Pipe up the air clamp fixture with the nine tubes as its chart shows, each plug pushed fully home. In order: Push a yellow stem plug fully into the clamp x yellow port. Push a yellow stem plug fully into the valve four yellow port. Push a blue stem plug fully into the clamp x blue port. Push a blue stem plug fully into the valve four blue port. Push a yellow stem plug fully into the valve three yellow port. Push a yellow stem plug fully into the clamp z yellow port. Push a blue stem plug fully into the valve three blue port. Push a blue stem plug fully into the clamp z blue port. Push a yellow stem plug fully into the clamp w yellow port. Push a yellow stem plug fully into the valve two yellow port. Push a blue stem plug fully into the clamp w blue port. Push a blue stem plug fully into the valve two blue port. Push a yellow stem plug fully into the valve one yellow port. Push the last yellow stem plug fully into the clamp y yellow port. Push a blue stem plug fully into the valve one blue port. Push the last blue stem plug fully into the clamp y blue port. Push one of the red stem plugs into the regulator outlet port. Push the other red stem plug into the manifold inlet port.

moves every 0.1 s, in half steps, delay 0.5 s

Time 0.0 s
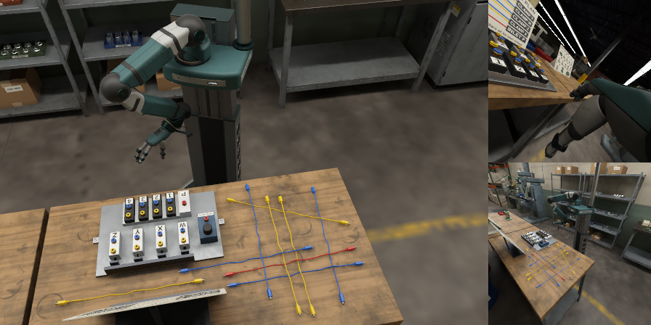C549 R400799514468588465434453441096t515488623i521606624m504606625e388702509

hold
Rm500498500
Ri498500500m500481499
Ri496500500m500456485
Ri495500500m501445462
Rm502459456
Ri498500500m502482469
Rm501496487
Rm500499494
Rt500501500i499499500m500500495
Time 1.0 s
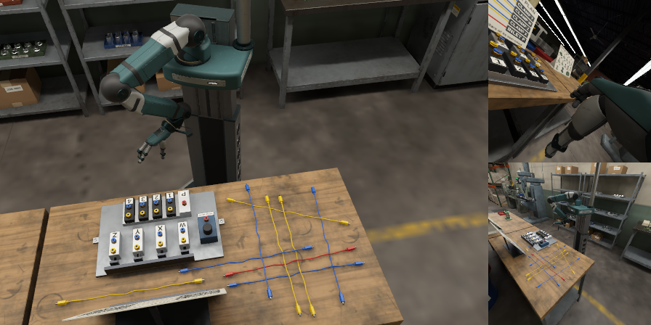C549 R400799514468588465434453441076t515488623i517605624m505553599e388702509

R497488497514500485500t500511501i499489501
R493472493535500464500t500514501
R489456491550500451500t500514499i500486496
R492446494553500448500t500511493i500487489
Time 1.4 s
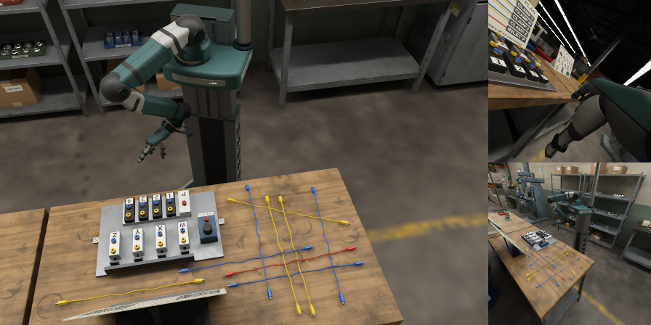C549 R400799514468588465434453441072t515488623i516605624m506544578e388702509

R495438494551500449500t500513485i501486483
R495430491548498452500t500511485i501489487
R494418484541496459500t501511489i502490493
R497416463526490475500t501509496i501496499
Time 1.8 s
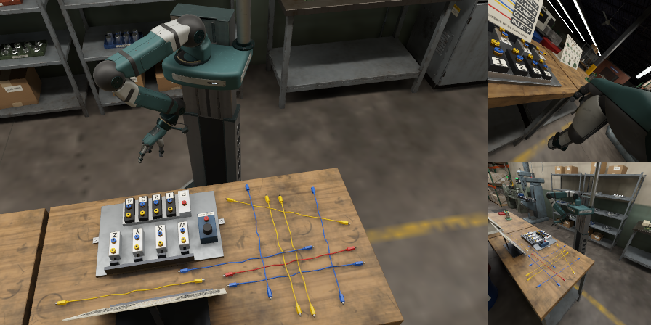C549 R400794514488598484427480434051t515501624i515592624m506544574e387677508

R500428425504482496500t501508497i501495498m500500499
R505448397484474515500t500502499i500497500m500500501
R507462384463474530500t500501499i500496500
R510468384450476537500m500500501
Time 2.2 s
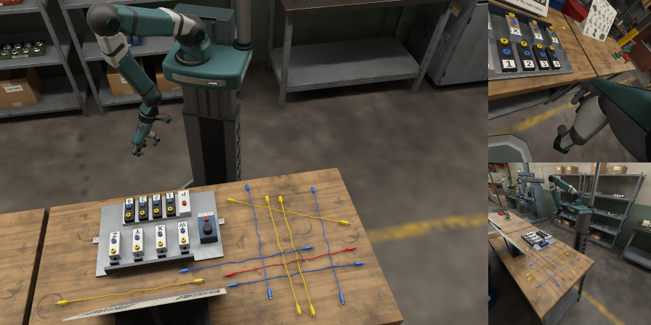C549 R400781513520597516429526434028t516516608i516575608m506544574e398635517

R513470385448476535500t501503500
R520472384457476527500t501506499i501493498m500500498
R526472381471478515500t500502500i500499500m500500499
R534468382484478506500t500504499i501496499m500500499
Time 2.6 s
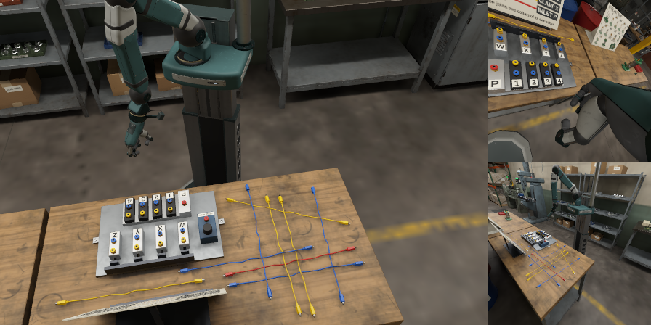C549 R400768492507600506440509420019t516523606i517569607m506544575e411624518

R543460385494478502500t500499501i500503501m500500501
R551454391500478500500
R559448400506478498500i499503501
R567442409509478498500
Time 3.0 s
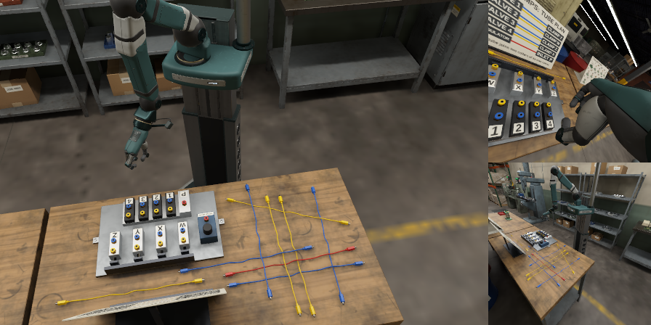C549 R403762467492598481455479413013t517527606i518566607m506544573e418628509

R574436418509478498500t500499500
R582432430509480498500
R589428440509480498500
R594426452509478498500
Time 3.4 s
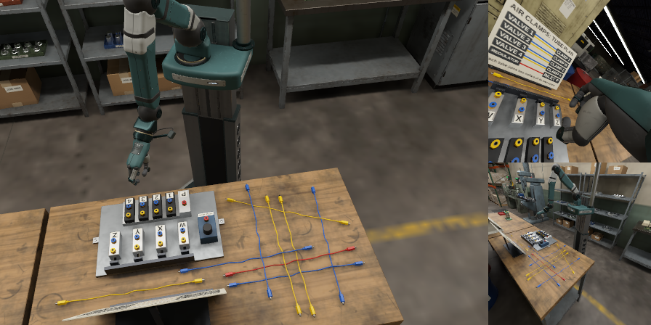C549 R412753447495598481468480408014t517526606i518568607m506544574e429624510

R597424465508478501500
R595428478508480501500
R589434488507482499500
R575448498504486499500
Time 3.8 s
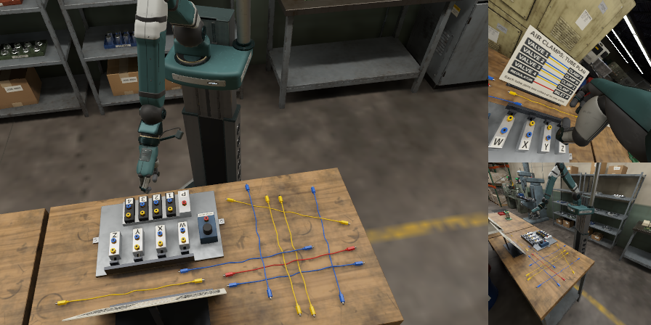C549 R430738431499599488484488402015t517525606i517568608m506544574e438617515

R557462501504488499500
R537478499503492500500
R518490500
hold
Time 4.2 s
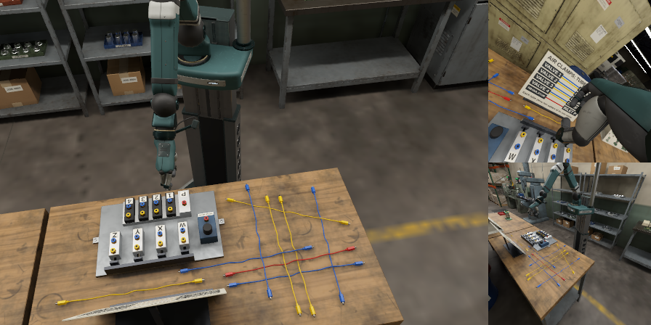C549 R446725427500600493496493400015t517525606i517568608m506544574e446612522

hold
hold
R500504500
R500512500e500512500
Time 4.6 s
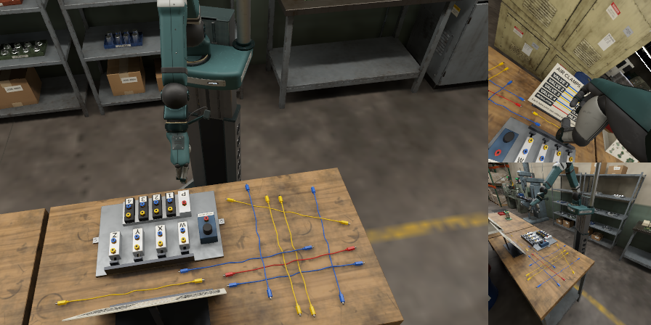C549 R454719427500600495502495400015t517525606i517568608m506544574e449610525

R500524500e500526500
R500538500e500538500
R500548500e499544496
R500552500e500546494
R500548500e500544497
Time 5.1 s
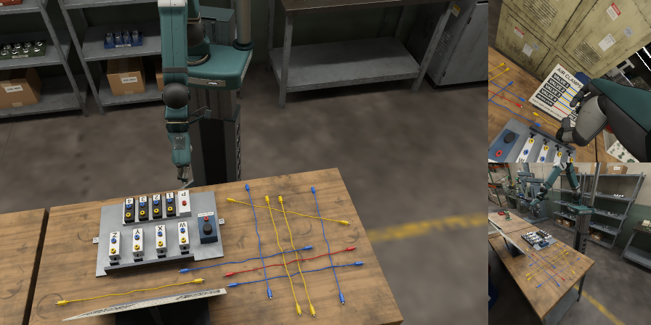C549 R455720428500600495502495400015t517525606i517568608m506544574e449610525

R500544500e500544500
R500544500e500544500
R500544500e500544500
R500542500e500544500
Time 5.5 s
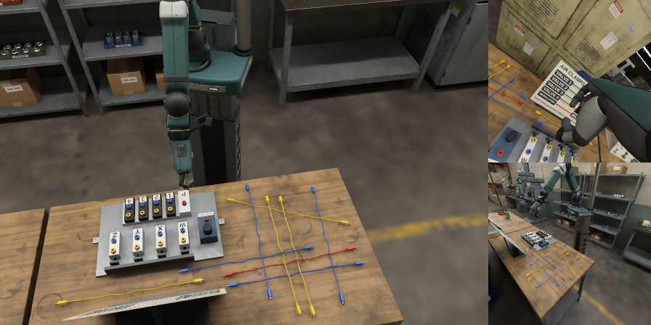C549 R455730428500600495502495400015t517525606i517568608m506544574e449619524

R500544500e500544500
R499544501e500544500
R500542500e500542500
R500538500e500540503
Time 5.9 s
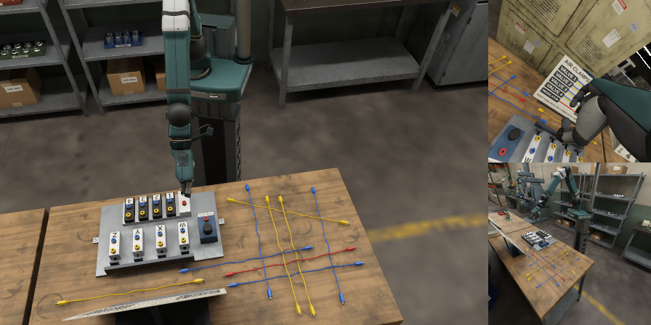C549 R455739428500600495502495400015t517525606i517568608m506544574e449628524

R500536500e500540503
R499532501e500538506
R500520500e500528506
R500506500
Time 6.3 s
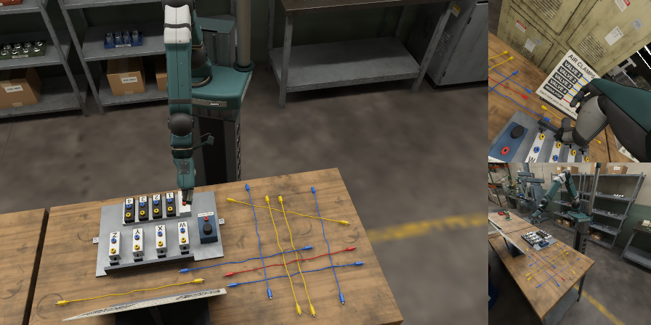C549 R455748428500600495502495400015t517525606i517568608m506544574e449638524

hold
hold
hold
R497524481
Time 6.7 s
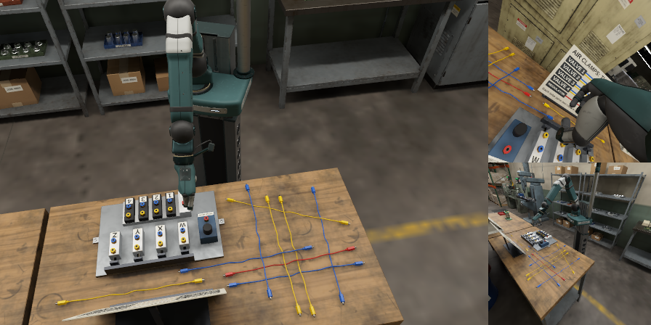C549 R455755428500600495502495400015t517525606i517568608m506544574e449645525

R495546461501500501500
R494572442
R493584429504500502500
R491592423
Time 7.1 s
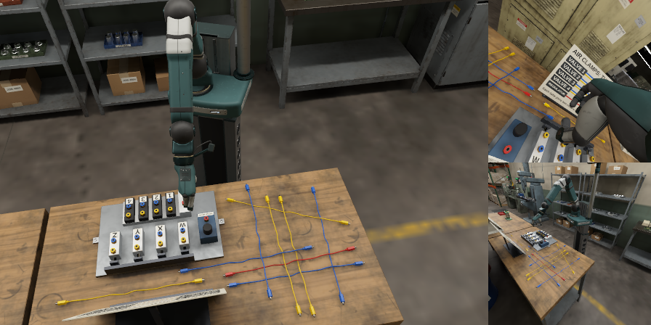C549 R455755428500600495502495400015t517525606i517568608m506544574e449645525

R491594420501500501500
R491594420500498503500
R489594421500498503500
R491596423501498501500
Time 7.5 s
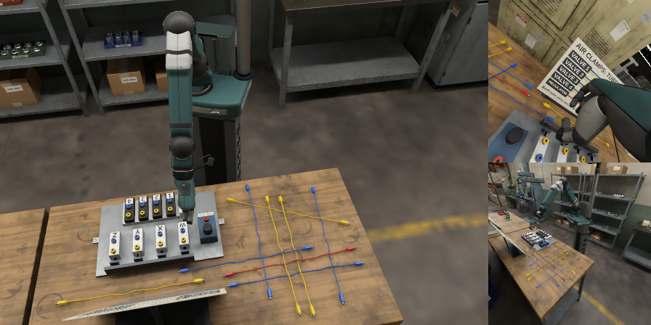C549 R454768417499600497503497400015t517525606i517568608m506544574e449655511

R492596427501500501500
R492592443
R494584463499500501500
R497566481
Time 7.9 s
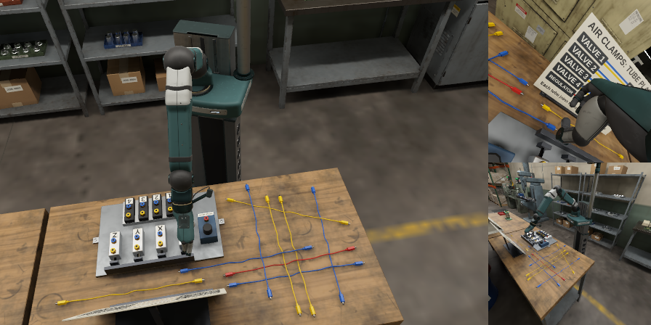C549 R452787400498600499504499400015t517525606i517568608m506544574e448675494

R499546493
R499524499
hold
hold
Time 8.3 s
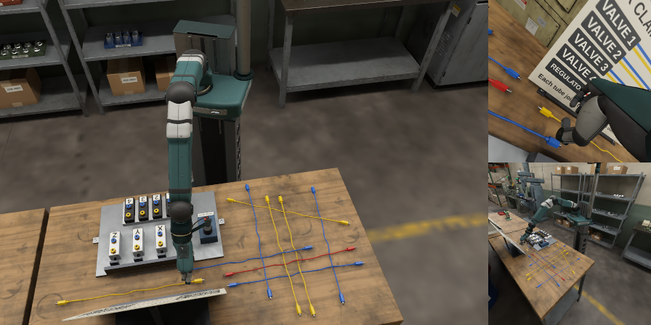C549 R450808388497600501504501400015t517525606i517568608m506544574e448697485

hold
hold
hold
hold
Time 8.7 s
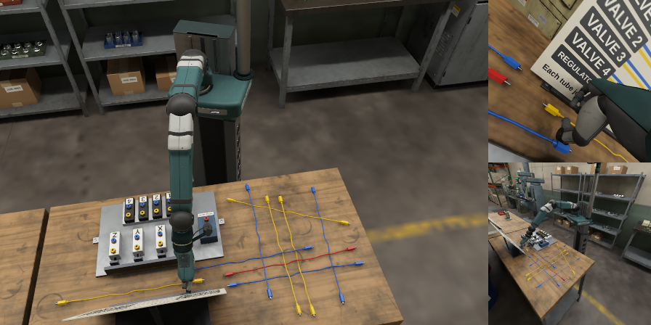C549 R450813387497600500504500400015t517525606i517568608m506544574e447703483

R510514505500498500500
R519528507500496500500
R525534504500496500500
R523528501500496500500
R517522501
R510520499
Ri500502501
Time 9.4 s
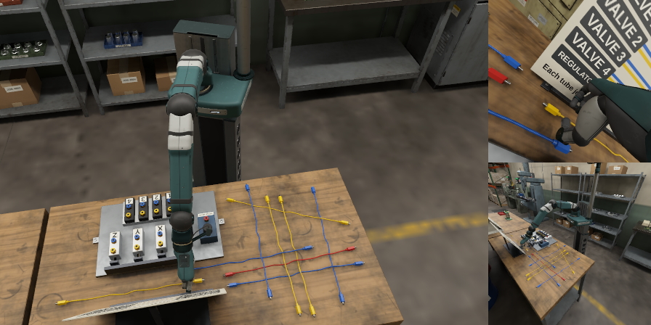C549 R452814388497600500505500400015t517525606i517568608m506544574e448705483

R508518501
Ri500503501
hold
R507518499
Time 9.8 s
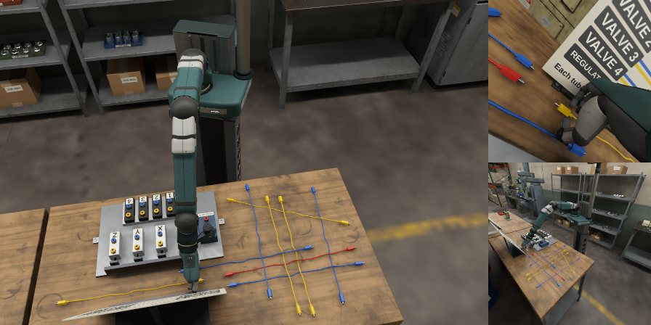C549 R454817388497600497506498400015t517525606i517567607m506544574e449707483

Ri499504502
R504518499
Rt500505500i500498502
R506522498i500497501
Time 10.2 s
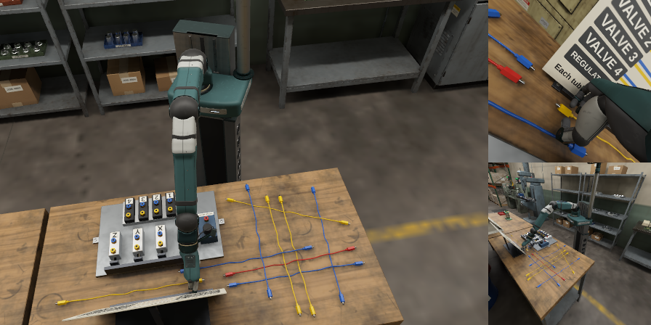C549 R455818388497600497506497400015t517525606i517567607m506544574e450706483

R507524499i500496501
Rt500503500i500496501
R505526503i500496501
Rt500502500i500496501
Rt501500500i500502501
Rt501500499i500501501m500500499
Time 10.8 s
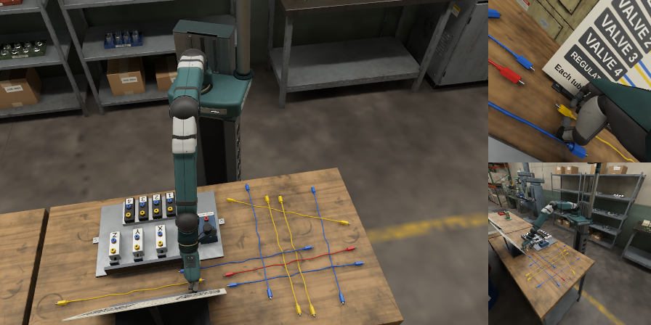C549 R455817388497600496506496400010t517529607i518565607m506544574e450707483

Ri500500501m500500498
hold
Rt500501500m500500498
hold
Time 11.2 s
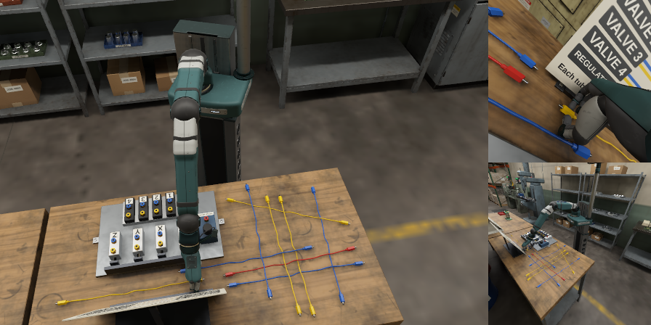C549 R456819388497600497507498400004t517531607i519558607m506544574e450708483

hold
hold
R504490502t500502499i500499500m500500499
R514470509504498502500t500503499m500500497
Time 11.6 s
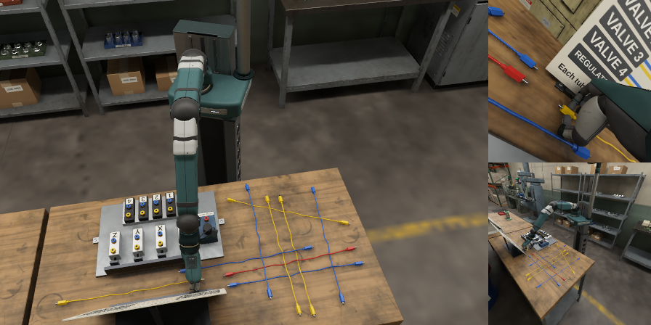C549 R456819388497600498507498400004t518531606i519557606m506544572e450708483

R535470522503494500500i500497499
R557484540501490501500m500500497
R568496547501488501500t500502499
R571500547500488500500m500500498
R574500547500488500500
R572500548501486499500
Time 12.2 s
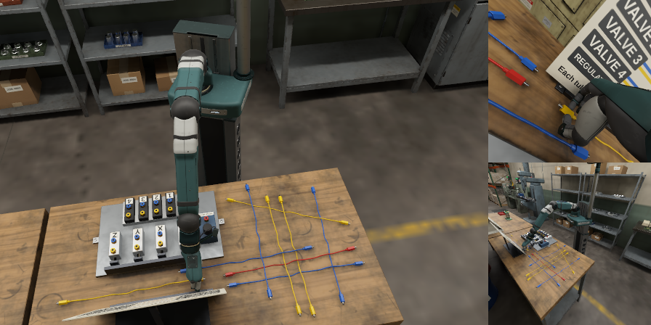C549 R458816389497600499508500400003t518533606i518558607m506544570e452702484

R574498547503486500500
R575500549500486500500
R575500549500486500500
R572502548500486500500
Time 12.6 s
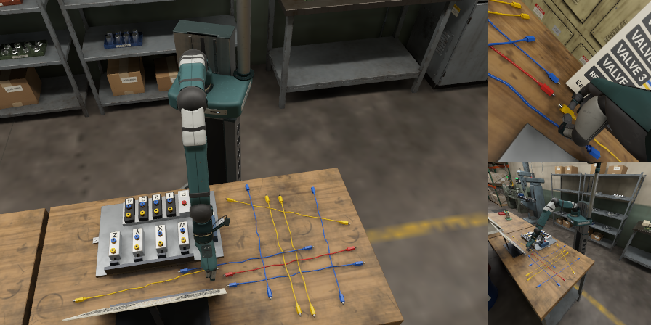C549 R473815400497600499518499402002t518533606i518558608m506544567e459695486

R567508542501488499500
R556520536501490499500
R535530522
R514532509500496500500
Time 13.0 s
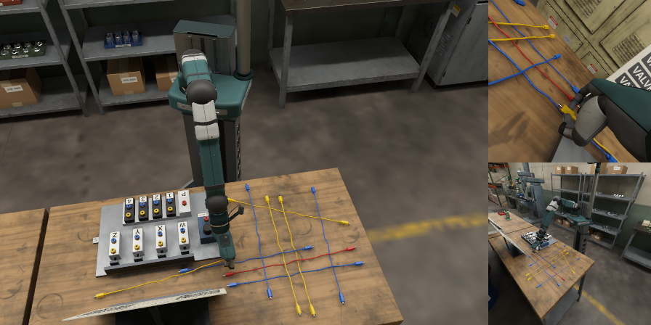C549 R488814410497600499528500404002t518533606i518558608m506544566e466691489

R504520502
hold
hold
hold
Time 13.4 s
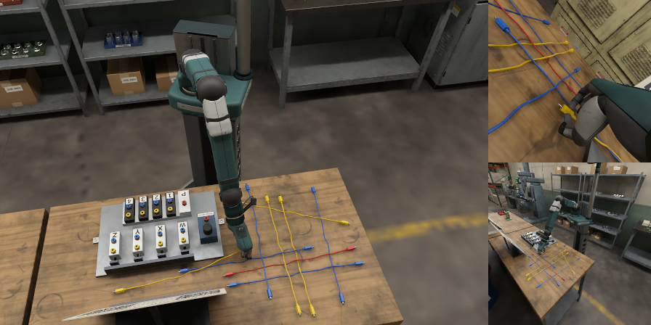C549 R499817417497600499534500406002t518533606i518558608m506544566e472692490

Rt500500501i501496499
R497510503507510496500t500501500
R496510501521534484500m500501499
R497510503529556469500
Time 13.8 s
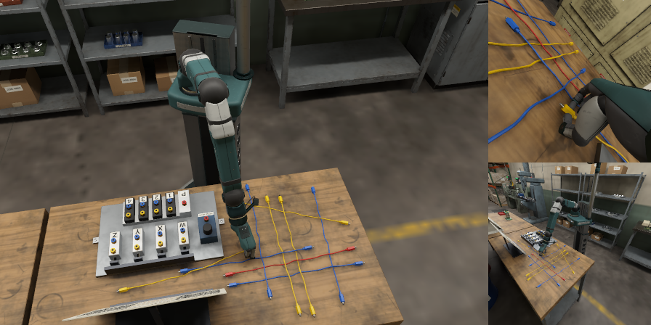C549 R500819418497600498535499406002t517533606i518558607m506544566e473693490

R496510504524574458500t501502499i500497500m500501499
R496510504513578451500m500500499
R494512505502574448500
R494512505492564448500
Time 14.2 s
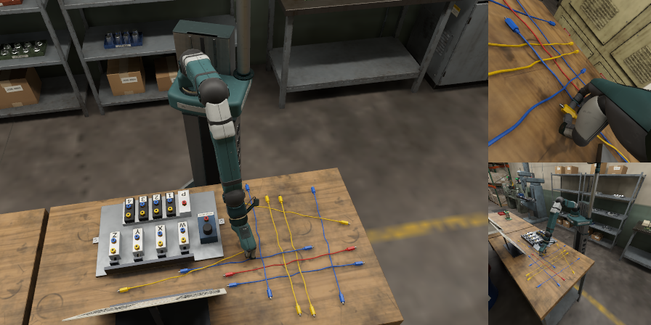C549 R500819418500600501530501405002t517534606i519557606m506544566e473694490

R496512504482550452500
R497512505477538456500
R498512504477528462500
R498510504481520469500
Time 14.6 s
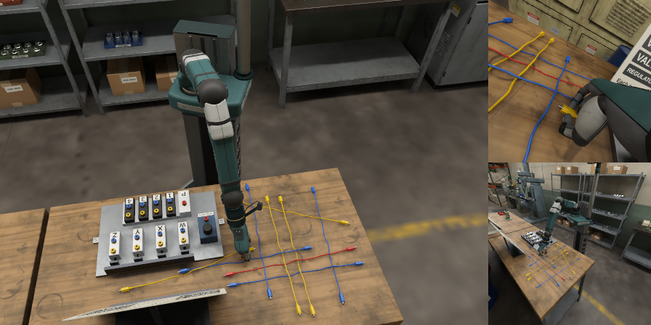C549 R502819418538592502478512403002t518534606i519557607m506544565e471693489

R500510503490510482500
hold
R500510503
hold
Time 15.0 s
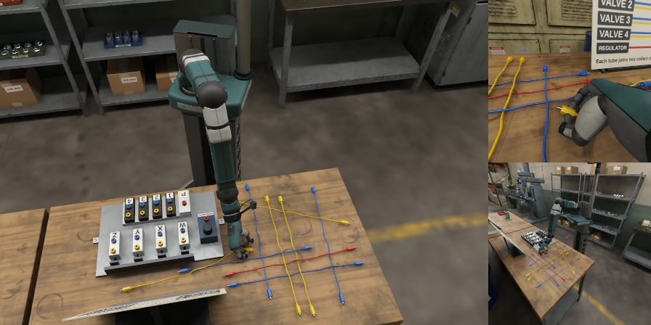C549 R502819417560577477456509411002t518534606i519557607m506544565e471698488

hold
hold
R500508503t500505497i501494497
R500504503t501509495i502491495
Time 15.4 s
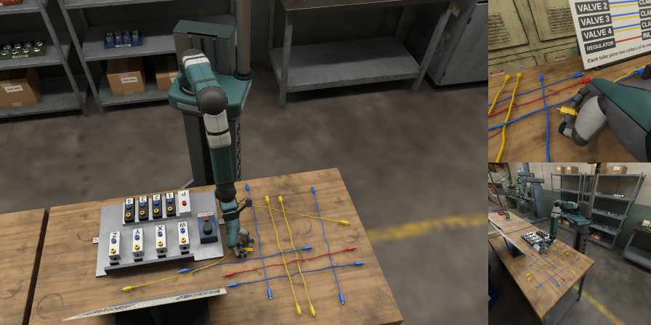C549 R502818417566568468451506413002t518534606i519557607m506544565e471700488

R500500503m500501499
R500494503t501509496i502490495
R501488501i501490495
R501488499t501508497i500492496m500500499
hold
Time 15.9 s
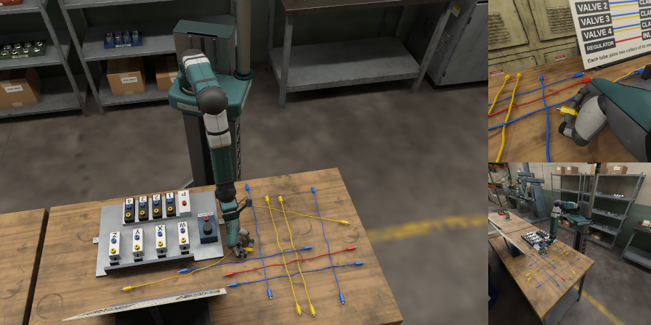C549 R502818417566569468451507413001t518534606i519557607m506544565e471700488

hold
Rt501508496
hold
hold
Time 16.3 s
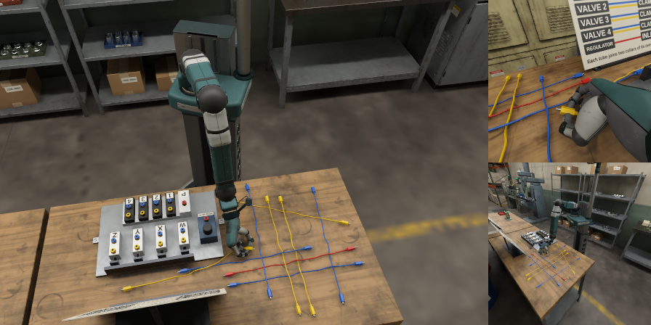C549 R502817417566568468451507413002t518534606i520556607m506545564e471698488

hold
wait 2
R499474501500498503500
R497446500498494507500
R499432499495490515500i501491495
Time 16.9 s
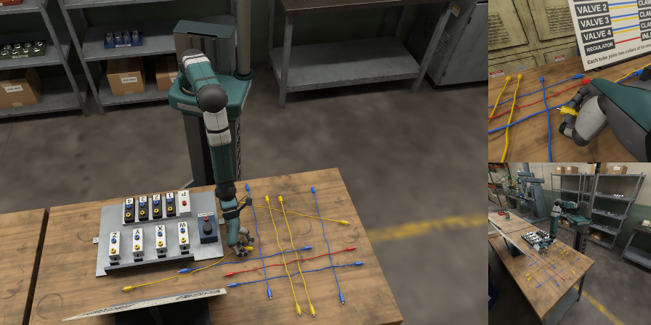C549 R502817417566568468451508413002t518534606i519556607m506545563e471698488

R500434500493484519500
R501430499491482524500
R500422497491480526500
R501406499491476532500
R500394500489472536500
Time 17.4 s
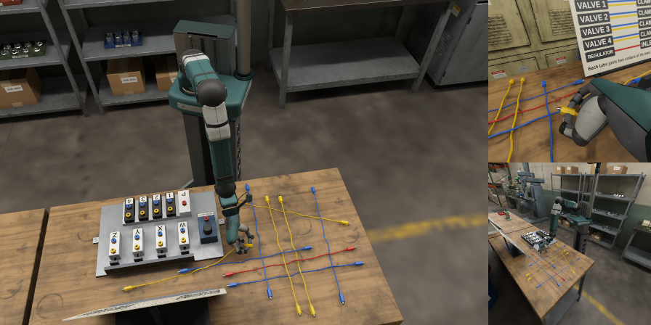C549 R502808417563571470454503411002t518534606i519556607m506545563e470690490

R501384499487466543500t501509496
R501382499486462547500i502490495
R503382500484460551500i502490494
R504384502484458554500
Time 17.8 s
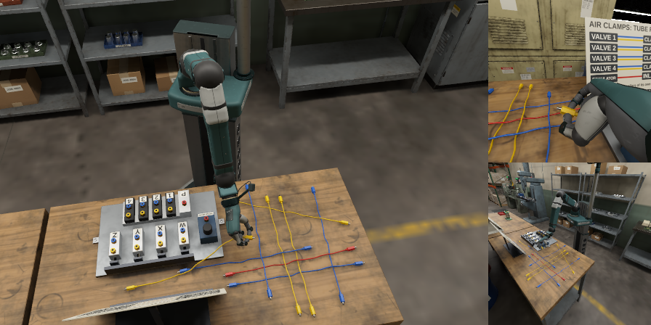C549 R501792417553581474468490406002t518534606i519556607m506545563e469676497

R504390502484456554500
R504396502487456554500
R507408502487456554500
R507416502488456553500
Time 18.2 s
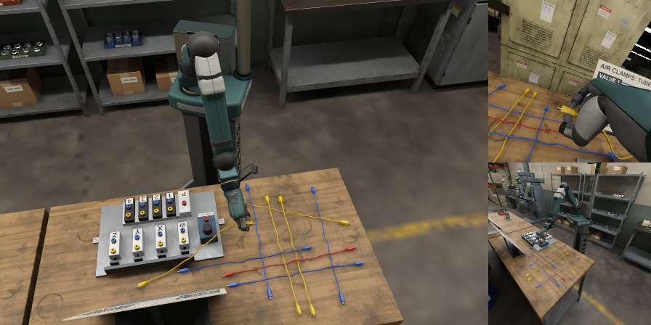C549 R500768417530592475500474403002t518534606i519556607m506545563e465659510

R507422505491454553500
R507424505491454553500
R508422506494454551500
R508420509496456549500
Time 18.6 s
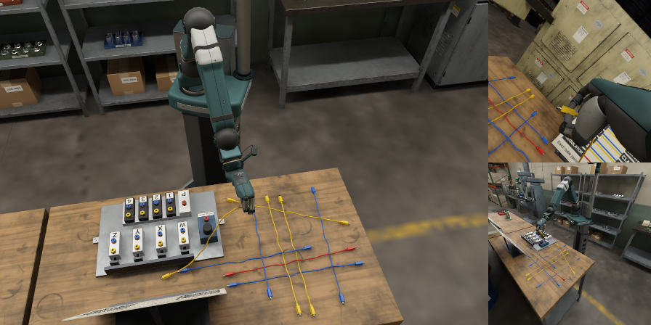C549 R500746417501595470541472413002t518534606i519556607m506545563e463649522

R509426519499456547500
R511436530500456543500
R516452545502454541500
R518464556502452541500
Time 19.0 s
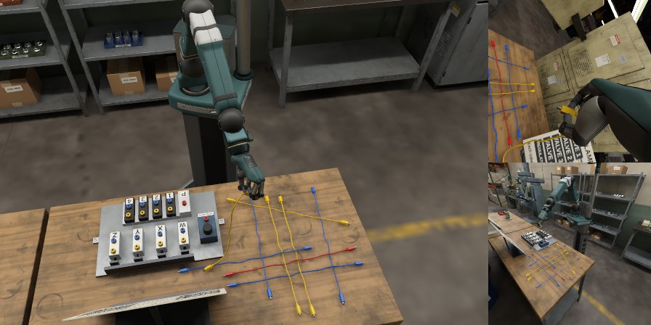C549 R500730418477589460574489434002t518534606i519556607m506545563e462644529

R519468563502452538500
R516468566502452536500
R510480569501452534500
R504494568497452532500
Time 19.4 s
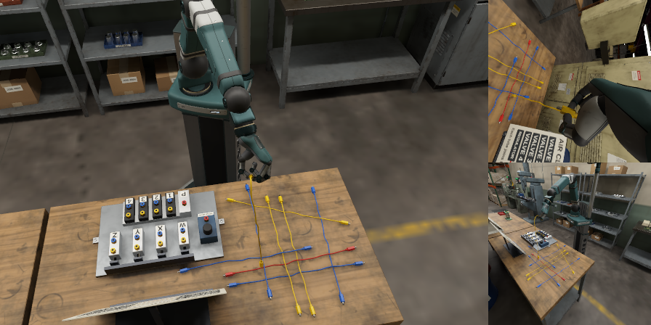C549 R502716423465579449591516461002t518534606i519556607m506545563e461641536

R497516566494452529500
R488532562493456528500
R473542554491462524500
R462546544489468521500
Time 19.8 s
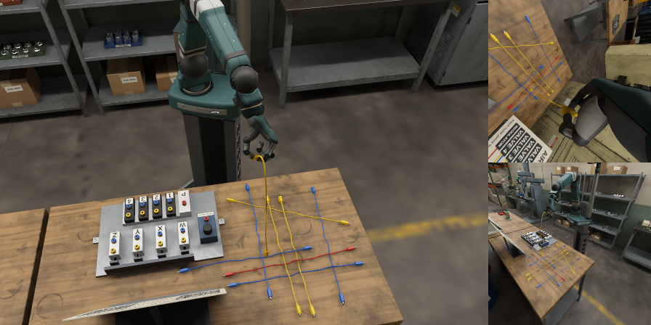C549 R505709436465569436591540494002t518534606i519556607m506545563e459638545

R457554536487470519500
R450564525486472520500
R430566503483484517500
R408558480484500512500
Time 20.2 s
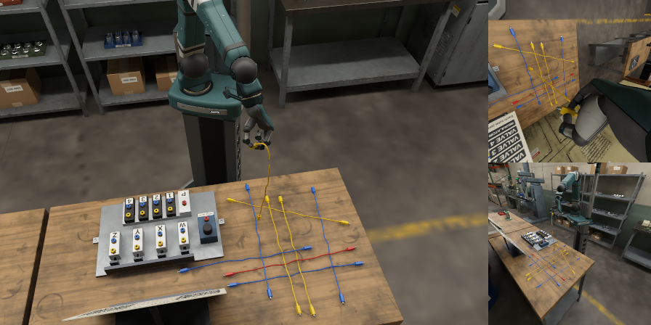C549 R503714449475559423579558519002t518534606i519556607m506545563e455635554

R390546469487512506500
R383540464489522502500
R385546463489530496500
R390556461491536490500
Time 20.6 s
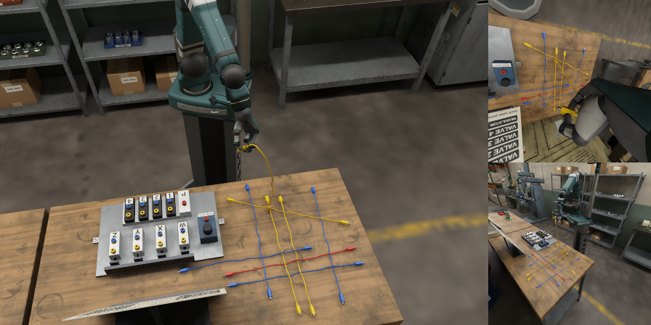C549 R492726453483547413566571525002t518534606i519556607m506545563e452634558

R399570458490542482500
R408582459490546477500
R412590461490548471500
R416592459489548470500
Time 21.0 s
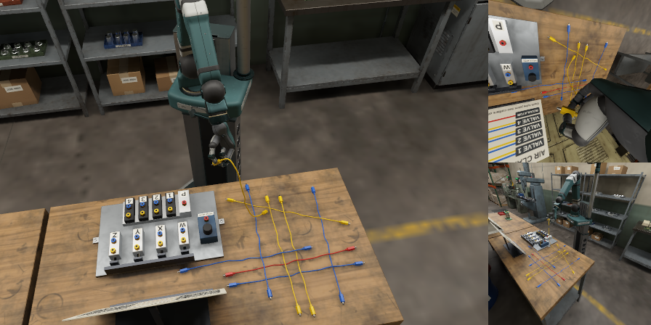C549 R470736447471538412567574510002t518534606i519556607m506545563e452635553

R418592458488546468500
R421590455488546468500
R424584447487550461500
R429576438487552455500
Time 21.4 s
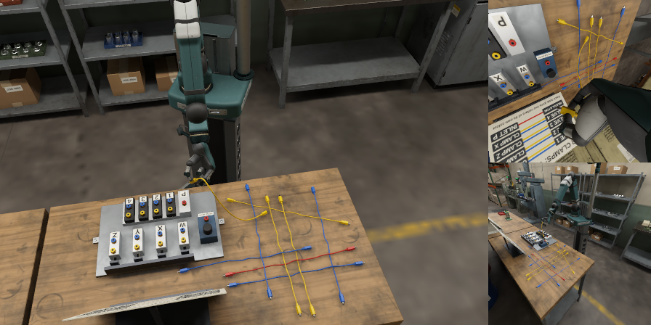C549 R451752439451539422576562483002t518534606i519556607m506545563e451640535

R436568431488552450500
R442562431488550450500
R453566440488542457500
R465568451491532465500
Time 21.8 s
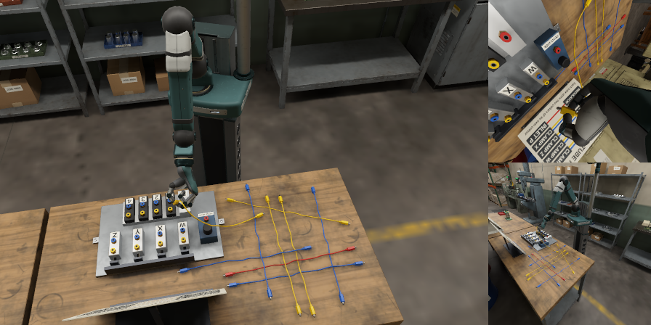C549 R432773428437549440577537449002t518534606i519556607m506545563e446653514

R480560472494520478500
R495546488
R501526499
hold
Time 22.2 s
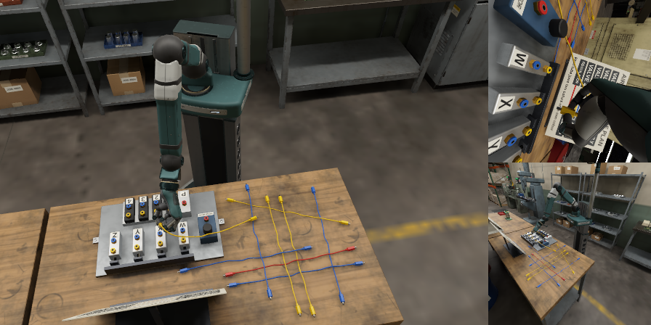C549 R422785417437564455566512425002t518534606i519556607m506545563e439667500

hold
hold
hold
hold
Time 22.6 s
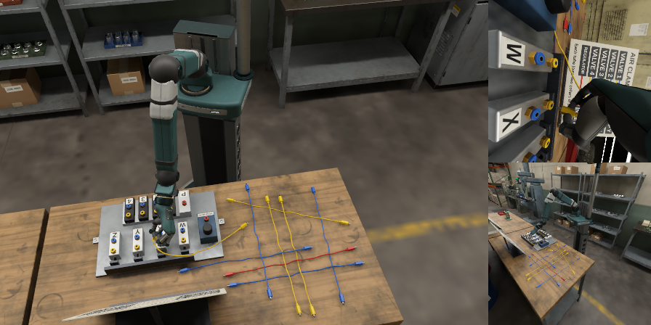C549 R419796414440568459560504420002t518534606i519556607m506545563e437676495

hold
R500506497t501508496
R500510494
R500510497t501507497i502491495
R500508500i502492495
hold
Rt500507497
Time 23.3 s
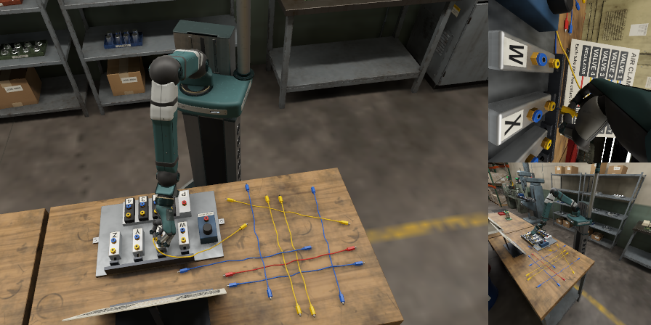C549 R420796414440568459560504420002t518534606i519556607m506545563e437676494

R501502504
R502502506i500492496
R502502509
R502504509
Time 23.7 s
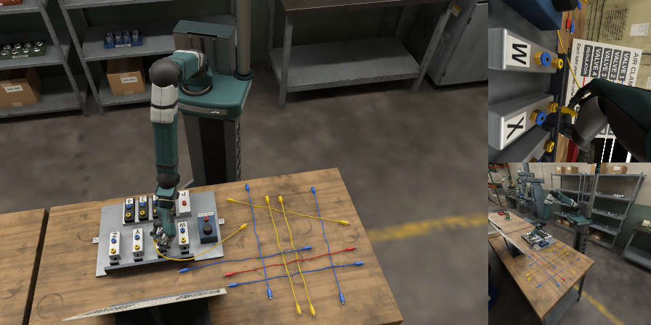C549 R419798413440568458560504420002t518534607i520556607m506545563e437678493

R502506509
R505508509500498500500
hold
hold
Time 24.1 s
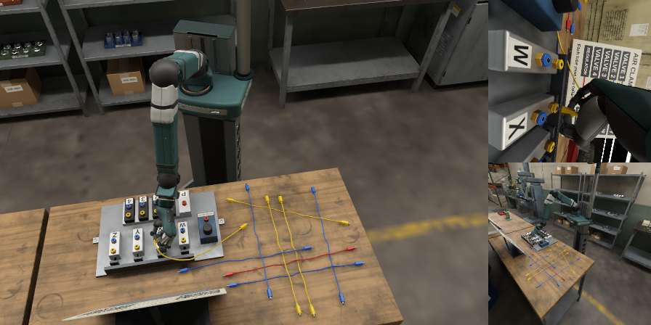C549 R420798414440569458560504420002t517534607i519556607m506545563e437678494

R500504503500500500500t503506497
hold
R500504506t503508497i502490494
R501508507t503514493i503486490m500500501
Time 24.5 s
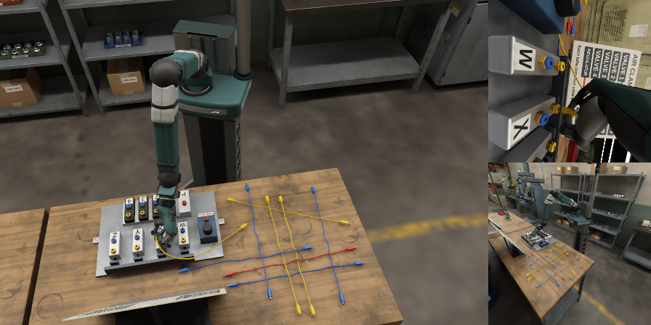C549 R421798415440568458560503420002t516534607i519556607m506545563e437678493

R499512508t503519489i504483489
R499516511
R499520514m500500499
hold
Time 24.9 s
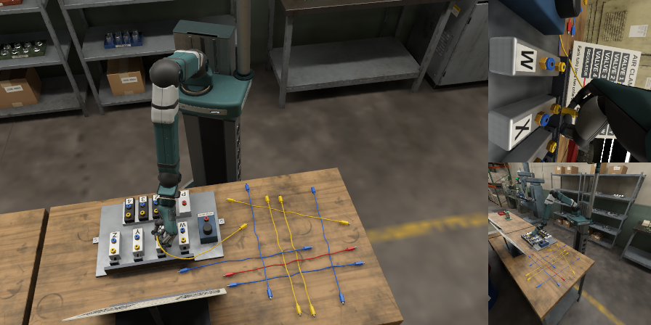C549 R421798415440568458560503420002t517534607i519556607m506545563e437678493

R499518511
R499518508
R500518506
R497512503
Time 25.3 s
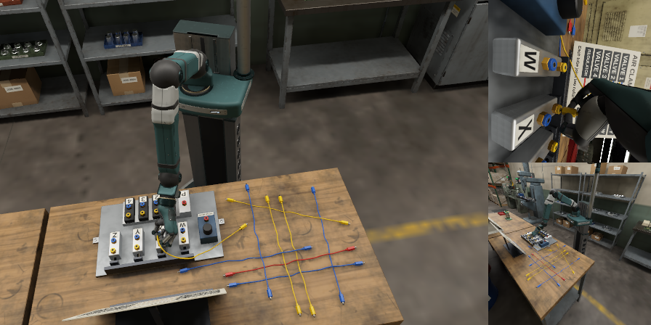C549 R420799416440568457560502420001t516535606i518558608m506545563e437678493

hold
R498514504
R500516506
R500518506
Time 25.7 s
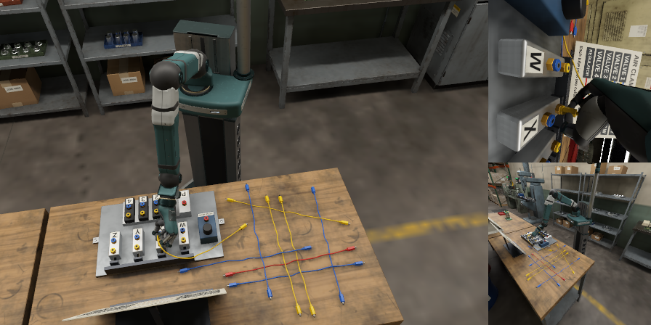C549 R420800416440568458560503420001t516536606i518558609m506545562e437679493

R500520506
hold
hold
hold
R498512504t504515492i504483489m500500501
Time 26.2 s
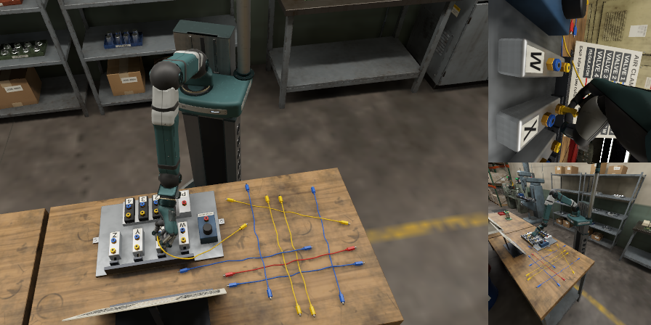C549 R420800416440568457560502420001t516536605i518558609m506545562e437680492

R499506501t503506496i502493494m500499505
Rt502496500i500504498m500499509
R500502503t502493502i499509499m500499507
R513484512501498501500t502492502i499509500m500500506
R530458519500494500500t501495501m500500504
R545432530500492500500t500498500i500501500m500500505
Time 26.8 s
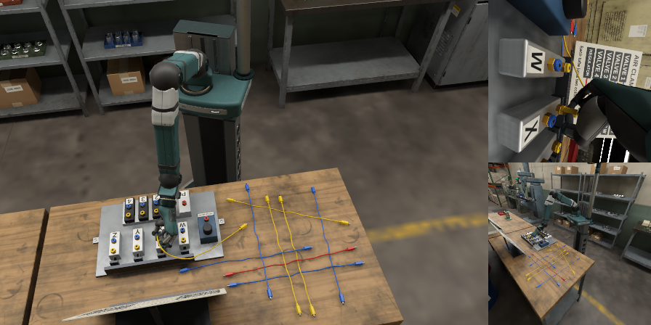C549 R420801416440568458560503420001t515536605i518558609m506545563e437679493

R553414536502494496500
R560408535507500483500m500500502
R567408534512510471500
R573410531517516461500
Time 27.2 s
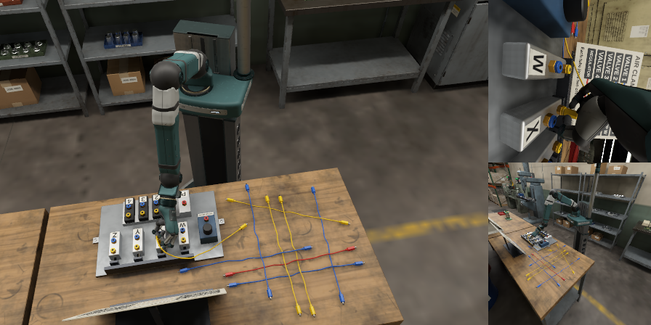C549 R422799418441568458561504421012t518528607i518566607m506544571e439675495

R577414530518522457500
R583424528521526455500
R589440528524528455500
R593486524522522462500
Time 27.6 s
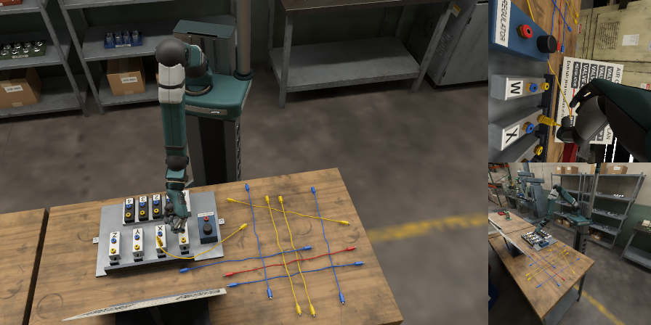C549 R434781425447574458563501422013t517527607i518566607m506544575e445658508

R594536519519516470500
R587576511513510478500
R579592508510506484500
R575594509508504485500
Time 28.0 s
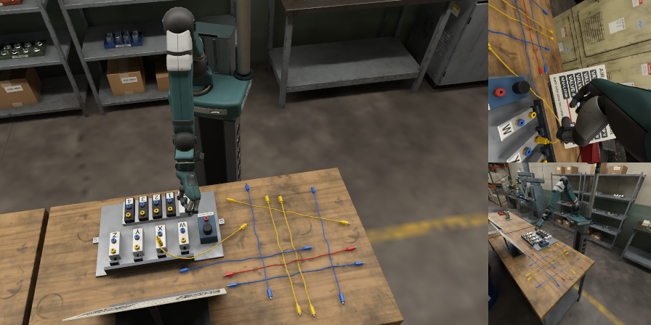C549 R453764433470593479546495411013t517527607i518566607m506544575e450647523

R575594509508504485500
R572596509507504486500
R568598507508504488500
R553592506505504490500
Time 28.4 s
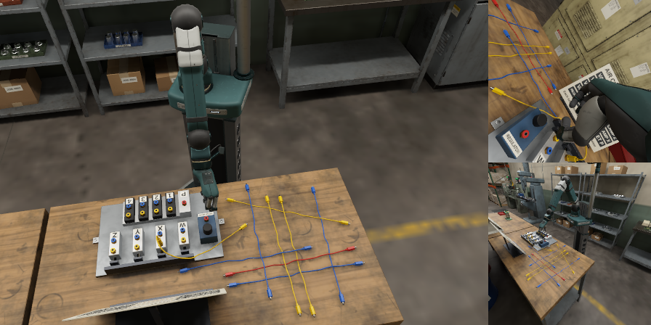C549 R471777436485598491538497408013t517527607i518566607m506544575e457652515

R535582506503502495500
R517564504
R507546502
R503522500499500499500
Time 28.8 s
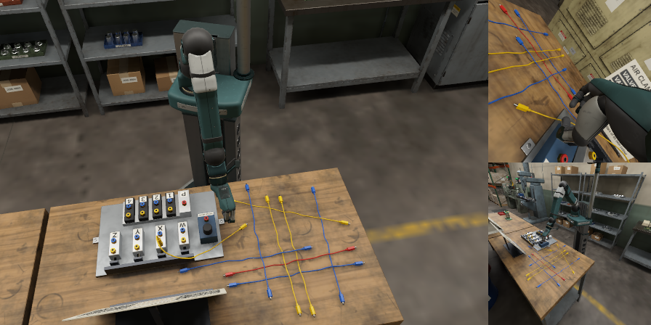C549 R484794438493600496535499406013t517527607i518566607m506544575e465666503

hold
hold
Rt500498499i500502500
hold
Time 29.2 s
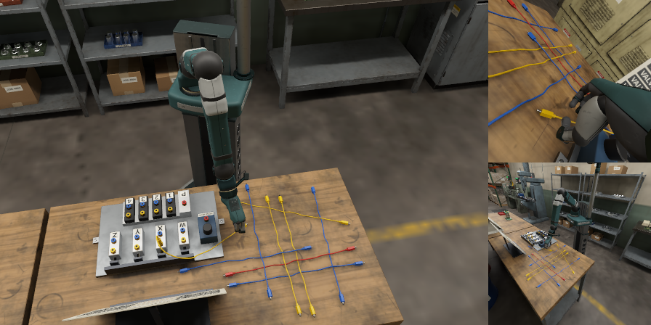C549 R491810438496600499534501406013t517527607i518566607m506544575e469677497

Rt500499500
hold
hold
R506516510500498500500
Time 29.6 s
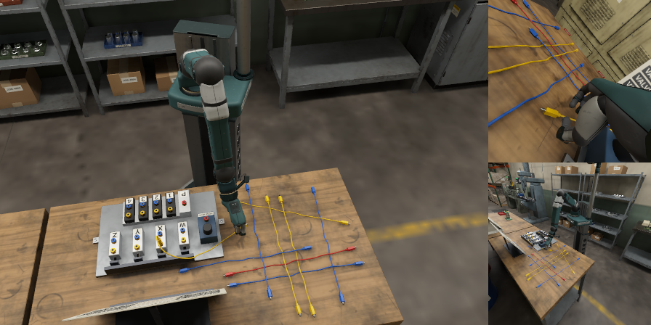C549 R491812438497600499534500406014t517526606i518567607m506544575e470677496

R513532518500496500500
R517538519500496500500
R519530513500496500500
R514520507
R506510500
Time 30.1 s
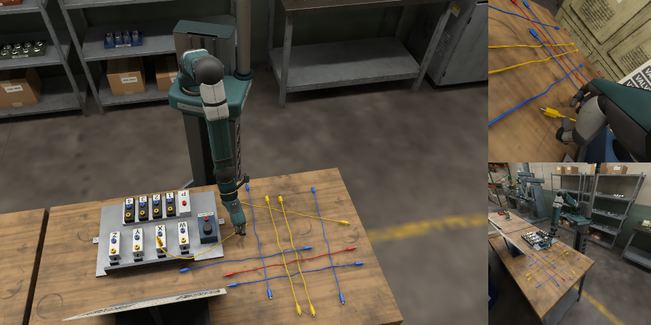C549 R492814440497600499535500406015t517526606i518568607m506544575e470678496

Ri499501501
hold
Rt500499500
hold
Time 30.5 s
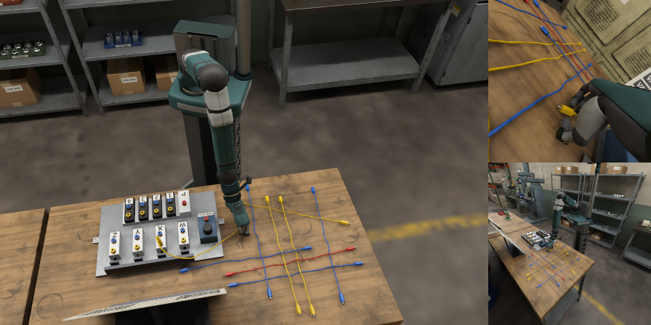C549 R495819442497600499537500407015t517526606i518568607m506544575e473683494

Ri499501502
Ri499502502
Rt501504501i500497502
R499508501i500496501
R499514501t500504500
Rt500503500i500495501
hold
Rt500503501i500496501
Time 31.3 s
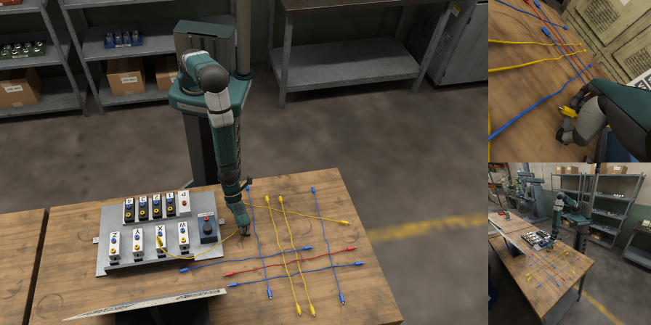C549 R495819442497600498537500407015t517526606i517567607m506544575e473683494

Rt500497501i500496501
hold
Ri500496501
Ri500496501
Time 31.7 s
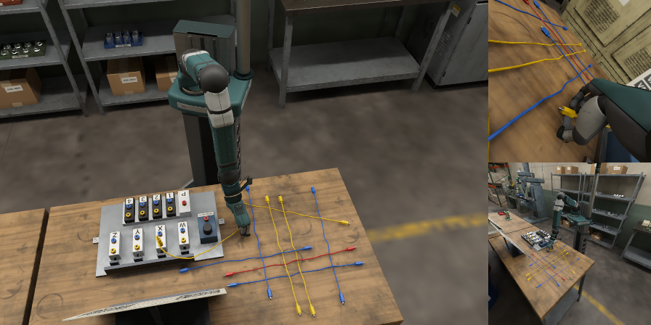C549 R495819441497600498537499407009t517529606i518563607m506544575e473683494

hold
Ri500496501
Rt501500500i500500501m500500499
R497514508506504500500t500501500m500500498
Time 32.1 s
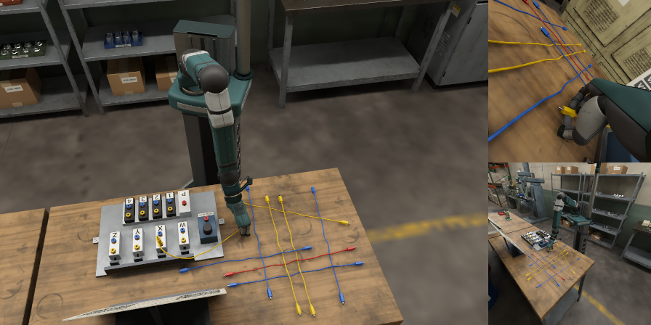C549 R495819441497600498537499407007t517529606i518560607m506544575e473683494

R495514507520526490500t500503499i500499499m500500497
R495512507534552475500m500500497
R495512507533574462500m500500497
R494510508523584453500i500499502m500500497
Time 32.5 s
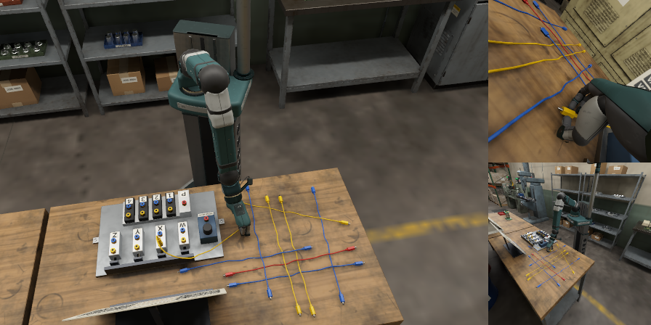C549 R495819441497600498537499407007t517529606i518558607m506544574e473683494

R491512508509582450500t501501500i500499502m500500497
R493514507495570449500t501502500m500500497
R495514507483554451500t501503499m500500497
R498514507477542456500i499499501m500500497
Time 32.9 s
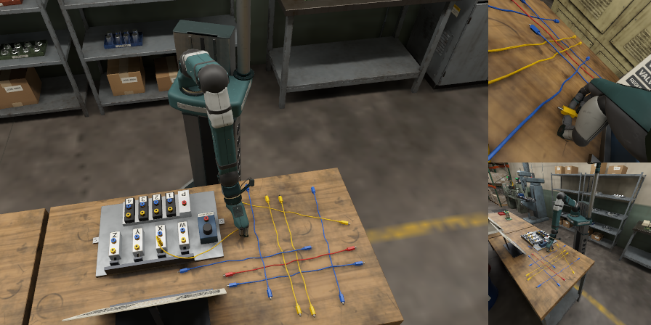C549 R496819442511599511514510401005t517531605i519558605m506544571e472683494

R501514507476530460500
R502512506478522466500m500501498
R502512506489512478500
hold
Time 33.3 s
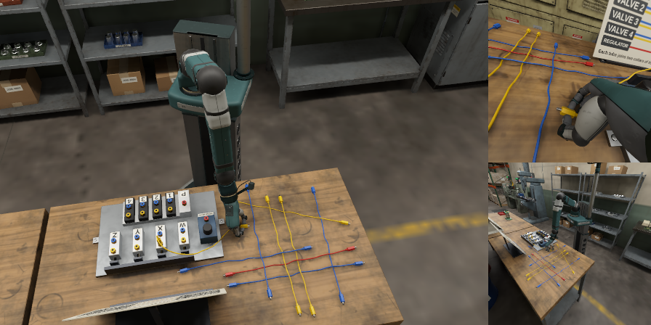C549 R497819442549587496466514407003t518531606i519556606m506544567e471686492

hold
R502512506503502497500
hold
Rt500504498i501495498m501500501
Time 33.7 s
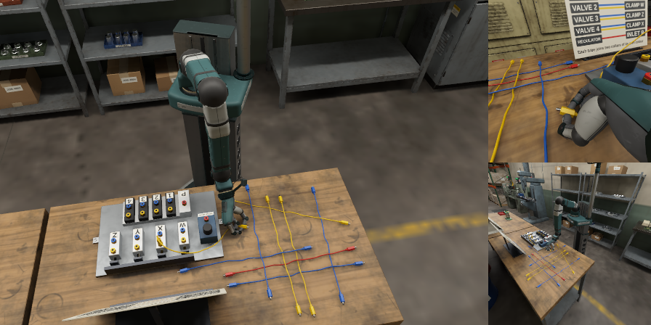C549 R497818441566569470452508413003t518532606i519556607m506544565e472695489

Rt500508496i501492496m501500500
R502510506
R502504506t500509496i502490496m500500499
R502498506
R503492503
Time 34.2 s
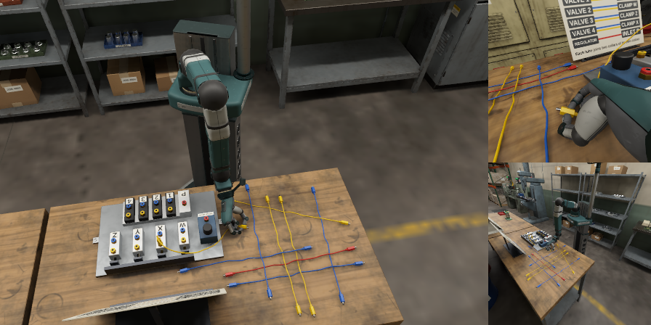C549 R497818441566568469452508413003t518532606i519556607m506545564e472695489

R504490502
hold
hold
R500500500
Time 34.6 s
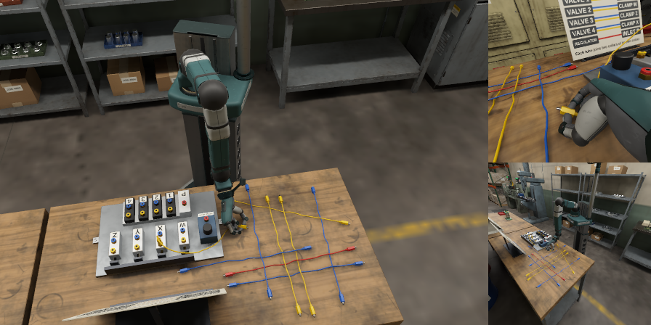C549 R497818441566569470452509413002t518534606i519556607m506545564e472694489

hold
hold
hold
R500496500
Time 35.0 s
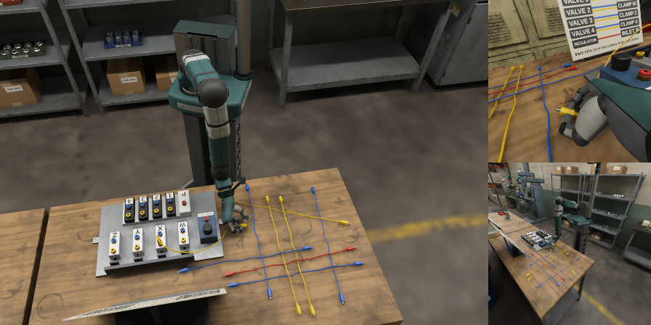C549 R497817442567568470451510413002t517534607i520556608m506545564e472693490

R500472500
R496442501500500503500
R480412502498494513500
R460396506496488525500
R438398512495482539500t502509495i501490494m500501499
R423408515493476549500
R415414516495472555500
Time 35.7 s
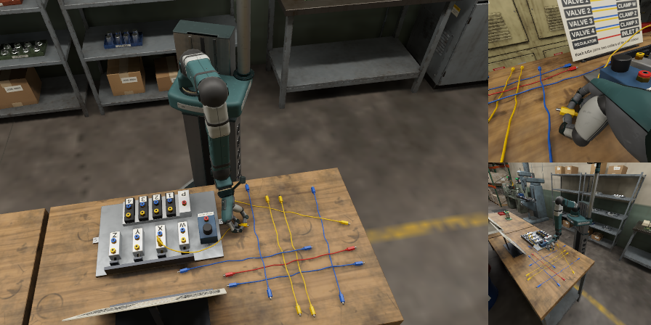C549 R497813441567568470451510413002t517534607i520556608m506545564e471687492

R413416516497472556500
R410416516499470557500
R410416516502470557500
R410416516504468555500
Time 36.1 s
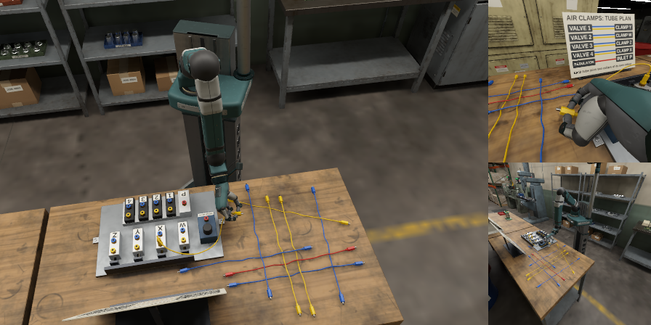C549 R485791444551582474462494408002t518534607i519556608m506545563e462665503

R408420514504468555500
R404428513505468554500
R397440511505470554500
R386466504501476550500
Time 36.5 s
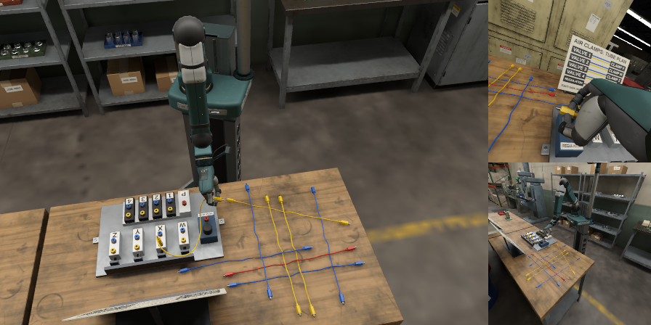C549 R465774448519596480487483402002t519533607i519556607m506546563e452648520

R380496497497484545500
R376522490495490542500
R375534485493492541500
R376540487495494539500
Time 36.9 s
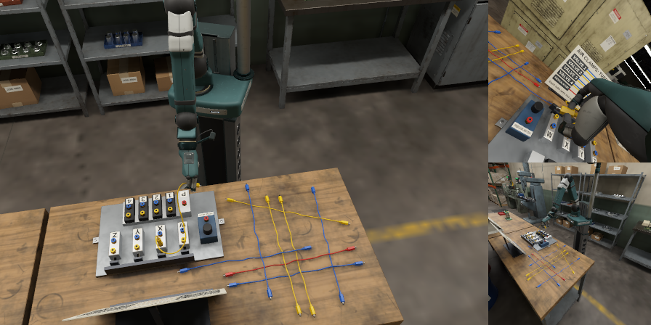C549 R448761450489598483512485402002t519533607i519556607m506546563e447639537

R378542485495496539500
R378544485496496541500
R382550487498496540500
R399570491499496535500
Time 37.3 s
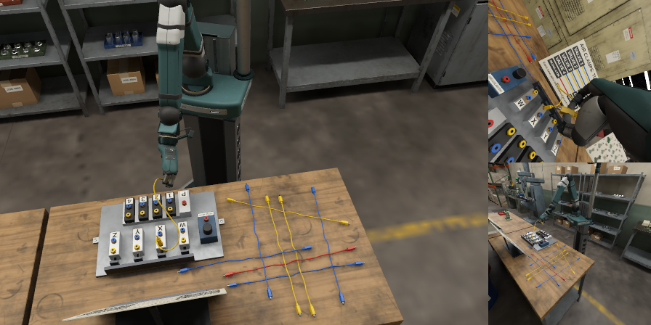C549 R421761449459588478528489405002t519533607i519556607m506546563e440641533

R422592494500496527500
R454600496499498517500
R480596499
R496576501
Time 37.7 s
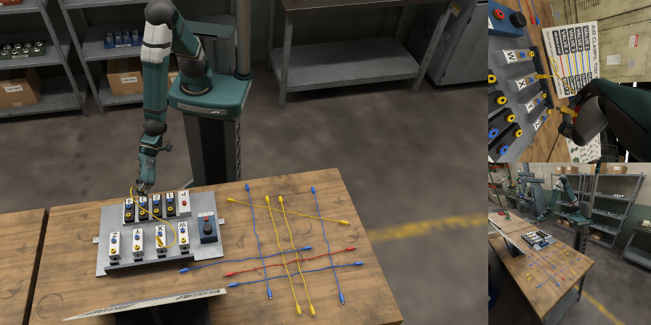C549 R399768446440575474533494406002t519533607i519556607m506546563e430650521

R500554503
R500528500
R500510500
hold
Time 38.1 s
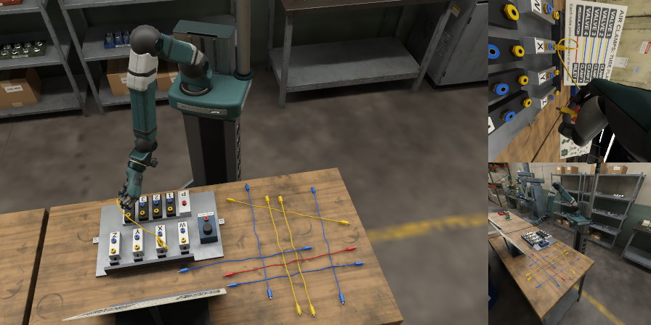C549 R385786444429565473536500407002t519533607i519556607m506546563e420666506

hold
hold
hold
hold
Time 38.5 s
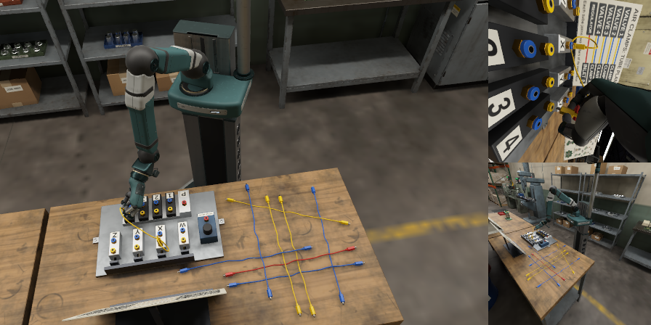C549 R385795444428564473536500407002t519533607i519556607m506546563e418672502

R499504499498496507500t501508495i502492495
R499508499495494512500t501508496
R499508499495496510500t501507496i501492496
R499506499498498504500
R500504500i500493496
hold
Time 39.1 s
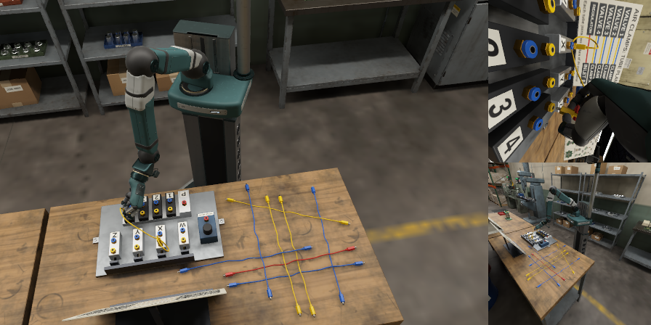C549 R385796444428563472536500407002t519533607i519556607m506546563e418673502

R503502503
R504502504i501493497
R504502507
R504502507
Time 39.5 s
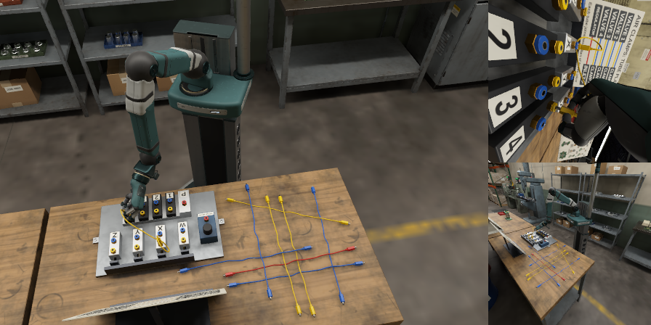C549 R385797444425559469538500408002t519533607i519556607m506546563e417676500

R502506506
R502508506
hold
Rt500506497
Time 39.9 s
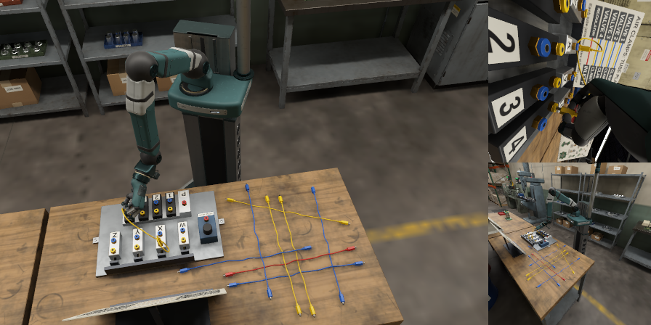C549 R385797445425559469538500408002t519533607i519556607m506546563e417676500

hold
hold
R500508503t501510494i502488493m500499501
R501512504t502516491i503483489
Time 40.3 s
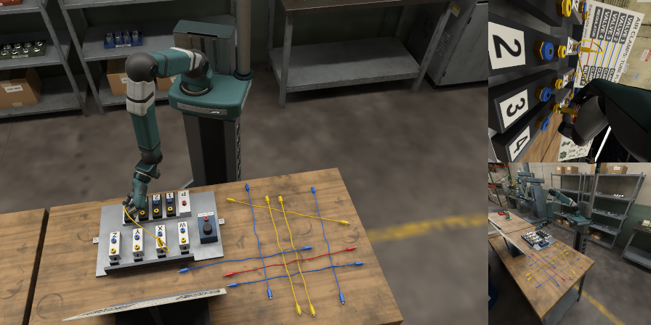C549 R386797446425559469538500408002t519534606i519556608m506546563e417676500

R501516507t503517490i503483488
R502518509t503516491
R502516509i503482488m500501499
R501516507
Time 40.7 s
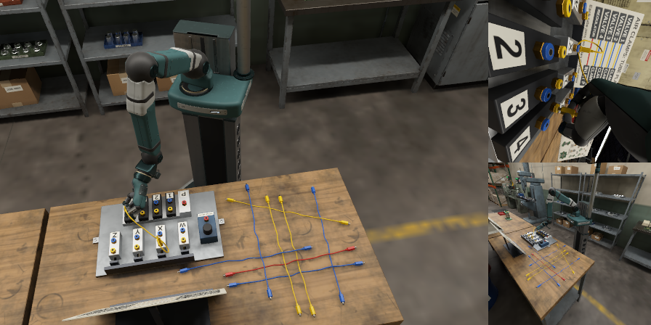C549 R386798445425559469538500408002t518534606i520556608m506545563e417676500

R498516504
R499514501
R499510501t502516491
R497510500
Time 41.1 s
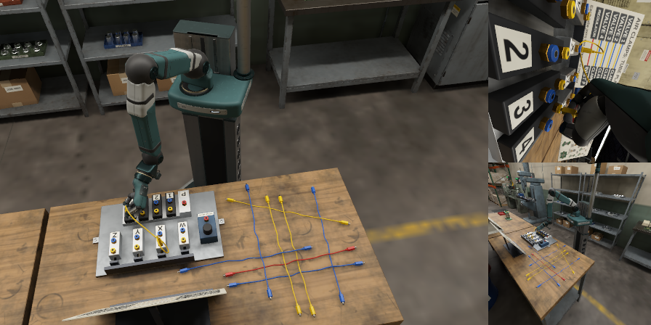C549 R386799446425559469538499408001t517534606i518557608m506545563e417678499

R499512501
R500514503
R500516503
R501516504
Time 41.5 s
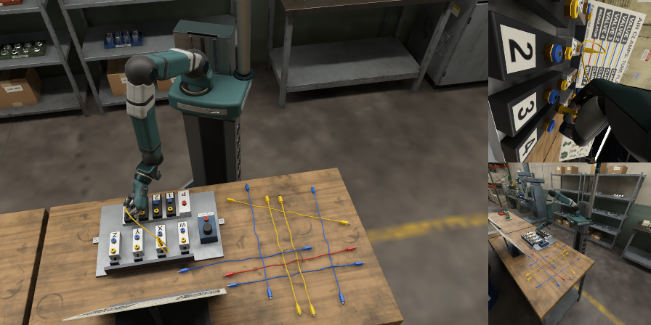C549 R386800446425559469538500408002t517534606i518557608m506546563e417678499

hold
hold
R499510501t502508496i502490495
R499506501t501500500i500499500
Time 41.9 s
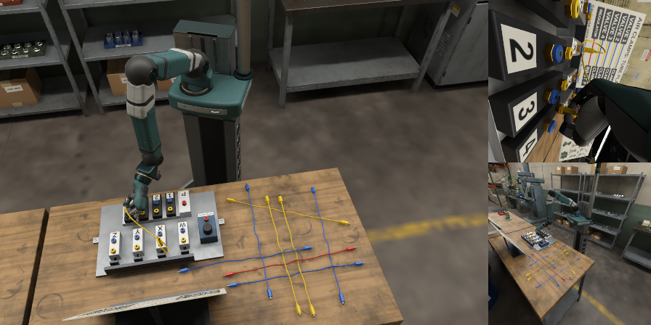C549 R386800446425559469538499408001t516535605i518557608m506546563e417679499

Rt500498500i500502500
R501504501t500495502i500504500
R518486508500496500500t500493500i499509499m500499503
R539464517500494500500t501492501i499509499m500498507
R554436525500492500500t501497500i499505500m500498507
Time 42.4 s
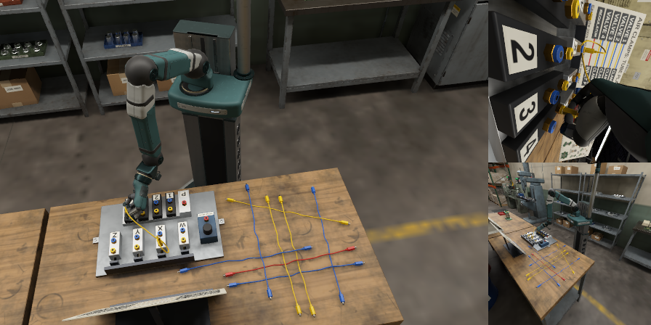C549 R386800446426559469538500408002t516535605i518557608m506546563e417679499

R557416525501492499500t501500500m500499507
R544398517505496490500i500499500m500500505
R528386510510504484500t501501500
R514378507514510477500
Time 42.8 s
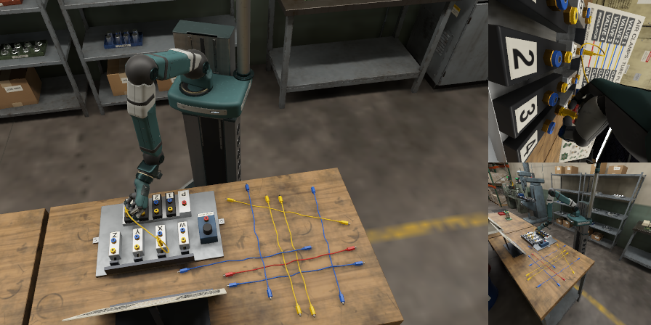C549 R390797448426559468540500408013t516527606i517566608m506544566e419675500

R504378504516514473500m500500501
R490380509515522468500
R475390520513530467500
R448424544506542465500
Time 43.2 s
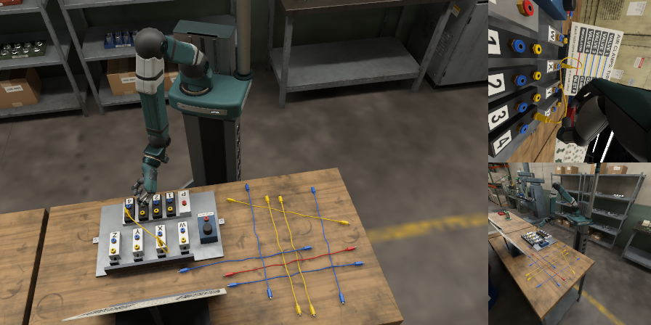C549 R399777451431565468543500410013t517527606i517567608m506543573e429655515

R422462563499554466500
R409490575495558470500
R404504579492560473500
R403510583490560474500
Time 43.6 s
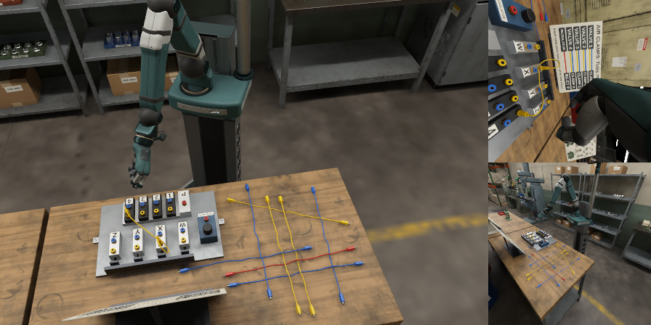C549 R399754455443581484529502404012t518528606i517567608m506543574e437639540

R400510586489562475500
R400510589487562477500
R400510589486562478500
R400510589484562479500
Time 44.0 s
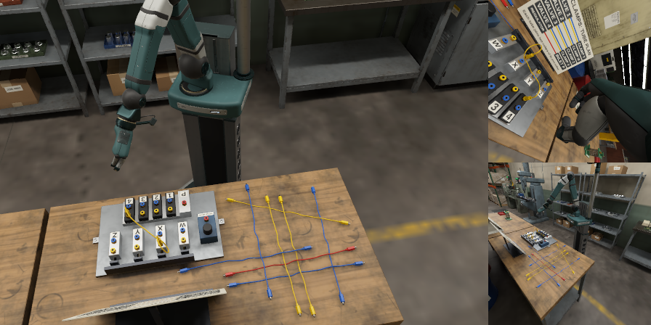C549 R381750471462593502485496401012t518528606i517567608m506543574e436637548

R402510589484562482500
R411510584485556484500
R423508573488548487500
R441508557489536491500
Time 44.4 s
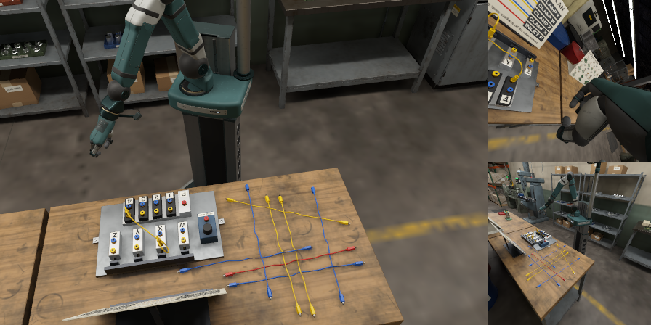C549 R365753486479598505448493415012t518528606i517567608m506543574e431637551

R459506541493524495500
R477502526497512497500
R489500512
hold
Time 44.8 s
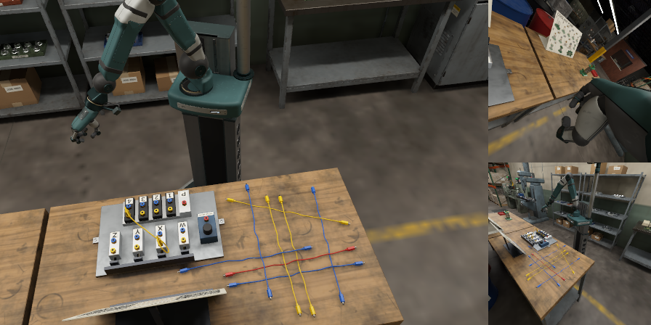C549 R349755501493600500418495443012t517528606i517567608m506543574e424639552

hold
hold
hold
B500500501
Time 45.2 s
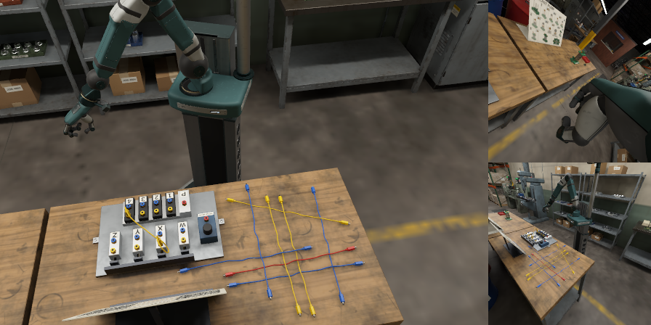C549 R344755506496600498412495452012t517528606i517567608m506543574e422639553

B500500505
B500500511
B501500518
B501500524
R501500499 B501500530
B502500536
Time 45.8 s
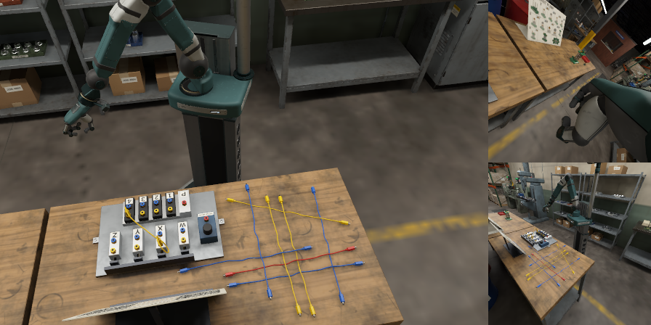C549 R343755506496600498412495452012t518528606i517567608m506543574e422639553

B502500541
B502500546
B502500552
R500500500 B502500557
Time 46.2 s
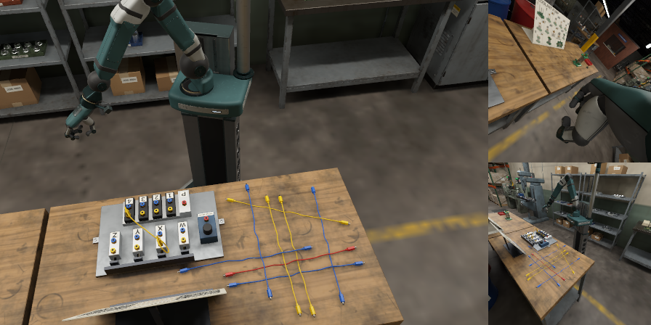C549 R348755500496600498415495447012t517528606i517567608m506543574e424639551

R501500499 B502500561
B503500565
B503500570
B503500573
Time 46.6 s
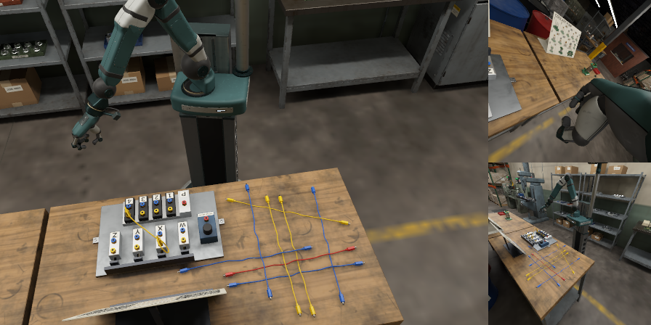C549 R359755487496600497422495437012t517528606i517567608m506543574e428639547

B503500576
B504500580
R501500499 B504500583
B504500585
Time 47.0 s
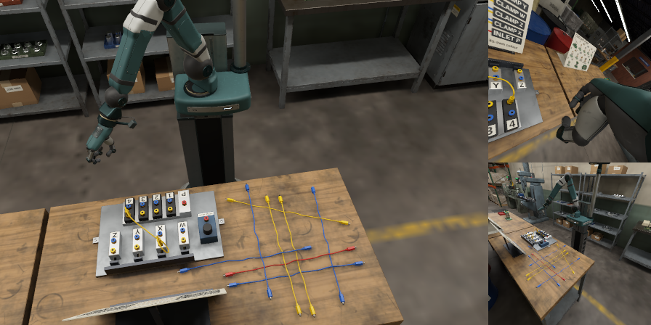C549 R377755471497600496435495424012t518528606i517567608m506543574e435639542

B503500586
B503500588
B504500589
B504500590
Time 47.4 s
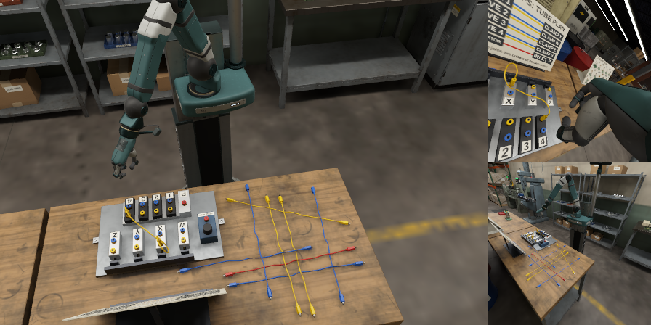C549 R408755454498600496456495410012t518528606i517567608m506543574e444639538

B504500590
B504500589
B504500588
B504500588
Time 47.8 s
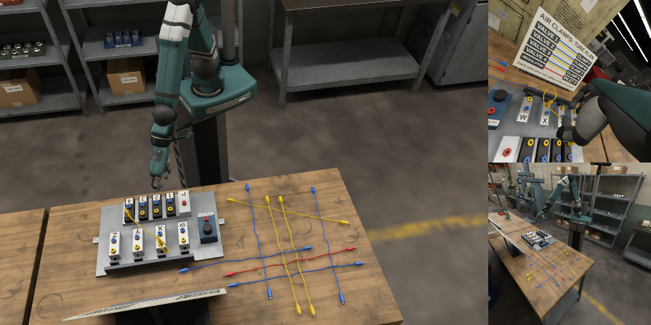C549 R437755447499600495477495403012t517528606i517567608m506543574e455639536

B504500587
B503500584
B503500581
B503500579
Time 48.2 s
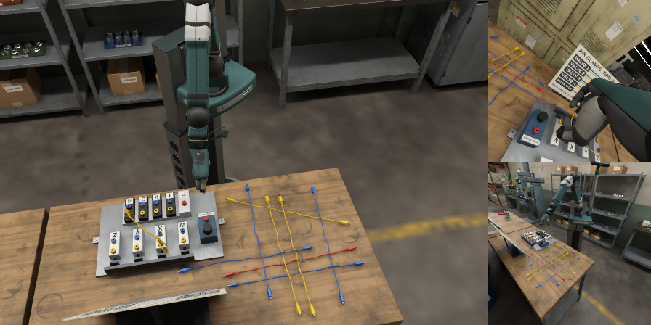C549 R472755446500600495503495400012t518528606i517567608m506543574e467639537

B504500576
B504500572
R500500500 B503500568
B502500564
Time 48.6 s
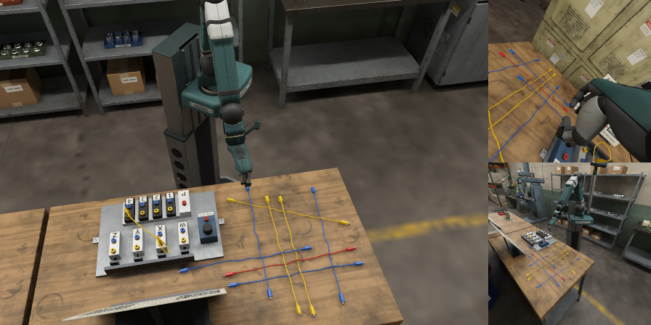C549 R505755454501600496528495404012t518528606i517567608m506543574e477639541

B502500559
B503500555
B503500549
B502500544
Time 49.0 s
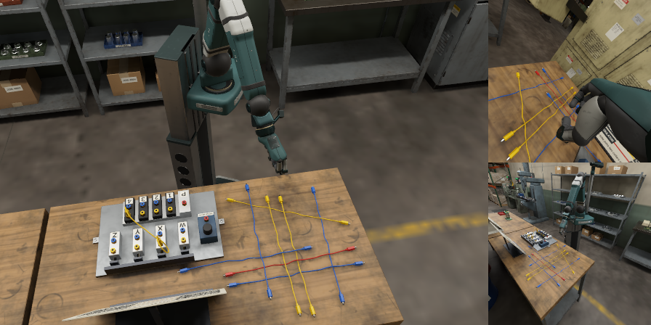C549 R534755469502600496550495413012t518528606i517567608m506543574e485639546

B502500539
R497500500 B502500533
B501500527
R501500499 B501500521
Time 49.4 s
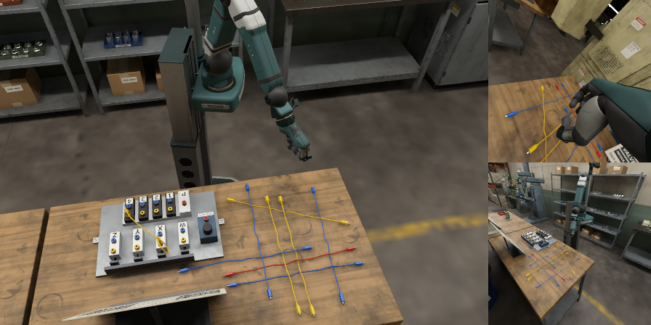C549 R549755481503600496562495422012t518528606i517567608m506543574e491639551

B501500515
R499500499 B500500509
B498500504
B492500501
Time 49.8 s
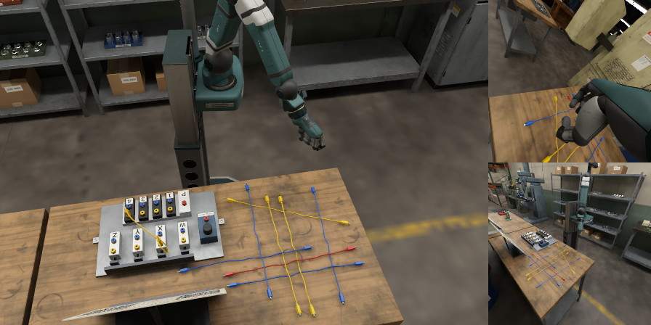C549 R560755493503600497571495429012t518528606i517567608m506543574e493639554

B482500502
B469500503
B458500505
B448500507
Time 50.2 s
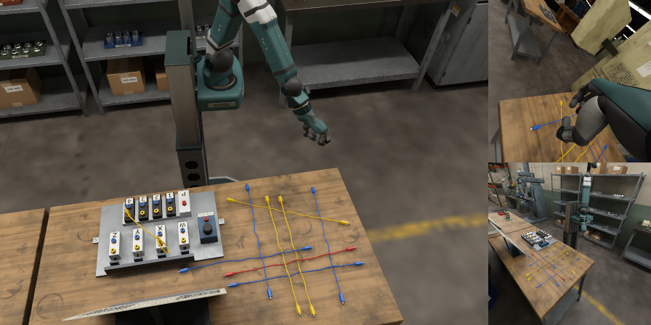C549 R563755496503600497573495431012t518528606i517567608m506543574e494639555

B441500509
B435500510
B432499511
B432499512
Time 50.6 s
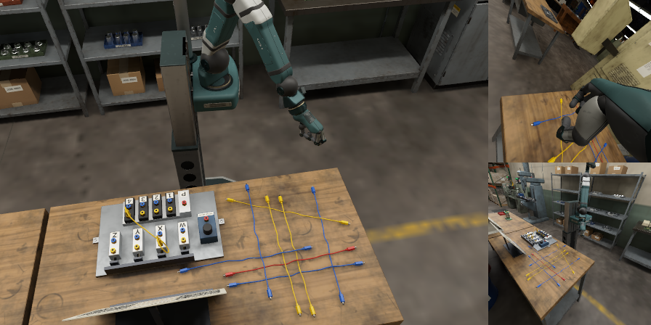C549 R555756496503600497573495432012t518528606i517567608m506543574e483639555

B434499510
B438500508
B444500508
B452500508
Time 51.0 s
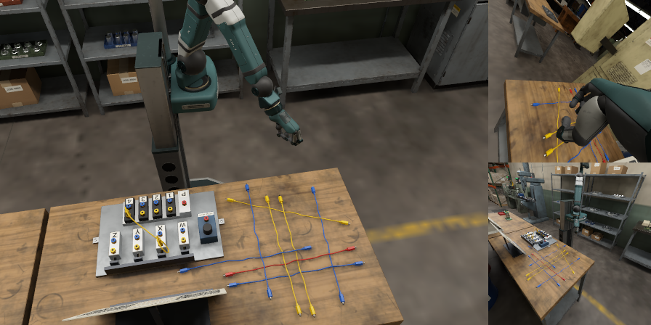C549 R531755496503600497575495434012t518528606i517567608m506543574e457639553

R503500500500500500500 B462500508
B474500505
B487500503
hold
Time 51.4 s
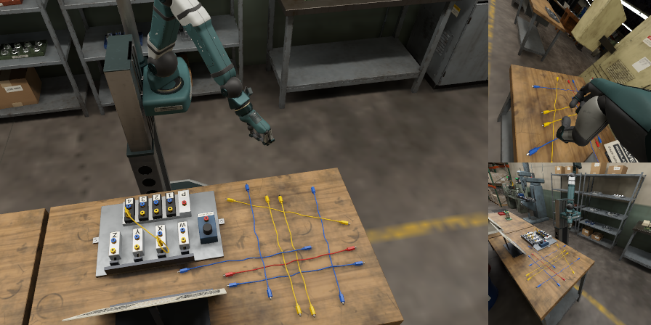C549 R506755495504600497577495436012t517528606i517567608m506543574e432639550

hold
hold
hold
hold
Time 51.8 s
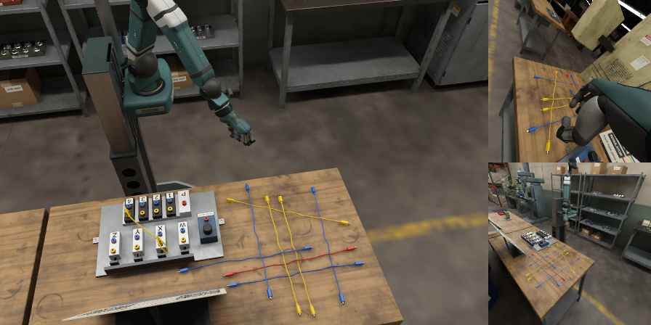C549 R493755495504600497578495438012t517528606i517567608m506543574e420639549

hold
R501504499499498501500t500498500i500501500
R503526495493490504500i500502500
R506554489484480506500
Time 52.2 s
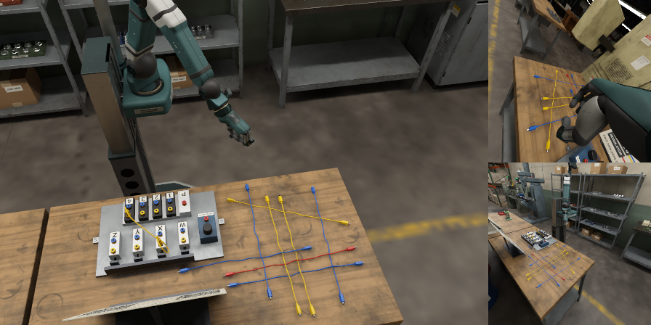C549 R494755495504600497578495438012t518528606i517567608m506543574e420639549

R513586481475468511500
R514604477468460515500
R514614477464458516500
R513618478464458516500
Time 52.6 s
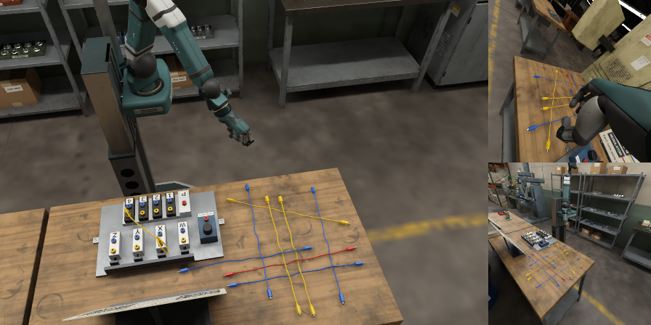C549 R494756495503600496579495439013t517527606i517567608m506543574e422640547

R513618478464458516500
R513618478464462516500
R510608484472470511500
R506592489481482506500
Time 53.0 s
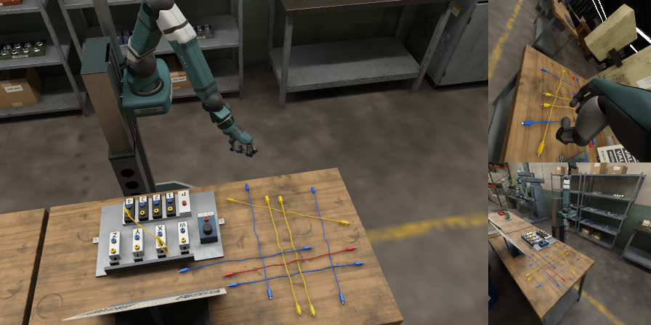C549 R496774490497597477592493461015t517526606i517569608m506543574e436650536

R502568496490490504500
R500546500496496501500
R500524500
hold
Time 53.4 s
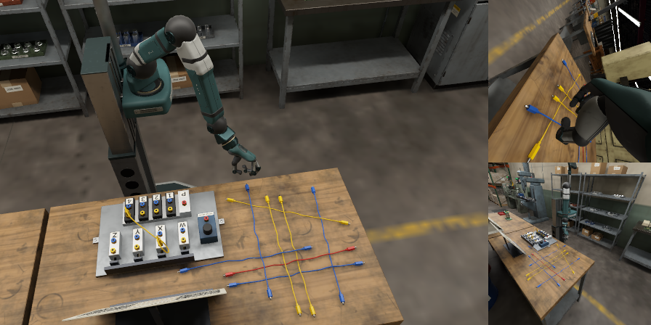C549 R499798484496588453599499489015t517526606i517569608m506543574e451669525

hold
hold
hold
hold
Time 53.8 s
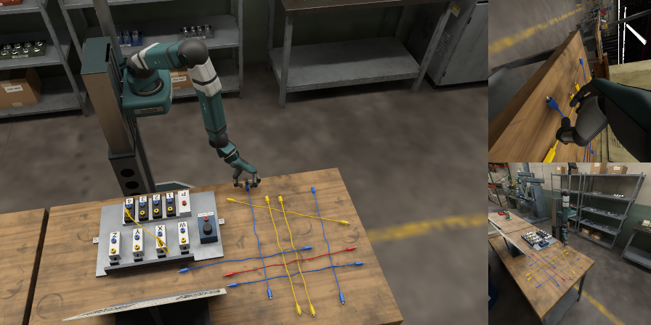C549 R499811483497585447600500495015t517526606i517569608m506543574e456679521

hold
R505512506499498499500t500505500i500495500
R511522512497494500500
R510530515496492501500i500495500
R505530514494494500500i501495500
R501524510496496498500t500501500i501494500
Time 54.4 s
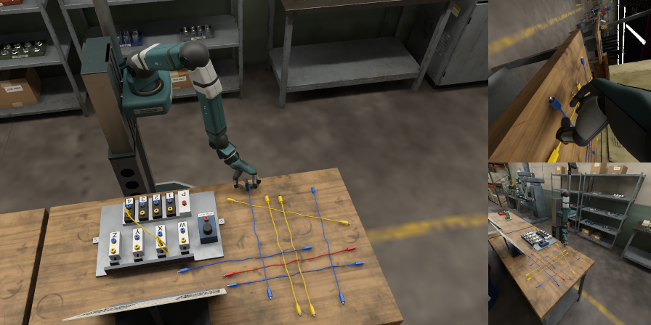C549 R499812483497585447600500495015t517526606i517569608m506543574e456679521

R498514504t500501500i501494500
R499510501t500503500i500495500
Ri500495500
Rt500500499i500499499
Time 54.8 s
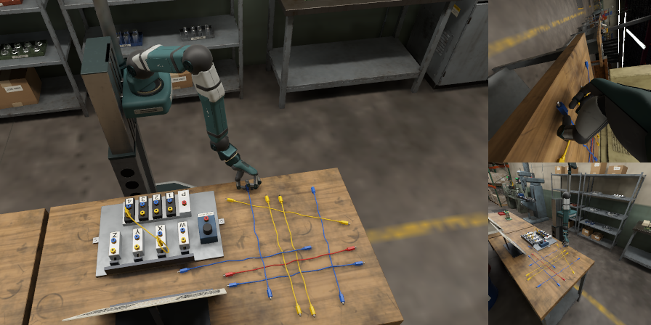C549 R501817485500583445600500499007t517531607i518563608m506543574e460684521

Rt501499499m500500499
Rm500500498
hold
R494508502504502502500m500500498
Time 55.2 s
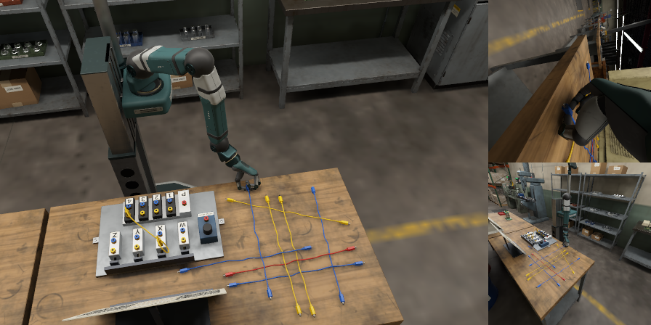C549 R501818486501583444600499500004t517532607i518559608m506543574e460686521

R496508501520516501500t501501500m500500498
R496508501536530498500m500500498
R494508500544542496500i500498501m500500498
R496510498544548493500
R496510498543554488500m500500498
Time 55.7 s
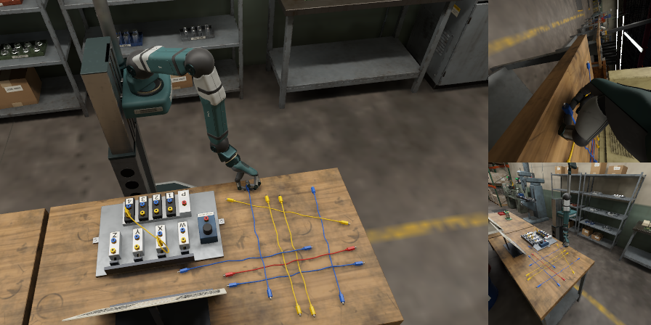C549 R501818486501583444600499500005t517532605i518559607m506543572e460686521

R493510498542558484500
R493512498540562478500
R493512498538564474500
R493510498536562471500
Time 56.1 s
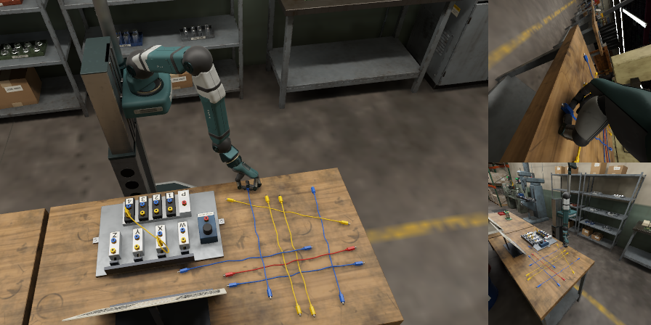C549 R501819487493594467597499477004t517532605i518559606m506543570e458683520

R494512500532560469500
R494512500528558465500
R494512500522550465500
R494512500514532477500
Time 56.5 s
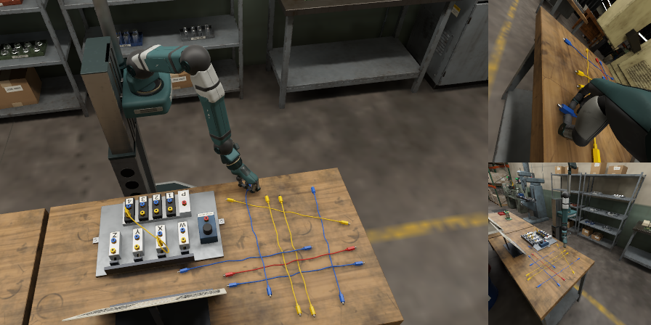C549 R501819488500600497580499439003t517532605i519558606m506543568e457683519

hold
hold
hold
R499508501495486512500
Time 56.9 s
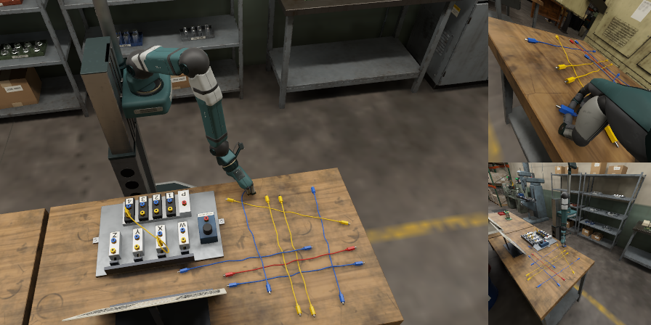C549 R501819488530594514544499410003t518533605i518559607m506543568e457685517

R499506501489472523500i500499500
R501504501485462529500t499499500i500501500
R501504501484462527500t499497500i500503500
R501504501489474518500
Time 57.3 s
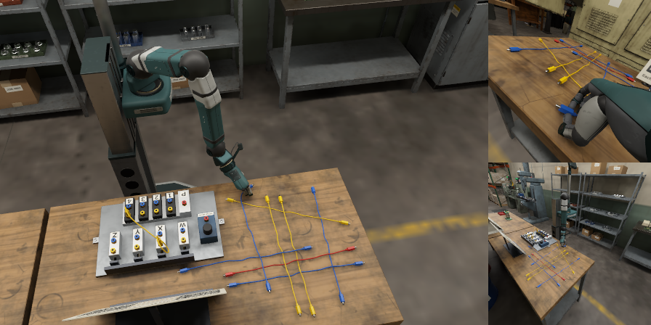C549 R501819488534593514540499408003t518533605i519558607m506543568e457685516

hold
Rt499499501
hold
hold
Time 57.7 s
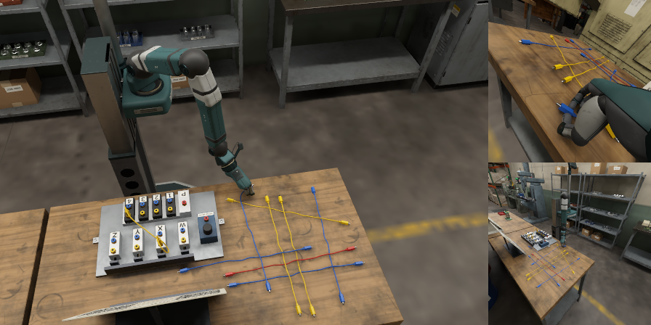C549 R501819488517598511557500418004t519532605i518559607m506543568e456683517

R499506501t499503502i500497502m500500506
R499510501
hold
Rt499500500i500501500
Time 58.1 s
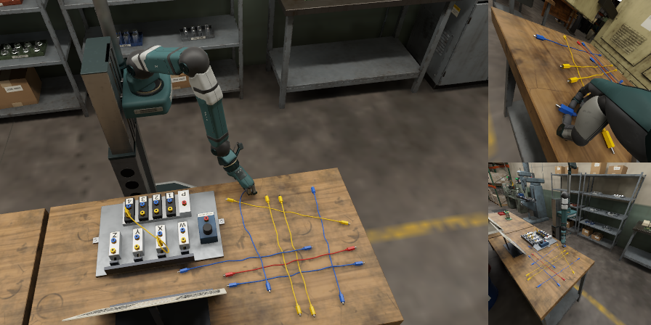C549 R501820488511599509564500423006t518530604i519560606m506543568e456683518

Rm500500499
hold
Rm500500498
hold
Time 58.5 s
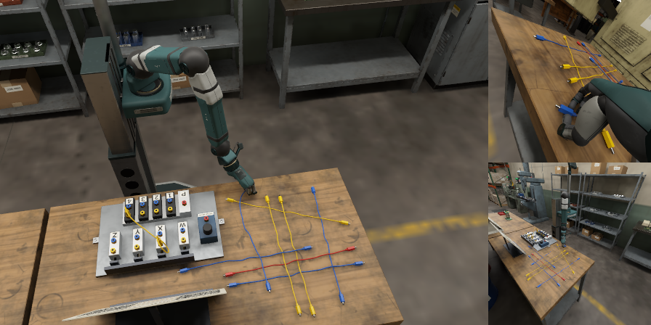C549 R501819488511599509564499423004t518532606i519559607m506543573e456683518

R500510500503504500500t500500501i500499501
R497510500522530494500t500501501i500498500m500500497
R499510501542558487500t500502500
R497510503543570473500i500498501m500500497
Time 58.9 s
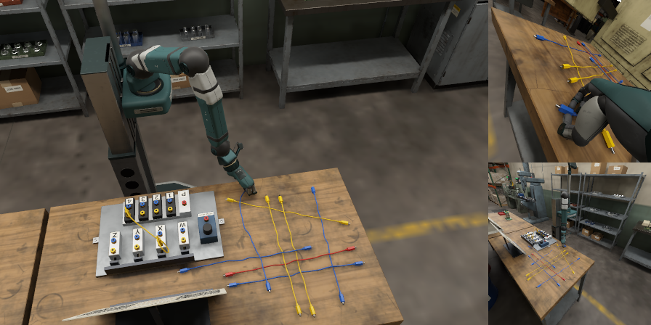C549 R501820488511599509564500423004t518532605i519560606m506543572e456683518

R494510505532570461500t500502499m500500497
R493512504520558453500
R494512505507544451500t500503499i499498501m500500497
R497512505500530452500
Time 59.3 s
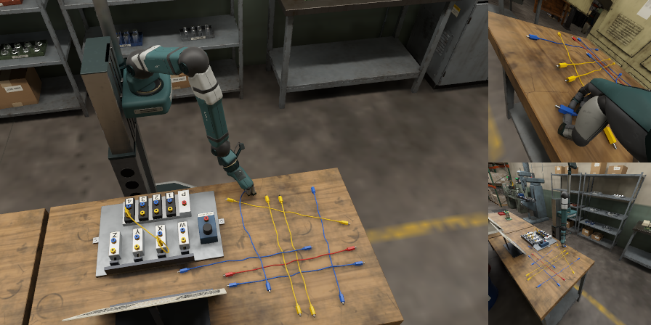C549 R502819488523595522542511410003t518533606i519558605m506543569e456683517

R498512507497522457500
R500512506499512474500i500498500m500501499
hold
hold
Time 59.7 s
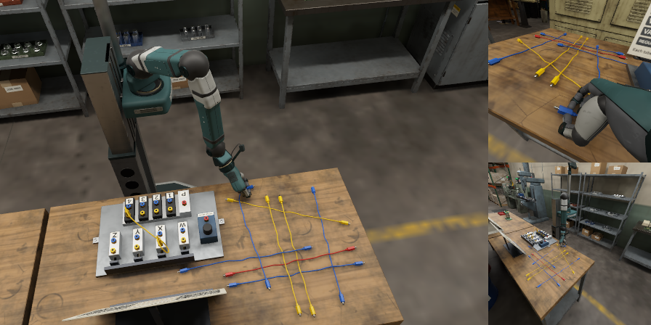C549 R502819488556581517513512402002t518533606i519558606m506543566e457688515

R500510506504502499500
hold
Rt501505497i501496498
R501510504t501509495i501493496
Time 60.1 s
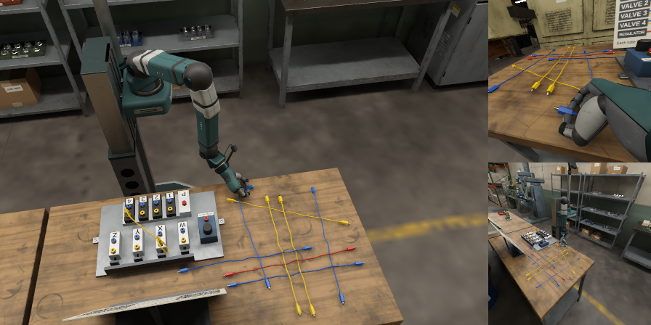C549 R502818488572568509505507400002t518533606i519557607m506544565e459695514

R501508504i501492496m500501499
R501502504t501510495i502491496
R500496506
R501490504m501500499
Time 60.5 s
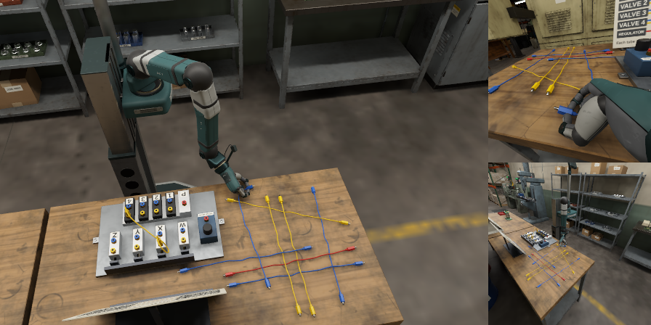C549 R502818488573568509505507400002t518533606i519558607m506544565e459695514

R503490503t501508496i500493497
R501494501t501505498i499496499
Rt501504498
hold
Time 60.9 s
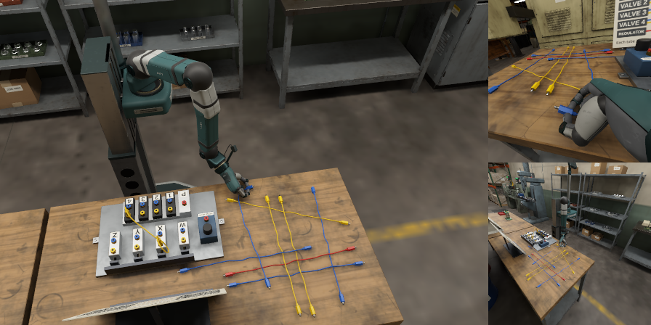C549 R502818488572568509505508400002t518534606i520557607m506545564e459694514

Ri501496498
hold
hold
hold
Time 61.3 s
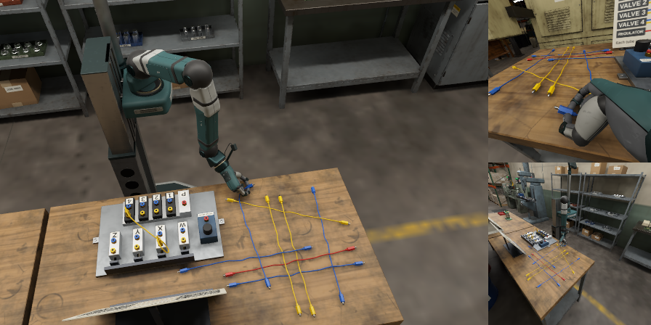C549 R502817488573568509504509400002t518534606i518557608m507545563e458693514

hold
hold
R500496500
R500472500497496503500
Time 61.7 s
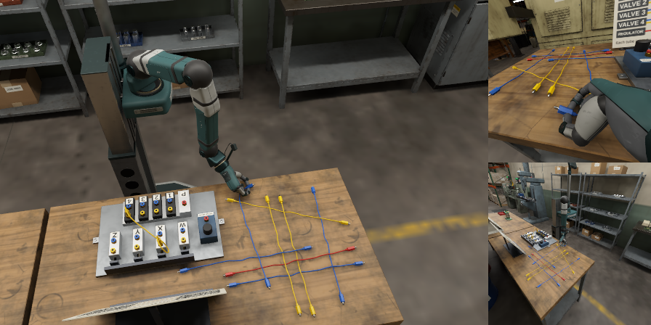C549 R503817488573568509504509400002t518534606i519557608m507545563e458693514

R501448499493494507500
R501434499488488511500
R501434499485484513500
R503430497481482514500
R503422497478478517500
R504406499475474523500
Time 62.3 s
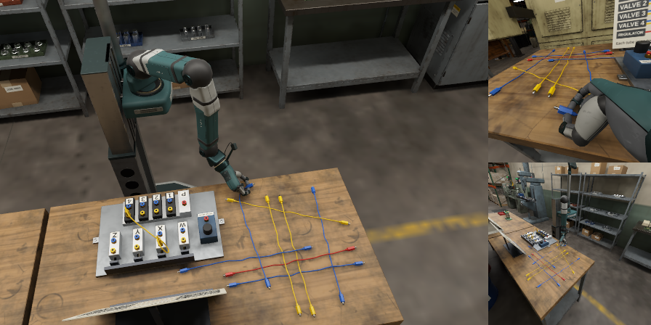C549 R503813488572569509506507400002t518534606i519557608m507545563e457687515

R504392499472470525500
R507384499466466528500
R507382499461462532500
R507382499458458534500
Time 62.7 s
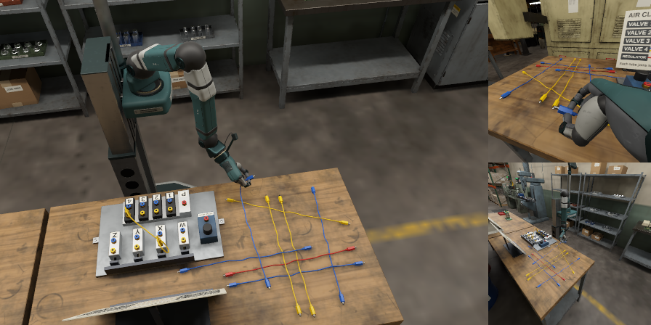C549 R503797488562578508519494402002t518534606i519557608m507545563e451672520

R507382496457456536500
R508388488458458537500
R509396476458460537500
R511408464461462537500
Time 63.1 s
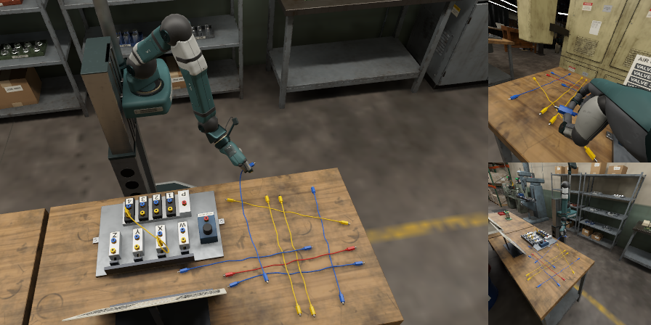C549 R503777487547588501541480411002t518534606i519557608m507545563e438653532

R512420450464464537500i501495497
R512430441467468535500t500505498i501494497
R513436433470470535500t500506497i501493496
R513440424471472536500t500508497i501492496
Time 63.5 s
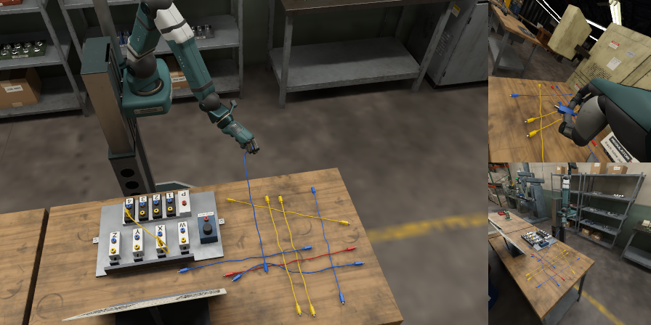C549 R503751483522596480574471440002t518534606i519557608m507545563e424642545

R514442416474472537500t501509496
R514440413478472535500t501510495i502491495
R512442417481474536500
R511444431484472533500
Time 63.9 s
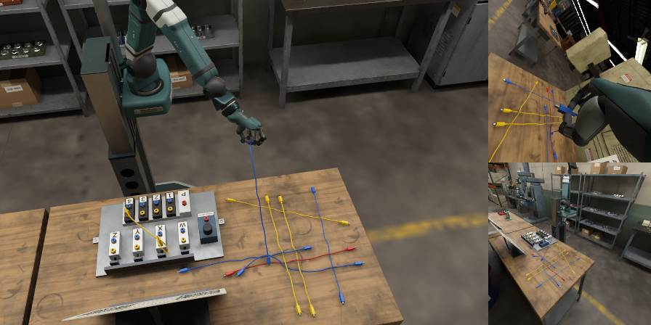C549 R505735471504592460592481467002t518534606i519557607m507545563e421640546

R515450447487470533500
R516460464488466535500
R517466474488464535500
R516464488490464531500
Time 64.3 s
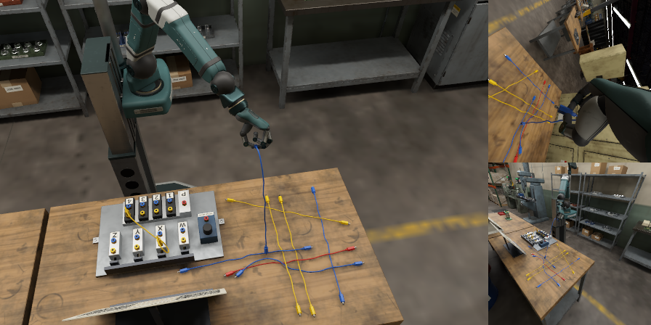C549 R507724455492584447599500485002t518534606i519557607m507545563e425643540

R513458499493466528500
R510458515496468525500
R510462526496470522500
R509474532496472520500
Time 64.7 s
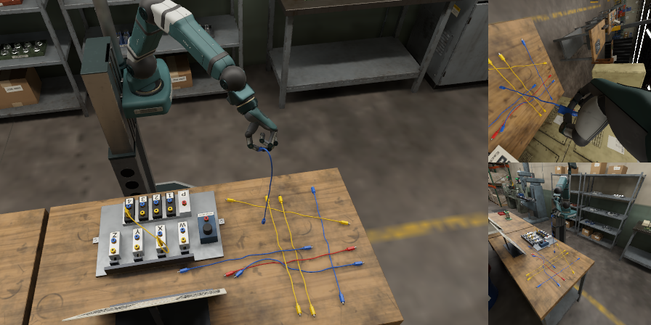C549 R510714445486576436597525507001t518534606i519557607m507545563e430648534

R509486535496474517500t501508496i501493496
R511494533498476515500t501504498i500495498
R510500529498480513500t501503499i500496499
R505500517498488507500i500496498
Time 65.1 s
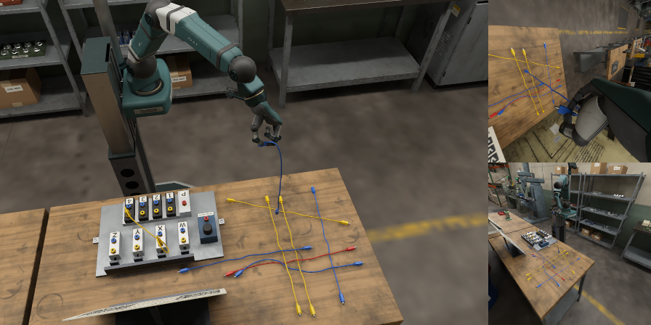C549 R513705446488570429585544528001t518534606i519557607m507545563e433650533

R501500507500496503500
hold
hold
hold
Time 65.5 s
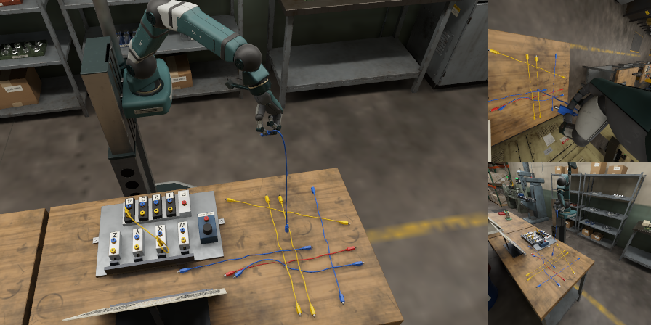C549 R516702452494567426573554542002t518534606i519557607m507545563e434649535

hold
hold
hold
hold
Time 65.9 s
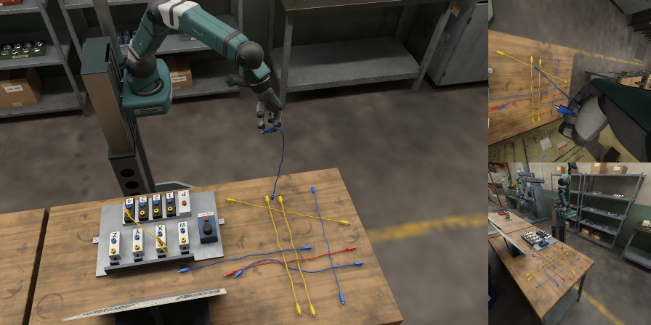C549 R516703454495566425570556545002t518533607i519557607m507545563e434649536

hold
hold
hold
R490530501491486502500
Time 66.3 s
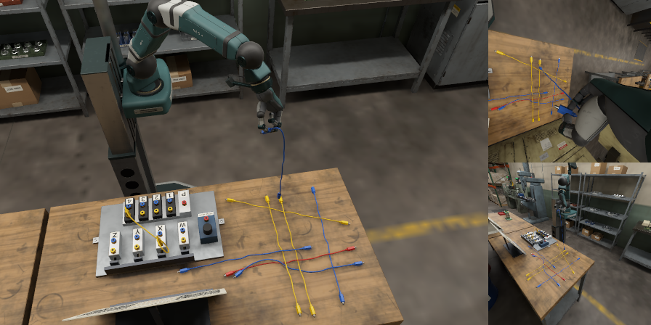C549 R516703454495567426570555545002t518533607i519557607m507545563e434649536

R479564500483472507500
R462592499474462510500
R446604497470460511500t500506497
R421594495473472508500t500507496i501494497
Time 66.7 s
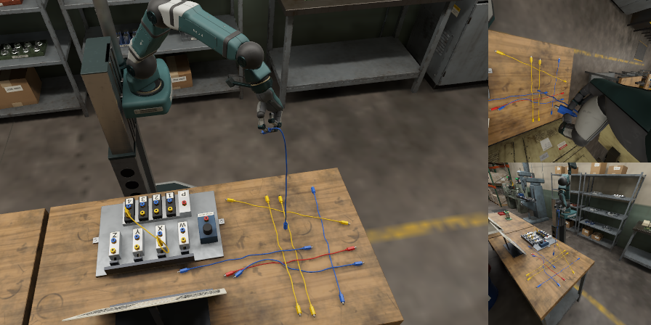C549 R516703454495567426570555545002t518533607i519557607m507545563e434649536

R398570494479488503500t500508496
R381548493484502500500t501509496i502493496
R376536492487510498500i501492496
R376534487492516497500t501510495i501491495
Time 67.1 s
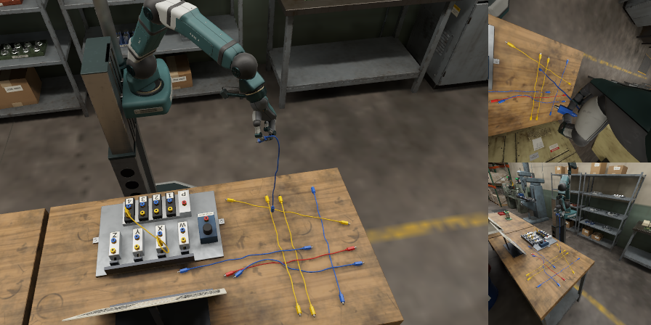C549 R511717453508555417557565549002t518533607i519557607m507545563e428645539

R378538485493520495500
R382550484495528491500
R389562483497534484500
R398576481500540479500
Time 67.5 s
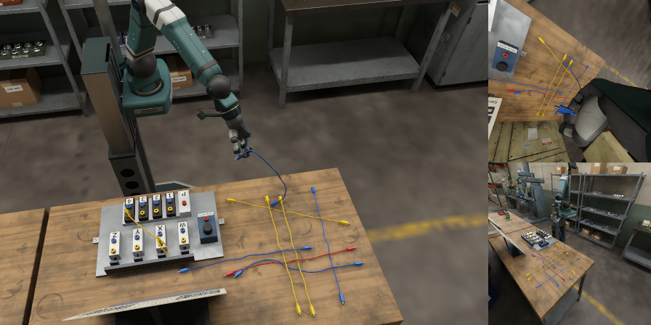C549 R490730452513542410552574543002t518534606i519557607m507545563e418640543

R404584478502544475500
R408588477502546472500
R408588477500546470500
R408586474501548467500
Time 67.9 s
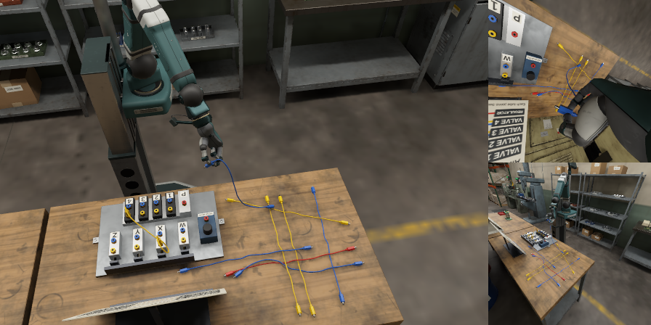C549 R465739449500537407563572529001t518534606i519557607m507545563e413639543

R413584468501550465500
R422578454501552459500
R429570440501552456500
R439560431501552453500
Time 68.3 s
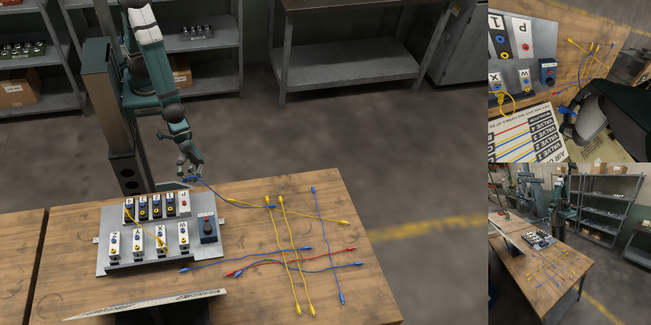C549 R445756445479540411581558507001t518534606i519557607m507545563e414644531

R449552430501548453500
R460540442500538460500
R470530454500528470500
R485516474498516483500
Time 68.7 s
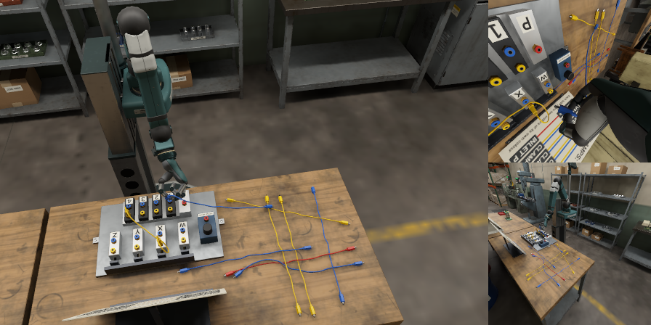C549 R427774438461549422591534476001t518534606i519557607m507545563e412655514

Rt501509496i501492497
Rt501505498i501495498
Rt501504498i501496498
Ri501496498
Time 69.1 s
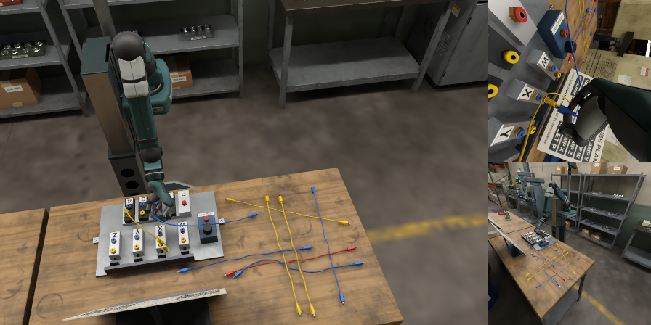C549 R417784426455563436585508448001t518534606i519557607m507545563e409664503

hold
hold
hold
hold
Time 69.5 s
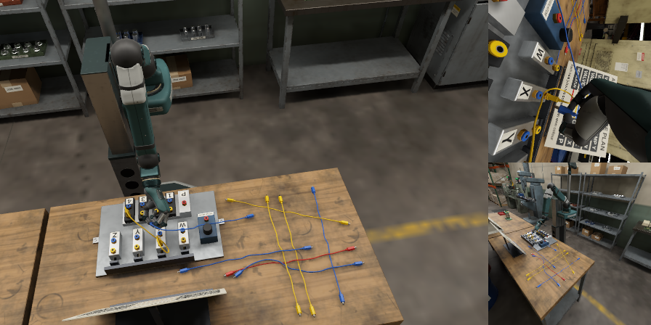C549 R416786424456565438583503444002t518534607i519557607m507545563e408666502

R507520496
R513540494500498500500
R516546494
R513534494500498500500
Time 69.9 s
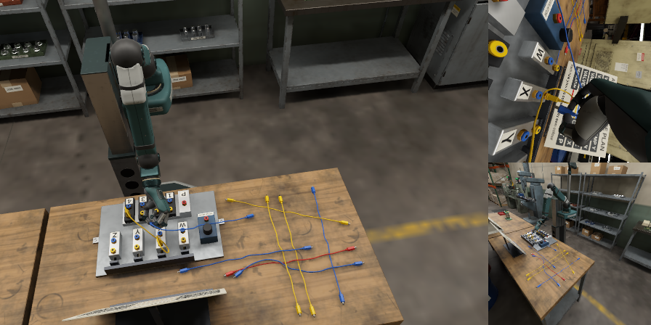C549 R416786424456565438583503444002t518534607i519557607m507545563e408666502

R507518499
hold
R503500500
hold
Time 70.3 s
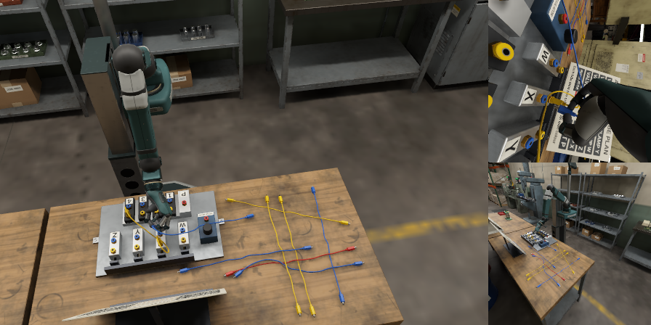C549 R418792423457565437584503445002t518534607i519557607m507545563e410671498

hold
hold
hold
hold
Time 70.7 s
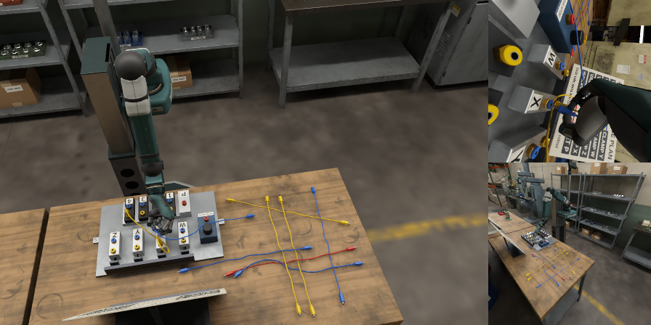C549 R419794422457565437584503446002t518534607i519557607m507545563e411673497

hold
R500506500497498503500
R500510500496496504500
R500510500i500497499m500500501
R500506500t500504498
R500504500
R500502503
R500502506m500500501
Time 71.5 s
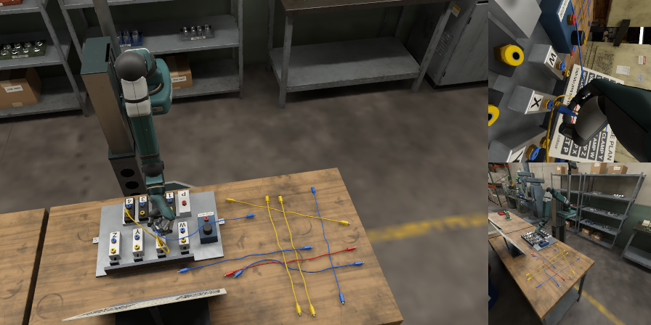C549 R419795422457563436585504447002t518534607i519557607m507545563e411674496

R500502506
R498502507
R499502508i501496498
R499504508503502497500t501505498i501495498m500500499
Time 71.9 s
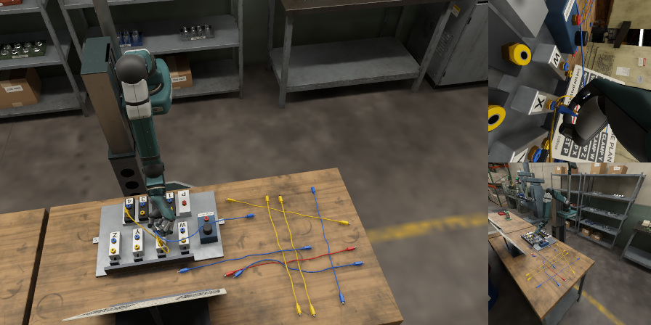C549 R419796422457563435585504447002t518534607i518557608m507545564e411675496

R501504507506504495500i501494497
R501504507509504495500t501506497
R501506507507504496500t501507497i501493497
R502506506506502498500i501493496m500500499
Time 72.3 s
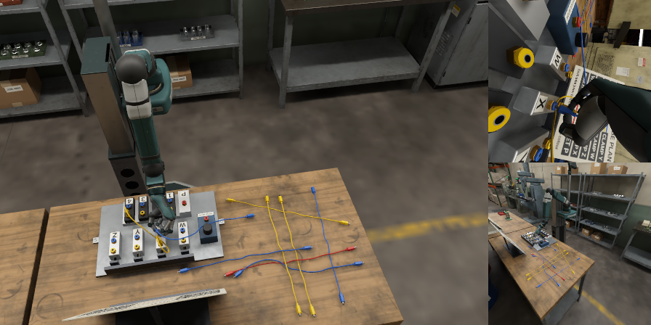C549 R419796424457563435585503447002t517534606i519557608m507545564e411675496

hold
R500500500
hold
Rt501506498i501493497
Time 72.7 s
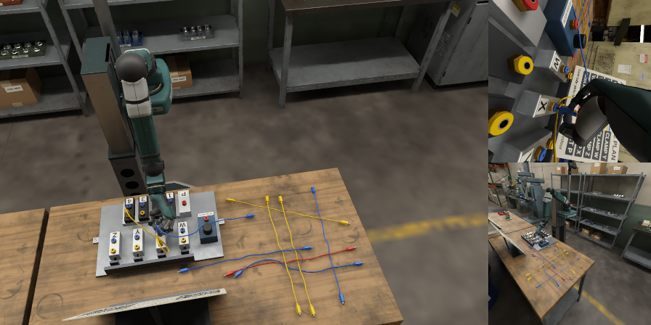C549 R419797425458568440583503445002t517534606i518557608m507545563e411674496

R500494500t501504499i501495498
R500486500
R501480501i501495497
R501480501
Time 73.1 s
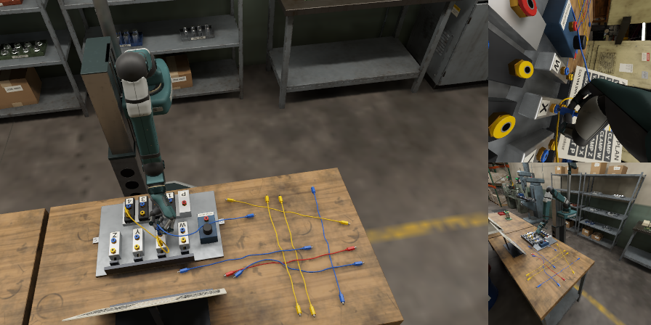C549 R420797425458568440583503445002t517534606i518557608m507545563e411674497

R500488500
hold
hold
hold
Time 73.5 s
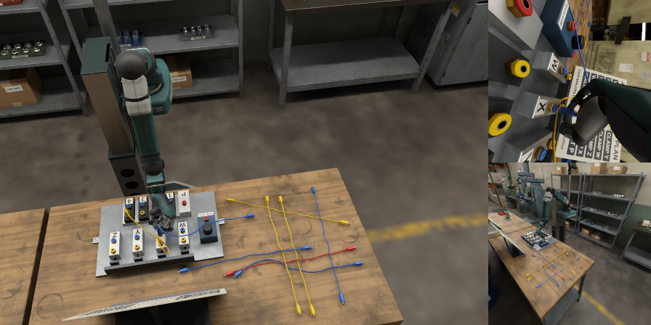C549 R420795425458568440583504445002t518534607i518557608m507545563e411672498

R501504492
R500510484
R498510486
hold
hold
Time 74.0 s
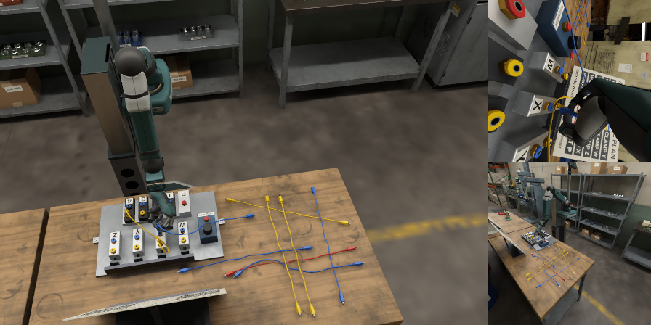C549 R420794425458568440583504445002t518534607i518557608m507545563e411670499

hold
hold
hold
hold
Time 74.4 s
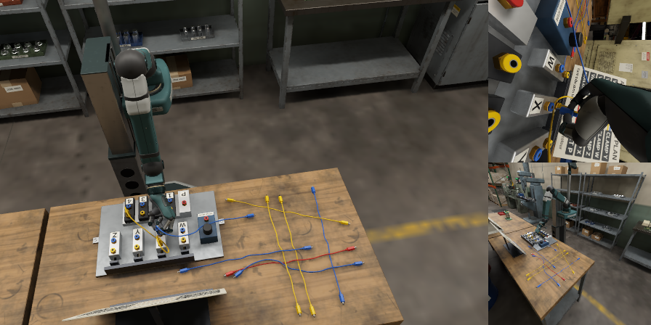C549 R420795423457568440583504445002t518534607i518557608m507545563e411672497

hold
R501504504
R501510507
R501510504t501504499m500500501
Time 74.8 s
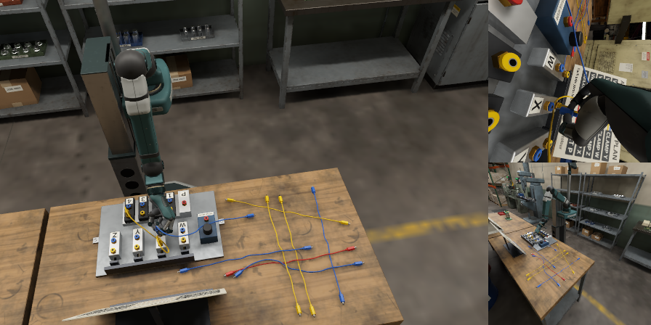C549 R420795423457568440583504445002t518534607i518557608m507545563e411672497

R500506500t501503499
R500504500i501496498
Rm500500501
R500504506
R498504507t501505498i501495497
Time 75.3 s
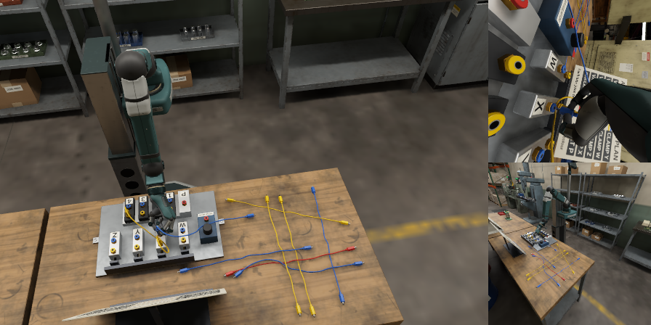C549 R420796424457568440583504445002t518534607i518557608m507545563e411673497

R499504508i501494497m500500499
Rt501506498
R500508506t501507497i501493496
R500510503i501492496
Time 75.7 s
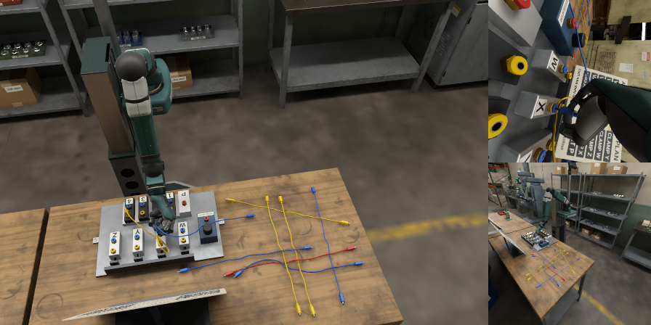C549 R420797424458568440583503445003t518533607i519557608m507545564e411673497

Rt501508496
Ri501493497
hold
hold
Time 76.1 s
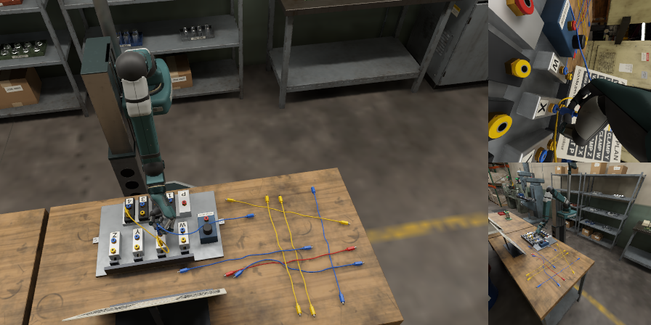C549 R420797425458568440583503445002t518534607i518557608m507545563e411673497

R499508501t501512494i502489494
R497512503t503518490i504484489
R496514504t503518490i504483489
R497516505
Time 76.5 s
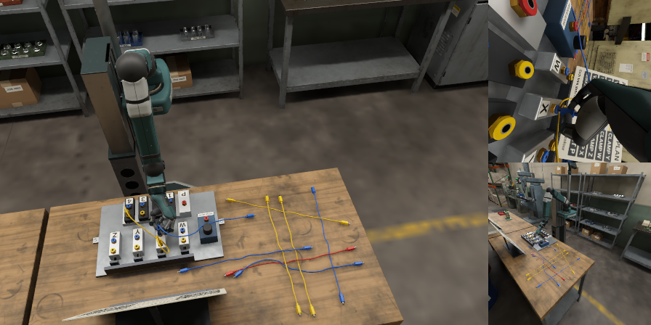C549 R420798425458568440583503445002t517534606i518557608m507545563e411674496

R495518507
R497518505
R497516503
R497512500
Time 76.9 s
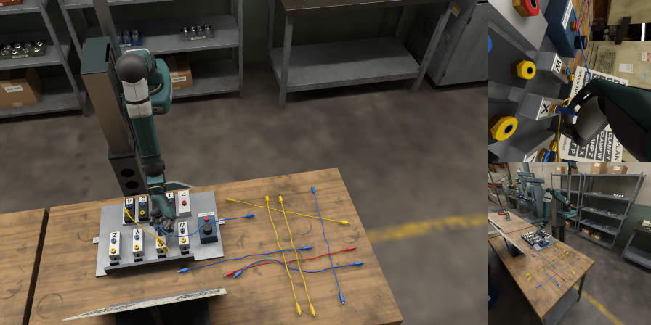C549 R420798425458568440583503445001t517535606i518558608m507545563e411675496

hold
R499512499
R497514500
R499516501
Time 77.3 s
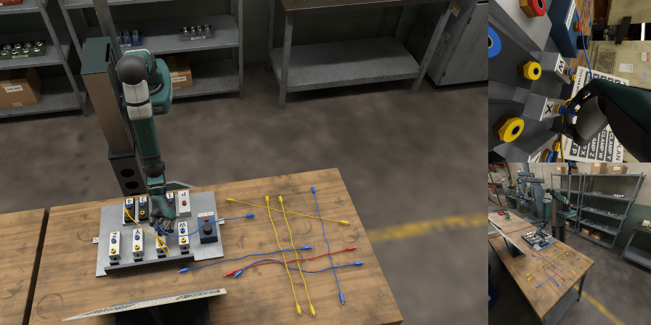C549 R420800426458568440583503445001t517535606i518558608m507545563e411676495

R497518503
hold
R497518503
hold
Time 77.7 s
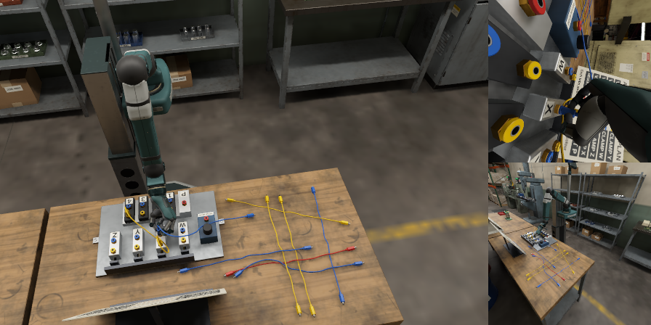C549 R420800425458568440583503445001t517535606i518558608m507545563e411676495

hold
R499510501t502509496i502490495
R500506500t501500500i500499500
R500504500t500498500i500502500
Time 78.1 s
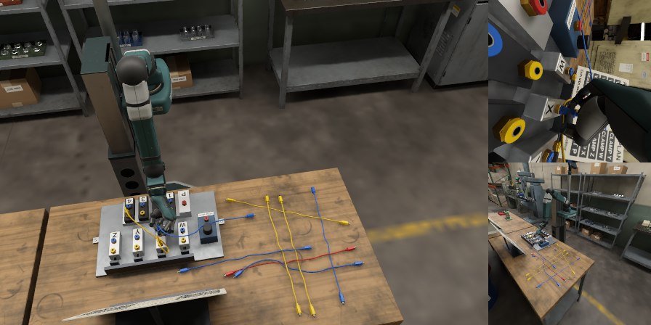C549 R420800425458568440583503445001t516535605i518558608m507545563e411676495

R501500504t500496501i499505500
R512482516500496500500t500493501i499508499m500499503
R523458533500494500500t501492501i499507499m500499506
R535428546501492499500t501497500i499504500
R542410551503494495500t501500500i500501500m499500506
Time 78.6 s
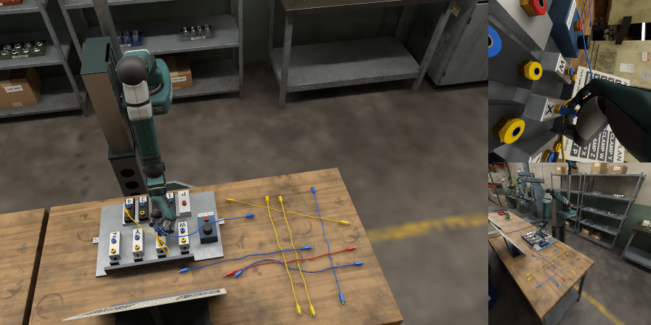C549 R420800426458568440583503445003t516534606i518559608m507545563e412676495

R557404543512500484500m499500505
R573406534523508474500t501501500m500500504
R585410526532516469500m500500503
R591414521536522465500
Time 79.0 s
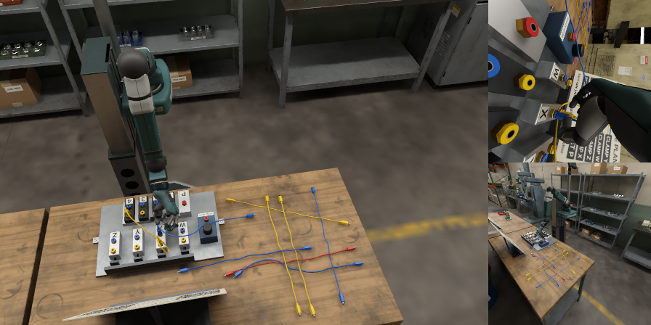C549 R424792432460569439585503448014t516526607i517567607m507544568e413668501

R598428520538526464500
R606448521538528464500
R606498521535528467500
R602546519529526469500
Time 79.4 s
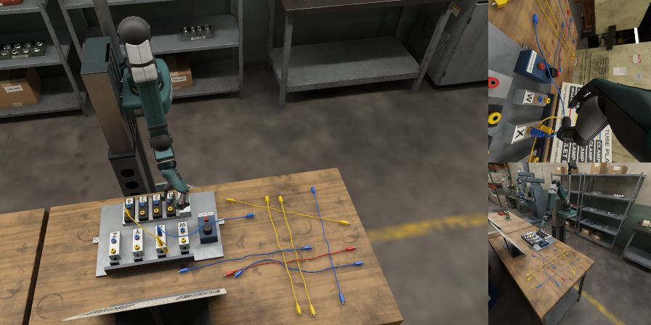C549 R438773440470582451583497444012t517528606i517567608m506543573e414651518

R595578517523524472500
R590588517519522473500
R585592518519522476500
R584594517517522477500
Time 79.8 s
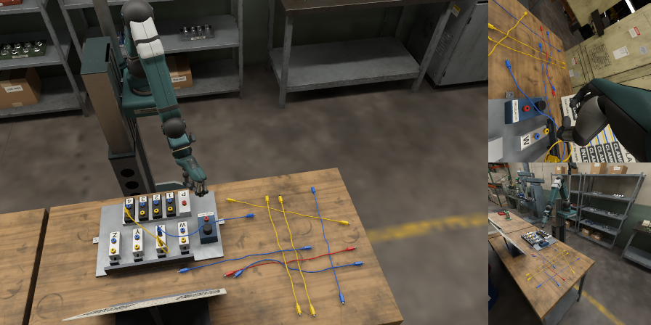C549 R459764445486597479569495428012t517528606i517567608m506543574e418648526

R584594517517522477500
R580596515517520480500
R563592514514516482500
R543586510508512488500
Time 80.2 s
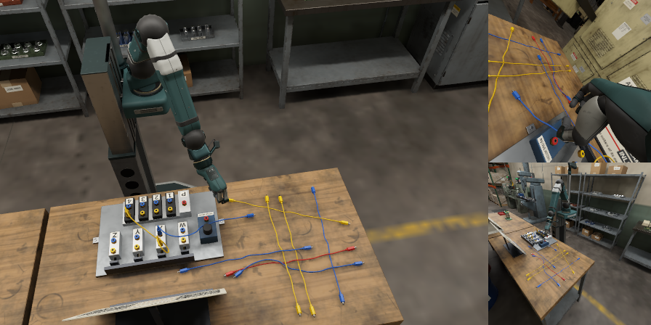C549 R478781449502600496555495417012t517528606i517567608m506543574e430659516

R522570504505506493500
R507550502
R501526501
R499510501499500499500
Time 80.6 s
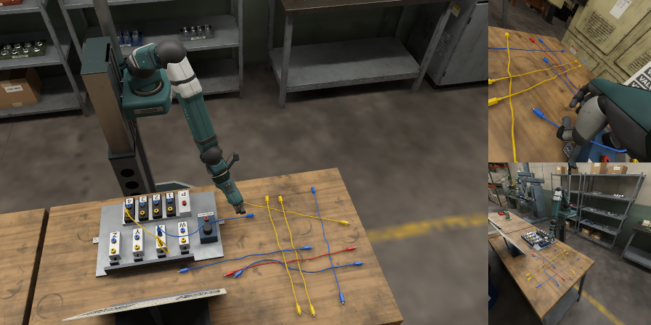C549 R494801452516599507542500409012t517528606i517567608m506543574e442675510

hold
hold
Rt500498500i500502500
hold
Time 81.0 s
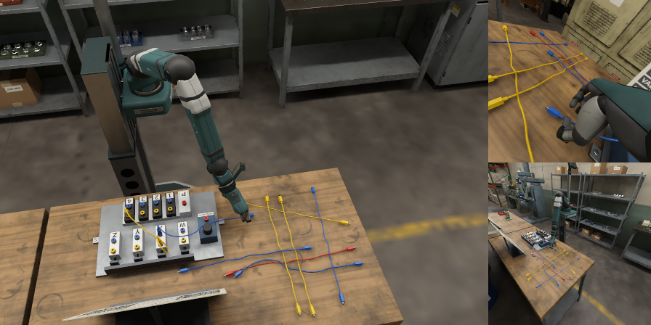C549 R497812453519598509540501408012t517528606i517567608m506543574e446684507

Rt500498500
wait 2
R511510504500498500500t500505500i500495500
R519522507500496500500
R524530509500496500500i500495500
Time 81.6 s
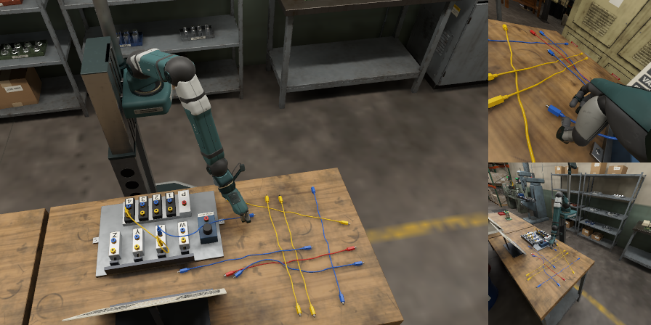C549 R497812453519598508540500408015t517526606i517569608m506544574e446684506

R524528509500496500500i500495500
R514522507i500495500
R505514503t500501500i500495500
R501508501t501503500i501495500
Ri501495500
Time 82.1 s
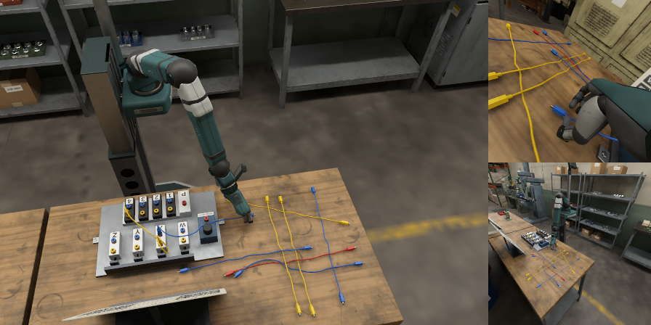C549 R500816454519598509542500409008t517530606i518564608m506543574e448688506

R500502500t500499500i500499500
Rt500500499i500499499m500500498
Rm500500497
Rt500502499i500498499m500500497
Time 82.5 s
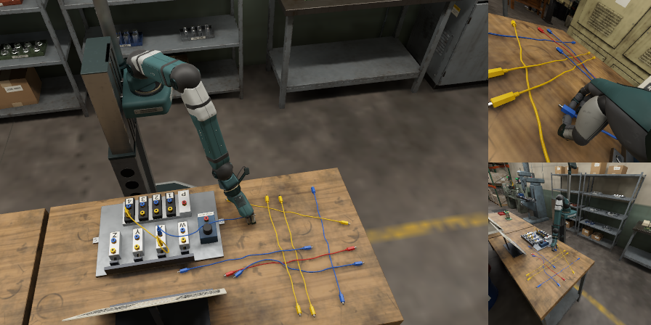C549 R502819454519598509543500410004t518532607i518558608m506543574e449691506

R499502501t500503499i500497499m500500497
R500508500t500504499m500500497
R500512500501504499500m500500497
R499512501508520488500i500497499m500500497
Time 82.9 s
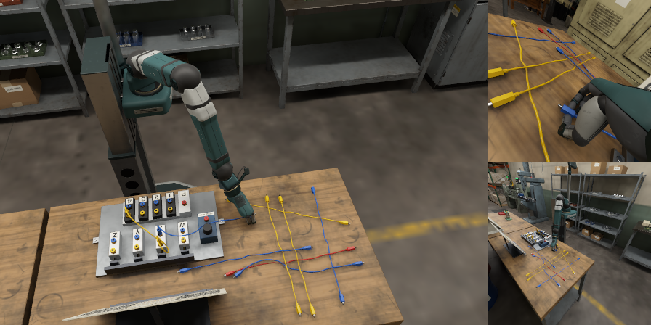C549 R502819454519598509543500410004t518532606i519558608m506544573e449691506

R499512501516536475500m500500497
R500514503516546464500m500500497
R498514504515548457500
R498512504510542454500
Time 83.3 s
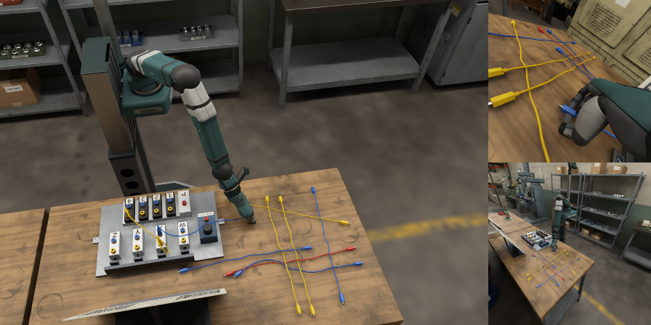C549 R502819454520598509542500409002t518534605i518557607m506544569e450691506

R497512503504536454500
R497512503500528457500
R497512503498522462500
R500512503499512477500
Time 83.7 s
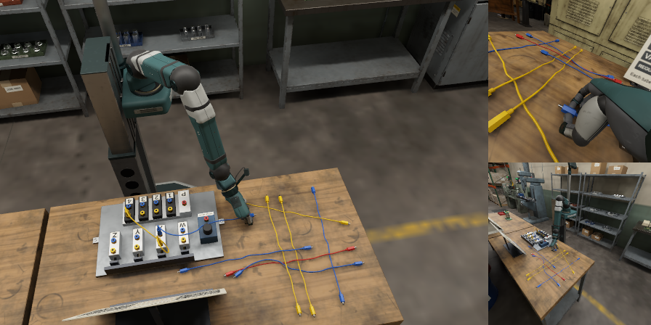C549 R503819454545589509514503401001t517534605i519557607m506544565e449693505

hold
R500510503501502499500
hold
hold
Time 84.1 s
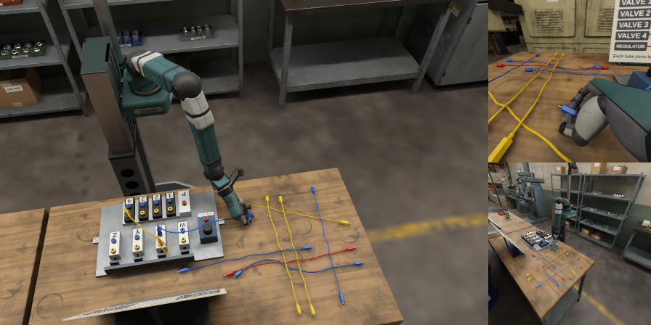C549 R504819454572569496493501400001t518534606i519557607m506544565e450699504

hold
hold
Rt500505498i501494499m500501500
Rt501508496i502491497m500501499
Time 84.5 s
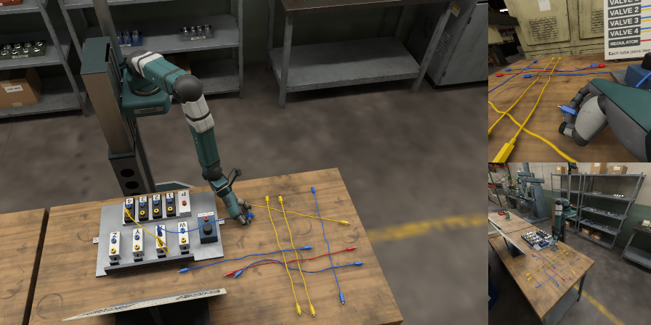C549 R504819454573568495492501400001t518534606i519557607m506544565e451700503

R501506501t501509496i502491496
R501500501i501490496m500501498
R501494501t501510495
R501488501t501510495
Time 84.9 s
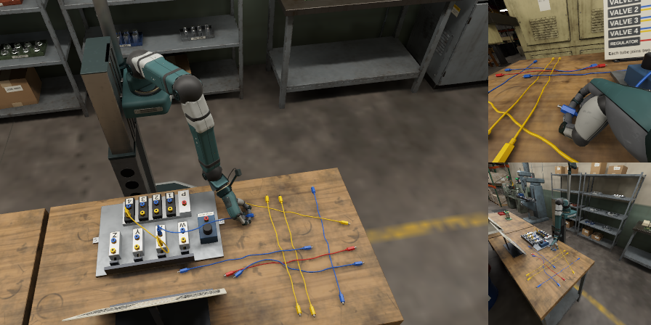C549 R504819454573568495492501400001t518534606i519557607m506544565e451700503

hold
R501494501t501508496i502492496
Rt501505497i501495497
Rt501504498i501496498
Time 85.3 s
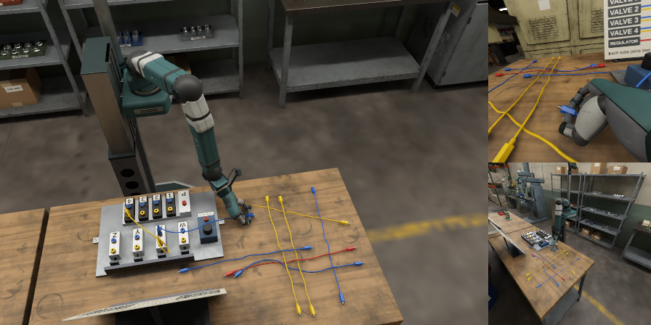C549 R504818454573568496492502400002t518534606i518556608m506545563e450699504

hold
Rt500504498
hold
hold
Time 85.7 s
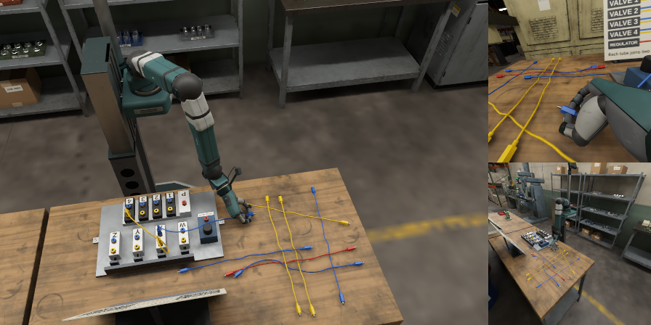C549 R504817454573568496492502400002t518534606i519557608m506545563e450698504

R500470500
R497436500500498503500
R477406499492494512500i501494497
R455394500486488523500i501495497
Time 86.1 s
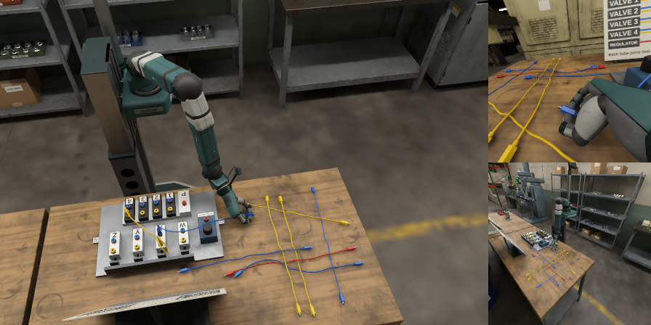C549 R504817454573568496492502400002t517534606i519557608m506545563e450698504

R432396499481482536500i501494497
R416406499477476547500t501506497
R408412499477472552500t501507497i501493496
R408414499477470552500t501508496i501492495
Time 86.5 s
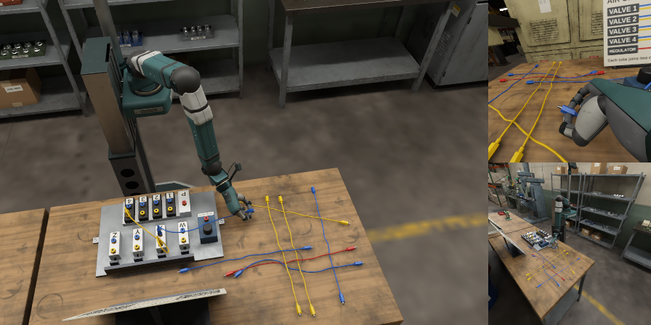C549 R502806454571571495494500400002t517534606i519557608m506545563e447687506

R408414499478470554500t501509496i501491495
R405416498480468553500t502510495i502490495
R404416497483468553500
R402418498483468553500
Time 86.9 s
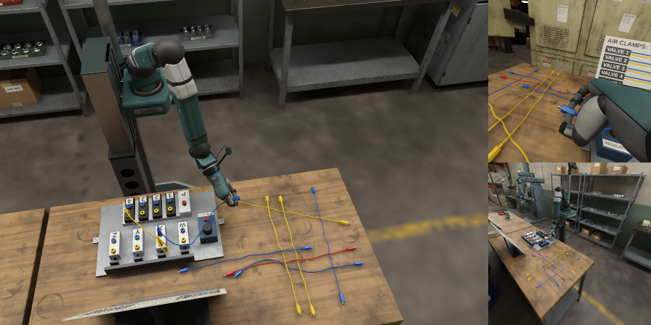C549 R485786454548588492512485402002t517534606i519557608m506545563e434665513

R397428498484468551500
R390444499483472550500
R381474498480478544500
R375502501478484538500
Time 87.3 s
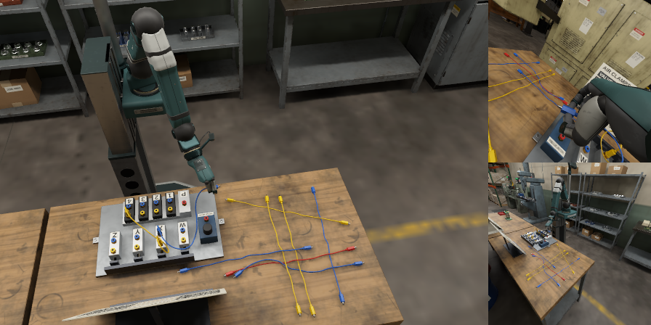C549 R465769453515598485540480410002t518534606i519556608m506545563e420648526

R372524501475490535500
R371534502477494534500
R371538502478498535500
R370540500479500537500
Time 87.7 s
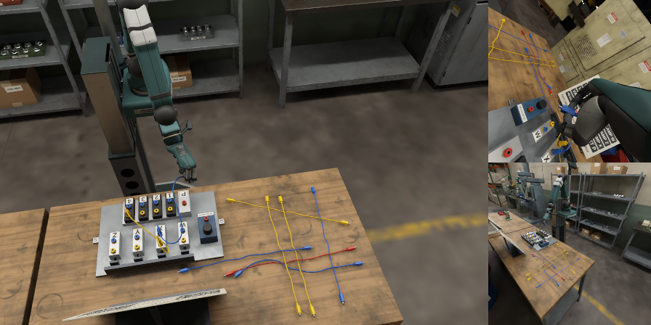C549 R442757453486595472562486423002t518534606i519556608m506545563e409640537

R370542500481502538500
R374546502483502539500
R389566502485504535500
R411588502485504529500
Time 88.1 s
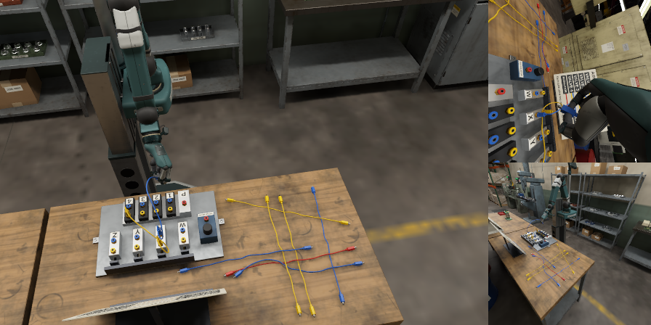C549 R416763453467583456569490429002t518534606i519556608m506545563e403641534

R442602501489502518500
R473602503492502509500
R491580502
R497554503
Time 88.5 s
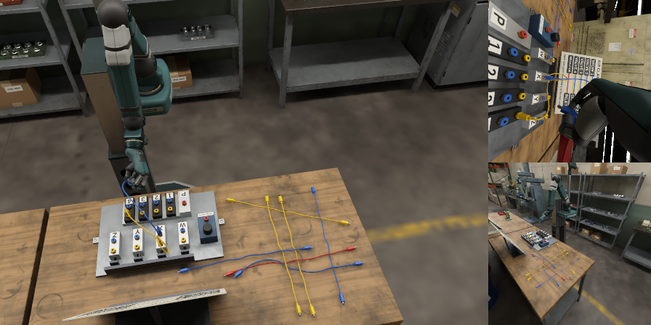C549 R392772453447566447570499429002t518534606i519556608m506545563e397649519

R499528501497500500500t501507497i501494497
Rt501504498i501496498
R500502500500500500500
hold
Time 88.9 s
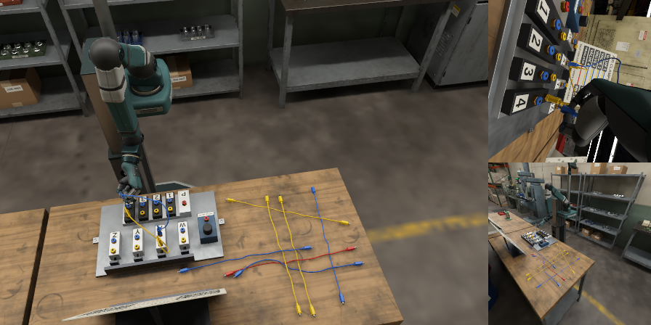C549 R384791453441558444569501428002t518534606i519556608m506545563e393669498

hold
hold
hold
hold
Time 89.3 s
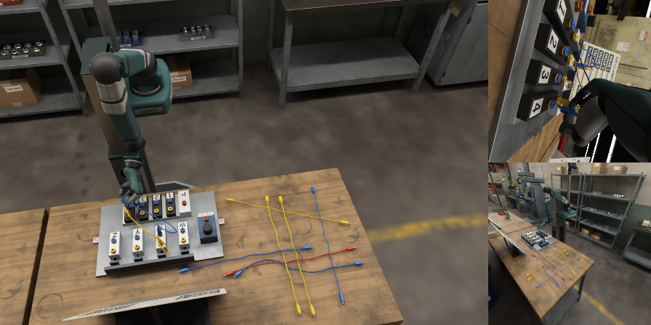C549 R384795453441558443569500428002t518534606i519557608m506545563e393673495

hold
R501504499496498504500
R500508497491496508500t500503498
R500510497493496507500i500496498
R501508499m500499501
R500504500
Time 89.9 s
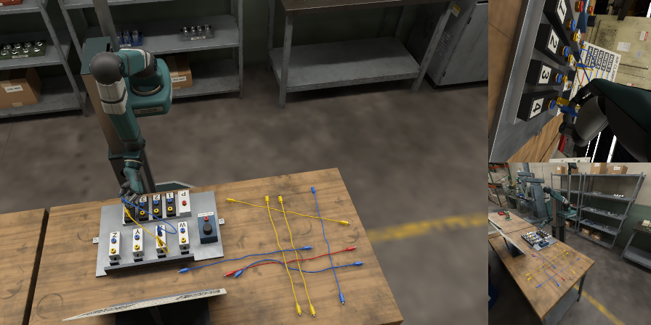C549 R384795453441558444569500428002t518534606i519557608m506545563e393673496

R500502503t501503499
R501502504m500500501
R501502507
R501502507i501495498
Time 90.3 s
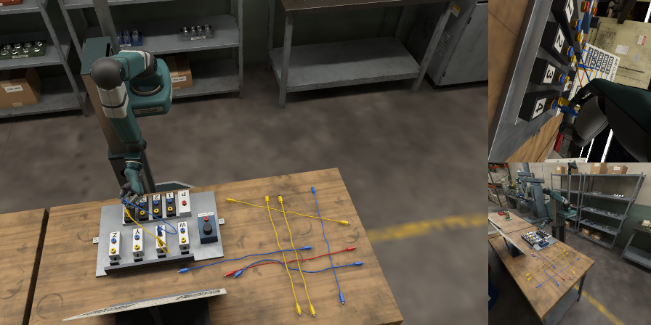C549 R384797453440553440571500429002t518534606i519557608m506545563e393677493

R501504507t501504498
R502506506t501505497i501494497m500500499
R503508503t501506497i501493497
Rt501507497m500501499
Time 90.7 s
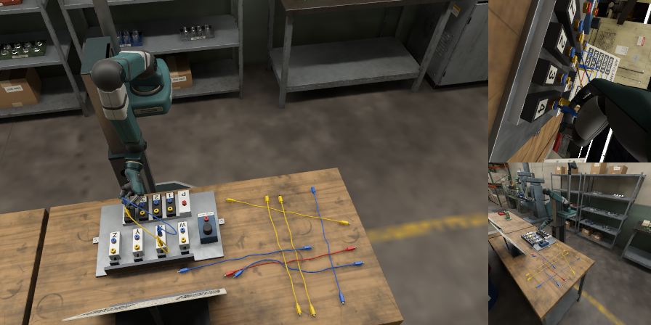C549 R384797453440553440571500429002t518534606i518557608m506544564e393678493

Ri501492496
hold
hold
R501508501t502511494i502488493
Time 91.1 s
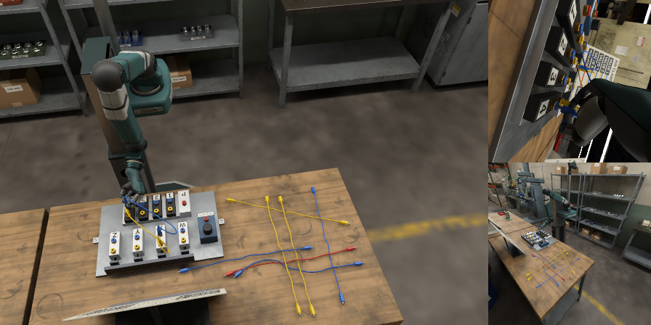C549 R384797454440553440571500430002t518534606i518557608m506544564e393679492

R500512503t503517490i504483489
R500514506
R499516508501500501500t503517491i499483489
R499514508
R500514506
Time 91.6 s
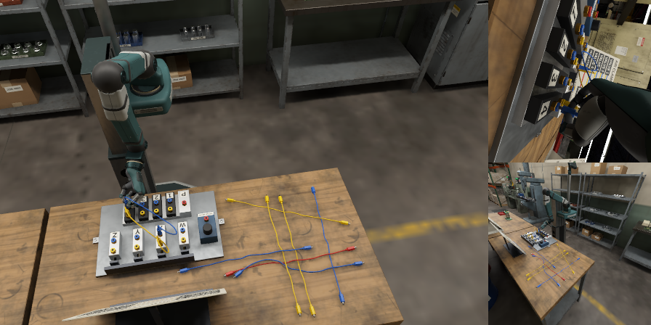C549 R384797454441553440571499430002t517534606i518557608m506545563e393679492

R500514503
R499510501
R499508501
R499510499
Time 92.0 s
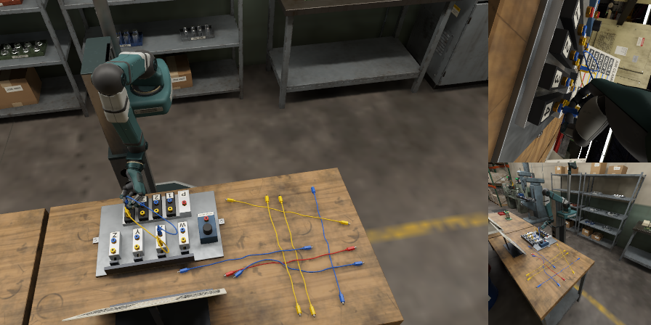C549 R385799455440553439571499430000t516536605i519557608m506545563e393681491

R499510501
R500512503
R500514503
R498514504
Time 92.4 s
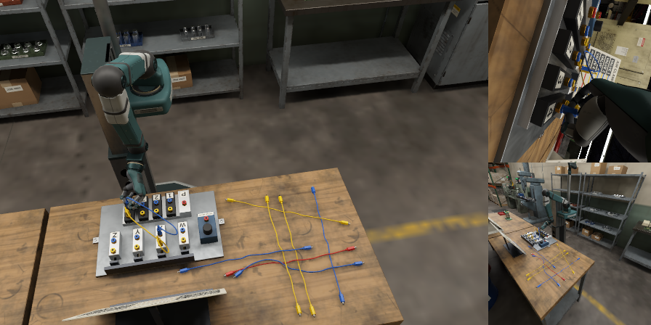C549 R384800455440553439571499430000t515536605i519557608m506546563e393682491

R498514504
hold
hold
R500508503t503508496i501490495
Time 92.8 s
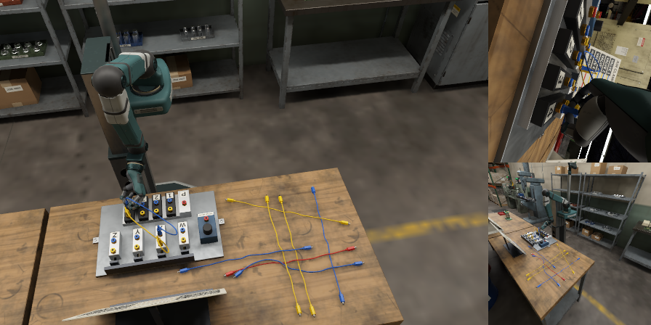C549 R384800454441553439571499430000t515536605i519557608m506545563e393682490

R501504501t501500500i500499500
Rt500498501i500502500
R503502503501498501500t500496501i500503500
R516486512507496502500t501493501i500508499m500499503
R532462525513492499500t502491502i499509499m500499505
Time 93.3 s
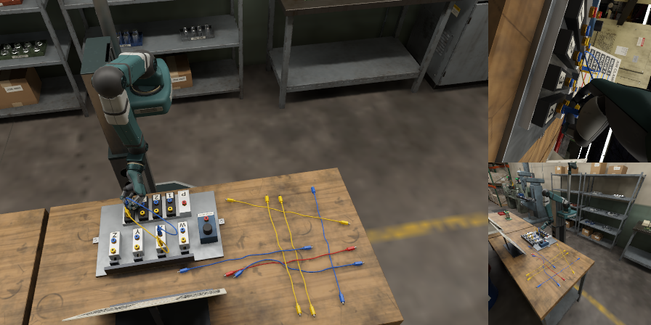C549 R385800455441553440571499430000t514536604i519557608m506545563e393682491

R553432520514490495500t503495501i499505500m500500506
R566412508516490488500t502499500m500500506
R578412501522500470500m500499505
R587420498528512456500m500499504
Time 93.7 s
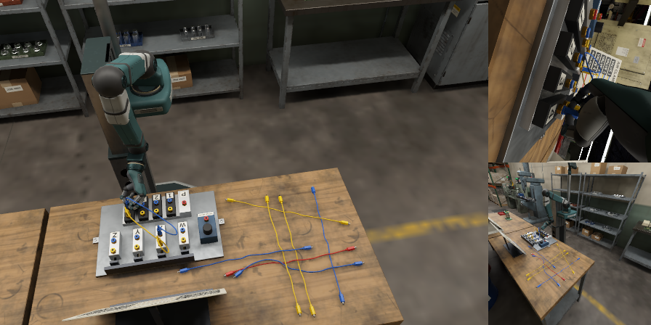C549 R386800456441554440572501431007t514531606i518561608m506545564e394680492

R590430496533520450500t501501500
R591436494537524451500m500500502
R601450496537522457500
R613466501532514467500
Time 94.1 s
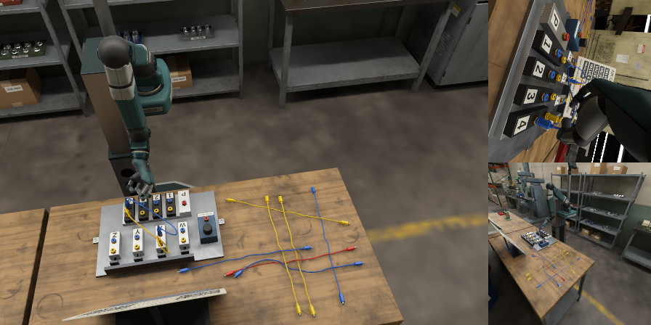C549 R399784458451567445576502435014t517527607i517567608m506544571e401657508

R624494508518494481500
R627518513506478495500
R628536515499468501500
R627542516497464503500
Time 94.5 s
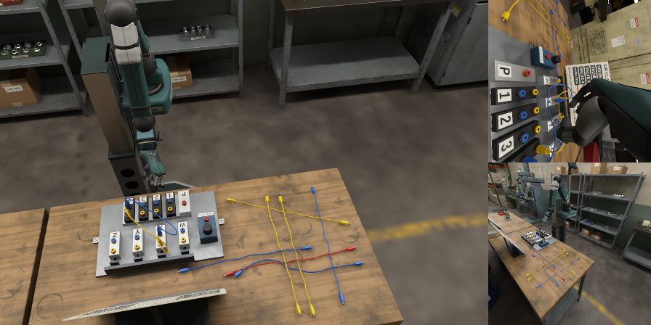C549 R421772459473592473563496423012t517528607i517567608m506544574e405644529

R625544518494464502500
R626544519494466502500
R626544519494466502500
R626544519494466502500
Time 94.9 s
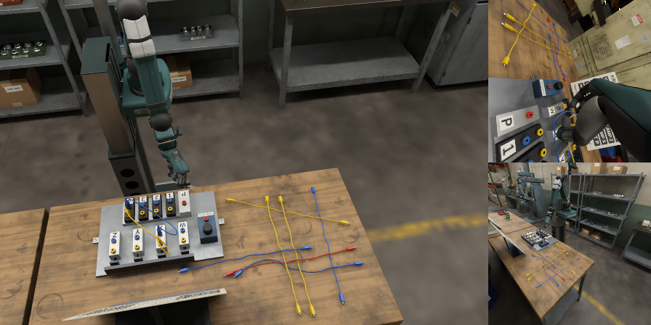C549 R443774461479595475572497431012t517528607i517567608m506544574e414646528

R626544519494468502500
R625546520494470502500
R624544519493470501500
R624544519491472502500
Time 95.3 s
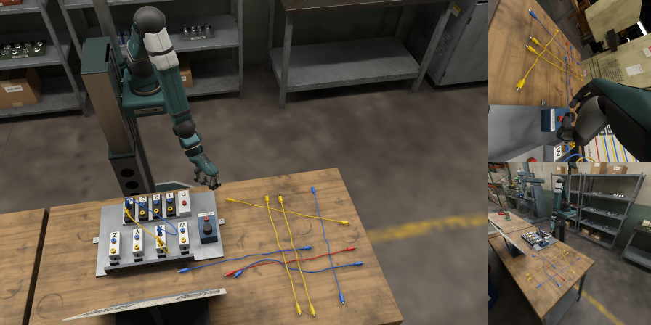C549 R471784464484593466588498453012t517528607i517567608m506544574e428654522

R624546519493474501500
R618550519493476501500
R597558516494480502500
R571564514496484501500
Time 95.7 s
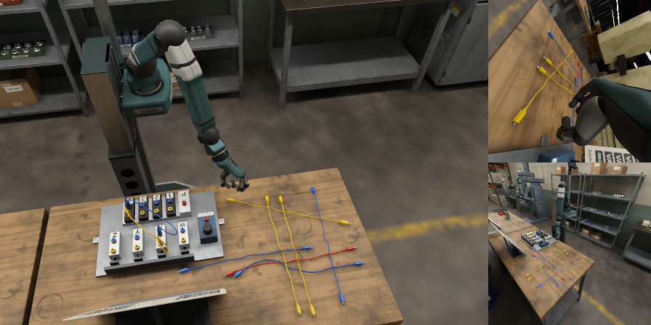C549 R492792466489591460596499471012t517528607i517567608m506544574e442664521

R539560511
R515548505
R503528503
hold
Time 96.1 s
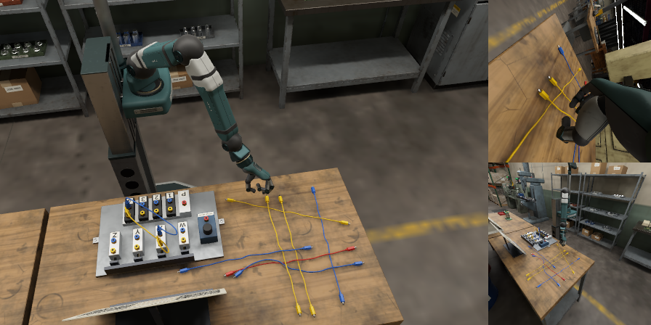C549 R517804469494589454599501488012t517528607i517567608m506544574e455677521

hold
R501500501
Rt500498500i500502500
hold
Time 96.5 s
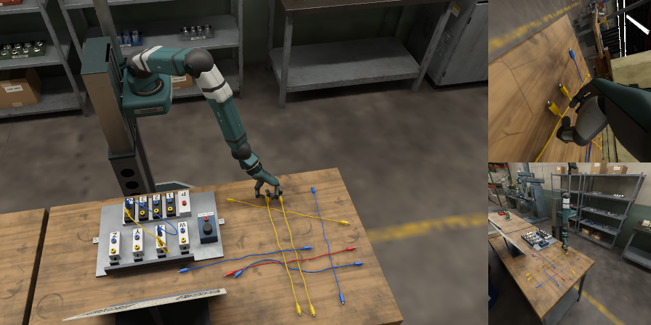C549 R520812470495589454600500490012t517528607i517567608m506544574e460686519

hold
hold
hold
R498512504503502500500t500505500i500495500
R498522507507506499500
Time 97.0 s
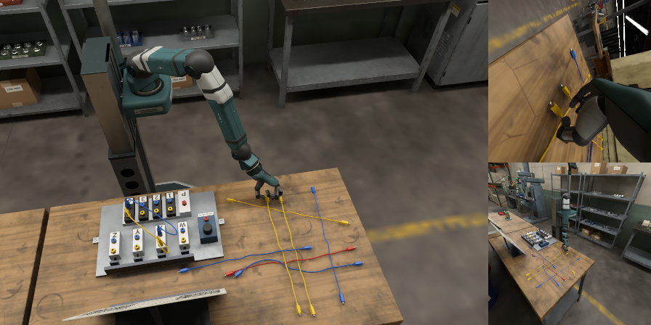C549 R520812470495588454600500491014t517527607i517568608m506544574e460687520

R499530508509508498500i500495500
R501530507509508498500i501495500
R501522504t500501500i501495500
R500514503503502500500t500501500i501495500
Rt500503500i500495500
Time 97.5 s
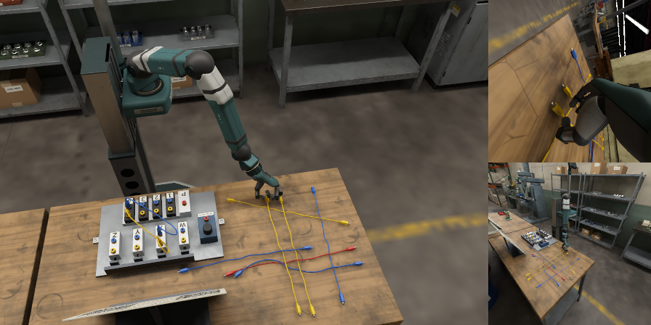C549 R520814471495590456599500489010t517529607i517565608m506544574e460688519

R497510503t501501500i499500500
Rt501499500i500500499m500500499
Rm500500498
Rt501499500i500500501
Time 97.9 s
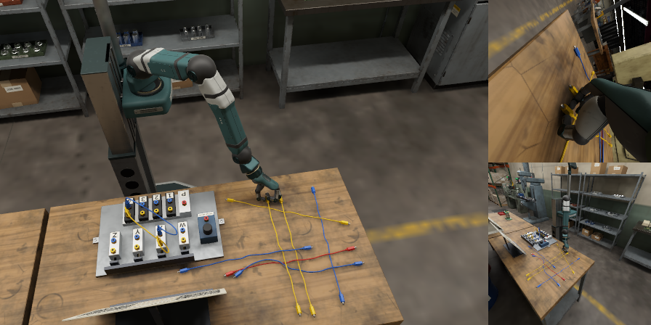C549 R521818472495591459599499485006t517531607i518560608m506544574e461691519

Rm500500498
R496508501503502500500i500499501
R497510500517518498500t501501500m500500498
R497510500533538492500m500500498
R494512500542550487500m500500498
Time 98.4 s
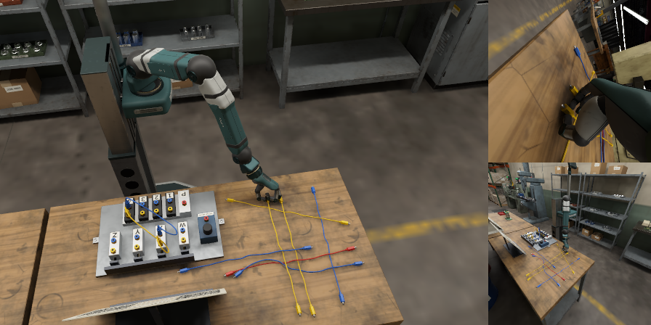C549 R521819472494591460599499485005t517532606i518560606m506544573e462691519

R494512500542556484500i500499501m500500498
R495512497538558480500
R495512497537562475500
R493512498534562472500
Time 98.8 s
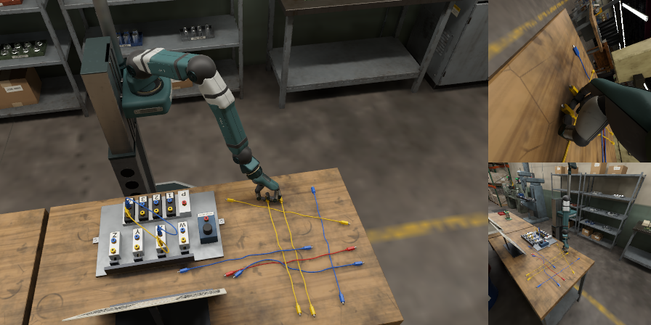C549 R521819472493594468597499476004t517532606i518559606m506544571e461691518

R493512498530560468500
R494512500528556465500
R496512501523548466500
R496514501514530477500
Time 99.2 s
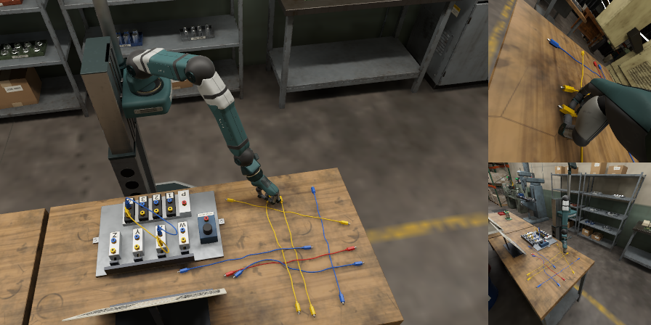C549 R521819474502600501576499435004t517533605i519559606m506544569e460692517

hold
hold
hold
R497510500495486512500
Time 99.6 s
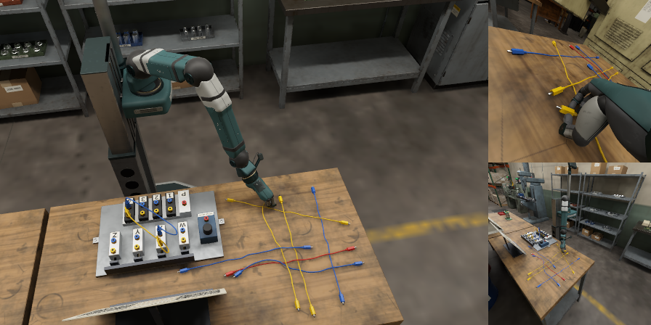C549 R521819474526595514549499413003t517533605i518559607m506544569e459692516

R497506500490472525500
R499506501484462530500t499499500i500501500
R499506501483462526500t499497501i500503500
R500506500488474516500
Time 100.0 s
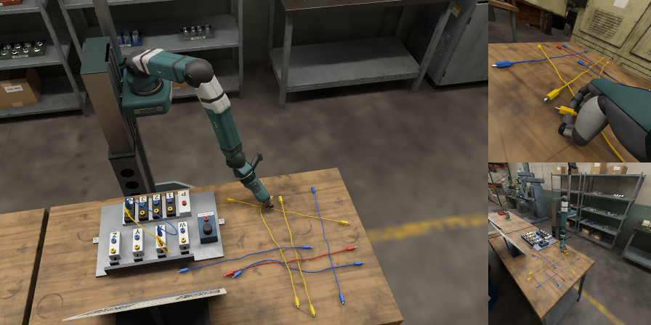C549 R521819474534593515541499409003t518533605i519559607m506544569e459693515

Rt499498500
hold
hold
Rt498499501
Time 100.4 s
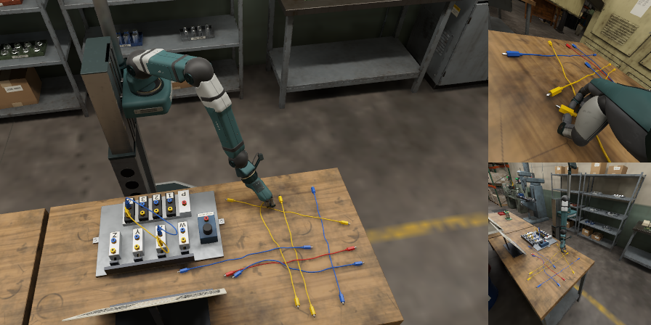C549 R520819474516598511558500419004t519532605i519559606m506544569e459692516

R499506501t499502502i500498502m500500506
R499508501
R499510501t500503502i500497502
R499512501t499499501i499500500m500500501
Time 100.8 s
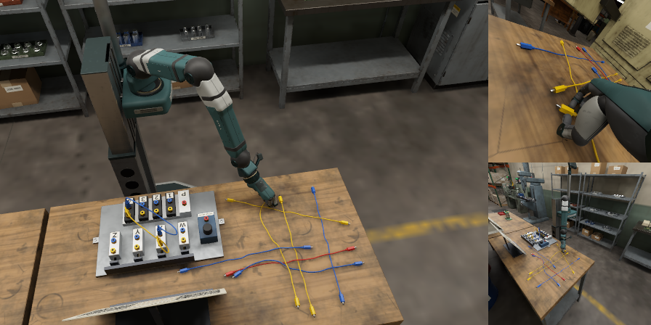C549 R520820474511599509564499424006t518531604i519561606m506544569e460692516

Rt500499501m500500499
Rm500500498
R499512501m500500498
Rm500500498
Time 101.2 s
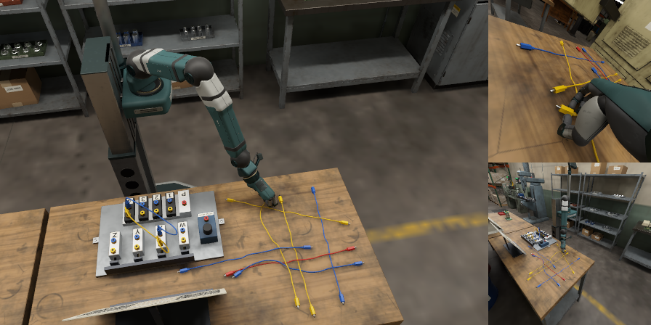C549 R520819474511599509564499424005t518532605i519560607m506543574e460692516

hold
R499512501510510499500t500501500i500499500
R497512500529538493500t500502500i500498500m500500497
R496510501542562484500
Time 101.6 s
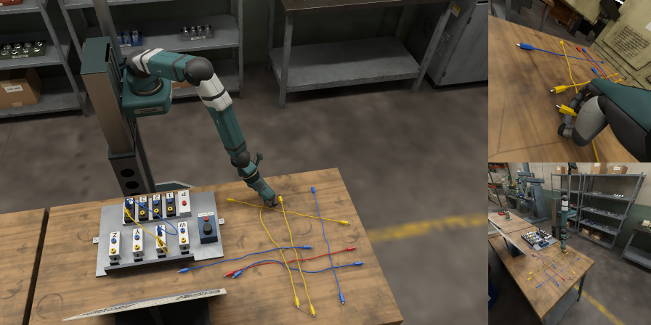C549 R520819474511599509564499424005t518532605i518560607m507544572e460692516

R494510502540572470500m500500497
R493512504530568458500t500502499i500499501m500500497
R494514505516554451500t500503499i500499501m500500497
R494514505504538451500i500498500m500500497
R497514505499528453500m500501498
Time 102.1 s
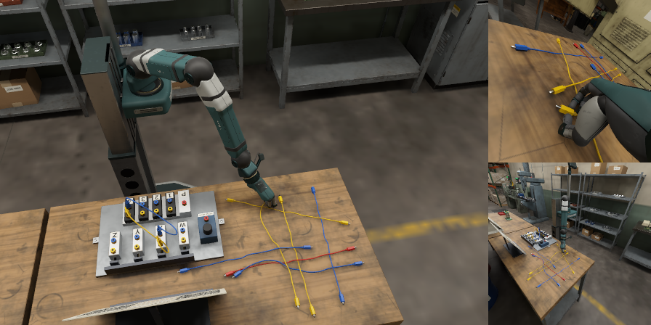C549 R521819474518597519551507414003t518533605i519559605m507544570e459692516

R497514505498520462500i500498500
R497512508500510479500
hold
hold
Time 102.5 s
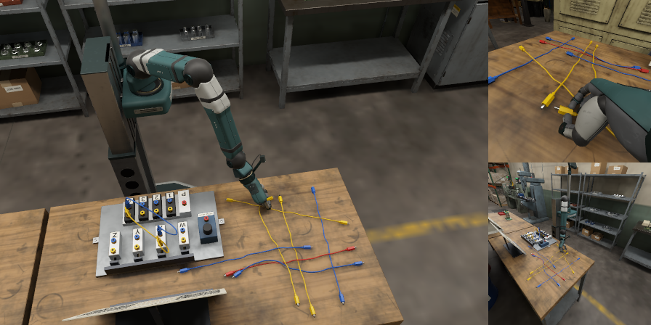C549 R522819474555582519515512402003t517533606i519558606m506544567e459694515

hold
hold
R497512505t501504499i501496499
Rt501507497i501493497
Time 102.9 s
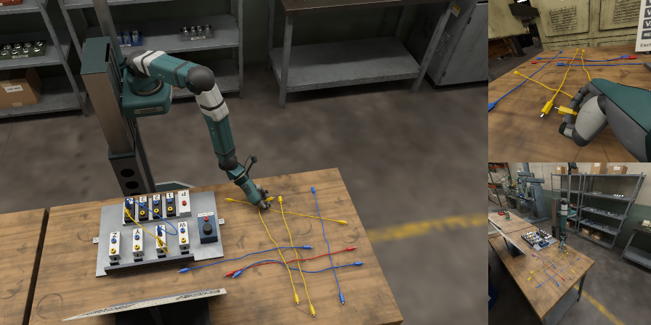C549 R523818473572568510507507400003t517534606i519559607m506545565e460699514

R497508505t501510495i501491496m501500499
R497504505i501491496m501500498
R497498505
R500492506
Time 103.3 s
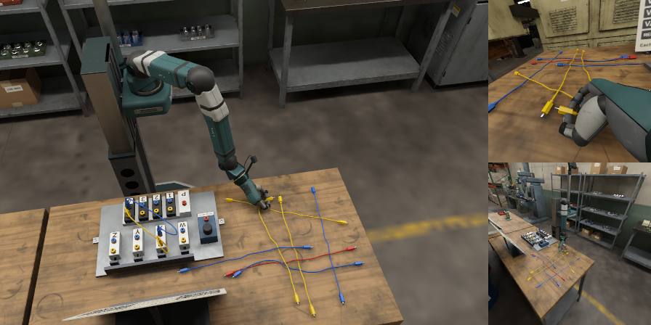C549 R522818474572568510507507400003t517534606i519559607m506545565e460699514

Rt502510495
R501496501m500500499
R500498500t501507497i501494498
Rt501505498i501496499
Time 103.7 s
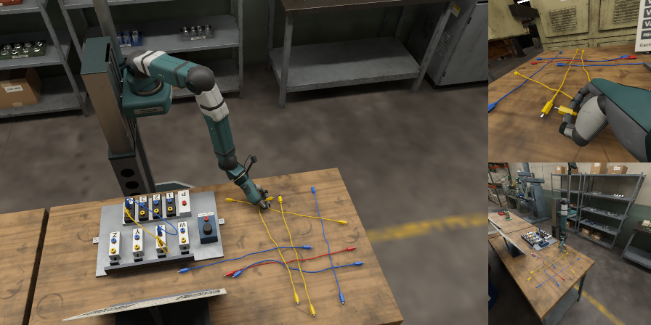C549 R522818474572569510507507400002t517534606i519557607m506545565e460698514

hold
hold
hold
hold
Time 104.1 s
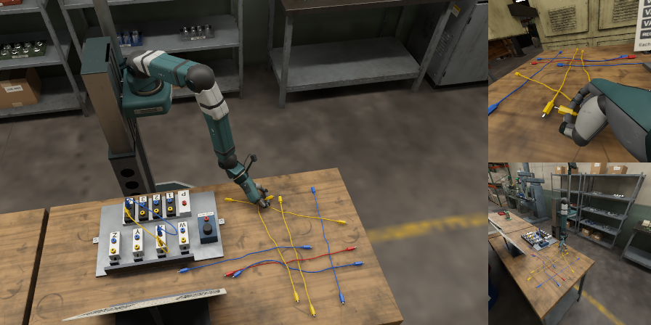C549 R522817474572568510506508401002t518534606i519557607m507545563e460697514

hold
hold
hold
hold
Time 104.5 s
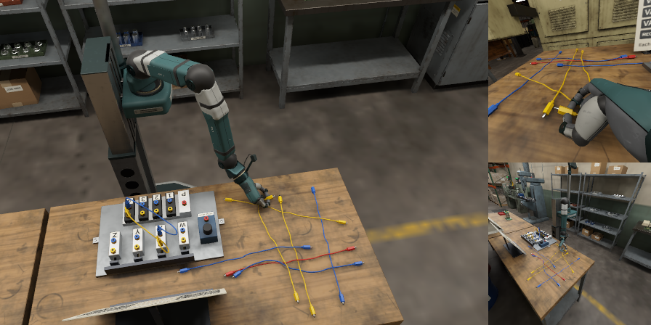C549 R522817474573568510506508401002t518534607i519557608m507545563e460697514

hold
hold
hold
hold
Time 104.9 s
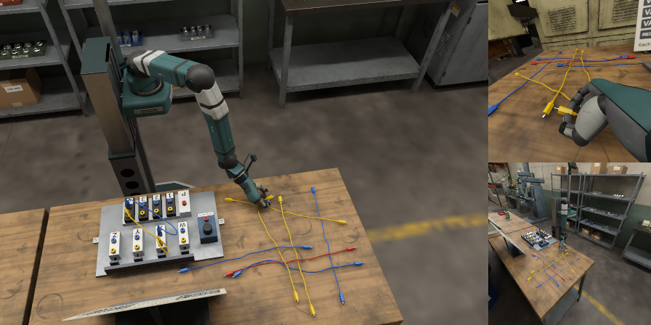C549 R522817474573568510506508401002t518534607i519557608m507545563e460697514

R500472500
R499442499497498500500
R501418492481488506500
R504410483464478511500
R508418479451472514500
R508432479445470516500
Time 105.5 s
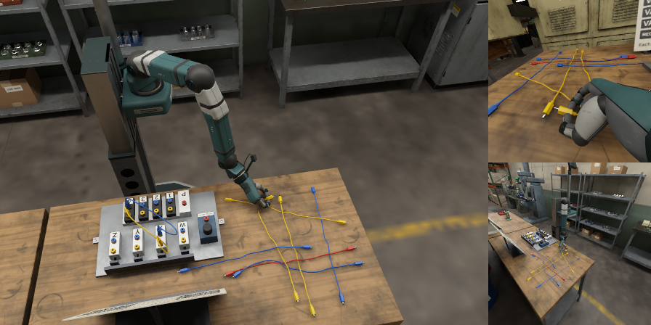C549 R522817474573568510506509401002t518534607i519558608m507545563e460695515

R508440479442472519500t501507497i501494497
R507440478441474520500t501508496i501493496
R507442478441476520500t501509496i501492496
R507444478439478519500t501510495
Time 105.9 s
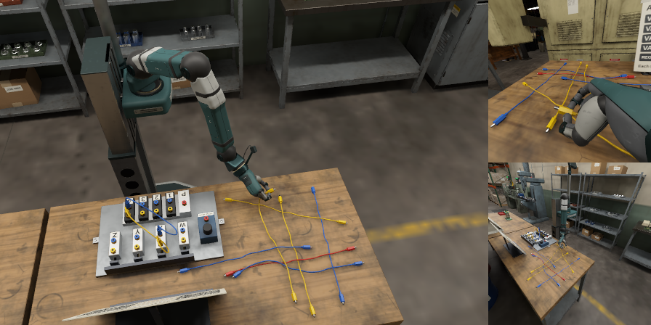C549 R522800471568573505516491402002t518534607i519558608m507545563e455683517

R507446481438480520500i502491495
R506444479438484523500t501510495
R507438475438486523500i501491495
R510430469439490522500
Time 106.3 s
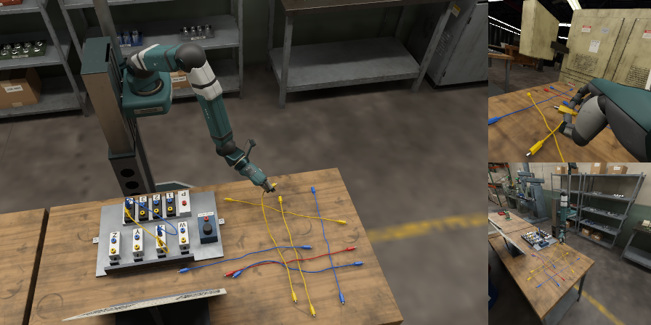C549 R524785465557580482541453422002t518534606i519557607m507545563e453677518

R515418460446494518500
R520406450457498512500
R520400445470502508500t501509496i501493497
R522400443480502504500t501510495i501492496
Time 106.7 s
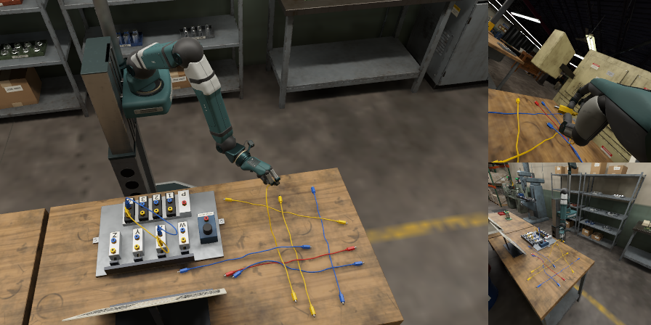C549 R524775460549576457557435450001t518535606i520557607m507545563e451673520

R523398442484504500500t501509496
R523398442484504500500t501506497i501495498
R522398440486504502500t501505498i501496499
R522400440486504502500i501496498
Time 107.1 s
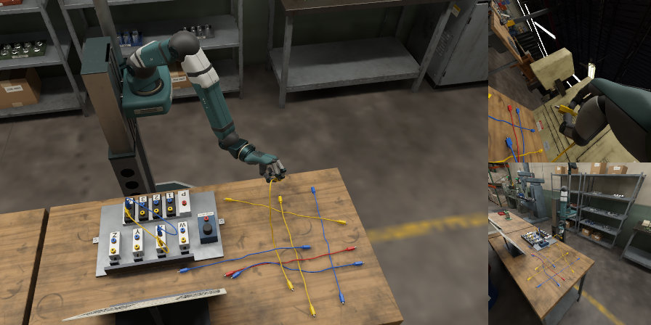C549 R528756450543561434566429477001t518535606i519557607m507545563e448668521

R522402438486504502500t500507497i501495497
R524412431486504502500t500508496i501493496
R525446414487506501500t500509495
R525486398490508501500t501510495i502492496
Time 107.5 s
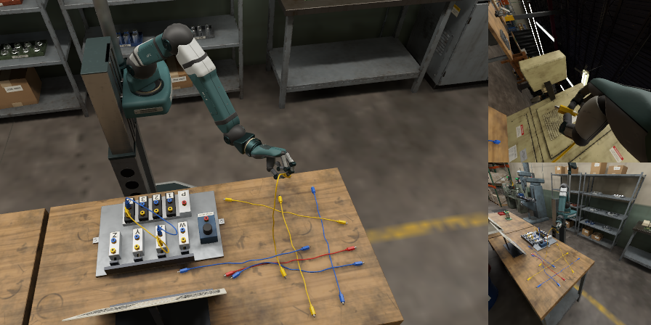C549 R533735438540554426567428484002t518534607i518557608m507545563e444664522

R524530394494508502500t501511494i502491495
R520554399497508500500
R517560413499506499500t501510495
R514556426499506499500
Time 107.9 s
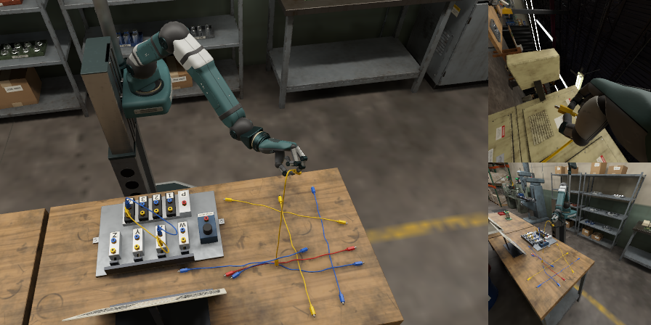C549 R537715424537547419568427489002t518534607i518557607m507545563e444666519

R509542444
R507530462
R504516483
Rt501509496i501492497
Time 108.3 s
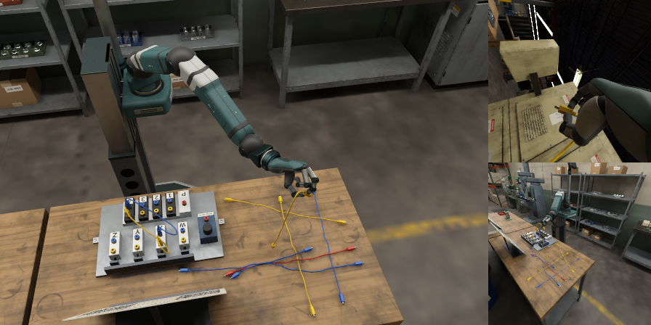C549 R542721402532544416568428487001t517535606i519557607m507545563e449687508

R500502500t501505497i500495498
R500502500500500500500t501504498i500496499
Ri500496498
hold
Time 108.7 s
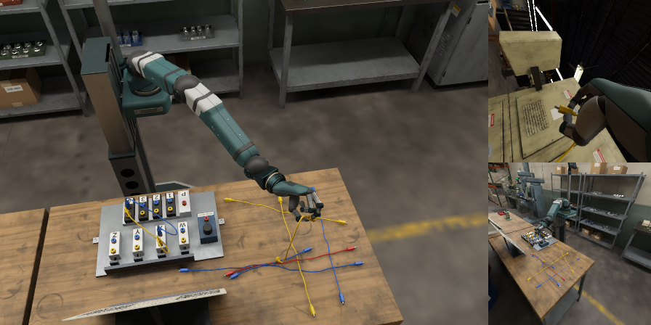C549 R544729391530544415567428486001t517535606i519557607m507545563e451703503

hold
hold
R496486522501498501500
R492472545504498504500
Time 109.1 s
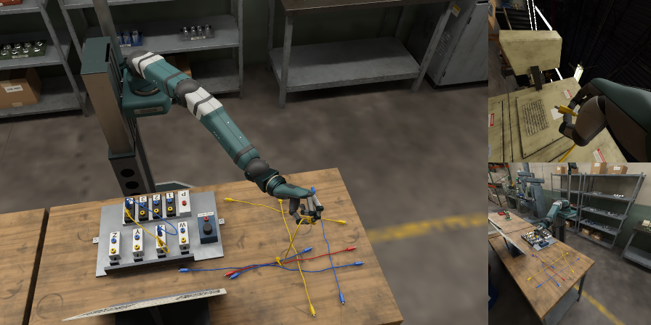C549 R544729391530544415567427486002t518534607i518557608m507545563e451704503

R488458553505496506500t500506497
R488458550505496509500i501494497
R490456549505496514500t500508496
R487450554506496522500t500509496i501493496
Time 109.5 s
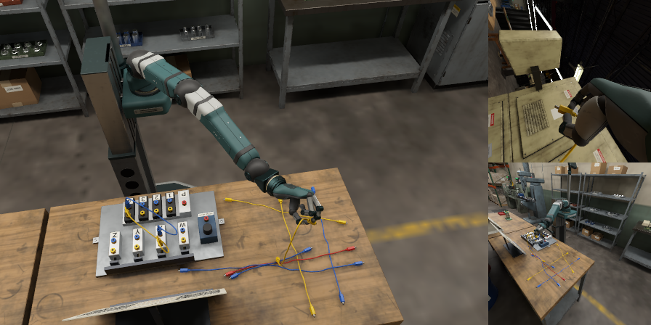C549 R544729392530544415568428486002t518534607i518557608m507545563e451701504

R479446567507494529500t501510495i502492496
R473448578506494534500t501510495i502491495
R468454582506492540500
R464458583504490544500
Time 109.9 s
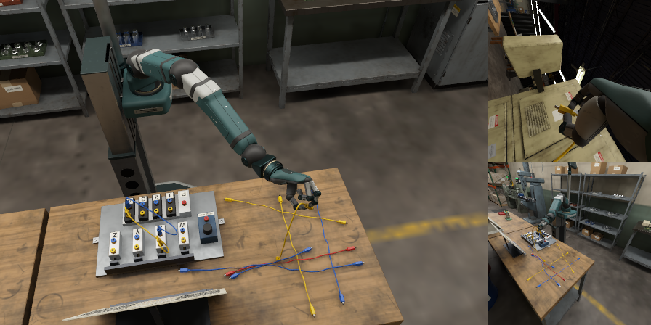C549 R542721402529548417571431486002t518534606i518557608m507545563e448681510

R462460581504486550500
R458464580504484555500
R454472578503480558500
R450484576503474561500
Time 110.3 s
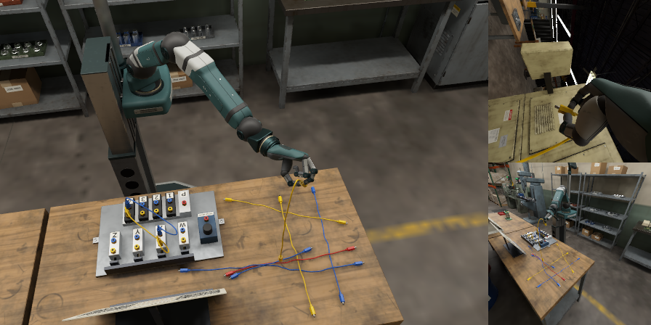C549 R537711416522556420585448487001t517535606i519557607m507545563e441662521

R444500573500470564500
R442512570499466562500
R441528563495462558500
R440540556493460552500
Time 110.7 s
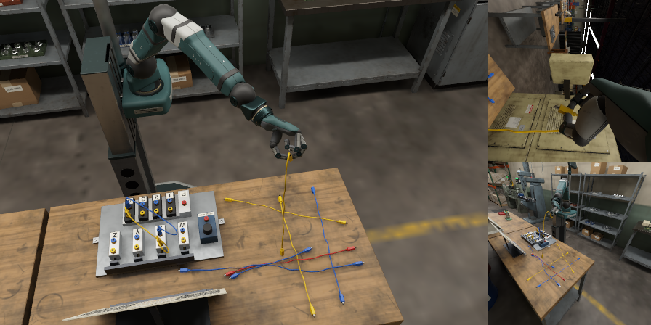C549 R527703435507563423599487498001t517535606i519557607m507545563e432649533

R438548547490460546500
R434550540490462540500
R424548532491468535500
R416546526491472529500
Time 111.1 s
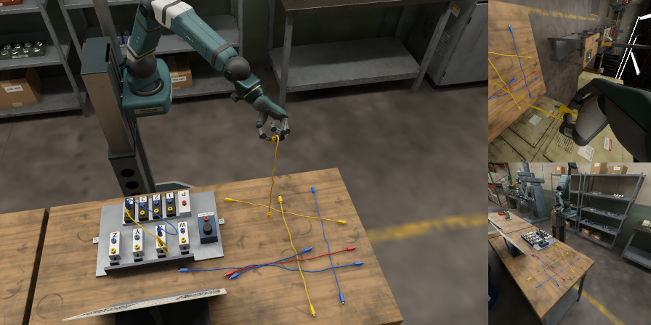C549 R516704449499562422595525519001t517535606i519557607m507545563e426643541

R417556520487472525500
R418566513482472522500
R409566503481482514500
R393554493484498506500
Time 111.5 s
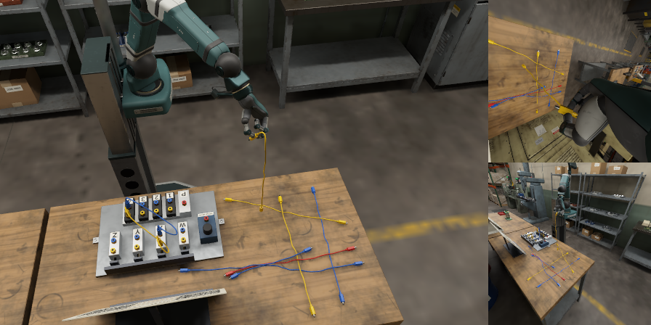C549 R501715459503555417571557540001t517535606i519557607m507545563e419639547

R382542490487510501500
R379536490490518498500
R383544489492524494500
R389554486495532488500
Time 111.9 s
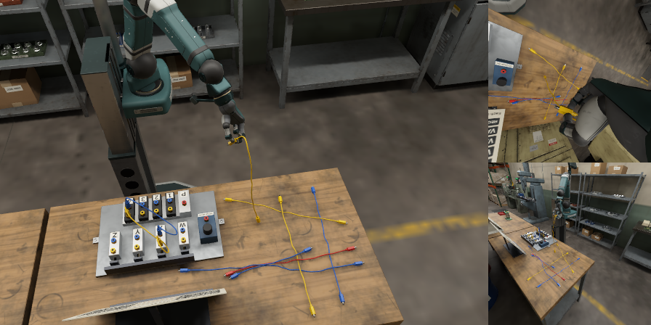C549 R486726462511547412555571545001t517535606i519557607m507545563e412637551

R397570487498538483500
R404582488501544477500
R409588490503546473500
R411588490502548472500
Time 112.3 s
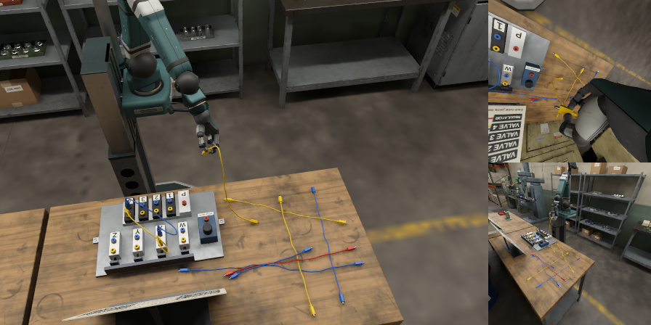C549 R462734461504539408558574534001t517535606i519557607m507545563e406635554

R411590490502548472500
R411590490500548470500
R413590486499548469500
R415590479496550466500
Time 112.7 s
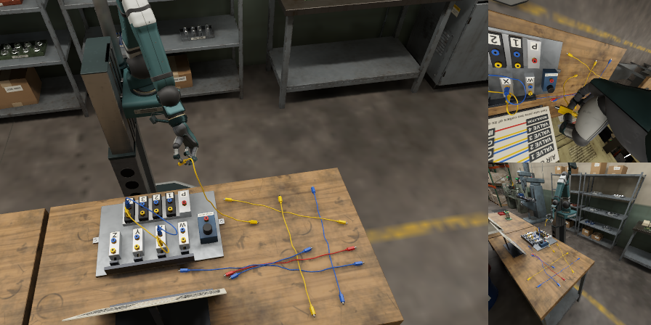C549 R441749459484539409574565515001t517535606i519557607m507545563e407637546

R420586470491552460500
R425580460487552458500
R436570455484546458500
R449558457484538461500
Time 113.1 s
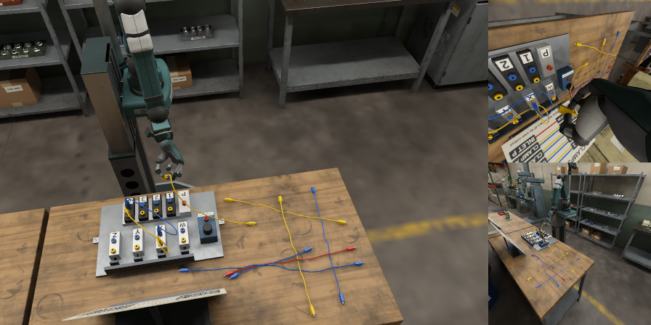C549 R421770457462546420588546484001t517535606i519557607m507545563e409646526

R464544465486528469500
R476530476491518478500
R487516488495510488500t502509496i501492497
Rt501506497i500495498
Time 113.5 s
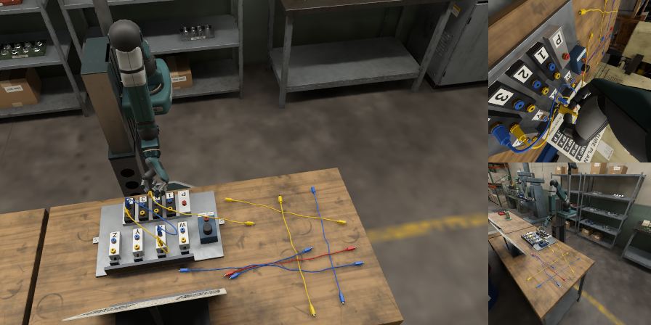C549 R407785452450553431586521454001t517535606i519557607m507545563e406662504

Rt501505498i500496499
hold
hold
Ri501495498
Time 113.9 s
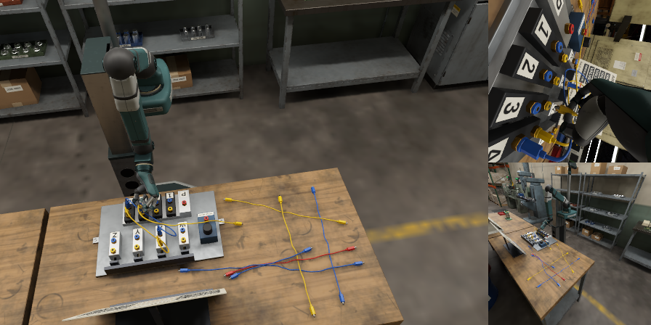C549 R400794446449557436579501438001t517535606i519557607m507545563e402672496

hold
hold
hold
R500504497497498503500
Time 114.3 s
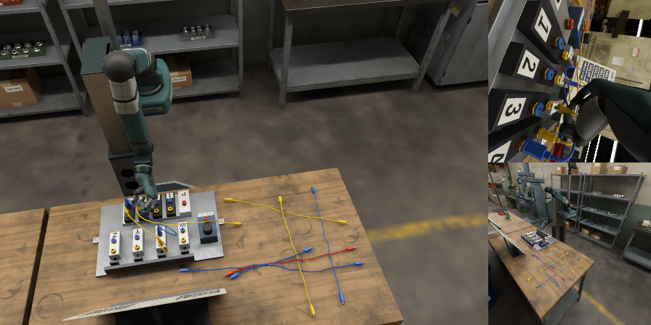C549 R399794445449557436578500438002t517534607i518557608m507545563e402672496

R500510497494498505500i501496498
R500510497496498504500t501505498
R501508499m500500501
hold
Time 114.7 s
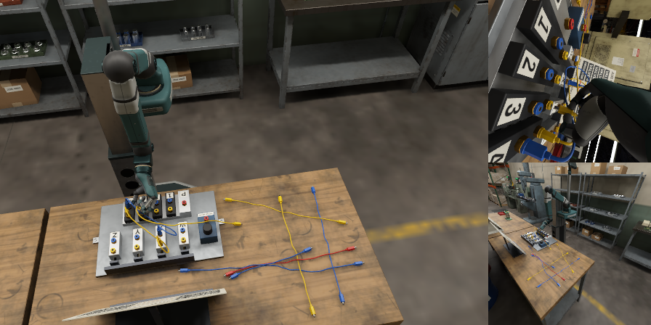C549 R400794445449557436578500438002t517534607i519557608m507545563e402672496

R500502503
R500502506
R501504507t501506497i500495498
R501504507t501507497m500500499
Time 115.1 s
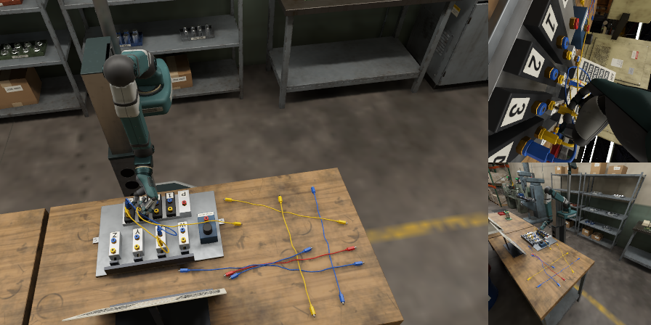C549 R400795445449554433579500439002t517534607i519557608m507545563e402675494

R501504507i501494497
R501506507t501508496i501493496
R501508507t502508496
R500508506
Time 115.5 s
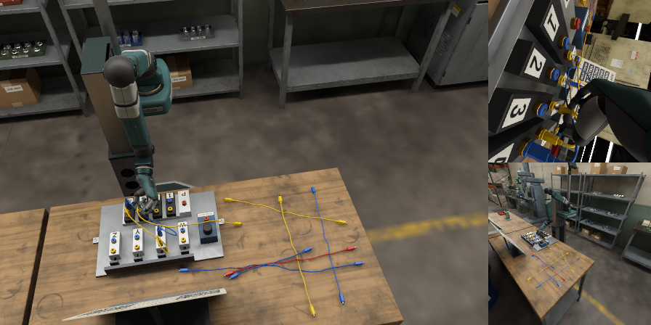C549 R400796445449554433579500439002t517534607i519557608m507545564e403675494

hold
hold
hold
R499508501
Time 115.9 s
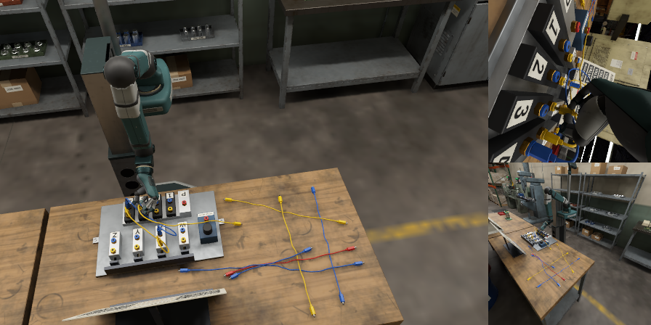C549 R400796446449554433579499439001t516535606i518557608m507545563e403676494

R497512503t502512494i502489494m500500501
R497514505t503518490i503483490
R497516505i504483490
R498516507t504518490i504482489m500500499
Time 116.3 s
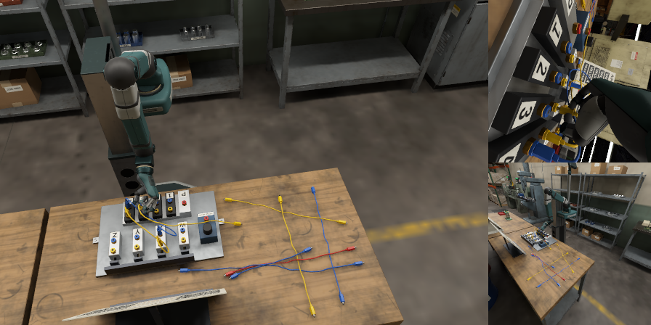C549 R400797447449554433579500439001t517535606i518557607m507545563e403676494

hold
R497514503
R497510500
R499508499
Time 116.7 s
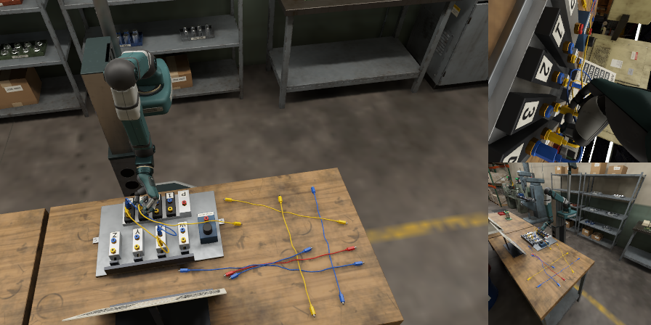C549 R400798447449554433579499439000t515536605i518558608m507545564e403678493

R499510499
R499512499
R499514501
hold
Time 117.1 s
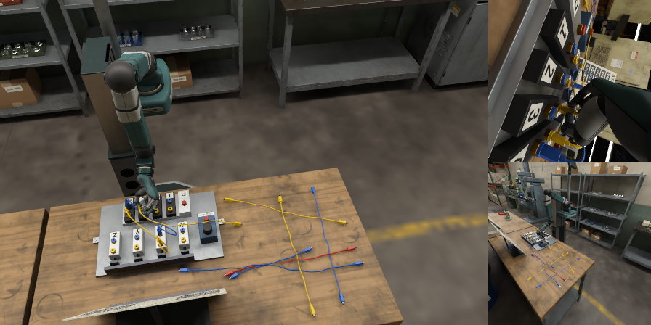C549 R399799447449554433579499439000t515536605i518558608m507545563e403679492

R499516501
hold
hold
hold
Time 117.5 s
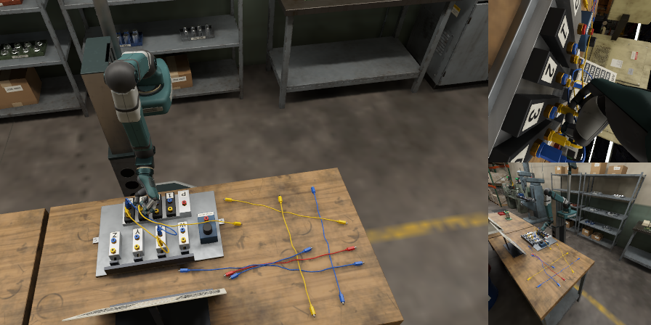C549 R399799447449554433579499439000t515536605i518558608m507545563e403679492

R499510501t505515492i503484490m500500501
R501506501t505506498i502493495m500499505
Rt504496502i500504499m500499509
R501504504501498501500t503492501i499508500m499501508
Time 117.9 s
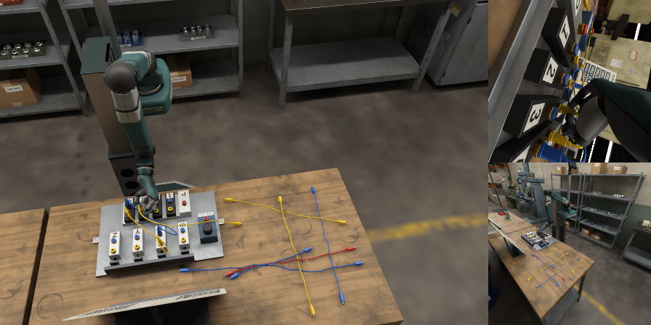C549 R399799447449554433579499439000t514536605i518558608m507545563e403680492

R513486518501496501500t502491501i498509500m500500506
R528464531500492500500m500499504
R546436531502490496500t500498500i499502500
R558418521508490491500i500499500m500500501
R573416505520498477500
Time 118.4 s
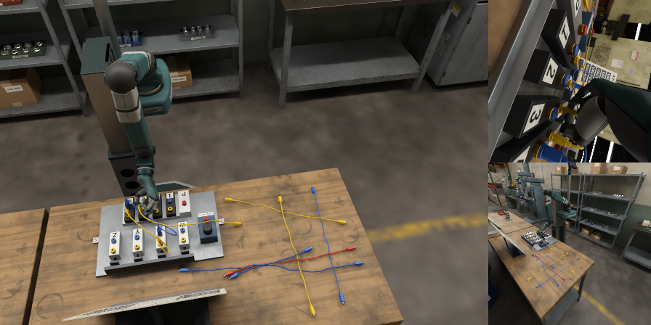C549 R400800448449555433579500439005t517533606i519562607m506544570e403680492

R583426494533508462500
R589434486542516457500
R590440484545522457500
R595452483545528457500
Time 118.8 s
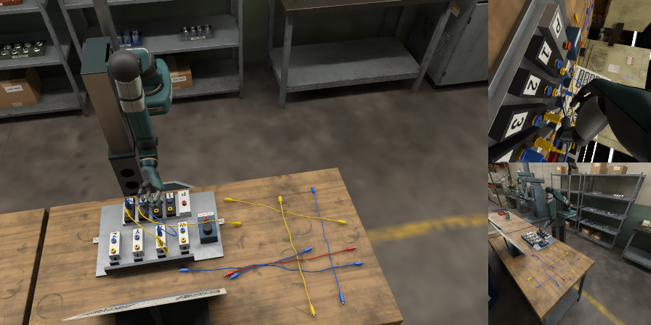C549 R409788453455558432583499444013t518527607i517567608m506543574e407666501

R602468482545530460500
R606502481538528464500
R607532483529526466500
R606558484523524469500
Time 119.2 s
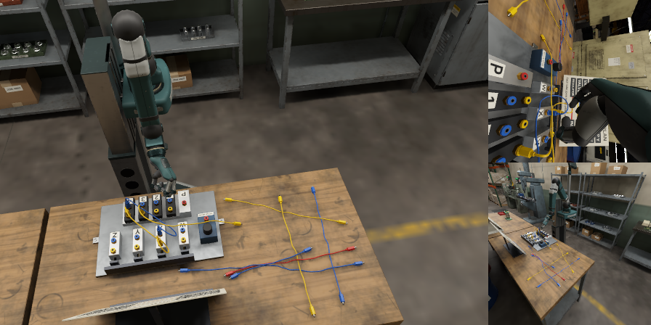C549 R426775452469584455576493435013t517527606i517566608m506544574e410648521

R602566485517522471500
R597572486516522473500
R596572485516524473500
R596574485517524474500
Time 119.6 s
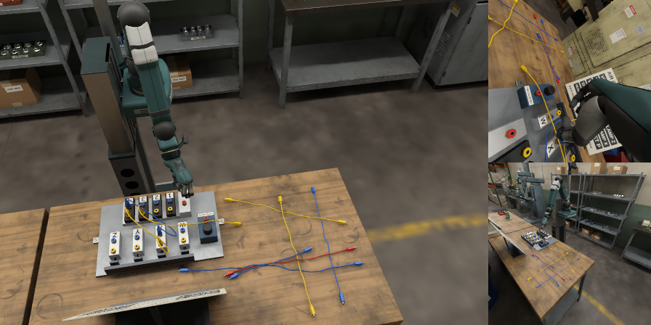C549 R450776448490599487557495418012t517527606i517566608m506544574e416650522

R590576487514522477500
R570578492511516482500
R546576494508512488500
R523564499
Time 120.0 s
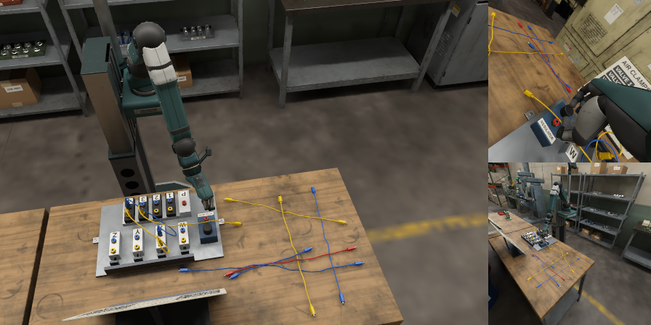C549 R468789445506600498543496410012t517527606i517566608m506544574e427662511

R506548500500502497500
R500524500
R500508500
hold
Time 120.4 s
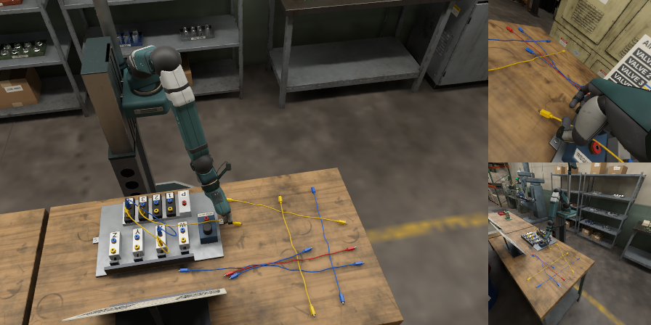C549 R484804443518598507531501405012t517527606i517566608m506544574e437677504

hold
Rt500498500i500502500
hold
hold
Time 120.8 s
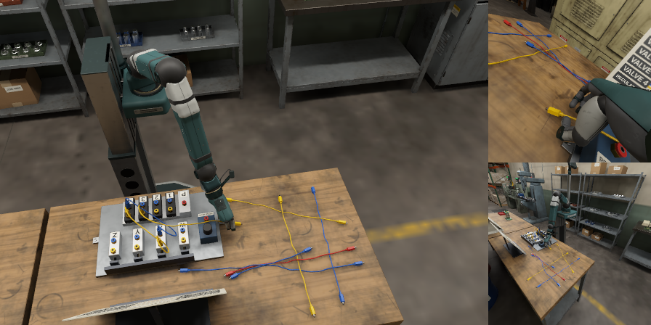C549 R485810443520598507530500405012t517527606i517566608m506544574e439683502

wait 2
R510516499499496501500t500505500i500495500
R520532501498492504500
R525536504498490504500i500495500
R522530507498490504500t500502500i501495500
R512522505i501495500
R504516502t500502500i501495500
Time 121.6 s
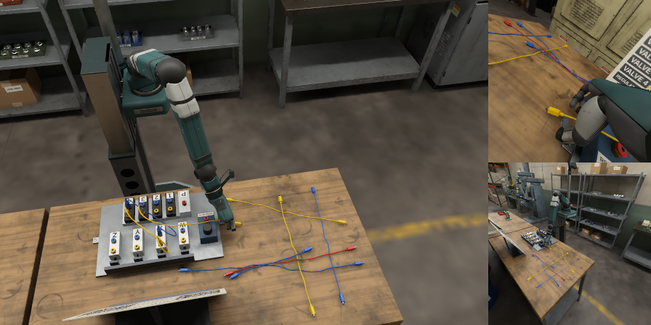C549 R485811443520598506530500405015t518526606i517568608m506544574e439684502

Rt500503500i500495500
Rt500500499i500499499
Rt500500499m500500498
Rt500501499i500498499m500500497
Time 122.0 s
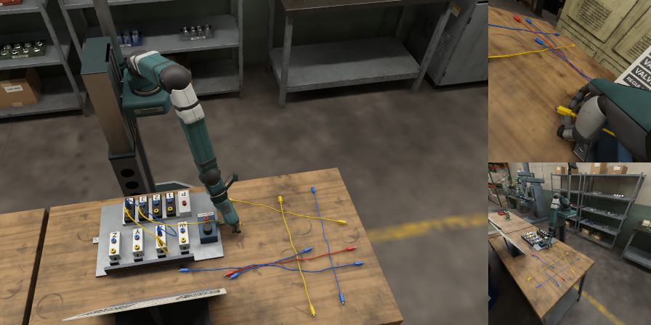C549 R489818444516598507537500407007t518531607i518561608m506544574e443690501

Rt500503499m500500497
Rm500500497
R500496503
R498482510m500500498
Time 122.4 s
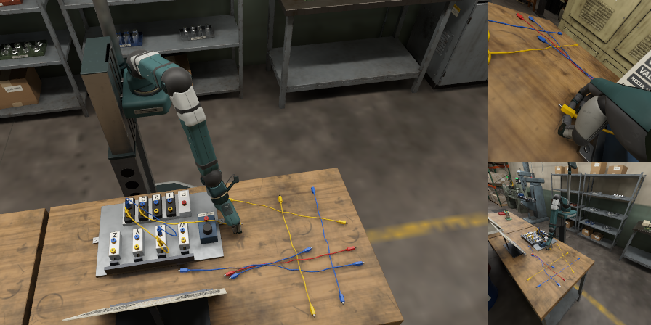C549 R490819444516598507537500407005t517531607i518558608m506544574e443691501

R496468522500498500500
R493474546500496500500i500497499
R489492569500494500500
R489512572500494500500
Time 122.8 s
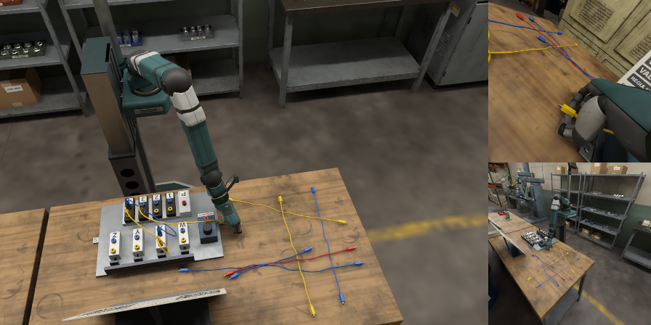C549 R489819444516598507537500407004t518532606i518558608m507544570e443690501

R491524562500494500500t500502500i500497499m500500499
R496532538
R499532514
R501520501
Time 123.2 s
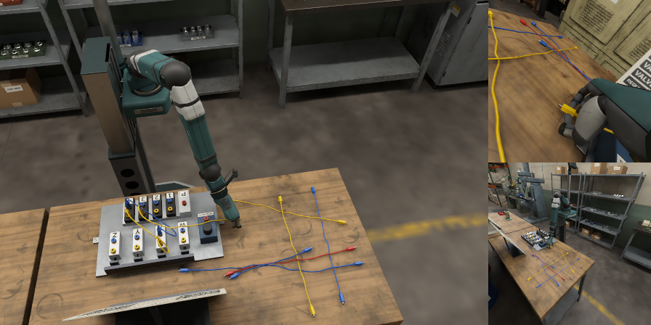C549 R488814451516598507539500408003t517533606i518558608m507544569e443683505

hold
Ri500498499
Rt500502500
R500512500504504499500i500497499m500500499
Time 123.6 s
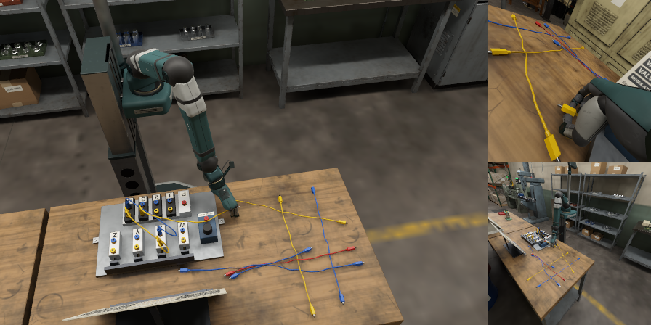C549 R486819461516598507542500409001t517534606i519556608m507544568e445685505

R500512500515524490500
R499512501524546476500m500500498
R498512504525558465500t501502500
R497512505518558457500
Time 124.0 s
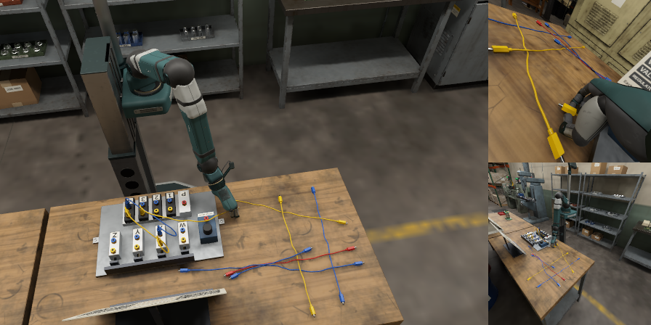C549 R487819461516598507542499409001t518535605i519556607m507544567e445685505

R497512505507550451500m500500499
R497512505499540450500
R497512505494530454500
R498512504492522461500
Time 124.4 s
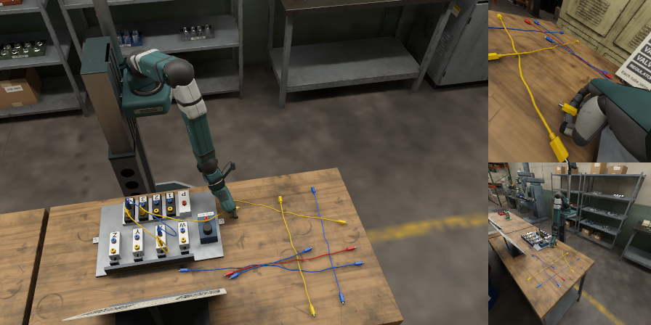C549 R487819461530595512522506403000t517535605i519555606m507544566e445686505

R500510503494512476500
hold
R501510504503502497500t500503499i500497500
R501510504
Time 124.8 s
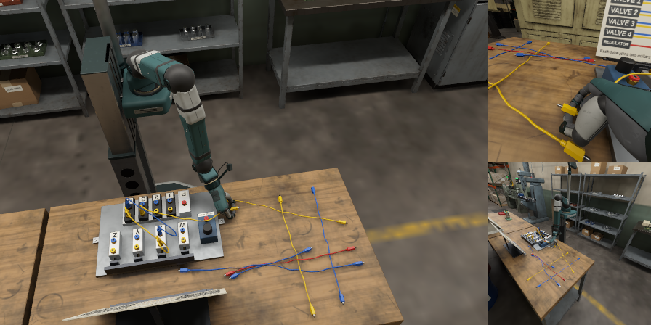C549 R488819461563578500492506401000t518535606i519554606m507544564e446693502

hold
Rt501504499
R501508504t500502499i500499499m500500501
R501506504t500496500i499506500m500501504
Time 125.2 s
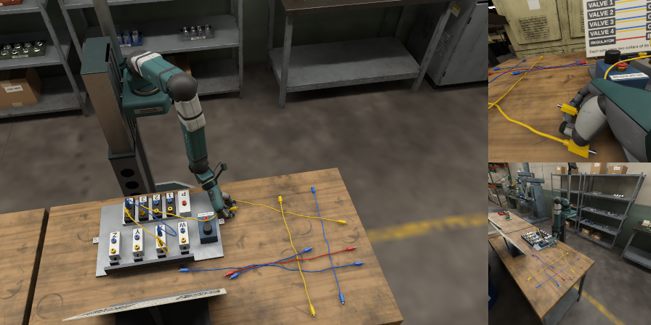C549 R488819461572568492486503401000t518535606i519554607m506544564e446697501

Rt499491501i498514501m500498506
R501504501t499491501i498515501m500499508
Rt500492501i498513501m500500508
R503506500t500495500i498511501m500501507
R501494501501498504500t500498499
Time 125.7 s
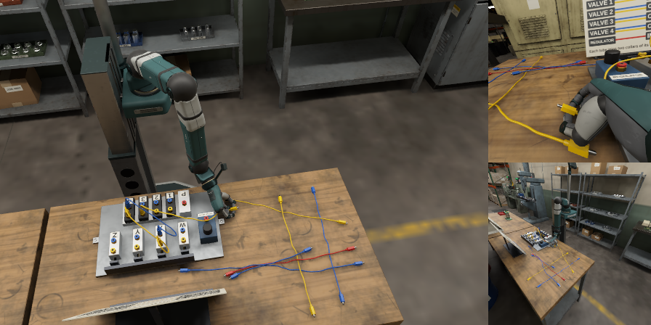C549 R488819461572569492486504401000t517535606i519555607m506544564e446696501

R500474500501494510500i499507501m500501505
R500462497496486522500t500501500i500501501m500501503
R495464497492474539500i500497500m500501500
R490474495490464549500i500495500m500500498
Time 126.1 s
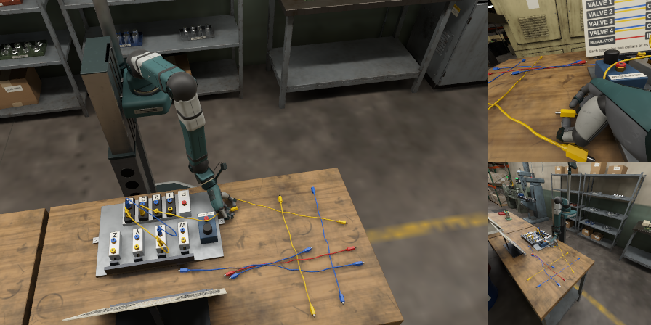C549 R488818461573568492486504401016t517524607i517568606m506543572e446696501

R491482492491460550500
R492484494494460548500i500498500m500499498
R492486497496464541500
R493490498498470531500
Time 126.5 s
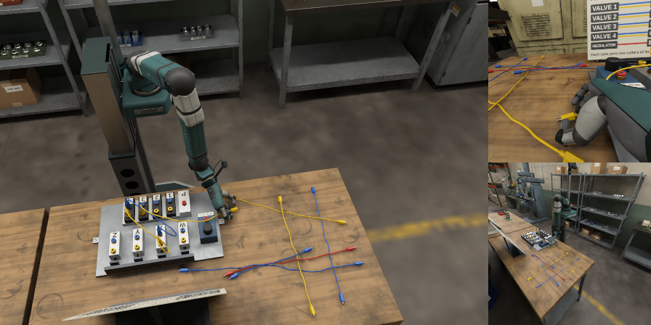C549 R487813461564576496493501400021t517523606i516574608m506544577e444687504

R495492497499478523500
R497496497498486513500
hold
hold
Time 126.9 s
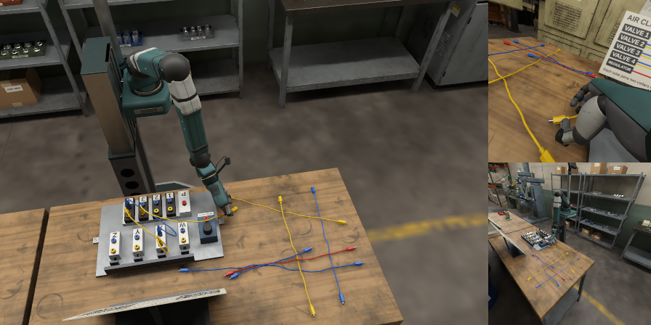C549 R484810460534594505521497402018t517524607i517570608m506544575e441678507

Ri500499500
Rt500501499i500498499
Rt500505498i501494498m500500497
Rt500502499i500497499m500500499
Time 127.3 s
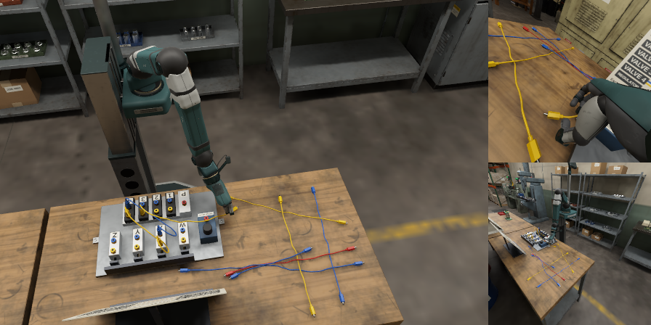C549 R482809460520598507535500406017t517524607i517570608m506543574e440676507

Rt501505499i501495499m500500498
Rt500498501i499503501m500500502
hold
hold
R501502501498494504500
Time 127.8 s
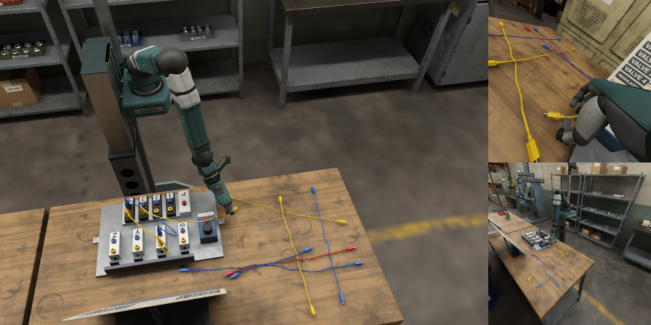C549 R482809460520598507535500406012t517527605i518566606m506543572e440676507

R507508502495484510500
R513514502492474515500
R515516502490468519500
R514520504489470518500
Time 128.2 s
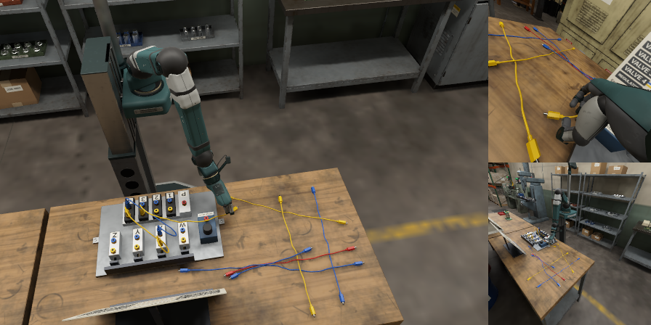C549 R482809460520598507535500406015t517526606i517568607m506543574e440676507

R511522504491476514500
R507518502494484508500
hold
hold
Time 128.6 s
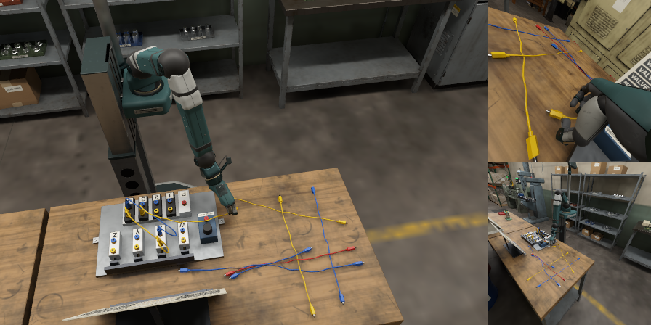C549 R484812460509600504550499413015t517525606i517569607m506543574e442678507

hold
R503512503498492504500t501505500i501495500
R504524504495486510500
R503524503495488507500
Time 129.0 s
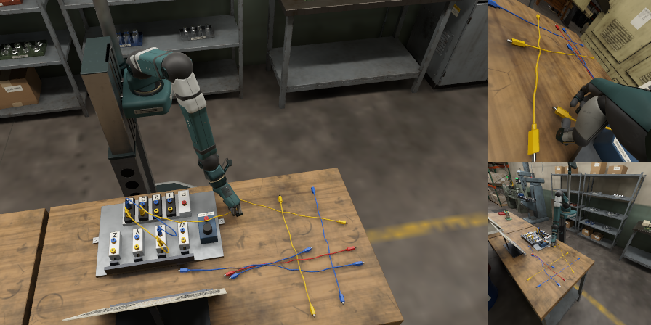C549 R485815460501600500560499420016t517525606i517569607m506543574e444681507

R501516501t500502500i500495500
hold
Rt500501500i500496501
Rt500502500i500496500
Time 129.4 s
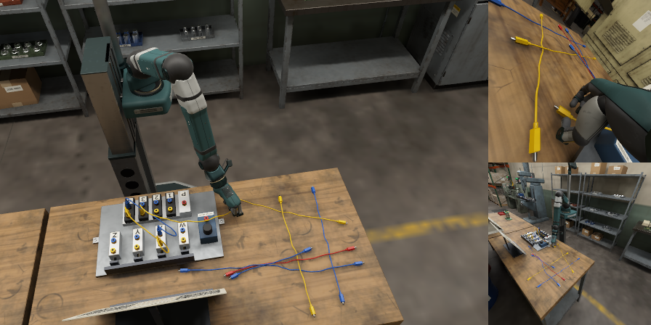C549 R486818461498600499564500423011t518529606i518565607m506543574e445683507

Rt500503500i500496500
Rt500504500i501496500
Rt500501500i500500501
Rt500500499i500499499m500500499
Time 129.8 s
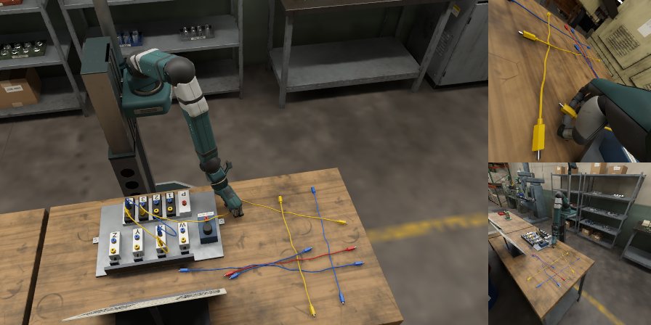C549 R486819460498600497566499425006t518531606i518561607m506543574e445685506

Rm500500497
R500504503t500502499i500498499
R498498510m500500497
R496494517501498501500i500498500m500500497
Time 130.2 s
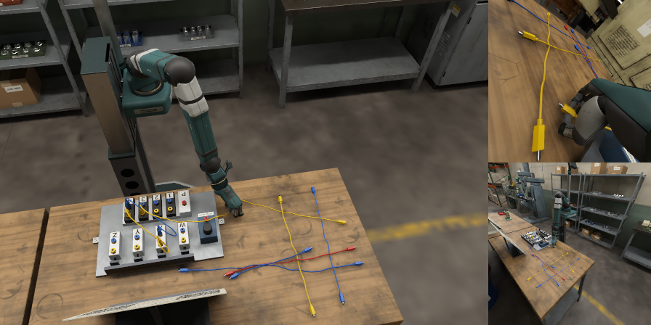C549 R486819460498600497566499425002t518533607i519558608m506543574e445684506

R496502514i500497500m500500497
R498514507m500500497
R500516503t501502499
Rm500501498
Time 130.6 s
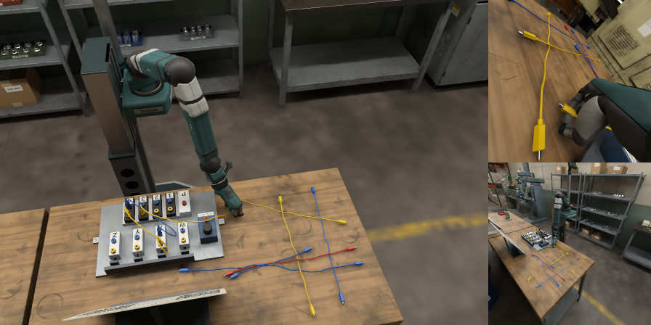C549 R486819461498600497566500425002t517533606i518558607m506543571e446684506

hold
hold
R499512501517524493500
R499512501532550482500t500503499m500500499
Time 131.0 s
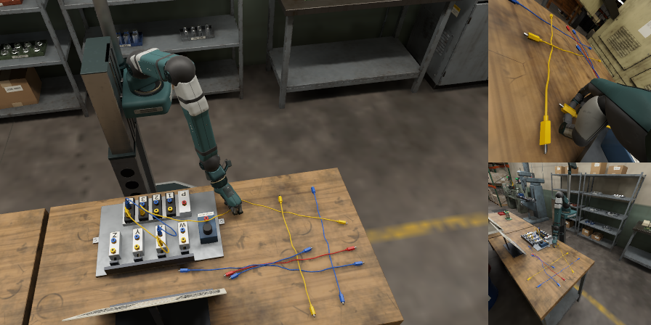C549 R485819463498600497566499425002t518534606i519557606m506543567e446684507

R497512503534566470500
R496512501529572461500m500500499
R494512502521570455500m500500499
R494512502513564448500t501503499
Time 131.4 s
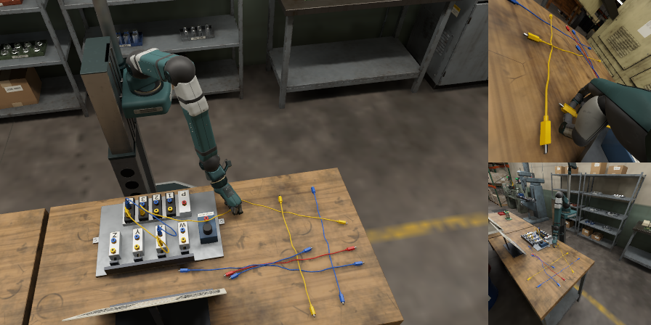C549 R486819463500600501562501421002t518534606i519557606m506544566e446684507

R496514504505552448500
R496514504500542449500
R496512504496532453500
R498512504494524460500
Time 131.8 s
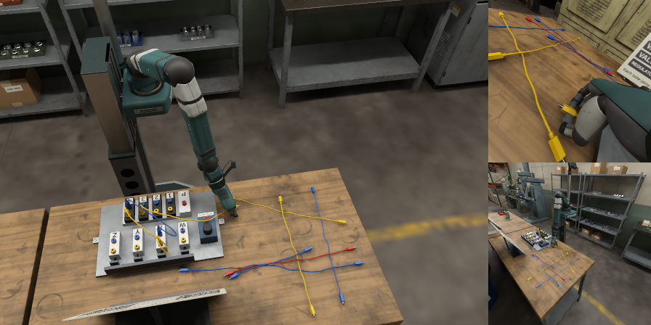C549 R487819464532594514520507402002t517534606i519557606m506544565e445685505

R498512504497514476500i500497500
R500510503
R500510503503502497500
hold
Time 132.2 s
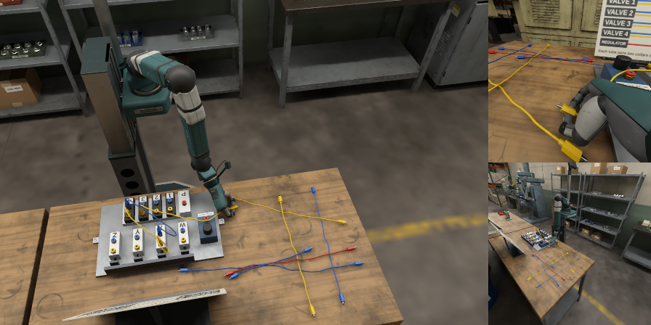C549 R488819463565576498491505401002t517534606i519557606m506544565e446692503

hold
hold
Rt501506497i501495498
Rt501510495i501492496
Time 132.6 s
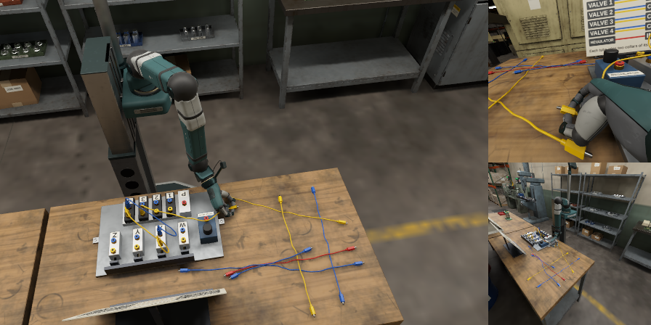C549 R488819463573568493486504401002t517534606i519557607m506544565e447696502

R500506503i502491496m500500499
R500500503
R500494503m500501498
R501488501t502509496i501491496
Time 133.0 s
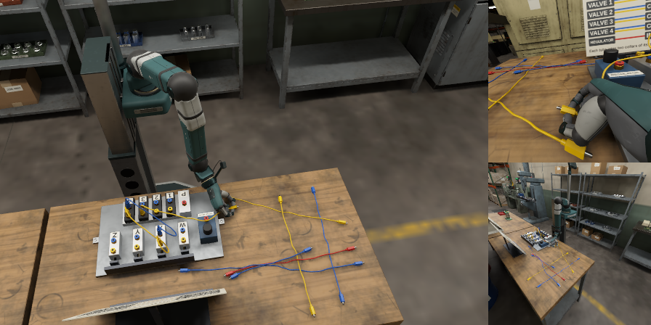C549 R488819463573568493486504401002t518534606i519557607m506544565e447696502

hold
hold
hold
hold
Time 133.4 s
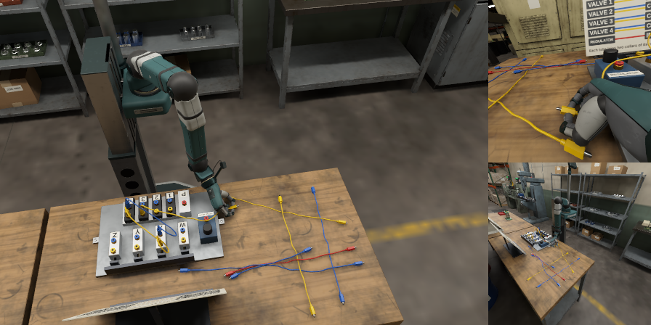C549 R488818463573568493486505401000t517535605i520556607m506545564e447695502

hold
hold
hold
hold
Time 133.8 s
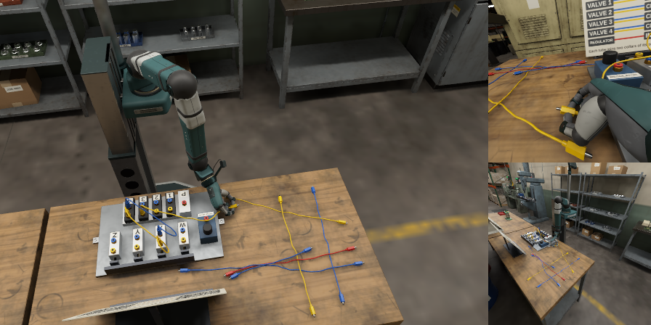C549 R488817463573568493486505401001t518535606i519556608m506545563e447694502

hold
hold
hold
hold
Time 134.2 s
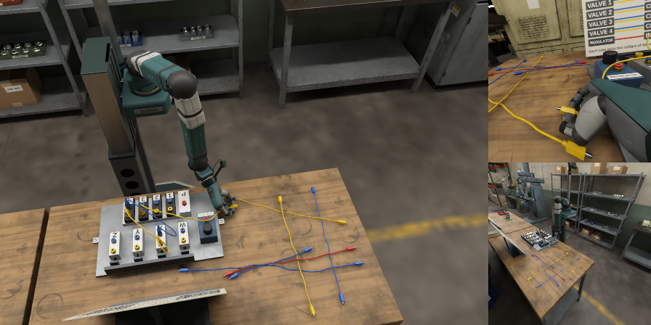C549 R488817463573568493486505401001t518535606i519557608m506545563e447694502

hold
Rt501511496i502490494
hold
R500498500
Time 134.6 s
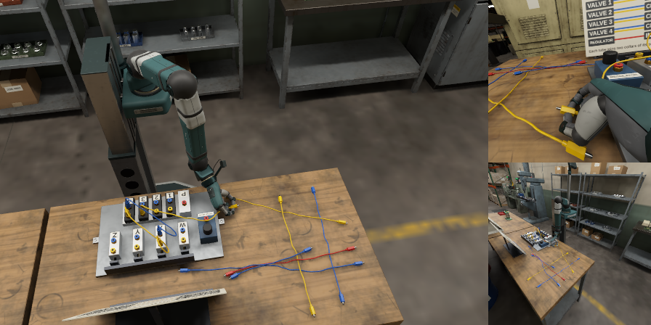C549 R488817463573568493486505401001t518535606i519557608m506545563e447694502

R500476500
R497448500
R486418496495496510500
R466400492490490519500
R446398487484486533500
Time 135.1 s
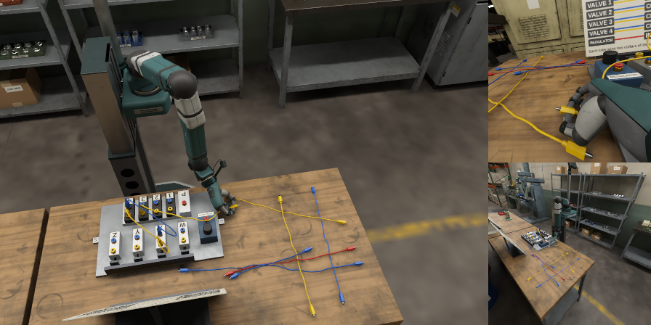C549 R488817463573568493486505401001t517535606i521557608m506545563e447694502

R427406481479480543500
R419412481479476548500
R415416479480474553500
R415418479481472554500
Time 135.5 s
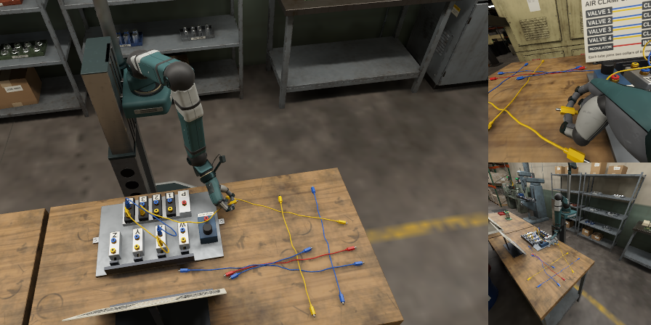C549 R486805463570571493488502401001t517535607i522557608m506545563e441679506

R414418478483472553500
R414418478484472551500
R412418479487470552500
R411424475490470552500
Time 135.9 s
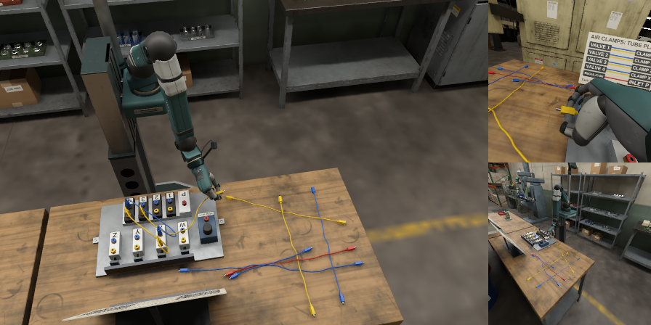C549 R470786459547588490504486401001t517535607i522556608m506545563e426658515

R406432469490472549500
R402456456489478545500
R400482441488482540500
R401508430488488535500
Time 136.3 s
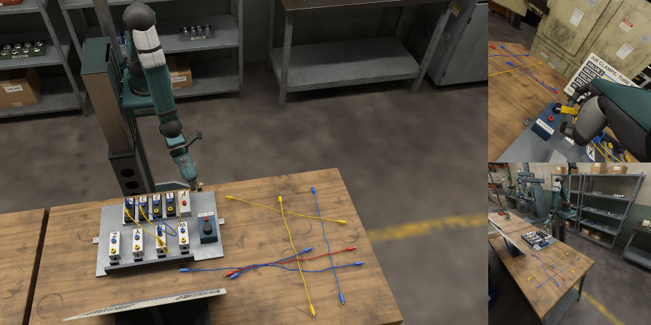C549 R451769455514598484530480407001t517535607i522556608m506545563e413645529

R403524423485494529500
R403532423486496526500
R404534425487496528500
R405536426487494528500
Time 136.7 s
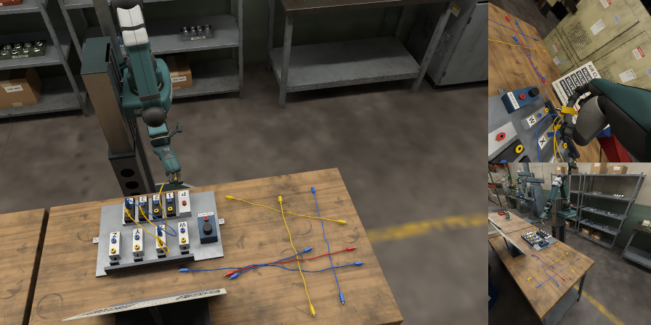C549 R431757447485596476552487416001t517535607i522556608m506545563e405641534

R406536423487494528500
R406538423488494529500
R408540426488494529500
R422560438491494526500
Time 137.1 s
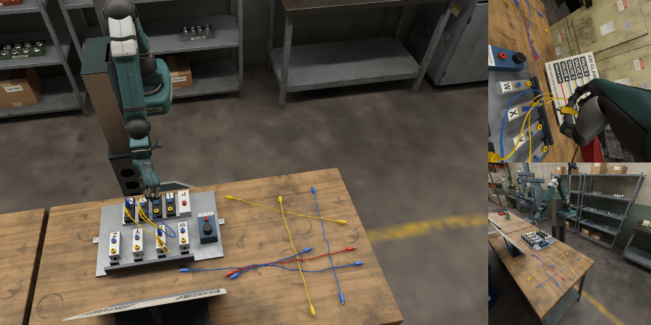C549 R411762432467588467559492420001t517535607i522556608m506545563e402647522

R438584451493496519500
R462598469495498512500
R484598488
R499578499
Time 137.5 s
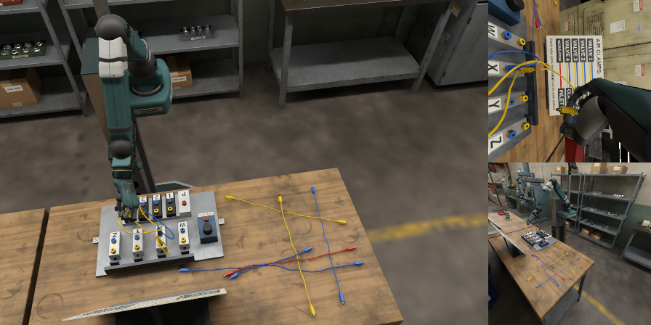C549 R391769416451577458564499423001t517535607i522556608m506545563e396657509

R503556503
R503530500
R501512501
R501502501
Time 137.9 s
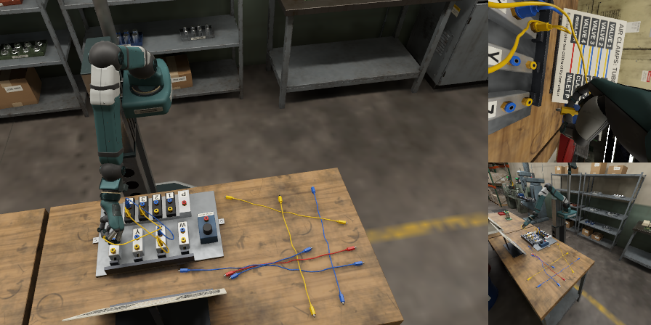C549 R380785407443569454566504425001t517535607i522556608m506545563e392672496

hold
hold
hold
hold
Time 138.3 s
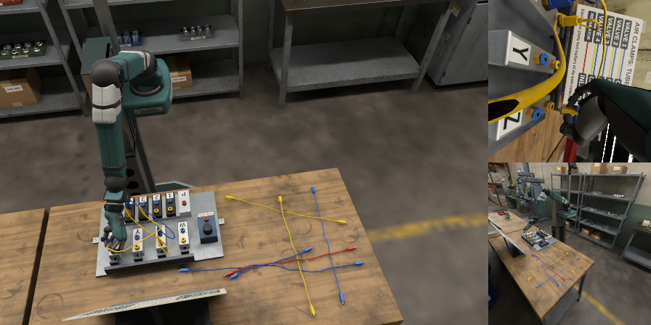C549 R380795407443568454566504425001t517535607i522556608m506545563e392678493

hold
Rt502511493
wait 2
R500506497
R500510497t502510495i498491496
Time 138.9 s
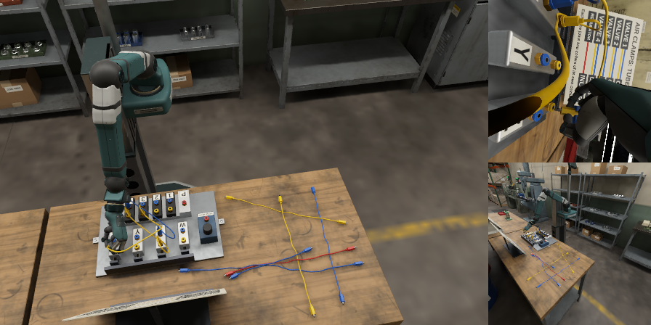C549 R380795407443568454566503425001t517535607i522556608m506545563e392678493

R500510497i498492496
R500506497t502509496
hold
R501502501
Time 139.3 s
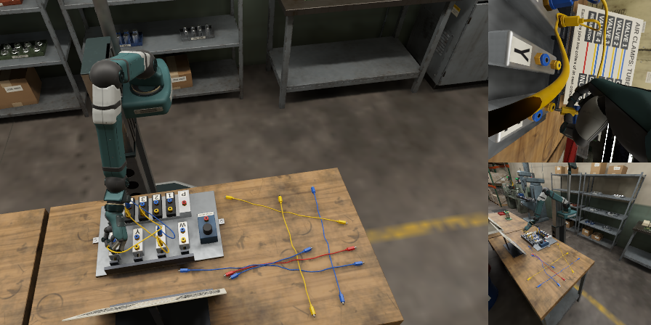C549 R380796407443568454566503425001t516535606i522556608m506545563e392679492

R501502504t501508496
R501502507
R502502509
R502502509
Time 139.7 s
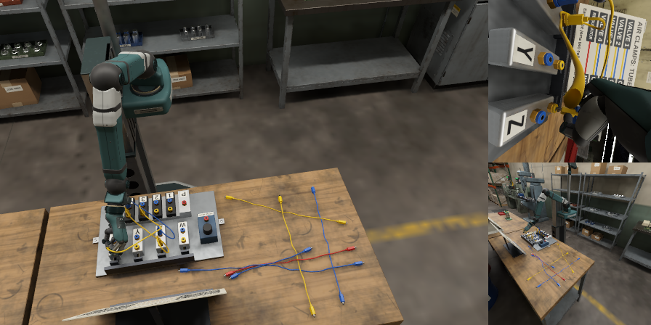C549 R380798406443568454566503425001t517535606i518557609m506545563e392680492

R499506508
R498508510
hold
hold
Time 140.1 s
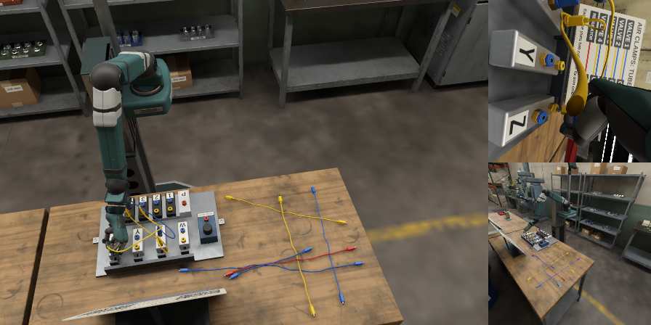C549 R380798407443568454566503425001t516535606i518557609m506545563e392680492

R500504503
hold
hold
hold
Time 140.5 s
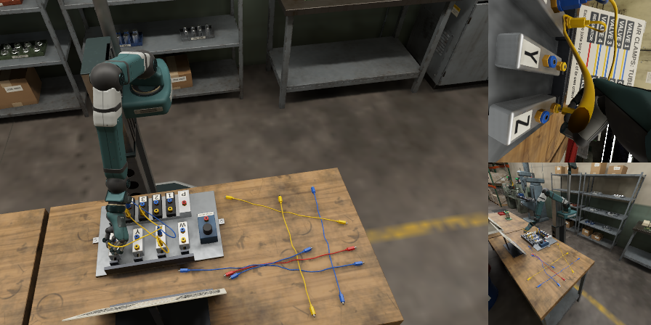C549 R380798408443568454565503424001t516535606i518557608m506545563e392680492

hold
R498508504t502510496i502490495
R498512507t503515492i503485491m500500501
R499516508t503519489i504482488
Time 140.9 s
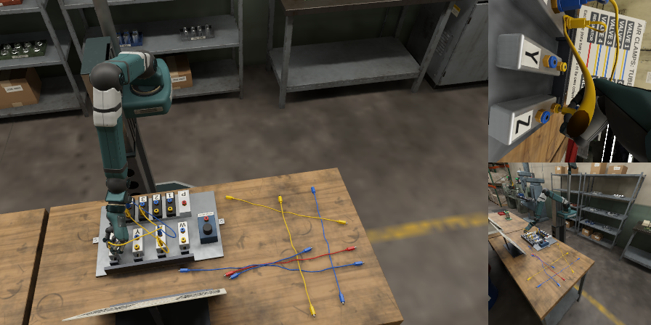C549 R380798408443568454565503424001t517535606i518557608m506545563e392680492

R499518511
R499518511
R499518511m500500499
R499518508
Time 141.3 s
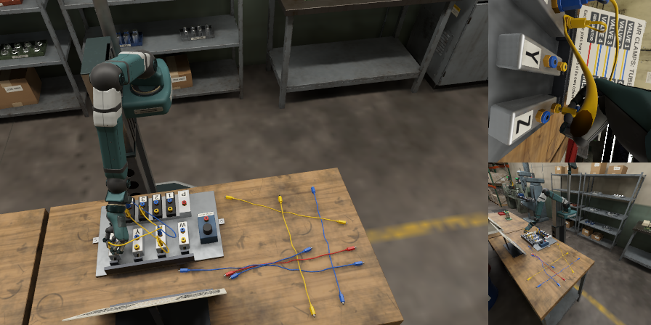C549 R380798408443568454565503424001t517535606i518557608m506545563e392680492

R500518506
R500518506
R498520504
R500520506
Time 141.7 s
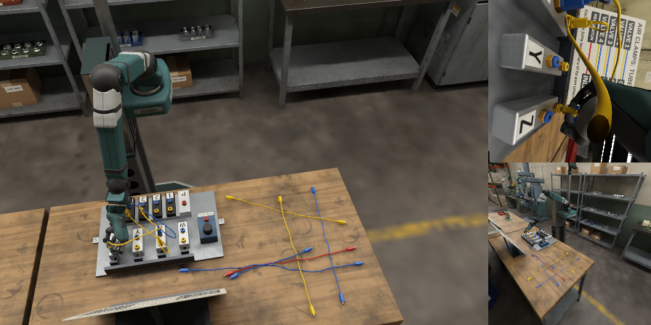C549 R380799408443568453565503424000t516536606i518558608m506545563e391681491

R499522508
R499522508
R501524510
hold
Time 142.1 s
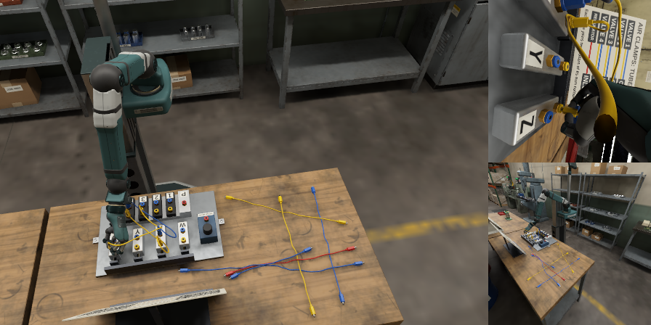C549 R380800408443568454565503424000t515536605i518557608m506545562e391681491

hold
R499522508
hold
R499520508t505513493i503486492
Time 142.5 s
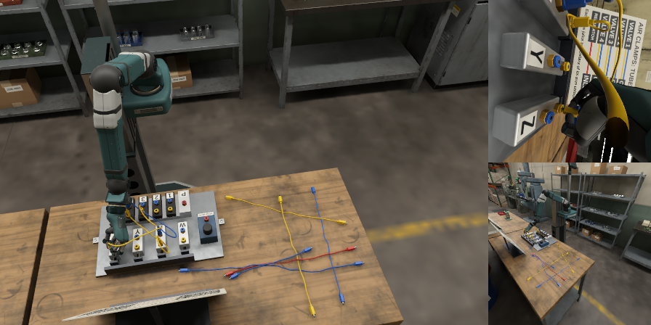C549 R380800408443568453565502424000t514537605i518557608m506545562e391681491

R500512506t502504498i501495498
R501502501t500499500i500501500
Rt500497501i500502500
R500500500t500495501i500504500
R500492500497498503500t502493500i499507499m500499505
R503480500t503492501m500499506
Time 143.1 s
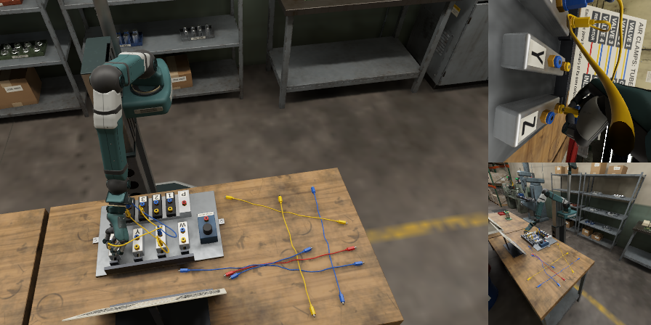C549 R380800408443569454565503424001t514536605i518558608m506545562e391681491

R503472503496496504500t503497501i499503500m500500506
R501474501497496505500t502500501m500500506
R500484500m500500505
Rm500499505
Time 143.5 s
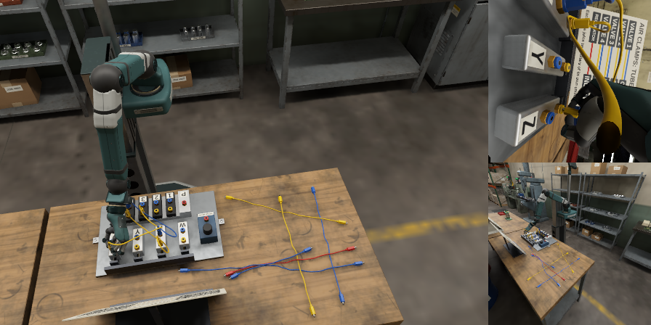C549 R380799408443568453566503425010t514530605i518564608m506544565e392681491

Rm500500503
Rm500500503
Rm500500503
hold
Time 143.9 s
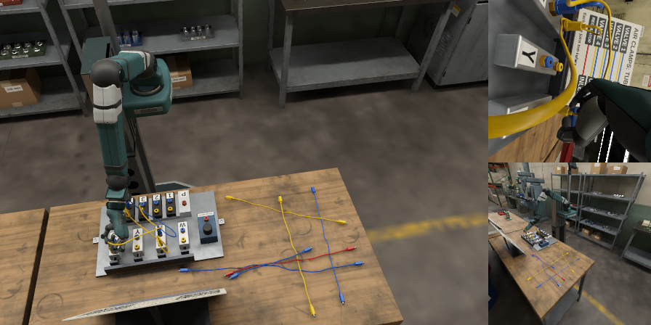C549 R380795409442565451567504426012t517528607i517566608m506544571e392677493

hold
hold
Rt501505500i501495500m500500499
hold
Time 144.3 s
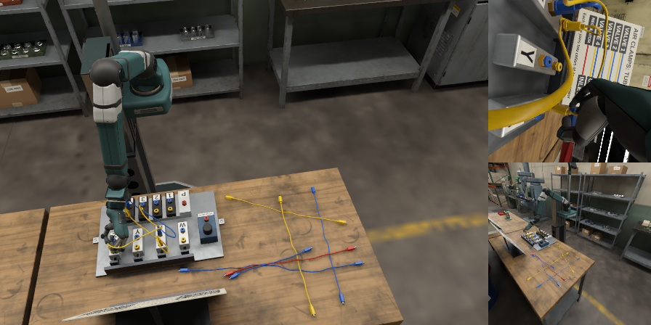C549 R380794409442565451567504426011t517528607i517566608m506543575e392677493

Ri501495500
Ri500495500
Rt500501500i500496500
Rt500501500
Rt499503500
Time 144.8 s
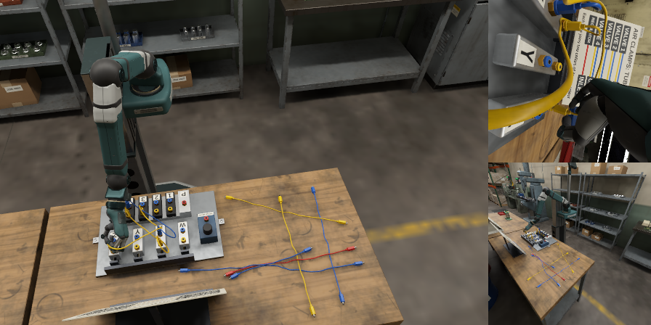C549 R380794409442565451567504426006t518531607i518563608m506543575e392677493

Rt500499499i501498499
Rt500503497i501494497m500501498
R500500500t501508495i502490494m500500497
Rt501512494i502488493m500500497
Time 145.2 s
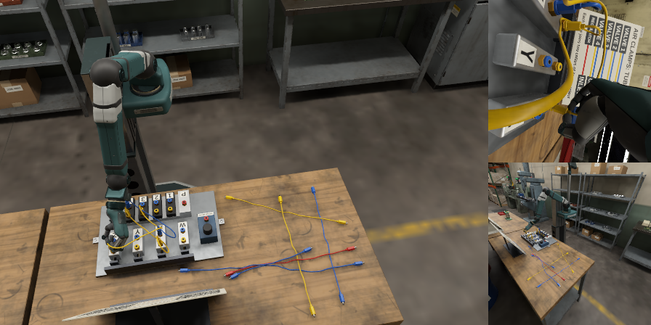C549 R380794409442565451567504426002t518534607i518558608m506543574e392677493

Rm500500497
Rt501511495i502489494m500500497
Rt501510495i501489494m500500497
Rt501509496i501490495m500500497
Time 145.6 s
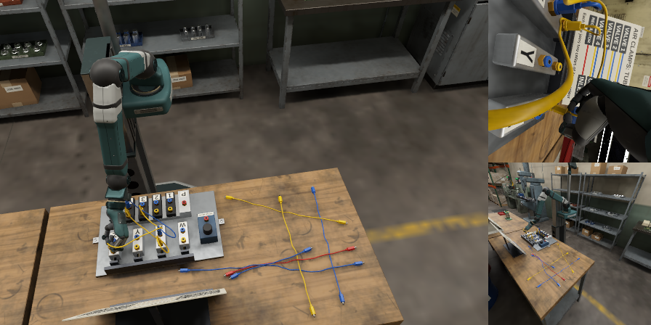C549 R380794408442565451567504426001t518534606i519557608m506543572e392677493

Rt501508496i501491495m500500497
Rt501506497i502493496m500500497
Rt500505497m500500497
Rt500504498i500494497
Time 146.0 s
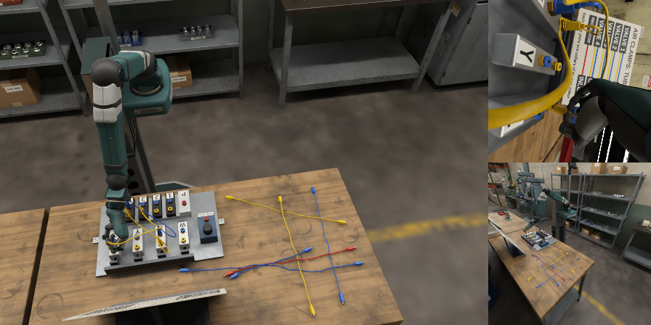C549 R380794408442565451567504426000t518535606i519557608m506543569e392677493

Ri500495497m500501498
Rt500504498
Rt501503498i501496498m500501500
R500504500
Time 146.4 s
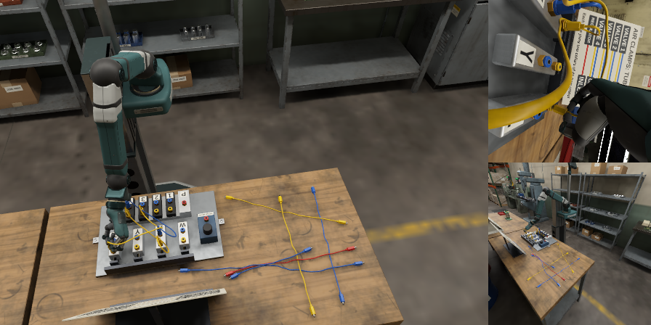C549 R380794408442565451567504426001t518535606i519557608m506543565e392677493

R500508500m500500502
R501514499
R501518499
R501518499t501504499
R499518499t502505498i501494497m500500499
R499514499t502506498i501493496
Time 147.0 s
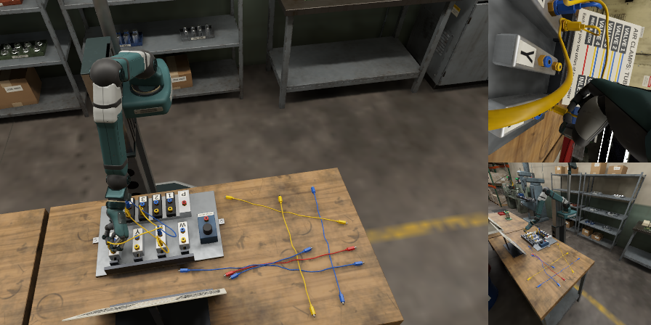C549 R380794409442565451567504426001t517534606i519556608m506545564e392677493

R499510499i501492496m500501498
hold
R500504503t501507497
R501506504
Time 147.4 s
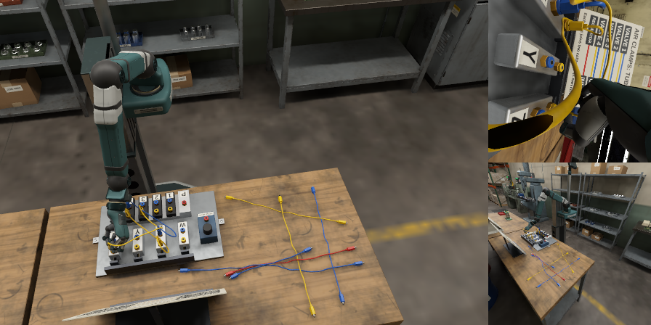C549 R381796408443565451567504426002t516534606i519557609m506544565e392679492

R500506506t502507497
R500504506
hold
hold
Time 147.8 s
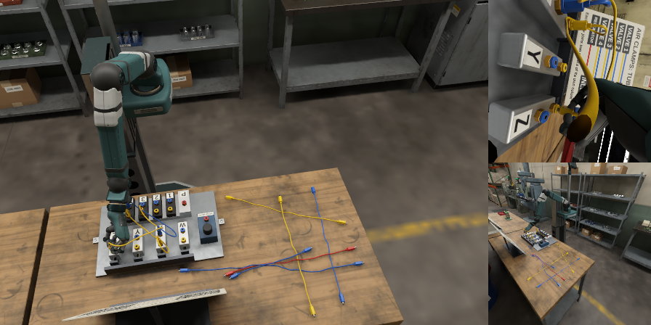C549 R380797408442565451567504426002t517534606i518557608m506545563e392680492

R499506499
hold
hold
hold
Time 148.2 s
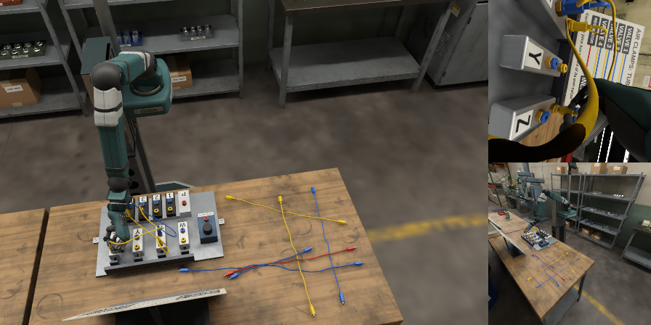C549 R381797409443565451567504426002t517534606i518557608m506545563e392679492

R500502500t501503499i501496498
R501502501t501500500i500499500
R501502501t500498500i500502500
R501500501t500495501i499504500
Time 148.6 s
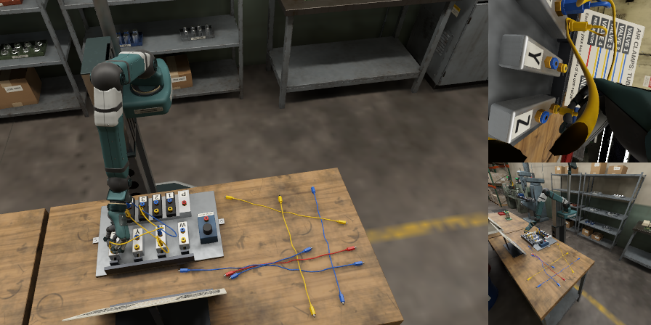C549 R381797408443566451567504426002t517534606i518557608m506545563e392680492

R499494501t500492501i499508499m500499503
R497486500i499508499m500498506
R497482500t500499499i500504499m500498508
R497484500t500502499m500499507
Ri500499500m500500506
R499496499m500501505
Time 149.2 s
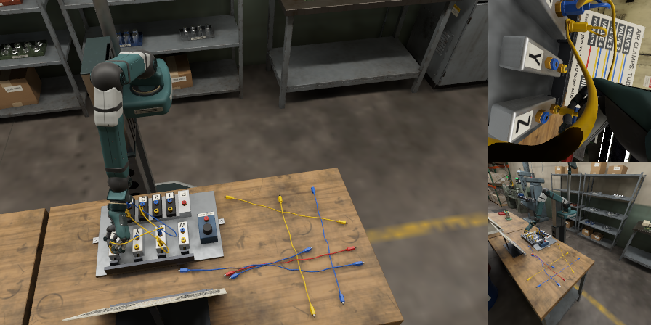C549 R381797409443566451567504426007t517531607i518560608m506545563e392679492

hold
hold
hold
hold
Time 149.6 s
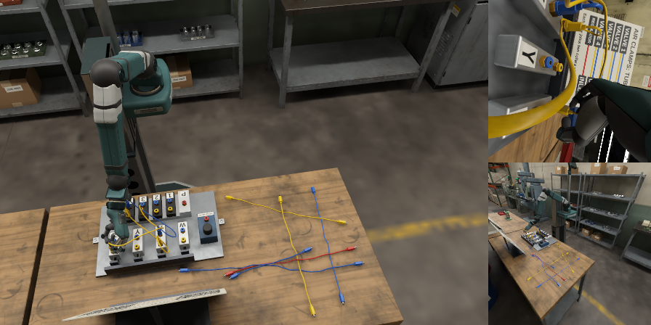C549 R380794409442565451567504426012t517528606i518566607m506543572e392677493

hold
hold
Rt500504500i500495500m500500499
hold
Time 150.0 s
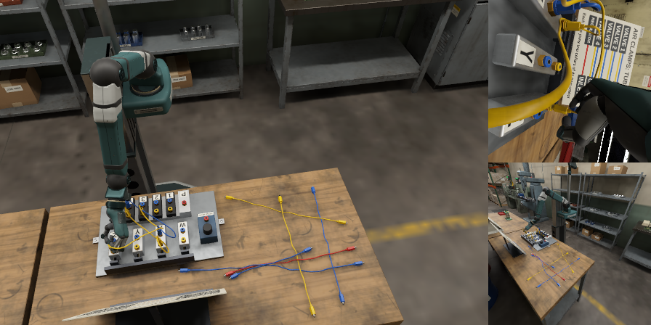C549 R380794409442565451567504426011t517529606i517566607m506544576e392677493

Ri500495500
Rt500502500i500495500
Rt500502500
Rt500502500i500497500
Rt500503500i500501500
Rt500499500i500499499
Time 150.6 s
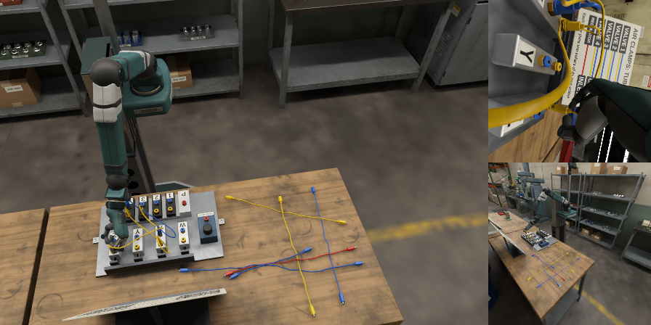C549 R380794408442565451567504426005t517532606i518561608m506543574e392677493

Rt501504498i501494497m500500498
Rt501509495i502488494m500500497
Rt502514492i503485491m500500497
Rt502512494i503487493m500500497
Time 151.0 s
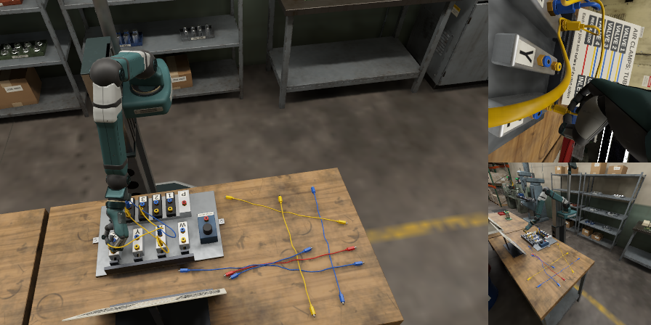C549 R380794408442565451567504426002t517534606i518558608m506543574e392677493

Rt501511494i502488494m500500497
Rt501510494i502489494m500500497
Rt501509495i502490495m500500497
Rt501507496i502492496m500500497
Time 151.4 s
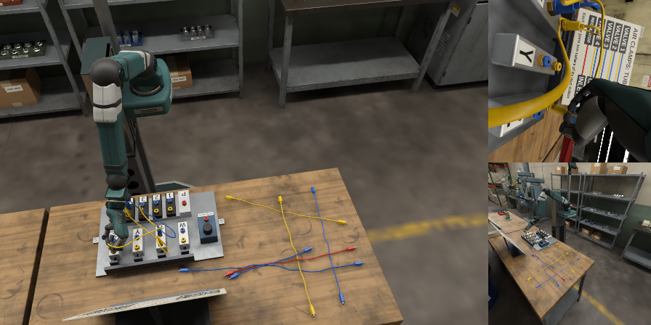C549 R380794408442565451567504426000t518535606i518557608m507543572e392677493

Rm500500497
Rt500505497i501494497m500500497
hold
Rt500504498i500495497m500501498
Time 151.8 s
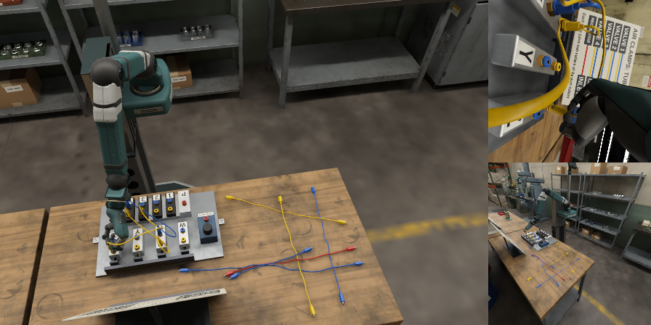C549 R380794408442565451567504426000t518535607i518557608m507544568e392677493

hold
R500504500t501503498i501496498m500501500
R500510500m500500501
R500514500m500500502
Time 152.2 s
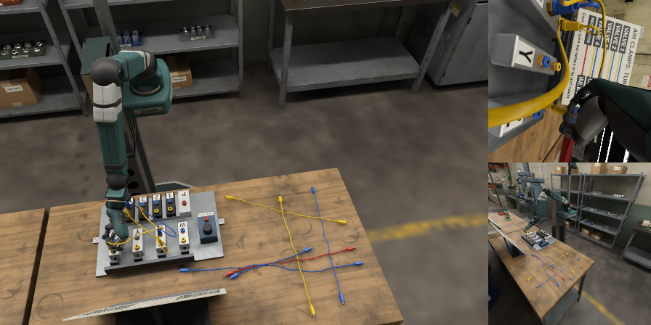C549 R380794408442566451567504426000t517535606i518557608m507544564e392677493

R501516501
R500518503t501505498i501495497
R501518504i501493497m500500499
R501516504t502506498i501492496
R501514501t503508497i502491495m500500498
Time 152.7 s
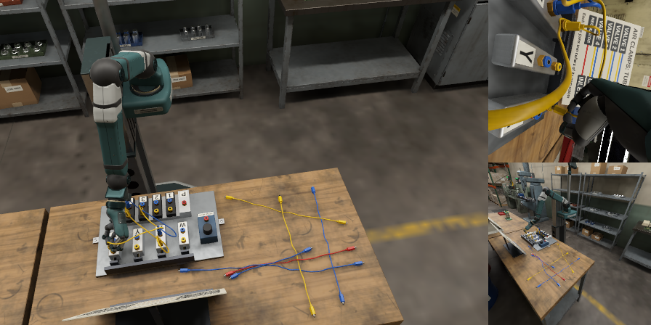C549 R380795408442565451567504426001t517534606i519557608m507545564e392678493

hold
R500504497
Rt501507497i501492496
R499502496
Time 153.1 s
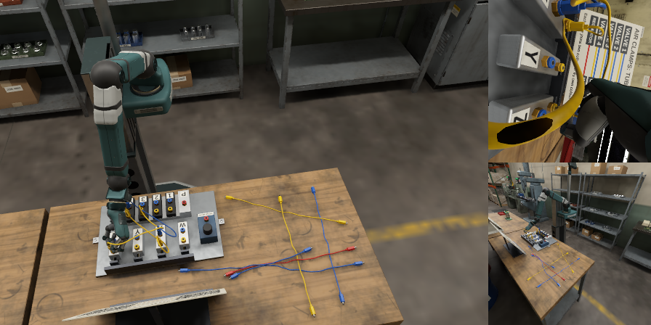C549 R381797409443566451567504426002t517534606i518558609m507545565e392679492

hold
R495502497
R494502500
R496502501
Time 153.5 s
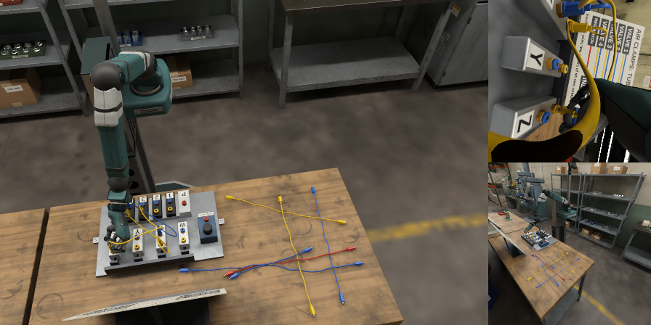C549 R381798409443566451567504426002t518534606i519557608m507545563e392680492

R497502503
R500502503
hold
hold
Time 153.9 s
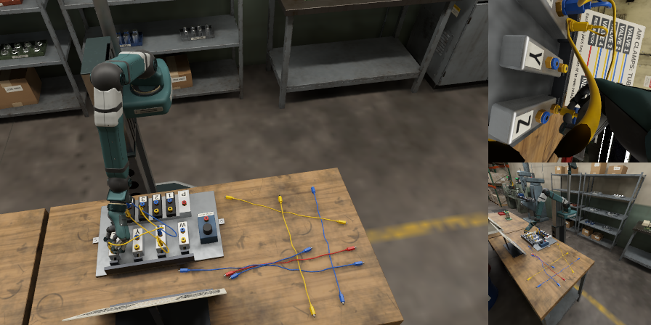C549 R380798408442566451567504426002t517534606i519557608m507545563e392680492

R501504499
hold
hold
R501502501
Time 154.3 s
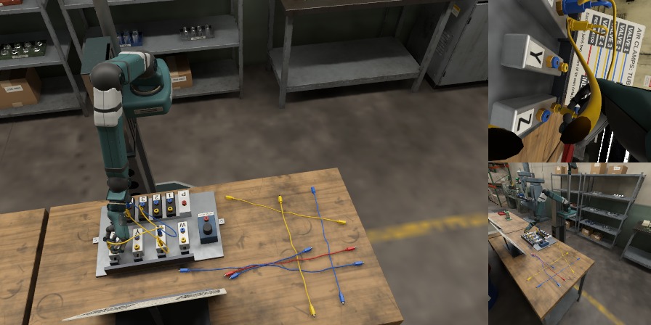C549 R380798409442566451567504426002t518534606i519557608m507545563e392680492

Rt500503499i500497499
Rt500499500i500501500
Rt500497501i500503500
R497500500503502497500t500495501i500505500
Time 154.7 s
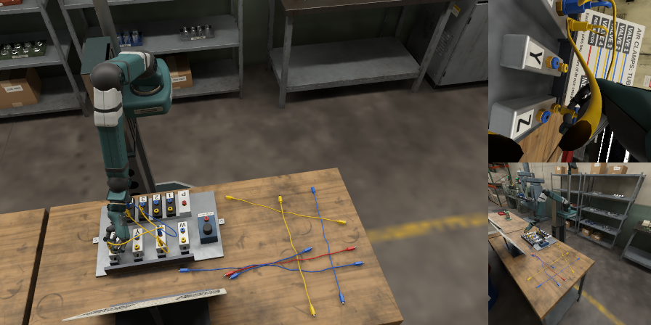C549 R380798409442566451567504426002t517534606i519557608m507545563e392680492

R497498500505504493500t500492501i499508499m500499504
R499496499505506493500t500496499m500500506
R499496499505504493500t500499499i499503499m500500506
R499498499504504496500m500500506
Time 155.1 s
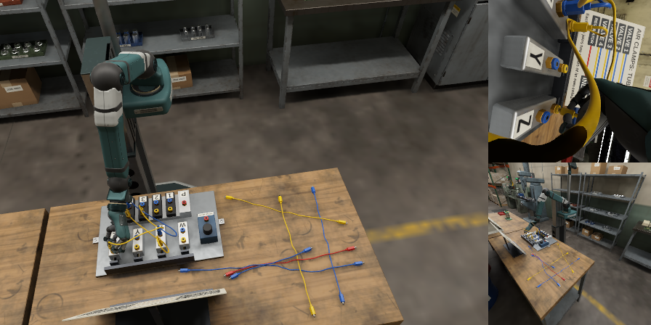C549 R381798409443566451567504426003t517533606i519558609m507545563e392680492

Rt500501500m500499505
R500500500500500500500m499500505
Rm499500504
R500502500
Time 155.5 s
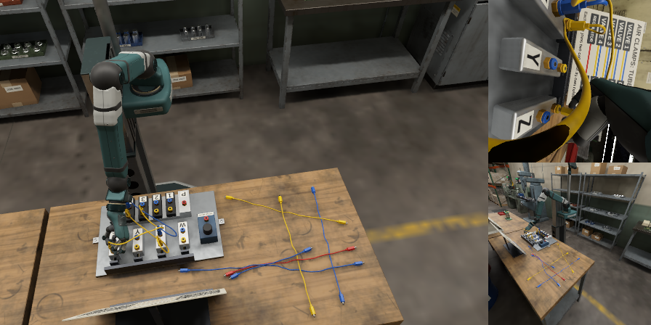C549 R380798409444570455565504424013t517527606i518566607m507544568e392679492

hold
Rm500501502
hold
hold
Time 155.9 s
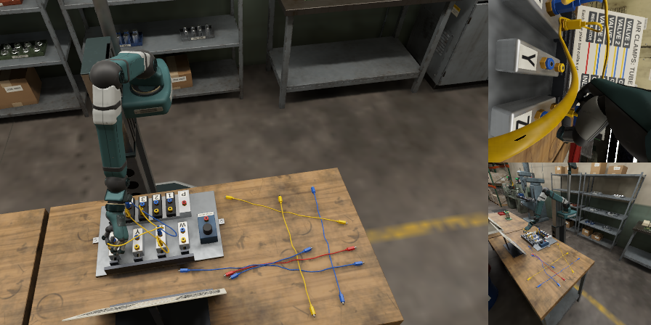C549 R380797409444571456564504424012t517528606i517566607m506543573e392678492

hold
R499500499496498504500t500505500i500496501m501500500
R497500497494494508500m500500499
R499502499495496507500i500495500
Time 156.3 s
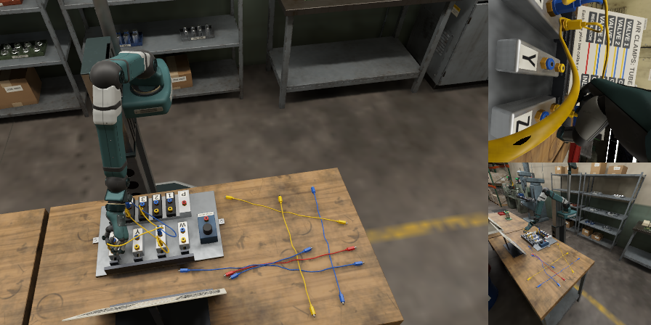C549 R380798409444571456564504424012t517528607i518566607m506543575e392678492

Ri501494500
Ri501494500
Rt501502500i501495500
Rt501500500i500499499
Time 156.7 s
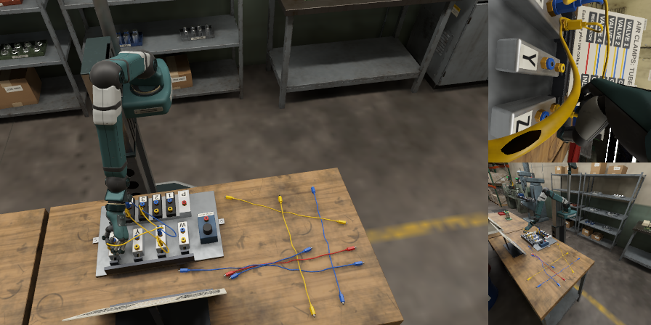C549 R380798409443568454566504425007t517531607i518564608m506544575e392679492

Rt500501499i500497498m500500499
Rt500504497i501495497m500500497
Rt500506496i501493496
Rm500500497
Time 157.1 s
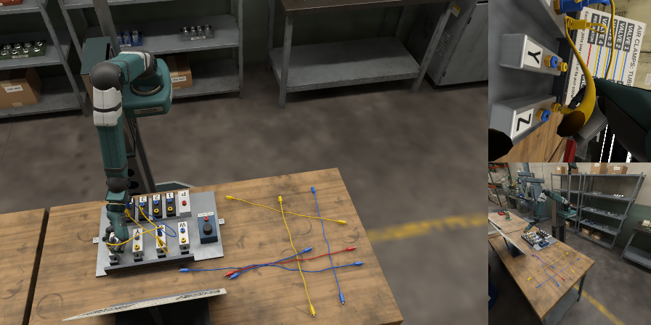C549 R380798408443567453566504425003t517533607i518559609m506544574e392679492

Rt500506498i501492497m500500497
Rm500500497
R500500500t501510496i502488494m500500497
R503502500t502516491i504483489m500500497
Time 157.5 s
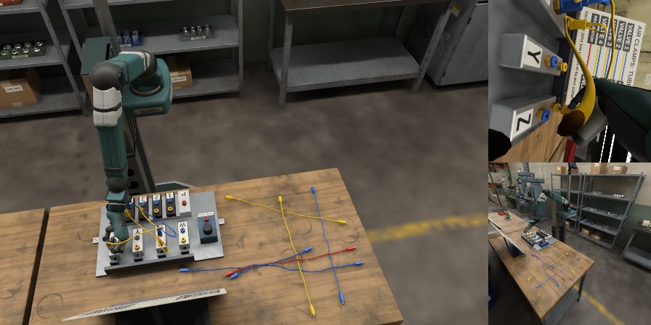C549 R380798408443567453566504425002t518533606i519558608m506544572e392679492

R504504499t502517490i504483488m500500497
R503508500500500500500t502518490i504482488m500500497
R500512500
R499516499m500501498
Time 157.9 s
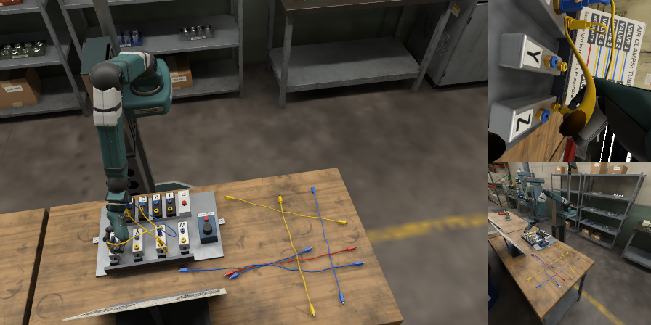C549 R380798408443567453566504425001t518534606i518557608m506544568e392679492

R497516500
R497518500
hold
R500518503
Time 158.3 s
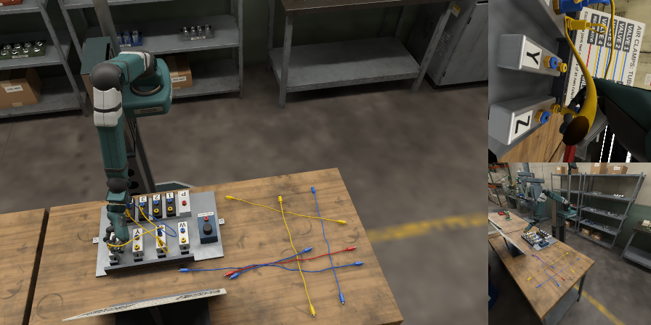C549 R380798408443567452566503425001t516535605i518557609m506544564e392680491

R500518506
R501520507
R501520507
R500522506
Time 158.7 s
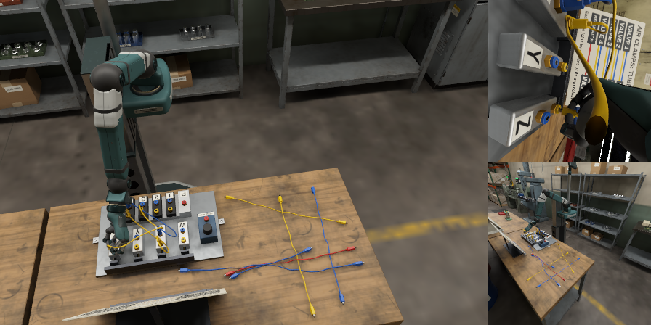C549 R380799408443567452566503425001t515535605i518557608m506545563e392681491

R499522501
R499522501
R500522503
hold
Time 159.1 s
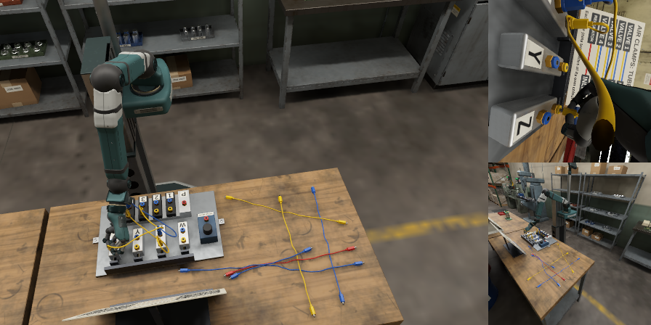C549 R380799408443567452566503425001t514535605i518557608m506545563e392681491

hold
hold
R501514504t506515493i503483490m500500499
R504508507t506512494i503485492
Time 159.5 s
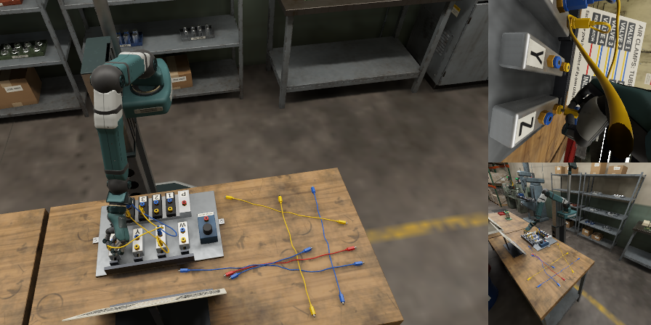C549 R380800408443567452566503425000t513535605i518557608m506545563e392682491

R504506510501498501500t506511495i503487493
R504504510t505509496i502488493
Ri503489494
Rt504508497
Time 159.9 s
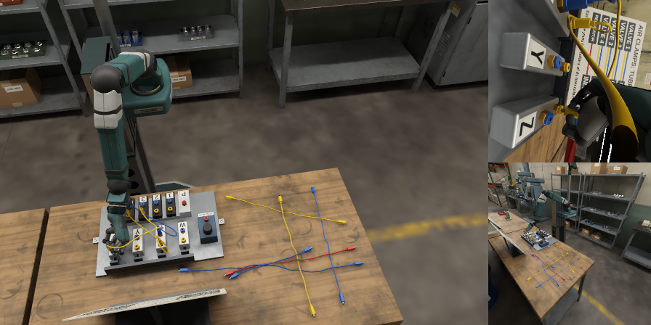C549 R380800408443567452566503425000t513535605i519557608m506545563e392682491

Rt503507497i501490494
Rt503508497
Rt503507497
hold
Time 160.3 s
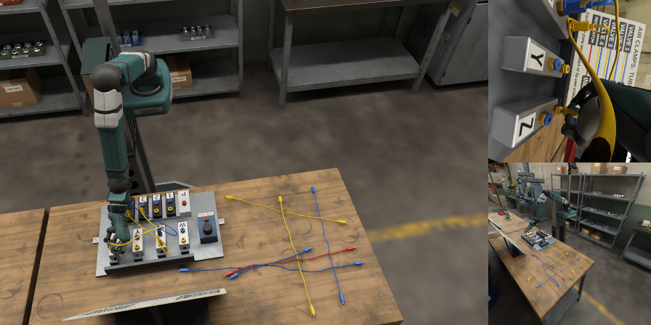C549 R381799408443567452567503426001t515535606i519557609m506545562e392681491

hold
R497506503
R496506504
R496506504i501490495
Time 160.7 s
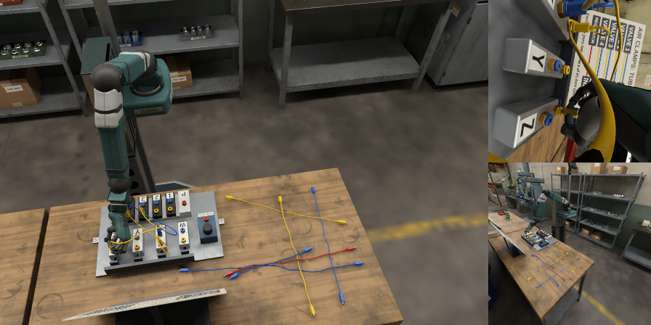C549 R381799409443567452567503426001t515535606i519558609m506545562e392681491

R496506504500500500500
hold
hold
hold
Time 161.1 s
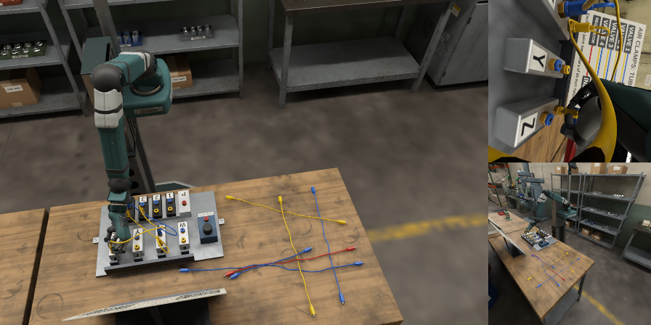C549 R381799409443567452567504425001t516535606i519558609m506545562e392681491

R500504503t501504499i501495498
R500502503t499500500i500499500
Rt500498500i500502500
Rt500495501i500504499
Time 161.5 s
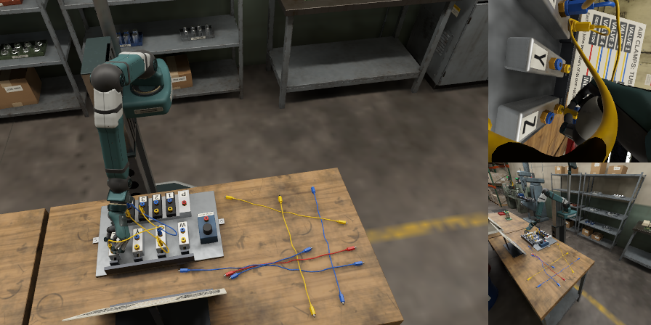C549 R380799409443567452566503425002t516535606i518558609m506545562e392681491

R500500500t500493500i499509499m500499503
R500494497t501493501i499508498m500498507
R502490496t501498500i499504499m500499509
R504490496
R503494497i500499500m500501505
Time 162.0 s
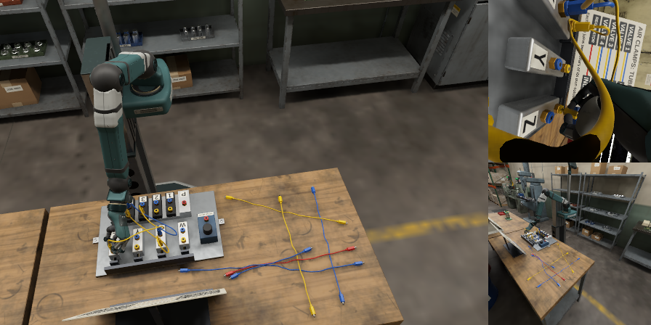C549 R380799410443567453566504425005t516532606i518560609m506545562e392680491

Ri500499500
Ri500499500m500500502
hold
Rm500500501
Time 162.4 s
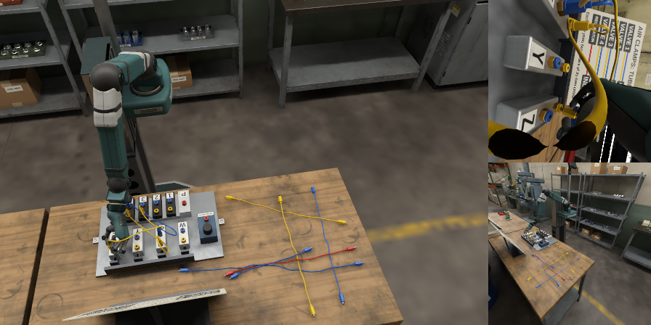C549 R380798409443567452566504425013t517527606i517567608m506543571e392679492

hold
Rt500504500i500495500
R499500499t500505500
R496498496i500495500
Rt501500500i500495500
R499500499t500497500i501495500
Ri501495500
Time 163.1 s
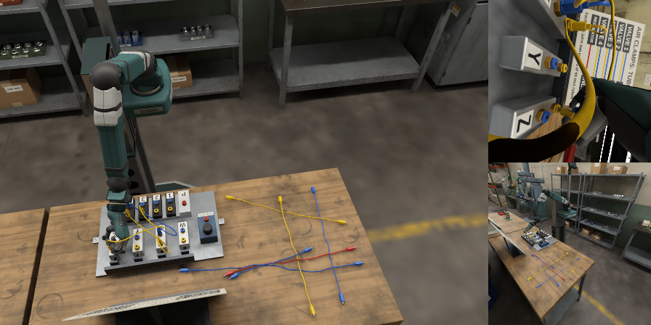C549 R380798409443567452567504425012t517528606i517566608m506543574e392679492

Ri501495500
Ri500497500
Rt500503499i500498499
Rt501507498i501496497m500500497
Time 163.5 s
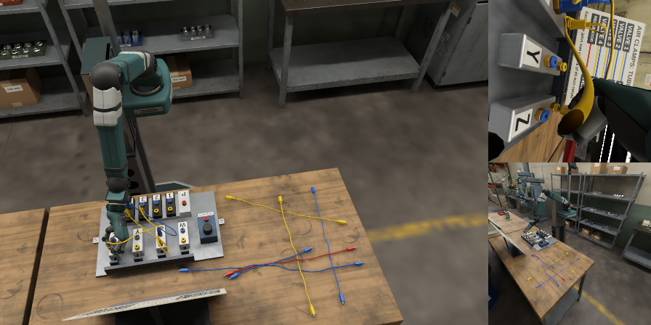C549 R380797408443567452566504425005t518531607i518560608m506543574e392679492

Rt501509497i501494496
Rt501508497i501493496m500500497
Ri501492496m500500497
Rt501507497m500500497
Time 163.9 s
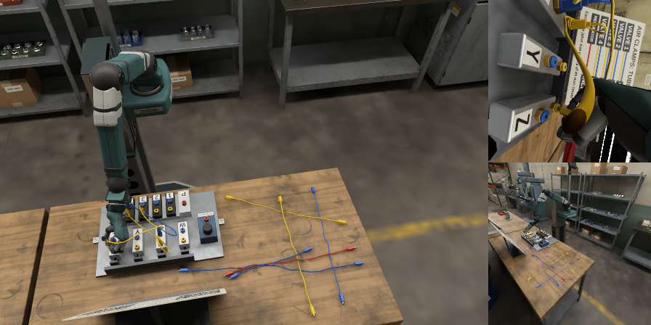C549 R380798408443567452566504425006t517529607i519555608m506544574e392679492

Rt501510495i503488493m500500497
R503502500t502516491i504483489m500500497
R504506502t502518490i504481487m500500497
R503508503m500500497
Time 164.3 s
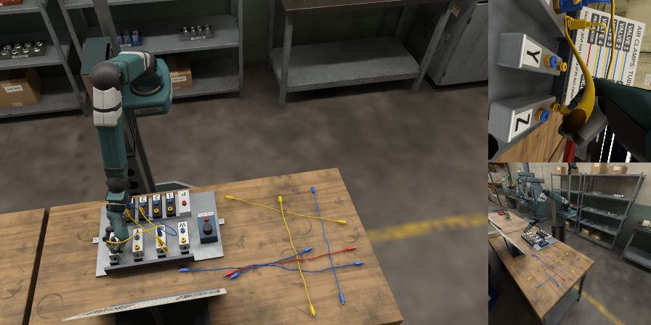C549 R380798408443567452566504425002t518533606i519556608m506544571e392679492

R501512504m500500497
R501514507
R499516508
R498516510m500501498
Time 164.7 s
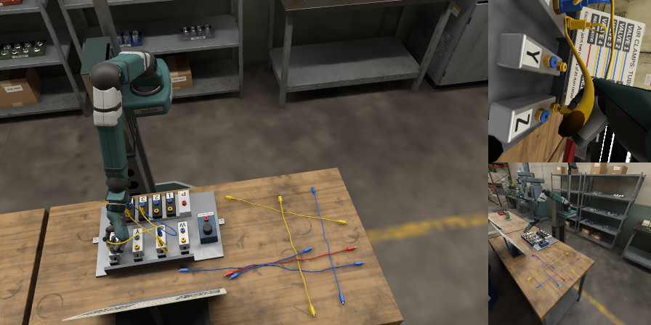C549 R380798408443567452567503425001t517534606i518556609m506544567e392680492

R498516510
R498518507
R497518503
R497518503
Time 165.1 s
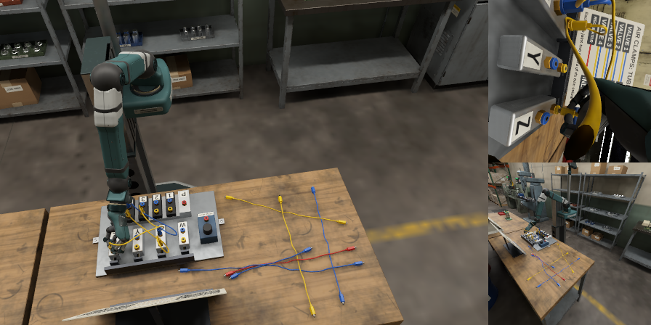C549 R381798408443566452567503425001t515535606i519557609m506544564e392680491

R497518503
R497520505
R498522507
R498524507
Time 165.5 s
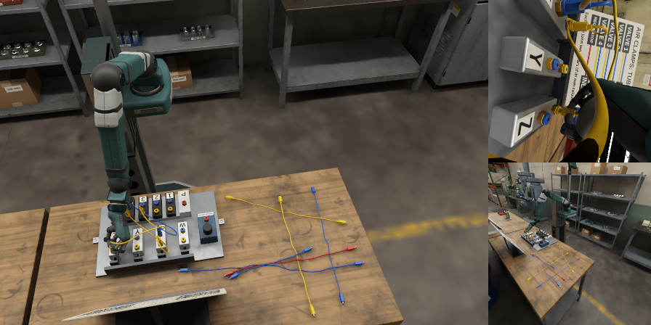C549 R381799408443566451567502425001t515535606i519557609m506545562e392681491

R498524507
R498522507
hold
hold
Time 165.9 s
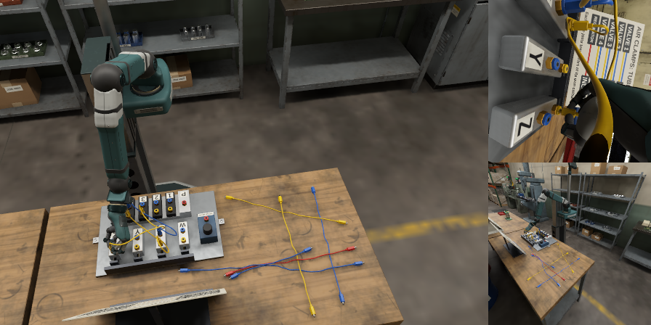C549 R381799408443566452566502425001t514535605i519557609m506545562e392681491

R497520508
hold
R495520510
R495522510
R496522511
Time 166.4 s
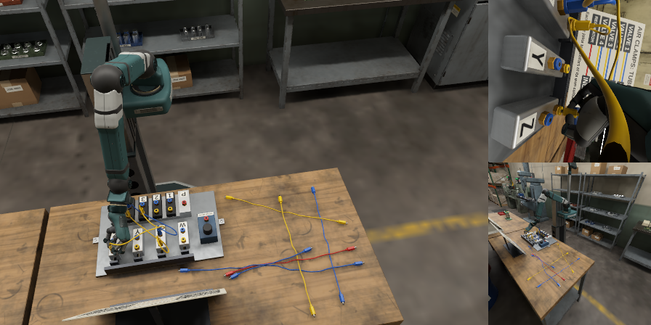C549 R381799408443566452566503425001t514535605i519557609m506545562e392681491

R496524511
R496524511503500500500
hold
R497520508
R498518507
hold
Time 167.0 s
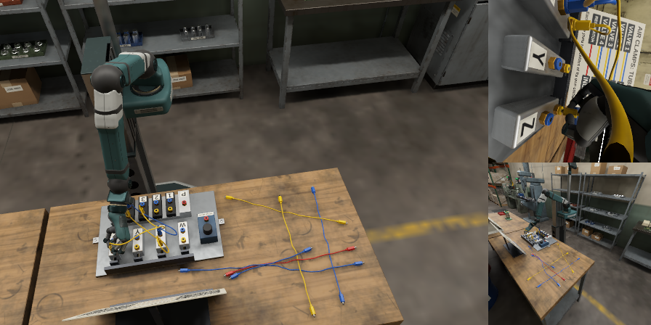C549 R381800408443566452566502425001t514535605i519557609m506545562e392681491

hold
hold
R501508504t503509496i502488494
R501502501t500500499i500499500
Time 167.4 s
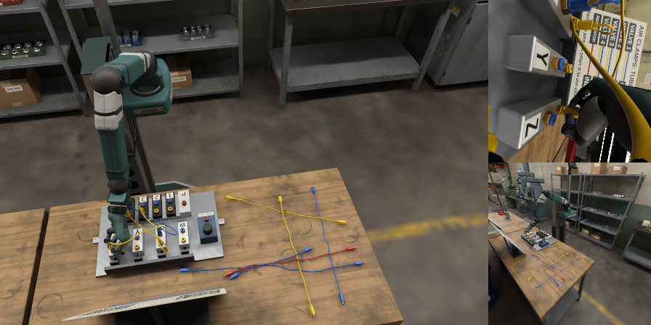C549 R380801409443567452566503425001t514535605i518557609m506545562e392682491

Rt500498500i500502500
R500502500t500496501i500504500
R500498500500498503500t500492502i499509499m500499503
R500492500t502491502i499509498m500499506
R500488500497498503500t502497500i499504498
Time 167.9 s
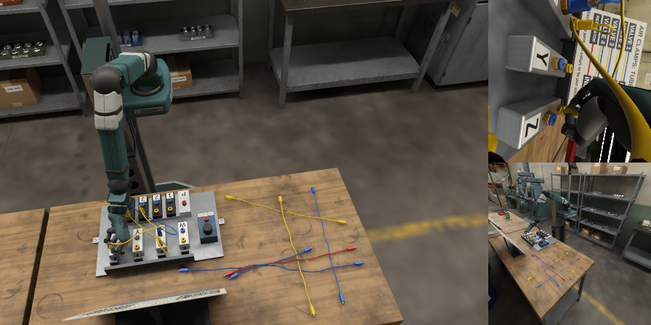C549 R380801409443567453566503425001t515535605i518557609m506545562e392682491

R499488499t502501499i500500499m500500504
Rm500500509
R501498499t501501500i500499500m499500509
Rm499501509
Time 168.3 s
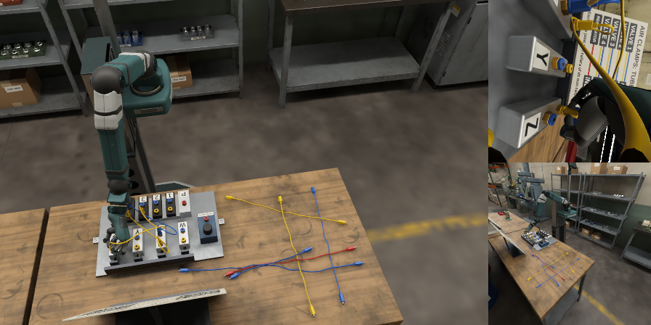C549 R380800409443567452567504426010t514529607i518564609m506544564e392681491

hold
Rm500502504
hold
Rm500501503
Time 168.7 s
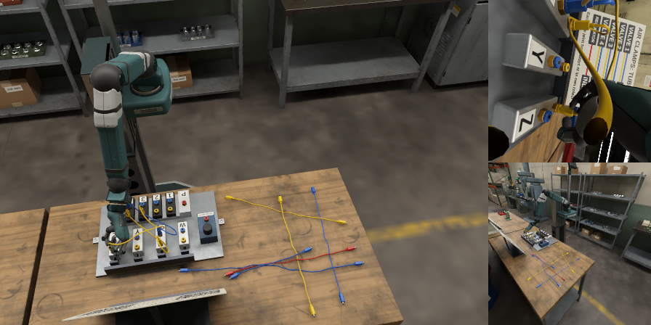C549 R380798409442566451567504426012t517528606i517566608m507543572e392680491

Rm500501502
hold
R499500499
R499494499
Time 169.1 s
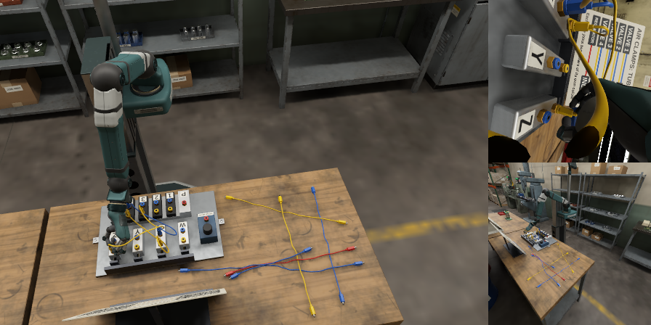C549 R381798409442566451567504426012t517528606i517566608m506544577e392680491

R499488499m500500499
R500484500m500500499
R500482500
R500488500m500500498
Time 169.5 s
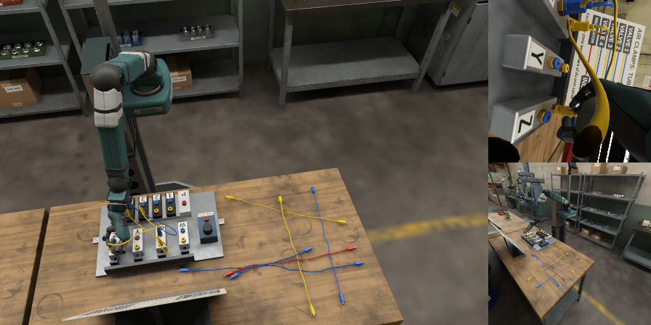C549 R380798409442566451567504426012t517528606i517566608m506544578e392680491

hold
Rm500499497
hold
Rt501505500i501495500m500499498
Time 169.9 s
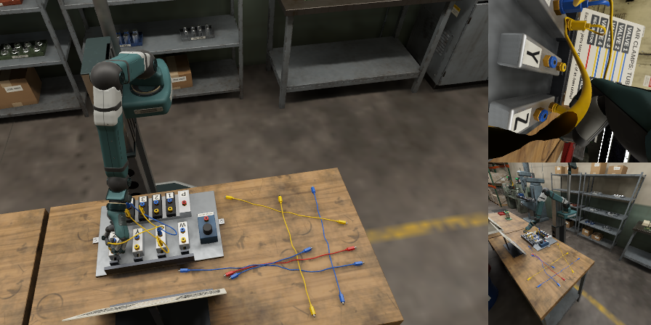C549 R380796408442566451567504426012t517528606i517566608m506545578e392678493

hold
Rt500504500i500495500
Rt500502500i500495500
Ri501495500
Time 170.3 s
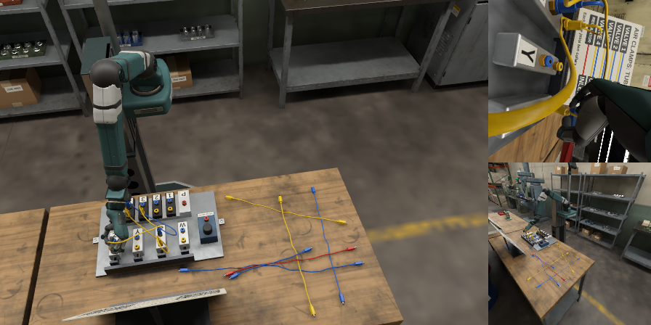C549 R380795408442566451567504426012t517528606i517566608m506544576e392678493

Rt500502500i500497500
Rt500503500
Rt500500499i500498499
Rt501506496i502493496m500500497
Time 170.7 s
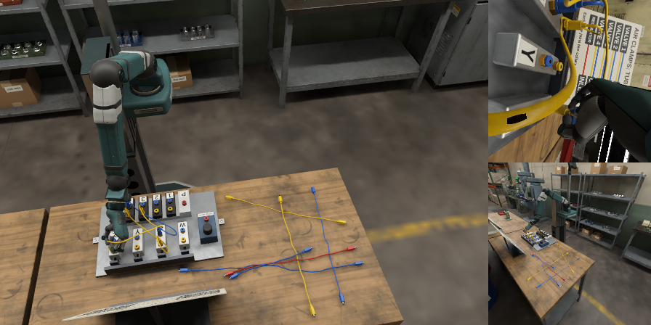C549 R380795408442566451567504426004t518533607i518560608m506544575e392678493

Rt501512493i502488493
Rt502514492i503487492m500500497
Rm500500497
Rt502512494i498488493m500500497
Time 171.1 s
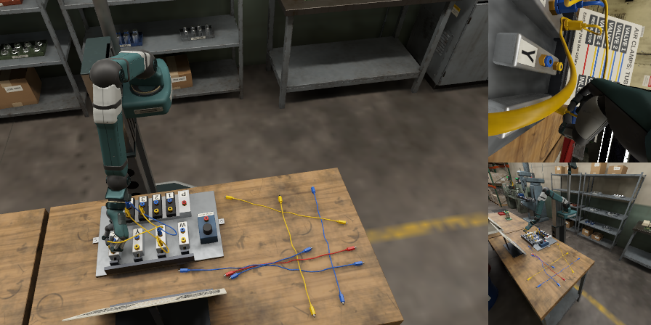C549 R380795408442566451567504426001t518534607i518557608m506544575e392678493

Rm500500497
Rt501509496i502490495m500500497
Rm500500497
Rt501507497i502491496m500500497
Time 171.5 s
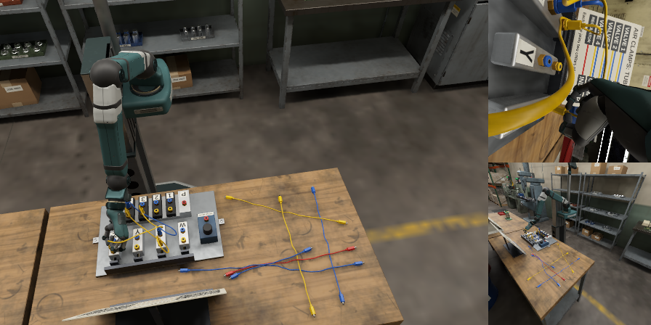C549 R380795408442566451567504426000t517536605i521556608m506544572e392678493

Rt501506497i501492496m500500497
Rt501505498i501493497m500500497
R499502501t501504499i501495497m500500497
R499506501t501503499i501496498m500500497
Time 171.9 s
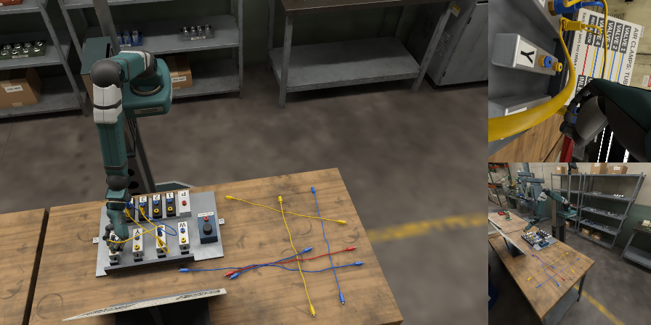C549 R380795408442566451567503426000t517536605i519555608m506545569e392678493

R497512503t500502499
R496514501t500502500i500497499m500499501
R496516501t501501500m500499502
R497518500i501496498m500499503
R497518500
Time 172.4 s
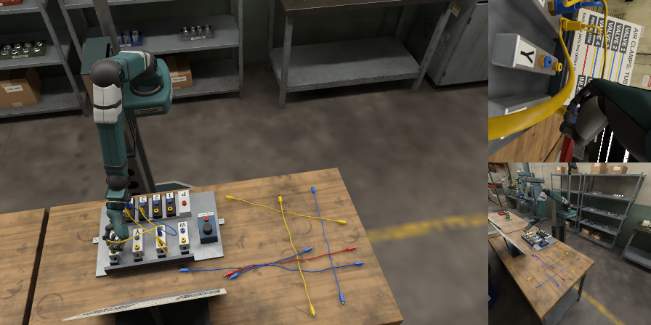C549 R380795408442566451567503426000t517536606i519555608m506545565e392678493

R497518500t503502501
R497518500t503503501i501494497
R499518501t504504500i501493496m500501498
R498518504m500500497
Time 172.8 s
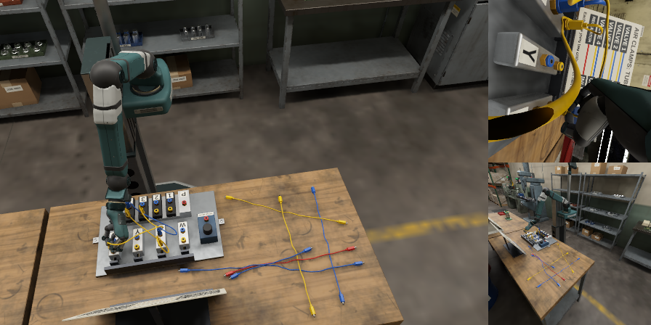C549 R380796408442565451567503426000t515536605i518556609m506544566e392679492

R500518506m500500497
Ri501492496m500501497
R498518504t504505500
hold
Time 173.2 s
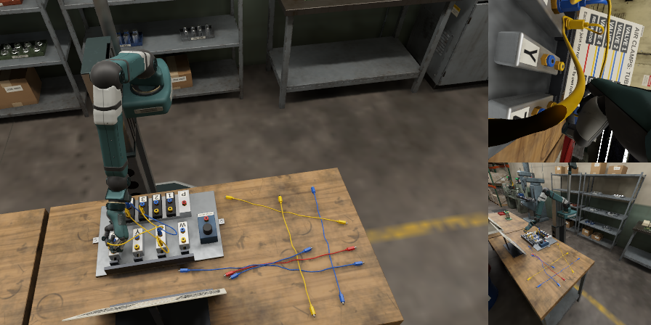C549 R380796408442565451567503426000t514536604i519556609m506544568e392679492

Ri502491496
R497518500
hold
hold
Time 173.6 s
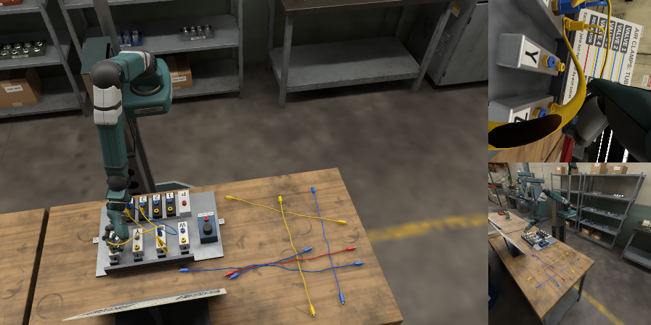C549 R380796409442565451567503426000t514537604i518557609m506545563e392679492

R499510501i501492496
R501506501t504501501i500496497m500499502
R501504501t503495503i499504498m500500506
R503502503t503493503i499509499m500497509
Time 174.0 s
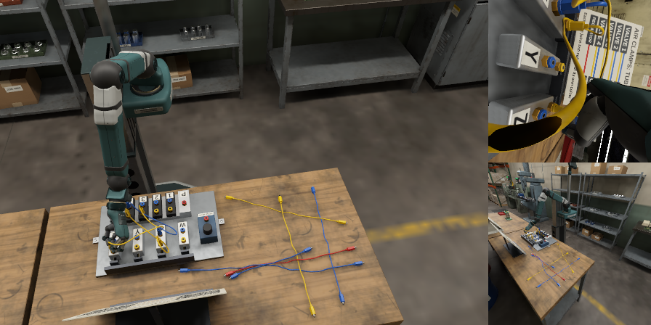C549 R380796409442565451567503426000t514537604i519557609m506545563e392679492

R516484515500496500500t503492504i499510500m500497506
R532458527500494500500t502493502m500499504
R543424537500492500500t501497500i500502500m500501503
R544400541503494497500t500499499
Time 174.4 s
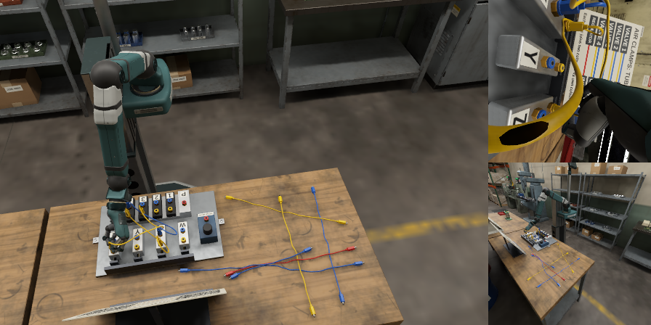C549 R381796409443566451567503426000t515536604i518557608m506544565e392678493

R532382527510500491500m500501502
R519372513518508484500
R508368503525514480500
R507368502527518479500
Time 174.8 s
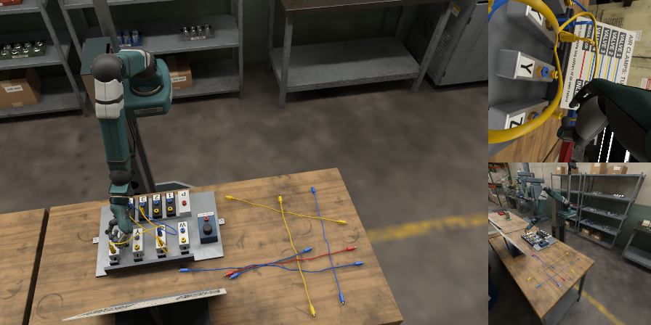C549 R386788414444566449570504428012t518527607i518566608m506542572e395670498

R529384509526518475500
R560410522522518473500
R590452535516512473500
R609490542510508475500
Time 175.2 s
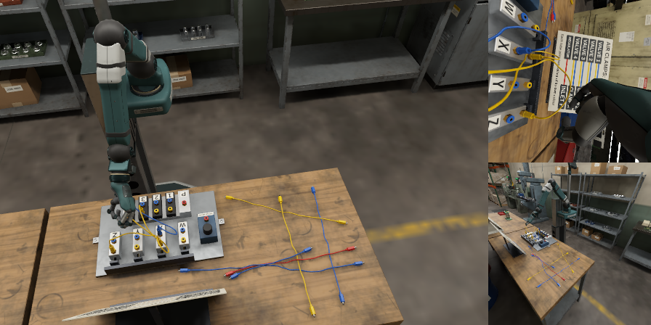C549 R391763418449576459567505426012t517527607i518566608m506543574e397651515

R618512546506504476500
R620516546506504476500
R622516547506502476500
R623518549507502478500
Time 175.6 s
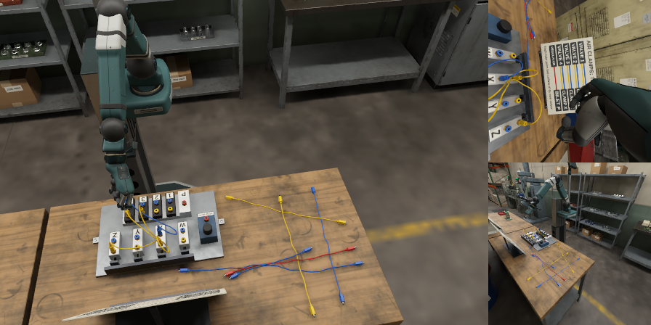C549 R406745424462590478559505419012t517527607i518566608m506543574e399643528

R623518549507502478500
R625518547510502478500
R625518547510502478500
R622518547511502479500
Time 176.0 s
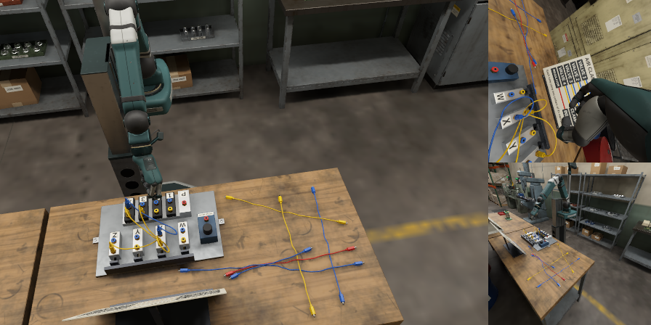C549 R430748434477596482557498418012t517527607i518566608m506543574e405642531

R612516545510500481500
R601514539510500484500
R577510530508502488500
R555508523506502492500
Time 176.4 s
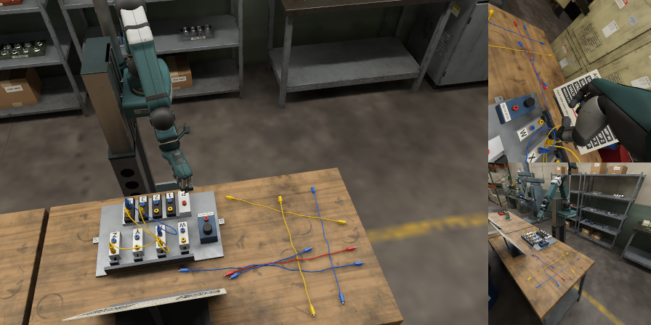C549 R452752443490599488556495417012t517527607i518566608m506543574e412643532

R530504513503500495500
hold
hold
hold
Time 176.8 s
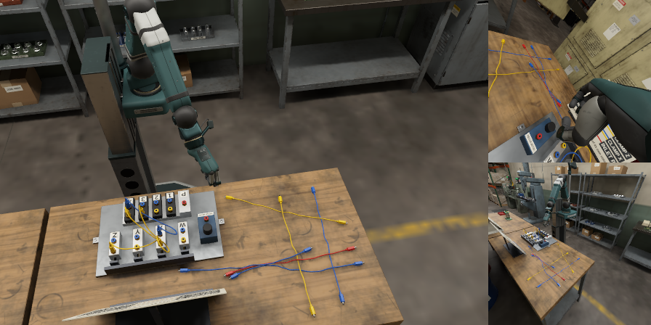C549 R472755450501600495554495416012t517527607i518566608m506543574e419645532

hold
B507500500
B520500499
B535500498
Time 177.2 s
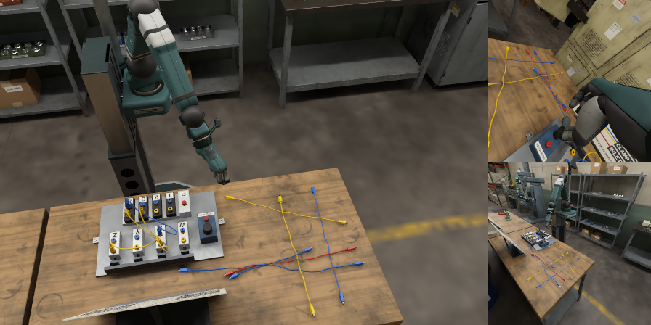C549 R476755452503600496554495416012t517527607i518566608m506543574e420645532

B547500497
B556500497
B561500497
B562500497
B560500497
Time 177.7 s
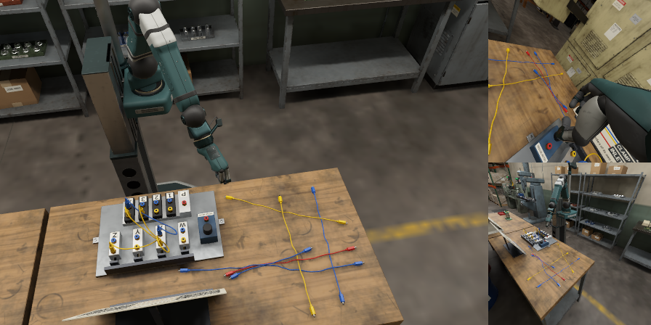C549 R480755453503600496554495416012t517527607i518566608m506543574e427645533

B554500498
B545500498
B532500498
B518500499
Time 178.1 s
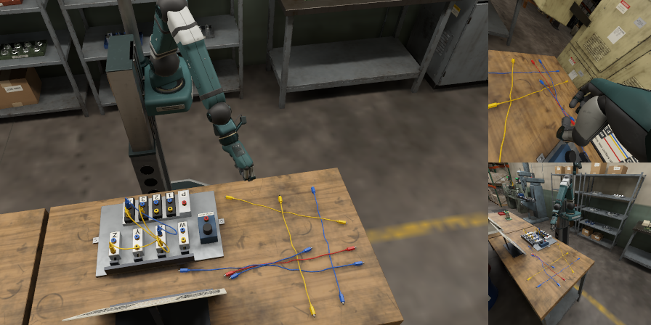C549 R503755456503600496554495416012t517527607i518566608m506543574e451645537

hold
hold
hold
hold
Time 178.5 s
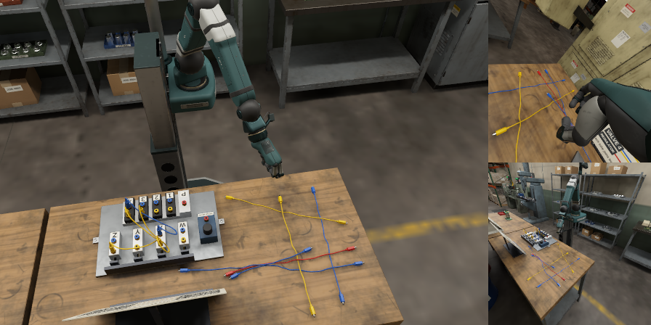C549 R525755459502600496553495415012t517527607i518566608m506543574e470645540

hold
hold
hold
R510522481501502499500t500498500i500502500
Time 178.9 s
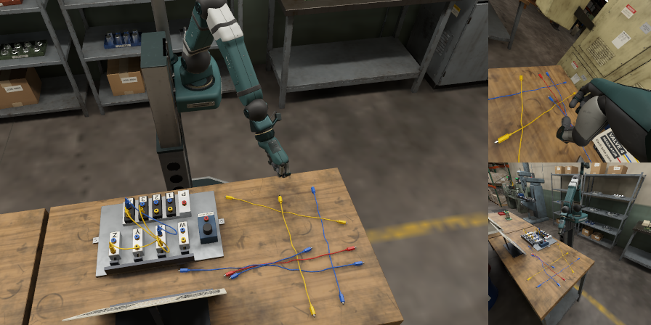C549 R526755459503600496553495415012t517527607i518566608m506543574e471645540

R524546458503504497500
R534570435503506497500
R537582422504508496500
R539590417504510496500
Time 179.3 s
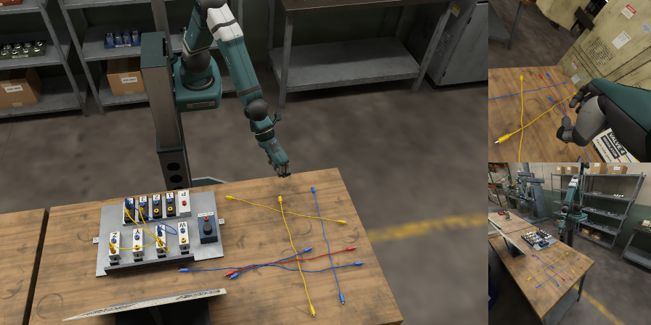C549 R526755460503600496553495415012t517527607i518566608m506543574e472645540

R541590416504510496500
R542592415503510495500
R542592415503510495500
R543592416503508495500
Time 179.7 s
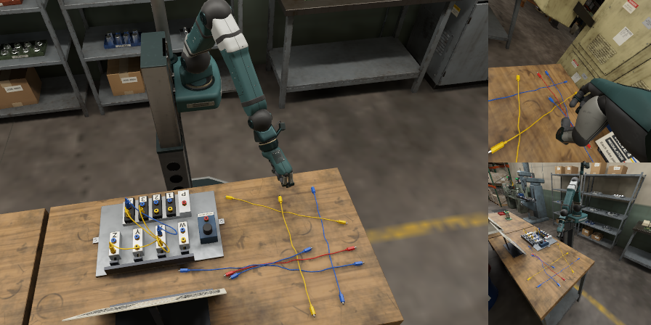C549 R532765450504600498550496413015t517526607i518568608m506543574e479656527

R540592419502508496500
R532592434502506496500
R523588453499506496500
R511572477
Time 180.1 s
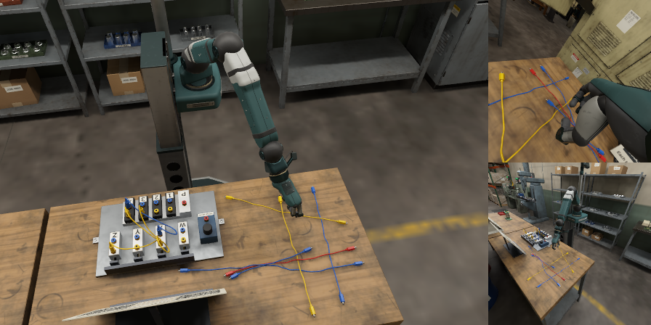C549 R540784432506600502544499410015t517526607i518568608m506543574e487678512

R503552492
R500526497499500499500
hold
R500500500
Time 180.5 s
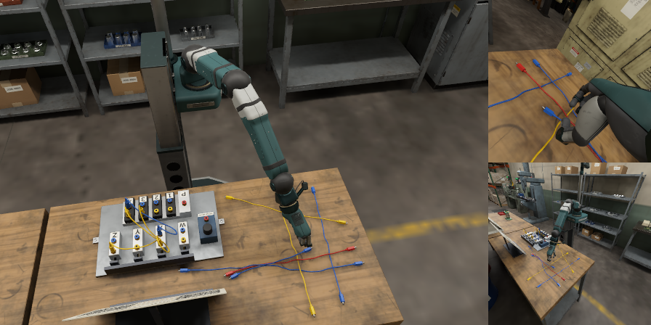C549 R549806417509599505539501408015t517526607i518568608m506543574e492705503

hold
hold
hold
hold
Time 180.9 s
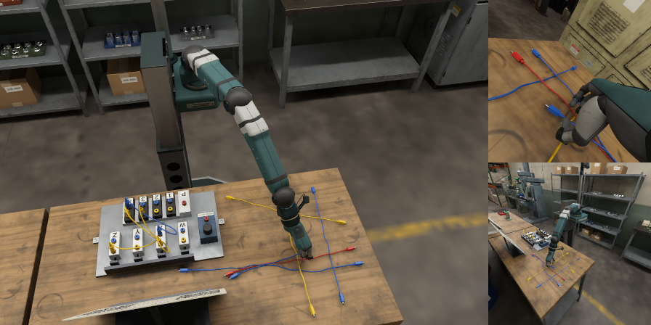C549 R549813415510599504538500408015t517526607i518568608m506543574e492713502

hold
R508512503500498500500t500505500i500495500
R517526507
R519534510500496500500i500495500
R518532508t500502500i500495500
R510524505t500502500i501495500
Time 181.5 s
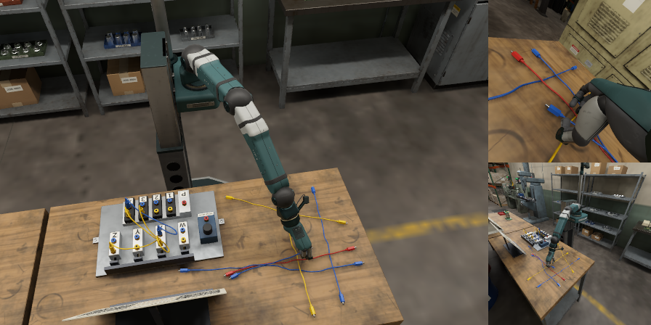C549 R549813416510599504538500408015t517526607i518568608m506543574e492713502

R504514502i501495500
Rt500503500i500495500
R501512501i499500500
Rt500501499i500499499m500500499
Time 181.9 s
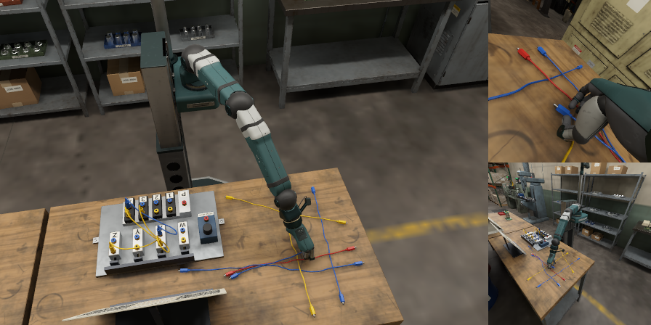C549 R553819417510599504540500408007t517531607i518562608m506543574e494719503

Ri500498500m500500498
Ri500498500
Rm500500498
R498510504504504499500t500501500i500498500
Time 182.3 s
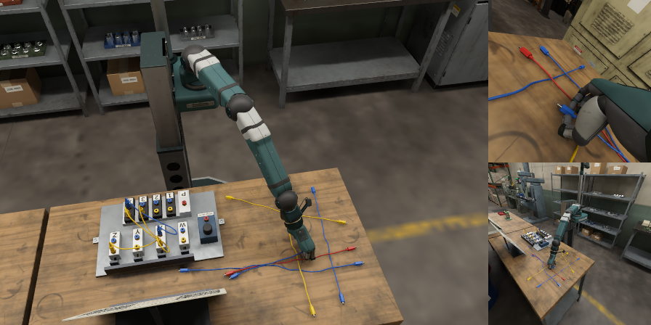C549 R553819417510599504540499408004t517532606i518558608m506543574e494720503

R498510504515526487500t501503499i501496499m500500497
R497510503527552473500m500500497
R496512504525566459500m500500497
R496512504517568450500m500500497
R494512505506558447500
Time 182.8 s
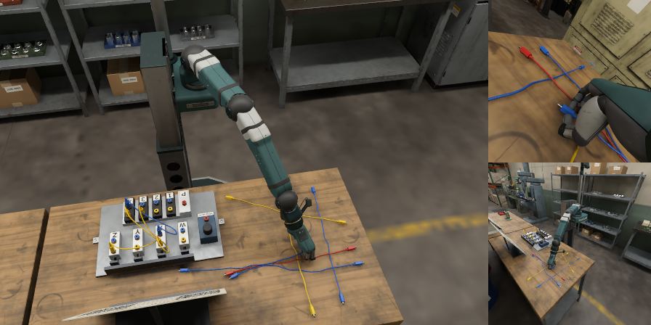C549 R553819417510599503540499408004t517532606i518558607m507544572e494721503

R494512505495546446500t500502499i500497499m500500497
R494512505489536451500
R494512505488526457500
R496512504493514474500
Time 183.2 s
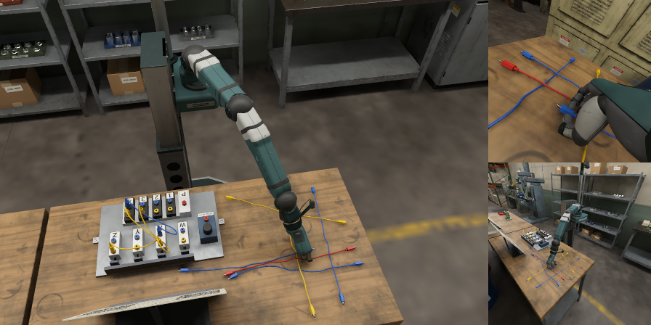C549 R555819417540591507501508400002t518533606i519557607m507544568e493718503

R497512505499506490500
hold
hold
hold
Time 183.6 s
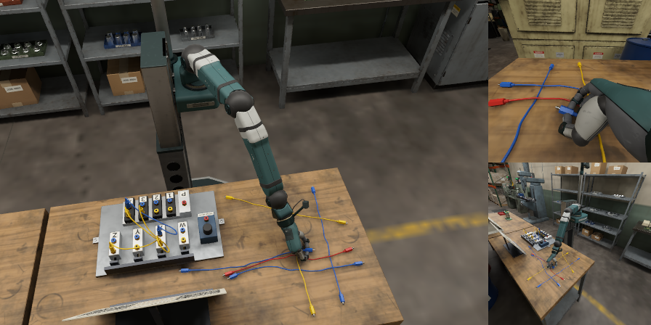C549 R555818417567574489479505402002t518534606i519557607m506544566e493717503

Rt500504498i500495498m500501499
Rt501507497i501492497
R498508504t501510495i502490495
R498502504m500500499
R498496504i501490495m501500498
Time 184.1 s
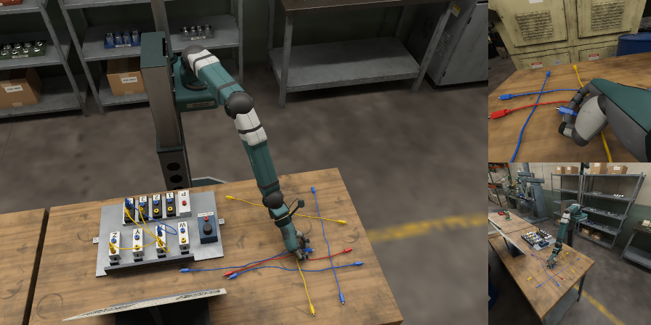C549 R556818416571568485476504403002t518534606i519557607m506544565e493717503

R498490504
hold
Rt500508496i501493496
Rt500505498i501495498
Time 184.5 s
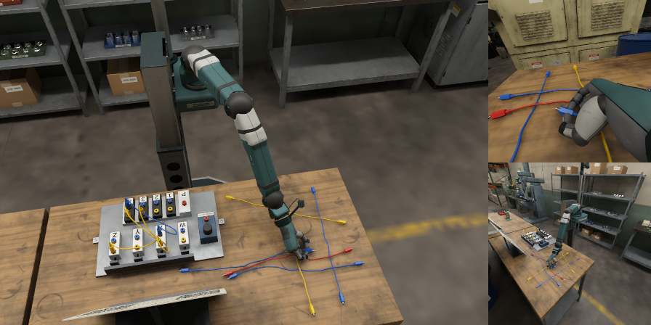C549 R555818417571569485476504403002t518534606i520557608m506545565e493717503

hold
hold
hold
hold
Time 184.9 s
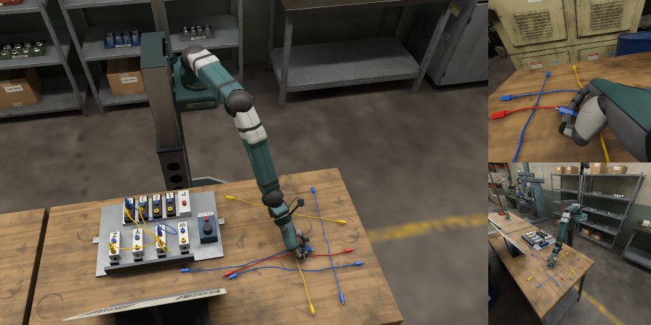C549 R555817417571568485475505403002t518534606i519556608m507545563e493715503

hold
R500472500497498503500
R500446500495494507500
R500432500492490512500t501506497i501494497
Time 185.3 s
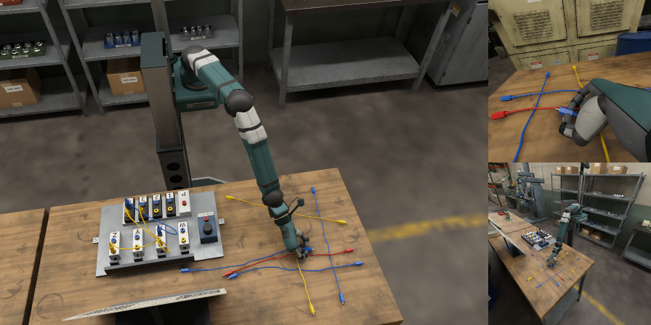C549 R555817417572568485475505403002t517534607i519557608m507545563e493715503

R500434500490486519500
R501430499487482522500
R501420499484480525500
R501406501483476529500
R501392501481472533500
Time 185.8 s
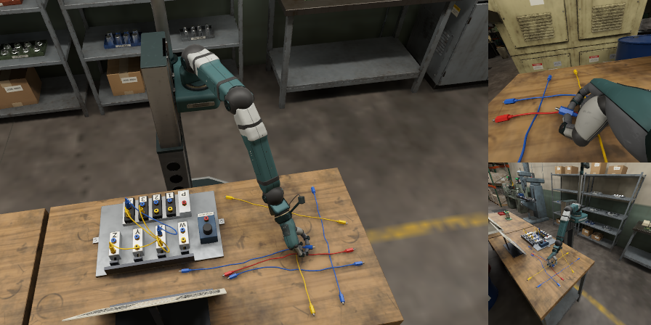C549 R555810417570570485478502403002t517534607i519557608m507545563e492707503

R501384501478468538500
R501380501475464544500t500507496i501493496
R501380501473460548500t501508496i502492496
R499382501471460549500t501509496i502491496
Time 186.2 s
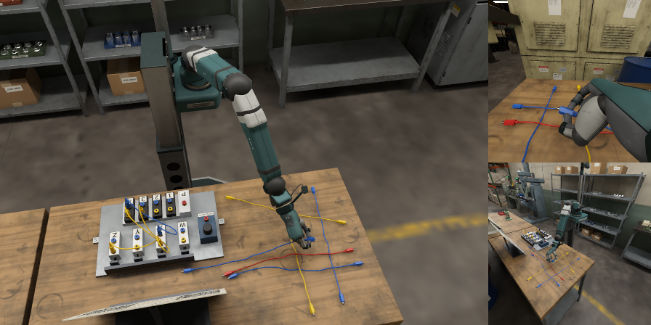C549 R554794417559579486491489401002t518534607i518557608m507545563e491693506

R490388501471460549500t501510495i502490495
R479396497474462549500t501509496i501491496
R463408495477464550500t500506497i500494497m500501500
R452418494479466548500t500505497i500495497
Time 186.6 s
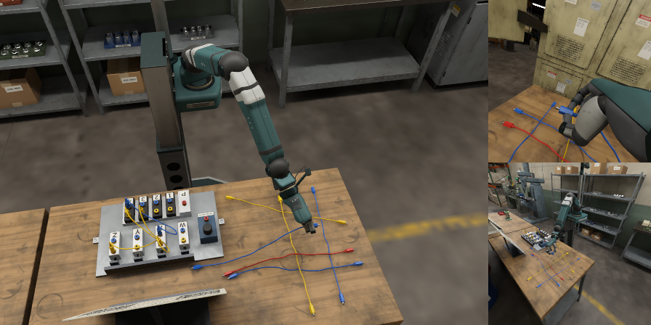C549 R554770417538591483520474406002t518534607i518557608m507545563e487676513

R442428492482470546500
R437434492483472544500t500506497i501494497
R427438487486474544500
R419440486490474543500t501507497
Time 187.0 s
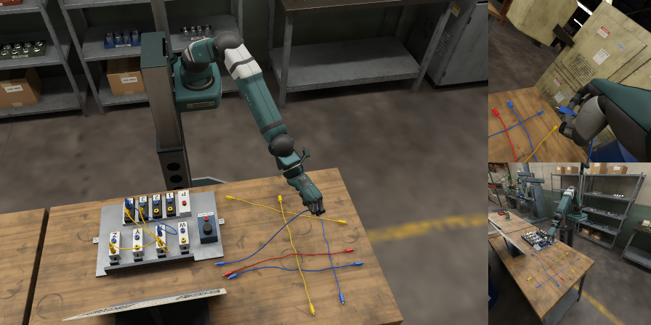C549 R549748416511595471556470422002t518534607i519556608m507545563e483665519

R417440488493476541500t501508496i502492496
R421440489496478538500t501509496
R435444499498480534500t501510495i502490495
R451452508502480530500t501511494i501490494
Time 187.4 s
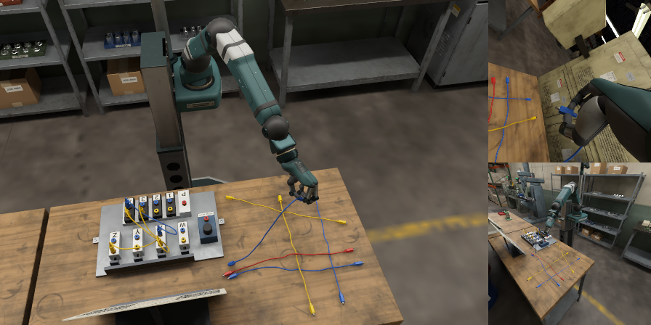C549 R536733414488590458579483441002t517534607i518556608m507545563e477658523

R468458521503478527500
R482462532503476524500
R500462543503476521500t501509495i502491495
R518456548504474520500t501510495i502490495
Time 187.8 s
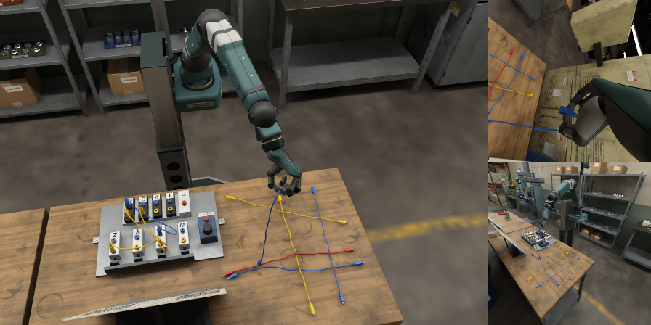C549 R518719412469581450590508457002t517534607i520556608m507545563e471653526

R539456559505472517500t501511494
R559462570505472514500
R573472582505472512500i502490494
R581484591504470510500
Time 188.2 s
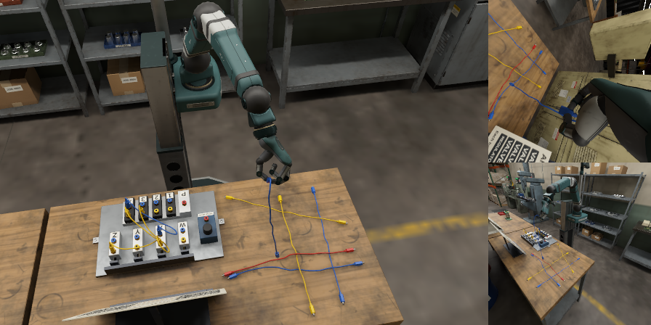C549 R514711417464576446593523471002t517534607i519556608m507545563e469649531

R585494596504470510500
R588496596502470509500
R586498595502470509500
R585496593502470509500
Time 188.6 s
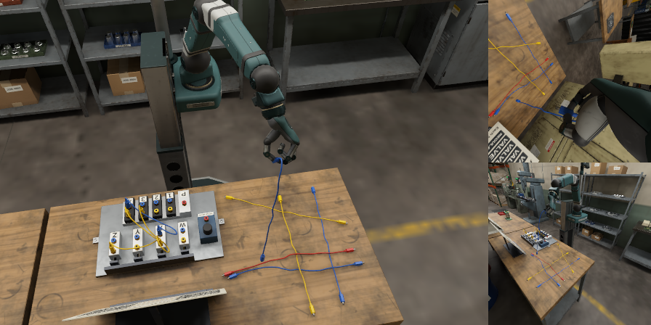C549 R523703430467573441593535491002t517534607i519556608m507545563e471646538

R578498588502472509500
R572498581501474507500
R565498571501478504500
R557498562501480504500t502509495i501491495
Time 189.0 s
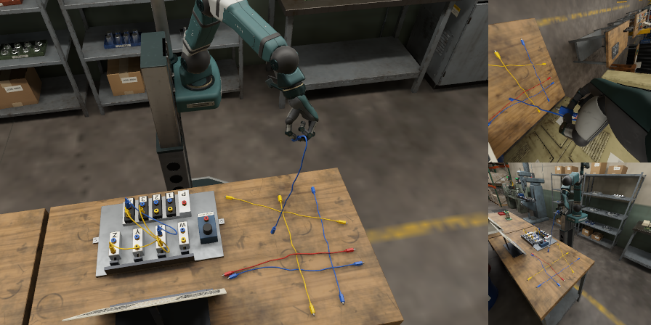C549 R540701449476572435590541512002t517534607i519556608m507545563e474643546

R548500554501482504500t502508496i501492496
R541500546501484504500t501505498i500495498
R536498540500488503500
R530498534500490503500
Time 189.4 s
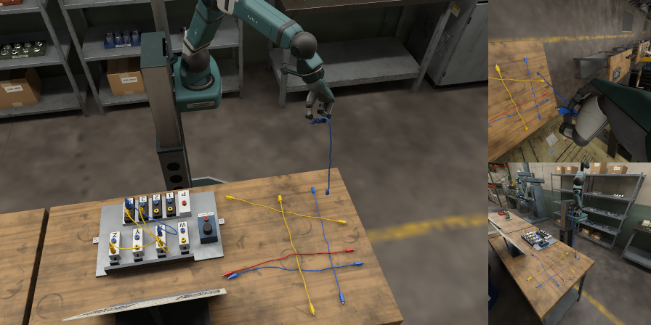C549 R557700467486572432583546532002t517534607i519556608m507545563e477643551

R520500522
R508500509500498500500
hold
hold
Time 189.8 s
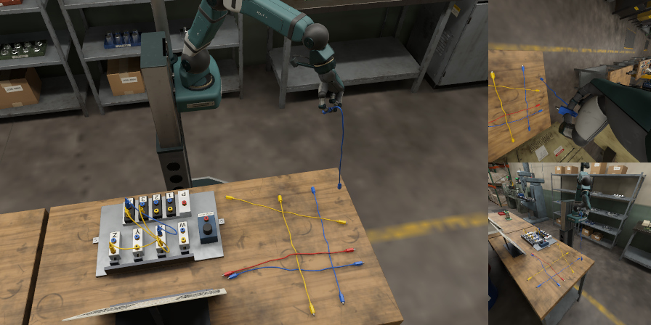C549 R565700476491572431578548540002t518533607i519556608m507545563e480643552

hold
hold
hold
hold
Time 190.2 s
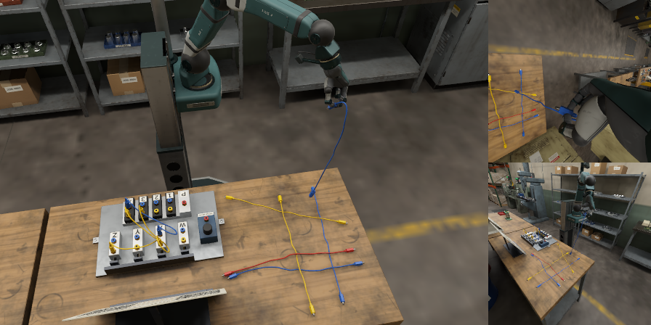C549 R569700479494572431576549543002t518533607i518556608m507545563e481643553

hold
hold
hold
hold
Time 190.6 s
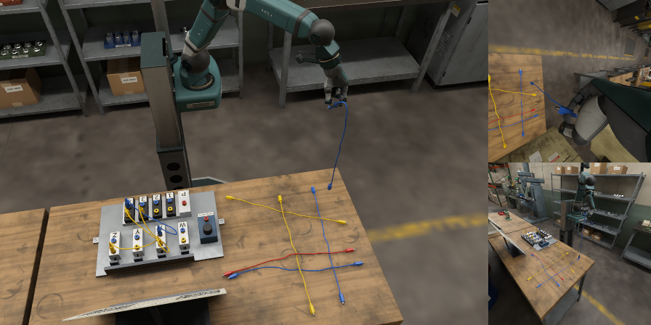C549 R569700479494572431576549543002t518533607i518556608m507545563e481643553

hold
hold
hold
hold
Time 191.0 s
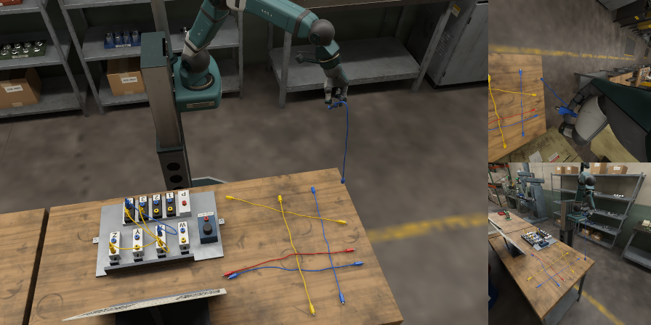C549 R569700479494572431576549543002t518533607i518556608m507545563e481643553

hold
hold
hold
hold
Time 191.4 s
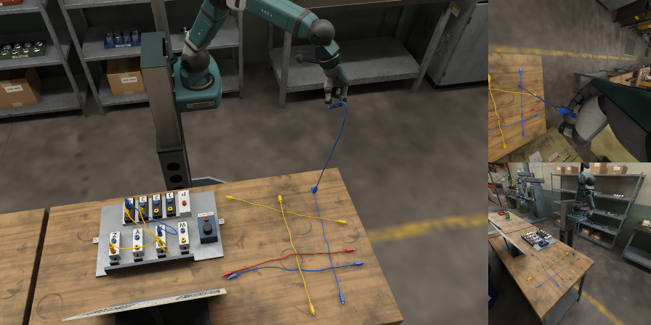C549 R569700479494572431576549543002t518533607i518556608m507545563e481643553

hold
hold
B497500500
B488500500
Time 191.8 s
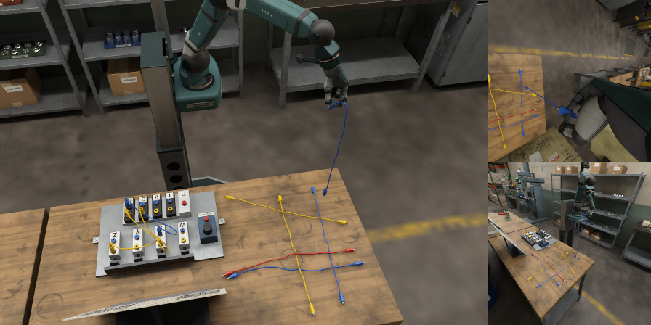C549 R569700479494572431576549543002t518533607i518556608m507545563e481643553

B475500501
B462500501
B452500502
B444500502
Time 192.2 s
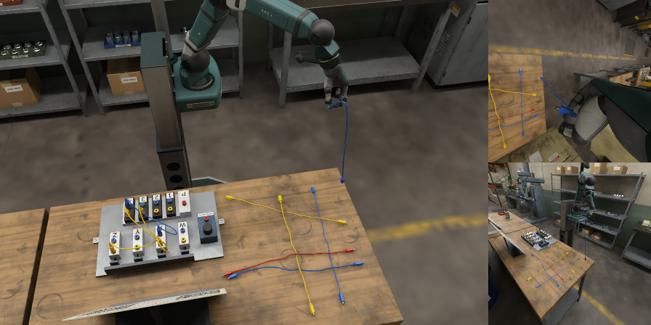C549 R569700479494572431576549543002t518533607i518556608m507545563e480643553

B438500503
B434500503
B433500503
B434500502
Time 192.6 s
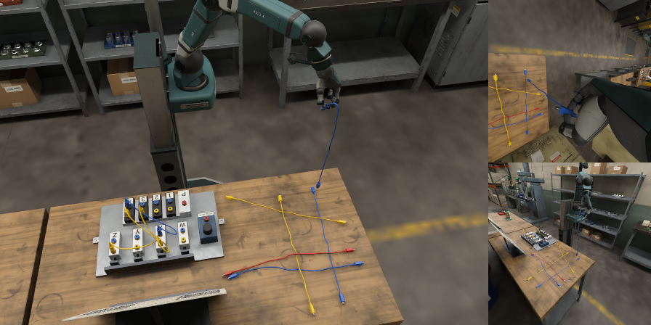C549 R557700477493572431576549543002t518533607i518556608m507545563e466643551

B439500502
B447500502
B456500502
B467500501
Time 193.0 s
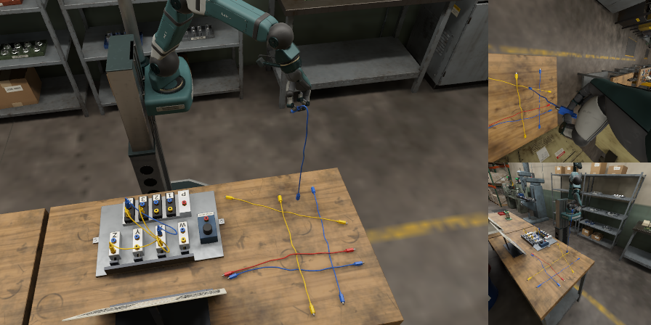C549 R532700474494572431576549544002t518533607i518556608m507545563e440643547

B479500501
hold
hold
hold
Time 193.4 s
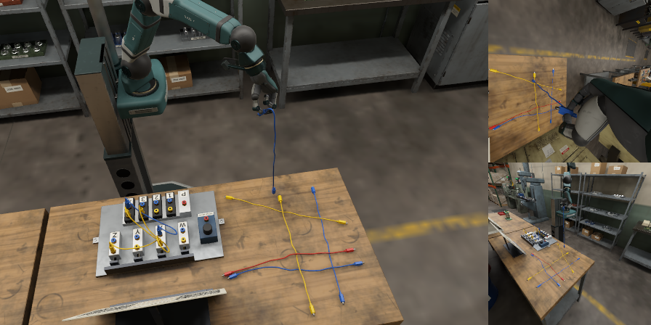C549 R506700471495572431575548544002t518533607i518556608m507545563e418643543

hold
hold
hold
hold
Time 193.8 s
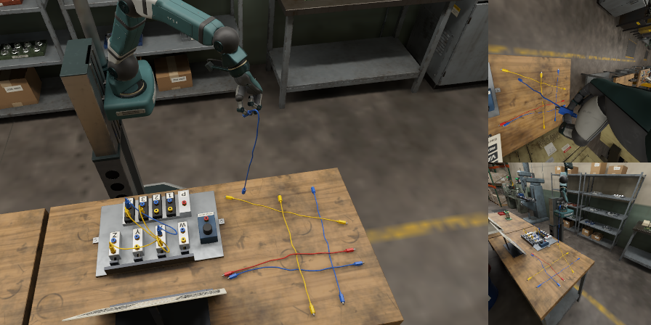C549 R501700470495572431575548545002t518533607i518556608m507545563e412643542

hold
hold
hold
hold
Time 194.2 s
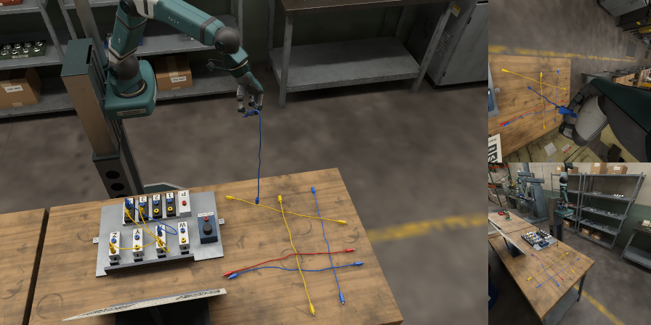C549 R501700470495572431575548544002t518533607i518556608m507545563e412643542

hold
hold
hold
R493524498491486502500
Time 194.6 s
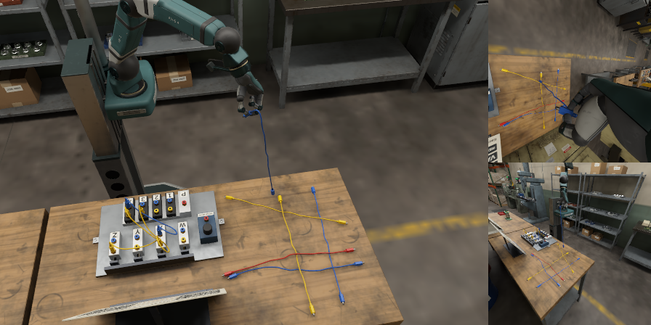C549 R501700470495572431575549544002t518533607i518556608m507545563e412643542

R485550498484472506500
R476574497474460510500
R469588495470452511500t500506497i501494497
R449598494465454512500t500507496i501493496
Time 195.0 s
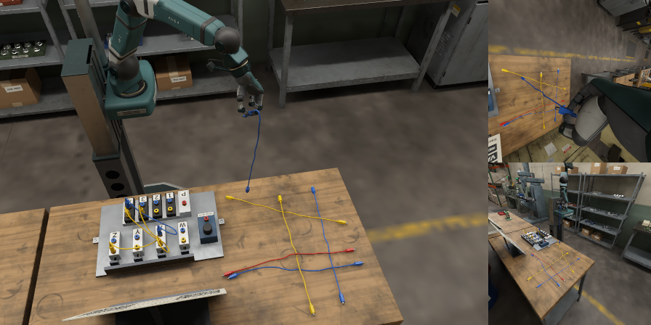C549 R501700470495572431575549544002t518533607i518556608m507545563e412643542

R431592494467462511500t501508496i502492496
R408570496476480506500t501509496i502491495
R393548496483496502500t501510495i502490494
R383534497487506498500t501511495
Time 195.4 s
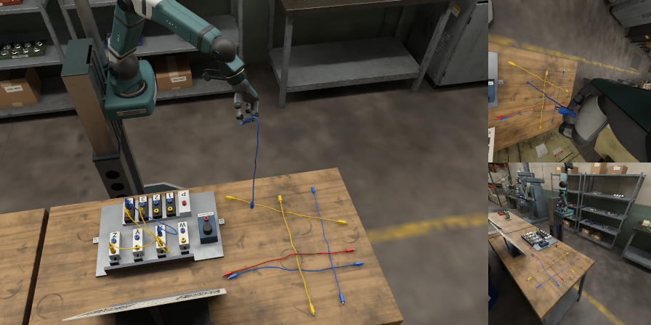C549 R499711469508562422562559552002t518533607i518556608m507545563e409641544

R381530496492512497500t501511494
R383532494493518495500
R386538494495522494500
R393552493501528492500
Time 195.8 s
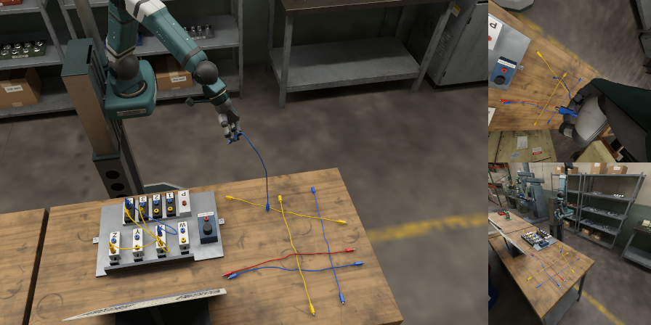C549 R484728467523545414547572551002t517534607i519556608m507545563e400638548

R401566494506534489500
R410578494511538485500
R415584495514542482500
R417586496517544483500
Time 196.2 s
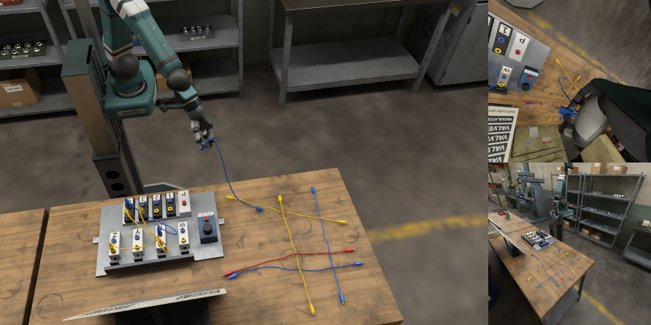C549 R459734467516539409553574541002t517534607i519556608m507545563e391635553

R419586496517546483500
R419584496517546483500
R420584494517548483500
R421584487511552477500
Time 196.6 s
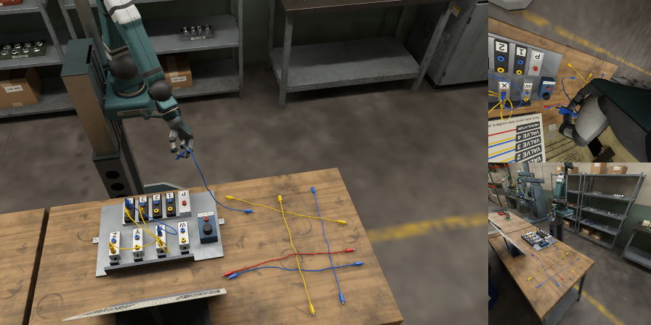C549 R439749467497542409569567529002t517534607i519556608m507545563e392636548

R425584478503556470500
R432576469494556463500
R441568464487556458500
R451556463481550458500
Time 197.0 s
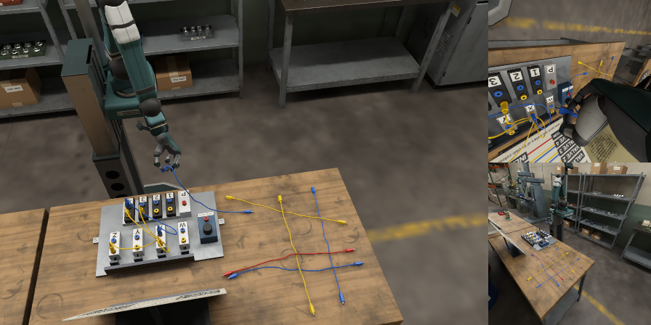C549 R422767467475555420583554511002t517534607i519556608m507545563e396641534

R460546466480540462500
R469534474479528470500
R480524483480518478500
R489512491487510488500
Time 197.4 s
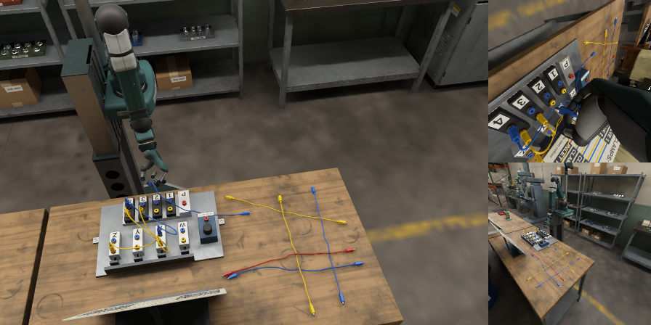C549 R406786461459564435591529471002t517534607i519556608m507545563e397654512

Rt502509495i502491495
Rt501508496i501492496
Rt501505498i501495498
hold
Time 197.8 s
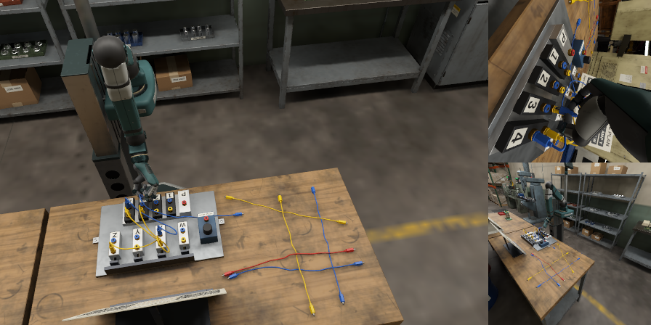C549 R399794456459565436585503448002t517534607i519556608m507545563e395667498

Ri501495497
hold
hold
R499506499
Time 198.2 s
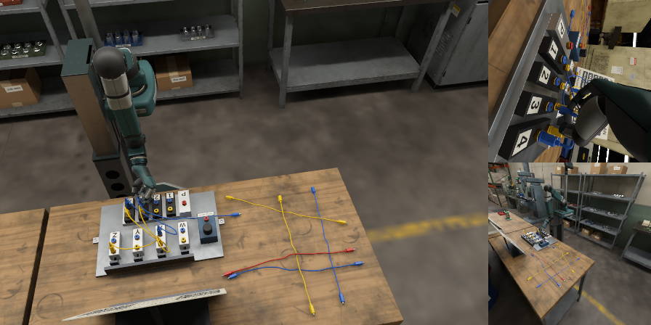C549 R398794455459564435585500447002t518534607i518556608m507545563e395669497

R497512500
R497512500i501495498
R500508500i501496498m500499501
hold
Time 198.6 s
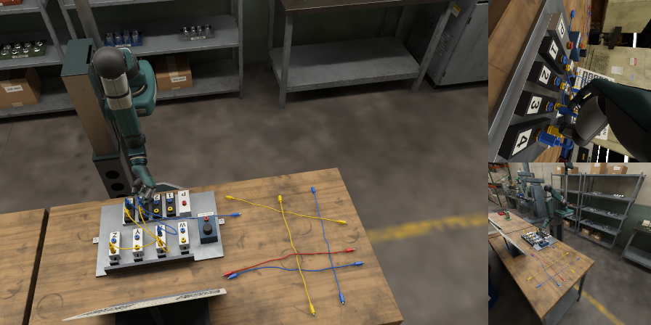C549 R398794455459564435585500447002t518533607i519556608m507545563e395669497

Rt501504498
R500502503m500500501
R498502507
R499502508
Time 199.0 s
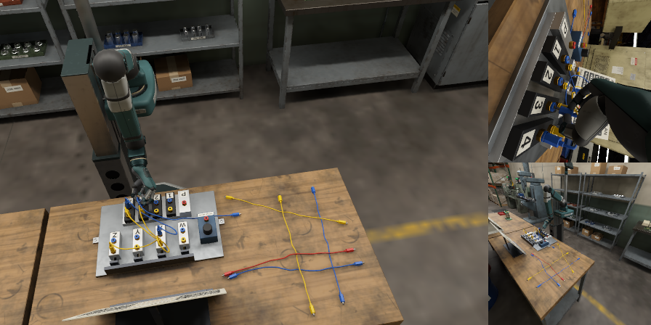C549 R398796455459564435585500447002t518533607i519556608m507545563e395671495

R499502508t501505498i501495498
R501506504i501494497m500500499
R503508503t500506497
Rt501507496i501493496
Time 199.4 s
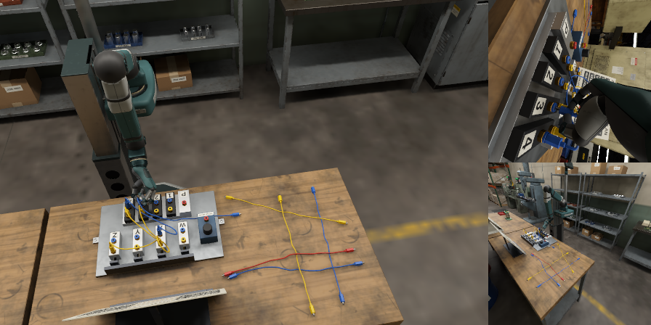C549 R398797456459564435585500447002t518533607i519557608m507545564e396672495

Rt501508496i501492496
hold
hold
R500508503
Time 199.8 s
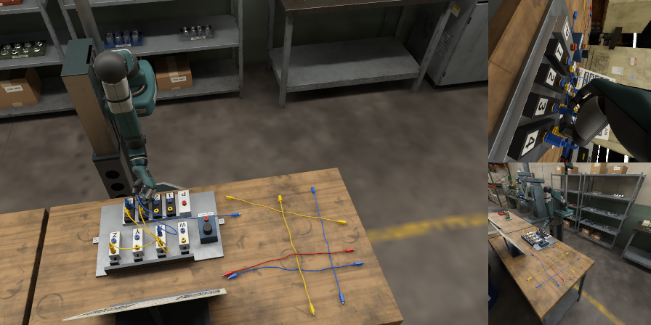C549 R398797457460564435585500447002t517534607i519557608m507545564e396672495

R498512504t502512494i502488493
R497514505t504518490i504482489
R497512505t503518490i502482488
R497512508
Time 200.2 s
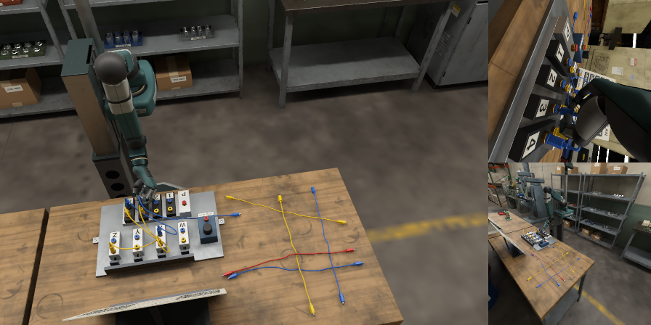C549 R399797457460564435585500447002t517534606i518557608m507545563e396673495

R496510504i503480487
R497510500
R497510497
R499510496
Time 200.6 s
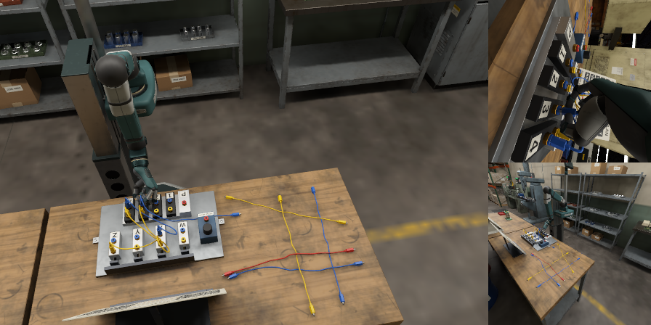C549 R399799458460564435585499447001t515535605i519558609m507545563e396675494

R499510496
R499512499
R499512501
R497512503
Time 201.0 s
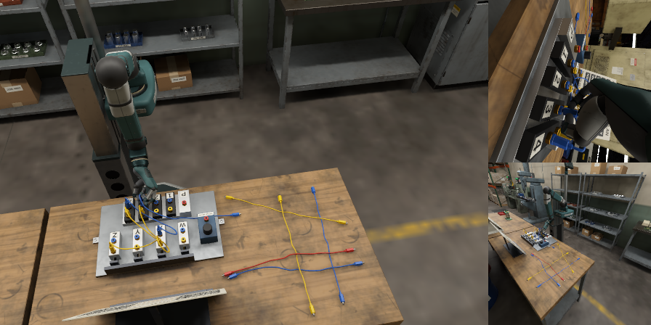C549 R398799457460564435585499447001t515535605i518558609m507545563e396675493

R497512503
hold
hold
R499504501t504513493i503485491
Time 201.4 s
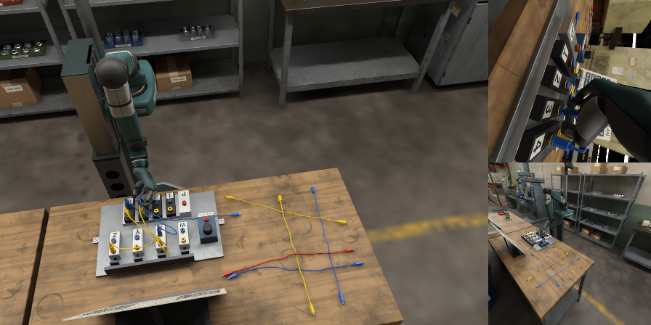C549 R398800457460564435585499447001t515535605i518558609m507545563e396676493

R500500500t501505498i501494497
Rt500499500i500501500
R500500500t499496501i499503500
R499490499497498503500t499495501i499505500
R497480497494496505500t501492501i499508499m500499505
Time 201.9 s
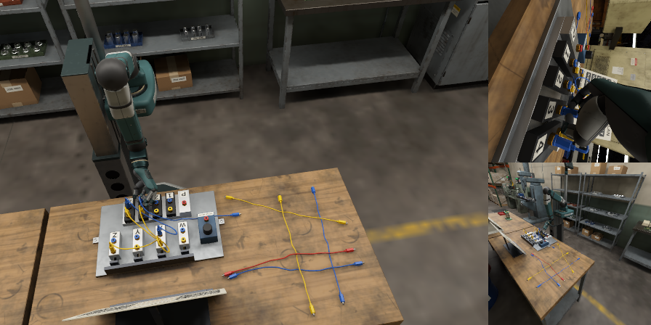C549 R398801457460564435585499447001t515535605i518558609m507545563e396676493

R499474496491496505500t502496500i499506499m500500506
R499474496491496505500t503499500i500503499m500500506
R500482497m499500506
Ri500499500m499499505
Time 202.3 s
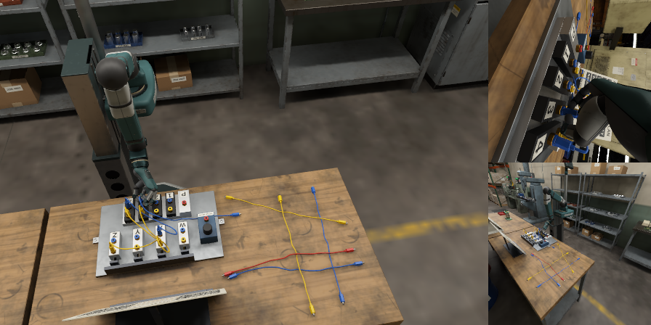C549 R398800457460564435585500447005t515533606i518560609m507545563e396676493

hold
Rm500500502
hold
Rt500504500i501495500
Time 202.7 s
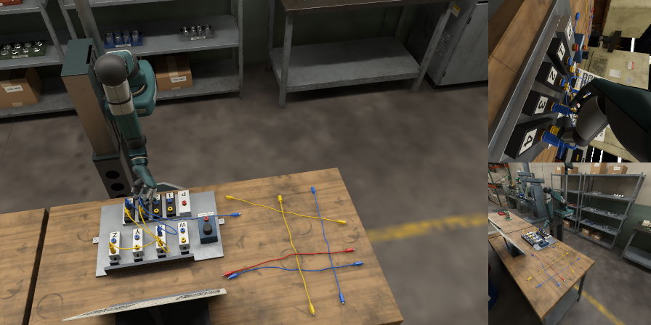C549 R398795456459559430586500449012t517528607i517566608m507544570e396673495

hold
Rt500504500i501494500
Ri500495500
Rt500502500
Rt500502500
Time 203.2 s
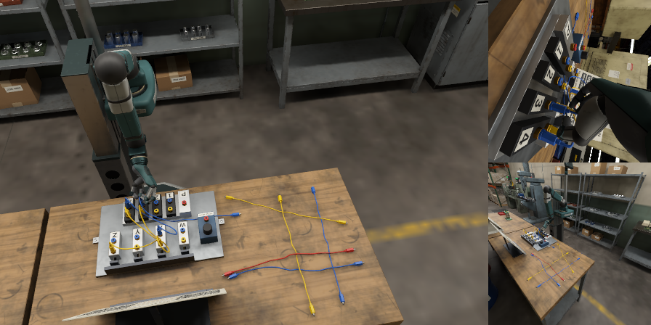C549 R398795456459559430586500449011t517529607i517566608m506543574e396673495

Rt500503500
Rt500499499i500498499
Rt500503497i501494497m500500499
Rt500500499i500498499m500500501
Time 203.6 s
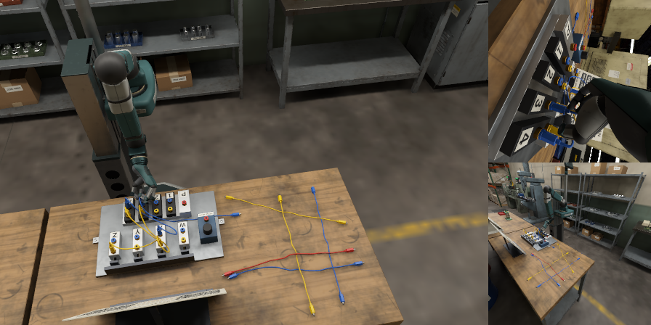C549 R398795456459559430586500449003t518533607i518559608m506543574e396673495

Rt501504498i501496497m500500499
Rt501507498i501493497m500500497
Rt501506498i501494497
Ri501495498m500500497
Rt501503499i501496499m500500497
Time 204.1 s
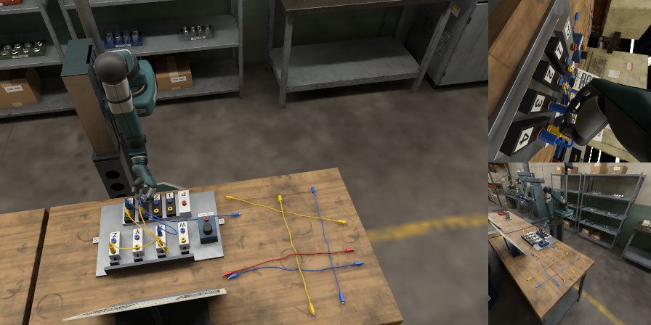C549 R398795456459559430586500449000t517536605i519555607m506543573e396673495

Rt500502499i500497499m500500497
Rt500501500i500498499m500500497
Ri500498499m500501498
Rt500501500i500499499
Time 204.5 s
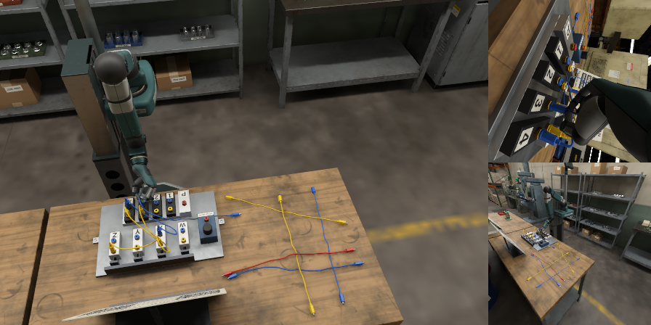C549 R398795456459559430586500449000t518537605i519554607m506543570e396672495

R500502500i500499500m500500502
R499508501t500500501m500500503
R497512500i500499500m500500504
R497514500m500500503
R497514497m500500503
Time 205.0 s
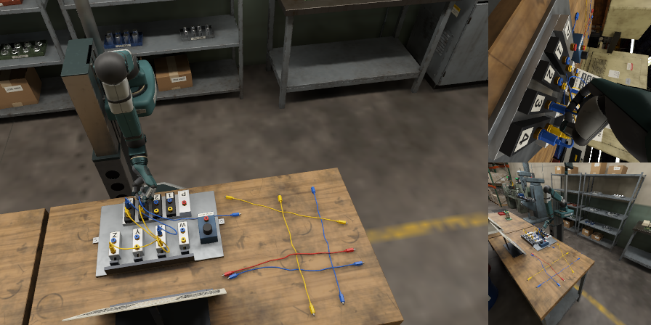C549 R398795456459559430586500449000t517536606i519555608m506544566e396672495

R497514500500500500500
R499514499
R499514499
Rt503502500
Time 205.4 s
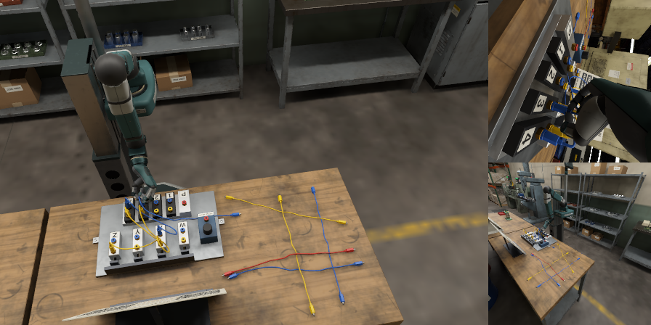C549 R398796456459559430586500449000t516536606i519555608m506544570e396674494

R499510501i501496498
Rm500500499
R498510504t503503500i501495498m500500498
Rt504504499i501494497m500500497
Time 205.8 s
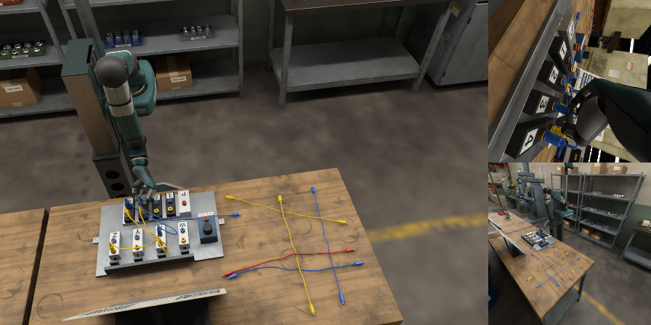C549 R398797456459559430586500449000t515535606i518557609m507544571e396675493

R498508504m500500497
Rm500500497
R499508501m500500497
R499508499
Rt504504499m500501498
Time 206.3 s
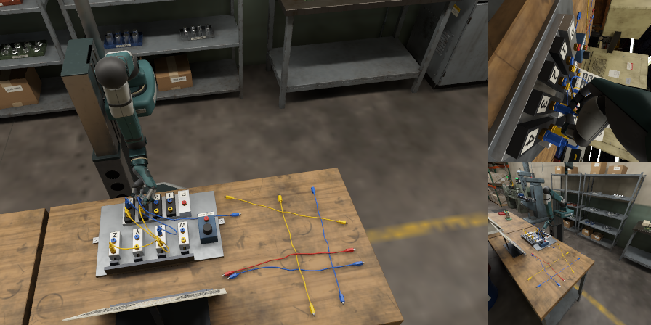C549 R398797457459559430586500449000t514535605i518557609m507544570e396676493

Rt504505499i501493497m500501498
Rm500501498
hold
Rt503503499i501496498
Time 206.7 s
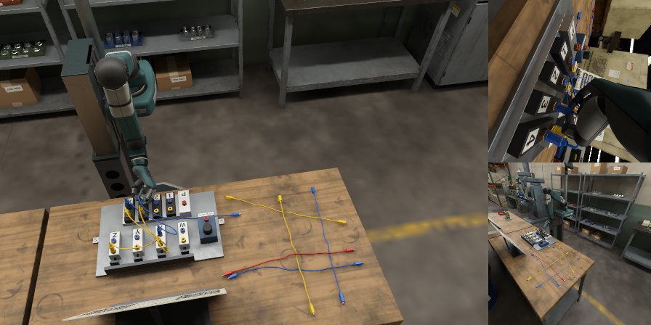C549 R398797456459559430586500449000t514536605i518557608m507544566e396675493

R500502500t500501500i500499500m500500501
R500500500t500498500i500502500
Rt500496501i500504499
R500500500t500493500i499508499m500499502
R500494500t502492501i499508499m500499505
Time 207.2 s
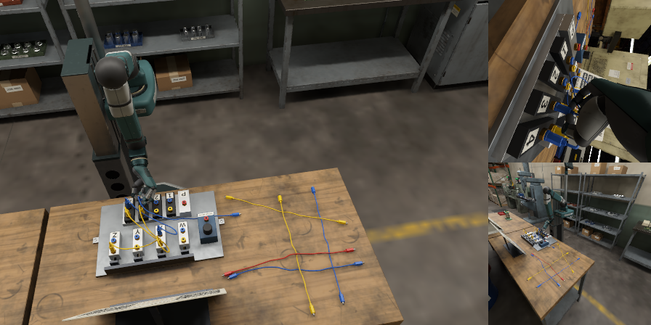C549 R398797456459559430586500449001t514536605i518557609m507545563e396675493

R501490499t503497501i499504500m500500506
R501488499m500500506
R503490500m500500505
hold
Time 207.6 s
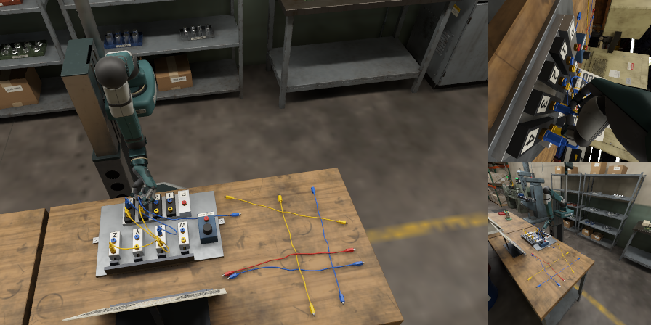C549 R398797456459559430586500449007t514532605i518562608m507545565e396675493

Rt501500500
hold
hold
Rt500505500i500495500
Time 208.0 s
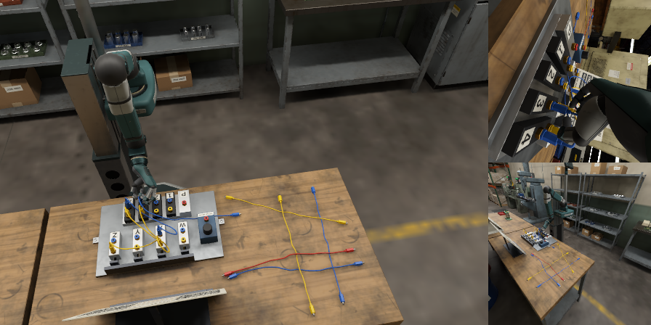C549 R398795456459559430586500449012t517528606i517566608m507544572e396673495

Ri501495500
Ri501495500
Ri501495500
Rt500501500
Rt500501500
Rt500503500
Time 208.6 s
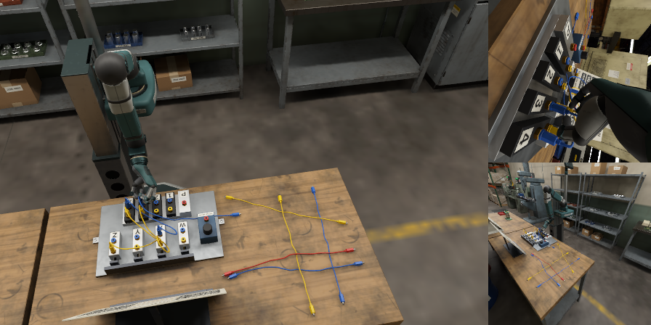C549 R398795456459559430586500449006t517532607i518562608m507544574e396673495

Rt500500499i500498499
Rt501504497i501494497m500500499
Rt502508495i502490495m500500497
Rt502510495i502490495
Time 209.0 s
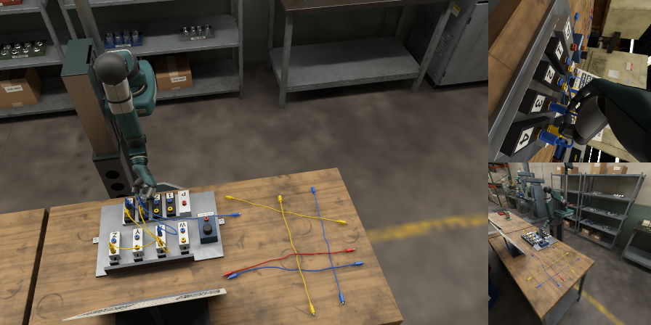C549 R398795456459559430586500449002t517534607i519558608m507544574e396673495

Rt501506498i501495498m500500497
Rt500504499i499496499m500500497
Rm500500497
Rt500503499i499497499m500500497
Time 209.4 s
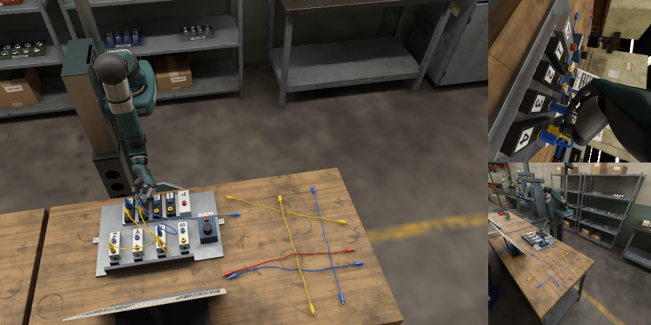C549 R398795456459559430586500449000t518536605i520554606m507544572e396673495

Rt500502499i500498499m500500497
Rt500501500
Ri500499500m499500500
Rm500500502
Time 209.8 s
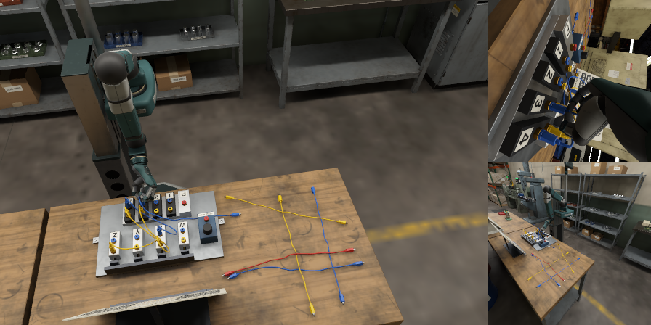C549 R398795456459559430586500449000t517536606i519554607m507544568e396673495

R499502499t500501500m500500503
R499508499m500500504
R497512500i500499500
R499516501t501500500m500500503
R497518503
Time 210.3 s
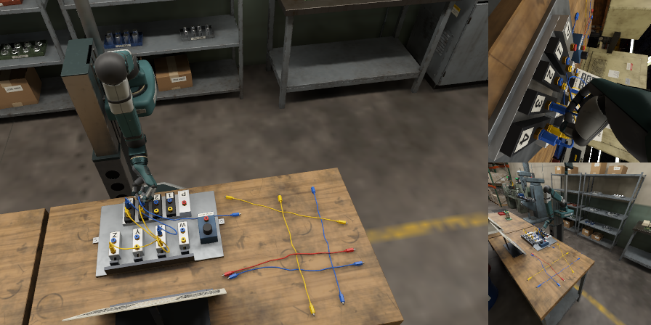C549 R398795456459559430586500449000t517536606i519554608m506544566e396673495

R498520504
R497522505m500500501
R500524506t500502500i500498501
Rt500502499
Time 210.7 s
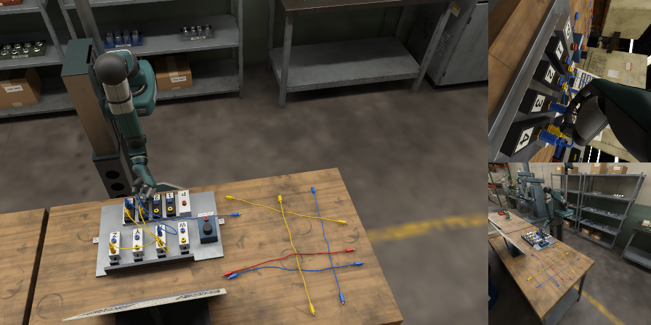C549 R398795456459558430586499449000t517536606i519555607m506544570e396673494

R500524503t500503499i500497501m500500498
R500524500t500502499
Ri500498501m500500498
R497524500
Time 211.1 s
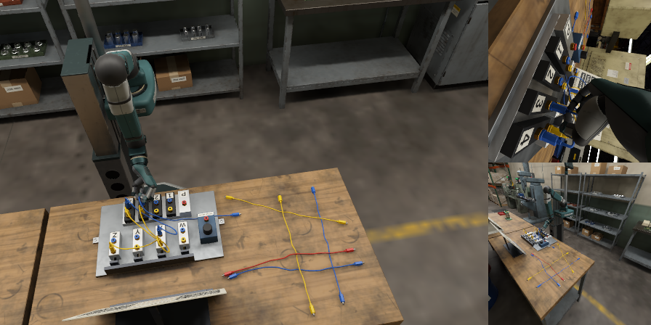C549 R398795456459558429586498449000t518535606i519555606m507544572e396674494

R494524500t501502500i500500502
R493524501t501502499m500500501
R493524504t501503499i500499502
R493524507i500498502m500500499
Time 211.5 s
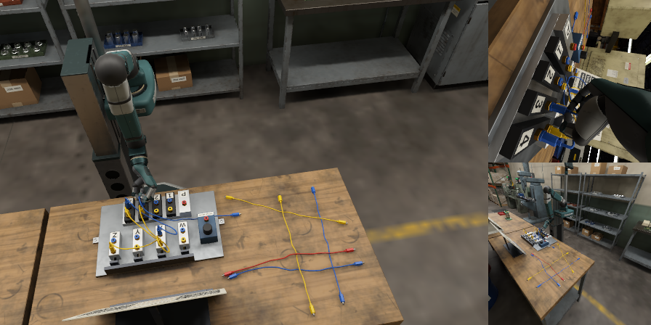C549 R399795456460558430586498449000t517535606i519553606m507544570e396674494

Ri500497501m500500498
Rt500503499m500500497
R496524504
R498524504m500500498
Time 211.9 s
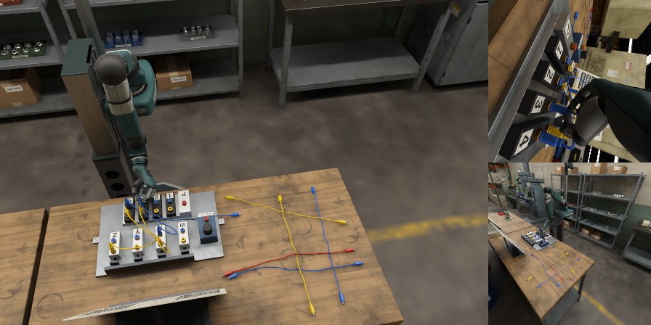C549 R398795456459559430586499449000t517535606i519554605m507544570e396674494

hold
hold
R497514503
R499506501t501501499i500500502m500500501
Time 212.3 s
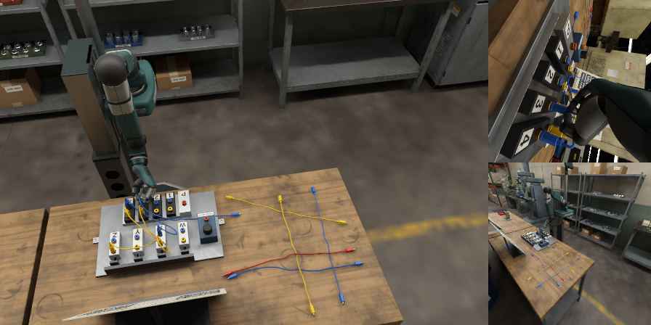C549 R398795456459558430586499449000t517536606i519554605m507544567e396674494

R500504500t500497500i499506502m500499503
Rt500493500i498511501m499500507
R504498507499498501500t500493501i498512502
R506490513499496501500i499508501m500501505
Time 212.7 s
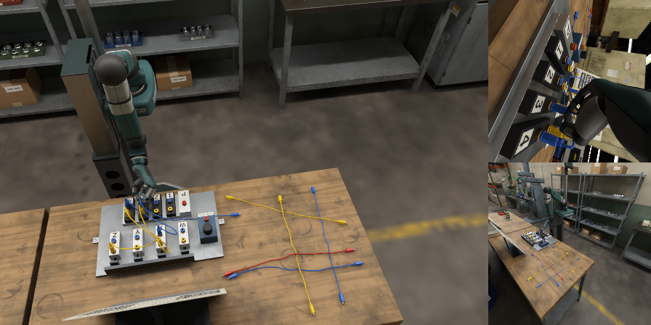C549 R398795456460559430586499449000t517536606i519554605m507544566e396673494

R505490512t500498499
R502496506t500499499i500501500m500500501
hold
hold
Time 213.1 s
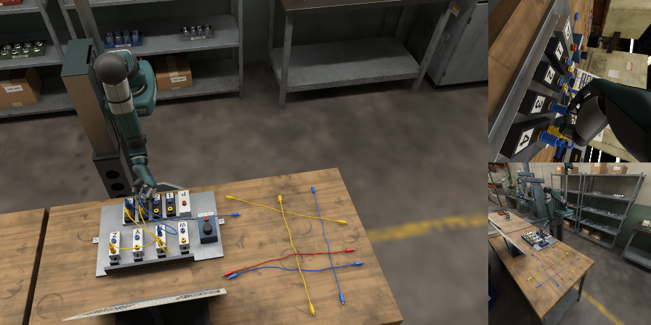C549 R399795456459559430586500450006t517531606i518561607m506543571e396673495

R515474508517496504500
R533446516534492508500
R555422523540490502500
R574414523537494494500
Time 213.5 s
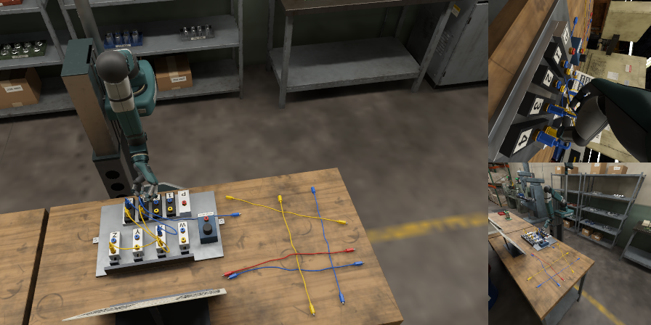C549 R400794458460559429587500451012t518528606i517567608m506544574e397672495

R590424511535506480500
R602440498535520467500
R610454488534530460500
R614466487534536460500
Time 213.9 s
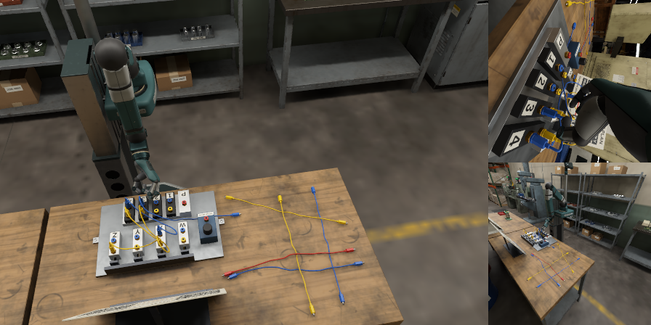C549 R404787460461567437589510455013t517527606i517567608m506544574e397655511

R617494485531536459500
R617524485525534459500
R614552484522532465500
R607570485522528470500
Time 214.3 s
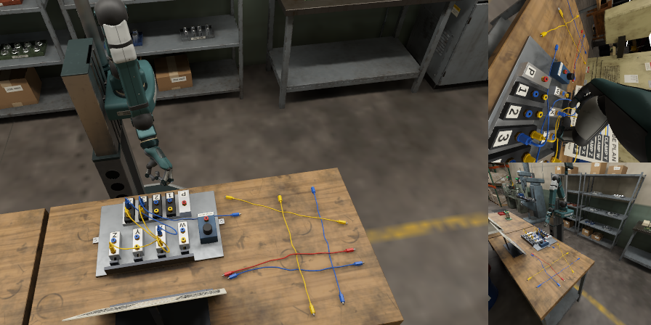C549 R423773462470586458587506451013t517527606i517567608m506544574e397643529

R602580485522526473500
R602582485520526474500
R602582485520528474500
R594584486520526477500
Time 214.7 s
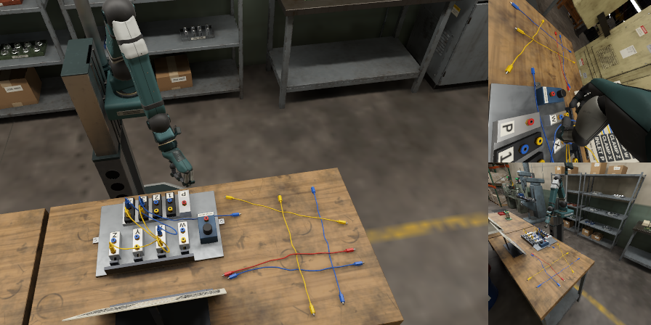C549 R446774460489598483572496430013t517527606i517567608m506544574e407649523

R576586489515522481500
R554584492511516485500
R529570496506510492500
R508552501
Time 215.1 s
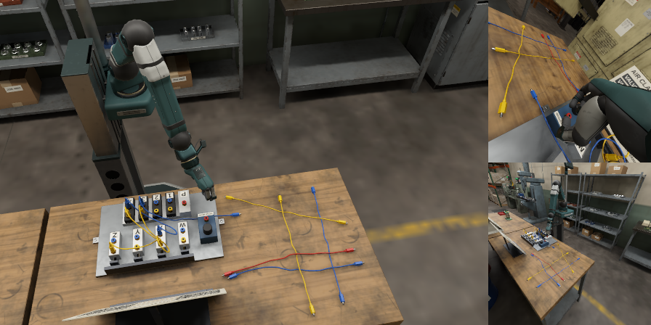C549 R468790457506600499556496417013t517527606i517567608m506544574e421665513

R501528501499500499500
hold
R499502501
hold
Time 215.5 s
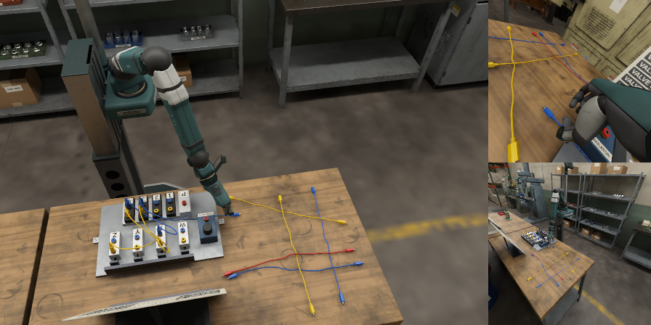C549 R483807455518598509543500410013t517527606i517567608m506544574e430681507

hold
hold
Rt500498500i500502500
hold
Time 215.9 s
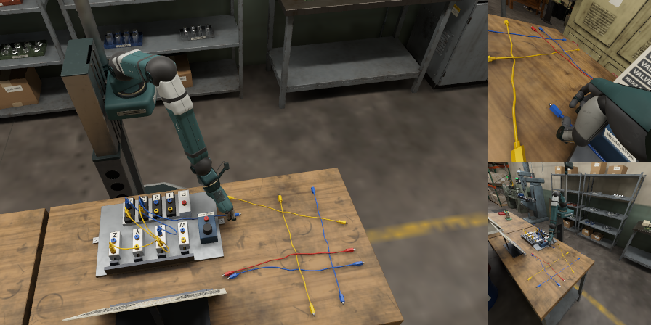C549 R483812455519598509543500410013t517527606i517567608m506544574e431684506

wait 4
R511512501500498500500t500505500i500495500
R521524500
R525530504500496500500i500495500
R521530508500496500500i501495500
R511522506t500501500i501495500
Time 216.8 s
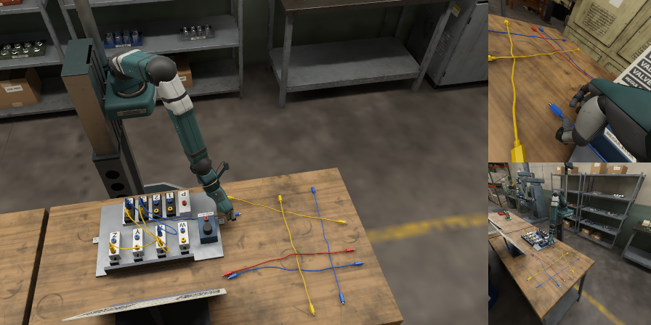C549 R483812455519598509543500410015t518526606i517568608m506544574e431684506

R505514503t500502500i501495500
R503508500t500503500i500494500
Rt500499500i500499500
Ri500500499m500500499
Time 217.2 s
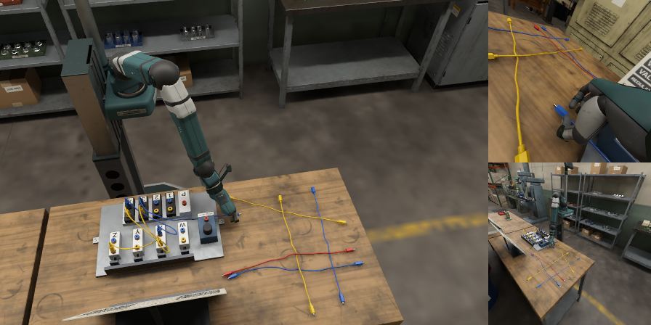C549 R487817455518598509545500411008t518530606i518564608m506544574e434689505

Rm500500498
hold
hold
R494494524500498500500t500500501m500500499
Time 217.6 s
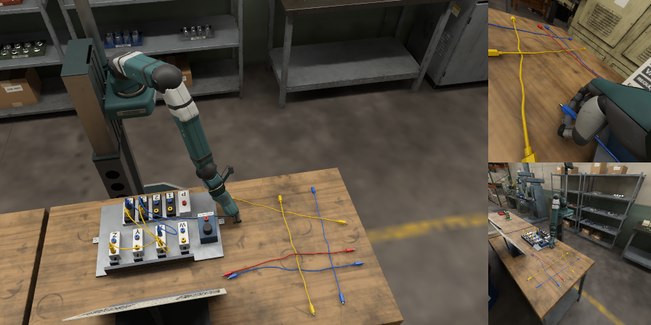C549 R488819456519598509545500411005t517531606i518559608m506544574e435691505

R492488542500496500500t500501500i500499500m500500497
R492498539500496500500
R496518525500496500500t500502499i500498499m500500497
R498520513i500498500m500500498
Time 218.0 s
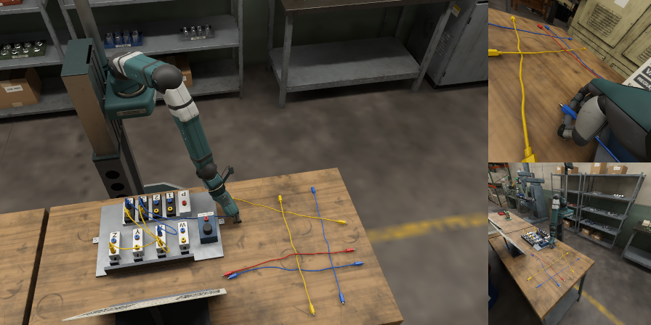C549 R488819456519598509545500411005t517531605i518559607m506544572e435691505

hold
Rt500500501
hold
hold
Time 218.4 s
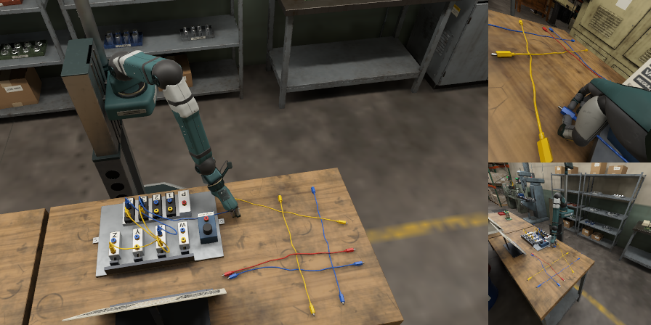C549 R487819462519598510547500412004t517532606i518558607m506544570e435688507

R500510503511520488500t500500501i500498500
R498510504519538476500t500501501i500497500m500500499
R498512504519546464500t501501500m500501498
R498512504517546459500t501501500m500501498
R497512505511542455500t501501500m500500498
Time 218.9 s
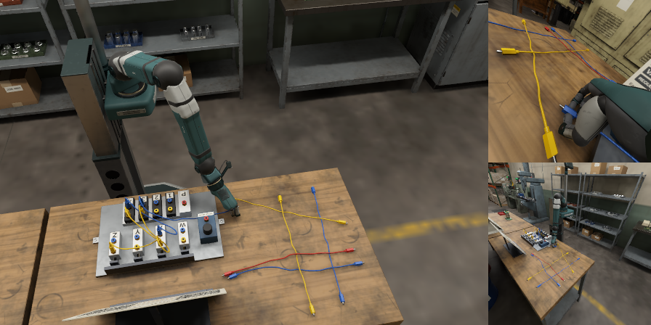C549 R487819463519598509548499412003t517533605i518558607m506544568e436688507

R497512505507536454500i500497500
R497512505504528456500
R497510503501522462500
R497510503501512477500t500502499i501496499
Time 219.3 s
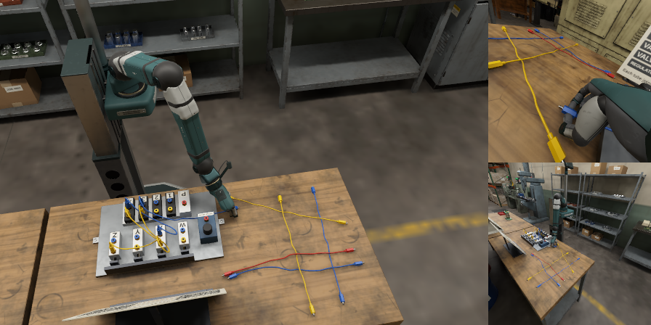C549 R488819463540591512524502403002t518534605i519558607m506544567e436690506

hold
hold
hold
Rt500505498i501494498
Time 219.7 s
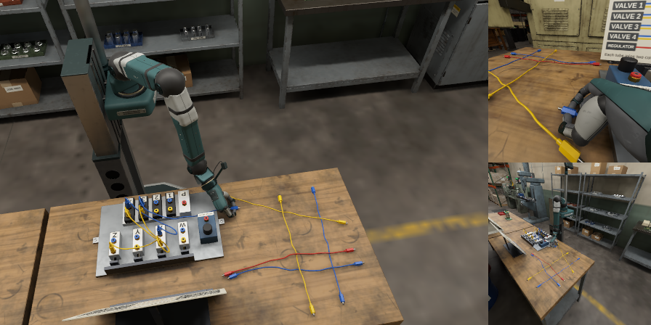C549 R489819463570571501500501400002t518534606i519557607m506544565e437697504

Rt500509496i501491496
R501504501i501490496m500501499
R501498501m500501498
R500492503t501510495
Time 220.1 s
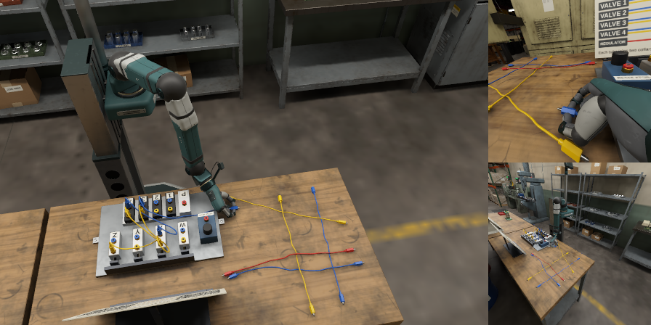C549 R488819463573569499498501400002t519534606i519557607m506544565e437698504

R501488501i502490495
R500490500t500507497i501493497
Rt500504498i501495498
hold
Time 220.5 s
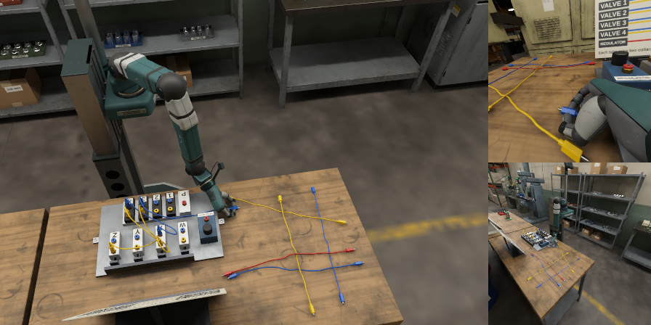C549 R488818463573569500498502400002t518534606i519556608m506545564e437698504

hold
R500472500
R497440500
R483412496494496508500t500505498i501494497
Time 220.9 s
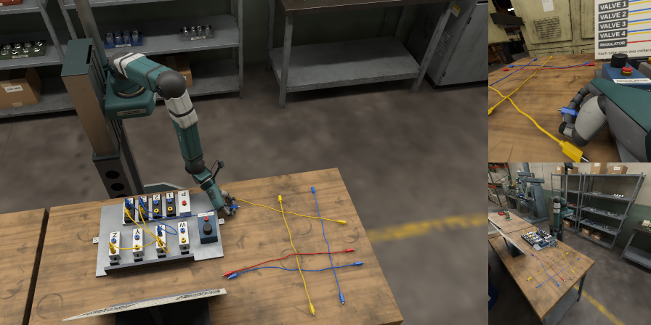C549 R488817463573569500498502400002t518534606i518557608m506545563e437696505

R465400491487490519500
R443402487480484531500t500506497
R427410484476480540500t501507497i502493496
R420416482474476547500t501508496i502492495
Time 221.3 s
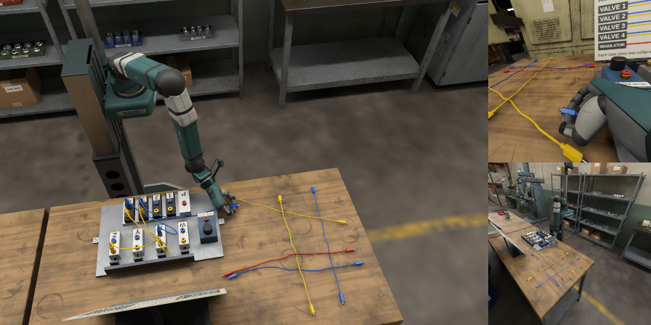C549 R488809463572569499498501400002t518534606i519557608m506545563e436691506

R418418479476474548500t501509496i501491495
R416420481477474550500t501510495i501490495
R415420479480472550500
R415420479480472550500
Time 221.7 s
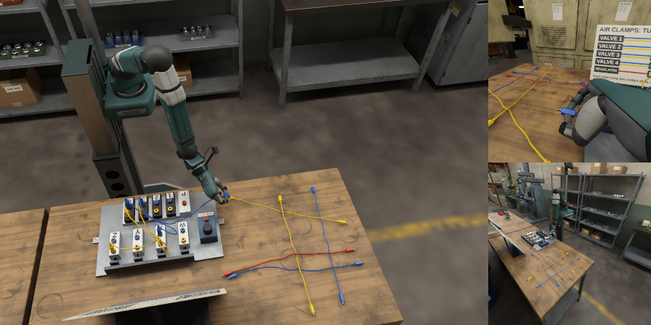C549 R477792460558581496509489401002t517534607i519557608m506545563e425670511

R414420478481470548500i502490494
R411424477484470549500
R408432474484472549500
R402454464483476544500
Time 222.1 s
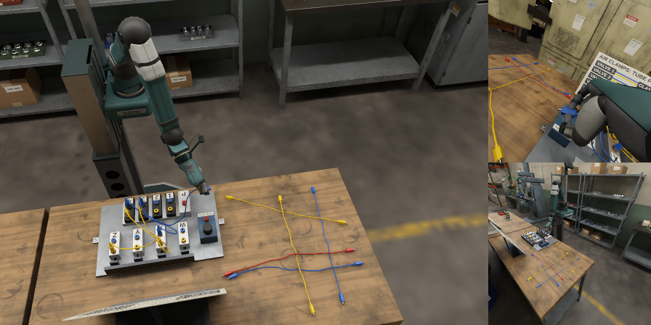C549 R459775456528595489532480408002t517534607i519556608m506545563e410653520

R395478454483482539500
R396504445482488534500t502511494
R396524440483492529500
R398534438481496527500
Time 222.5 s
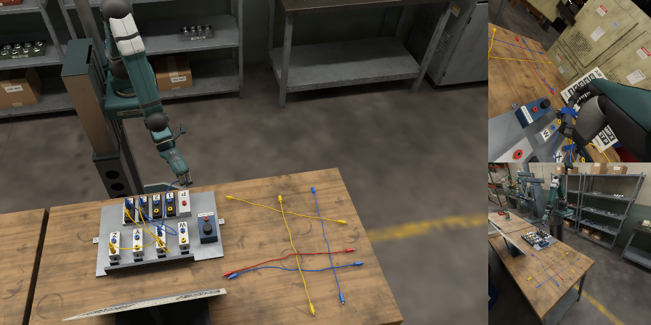C549 R440760452498598479557484419002t517534607i522556608m506545563e397642531

R396536440483496526500
R396536440484496527500
R396536440485496529500
R397540441485496529500
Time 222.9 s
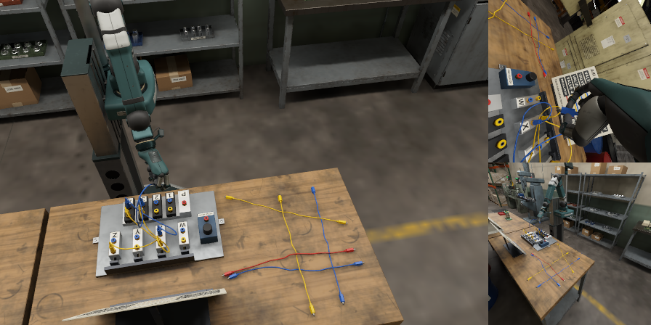C549 R418759441477591466568490427002t517534607i522556608m506545563e392643529

R402548443485496529500
R418570452487498525500t503511494
R440590465492498518500
R466598482496498511500
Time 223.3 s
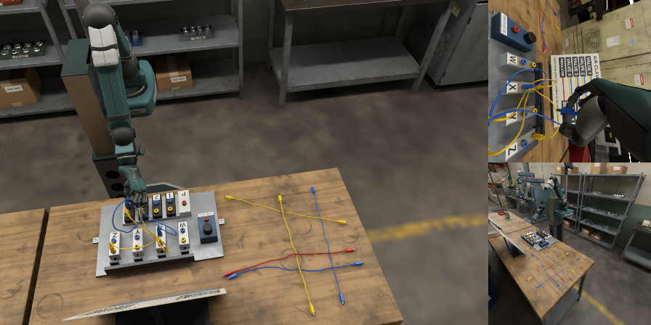C549 R397766429461581456571496430002t517534607i522556608m506545563e388649517

R486592493
R497572500
R499548501
R500524500t502510495i498491495
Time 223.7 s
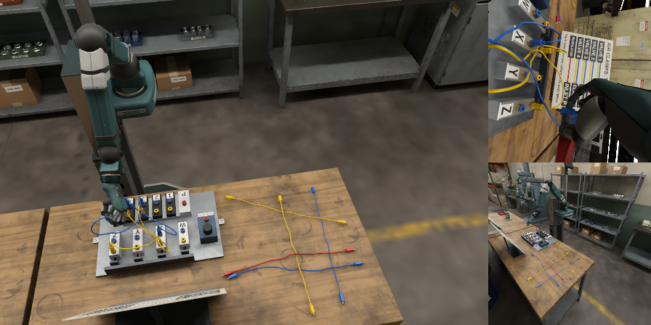C549 R380782418449569449573503431002t518534607i522556608m506545563e383660503

Rt502506497i498494497
Rt501505497i499495497
R501500501i501496498
hold
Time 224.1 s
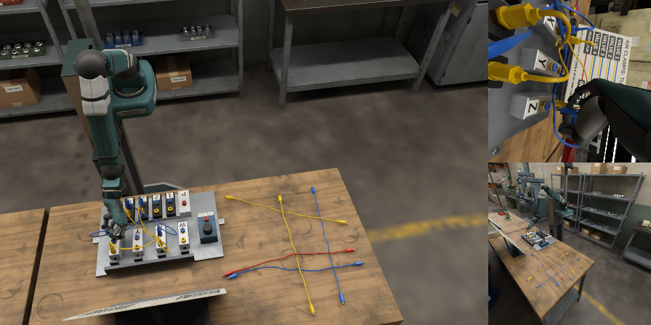C549 R379795418448568449573504431002t519534607i522556608m506545563e382672494

Rt500505498
hold
hold
hold
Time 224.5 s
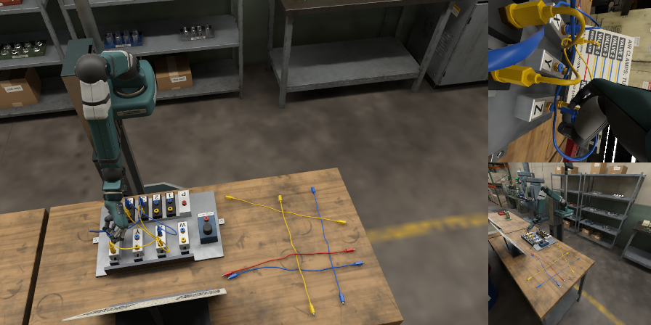C549 R379795418448568449573504432002t520534606i519557608m506545563e382673493

R497506497
R495510494t500504498
R496512496500500500500
R499508499
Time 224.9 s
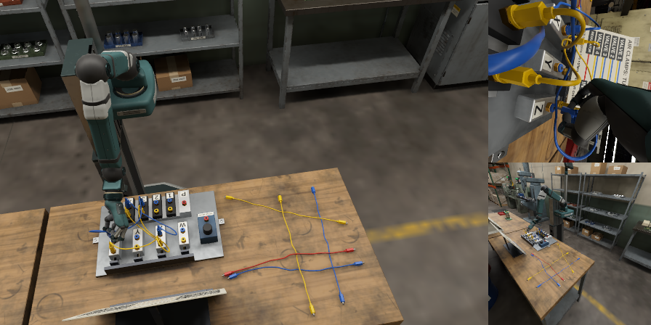C549 R379795418448568449573504432002t519534606i519557608m506545563e382673493

R500504500m500500501
Rt499504499
R500502503
R501502507m500500501
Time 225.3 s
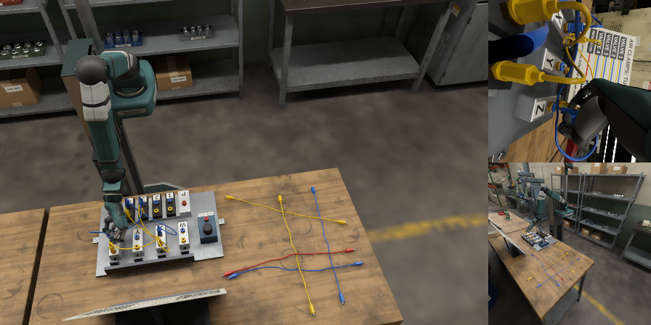C549 R378797417448568449573504431002t519534606i519557608m506545563e382674492

R501502507
R501502507t500504498
R500506506t500505497i501494497
R500508503t500506497m500500499
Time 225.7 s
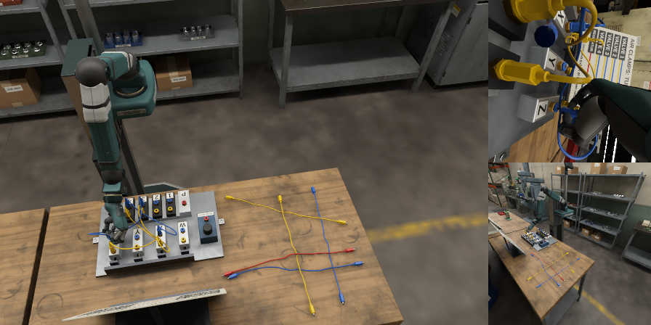C549 R378798417448568449573504431002t518533607i519557608m506545564e382675492

Ri501493496
Rt500507497i501492496
Rt501508497i502491496m500500499
hold
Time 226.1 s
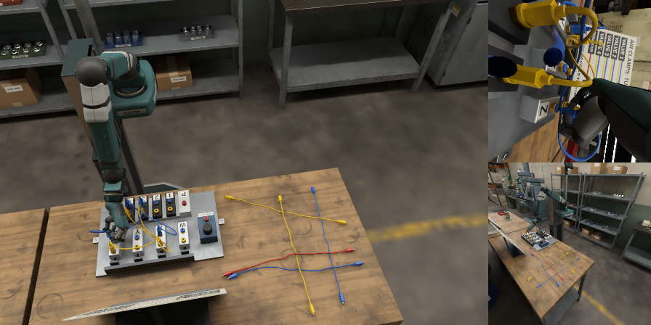C549 R379798418448568449573504431002t518534607i519557608m506545564e382675492

Rt501509495i502490494
R500508503t502515492i502484490m500500501
R500512506t502518490i503481488
R498516507t503518490m501500500
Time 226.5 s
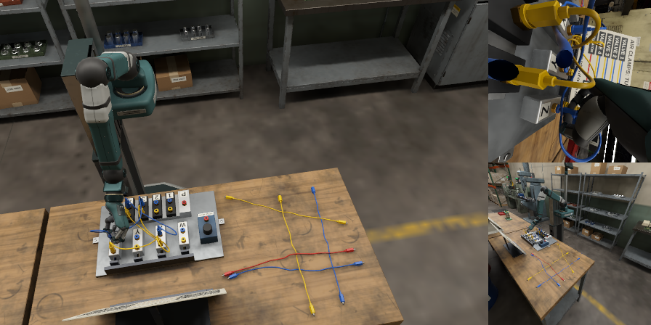C549 R379798418448568449573504431002t517534606i518557608m506545563e382675491

R498518510i503481487m500500499
R498516510
R498516510
R498516507
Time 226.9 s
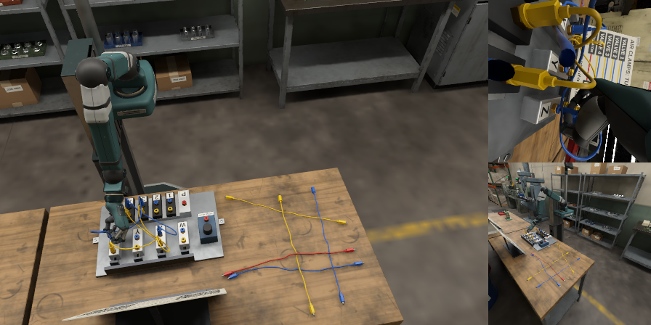C549 R379799418448568448573503431001t517535606i519557609m506545564e382676491

R497516505
R497516503
R497512503
hold
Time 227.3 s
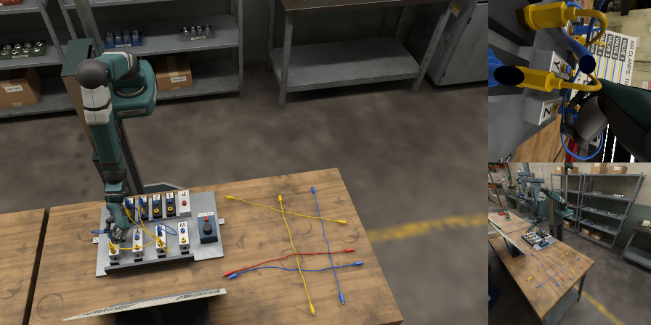C549 R379799418448568448573503431001t516536606i519558609m506545563e382676491

R497514505
R497516505
R497518505
hold
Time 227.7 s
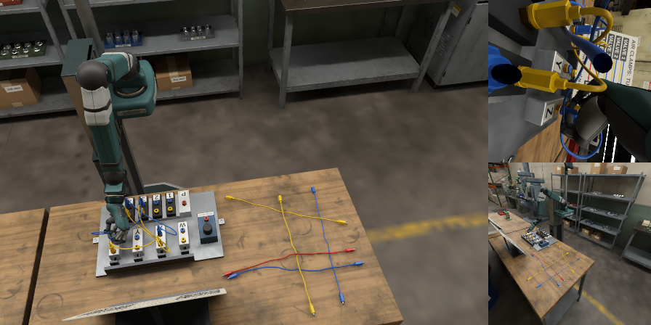C549 R379800418448568448573503431001t516535606i519558609m506545563e382677490

hold
R498510504i504481487
R499504501t504512494i503487491m500499502
Rt502501499i500499497m500499506
R500502503t502493501i499508499m500498507
R507496507t501493501i499509500m500500510
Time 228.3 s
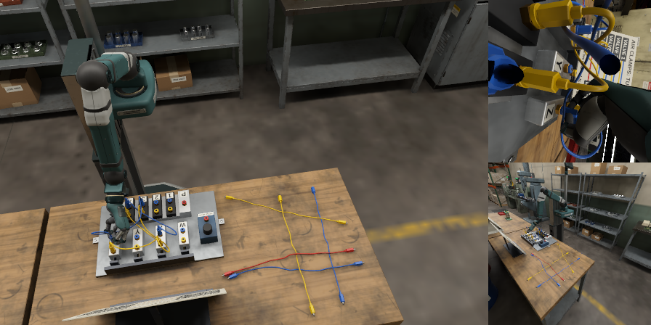C549 R379801418448568448573503431001t516535605i519558609m506545563e382677490

R511488509500498500500t501492501i499508500m500500508
R507488507t500497500i499503500m500501505
hold
Ri500499500m500501500
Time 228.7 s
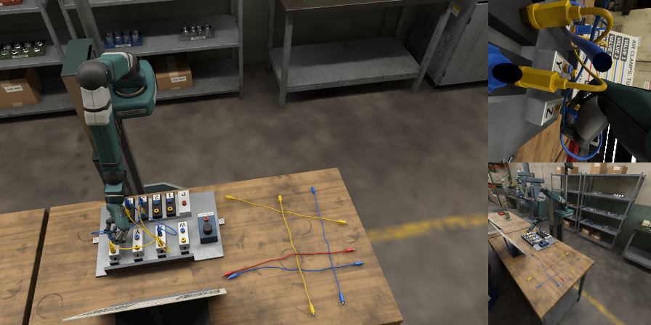C549 R379801419448568449573504431003t517534606i518560608m506543567e382677490

Rm500500499
R503496503
R512478513500498500500
R524454524500494500500
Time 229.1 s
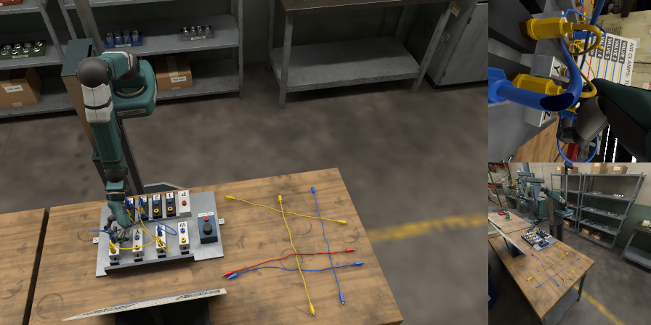C549 R380799420449568448573504432013t517527606i517567608m506544575e383675492

R535430536500492500500
R540410542503494497500
R532394533510498494500
R521384521516504491500
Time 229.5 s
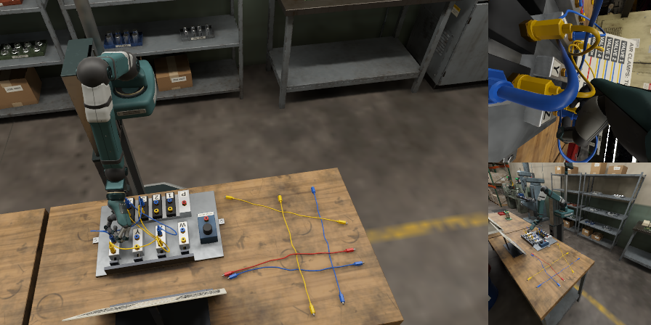C549 R381797421449568448574504433013t517527606i517566608m506544574e384673493

R511378509521510487500
R507376502524516484500
R514378501527518482500
R528388507527516482500
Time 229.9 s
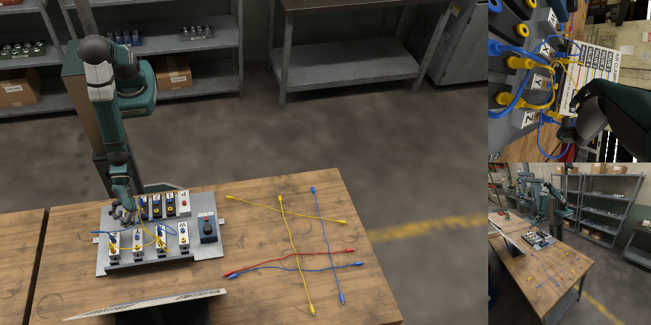C549 R388780429452571448576504436013t517527606i517566608m506544574e386657506

R558422523521510481500
R587460538513506481500
R605492546510500481500
R610506549508498482500
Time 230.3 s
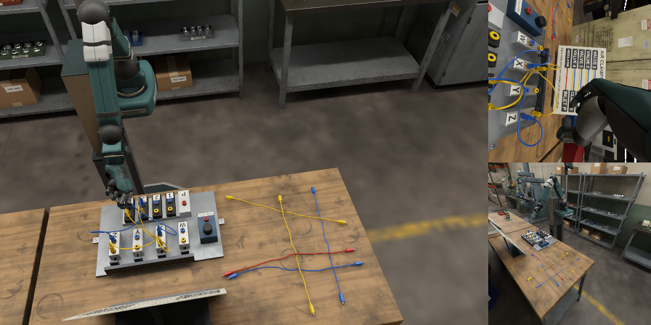C549 R392752431457584467570507429013t517527606i517566608m506544574e385643527

R610514549505496482500
R612514551505496482500
R613514552508496482500
R614514551508496482500
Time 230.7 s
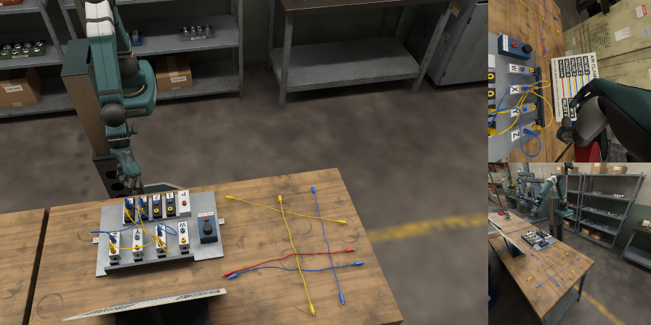C549 R407745438467591475569506427013t517527606i517566608m506544574e387639537

R616514552508496482500
R616514552510496484500
R616514552510496484500
R616516552510496484500
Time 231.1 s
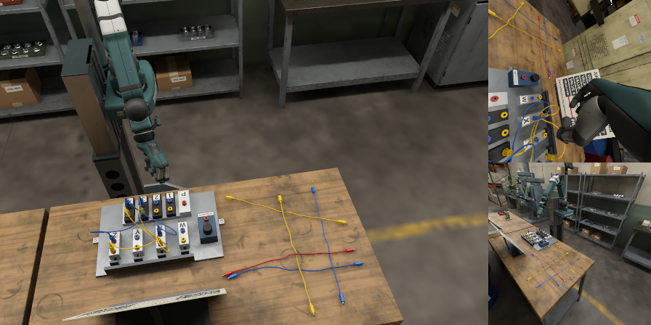C549 R429748448478595479571501429013t517527606i517566608m506544574e391639539

R616516552511496485500
R613514552512498487500
R605512549512498487500
R591512542509498489500
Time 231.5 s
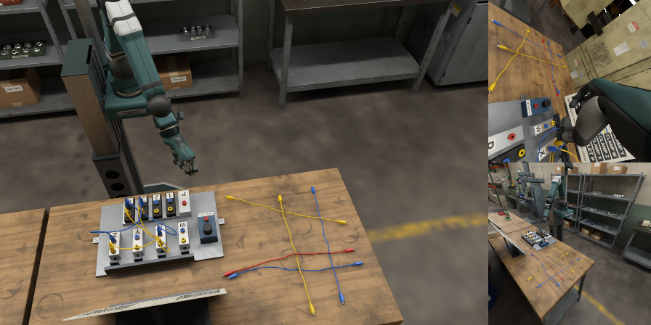C549 R452750459490598485573497431013t517527606i517566608m506544574e398640538

R569510533508500491500
R548506521505500493500
R528502513
hold
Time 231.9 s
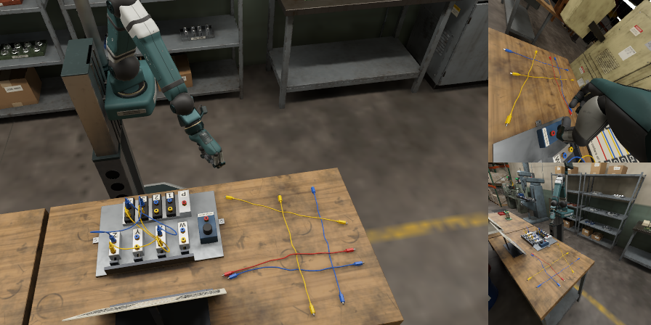C549 R476754470500600493574496433013t517527606i517566608m506544574e406643537

hold
hold
hold
hold
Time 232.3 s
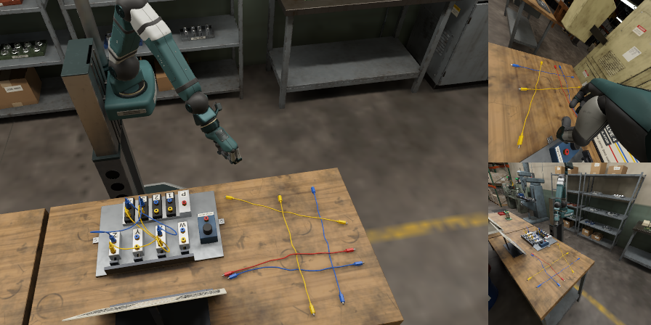C549 R485755473503600496574495433013t517527606i517566608m506544574e411645536

B504500500
B514500500
B529500499
B544500498
B554500497
B559500497
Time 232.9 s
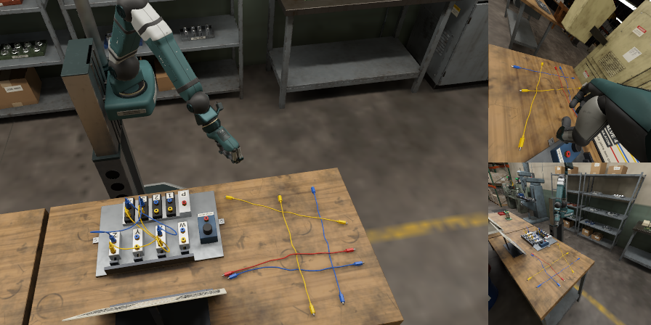C549 R485755474504600496574495433013t517527606i517566608m506544574e411645537

B560500496
B556500496
B547500497
B534500498
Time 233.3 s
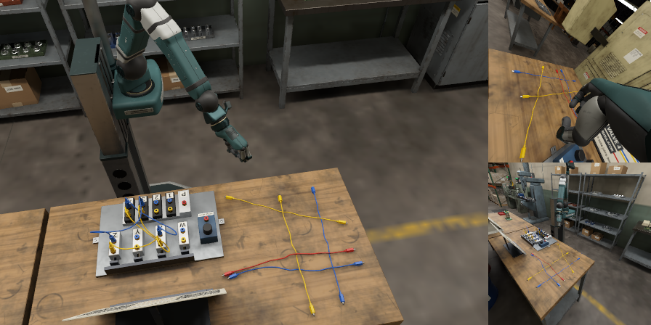C549 R498755476504600496574495433013t517527606i517566608m506544574e427645539

B518500499
hold
hold
hold
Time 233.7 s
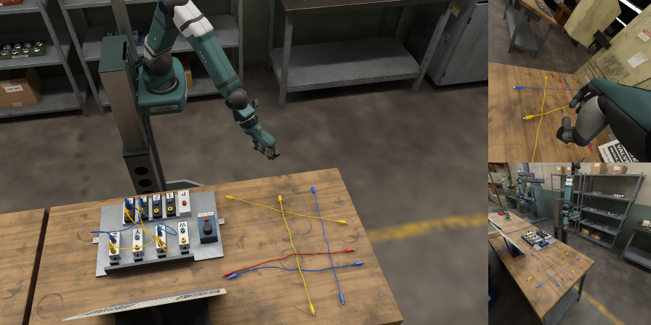C549 R521755479504600496573495432013t517527606i517566608m506544574e450645543

hold
hold
hold
R499504499499498501500t500499500i500501500
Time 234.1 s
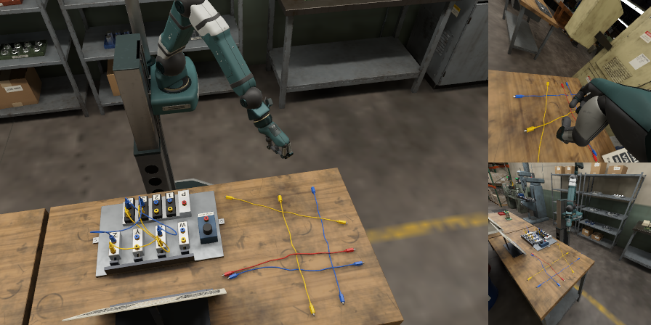C549 R527755479504600496573495432013t517527606i517566608m506544574e454645543

R504528496493490504500t500498500i500502500
R509556492484478509500
R512584487475468514500
R515604484469460517500
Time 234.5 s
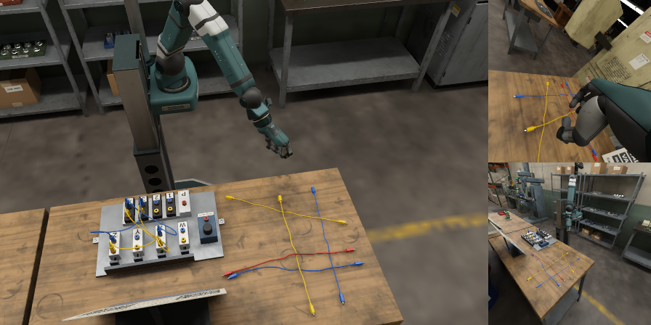C549 R527755480504600496573495432013t517527606i517566608m506544574e454645543

R517616483466456519500
R517620483463456519500
R515620484463458519500
R514618485465462518500
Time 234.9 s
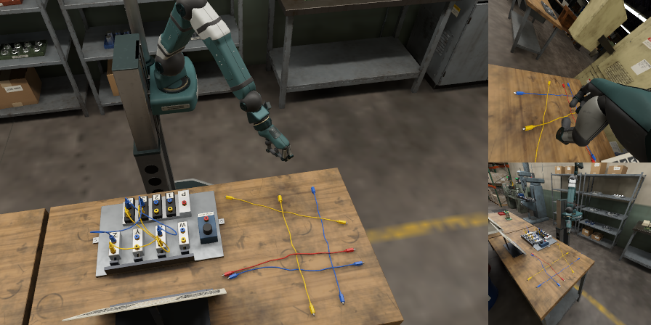C549 R528763478500599489580493440015t517526606i517568608m506544574e460649538

R511608488474470513500
R507592493483482507500
R503570497490490504500
R500546500
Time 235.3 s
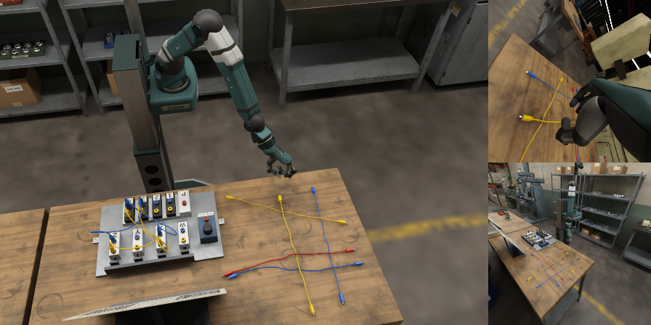C549 R531786474494593464595495469015t517525606i517568608m506544574e473665528

R501522501
R501508501
hold
hold
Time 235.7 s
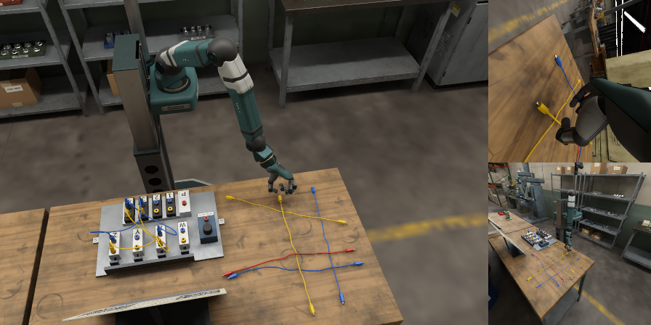C549 R533807471494585448599500488015t517525606i517568608m506544574e481681521

hold
hold
hold
R497510503503502500500t500505500i500495500
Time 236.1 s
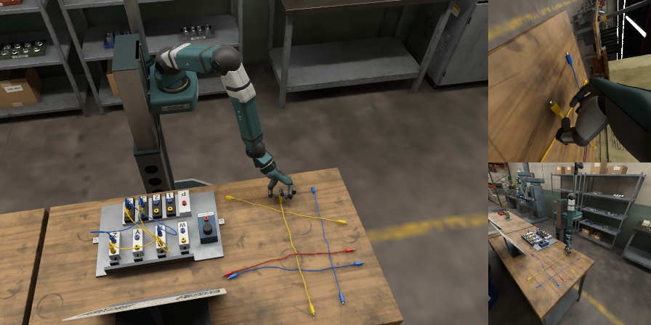C549 R533812471494585447599500489015t517525606i517568608m506544574e482684520

R497522505
R500528506506504500500i500495500
R501528504i501495500
R501522504503502500500i501495500
R500516503t501502500i501495500
Rt500503500i500495500
R497508503t500500501i500495500
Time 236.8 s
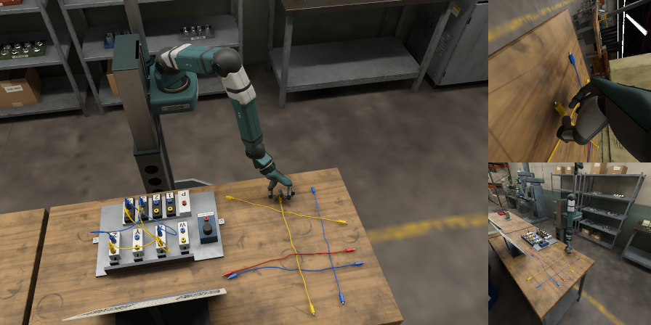C549 R533816471494586449599500487009t517530606i518564608m506544574e483686520

Rt500500499i500499500
Rm500500499
Rm500500498
hold
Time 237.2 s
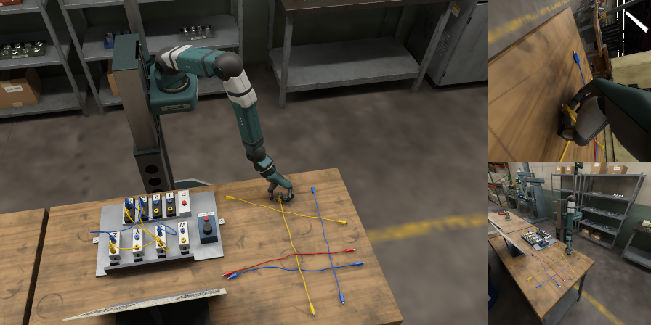C549 R533818472494586450599500487005t518532606i518559608m506544574e484689519

R497508503503502500500i500499500
R497508500516516497500t500501500m500500498
R497508500532532493500m500500497
R497508500539542490500i500499500
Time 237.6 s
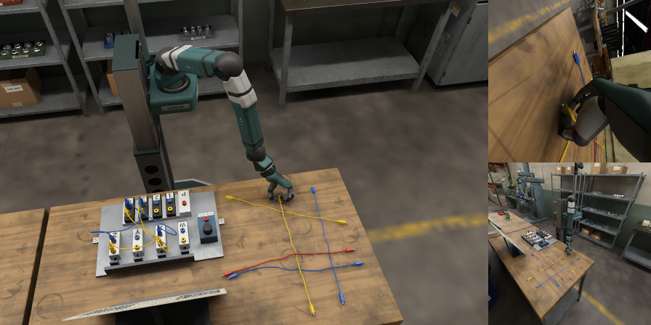C549 R533818472494587450599500487005t517531606i518559607m506544573e484689519

R496510498539548487500t501501500m500500498
R496510498539552484500
R494510500538554480500
R495510497534556475500
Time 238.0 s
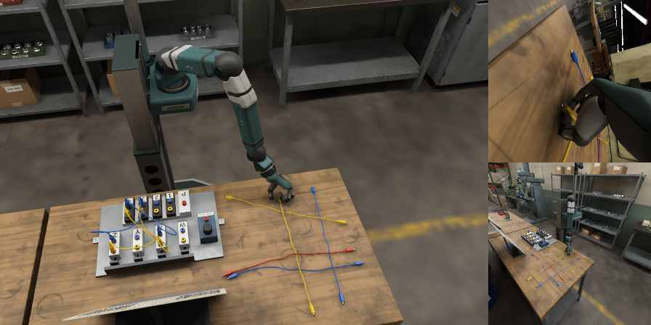C549 R533819472491592461597499476004t517532606i518559607m506544570e483688519

R493510498531558472500
R494510500529558469500
R496510501526556466500
R496510501522552465500
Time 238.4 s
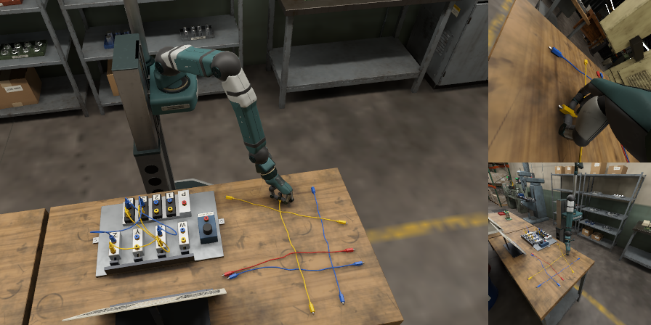C549 R533819473495599491582499443004t517532606i519559606m506544569e482688518

R496510501518546466500
R496510501511530477500
hold
hold
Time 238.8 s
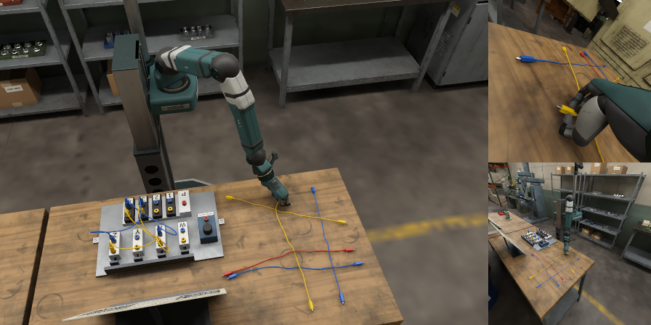C549 R534819474521597510548499412003t517533605i518559607m506544568e481688516

hold
R500508500496486514500
R500504500490470525500i500499500
R500504500485462532500t499499500i500501500
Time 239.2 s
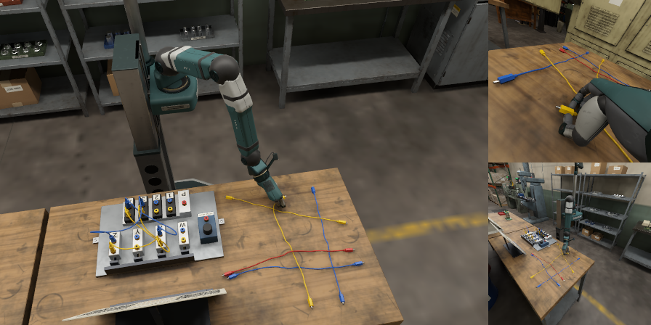C549 R534819474536593512532499405003t517533605i518559607m506544568e481690516

R500504500485462529500t499497501i500503500
R500504500489474518500
Rt499498500
hold
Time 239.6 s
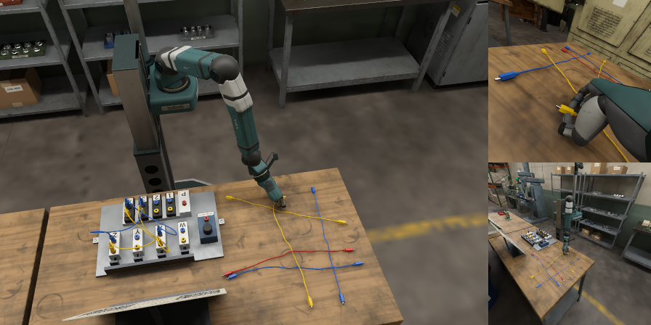C549 R534819474526596512542499409004t519533605i518559607m506544568e481689516

hold
R499506501t500503502i500497502m500500506
R499508501
Ri500496501
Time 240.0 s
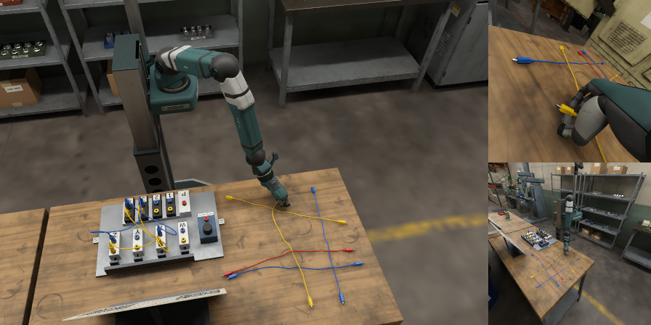C549 R533819474512599508558500418006t518531605i518562606m506544568e481688517

R499512501501500501500t500499500i499500500
R499512501m500500499
Ri500501500m500500498
hold
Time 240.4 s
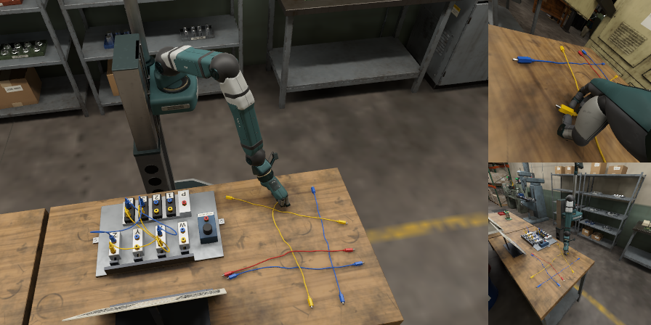C549 R533819474512599507558499418005t518532606i518560608m507543573e481688517

Rm500500498
R499510501504504499500t500501501i500500501
R499508501523530493500t500502500i500498500m500500497
R497508503539556484500m500500497
R496508501540570470500m500500497
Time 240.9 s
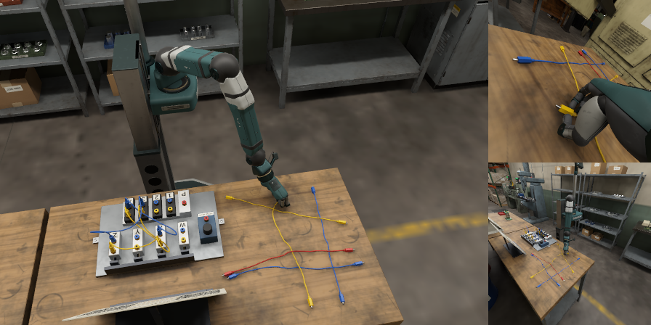C549 R533820474512599508558500418005t518532605i518560606m507544572e481688516

R493510504530572458500t500502500m500500497
R494512505516558451500i500499501m500500497
R495512507503542449500t500503499i500499501m500500497
R497512505496530453500m500501498
R498512504493522458500
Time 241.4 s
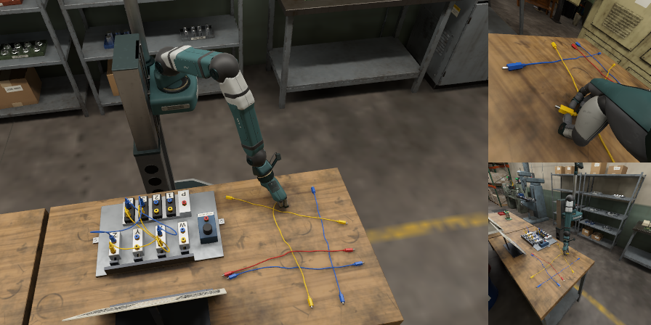C549 R534819474524595520535511407003t518533605i519559606m507544569e481688516

R498510504496512474500
hold
R501510504503502497500
hold
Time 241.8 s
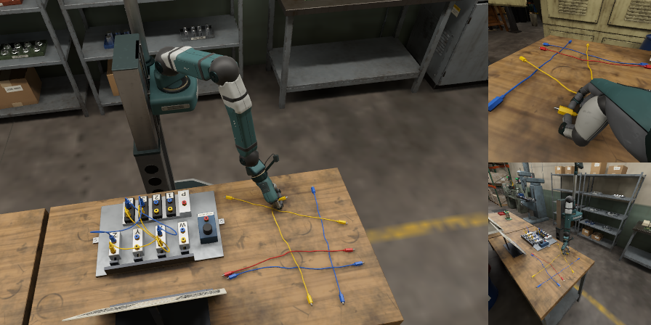C549 R535819474565576509502510401002t518534606i519558606m507544565e481693514

hold
hold
Rt501505497i500495498
Rt501508496i501492497
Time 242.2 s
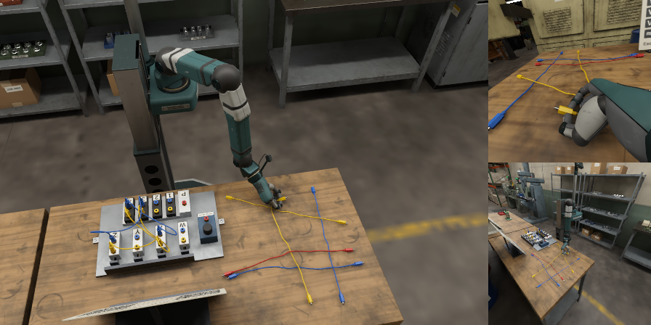C549 R535818474573568503498507400003t518534606i519559607m506544564e482697513

R501504504t501509495m500500499
R501500507t501510496i501491497m500501499
R502494506t501510495
R501488504
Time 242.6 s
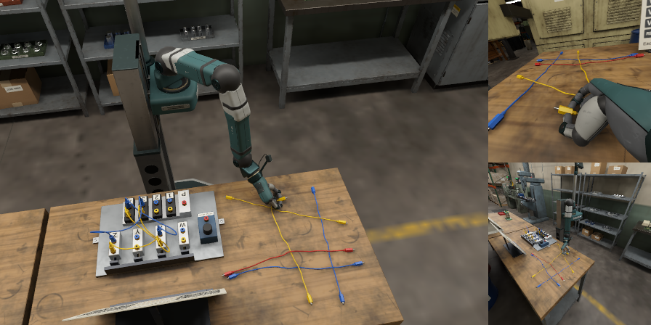C549 R535818473573568503498507400002t518534606i519559607m506544564e482697513

R501490501t501508496i501493497
R501496501t501505497i501496498m500500499
Rt501504498i501497498
hold
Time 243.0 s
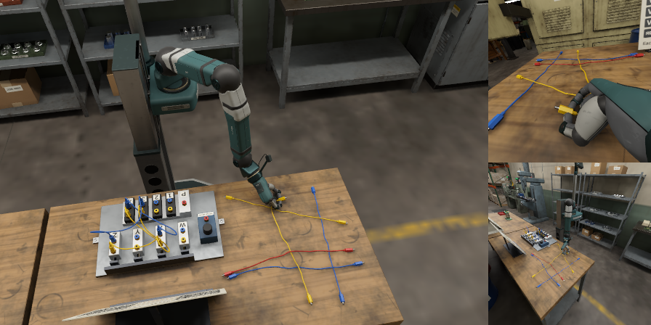C549 R535818474573568504498508400001t518535606i518557607m506545563e482696514

hold
hold
hold
hold
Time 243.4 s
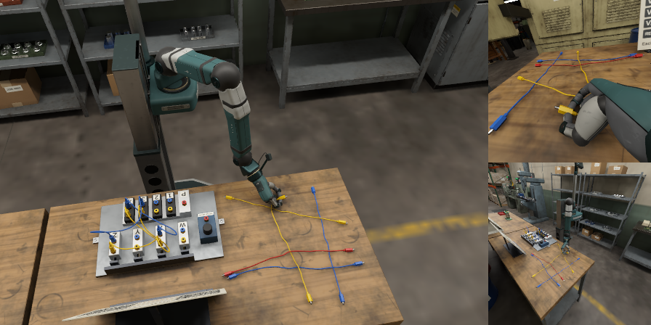C549 R535817474573568504497508400002t518534606i518558608m506545563e482695514

hold
hold
hold
hold
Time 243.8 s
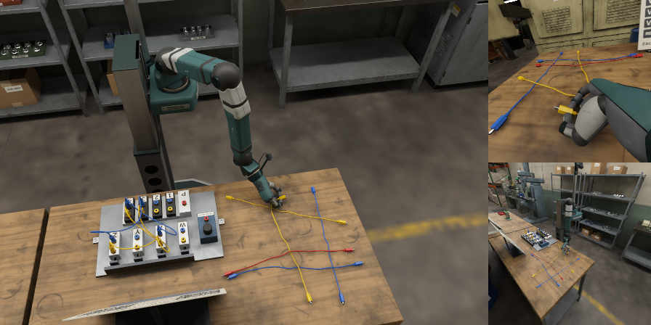C549 R535817474573568504497508400002t518534606i519558608m506545562e482695514

R500496500
R500472500
R499444499497498503500
R501418492481488506500
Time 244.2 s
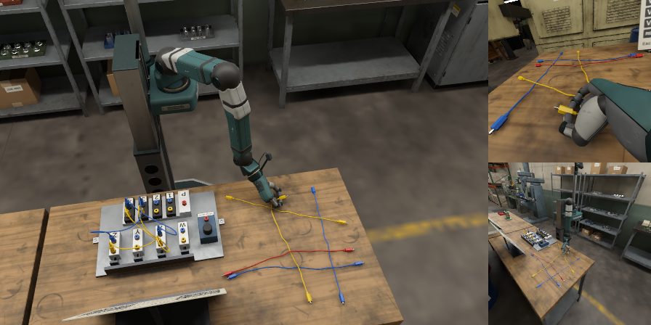C549 R535817474573568504497508400002t518535606i519558608m506545562e482695514

R504408483464478513500
R506416476452472518500t501505498i500496499
R506432476446472521500t501504498
R506440476443472523500t501505498
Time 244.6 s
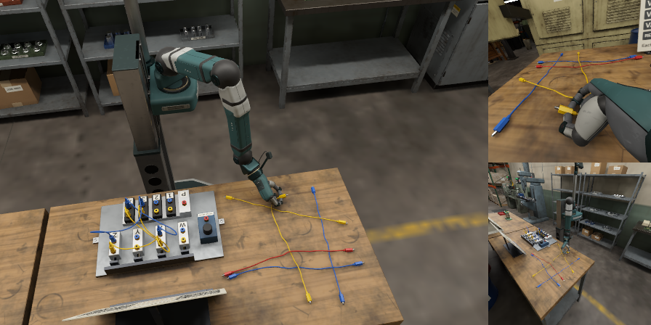C549 R535811474573568504498508400002t518535606i519558608m506545562e481689515

R506442476442474525500t501506497i501494497
R506442476440476526500t500507497i501493497
R506442476440478526500t501508496i502492496
R507442478440482526500t501509496
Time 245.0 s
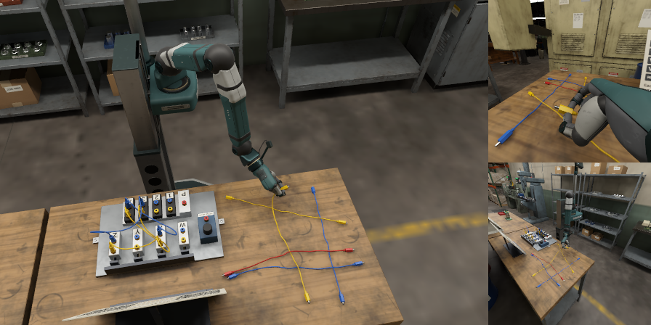C549 R535793469563577491520473406002t518535606i518558608m506545562e476678518

R507444478442484528500t501510495i502491495
R506440473440486529500
R508430466440490526500i501490495
R513418457449494521500
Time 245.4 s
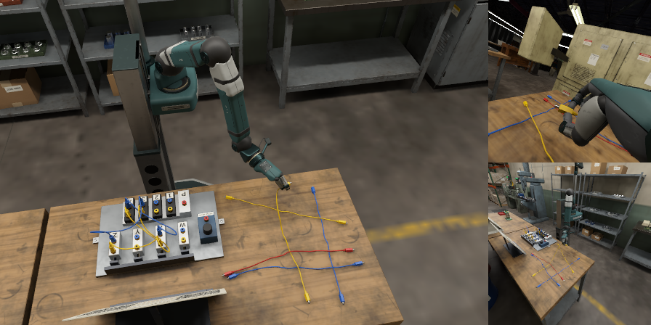C549 R536782463552580470540446426002t518535606i518558608m506545562e474673520

R515406447461498516500
R515400441471502510500t501508496i502492496
R518398439480504504500t500507497i501493497
R519398437484504503500i501494497
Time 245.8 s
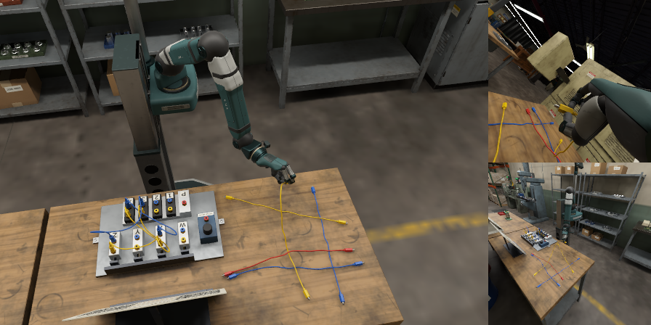C549 R537769456541570442559430458001t518535605i519558608m506545562e472670521

R517398437484504503500t500504499i500495498
R517400437484504503500t501505498i501495497
R517400437487504503500
R518402433487504503500i501494497
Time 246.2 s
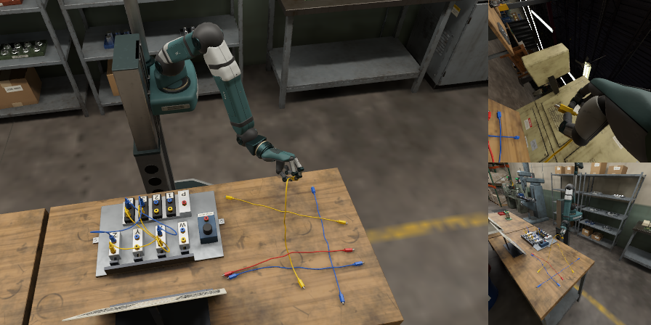C549 R540748444536558427564428474001t518535606i519558608m506545562e467663524

R519412427486506502500t500507497i501493497
R521448412487506503500t500508496i501492496
R523486397491508502500t500509495
R522528392496508501500t501510495i502491495
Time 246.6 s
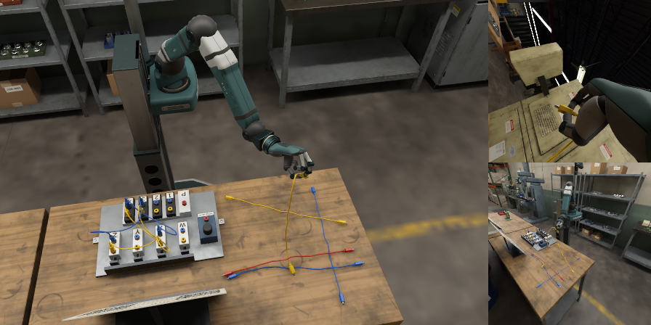C549 R544727430532551420566427480002t519535606i518558608m506545562e464659526

R519554398497506500500i502490495
R517562413499506499500
R514556426499504499500
R510544445499504499500
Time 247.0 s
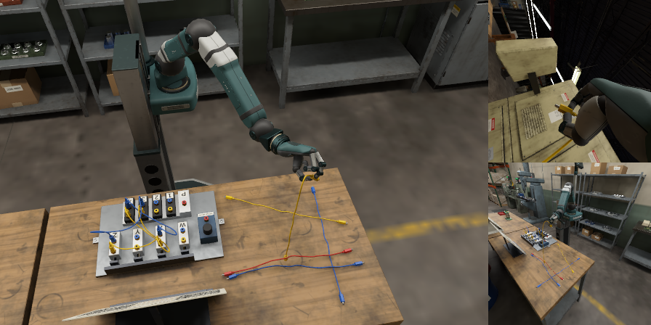C549 R548714412527545415567427483001t518535606i518557608m506545562e465665520

R507532462
R503516482
Rt500509496i502492496
Rt500506497i501495497
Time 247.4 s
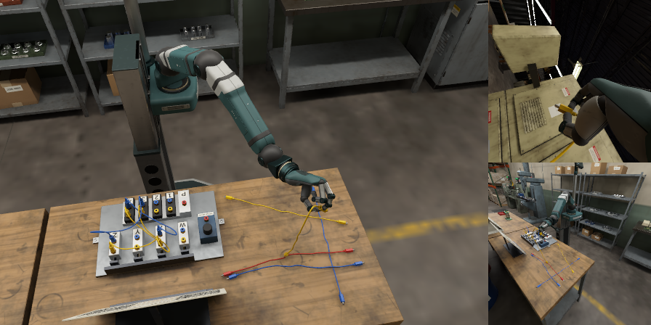C549 R552726391523544413566427480001t519535606i518557608m506545562e470686508

Rt500504498i501496498
hold
hold
Rt500505498
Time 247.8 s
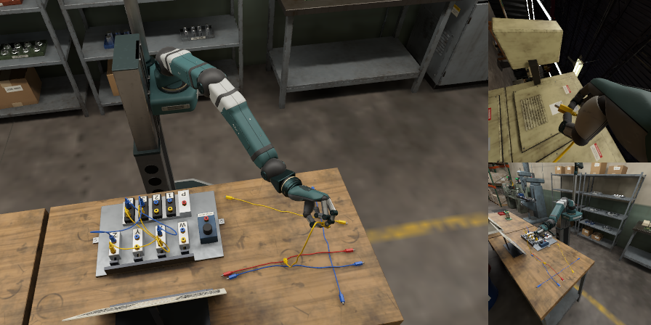C549 R552729387523544413565427480001t519535606i519557608m506545562e471695505

hold
hold
hold
R500500500
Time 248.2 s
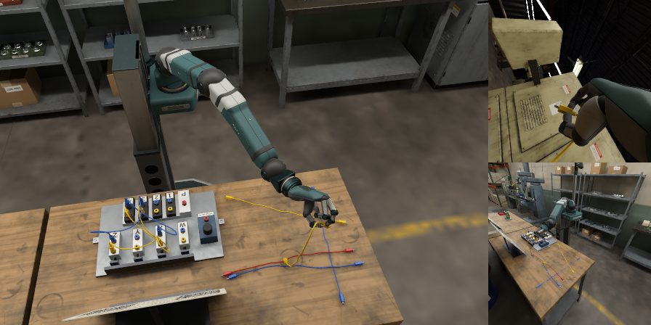C549 R552729388523544413565427480002t518534606i519558608m506545562e471695505

hold
R499496508501500501500
R495482528503498503500
R493466546504498504500
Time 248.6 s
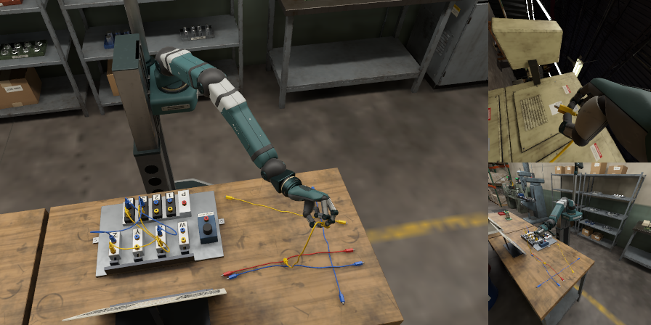C549 R552729388523544413565427480002t518534606i519558608m506545562e471695505

R491458553504498507500t500506497i500494497
R490458552506498510500t500507497i500493496
R491454553507496517500t501508496
R491448559507496523500t501509496i502492495
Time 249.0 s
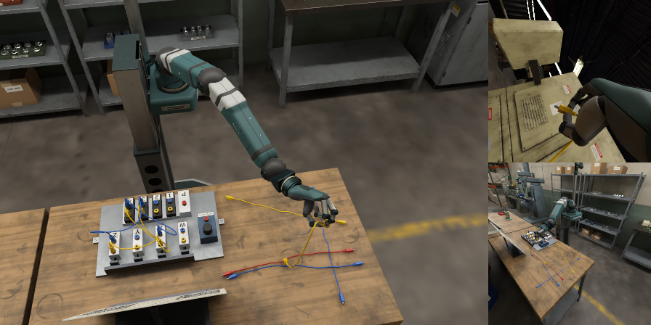C549 R552728390523545413566428480002t518534606i519558608m506545562e471691506

R487446570508494530500t501510495i502491495
R485450577511492536500i502490495
R485454580510490542500
R485458580509486546500
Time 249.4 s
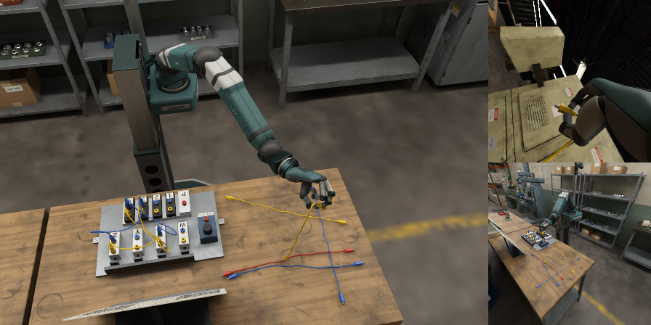C549 R550718403520550416573435479001t518535606i518557608m506545562e467674514

R485462577508484552500
R487466576506480556500
R486476571506474561500
R486488569505470563500
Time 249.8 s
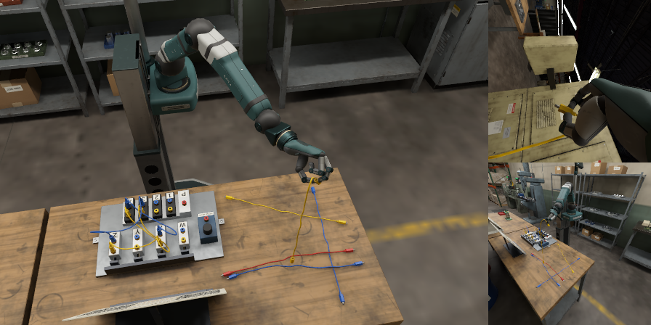C549 R547709417512558419587454481001t518535606i519557608m506545562e461658526

R486504566505466563500
R485518561502462560500
R480532553497458556500
R473544545494458551500
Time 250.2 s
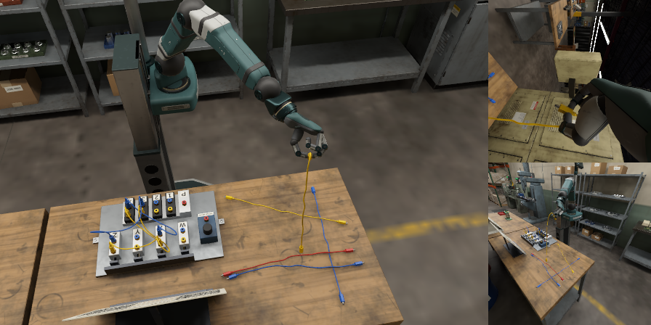C549 R543703433500563422599492494001t518535606i519557608m506545562e456649536

R464550537490460543500
R453550528489462536500
R442546522491470532500
R434548516491474526500
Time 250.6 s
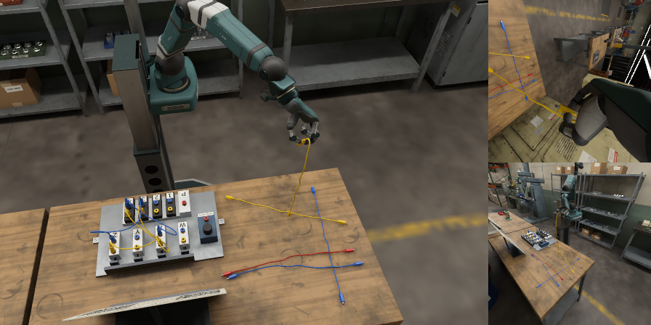C549 R539706445494561421592534520001t518535606i519557608m506545562e455646540

R433562509486472523500
R426568498482474519500
R409562487482486513500t501509496i502492495
R391552479486502505500t501510495i502491495
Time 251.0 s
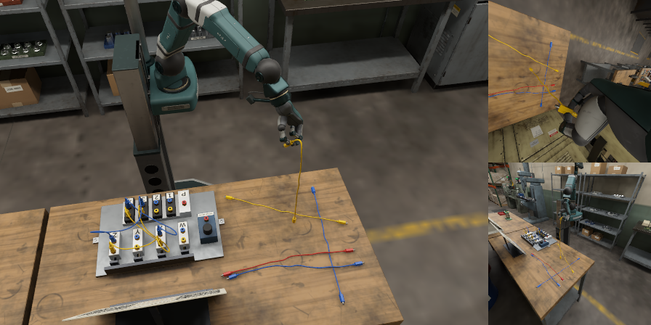C549 R530715452501554416571559539001t518535606i519557608m506545562e452644543

R381540477489512499500
R380540476490520495500
R387548472494528490500
R393564469497534484500
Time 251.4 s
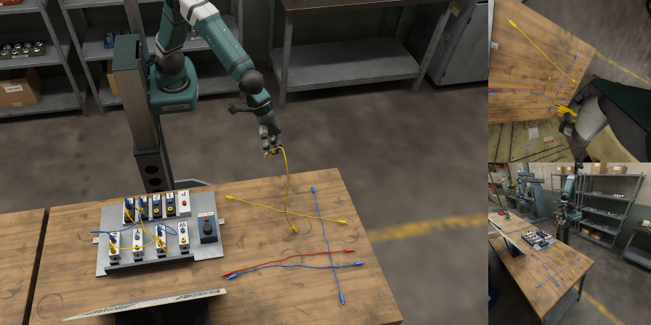C549 R515728452508545411555572541001t518535606i519557608m506545562e447641545

R401576467497540479500
R407584467499544474500
R410586468500546470500
R413586468500546470500
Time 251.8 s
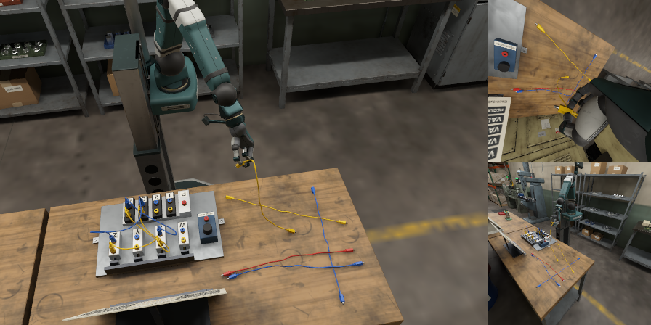C549 R491737447497538407562573528001t518535606i520557608m506545562e440640545

R413586465499546469500
R416584457498548464500
R423578446498552459500
R432572435501552453500
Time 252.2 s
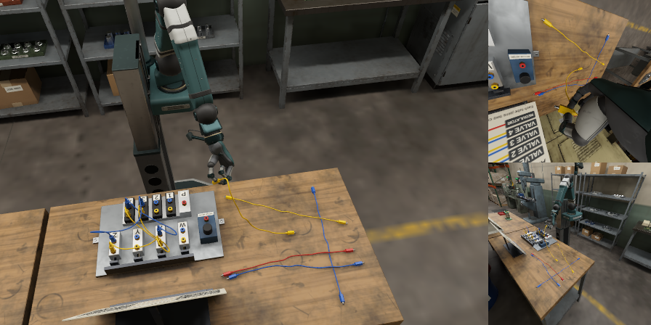C549 R471754441477539411579560506001t518535606i520557608m506545562e440644534

R441564427502552451500
R449560427500548452500
R457564436500542457500
R469564453499530469500
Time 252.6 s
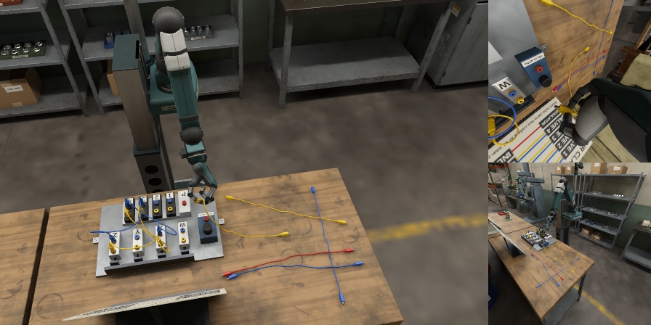C549 R453771432459547422589539476001t518535606i520557608m506545562e439654518

R486556475498516483500
R498540491
R503520500
Rt502506497i500494497
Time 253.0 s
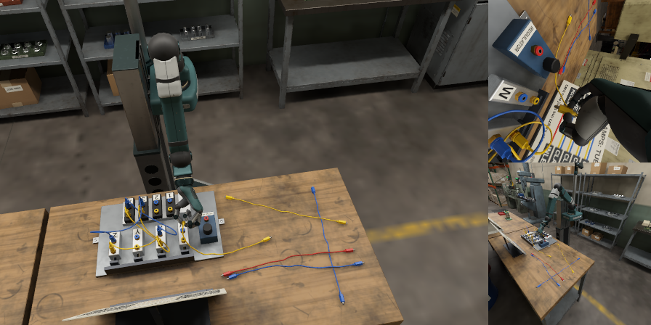C549 R441787418453564440583508444001t518535606i520557608m506545562e435668505

Rt502504498i499496498
hold
hold
R500500500t500505498
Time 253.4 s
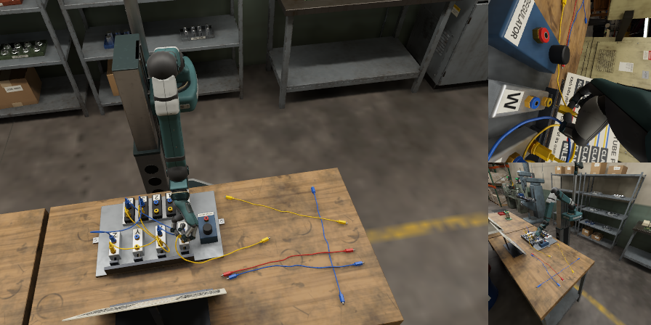C549 R440794416454566441580503441001t518535606i520557608m506545562e434676499

hold
hold
hold
hold
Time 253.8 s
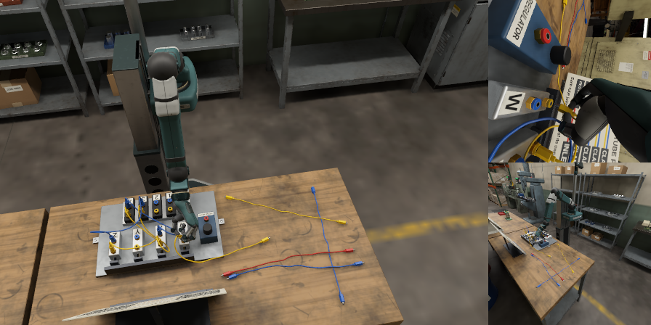C549 R440794416454566441581503441002t519534606i518557608m506545562e434676499

hold
R501506499494496505500
R504512499487492509500m500500501
R503512500488494508500t499504498
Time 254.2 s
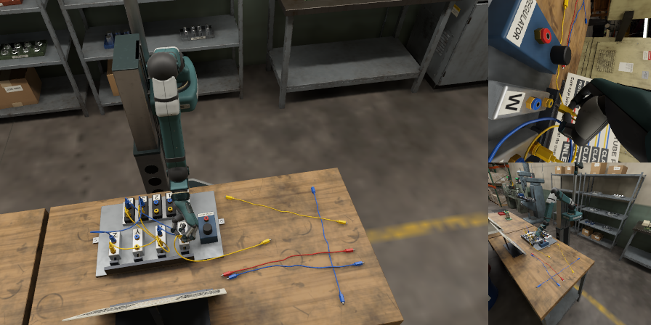C549 R440794416454566441581503441002t519534606i518557608m506545562e434676499

R501508501
Ri501496498m500500501
hold
R501504504t500505498
R501504507i501495498
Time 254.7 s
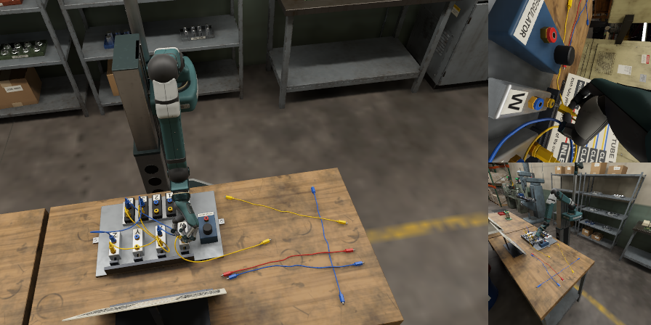C549 R440796416453561436582503443002t519534606i518557608m506545563e435679498

R499504508t501506497i501494497m500500499
R499502508t501507498
R501502507506502498500t501506498
R501504507510504494500
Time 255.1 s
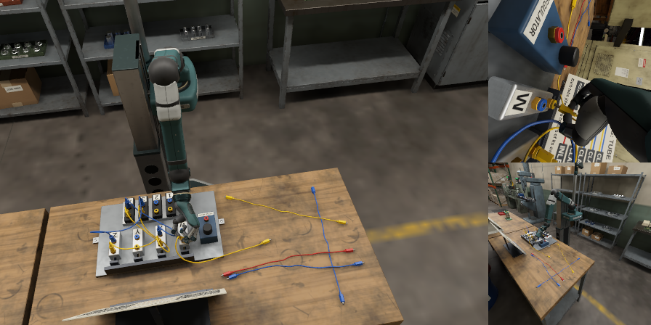C549 R441796416453560435583503444002t518534606i519558608m506545564e435679497

R502504509512506492500t501507497i501493497
R502506509512506492500i501493496
hold
hold
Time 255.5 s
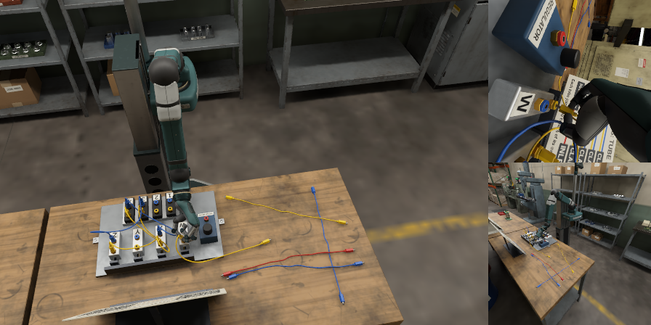C549 R441796417454561436582503443002t517535606i518558608m506545563e435678498

hold
R500506503t502512494i502488493m500500501
R498510504t503518490i504483489
R497514505
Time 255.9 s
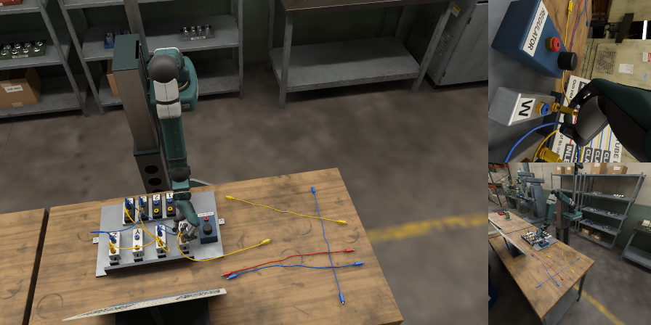C549 R441797419455568442581503441001t517535606i518558608m506545563e435677498

R497516508
R497516508i504482489m500500499
R497516508503500500500
R497516505
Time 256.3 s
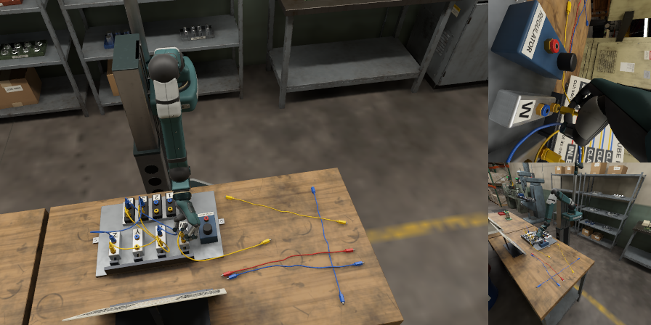C549 R441797419455568442580503441001t517535606i518558608m506545563e435677498

R497516503
R497514500
hold
R497510503
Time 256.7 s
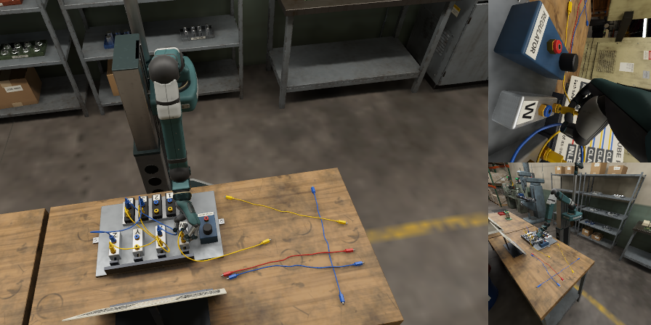C549 R441798419455568442580502440001t516536605i518558608m506545563e435678498

R497512503
R497514503
R497516505
hold
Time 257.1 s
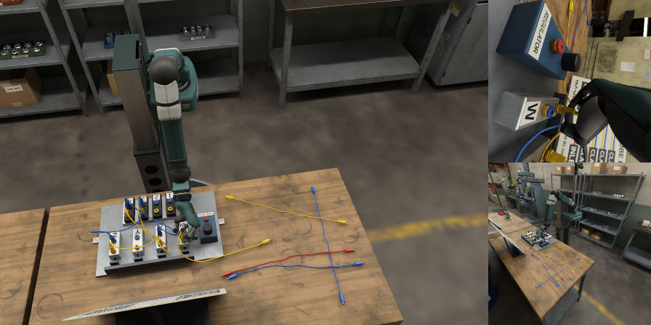C549 R441799419455568442580503440001t516536606i518558608m506545563e435679498

hold
R497508503t504515492i504484490m500500501
R497502500t503506497i502493495m500499505
Rt502496500i500504498m500501507
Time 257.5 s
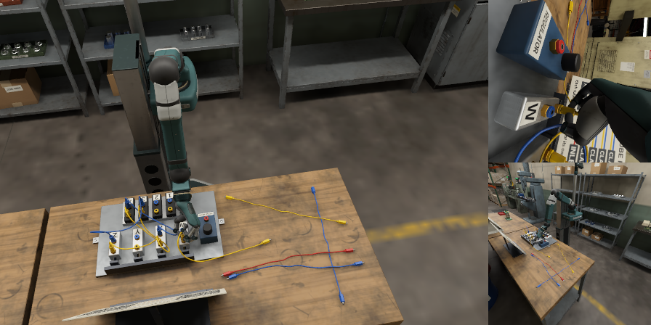C549 R441799419455568442580502440001t516536605i518559608m506545563e435679497

R500498503t501492502i499508499m500499509
R512484516500496500500t501491503i499508500m500499509
R524460530500494500500t500494501m500498507
R533432540500492500500i500501500m500500503
R541414544502494496500t500500499
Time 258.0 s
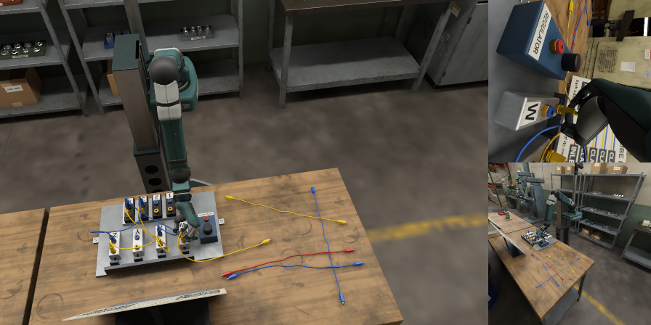C549 R441799419455568443580503440001t516536606i518559608m506544565e435678498

R558408532511500485500i500499500m500501499
R573410516519508476500m500500499
R584414501526516469500
R590418493530520465500
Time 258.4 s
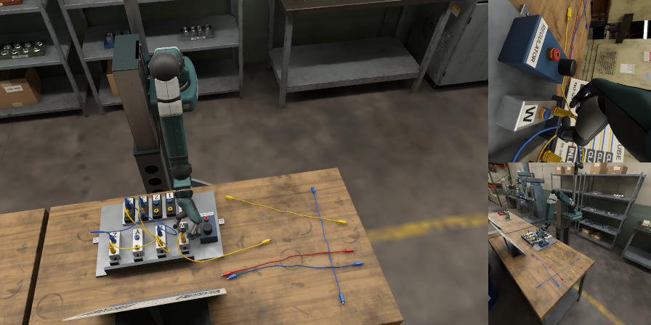C549 R445792425457568441582503443013t517527607i517567608m506543575e437671503

R594426489535526464500
R599444488535528464500
R600490486530528468500
R596538487526526472500
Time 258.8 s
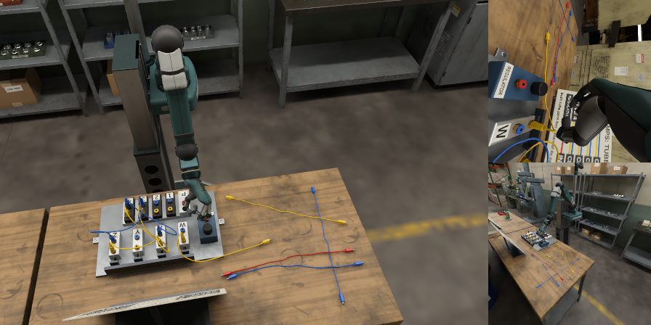C549 R457776429464578448581498441012t517528607i518566607m506544574e439656516

R584576487521522476500
R574592488516520478500
R569598490513518481500
R566598490513518481500
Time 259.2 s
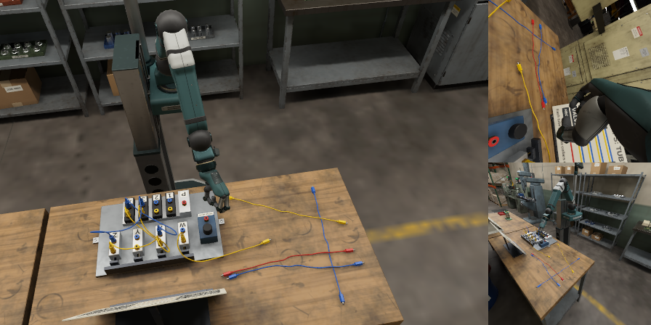C549 R477763428479594474567495426012t517528607i518566607m506543574e444655520

R566602490511518482500
R560602490512518484500
R547596493508514488500
R531584496503508492500
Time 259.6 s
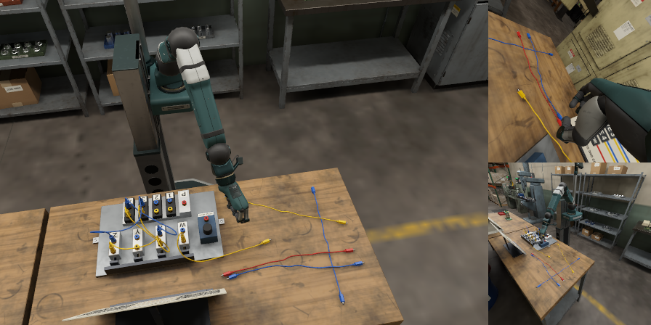C549 R494779426493599492554497416012t517528607i518566607m506543574e453669510

R514566498502504496500
R503546500
R499524501
hold
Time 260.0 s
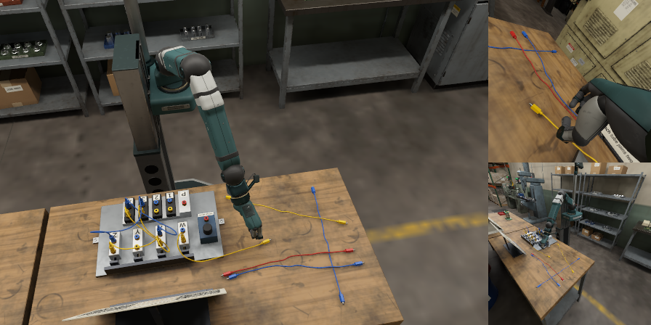C549 R507799424504600502542500409012t517528607i518566607m506543574e461687502

hold
R500500500
Rt500498500i500502500
hold
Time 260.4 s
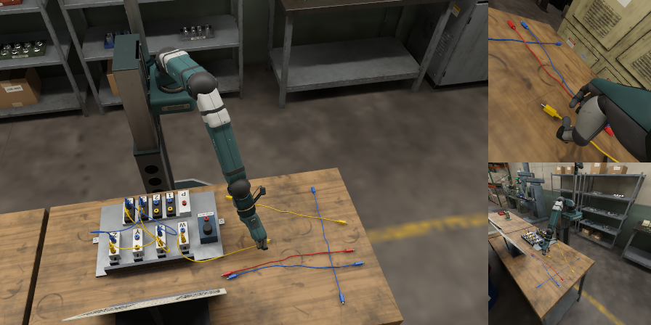C549 R510812423506600504539501408012t517528607i518566607m506543574e463696500

hold
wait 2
R510516505500498500500t500505500i500495500
R519530510500496500500
R525536510500496500500i500495500
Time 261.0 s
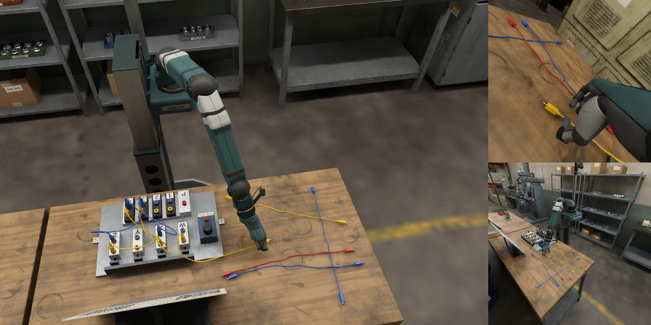C549 R510812423506600503540500408015t517526607i518568608m506543574e463696500

R523532511499496499500i500495500
R514522507t500501500i500495500
R505514503t500502500i500495500
R501512501t501503500i501495500
Ri500500501
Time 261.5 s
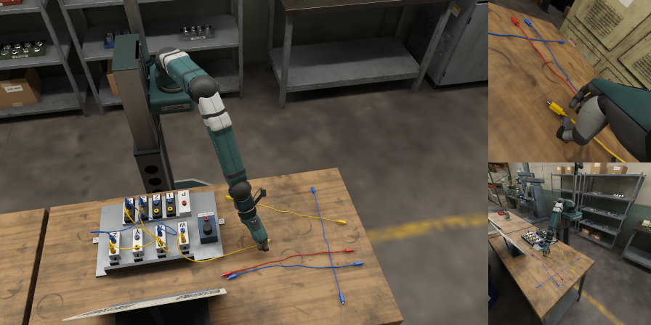C549 R513817425506600503541501409008t517530607i518564608m506543574e465700500

Rt501499500i500500499m500500499
Rm500500498
Ri500500501
Ri500500501m500500498
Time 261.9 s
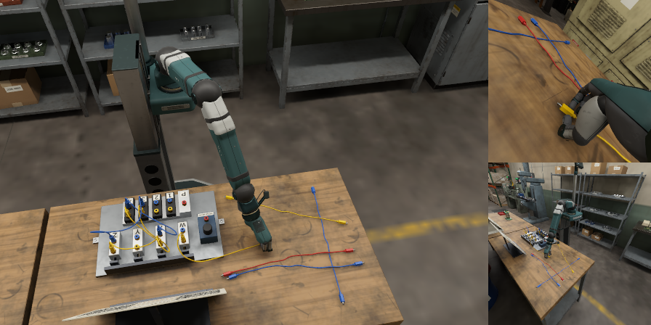C549 R515819425507600502542499409005t517531606i518559607m506543574e466702500

R500510503504504499500t501500501i500499501
R500510503515528487500t501502500i500498500m500500497
R498510504526554472500m500500497
R498510504525568456500t500502500i500498500m500500497
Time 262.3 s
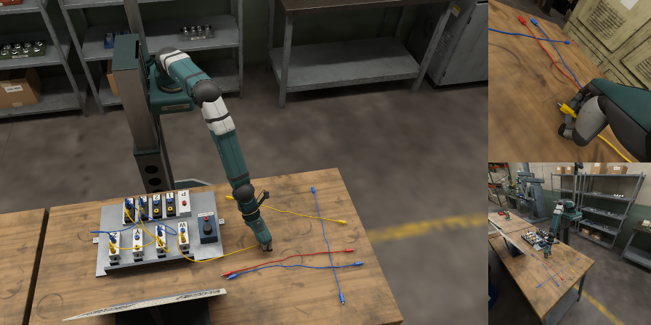C549 R515819425507600502542499409004t517532605i518559606m506543573e466702500

R496510504516572449500m500500497
R494510505503562444500
R494512505492550443500t500502499i500498501m500500497
R498512504488538447500
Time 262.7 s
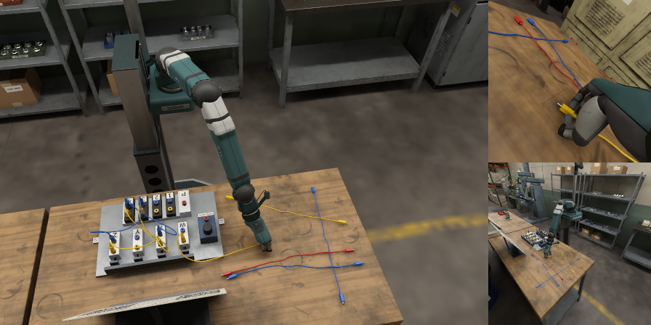C549 R516819426515599508530503405003t518532605i519558606m506543570e466703499

R498510504487528455500
R498510504493514474500
R500508503499506490500
hold
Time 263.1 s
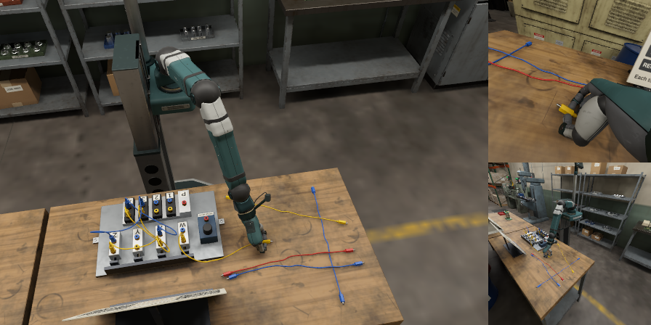C549 R517819426552585499487507401002t517533606i519557606m507544567e465703499

hold
hold
hold
Rt501505497i501496498m500501500
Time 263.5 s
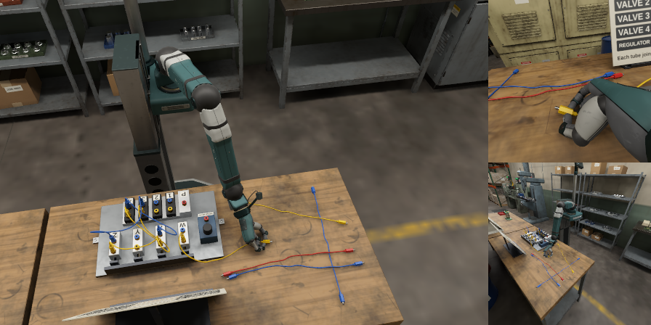C549 R517819425571569483473504404002t517534606i519557607m506543565e466706498

Rt501508496i501493497
R500504503t501509495i501492496m500501499
R500500503i502491496m500501499
R501492501t501509496
R501488501m500500499
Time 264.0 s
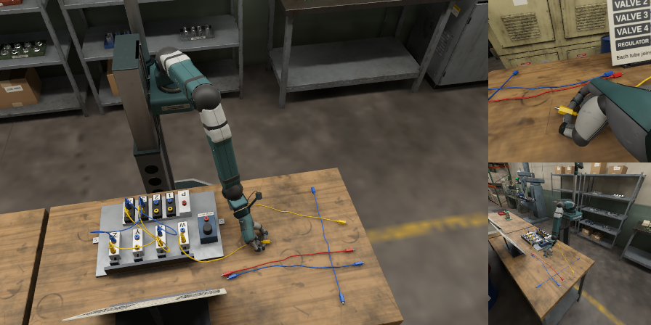C549 R517819425571568483473505404002t517534606i519557607m506544565e466706498

R501488501499500499500
hold
hold
hold
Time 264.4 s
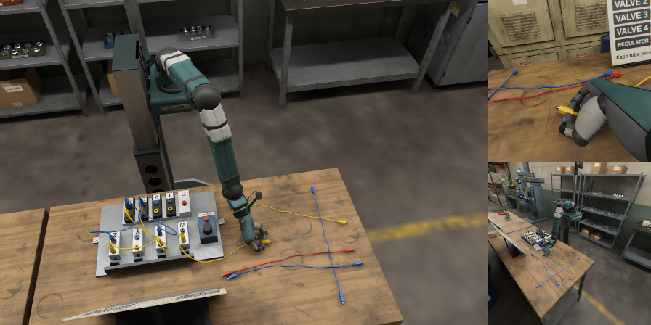C549 R517818425571569483472505404001t517534606i520557607m506545564e465705499

R500472500
R496440501500498503500
R482412510496494511500
R463400522493486522500
R444402533488478535500
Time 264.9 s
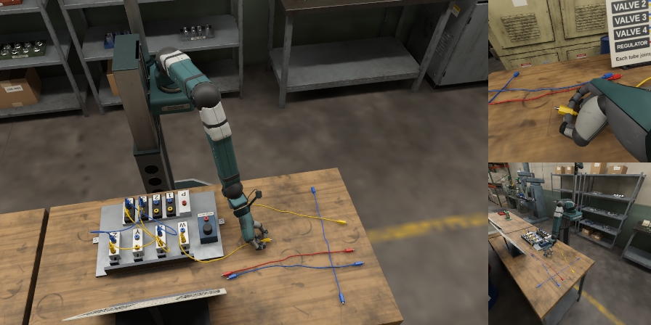C549 R517817425571568483472505404001t517534606i520557607m506545563e465704499

R431410542484472546500
R423416546483468550500
R420420549484468551500
R420422549487466552500
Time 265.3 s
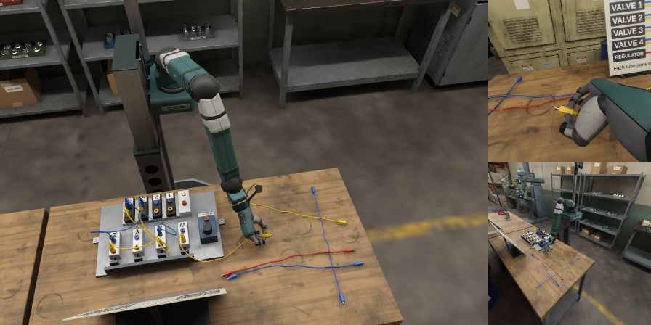C549 R515803427568571484475502403001t517534606i520557607m506545563e462688502

R420422549487466552500t502509495
R420422549488466550500
R419424550488464550500
R418426549491464550500
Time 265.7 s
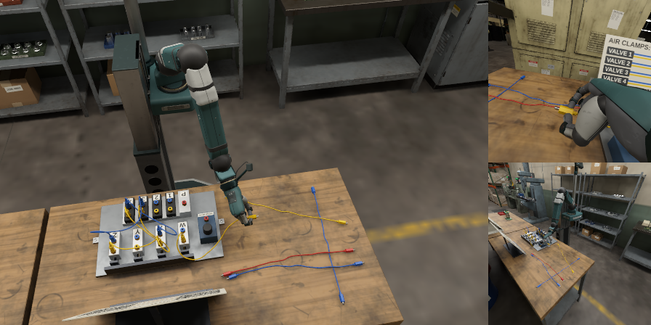C549 R499785435546588486497486401001t517534606i520557607m506545563e453666512

R412432546491466550500
R402452534487468549500
R388478521483474547500
R382508503480482541500
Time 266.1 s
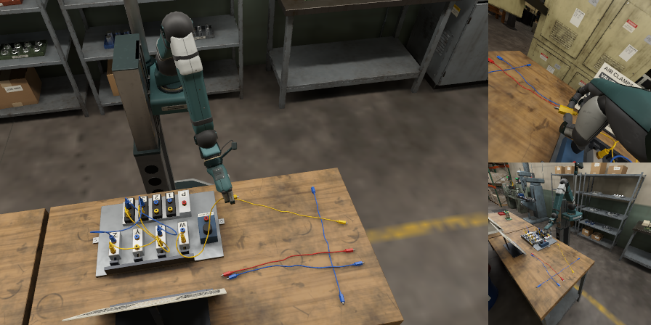C549 R481769446516597484527480406001t517535606i520557607m506545563e442649527

R382528490478488538500
R380540486479492537500
R379542484481494538500
R379546484481496538500
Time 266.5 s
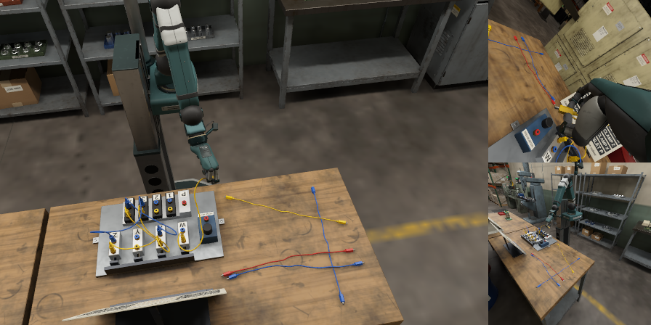C549 R461757454487596475554486417001t518535606i520557607m506545563e433640541

R383552483481496538500
R400572487485498535500
R421592489490500528500
R452600494493500517500
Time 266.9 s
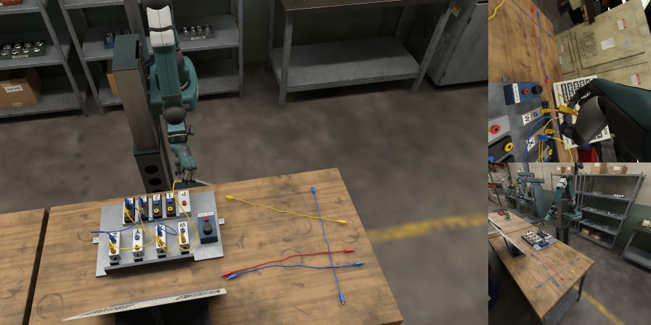C549 R437763452465584459564490424001t518535606i520557607m506545563e428643534

R480596499
R494574500t503509495
R499552501
R499526501
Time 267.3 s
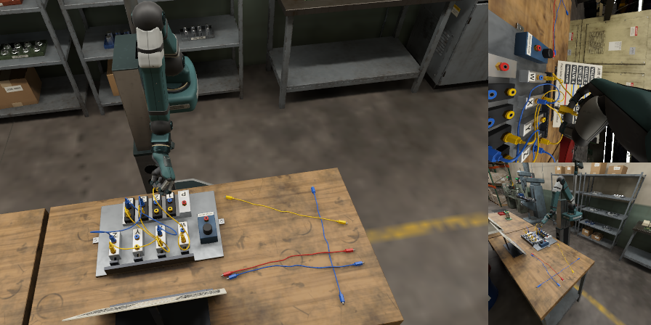C549 R416775449447568450567498426001t518535606i520557607m506545563e422654517

hold
hold
hold
hold
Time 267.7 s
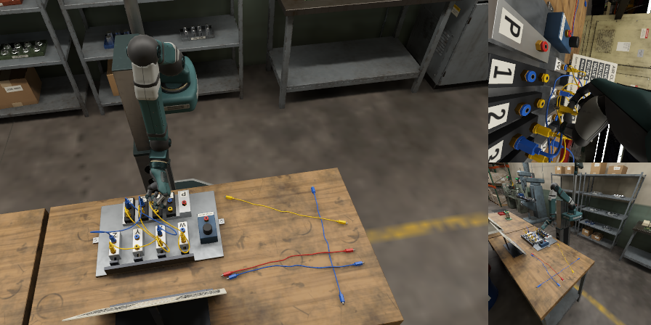C549 R412792448443564448567500426001t518534606i520557607m506545563e420668503

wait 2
R500506500498498504500t501509496i500492497
R500512497495496507500t501508496i500493497
R500512497
R500508500
R500504500t501507496
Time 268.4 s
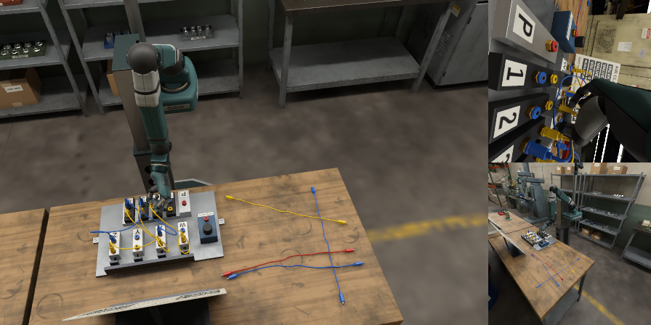C549 R411794448443564448567500426001t519534606i520557607m506545563e420669503

R501502501i501494497
R501502504t501507497
R502502506
R501502507
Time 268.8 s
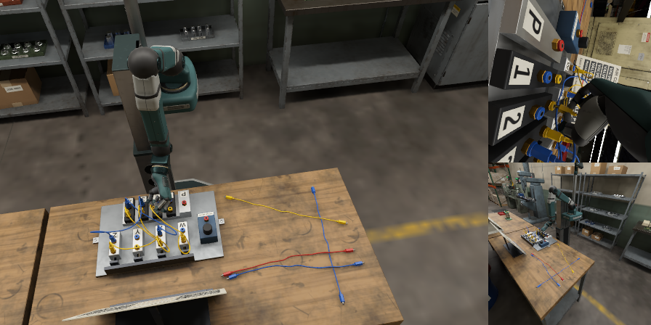C549 R411796447442561446569500427001t519534606i519557608m506545563e420672501

R501504507
R501506507500500500500
R502508506
hold
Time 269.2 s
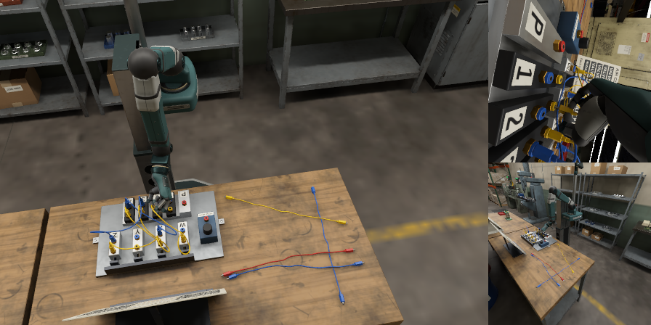C549 R412796448443561446569500427001t518534606i519557608m506545563e420673500

hold
hold
R499496501t502509496i501491496
R499486501i501491495
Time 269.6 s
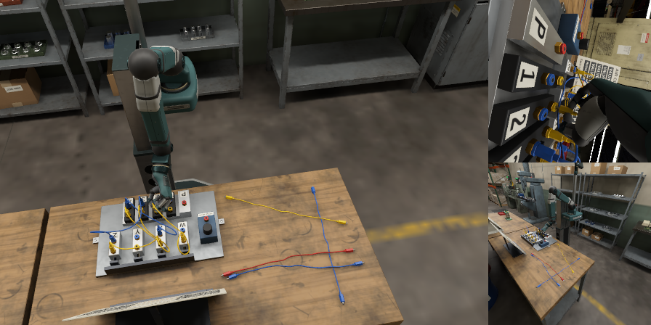C549 R412797449443561446569500427001t518534606i519557608m506545563e421673500

R499480501
R500478500t501509495
hold
R499494499
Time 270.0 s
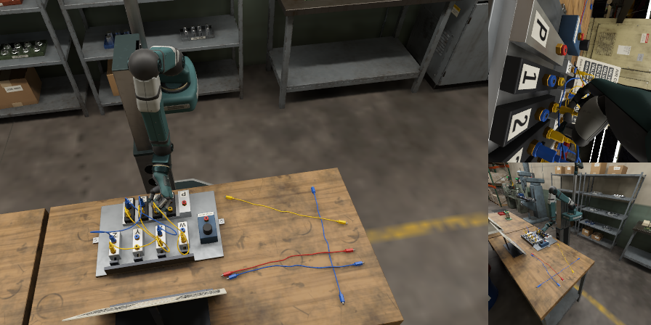C549 R412797449443562446569500427001t518534606i519557608m506545563e421673500

hold
hold
R499504496503502497500
R496508490506504495500
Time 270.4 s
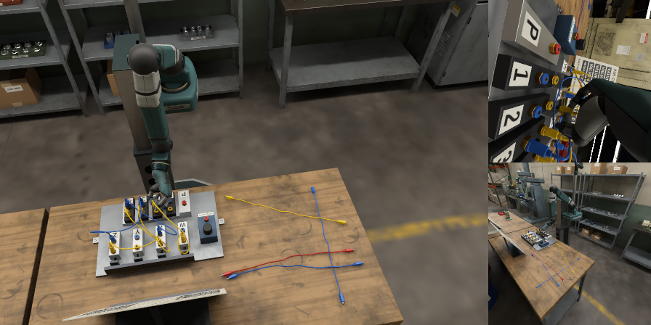C549 R412793449443561446569500427001t519534606i519557608m506545563e421669503

R496508493
hold
R500500500
hold
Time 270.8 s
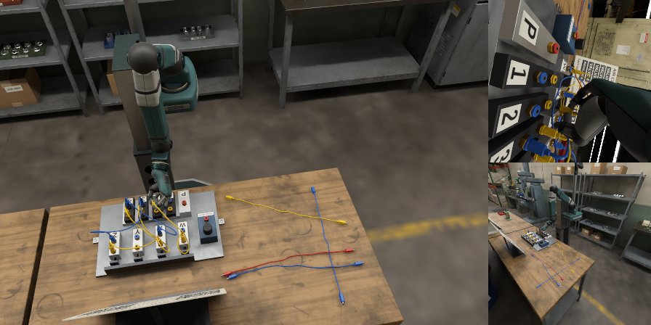C549 R412793449443563447568500427001t519534606i519557608m506545563e420669503

hold
hold
hold
hold
R502506496t500508496
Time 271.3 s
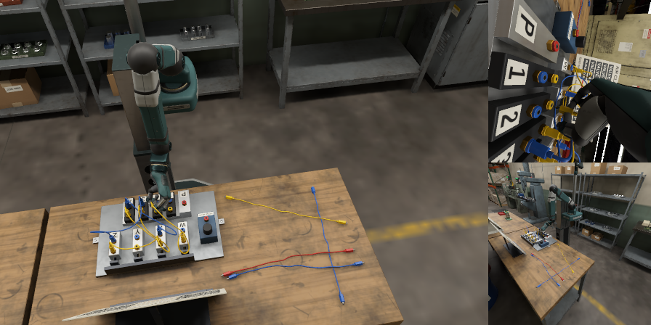C549 R411794448443564448567500426001t519534606i519557608m506545563e420669503

R502512493
R502512496t500507497i501492496
R501508499i501493496
R501504501
hold
R501502504
R501504507t501506497i501493497
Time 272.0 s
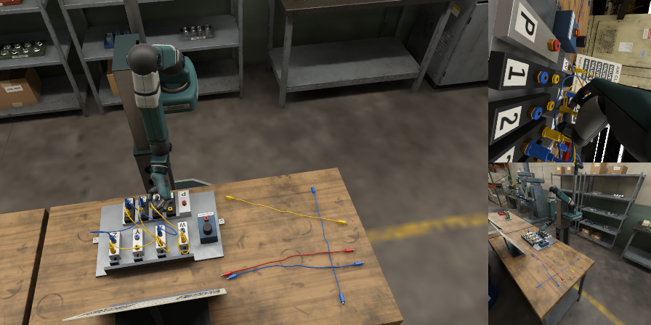C549 R411796447443564448567500426001t518534606i519557608m506545563e420671501

R501504507
R499504508500500500500
R501506510
R502510511
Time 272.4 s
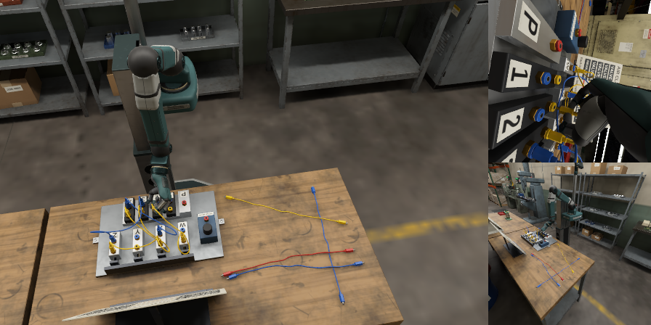C549 R412796447443564448568500426001t518534606i519557608m506545563e420671501

hold
hold
hold
hold
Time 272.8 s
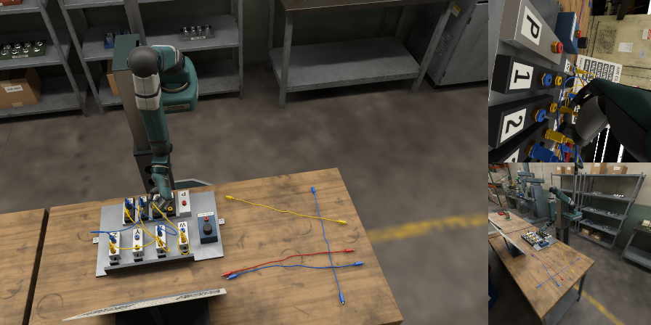C549 R412796448443564448568500426001t518534606i518557608m506545563e420672501

R499496501t501508497i502490495
R499486501t501510496i502489494
R499480499
R500480500
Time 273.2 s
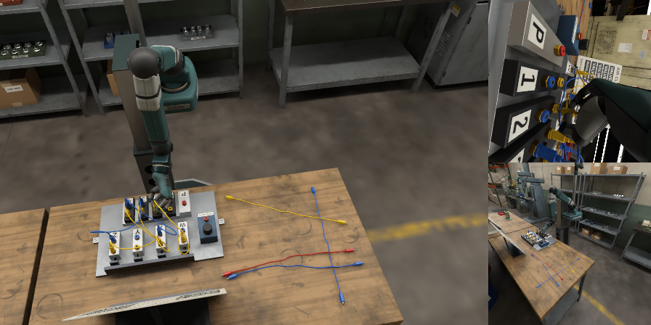C549 R412797449444564448568500426002t518534606i518558608m506545563e421672501

R500486500t501507497i502492496
Rt501505498i501494497m500501499
hold
hold
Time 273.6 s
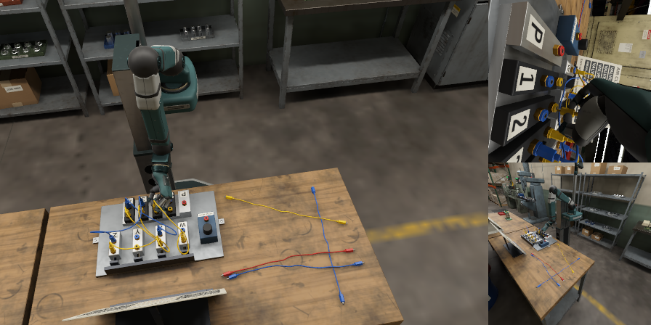C549 R412795449444564448568500426001t518534606i518557608m506545563e421670502

R503506500
R504512499
R503510500500500500500
hold
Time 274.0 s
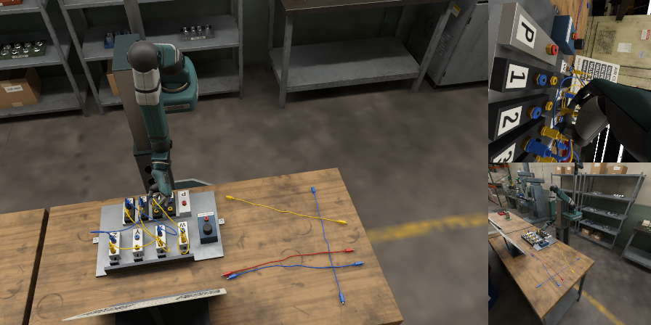C549 R412793449444564448568500426002t518534606i518557608m506545562e421668503

hold
R500500500
hold
hold
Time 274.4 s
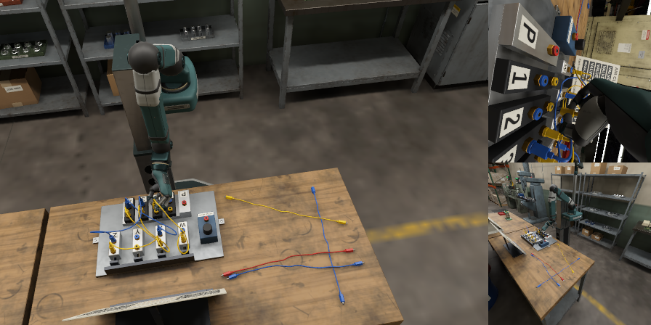C549 R412795449444564448568500427002t518534606i518557608m506546562e421670502

hold
hold
R501506499
R503512497t500504498i501495497m500499501
R503512497
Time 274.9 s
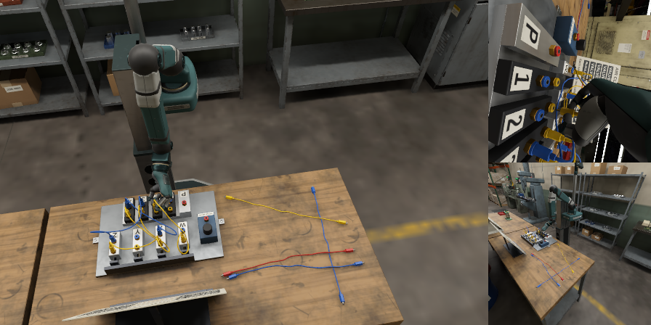C549 R412795449444564448568500427002t518534606i518557608m506546562e421670502

R501508499500500500500
Ri501495498m500500501
R501502501
R501502504t501505498i501494497
R501504507
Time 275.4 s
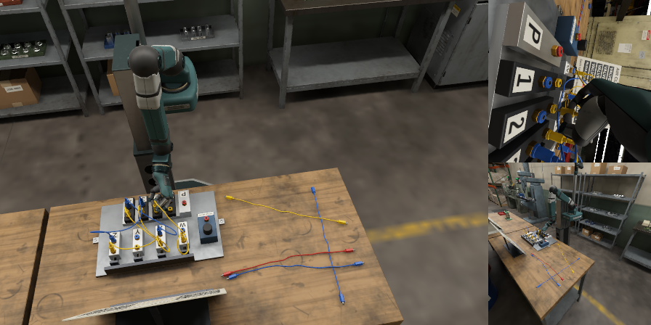C549 R413797449444564448568500427002t517534606i518557608m506545563e421672501

R501504507t501506497i501493496
R501502504t501507497i501492496m500500499
R497504500i502491496
R495508497t502508497
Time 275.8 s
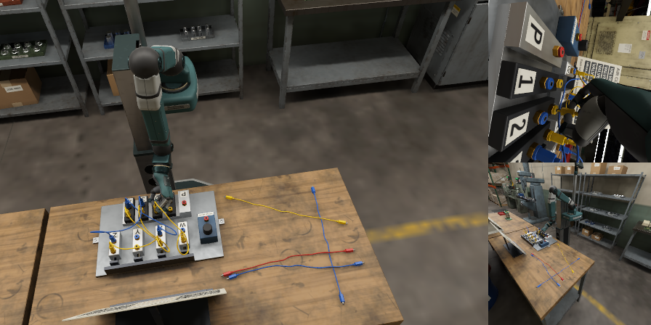C549 R413797449444564448568500427002t517534606i518557609m506545563e421672501

hold
hold
hold
R497508500t502512494i502487492m500500501
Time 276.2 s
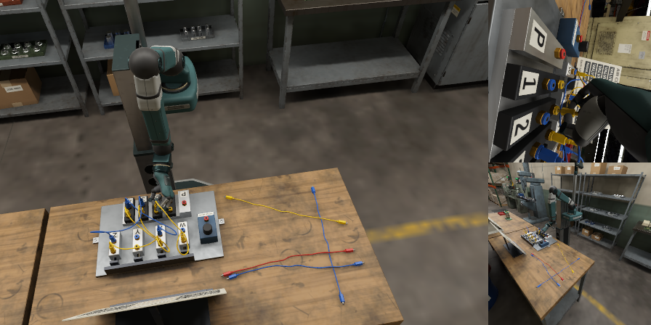C549 R413798450444564448568500427002t517534606i518557608m506545563e421672500

R496512501t503518490i503482488
R496514504
R497516505
R497516508m500500499
R497516508
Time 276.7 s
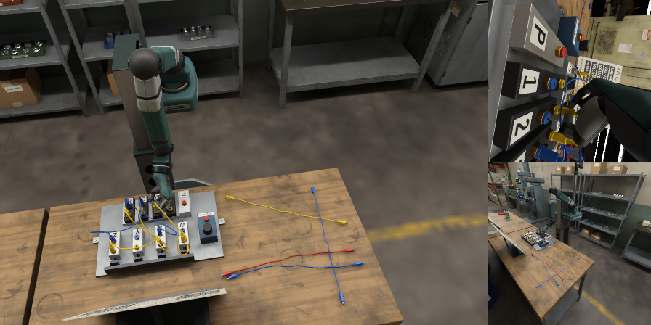C549 R413798450444564448568500427001t517535606i519557609m506545563e421673500

R496514504
R497510500501500501500
R496510498
R496512498
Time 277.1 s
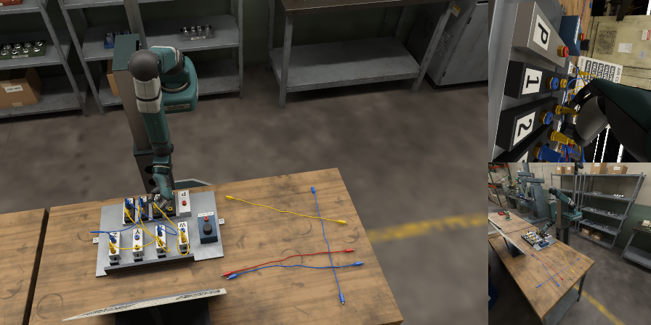C549 R412799450444564448568499426001t515535605i518558608m506545563e421674499

R497514500
hold
R497516503
R497518503
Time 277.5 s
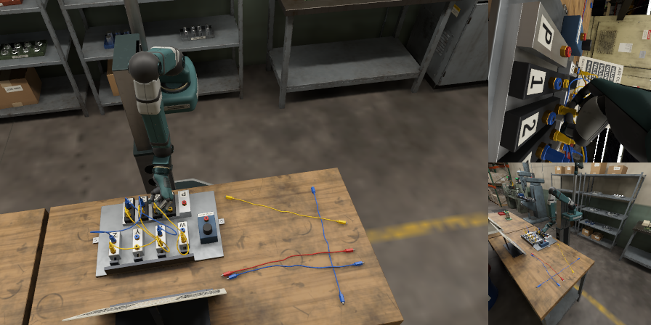C549 R412800450444564448568499426001t516536605i518558609m506545562e420675499

hold
hold
hold
R499510501t502509496i502490494
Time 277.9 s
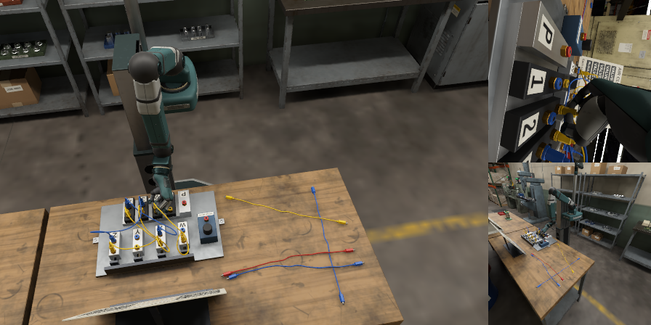C549 R412800450444564448568499426001t516536605i518558609m506545562e420675499

R499504501t501500500i500499500
Rt500498501i500502500
R500500503t500496501i500504500
R513482515500496500500t500492501i499509499m500499503
R529458527500494500500t501491502i499508499m500499507
R542428535501490499500t502496500i499504499m500499509
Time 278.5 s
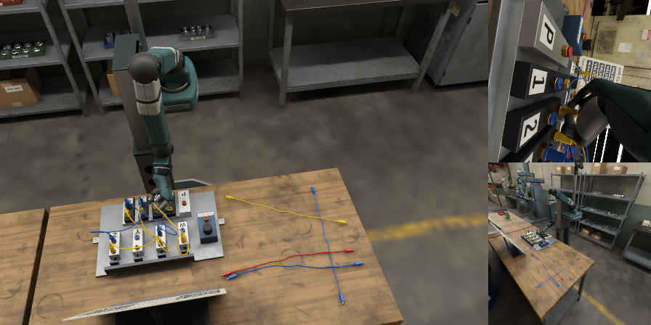C549 R412800450444564448568499426001t515536605i518558609m506545562e420675499

R545404535503490497500t502500500
R532386527510498491500i500499500m500500505
R519378515518506487500i500499500
R509372508522512483500
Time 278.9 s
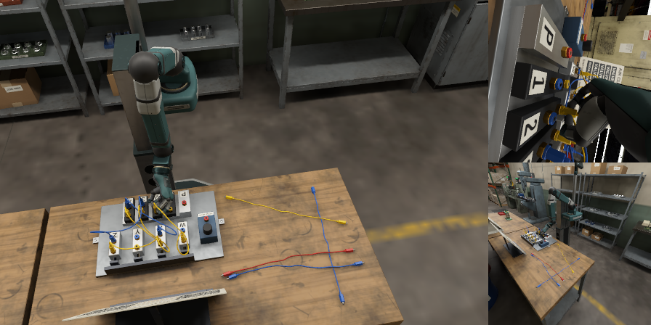C549 R415796453445564447569500428012t515528606i517566608m506544566e422671501

R508372503525516480500
R527384495527518473500
R553402485526520469500
R584442477521518466500
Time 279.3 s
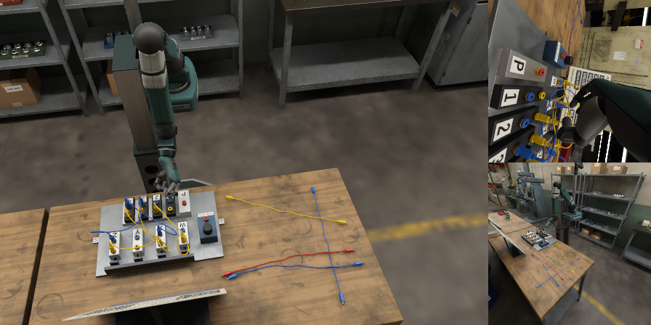C549 R422778458449569449571500430012t517528606i517567608m506543573e425649524

R607484470515514465500
R618508465512514465500
R623514464511514467500
R624516465512516468500
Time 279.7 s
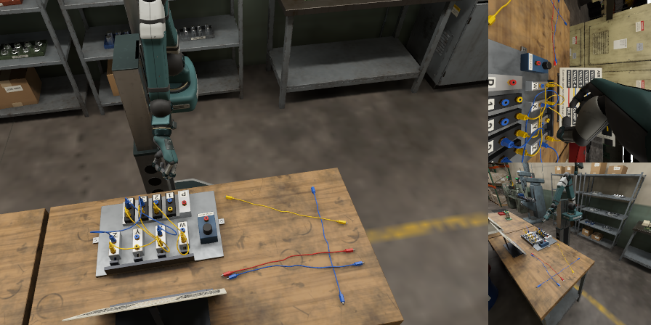C549 R426753459457584467564502423012t517528606i517567608m506543574e425636552

R623518466512516468500
R614518469512516471500
R599514474510514475500
R576510481507512481500
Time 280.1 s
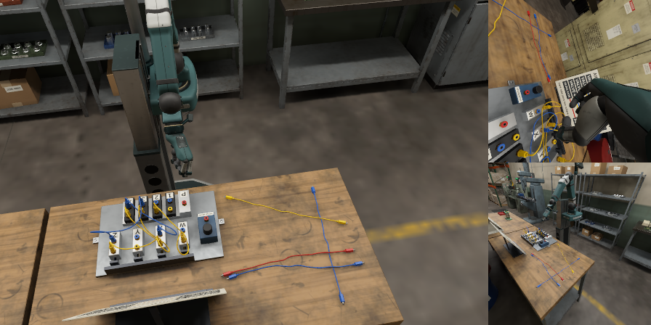C549 R448750453476595481554497416012t517528606i517567608m506543574e430638546

R553508488505508488500
R529504496502504493500
R513502499
hold
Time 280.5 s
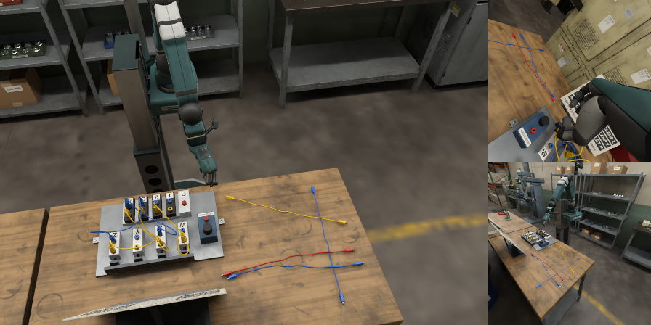C549 R472754447494599492544495410012t517528606i517567608m506543574e437643536

hold
B501500500
B508500502
B520500507
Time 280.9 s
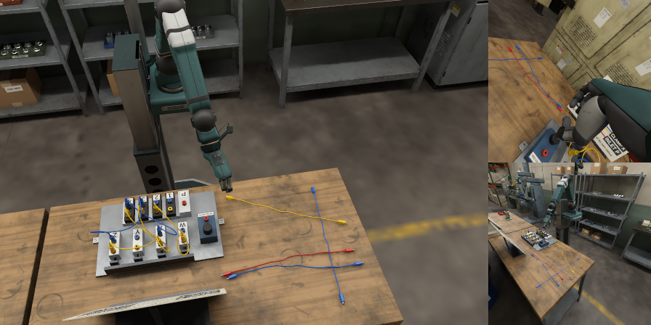C549 R481755445502600495539495408012t517528606i517567608m506543574e440645533

B535500513
B547501518
B556501521
B561501522
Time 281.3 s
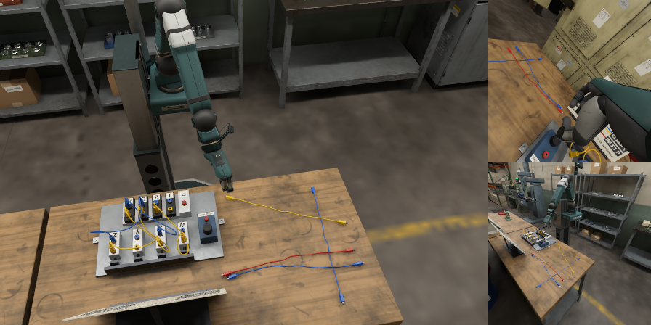C549 R481755445502600495539494408012t517528606i517567608m506543574e441645533

B562501521
R501500501 B558501522
B551501519
R494498500 B541501515
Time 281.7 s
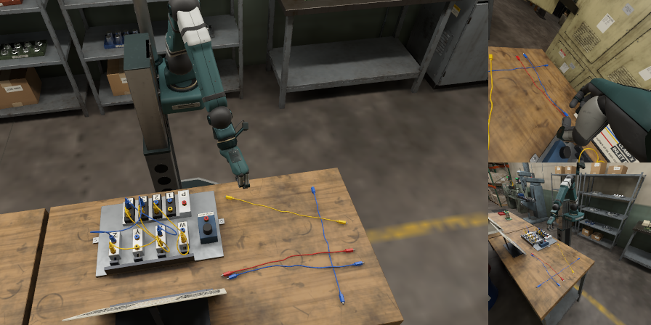C549 R502755451502600495542494410012t517528606i517567608m506543574e461645538

B527500509
B513500504
R496500498 B508500498
B514500492
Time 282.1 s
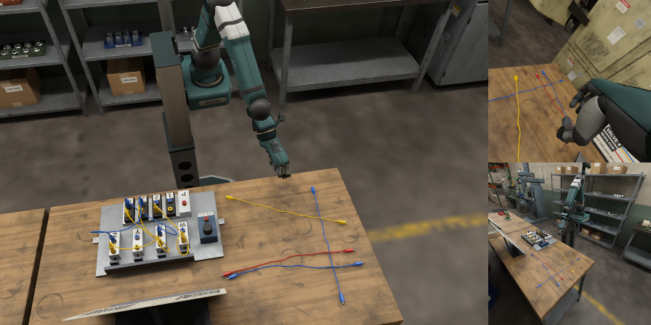C549 R534755461502600495548494412012t517528606i517567608m506543574e486645546

B525500486
B536500480
B546499474
B555499469
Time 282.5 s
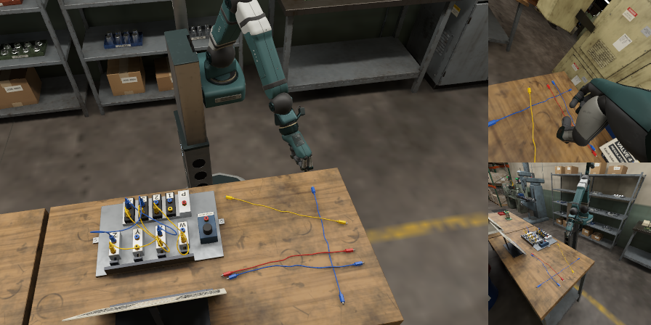C549 R546755466502600495550494414012t517528606i517567608m506543574e495645549

B561498467
B566498464
B569498462
R499500499 B570498463
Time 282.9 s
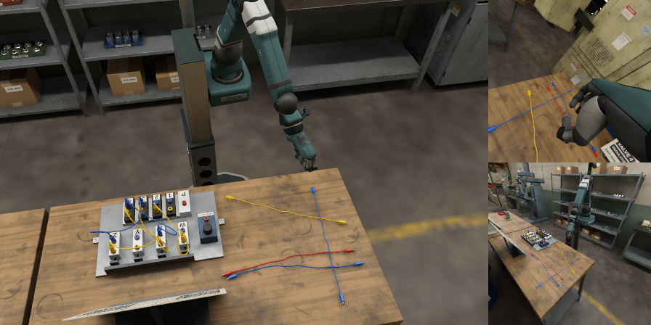C549 R553755465502600495545494411012t517528606i517567608m506543574e506645550

R499500499 B568498463
B564498465
B560498467
B552498472
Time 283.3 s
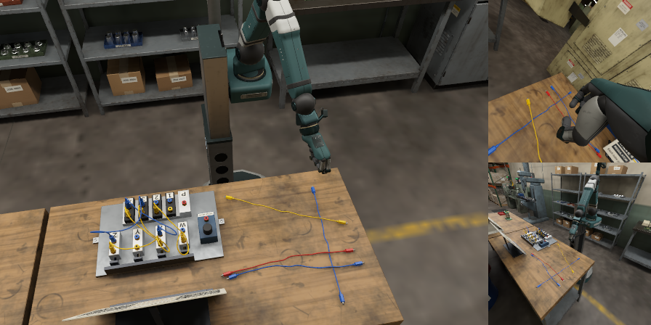C549 R565755463502600495537494407012t517528606i517567608m506543574e529645552

B544499477
B534499483
R499500501 B523499488
B511500494
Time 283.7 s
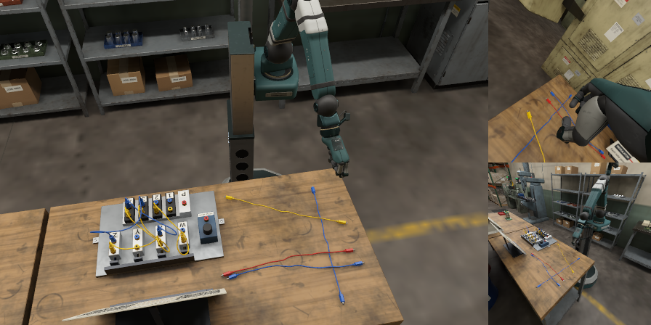C549 R579755459501600494527494404012t517528606i517567608m506543574e552645551

hold
hold
hold
hold
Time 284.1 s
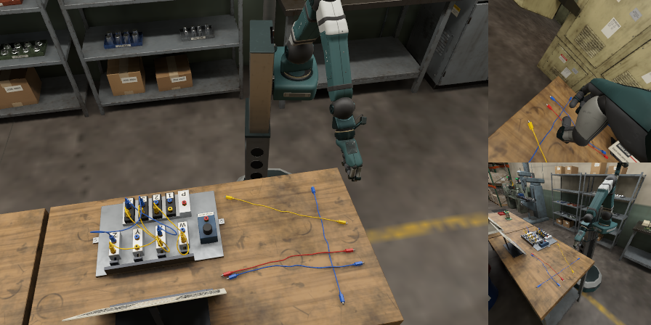C549 R588755456501600494521494402012t517528606i517567608m506543574e565645550

hold
hold
R501518480t500498500i500502500
R505538458501502499500
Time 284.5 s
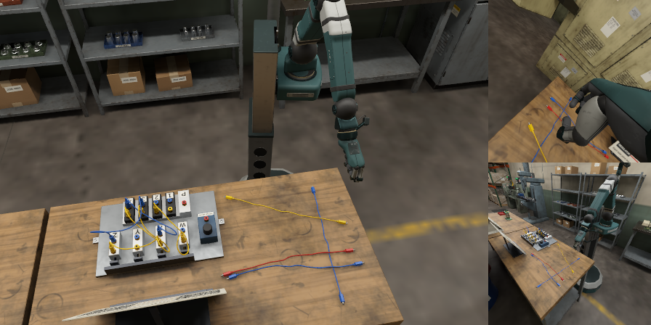C549 R588755456501600494520494402012t517528606i517567608m506543574e565645550

R506558434503504500500t500498500
R506570420501504499500
R507576414501504499500
R507578414501504499500
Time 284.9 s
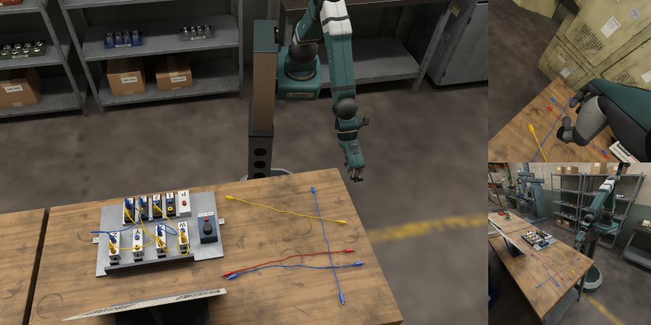C549 R589755455501600494520494402012t517528606i517567608m506543574e566646548

R508578413501504499500
R508580413501504499500
R507578411500504497500
R507578411500504497500
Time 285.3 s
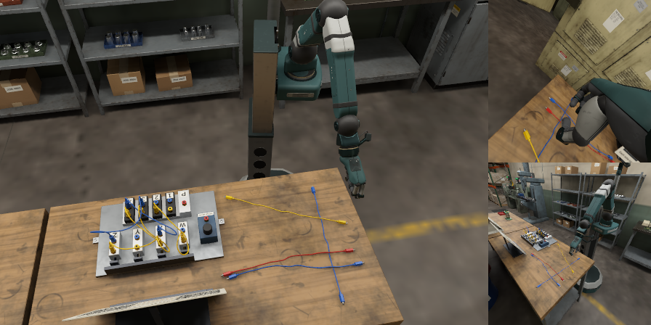C549 R590770439502600497518497402015t517526606i517569608m506543574e568659532

R508580413
R508582418499502499500
R504580438499502499500
R502574460499502499500
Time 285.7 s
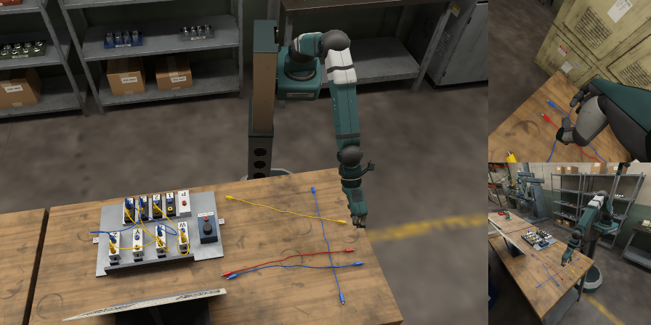C549 R592786421502600500515499401015t517526606i517569608m506543574e570679517

R501560480
R501544492
R499522499
hold
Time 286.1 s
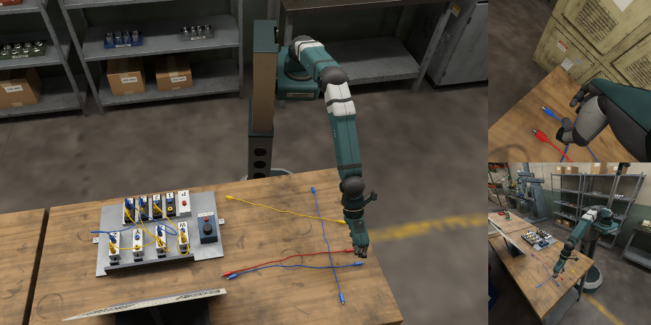C549 R593803405503600501513501401015t517526606i517569608m506543574e571707508

hold
R500500500
hold
hold
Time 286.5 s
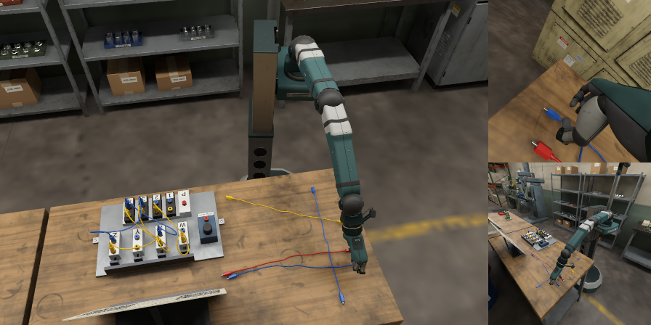C549 R594812402503600501512500401015t517526606i517569608m506543574e571719507

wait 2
R505512506500496503500t501505500i501495500
R512526511500492503500
R516534510500492506500i500495500
R515530505498492504500i500495500
R510524505500494503500t500501500i500495500
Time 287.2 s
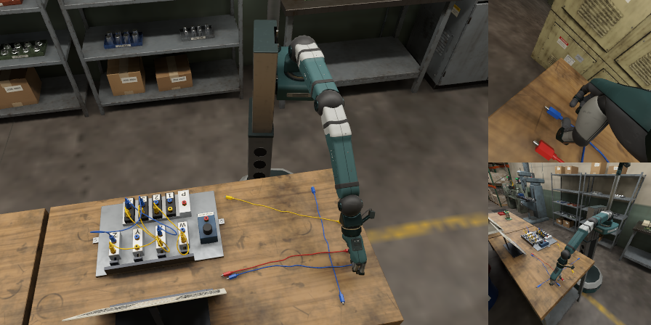C549 R593813402503600500512500401015t517526606i517569608m506543574e571719507

R504514502t500501500i501495500
Rt500503500i501496500
Rt500504500i501496500
Rt500500499i499500500
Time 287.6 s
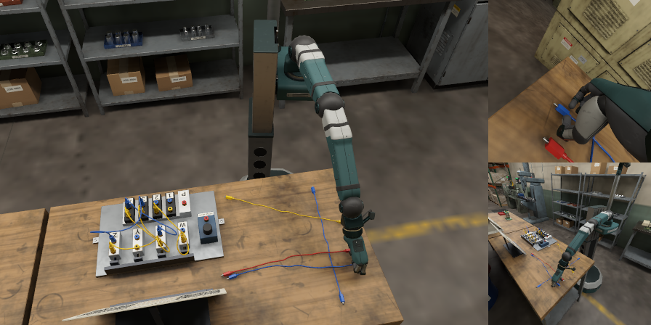C549 R596819404500600500518500402007t518531606i518563608m506543574e573724508

Rt500499500m500500499
Rm500500498
hold
R500510503503504497500t500501500i500500501
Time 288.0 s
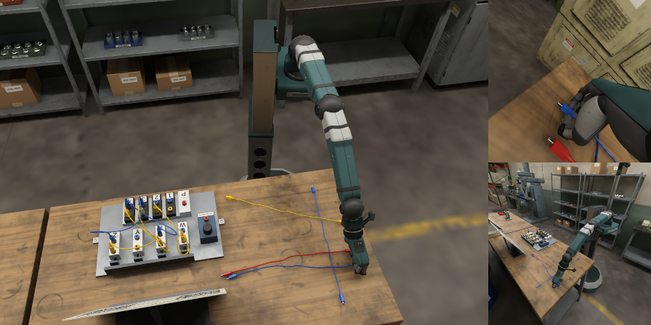C549 R596819403500600499519499402004t518532606i519559607m506543574e573725508

R500510503511524485500t500502500i500498500m500500497
R498510504516546470500m500500497
R498510504512562460500t501502499m500500497
R497510505507568454500t501502499i500498500m500500497
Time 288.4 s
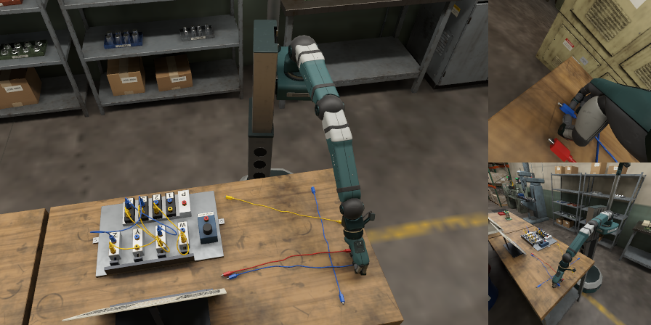C549 R596819403500600499519499402004t517532606i518559606m506543572e573725508

R497510505497564452500
R497510505486558451500m500500497
R497510505480548453500
R497510505476540457500t500502499i500498501m500501498
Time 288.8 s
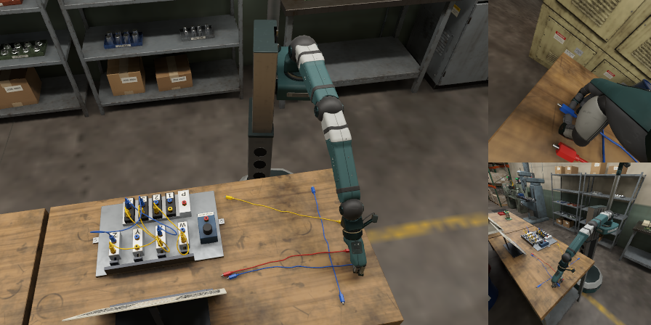C549 R597819404519598504492505400003t517533606i519559606m506543569e572726508

R498510504475530463500
R500510503478522469500
R500508503486512481500
R500508503495506491500
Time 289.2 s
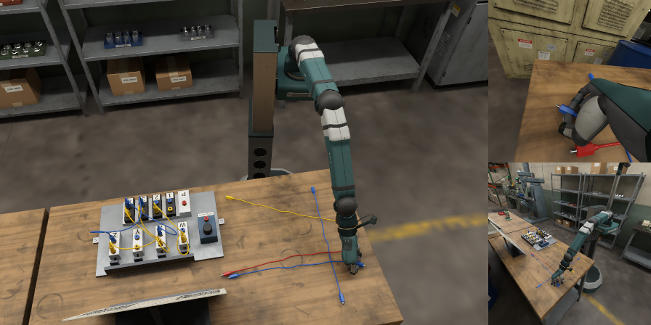C549 R598819403551583478452506412002t518534606i519558606m506544565e572718507

hold
hold
hold
hold
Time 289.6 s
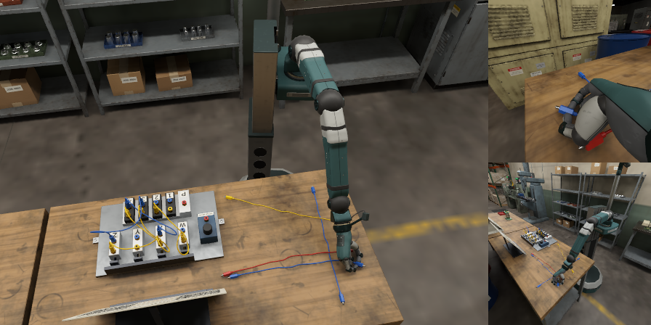C549 R599819403561569460442504418002t518534606i519558607m506544565e571719507

Rt500505497i501496498
Rt500508496i501493497
R501504501t501508496i502492497m500500499
R501498501t501509495i502491496
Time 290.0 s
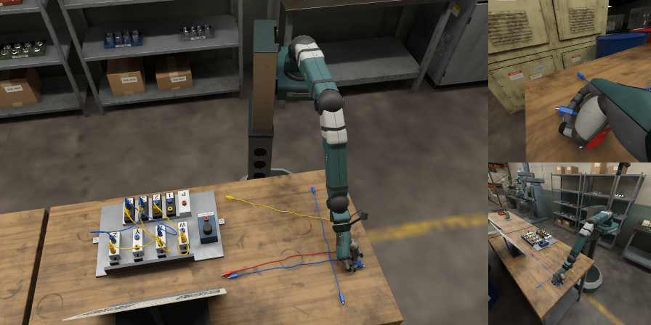C549 R599819403561568460442504419002t518534606i519558607m506544565e571719507

R501492501t501510495m500501499
R501486501i501491496
hold
hold
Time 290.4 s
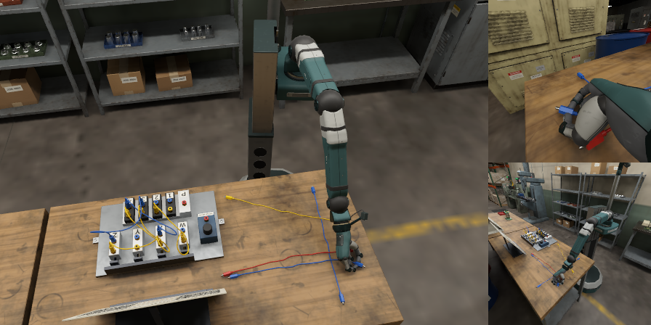C549 R598819403561568460442504419002t518534606i519557607m506544564e571719507

hold
hold
hold
R500472500500498503500
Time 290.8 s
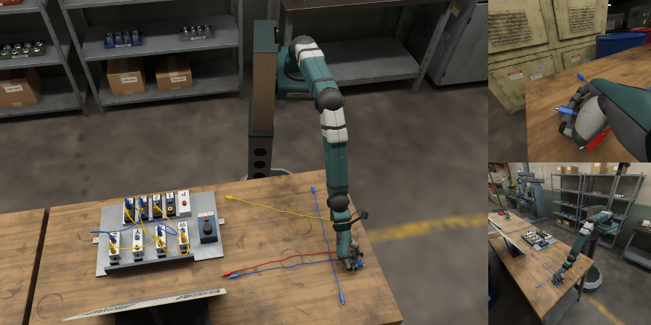C549 R599817403561568460442505419002t518534606i520557607m506545563e571717507

R500446500499494508500
R500432500498490515500
R500434500497486521500
R500428497496482525500
R500420497495480528500
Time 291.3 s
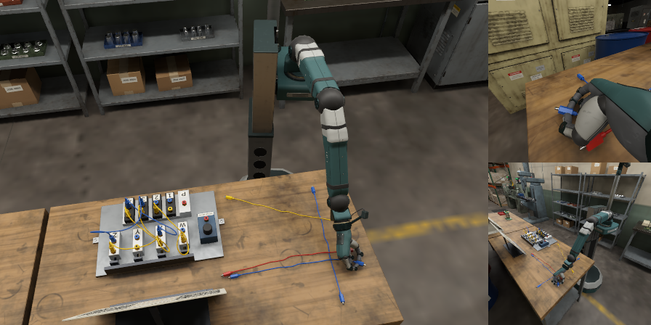C549 R599815403561569460442505419002t518534606i520557608m506545563e571715507

R501406499494476532500
R501394499493472538500
R501384499493468543500
R501380499493464549500
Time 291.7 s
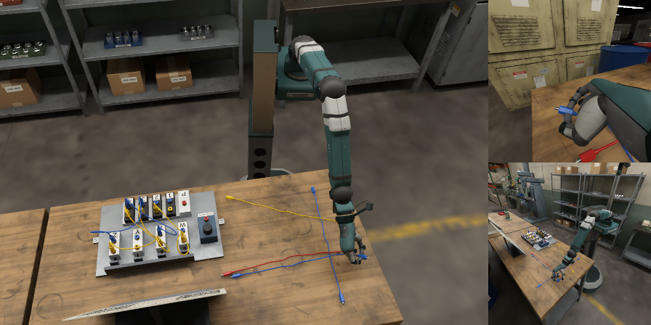C549 R598801403555576464450495413002t518534606i520557608m506545563e571702509

R501380499491460553500
R500382500491460556500
R492388499494460556500
R479394497494462556500
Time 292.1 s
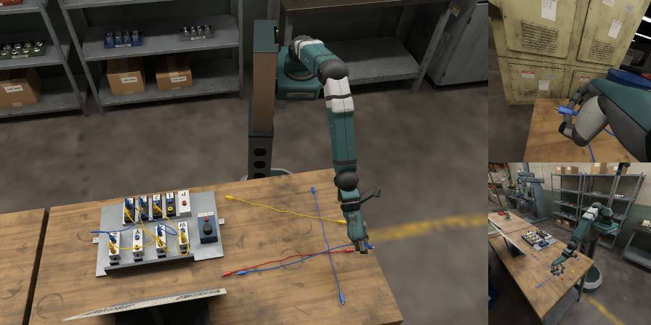C549 R597780403539587469471479406002t518534606i520557608m506545563e570686514

R463406495494464553500
R452418494497468551500t502510495i500491495m500500499
R444430494500470548500
R437436492501472547500
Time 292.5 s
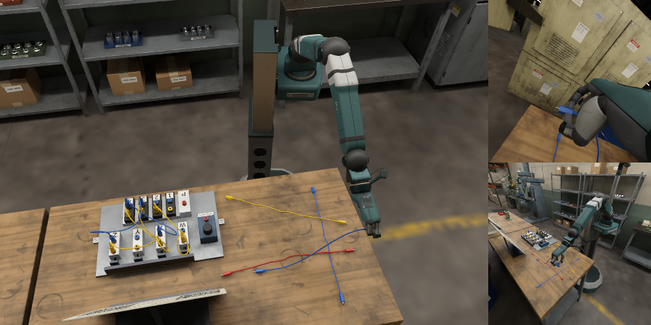C549 R595756403511595471509470405002t518534606i520557608m506545563e570673521

R425440491503474546500
R417442491504476544500
R414442490506478540500
R417444491509480537500
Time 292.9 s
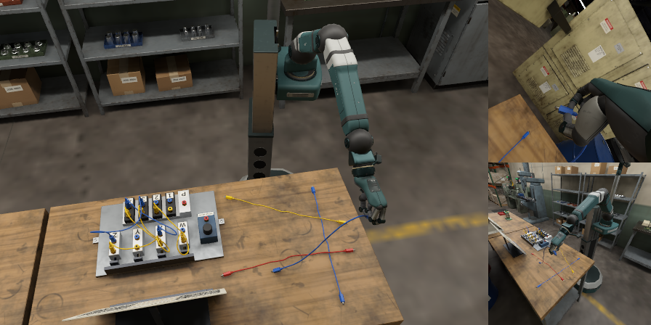C549 R585738401483593467542477412002t519534606i519557607m506545563e567666525

R432446496509480532500
R450450504511480528500
R471456512510480523500
R489462521510480520500
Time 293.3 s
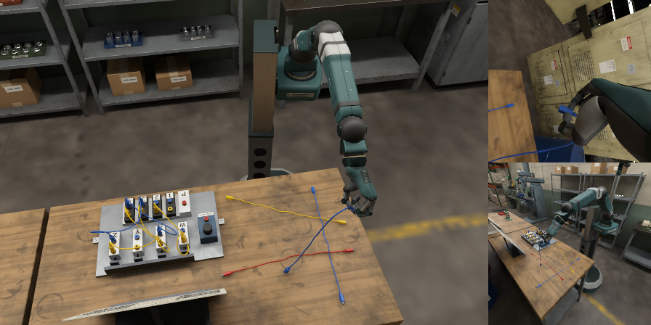C549 R568725399461585464562496421002t519534606i519557607m506545562e562665526

R507462526509478519500
R526456530509476516500
R552456537508476515500
R572460546508476512500
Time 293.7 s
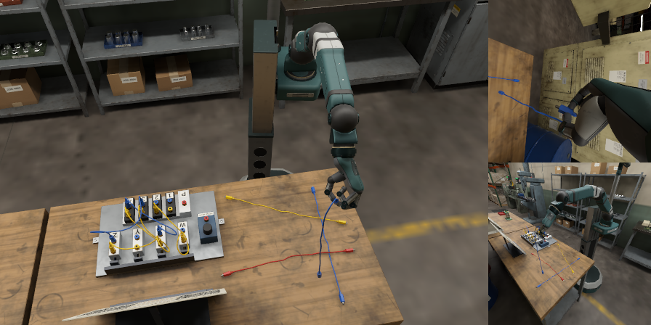C549 R557715400449578464571515432002t519534606i519557607m506545562e559666525

R593470554508474509500
R603482559507474507500
R610492561505474506500
R611496562507474505500
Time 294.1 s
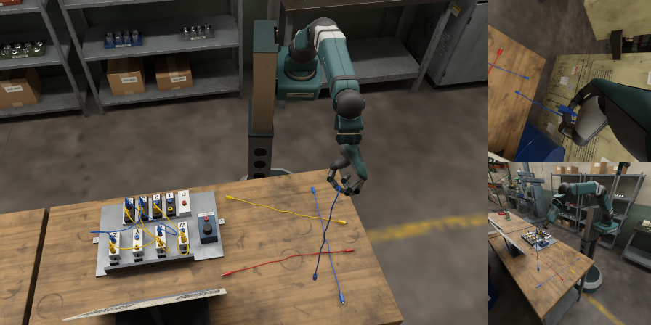C549 R562706406446573459579528446002t519534606i519557607m506545562e561662529

R614496562507474505500
R614498562505472506500
R615498564505472506500
R614498565505472506500
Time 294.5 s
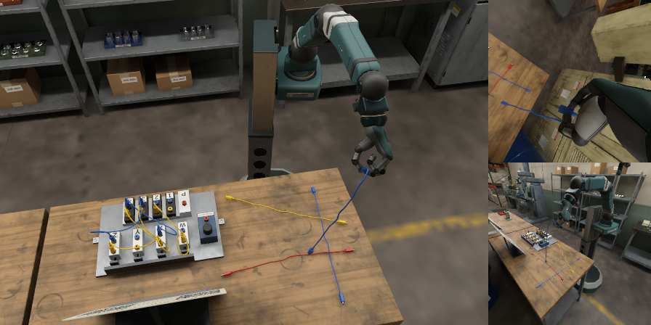C549 R583702417450572452586535463002t519534606i519557607m506545562e567654537

R612498564505472506500
R608498559505474506500
R601498554504476504500
R593498551504478504500
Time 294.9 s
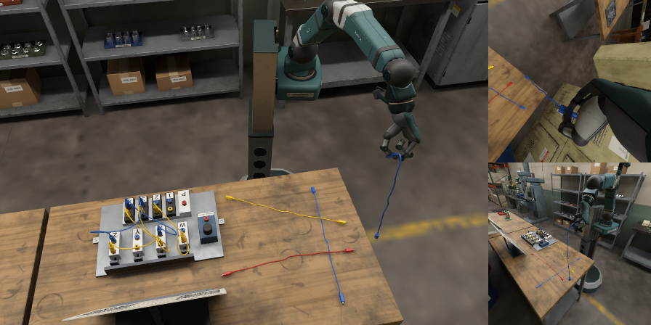C549 R609701432458572445590541484002t519534606i519557607m506545562e574650544

R582498548504480504500
R571498541501482504500
R560498535501484504500
R553498530503486503500
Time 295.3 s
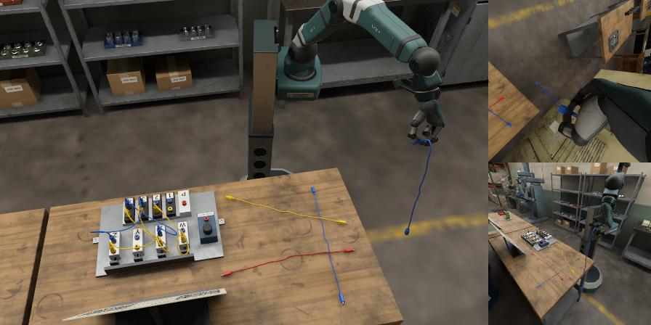C549 R628700442464572440589545500002t519534606i519557607m506545562e580649548

R547500526501488501500
R538500522501490501500
R523500514
R510498505
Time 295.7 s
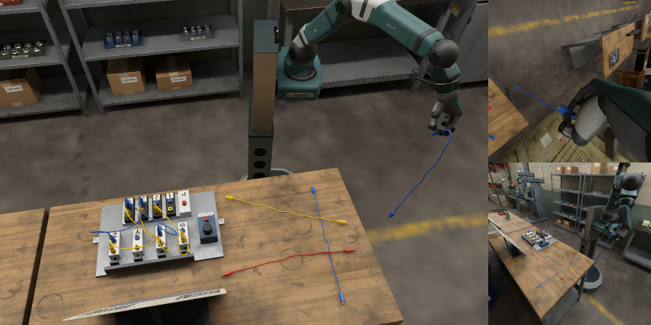C549 R644700451471572437587548514002t519534606i519557607m506545562e585650550

hold
hold
hold
hold
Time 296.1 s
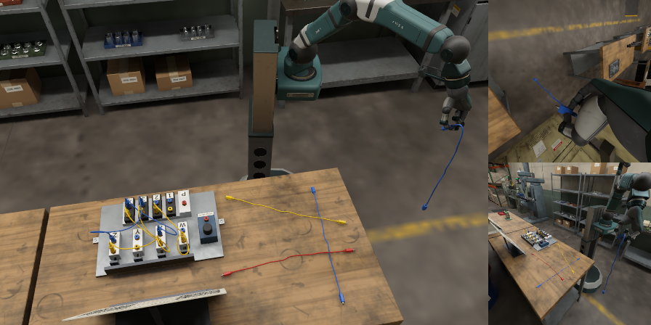C549 R651700454474572436585549520002t519534606i519557607m506545562e588651550

hold
hold
hold
hold
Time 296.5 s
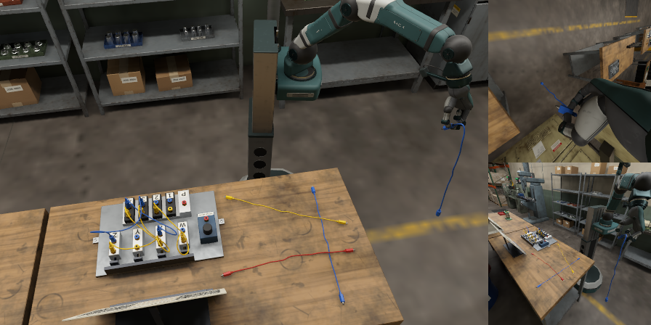C549 R651700454474572436585549519002t519534606i519557607m506545562e588651550

hold
hold
hold
hold
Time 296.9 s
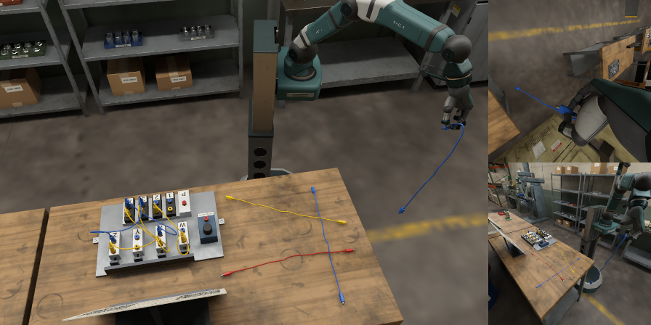C549 R651700454474572436585549519002t519534606i519557607m506545562e588651550

hold
hold
hold
hold
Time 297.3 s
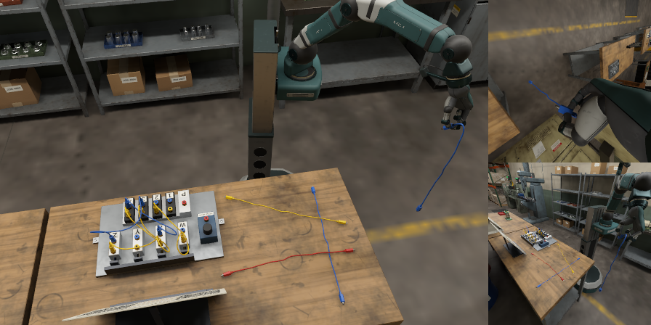C549 R651700454474572436585549519002t519534606i519557607m506545562e588651550

hold
hold
hold
hold
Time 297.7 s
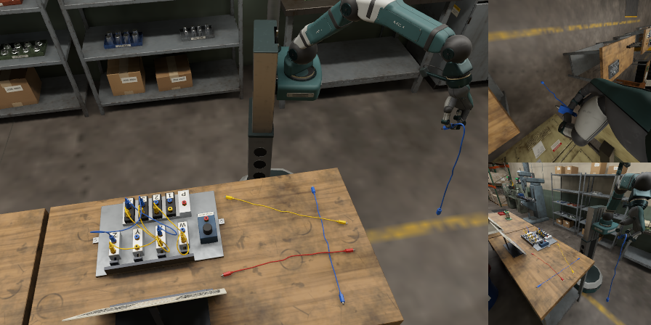C549 R651700454474572436585549519002t519534606i519557607m506545562e588651550

hold
hold
B499500501
Rt500510495 B494500504
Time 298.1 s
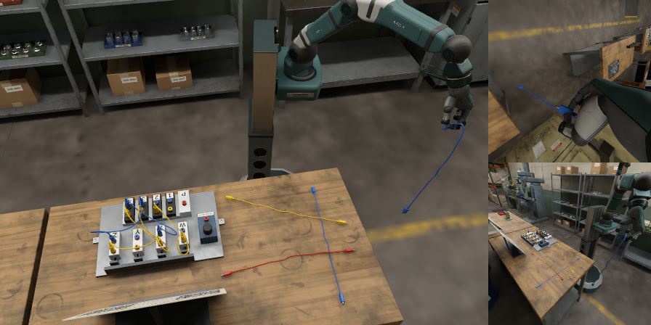C549 R651700454474572436585549519002t519534606i519557607m506545562e588651550

R499500501 B484500509
B473500516
B462499523
R497498503 B452499528
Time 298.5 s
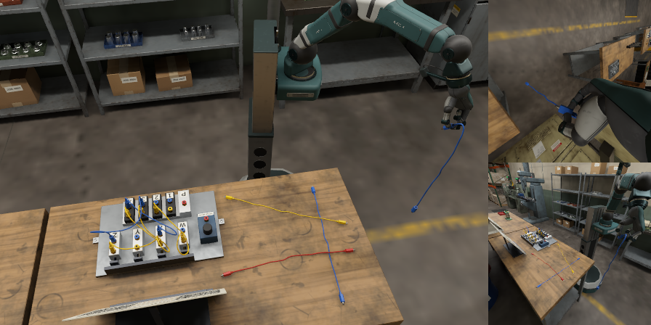C549 R651700455474572436585549519002t519534606i519557607m506545562e588651550

B444498532
B439498535
B434498537
R500498500 B431498537
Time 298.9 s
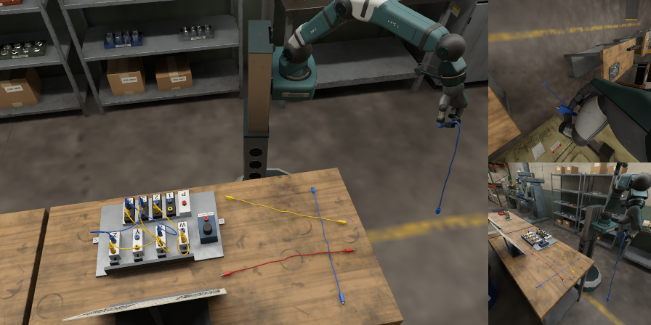C549 R645700460477572434584549524002t518534606i519557607m506545562e580651552

B430497539
B432497539
B435498536
B439498532
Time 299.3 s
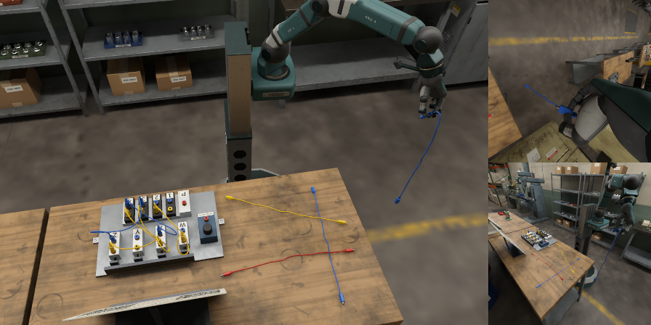C549 R634700470483572433582549531002t518534606i519557607m506545562e558651556

B446498529
B454499525
B464499519
B474499514
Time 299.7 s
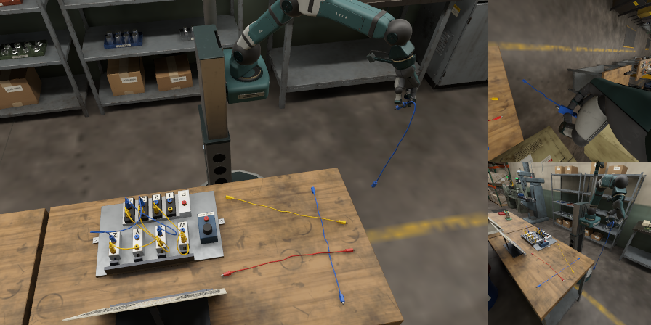C549 R618700480491572431578549540002t518534606i519557607m506545562e534651557

R501502499 B486499508
B493500501
B488500495
R503500500 B475500491
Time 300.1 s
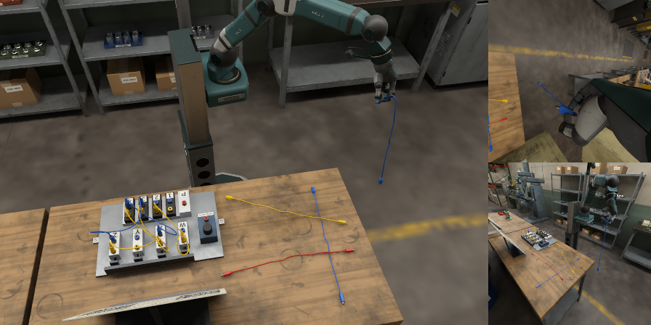C549 R606700486496572431575548546002t518534606i519557607m506545562e517651556

B461500486
B449500481
B441501478
R500500500 B437501476
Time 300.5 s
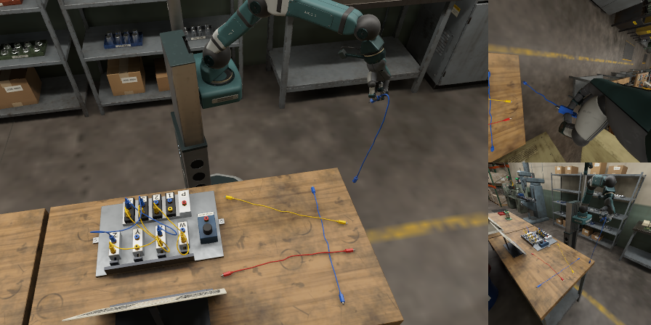C549 R604700486496572430574549546002t518534606i519557607m506545562e511651555

B438501477
B441501479
B448501482
B458500486
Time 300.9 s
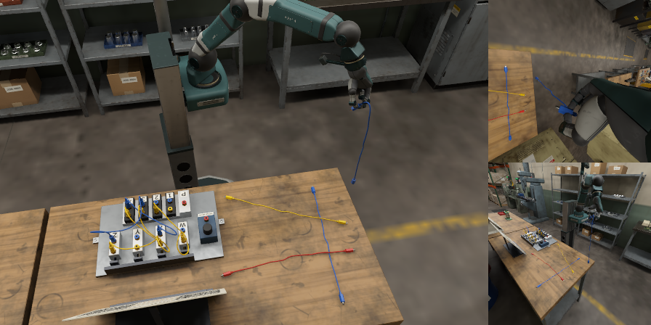C549 R579700473493572431576549543002t518534606i519557607m506545562e491651547

R504502502 B471500491
R505502503 B486500494
hold
hold
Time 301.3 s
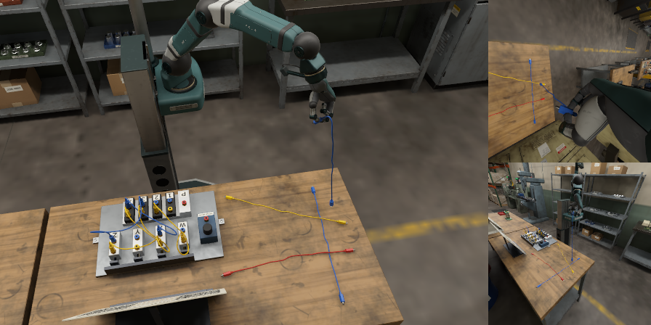C549 R545700458489572431579548538002t518534606i519557607m506545562e466651538

hold
hold
hold
hold
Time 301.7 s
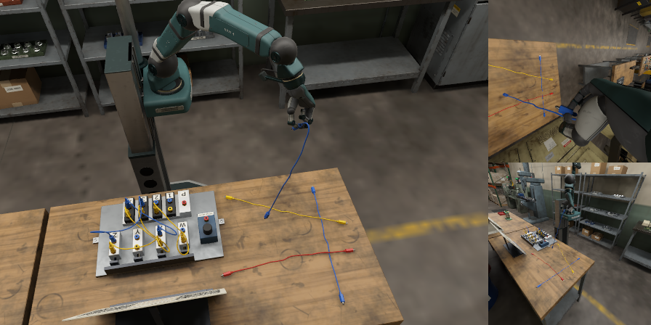C549 R539700455487572432579549537002t518534606i519557607m506545562e458651535

hold
hold
hold
hold
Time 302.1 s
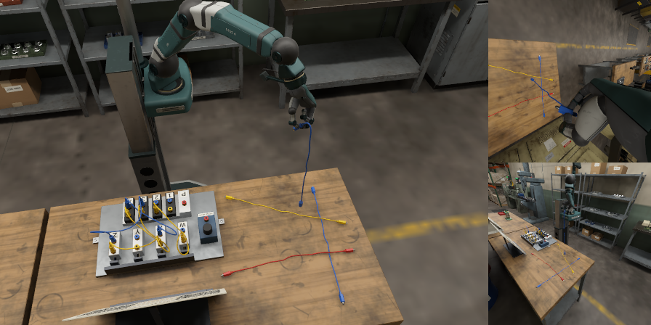C549 R539700455488572432579549537002t518534606i519557607m506545562e458651536

hold
R499500499
hold
R499502499
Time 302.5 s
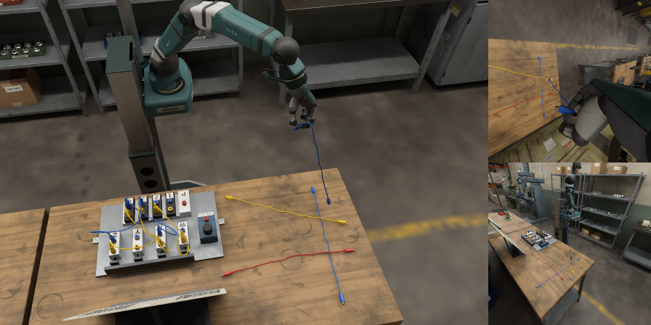C549 R539700455488572432579549537002t518534606i519557607m506545562e458651536

R494522502493488504500
R488546505485472508500
R483572507475458511500
R475590508469450514500
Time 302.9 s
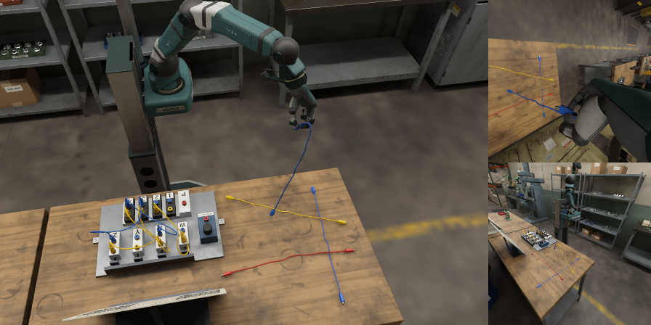C549 R539700455488572432579549537002t518534606i519557607m506545562e458651536

R454598506468452515500
R433594503469460514500
R409572497475478508500
R391548492483496502500
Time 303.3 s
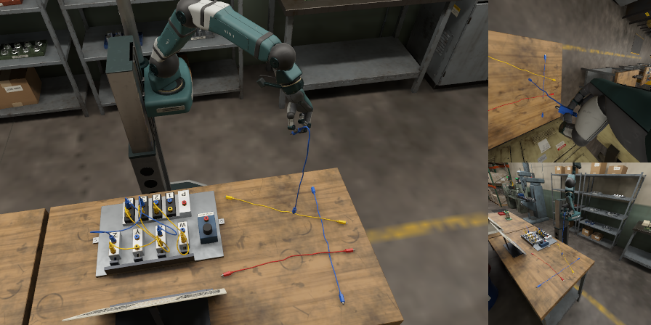C549 R537711455500562422567558546002t518534606i519557607m506545562e455648538

R380534488487508498500
R379532487490512498500
R380536486492518497500
R383542483493524493500
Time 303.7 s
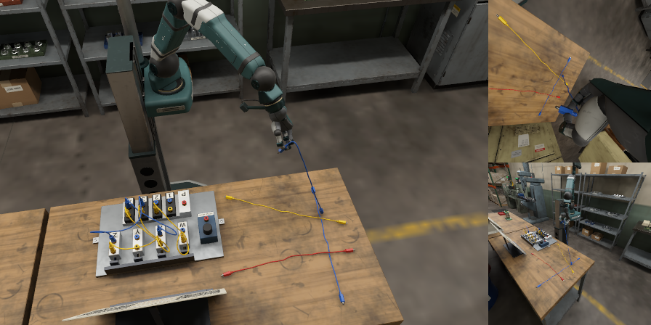C549 R522728455515546412551572547002t518534606i519557607m506545562e447643542

R391556482497530487500
R398568481500536482500
R405578480501540477500
R409582479502542475500
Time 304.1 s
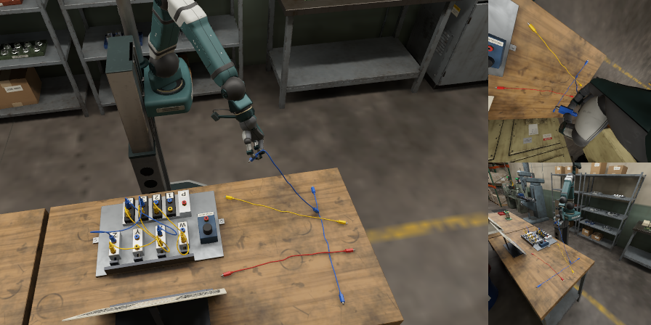C549 R501734453509539408556574537002t518534606i519557607m506545562e438639546

R412584479502544472500
R412584479502544472500
R414584472502546469500
R417582464502550463500
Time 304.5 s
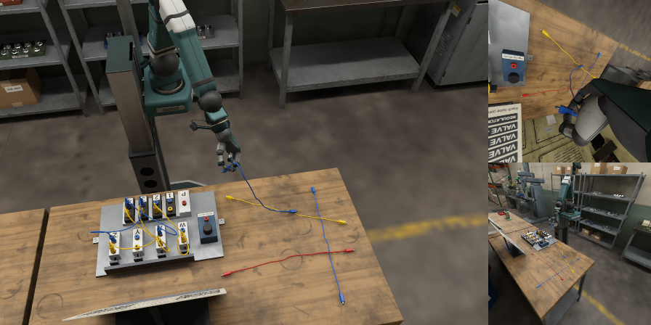C549 R477749449489538408574565518002t518534606i519557607m506545562e435640541

R426572453504552459500
R438564442506552455500
R450554437506550455500
R457546436504546456500
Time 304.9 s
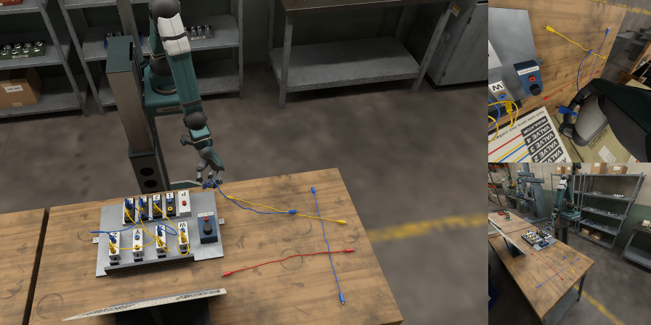C549 R459767444469545416588546492002t518534606i519557607m506545562e436647527

R465536445504538462500
R474528459503528470500
R484514476501516483500
R495504491
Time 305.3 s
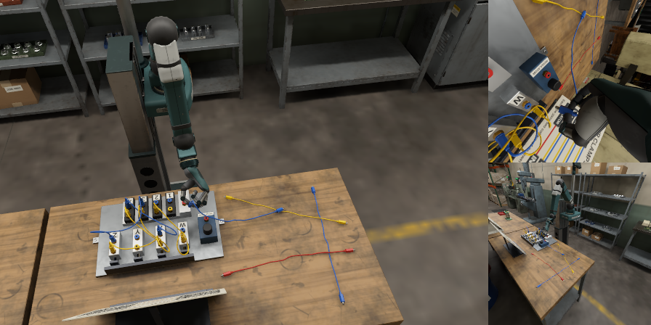C549 R447779435458558430591522463002t518534606i519557607m506545562e434658512

hold
hold
hold
hold
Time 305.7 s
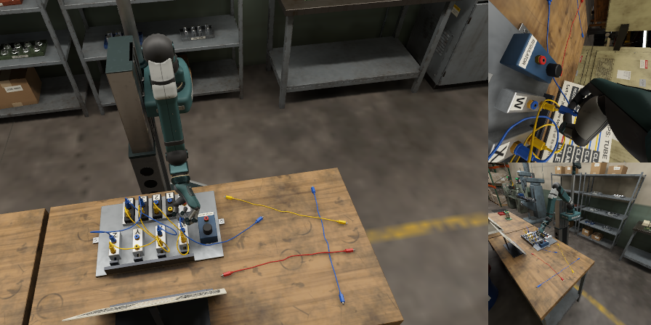C549 R441786426457568441583504445002t518534606i519557607m506545562e431665505

hold
R496522501500500500500
R491542502500502500500
R490544501
R493532501
R497518503
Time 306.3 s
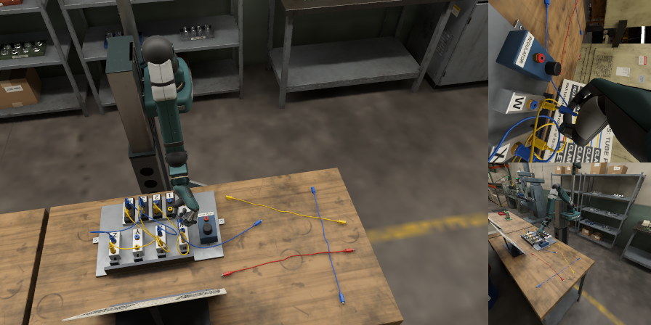C549 R441786426457568441583504444002t518534606i519557607m506545562e431665505

hold
hold
hold
hold
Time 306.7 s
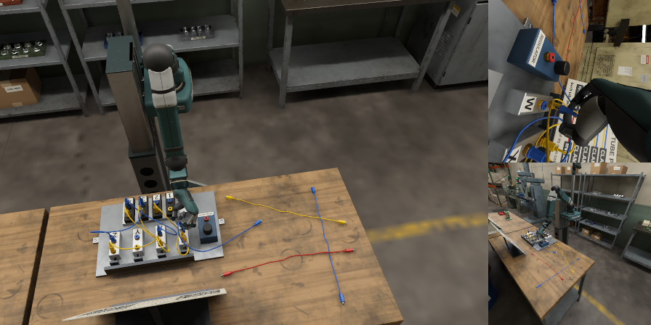C549 R440793426457568441583504444002t518534606i519557607m506545562e432671500

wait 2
R499506499
R497512500t501508496i502492496
R497512500
R499508499i501493496
hold
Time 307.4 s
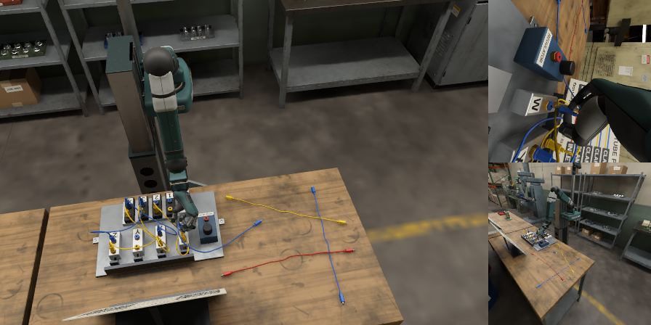C549 R439794427457568441582504444002t518534606i519557607m506545562e432671500

Rt500507496
R500502503i501493497
R500502506
R499502508
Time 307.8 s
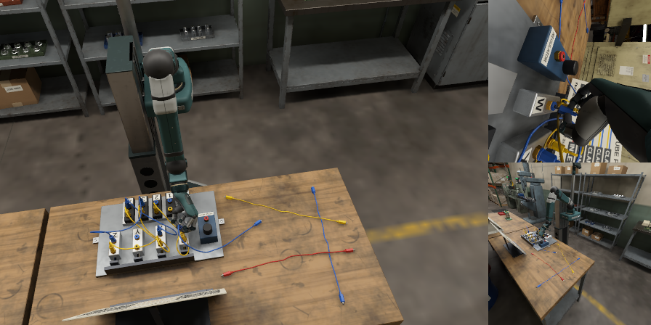C549 R439797426457568441582504443002t518534606i519557607m506545562e432673499

R499502508
R501506510
R502508509
R501508507
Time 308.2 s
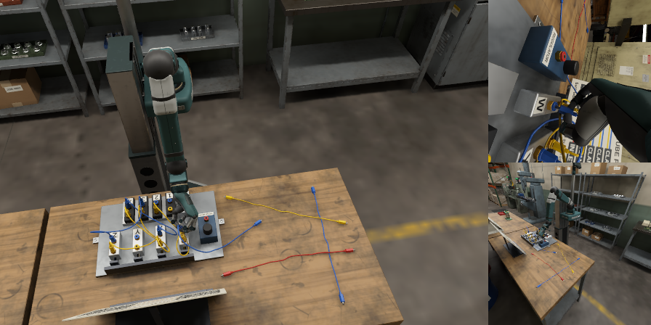C549 R439797427457568441582504443002t517534606i519557607m506545562e432673499

hold
hold
hold
hold
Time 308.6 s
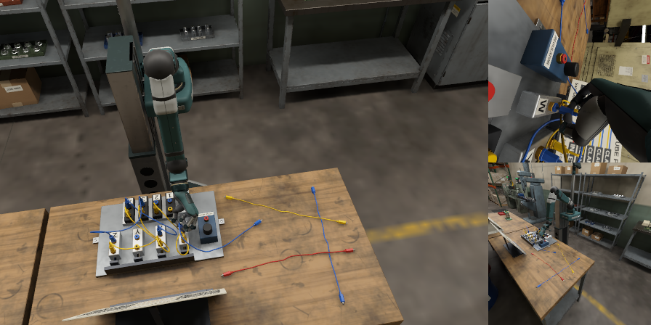C549 R440797428457568441583503444002t517534606i518557608m506545562e432673499

R498508504t502511495i502488493m500500501
R498512507t503517491i504483489
R497516508
R495518510t503518490
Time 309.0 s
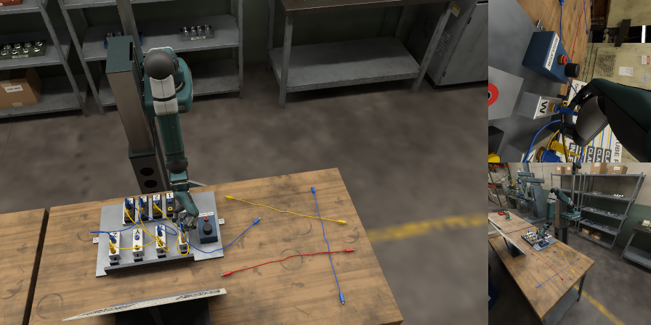C549 R440797428457568441583503444002t517535606i518557608m506545562e432673499

R495518510
hold
R497516505
R496512501
R497510500
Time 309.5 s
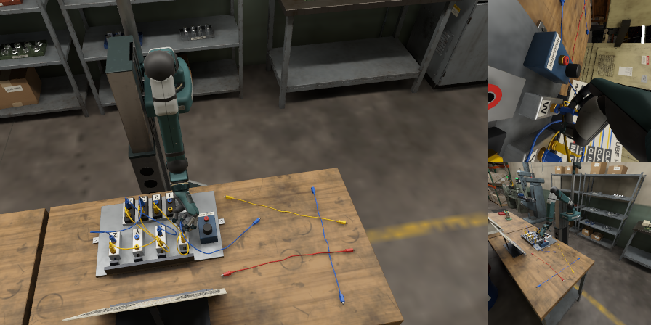C549 R440798429457568440583503444001t516535606i518558608m506545563e432674498

R497510500
R497512500
R497514503
hold
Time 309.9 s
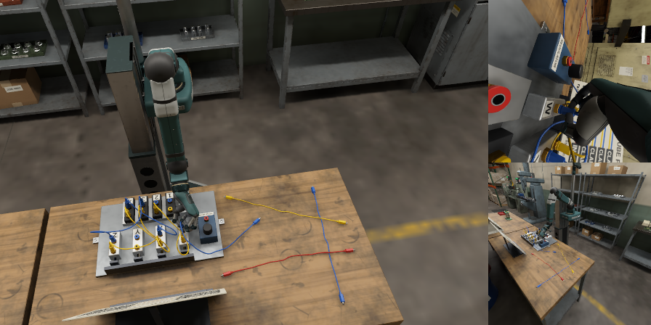C549 R439799429457568441583503444001t516536605i518558608m506545563e432675497

R497516503
hold
hold
R499510501t502509496i502490495
R500504500t501500500i500499500
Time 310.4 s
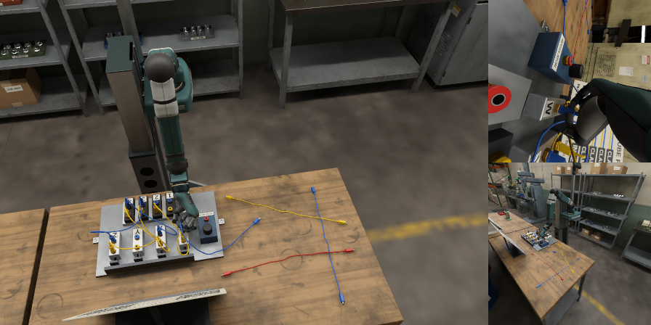C549 R439800429457568440583503444001t515536605i518558608m506545563e432675497

R500504500t500498500i500502500
R503500503t500496500i500504500
R512482516500496500500t500493500i499508499m500499503
R523456533500494500500t501492502i499507499m500499506
R535426546501492499500t501496501i499504499m500498507
R547406550505494493500t502499501i500501500m500499507
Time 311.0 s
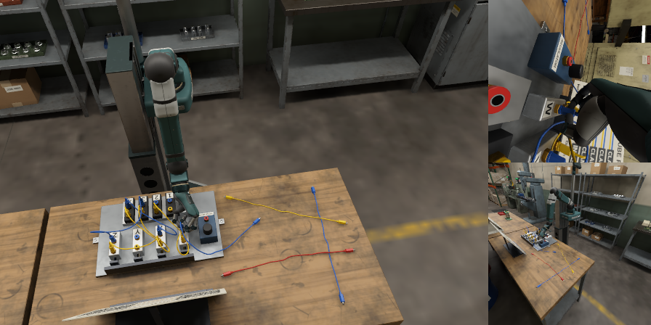C549 R440800429457568441583503444003t515534605i518559609m506545563e432675498

R563400538514500482500t501501500
R579404526524510473500m500500503
R590408517533518465500
R596414512538524464500
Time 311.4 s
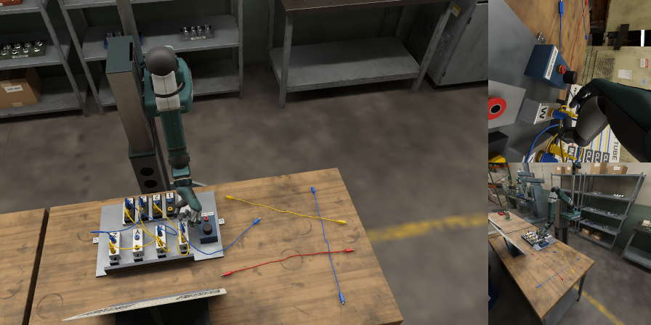C549 R444791435460569440585503447014t516527607i517567608m506544569e434667504

R606438508540526464500
R612474505537528467500
R603530502530522474500
R588578500521516481500
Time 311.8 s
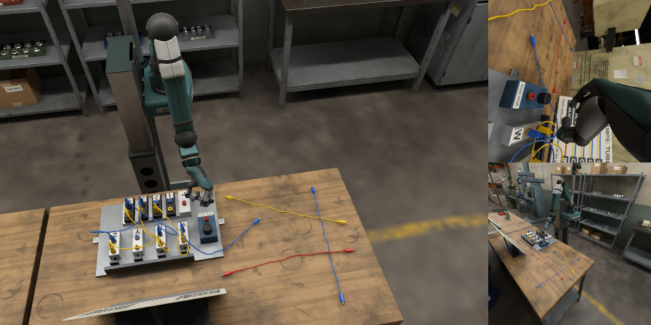C549 R460772442470583453582497443012t517527607i517567608m506543574e435650521

R575604500516512485500
R569610500514512485500
R568612499512510487500
R564612500512510489500
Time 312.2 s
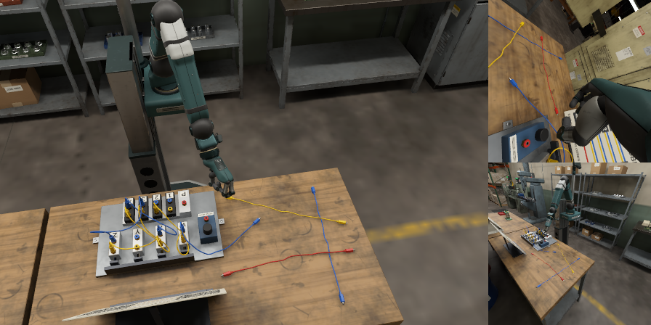C549 R481767444485597481569496428012t517527607i517567608m506543574e441650524

R551606500509508492500
R535598501505506493500
R518576500
R506552500
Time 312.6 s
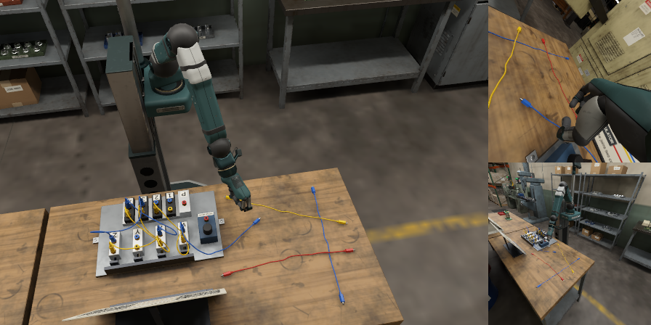C549 R496789444493599493562499421012t517527607i517567608m506543574e453665512

R500528500499500499500
hold
hold
hold
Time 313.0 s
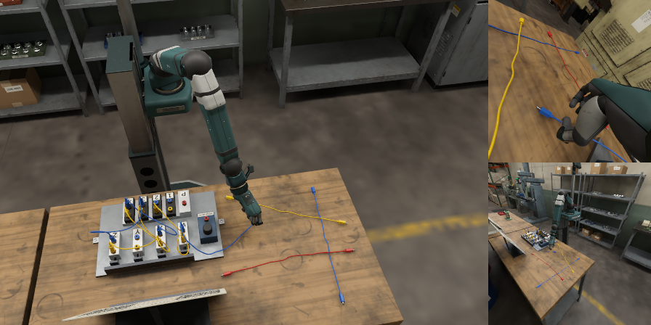C549 R504809444497600499558501419012t517527607i517567608m506543574e460681505

Rt500498500i500502500
hold
hold
hold
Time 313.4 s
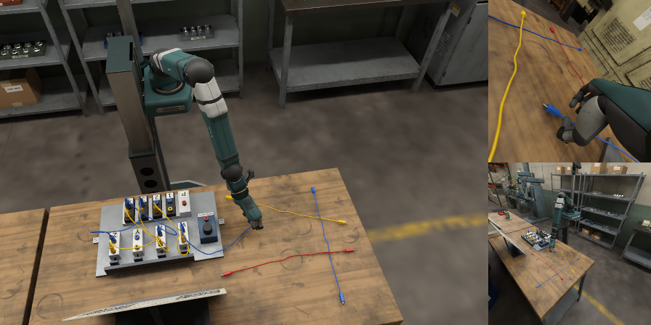C549 R504812444497600498558500419015t517526607i517568608m506543574e461684504

hold
R507514507500498500500t501505500i500495500
R513526515500496500500
R517534519500496500500i500495500
R517530517500496500500i501495500
R511522509i501495500
R505514503t500501500i501495500
R500510503t500503500i500495501
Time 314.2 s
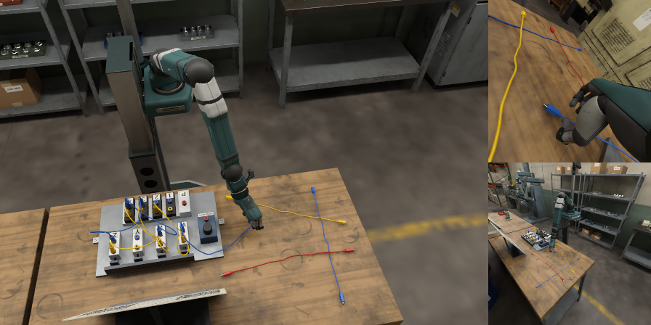C549 R505815445497600498559500419010t518529607i517565608m506543574e462686504

R500510503
Rt500500499i500500499
Ri500501499m500500499
Rm500500498
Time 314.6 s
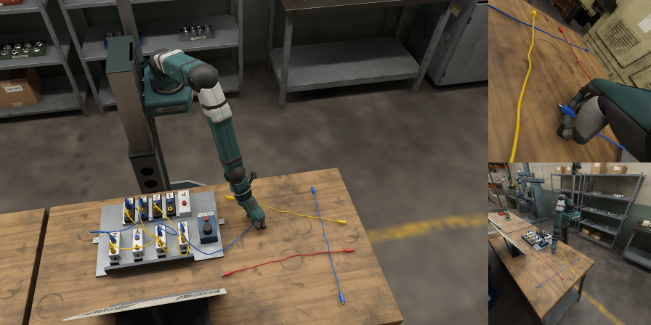C549 R508819447498600498560500420005t518531607i518560607m506543574e464689504

Ri500500501
R498508504503504500500i500499501
R497510503519524494500t500502500i500498500m500500497
R497510503534550484500m500500497
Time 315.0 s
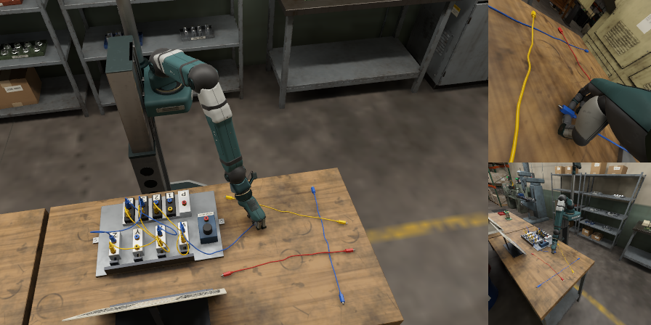C549 R508819447498600498560499420004t517532606i518559607m506543574e464690504

R496510504537570470500m500500497
R493510504531578459500t501502499i500498501m500500497
R493512504520574453500m500500497
R493512504509566450500m500500497
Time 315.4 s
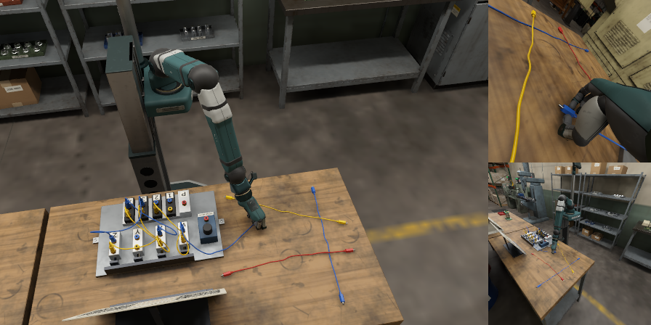C549 R508819447499600499558500419005t517531605i518559606m506543572e464690503

R494514505499554448500
R497514505493542450500t500502499i500498501m500501498
R498512504491532454500
R500512506490524461500
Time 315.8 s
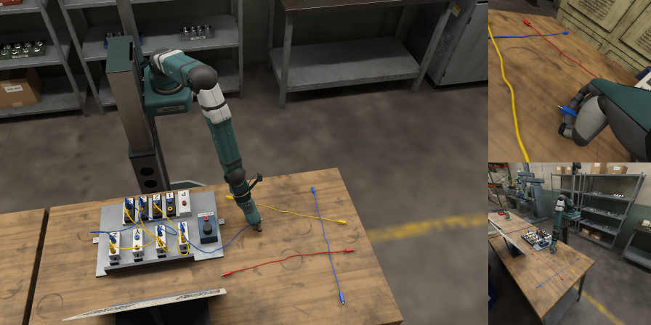C549 R509819448528595515516511402003t518533606i519558606m506543568e463690503

R500510506494512476500
hold
R501510504503502497500
hold
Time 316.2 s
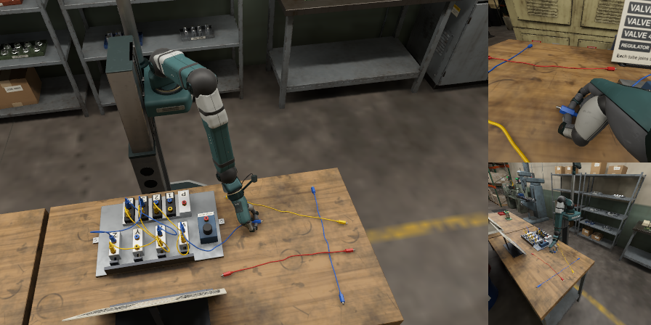C549 R510819447565576495483508402002t518533606i519557606m506544564e464695501

hold
hold
hold
Rt500505497i501496498
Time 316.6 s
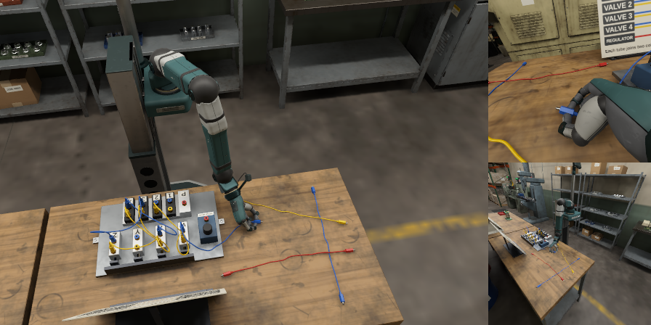C549 R510818447572568488478506403002t518533606i519557607m506544564e464698500

Rt500508495i501493496
R501506504t500509495i501492496
R501500504t500510495i501491496m501501499
R501494504
R503490503
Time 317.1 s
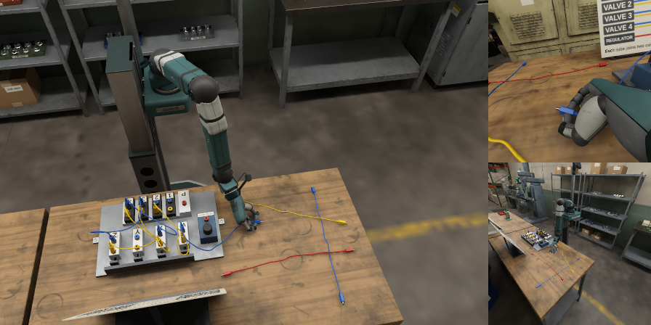C549 R510818447572568488478506403002t518534606i519557607m506544564e464698500

R503490503
hold
hold
hold
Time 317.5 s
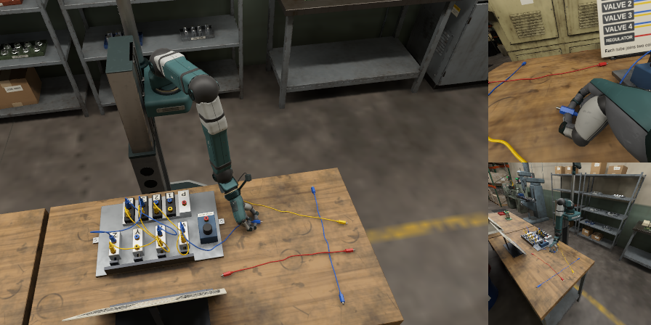C549 R510818447572568489478507403002t518534606i519557607m507545563e464697500

R500470500
R497436500499498501500
R481408503495492512500
R463394506488484526500
R441394509482476540500
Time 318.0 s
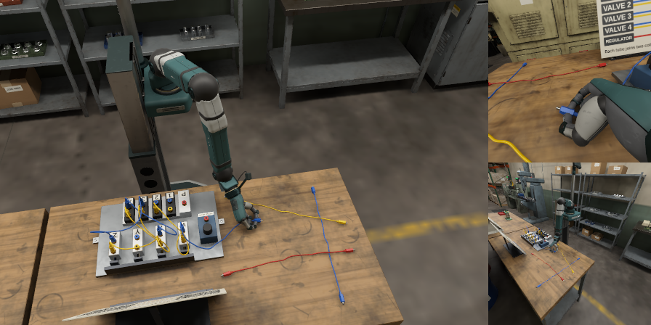C549 R510817448573568489478508403002t518534606i519557607m507545563e464696501

R427400511478468551500
R420406515478464557500
R418408516479462558500
R417410515481462557500
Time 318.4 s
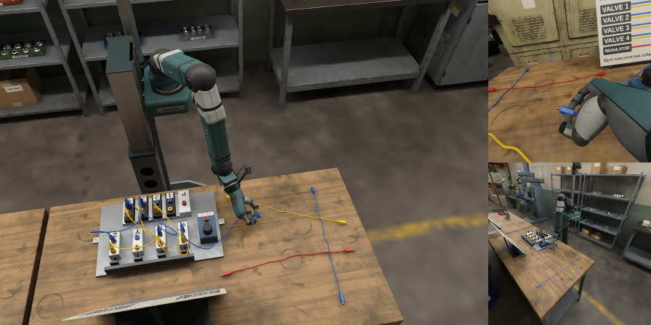C549 R507803448569572489481504402002t518534606i519557607m507545563e459679505

R417412515482460558500
R417412515484458557500
R413414513484458557500
R401434515482462556500
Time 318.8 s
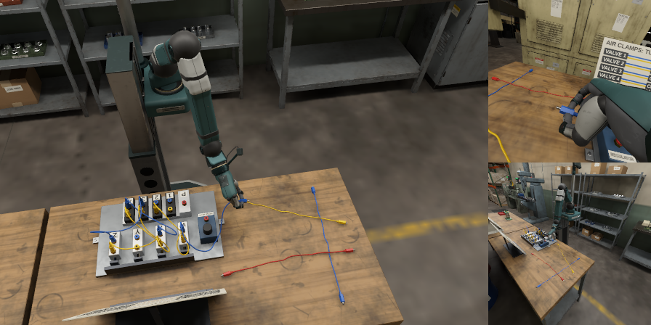C549 R491783450542590489505486401002t518534606i519557607m507545563e446658517

R390460514483466553500
R382494511482476546500
R378522509480484541500
R376540508482488540500
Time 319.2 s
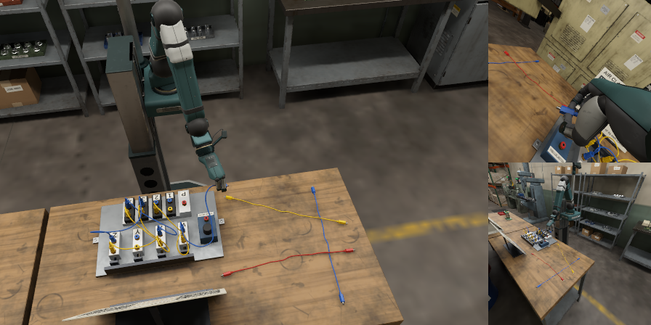C549 R473765454507598483540482410002t518534606i519557607m507545563e434643533

R376544508483492539500
R375546506483494539500
R378552507486496539500
R395572505485498535500
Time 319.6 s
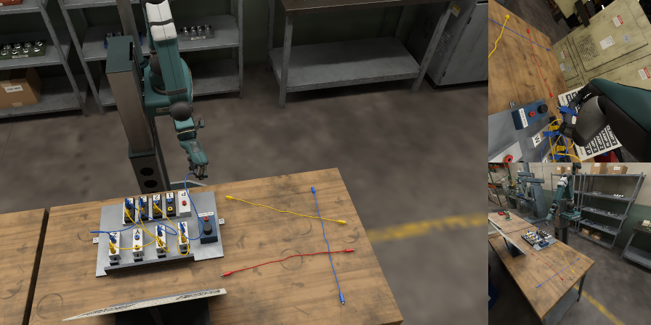C549 R450758456478592468563489423002t518534606i519557607m507545563e426639540

R417594506484500527500
R450604504488500516500
R476598503491500508500
R491578502493500504500
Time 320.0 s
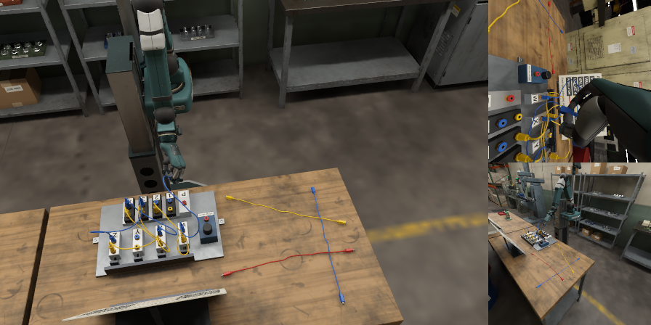C549 R425767457457579456569498428002t518534606i519557607m507545563e421643531

R497554503493500501500
R499528501
hold
hold
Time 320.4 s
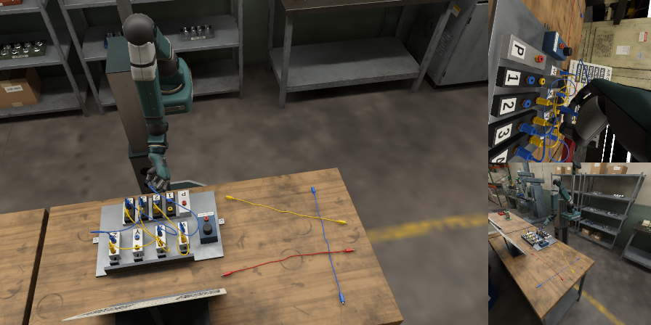C549 R411785458446567449570502428002t518534606i519557607m507545563e417661507

hold
hold
hold
hold
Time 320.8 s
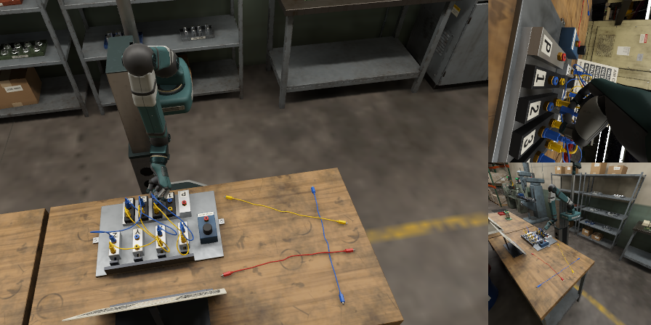C549 R410795458445565447569500428002t518534606i519557607m507545563e417669500

R499506501t501509495
R497512500t501508496i501492497
R499512499i501493497
R500508500500500500500
Rt501507496
hold
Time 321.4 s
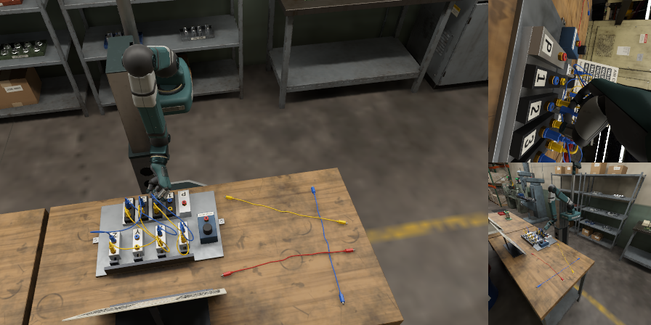C549 R410795458445565447569500428002t518534606i519557607m507545563e417670500

R500502503
R501502507
R502502509
R501502507
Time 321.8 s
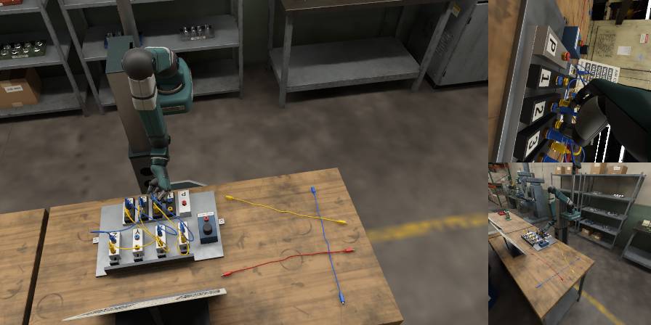C549 R410797458445565447569500428002t518534606i519557607m507545563e417672498

R501506504
R501508501
hold
hold
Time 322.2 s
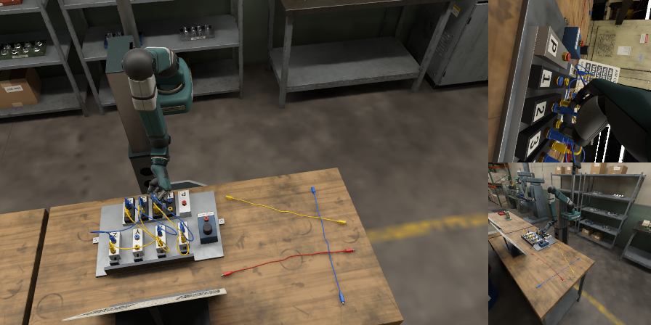C549 R410797459445565447569500428002t518534606i518557607m507545563e417672498

R500504503
hold
Rt501508496i502491495
R500508503t502514493i503486492
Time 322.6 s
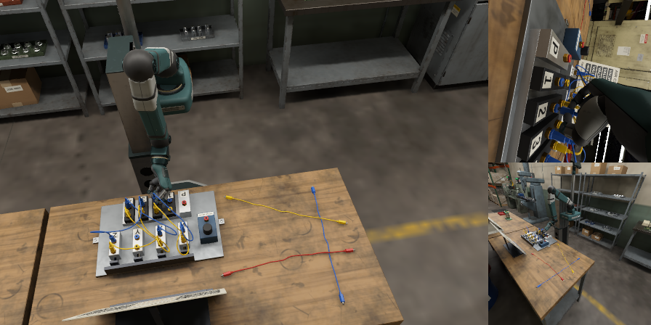C549 R410798459445565447569500428002t517534606i518557607m507545563e417672498

R500512503t503517491i504484490
R500514506t503518490i504483489
R499516508
R499516508i504482489
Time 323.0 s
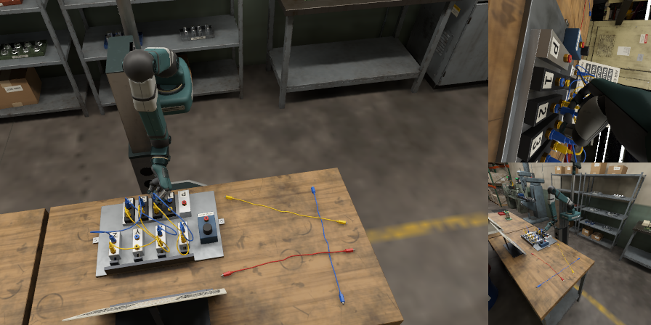C549 R410798459445565447569500428002t517534606i518557608m507545563e417673498

R500514506t504517491
R497510503
R499508501
R499510499
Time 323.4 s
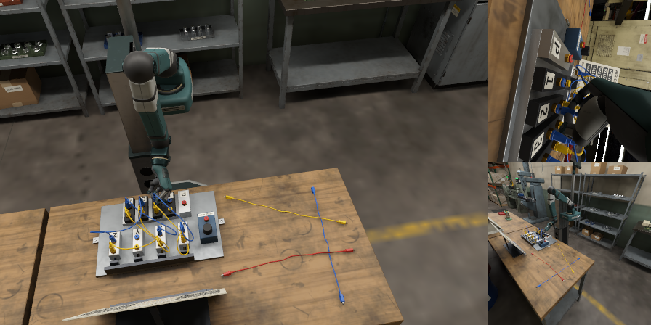C549 R410798460445564447569499428001t516535606i518557608m507545563e417674497

hold
R497512500
R499514501
hold
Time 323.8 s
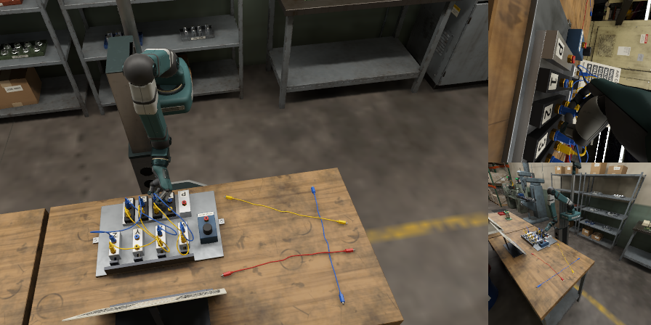C549 R410800460445565447569499428001t516535605i518558608m507545563e417675496

R500516503
hold
hold
hold
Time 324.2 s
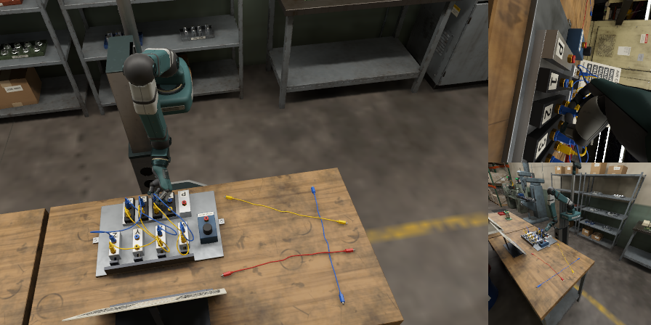C549 R410800460445565447569499428001t516535605i518558608m507545563e417675496

R499508501t502509496i502490495
R500504500t501500500i500499500
Rt500497501i500502500
R503500503501498501500t500496501i500504500
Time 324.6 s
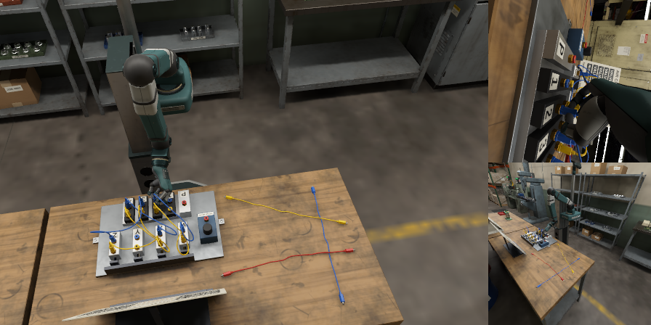C549 R410800460445565447569499428001t515535605i518558608m507545563e417676496

R516480510511494501500t500493501i499508499m500499503
R533452519521492500500t501493501i499508499m500499506
R544418517523490499500t501497500i499504499
R545394508521492497500t502499500m499500506
R532378506525500492500i500499500m499500505
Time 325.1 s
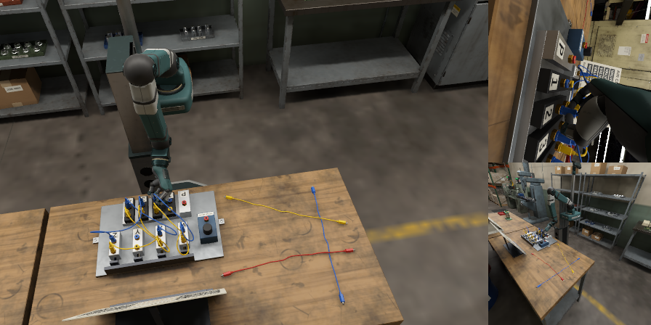C549 R410800460445565447569500428004t515534606i518560609m507545563e417675496

R518372514526508487500
R509370522524516484500m500500502
R507372520518520481500
R527390495516526473500m500500501
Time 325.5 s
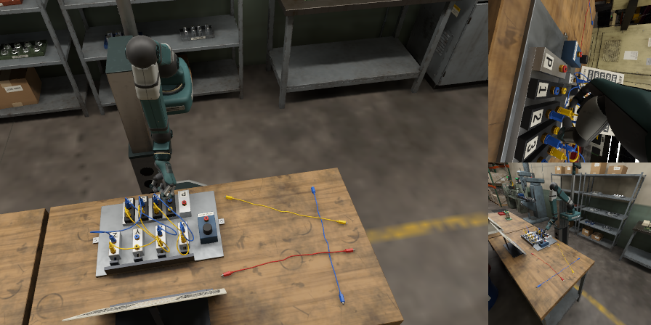C549 R417789463449572453574509433013t516527606i517567607m507544569e422654514

R552414465515532465500
R571458435509534462500
R583496416504534462500
R591518409501534459500
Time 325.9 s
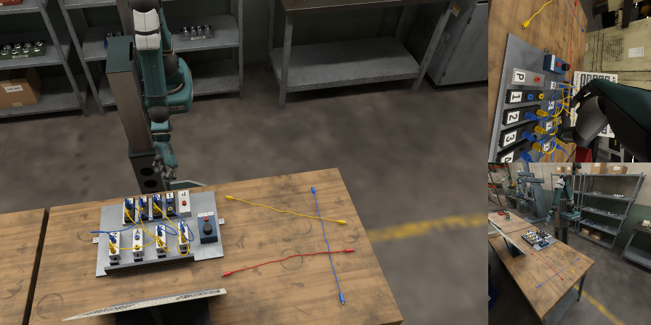C549 R422760467454584471569513429013t517527606i517567608m506544573e420636549

R590520412500532460500
R584518420504530465500
R575518431508528469500
R559514446506522476500
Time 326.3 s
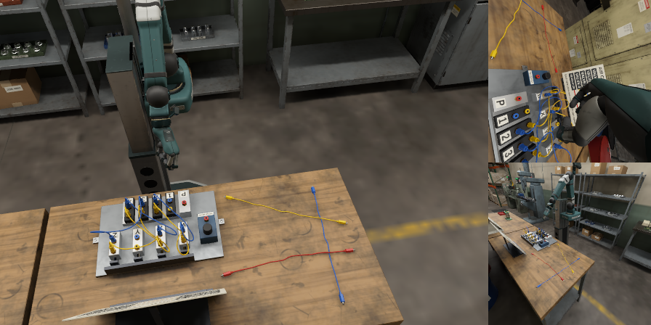C549 R433749459469594485555504417013t517527606i517567608m506544574e422636549

R542510463502514485500
R522504483501508492500
R509502495
hold
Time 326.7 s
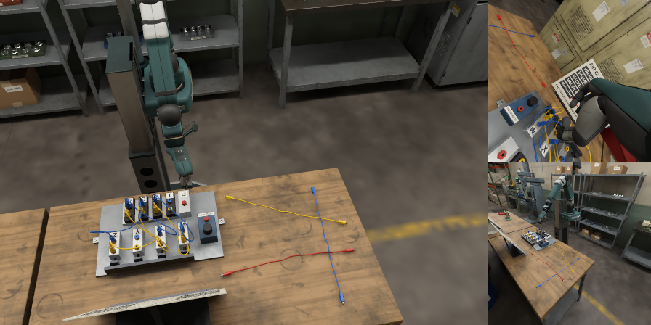C549 R451753442492599492535496406013t517527606i517567608m506544574e427643533

hold
hold
R501500501 B504500499
B511500499
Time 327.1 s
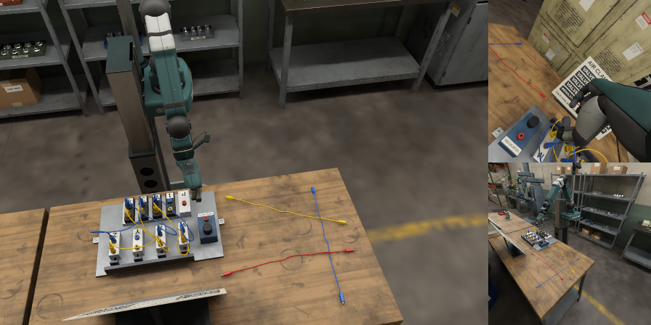C549 R458755435501600496525496403013t517527606i517567608m506544574e430645528

B520500500
B528500501
B537500501
B544500501
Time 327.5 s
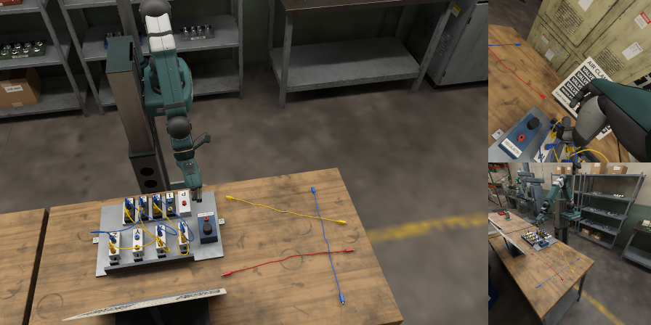C549 R459755435502600495525495403013t517527606i517567608m506544574e430645528

B550500501
B556500501
B562500501
B566500500
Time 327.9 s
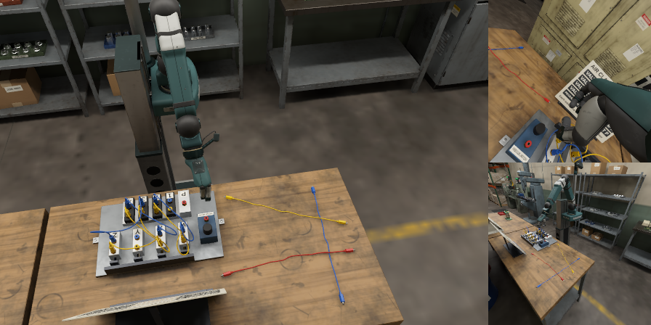C549 R469755437502600495525495403013t517527606i517567608m506544574e441645530

B569500500
B572500500
B574500501
B574500501
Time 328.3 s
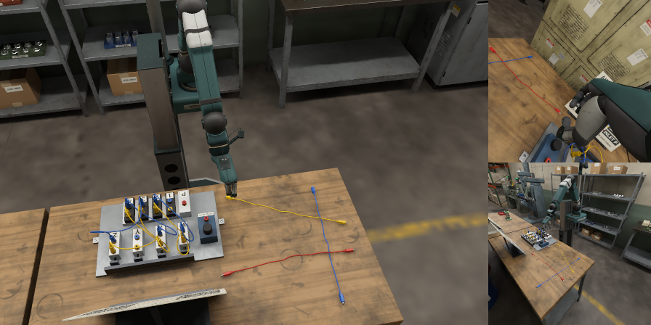C549 R496755442502600495525495403013t517527606i517567608m506544574e464645534

B573500500
B572500500
B570500500
B566500500
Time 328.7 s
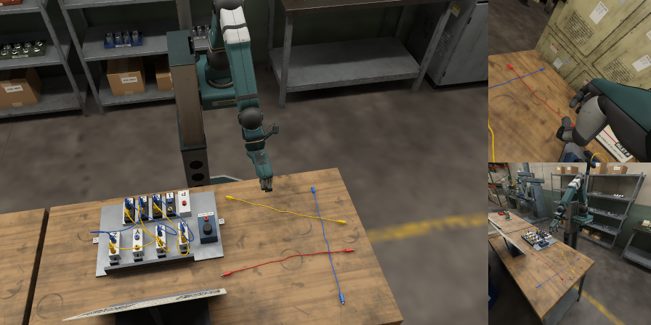C549 R526755447502600495525495403013t517527606i517567608m506544574e493645540

B561500500
B556500501
B550500501
B544500500
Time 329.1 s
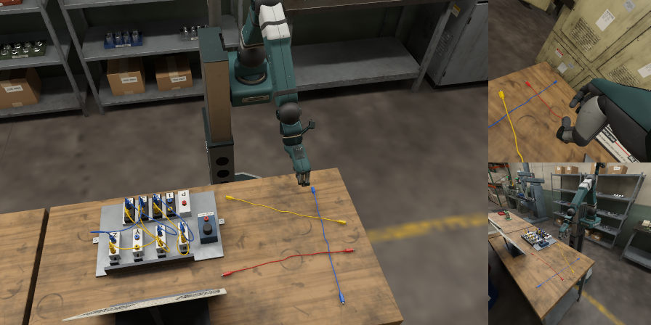C549 R552755452502600495525495403013t517527606i517567608m506544574e523645545

B536500500
B529500500
B520500500
B512500500
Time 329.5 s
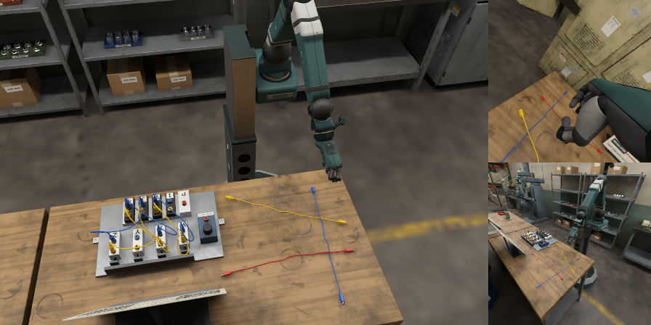C549 R578755457501600495526495403013t517527606i517567608m506544574e546645549

hold
hold
hold
hold
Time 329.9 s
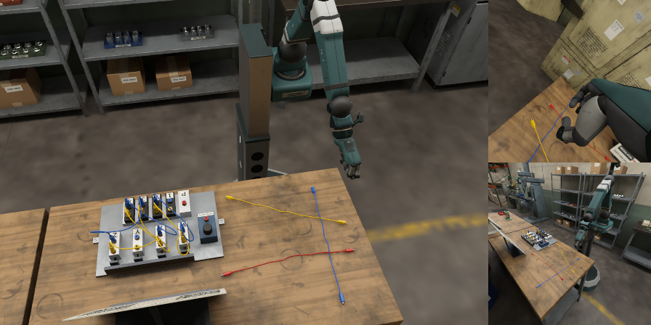C549 R588755459501600495526495403013t517527606i517567608m506544574e559645552

hold
R498528494502506496500t500498500i500502500
R494558487502512493500
R493590477505516490500
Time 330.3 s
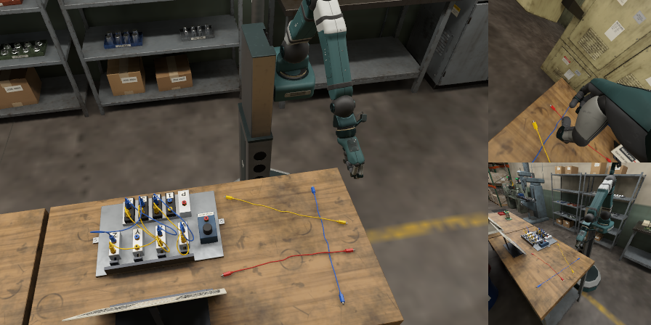C549 R589755459502600495526495403013t517527606i517567608m506544574e560645552

R492606473505520488500
R489616472504522486500
R487618474504522486500
R489620472504522486500
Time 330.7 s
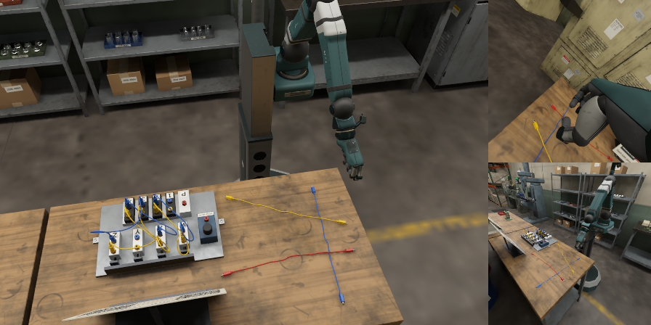C549 R588763457505600496520496402015t517526606i517568608m506544574e561648548

R489618472504522486500
R490608480501516489500
R492594488499510493500
R496570496
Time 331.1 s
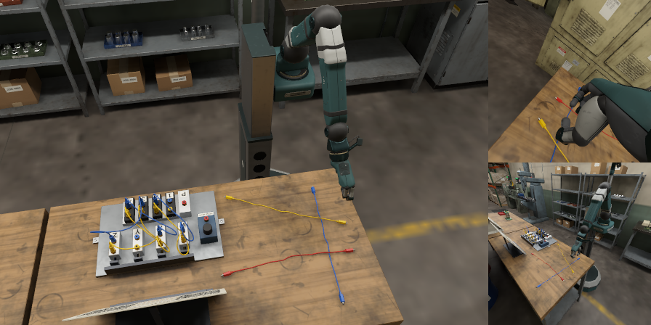C549 R587784452513599499507498400016t517525606i517568608m506544574e563661532

R499548499499502499500
R499524499
R499508499
hold
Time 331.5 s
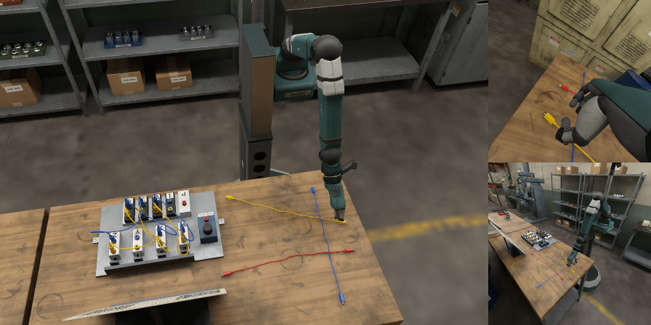C549 R586806448520598499495500400016t517525606i517569608m506544574e564679520

hold
hold
hold
hold
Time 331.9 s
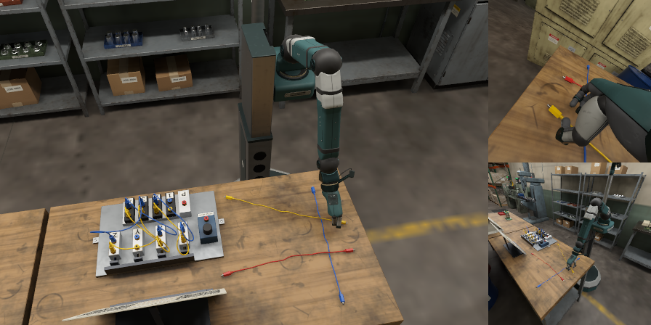C549 R585813447521598498494500400016t517525606i517569608m506544574e565684517

R510514502500498500500t500505500i500495500
R520526501
R524532500500496500500i500495500
R521530500500496500500i500495500
R511524501t500501500i500495500
R504514499t500502500i500495500
R501512501t500503500i500495500
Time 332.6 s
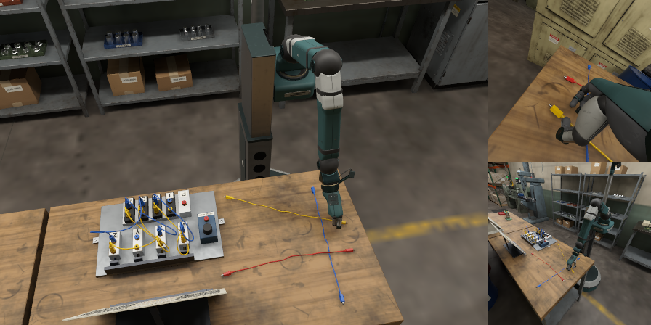C549 R587815448521598499495500400011t517529606i517565608m506544574e566686516

R501512501i500495500
Rt500499500i500500499
Rt500499500m500500499
Rm500500498
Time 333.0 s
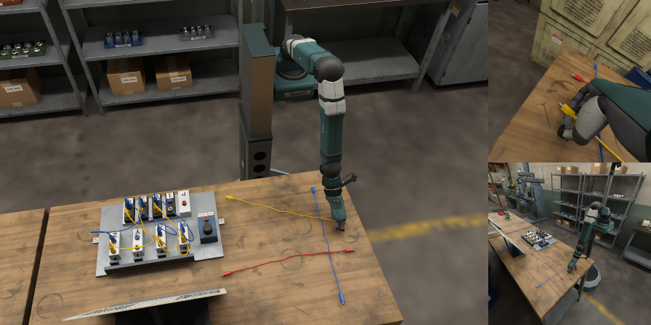C549 R590819447521598499496499400006t517531606i518560608m506544574e567690515

Ri500500501
R500510503501502499500t500500502i500499501
R500510503502518485500t500502501i500498500m500500497
R501510504503536470500
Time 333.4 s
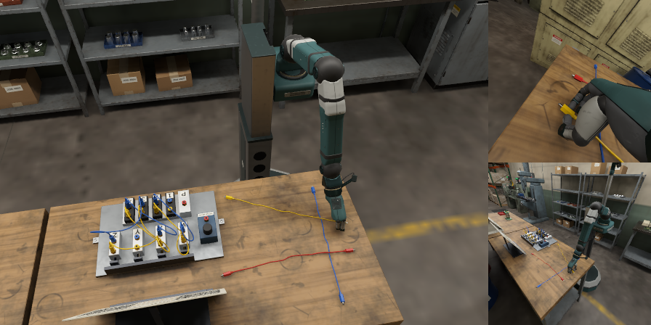C549 R590819447521598499496499400005t517531605i518559607m506544574e567690515

R501512504498546459500t501502500i500497499m500500497
R498512504493546456500i500497500m500500497
R498512507487542455500
R498510504483536456500m500500497
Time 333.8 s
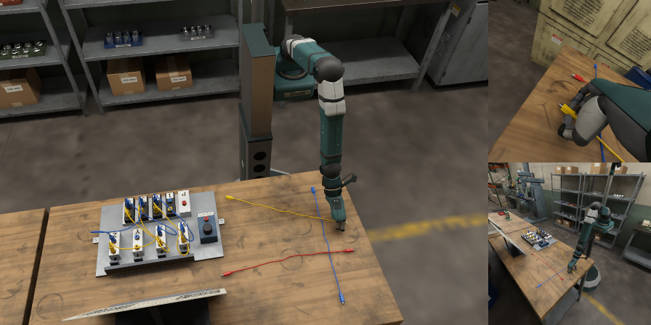C549 R590819447525597498491500400004t517532605i518559607m506544571e567690515

R498510504481528461500
R498510504482522468500
R498510504488512481500
Rt500502500i500497500m500501499
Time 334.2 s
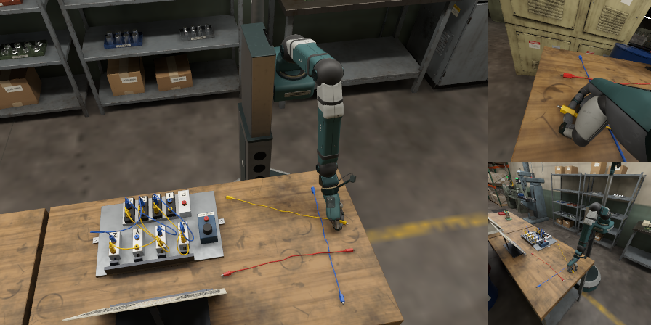C549 R591819447549585481461502408002t518534605i519558606m506544567e567693514

R500508503500502497500
hold
hold
Rt500504499i501496499
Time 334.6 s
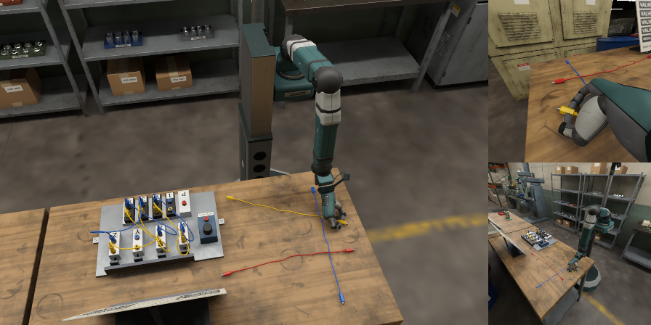C549 R592819446562569463448501414002t518534605i519558606m506544565e567699512

Rt500507497i501493497
R500504503t501509496i502491496m500500499
R500500503i502490496
R501492501t501509496
R501488501t501510495m500500499
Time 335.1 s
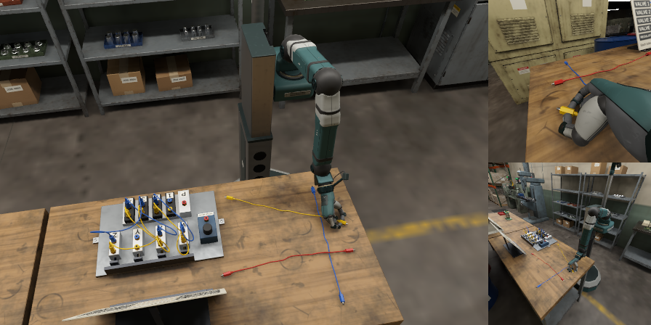C549 R592819446563568462448501415002t518534606i519557607m506545565e567700512

R500490500t500507497i500493497
Rt500504498i499495498m500500499
hold
hold
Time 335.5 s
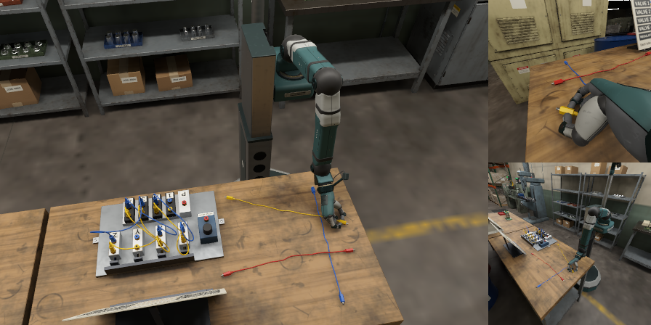C549 R592818447563568463448502415002t518534606i520557608m506545564e567699512

R500472500500498503500
R500446500499494508500
R500432500498490515500t500505498i501494497
R500434500494486521500t500504498i501495497
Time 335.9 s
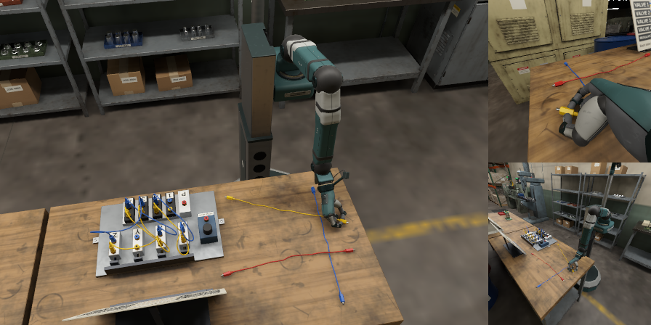C549 R592817447563568463448502415002t517534606i519557608m506545563e567698513

R500428500493482525500
R500418500494480529500
R503402500494476532500
R503390500493474538500
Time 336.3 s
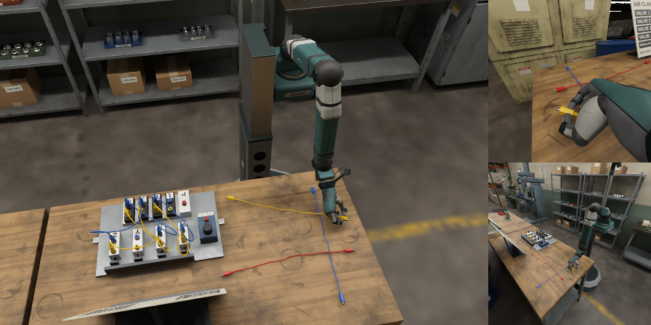C549 R591808447560571464451498413002t517534607i518557608m506545563e566689515

R503382500492468545500t501505497
R501378501488464550500t501506497i501493497
R500378503488460553500t501505497i501494497
R498380504489460557500t500506497
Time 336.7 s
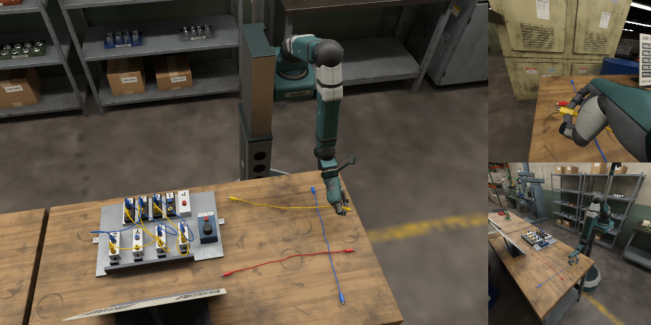C549 R591791447549581468466485407002t517534607i518557608m506545563e565673523

R488386505491460556500t501507496i502493496
R478396509491462556500t500506497i501494497
R462410512494466553500t500505498
R449420515497470551500t500504498i500495498
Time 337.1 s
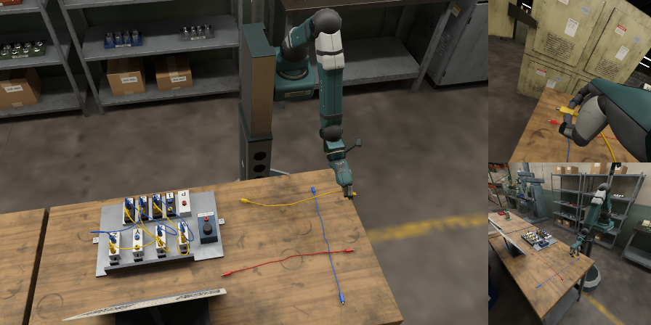C549 R589764447522593471503470405002t517534606i518557608m506545563e562655538

R441430518497472548500t500505497i501494497
R435434520499474547500t501507496i502493496
R425440521503476546500t501508496i502492495
R418442522504478544500i502491495
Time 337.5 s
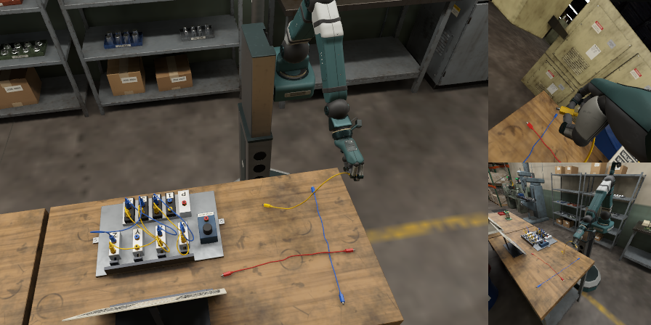C549 R584745449496595468535471411002t517534606i519557608m506545563e558644554

R416442523507480542500t501510495
R422440524511482536500i501490495
R440444523511482530500
R460452524511482528500
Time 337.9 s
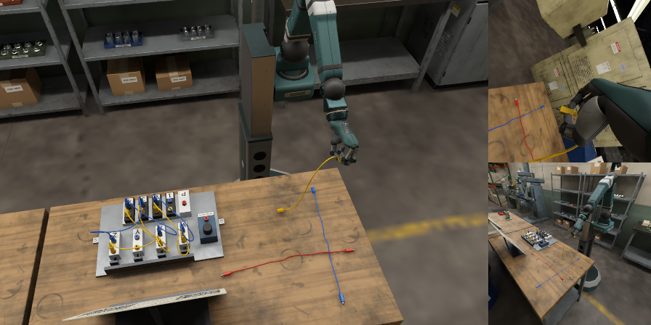C549 R570731453471589464559487420002t517534606i519557608m506545563e553638566

R483462526510480523500
R500466527510478520500
R521462527510474518500t502509495i501492495
R541456525509472516500t501508496i500493496
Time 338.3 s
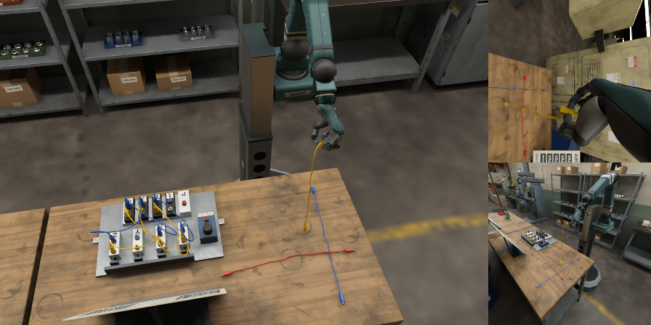C549 R555718458454581463571508430002t517534606i520556608m506545563e550636576

R568456525509470513500i501492495
R590464527508468509500t501510495i501491495
R610476528507466507500i502490495
R621488532505464506500
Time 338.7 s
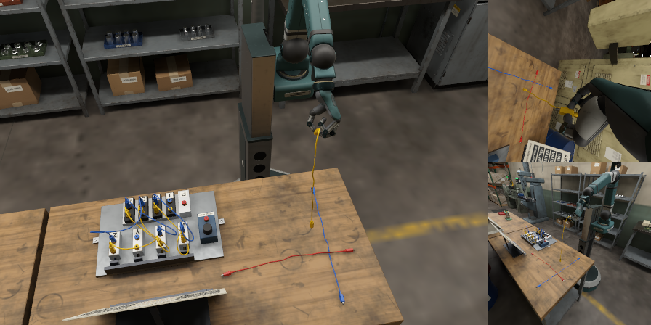C549 R554710464448576460579525444002t517534606i520556608m506545563e550635582

R627494535504464504500
R630498535504464504500
R631500534504464504500
R632500535503466503500
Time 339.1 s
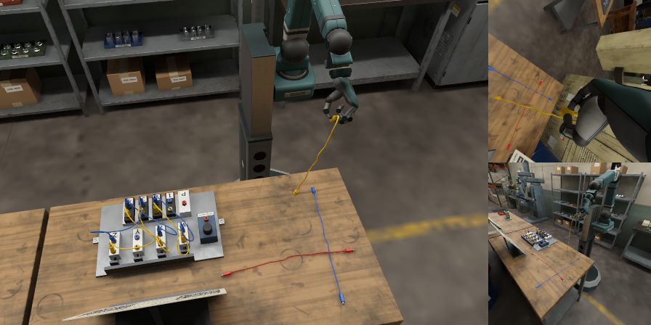C549 R571702469452574452587534465001t517534606i519556608m506545563e550634585

R632500535501466504500
R631500536501466504500
R632500538501468504500
R632500538501470504500
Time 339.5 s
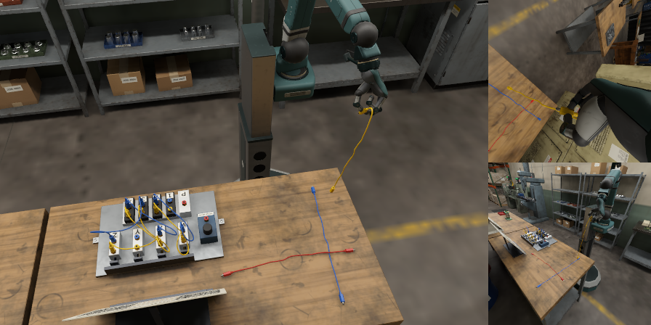C549 R596701475462573443591539489001t517534607i519556608m506545563e553634584

R630500535501470504500
R625500536501472504500
R617500533501474504500
R607500531500478503500
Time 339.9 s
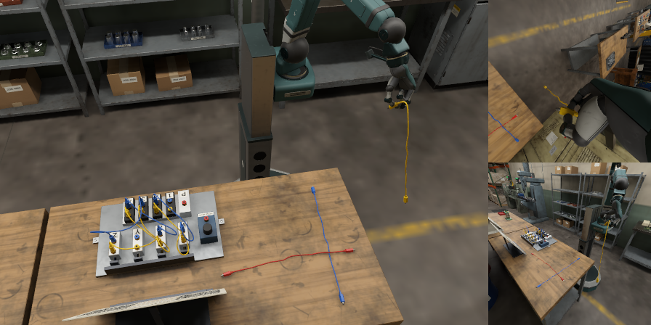C549 R623701482474572436590542511001t517534607i519556608m506545563e559636579

R593500527500480503500
R582500523500484503500
R570500521500486503500
R560500519499488501500
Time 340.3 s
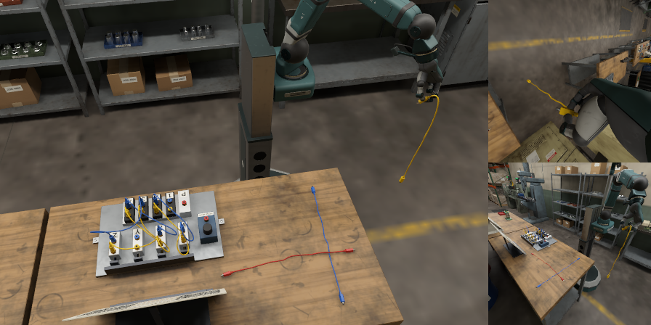C549 R650700488485572432583546531001t517534607i519556608m506545563e570639573

R551498516500490500500
R543498513500492500500
R526500509t502509495i501492495
R511500504500498500500t502508496i501493496
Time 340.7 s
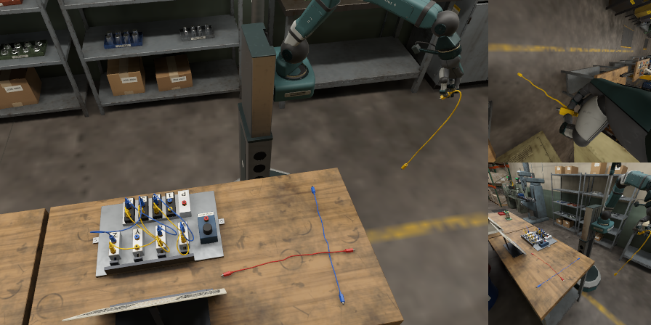C549 R665700492491572431578548540001t517534607i519556608m506545563e580643569

R501498501t502504498i501496498
Rt501505498
hold
hold
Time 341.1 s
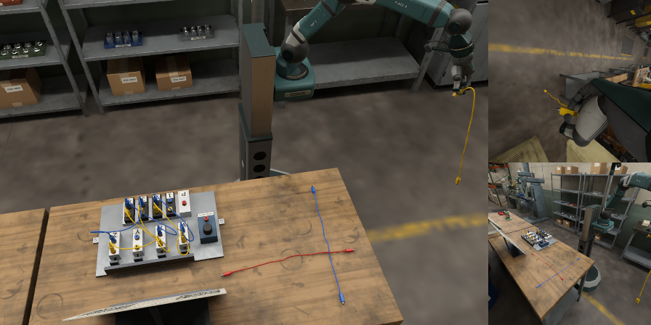C549 R674700495494572431575549544001t517534606i519556608m506545563e585646567

hold
hold
hold
hold
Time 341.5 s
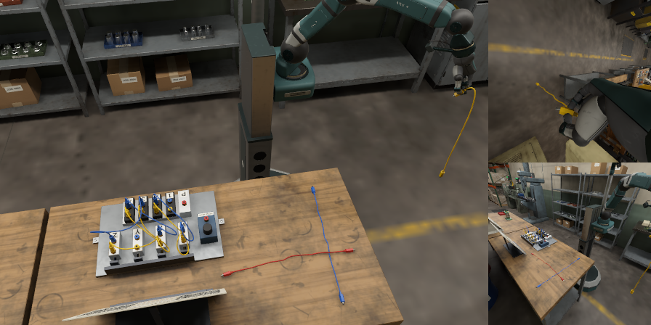C549 R674700495494572431575549544002t517534607i519557608m506545563e585646567

hold
hold
hold
hold
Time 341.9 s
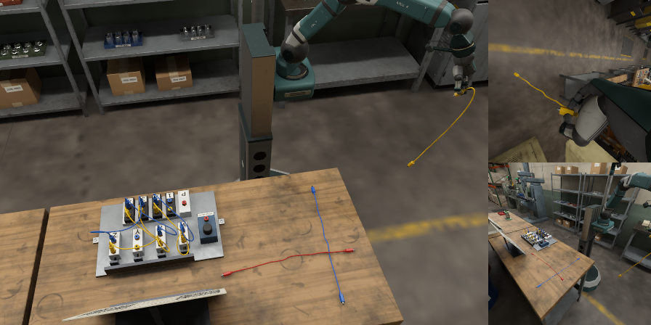C549 R674700495494572431575549544002t517534607i519557608m506545563e585646567

hold
hold
hold
hold
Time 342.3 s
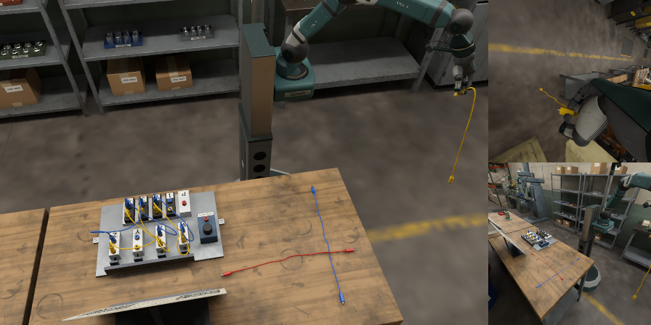C549 R674700495494572431575549544002t517534607i519557608m506545563e585646567

hold
hold
hold
hold
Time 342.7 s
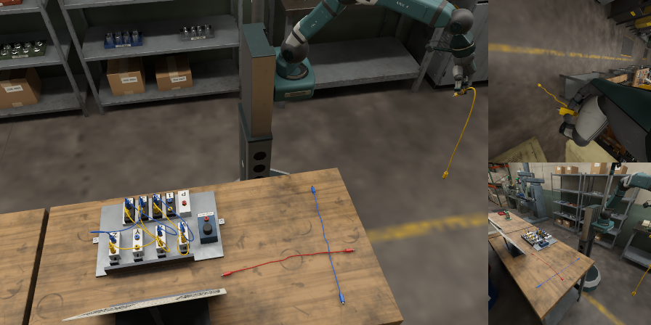C549 R674700495494572431575549544002t517534607i519557608m506545563e585646567

hold
hold
hold
hold
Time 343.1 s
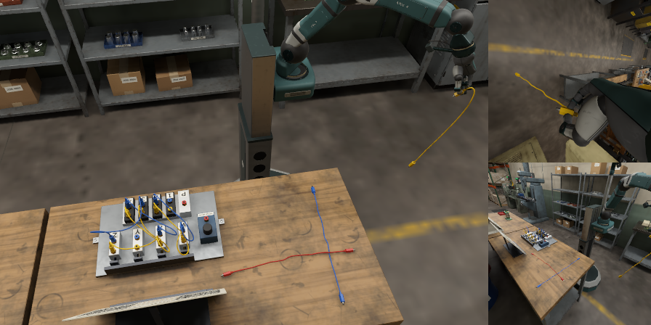C549 R674700495494572431575549544002t517534607i519557608m506545563e585646567

hold
hold
hold
hold
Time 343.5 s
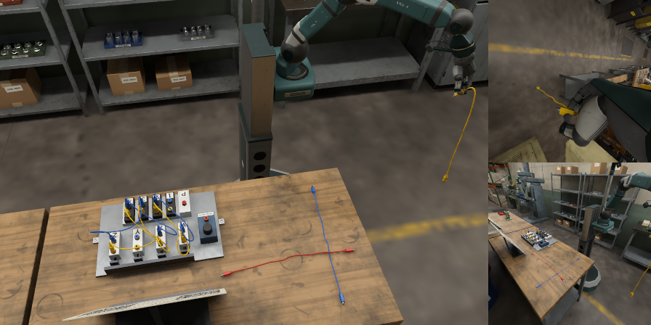C549 R674700495494572431575549544002t517534607i519557608m506545563e585646567

hold
B497500500
B491500500
B484500500
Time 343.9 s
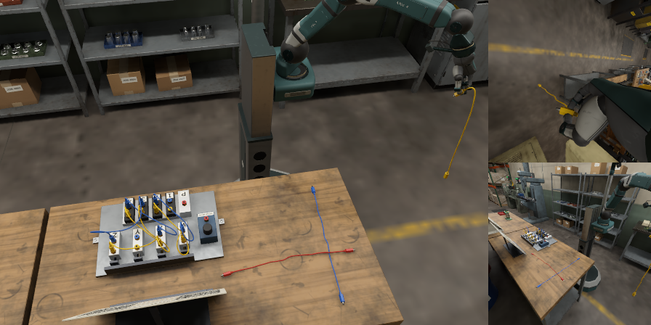C549 R674700495494572431575549544002t517534607i519557608m506545563e585646567

B476500500
B468500499
B461500499
B455500498
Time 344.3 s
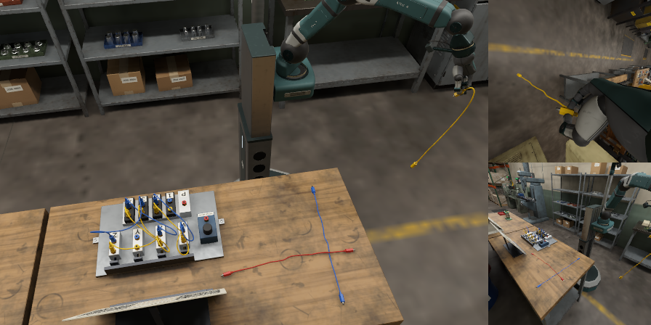C549 R673700495494572431575549544002t517534607i519557608m506545563e584646567

B449500498
B444500498
B439500498
B435500498
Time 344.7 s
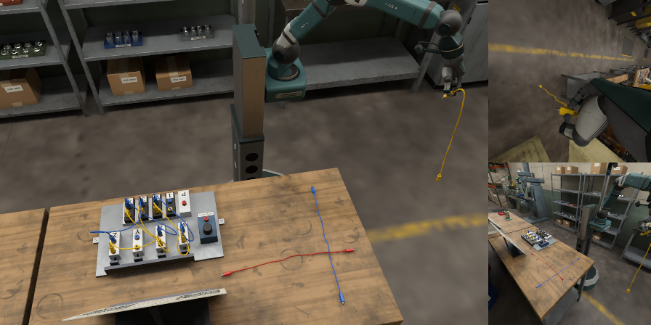C549 R660700492494572431575549544002t517534607i519557608m506545563e571646565

B431500498
B428500498
B426500498
B425500497
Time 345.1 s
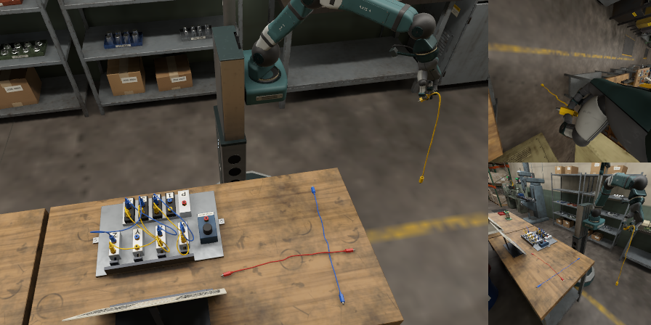C549 R637700487494572431576549544002t517534607i519557608m506545563e549646560

B426500497
B426500497
B427500498
B429500498
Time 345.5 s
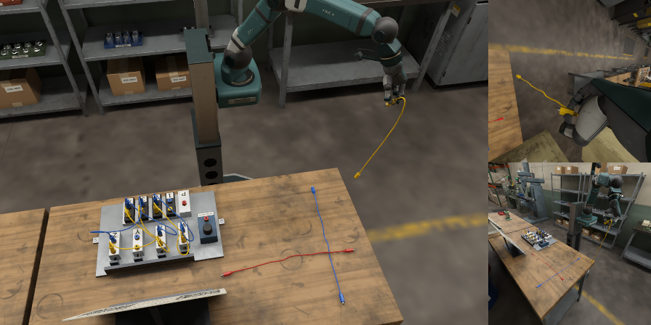C549 R607700481493572431576549543002t517534607i519557608m506545563e519646555

B433500498
B436500498
B440500498
B446500498
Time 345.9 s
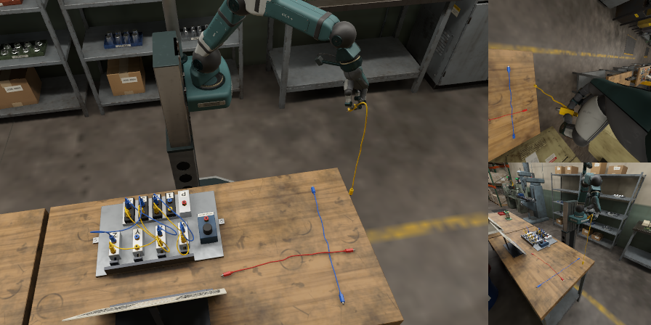C549 R572700474493572431576549543002t517534607i519557608m506545563e488646549

B452500498
B457500499
B464500499
B471500499
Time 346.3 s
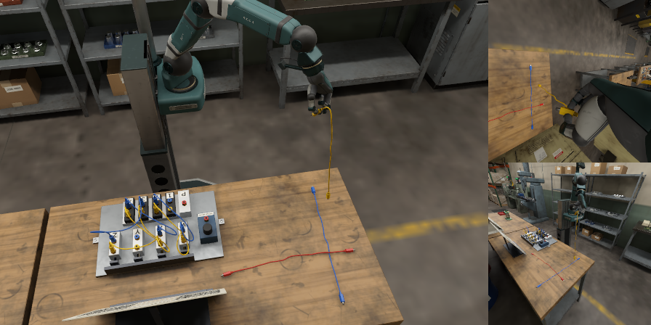C549 R548700470493572431576549542002t517534607i519557608m506545563e461646545

B479500499
B486500500
hold
hold
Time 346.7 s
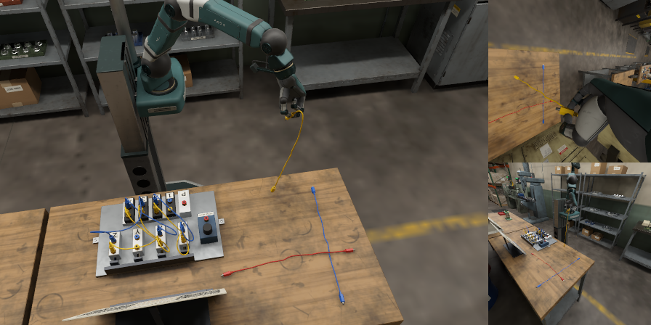C549 R530700467493572431577549542002t517534607i519557608m506545563e443646542

hold
hold
hold
hold
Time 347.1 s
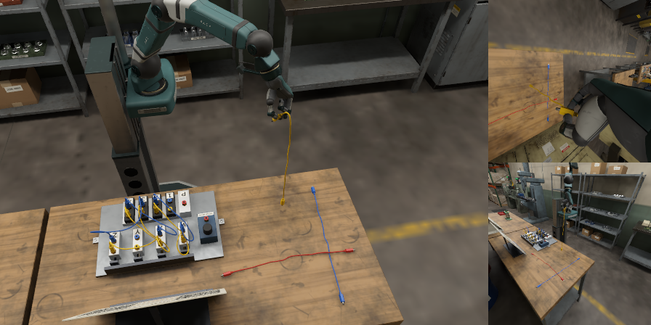C549 R523700465492572431577549542002t517534607i519557608m506545563e437646540

hold
hold
hold
hold
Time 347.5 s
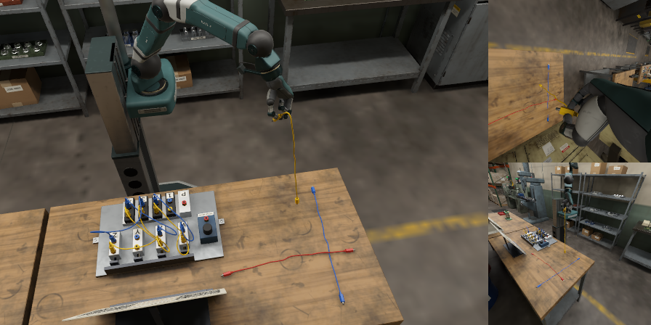C549 R524700465492572431577549542002t517534607i519557608m506545563e437646541

hold
hold
R500504500499498501500
R498522504493486504500
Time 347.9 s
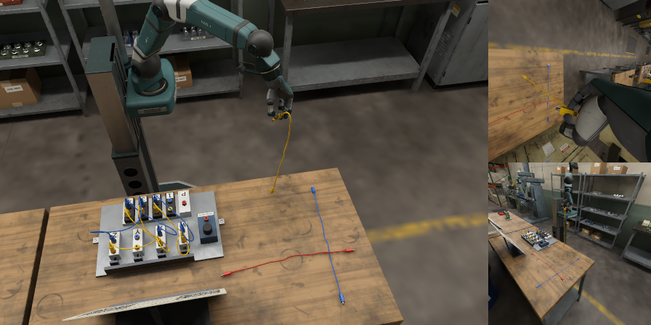C549 R524700466492572431577549542002t517534607i519557608m506545563e437646541

R497546508484472506500
R495572512475456508500
R491588514470448511500
R471596510465448512500t500505497i500495498
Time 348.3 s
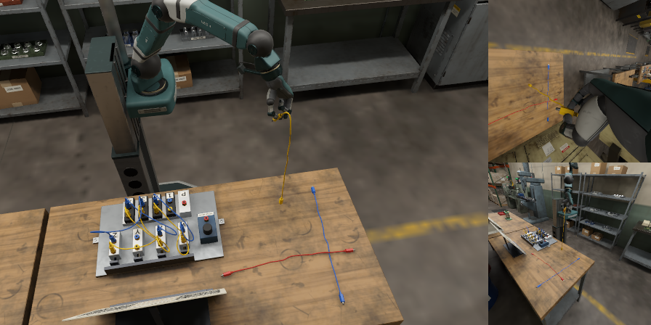C549 R524700465493572431576549542002t517534607i519557608m506545563e437646541

R447594507467456511500t501506496i501494497
R415572500473476505500t501507496i501493497
R391550495482496500500t501508496i501492496
R380534491489508496500t501509495i501491495
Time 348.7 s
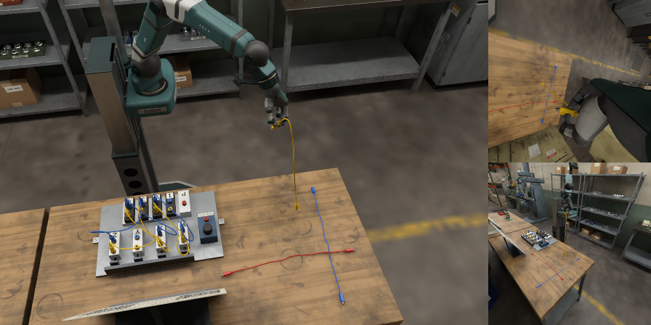C549 R523713467510560420559561553002t517534607i519557608m506545563e434644543

R379532490492512497500t501510495i502490495
R382538487493518495500
R385546487496524493500
R393560488499530487500
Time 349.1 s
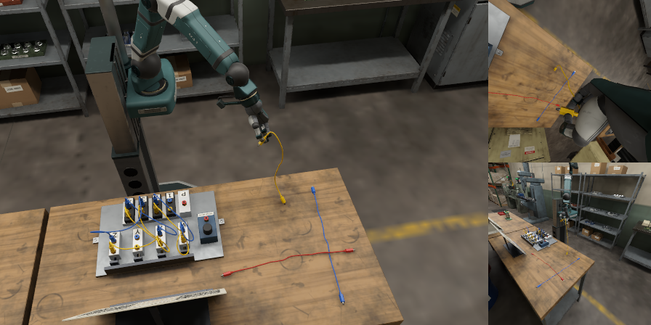C549 R508729467524544413547573550002t517534606i518557608m506545563e426640547

R402574488503536482500
R410584489506540476500
R414588490506542473500
R414590490507544472500
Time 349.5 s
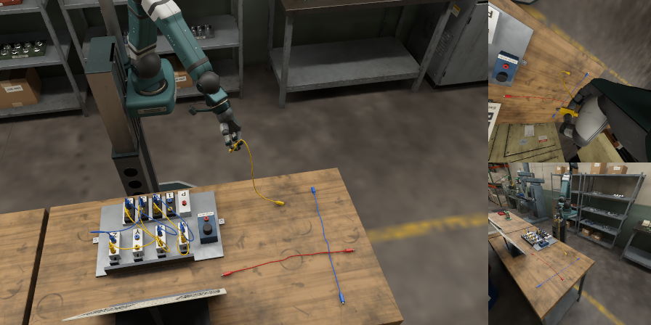C549 R483736465515538409555573540001t517534606i519556608m506545563e417637551

R415590492507544472500
R420588491505542472500
R424584492503540473500
R435568493503532479500
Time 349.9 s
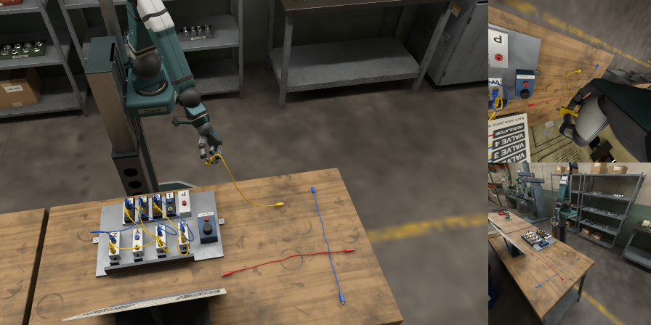C549 R464753463496540408575562524001t517534606i519556608m506545563e418639544

R451550496501524483500
R472528498501514492500
R489510499500506497500t501507496i501493496
Rt501505497i500496498
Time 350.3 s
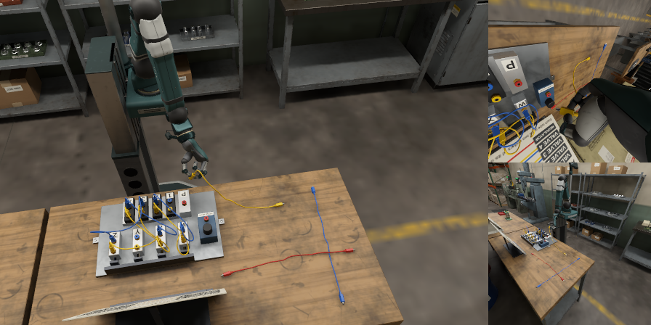C549 R445774462476547415591542498001t517534606i519556608m506545563e422647527

hold
hold
hold
R499500499
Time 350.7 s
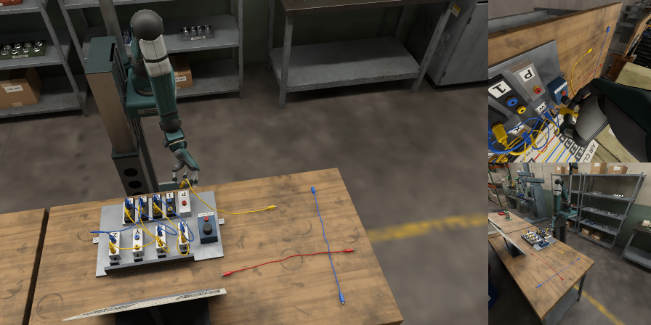C549 R440779462471549418592537490001t517534606i519556608m506545563e423652519

hold
hold
hold
hold
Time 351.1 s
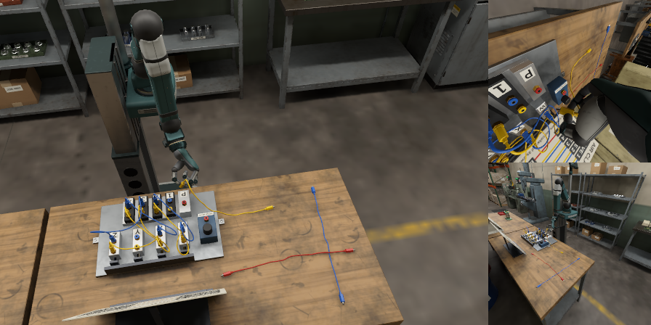C549 R440779461471549418592537490002t517534606i518557608m506545563e423652519

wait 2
R489512488501510492500
R476526479501524480500
R464542468502534469500
R456548462502540463500
R456548462501540462500i501494497
R461540468499534466500t501506497i502493496
R469532477499526474500t501507497i502492496
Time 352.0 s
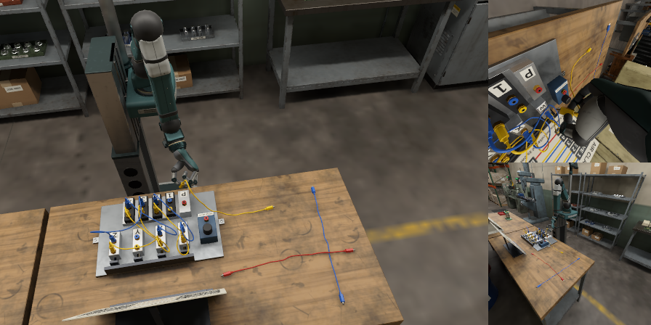C549 R437781459468551420593531482002t517534606i518557608m506545563e423655516

R478522484500516484500t500506497i501493497
R488510492499508493500t500504498i500495498
hold
hold
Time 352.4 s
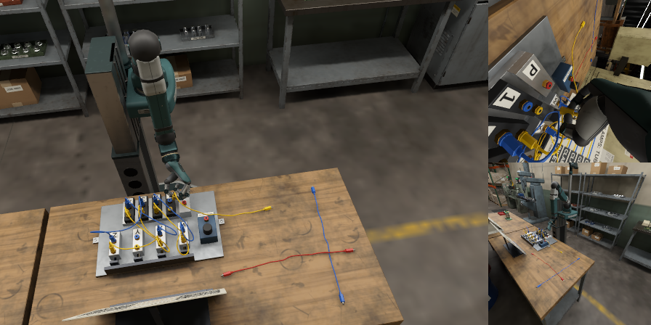C549 R430790453462561430591510460002t517534606i518557608m506545563e420666504

hold
hold
hold
hold
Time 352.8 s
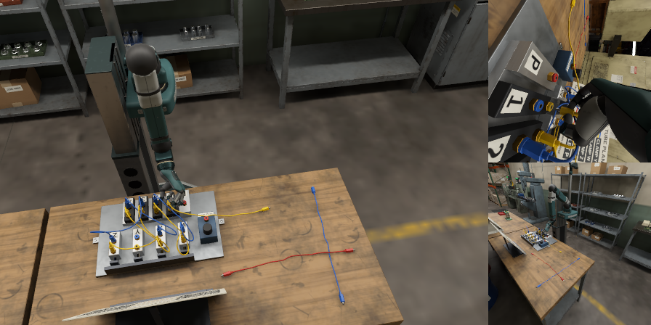C549 R426794450462564433587500450002t516534606i519557608m506545563e419669500

hold
R501508501
R504516502
R503514500i501496498m500500501
R503508500500500500500t501503498
R501504501
R500502503m500500501
R500502503
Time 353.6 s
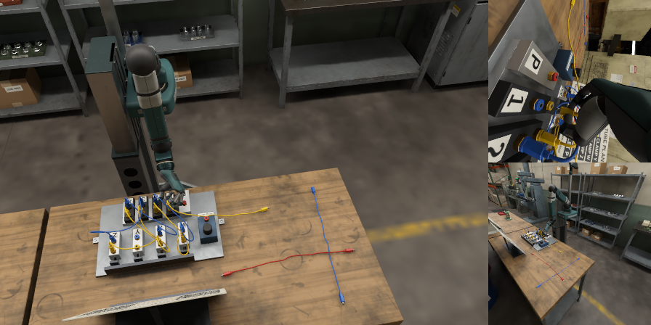C549 R426795450462564433587500450002t516534606i519557608m506545563e419671499

R500502506
R498502507t501504498i501495498
R498502507t501505497i501494497m500500499
R498506504i501493497
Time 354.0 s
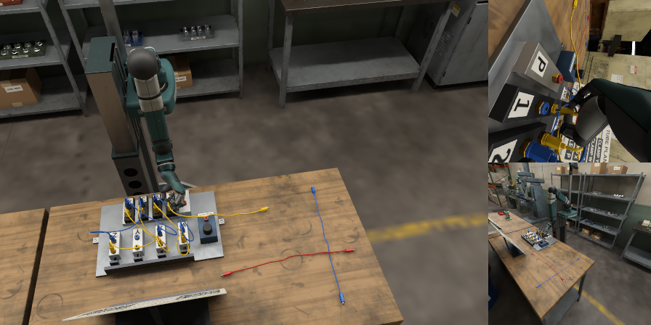C549 R426797450462564433587500451002t516534606i519557608m506545564e419672499

R497508500t501506497i501493496
R497508500t501507497i501492496
Rm500500499
R499504501
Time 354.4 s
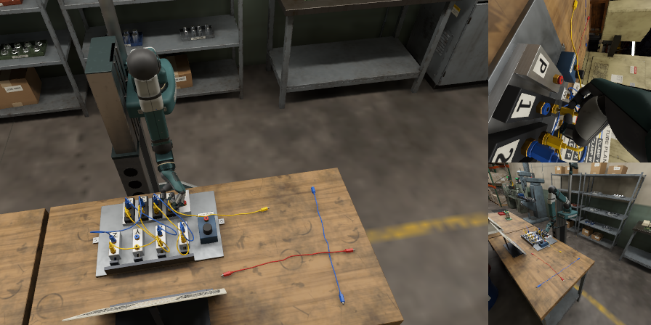C549 R426797451462564433587500451002t516534606i519557608m506545564e420672499

hold
Rt502508496i502490495
R497508503t503514492i503485491m500500501
R496512504t503517490i503483489
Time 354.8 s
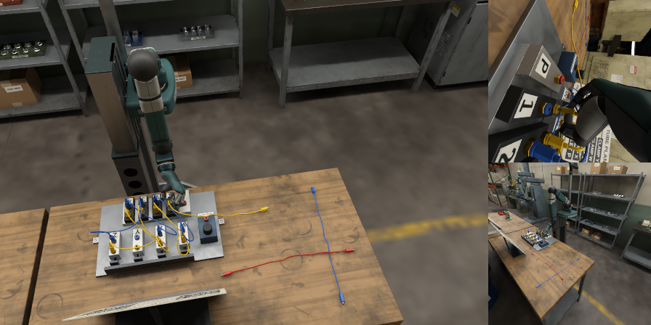C549 R426798451462564433587500451001t516534606i519557608m506545563e420673498

R494514505t503517490i503482488
R495516507
R495516507t504517491m500500499
R495514507
R496512504
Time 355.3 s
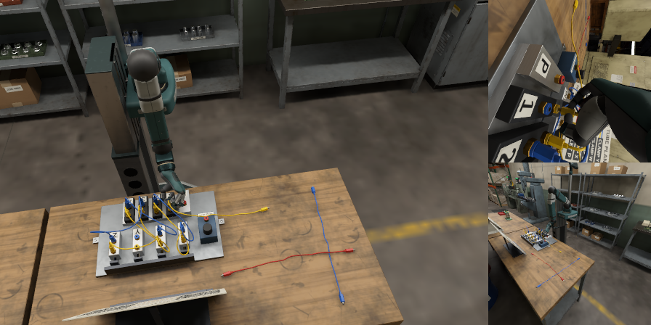C549 R426798451462564433587500450001t516535606i519557608m506545563e420673498

R497510500
R497508500
R499508499
R497510500
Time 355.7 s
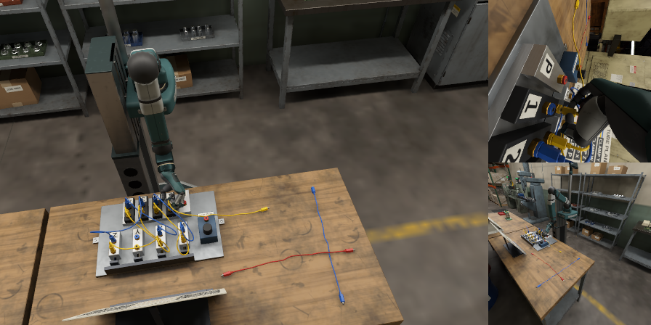C549 R426799452462564433587500450001t515536605i519558609m506545563e420675497

R497512503
R497514503
hold
R497514503
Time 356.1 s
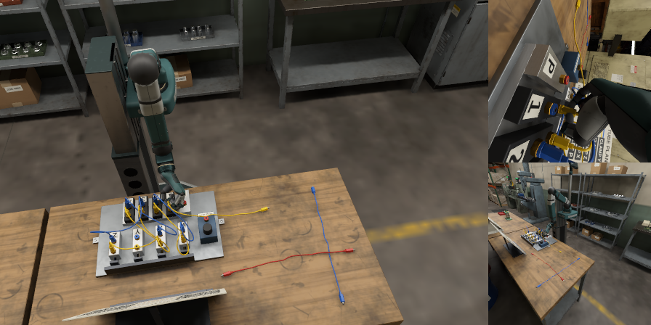C549 R425800451462564433587500450001t515536605i519558609m506545563e420675497

hold
hold
R497508500t502509496i501490494
R497502497501500501500t501500500i500499500
Rt500498500i500502500
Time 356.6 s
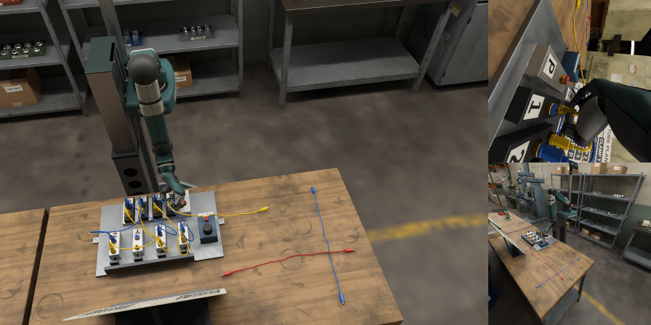C549 R425800451462564433587499450001t515536605i519558609m506545563e420675496

R500498500t500495502i500504500
R509484513500496500500t500493499i500508499m500499503
R520460528500494500500t501492501i499508499m500499507
R536432532501490499500t502496501i499504500m500499508
R552414526506490495500t502499501m500500506
R570414516518498484500i500499500m500500505
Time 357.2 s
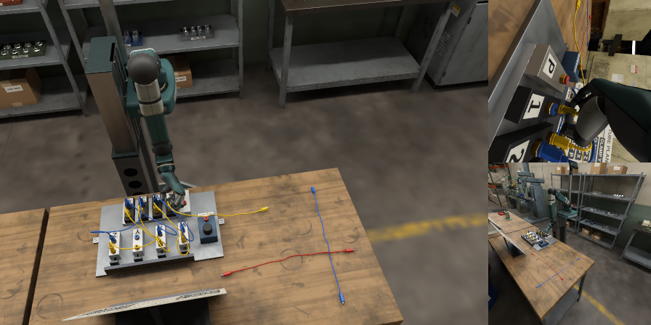C549 R425800452462564433587500450004t515534605i518561609m506545563e420675497

R586424510531506472500t501501500
R597432505543514467500
R604440506547520466500m500500501
R610456504547526466500
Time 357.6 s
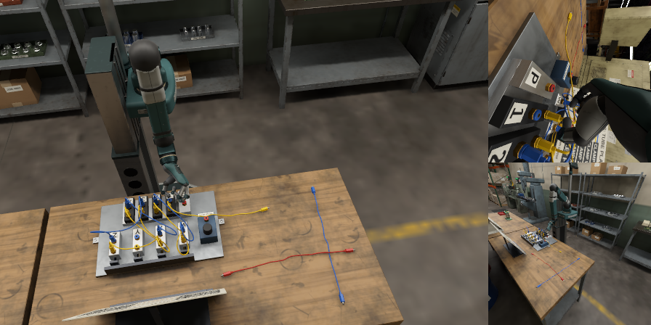C549 R433787457467566432589499455013t516527606i517567608m506543571e421662508

R615480503544528469500
R613516498537526473500
R608546498528522475500
R602564498523522474500
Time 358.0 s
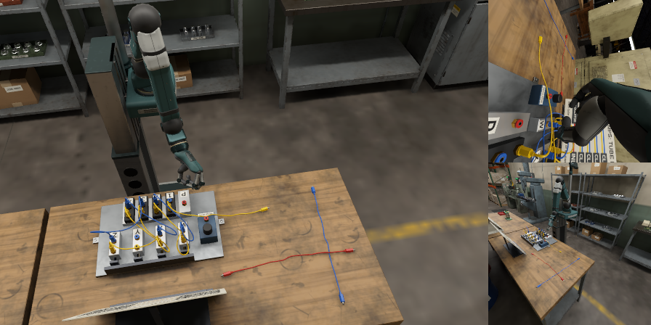C549 R452774459478587456584494447012t517528606i517567608m506543574e421647527

R598570499521522476500
R595572499520522477500
R595574499518522478500
R595576499518522478500
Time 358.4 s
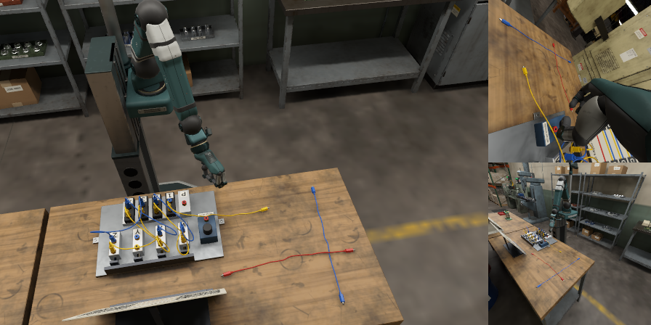C549 R474776460492598484571495430012t517528606i517567608m506543574e429651525

R588578500517522480500
R567578500514518485500
R543576500509512489500
R521564500
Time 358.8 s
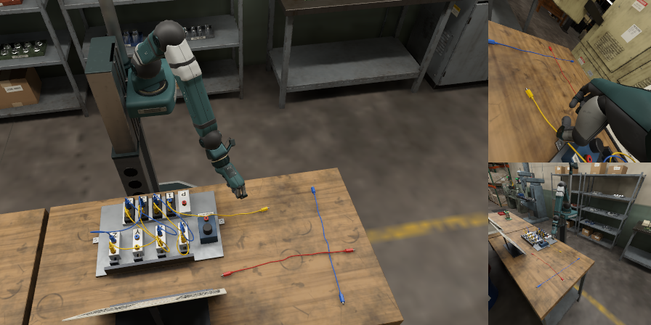C549 R495790460506600500558496419012t517528606i517567608m506543574e442664517

R506546500
R500524500
hold
hold
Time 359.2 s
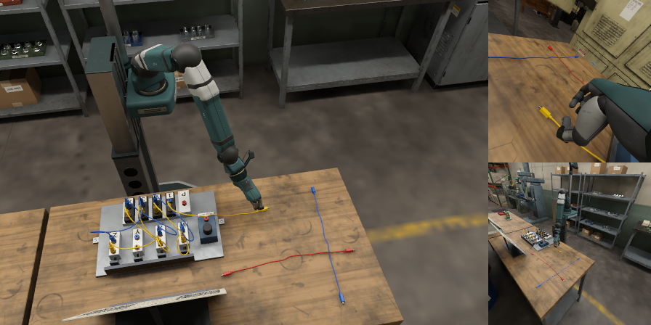C549 R509806460517598510547500412012t517528606i517567608m506543574e453680512

hold
Rt500497500i500502500
hold
hold
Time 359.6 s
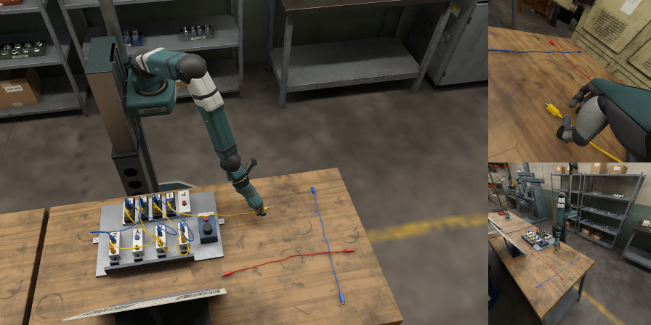C549 R510812460518598509547500412012t517528606i517567608m506543574e455685510

hold
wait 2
R511514504500498500500t500505500i500495500
R522526507
R526532512500496500500i500495500
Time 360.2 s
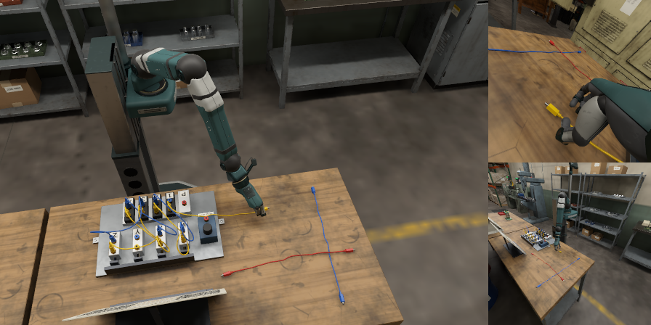C549 R510812460518598509547500412016t517525606i517568608m506543574e455685510

R523530511500496500500t500502500i501495500
R512524508i501495500
R505514503t500502500i501495500
R500508503t500503500i500495500
Rt500504500i499500500
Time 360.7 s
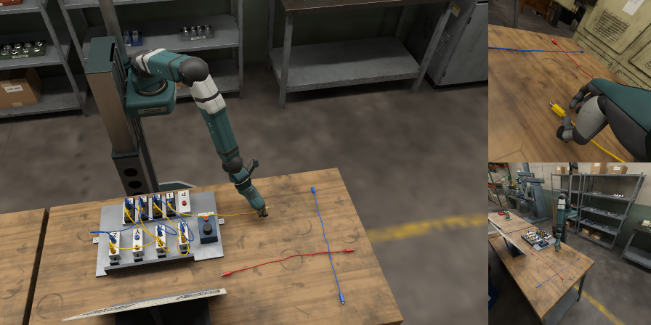C549 R514817461518598510549500413008t517530606i518563608m506543574e457689510

Rt500499500i500499499
Rt500499500m500500499
Ri500499500m500500498
hold
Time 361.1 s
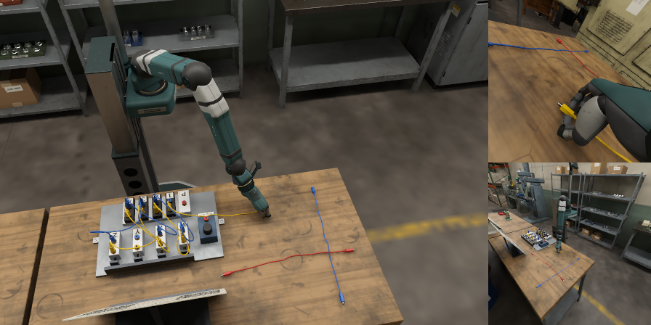C549 R516819462518598510549500413005t517531606i518559608m506543574e458692510

Rt500500501i500499500m500500498
R499508501t500502500i500497499m500500497
R499510501501502499500m500500497
R499510501509518489500t500502500m500500497
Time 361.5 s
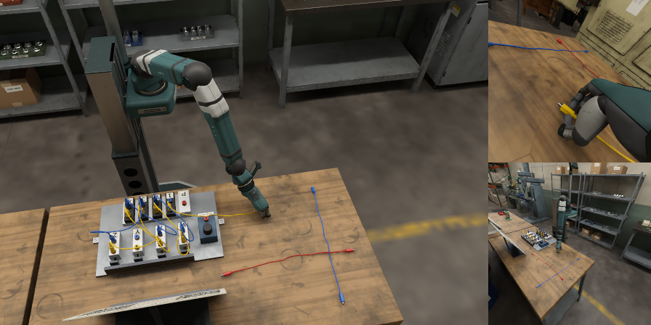C549 R516819462518598510549500413005t517531605i518559607m506543573e458692510

R499510501517536477500m500500497
R499510501519546464500
R497510503517548459500t501501500m500500497
R497510503513542454500
R497510503507536454500
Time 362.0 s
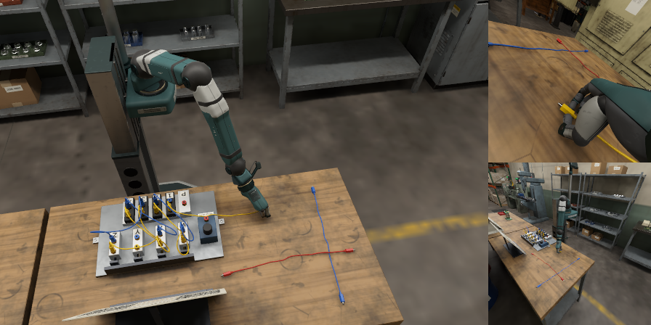C549 R516819462522597511545500411003t517533605i518558607m506543569e458692510

R497510503504528456500
R497510503501522462500
R497508503500512476500i500497500m500501499
hold
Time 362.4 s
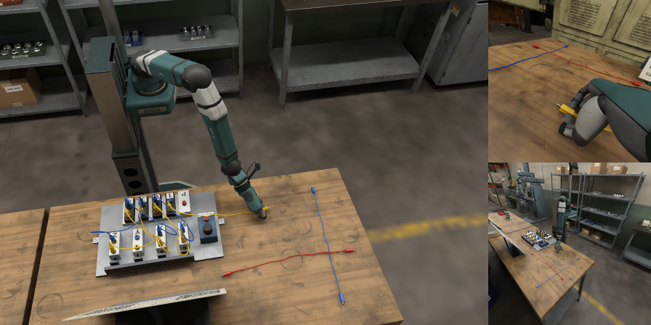C549 R517819462555583509512502401002t518534606i519558606m506543565e459694509

hold
hold
hold
Rt500504498i501495499m500500501
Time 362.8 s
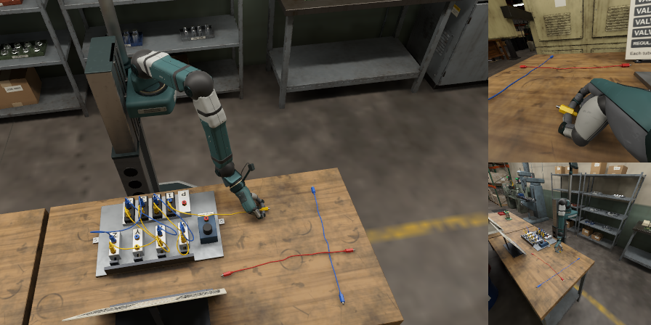C549 R518819462573569501500501400002t518534606i519558607m506544565e460700508

Rt500508496i501492497
R500502503m500500499
R500498503t500509496i501491496
R500492503i502490496m500501498
R500486500t501508497i502492497
R500488500t500505498i501495498
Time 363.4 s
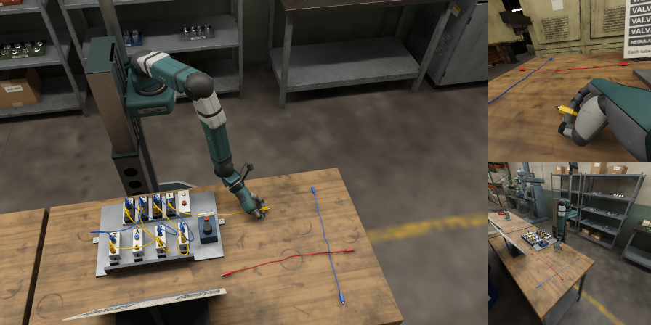C549 R517819462573568501500501400002t518534606i519557607m506544565e460701508

Rt500504498i500496498
hold
hold
R500470500
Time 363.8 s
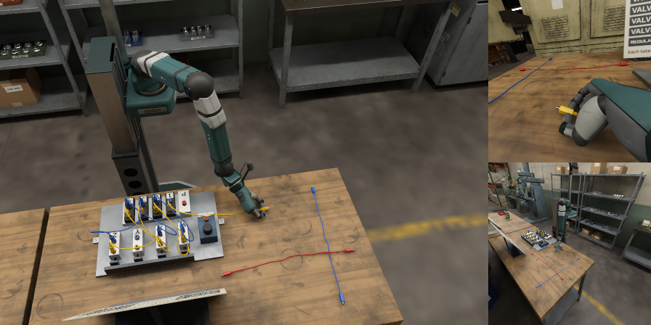C549 R517817462573568501500501400002t517534606i519557608m506545563e459699508

R497436500499500501500
R479408497494494511500i501495498
R455398494486490523500
R431398492479482534500t501504497
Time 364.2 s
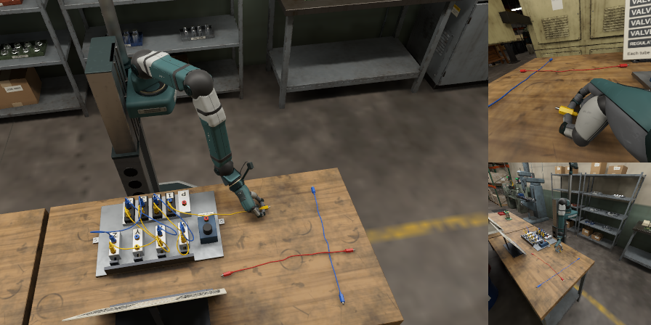C549 R517817462573568501500501400002t517534606i518557608m506545563e459698508

R417408491473478542500t501505497i501494497
R409414490473474548500t501506496i501493496
R407418489474472549500t501507496i502492496
R406418487476472548500t501508496i502491496
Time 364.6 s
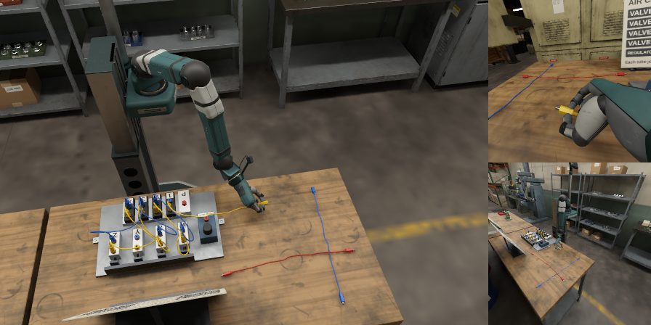C549 R514803461569572500502498400002t517534606i518557608m506545563e453682511

R404418488477472550500t501509495i502490495
R404420488480470550500
R403420487480470550500
R401424481481472548500
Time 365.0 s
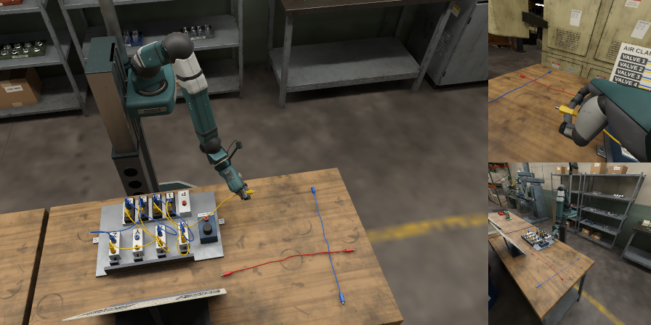C549 R493782459541591494524482405002t518534606i519557608m506545563e439661518

R397434477483474547500
R393460461485480543500
R392488444485486537500
R392512430482492532500
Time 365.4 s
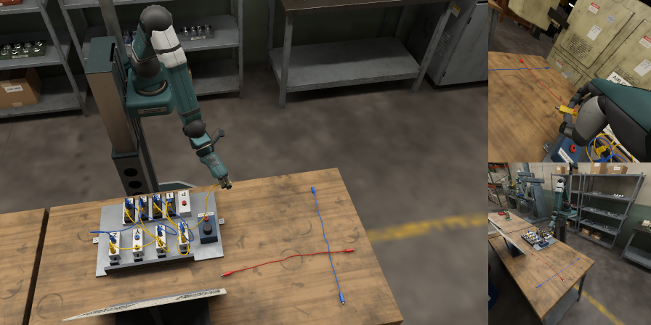C549 R476768457515598485547480414001t518534606i520556608m506545563e424647529

R394526423481496527500
R396530421483498526500
R396532421483498526500
R396532421483498526500
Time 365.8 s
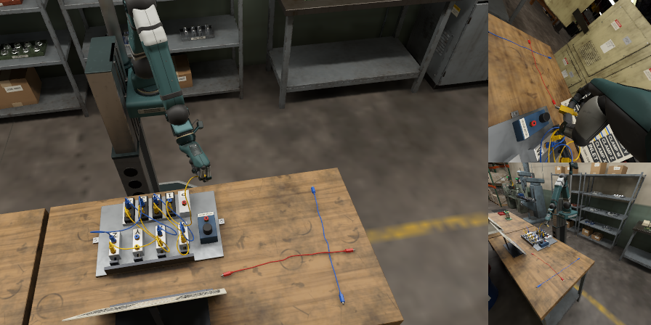C549 R454757451488596473565487425001t518534606i520557608m506545563e415642535

R396534421484498527500
R396534424487498528500
R400540426487498528500
R413562435488498526500
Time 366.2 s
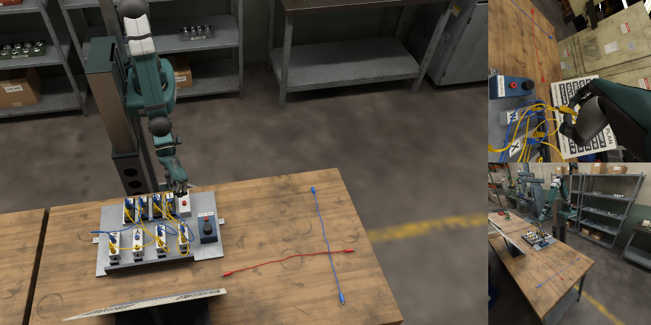C549 R433761435471588462570492429001t518534606i520557608m506545563e412647524

R431584449492498521500
R457598469495498512500
R479598489497500505500
R494578500
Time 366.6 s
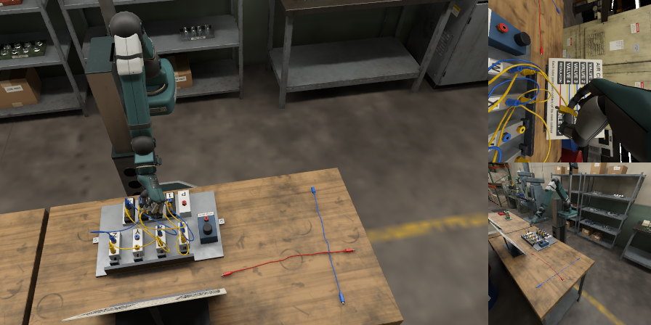C549 R412768419456577453572498430001t518534606i520557608m506545563e406655511

R499554501
R500528500t501507497i501492496
Rt501504499i500494498
hold
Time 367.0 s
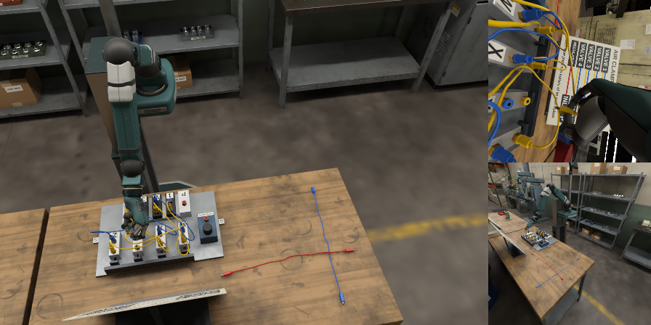C549 R400785410448569449573504431001t517534606i520557608m506545563e403670497

hold
hold
hold
hold
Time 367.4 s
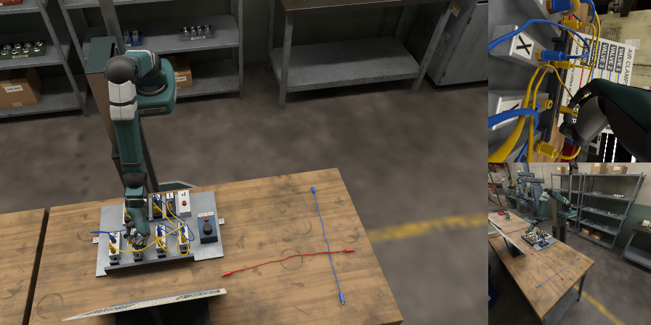C549 R399794410448568449573504431002t517534606i520557608m506545563e403676494

hold
hold
R503506500
R504512502
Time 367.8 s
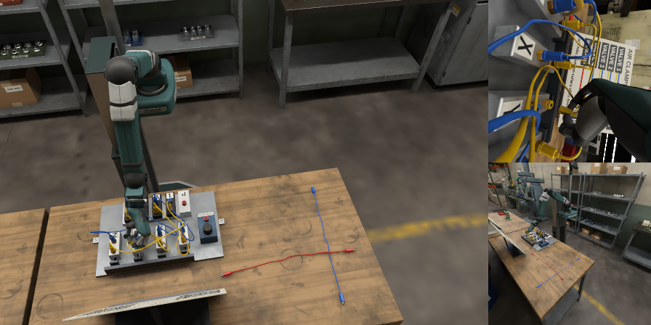C549 R400794410448568449573504431002t518534607i519556609m506545563e403676494

R504512502
R500508500i501495497m500500501
R500504500
Rm500499501
R501502504m500499501
R501502507i501495498
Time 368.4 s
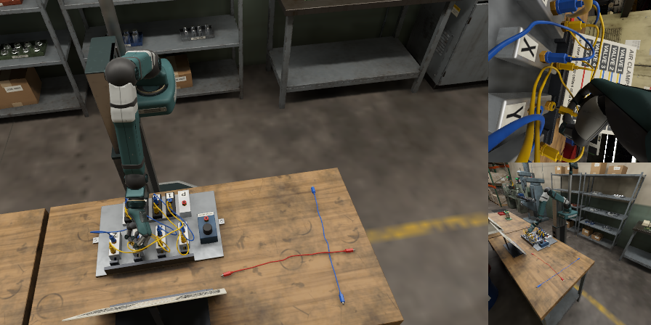C549 R400796410448568448573504431002t518534607i519556609m506545563e403677493

R501502507
R501504507i501494497
R502506509t501506497i501493497m500501499
R502508509500498500500t501507497i501492496
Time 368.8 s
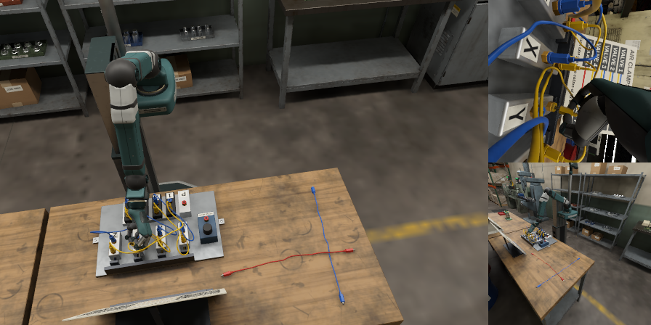C549 R400797410448568448573503431002t517534607i519556608m506545564e403677493

Rt501508496
Ri502491495
hold
hold
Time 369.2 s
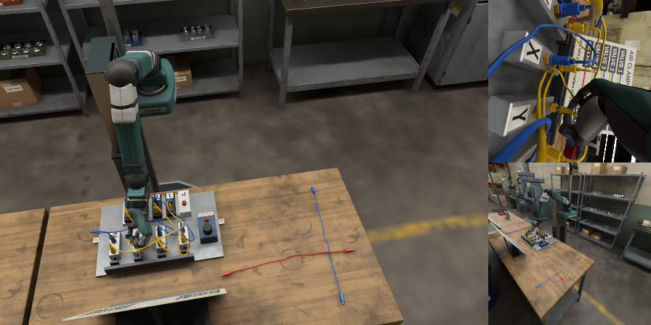C549 R401797411448568448573503432002t517534607i519557608m506545564e404677493

R498510504501500501500t502513494i502487493
R497512505t503519489i504482488
R497516508
R495516510i503481487
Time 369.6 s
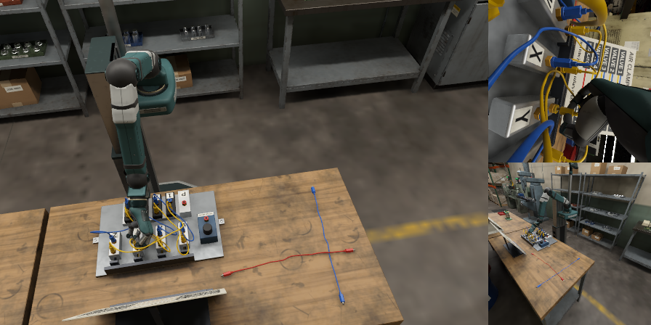C549 R401797412448568448573503432002t517534606i519557608m506545563e404677493

R495516510
R495518510
R495518507
R496516504
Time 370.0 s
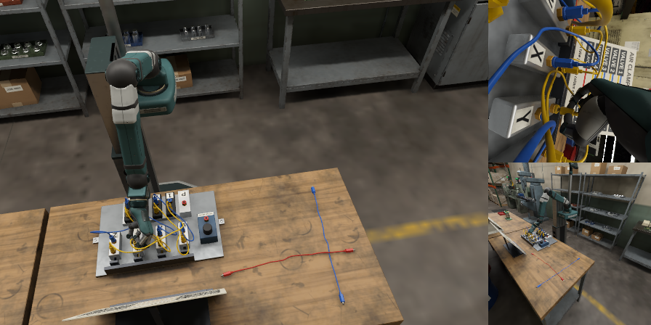C549 R401798412448568447573503432001t516535606i518557609m506545563e404678493

R496512501
R496510501
R497512503
R496514504
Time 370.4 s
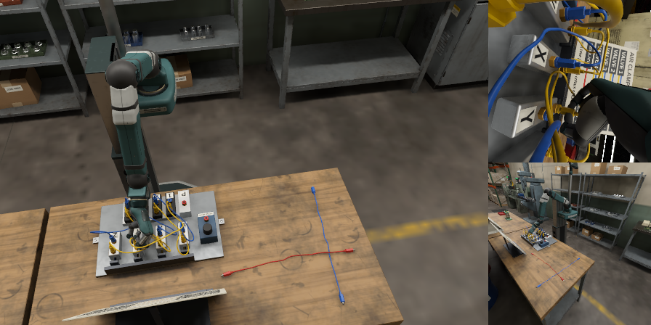C549 R401799412448568448573503432001t516535606i518557609m506545563e404679492

R497516505
hold
hold
R496510501t503516492i504483489
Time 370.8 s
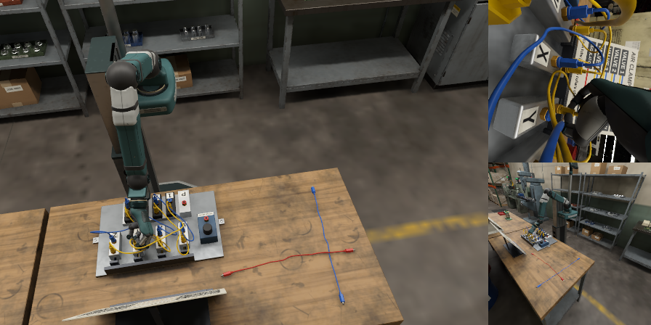C549 R401799412448568447573503432001t516535605i518557609m506545563e404679492

R496504498t502507496i502493494m500499504
R497502497t501497500i500504498m500498508
R500500500t501493502i499509499m500500508
R512482513500498500500t500492503i498509500m500500508
R527460527500496500500t500494501m500500505
R539432541501494499500t500498499i500502500m500500504
R547412550503494495500t500500499m500500501
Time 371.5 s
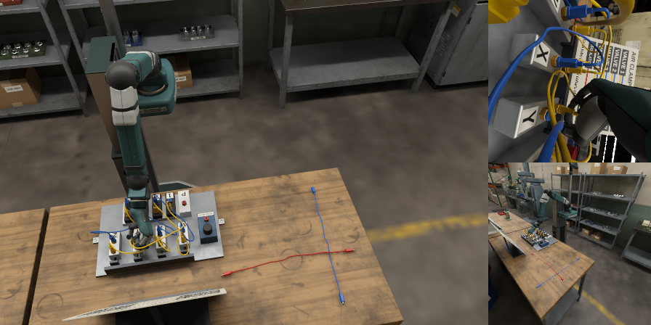C549 R400799412448568448573503432001t517535605i519558607m506544566e404679492

R556408557508500485500i500499500
R561414560516508475500
R567418564522514467500
R570422567526518463500
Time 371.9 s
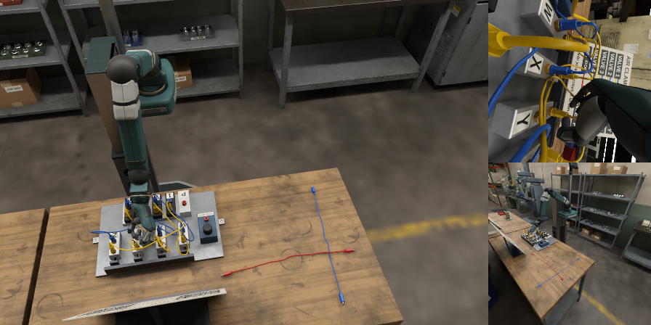C549 R407789418451569447575503434013t517527606i517567607m506544575e406671497

R572426567529520464500
R578434564527520468500
R593456560523510474500
R604482555517498483500
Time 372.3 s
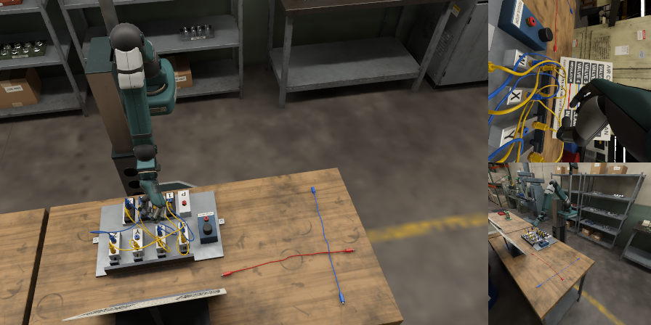C549 R420772432462582458571497430013t517527606i517566607m507544575e409653514

R615508545510486491500
R621526537506478498500
R621538534503472500500
R623540533500472500500
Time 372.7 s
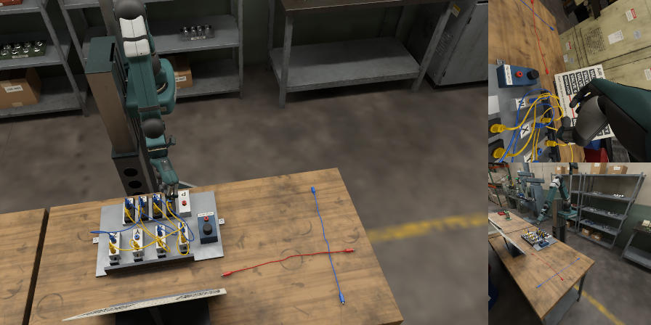C549 R437761445477594476564496423013t517527606i517566607m507544575e412643530

R623540533500472500500
R621540534500472500500
R621540534499474501500
R621540534500474500500
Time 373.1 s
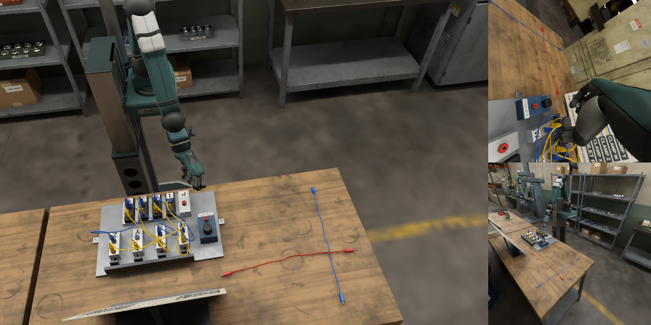C549 R461766453482595476575497434013t517527606i517566607m507544575e420645530

R622540536500476500500
R622538536497476500500
R621538534497476500500
R621540534499478501500
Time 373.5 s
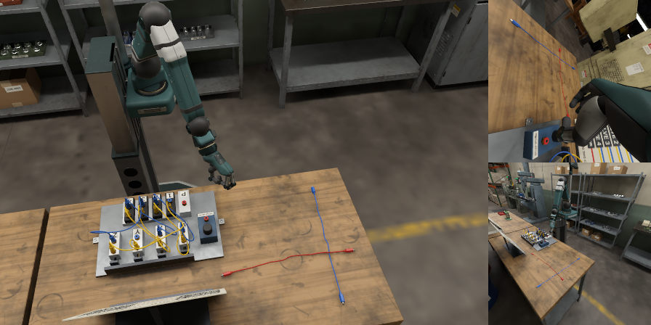C549 R485774458486595472586498449013t517527606i517566607m507544575e432651526

R621540534500478500500
R620540536499480499500
R620540536499480499500
R618540534497482500500
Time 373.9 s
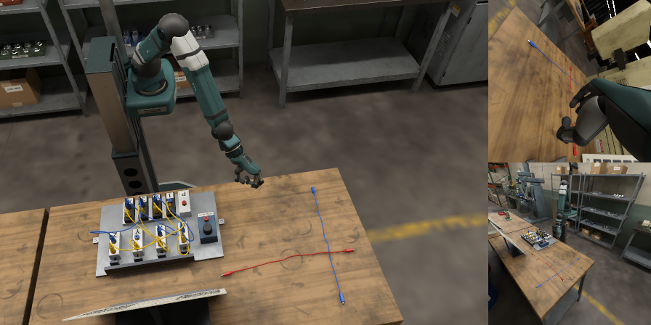C549 R509782465490595470594499465013t517527606i517566607m507544575e445660524

R618540534497482500500
R618540534497482500500
R618540534497484500500
R614544533499486499500
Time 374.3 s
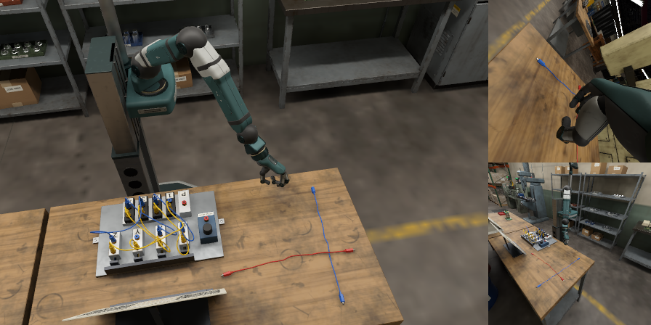C549 R533790471493594468598500478013t517527606i517566607m507544575e458672525

R592554528499488499500
R567564521499492499500
R536558511499496499500
R514546507
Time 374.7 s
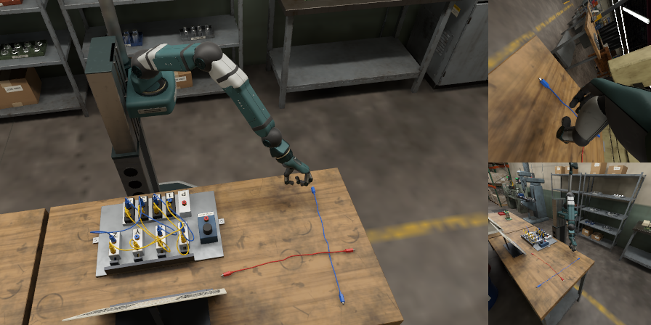C549 R554797476496594466599500489013t517527606i517566607m507544575e470688527

R503526503
hold
hold
hold
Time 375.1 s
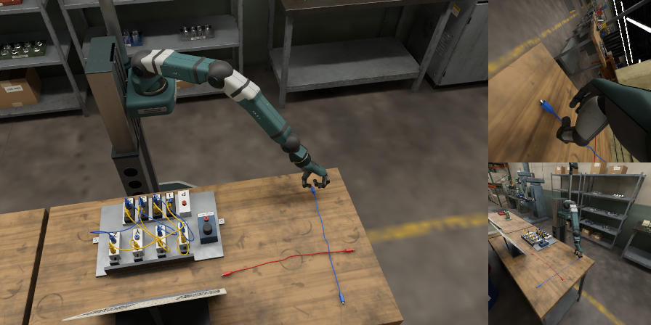C549 R568809480498594466600501495013t517527606i517566607m507544575e476707529

Rt500498500i500502500
hold
hold
hold
hold
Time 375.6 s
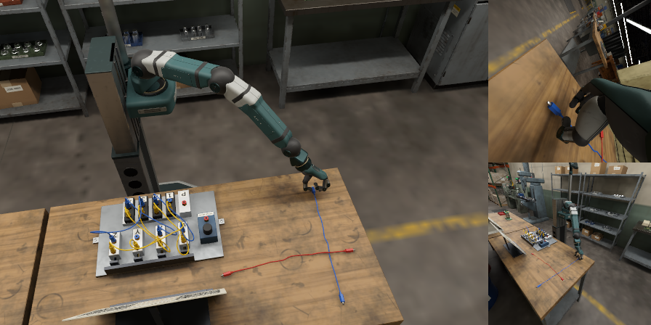C549 R569812481499594466600500495013t517527606i517567607m507544575e477710529

R494510505503504500500t500505500i500495500
R491522511507508499500
R494530511510510499500i500495500
R498530510508508501500i500495500
R501524507506506500500t500501500i500495500
R500514503t500502500i500498500
R499508501t501503500i500502500
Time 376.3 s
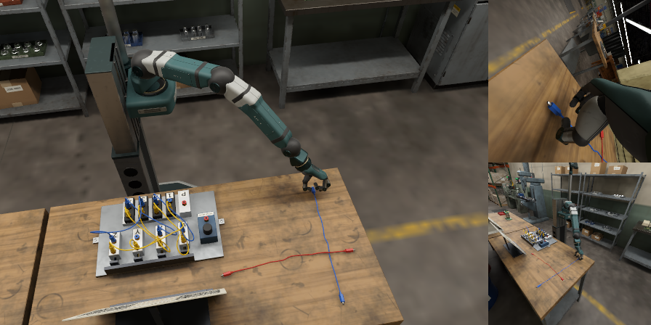C549 R568814481498595467600500494012t517528606i517566608m507544575e477710529

Rt500499499i500499500
R499508501m500500498
Rt500498500
Rm500500498
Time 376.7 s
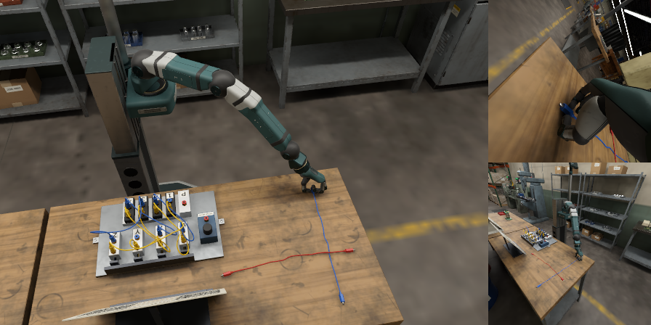C549 R568819483497596472599500488006t517531606i518560607m507544575e477714529

hold
R497508500503502500500t501501500m500500499
R497508500519522497500i500499500m500500498
R496510498534544494500m500500497
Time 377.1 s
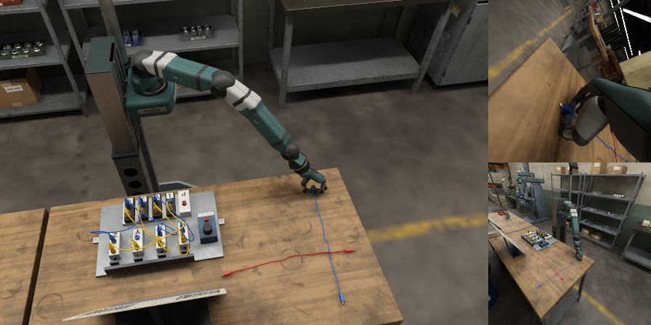C549 R568819483497596473599499488006t517530606i518560607m507544573e477714529

R496510498542558487500t500501500i500499500
R495510497544562483500m500500498
R495510497540562478500
R495510497538560474500
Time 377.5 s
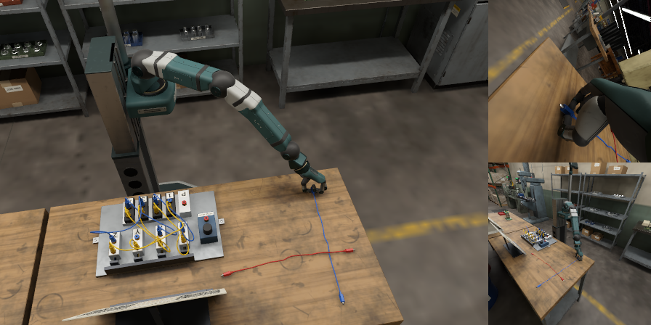C549 R568819484497598481597499478005t518531606i518559606m507544571e477715529

R494510500534558470500
R496512501530550468500
R497510503520530480500
R497510503507512493500
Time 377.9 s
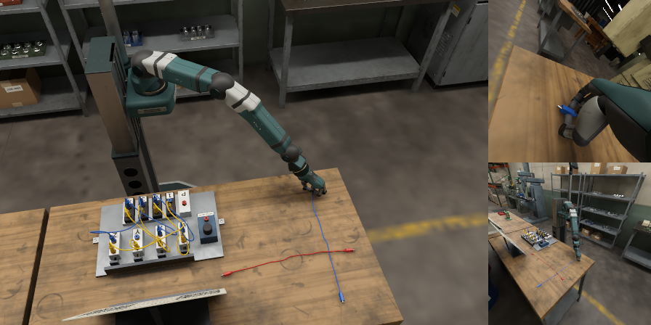C549 R568819484506600507582499443004t517532605i518559606m507544569e477715527

R499510501
hold
R499510501499498501500
R499508501491486511500t500500501i500499500
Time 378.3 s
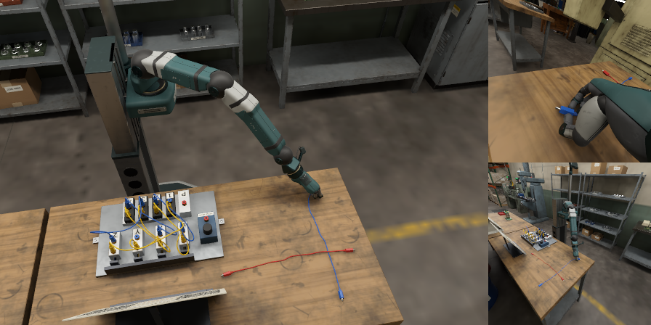C549 R568819485530593521558499419004t517533605i518560607m507544569e476713526

R500504500484472522500t500499500i500501500
R500504500478462527500t499497500i500502500
R500504500477462523500
R500504500485474513500
hold
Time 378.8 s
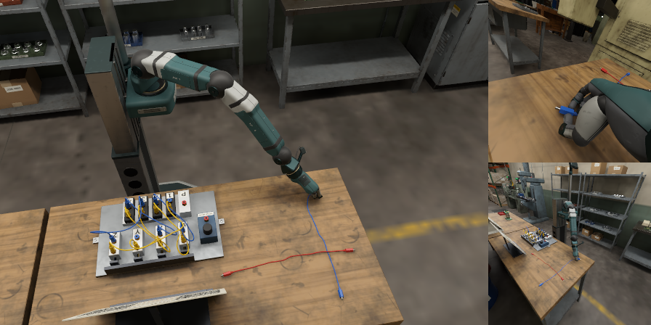C549 R568819485530593521559499419004t517533605i518560607m507544569e476713527

Ri499502501
hold
Rt500503502i500497502m500500506
R499506499
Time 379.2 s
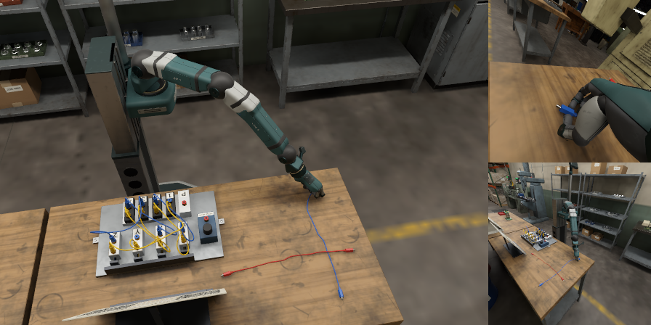C549 R568820484510599512577500436006t517531604i518561606m507544569e476715527

R497510500
Rt501500500i500500499
Rm500500499
Rt500499500m500500498
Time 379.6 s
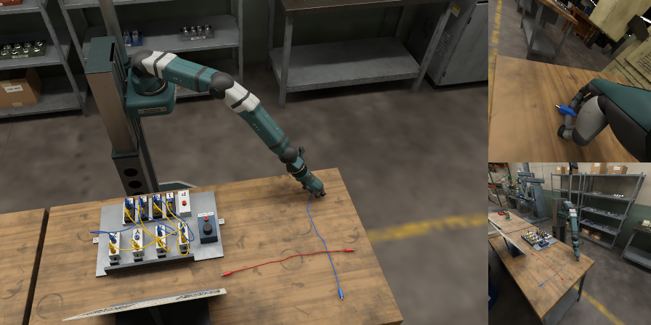C549 R568819484509599511578499438005t517531605i518560607m507543572e476715527

Ri500500501
R500510503m500500498
hold
R499510501504504502500t500500501i500499500
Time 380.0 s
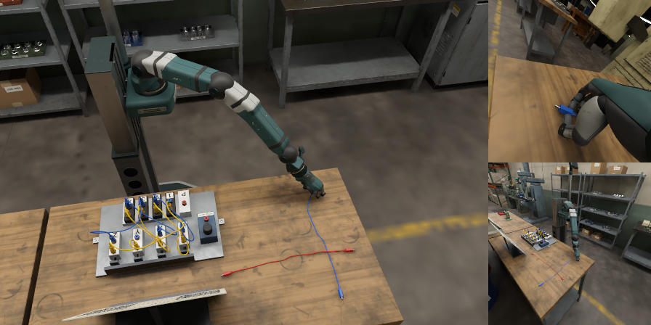C549 R568819484509599510578499438004t518532605i518560607m507544574e476715527

R499510501524528500500t500502501i500498500m500500498
R497508503541556495500m500500497
R496510501546570483500i500498500m500500497
R494510502540572467500t501503499i500498501m500500497
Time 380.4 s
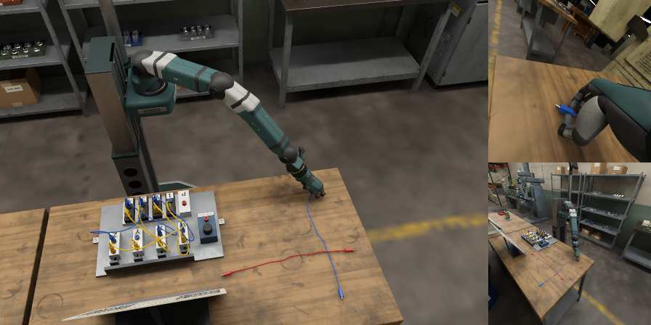C549 R568819484509599511578499438005t517532605i518560607m507544572e476715527

R494512502528558456500t501503498i500498501m500500497
R493514501516544451500m500500497
R494514502509530452500t500503498i500498500m500501498
R496512504507522459500
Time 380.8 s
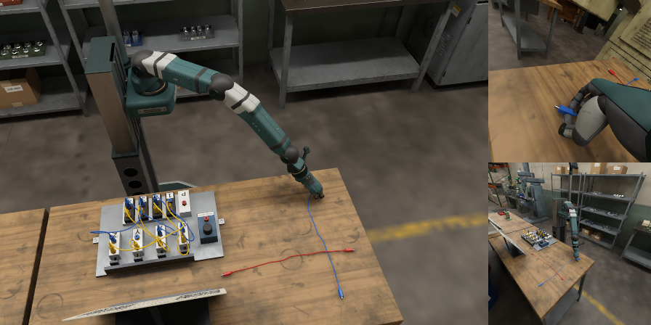C549 R569819485526592530550513414003t517532607i519558606m507544568e476715526

R498510504504512475500
hold
hold
hold
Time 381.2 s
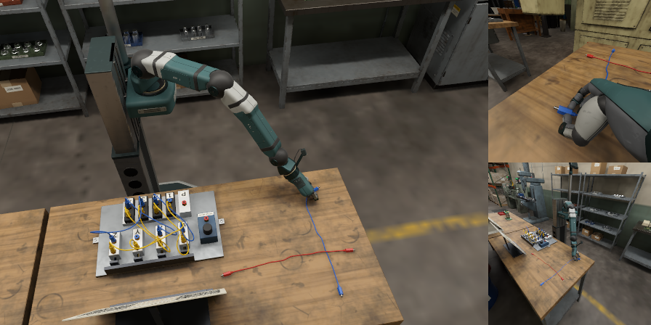C549 R569819485560576526529510405002t518533606i519557607m507544565e476712526

hold
Rt500504498i500497499
Rt501507496i501494497
R500506506t501509495i501492496m500500499
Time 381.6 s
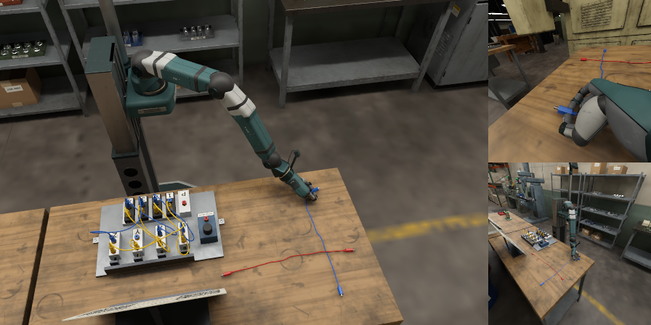C549 R569818485569568523526507404003t517534606i518558607m506545565e476714526

R500500506
R500494506t501510495i502491496
R500488506m500500499
Rt501508496i501493497
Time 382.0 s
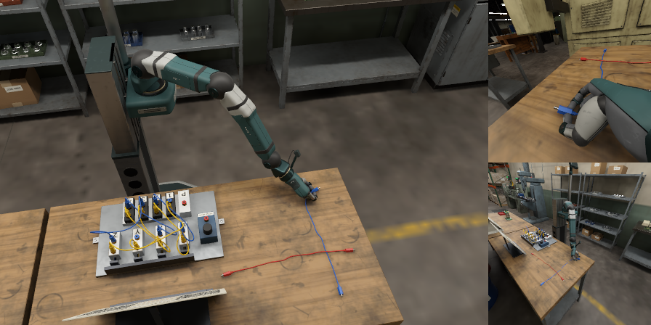C549 R569818485569568524526507404002t517534606i518558607m506544565e476714526

Rt501505498i500496499m500501499
Rt501504498i500497499
hold
R500498500
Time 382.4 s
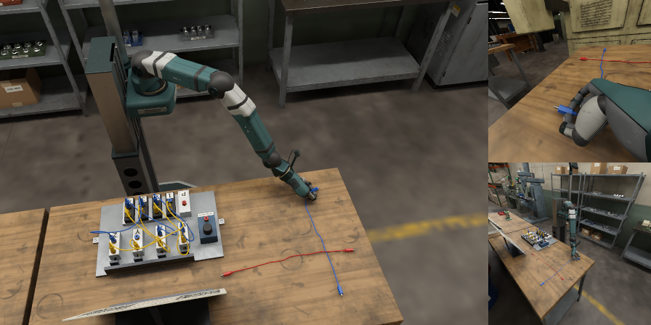C549 R569817485569568524525508404001t517534606i519557607m506545564e476712526

hold
hold
hold
hold
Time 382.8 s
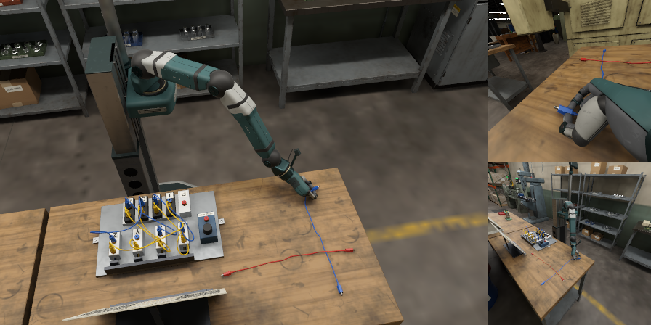C549 R569817485569568524525508404002t518534606i518558608m506545563e476712526

hold
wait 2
R500472500
R500442497497498500500
R496416490480488502500i501495498
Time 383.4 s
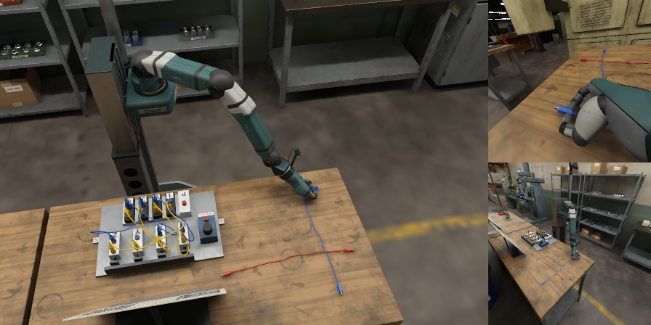C549 R569817485569568524525508404002t518534606i518558608m506545563e476711526

R491408481460478503500
R490416477449474505500
R489430475442472506500t501506497i501494498
R489438475437474507500t501507496i501493497
R489440475436476509500t500508496
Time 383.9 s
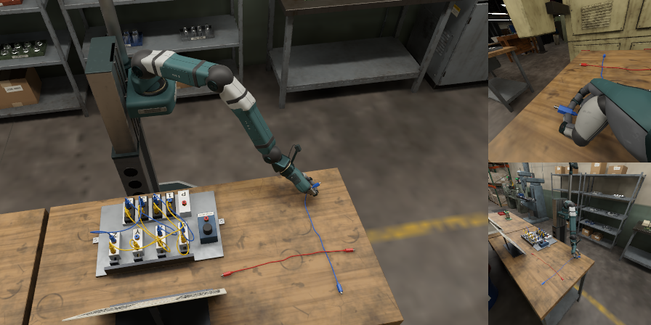C549 R569806484568570522528503404002t518534606i518558608m506545563e474703527

R487442477437478510500t500509495i501492496
R489444478436480512500t501510495i502491496
R490444477436484512500
R489444475436486512500
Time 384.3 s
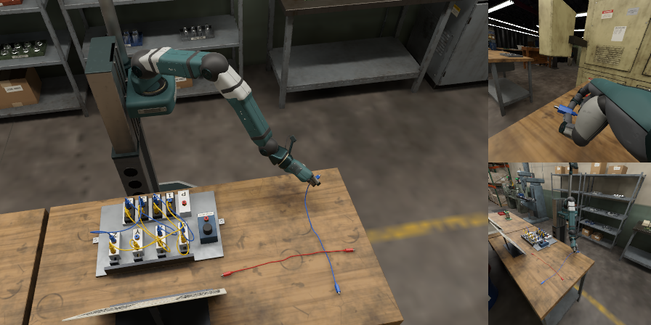C549 R566791478562578504547467418002t518534606i519557608m506545563e471692526

R485436471436490512500
R484428464436494512500
R483416454445500511500
R482406444458504507500
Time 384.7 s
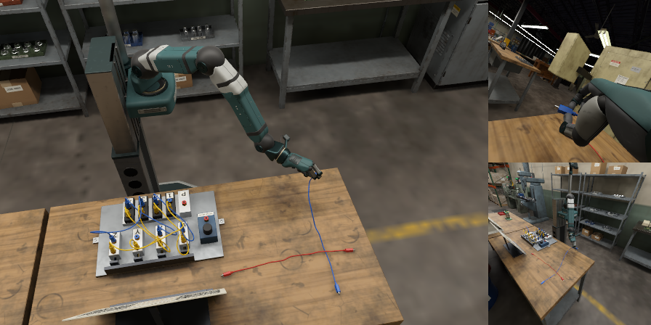C549 R563777471556577472562437452002t517534606i520557608m506545563e468686526

R480402438473508503500t501508496i500493496
R480402435482508500500t501507496i500494496
R480400435484510500500t501506497i500495497
R480400435484510500500t501504498i500497499
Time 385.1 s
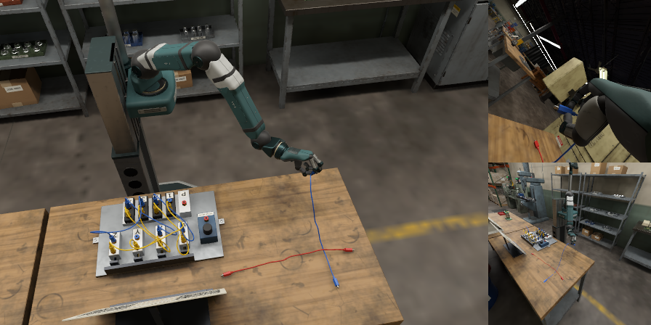C549 R560763464553565446568429481002t517534606i520557608m506545563e464680525

R479400434484510500500
R480402432486510502500
R480404429486510502500i501496498
R483414424487510501500
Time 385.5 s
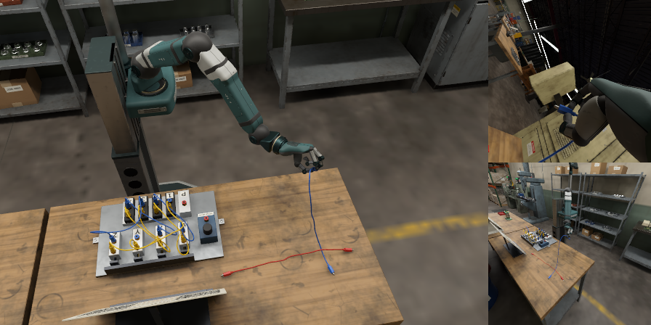C549 R556742450548556433568428489002t518534606i519557608m506545563e458671525

R489446409489512499500i501495498
R497484394490512501500
R505528388493512501500t500506497i501494497
R511554394497510500500i501493496
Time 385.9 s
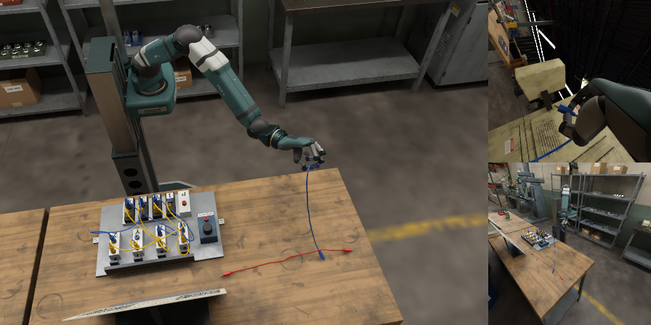C549 R552721436543549424568428492002t518534606i518558608m506545563e452666524

R511562410500508500500t500508496
R508556424499506499500t500509496i501492496
R506542444499504499500t501510495i502491495
R507530462
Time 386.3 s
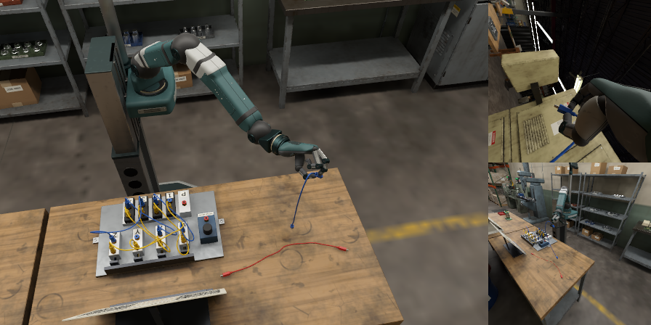C549 R551716414536544418568427491002t518534606i518558608m506545563e453676515

R503516482500502500500
Rt500508496i501493496
Rt500505498i500495498
Rt500504498i500496498
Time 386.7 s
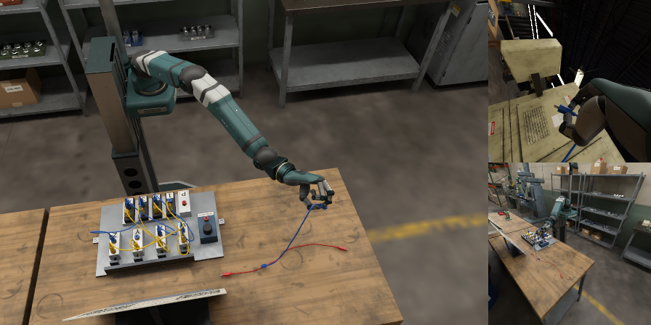C549 R553727398533544416568427488002t518535606i518557608m506545563e457698506

hold
Ri501496498
hold
hold
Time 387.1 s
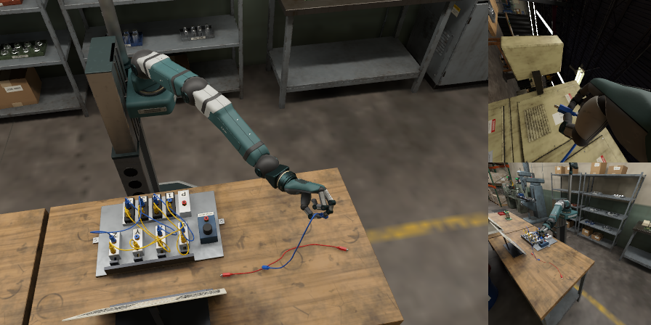C549 R553729395532544416568427488002t518535606i518557608m506545563e457703505

hold
hold
hold
R481484509501500501500
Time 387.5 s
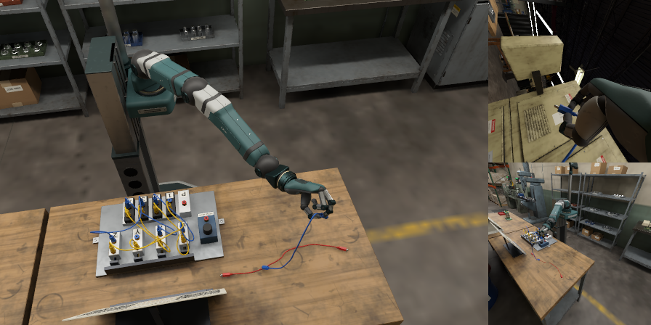C549 R553729395532544416568427488002t518534606i519558608m506545563e457703505

R463468519504502504500
R455452524505502509500
R456452523505502512500t500505497i501494497
R460452524505502517500t500506497i501493497
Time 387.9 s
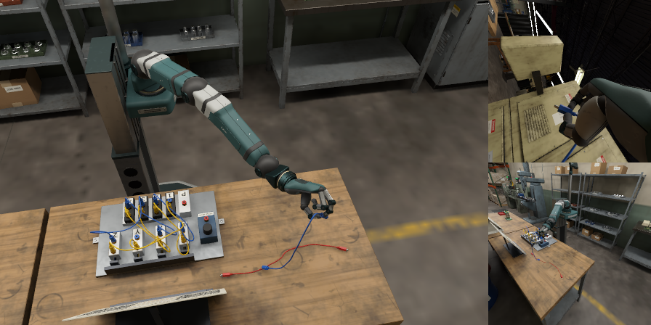C549 R553729395532544416568427488002t518534606i519558608m506545563e457703505

R460450533507500523500t500507496i501492496
R456446550508498530500t501508496
R454450562506496537500t501509495i502491495
R457454570506492543500
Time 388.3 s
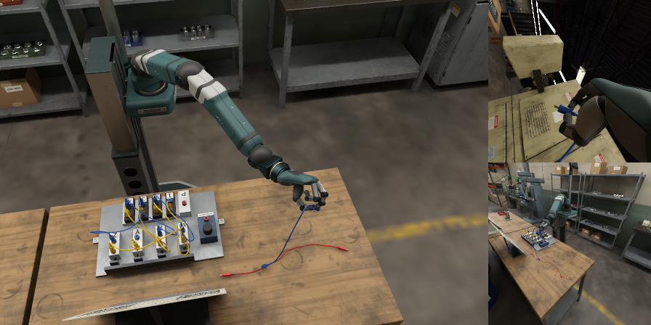C549 R545721400528547417571431485002t518534606i519558608m506545563e452684508

R463458573509490546500t501510495i502490495
R468460579507486550500
R474464585505480554500
R481476594505474560500
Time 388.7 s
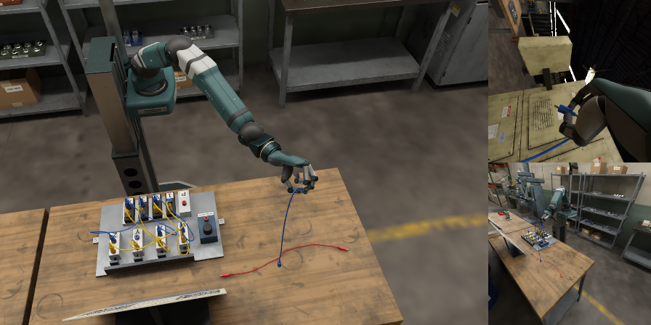C549 R534710411517556419586451484002t518535605i519557608m506545563e445666517

R490490600503466561500
R495504603502462560500
R497514602501458558500
R494526596495454555500
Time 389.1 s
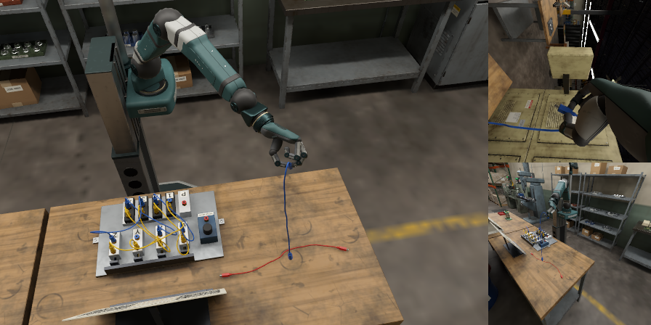C549 R528703426506562422598480492001t518535606i519557608m506545563e437652529

R489536587491452550500
R480546574487452543500
R471550563486454536500
R455548555487460530500
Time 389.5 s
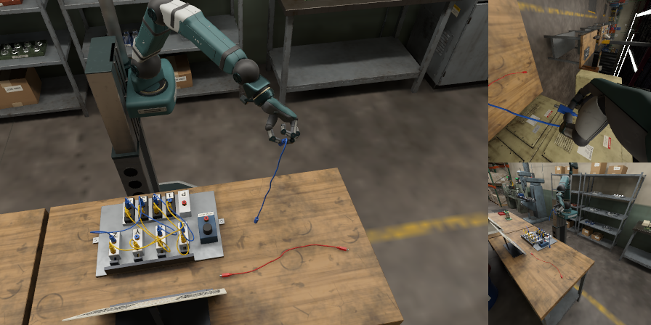C549 R526703447500563422596522518001t518535606i519557608m506545563e434646538

R446546548488466526500
R441554539486466523500
R437564529482466519500
R420564515481478512500t500508496i501492496
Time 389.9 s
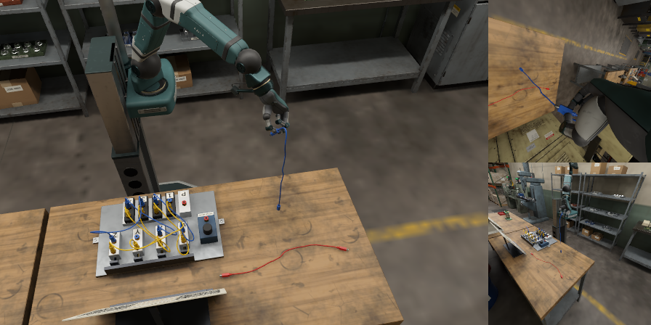C549 R521712462508557418573553543001t518535606i519557608m506545563e431643544

R398556505483492505500t501510495i502491495
R382544500486504499500
R378538498489512496500
R381544496495520494500
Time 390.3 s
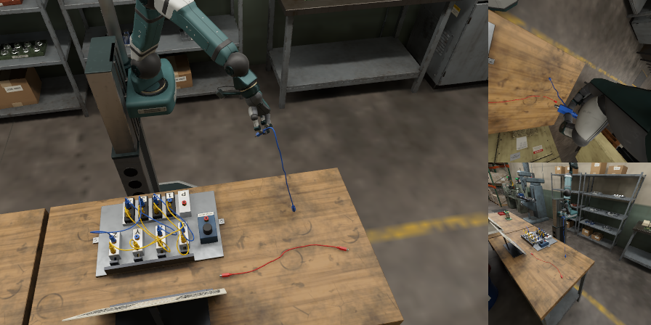C549 R508725471522547415549570552001t518535606i519557608m506545563e424639549

R388554495501528492500
R396568494508536488500
R404582494511540485500
R412590495514544482500
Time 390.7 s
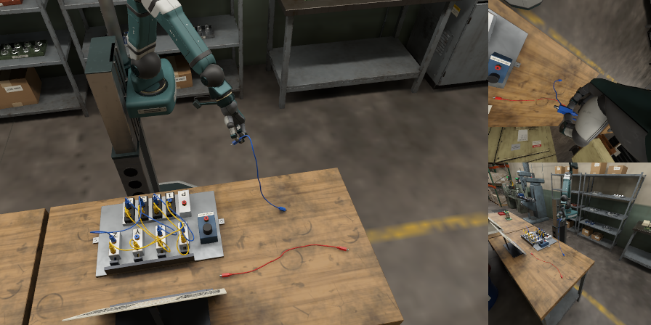C549 R487733472521539410550574544001t517535606i520557608m506545563e414636555

R415590495517546483500
R412590495518548481500
R412590495517550480500
R416590489516552478500
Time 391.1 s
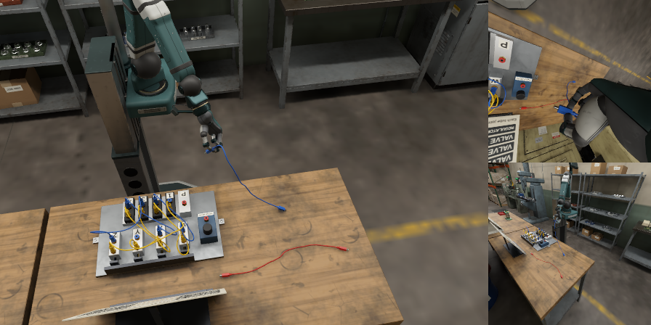C549 R465747471503541409565568533001t517535606i520557608m506545563e412636553

R419590481513556475500
R425584470501558465500
R433576460487558458500
R444564458480554456500
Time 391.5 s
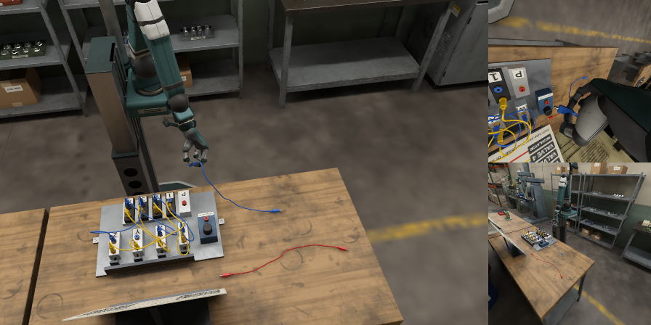C549 R447766471479553418583555514001t517535606i520557608m506545563e417640540

R454552460479546458500
R465538470477532465500
R476526479477520475500
R488514489485510486500
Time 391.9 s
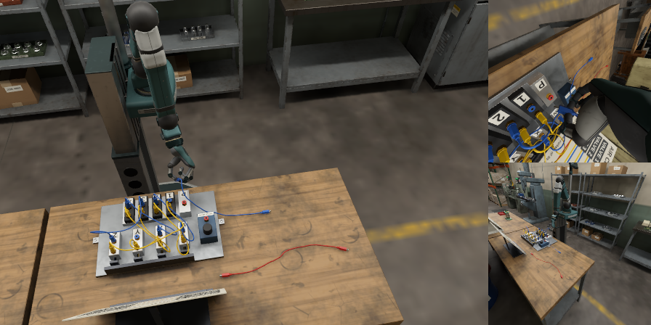C549 R431784466462562431592532479001t517535606i520557608m506545563e420652518

Rt503509496i500492496
R499500499497500500500t502506498i499495498
Rt502505498i499496498
hold
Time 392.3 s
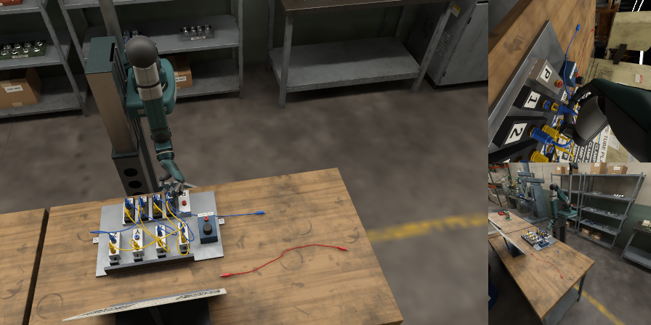C549 R423793459461562432588502452001t517535606i520557608m506545563e419668502

hold
hold
hold
hold
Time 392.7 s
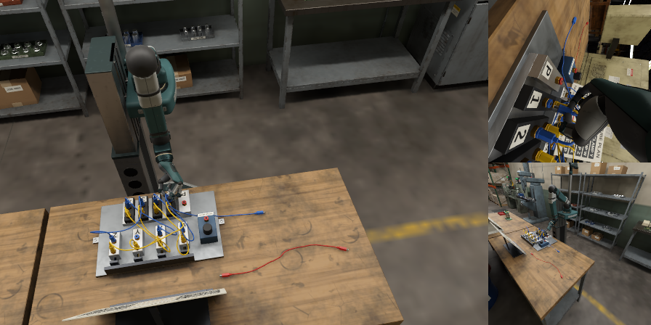C549 R423794459462561431587500452002t518534606i519557608m506545563e419670500

hold
hold
hold
hold
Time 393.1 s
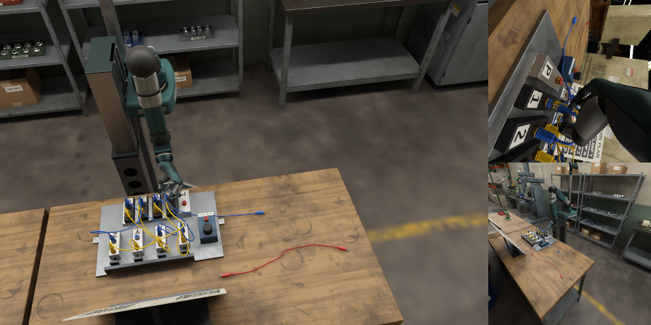C549 R423794459462561431588500452002t518534606i519557608m506545563e419670500

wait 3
R501504501494496502500
R504510502488494505500
R504512502491494505500t501505498i501496499
R503508500t500504498m500499501
R500504500
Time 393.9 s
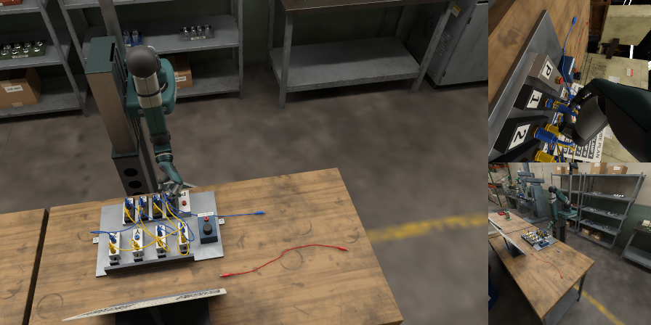C549 R423794459462561431588500452002t518534606i519557608m506545563e419670500

R499502501i500496498
R498502504m500500501
R498502507
R498500507
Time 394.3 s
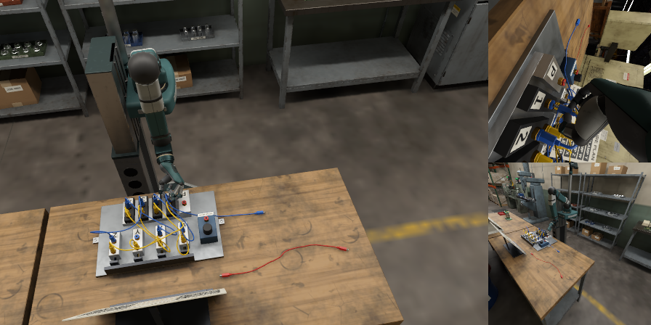C549 R424795459462556426589500454002t518534606i519558608m506545563e420675497

R498502507
R501506507t501505498i501495498
R502508506t501504498i501496498
Rt501505498i501495498
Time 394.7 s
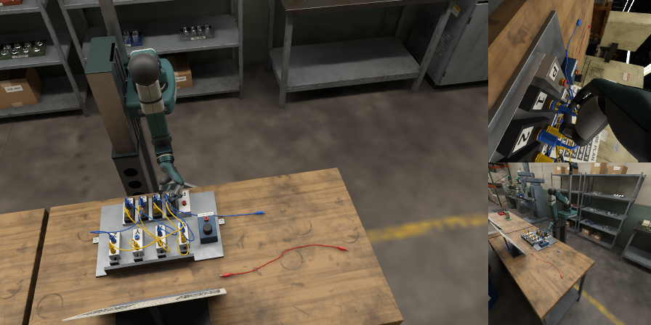C549 R424796460462556426589500454002t518534606i518558608m506545564e420675497

Rt501504498i501496498m500500499
hold
hold
R499492499t501505498i501495497
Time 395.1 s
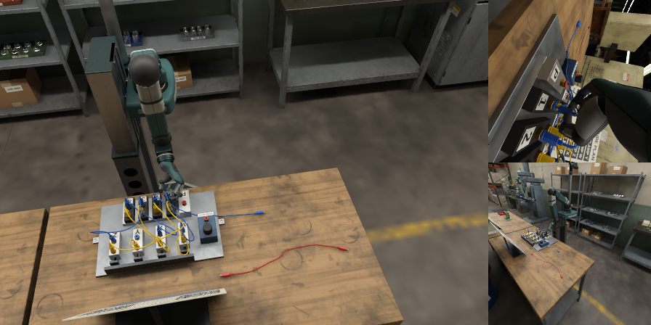C549 R424796461462556426589500455002t518534606i518558608m506545564e421676496

R499484499t501507497i501493496
R496480498
R496480498t500505498i500495498
Ri501495498
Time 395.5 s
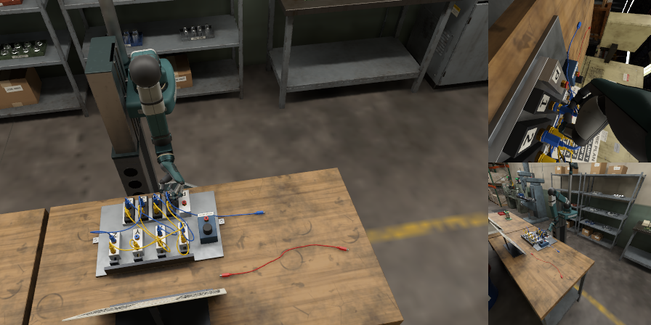C549 R424796461462556426589500455002t518534606i519558608m506545563e421676496

R499494499
R500498500
hold
R500502500
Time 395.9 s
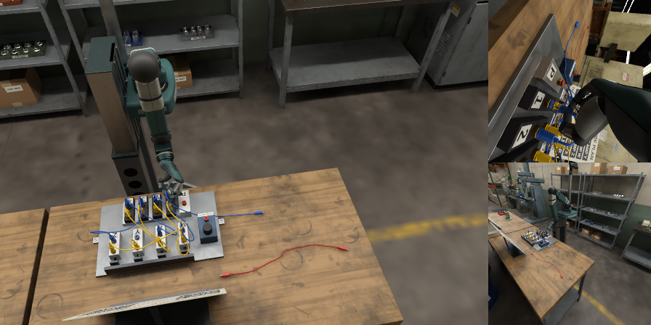C549 R423793461462556426589501454002t518534606i518557608m506545563e420672498

R499506493503502497500
R498510489504504496500
hold
R500502497503502500500
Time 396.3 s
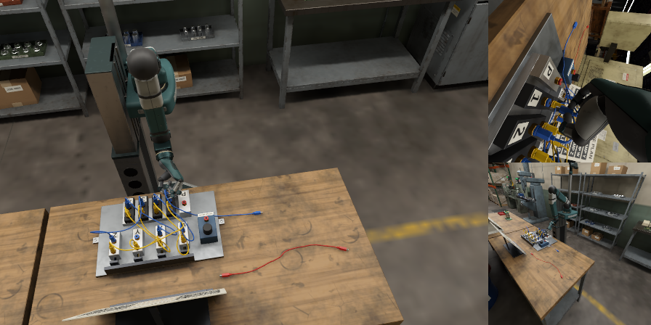C549 R423792461462556426589500454002t518534606i519558608m506545563e420672499

R500500500
hold
R500500500500500500500
hold
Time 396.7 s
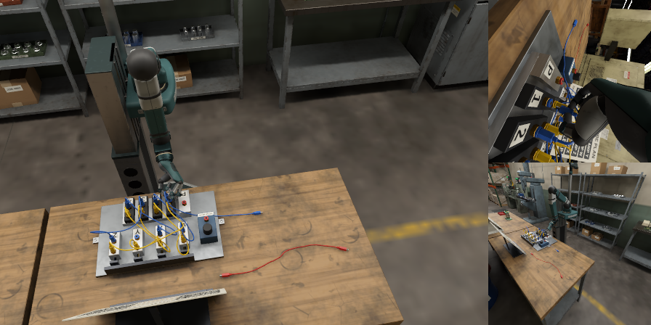C549 R423794459462558428588500453002t518534606i519558608m506545563e419672498

hold
hold
hold
hold
R502508506503500497500t500504498
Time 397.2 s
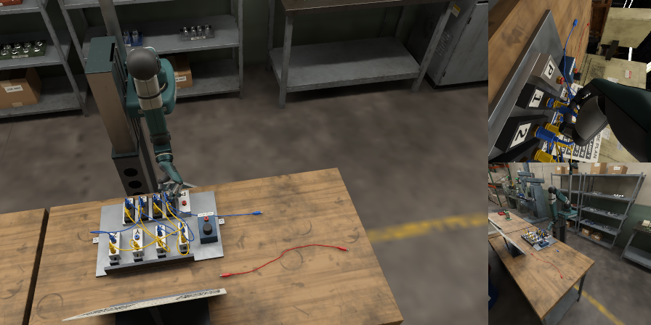C549 R423794459462559429588500453002t518534606i519558608m506545563e419672499

R505514509504502496500t500504499
R504514507
R501508501503500500500
R500504500i500496498m500500501
Rt500504498
R500502506
R500502506i501496498
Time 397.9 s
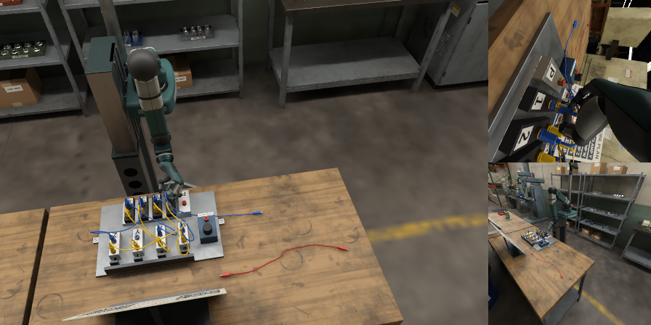C549 R424796460462561430588500452002t518534606i519557608m506545563e420673498

R498502507t501503499
R498502507t501504498i501495497
R501504504i501494497
R503508500t500506497m500500499
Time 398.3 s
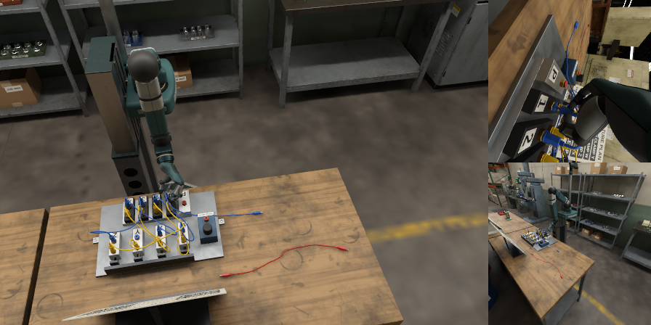C549 R424796461462561431588501452002t517534606i518557608m506545564e420673498

R503508497500500500500i501493496
Rt501507497i502492496
hold
hold
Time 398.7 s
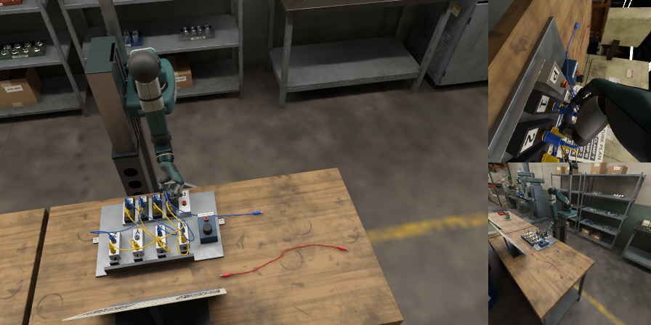C549 R424797462462561430588500453002t518534606i518558608m506545564e420674498

R499506501t502511495i502488493
R497510503t503517491i503482489
R498514504i502482488
R497514505
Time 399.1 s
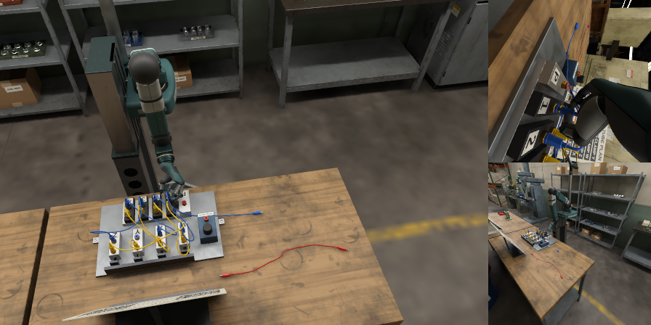C549 R424797461463561430588500453001t517535606i519558608m506545563e421674497

R496514504
R496514504t505517491
R497514503
R497508500
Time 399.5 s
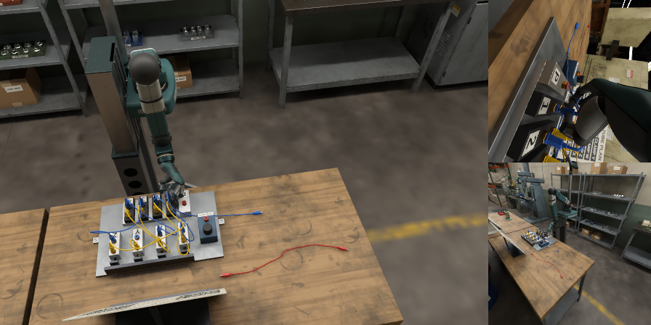C549 R424798461463561430588500453001t516535605i520558608m506545563e421675497

R499508499
hold
R499510499
R497512500
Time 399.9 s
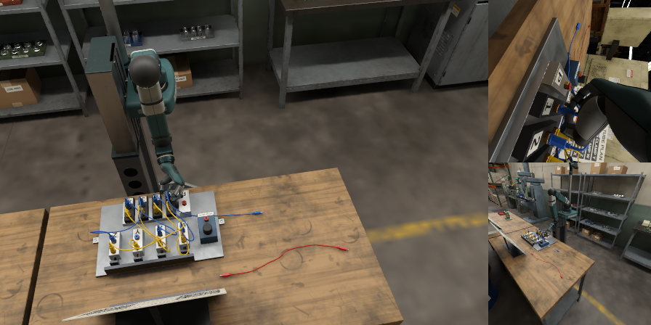C549 R424799462462561430588500452001t516536605i519558608m506545563e421677496

R499514501
hold
R499514501
hold
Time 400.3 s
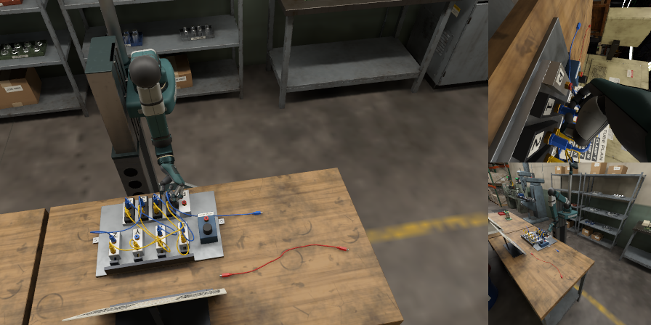C549 R424799461462561430588500452001t516535605i519558608m506545563e421677496

hold
R496508498t502509496i502490495
R495502497t501500500i500499500
Rt500497500i500502500
R497498500501500501500t499495501i499504500
R509480513511496504500t500493500i499508499m500499503
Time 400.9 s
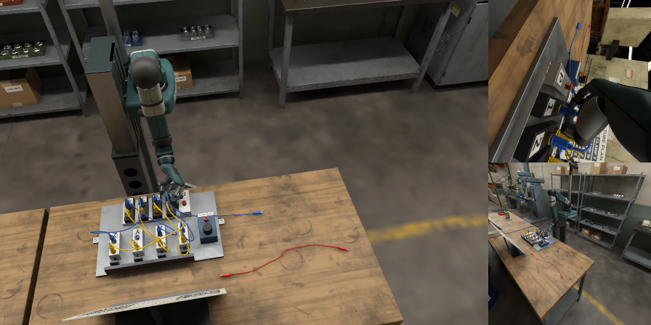C549 R424800462463561430588499452001t515535605i519558608m506545563e421677496

R525454528524492506500t501495501i499507499m500500506
R545426527528490505500m500499507
R563408517527492497500i499501500m500500506
R582410502528502483500t501500500i500499500m500500505
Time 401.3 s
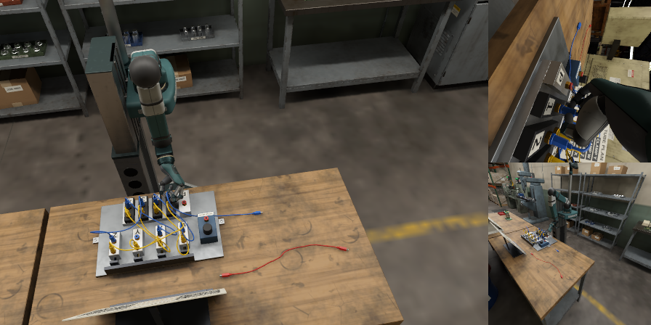C549 R424800461462561431588500452004t516534605i519560608m506545563e420677496

R600422492532514469500
R613432486533524462500
R617442485536530460500
R619468483536534460500m500500501
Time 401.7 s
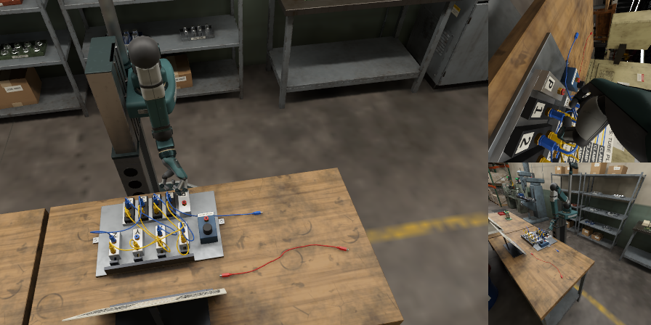C549 R430789466464570439590510458013t516528606i518568608m506544570e421655514

R620500482532536461500
R613540480528534465500
R605568480526530469500
R599582482523530472500
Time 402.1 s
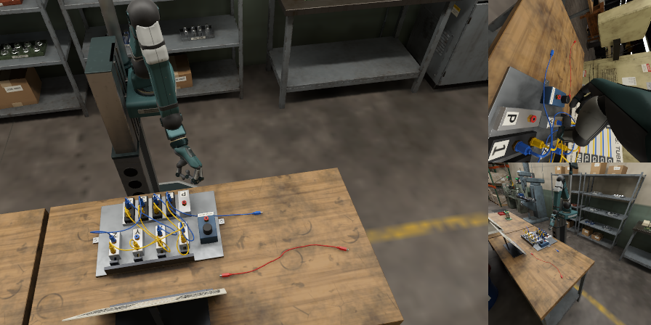C549 R450774465475588460586501449012t517528606i518566608m506544574e421645530

R596584482522530473500
R593586482523530474500
R587588484521528476500
R572590487517524480500
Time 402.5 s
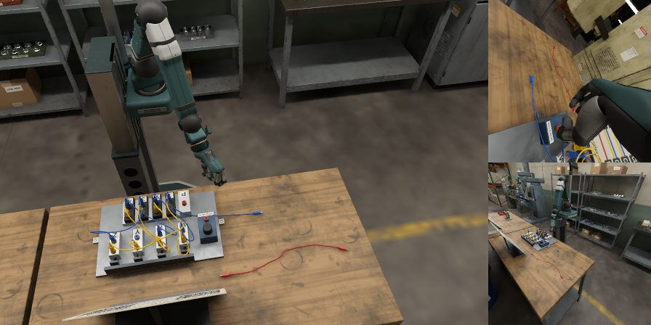C549 R474777462493599486570495429012t517528606i518566608m506544574e431652523

R550586490511516485500
R526570496503508492500
R507550499
R499528501499500499500
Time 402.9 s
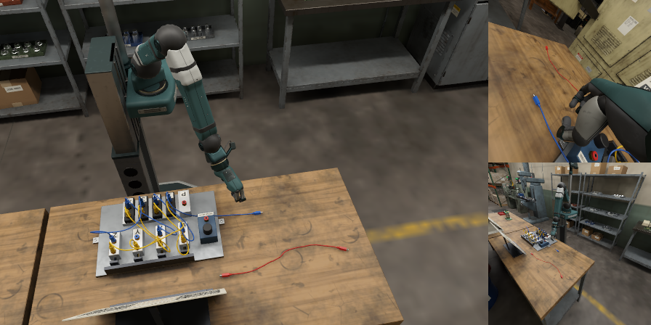C549 R494794458510599503552498414012t517528606i518566608m506544574e445669513

hold
hold
hold
Rt500497500i500502500
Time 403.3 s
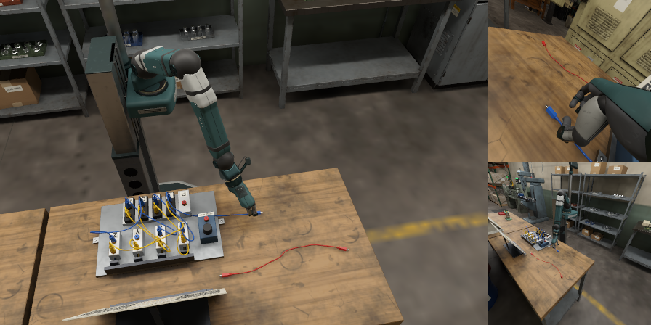C549 R503810457518598509543500409012t517528606i518566608m506544574e451683508

hold
hold
hold
hold
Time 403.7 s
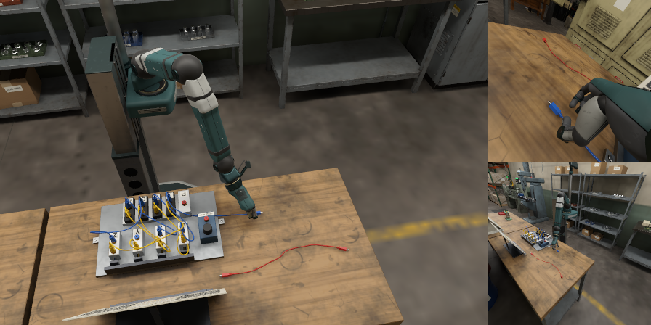C549 R503812457519598508543500410013t517528606i518567608m506544574e451684508

R511514498t500505500i500495500
R521528500500498500500
R525534504500496500500i500495500
R521532508500496500500i500495500
R511524506t500501500i500495500
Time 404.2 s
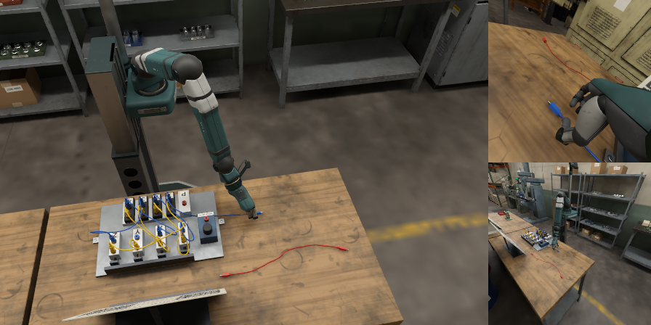C549 R503812457519598508543500410016t517525606i518568608m506544574e451684508

R504514502t500502500i500495500
Rt501503501i501495501
Rt500500501i500499500
Rm500500499
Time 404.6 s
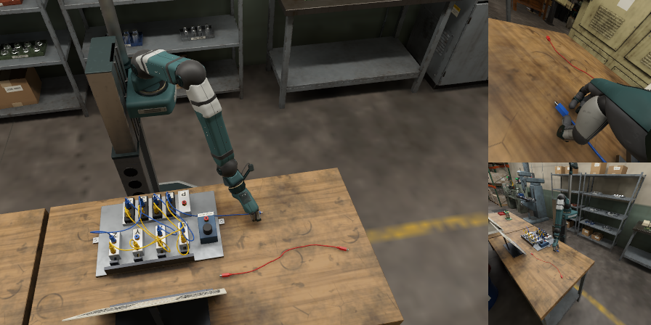C549 R508819457518598509545500411008t517530606i518563608m507544574e455690507

R500512503t500499500i500501499m500500498
hold
Rm500500498
R500510500501502499500t500500501i500499500
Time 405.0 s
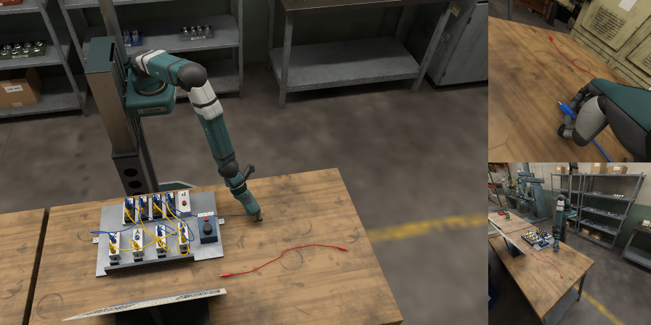C549 R508819457519598509545499411005t517531606i518559608m507544574e455691507

R499510501508518488500t500502501i500498500m500500497
R499510501516536475500m500500497
R499510501518546463500i500497500m500500497
R497510503515548457500t501501500m500500497
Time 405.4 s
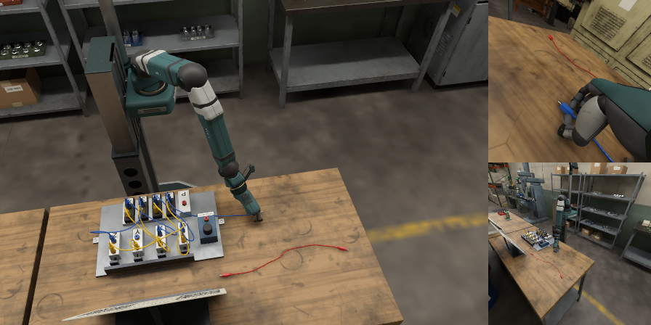C549 R508819457519598509545500411006t517531605i518559607m507544572e455691507

R497510503510542454500
R498510504504536454500t501502500i501497500m500500497
R497510503501528456500i500497500
R497510503499522463500m500501498
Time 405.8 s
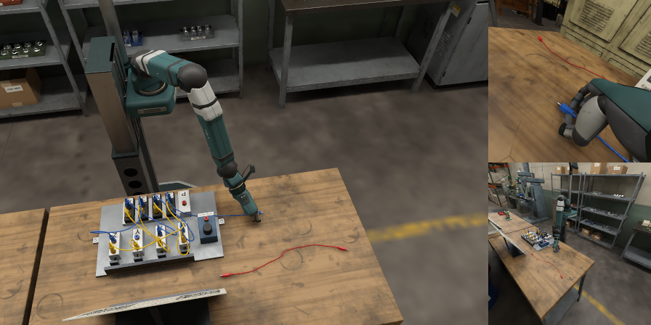C549 R509819457536593511525502403003t517533605i518559607m507544569e455692507

R497508503500512476500t500502499
hold
hold
hold
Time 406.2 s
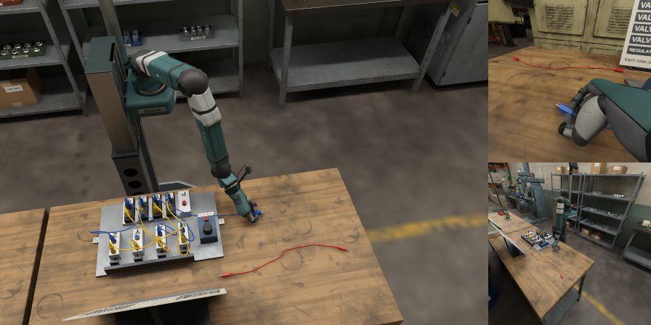C549 R510819457566576501500501400002t518533606i519558607m507544566e456697505

hold
Rt500504498i501495499
R499504501t500508496i501492497
R499498501i501491496m500500499
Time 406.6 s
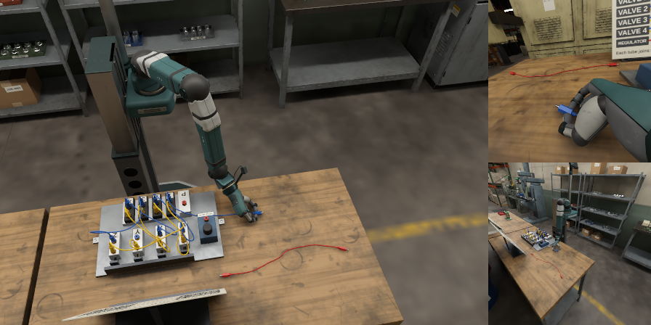C549 R510819457573568497495501400002t518534606i519557607m507545565e456700505

R500492503t501510496i502490496
R500486503m500500499
R501488501t500507497i501493497m500500499
R501496501t500504498i500496498m500500499
hold
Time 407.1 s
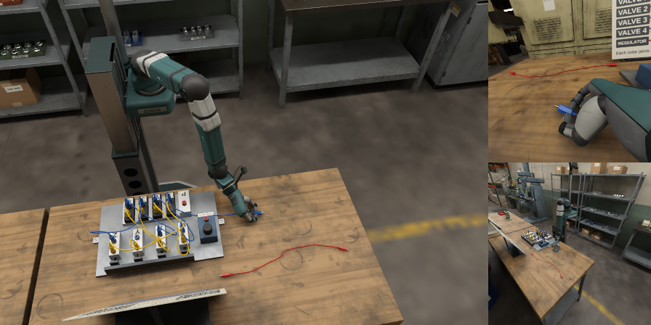C549 R510819457573569497494501400002t518534606i518557607m507545564e456699505

hold
R500472500t501504498
R497440500499500501500
R482412497494496511500t501505497i501495497
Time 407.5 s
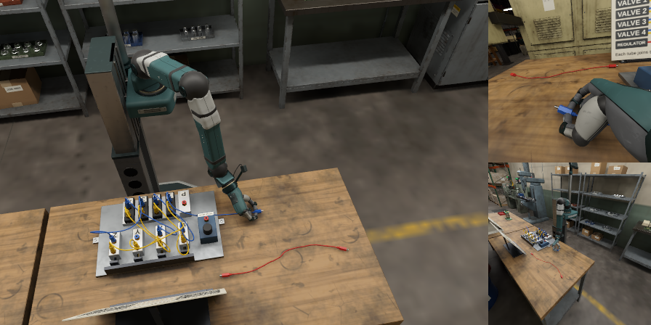C549 R510817458573568497494502400002t517534606i518557608m507545563e456698505

R463400498489490521500t501504498i501495498
R441400496481484533500t501505497
R424408495476478542500t501506497i501494497
R417416496476474548500t501507496i501493496
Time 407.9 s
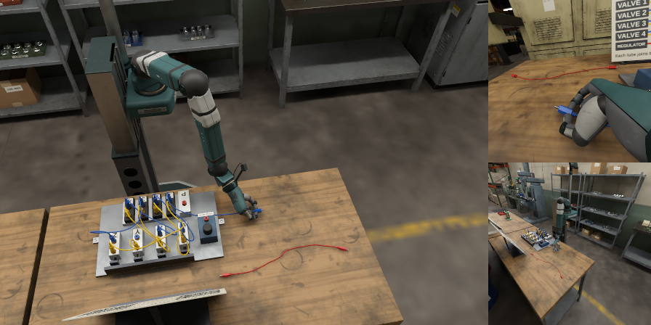C549 R510811457573569497495501400002t517534606i518557608m507545563e455692506

R414418496477472550500t501508496i501492495
R412420495477472550500i502491495
R412420495480472550500t501510495i502490495
R411420493483470550500
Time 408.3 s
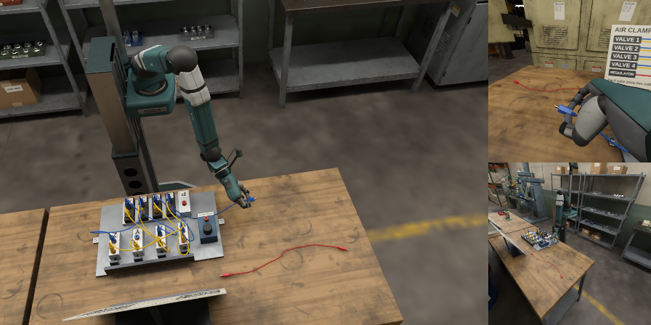C549 R498791457557582494506489401002t517534606i518557608m507545563e444671512

R411422493483470550500
R407424491483470550500
R405432486484470549500
R400452474486476544500
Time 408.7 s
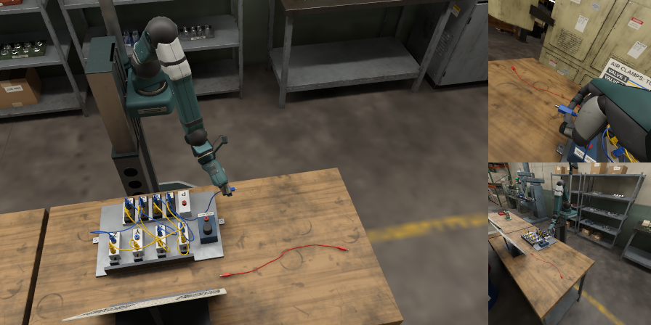C549 R479775455528595488531479407001t517534606i519557608m507545563e430653521

R393478461485482540500
R393504448482490534500
R395522441483494529500
R395530438483496526500
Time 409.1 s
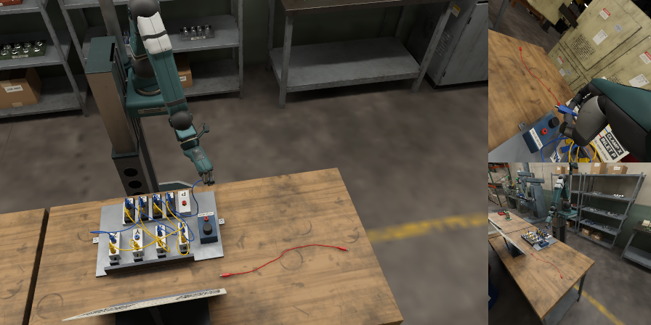C549 R459760454497598479557484419001t517534606i519557608m507545563e418642534

R395532435484498527500
R393534437483498529500
R395534438484496530500
R396538440485496529500
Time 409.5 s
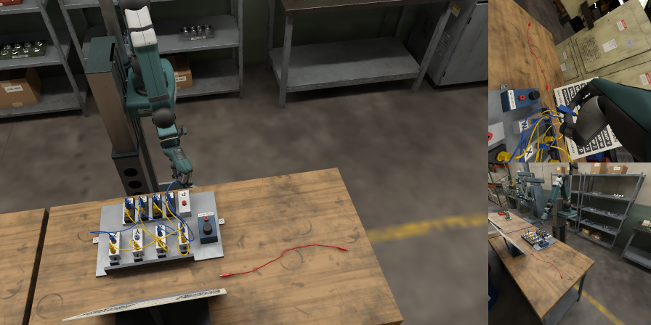C549 R435759442475590465568491427001t517534606i519557608m507545563e412642532

R400544441487498530500
R415566449490498525500
R436588463493498519500
R463596479
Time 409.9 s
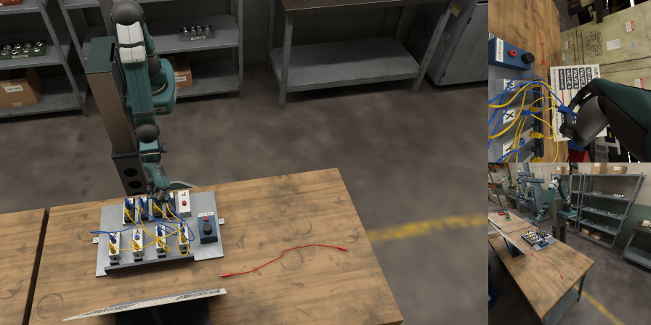C549 R417765431461581456570496429001t517534606i519557608m507545563e408648521

R485592492497500505500
R496572501
R499550501t502508496i501492496
R501526501t502505498i501495498
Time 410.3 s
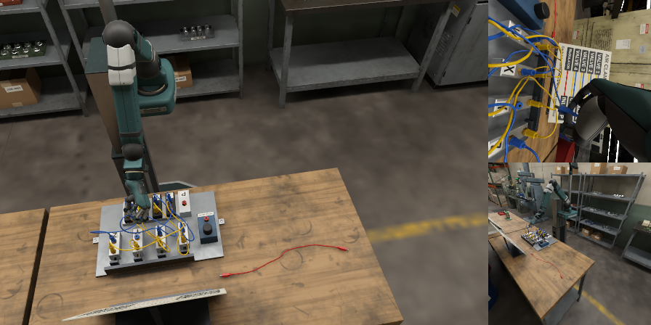C549 R398780420448569450572504431001t517534606i519557608m507545563e403659506

Rt501504499
hold
hold
Ri501494497
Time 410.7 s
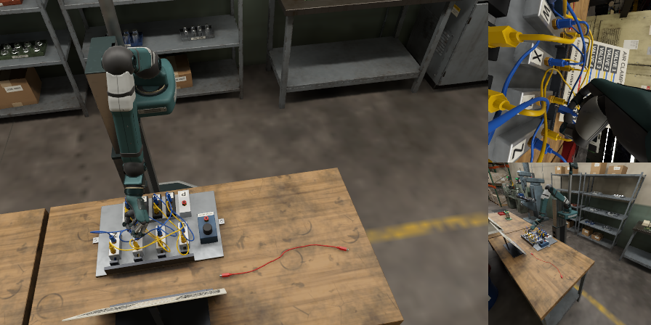C549 R397793419447568449572504431001t517534606i518557608m507545563e402671497

hold
hold
R503506500500500500500
R503512500i501495498
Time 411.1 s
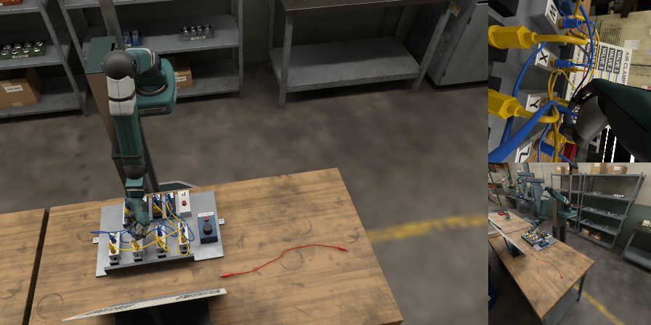C549 R397794419447568449572504431002t517534607i519557608m507545563e402672496

R503512500
R501510499m500500501
R501506501
hold
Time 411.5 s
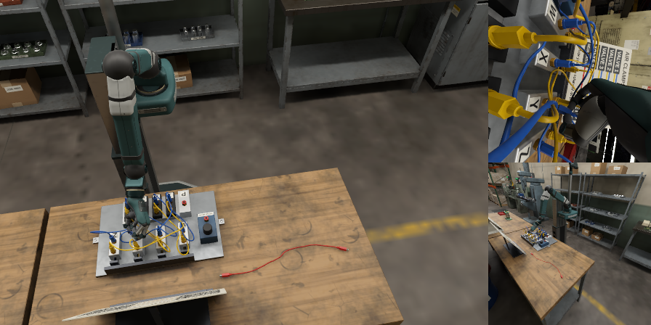C549 R398794419447568449572504431002t517533607i519557608m507545563e402672496

R500502503
R500502506t501504498
R501502507t501505498m500500501
R501504507
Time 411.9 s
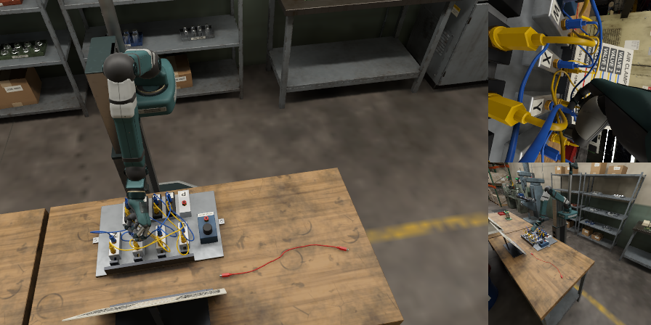C549 R398796419447568449572504431002t517534607i519557608m507545563e403674495

R502506509500500500500t501506497i500494497m500500499
R504508510t501507496i500493496
Rt501508496i501492496
hold
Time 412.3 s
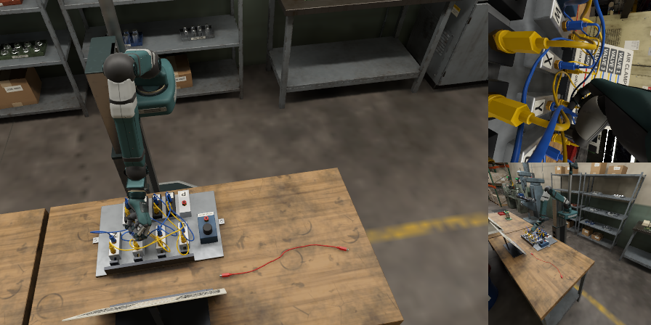C549 R398796420448568449572504431002t517534607i519557608m507545564e403674495

hold
R502508506501498501500t502512494i502487493m500500501
R505512509t503518490i504482489
R502516511t503518490i502482488
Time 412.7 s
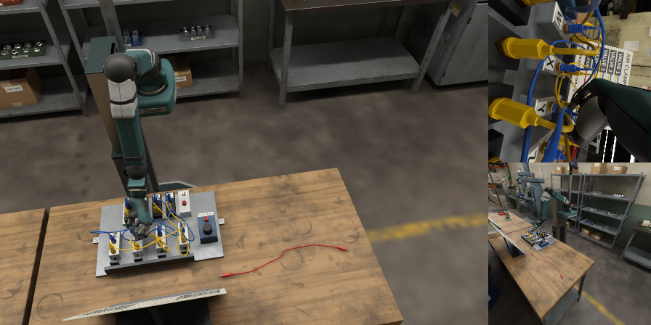C549 R399797422448568448572503431002t517534606i518557608m507545563e403674495

R496516511t504518490i500481486m500500499
R495516510
R495516507
R497516503
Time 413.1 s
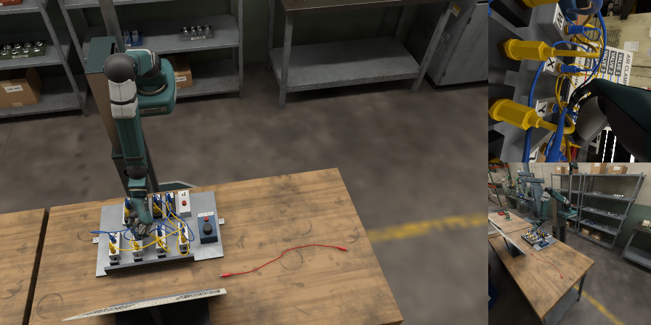C549 R400797422448568448573503431001t516535606i522558610m507545564e403674495

R496516501
R497516500
R497516500
R497514503
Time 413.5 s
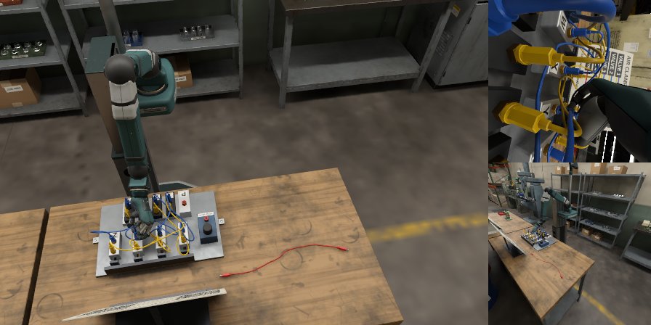C549 R399798423448568448573503431001t515535605i518558609m507545563e403675494

R498512504
R498514504
R500516506
hold
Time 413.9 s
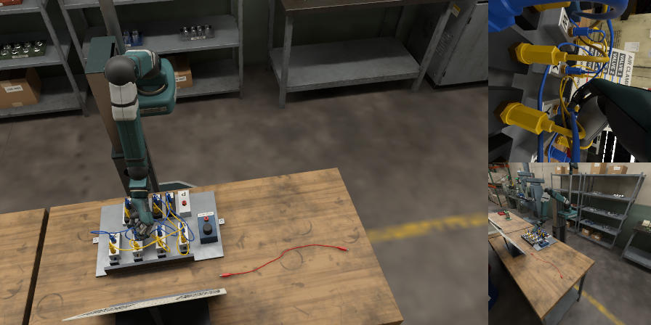C549 R399799422448568448573503431001t515535605i518558609m507545563e403676494

hold
R496510501t505516492i504483489m500500501
R493504498t504507498i502492494m500499505
R495502497t503497501i500504498m500499509
R497502500500500500500t501493501i499508499m499501508
R502494506t501492501i499509500m499500507
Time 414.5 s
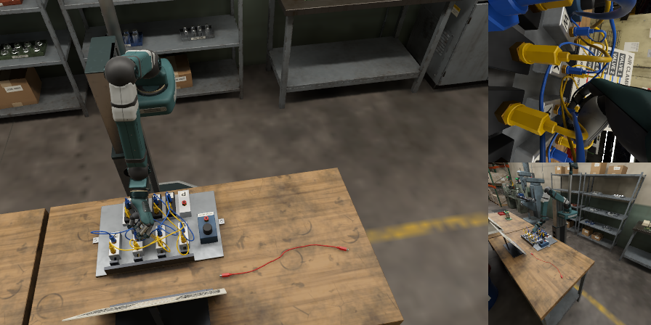C549 R399799422448568448573503431001t515535605i518558609m507545563e403676494

R508488509500498500500i499507500
R507490507i500502500m500500504
Rt500498500m500500501
Ri500499500
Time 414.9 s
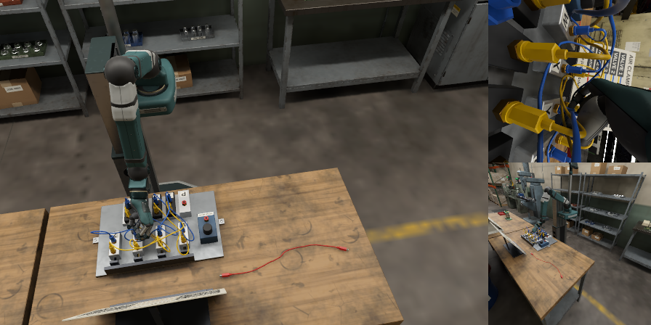C549 R399799422448568449572504431005t517533606i518561607m507544569e403676494

hold
hold
R501500501
Rt500501500
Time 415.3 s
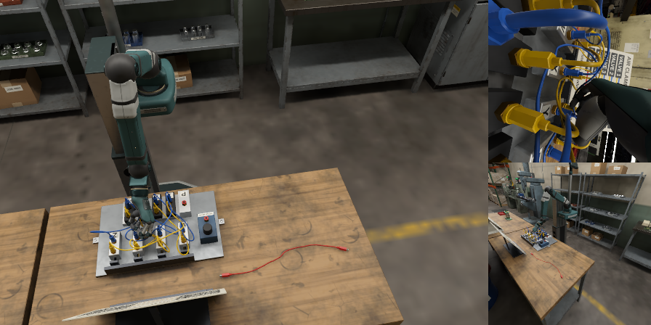C549 R400798424448568448573504432014t518527606i518567608m506544575e403674495

R501500501
R501500501
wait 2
R512478513500498500500
R523452525500494500500
R533426537501494499500
R536410540503494497500
R531394532509498495500
R521386521515504490500
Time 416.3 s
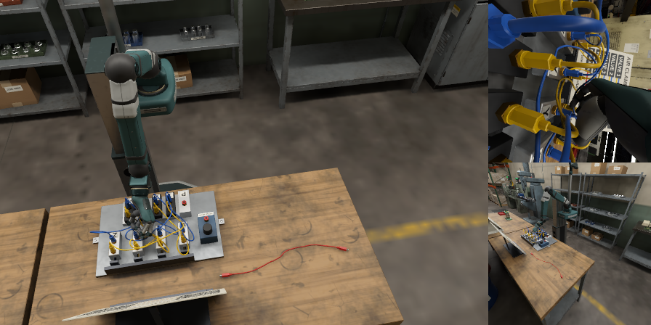C549 R400797424448568448573504432013t518527606i517567608m506544575e404672496

R514380509521510487500
R507378502524514484500
R509380495527522479500
R513392494527528473500
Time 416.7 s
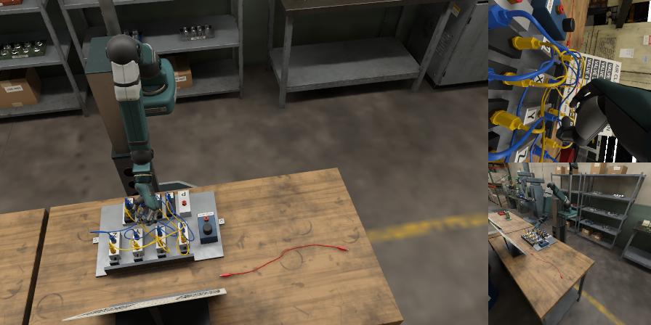C549 R407781432451569447576504435013t518527606i517567608m506544575e406656510

R525432489522536465500
R535478485515544460500
R542516481511548455500
R545532484508548455500
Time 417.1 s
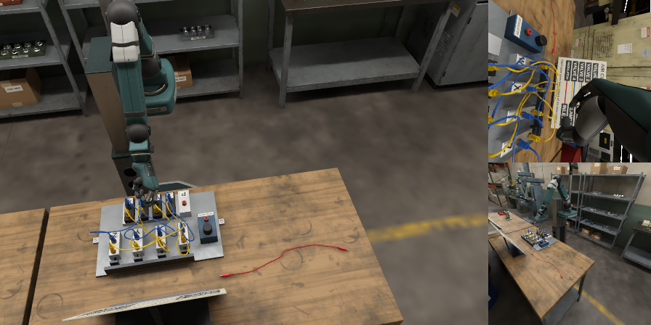C549 R410757434455581461571506430013t518527606i517567608m506544575e405642531

R542534487505542461500
R535530491505536466500
R527522492503528473500
R519514494503520482500
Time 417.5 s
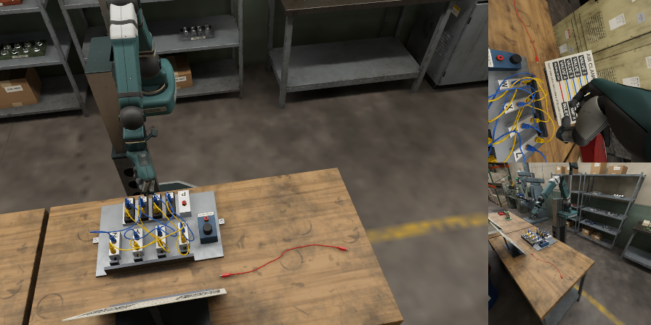C549 R416746433471594484551501414013t518527606i517567608m506544575e406642532

R511508498501510492500
hold
hold
R500500500500500500500
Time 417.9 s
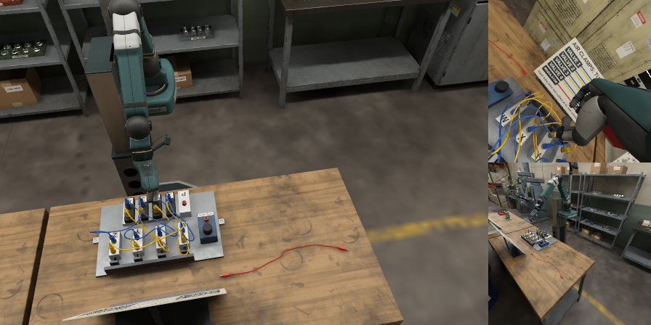C549 R425753430495600494523495403013t518527606i517567608m506544575e408645526

hold
B504500500
B510500500
B518500500
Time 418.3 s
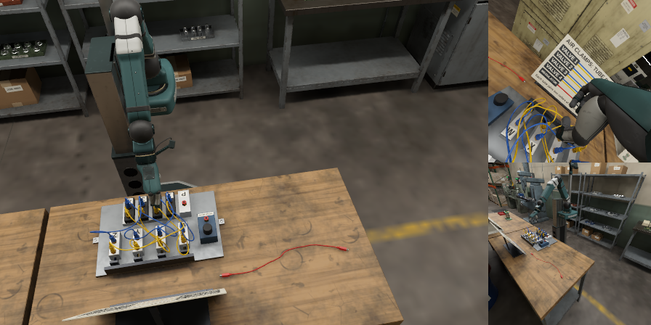C549 R427755430501600495516495401013t518527606i517567608m506544575e408645525

B525500501
B533500501
B539500502
B545500502
B551500502
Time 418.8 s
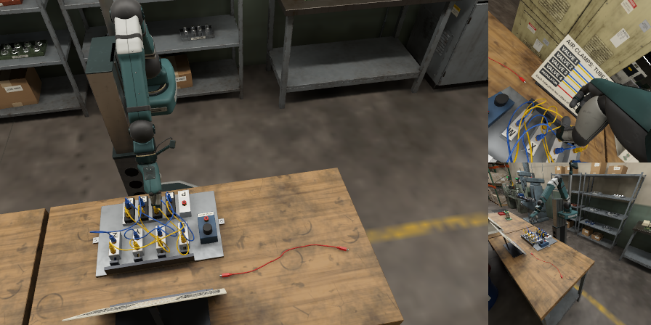C549 R430755430501600495516495401013t518527606i517567608m506544575e412645526

B557500502
B562500502
B566500502
B569500502
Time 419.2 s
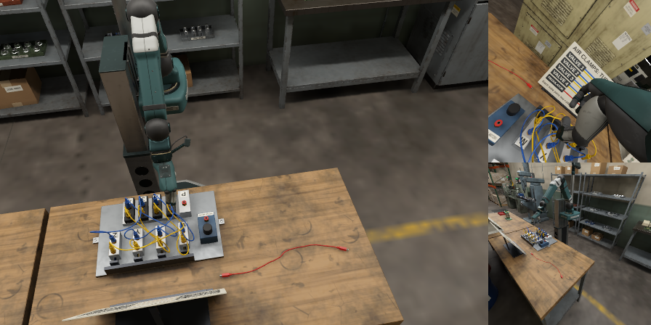C549 R444755432501600495516495402013t518527606i517567608m506544575e427645528

B571500502
B574500502
B575500503
B575500503
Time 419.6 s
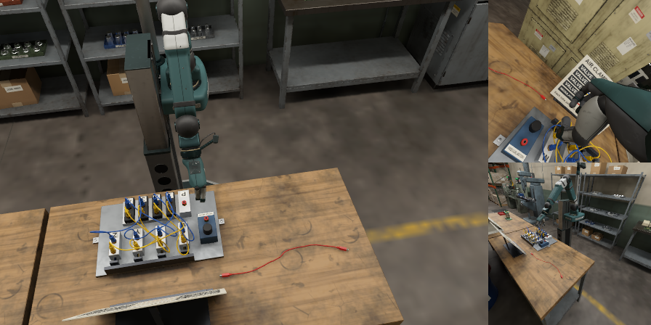C549 R473755437501600495517495402013t518527606i517567608m506544575e453645533

B575500503
B574500502
B571500502
B568500502
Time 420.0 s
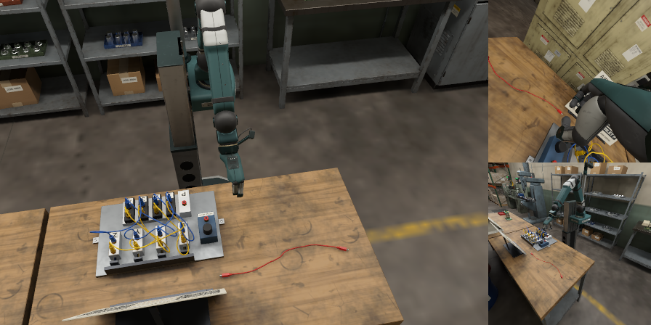C549 R499755442501600495517495402013t518527606i517567608m506544575e483645538

B565500502
B561500502
B556500502
B550500502
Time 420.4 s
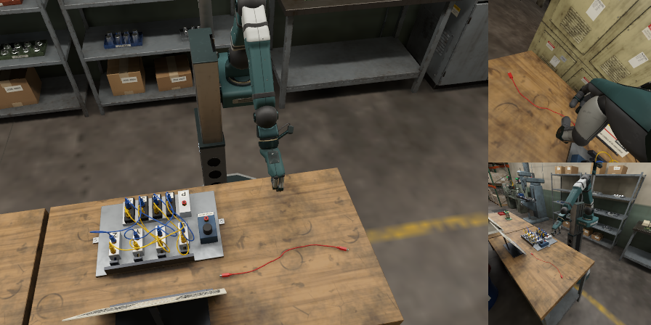C549 R531755447501600495518495402013t518527606i517567608m506544575e514645543

B544500502
B538500501
B531500501
B524500501
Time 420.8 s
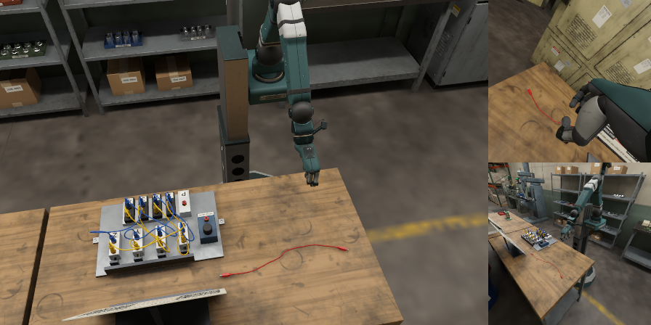C549 R558755452501600495519495402013t518527606i517567608m506544575e539645548

B516500500
B509500500
hold
hold
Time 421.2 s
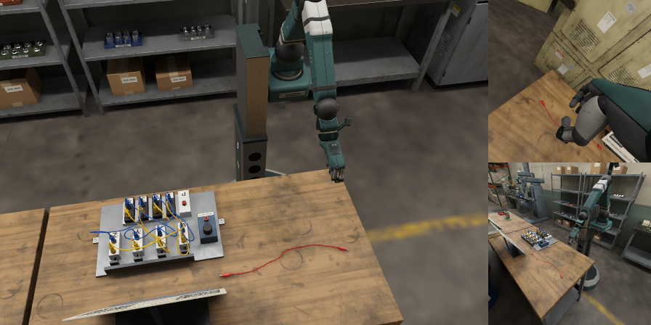C549 R576755456501600495519495402013t518527606i517567608m506544575e556645551

hold
R498522483500504497500t500498500i500502500 B500500500
R497546463502510493500
R494572444503514492500
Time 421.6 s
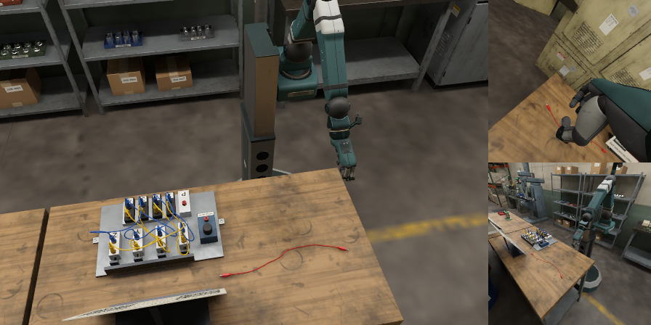C549 R583755457501600495519495402013t518527606i517567608m506544575e560645552

R491584433504518489500
R489592427502520487500
R488594426502520487500
R489594424501520489500
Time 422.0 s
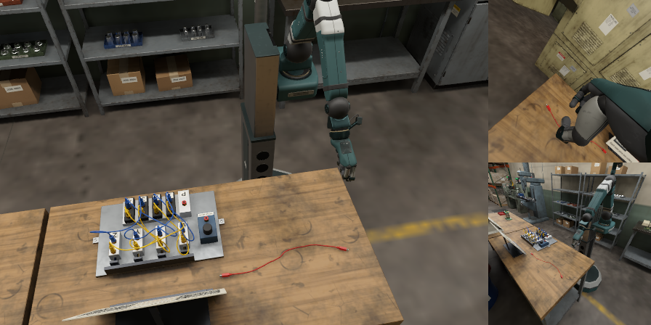C549 R582759453503600495516495401015t518526606i517568608m506544575e561648547

R490594426501520489500
R490596429501518489500
R489596433501518489500
R491592447501514492500
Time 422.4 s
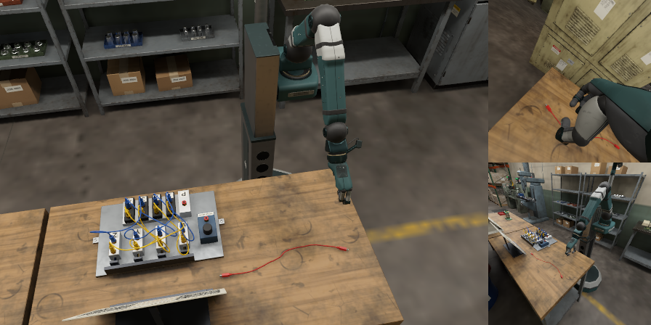C549 R581778439510599498502497400016t518525606i517569608m506544575e562663530

R494584466499510493500
R497564484
R498544494
R499522499
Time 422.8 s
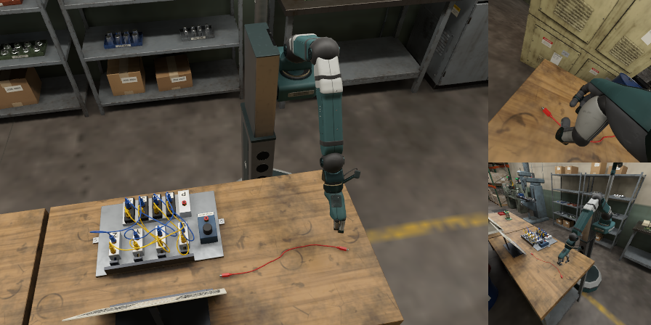C549 R580795425517599498491500400016t518525606i517569608m506544575e562685516

hold
hold
hold
hold
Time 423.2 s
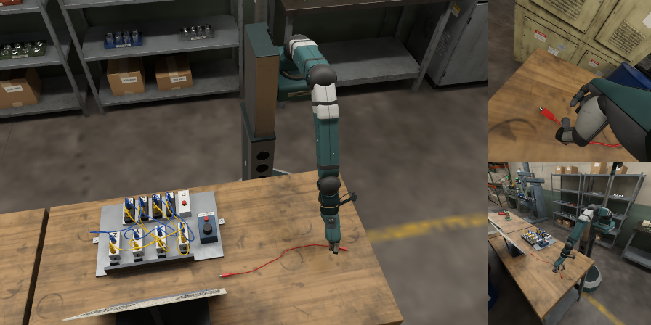C549 R579811419521598498484501401016t518525606i517569608m506544575e562698511

hold
hold
R501500499
hold
R500500500
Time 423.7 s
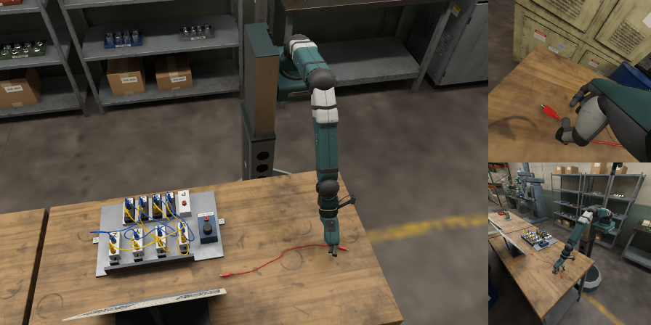C549 R579813419521598497484500401016t518525606i517569608m506544575e562699511

hold
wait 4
R514504501500498500500
R527510503500494500500
R531516505
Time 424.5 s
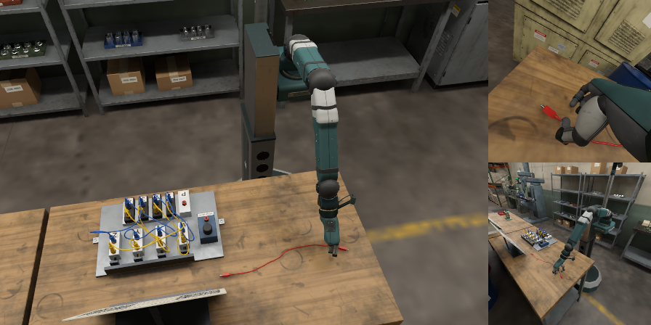C549 R579813419521598497484500401016t518525606i517569608m506544575e562699511

R522518504500496500500
R513514502
hold
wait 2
R506512500t500505500i500495500
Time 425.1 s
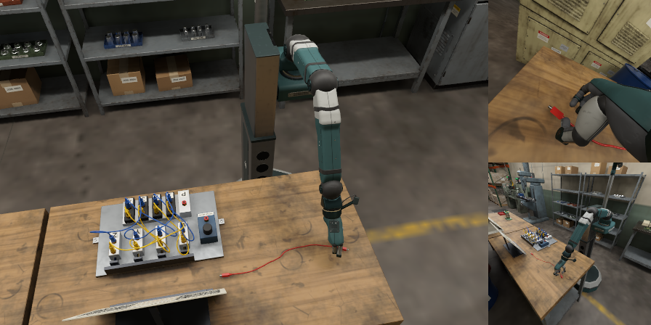C549 R584815419521598498488500401016t518525606i517569608m506544575e564702511

R510524499500498500500
R508524501i500495500
R503514500t500502500i501495500
R500512500i501495500
Rt500497500i501495500
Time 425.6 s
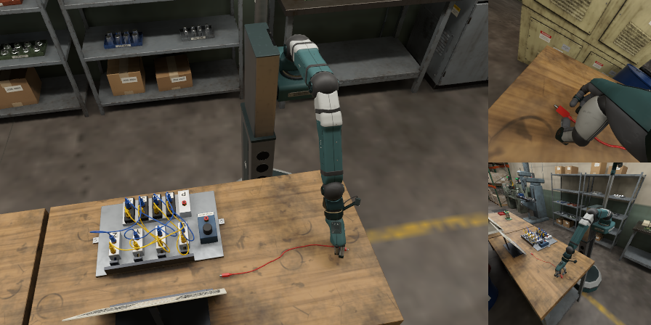C549 R585816419521598498488500401016t518526606i517569608m506544575e565703511

Ri500495500
Ri500496501
Rt500498501i500496501
R500510506i500496500
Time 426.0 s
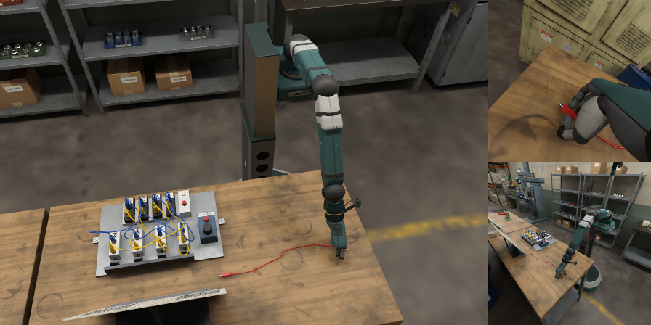C549 R586819419521598497489500401007t518530606i518561608m506544574e565706510

Ri501495500
Ri500500501
R500510506501504499500t500501501i500500499m500500499
R500510506502520485500t500503500i500499499m500500497
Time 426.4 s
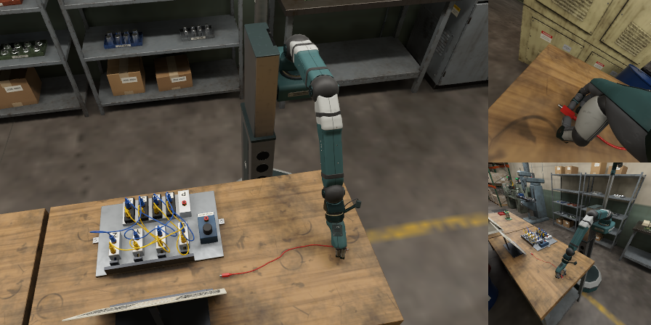C549 R586819419521598497489500401008t517528605i519557607m506544574e565706510

R500510506500538470500
R500510503495546461500i500497499m500500497
R500510503488546457500t500501500i500497500m500500497
R500510506483542456500
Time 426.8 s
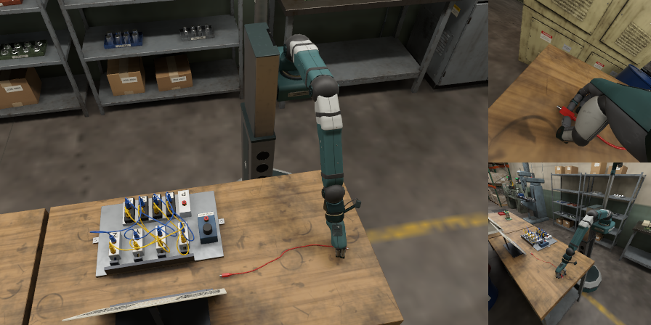C549 R586819419521598497489500401007t518527605i519555607m506544574e565706510

R500510506479536458500t500502500m500500497
R501510504475528463500
R500510503478522469500m500500497
R500508503487512482500
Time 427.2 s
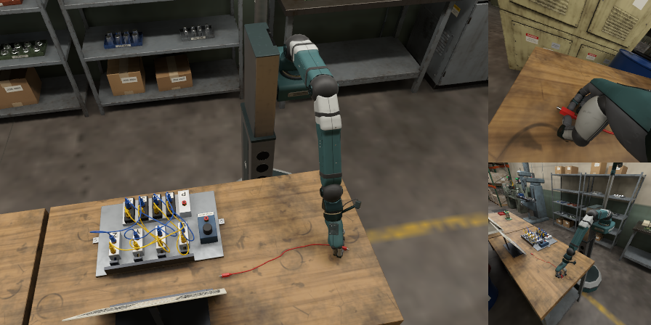C549 R587819419540591487464503407004t517530605i519555606m506544571e565705510

R500508503496504493500t500502499i501496499m500500497
hold
hold
Rt500505498i501493497
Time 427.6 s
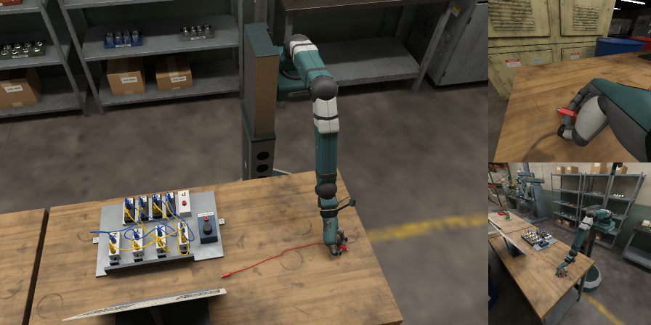C549 R587819418557573462444502417003t518531606i519555607m506544568e565709510

Rt500508496i501490495m500501500
R500502500t500509496i501489495m500501499
R500498500t500509495i502488494
R501492499t500509495i501487493
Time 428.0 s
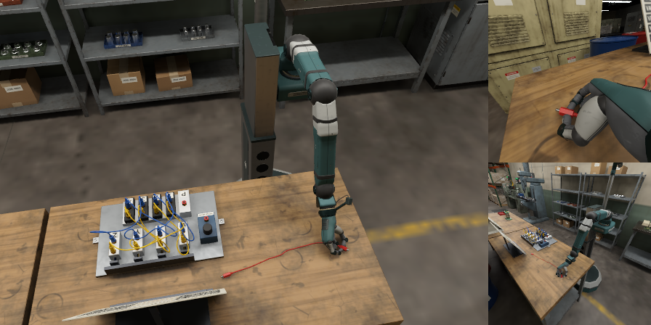C549 R587819418560568458441502419003t518531606i519554607m506544565e565709510

R501486499t500508495i498489494m500500499
Rt501504497i501491496
Rt500503497i500492496
hold
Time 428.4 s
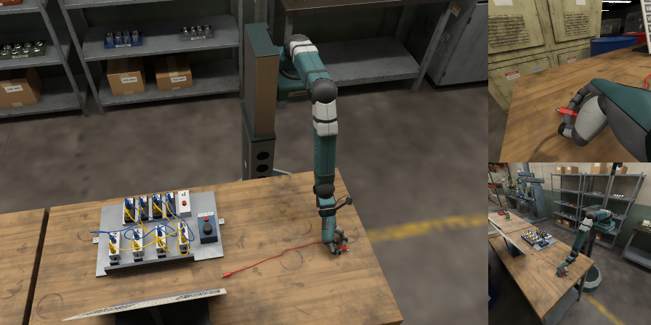C549 R587819418560568458441502419002t518533607i522555609m506545564e565709510

hold
hold
hold
R500472500500498503500
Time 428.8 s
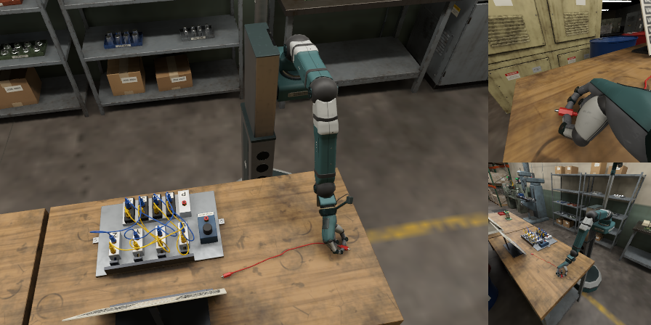C549 R588817418560568458441502419002t518533607i521555609m506545563e565707510

R500446500498494507500
R500434500498490515500t500504497
R500436500499486520500t500503497
R500430497497484524500
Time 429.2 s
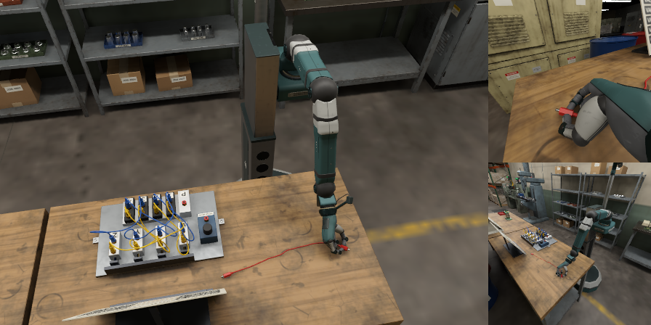C549 R588817418560568458441502419002t518533607i519555609m506545563e565707510

R500420497495480528500
R501406499495478534500
R501394499496474538500
R501386499496470544500t500504497
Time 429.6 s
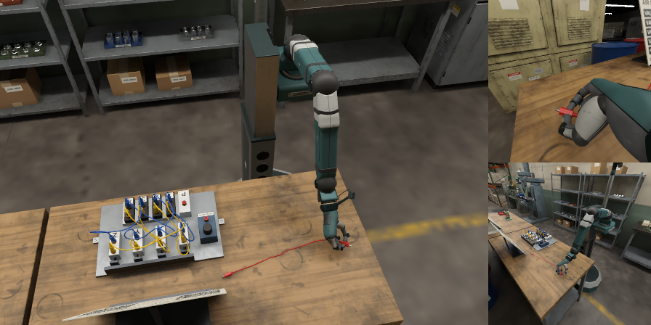C549 R587805418556573461446495416002t518533607i519555609m506545563e564696512

R501380499494466548500t500505497i502491495
R501380499494462553500t500506496i502490494
R500382497494460556500t500507495i502489493
R492386494494460556500t499504497i500492495
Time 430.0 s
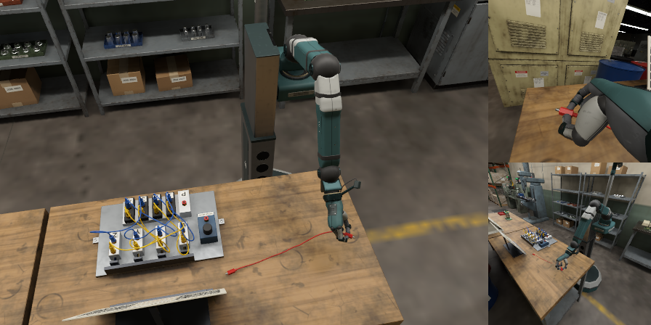C549 R587789418545582465460484410002t518533607i519555609m506545563e563681518

R481394493495462555500i501492496
R465406491497466554500
R454418487500468551500t500503497
R446428484500472548500
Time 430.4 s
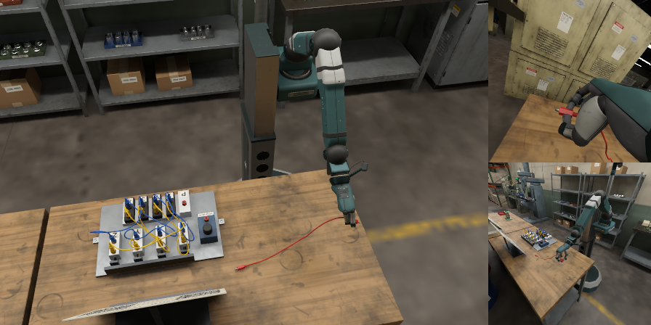C549 R585762418518594470498470405002t518533607i519555609m506545563e562666528

R437436483503474546500
R427440481504476544500t500504497i501491495
R420442480506476543500t500505496i501490494
R416444478509478540500t500506496i501489494
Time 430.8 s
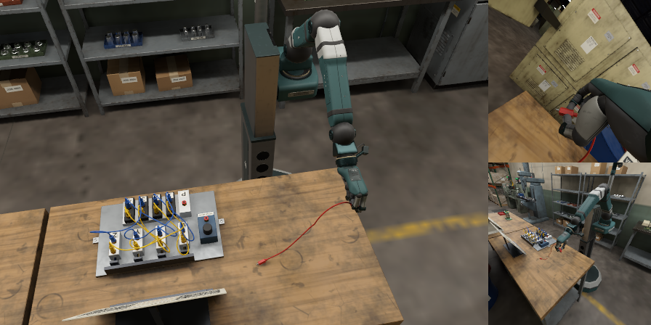C549 R579744416492594468530472409002t517533607i520555609m506545563e560658535

R416444481511480536500t500507495i501488493
R431446486512480532500t500508494
R448448495511480528500t501509494i501487492
R470458505511480522500
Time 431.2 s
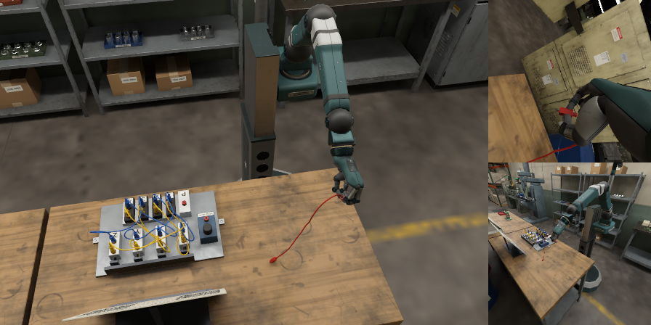C549 R565730412468588466553488416002t517533607i520555609m506545563e556657536

R486464515512480519500i503487492
R504462520510480518500t500506496i502490494
R521458527509478516500t500503497i502492495
R544456538509478513500
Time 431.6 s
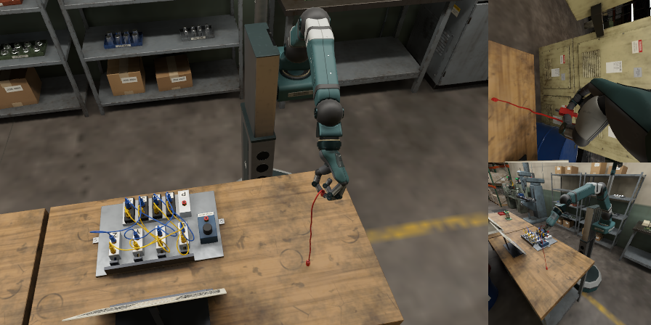C549 R549718409451581467566509426002t517533607i518555609m506545563e553659533

R566458548508476509500i502491495
R587468556507476507500t499503497
R598482563505476506500t500505497
R605492567505476506500t500506496i501489494
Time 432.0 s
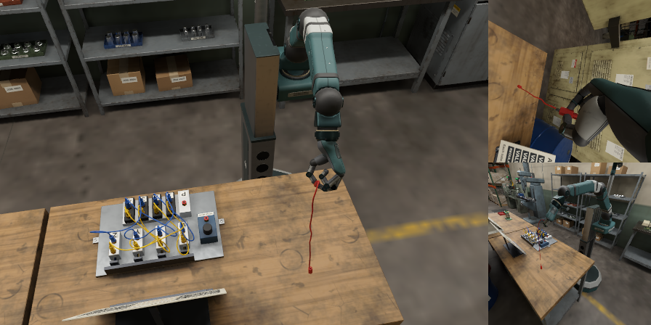C549 R548710412445576465574524437002t517533607i519555609m506545563e553657535

R606496569504474504500t500507496
R608498568504474504500t500508495i501488493
R609498569504474504500t501509494i502487492
R610498571505474503500
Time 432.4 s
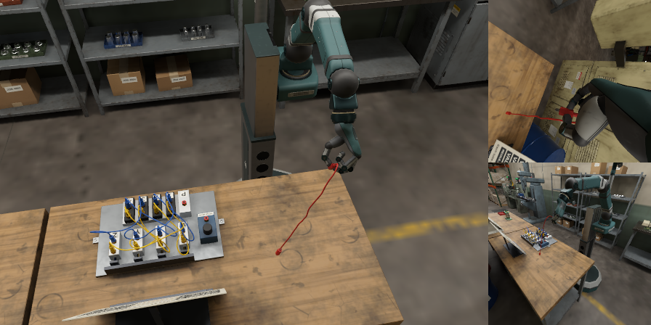C549 R562702422446574459582533452002t517533607i520555609m506545563e558650544

R610498571505474503500
R609498569504474504500
R611498568503472503500
R612500569503472503500
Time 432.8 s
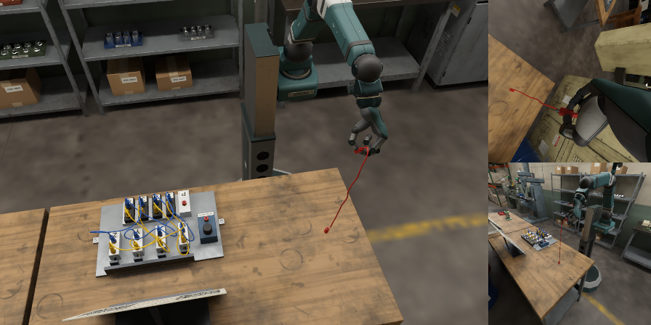C549 R584701436452573451588537469002t516533607i521555609m506545563e563644554

R610500571503472503500
R610498571501470504500
R609498569502470506500
R606498569502472506500
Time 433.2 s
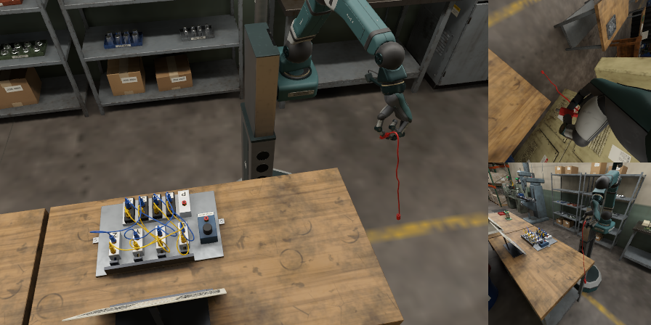C549 R609701451461572443591541490002t517533607i519555609m506545563e567642561

R605498567503474503500
R598498563501476504500
R589498558500476503500
R578500552500480503500
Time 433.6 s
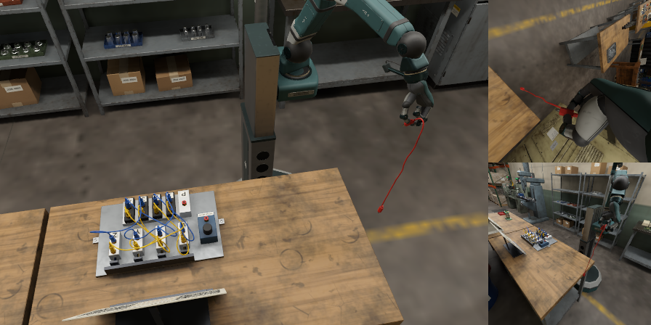C549 R628701464470572437590544507002t517533607i519555609m506545563e572641565

R569498545500482503500t500508495
R559498539500486503500t500504497i502490495
R550500533501488501500t500503498i502492496
R544500528501490501500t500503497
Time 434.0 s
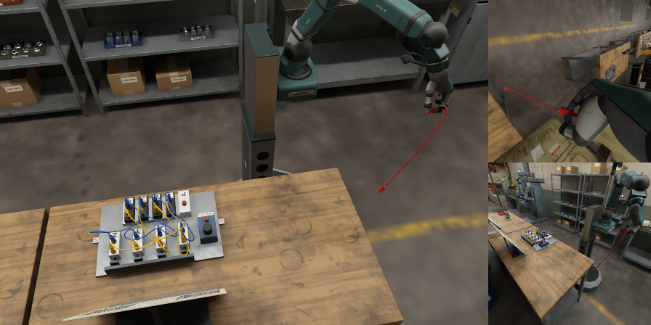C549 R649700476480572434585546524002t517533607i519555609m506545563e578642567

R538498525501490501500
R522500516500494500500
R508500506
hold
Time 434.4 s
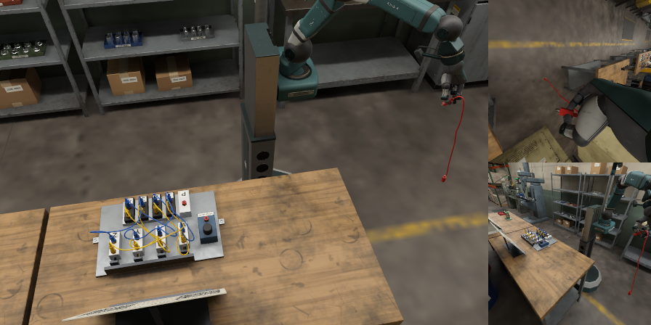C549 R662700485487572432581548535002t516533607i519555609m506545563e583644567

hold
R501500501
hold
hold
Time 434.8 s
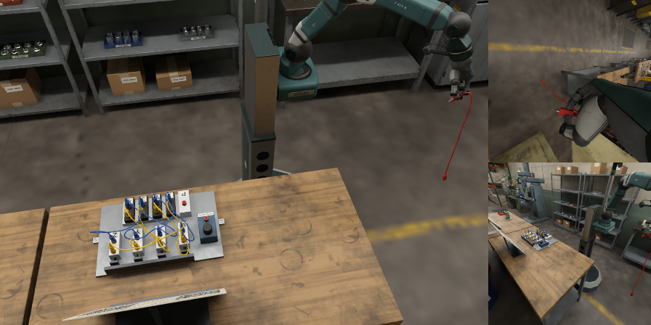C549 R669700489490572431578549539002t516533607i520555609m506545563e585645567

hold
hold
hold
hold
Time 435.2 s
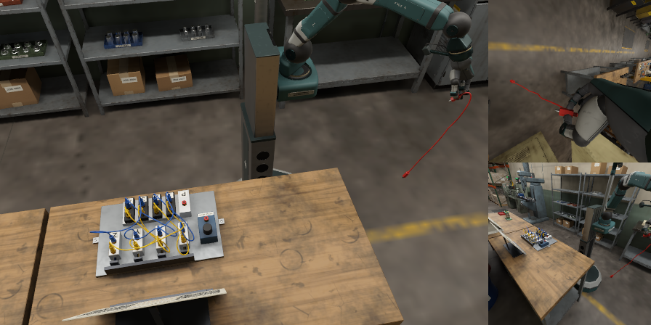C549 R669700489490572431578548539002t516533607i520555609m506545563e585645567

hold
hold
hold
hold
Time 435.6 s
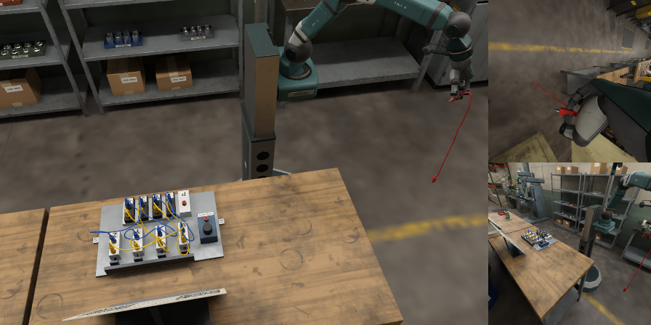C549 R669700489490572431578548539002t516533607i520555609m506545563e585645567

hold
hold
hold
hold
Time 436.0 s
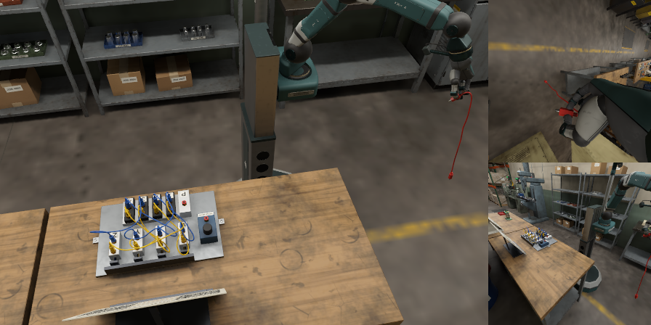C549 R669700489490572431578548539002t516533607i520555609m506545563e585645567

hold
hold
hold
hold
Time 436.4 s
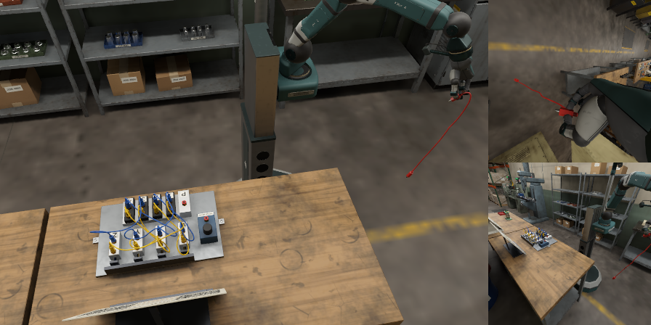C549 R669700489490572431578548539002t516533607i520555609m506545563e585645567

hold
hold
hold
B498500500
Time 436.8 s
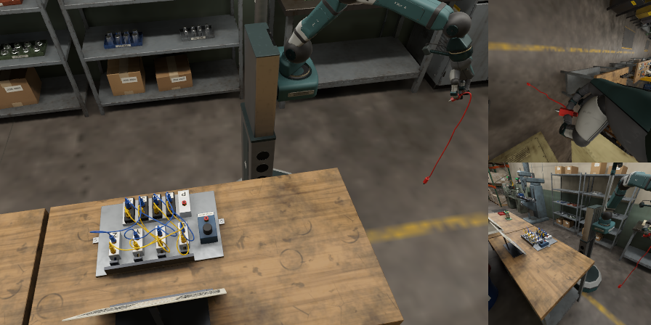C549 R669700489490572431578548539002t516533607i520555609m506545563e585645567

B492500500
B483500500
B473500500
B464500500
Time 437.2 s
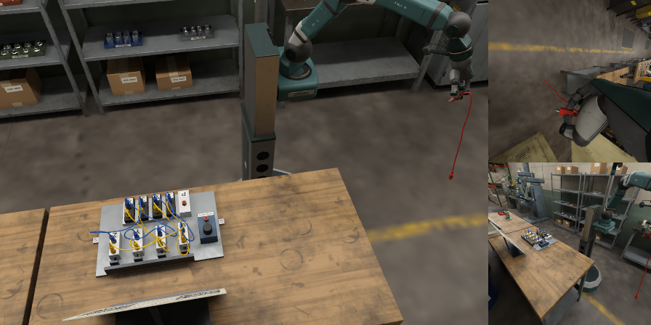C549 R669700489490572431578548539002t516533607i520555609m506545563e585645567

B456500499
B449500499
B442500499
B437500500
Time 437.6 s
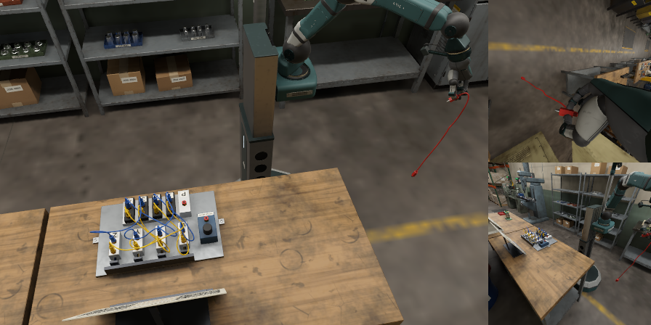C549 R665700488490572431578549539002t516533607i520555609m506545563e579645566

B433500500
B430500500
B428500499
B427500499
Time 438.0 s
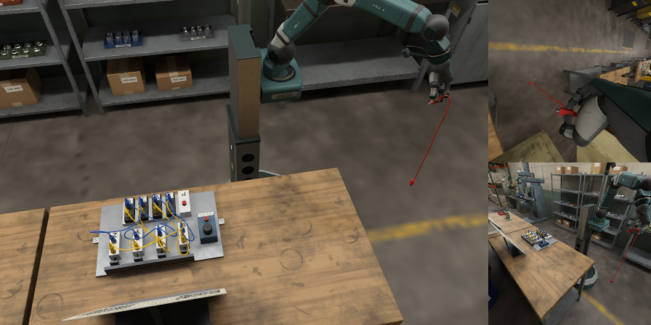C549 R642700484490572431578549539002t516533607i520555609m506545563e558645562

B428500499
B430500500
Rt501503497 B434500500
B439500500
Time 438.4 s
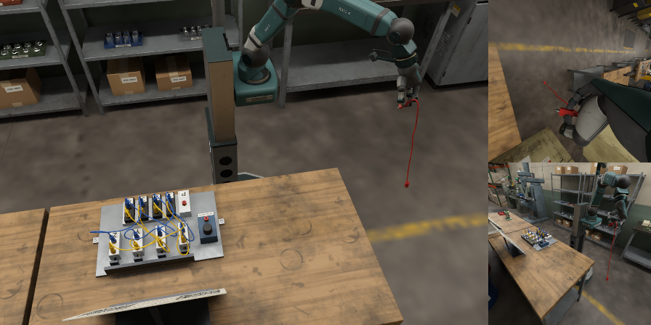C549 R617700479490572431578548539002t516533607i520555609m506545563e530645557

B444500499
B450500499
B458500500
B467500500
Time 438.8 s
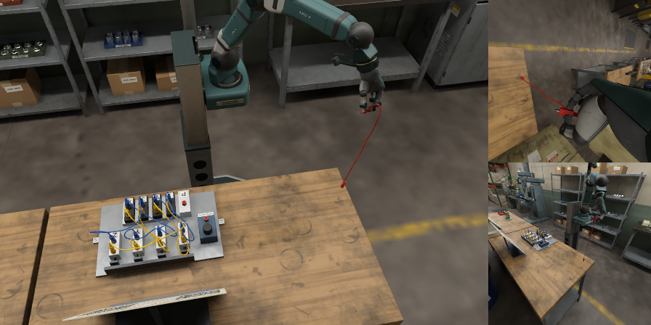C549 R588700473490572431578548539002t516533607i520555609m506545563e501645551

B476500500
B485500500
hold
hold
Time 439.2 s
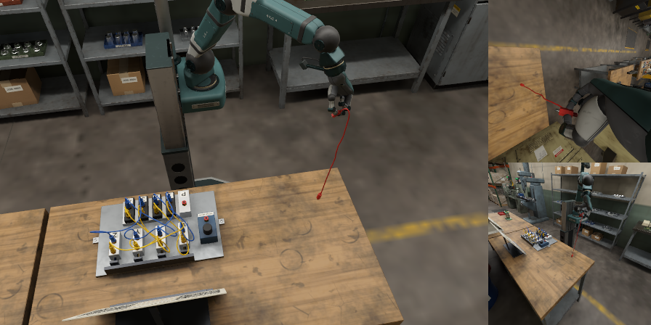C549 R565700469490572431579548539002t517533607i520555609m506545563e480645547

hold
hold
hold
hold
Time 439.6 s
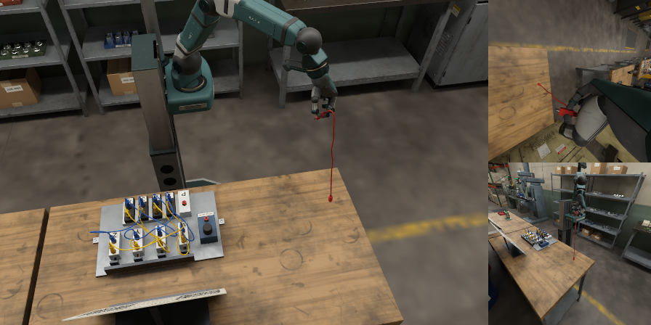C549 R556700467490572431579548539002t517533607i520555609m506545563e473645546

hold
hold
hold
hold
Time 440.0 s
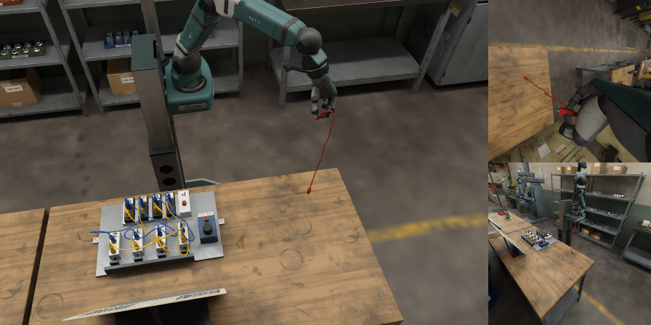C549 R556700467489572431579548539002t517533607i520555609m506545563e473645546

hold
hold
R494522502493486504500
R486548505484472506500
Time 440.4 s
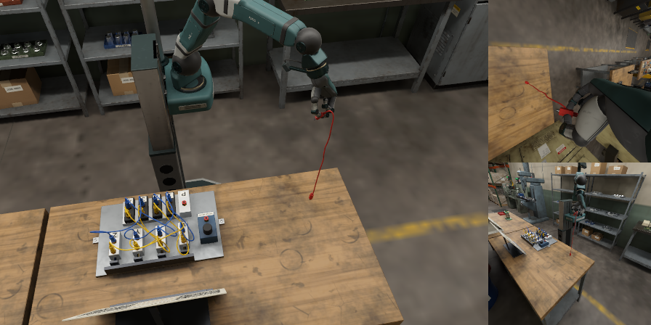C549 R557700467489572431579548539002t517533607i520555609m506545563e473645546

R478574506475458511500
R471590507469450514500t501503497
R454596503467452514500t501504497i500491495
R433590500468460512500t501505496i500490494
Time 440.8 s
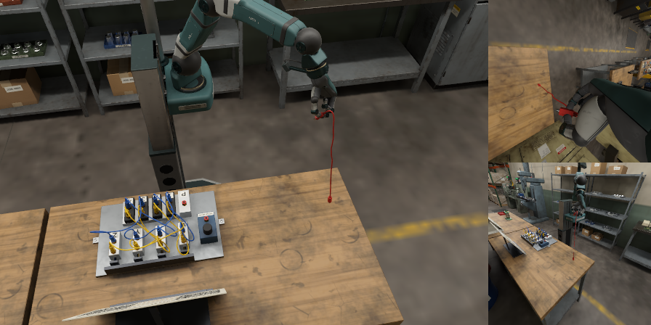C549 R557700467490571431578549539002t517533607i520555609m506545563e473645546

R409570497475478508500t501506496i501489494
R393550491483498502500t501508495i503488493
R385536487487510498500i503487492
R382532484490514498500t501509495
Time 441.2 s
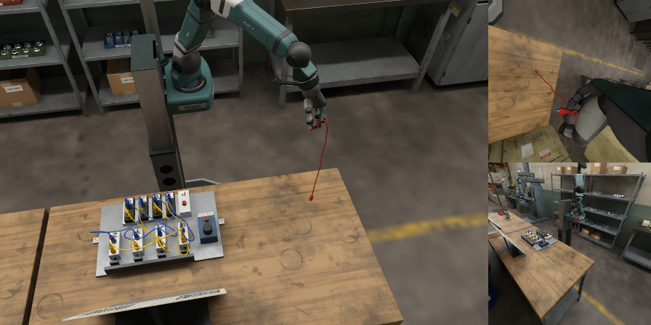C549 R552716468508557418559563550002t517533607i520555609m506545563e467641550

R383534483492518497500
R385540482495524494500t500509494
R394552479498530489500
R399566477500536482500
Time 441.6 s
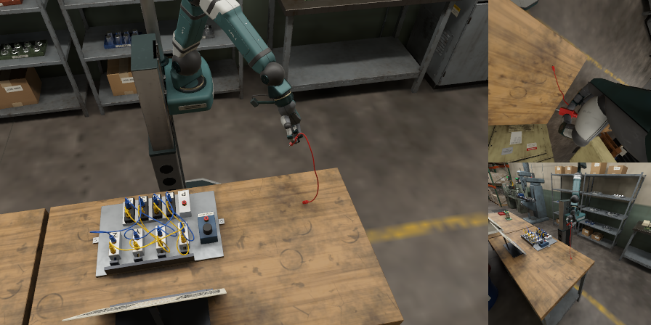C549 R533729466516543411551573545002t518533607i518555609m506545563e459638554

R407576476501542477500
R411582477502544475500
R414584478502544472500
R415584476502546472500
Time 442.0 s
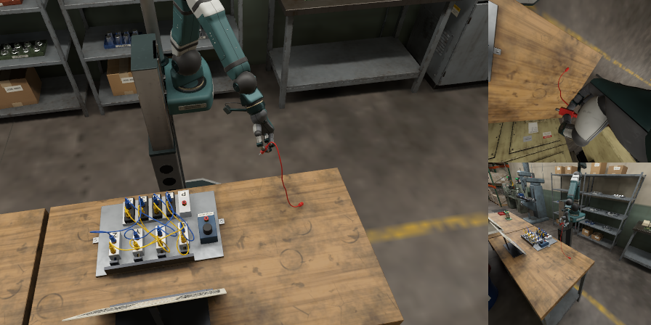C549 R510737463505538407559573533002t518533607i519555609m506545563e453637555

R417584472502548469500
R419580465501550465500
R429572456500550460500
R440562447500550455500
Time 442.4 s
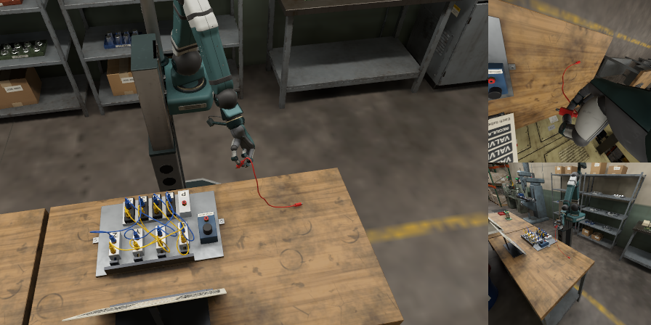C549 R488755459482539410580559510002t518533607i519555609m506545563e455640544

R450554440500550452500
R456552438500546452500
R465556445498538459500
R474562456496530466500
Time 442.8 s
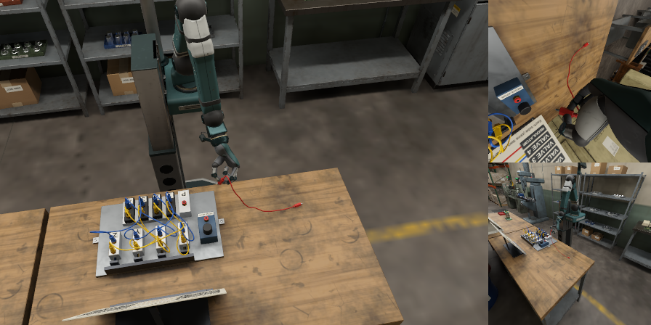C549 R473770454465546419590541484002t518533607i519555609m506545563e456649526

R486556475498518480500
R495544491
R501524499t499507496i502488493
Rt499504497i502491495
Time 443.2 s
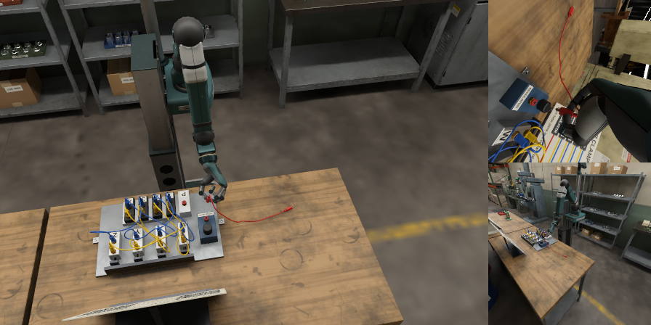C549 R463782442457560432588511453002t518533607i519555609m506545563e454661512

Rt499503497i501492495
R501500501500500500500
hold
R500500500
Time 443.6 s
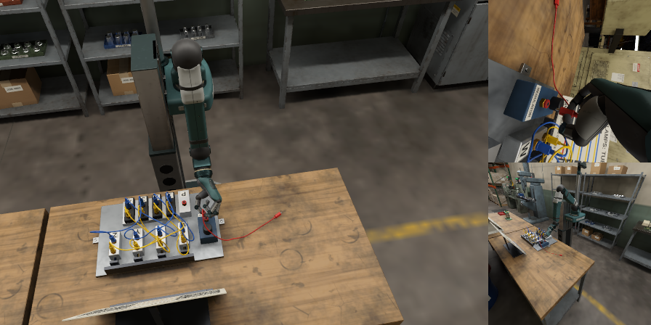C549 R460792438457564437583500444002t517533607i519555609m506545563e453670504

hold
hold
hold
hold
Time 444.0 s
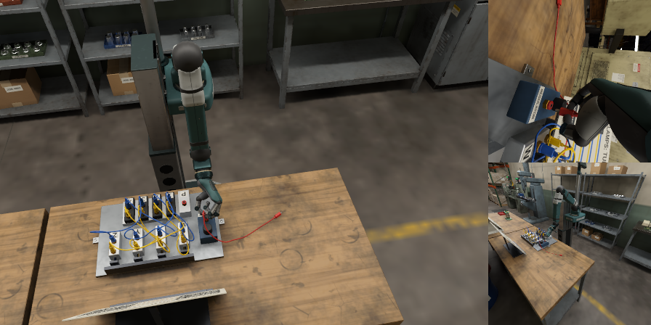C549 R460793438457564436583500445002t516533607i519555609m506545563e454670504

R505506503
R508514506500498500500t500502498i501492496
R507514505
R503508500m500500501
R500504500i501493497
R500502503
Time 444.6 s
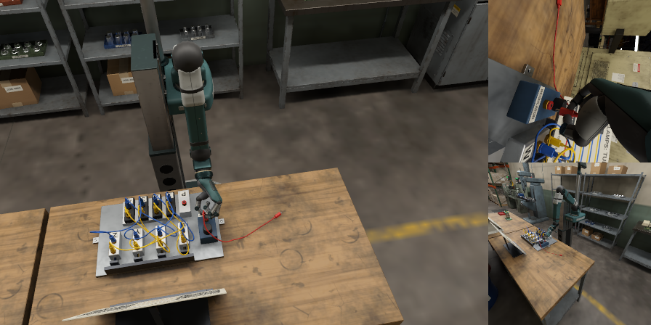C549 R460793438458564436583500445002t516533607i519555609m506545563e454670504

R501502504
R500502506m500500501
R498502507
R498502507i502492496
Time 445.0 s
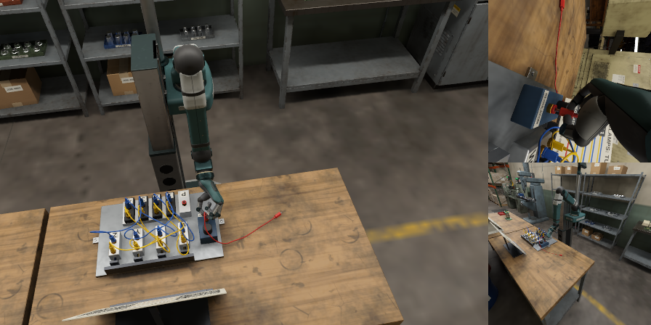C549 R461795439458564436584500445002t516532607i518555609m506545563e454672503

R498504504t500504497i502491495
R499508501m500500499
Rt500505496i501490494
hold
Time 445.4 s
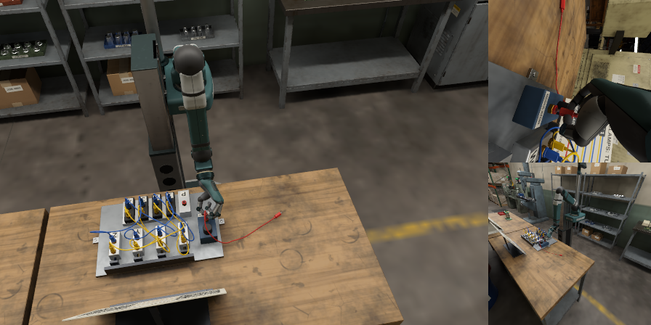C549 R461795440458564436584500445002t516532607i518555609m506545564e454672503

Rt500505497i502489494
hold
R499504501t501507496i503487492
R497508503t501513492i504482488
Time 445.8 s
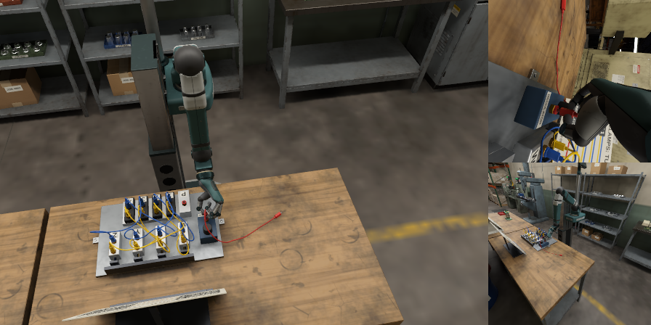C549 R461796440458564436584500445002t516533607i518555609m506545564e455672503

R496512504t502516490i505479485
R495514507
R494516508
R495516510
R497516508
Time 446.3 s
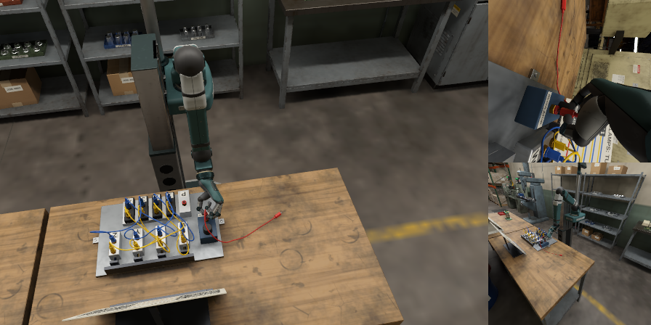C549 R461796440458564436584500445001t516534607i518556609m506545563e455672503

R497516505t504516490i505479485
R496512501
R496510501
hold
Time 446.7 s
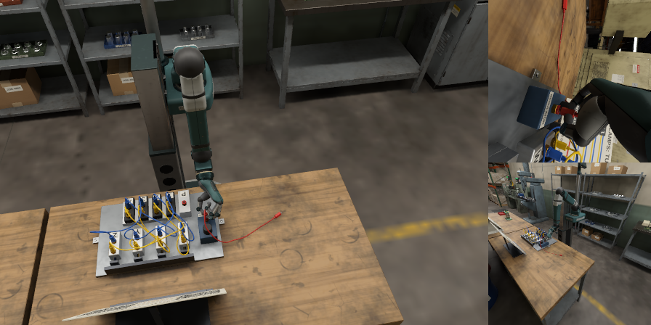C549 R461797440458564435584499445001t516534606i518556609m506545563e455673502

R497512503
R497514505
R497516505
hold
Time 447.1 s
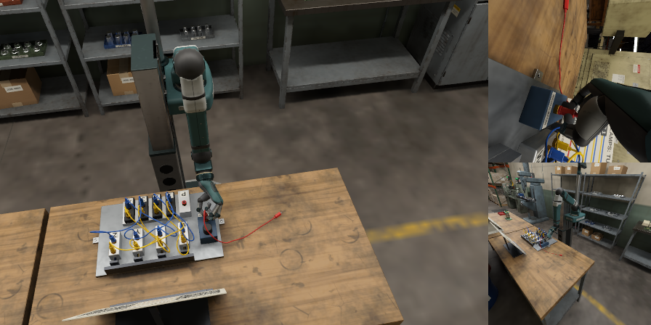C549 R461798440458564436583500445001t517534606i518556609m506545563e455674501

hold
R497510503t502509496i503488494
R497504500t501500500i500499500
R497502500t500498500i499502499
R500500503t500495502i496503499
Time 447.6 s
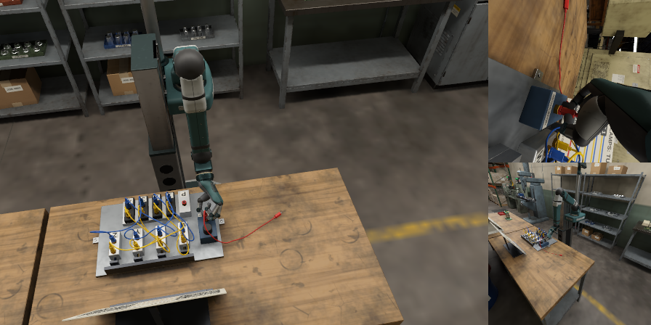C549 R461798440458564435583499445001t516534606i518556609m506545563e455674501

R510482518500496500500t499491501i498510498m500499503
R523456535500494500500t500492501i498511498m500500506
R537428550500492497500t500498499i498507498m500499507
R546410552505492493500t501502499i499501499m500500506
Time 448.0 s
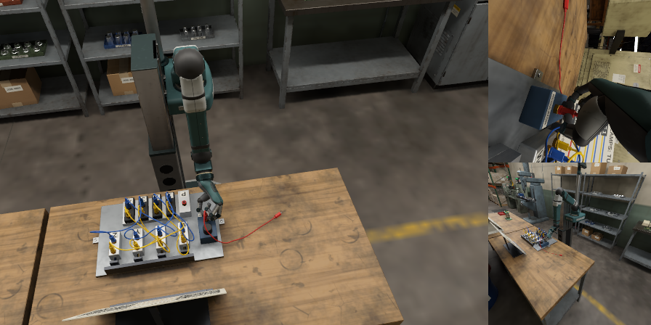C549 R461798440458564436583500445004t517533606i519559610m506545563e454674502

R563406538517498483500i500498500m500500505
R580406520530508471500
R591410510539516466500m500500502
R599418503543520464500
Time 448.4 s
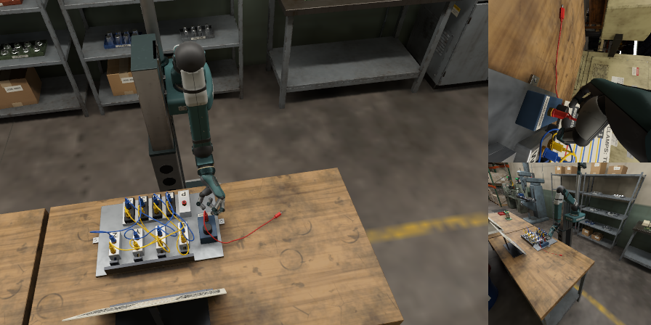C549 R466787448462565435586499449015t517526607i517569608m506544570e456666508

R609442500546526465500
R612474497544528469500
R602528495534524475500
R585578494524518482500
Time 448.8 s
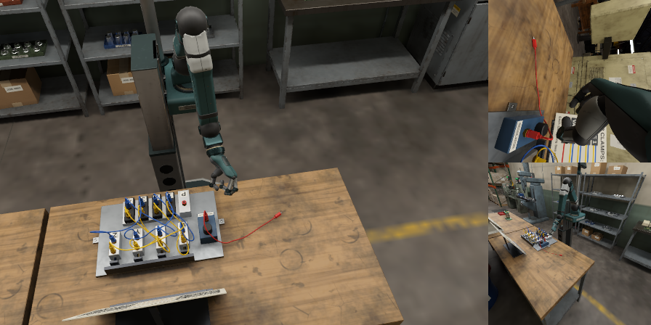C549 R480771452471581449583494444013t517528606i517567608m506544574e457648528

R574606493516514485500
R568612493512512487500
R564612494511512488500
R560612495512512489500
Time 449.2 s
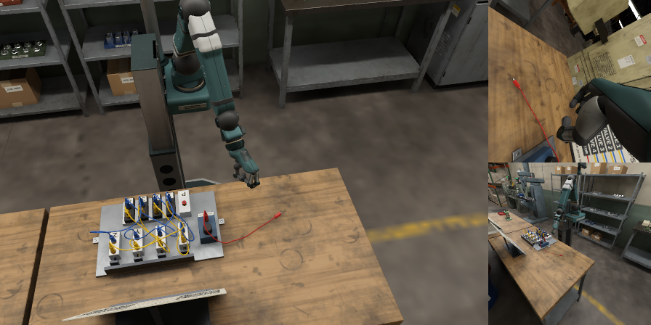C549 R502767453485597480570496429012t517528606i517567608m506544574e462648531

R547608496509510492500
R534598499505506493500
R517576501
R506552500
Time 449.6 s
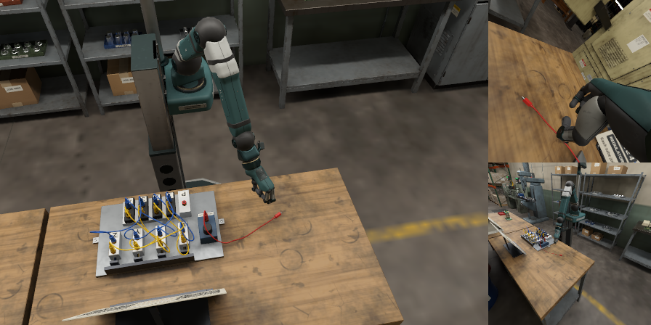C549 R516789452493599493563499422012t517528606i517567608m506544574e474663517

R500526500
hold
R500500500500500500500
hold
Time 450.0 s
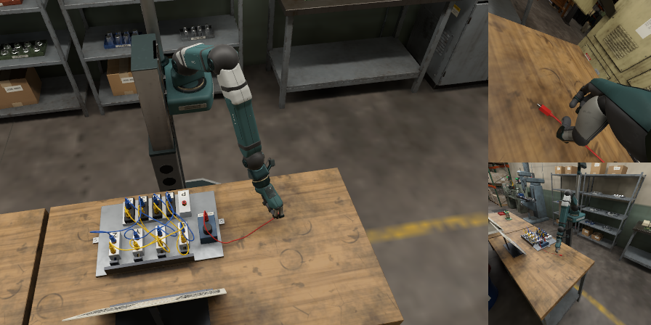C549 R524809451497600498559500419012t517528606i517567608m506544574e482679510

hold
Rt500498500i500502500
hold
Rt500498500
hold
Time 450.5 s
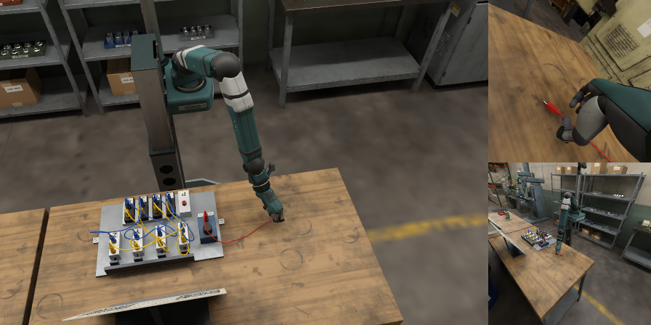C549 R524812451497600498559500419012t517528606i517567608m506544574e482682508

hold
R508516506500498500500t500505500i500495500
R516530512500496500500
R519536515500496500500i501495500
R518532514500496500500i501495500
R511524509i501495500
R505514503t500501500i500495500
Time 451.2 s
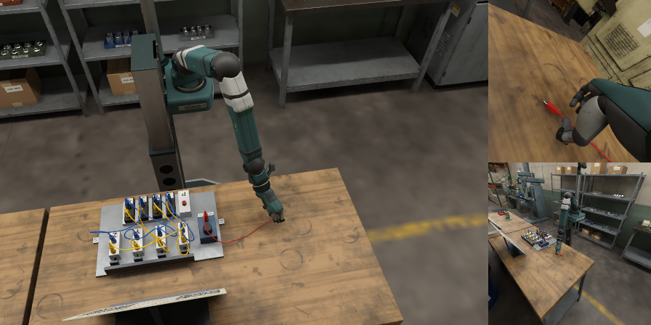C549 R524813452497600498559500419014t517527606i517568608m506544574e483683508

R501512504t500503500i500495500
Rt500501500
Rt501500500i500500501
Ri500501500m500500499
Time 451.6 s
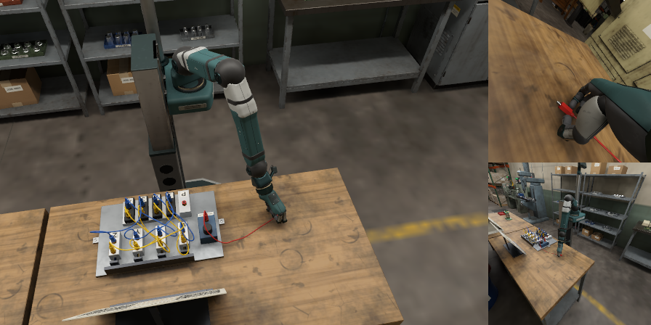C549 R528819454497600498561500421006t517531606i518560607m506544574e486688508

Rm500500498
hold
R498510504503504500500t501500500i500499501m500500498
R497510503516524491500t501501499i500498500m500500497
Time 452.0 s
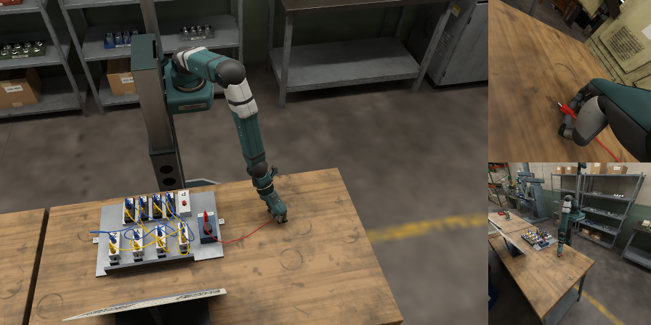C549 R528819454498600497561499421004t517532606i518558607m506544574e486688508

R497510503528546480500t501502499m500500497
R496510504530564468500i500497500m500500497
R493508504527572458500i500498501m500500497
R493508504519570452500m500500497
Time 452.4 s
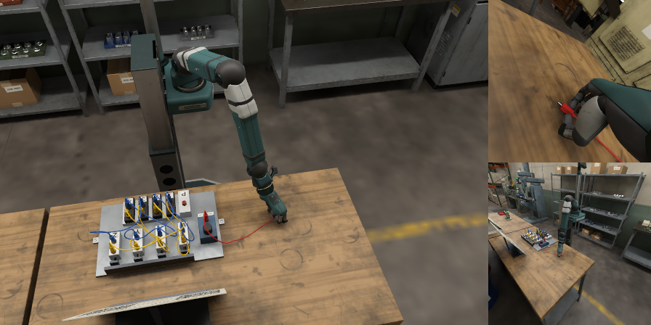C549 R528819454498600498560499420004t517532606i518559606m506544572e486688508

R493510504510562448500m500500497
R496510504502552448500m500501498
R498510504496542450500t500502499i500498501
R498510504493532453500
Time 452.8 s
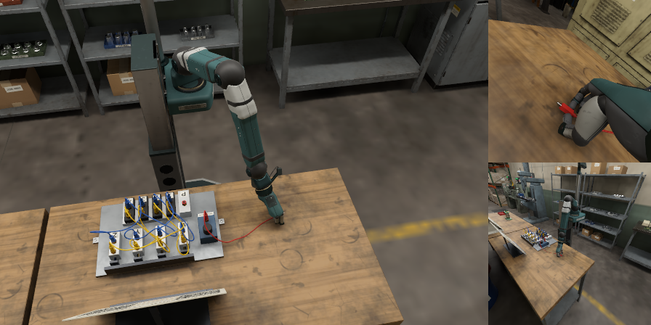C549 R529819455523597512525507403003t518533606i519558606m506544568e485688507

R498510504491524460500
R498508504494514476500
hold
hold
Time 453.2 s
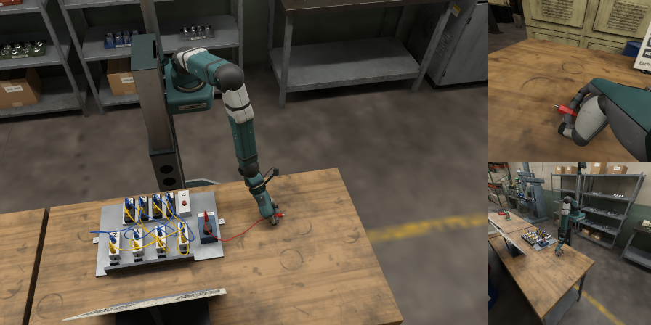C549 R530819454562578496487506401002t518533606i519557606m506545565e485692505

hold
hold
Rt500505498i501496498
Rt500508496i501493496
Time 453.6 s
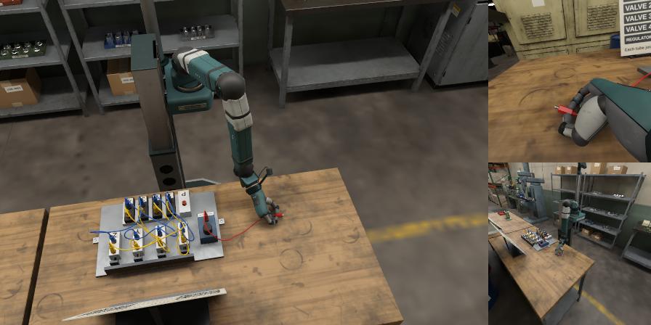C549 R530819454572568488480504402002t518533606i519557607m506545565e486698504

R500504503i501492496m500500499
R500498503t500509495i501491496m500500498
R503492503t501509496
R503486503
hold
R500496500
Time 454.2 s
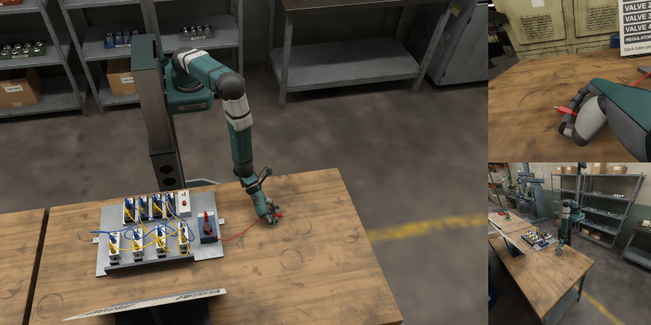C549 R530819454572569488480504402002t518534606i519557606m506545565e486698504

hold
hold
R501470501
R499438501499500501500
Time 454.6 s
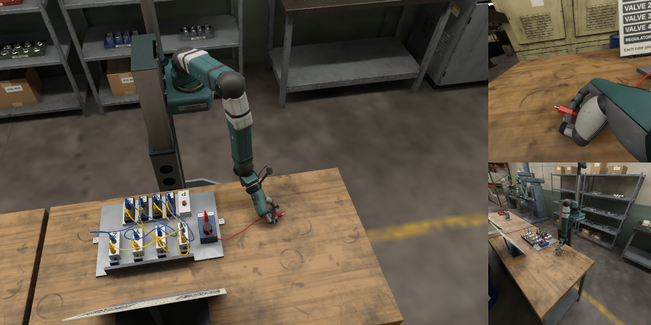C549 R530817454572568488480505402001t517534606i519557607m506545563e486696504

R483410502494494511500
R466396504490486525500
R449394505483478539500
R434400507480470550500
R426406510480466555500
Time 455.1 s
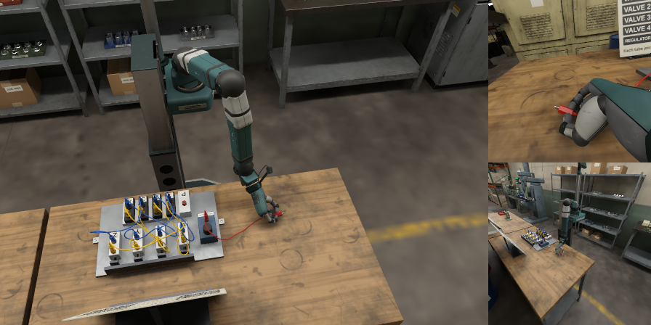C549 R530813454572568488480505402001t517534606i519557607m506545563e485690506

R423410509479464558500
R424412511481462557500
R424412511484462557500
R423410509484460557500
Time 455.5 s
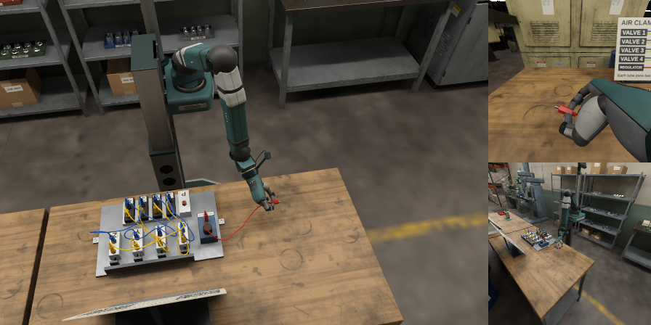C549 R521792455558580489491492401001t517534606i519557607m506545563e475668514

R420414509484460557500
R409432509482462556500
R396454506481466554500
R387488502479474548500
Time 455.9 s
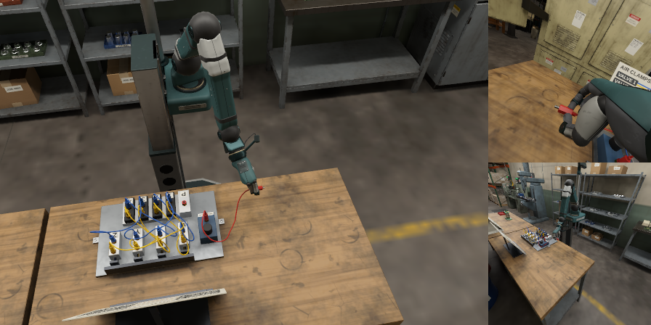C549 R502772458521597486527481406001t517534606i519557607m506545563e462650528

R381518498475482544500
R380538497473488539500
R380544494473490539500
R380548494475494541500
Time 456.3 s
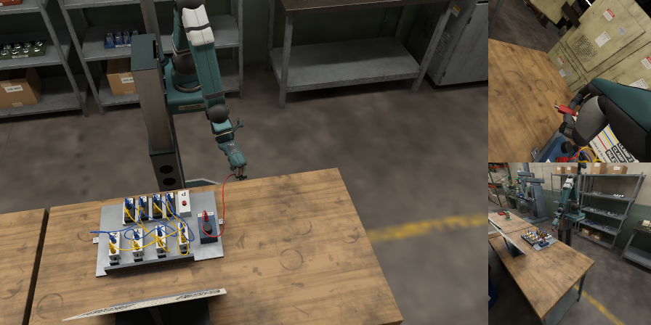C549 R486759459492597476555484418001t517534606i519557607m506545563e451640543

R384554496478496541500
R401574497482498537500
R424594498485498529500
R453602499492500518500
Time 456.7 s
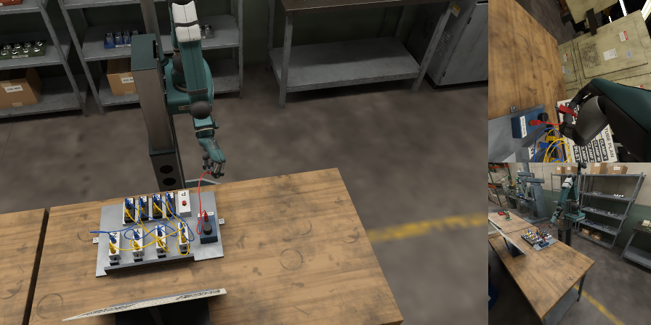C549 R462762459469585458569489428001t517534606i519557607m506545563e447641539

R479596500
R493574501
R499550501
R500526500
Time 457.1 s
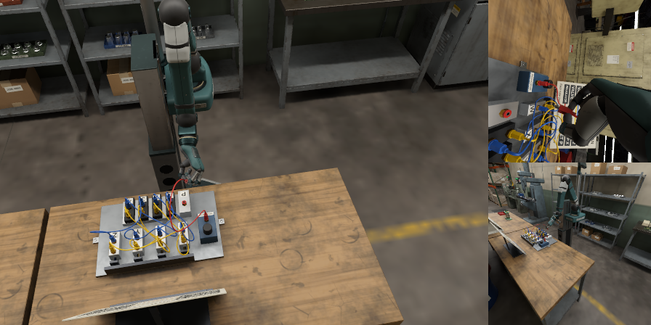C549 R441774457450567445573498432001t517534606i519557607m506545563e443653519

hold
hold
hold
hold
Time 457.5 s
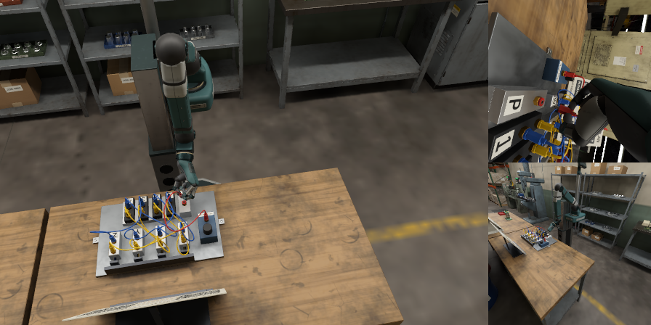C549 R436793457447563444573500431001t517534606i519557607m506545563e442668504

hold
hold
hold
hold
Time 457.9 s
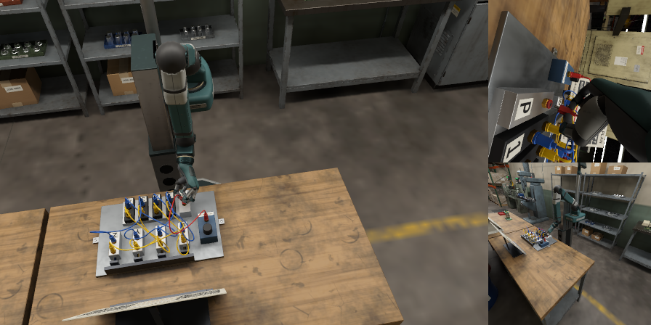C549 R436794457447563444573500432001t517534606i519557607m506545563e442669504

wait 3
R501506501494496505500
R504512502488492511500t500508496i501493497
R504514499
R501510499
Rt501507496i501494497
hold
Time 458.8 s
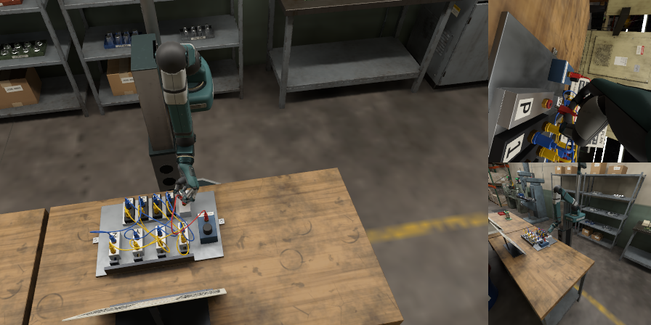C549 R437794457447562442573500432001t517534606i519557607m506545563e442670503

R500502503
R501502507
R501502507
R501502507
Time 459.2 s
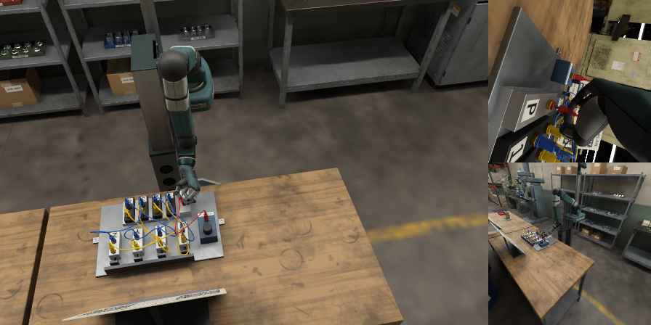C549 R437796457446558439575500434001t517534606i519557607m506545563e442674500

R501506507
R501508507
hold
hold
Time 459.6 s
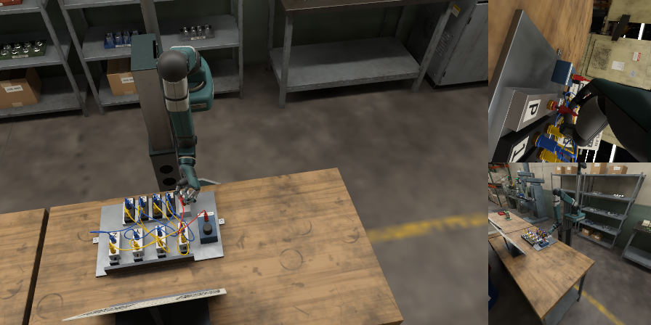C549 R437796458446558438575500434001t517534606i519557607m506545563e442674500

hold
Rt502506497
hold
hold
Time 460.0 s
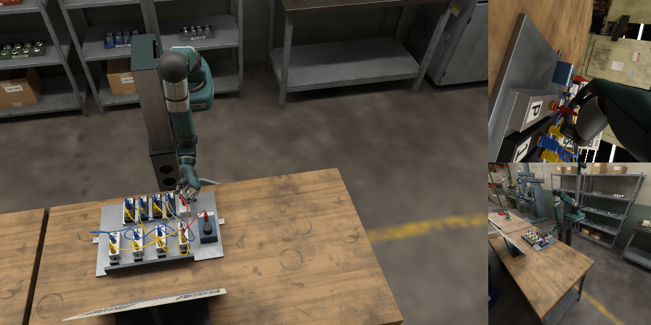C549 R437797459446558438575500434001t516535606i518558607m506545563e442675500

hold
hold
R501508504t502507497i502491496
R501512504t503513493i503486492m500500501
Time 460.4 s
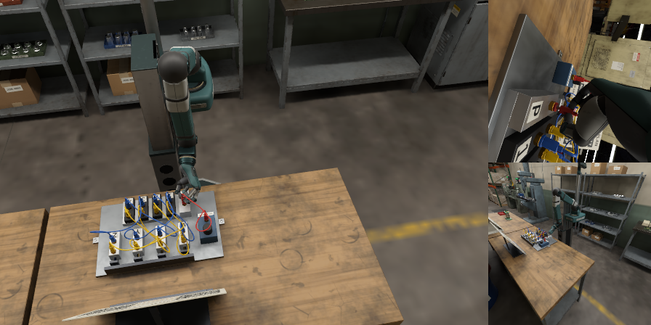C549 R437797459446558438575500434001t516535606i518558607m506545563e443675500

R500514506t503516491i504484490
R498512507t503517491i504483490
R498510507i504483489m500501499
Rt503517491
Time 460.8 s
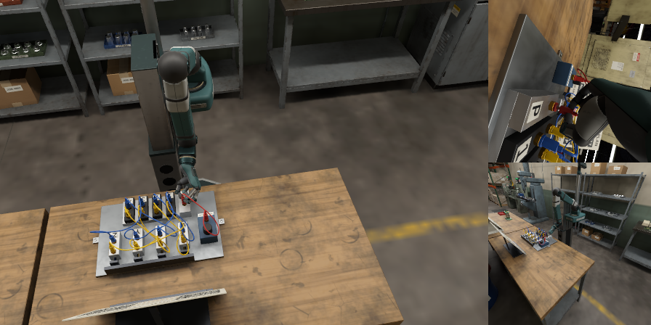C549 R437797459446558438575500434001t517535605i519557607m506545563e443675499

R498510504501500501500i504482489
R499510501
R499510499
R499510499
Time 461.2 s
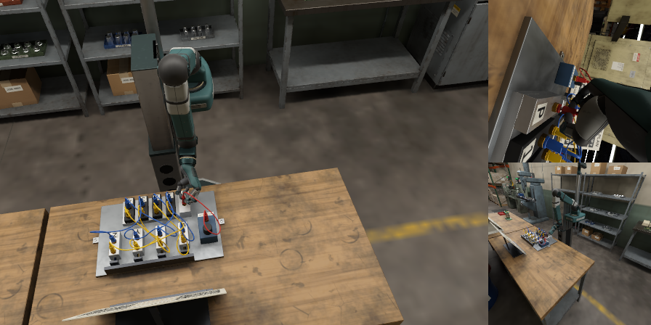C549 R437798459446557438575499434001t517536605i518558608m506545563e443677498

R497512500
R499512501
R498514504
hold
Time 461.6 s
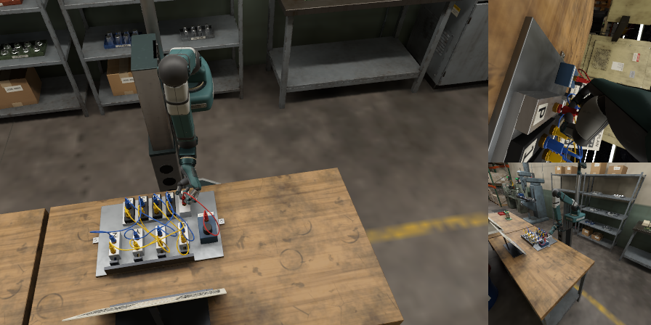C549 R437799459446557438575500434001t516536605i518558608m506545563e443677498

hold
R500508503
hold
hold
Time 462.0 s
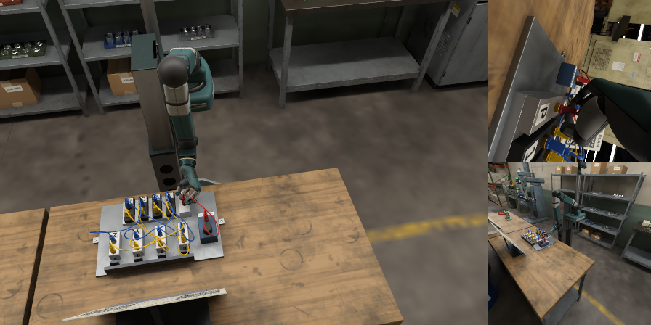C549 R437800459446557438575500434001t516536605i518558608m506545563e443678498

R499506501t502509496i502490495
R497502500t501500500i500499500
Rt500498500i500502500
R499502501t500496502i500504500
R504496507499498501500t500493499i499508499m500499503
R509488513t501492500i499508499m500499506
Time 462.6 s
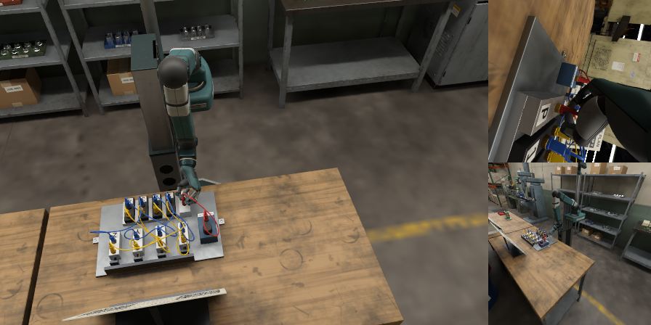C549 R437800459446557438575500434001t516536605i518558608m506545563e443679498

R509490510500498500500t501496500i499505500
Ri500501500m500500506
R500500500m500500505
Ri500499500m500499505
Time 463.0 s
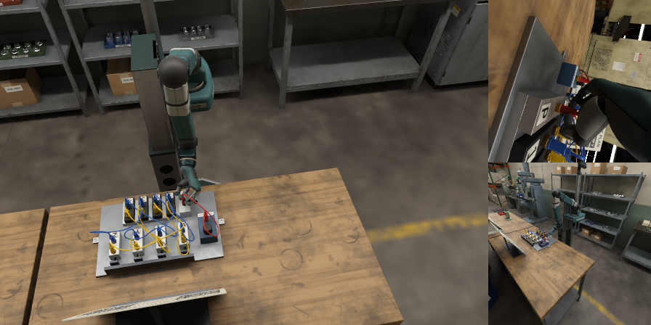C549 R438799460446557438576500435010t516530606i518564608m506545564e443678498

hold
hold
R515482514503496500500
R530458524508492501500
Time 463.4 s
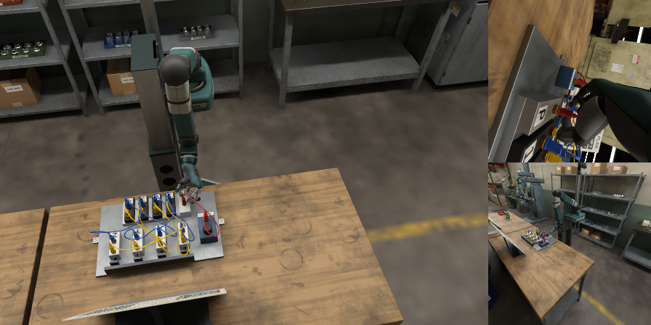C549 R439798461447557438576500435013t517527606i517567607m506544571e443677498

R542428514520490501500
R543404500528490502500
R524386500534496499500
R504380510537504497500
R489378521533510495500
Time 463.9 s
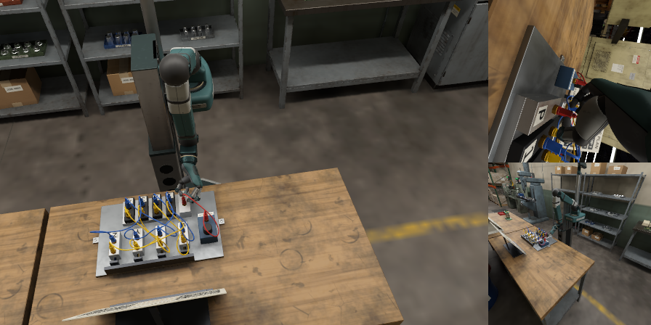C549 R441796463448558437577501437013t517527606i517567608m506543574e445672502

R481380524527514495500
R479392524522514494500
R479408519517514495500
R482432513513510497500
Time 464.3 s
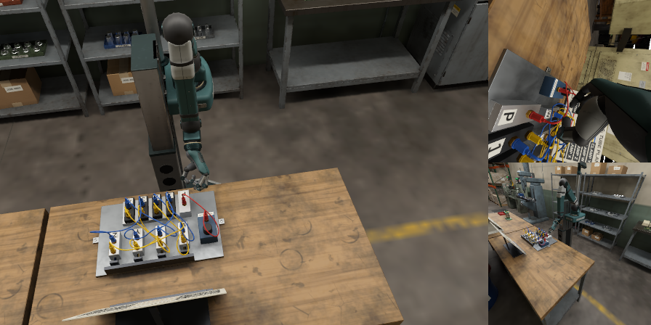C549 R447776464451570448580514442013t517527606i517567608m506543574e445644532

R487452509507506499500
R493476504503504500500
hold
R496500498
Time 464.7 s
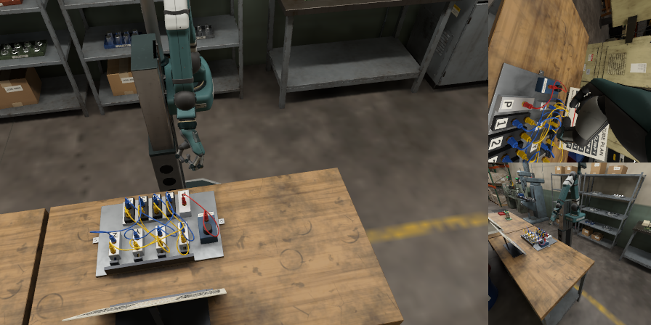C549 R444753470450579465576521438013t517527606i517567608m506543574e441635561

hold
hold
hold
hold
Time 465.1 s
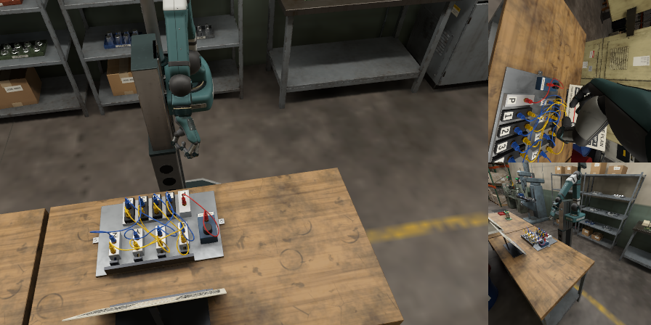C549 R442745472450581471574523436013t517527606i517567608m506543574e441634568

hold
hold
hold
hold
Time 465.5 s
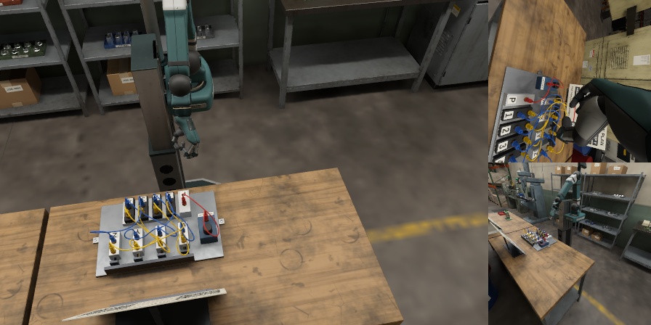C549 R441745472449581471574523436013t517527606i517567608m506543574e441634568

hold
hold
hold
hold
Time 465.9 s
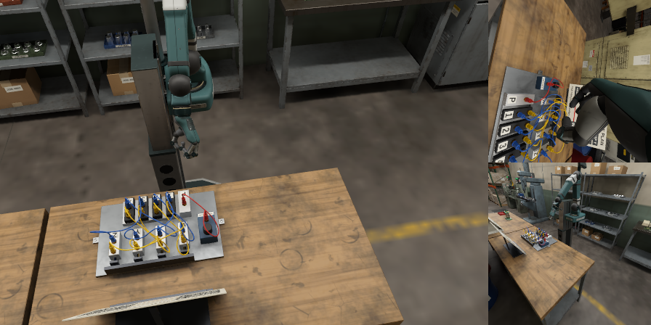C549 R441745472449581471574523436013t517527606i517567608m506543574e441634568

hold
hold
hold
hold
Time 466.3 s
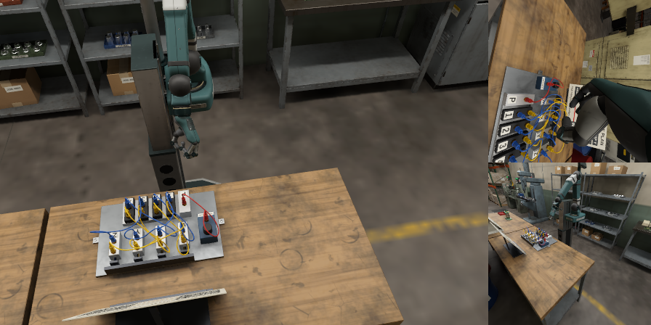C549 R441745472449581471574523436013t517527606i517567608m506543574e441634568

done
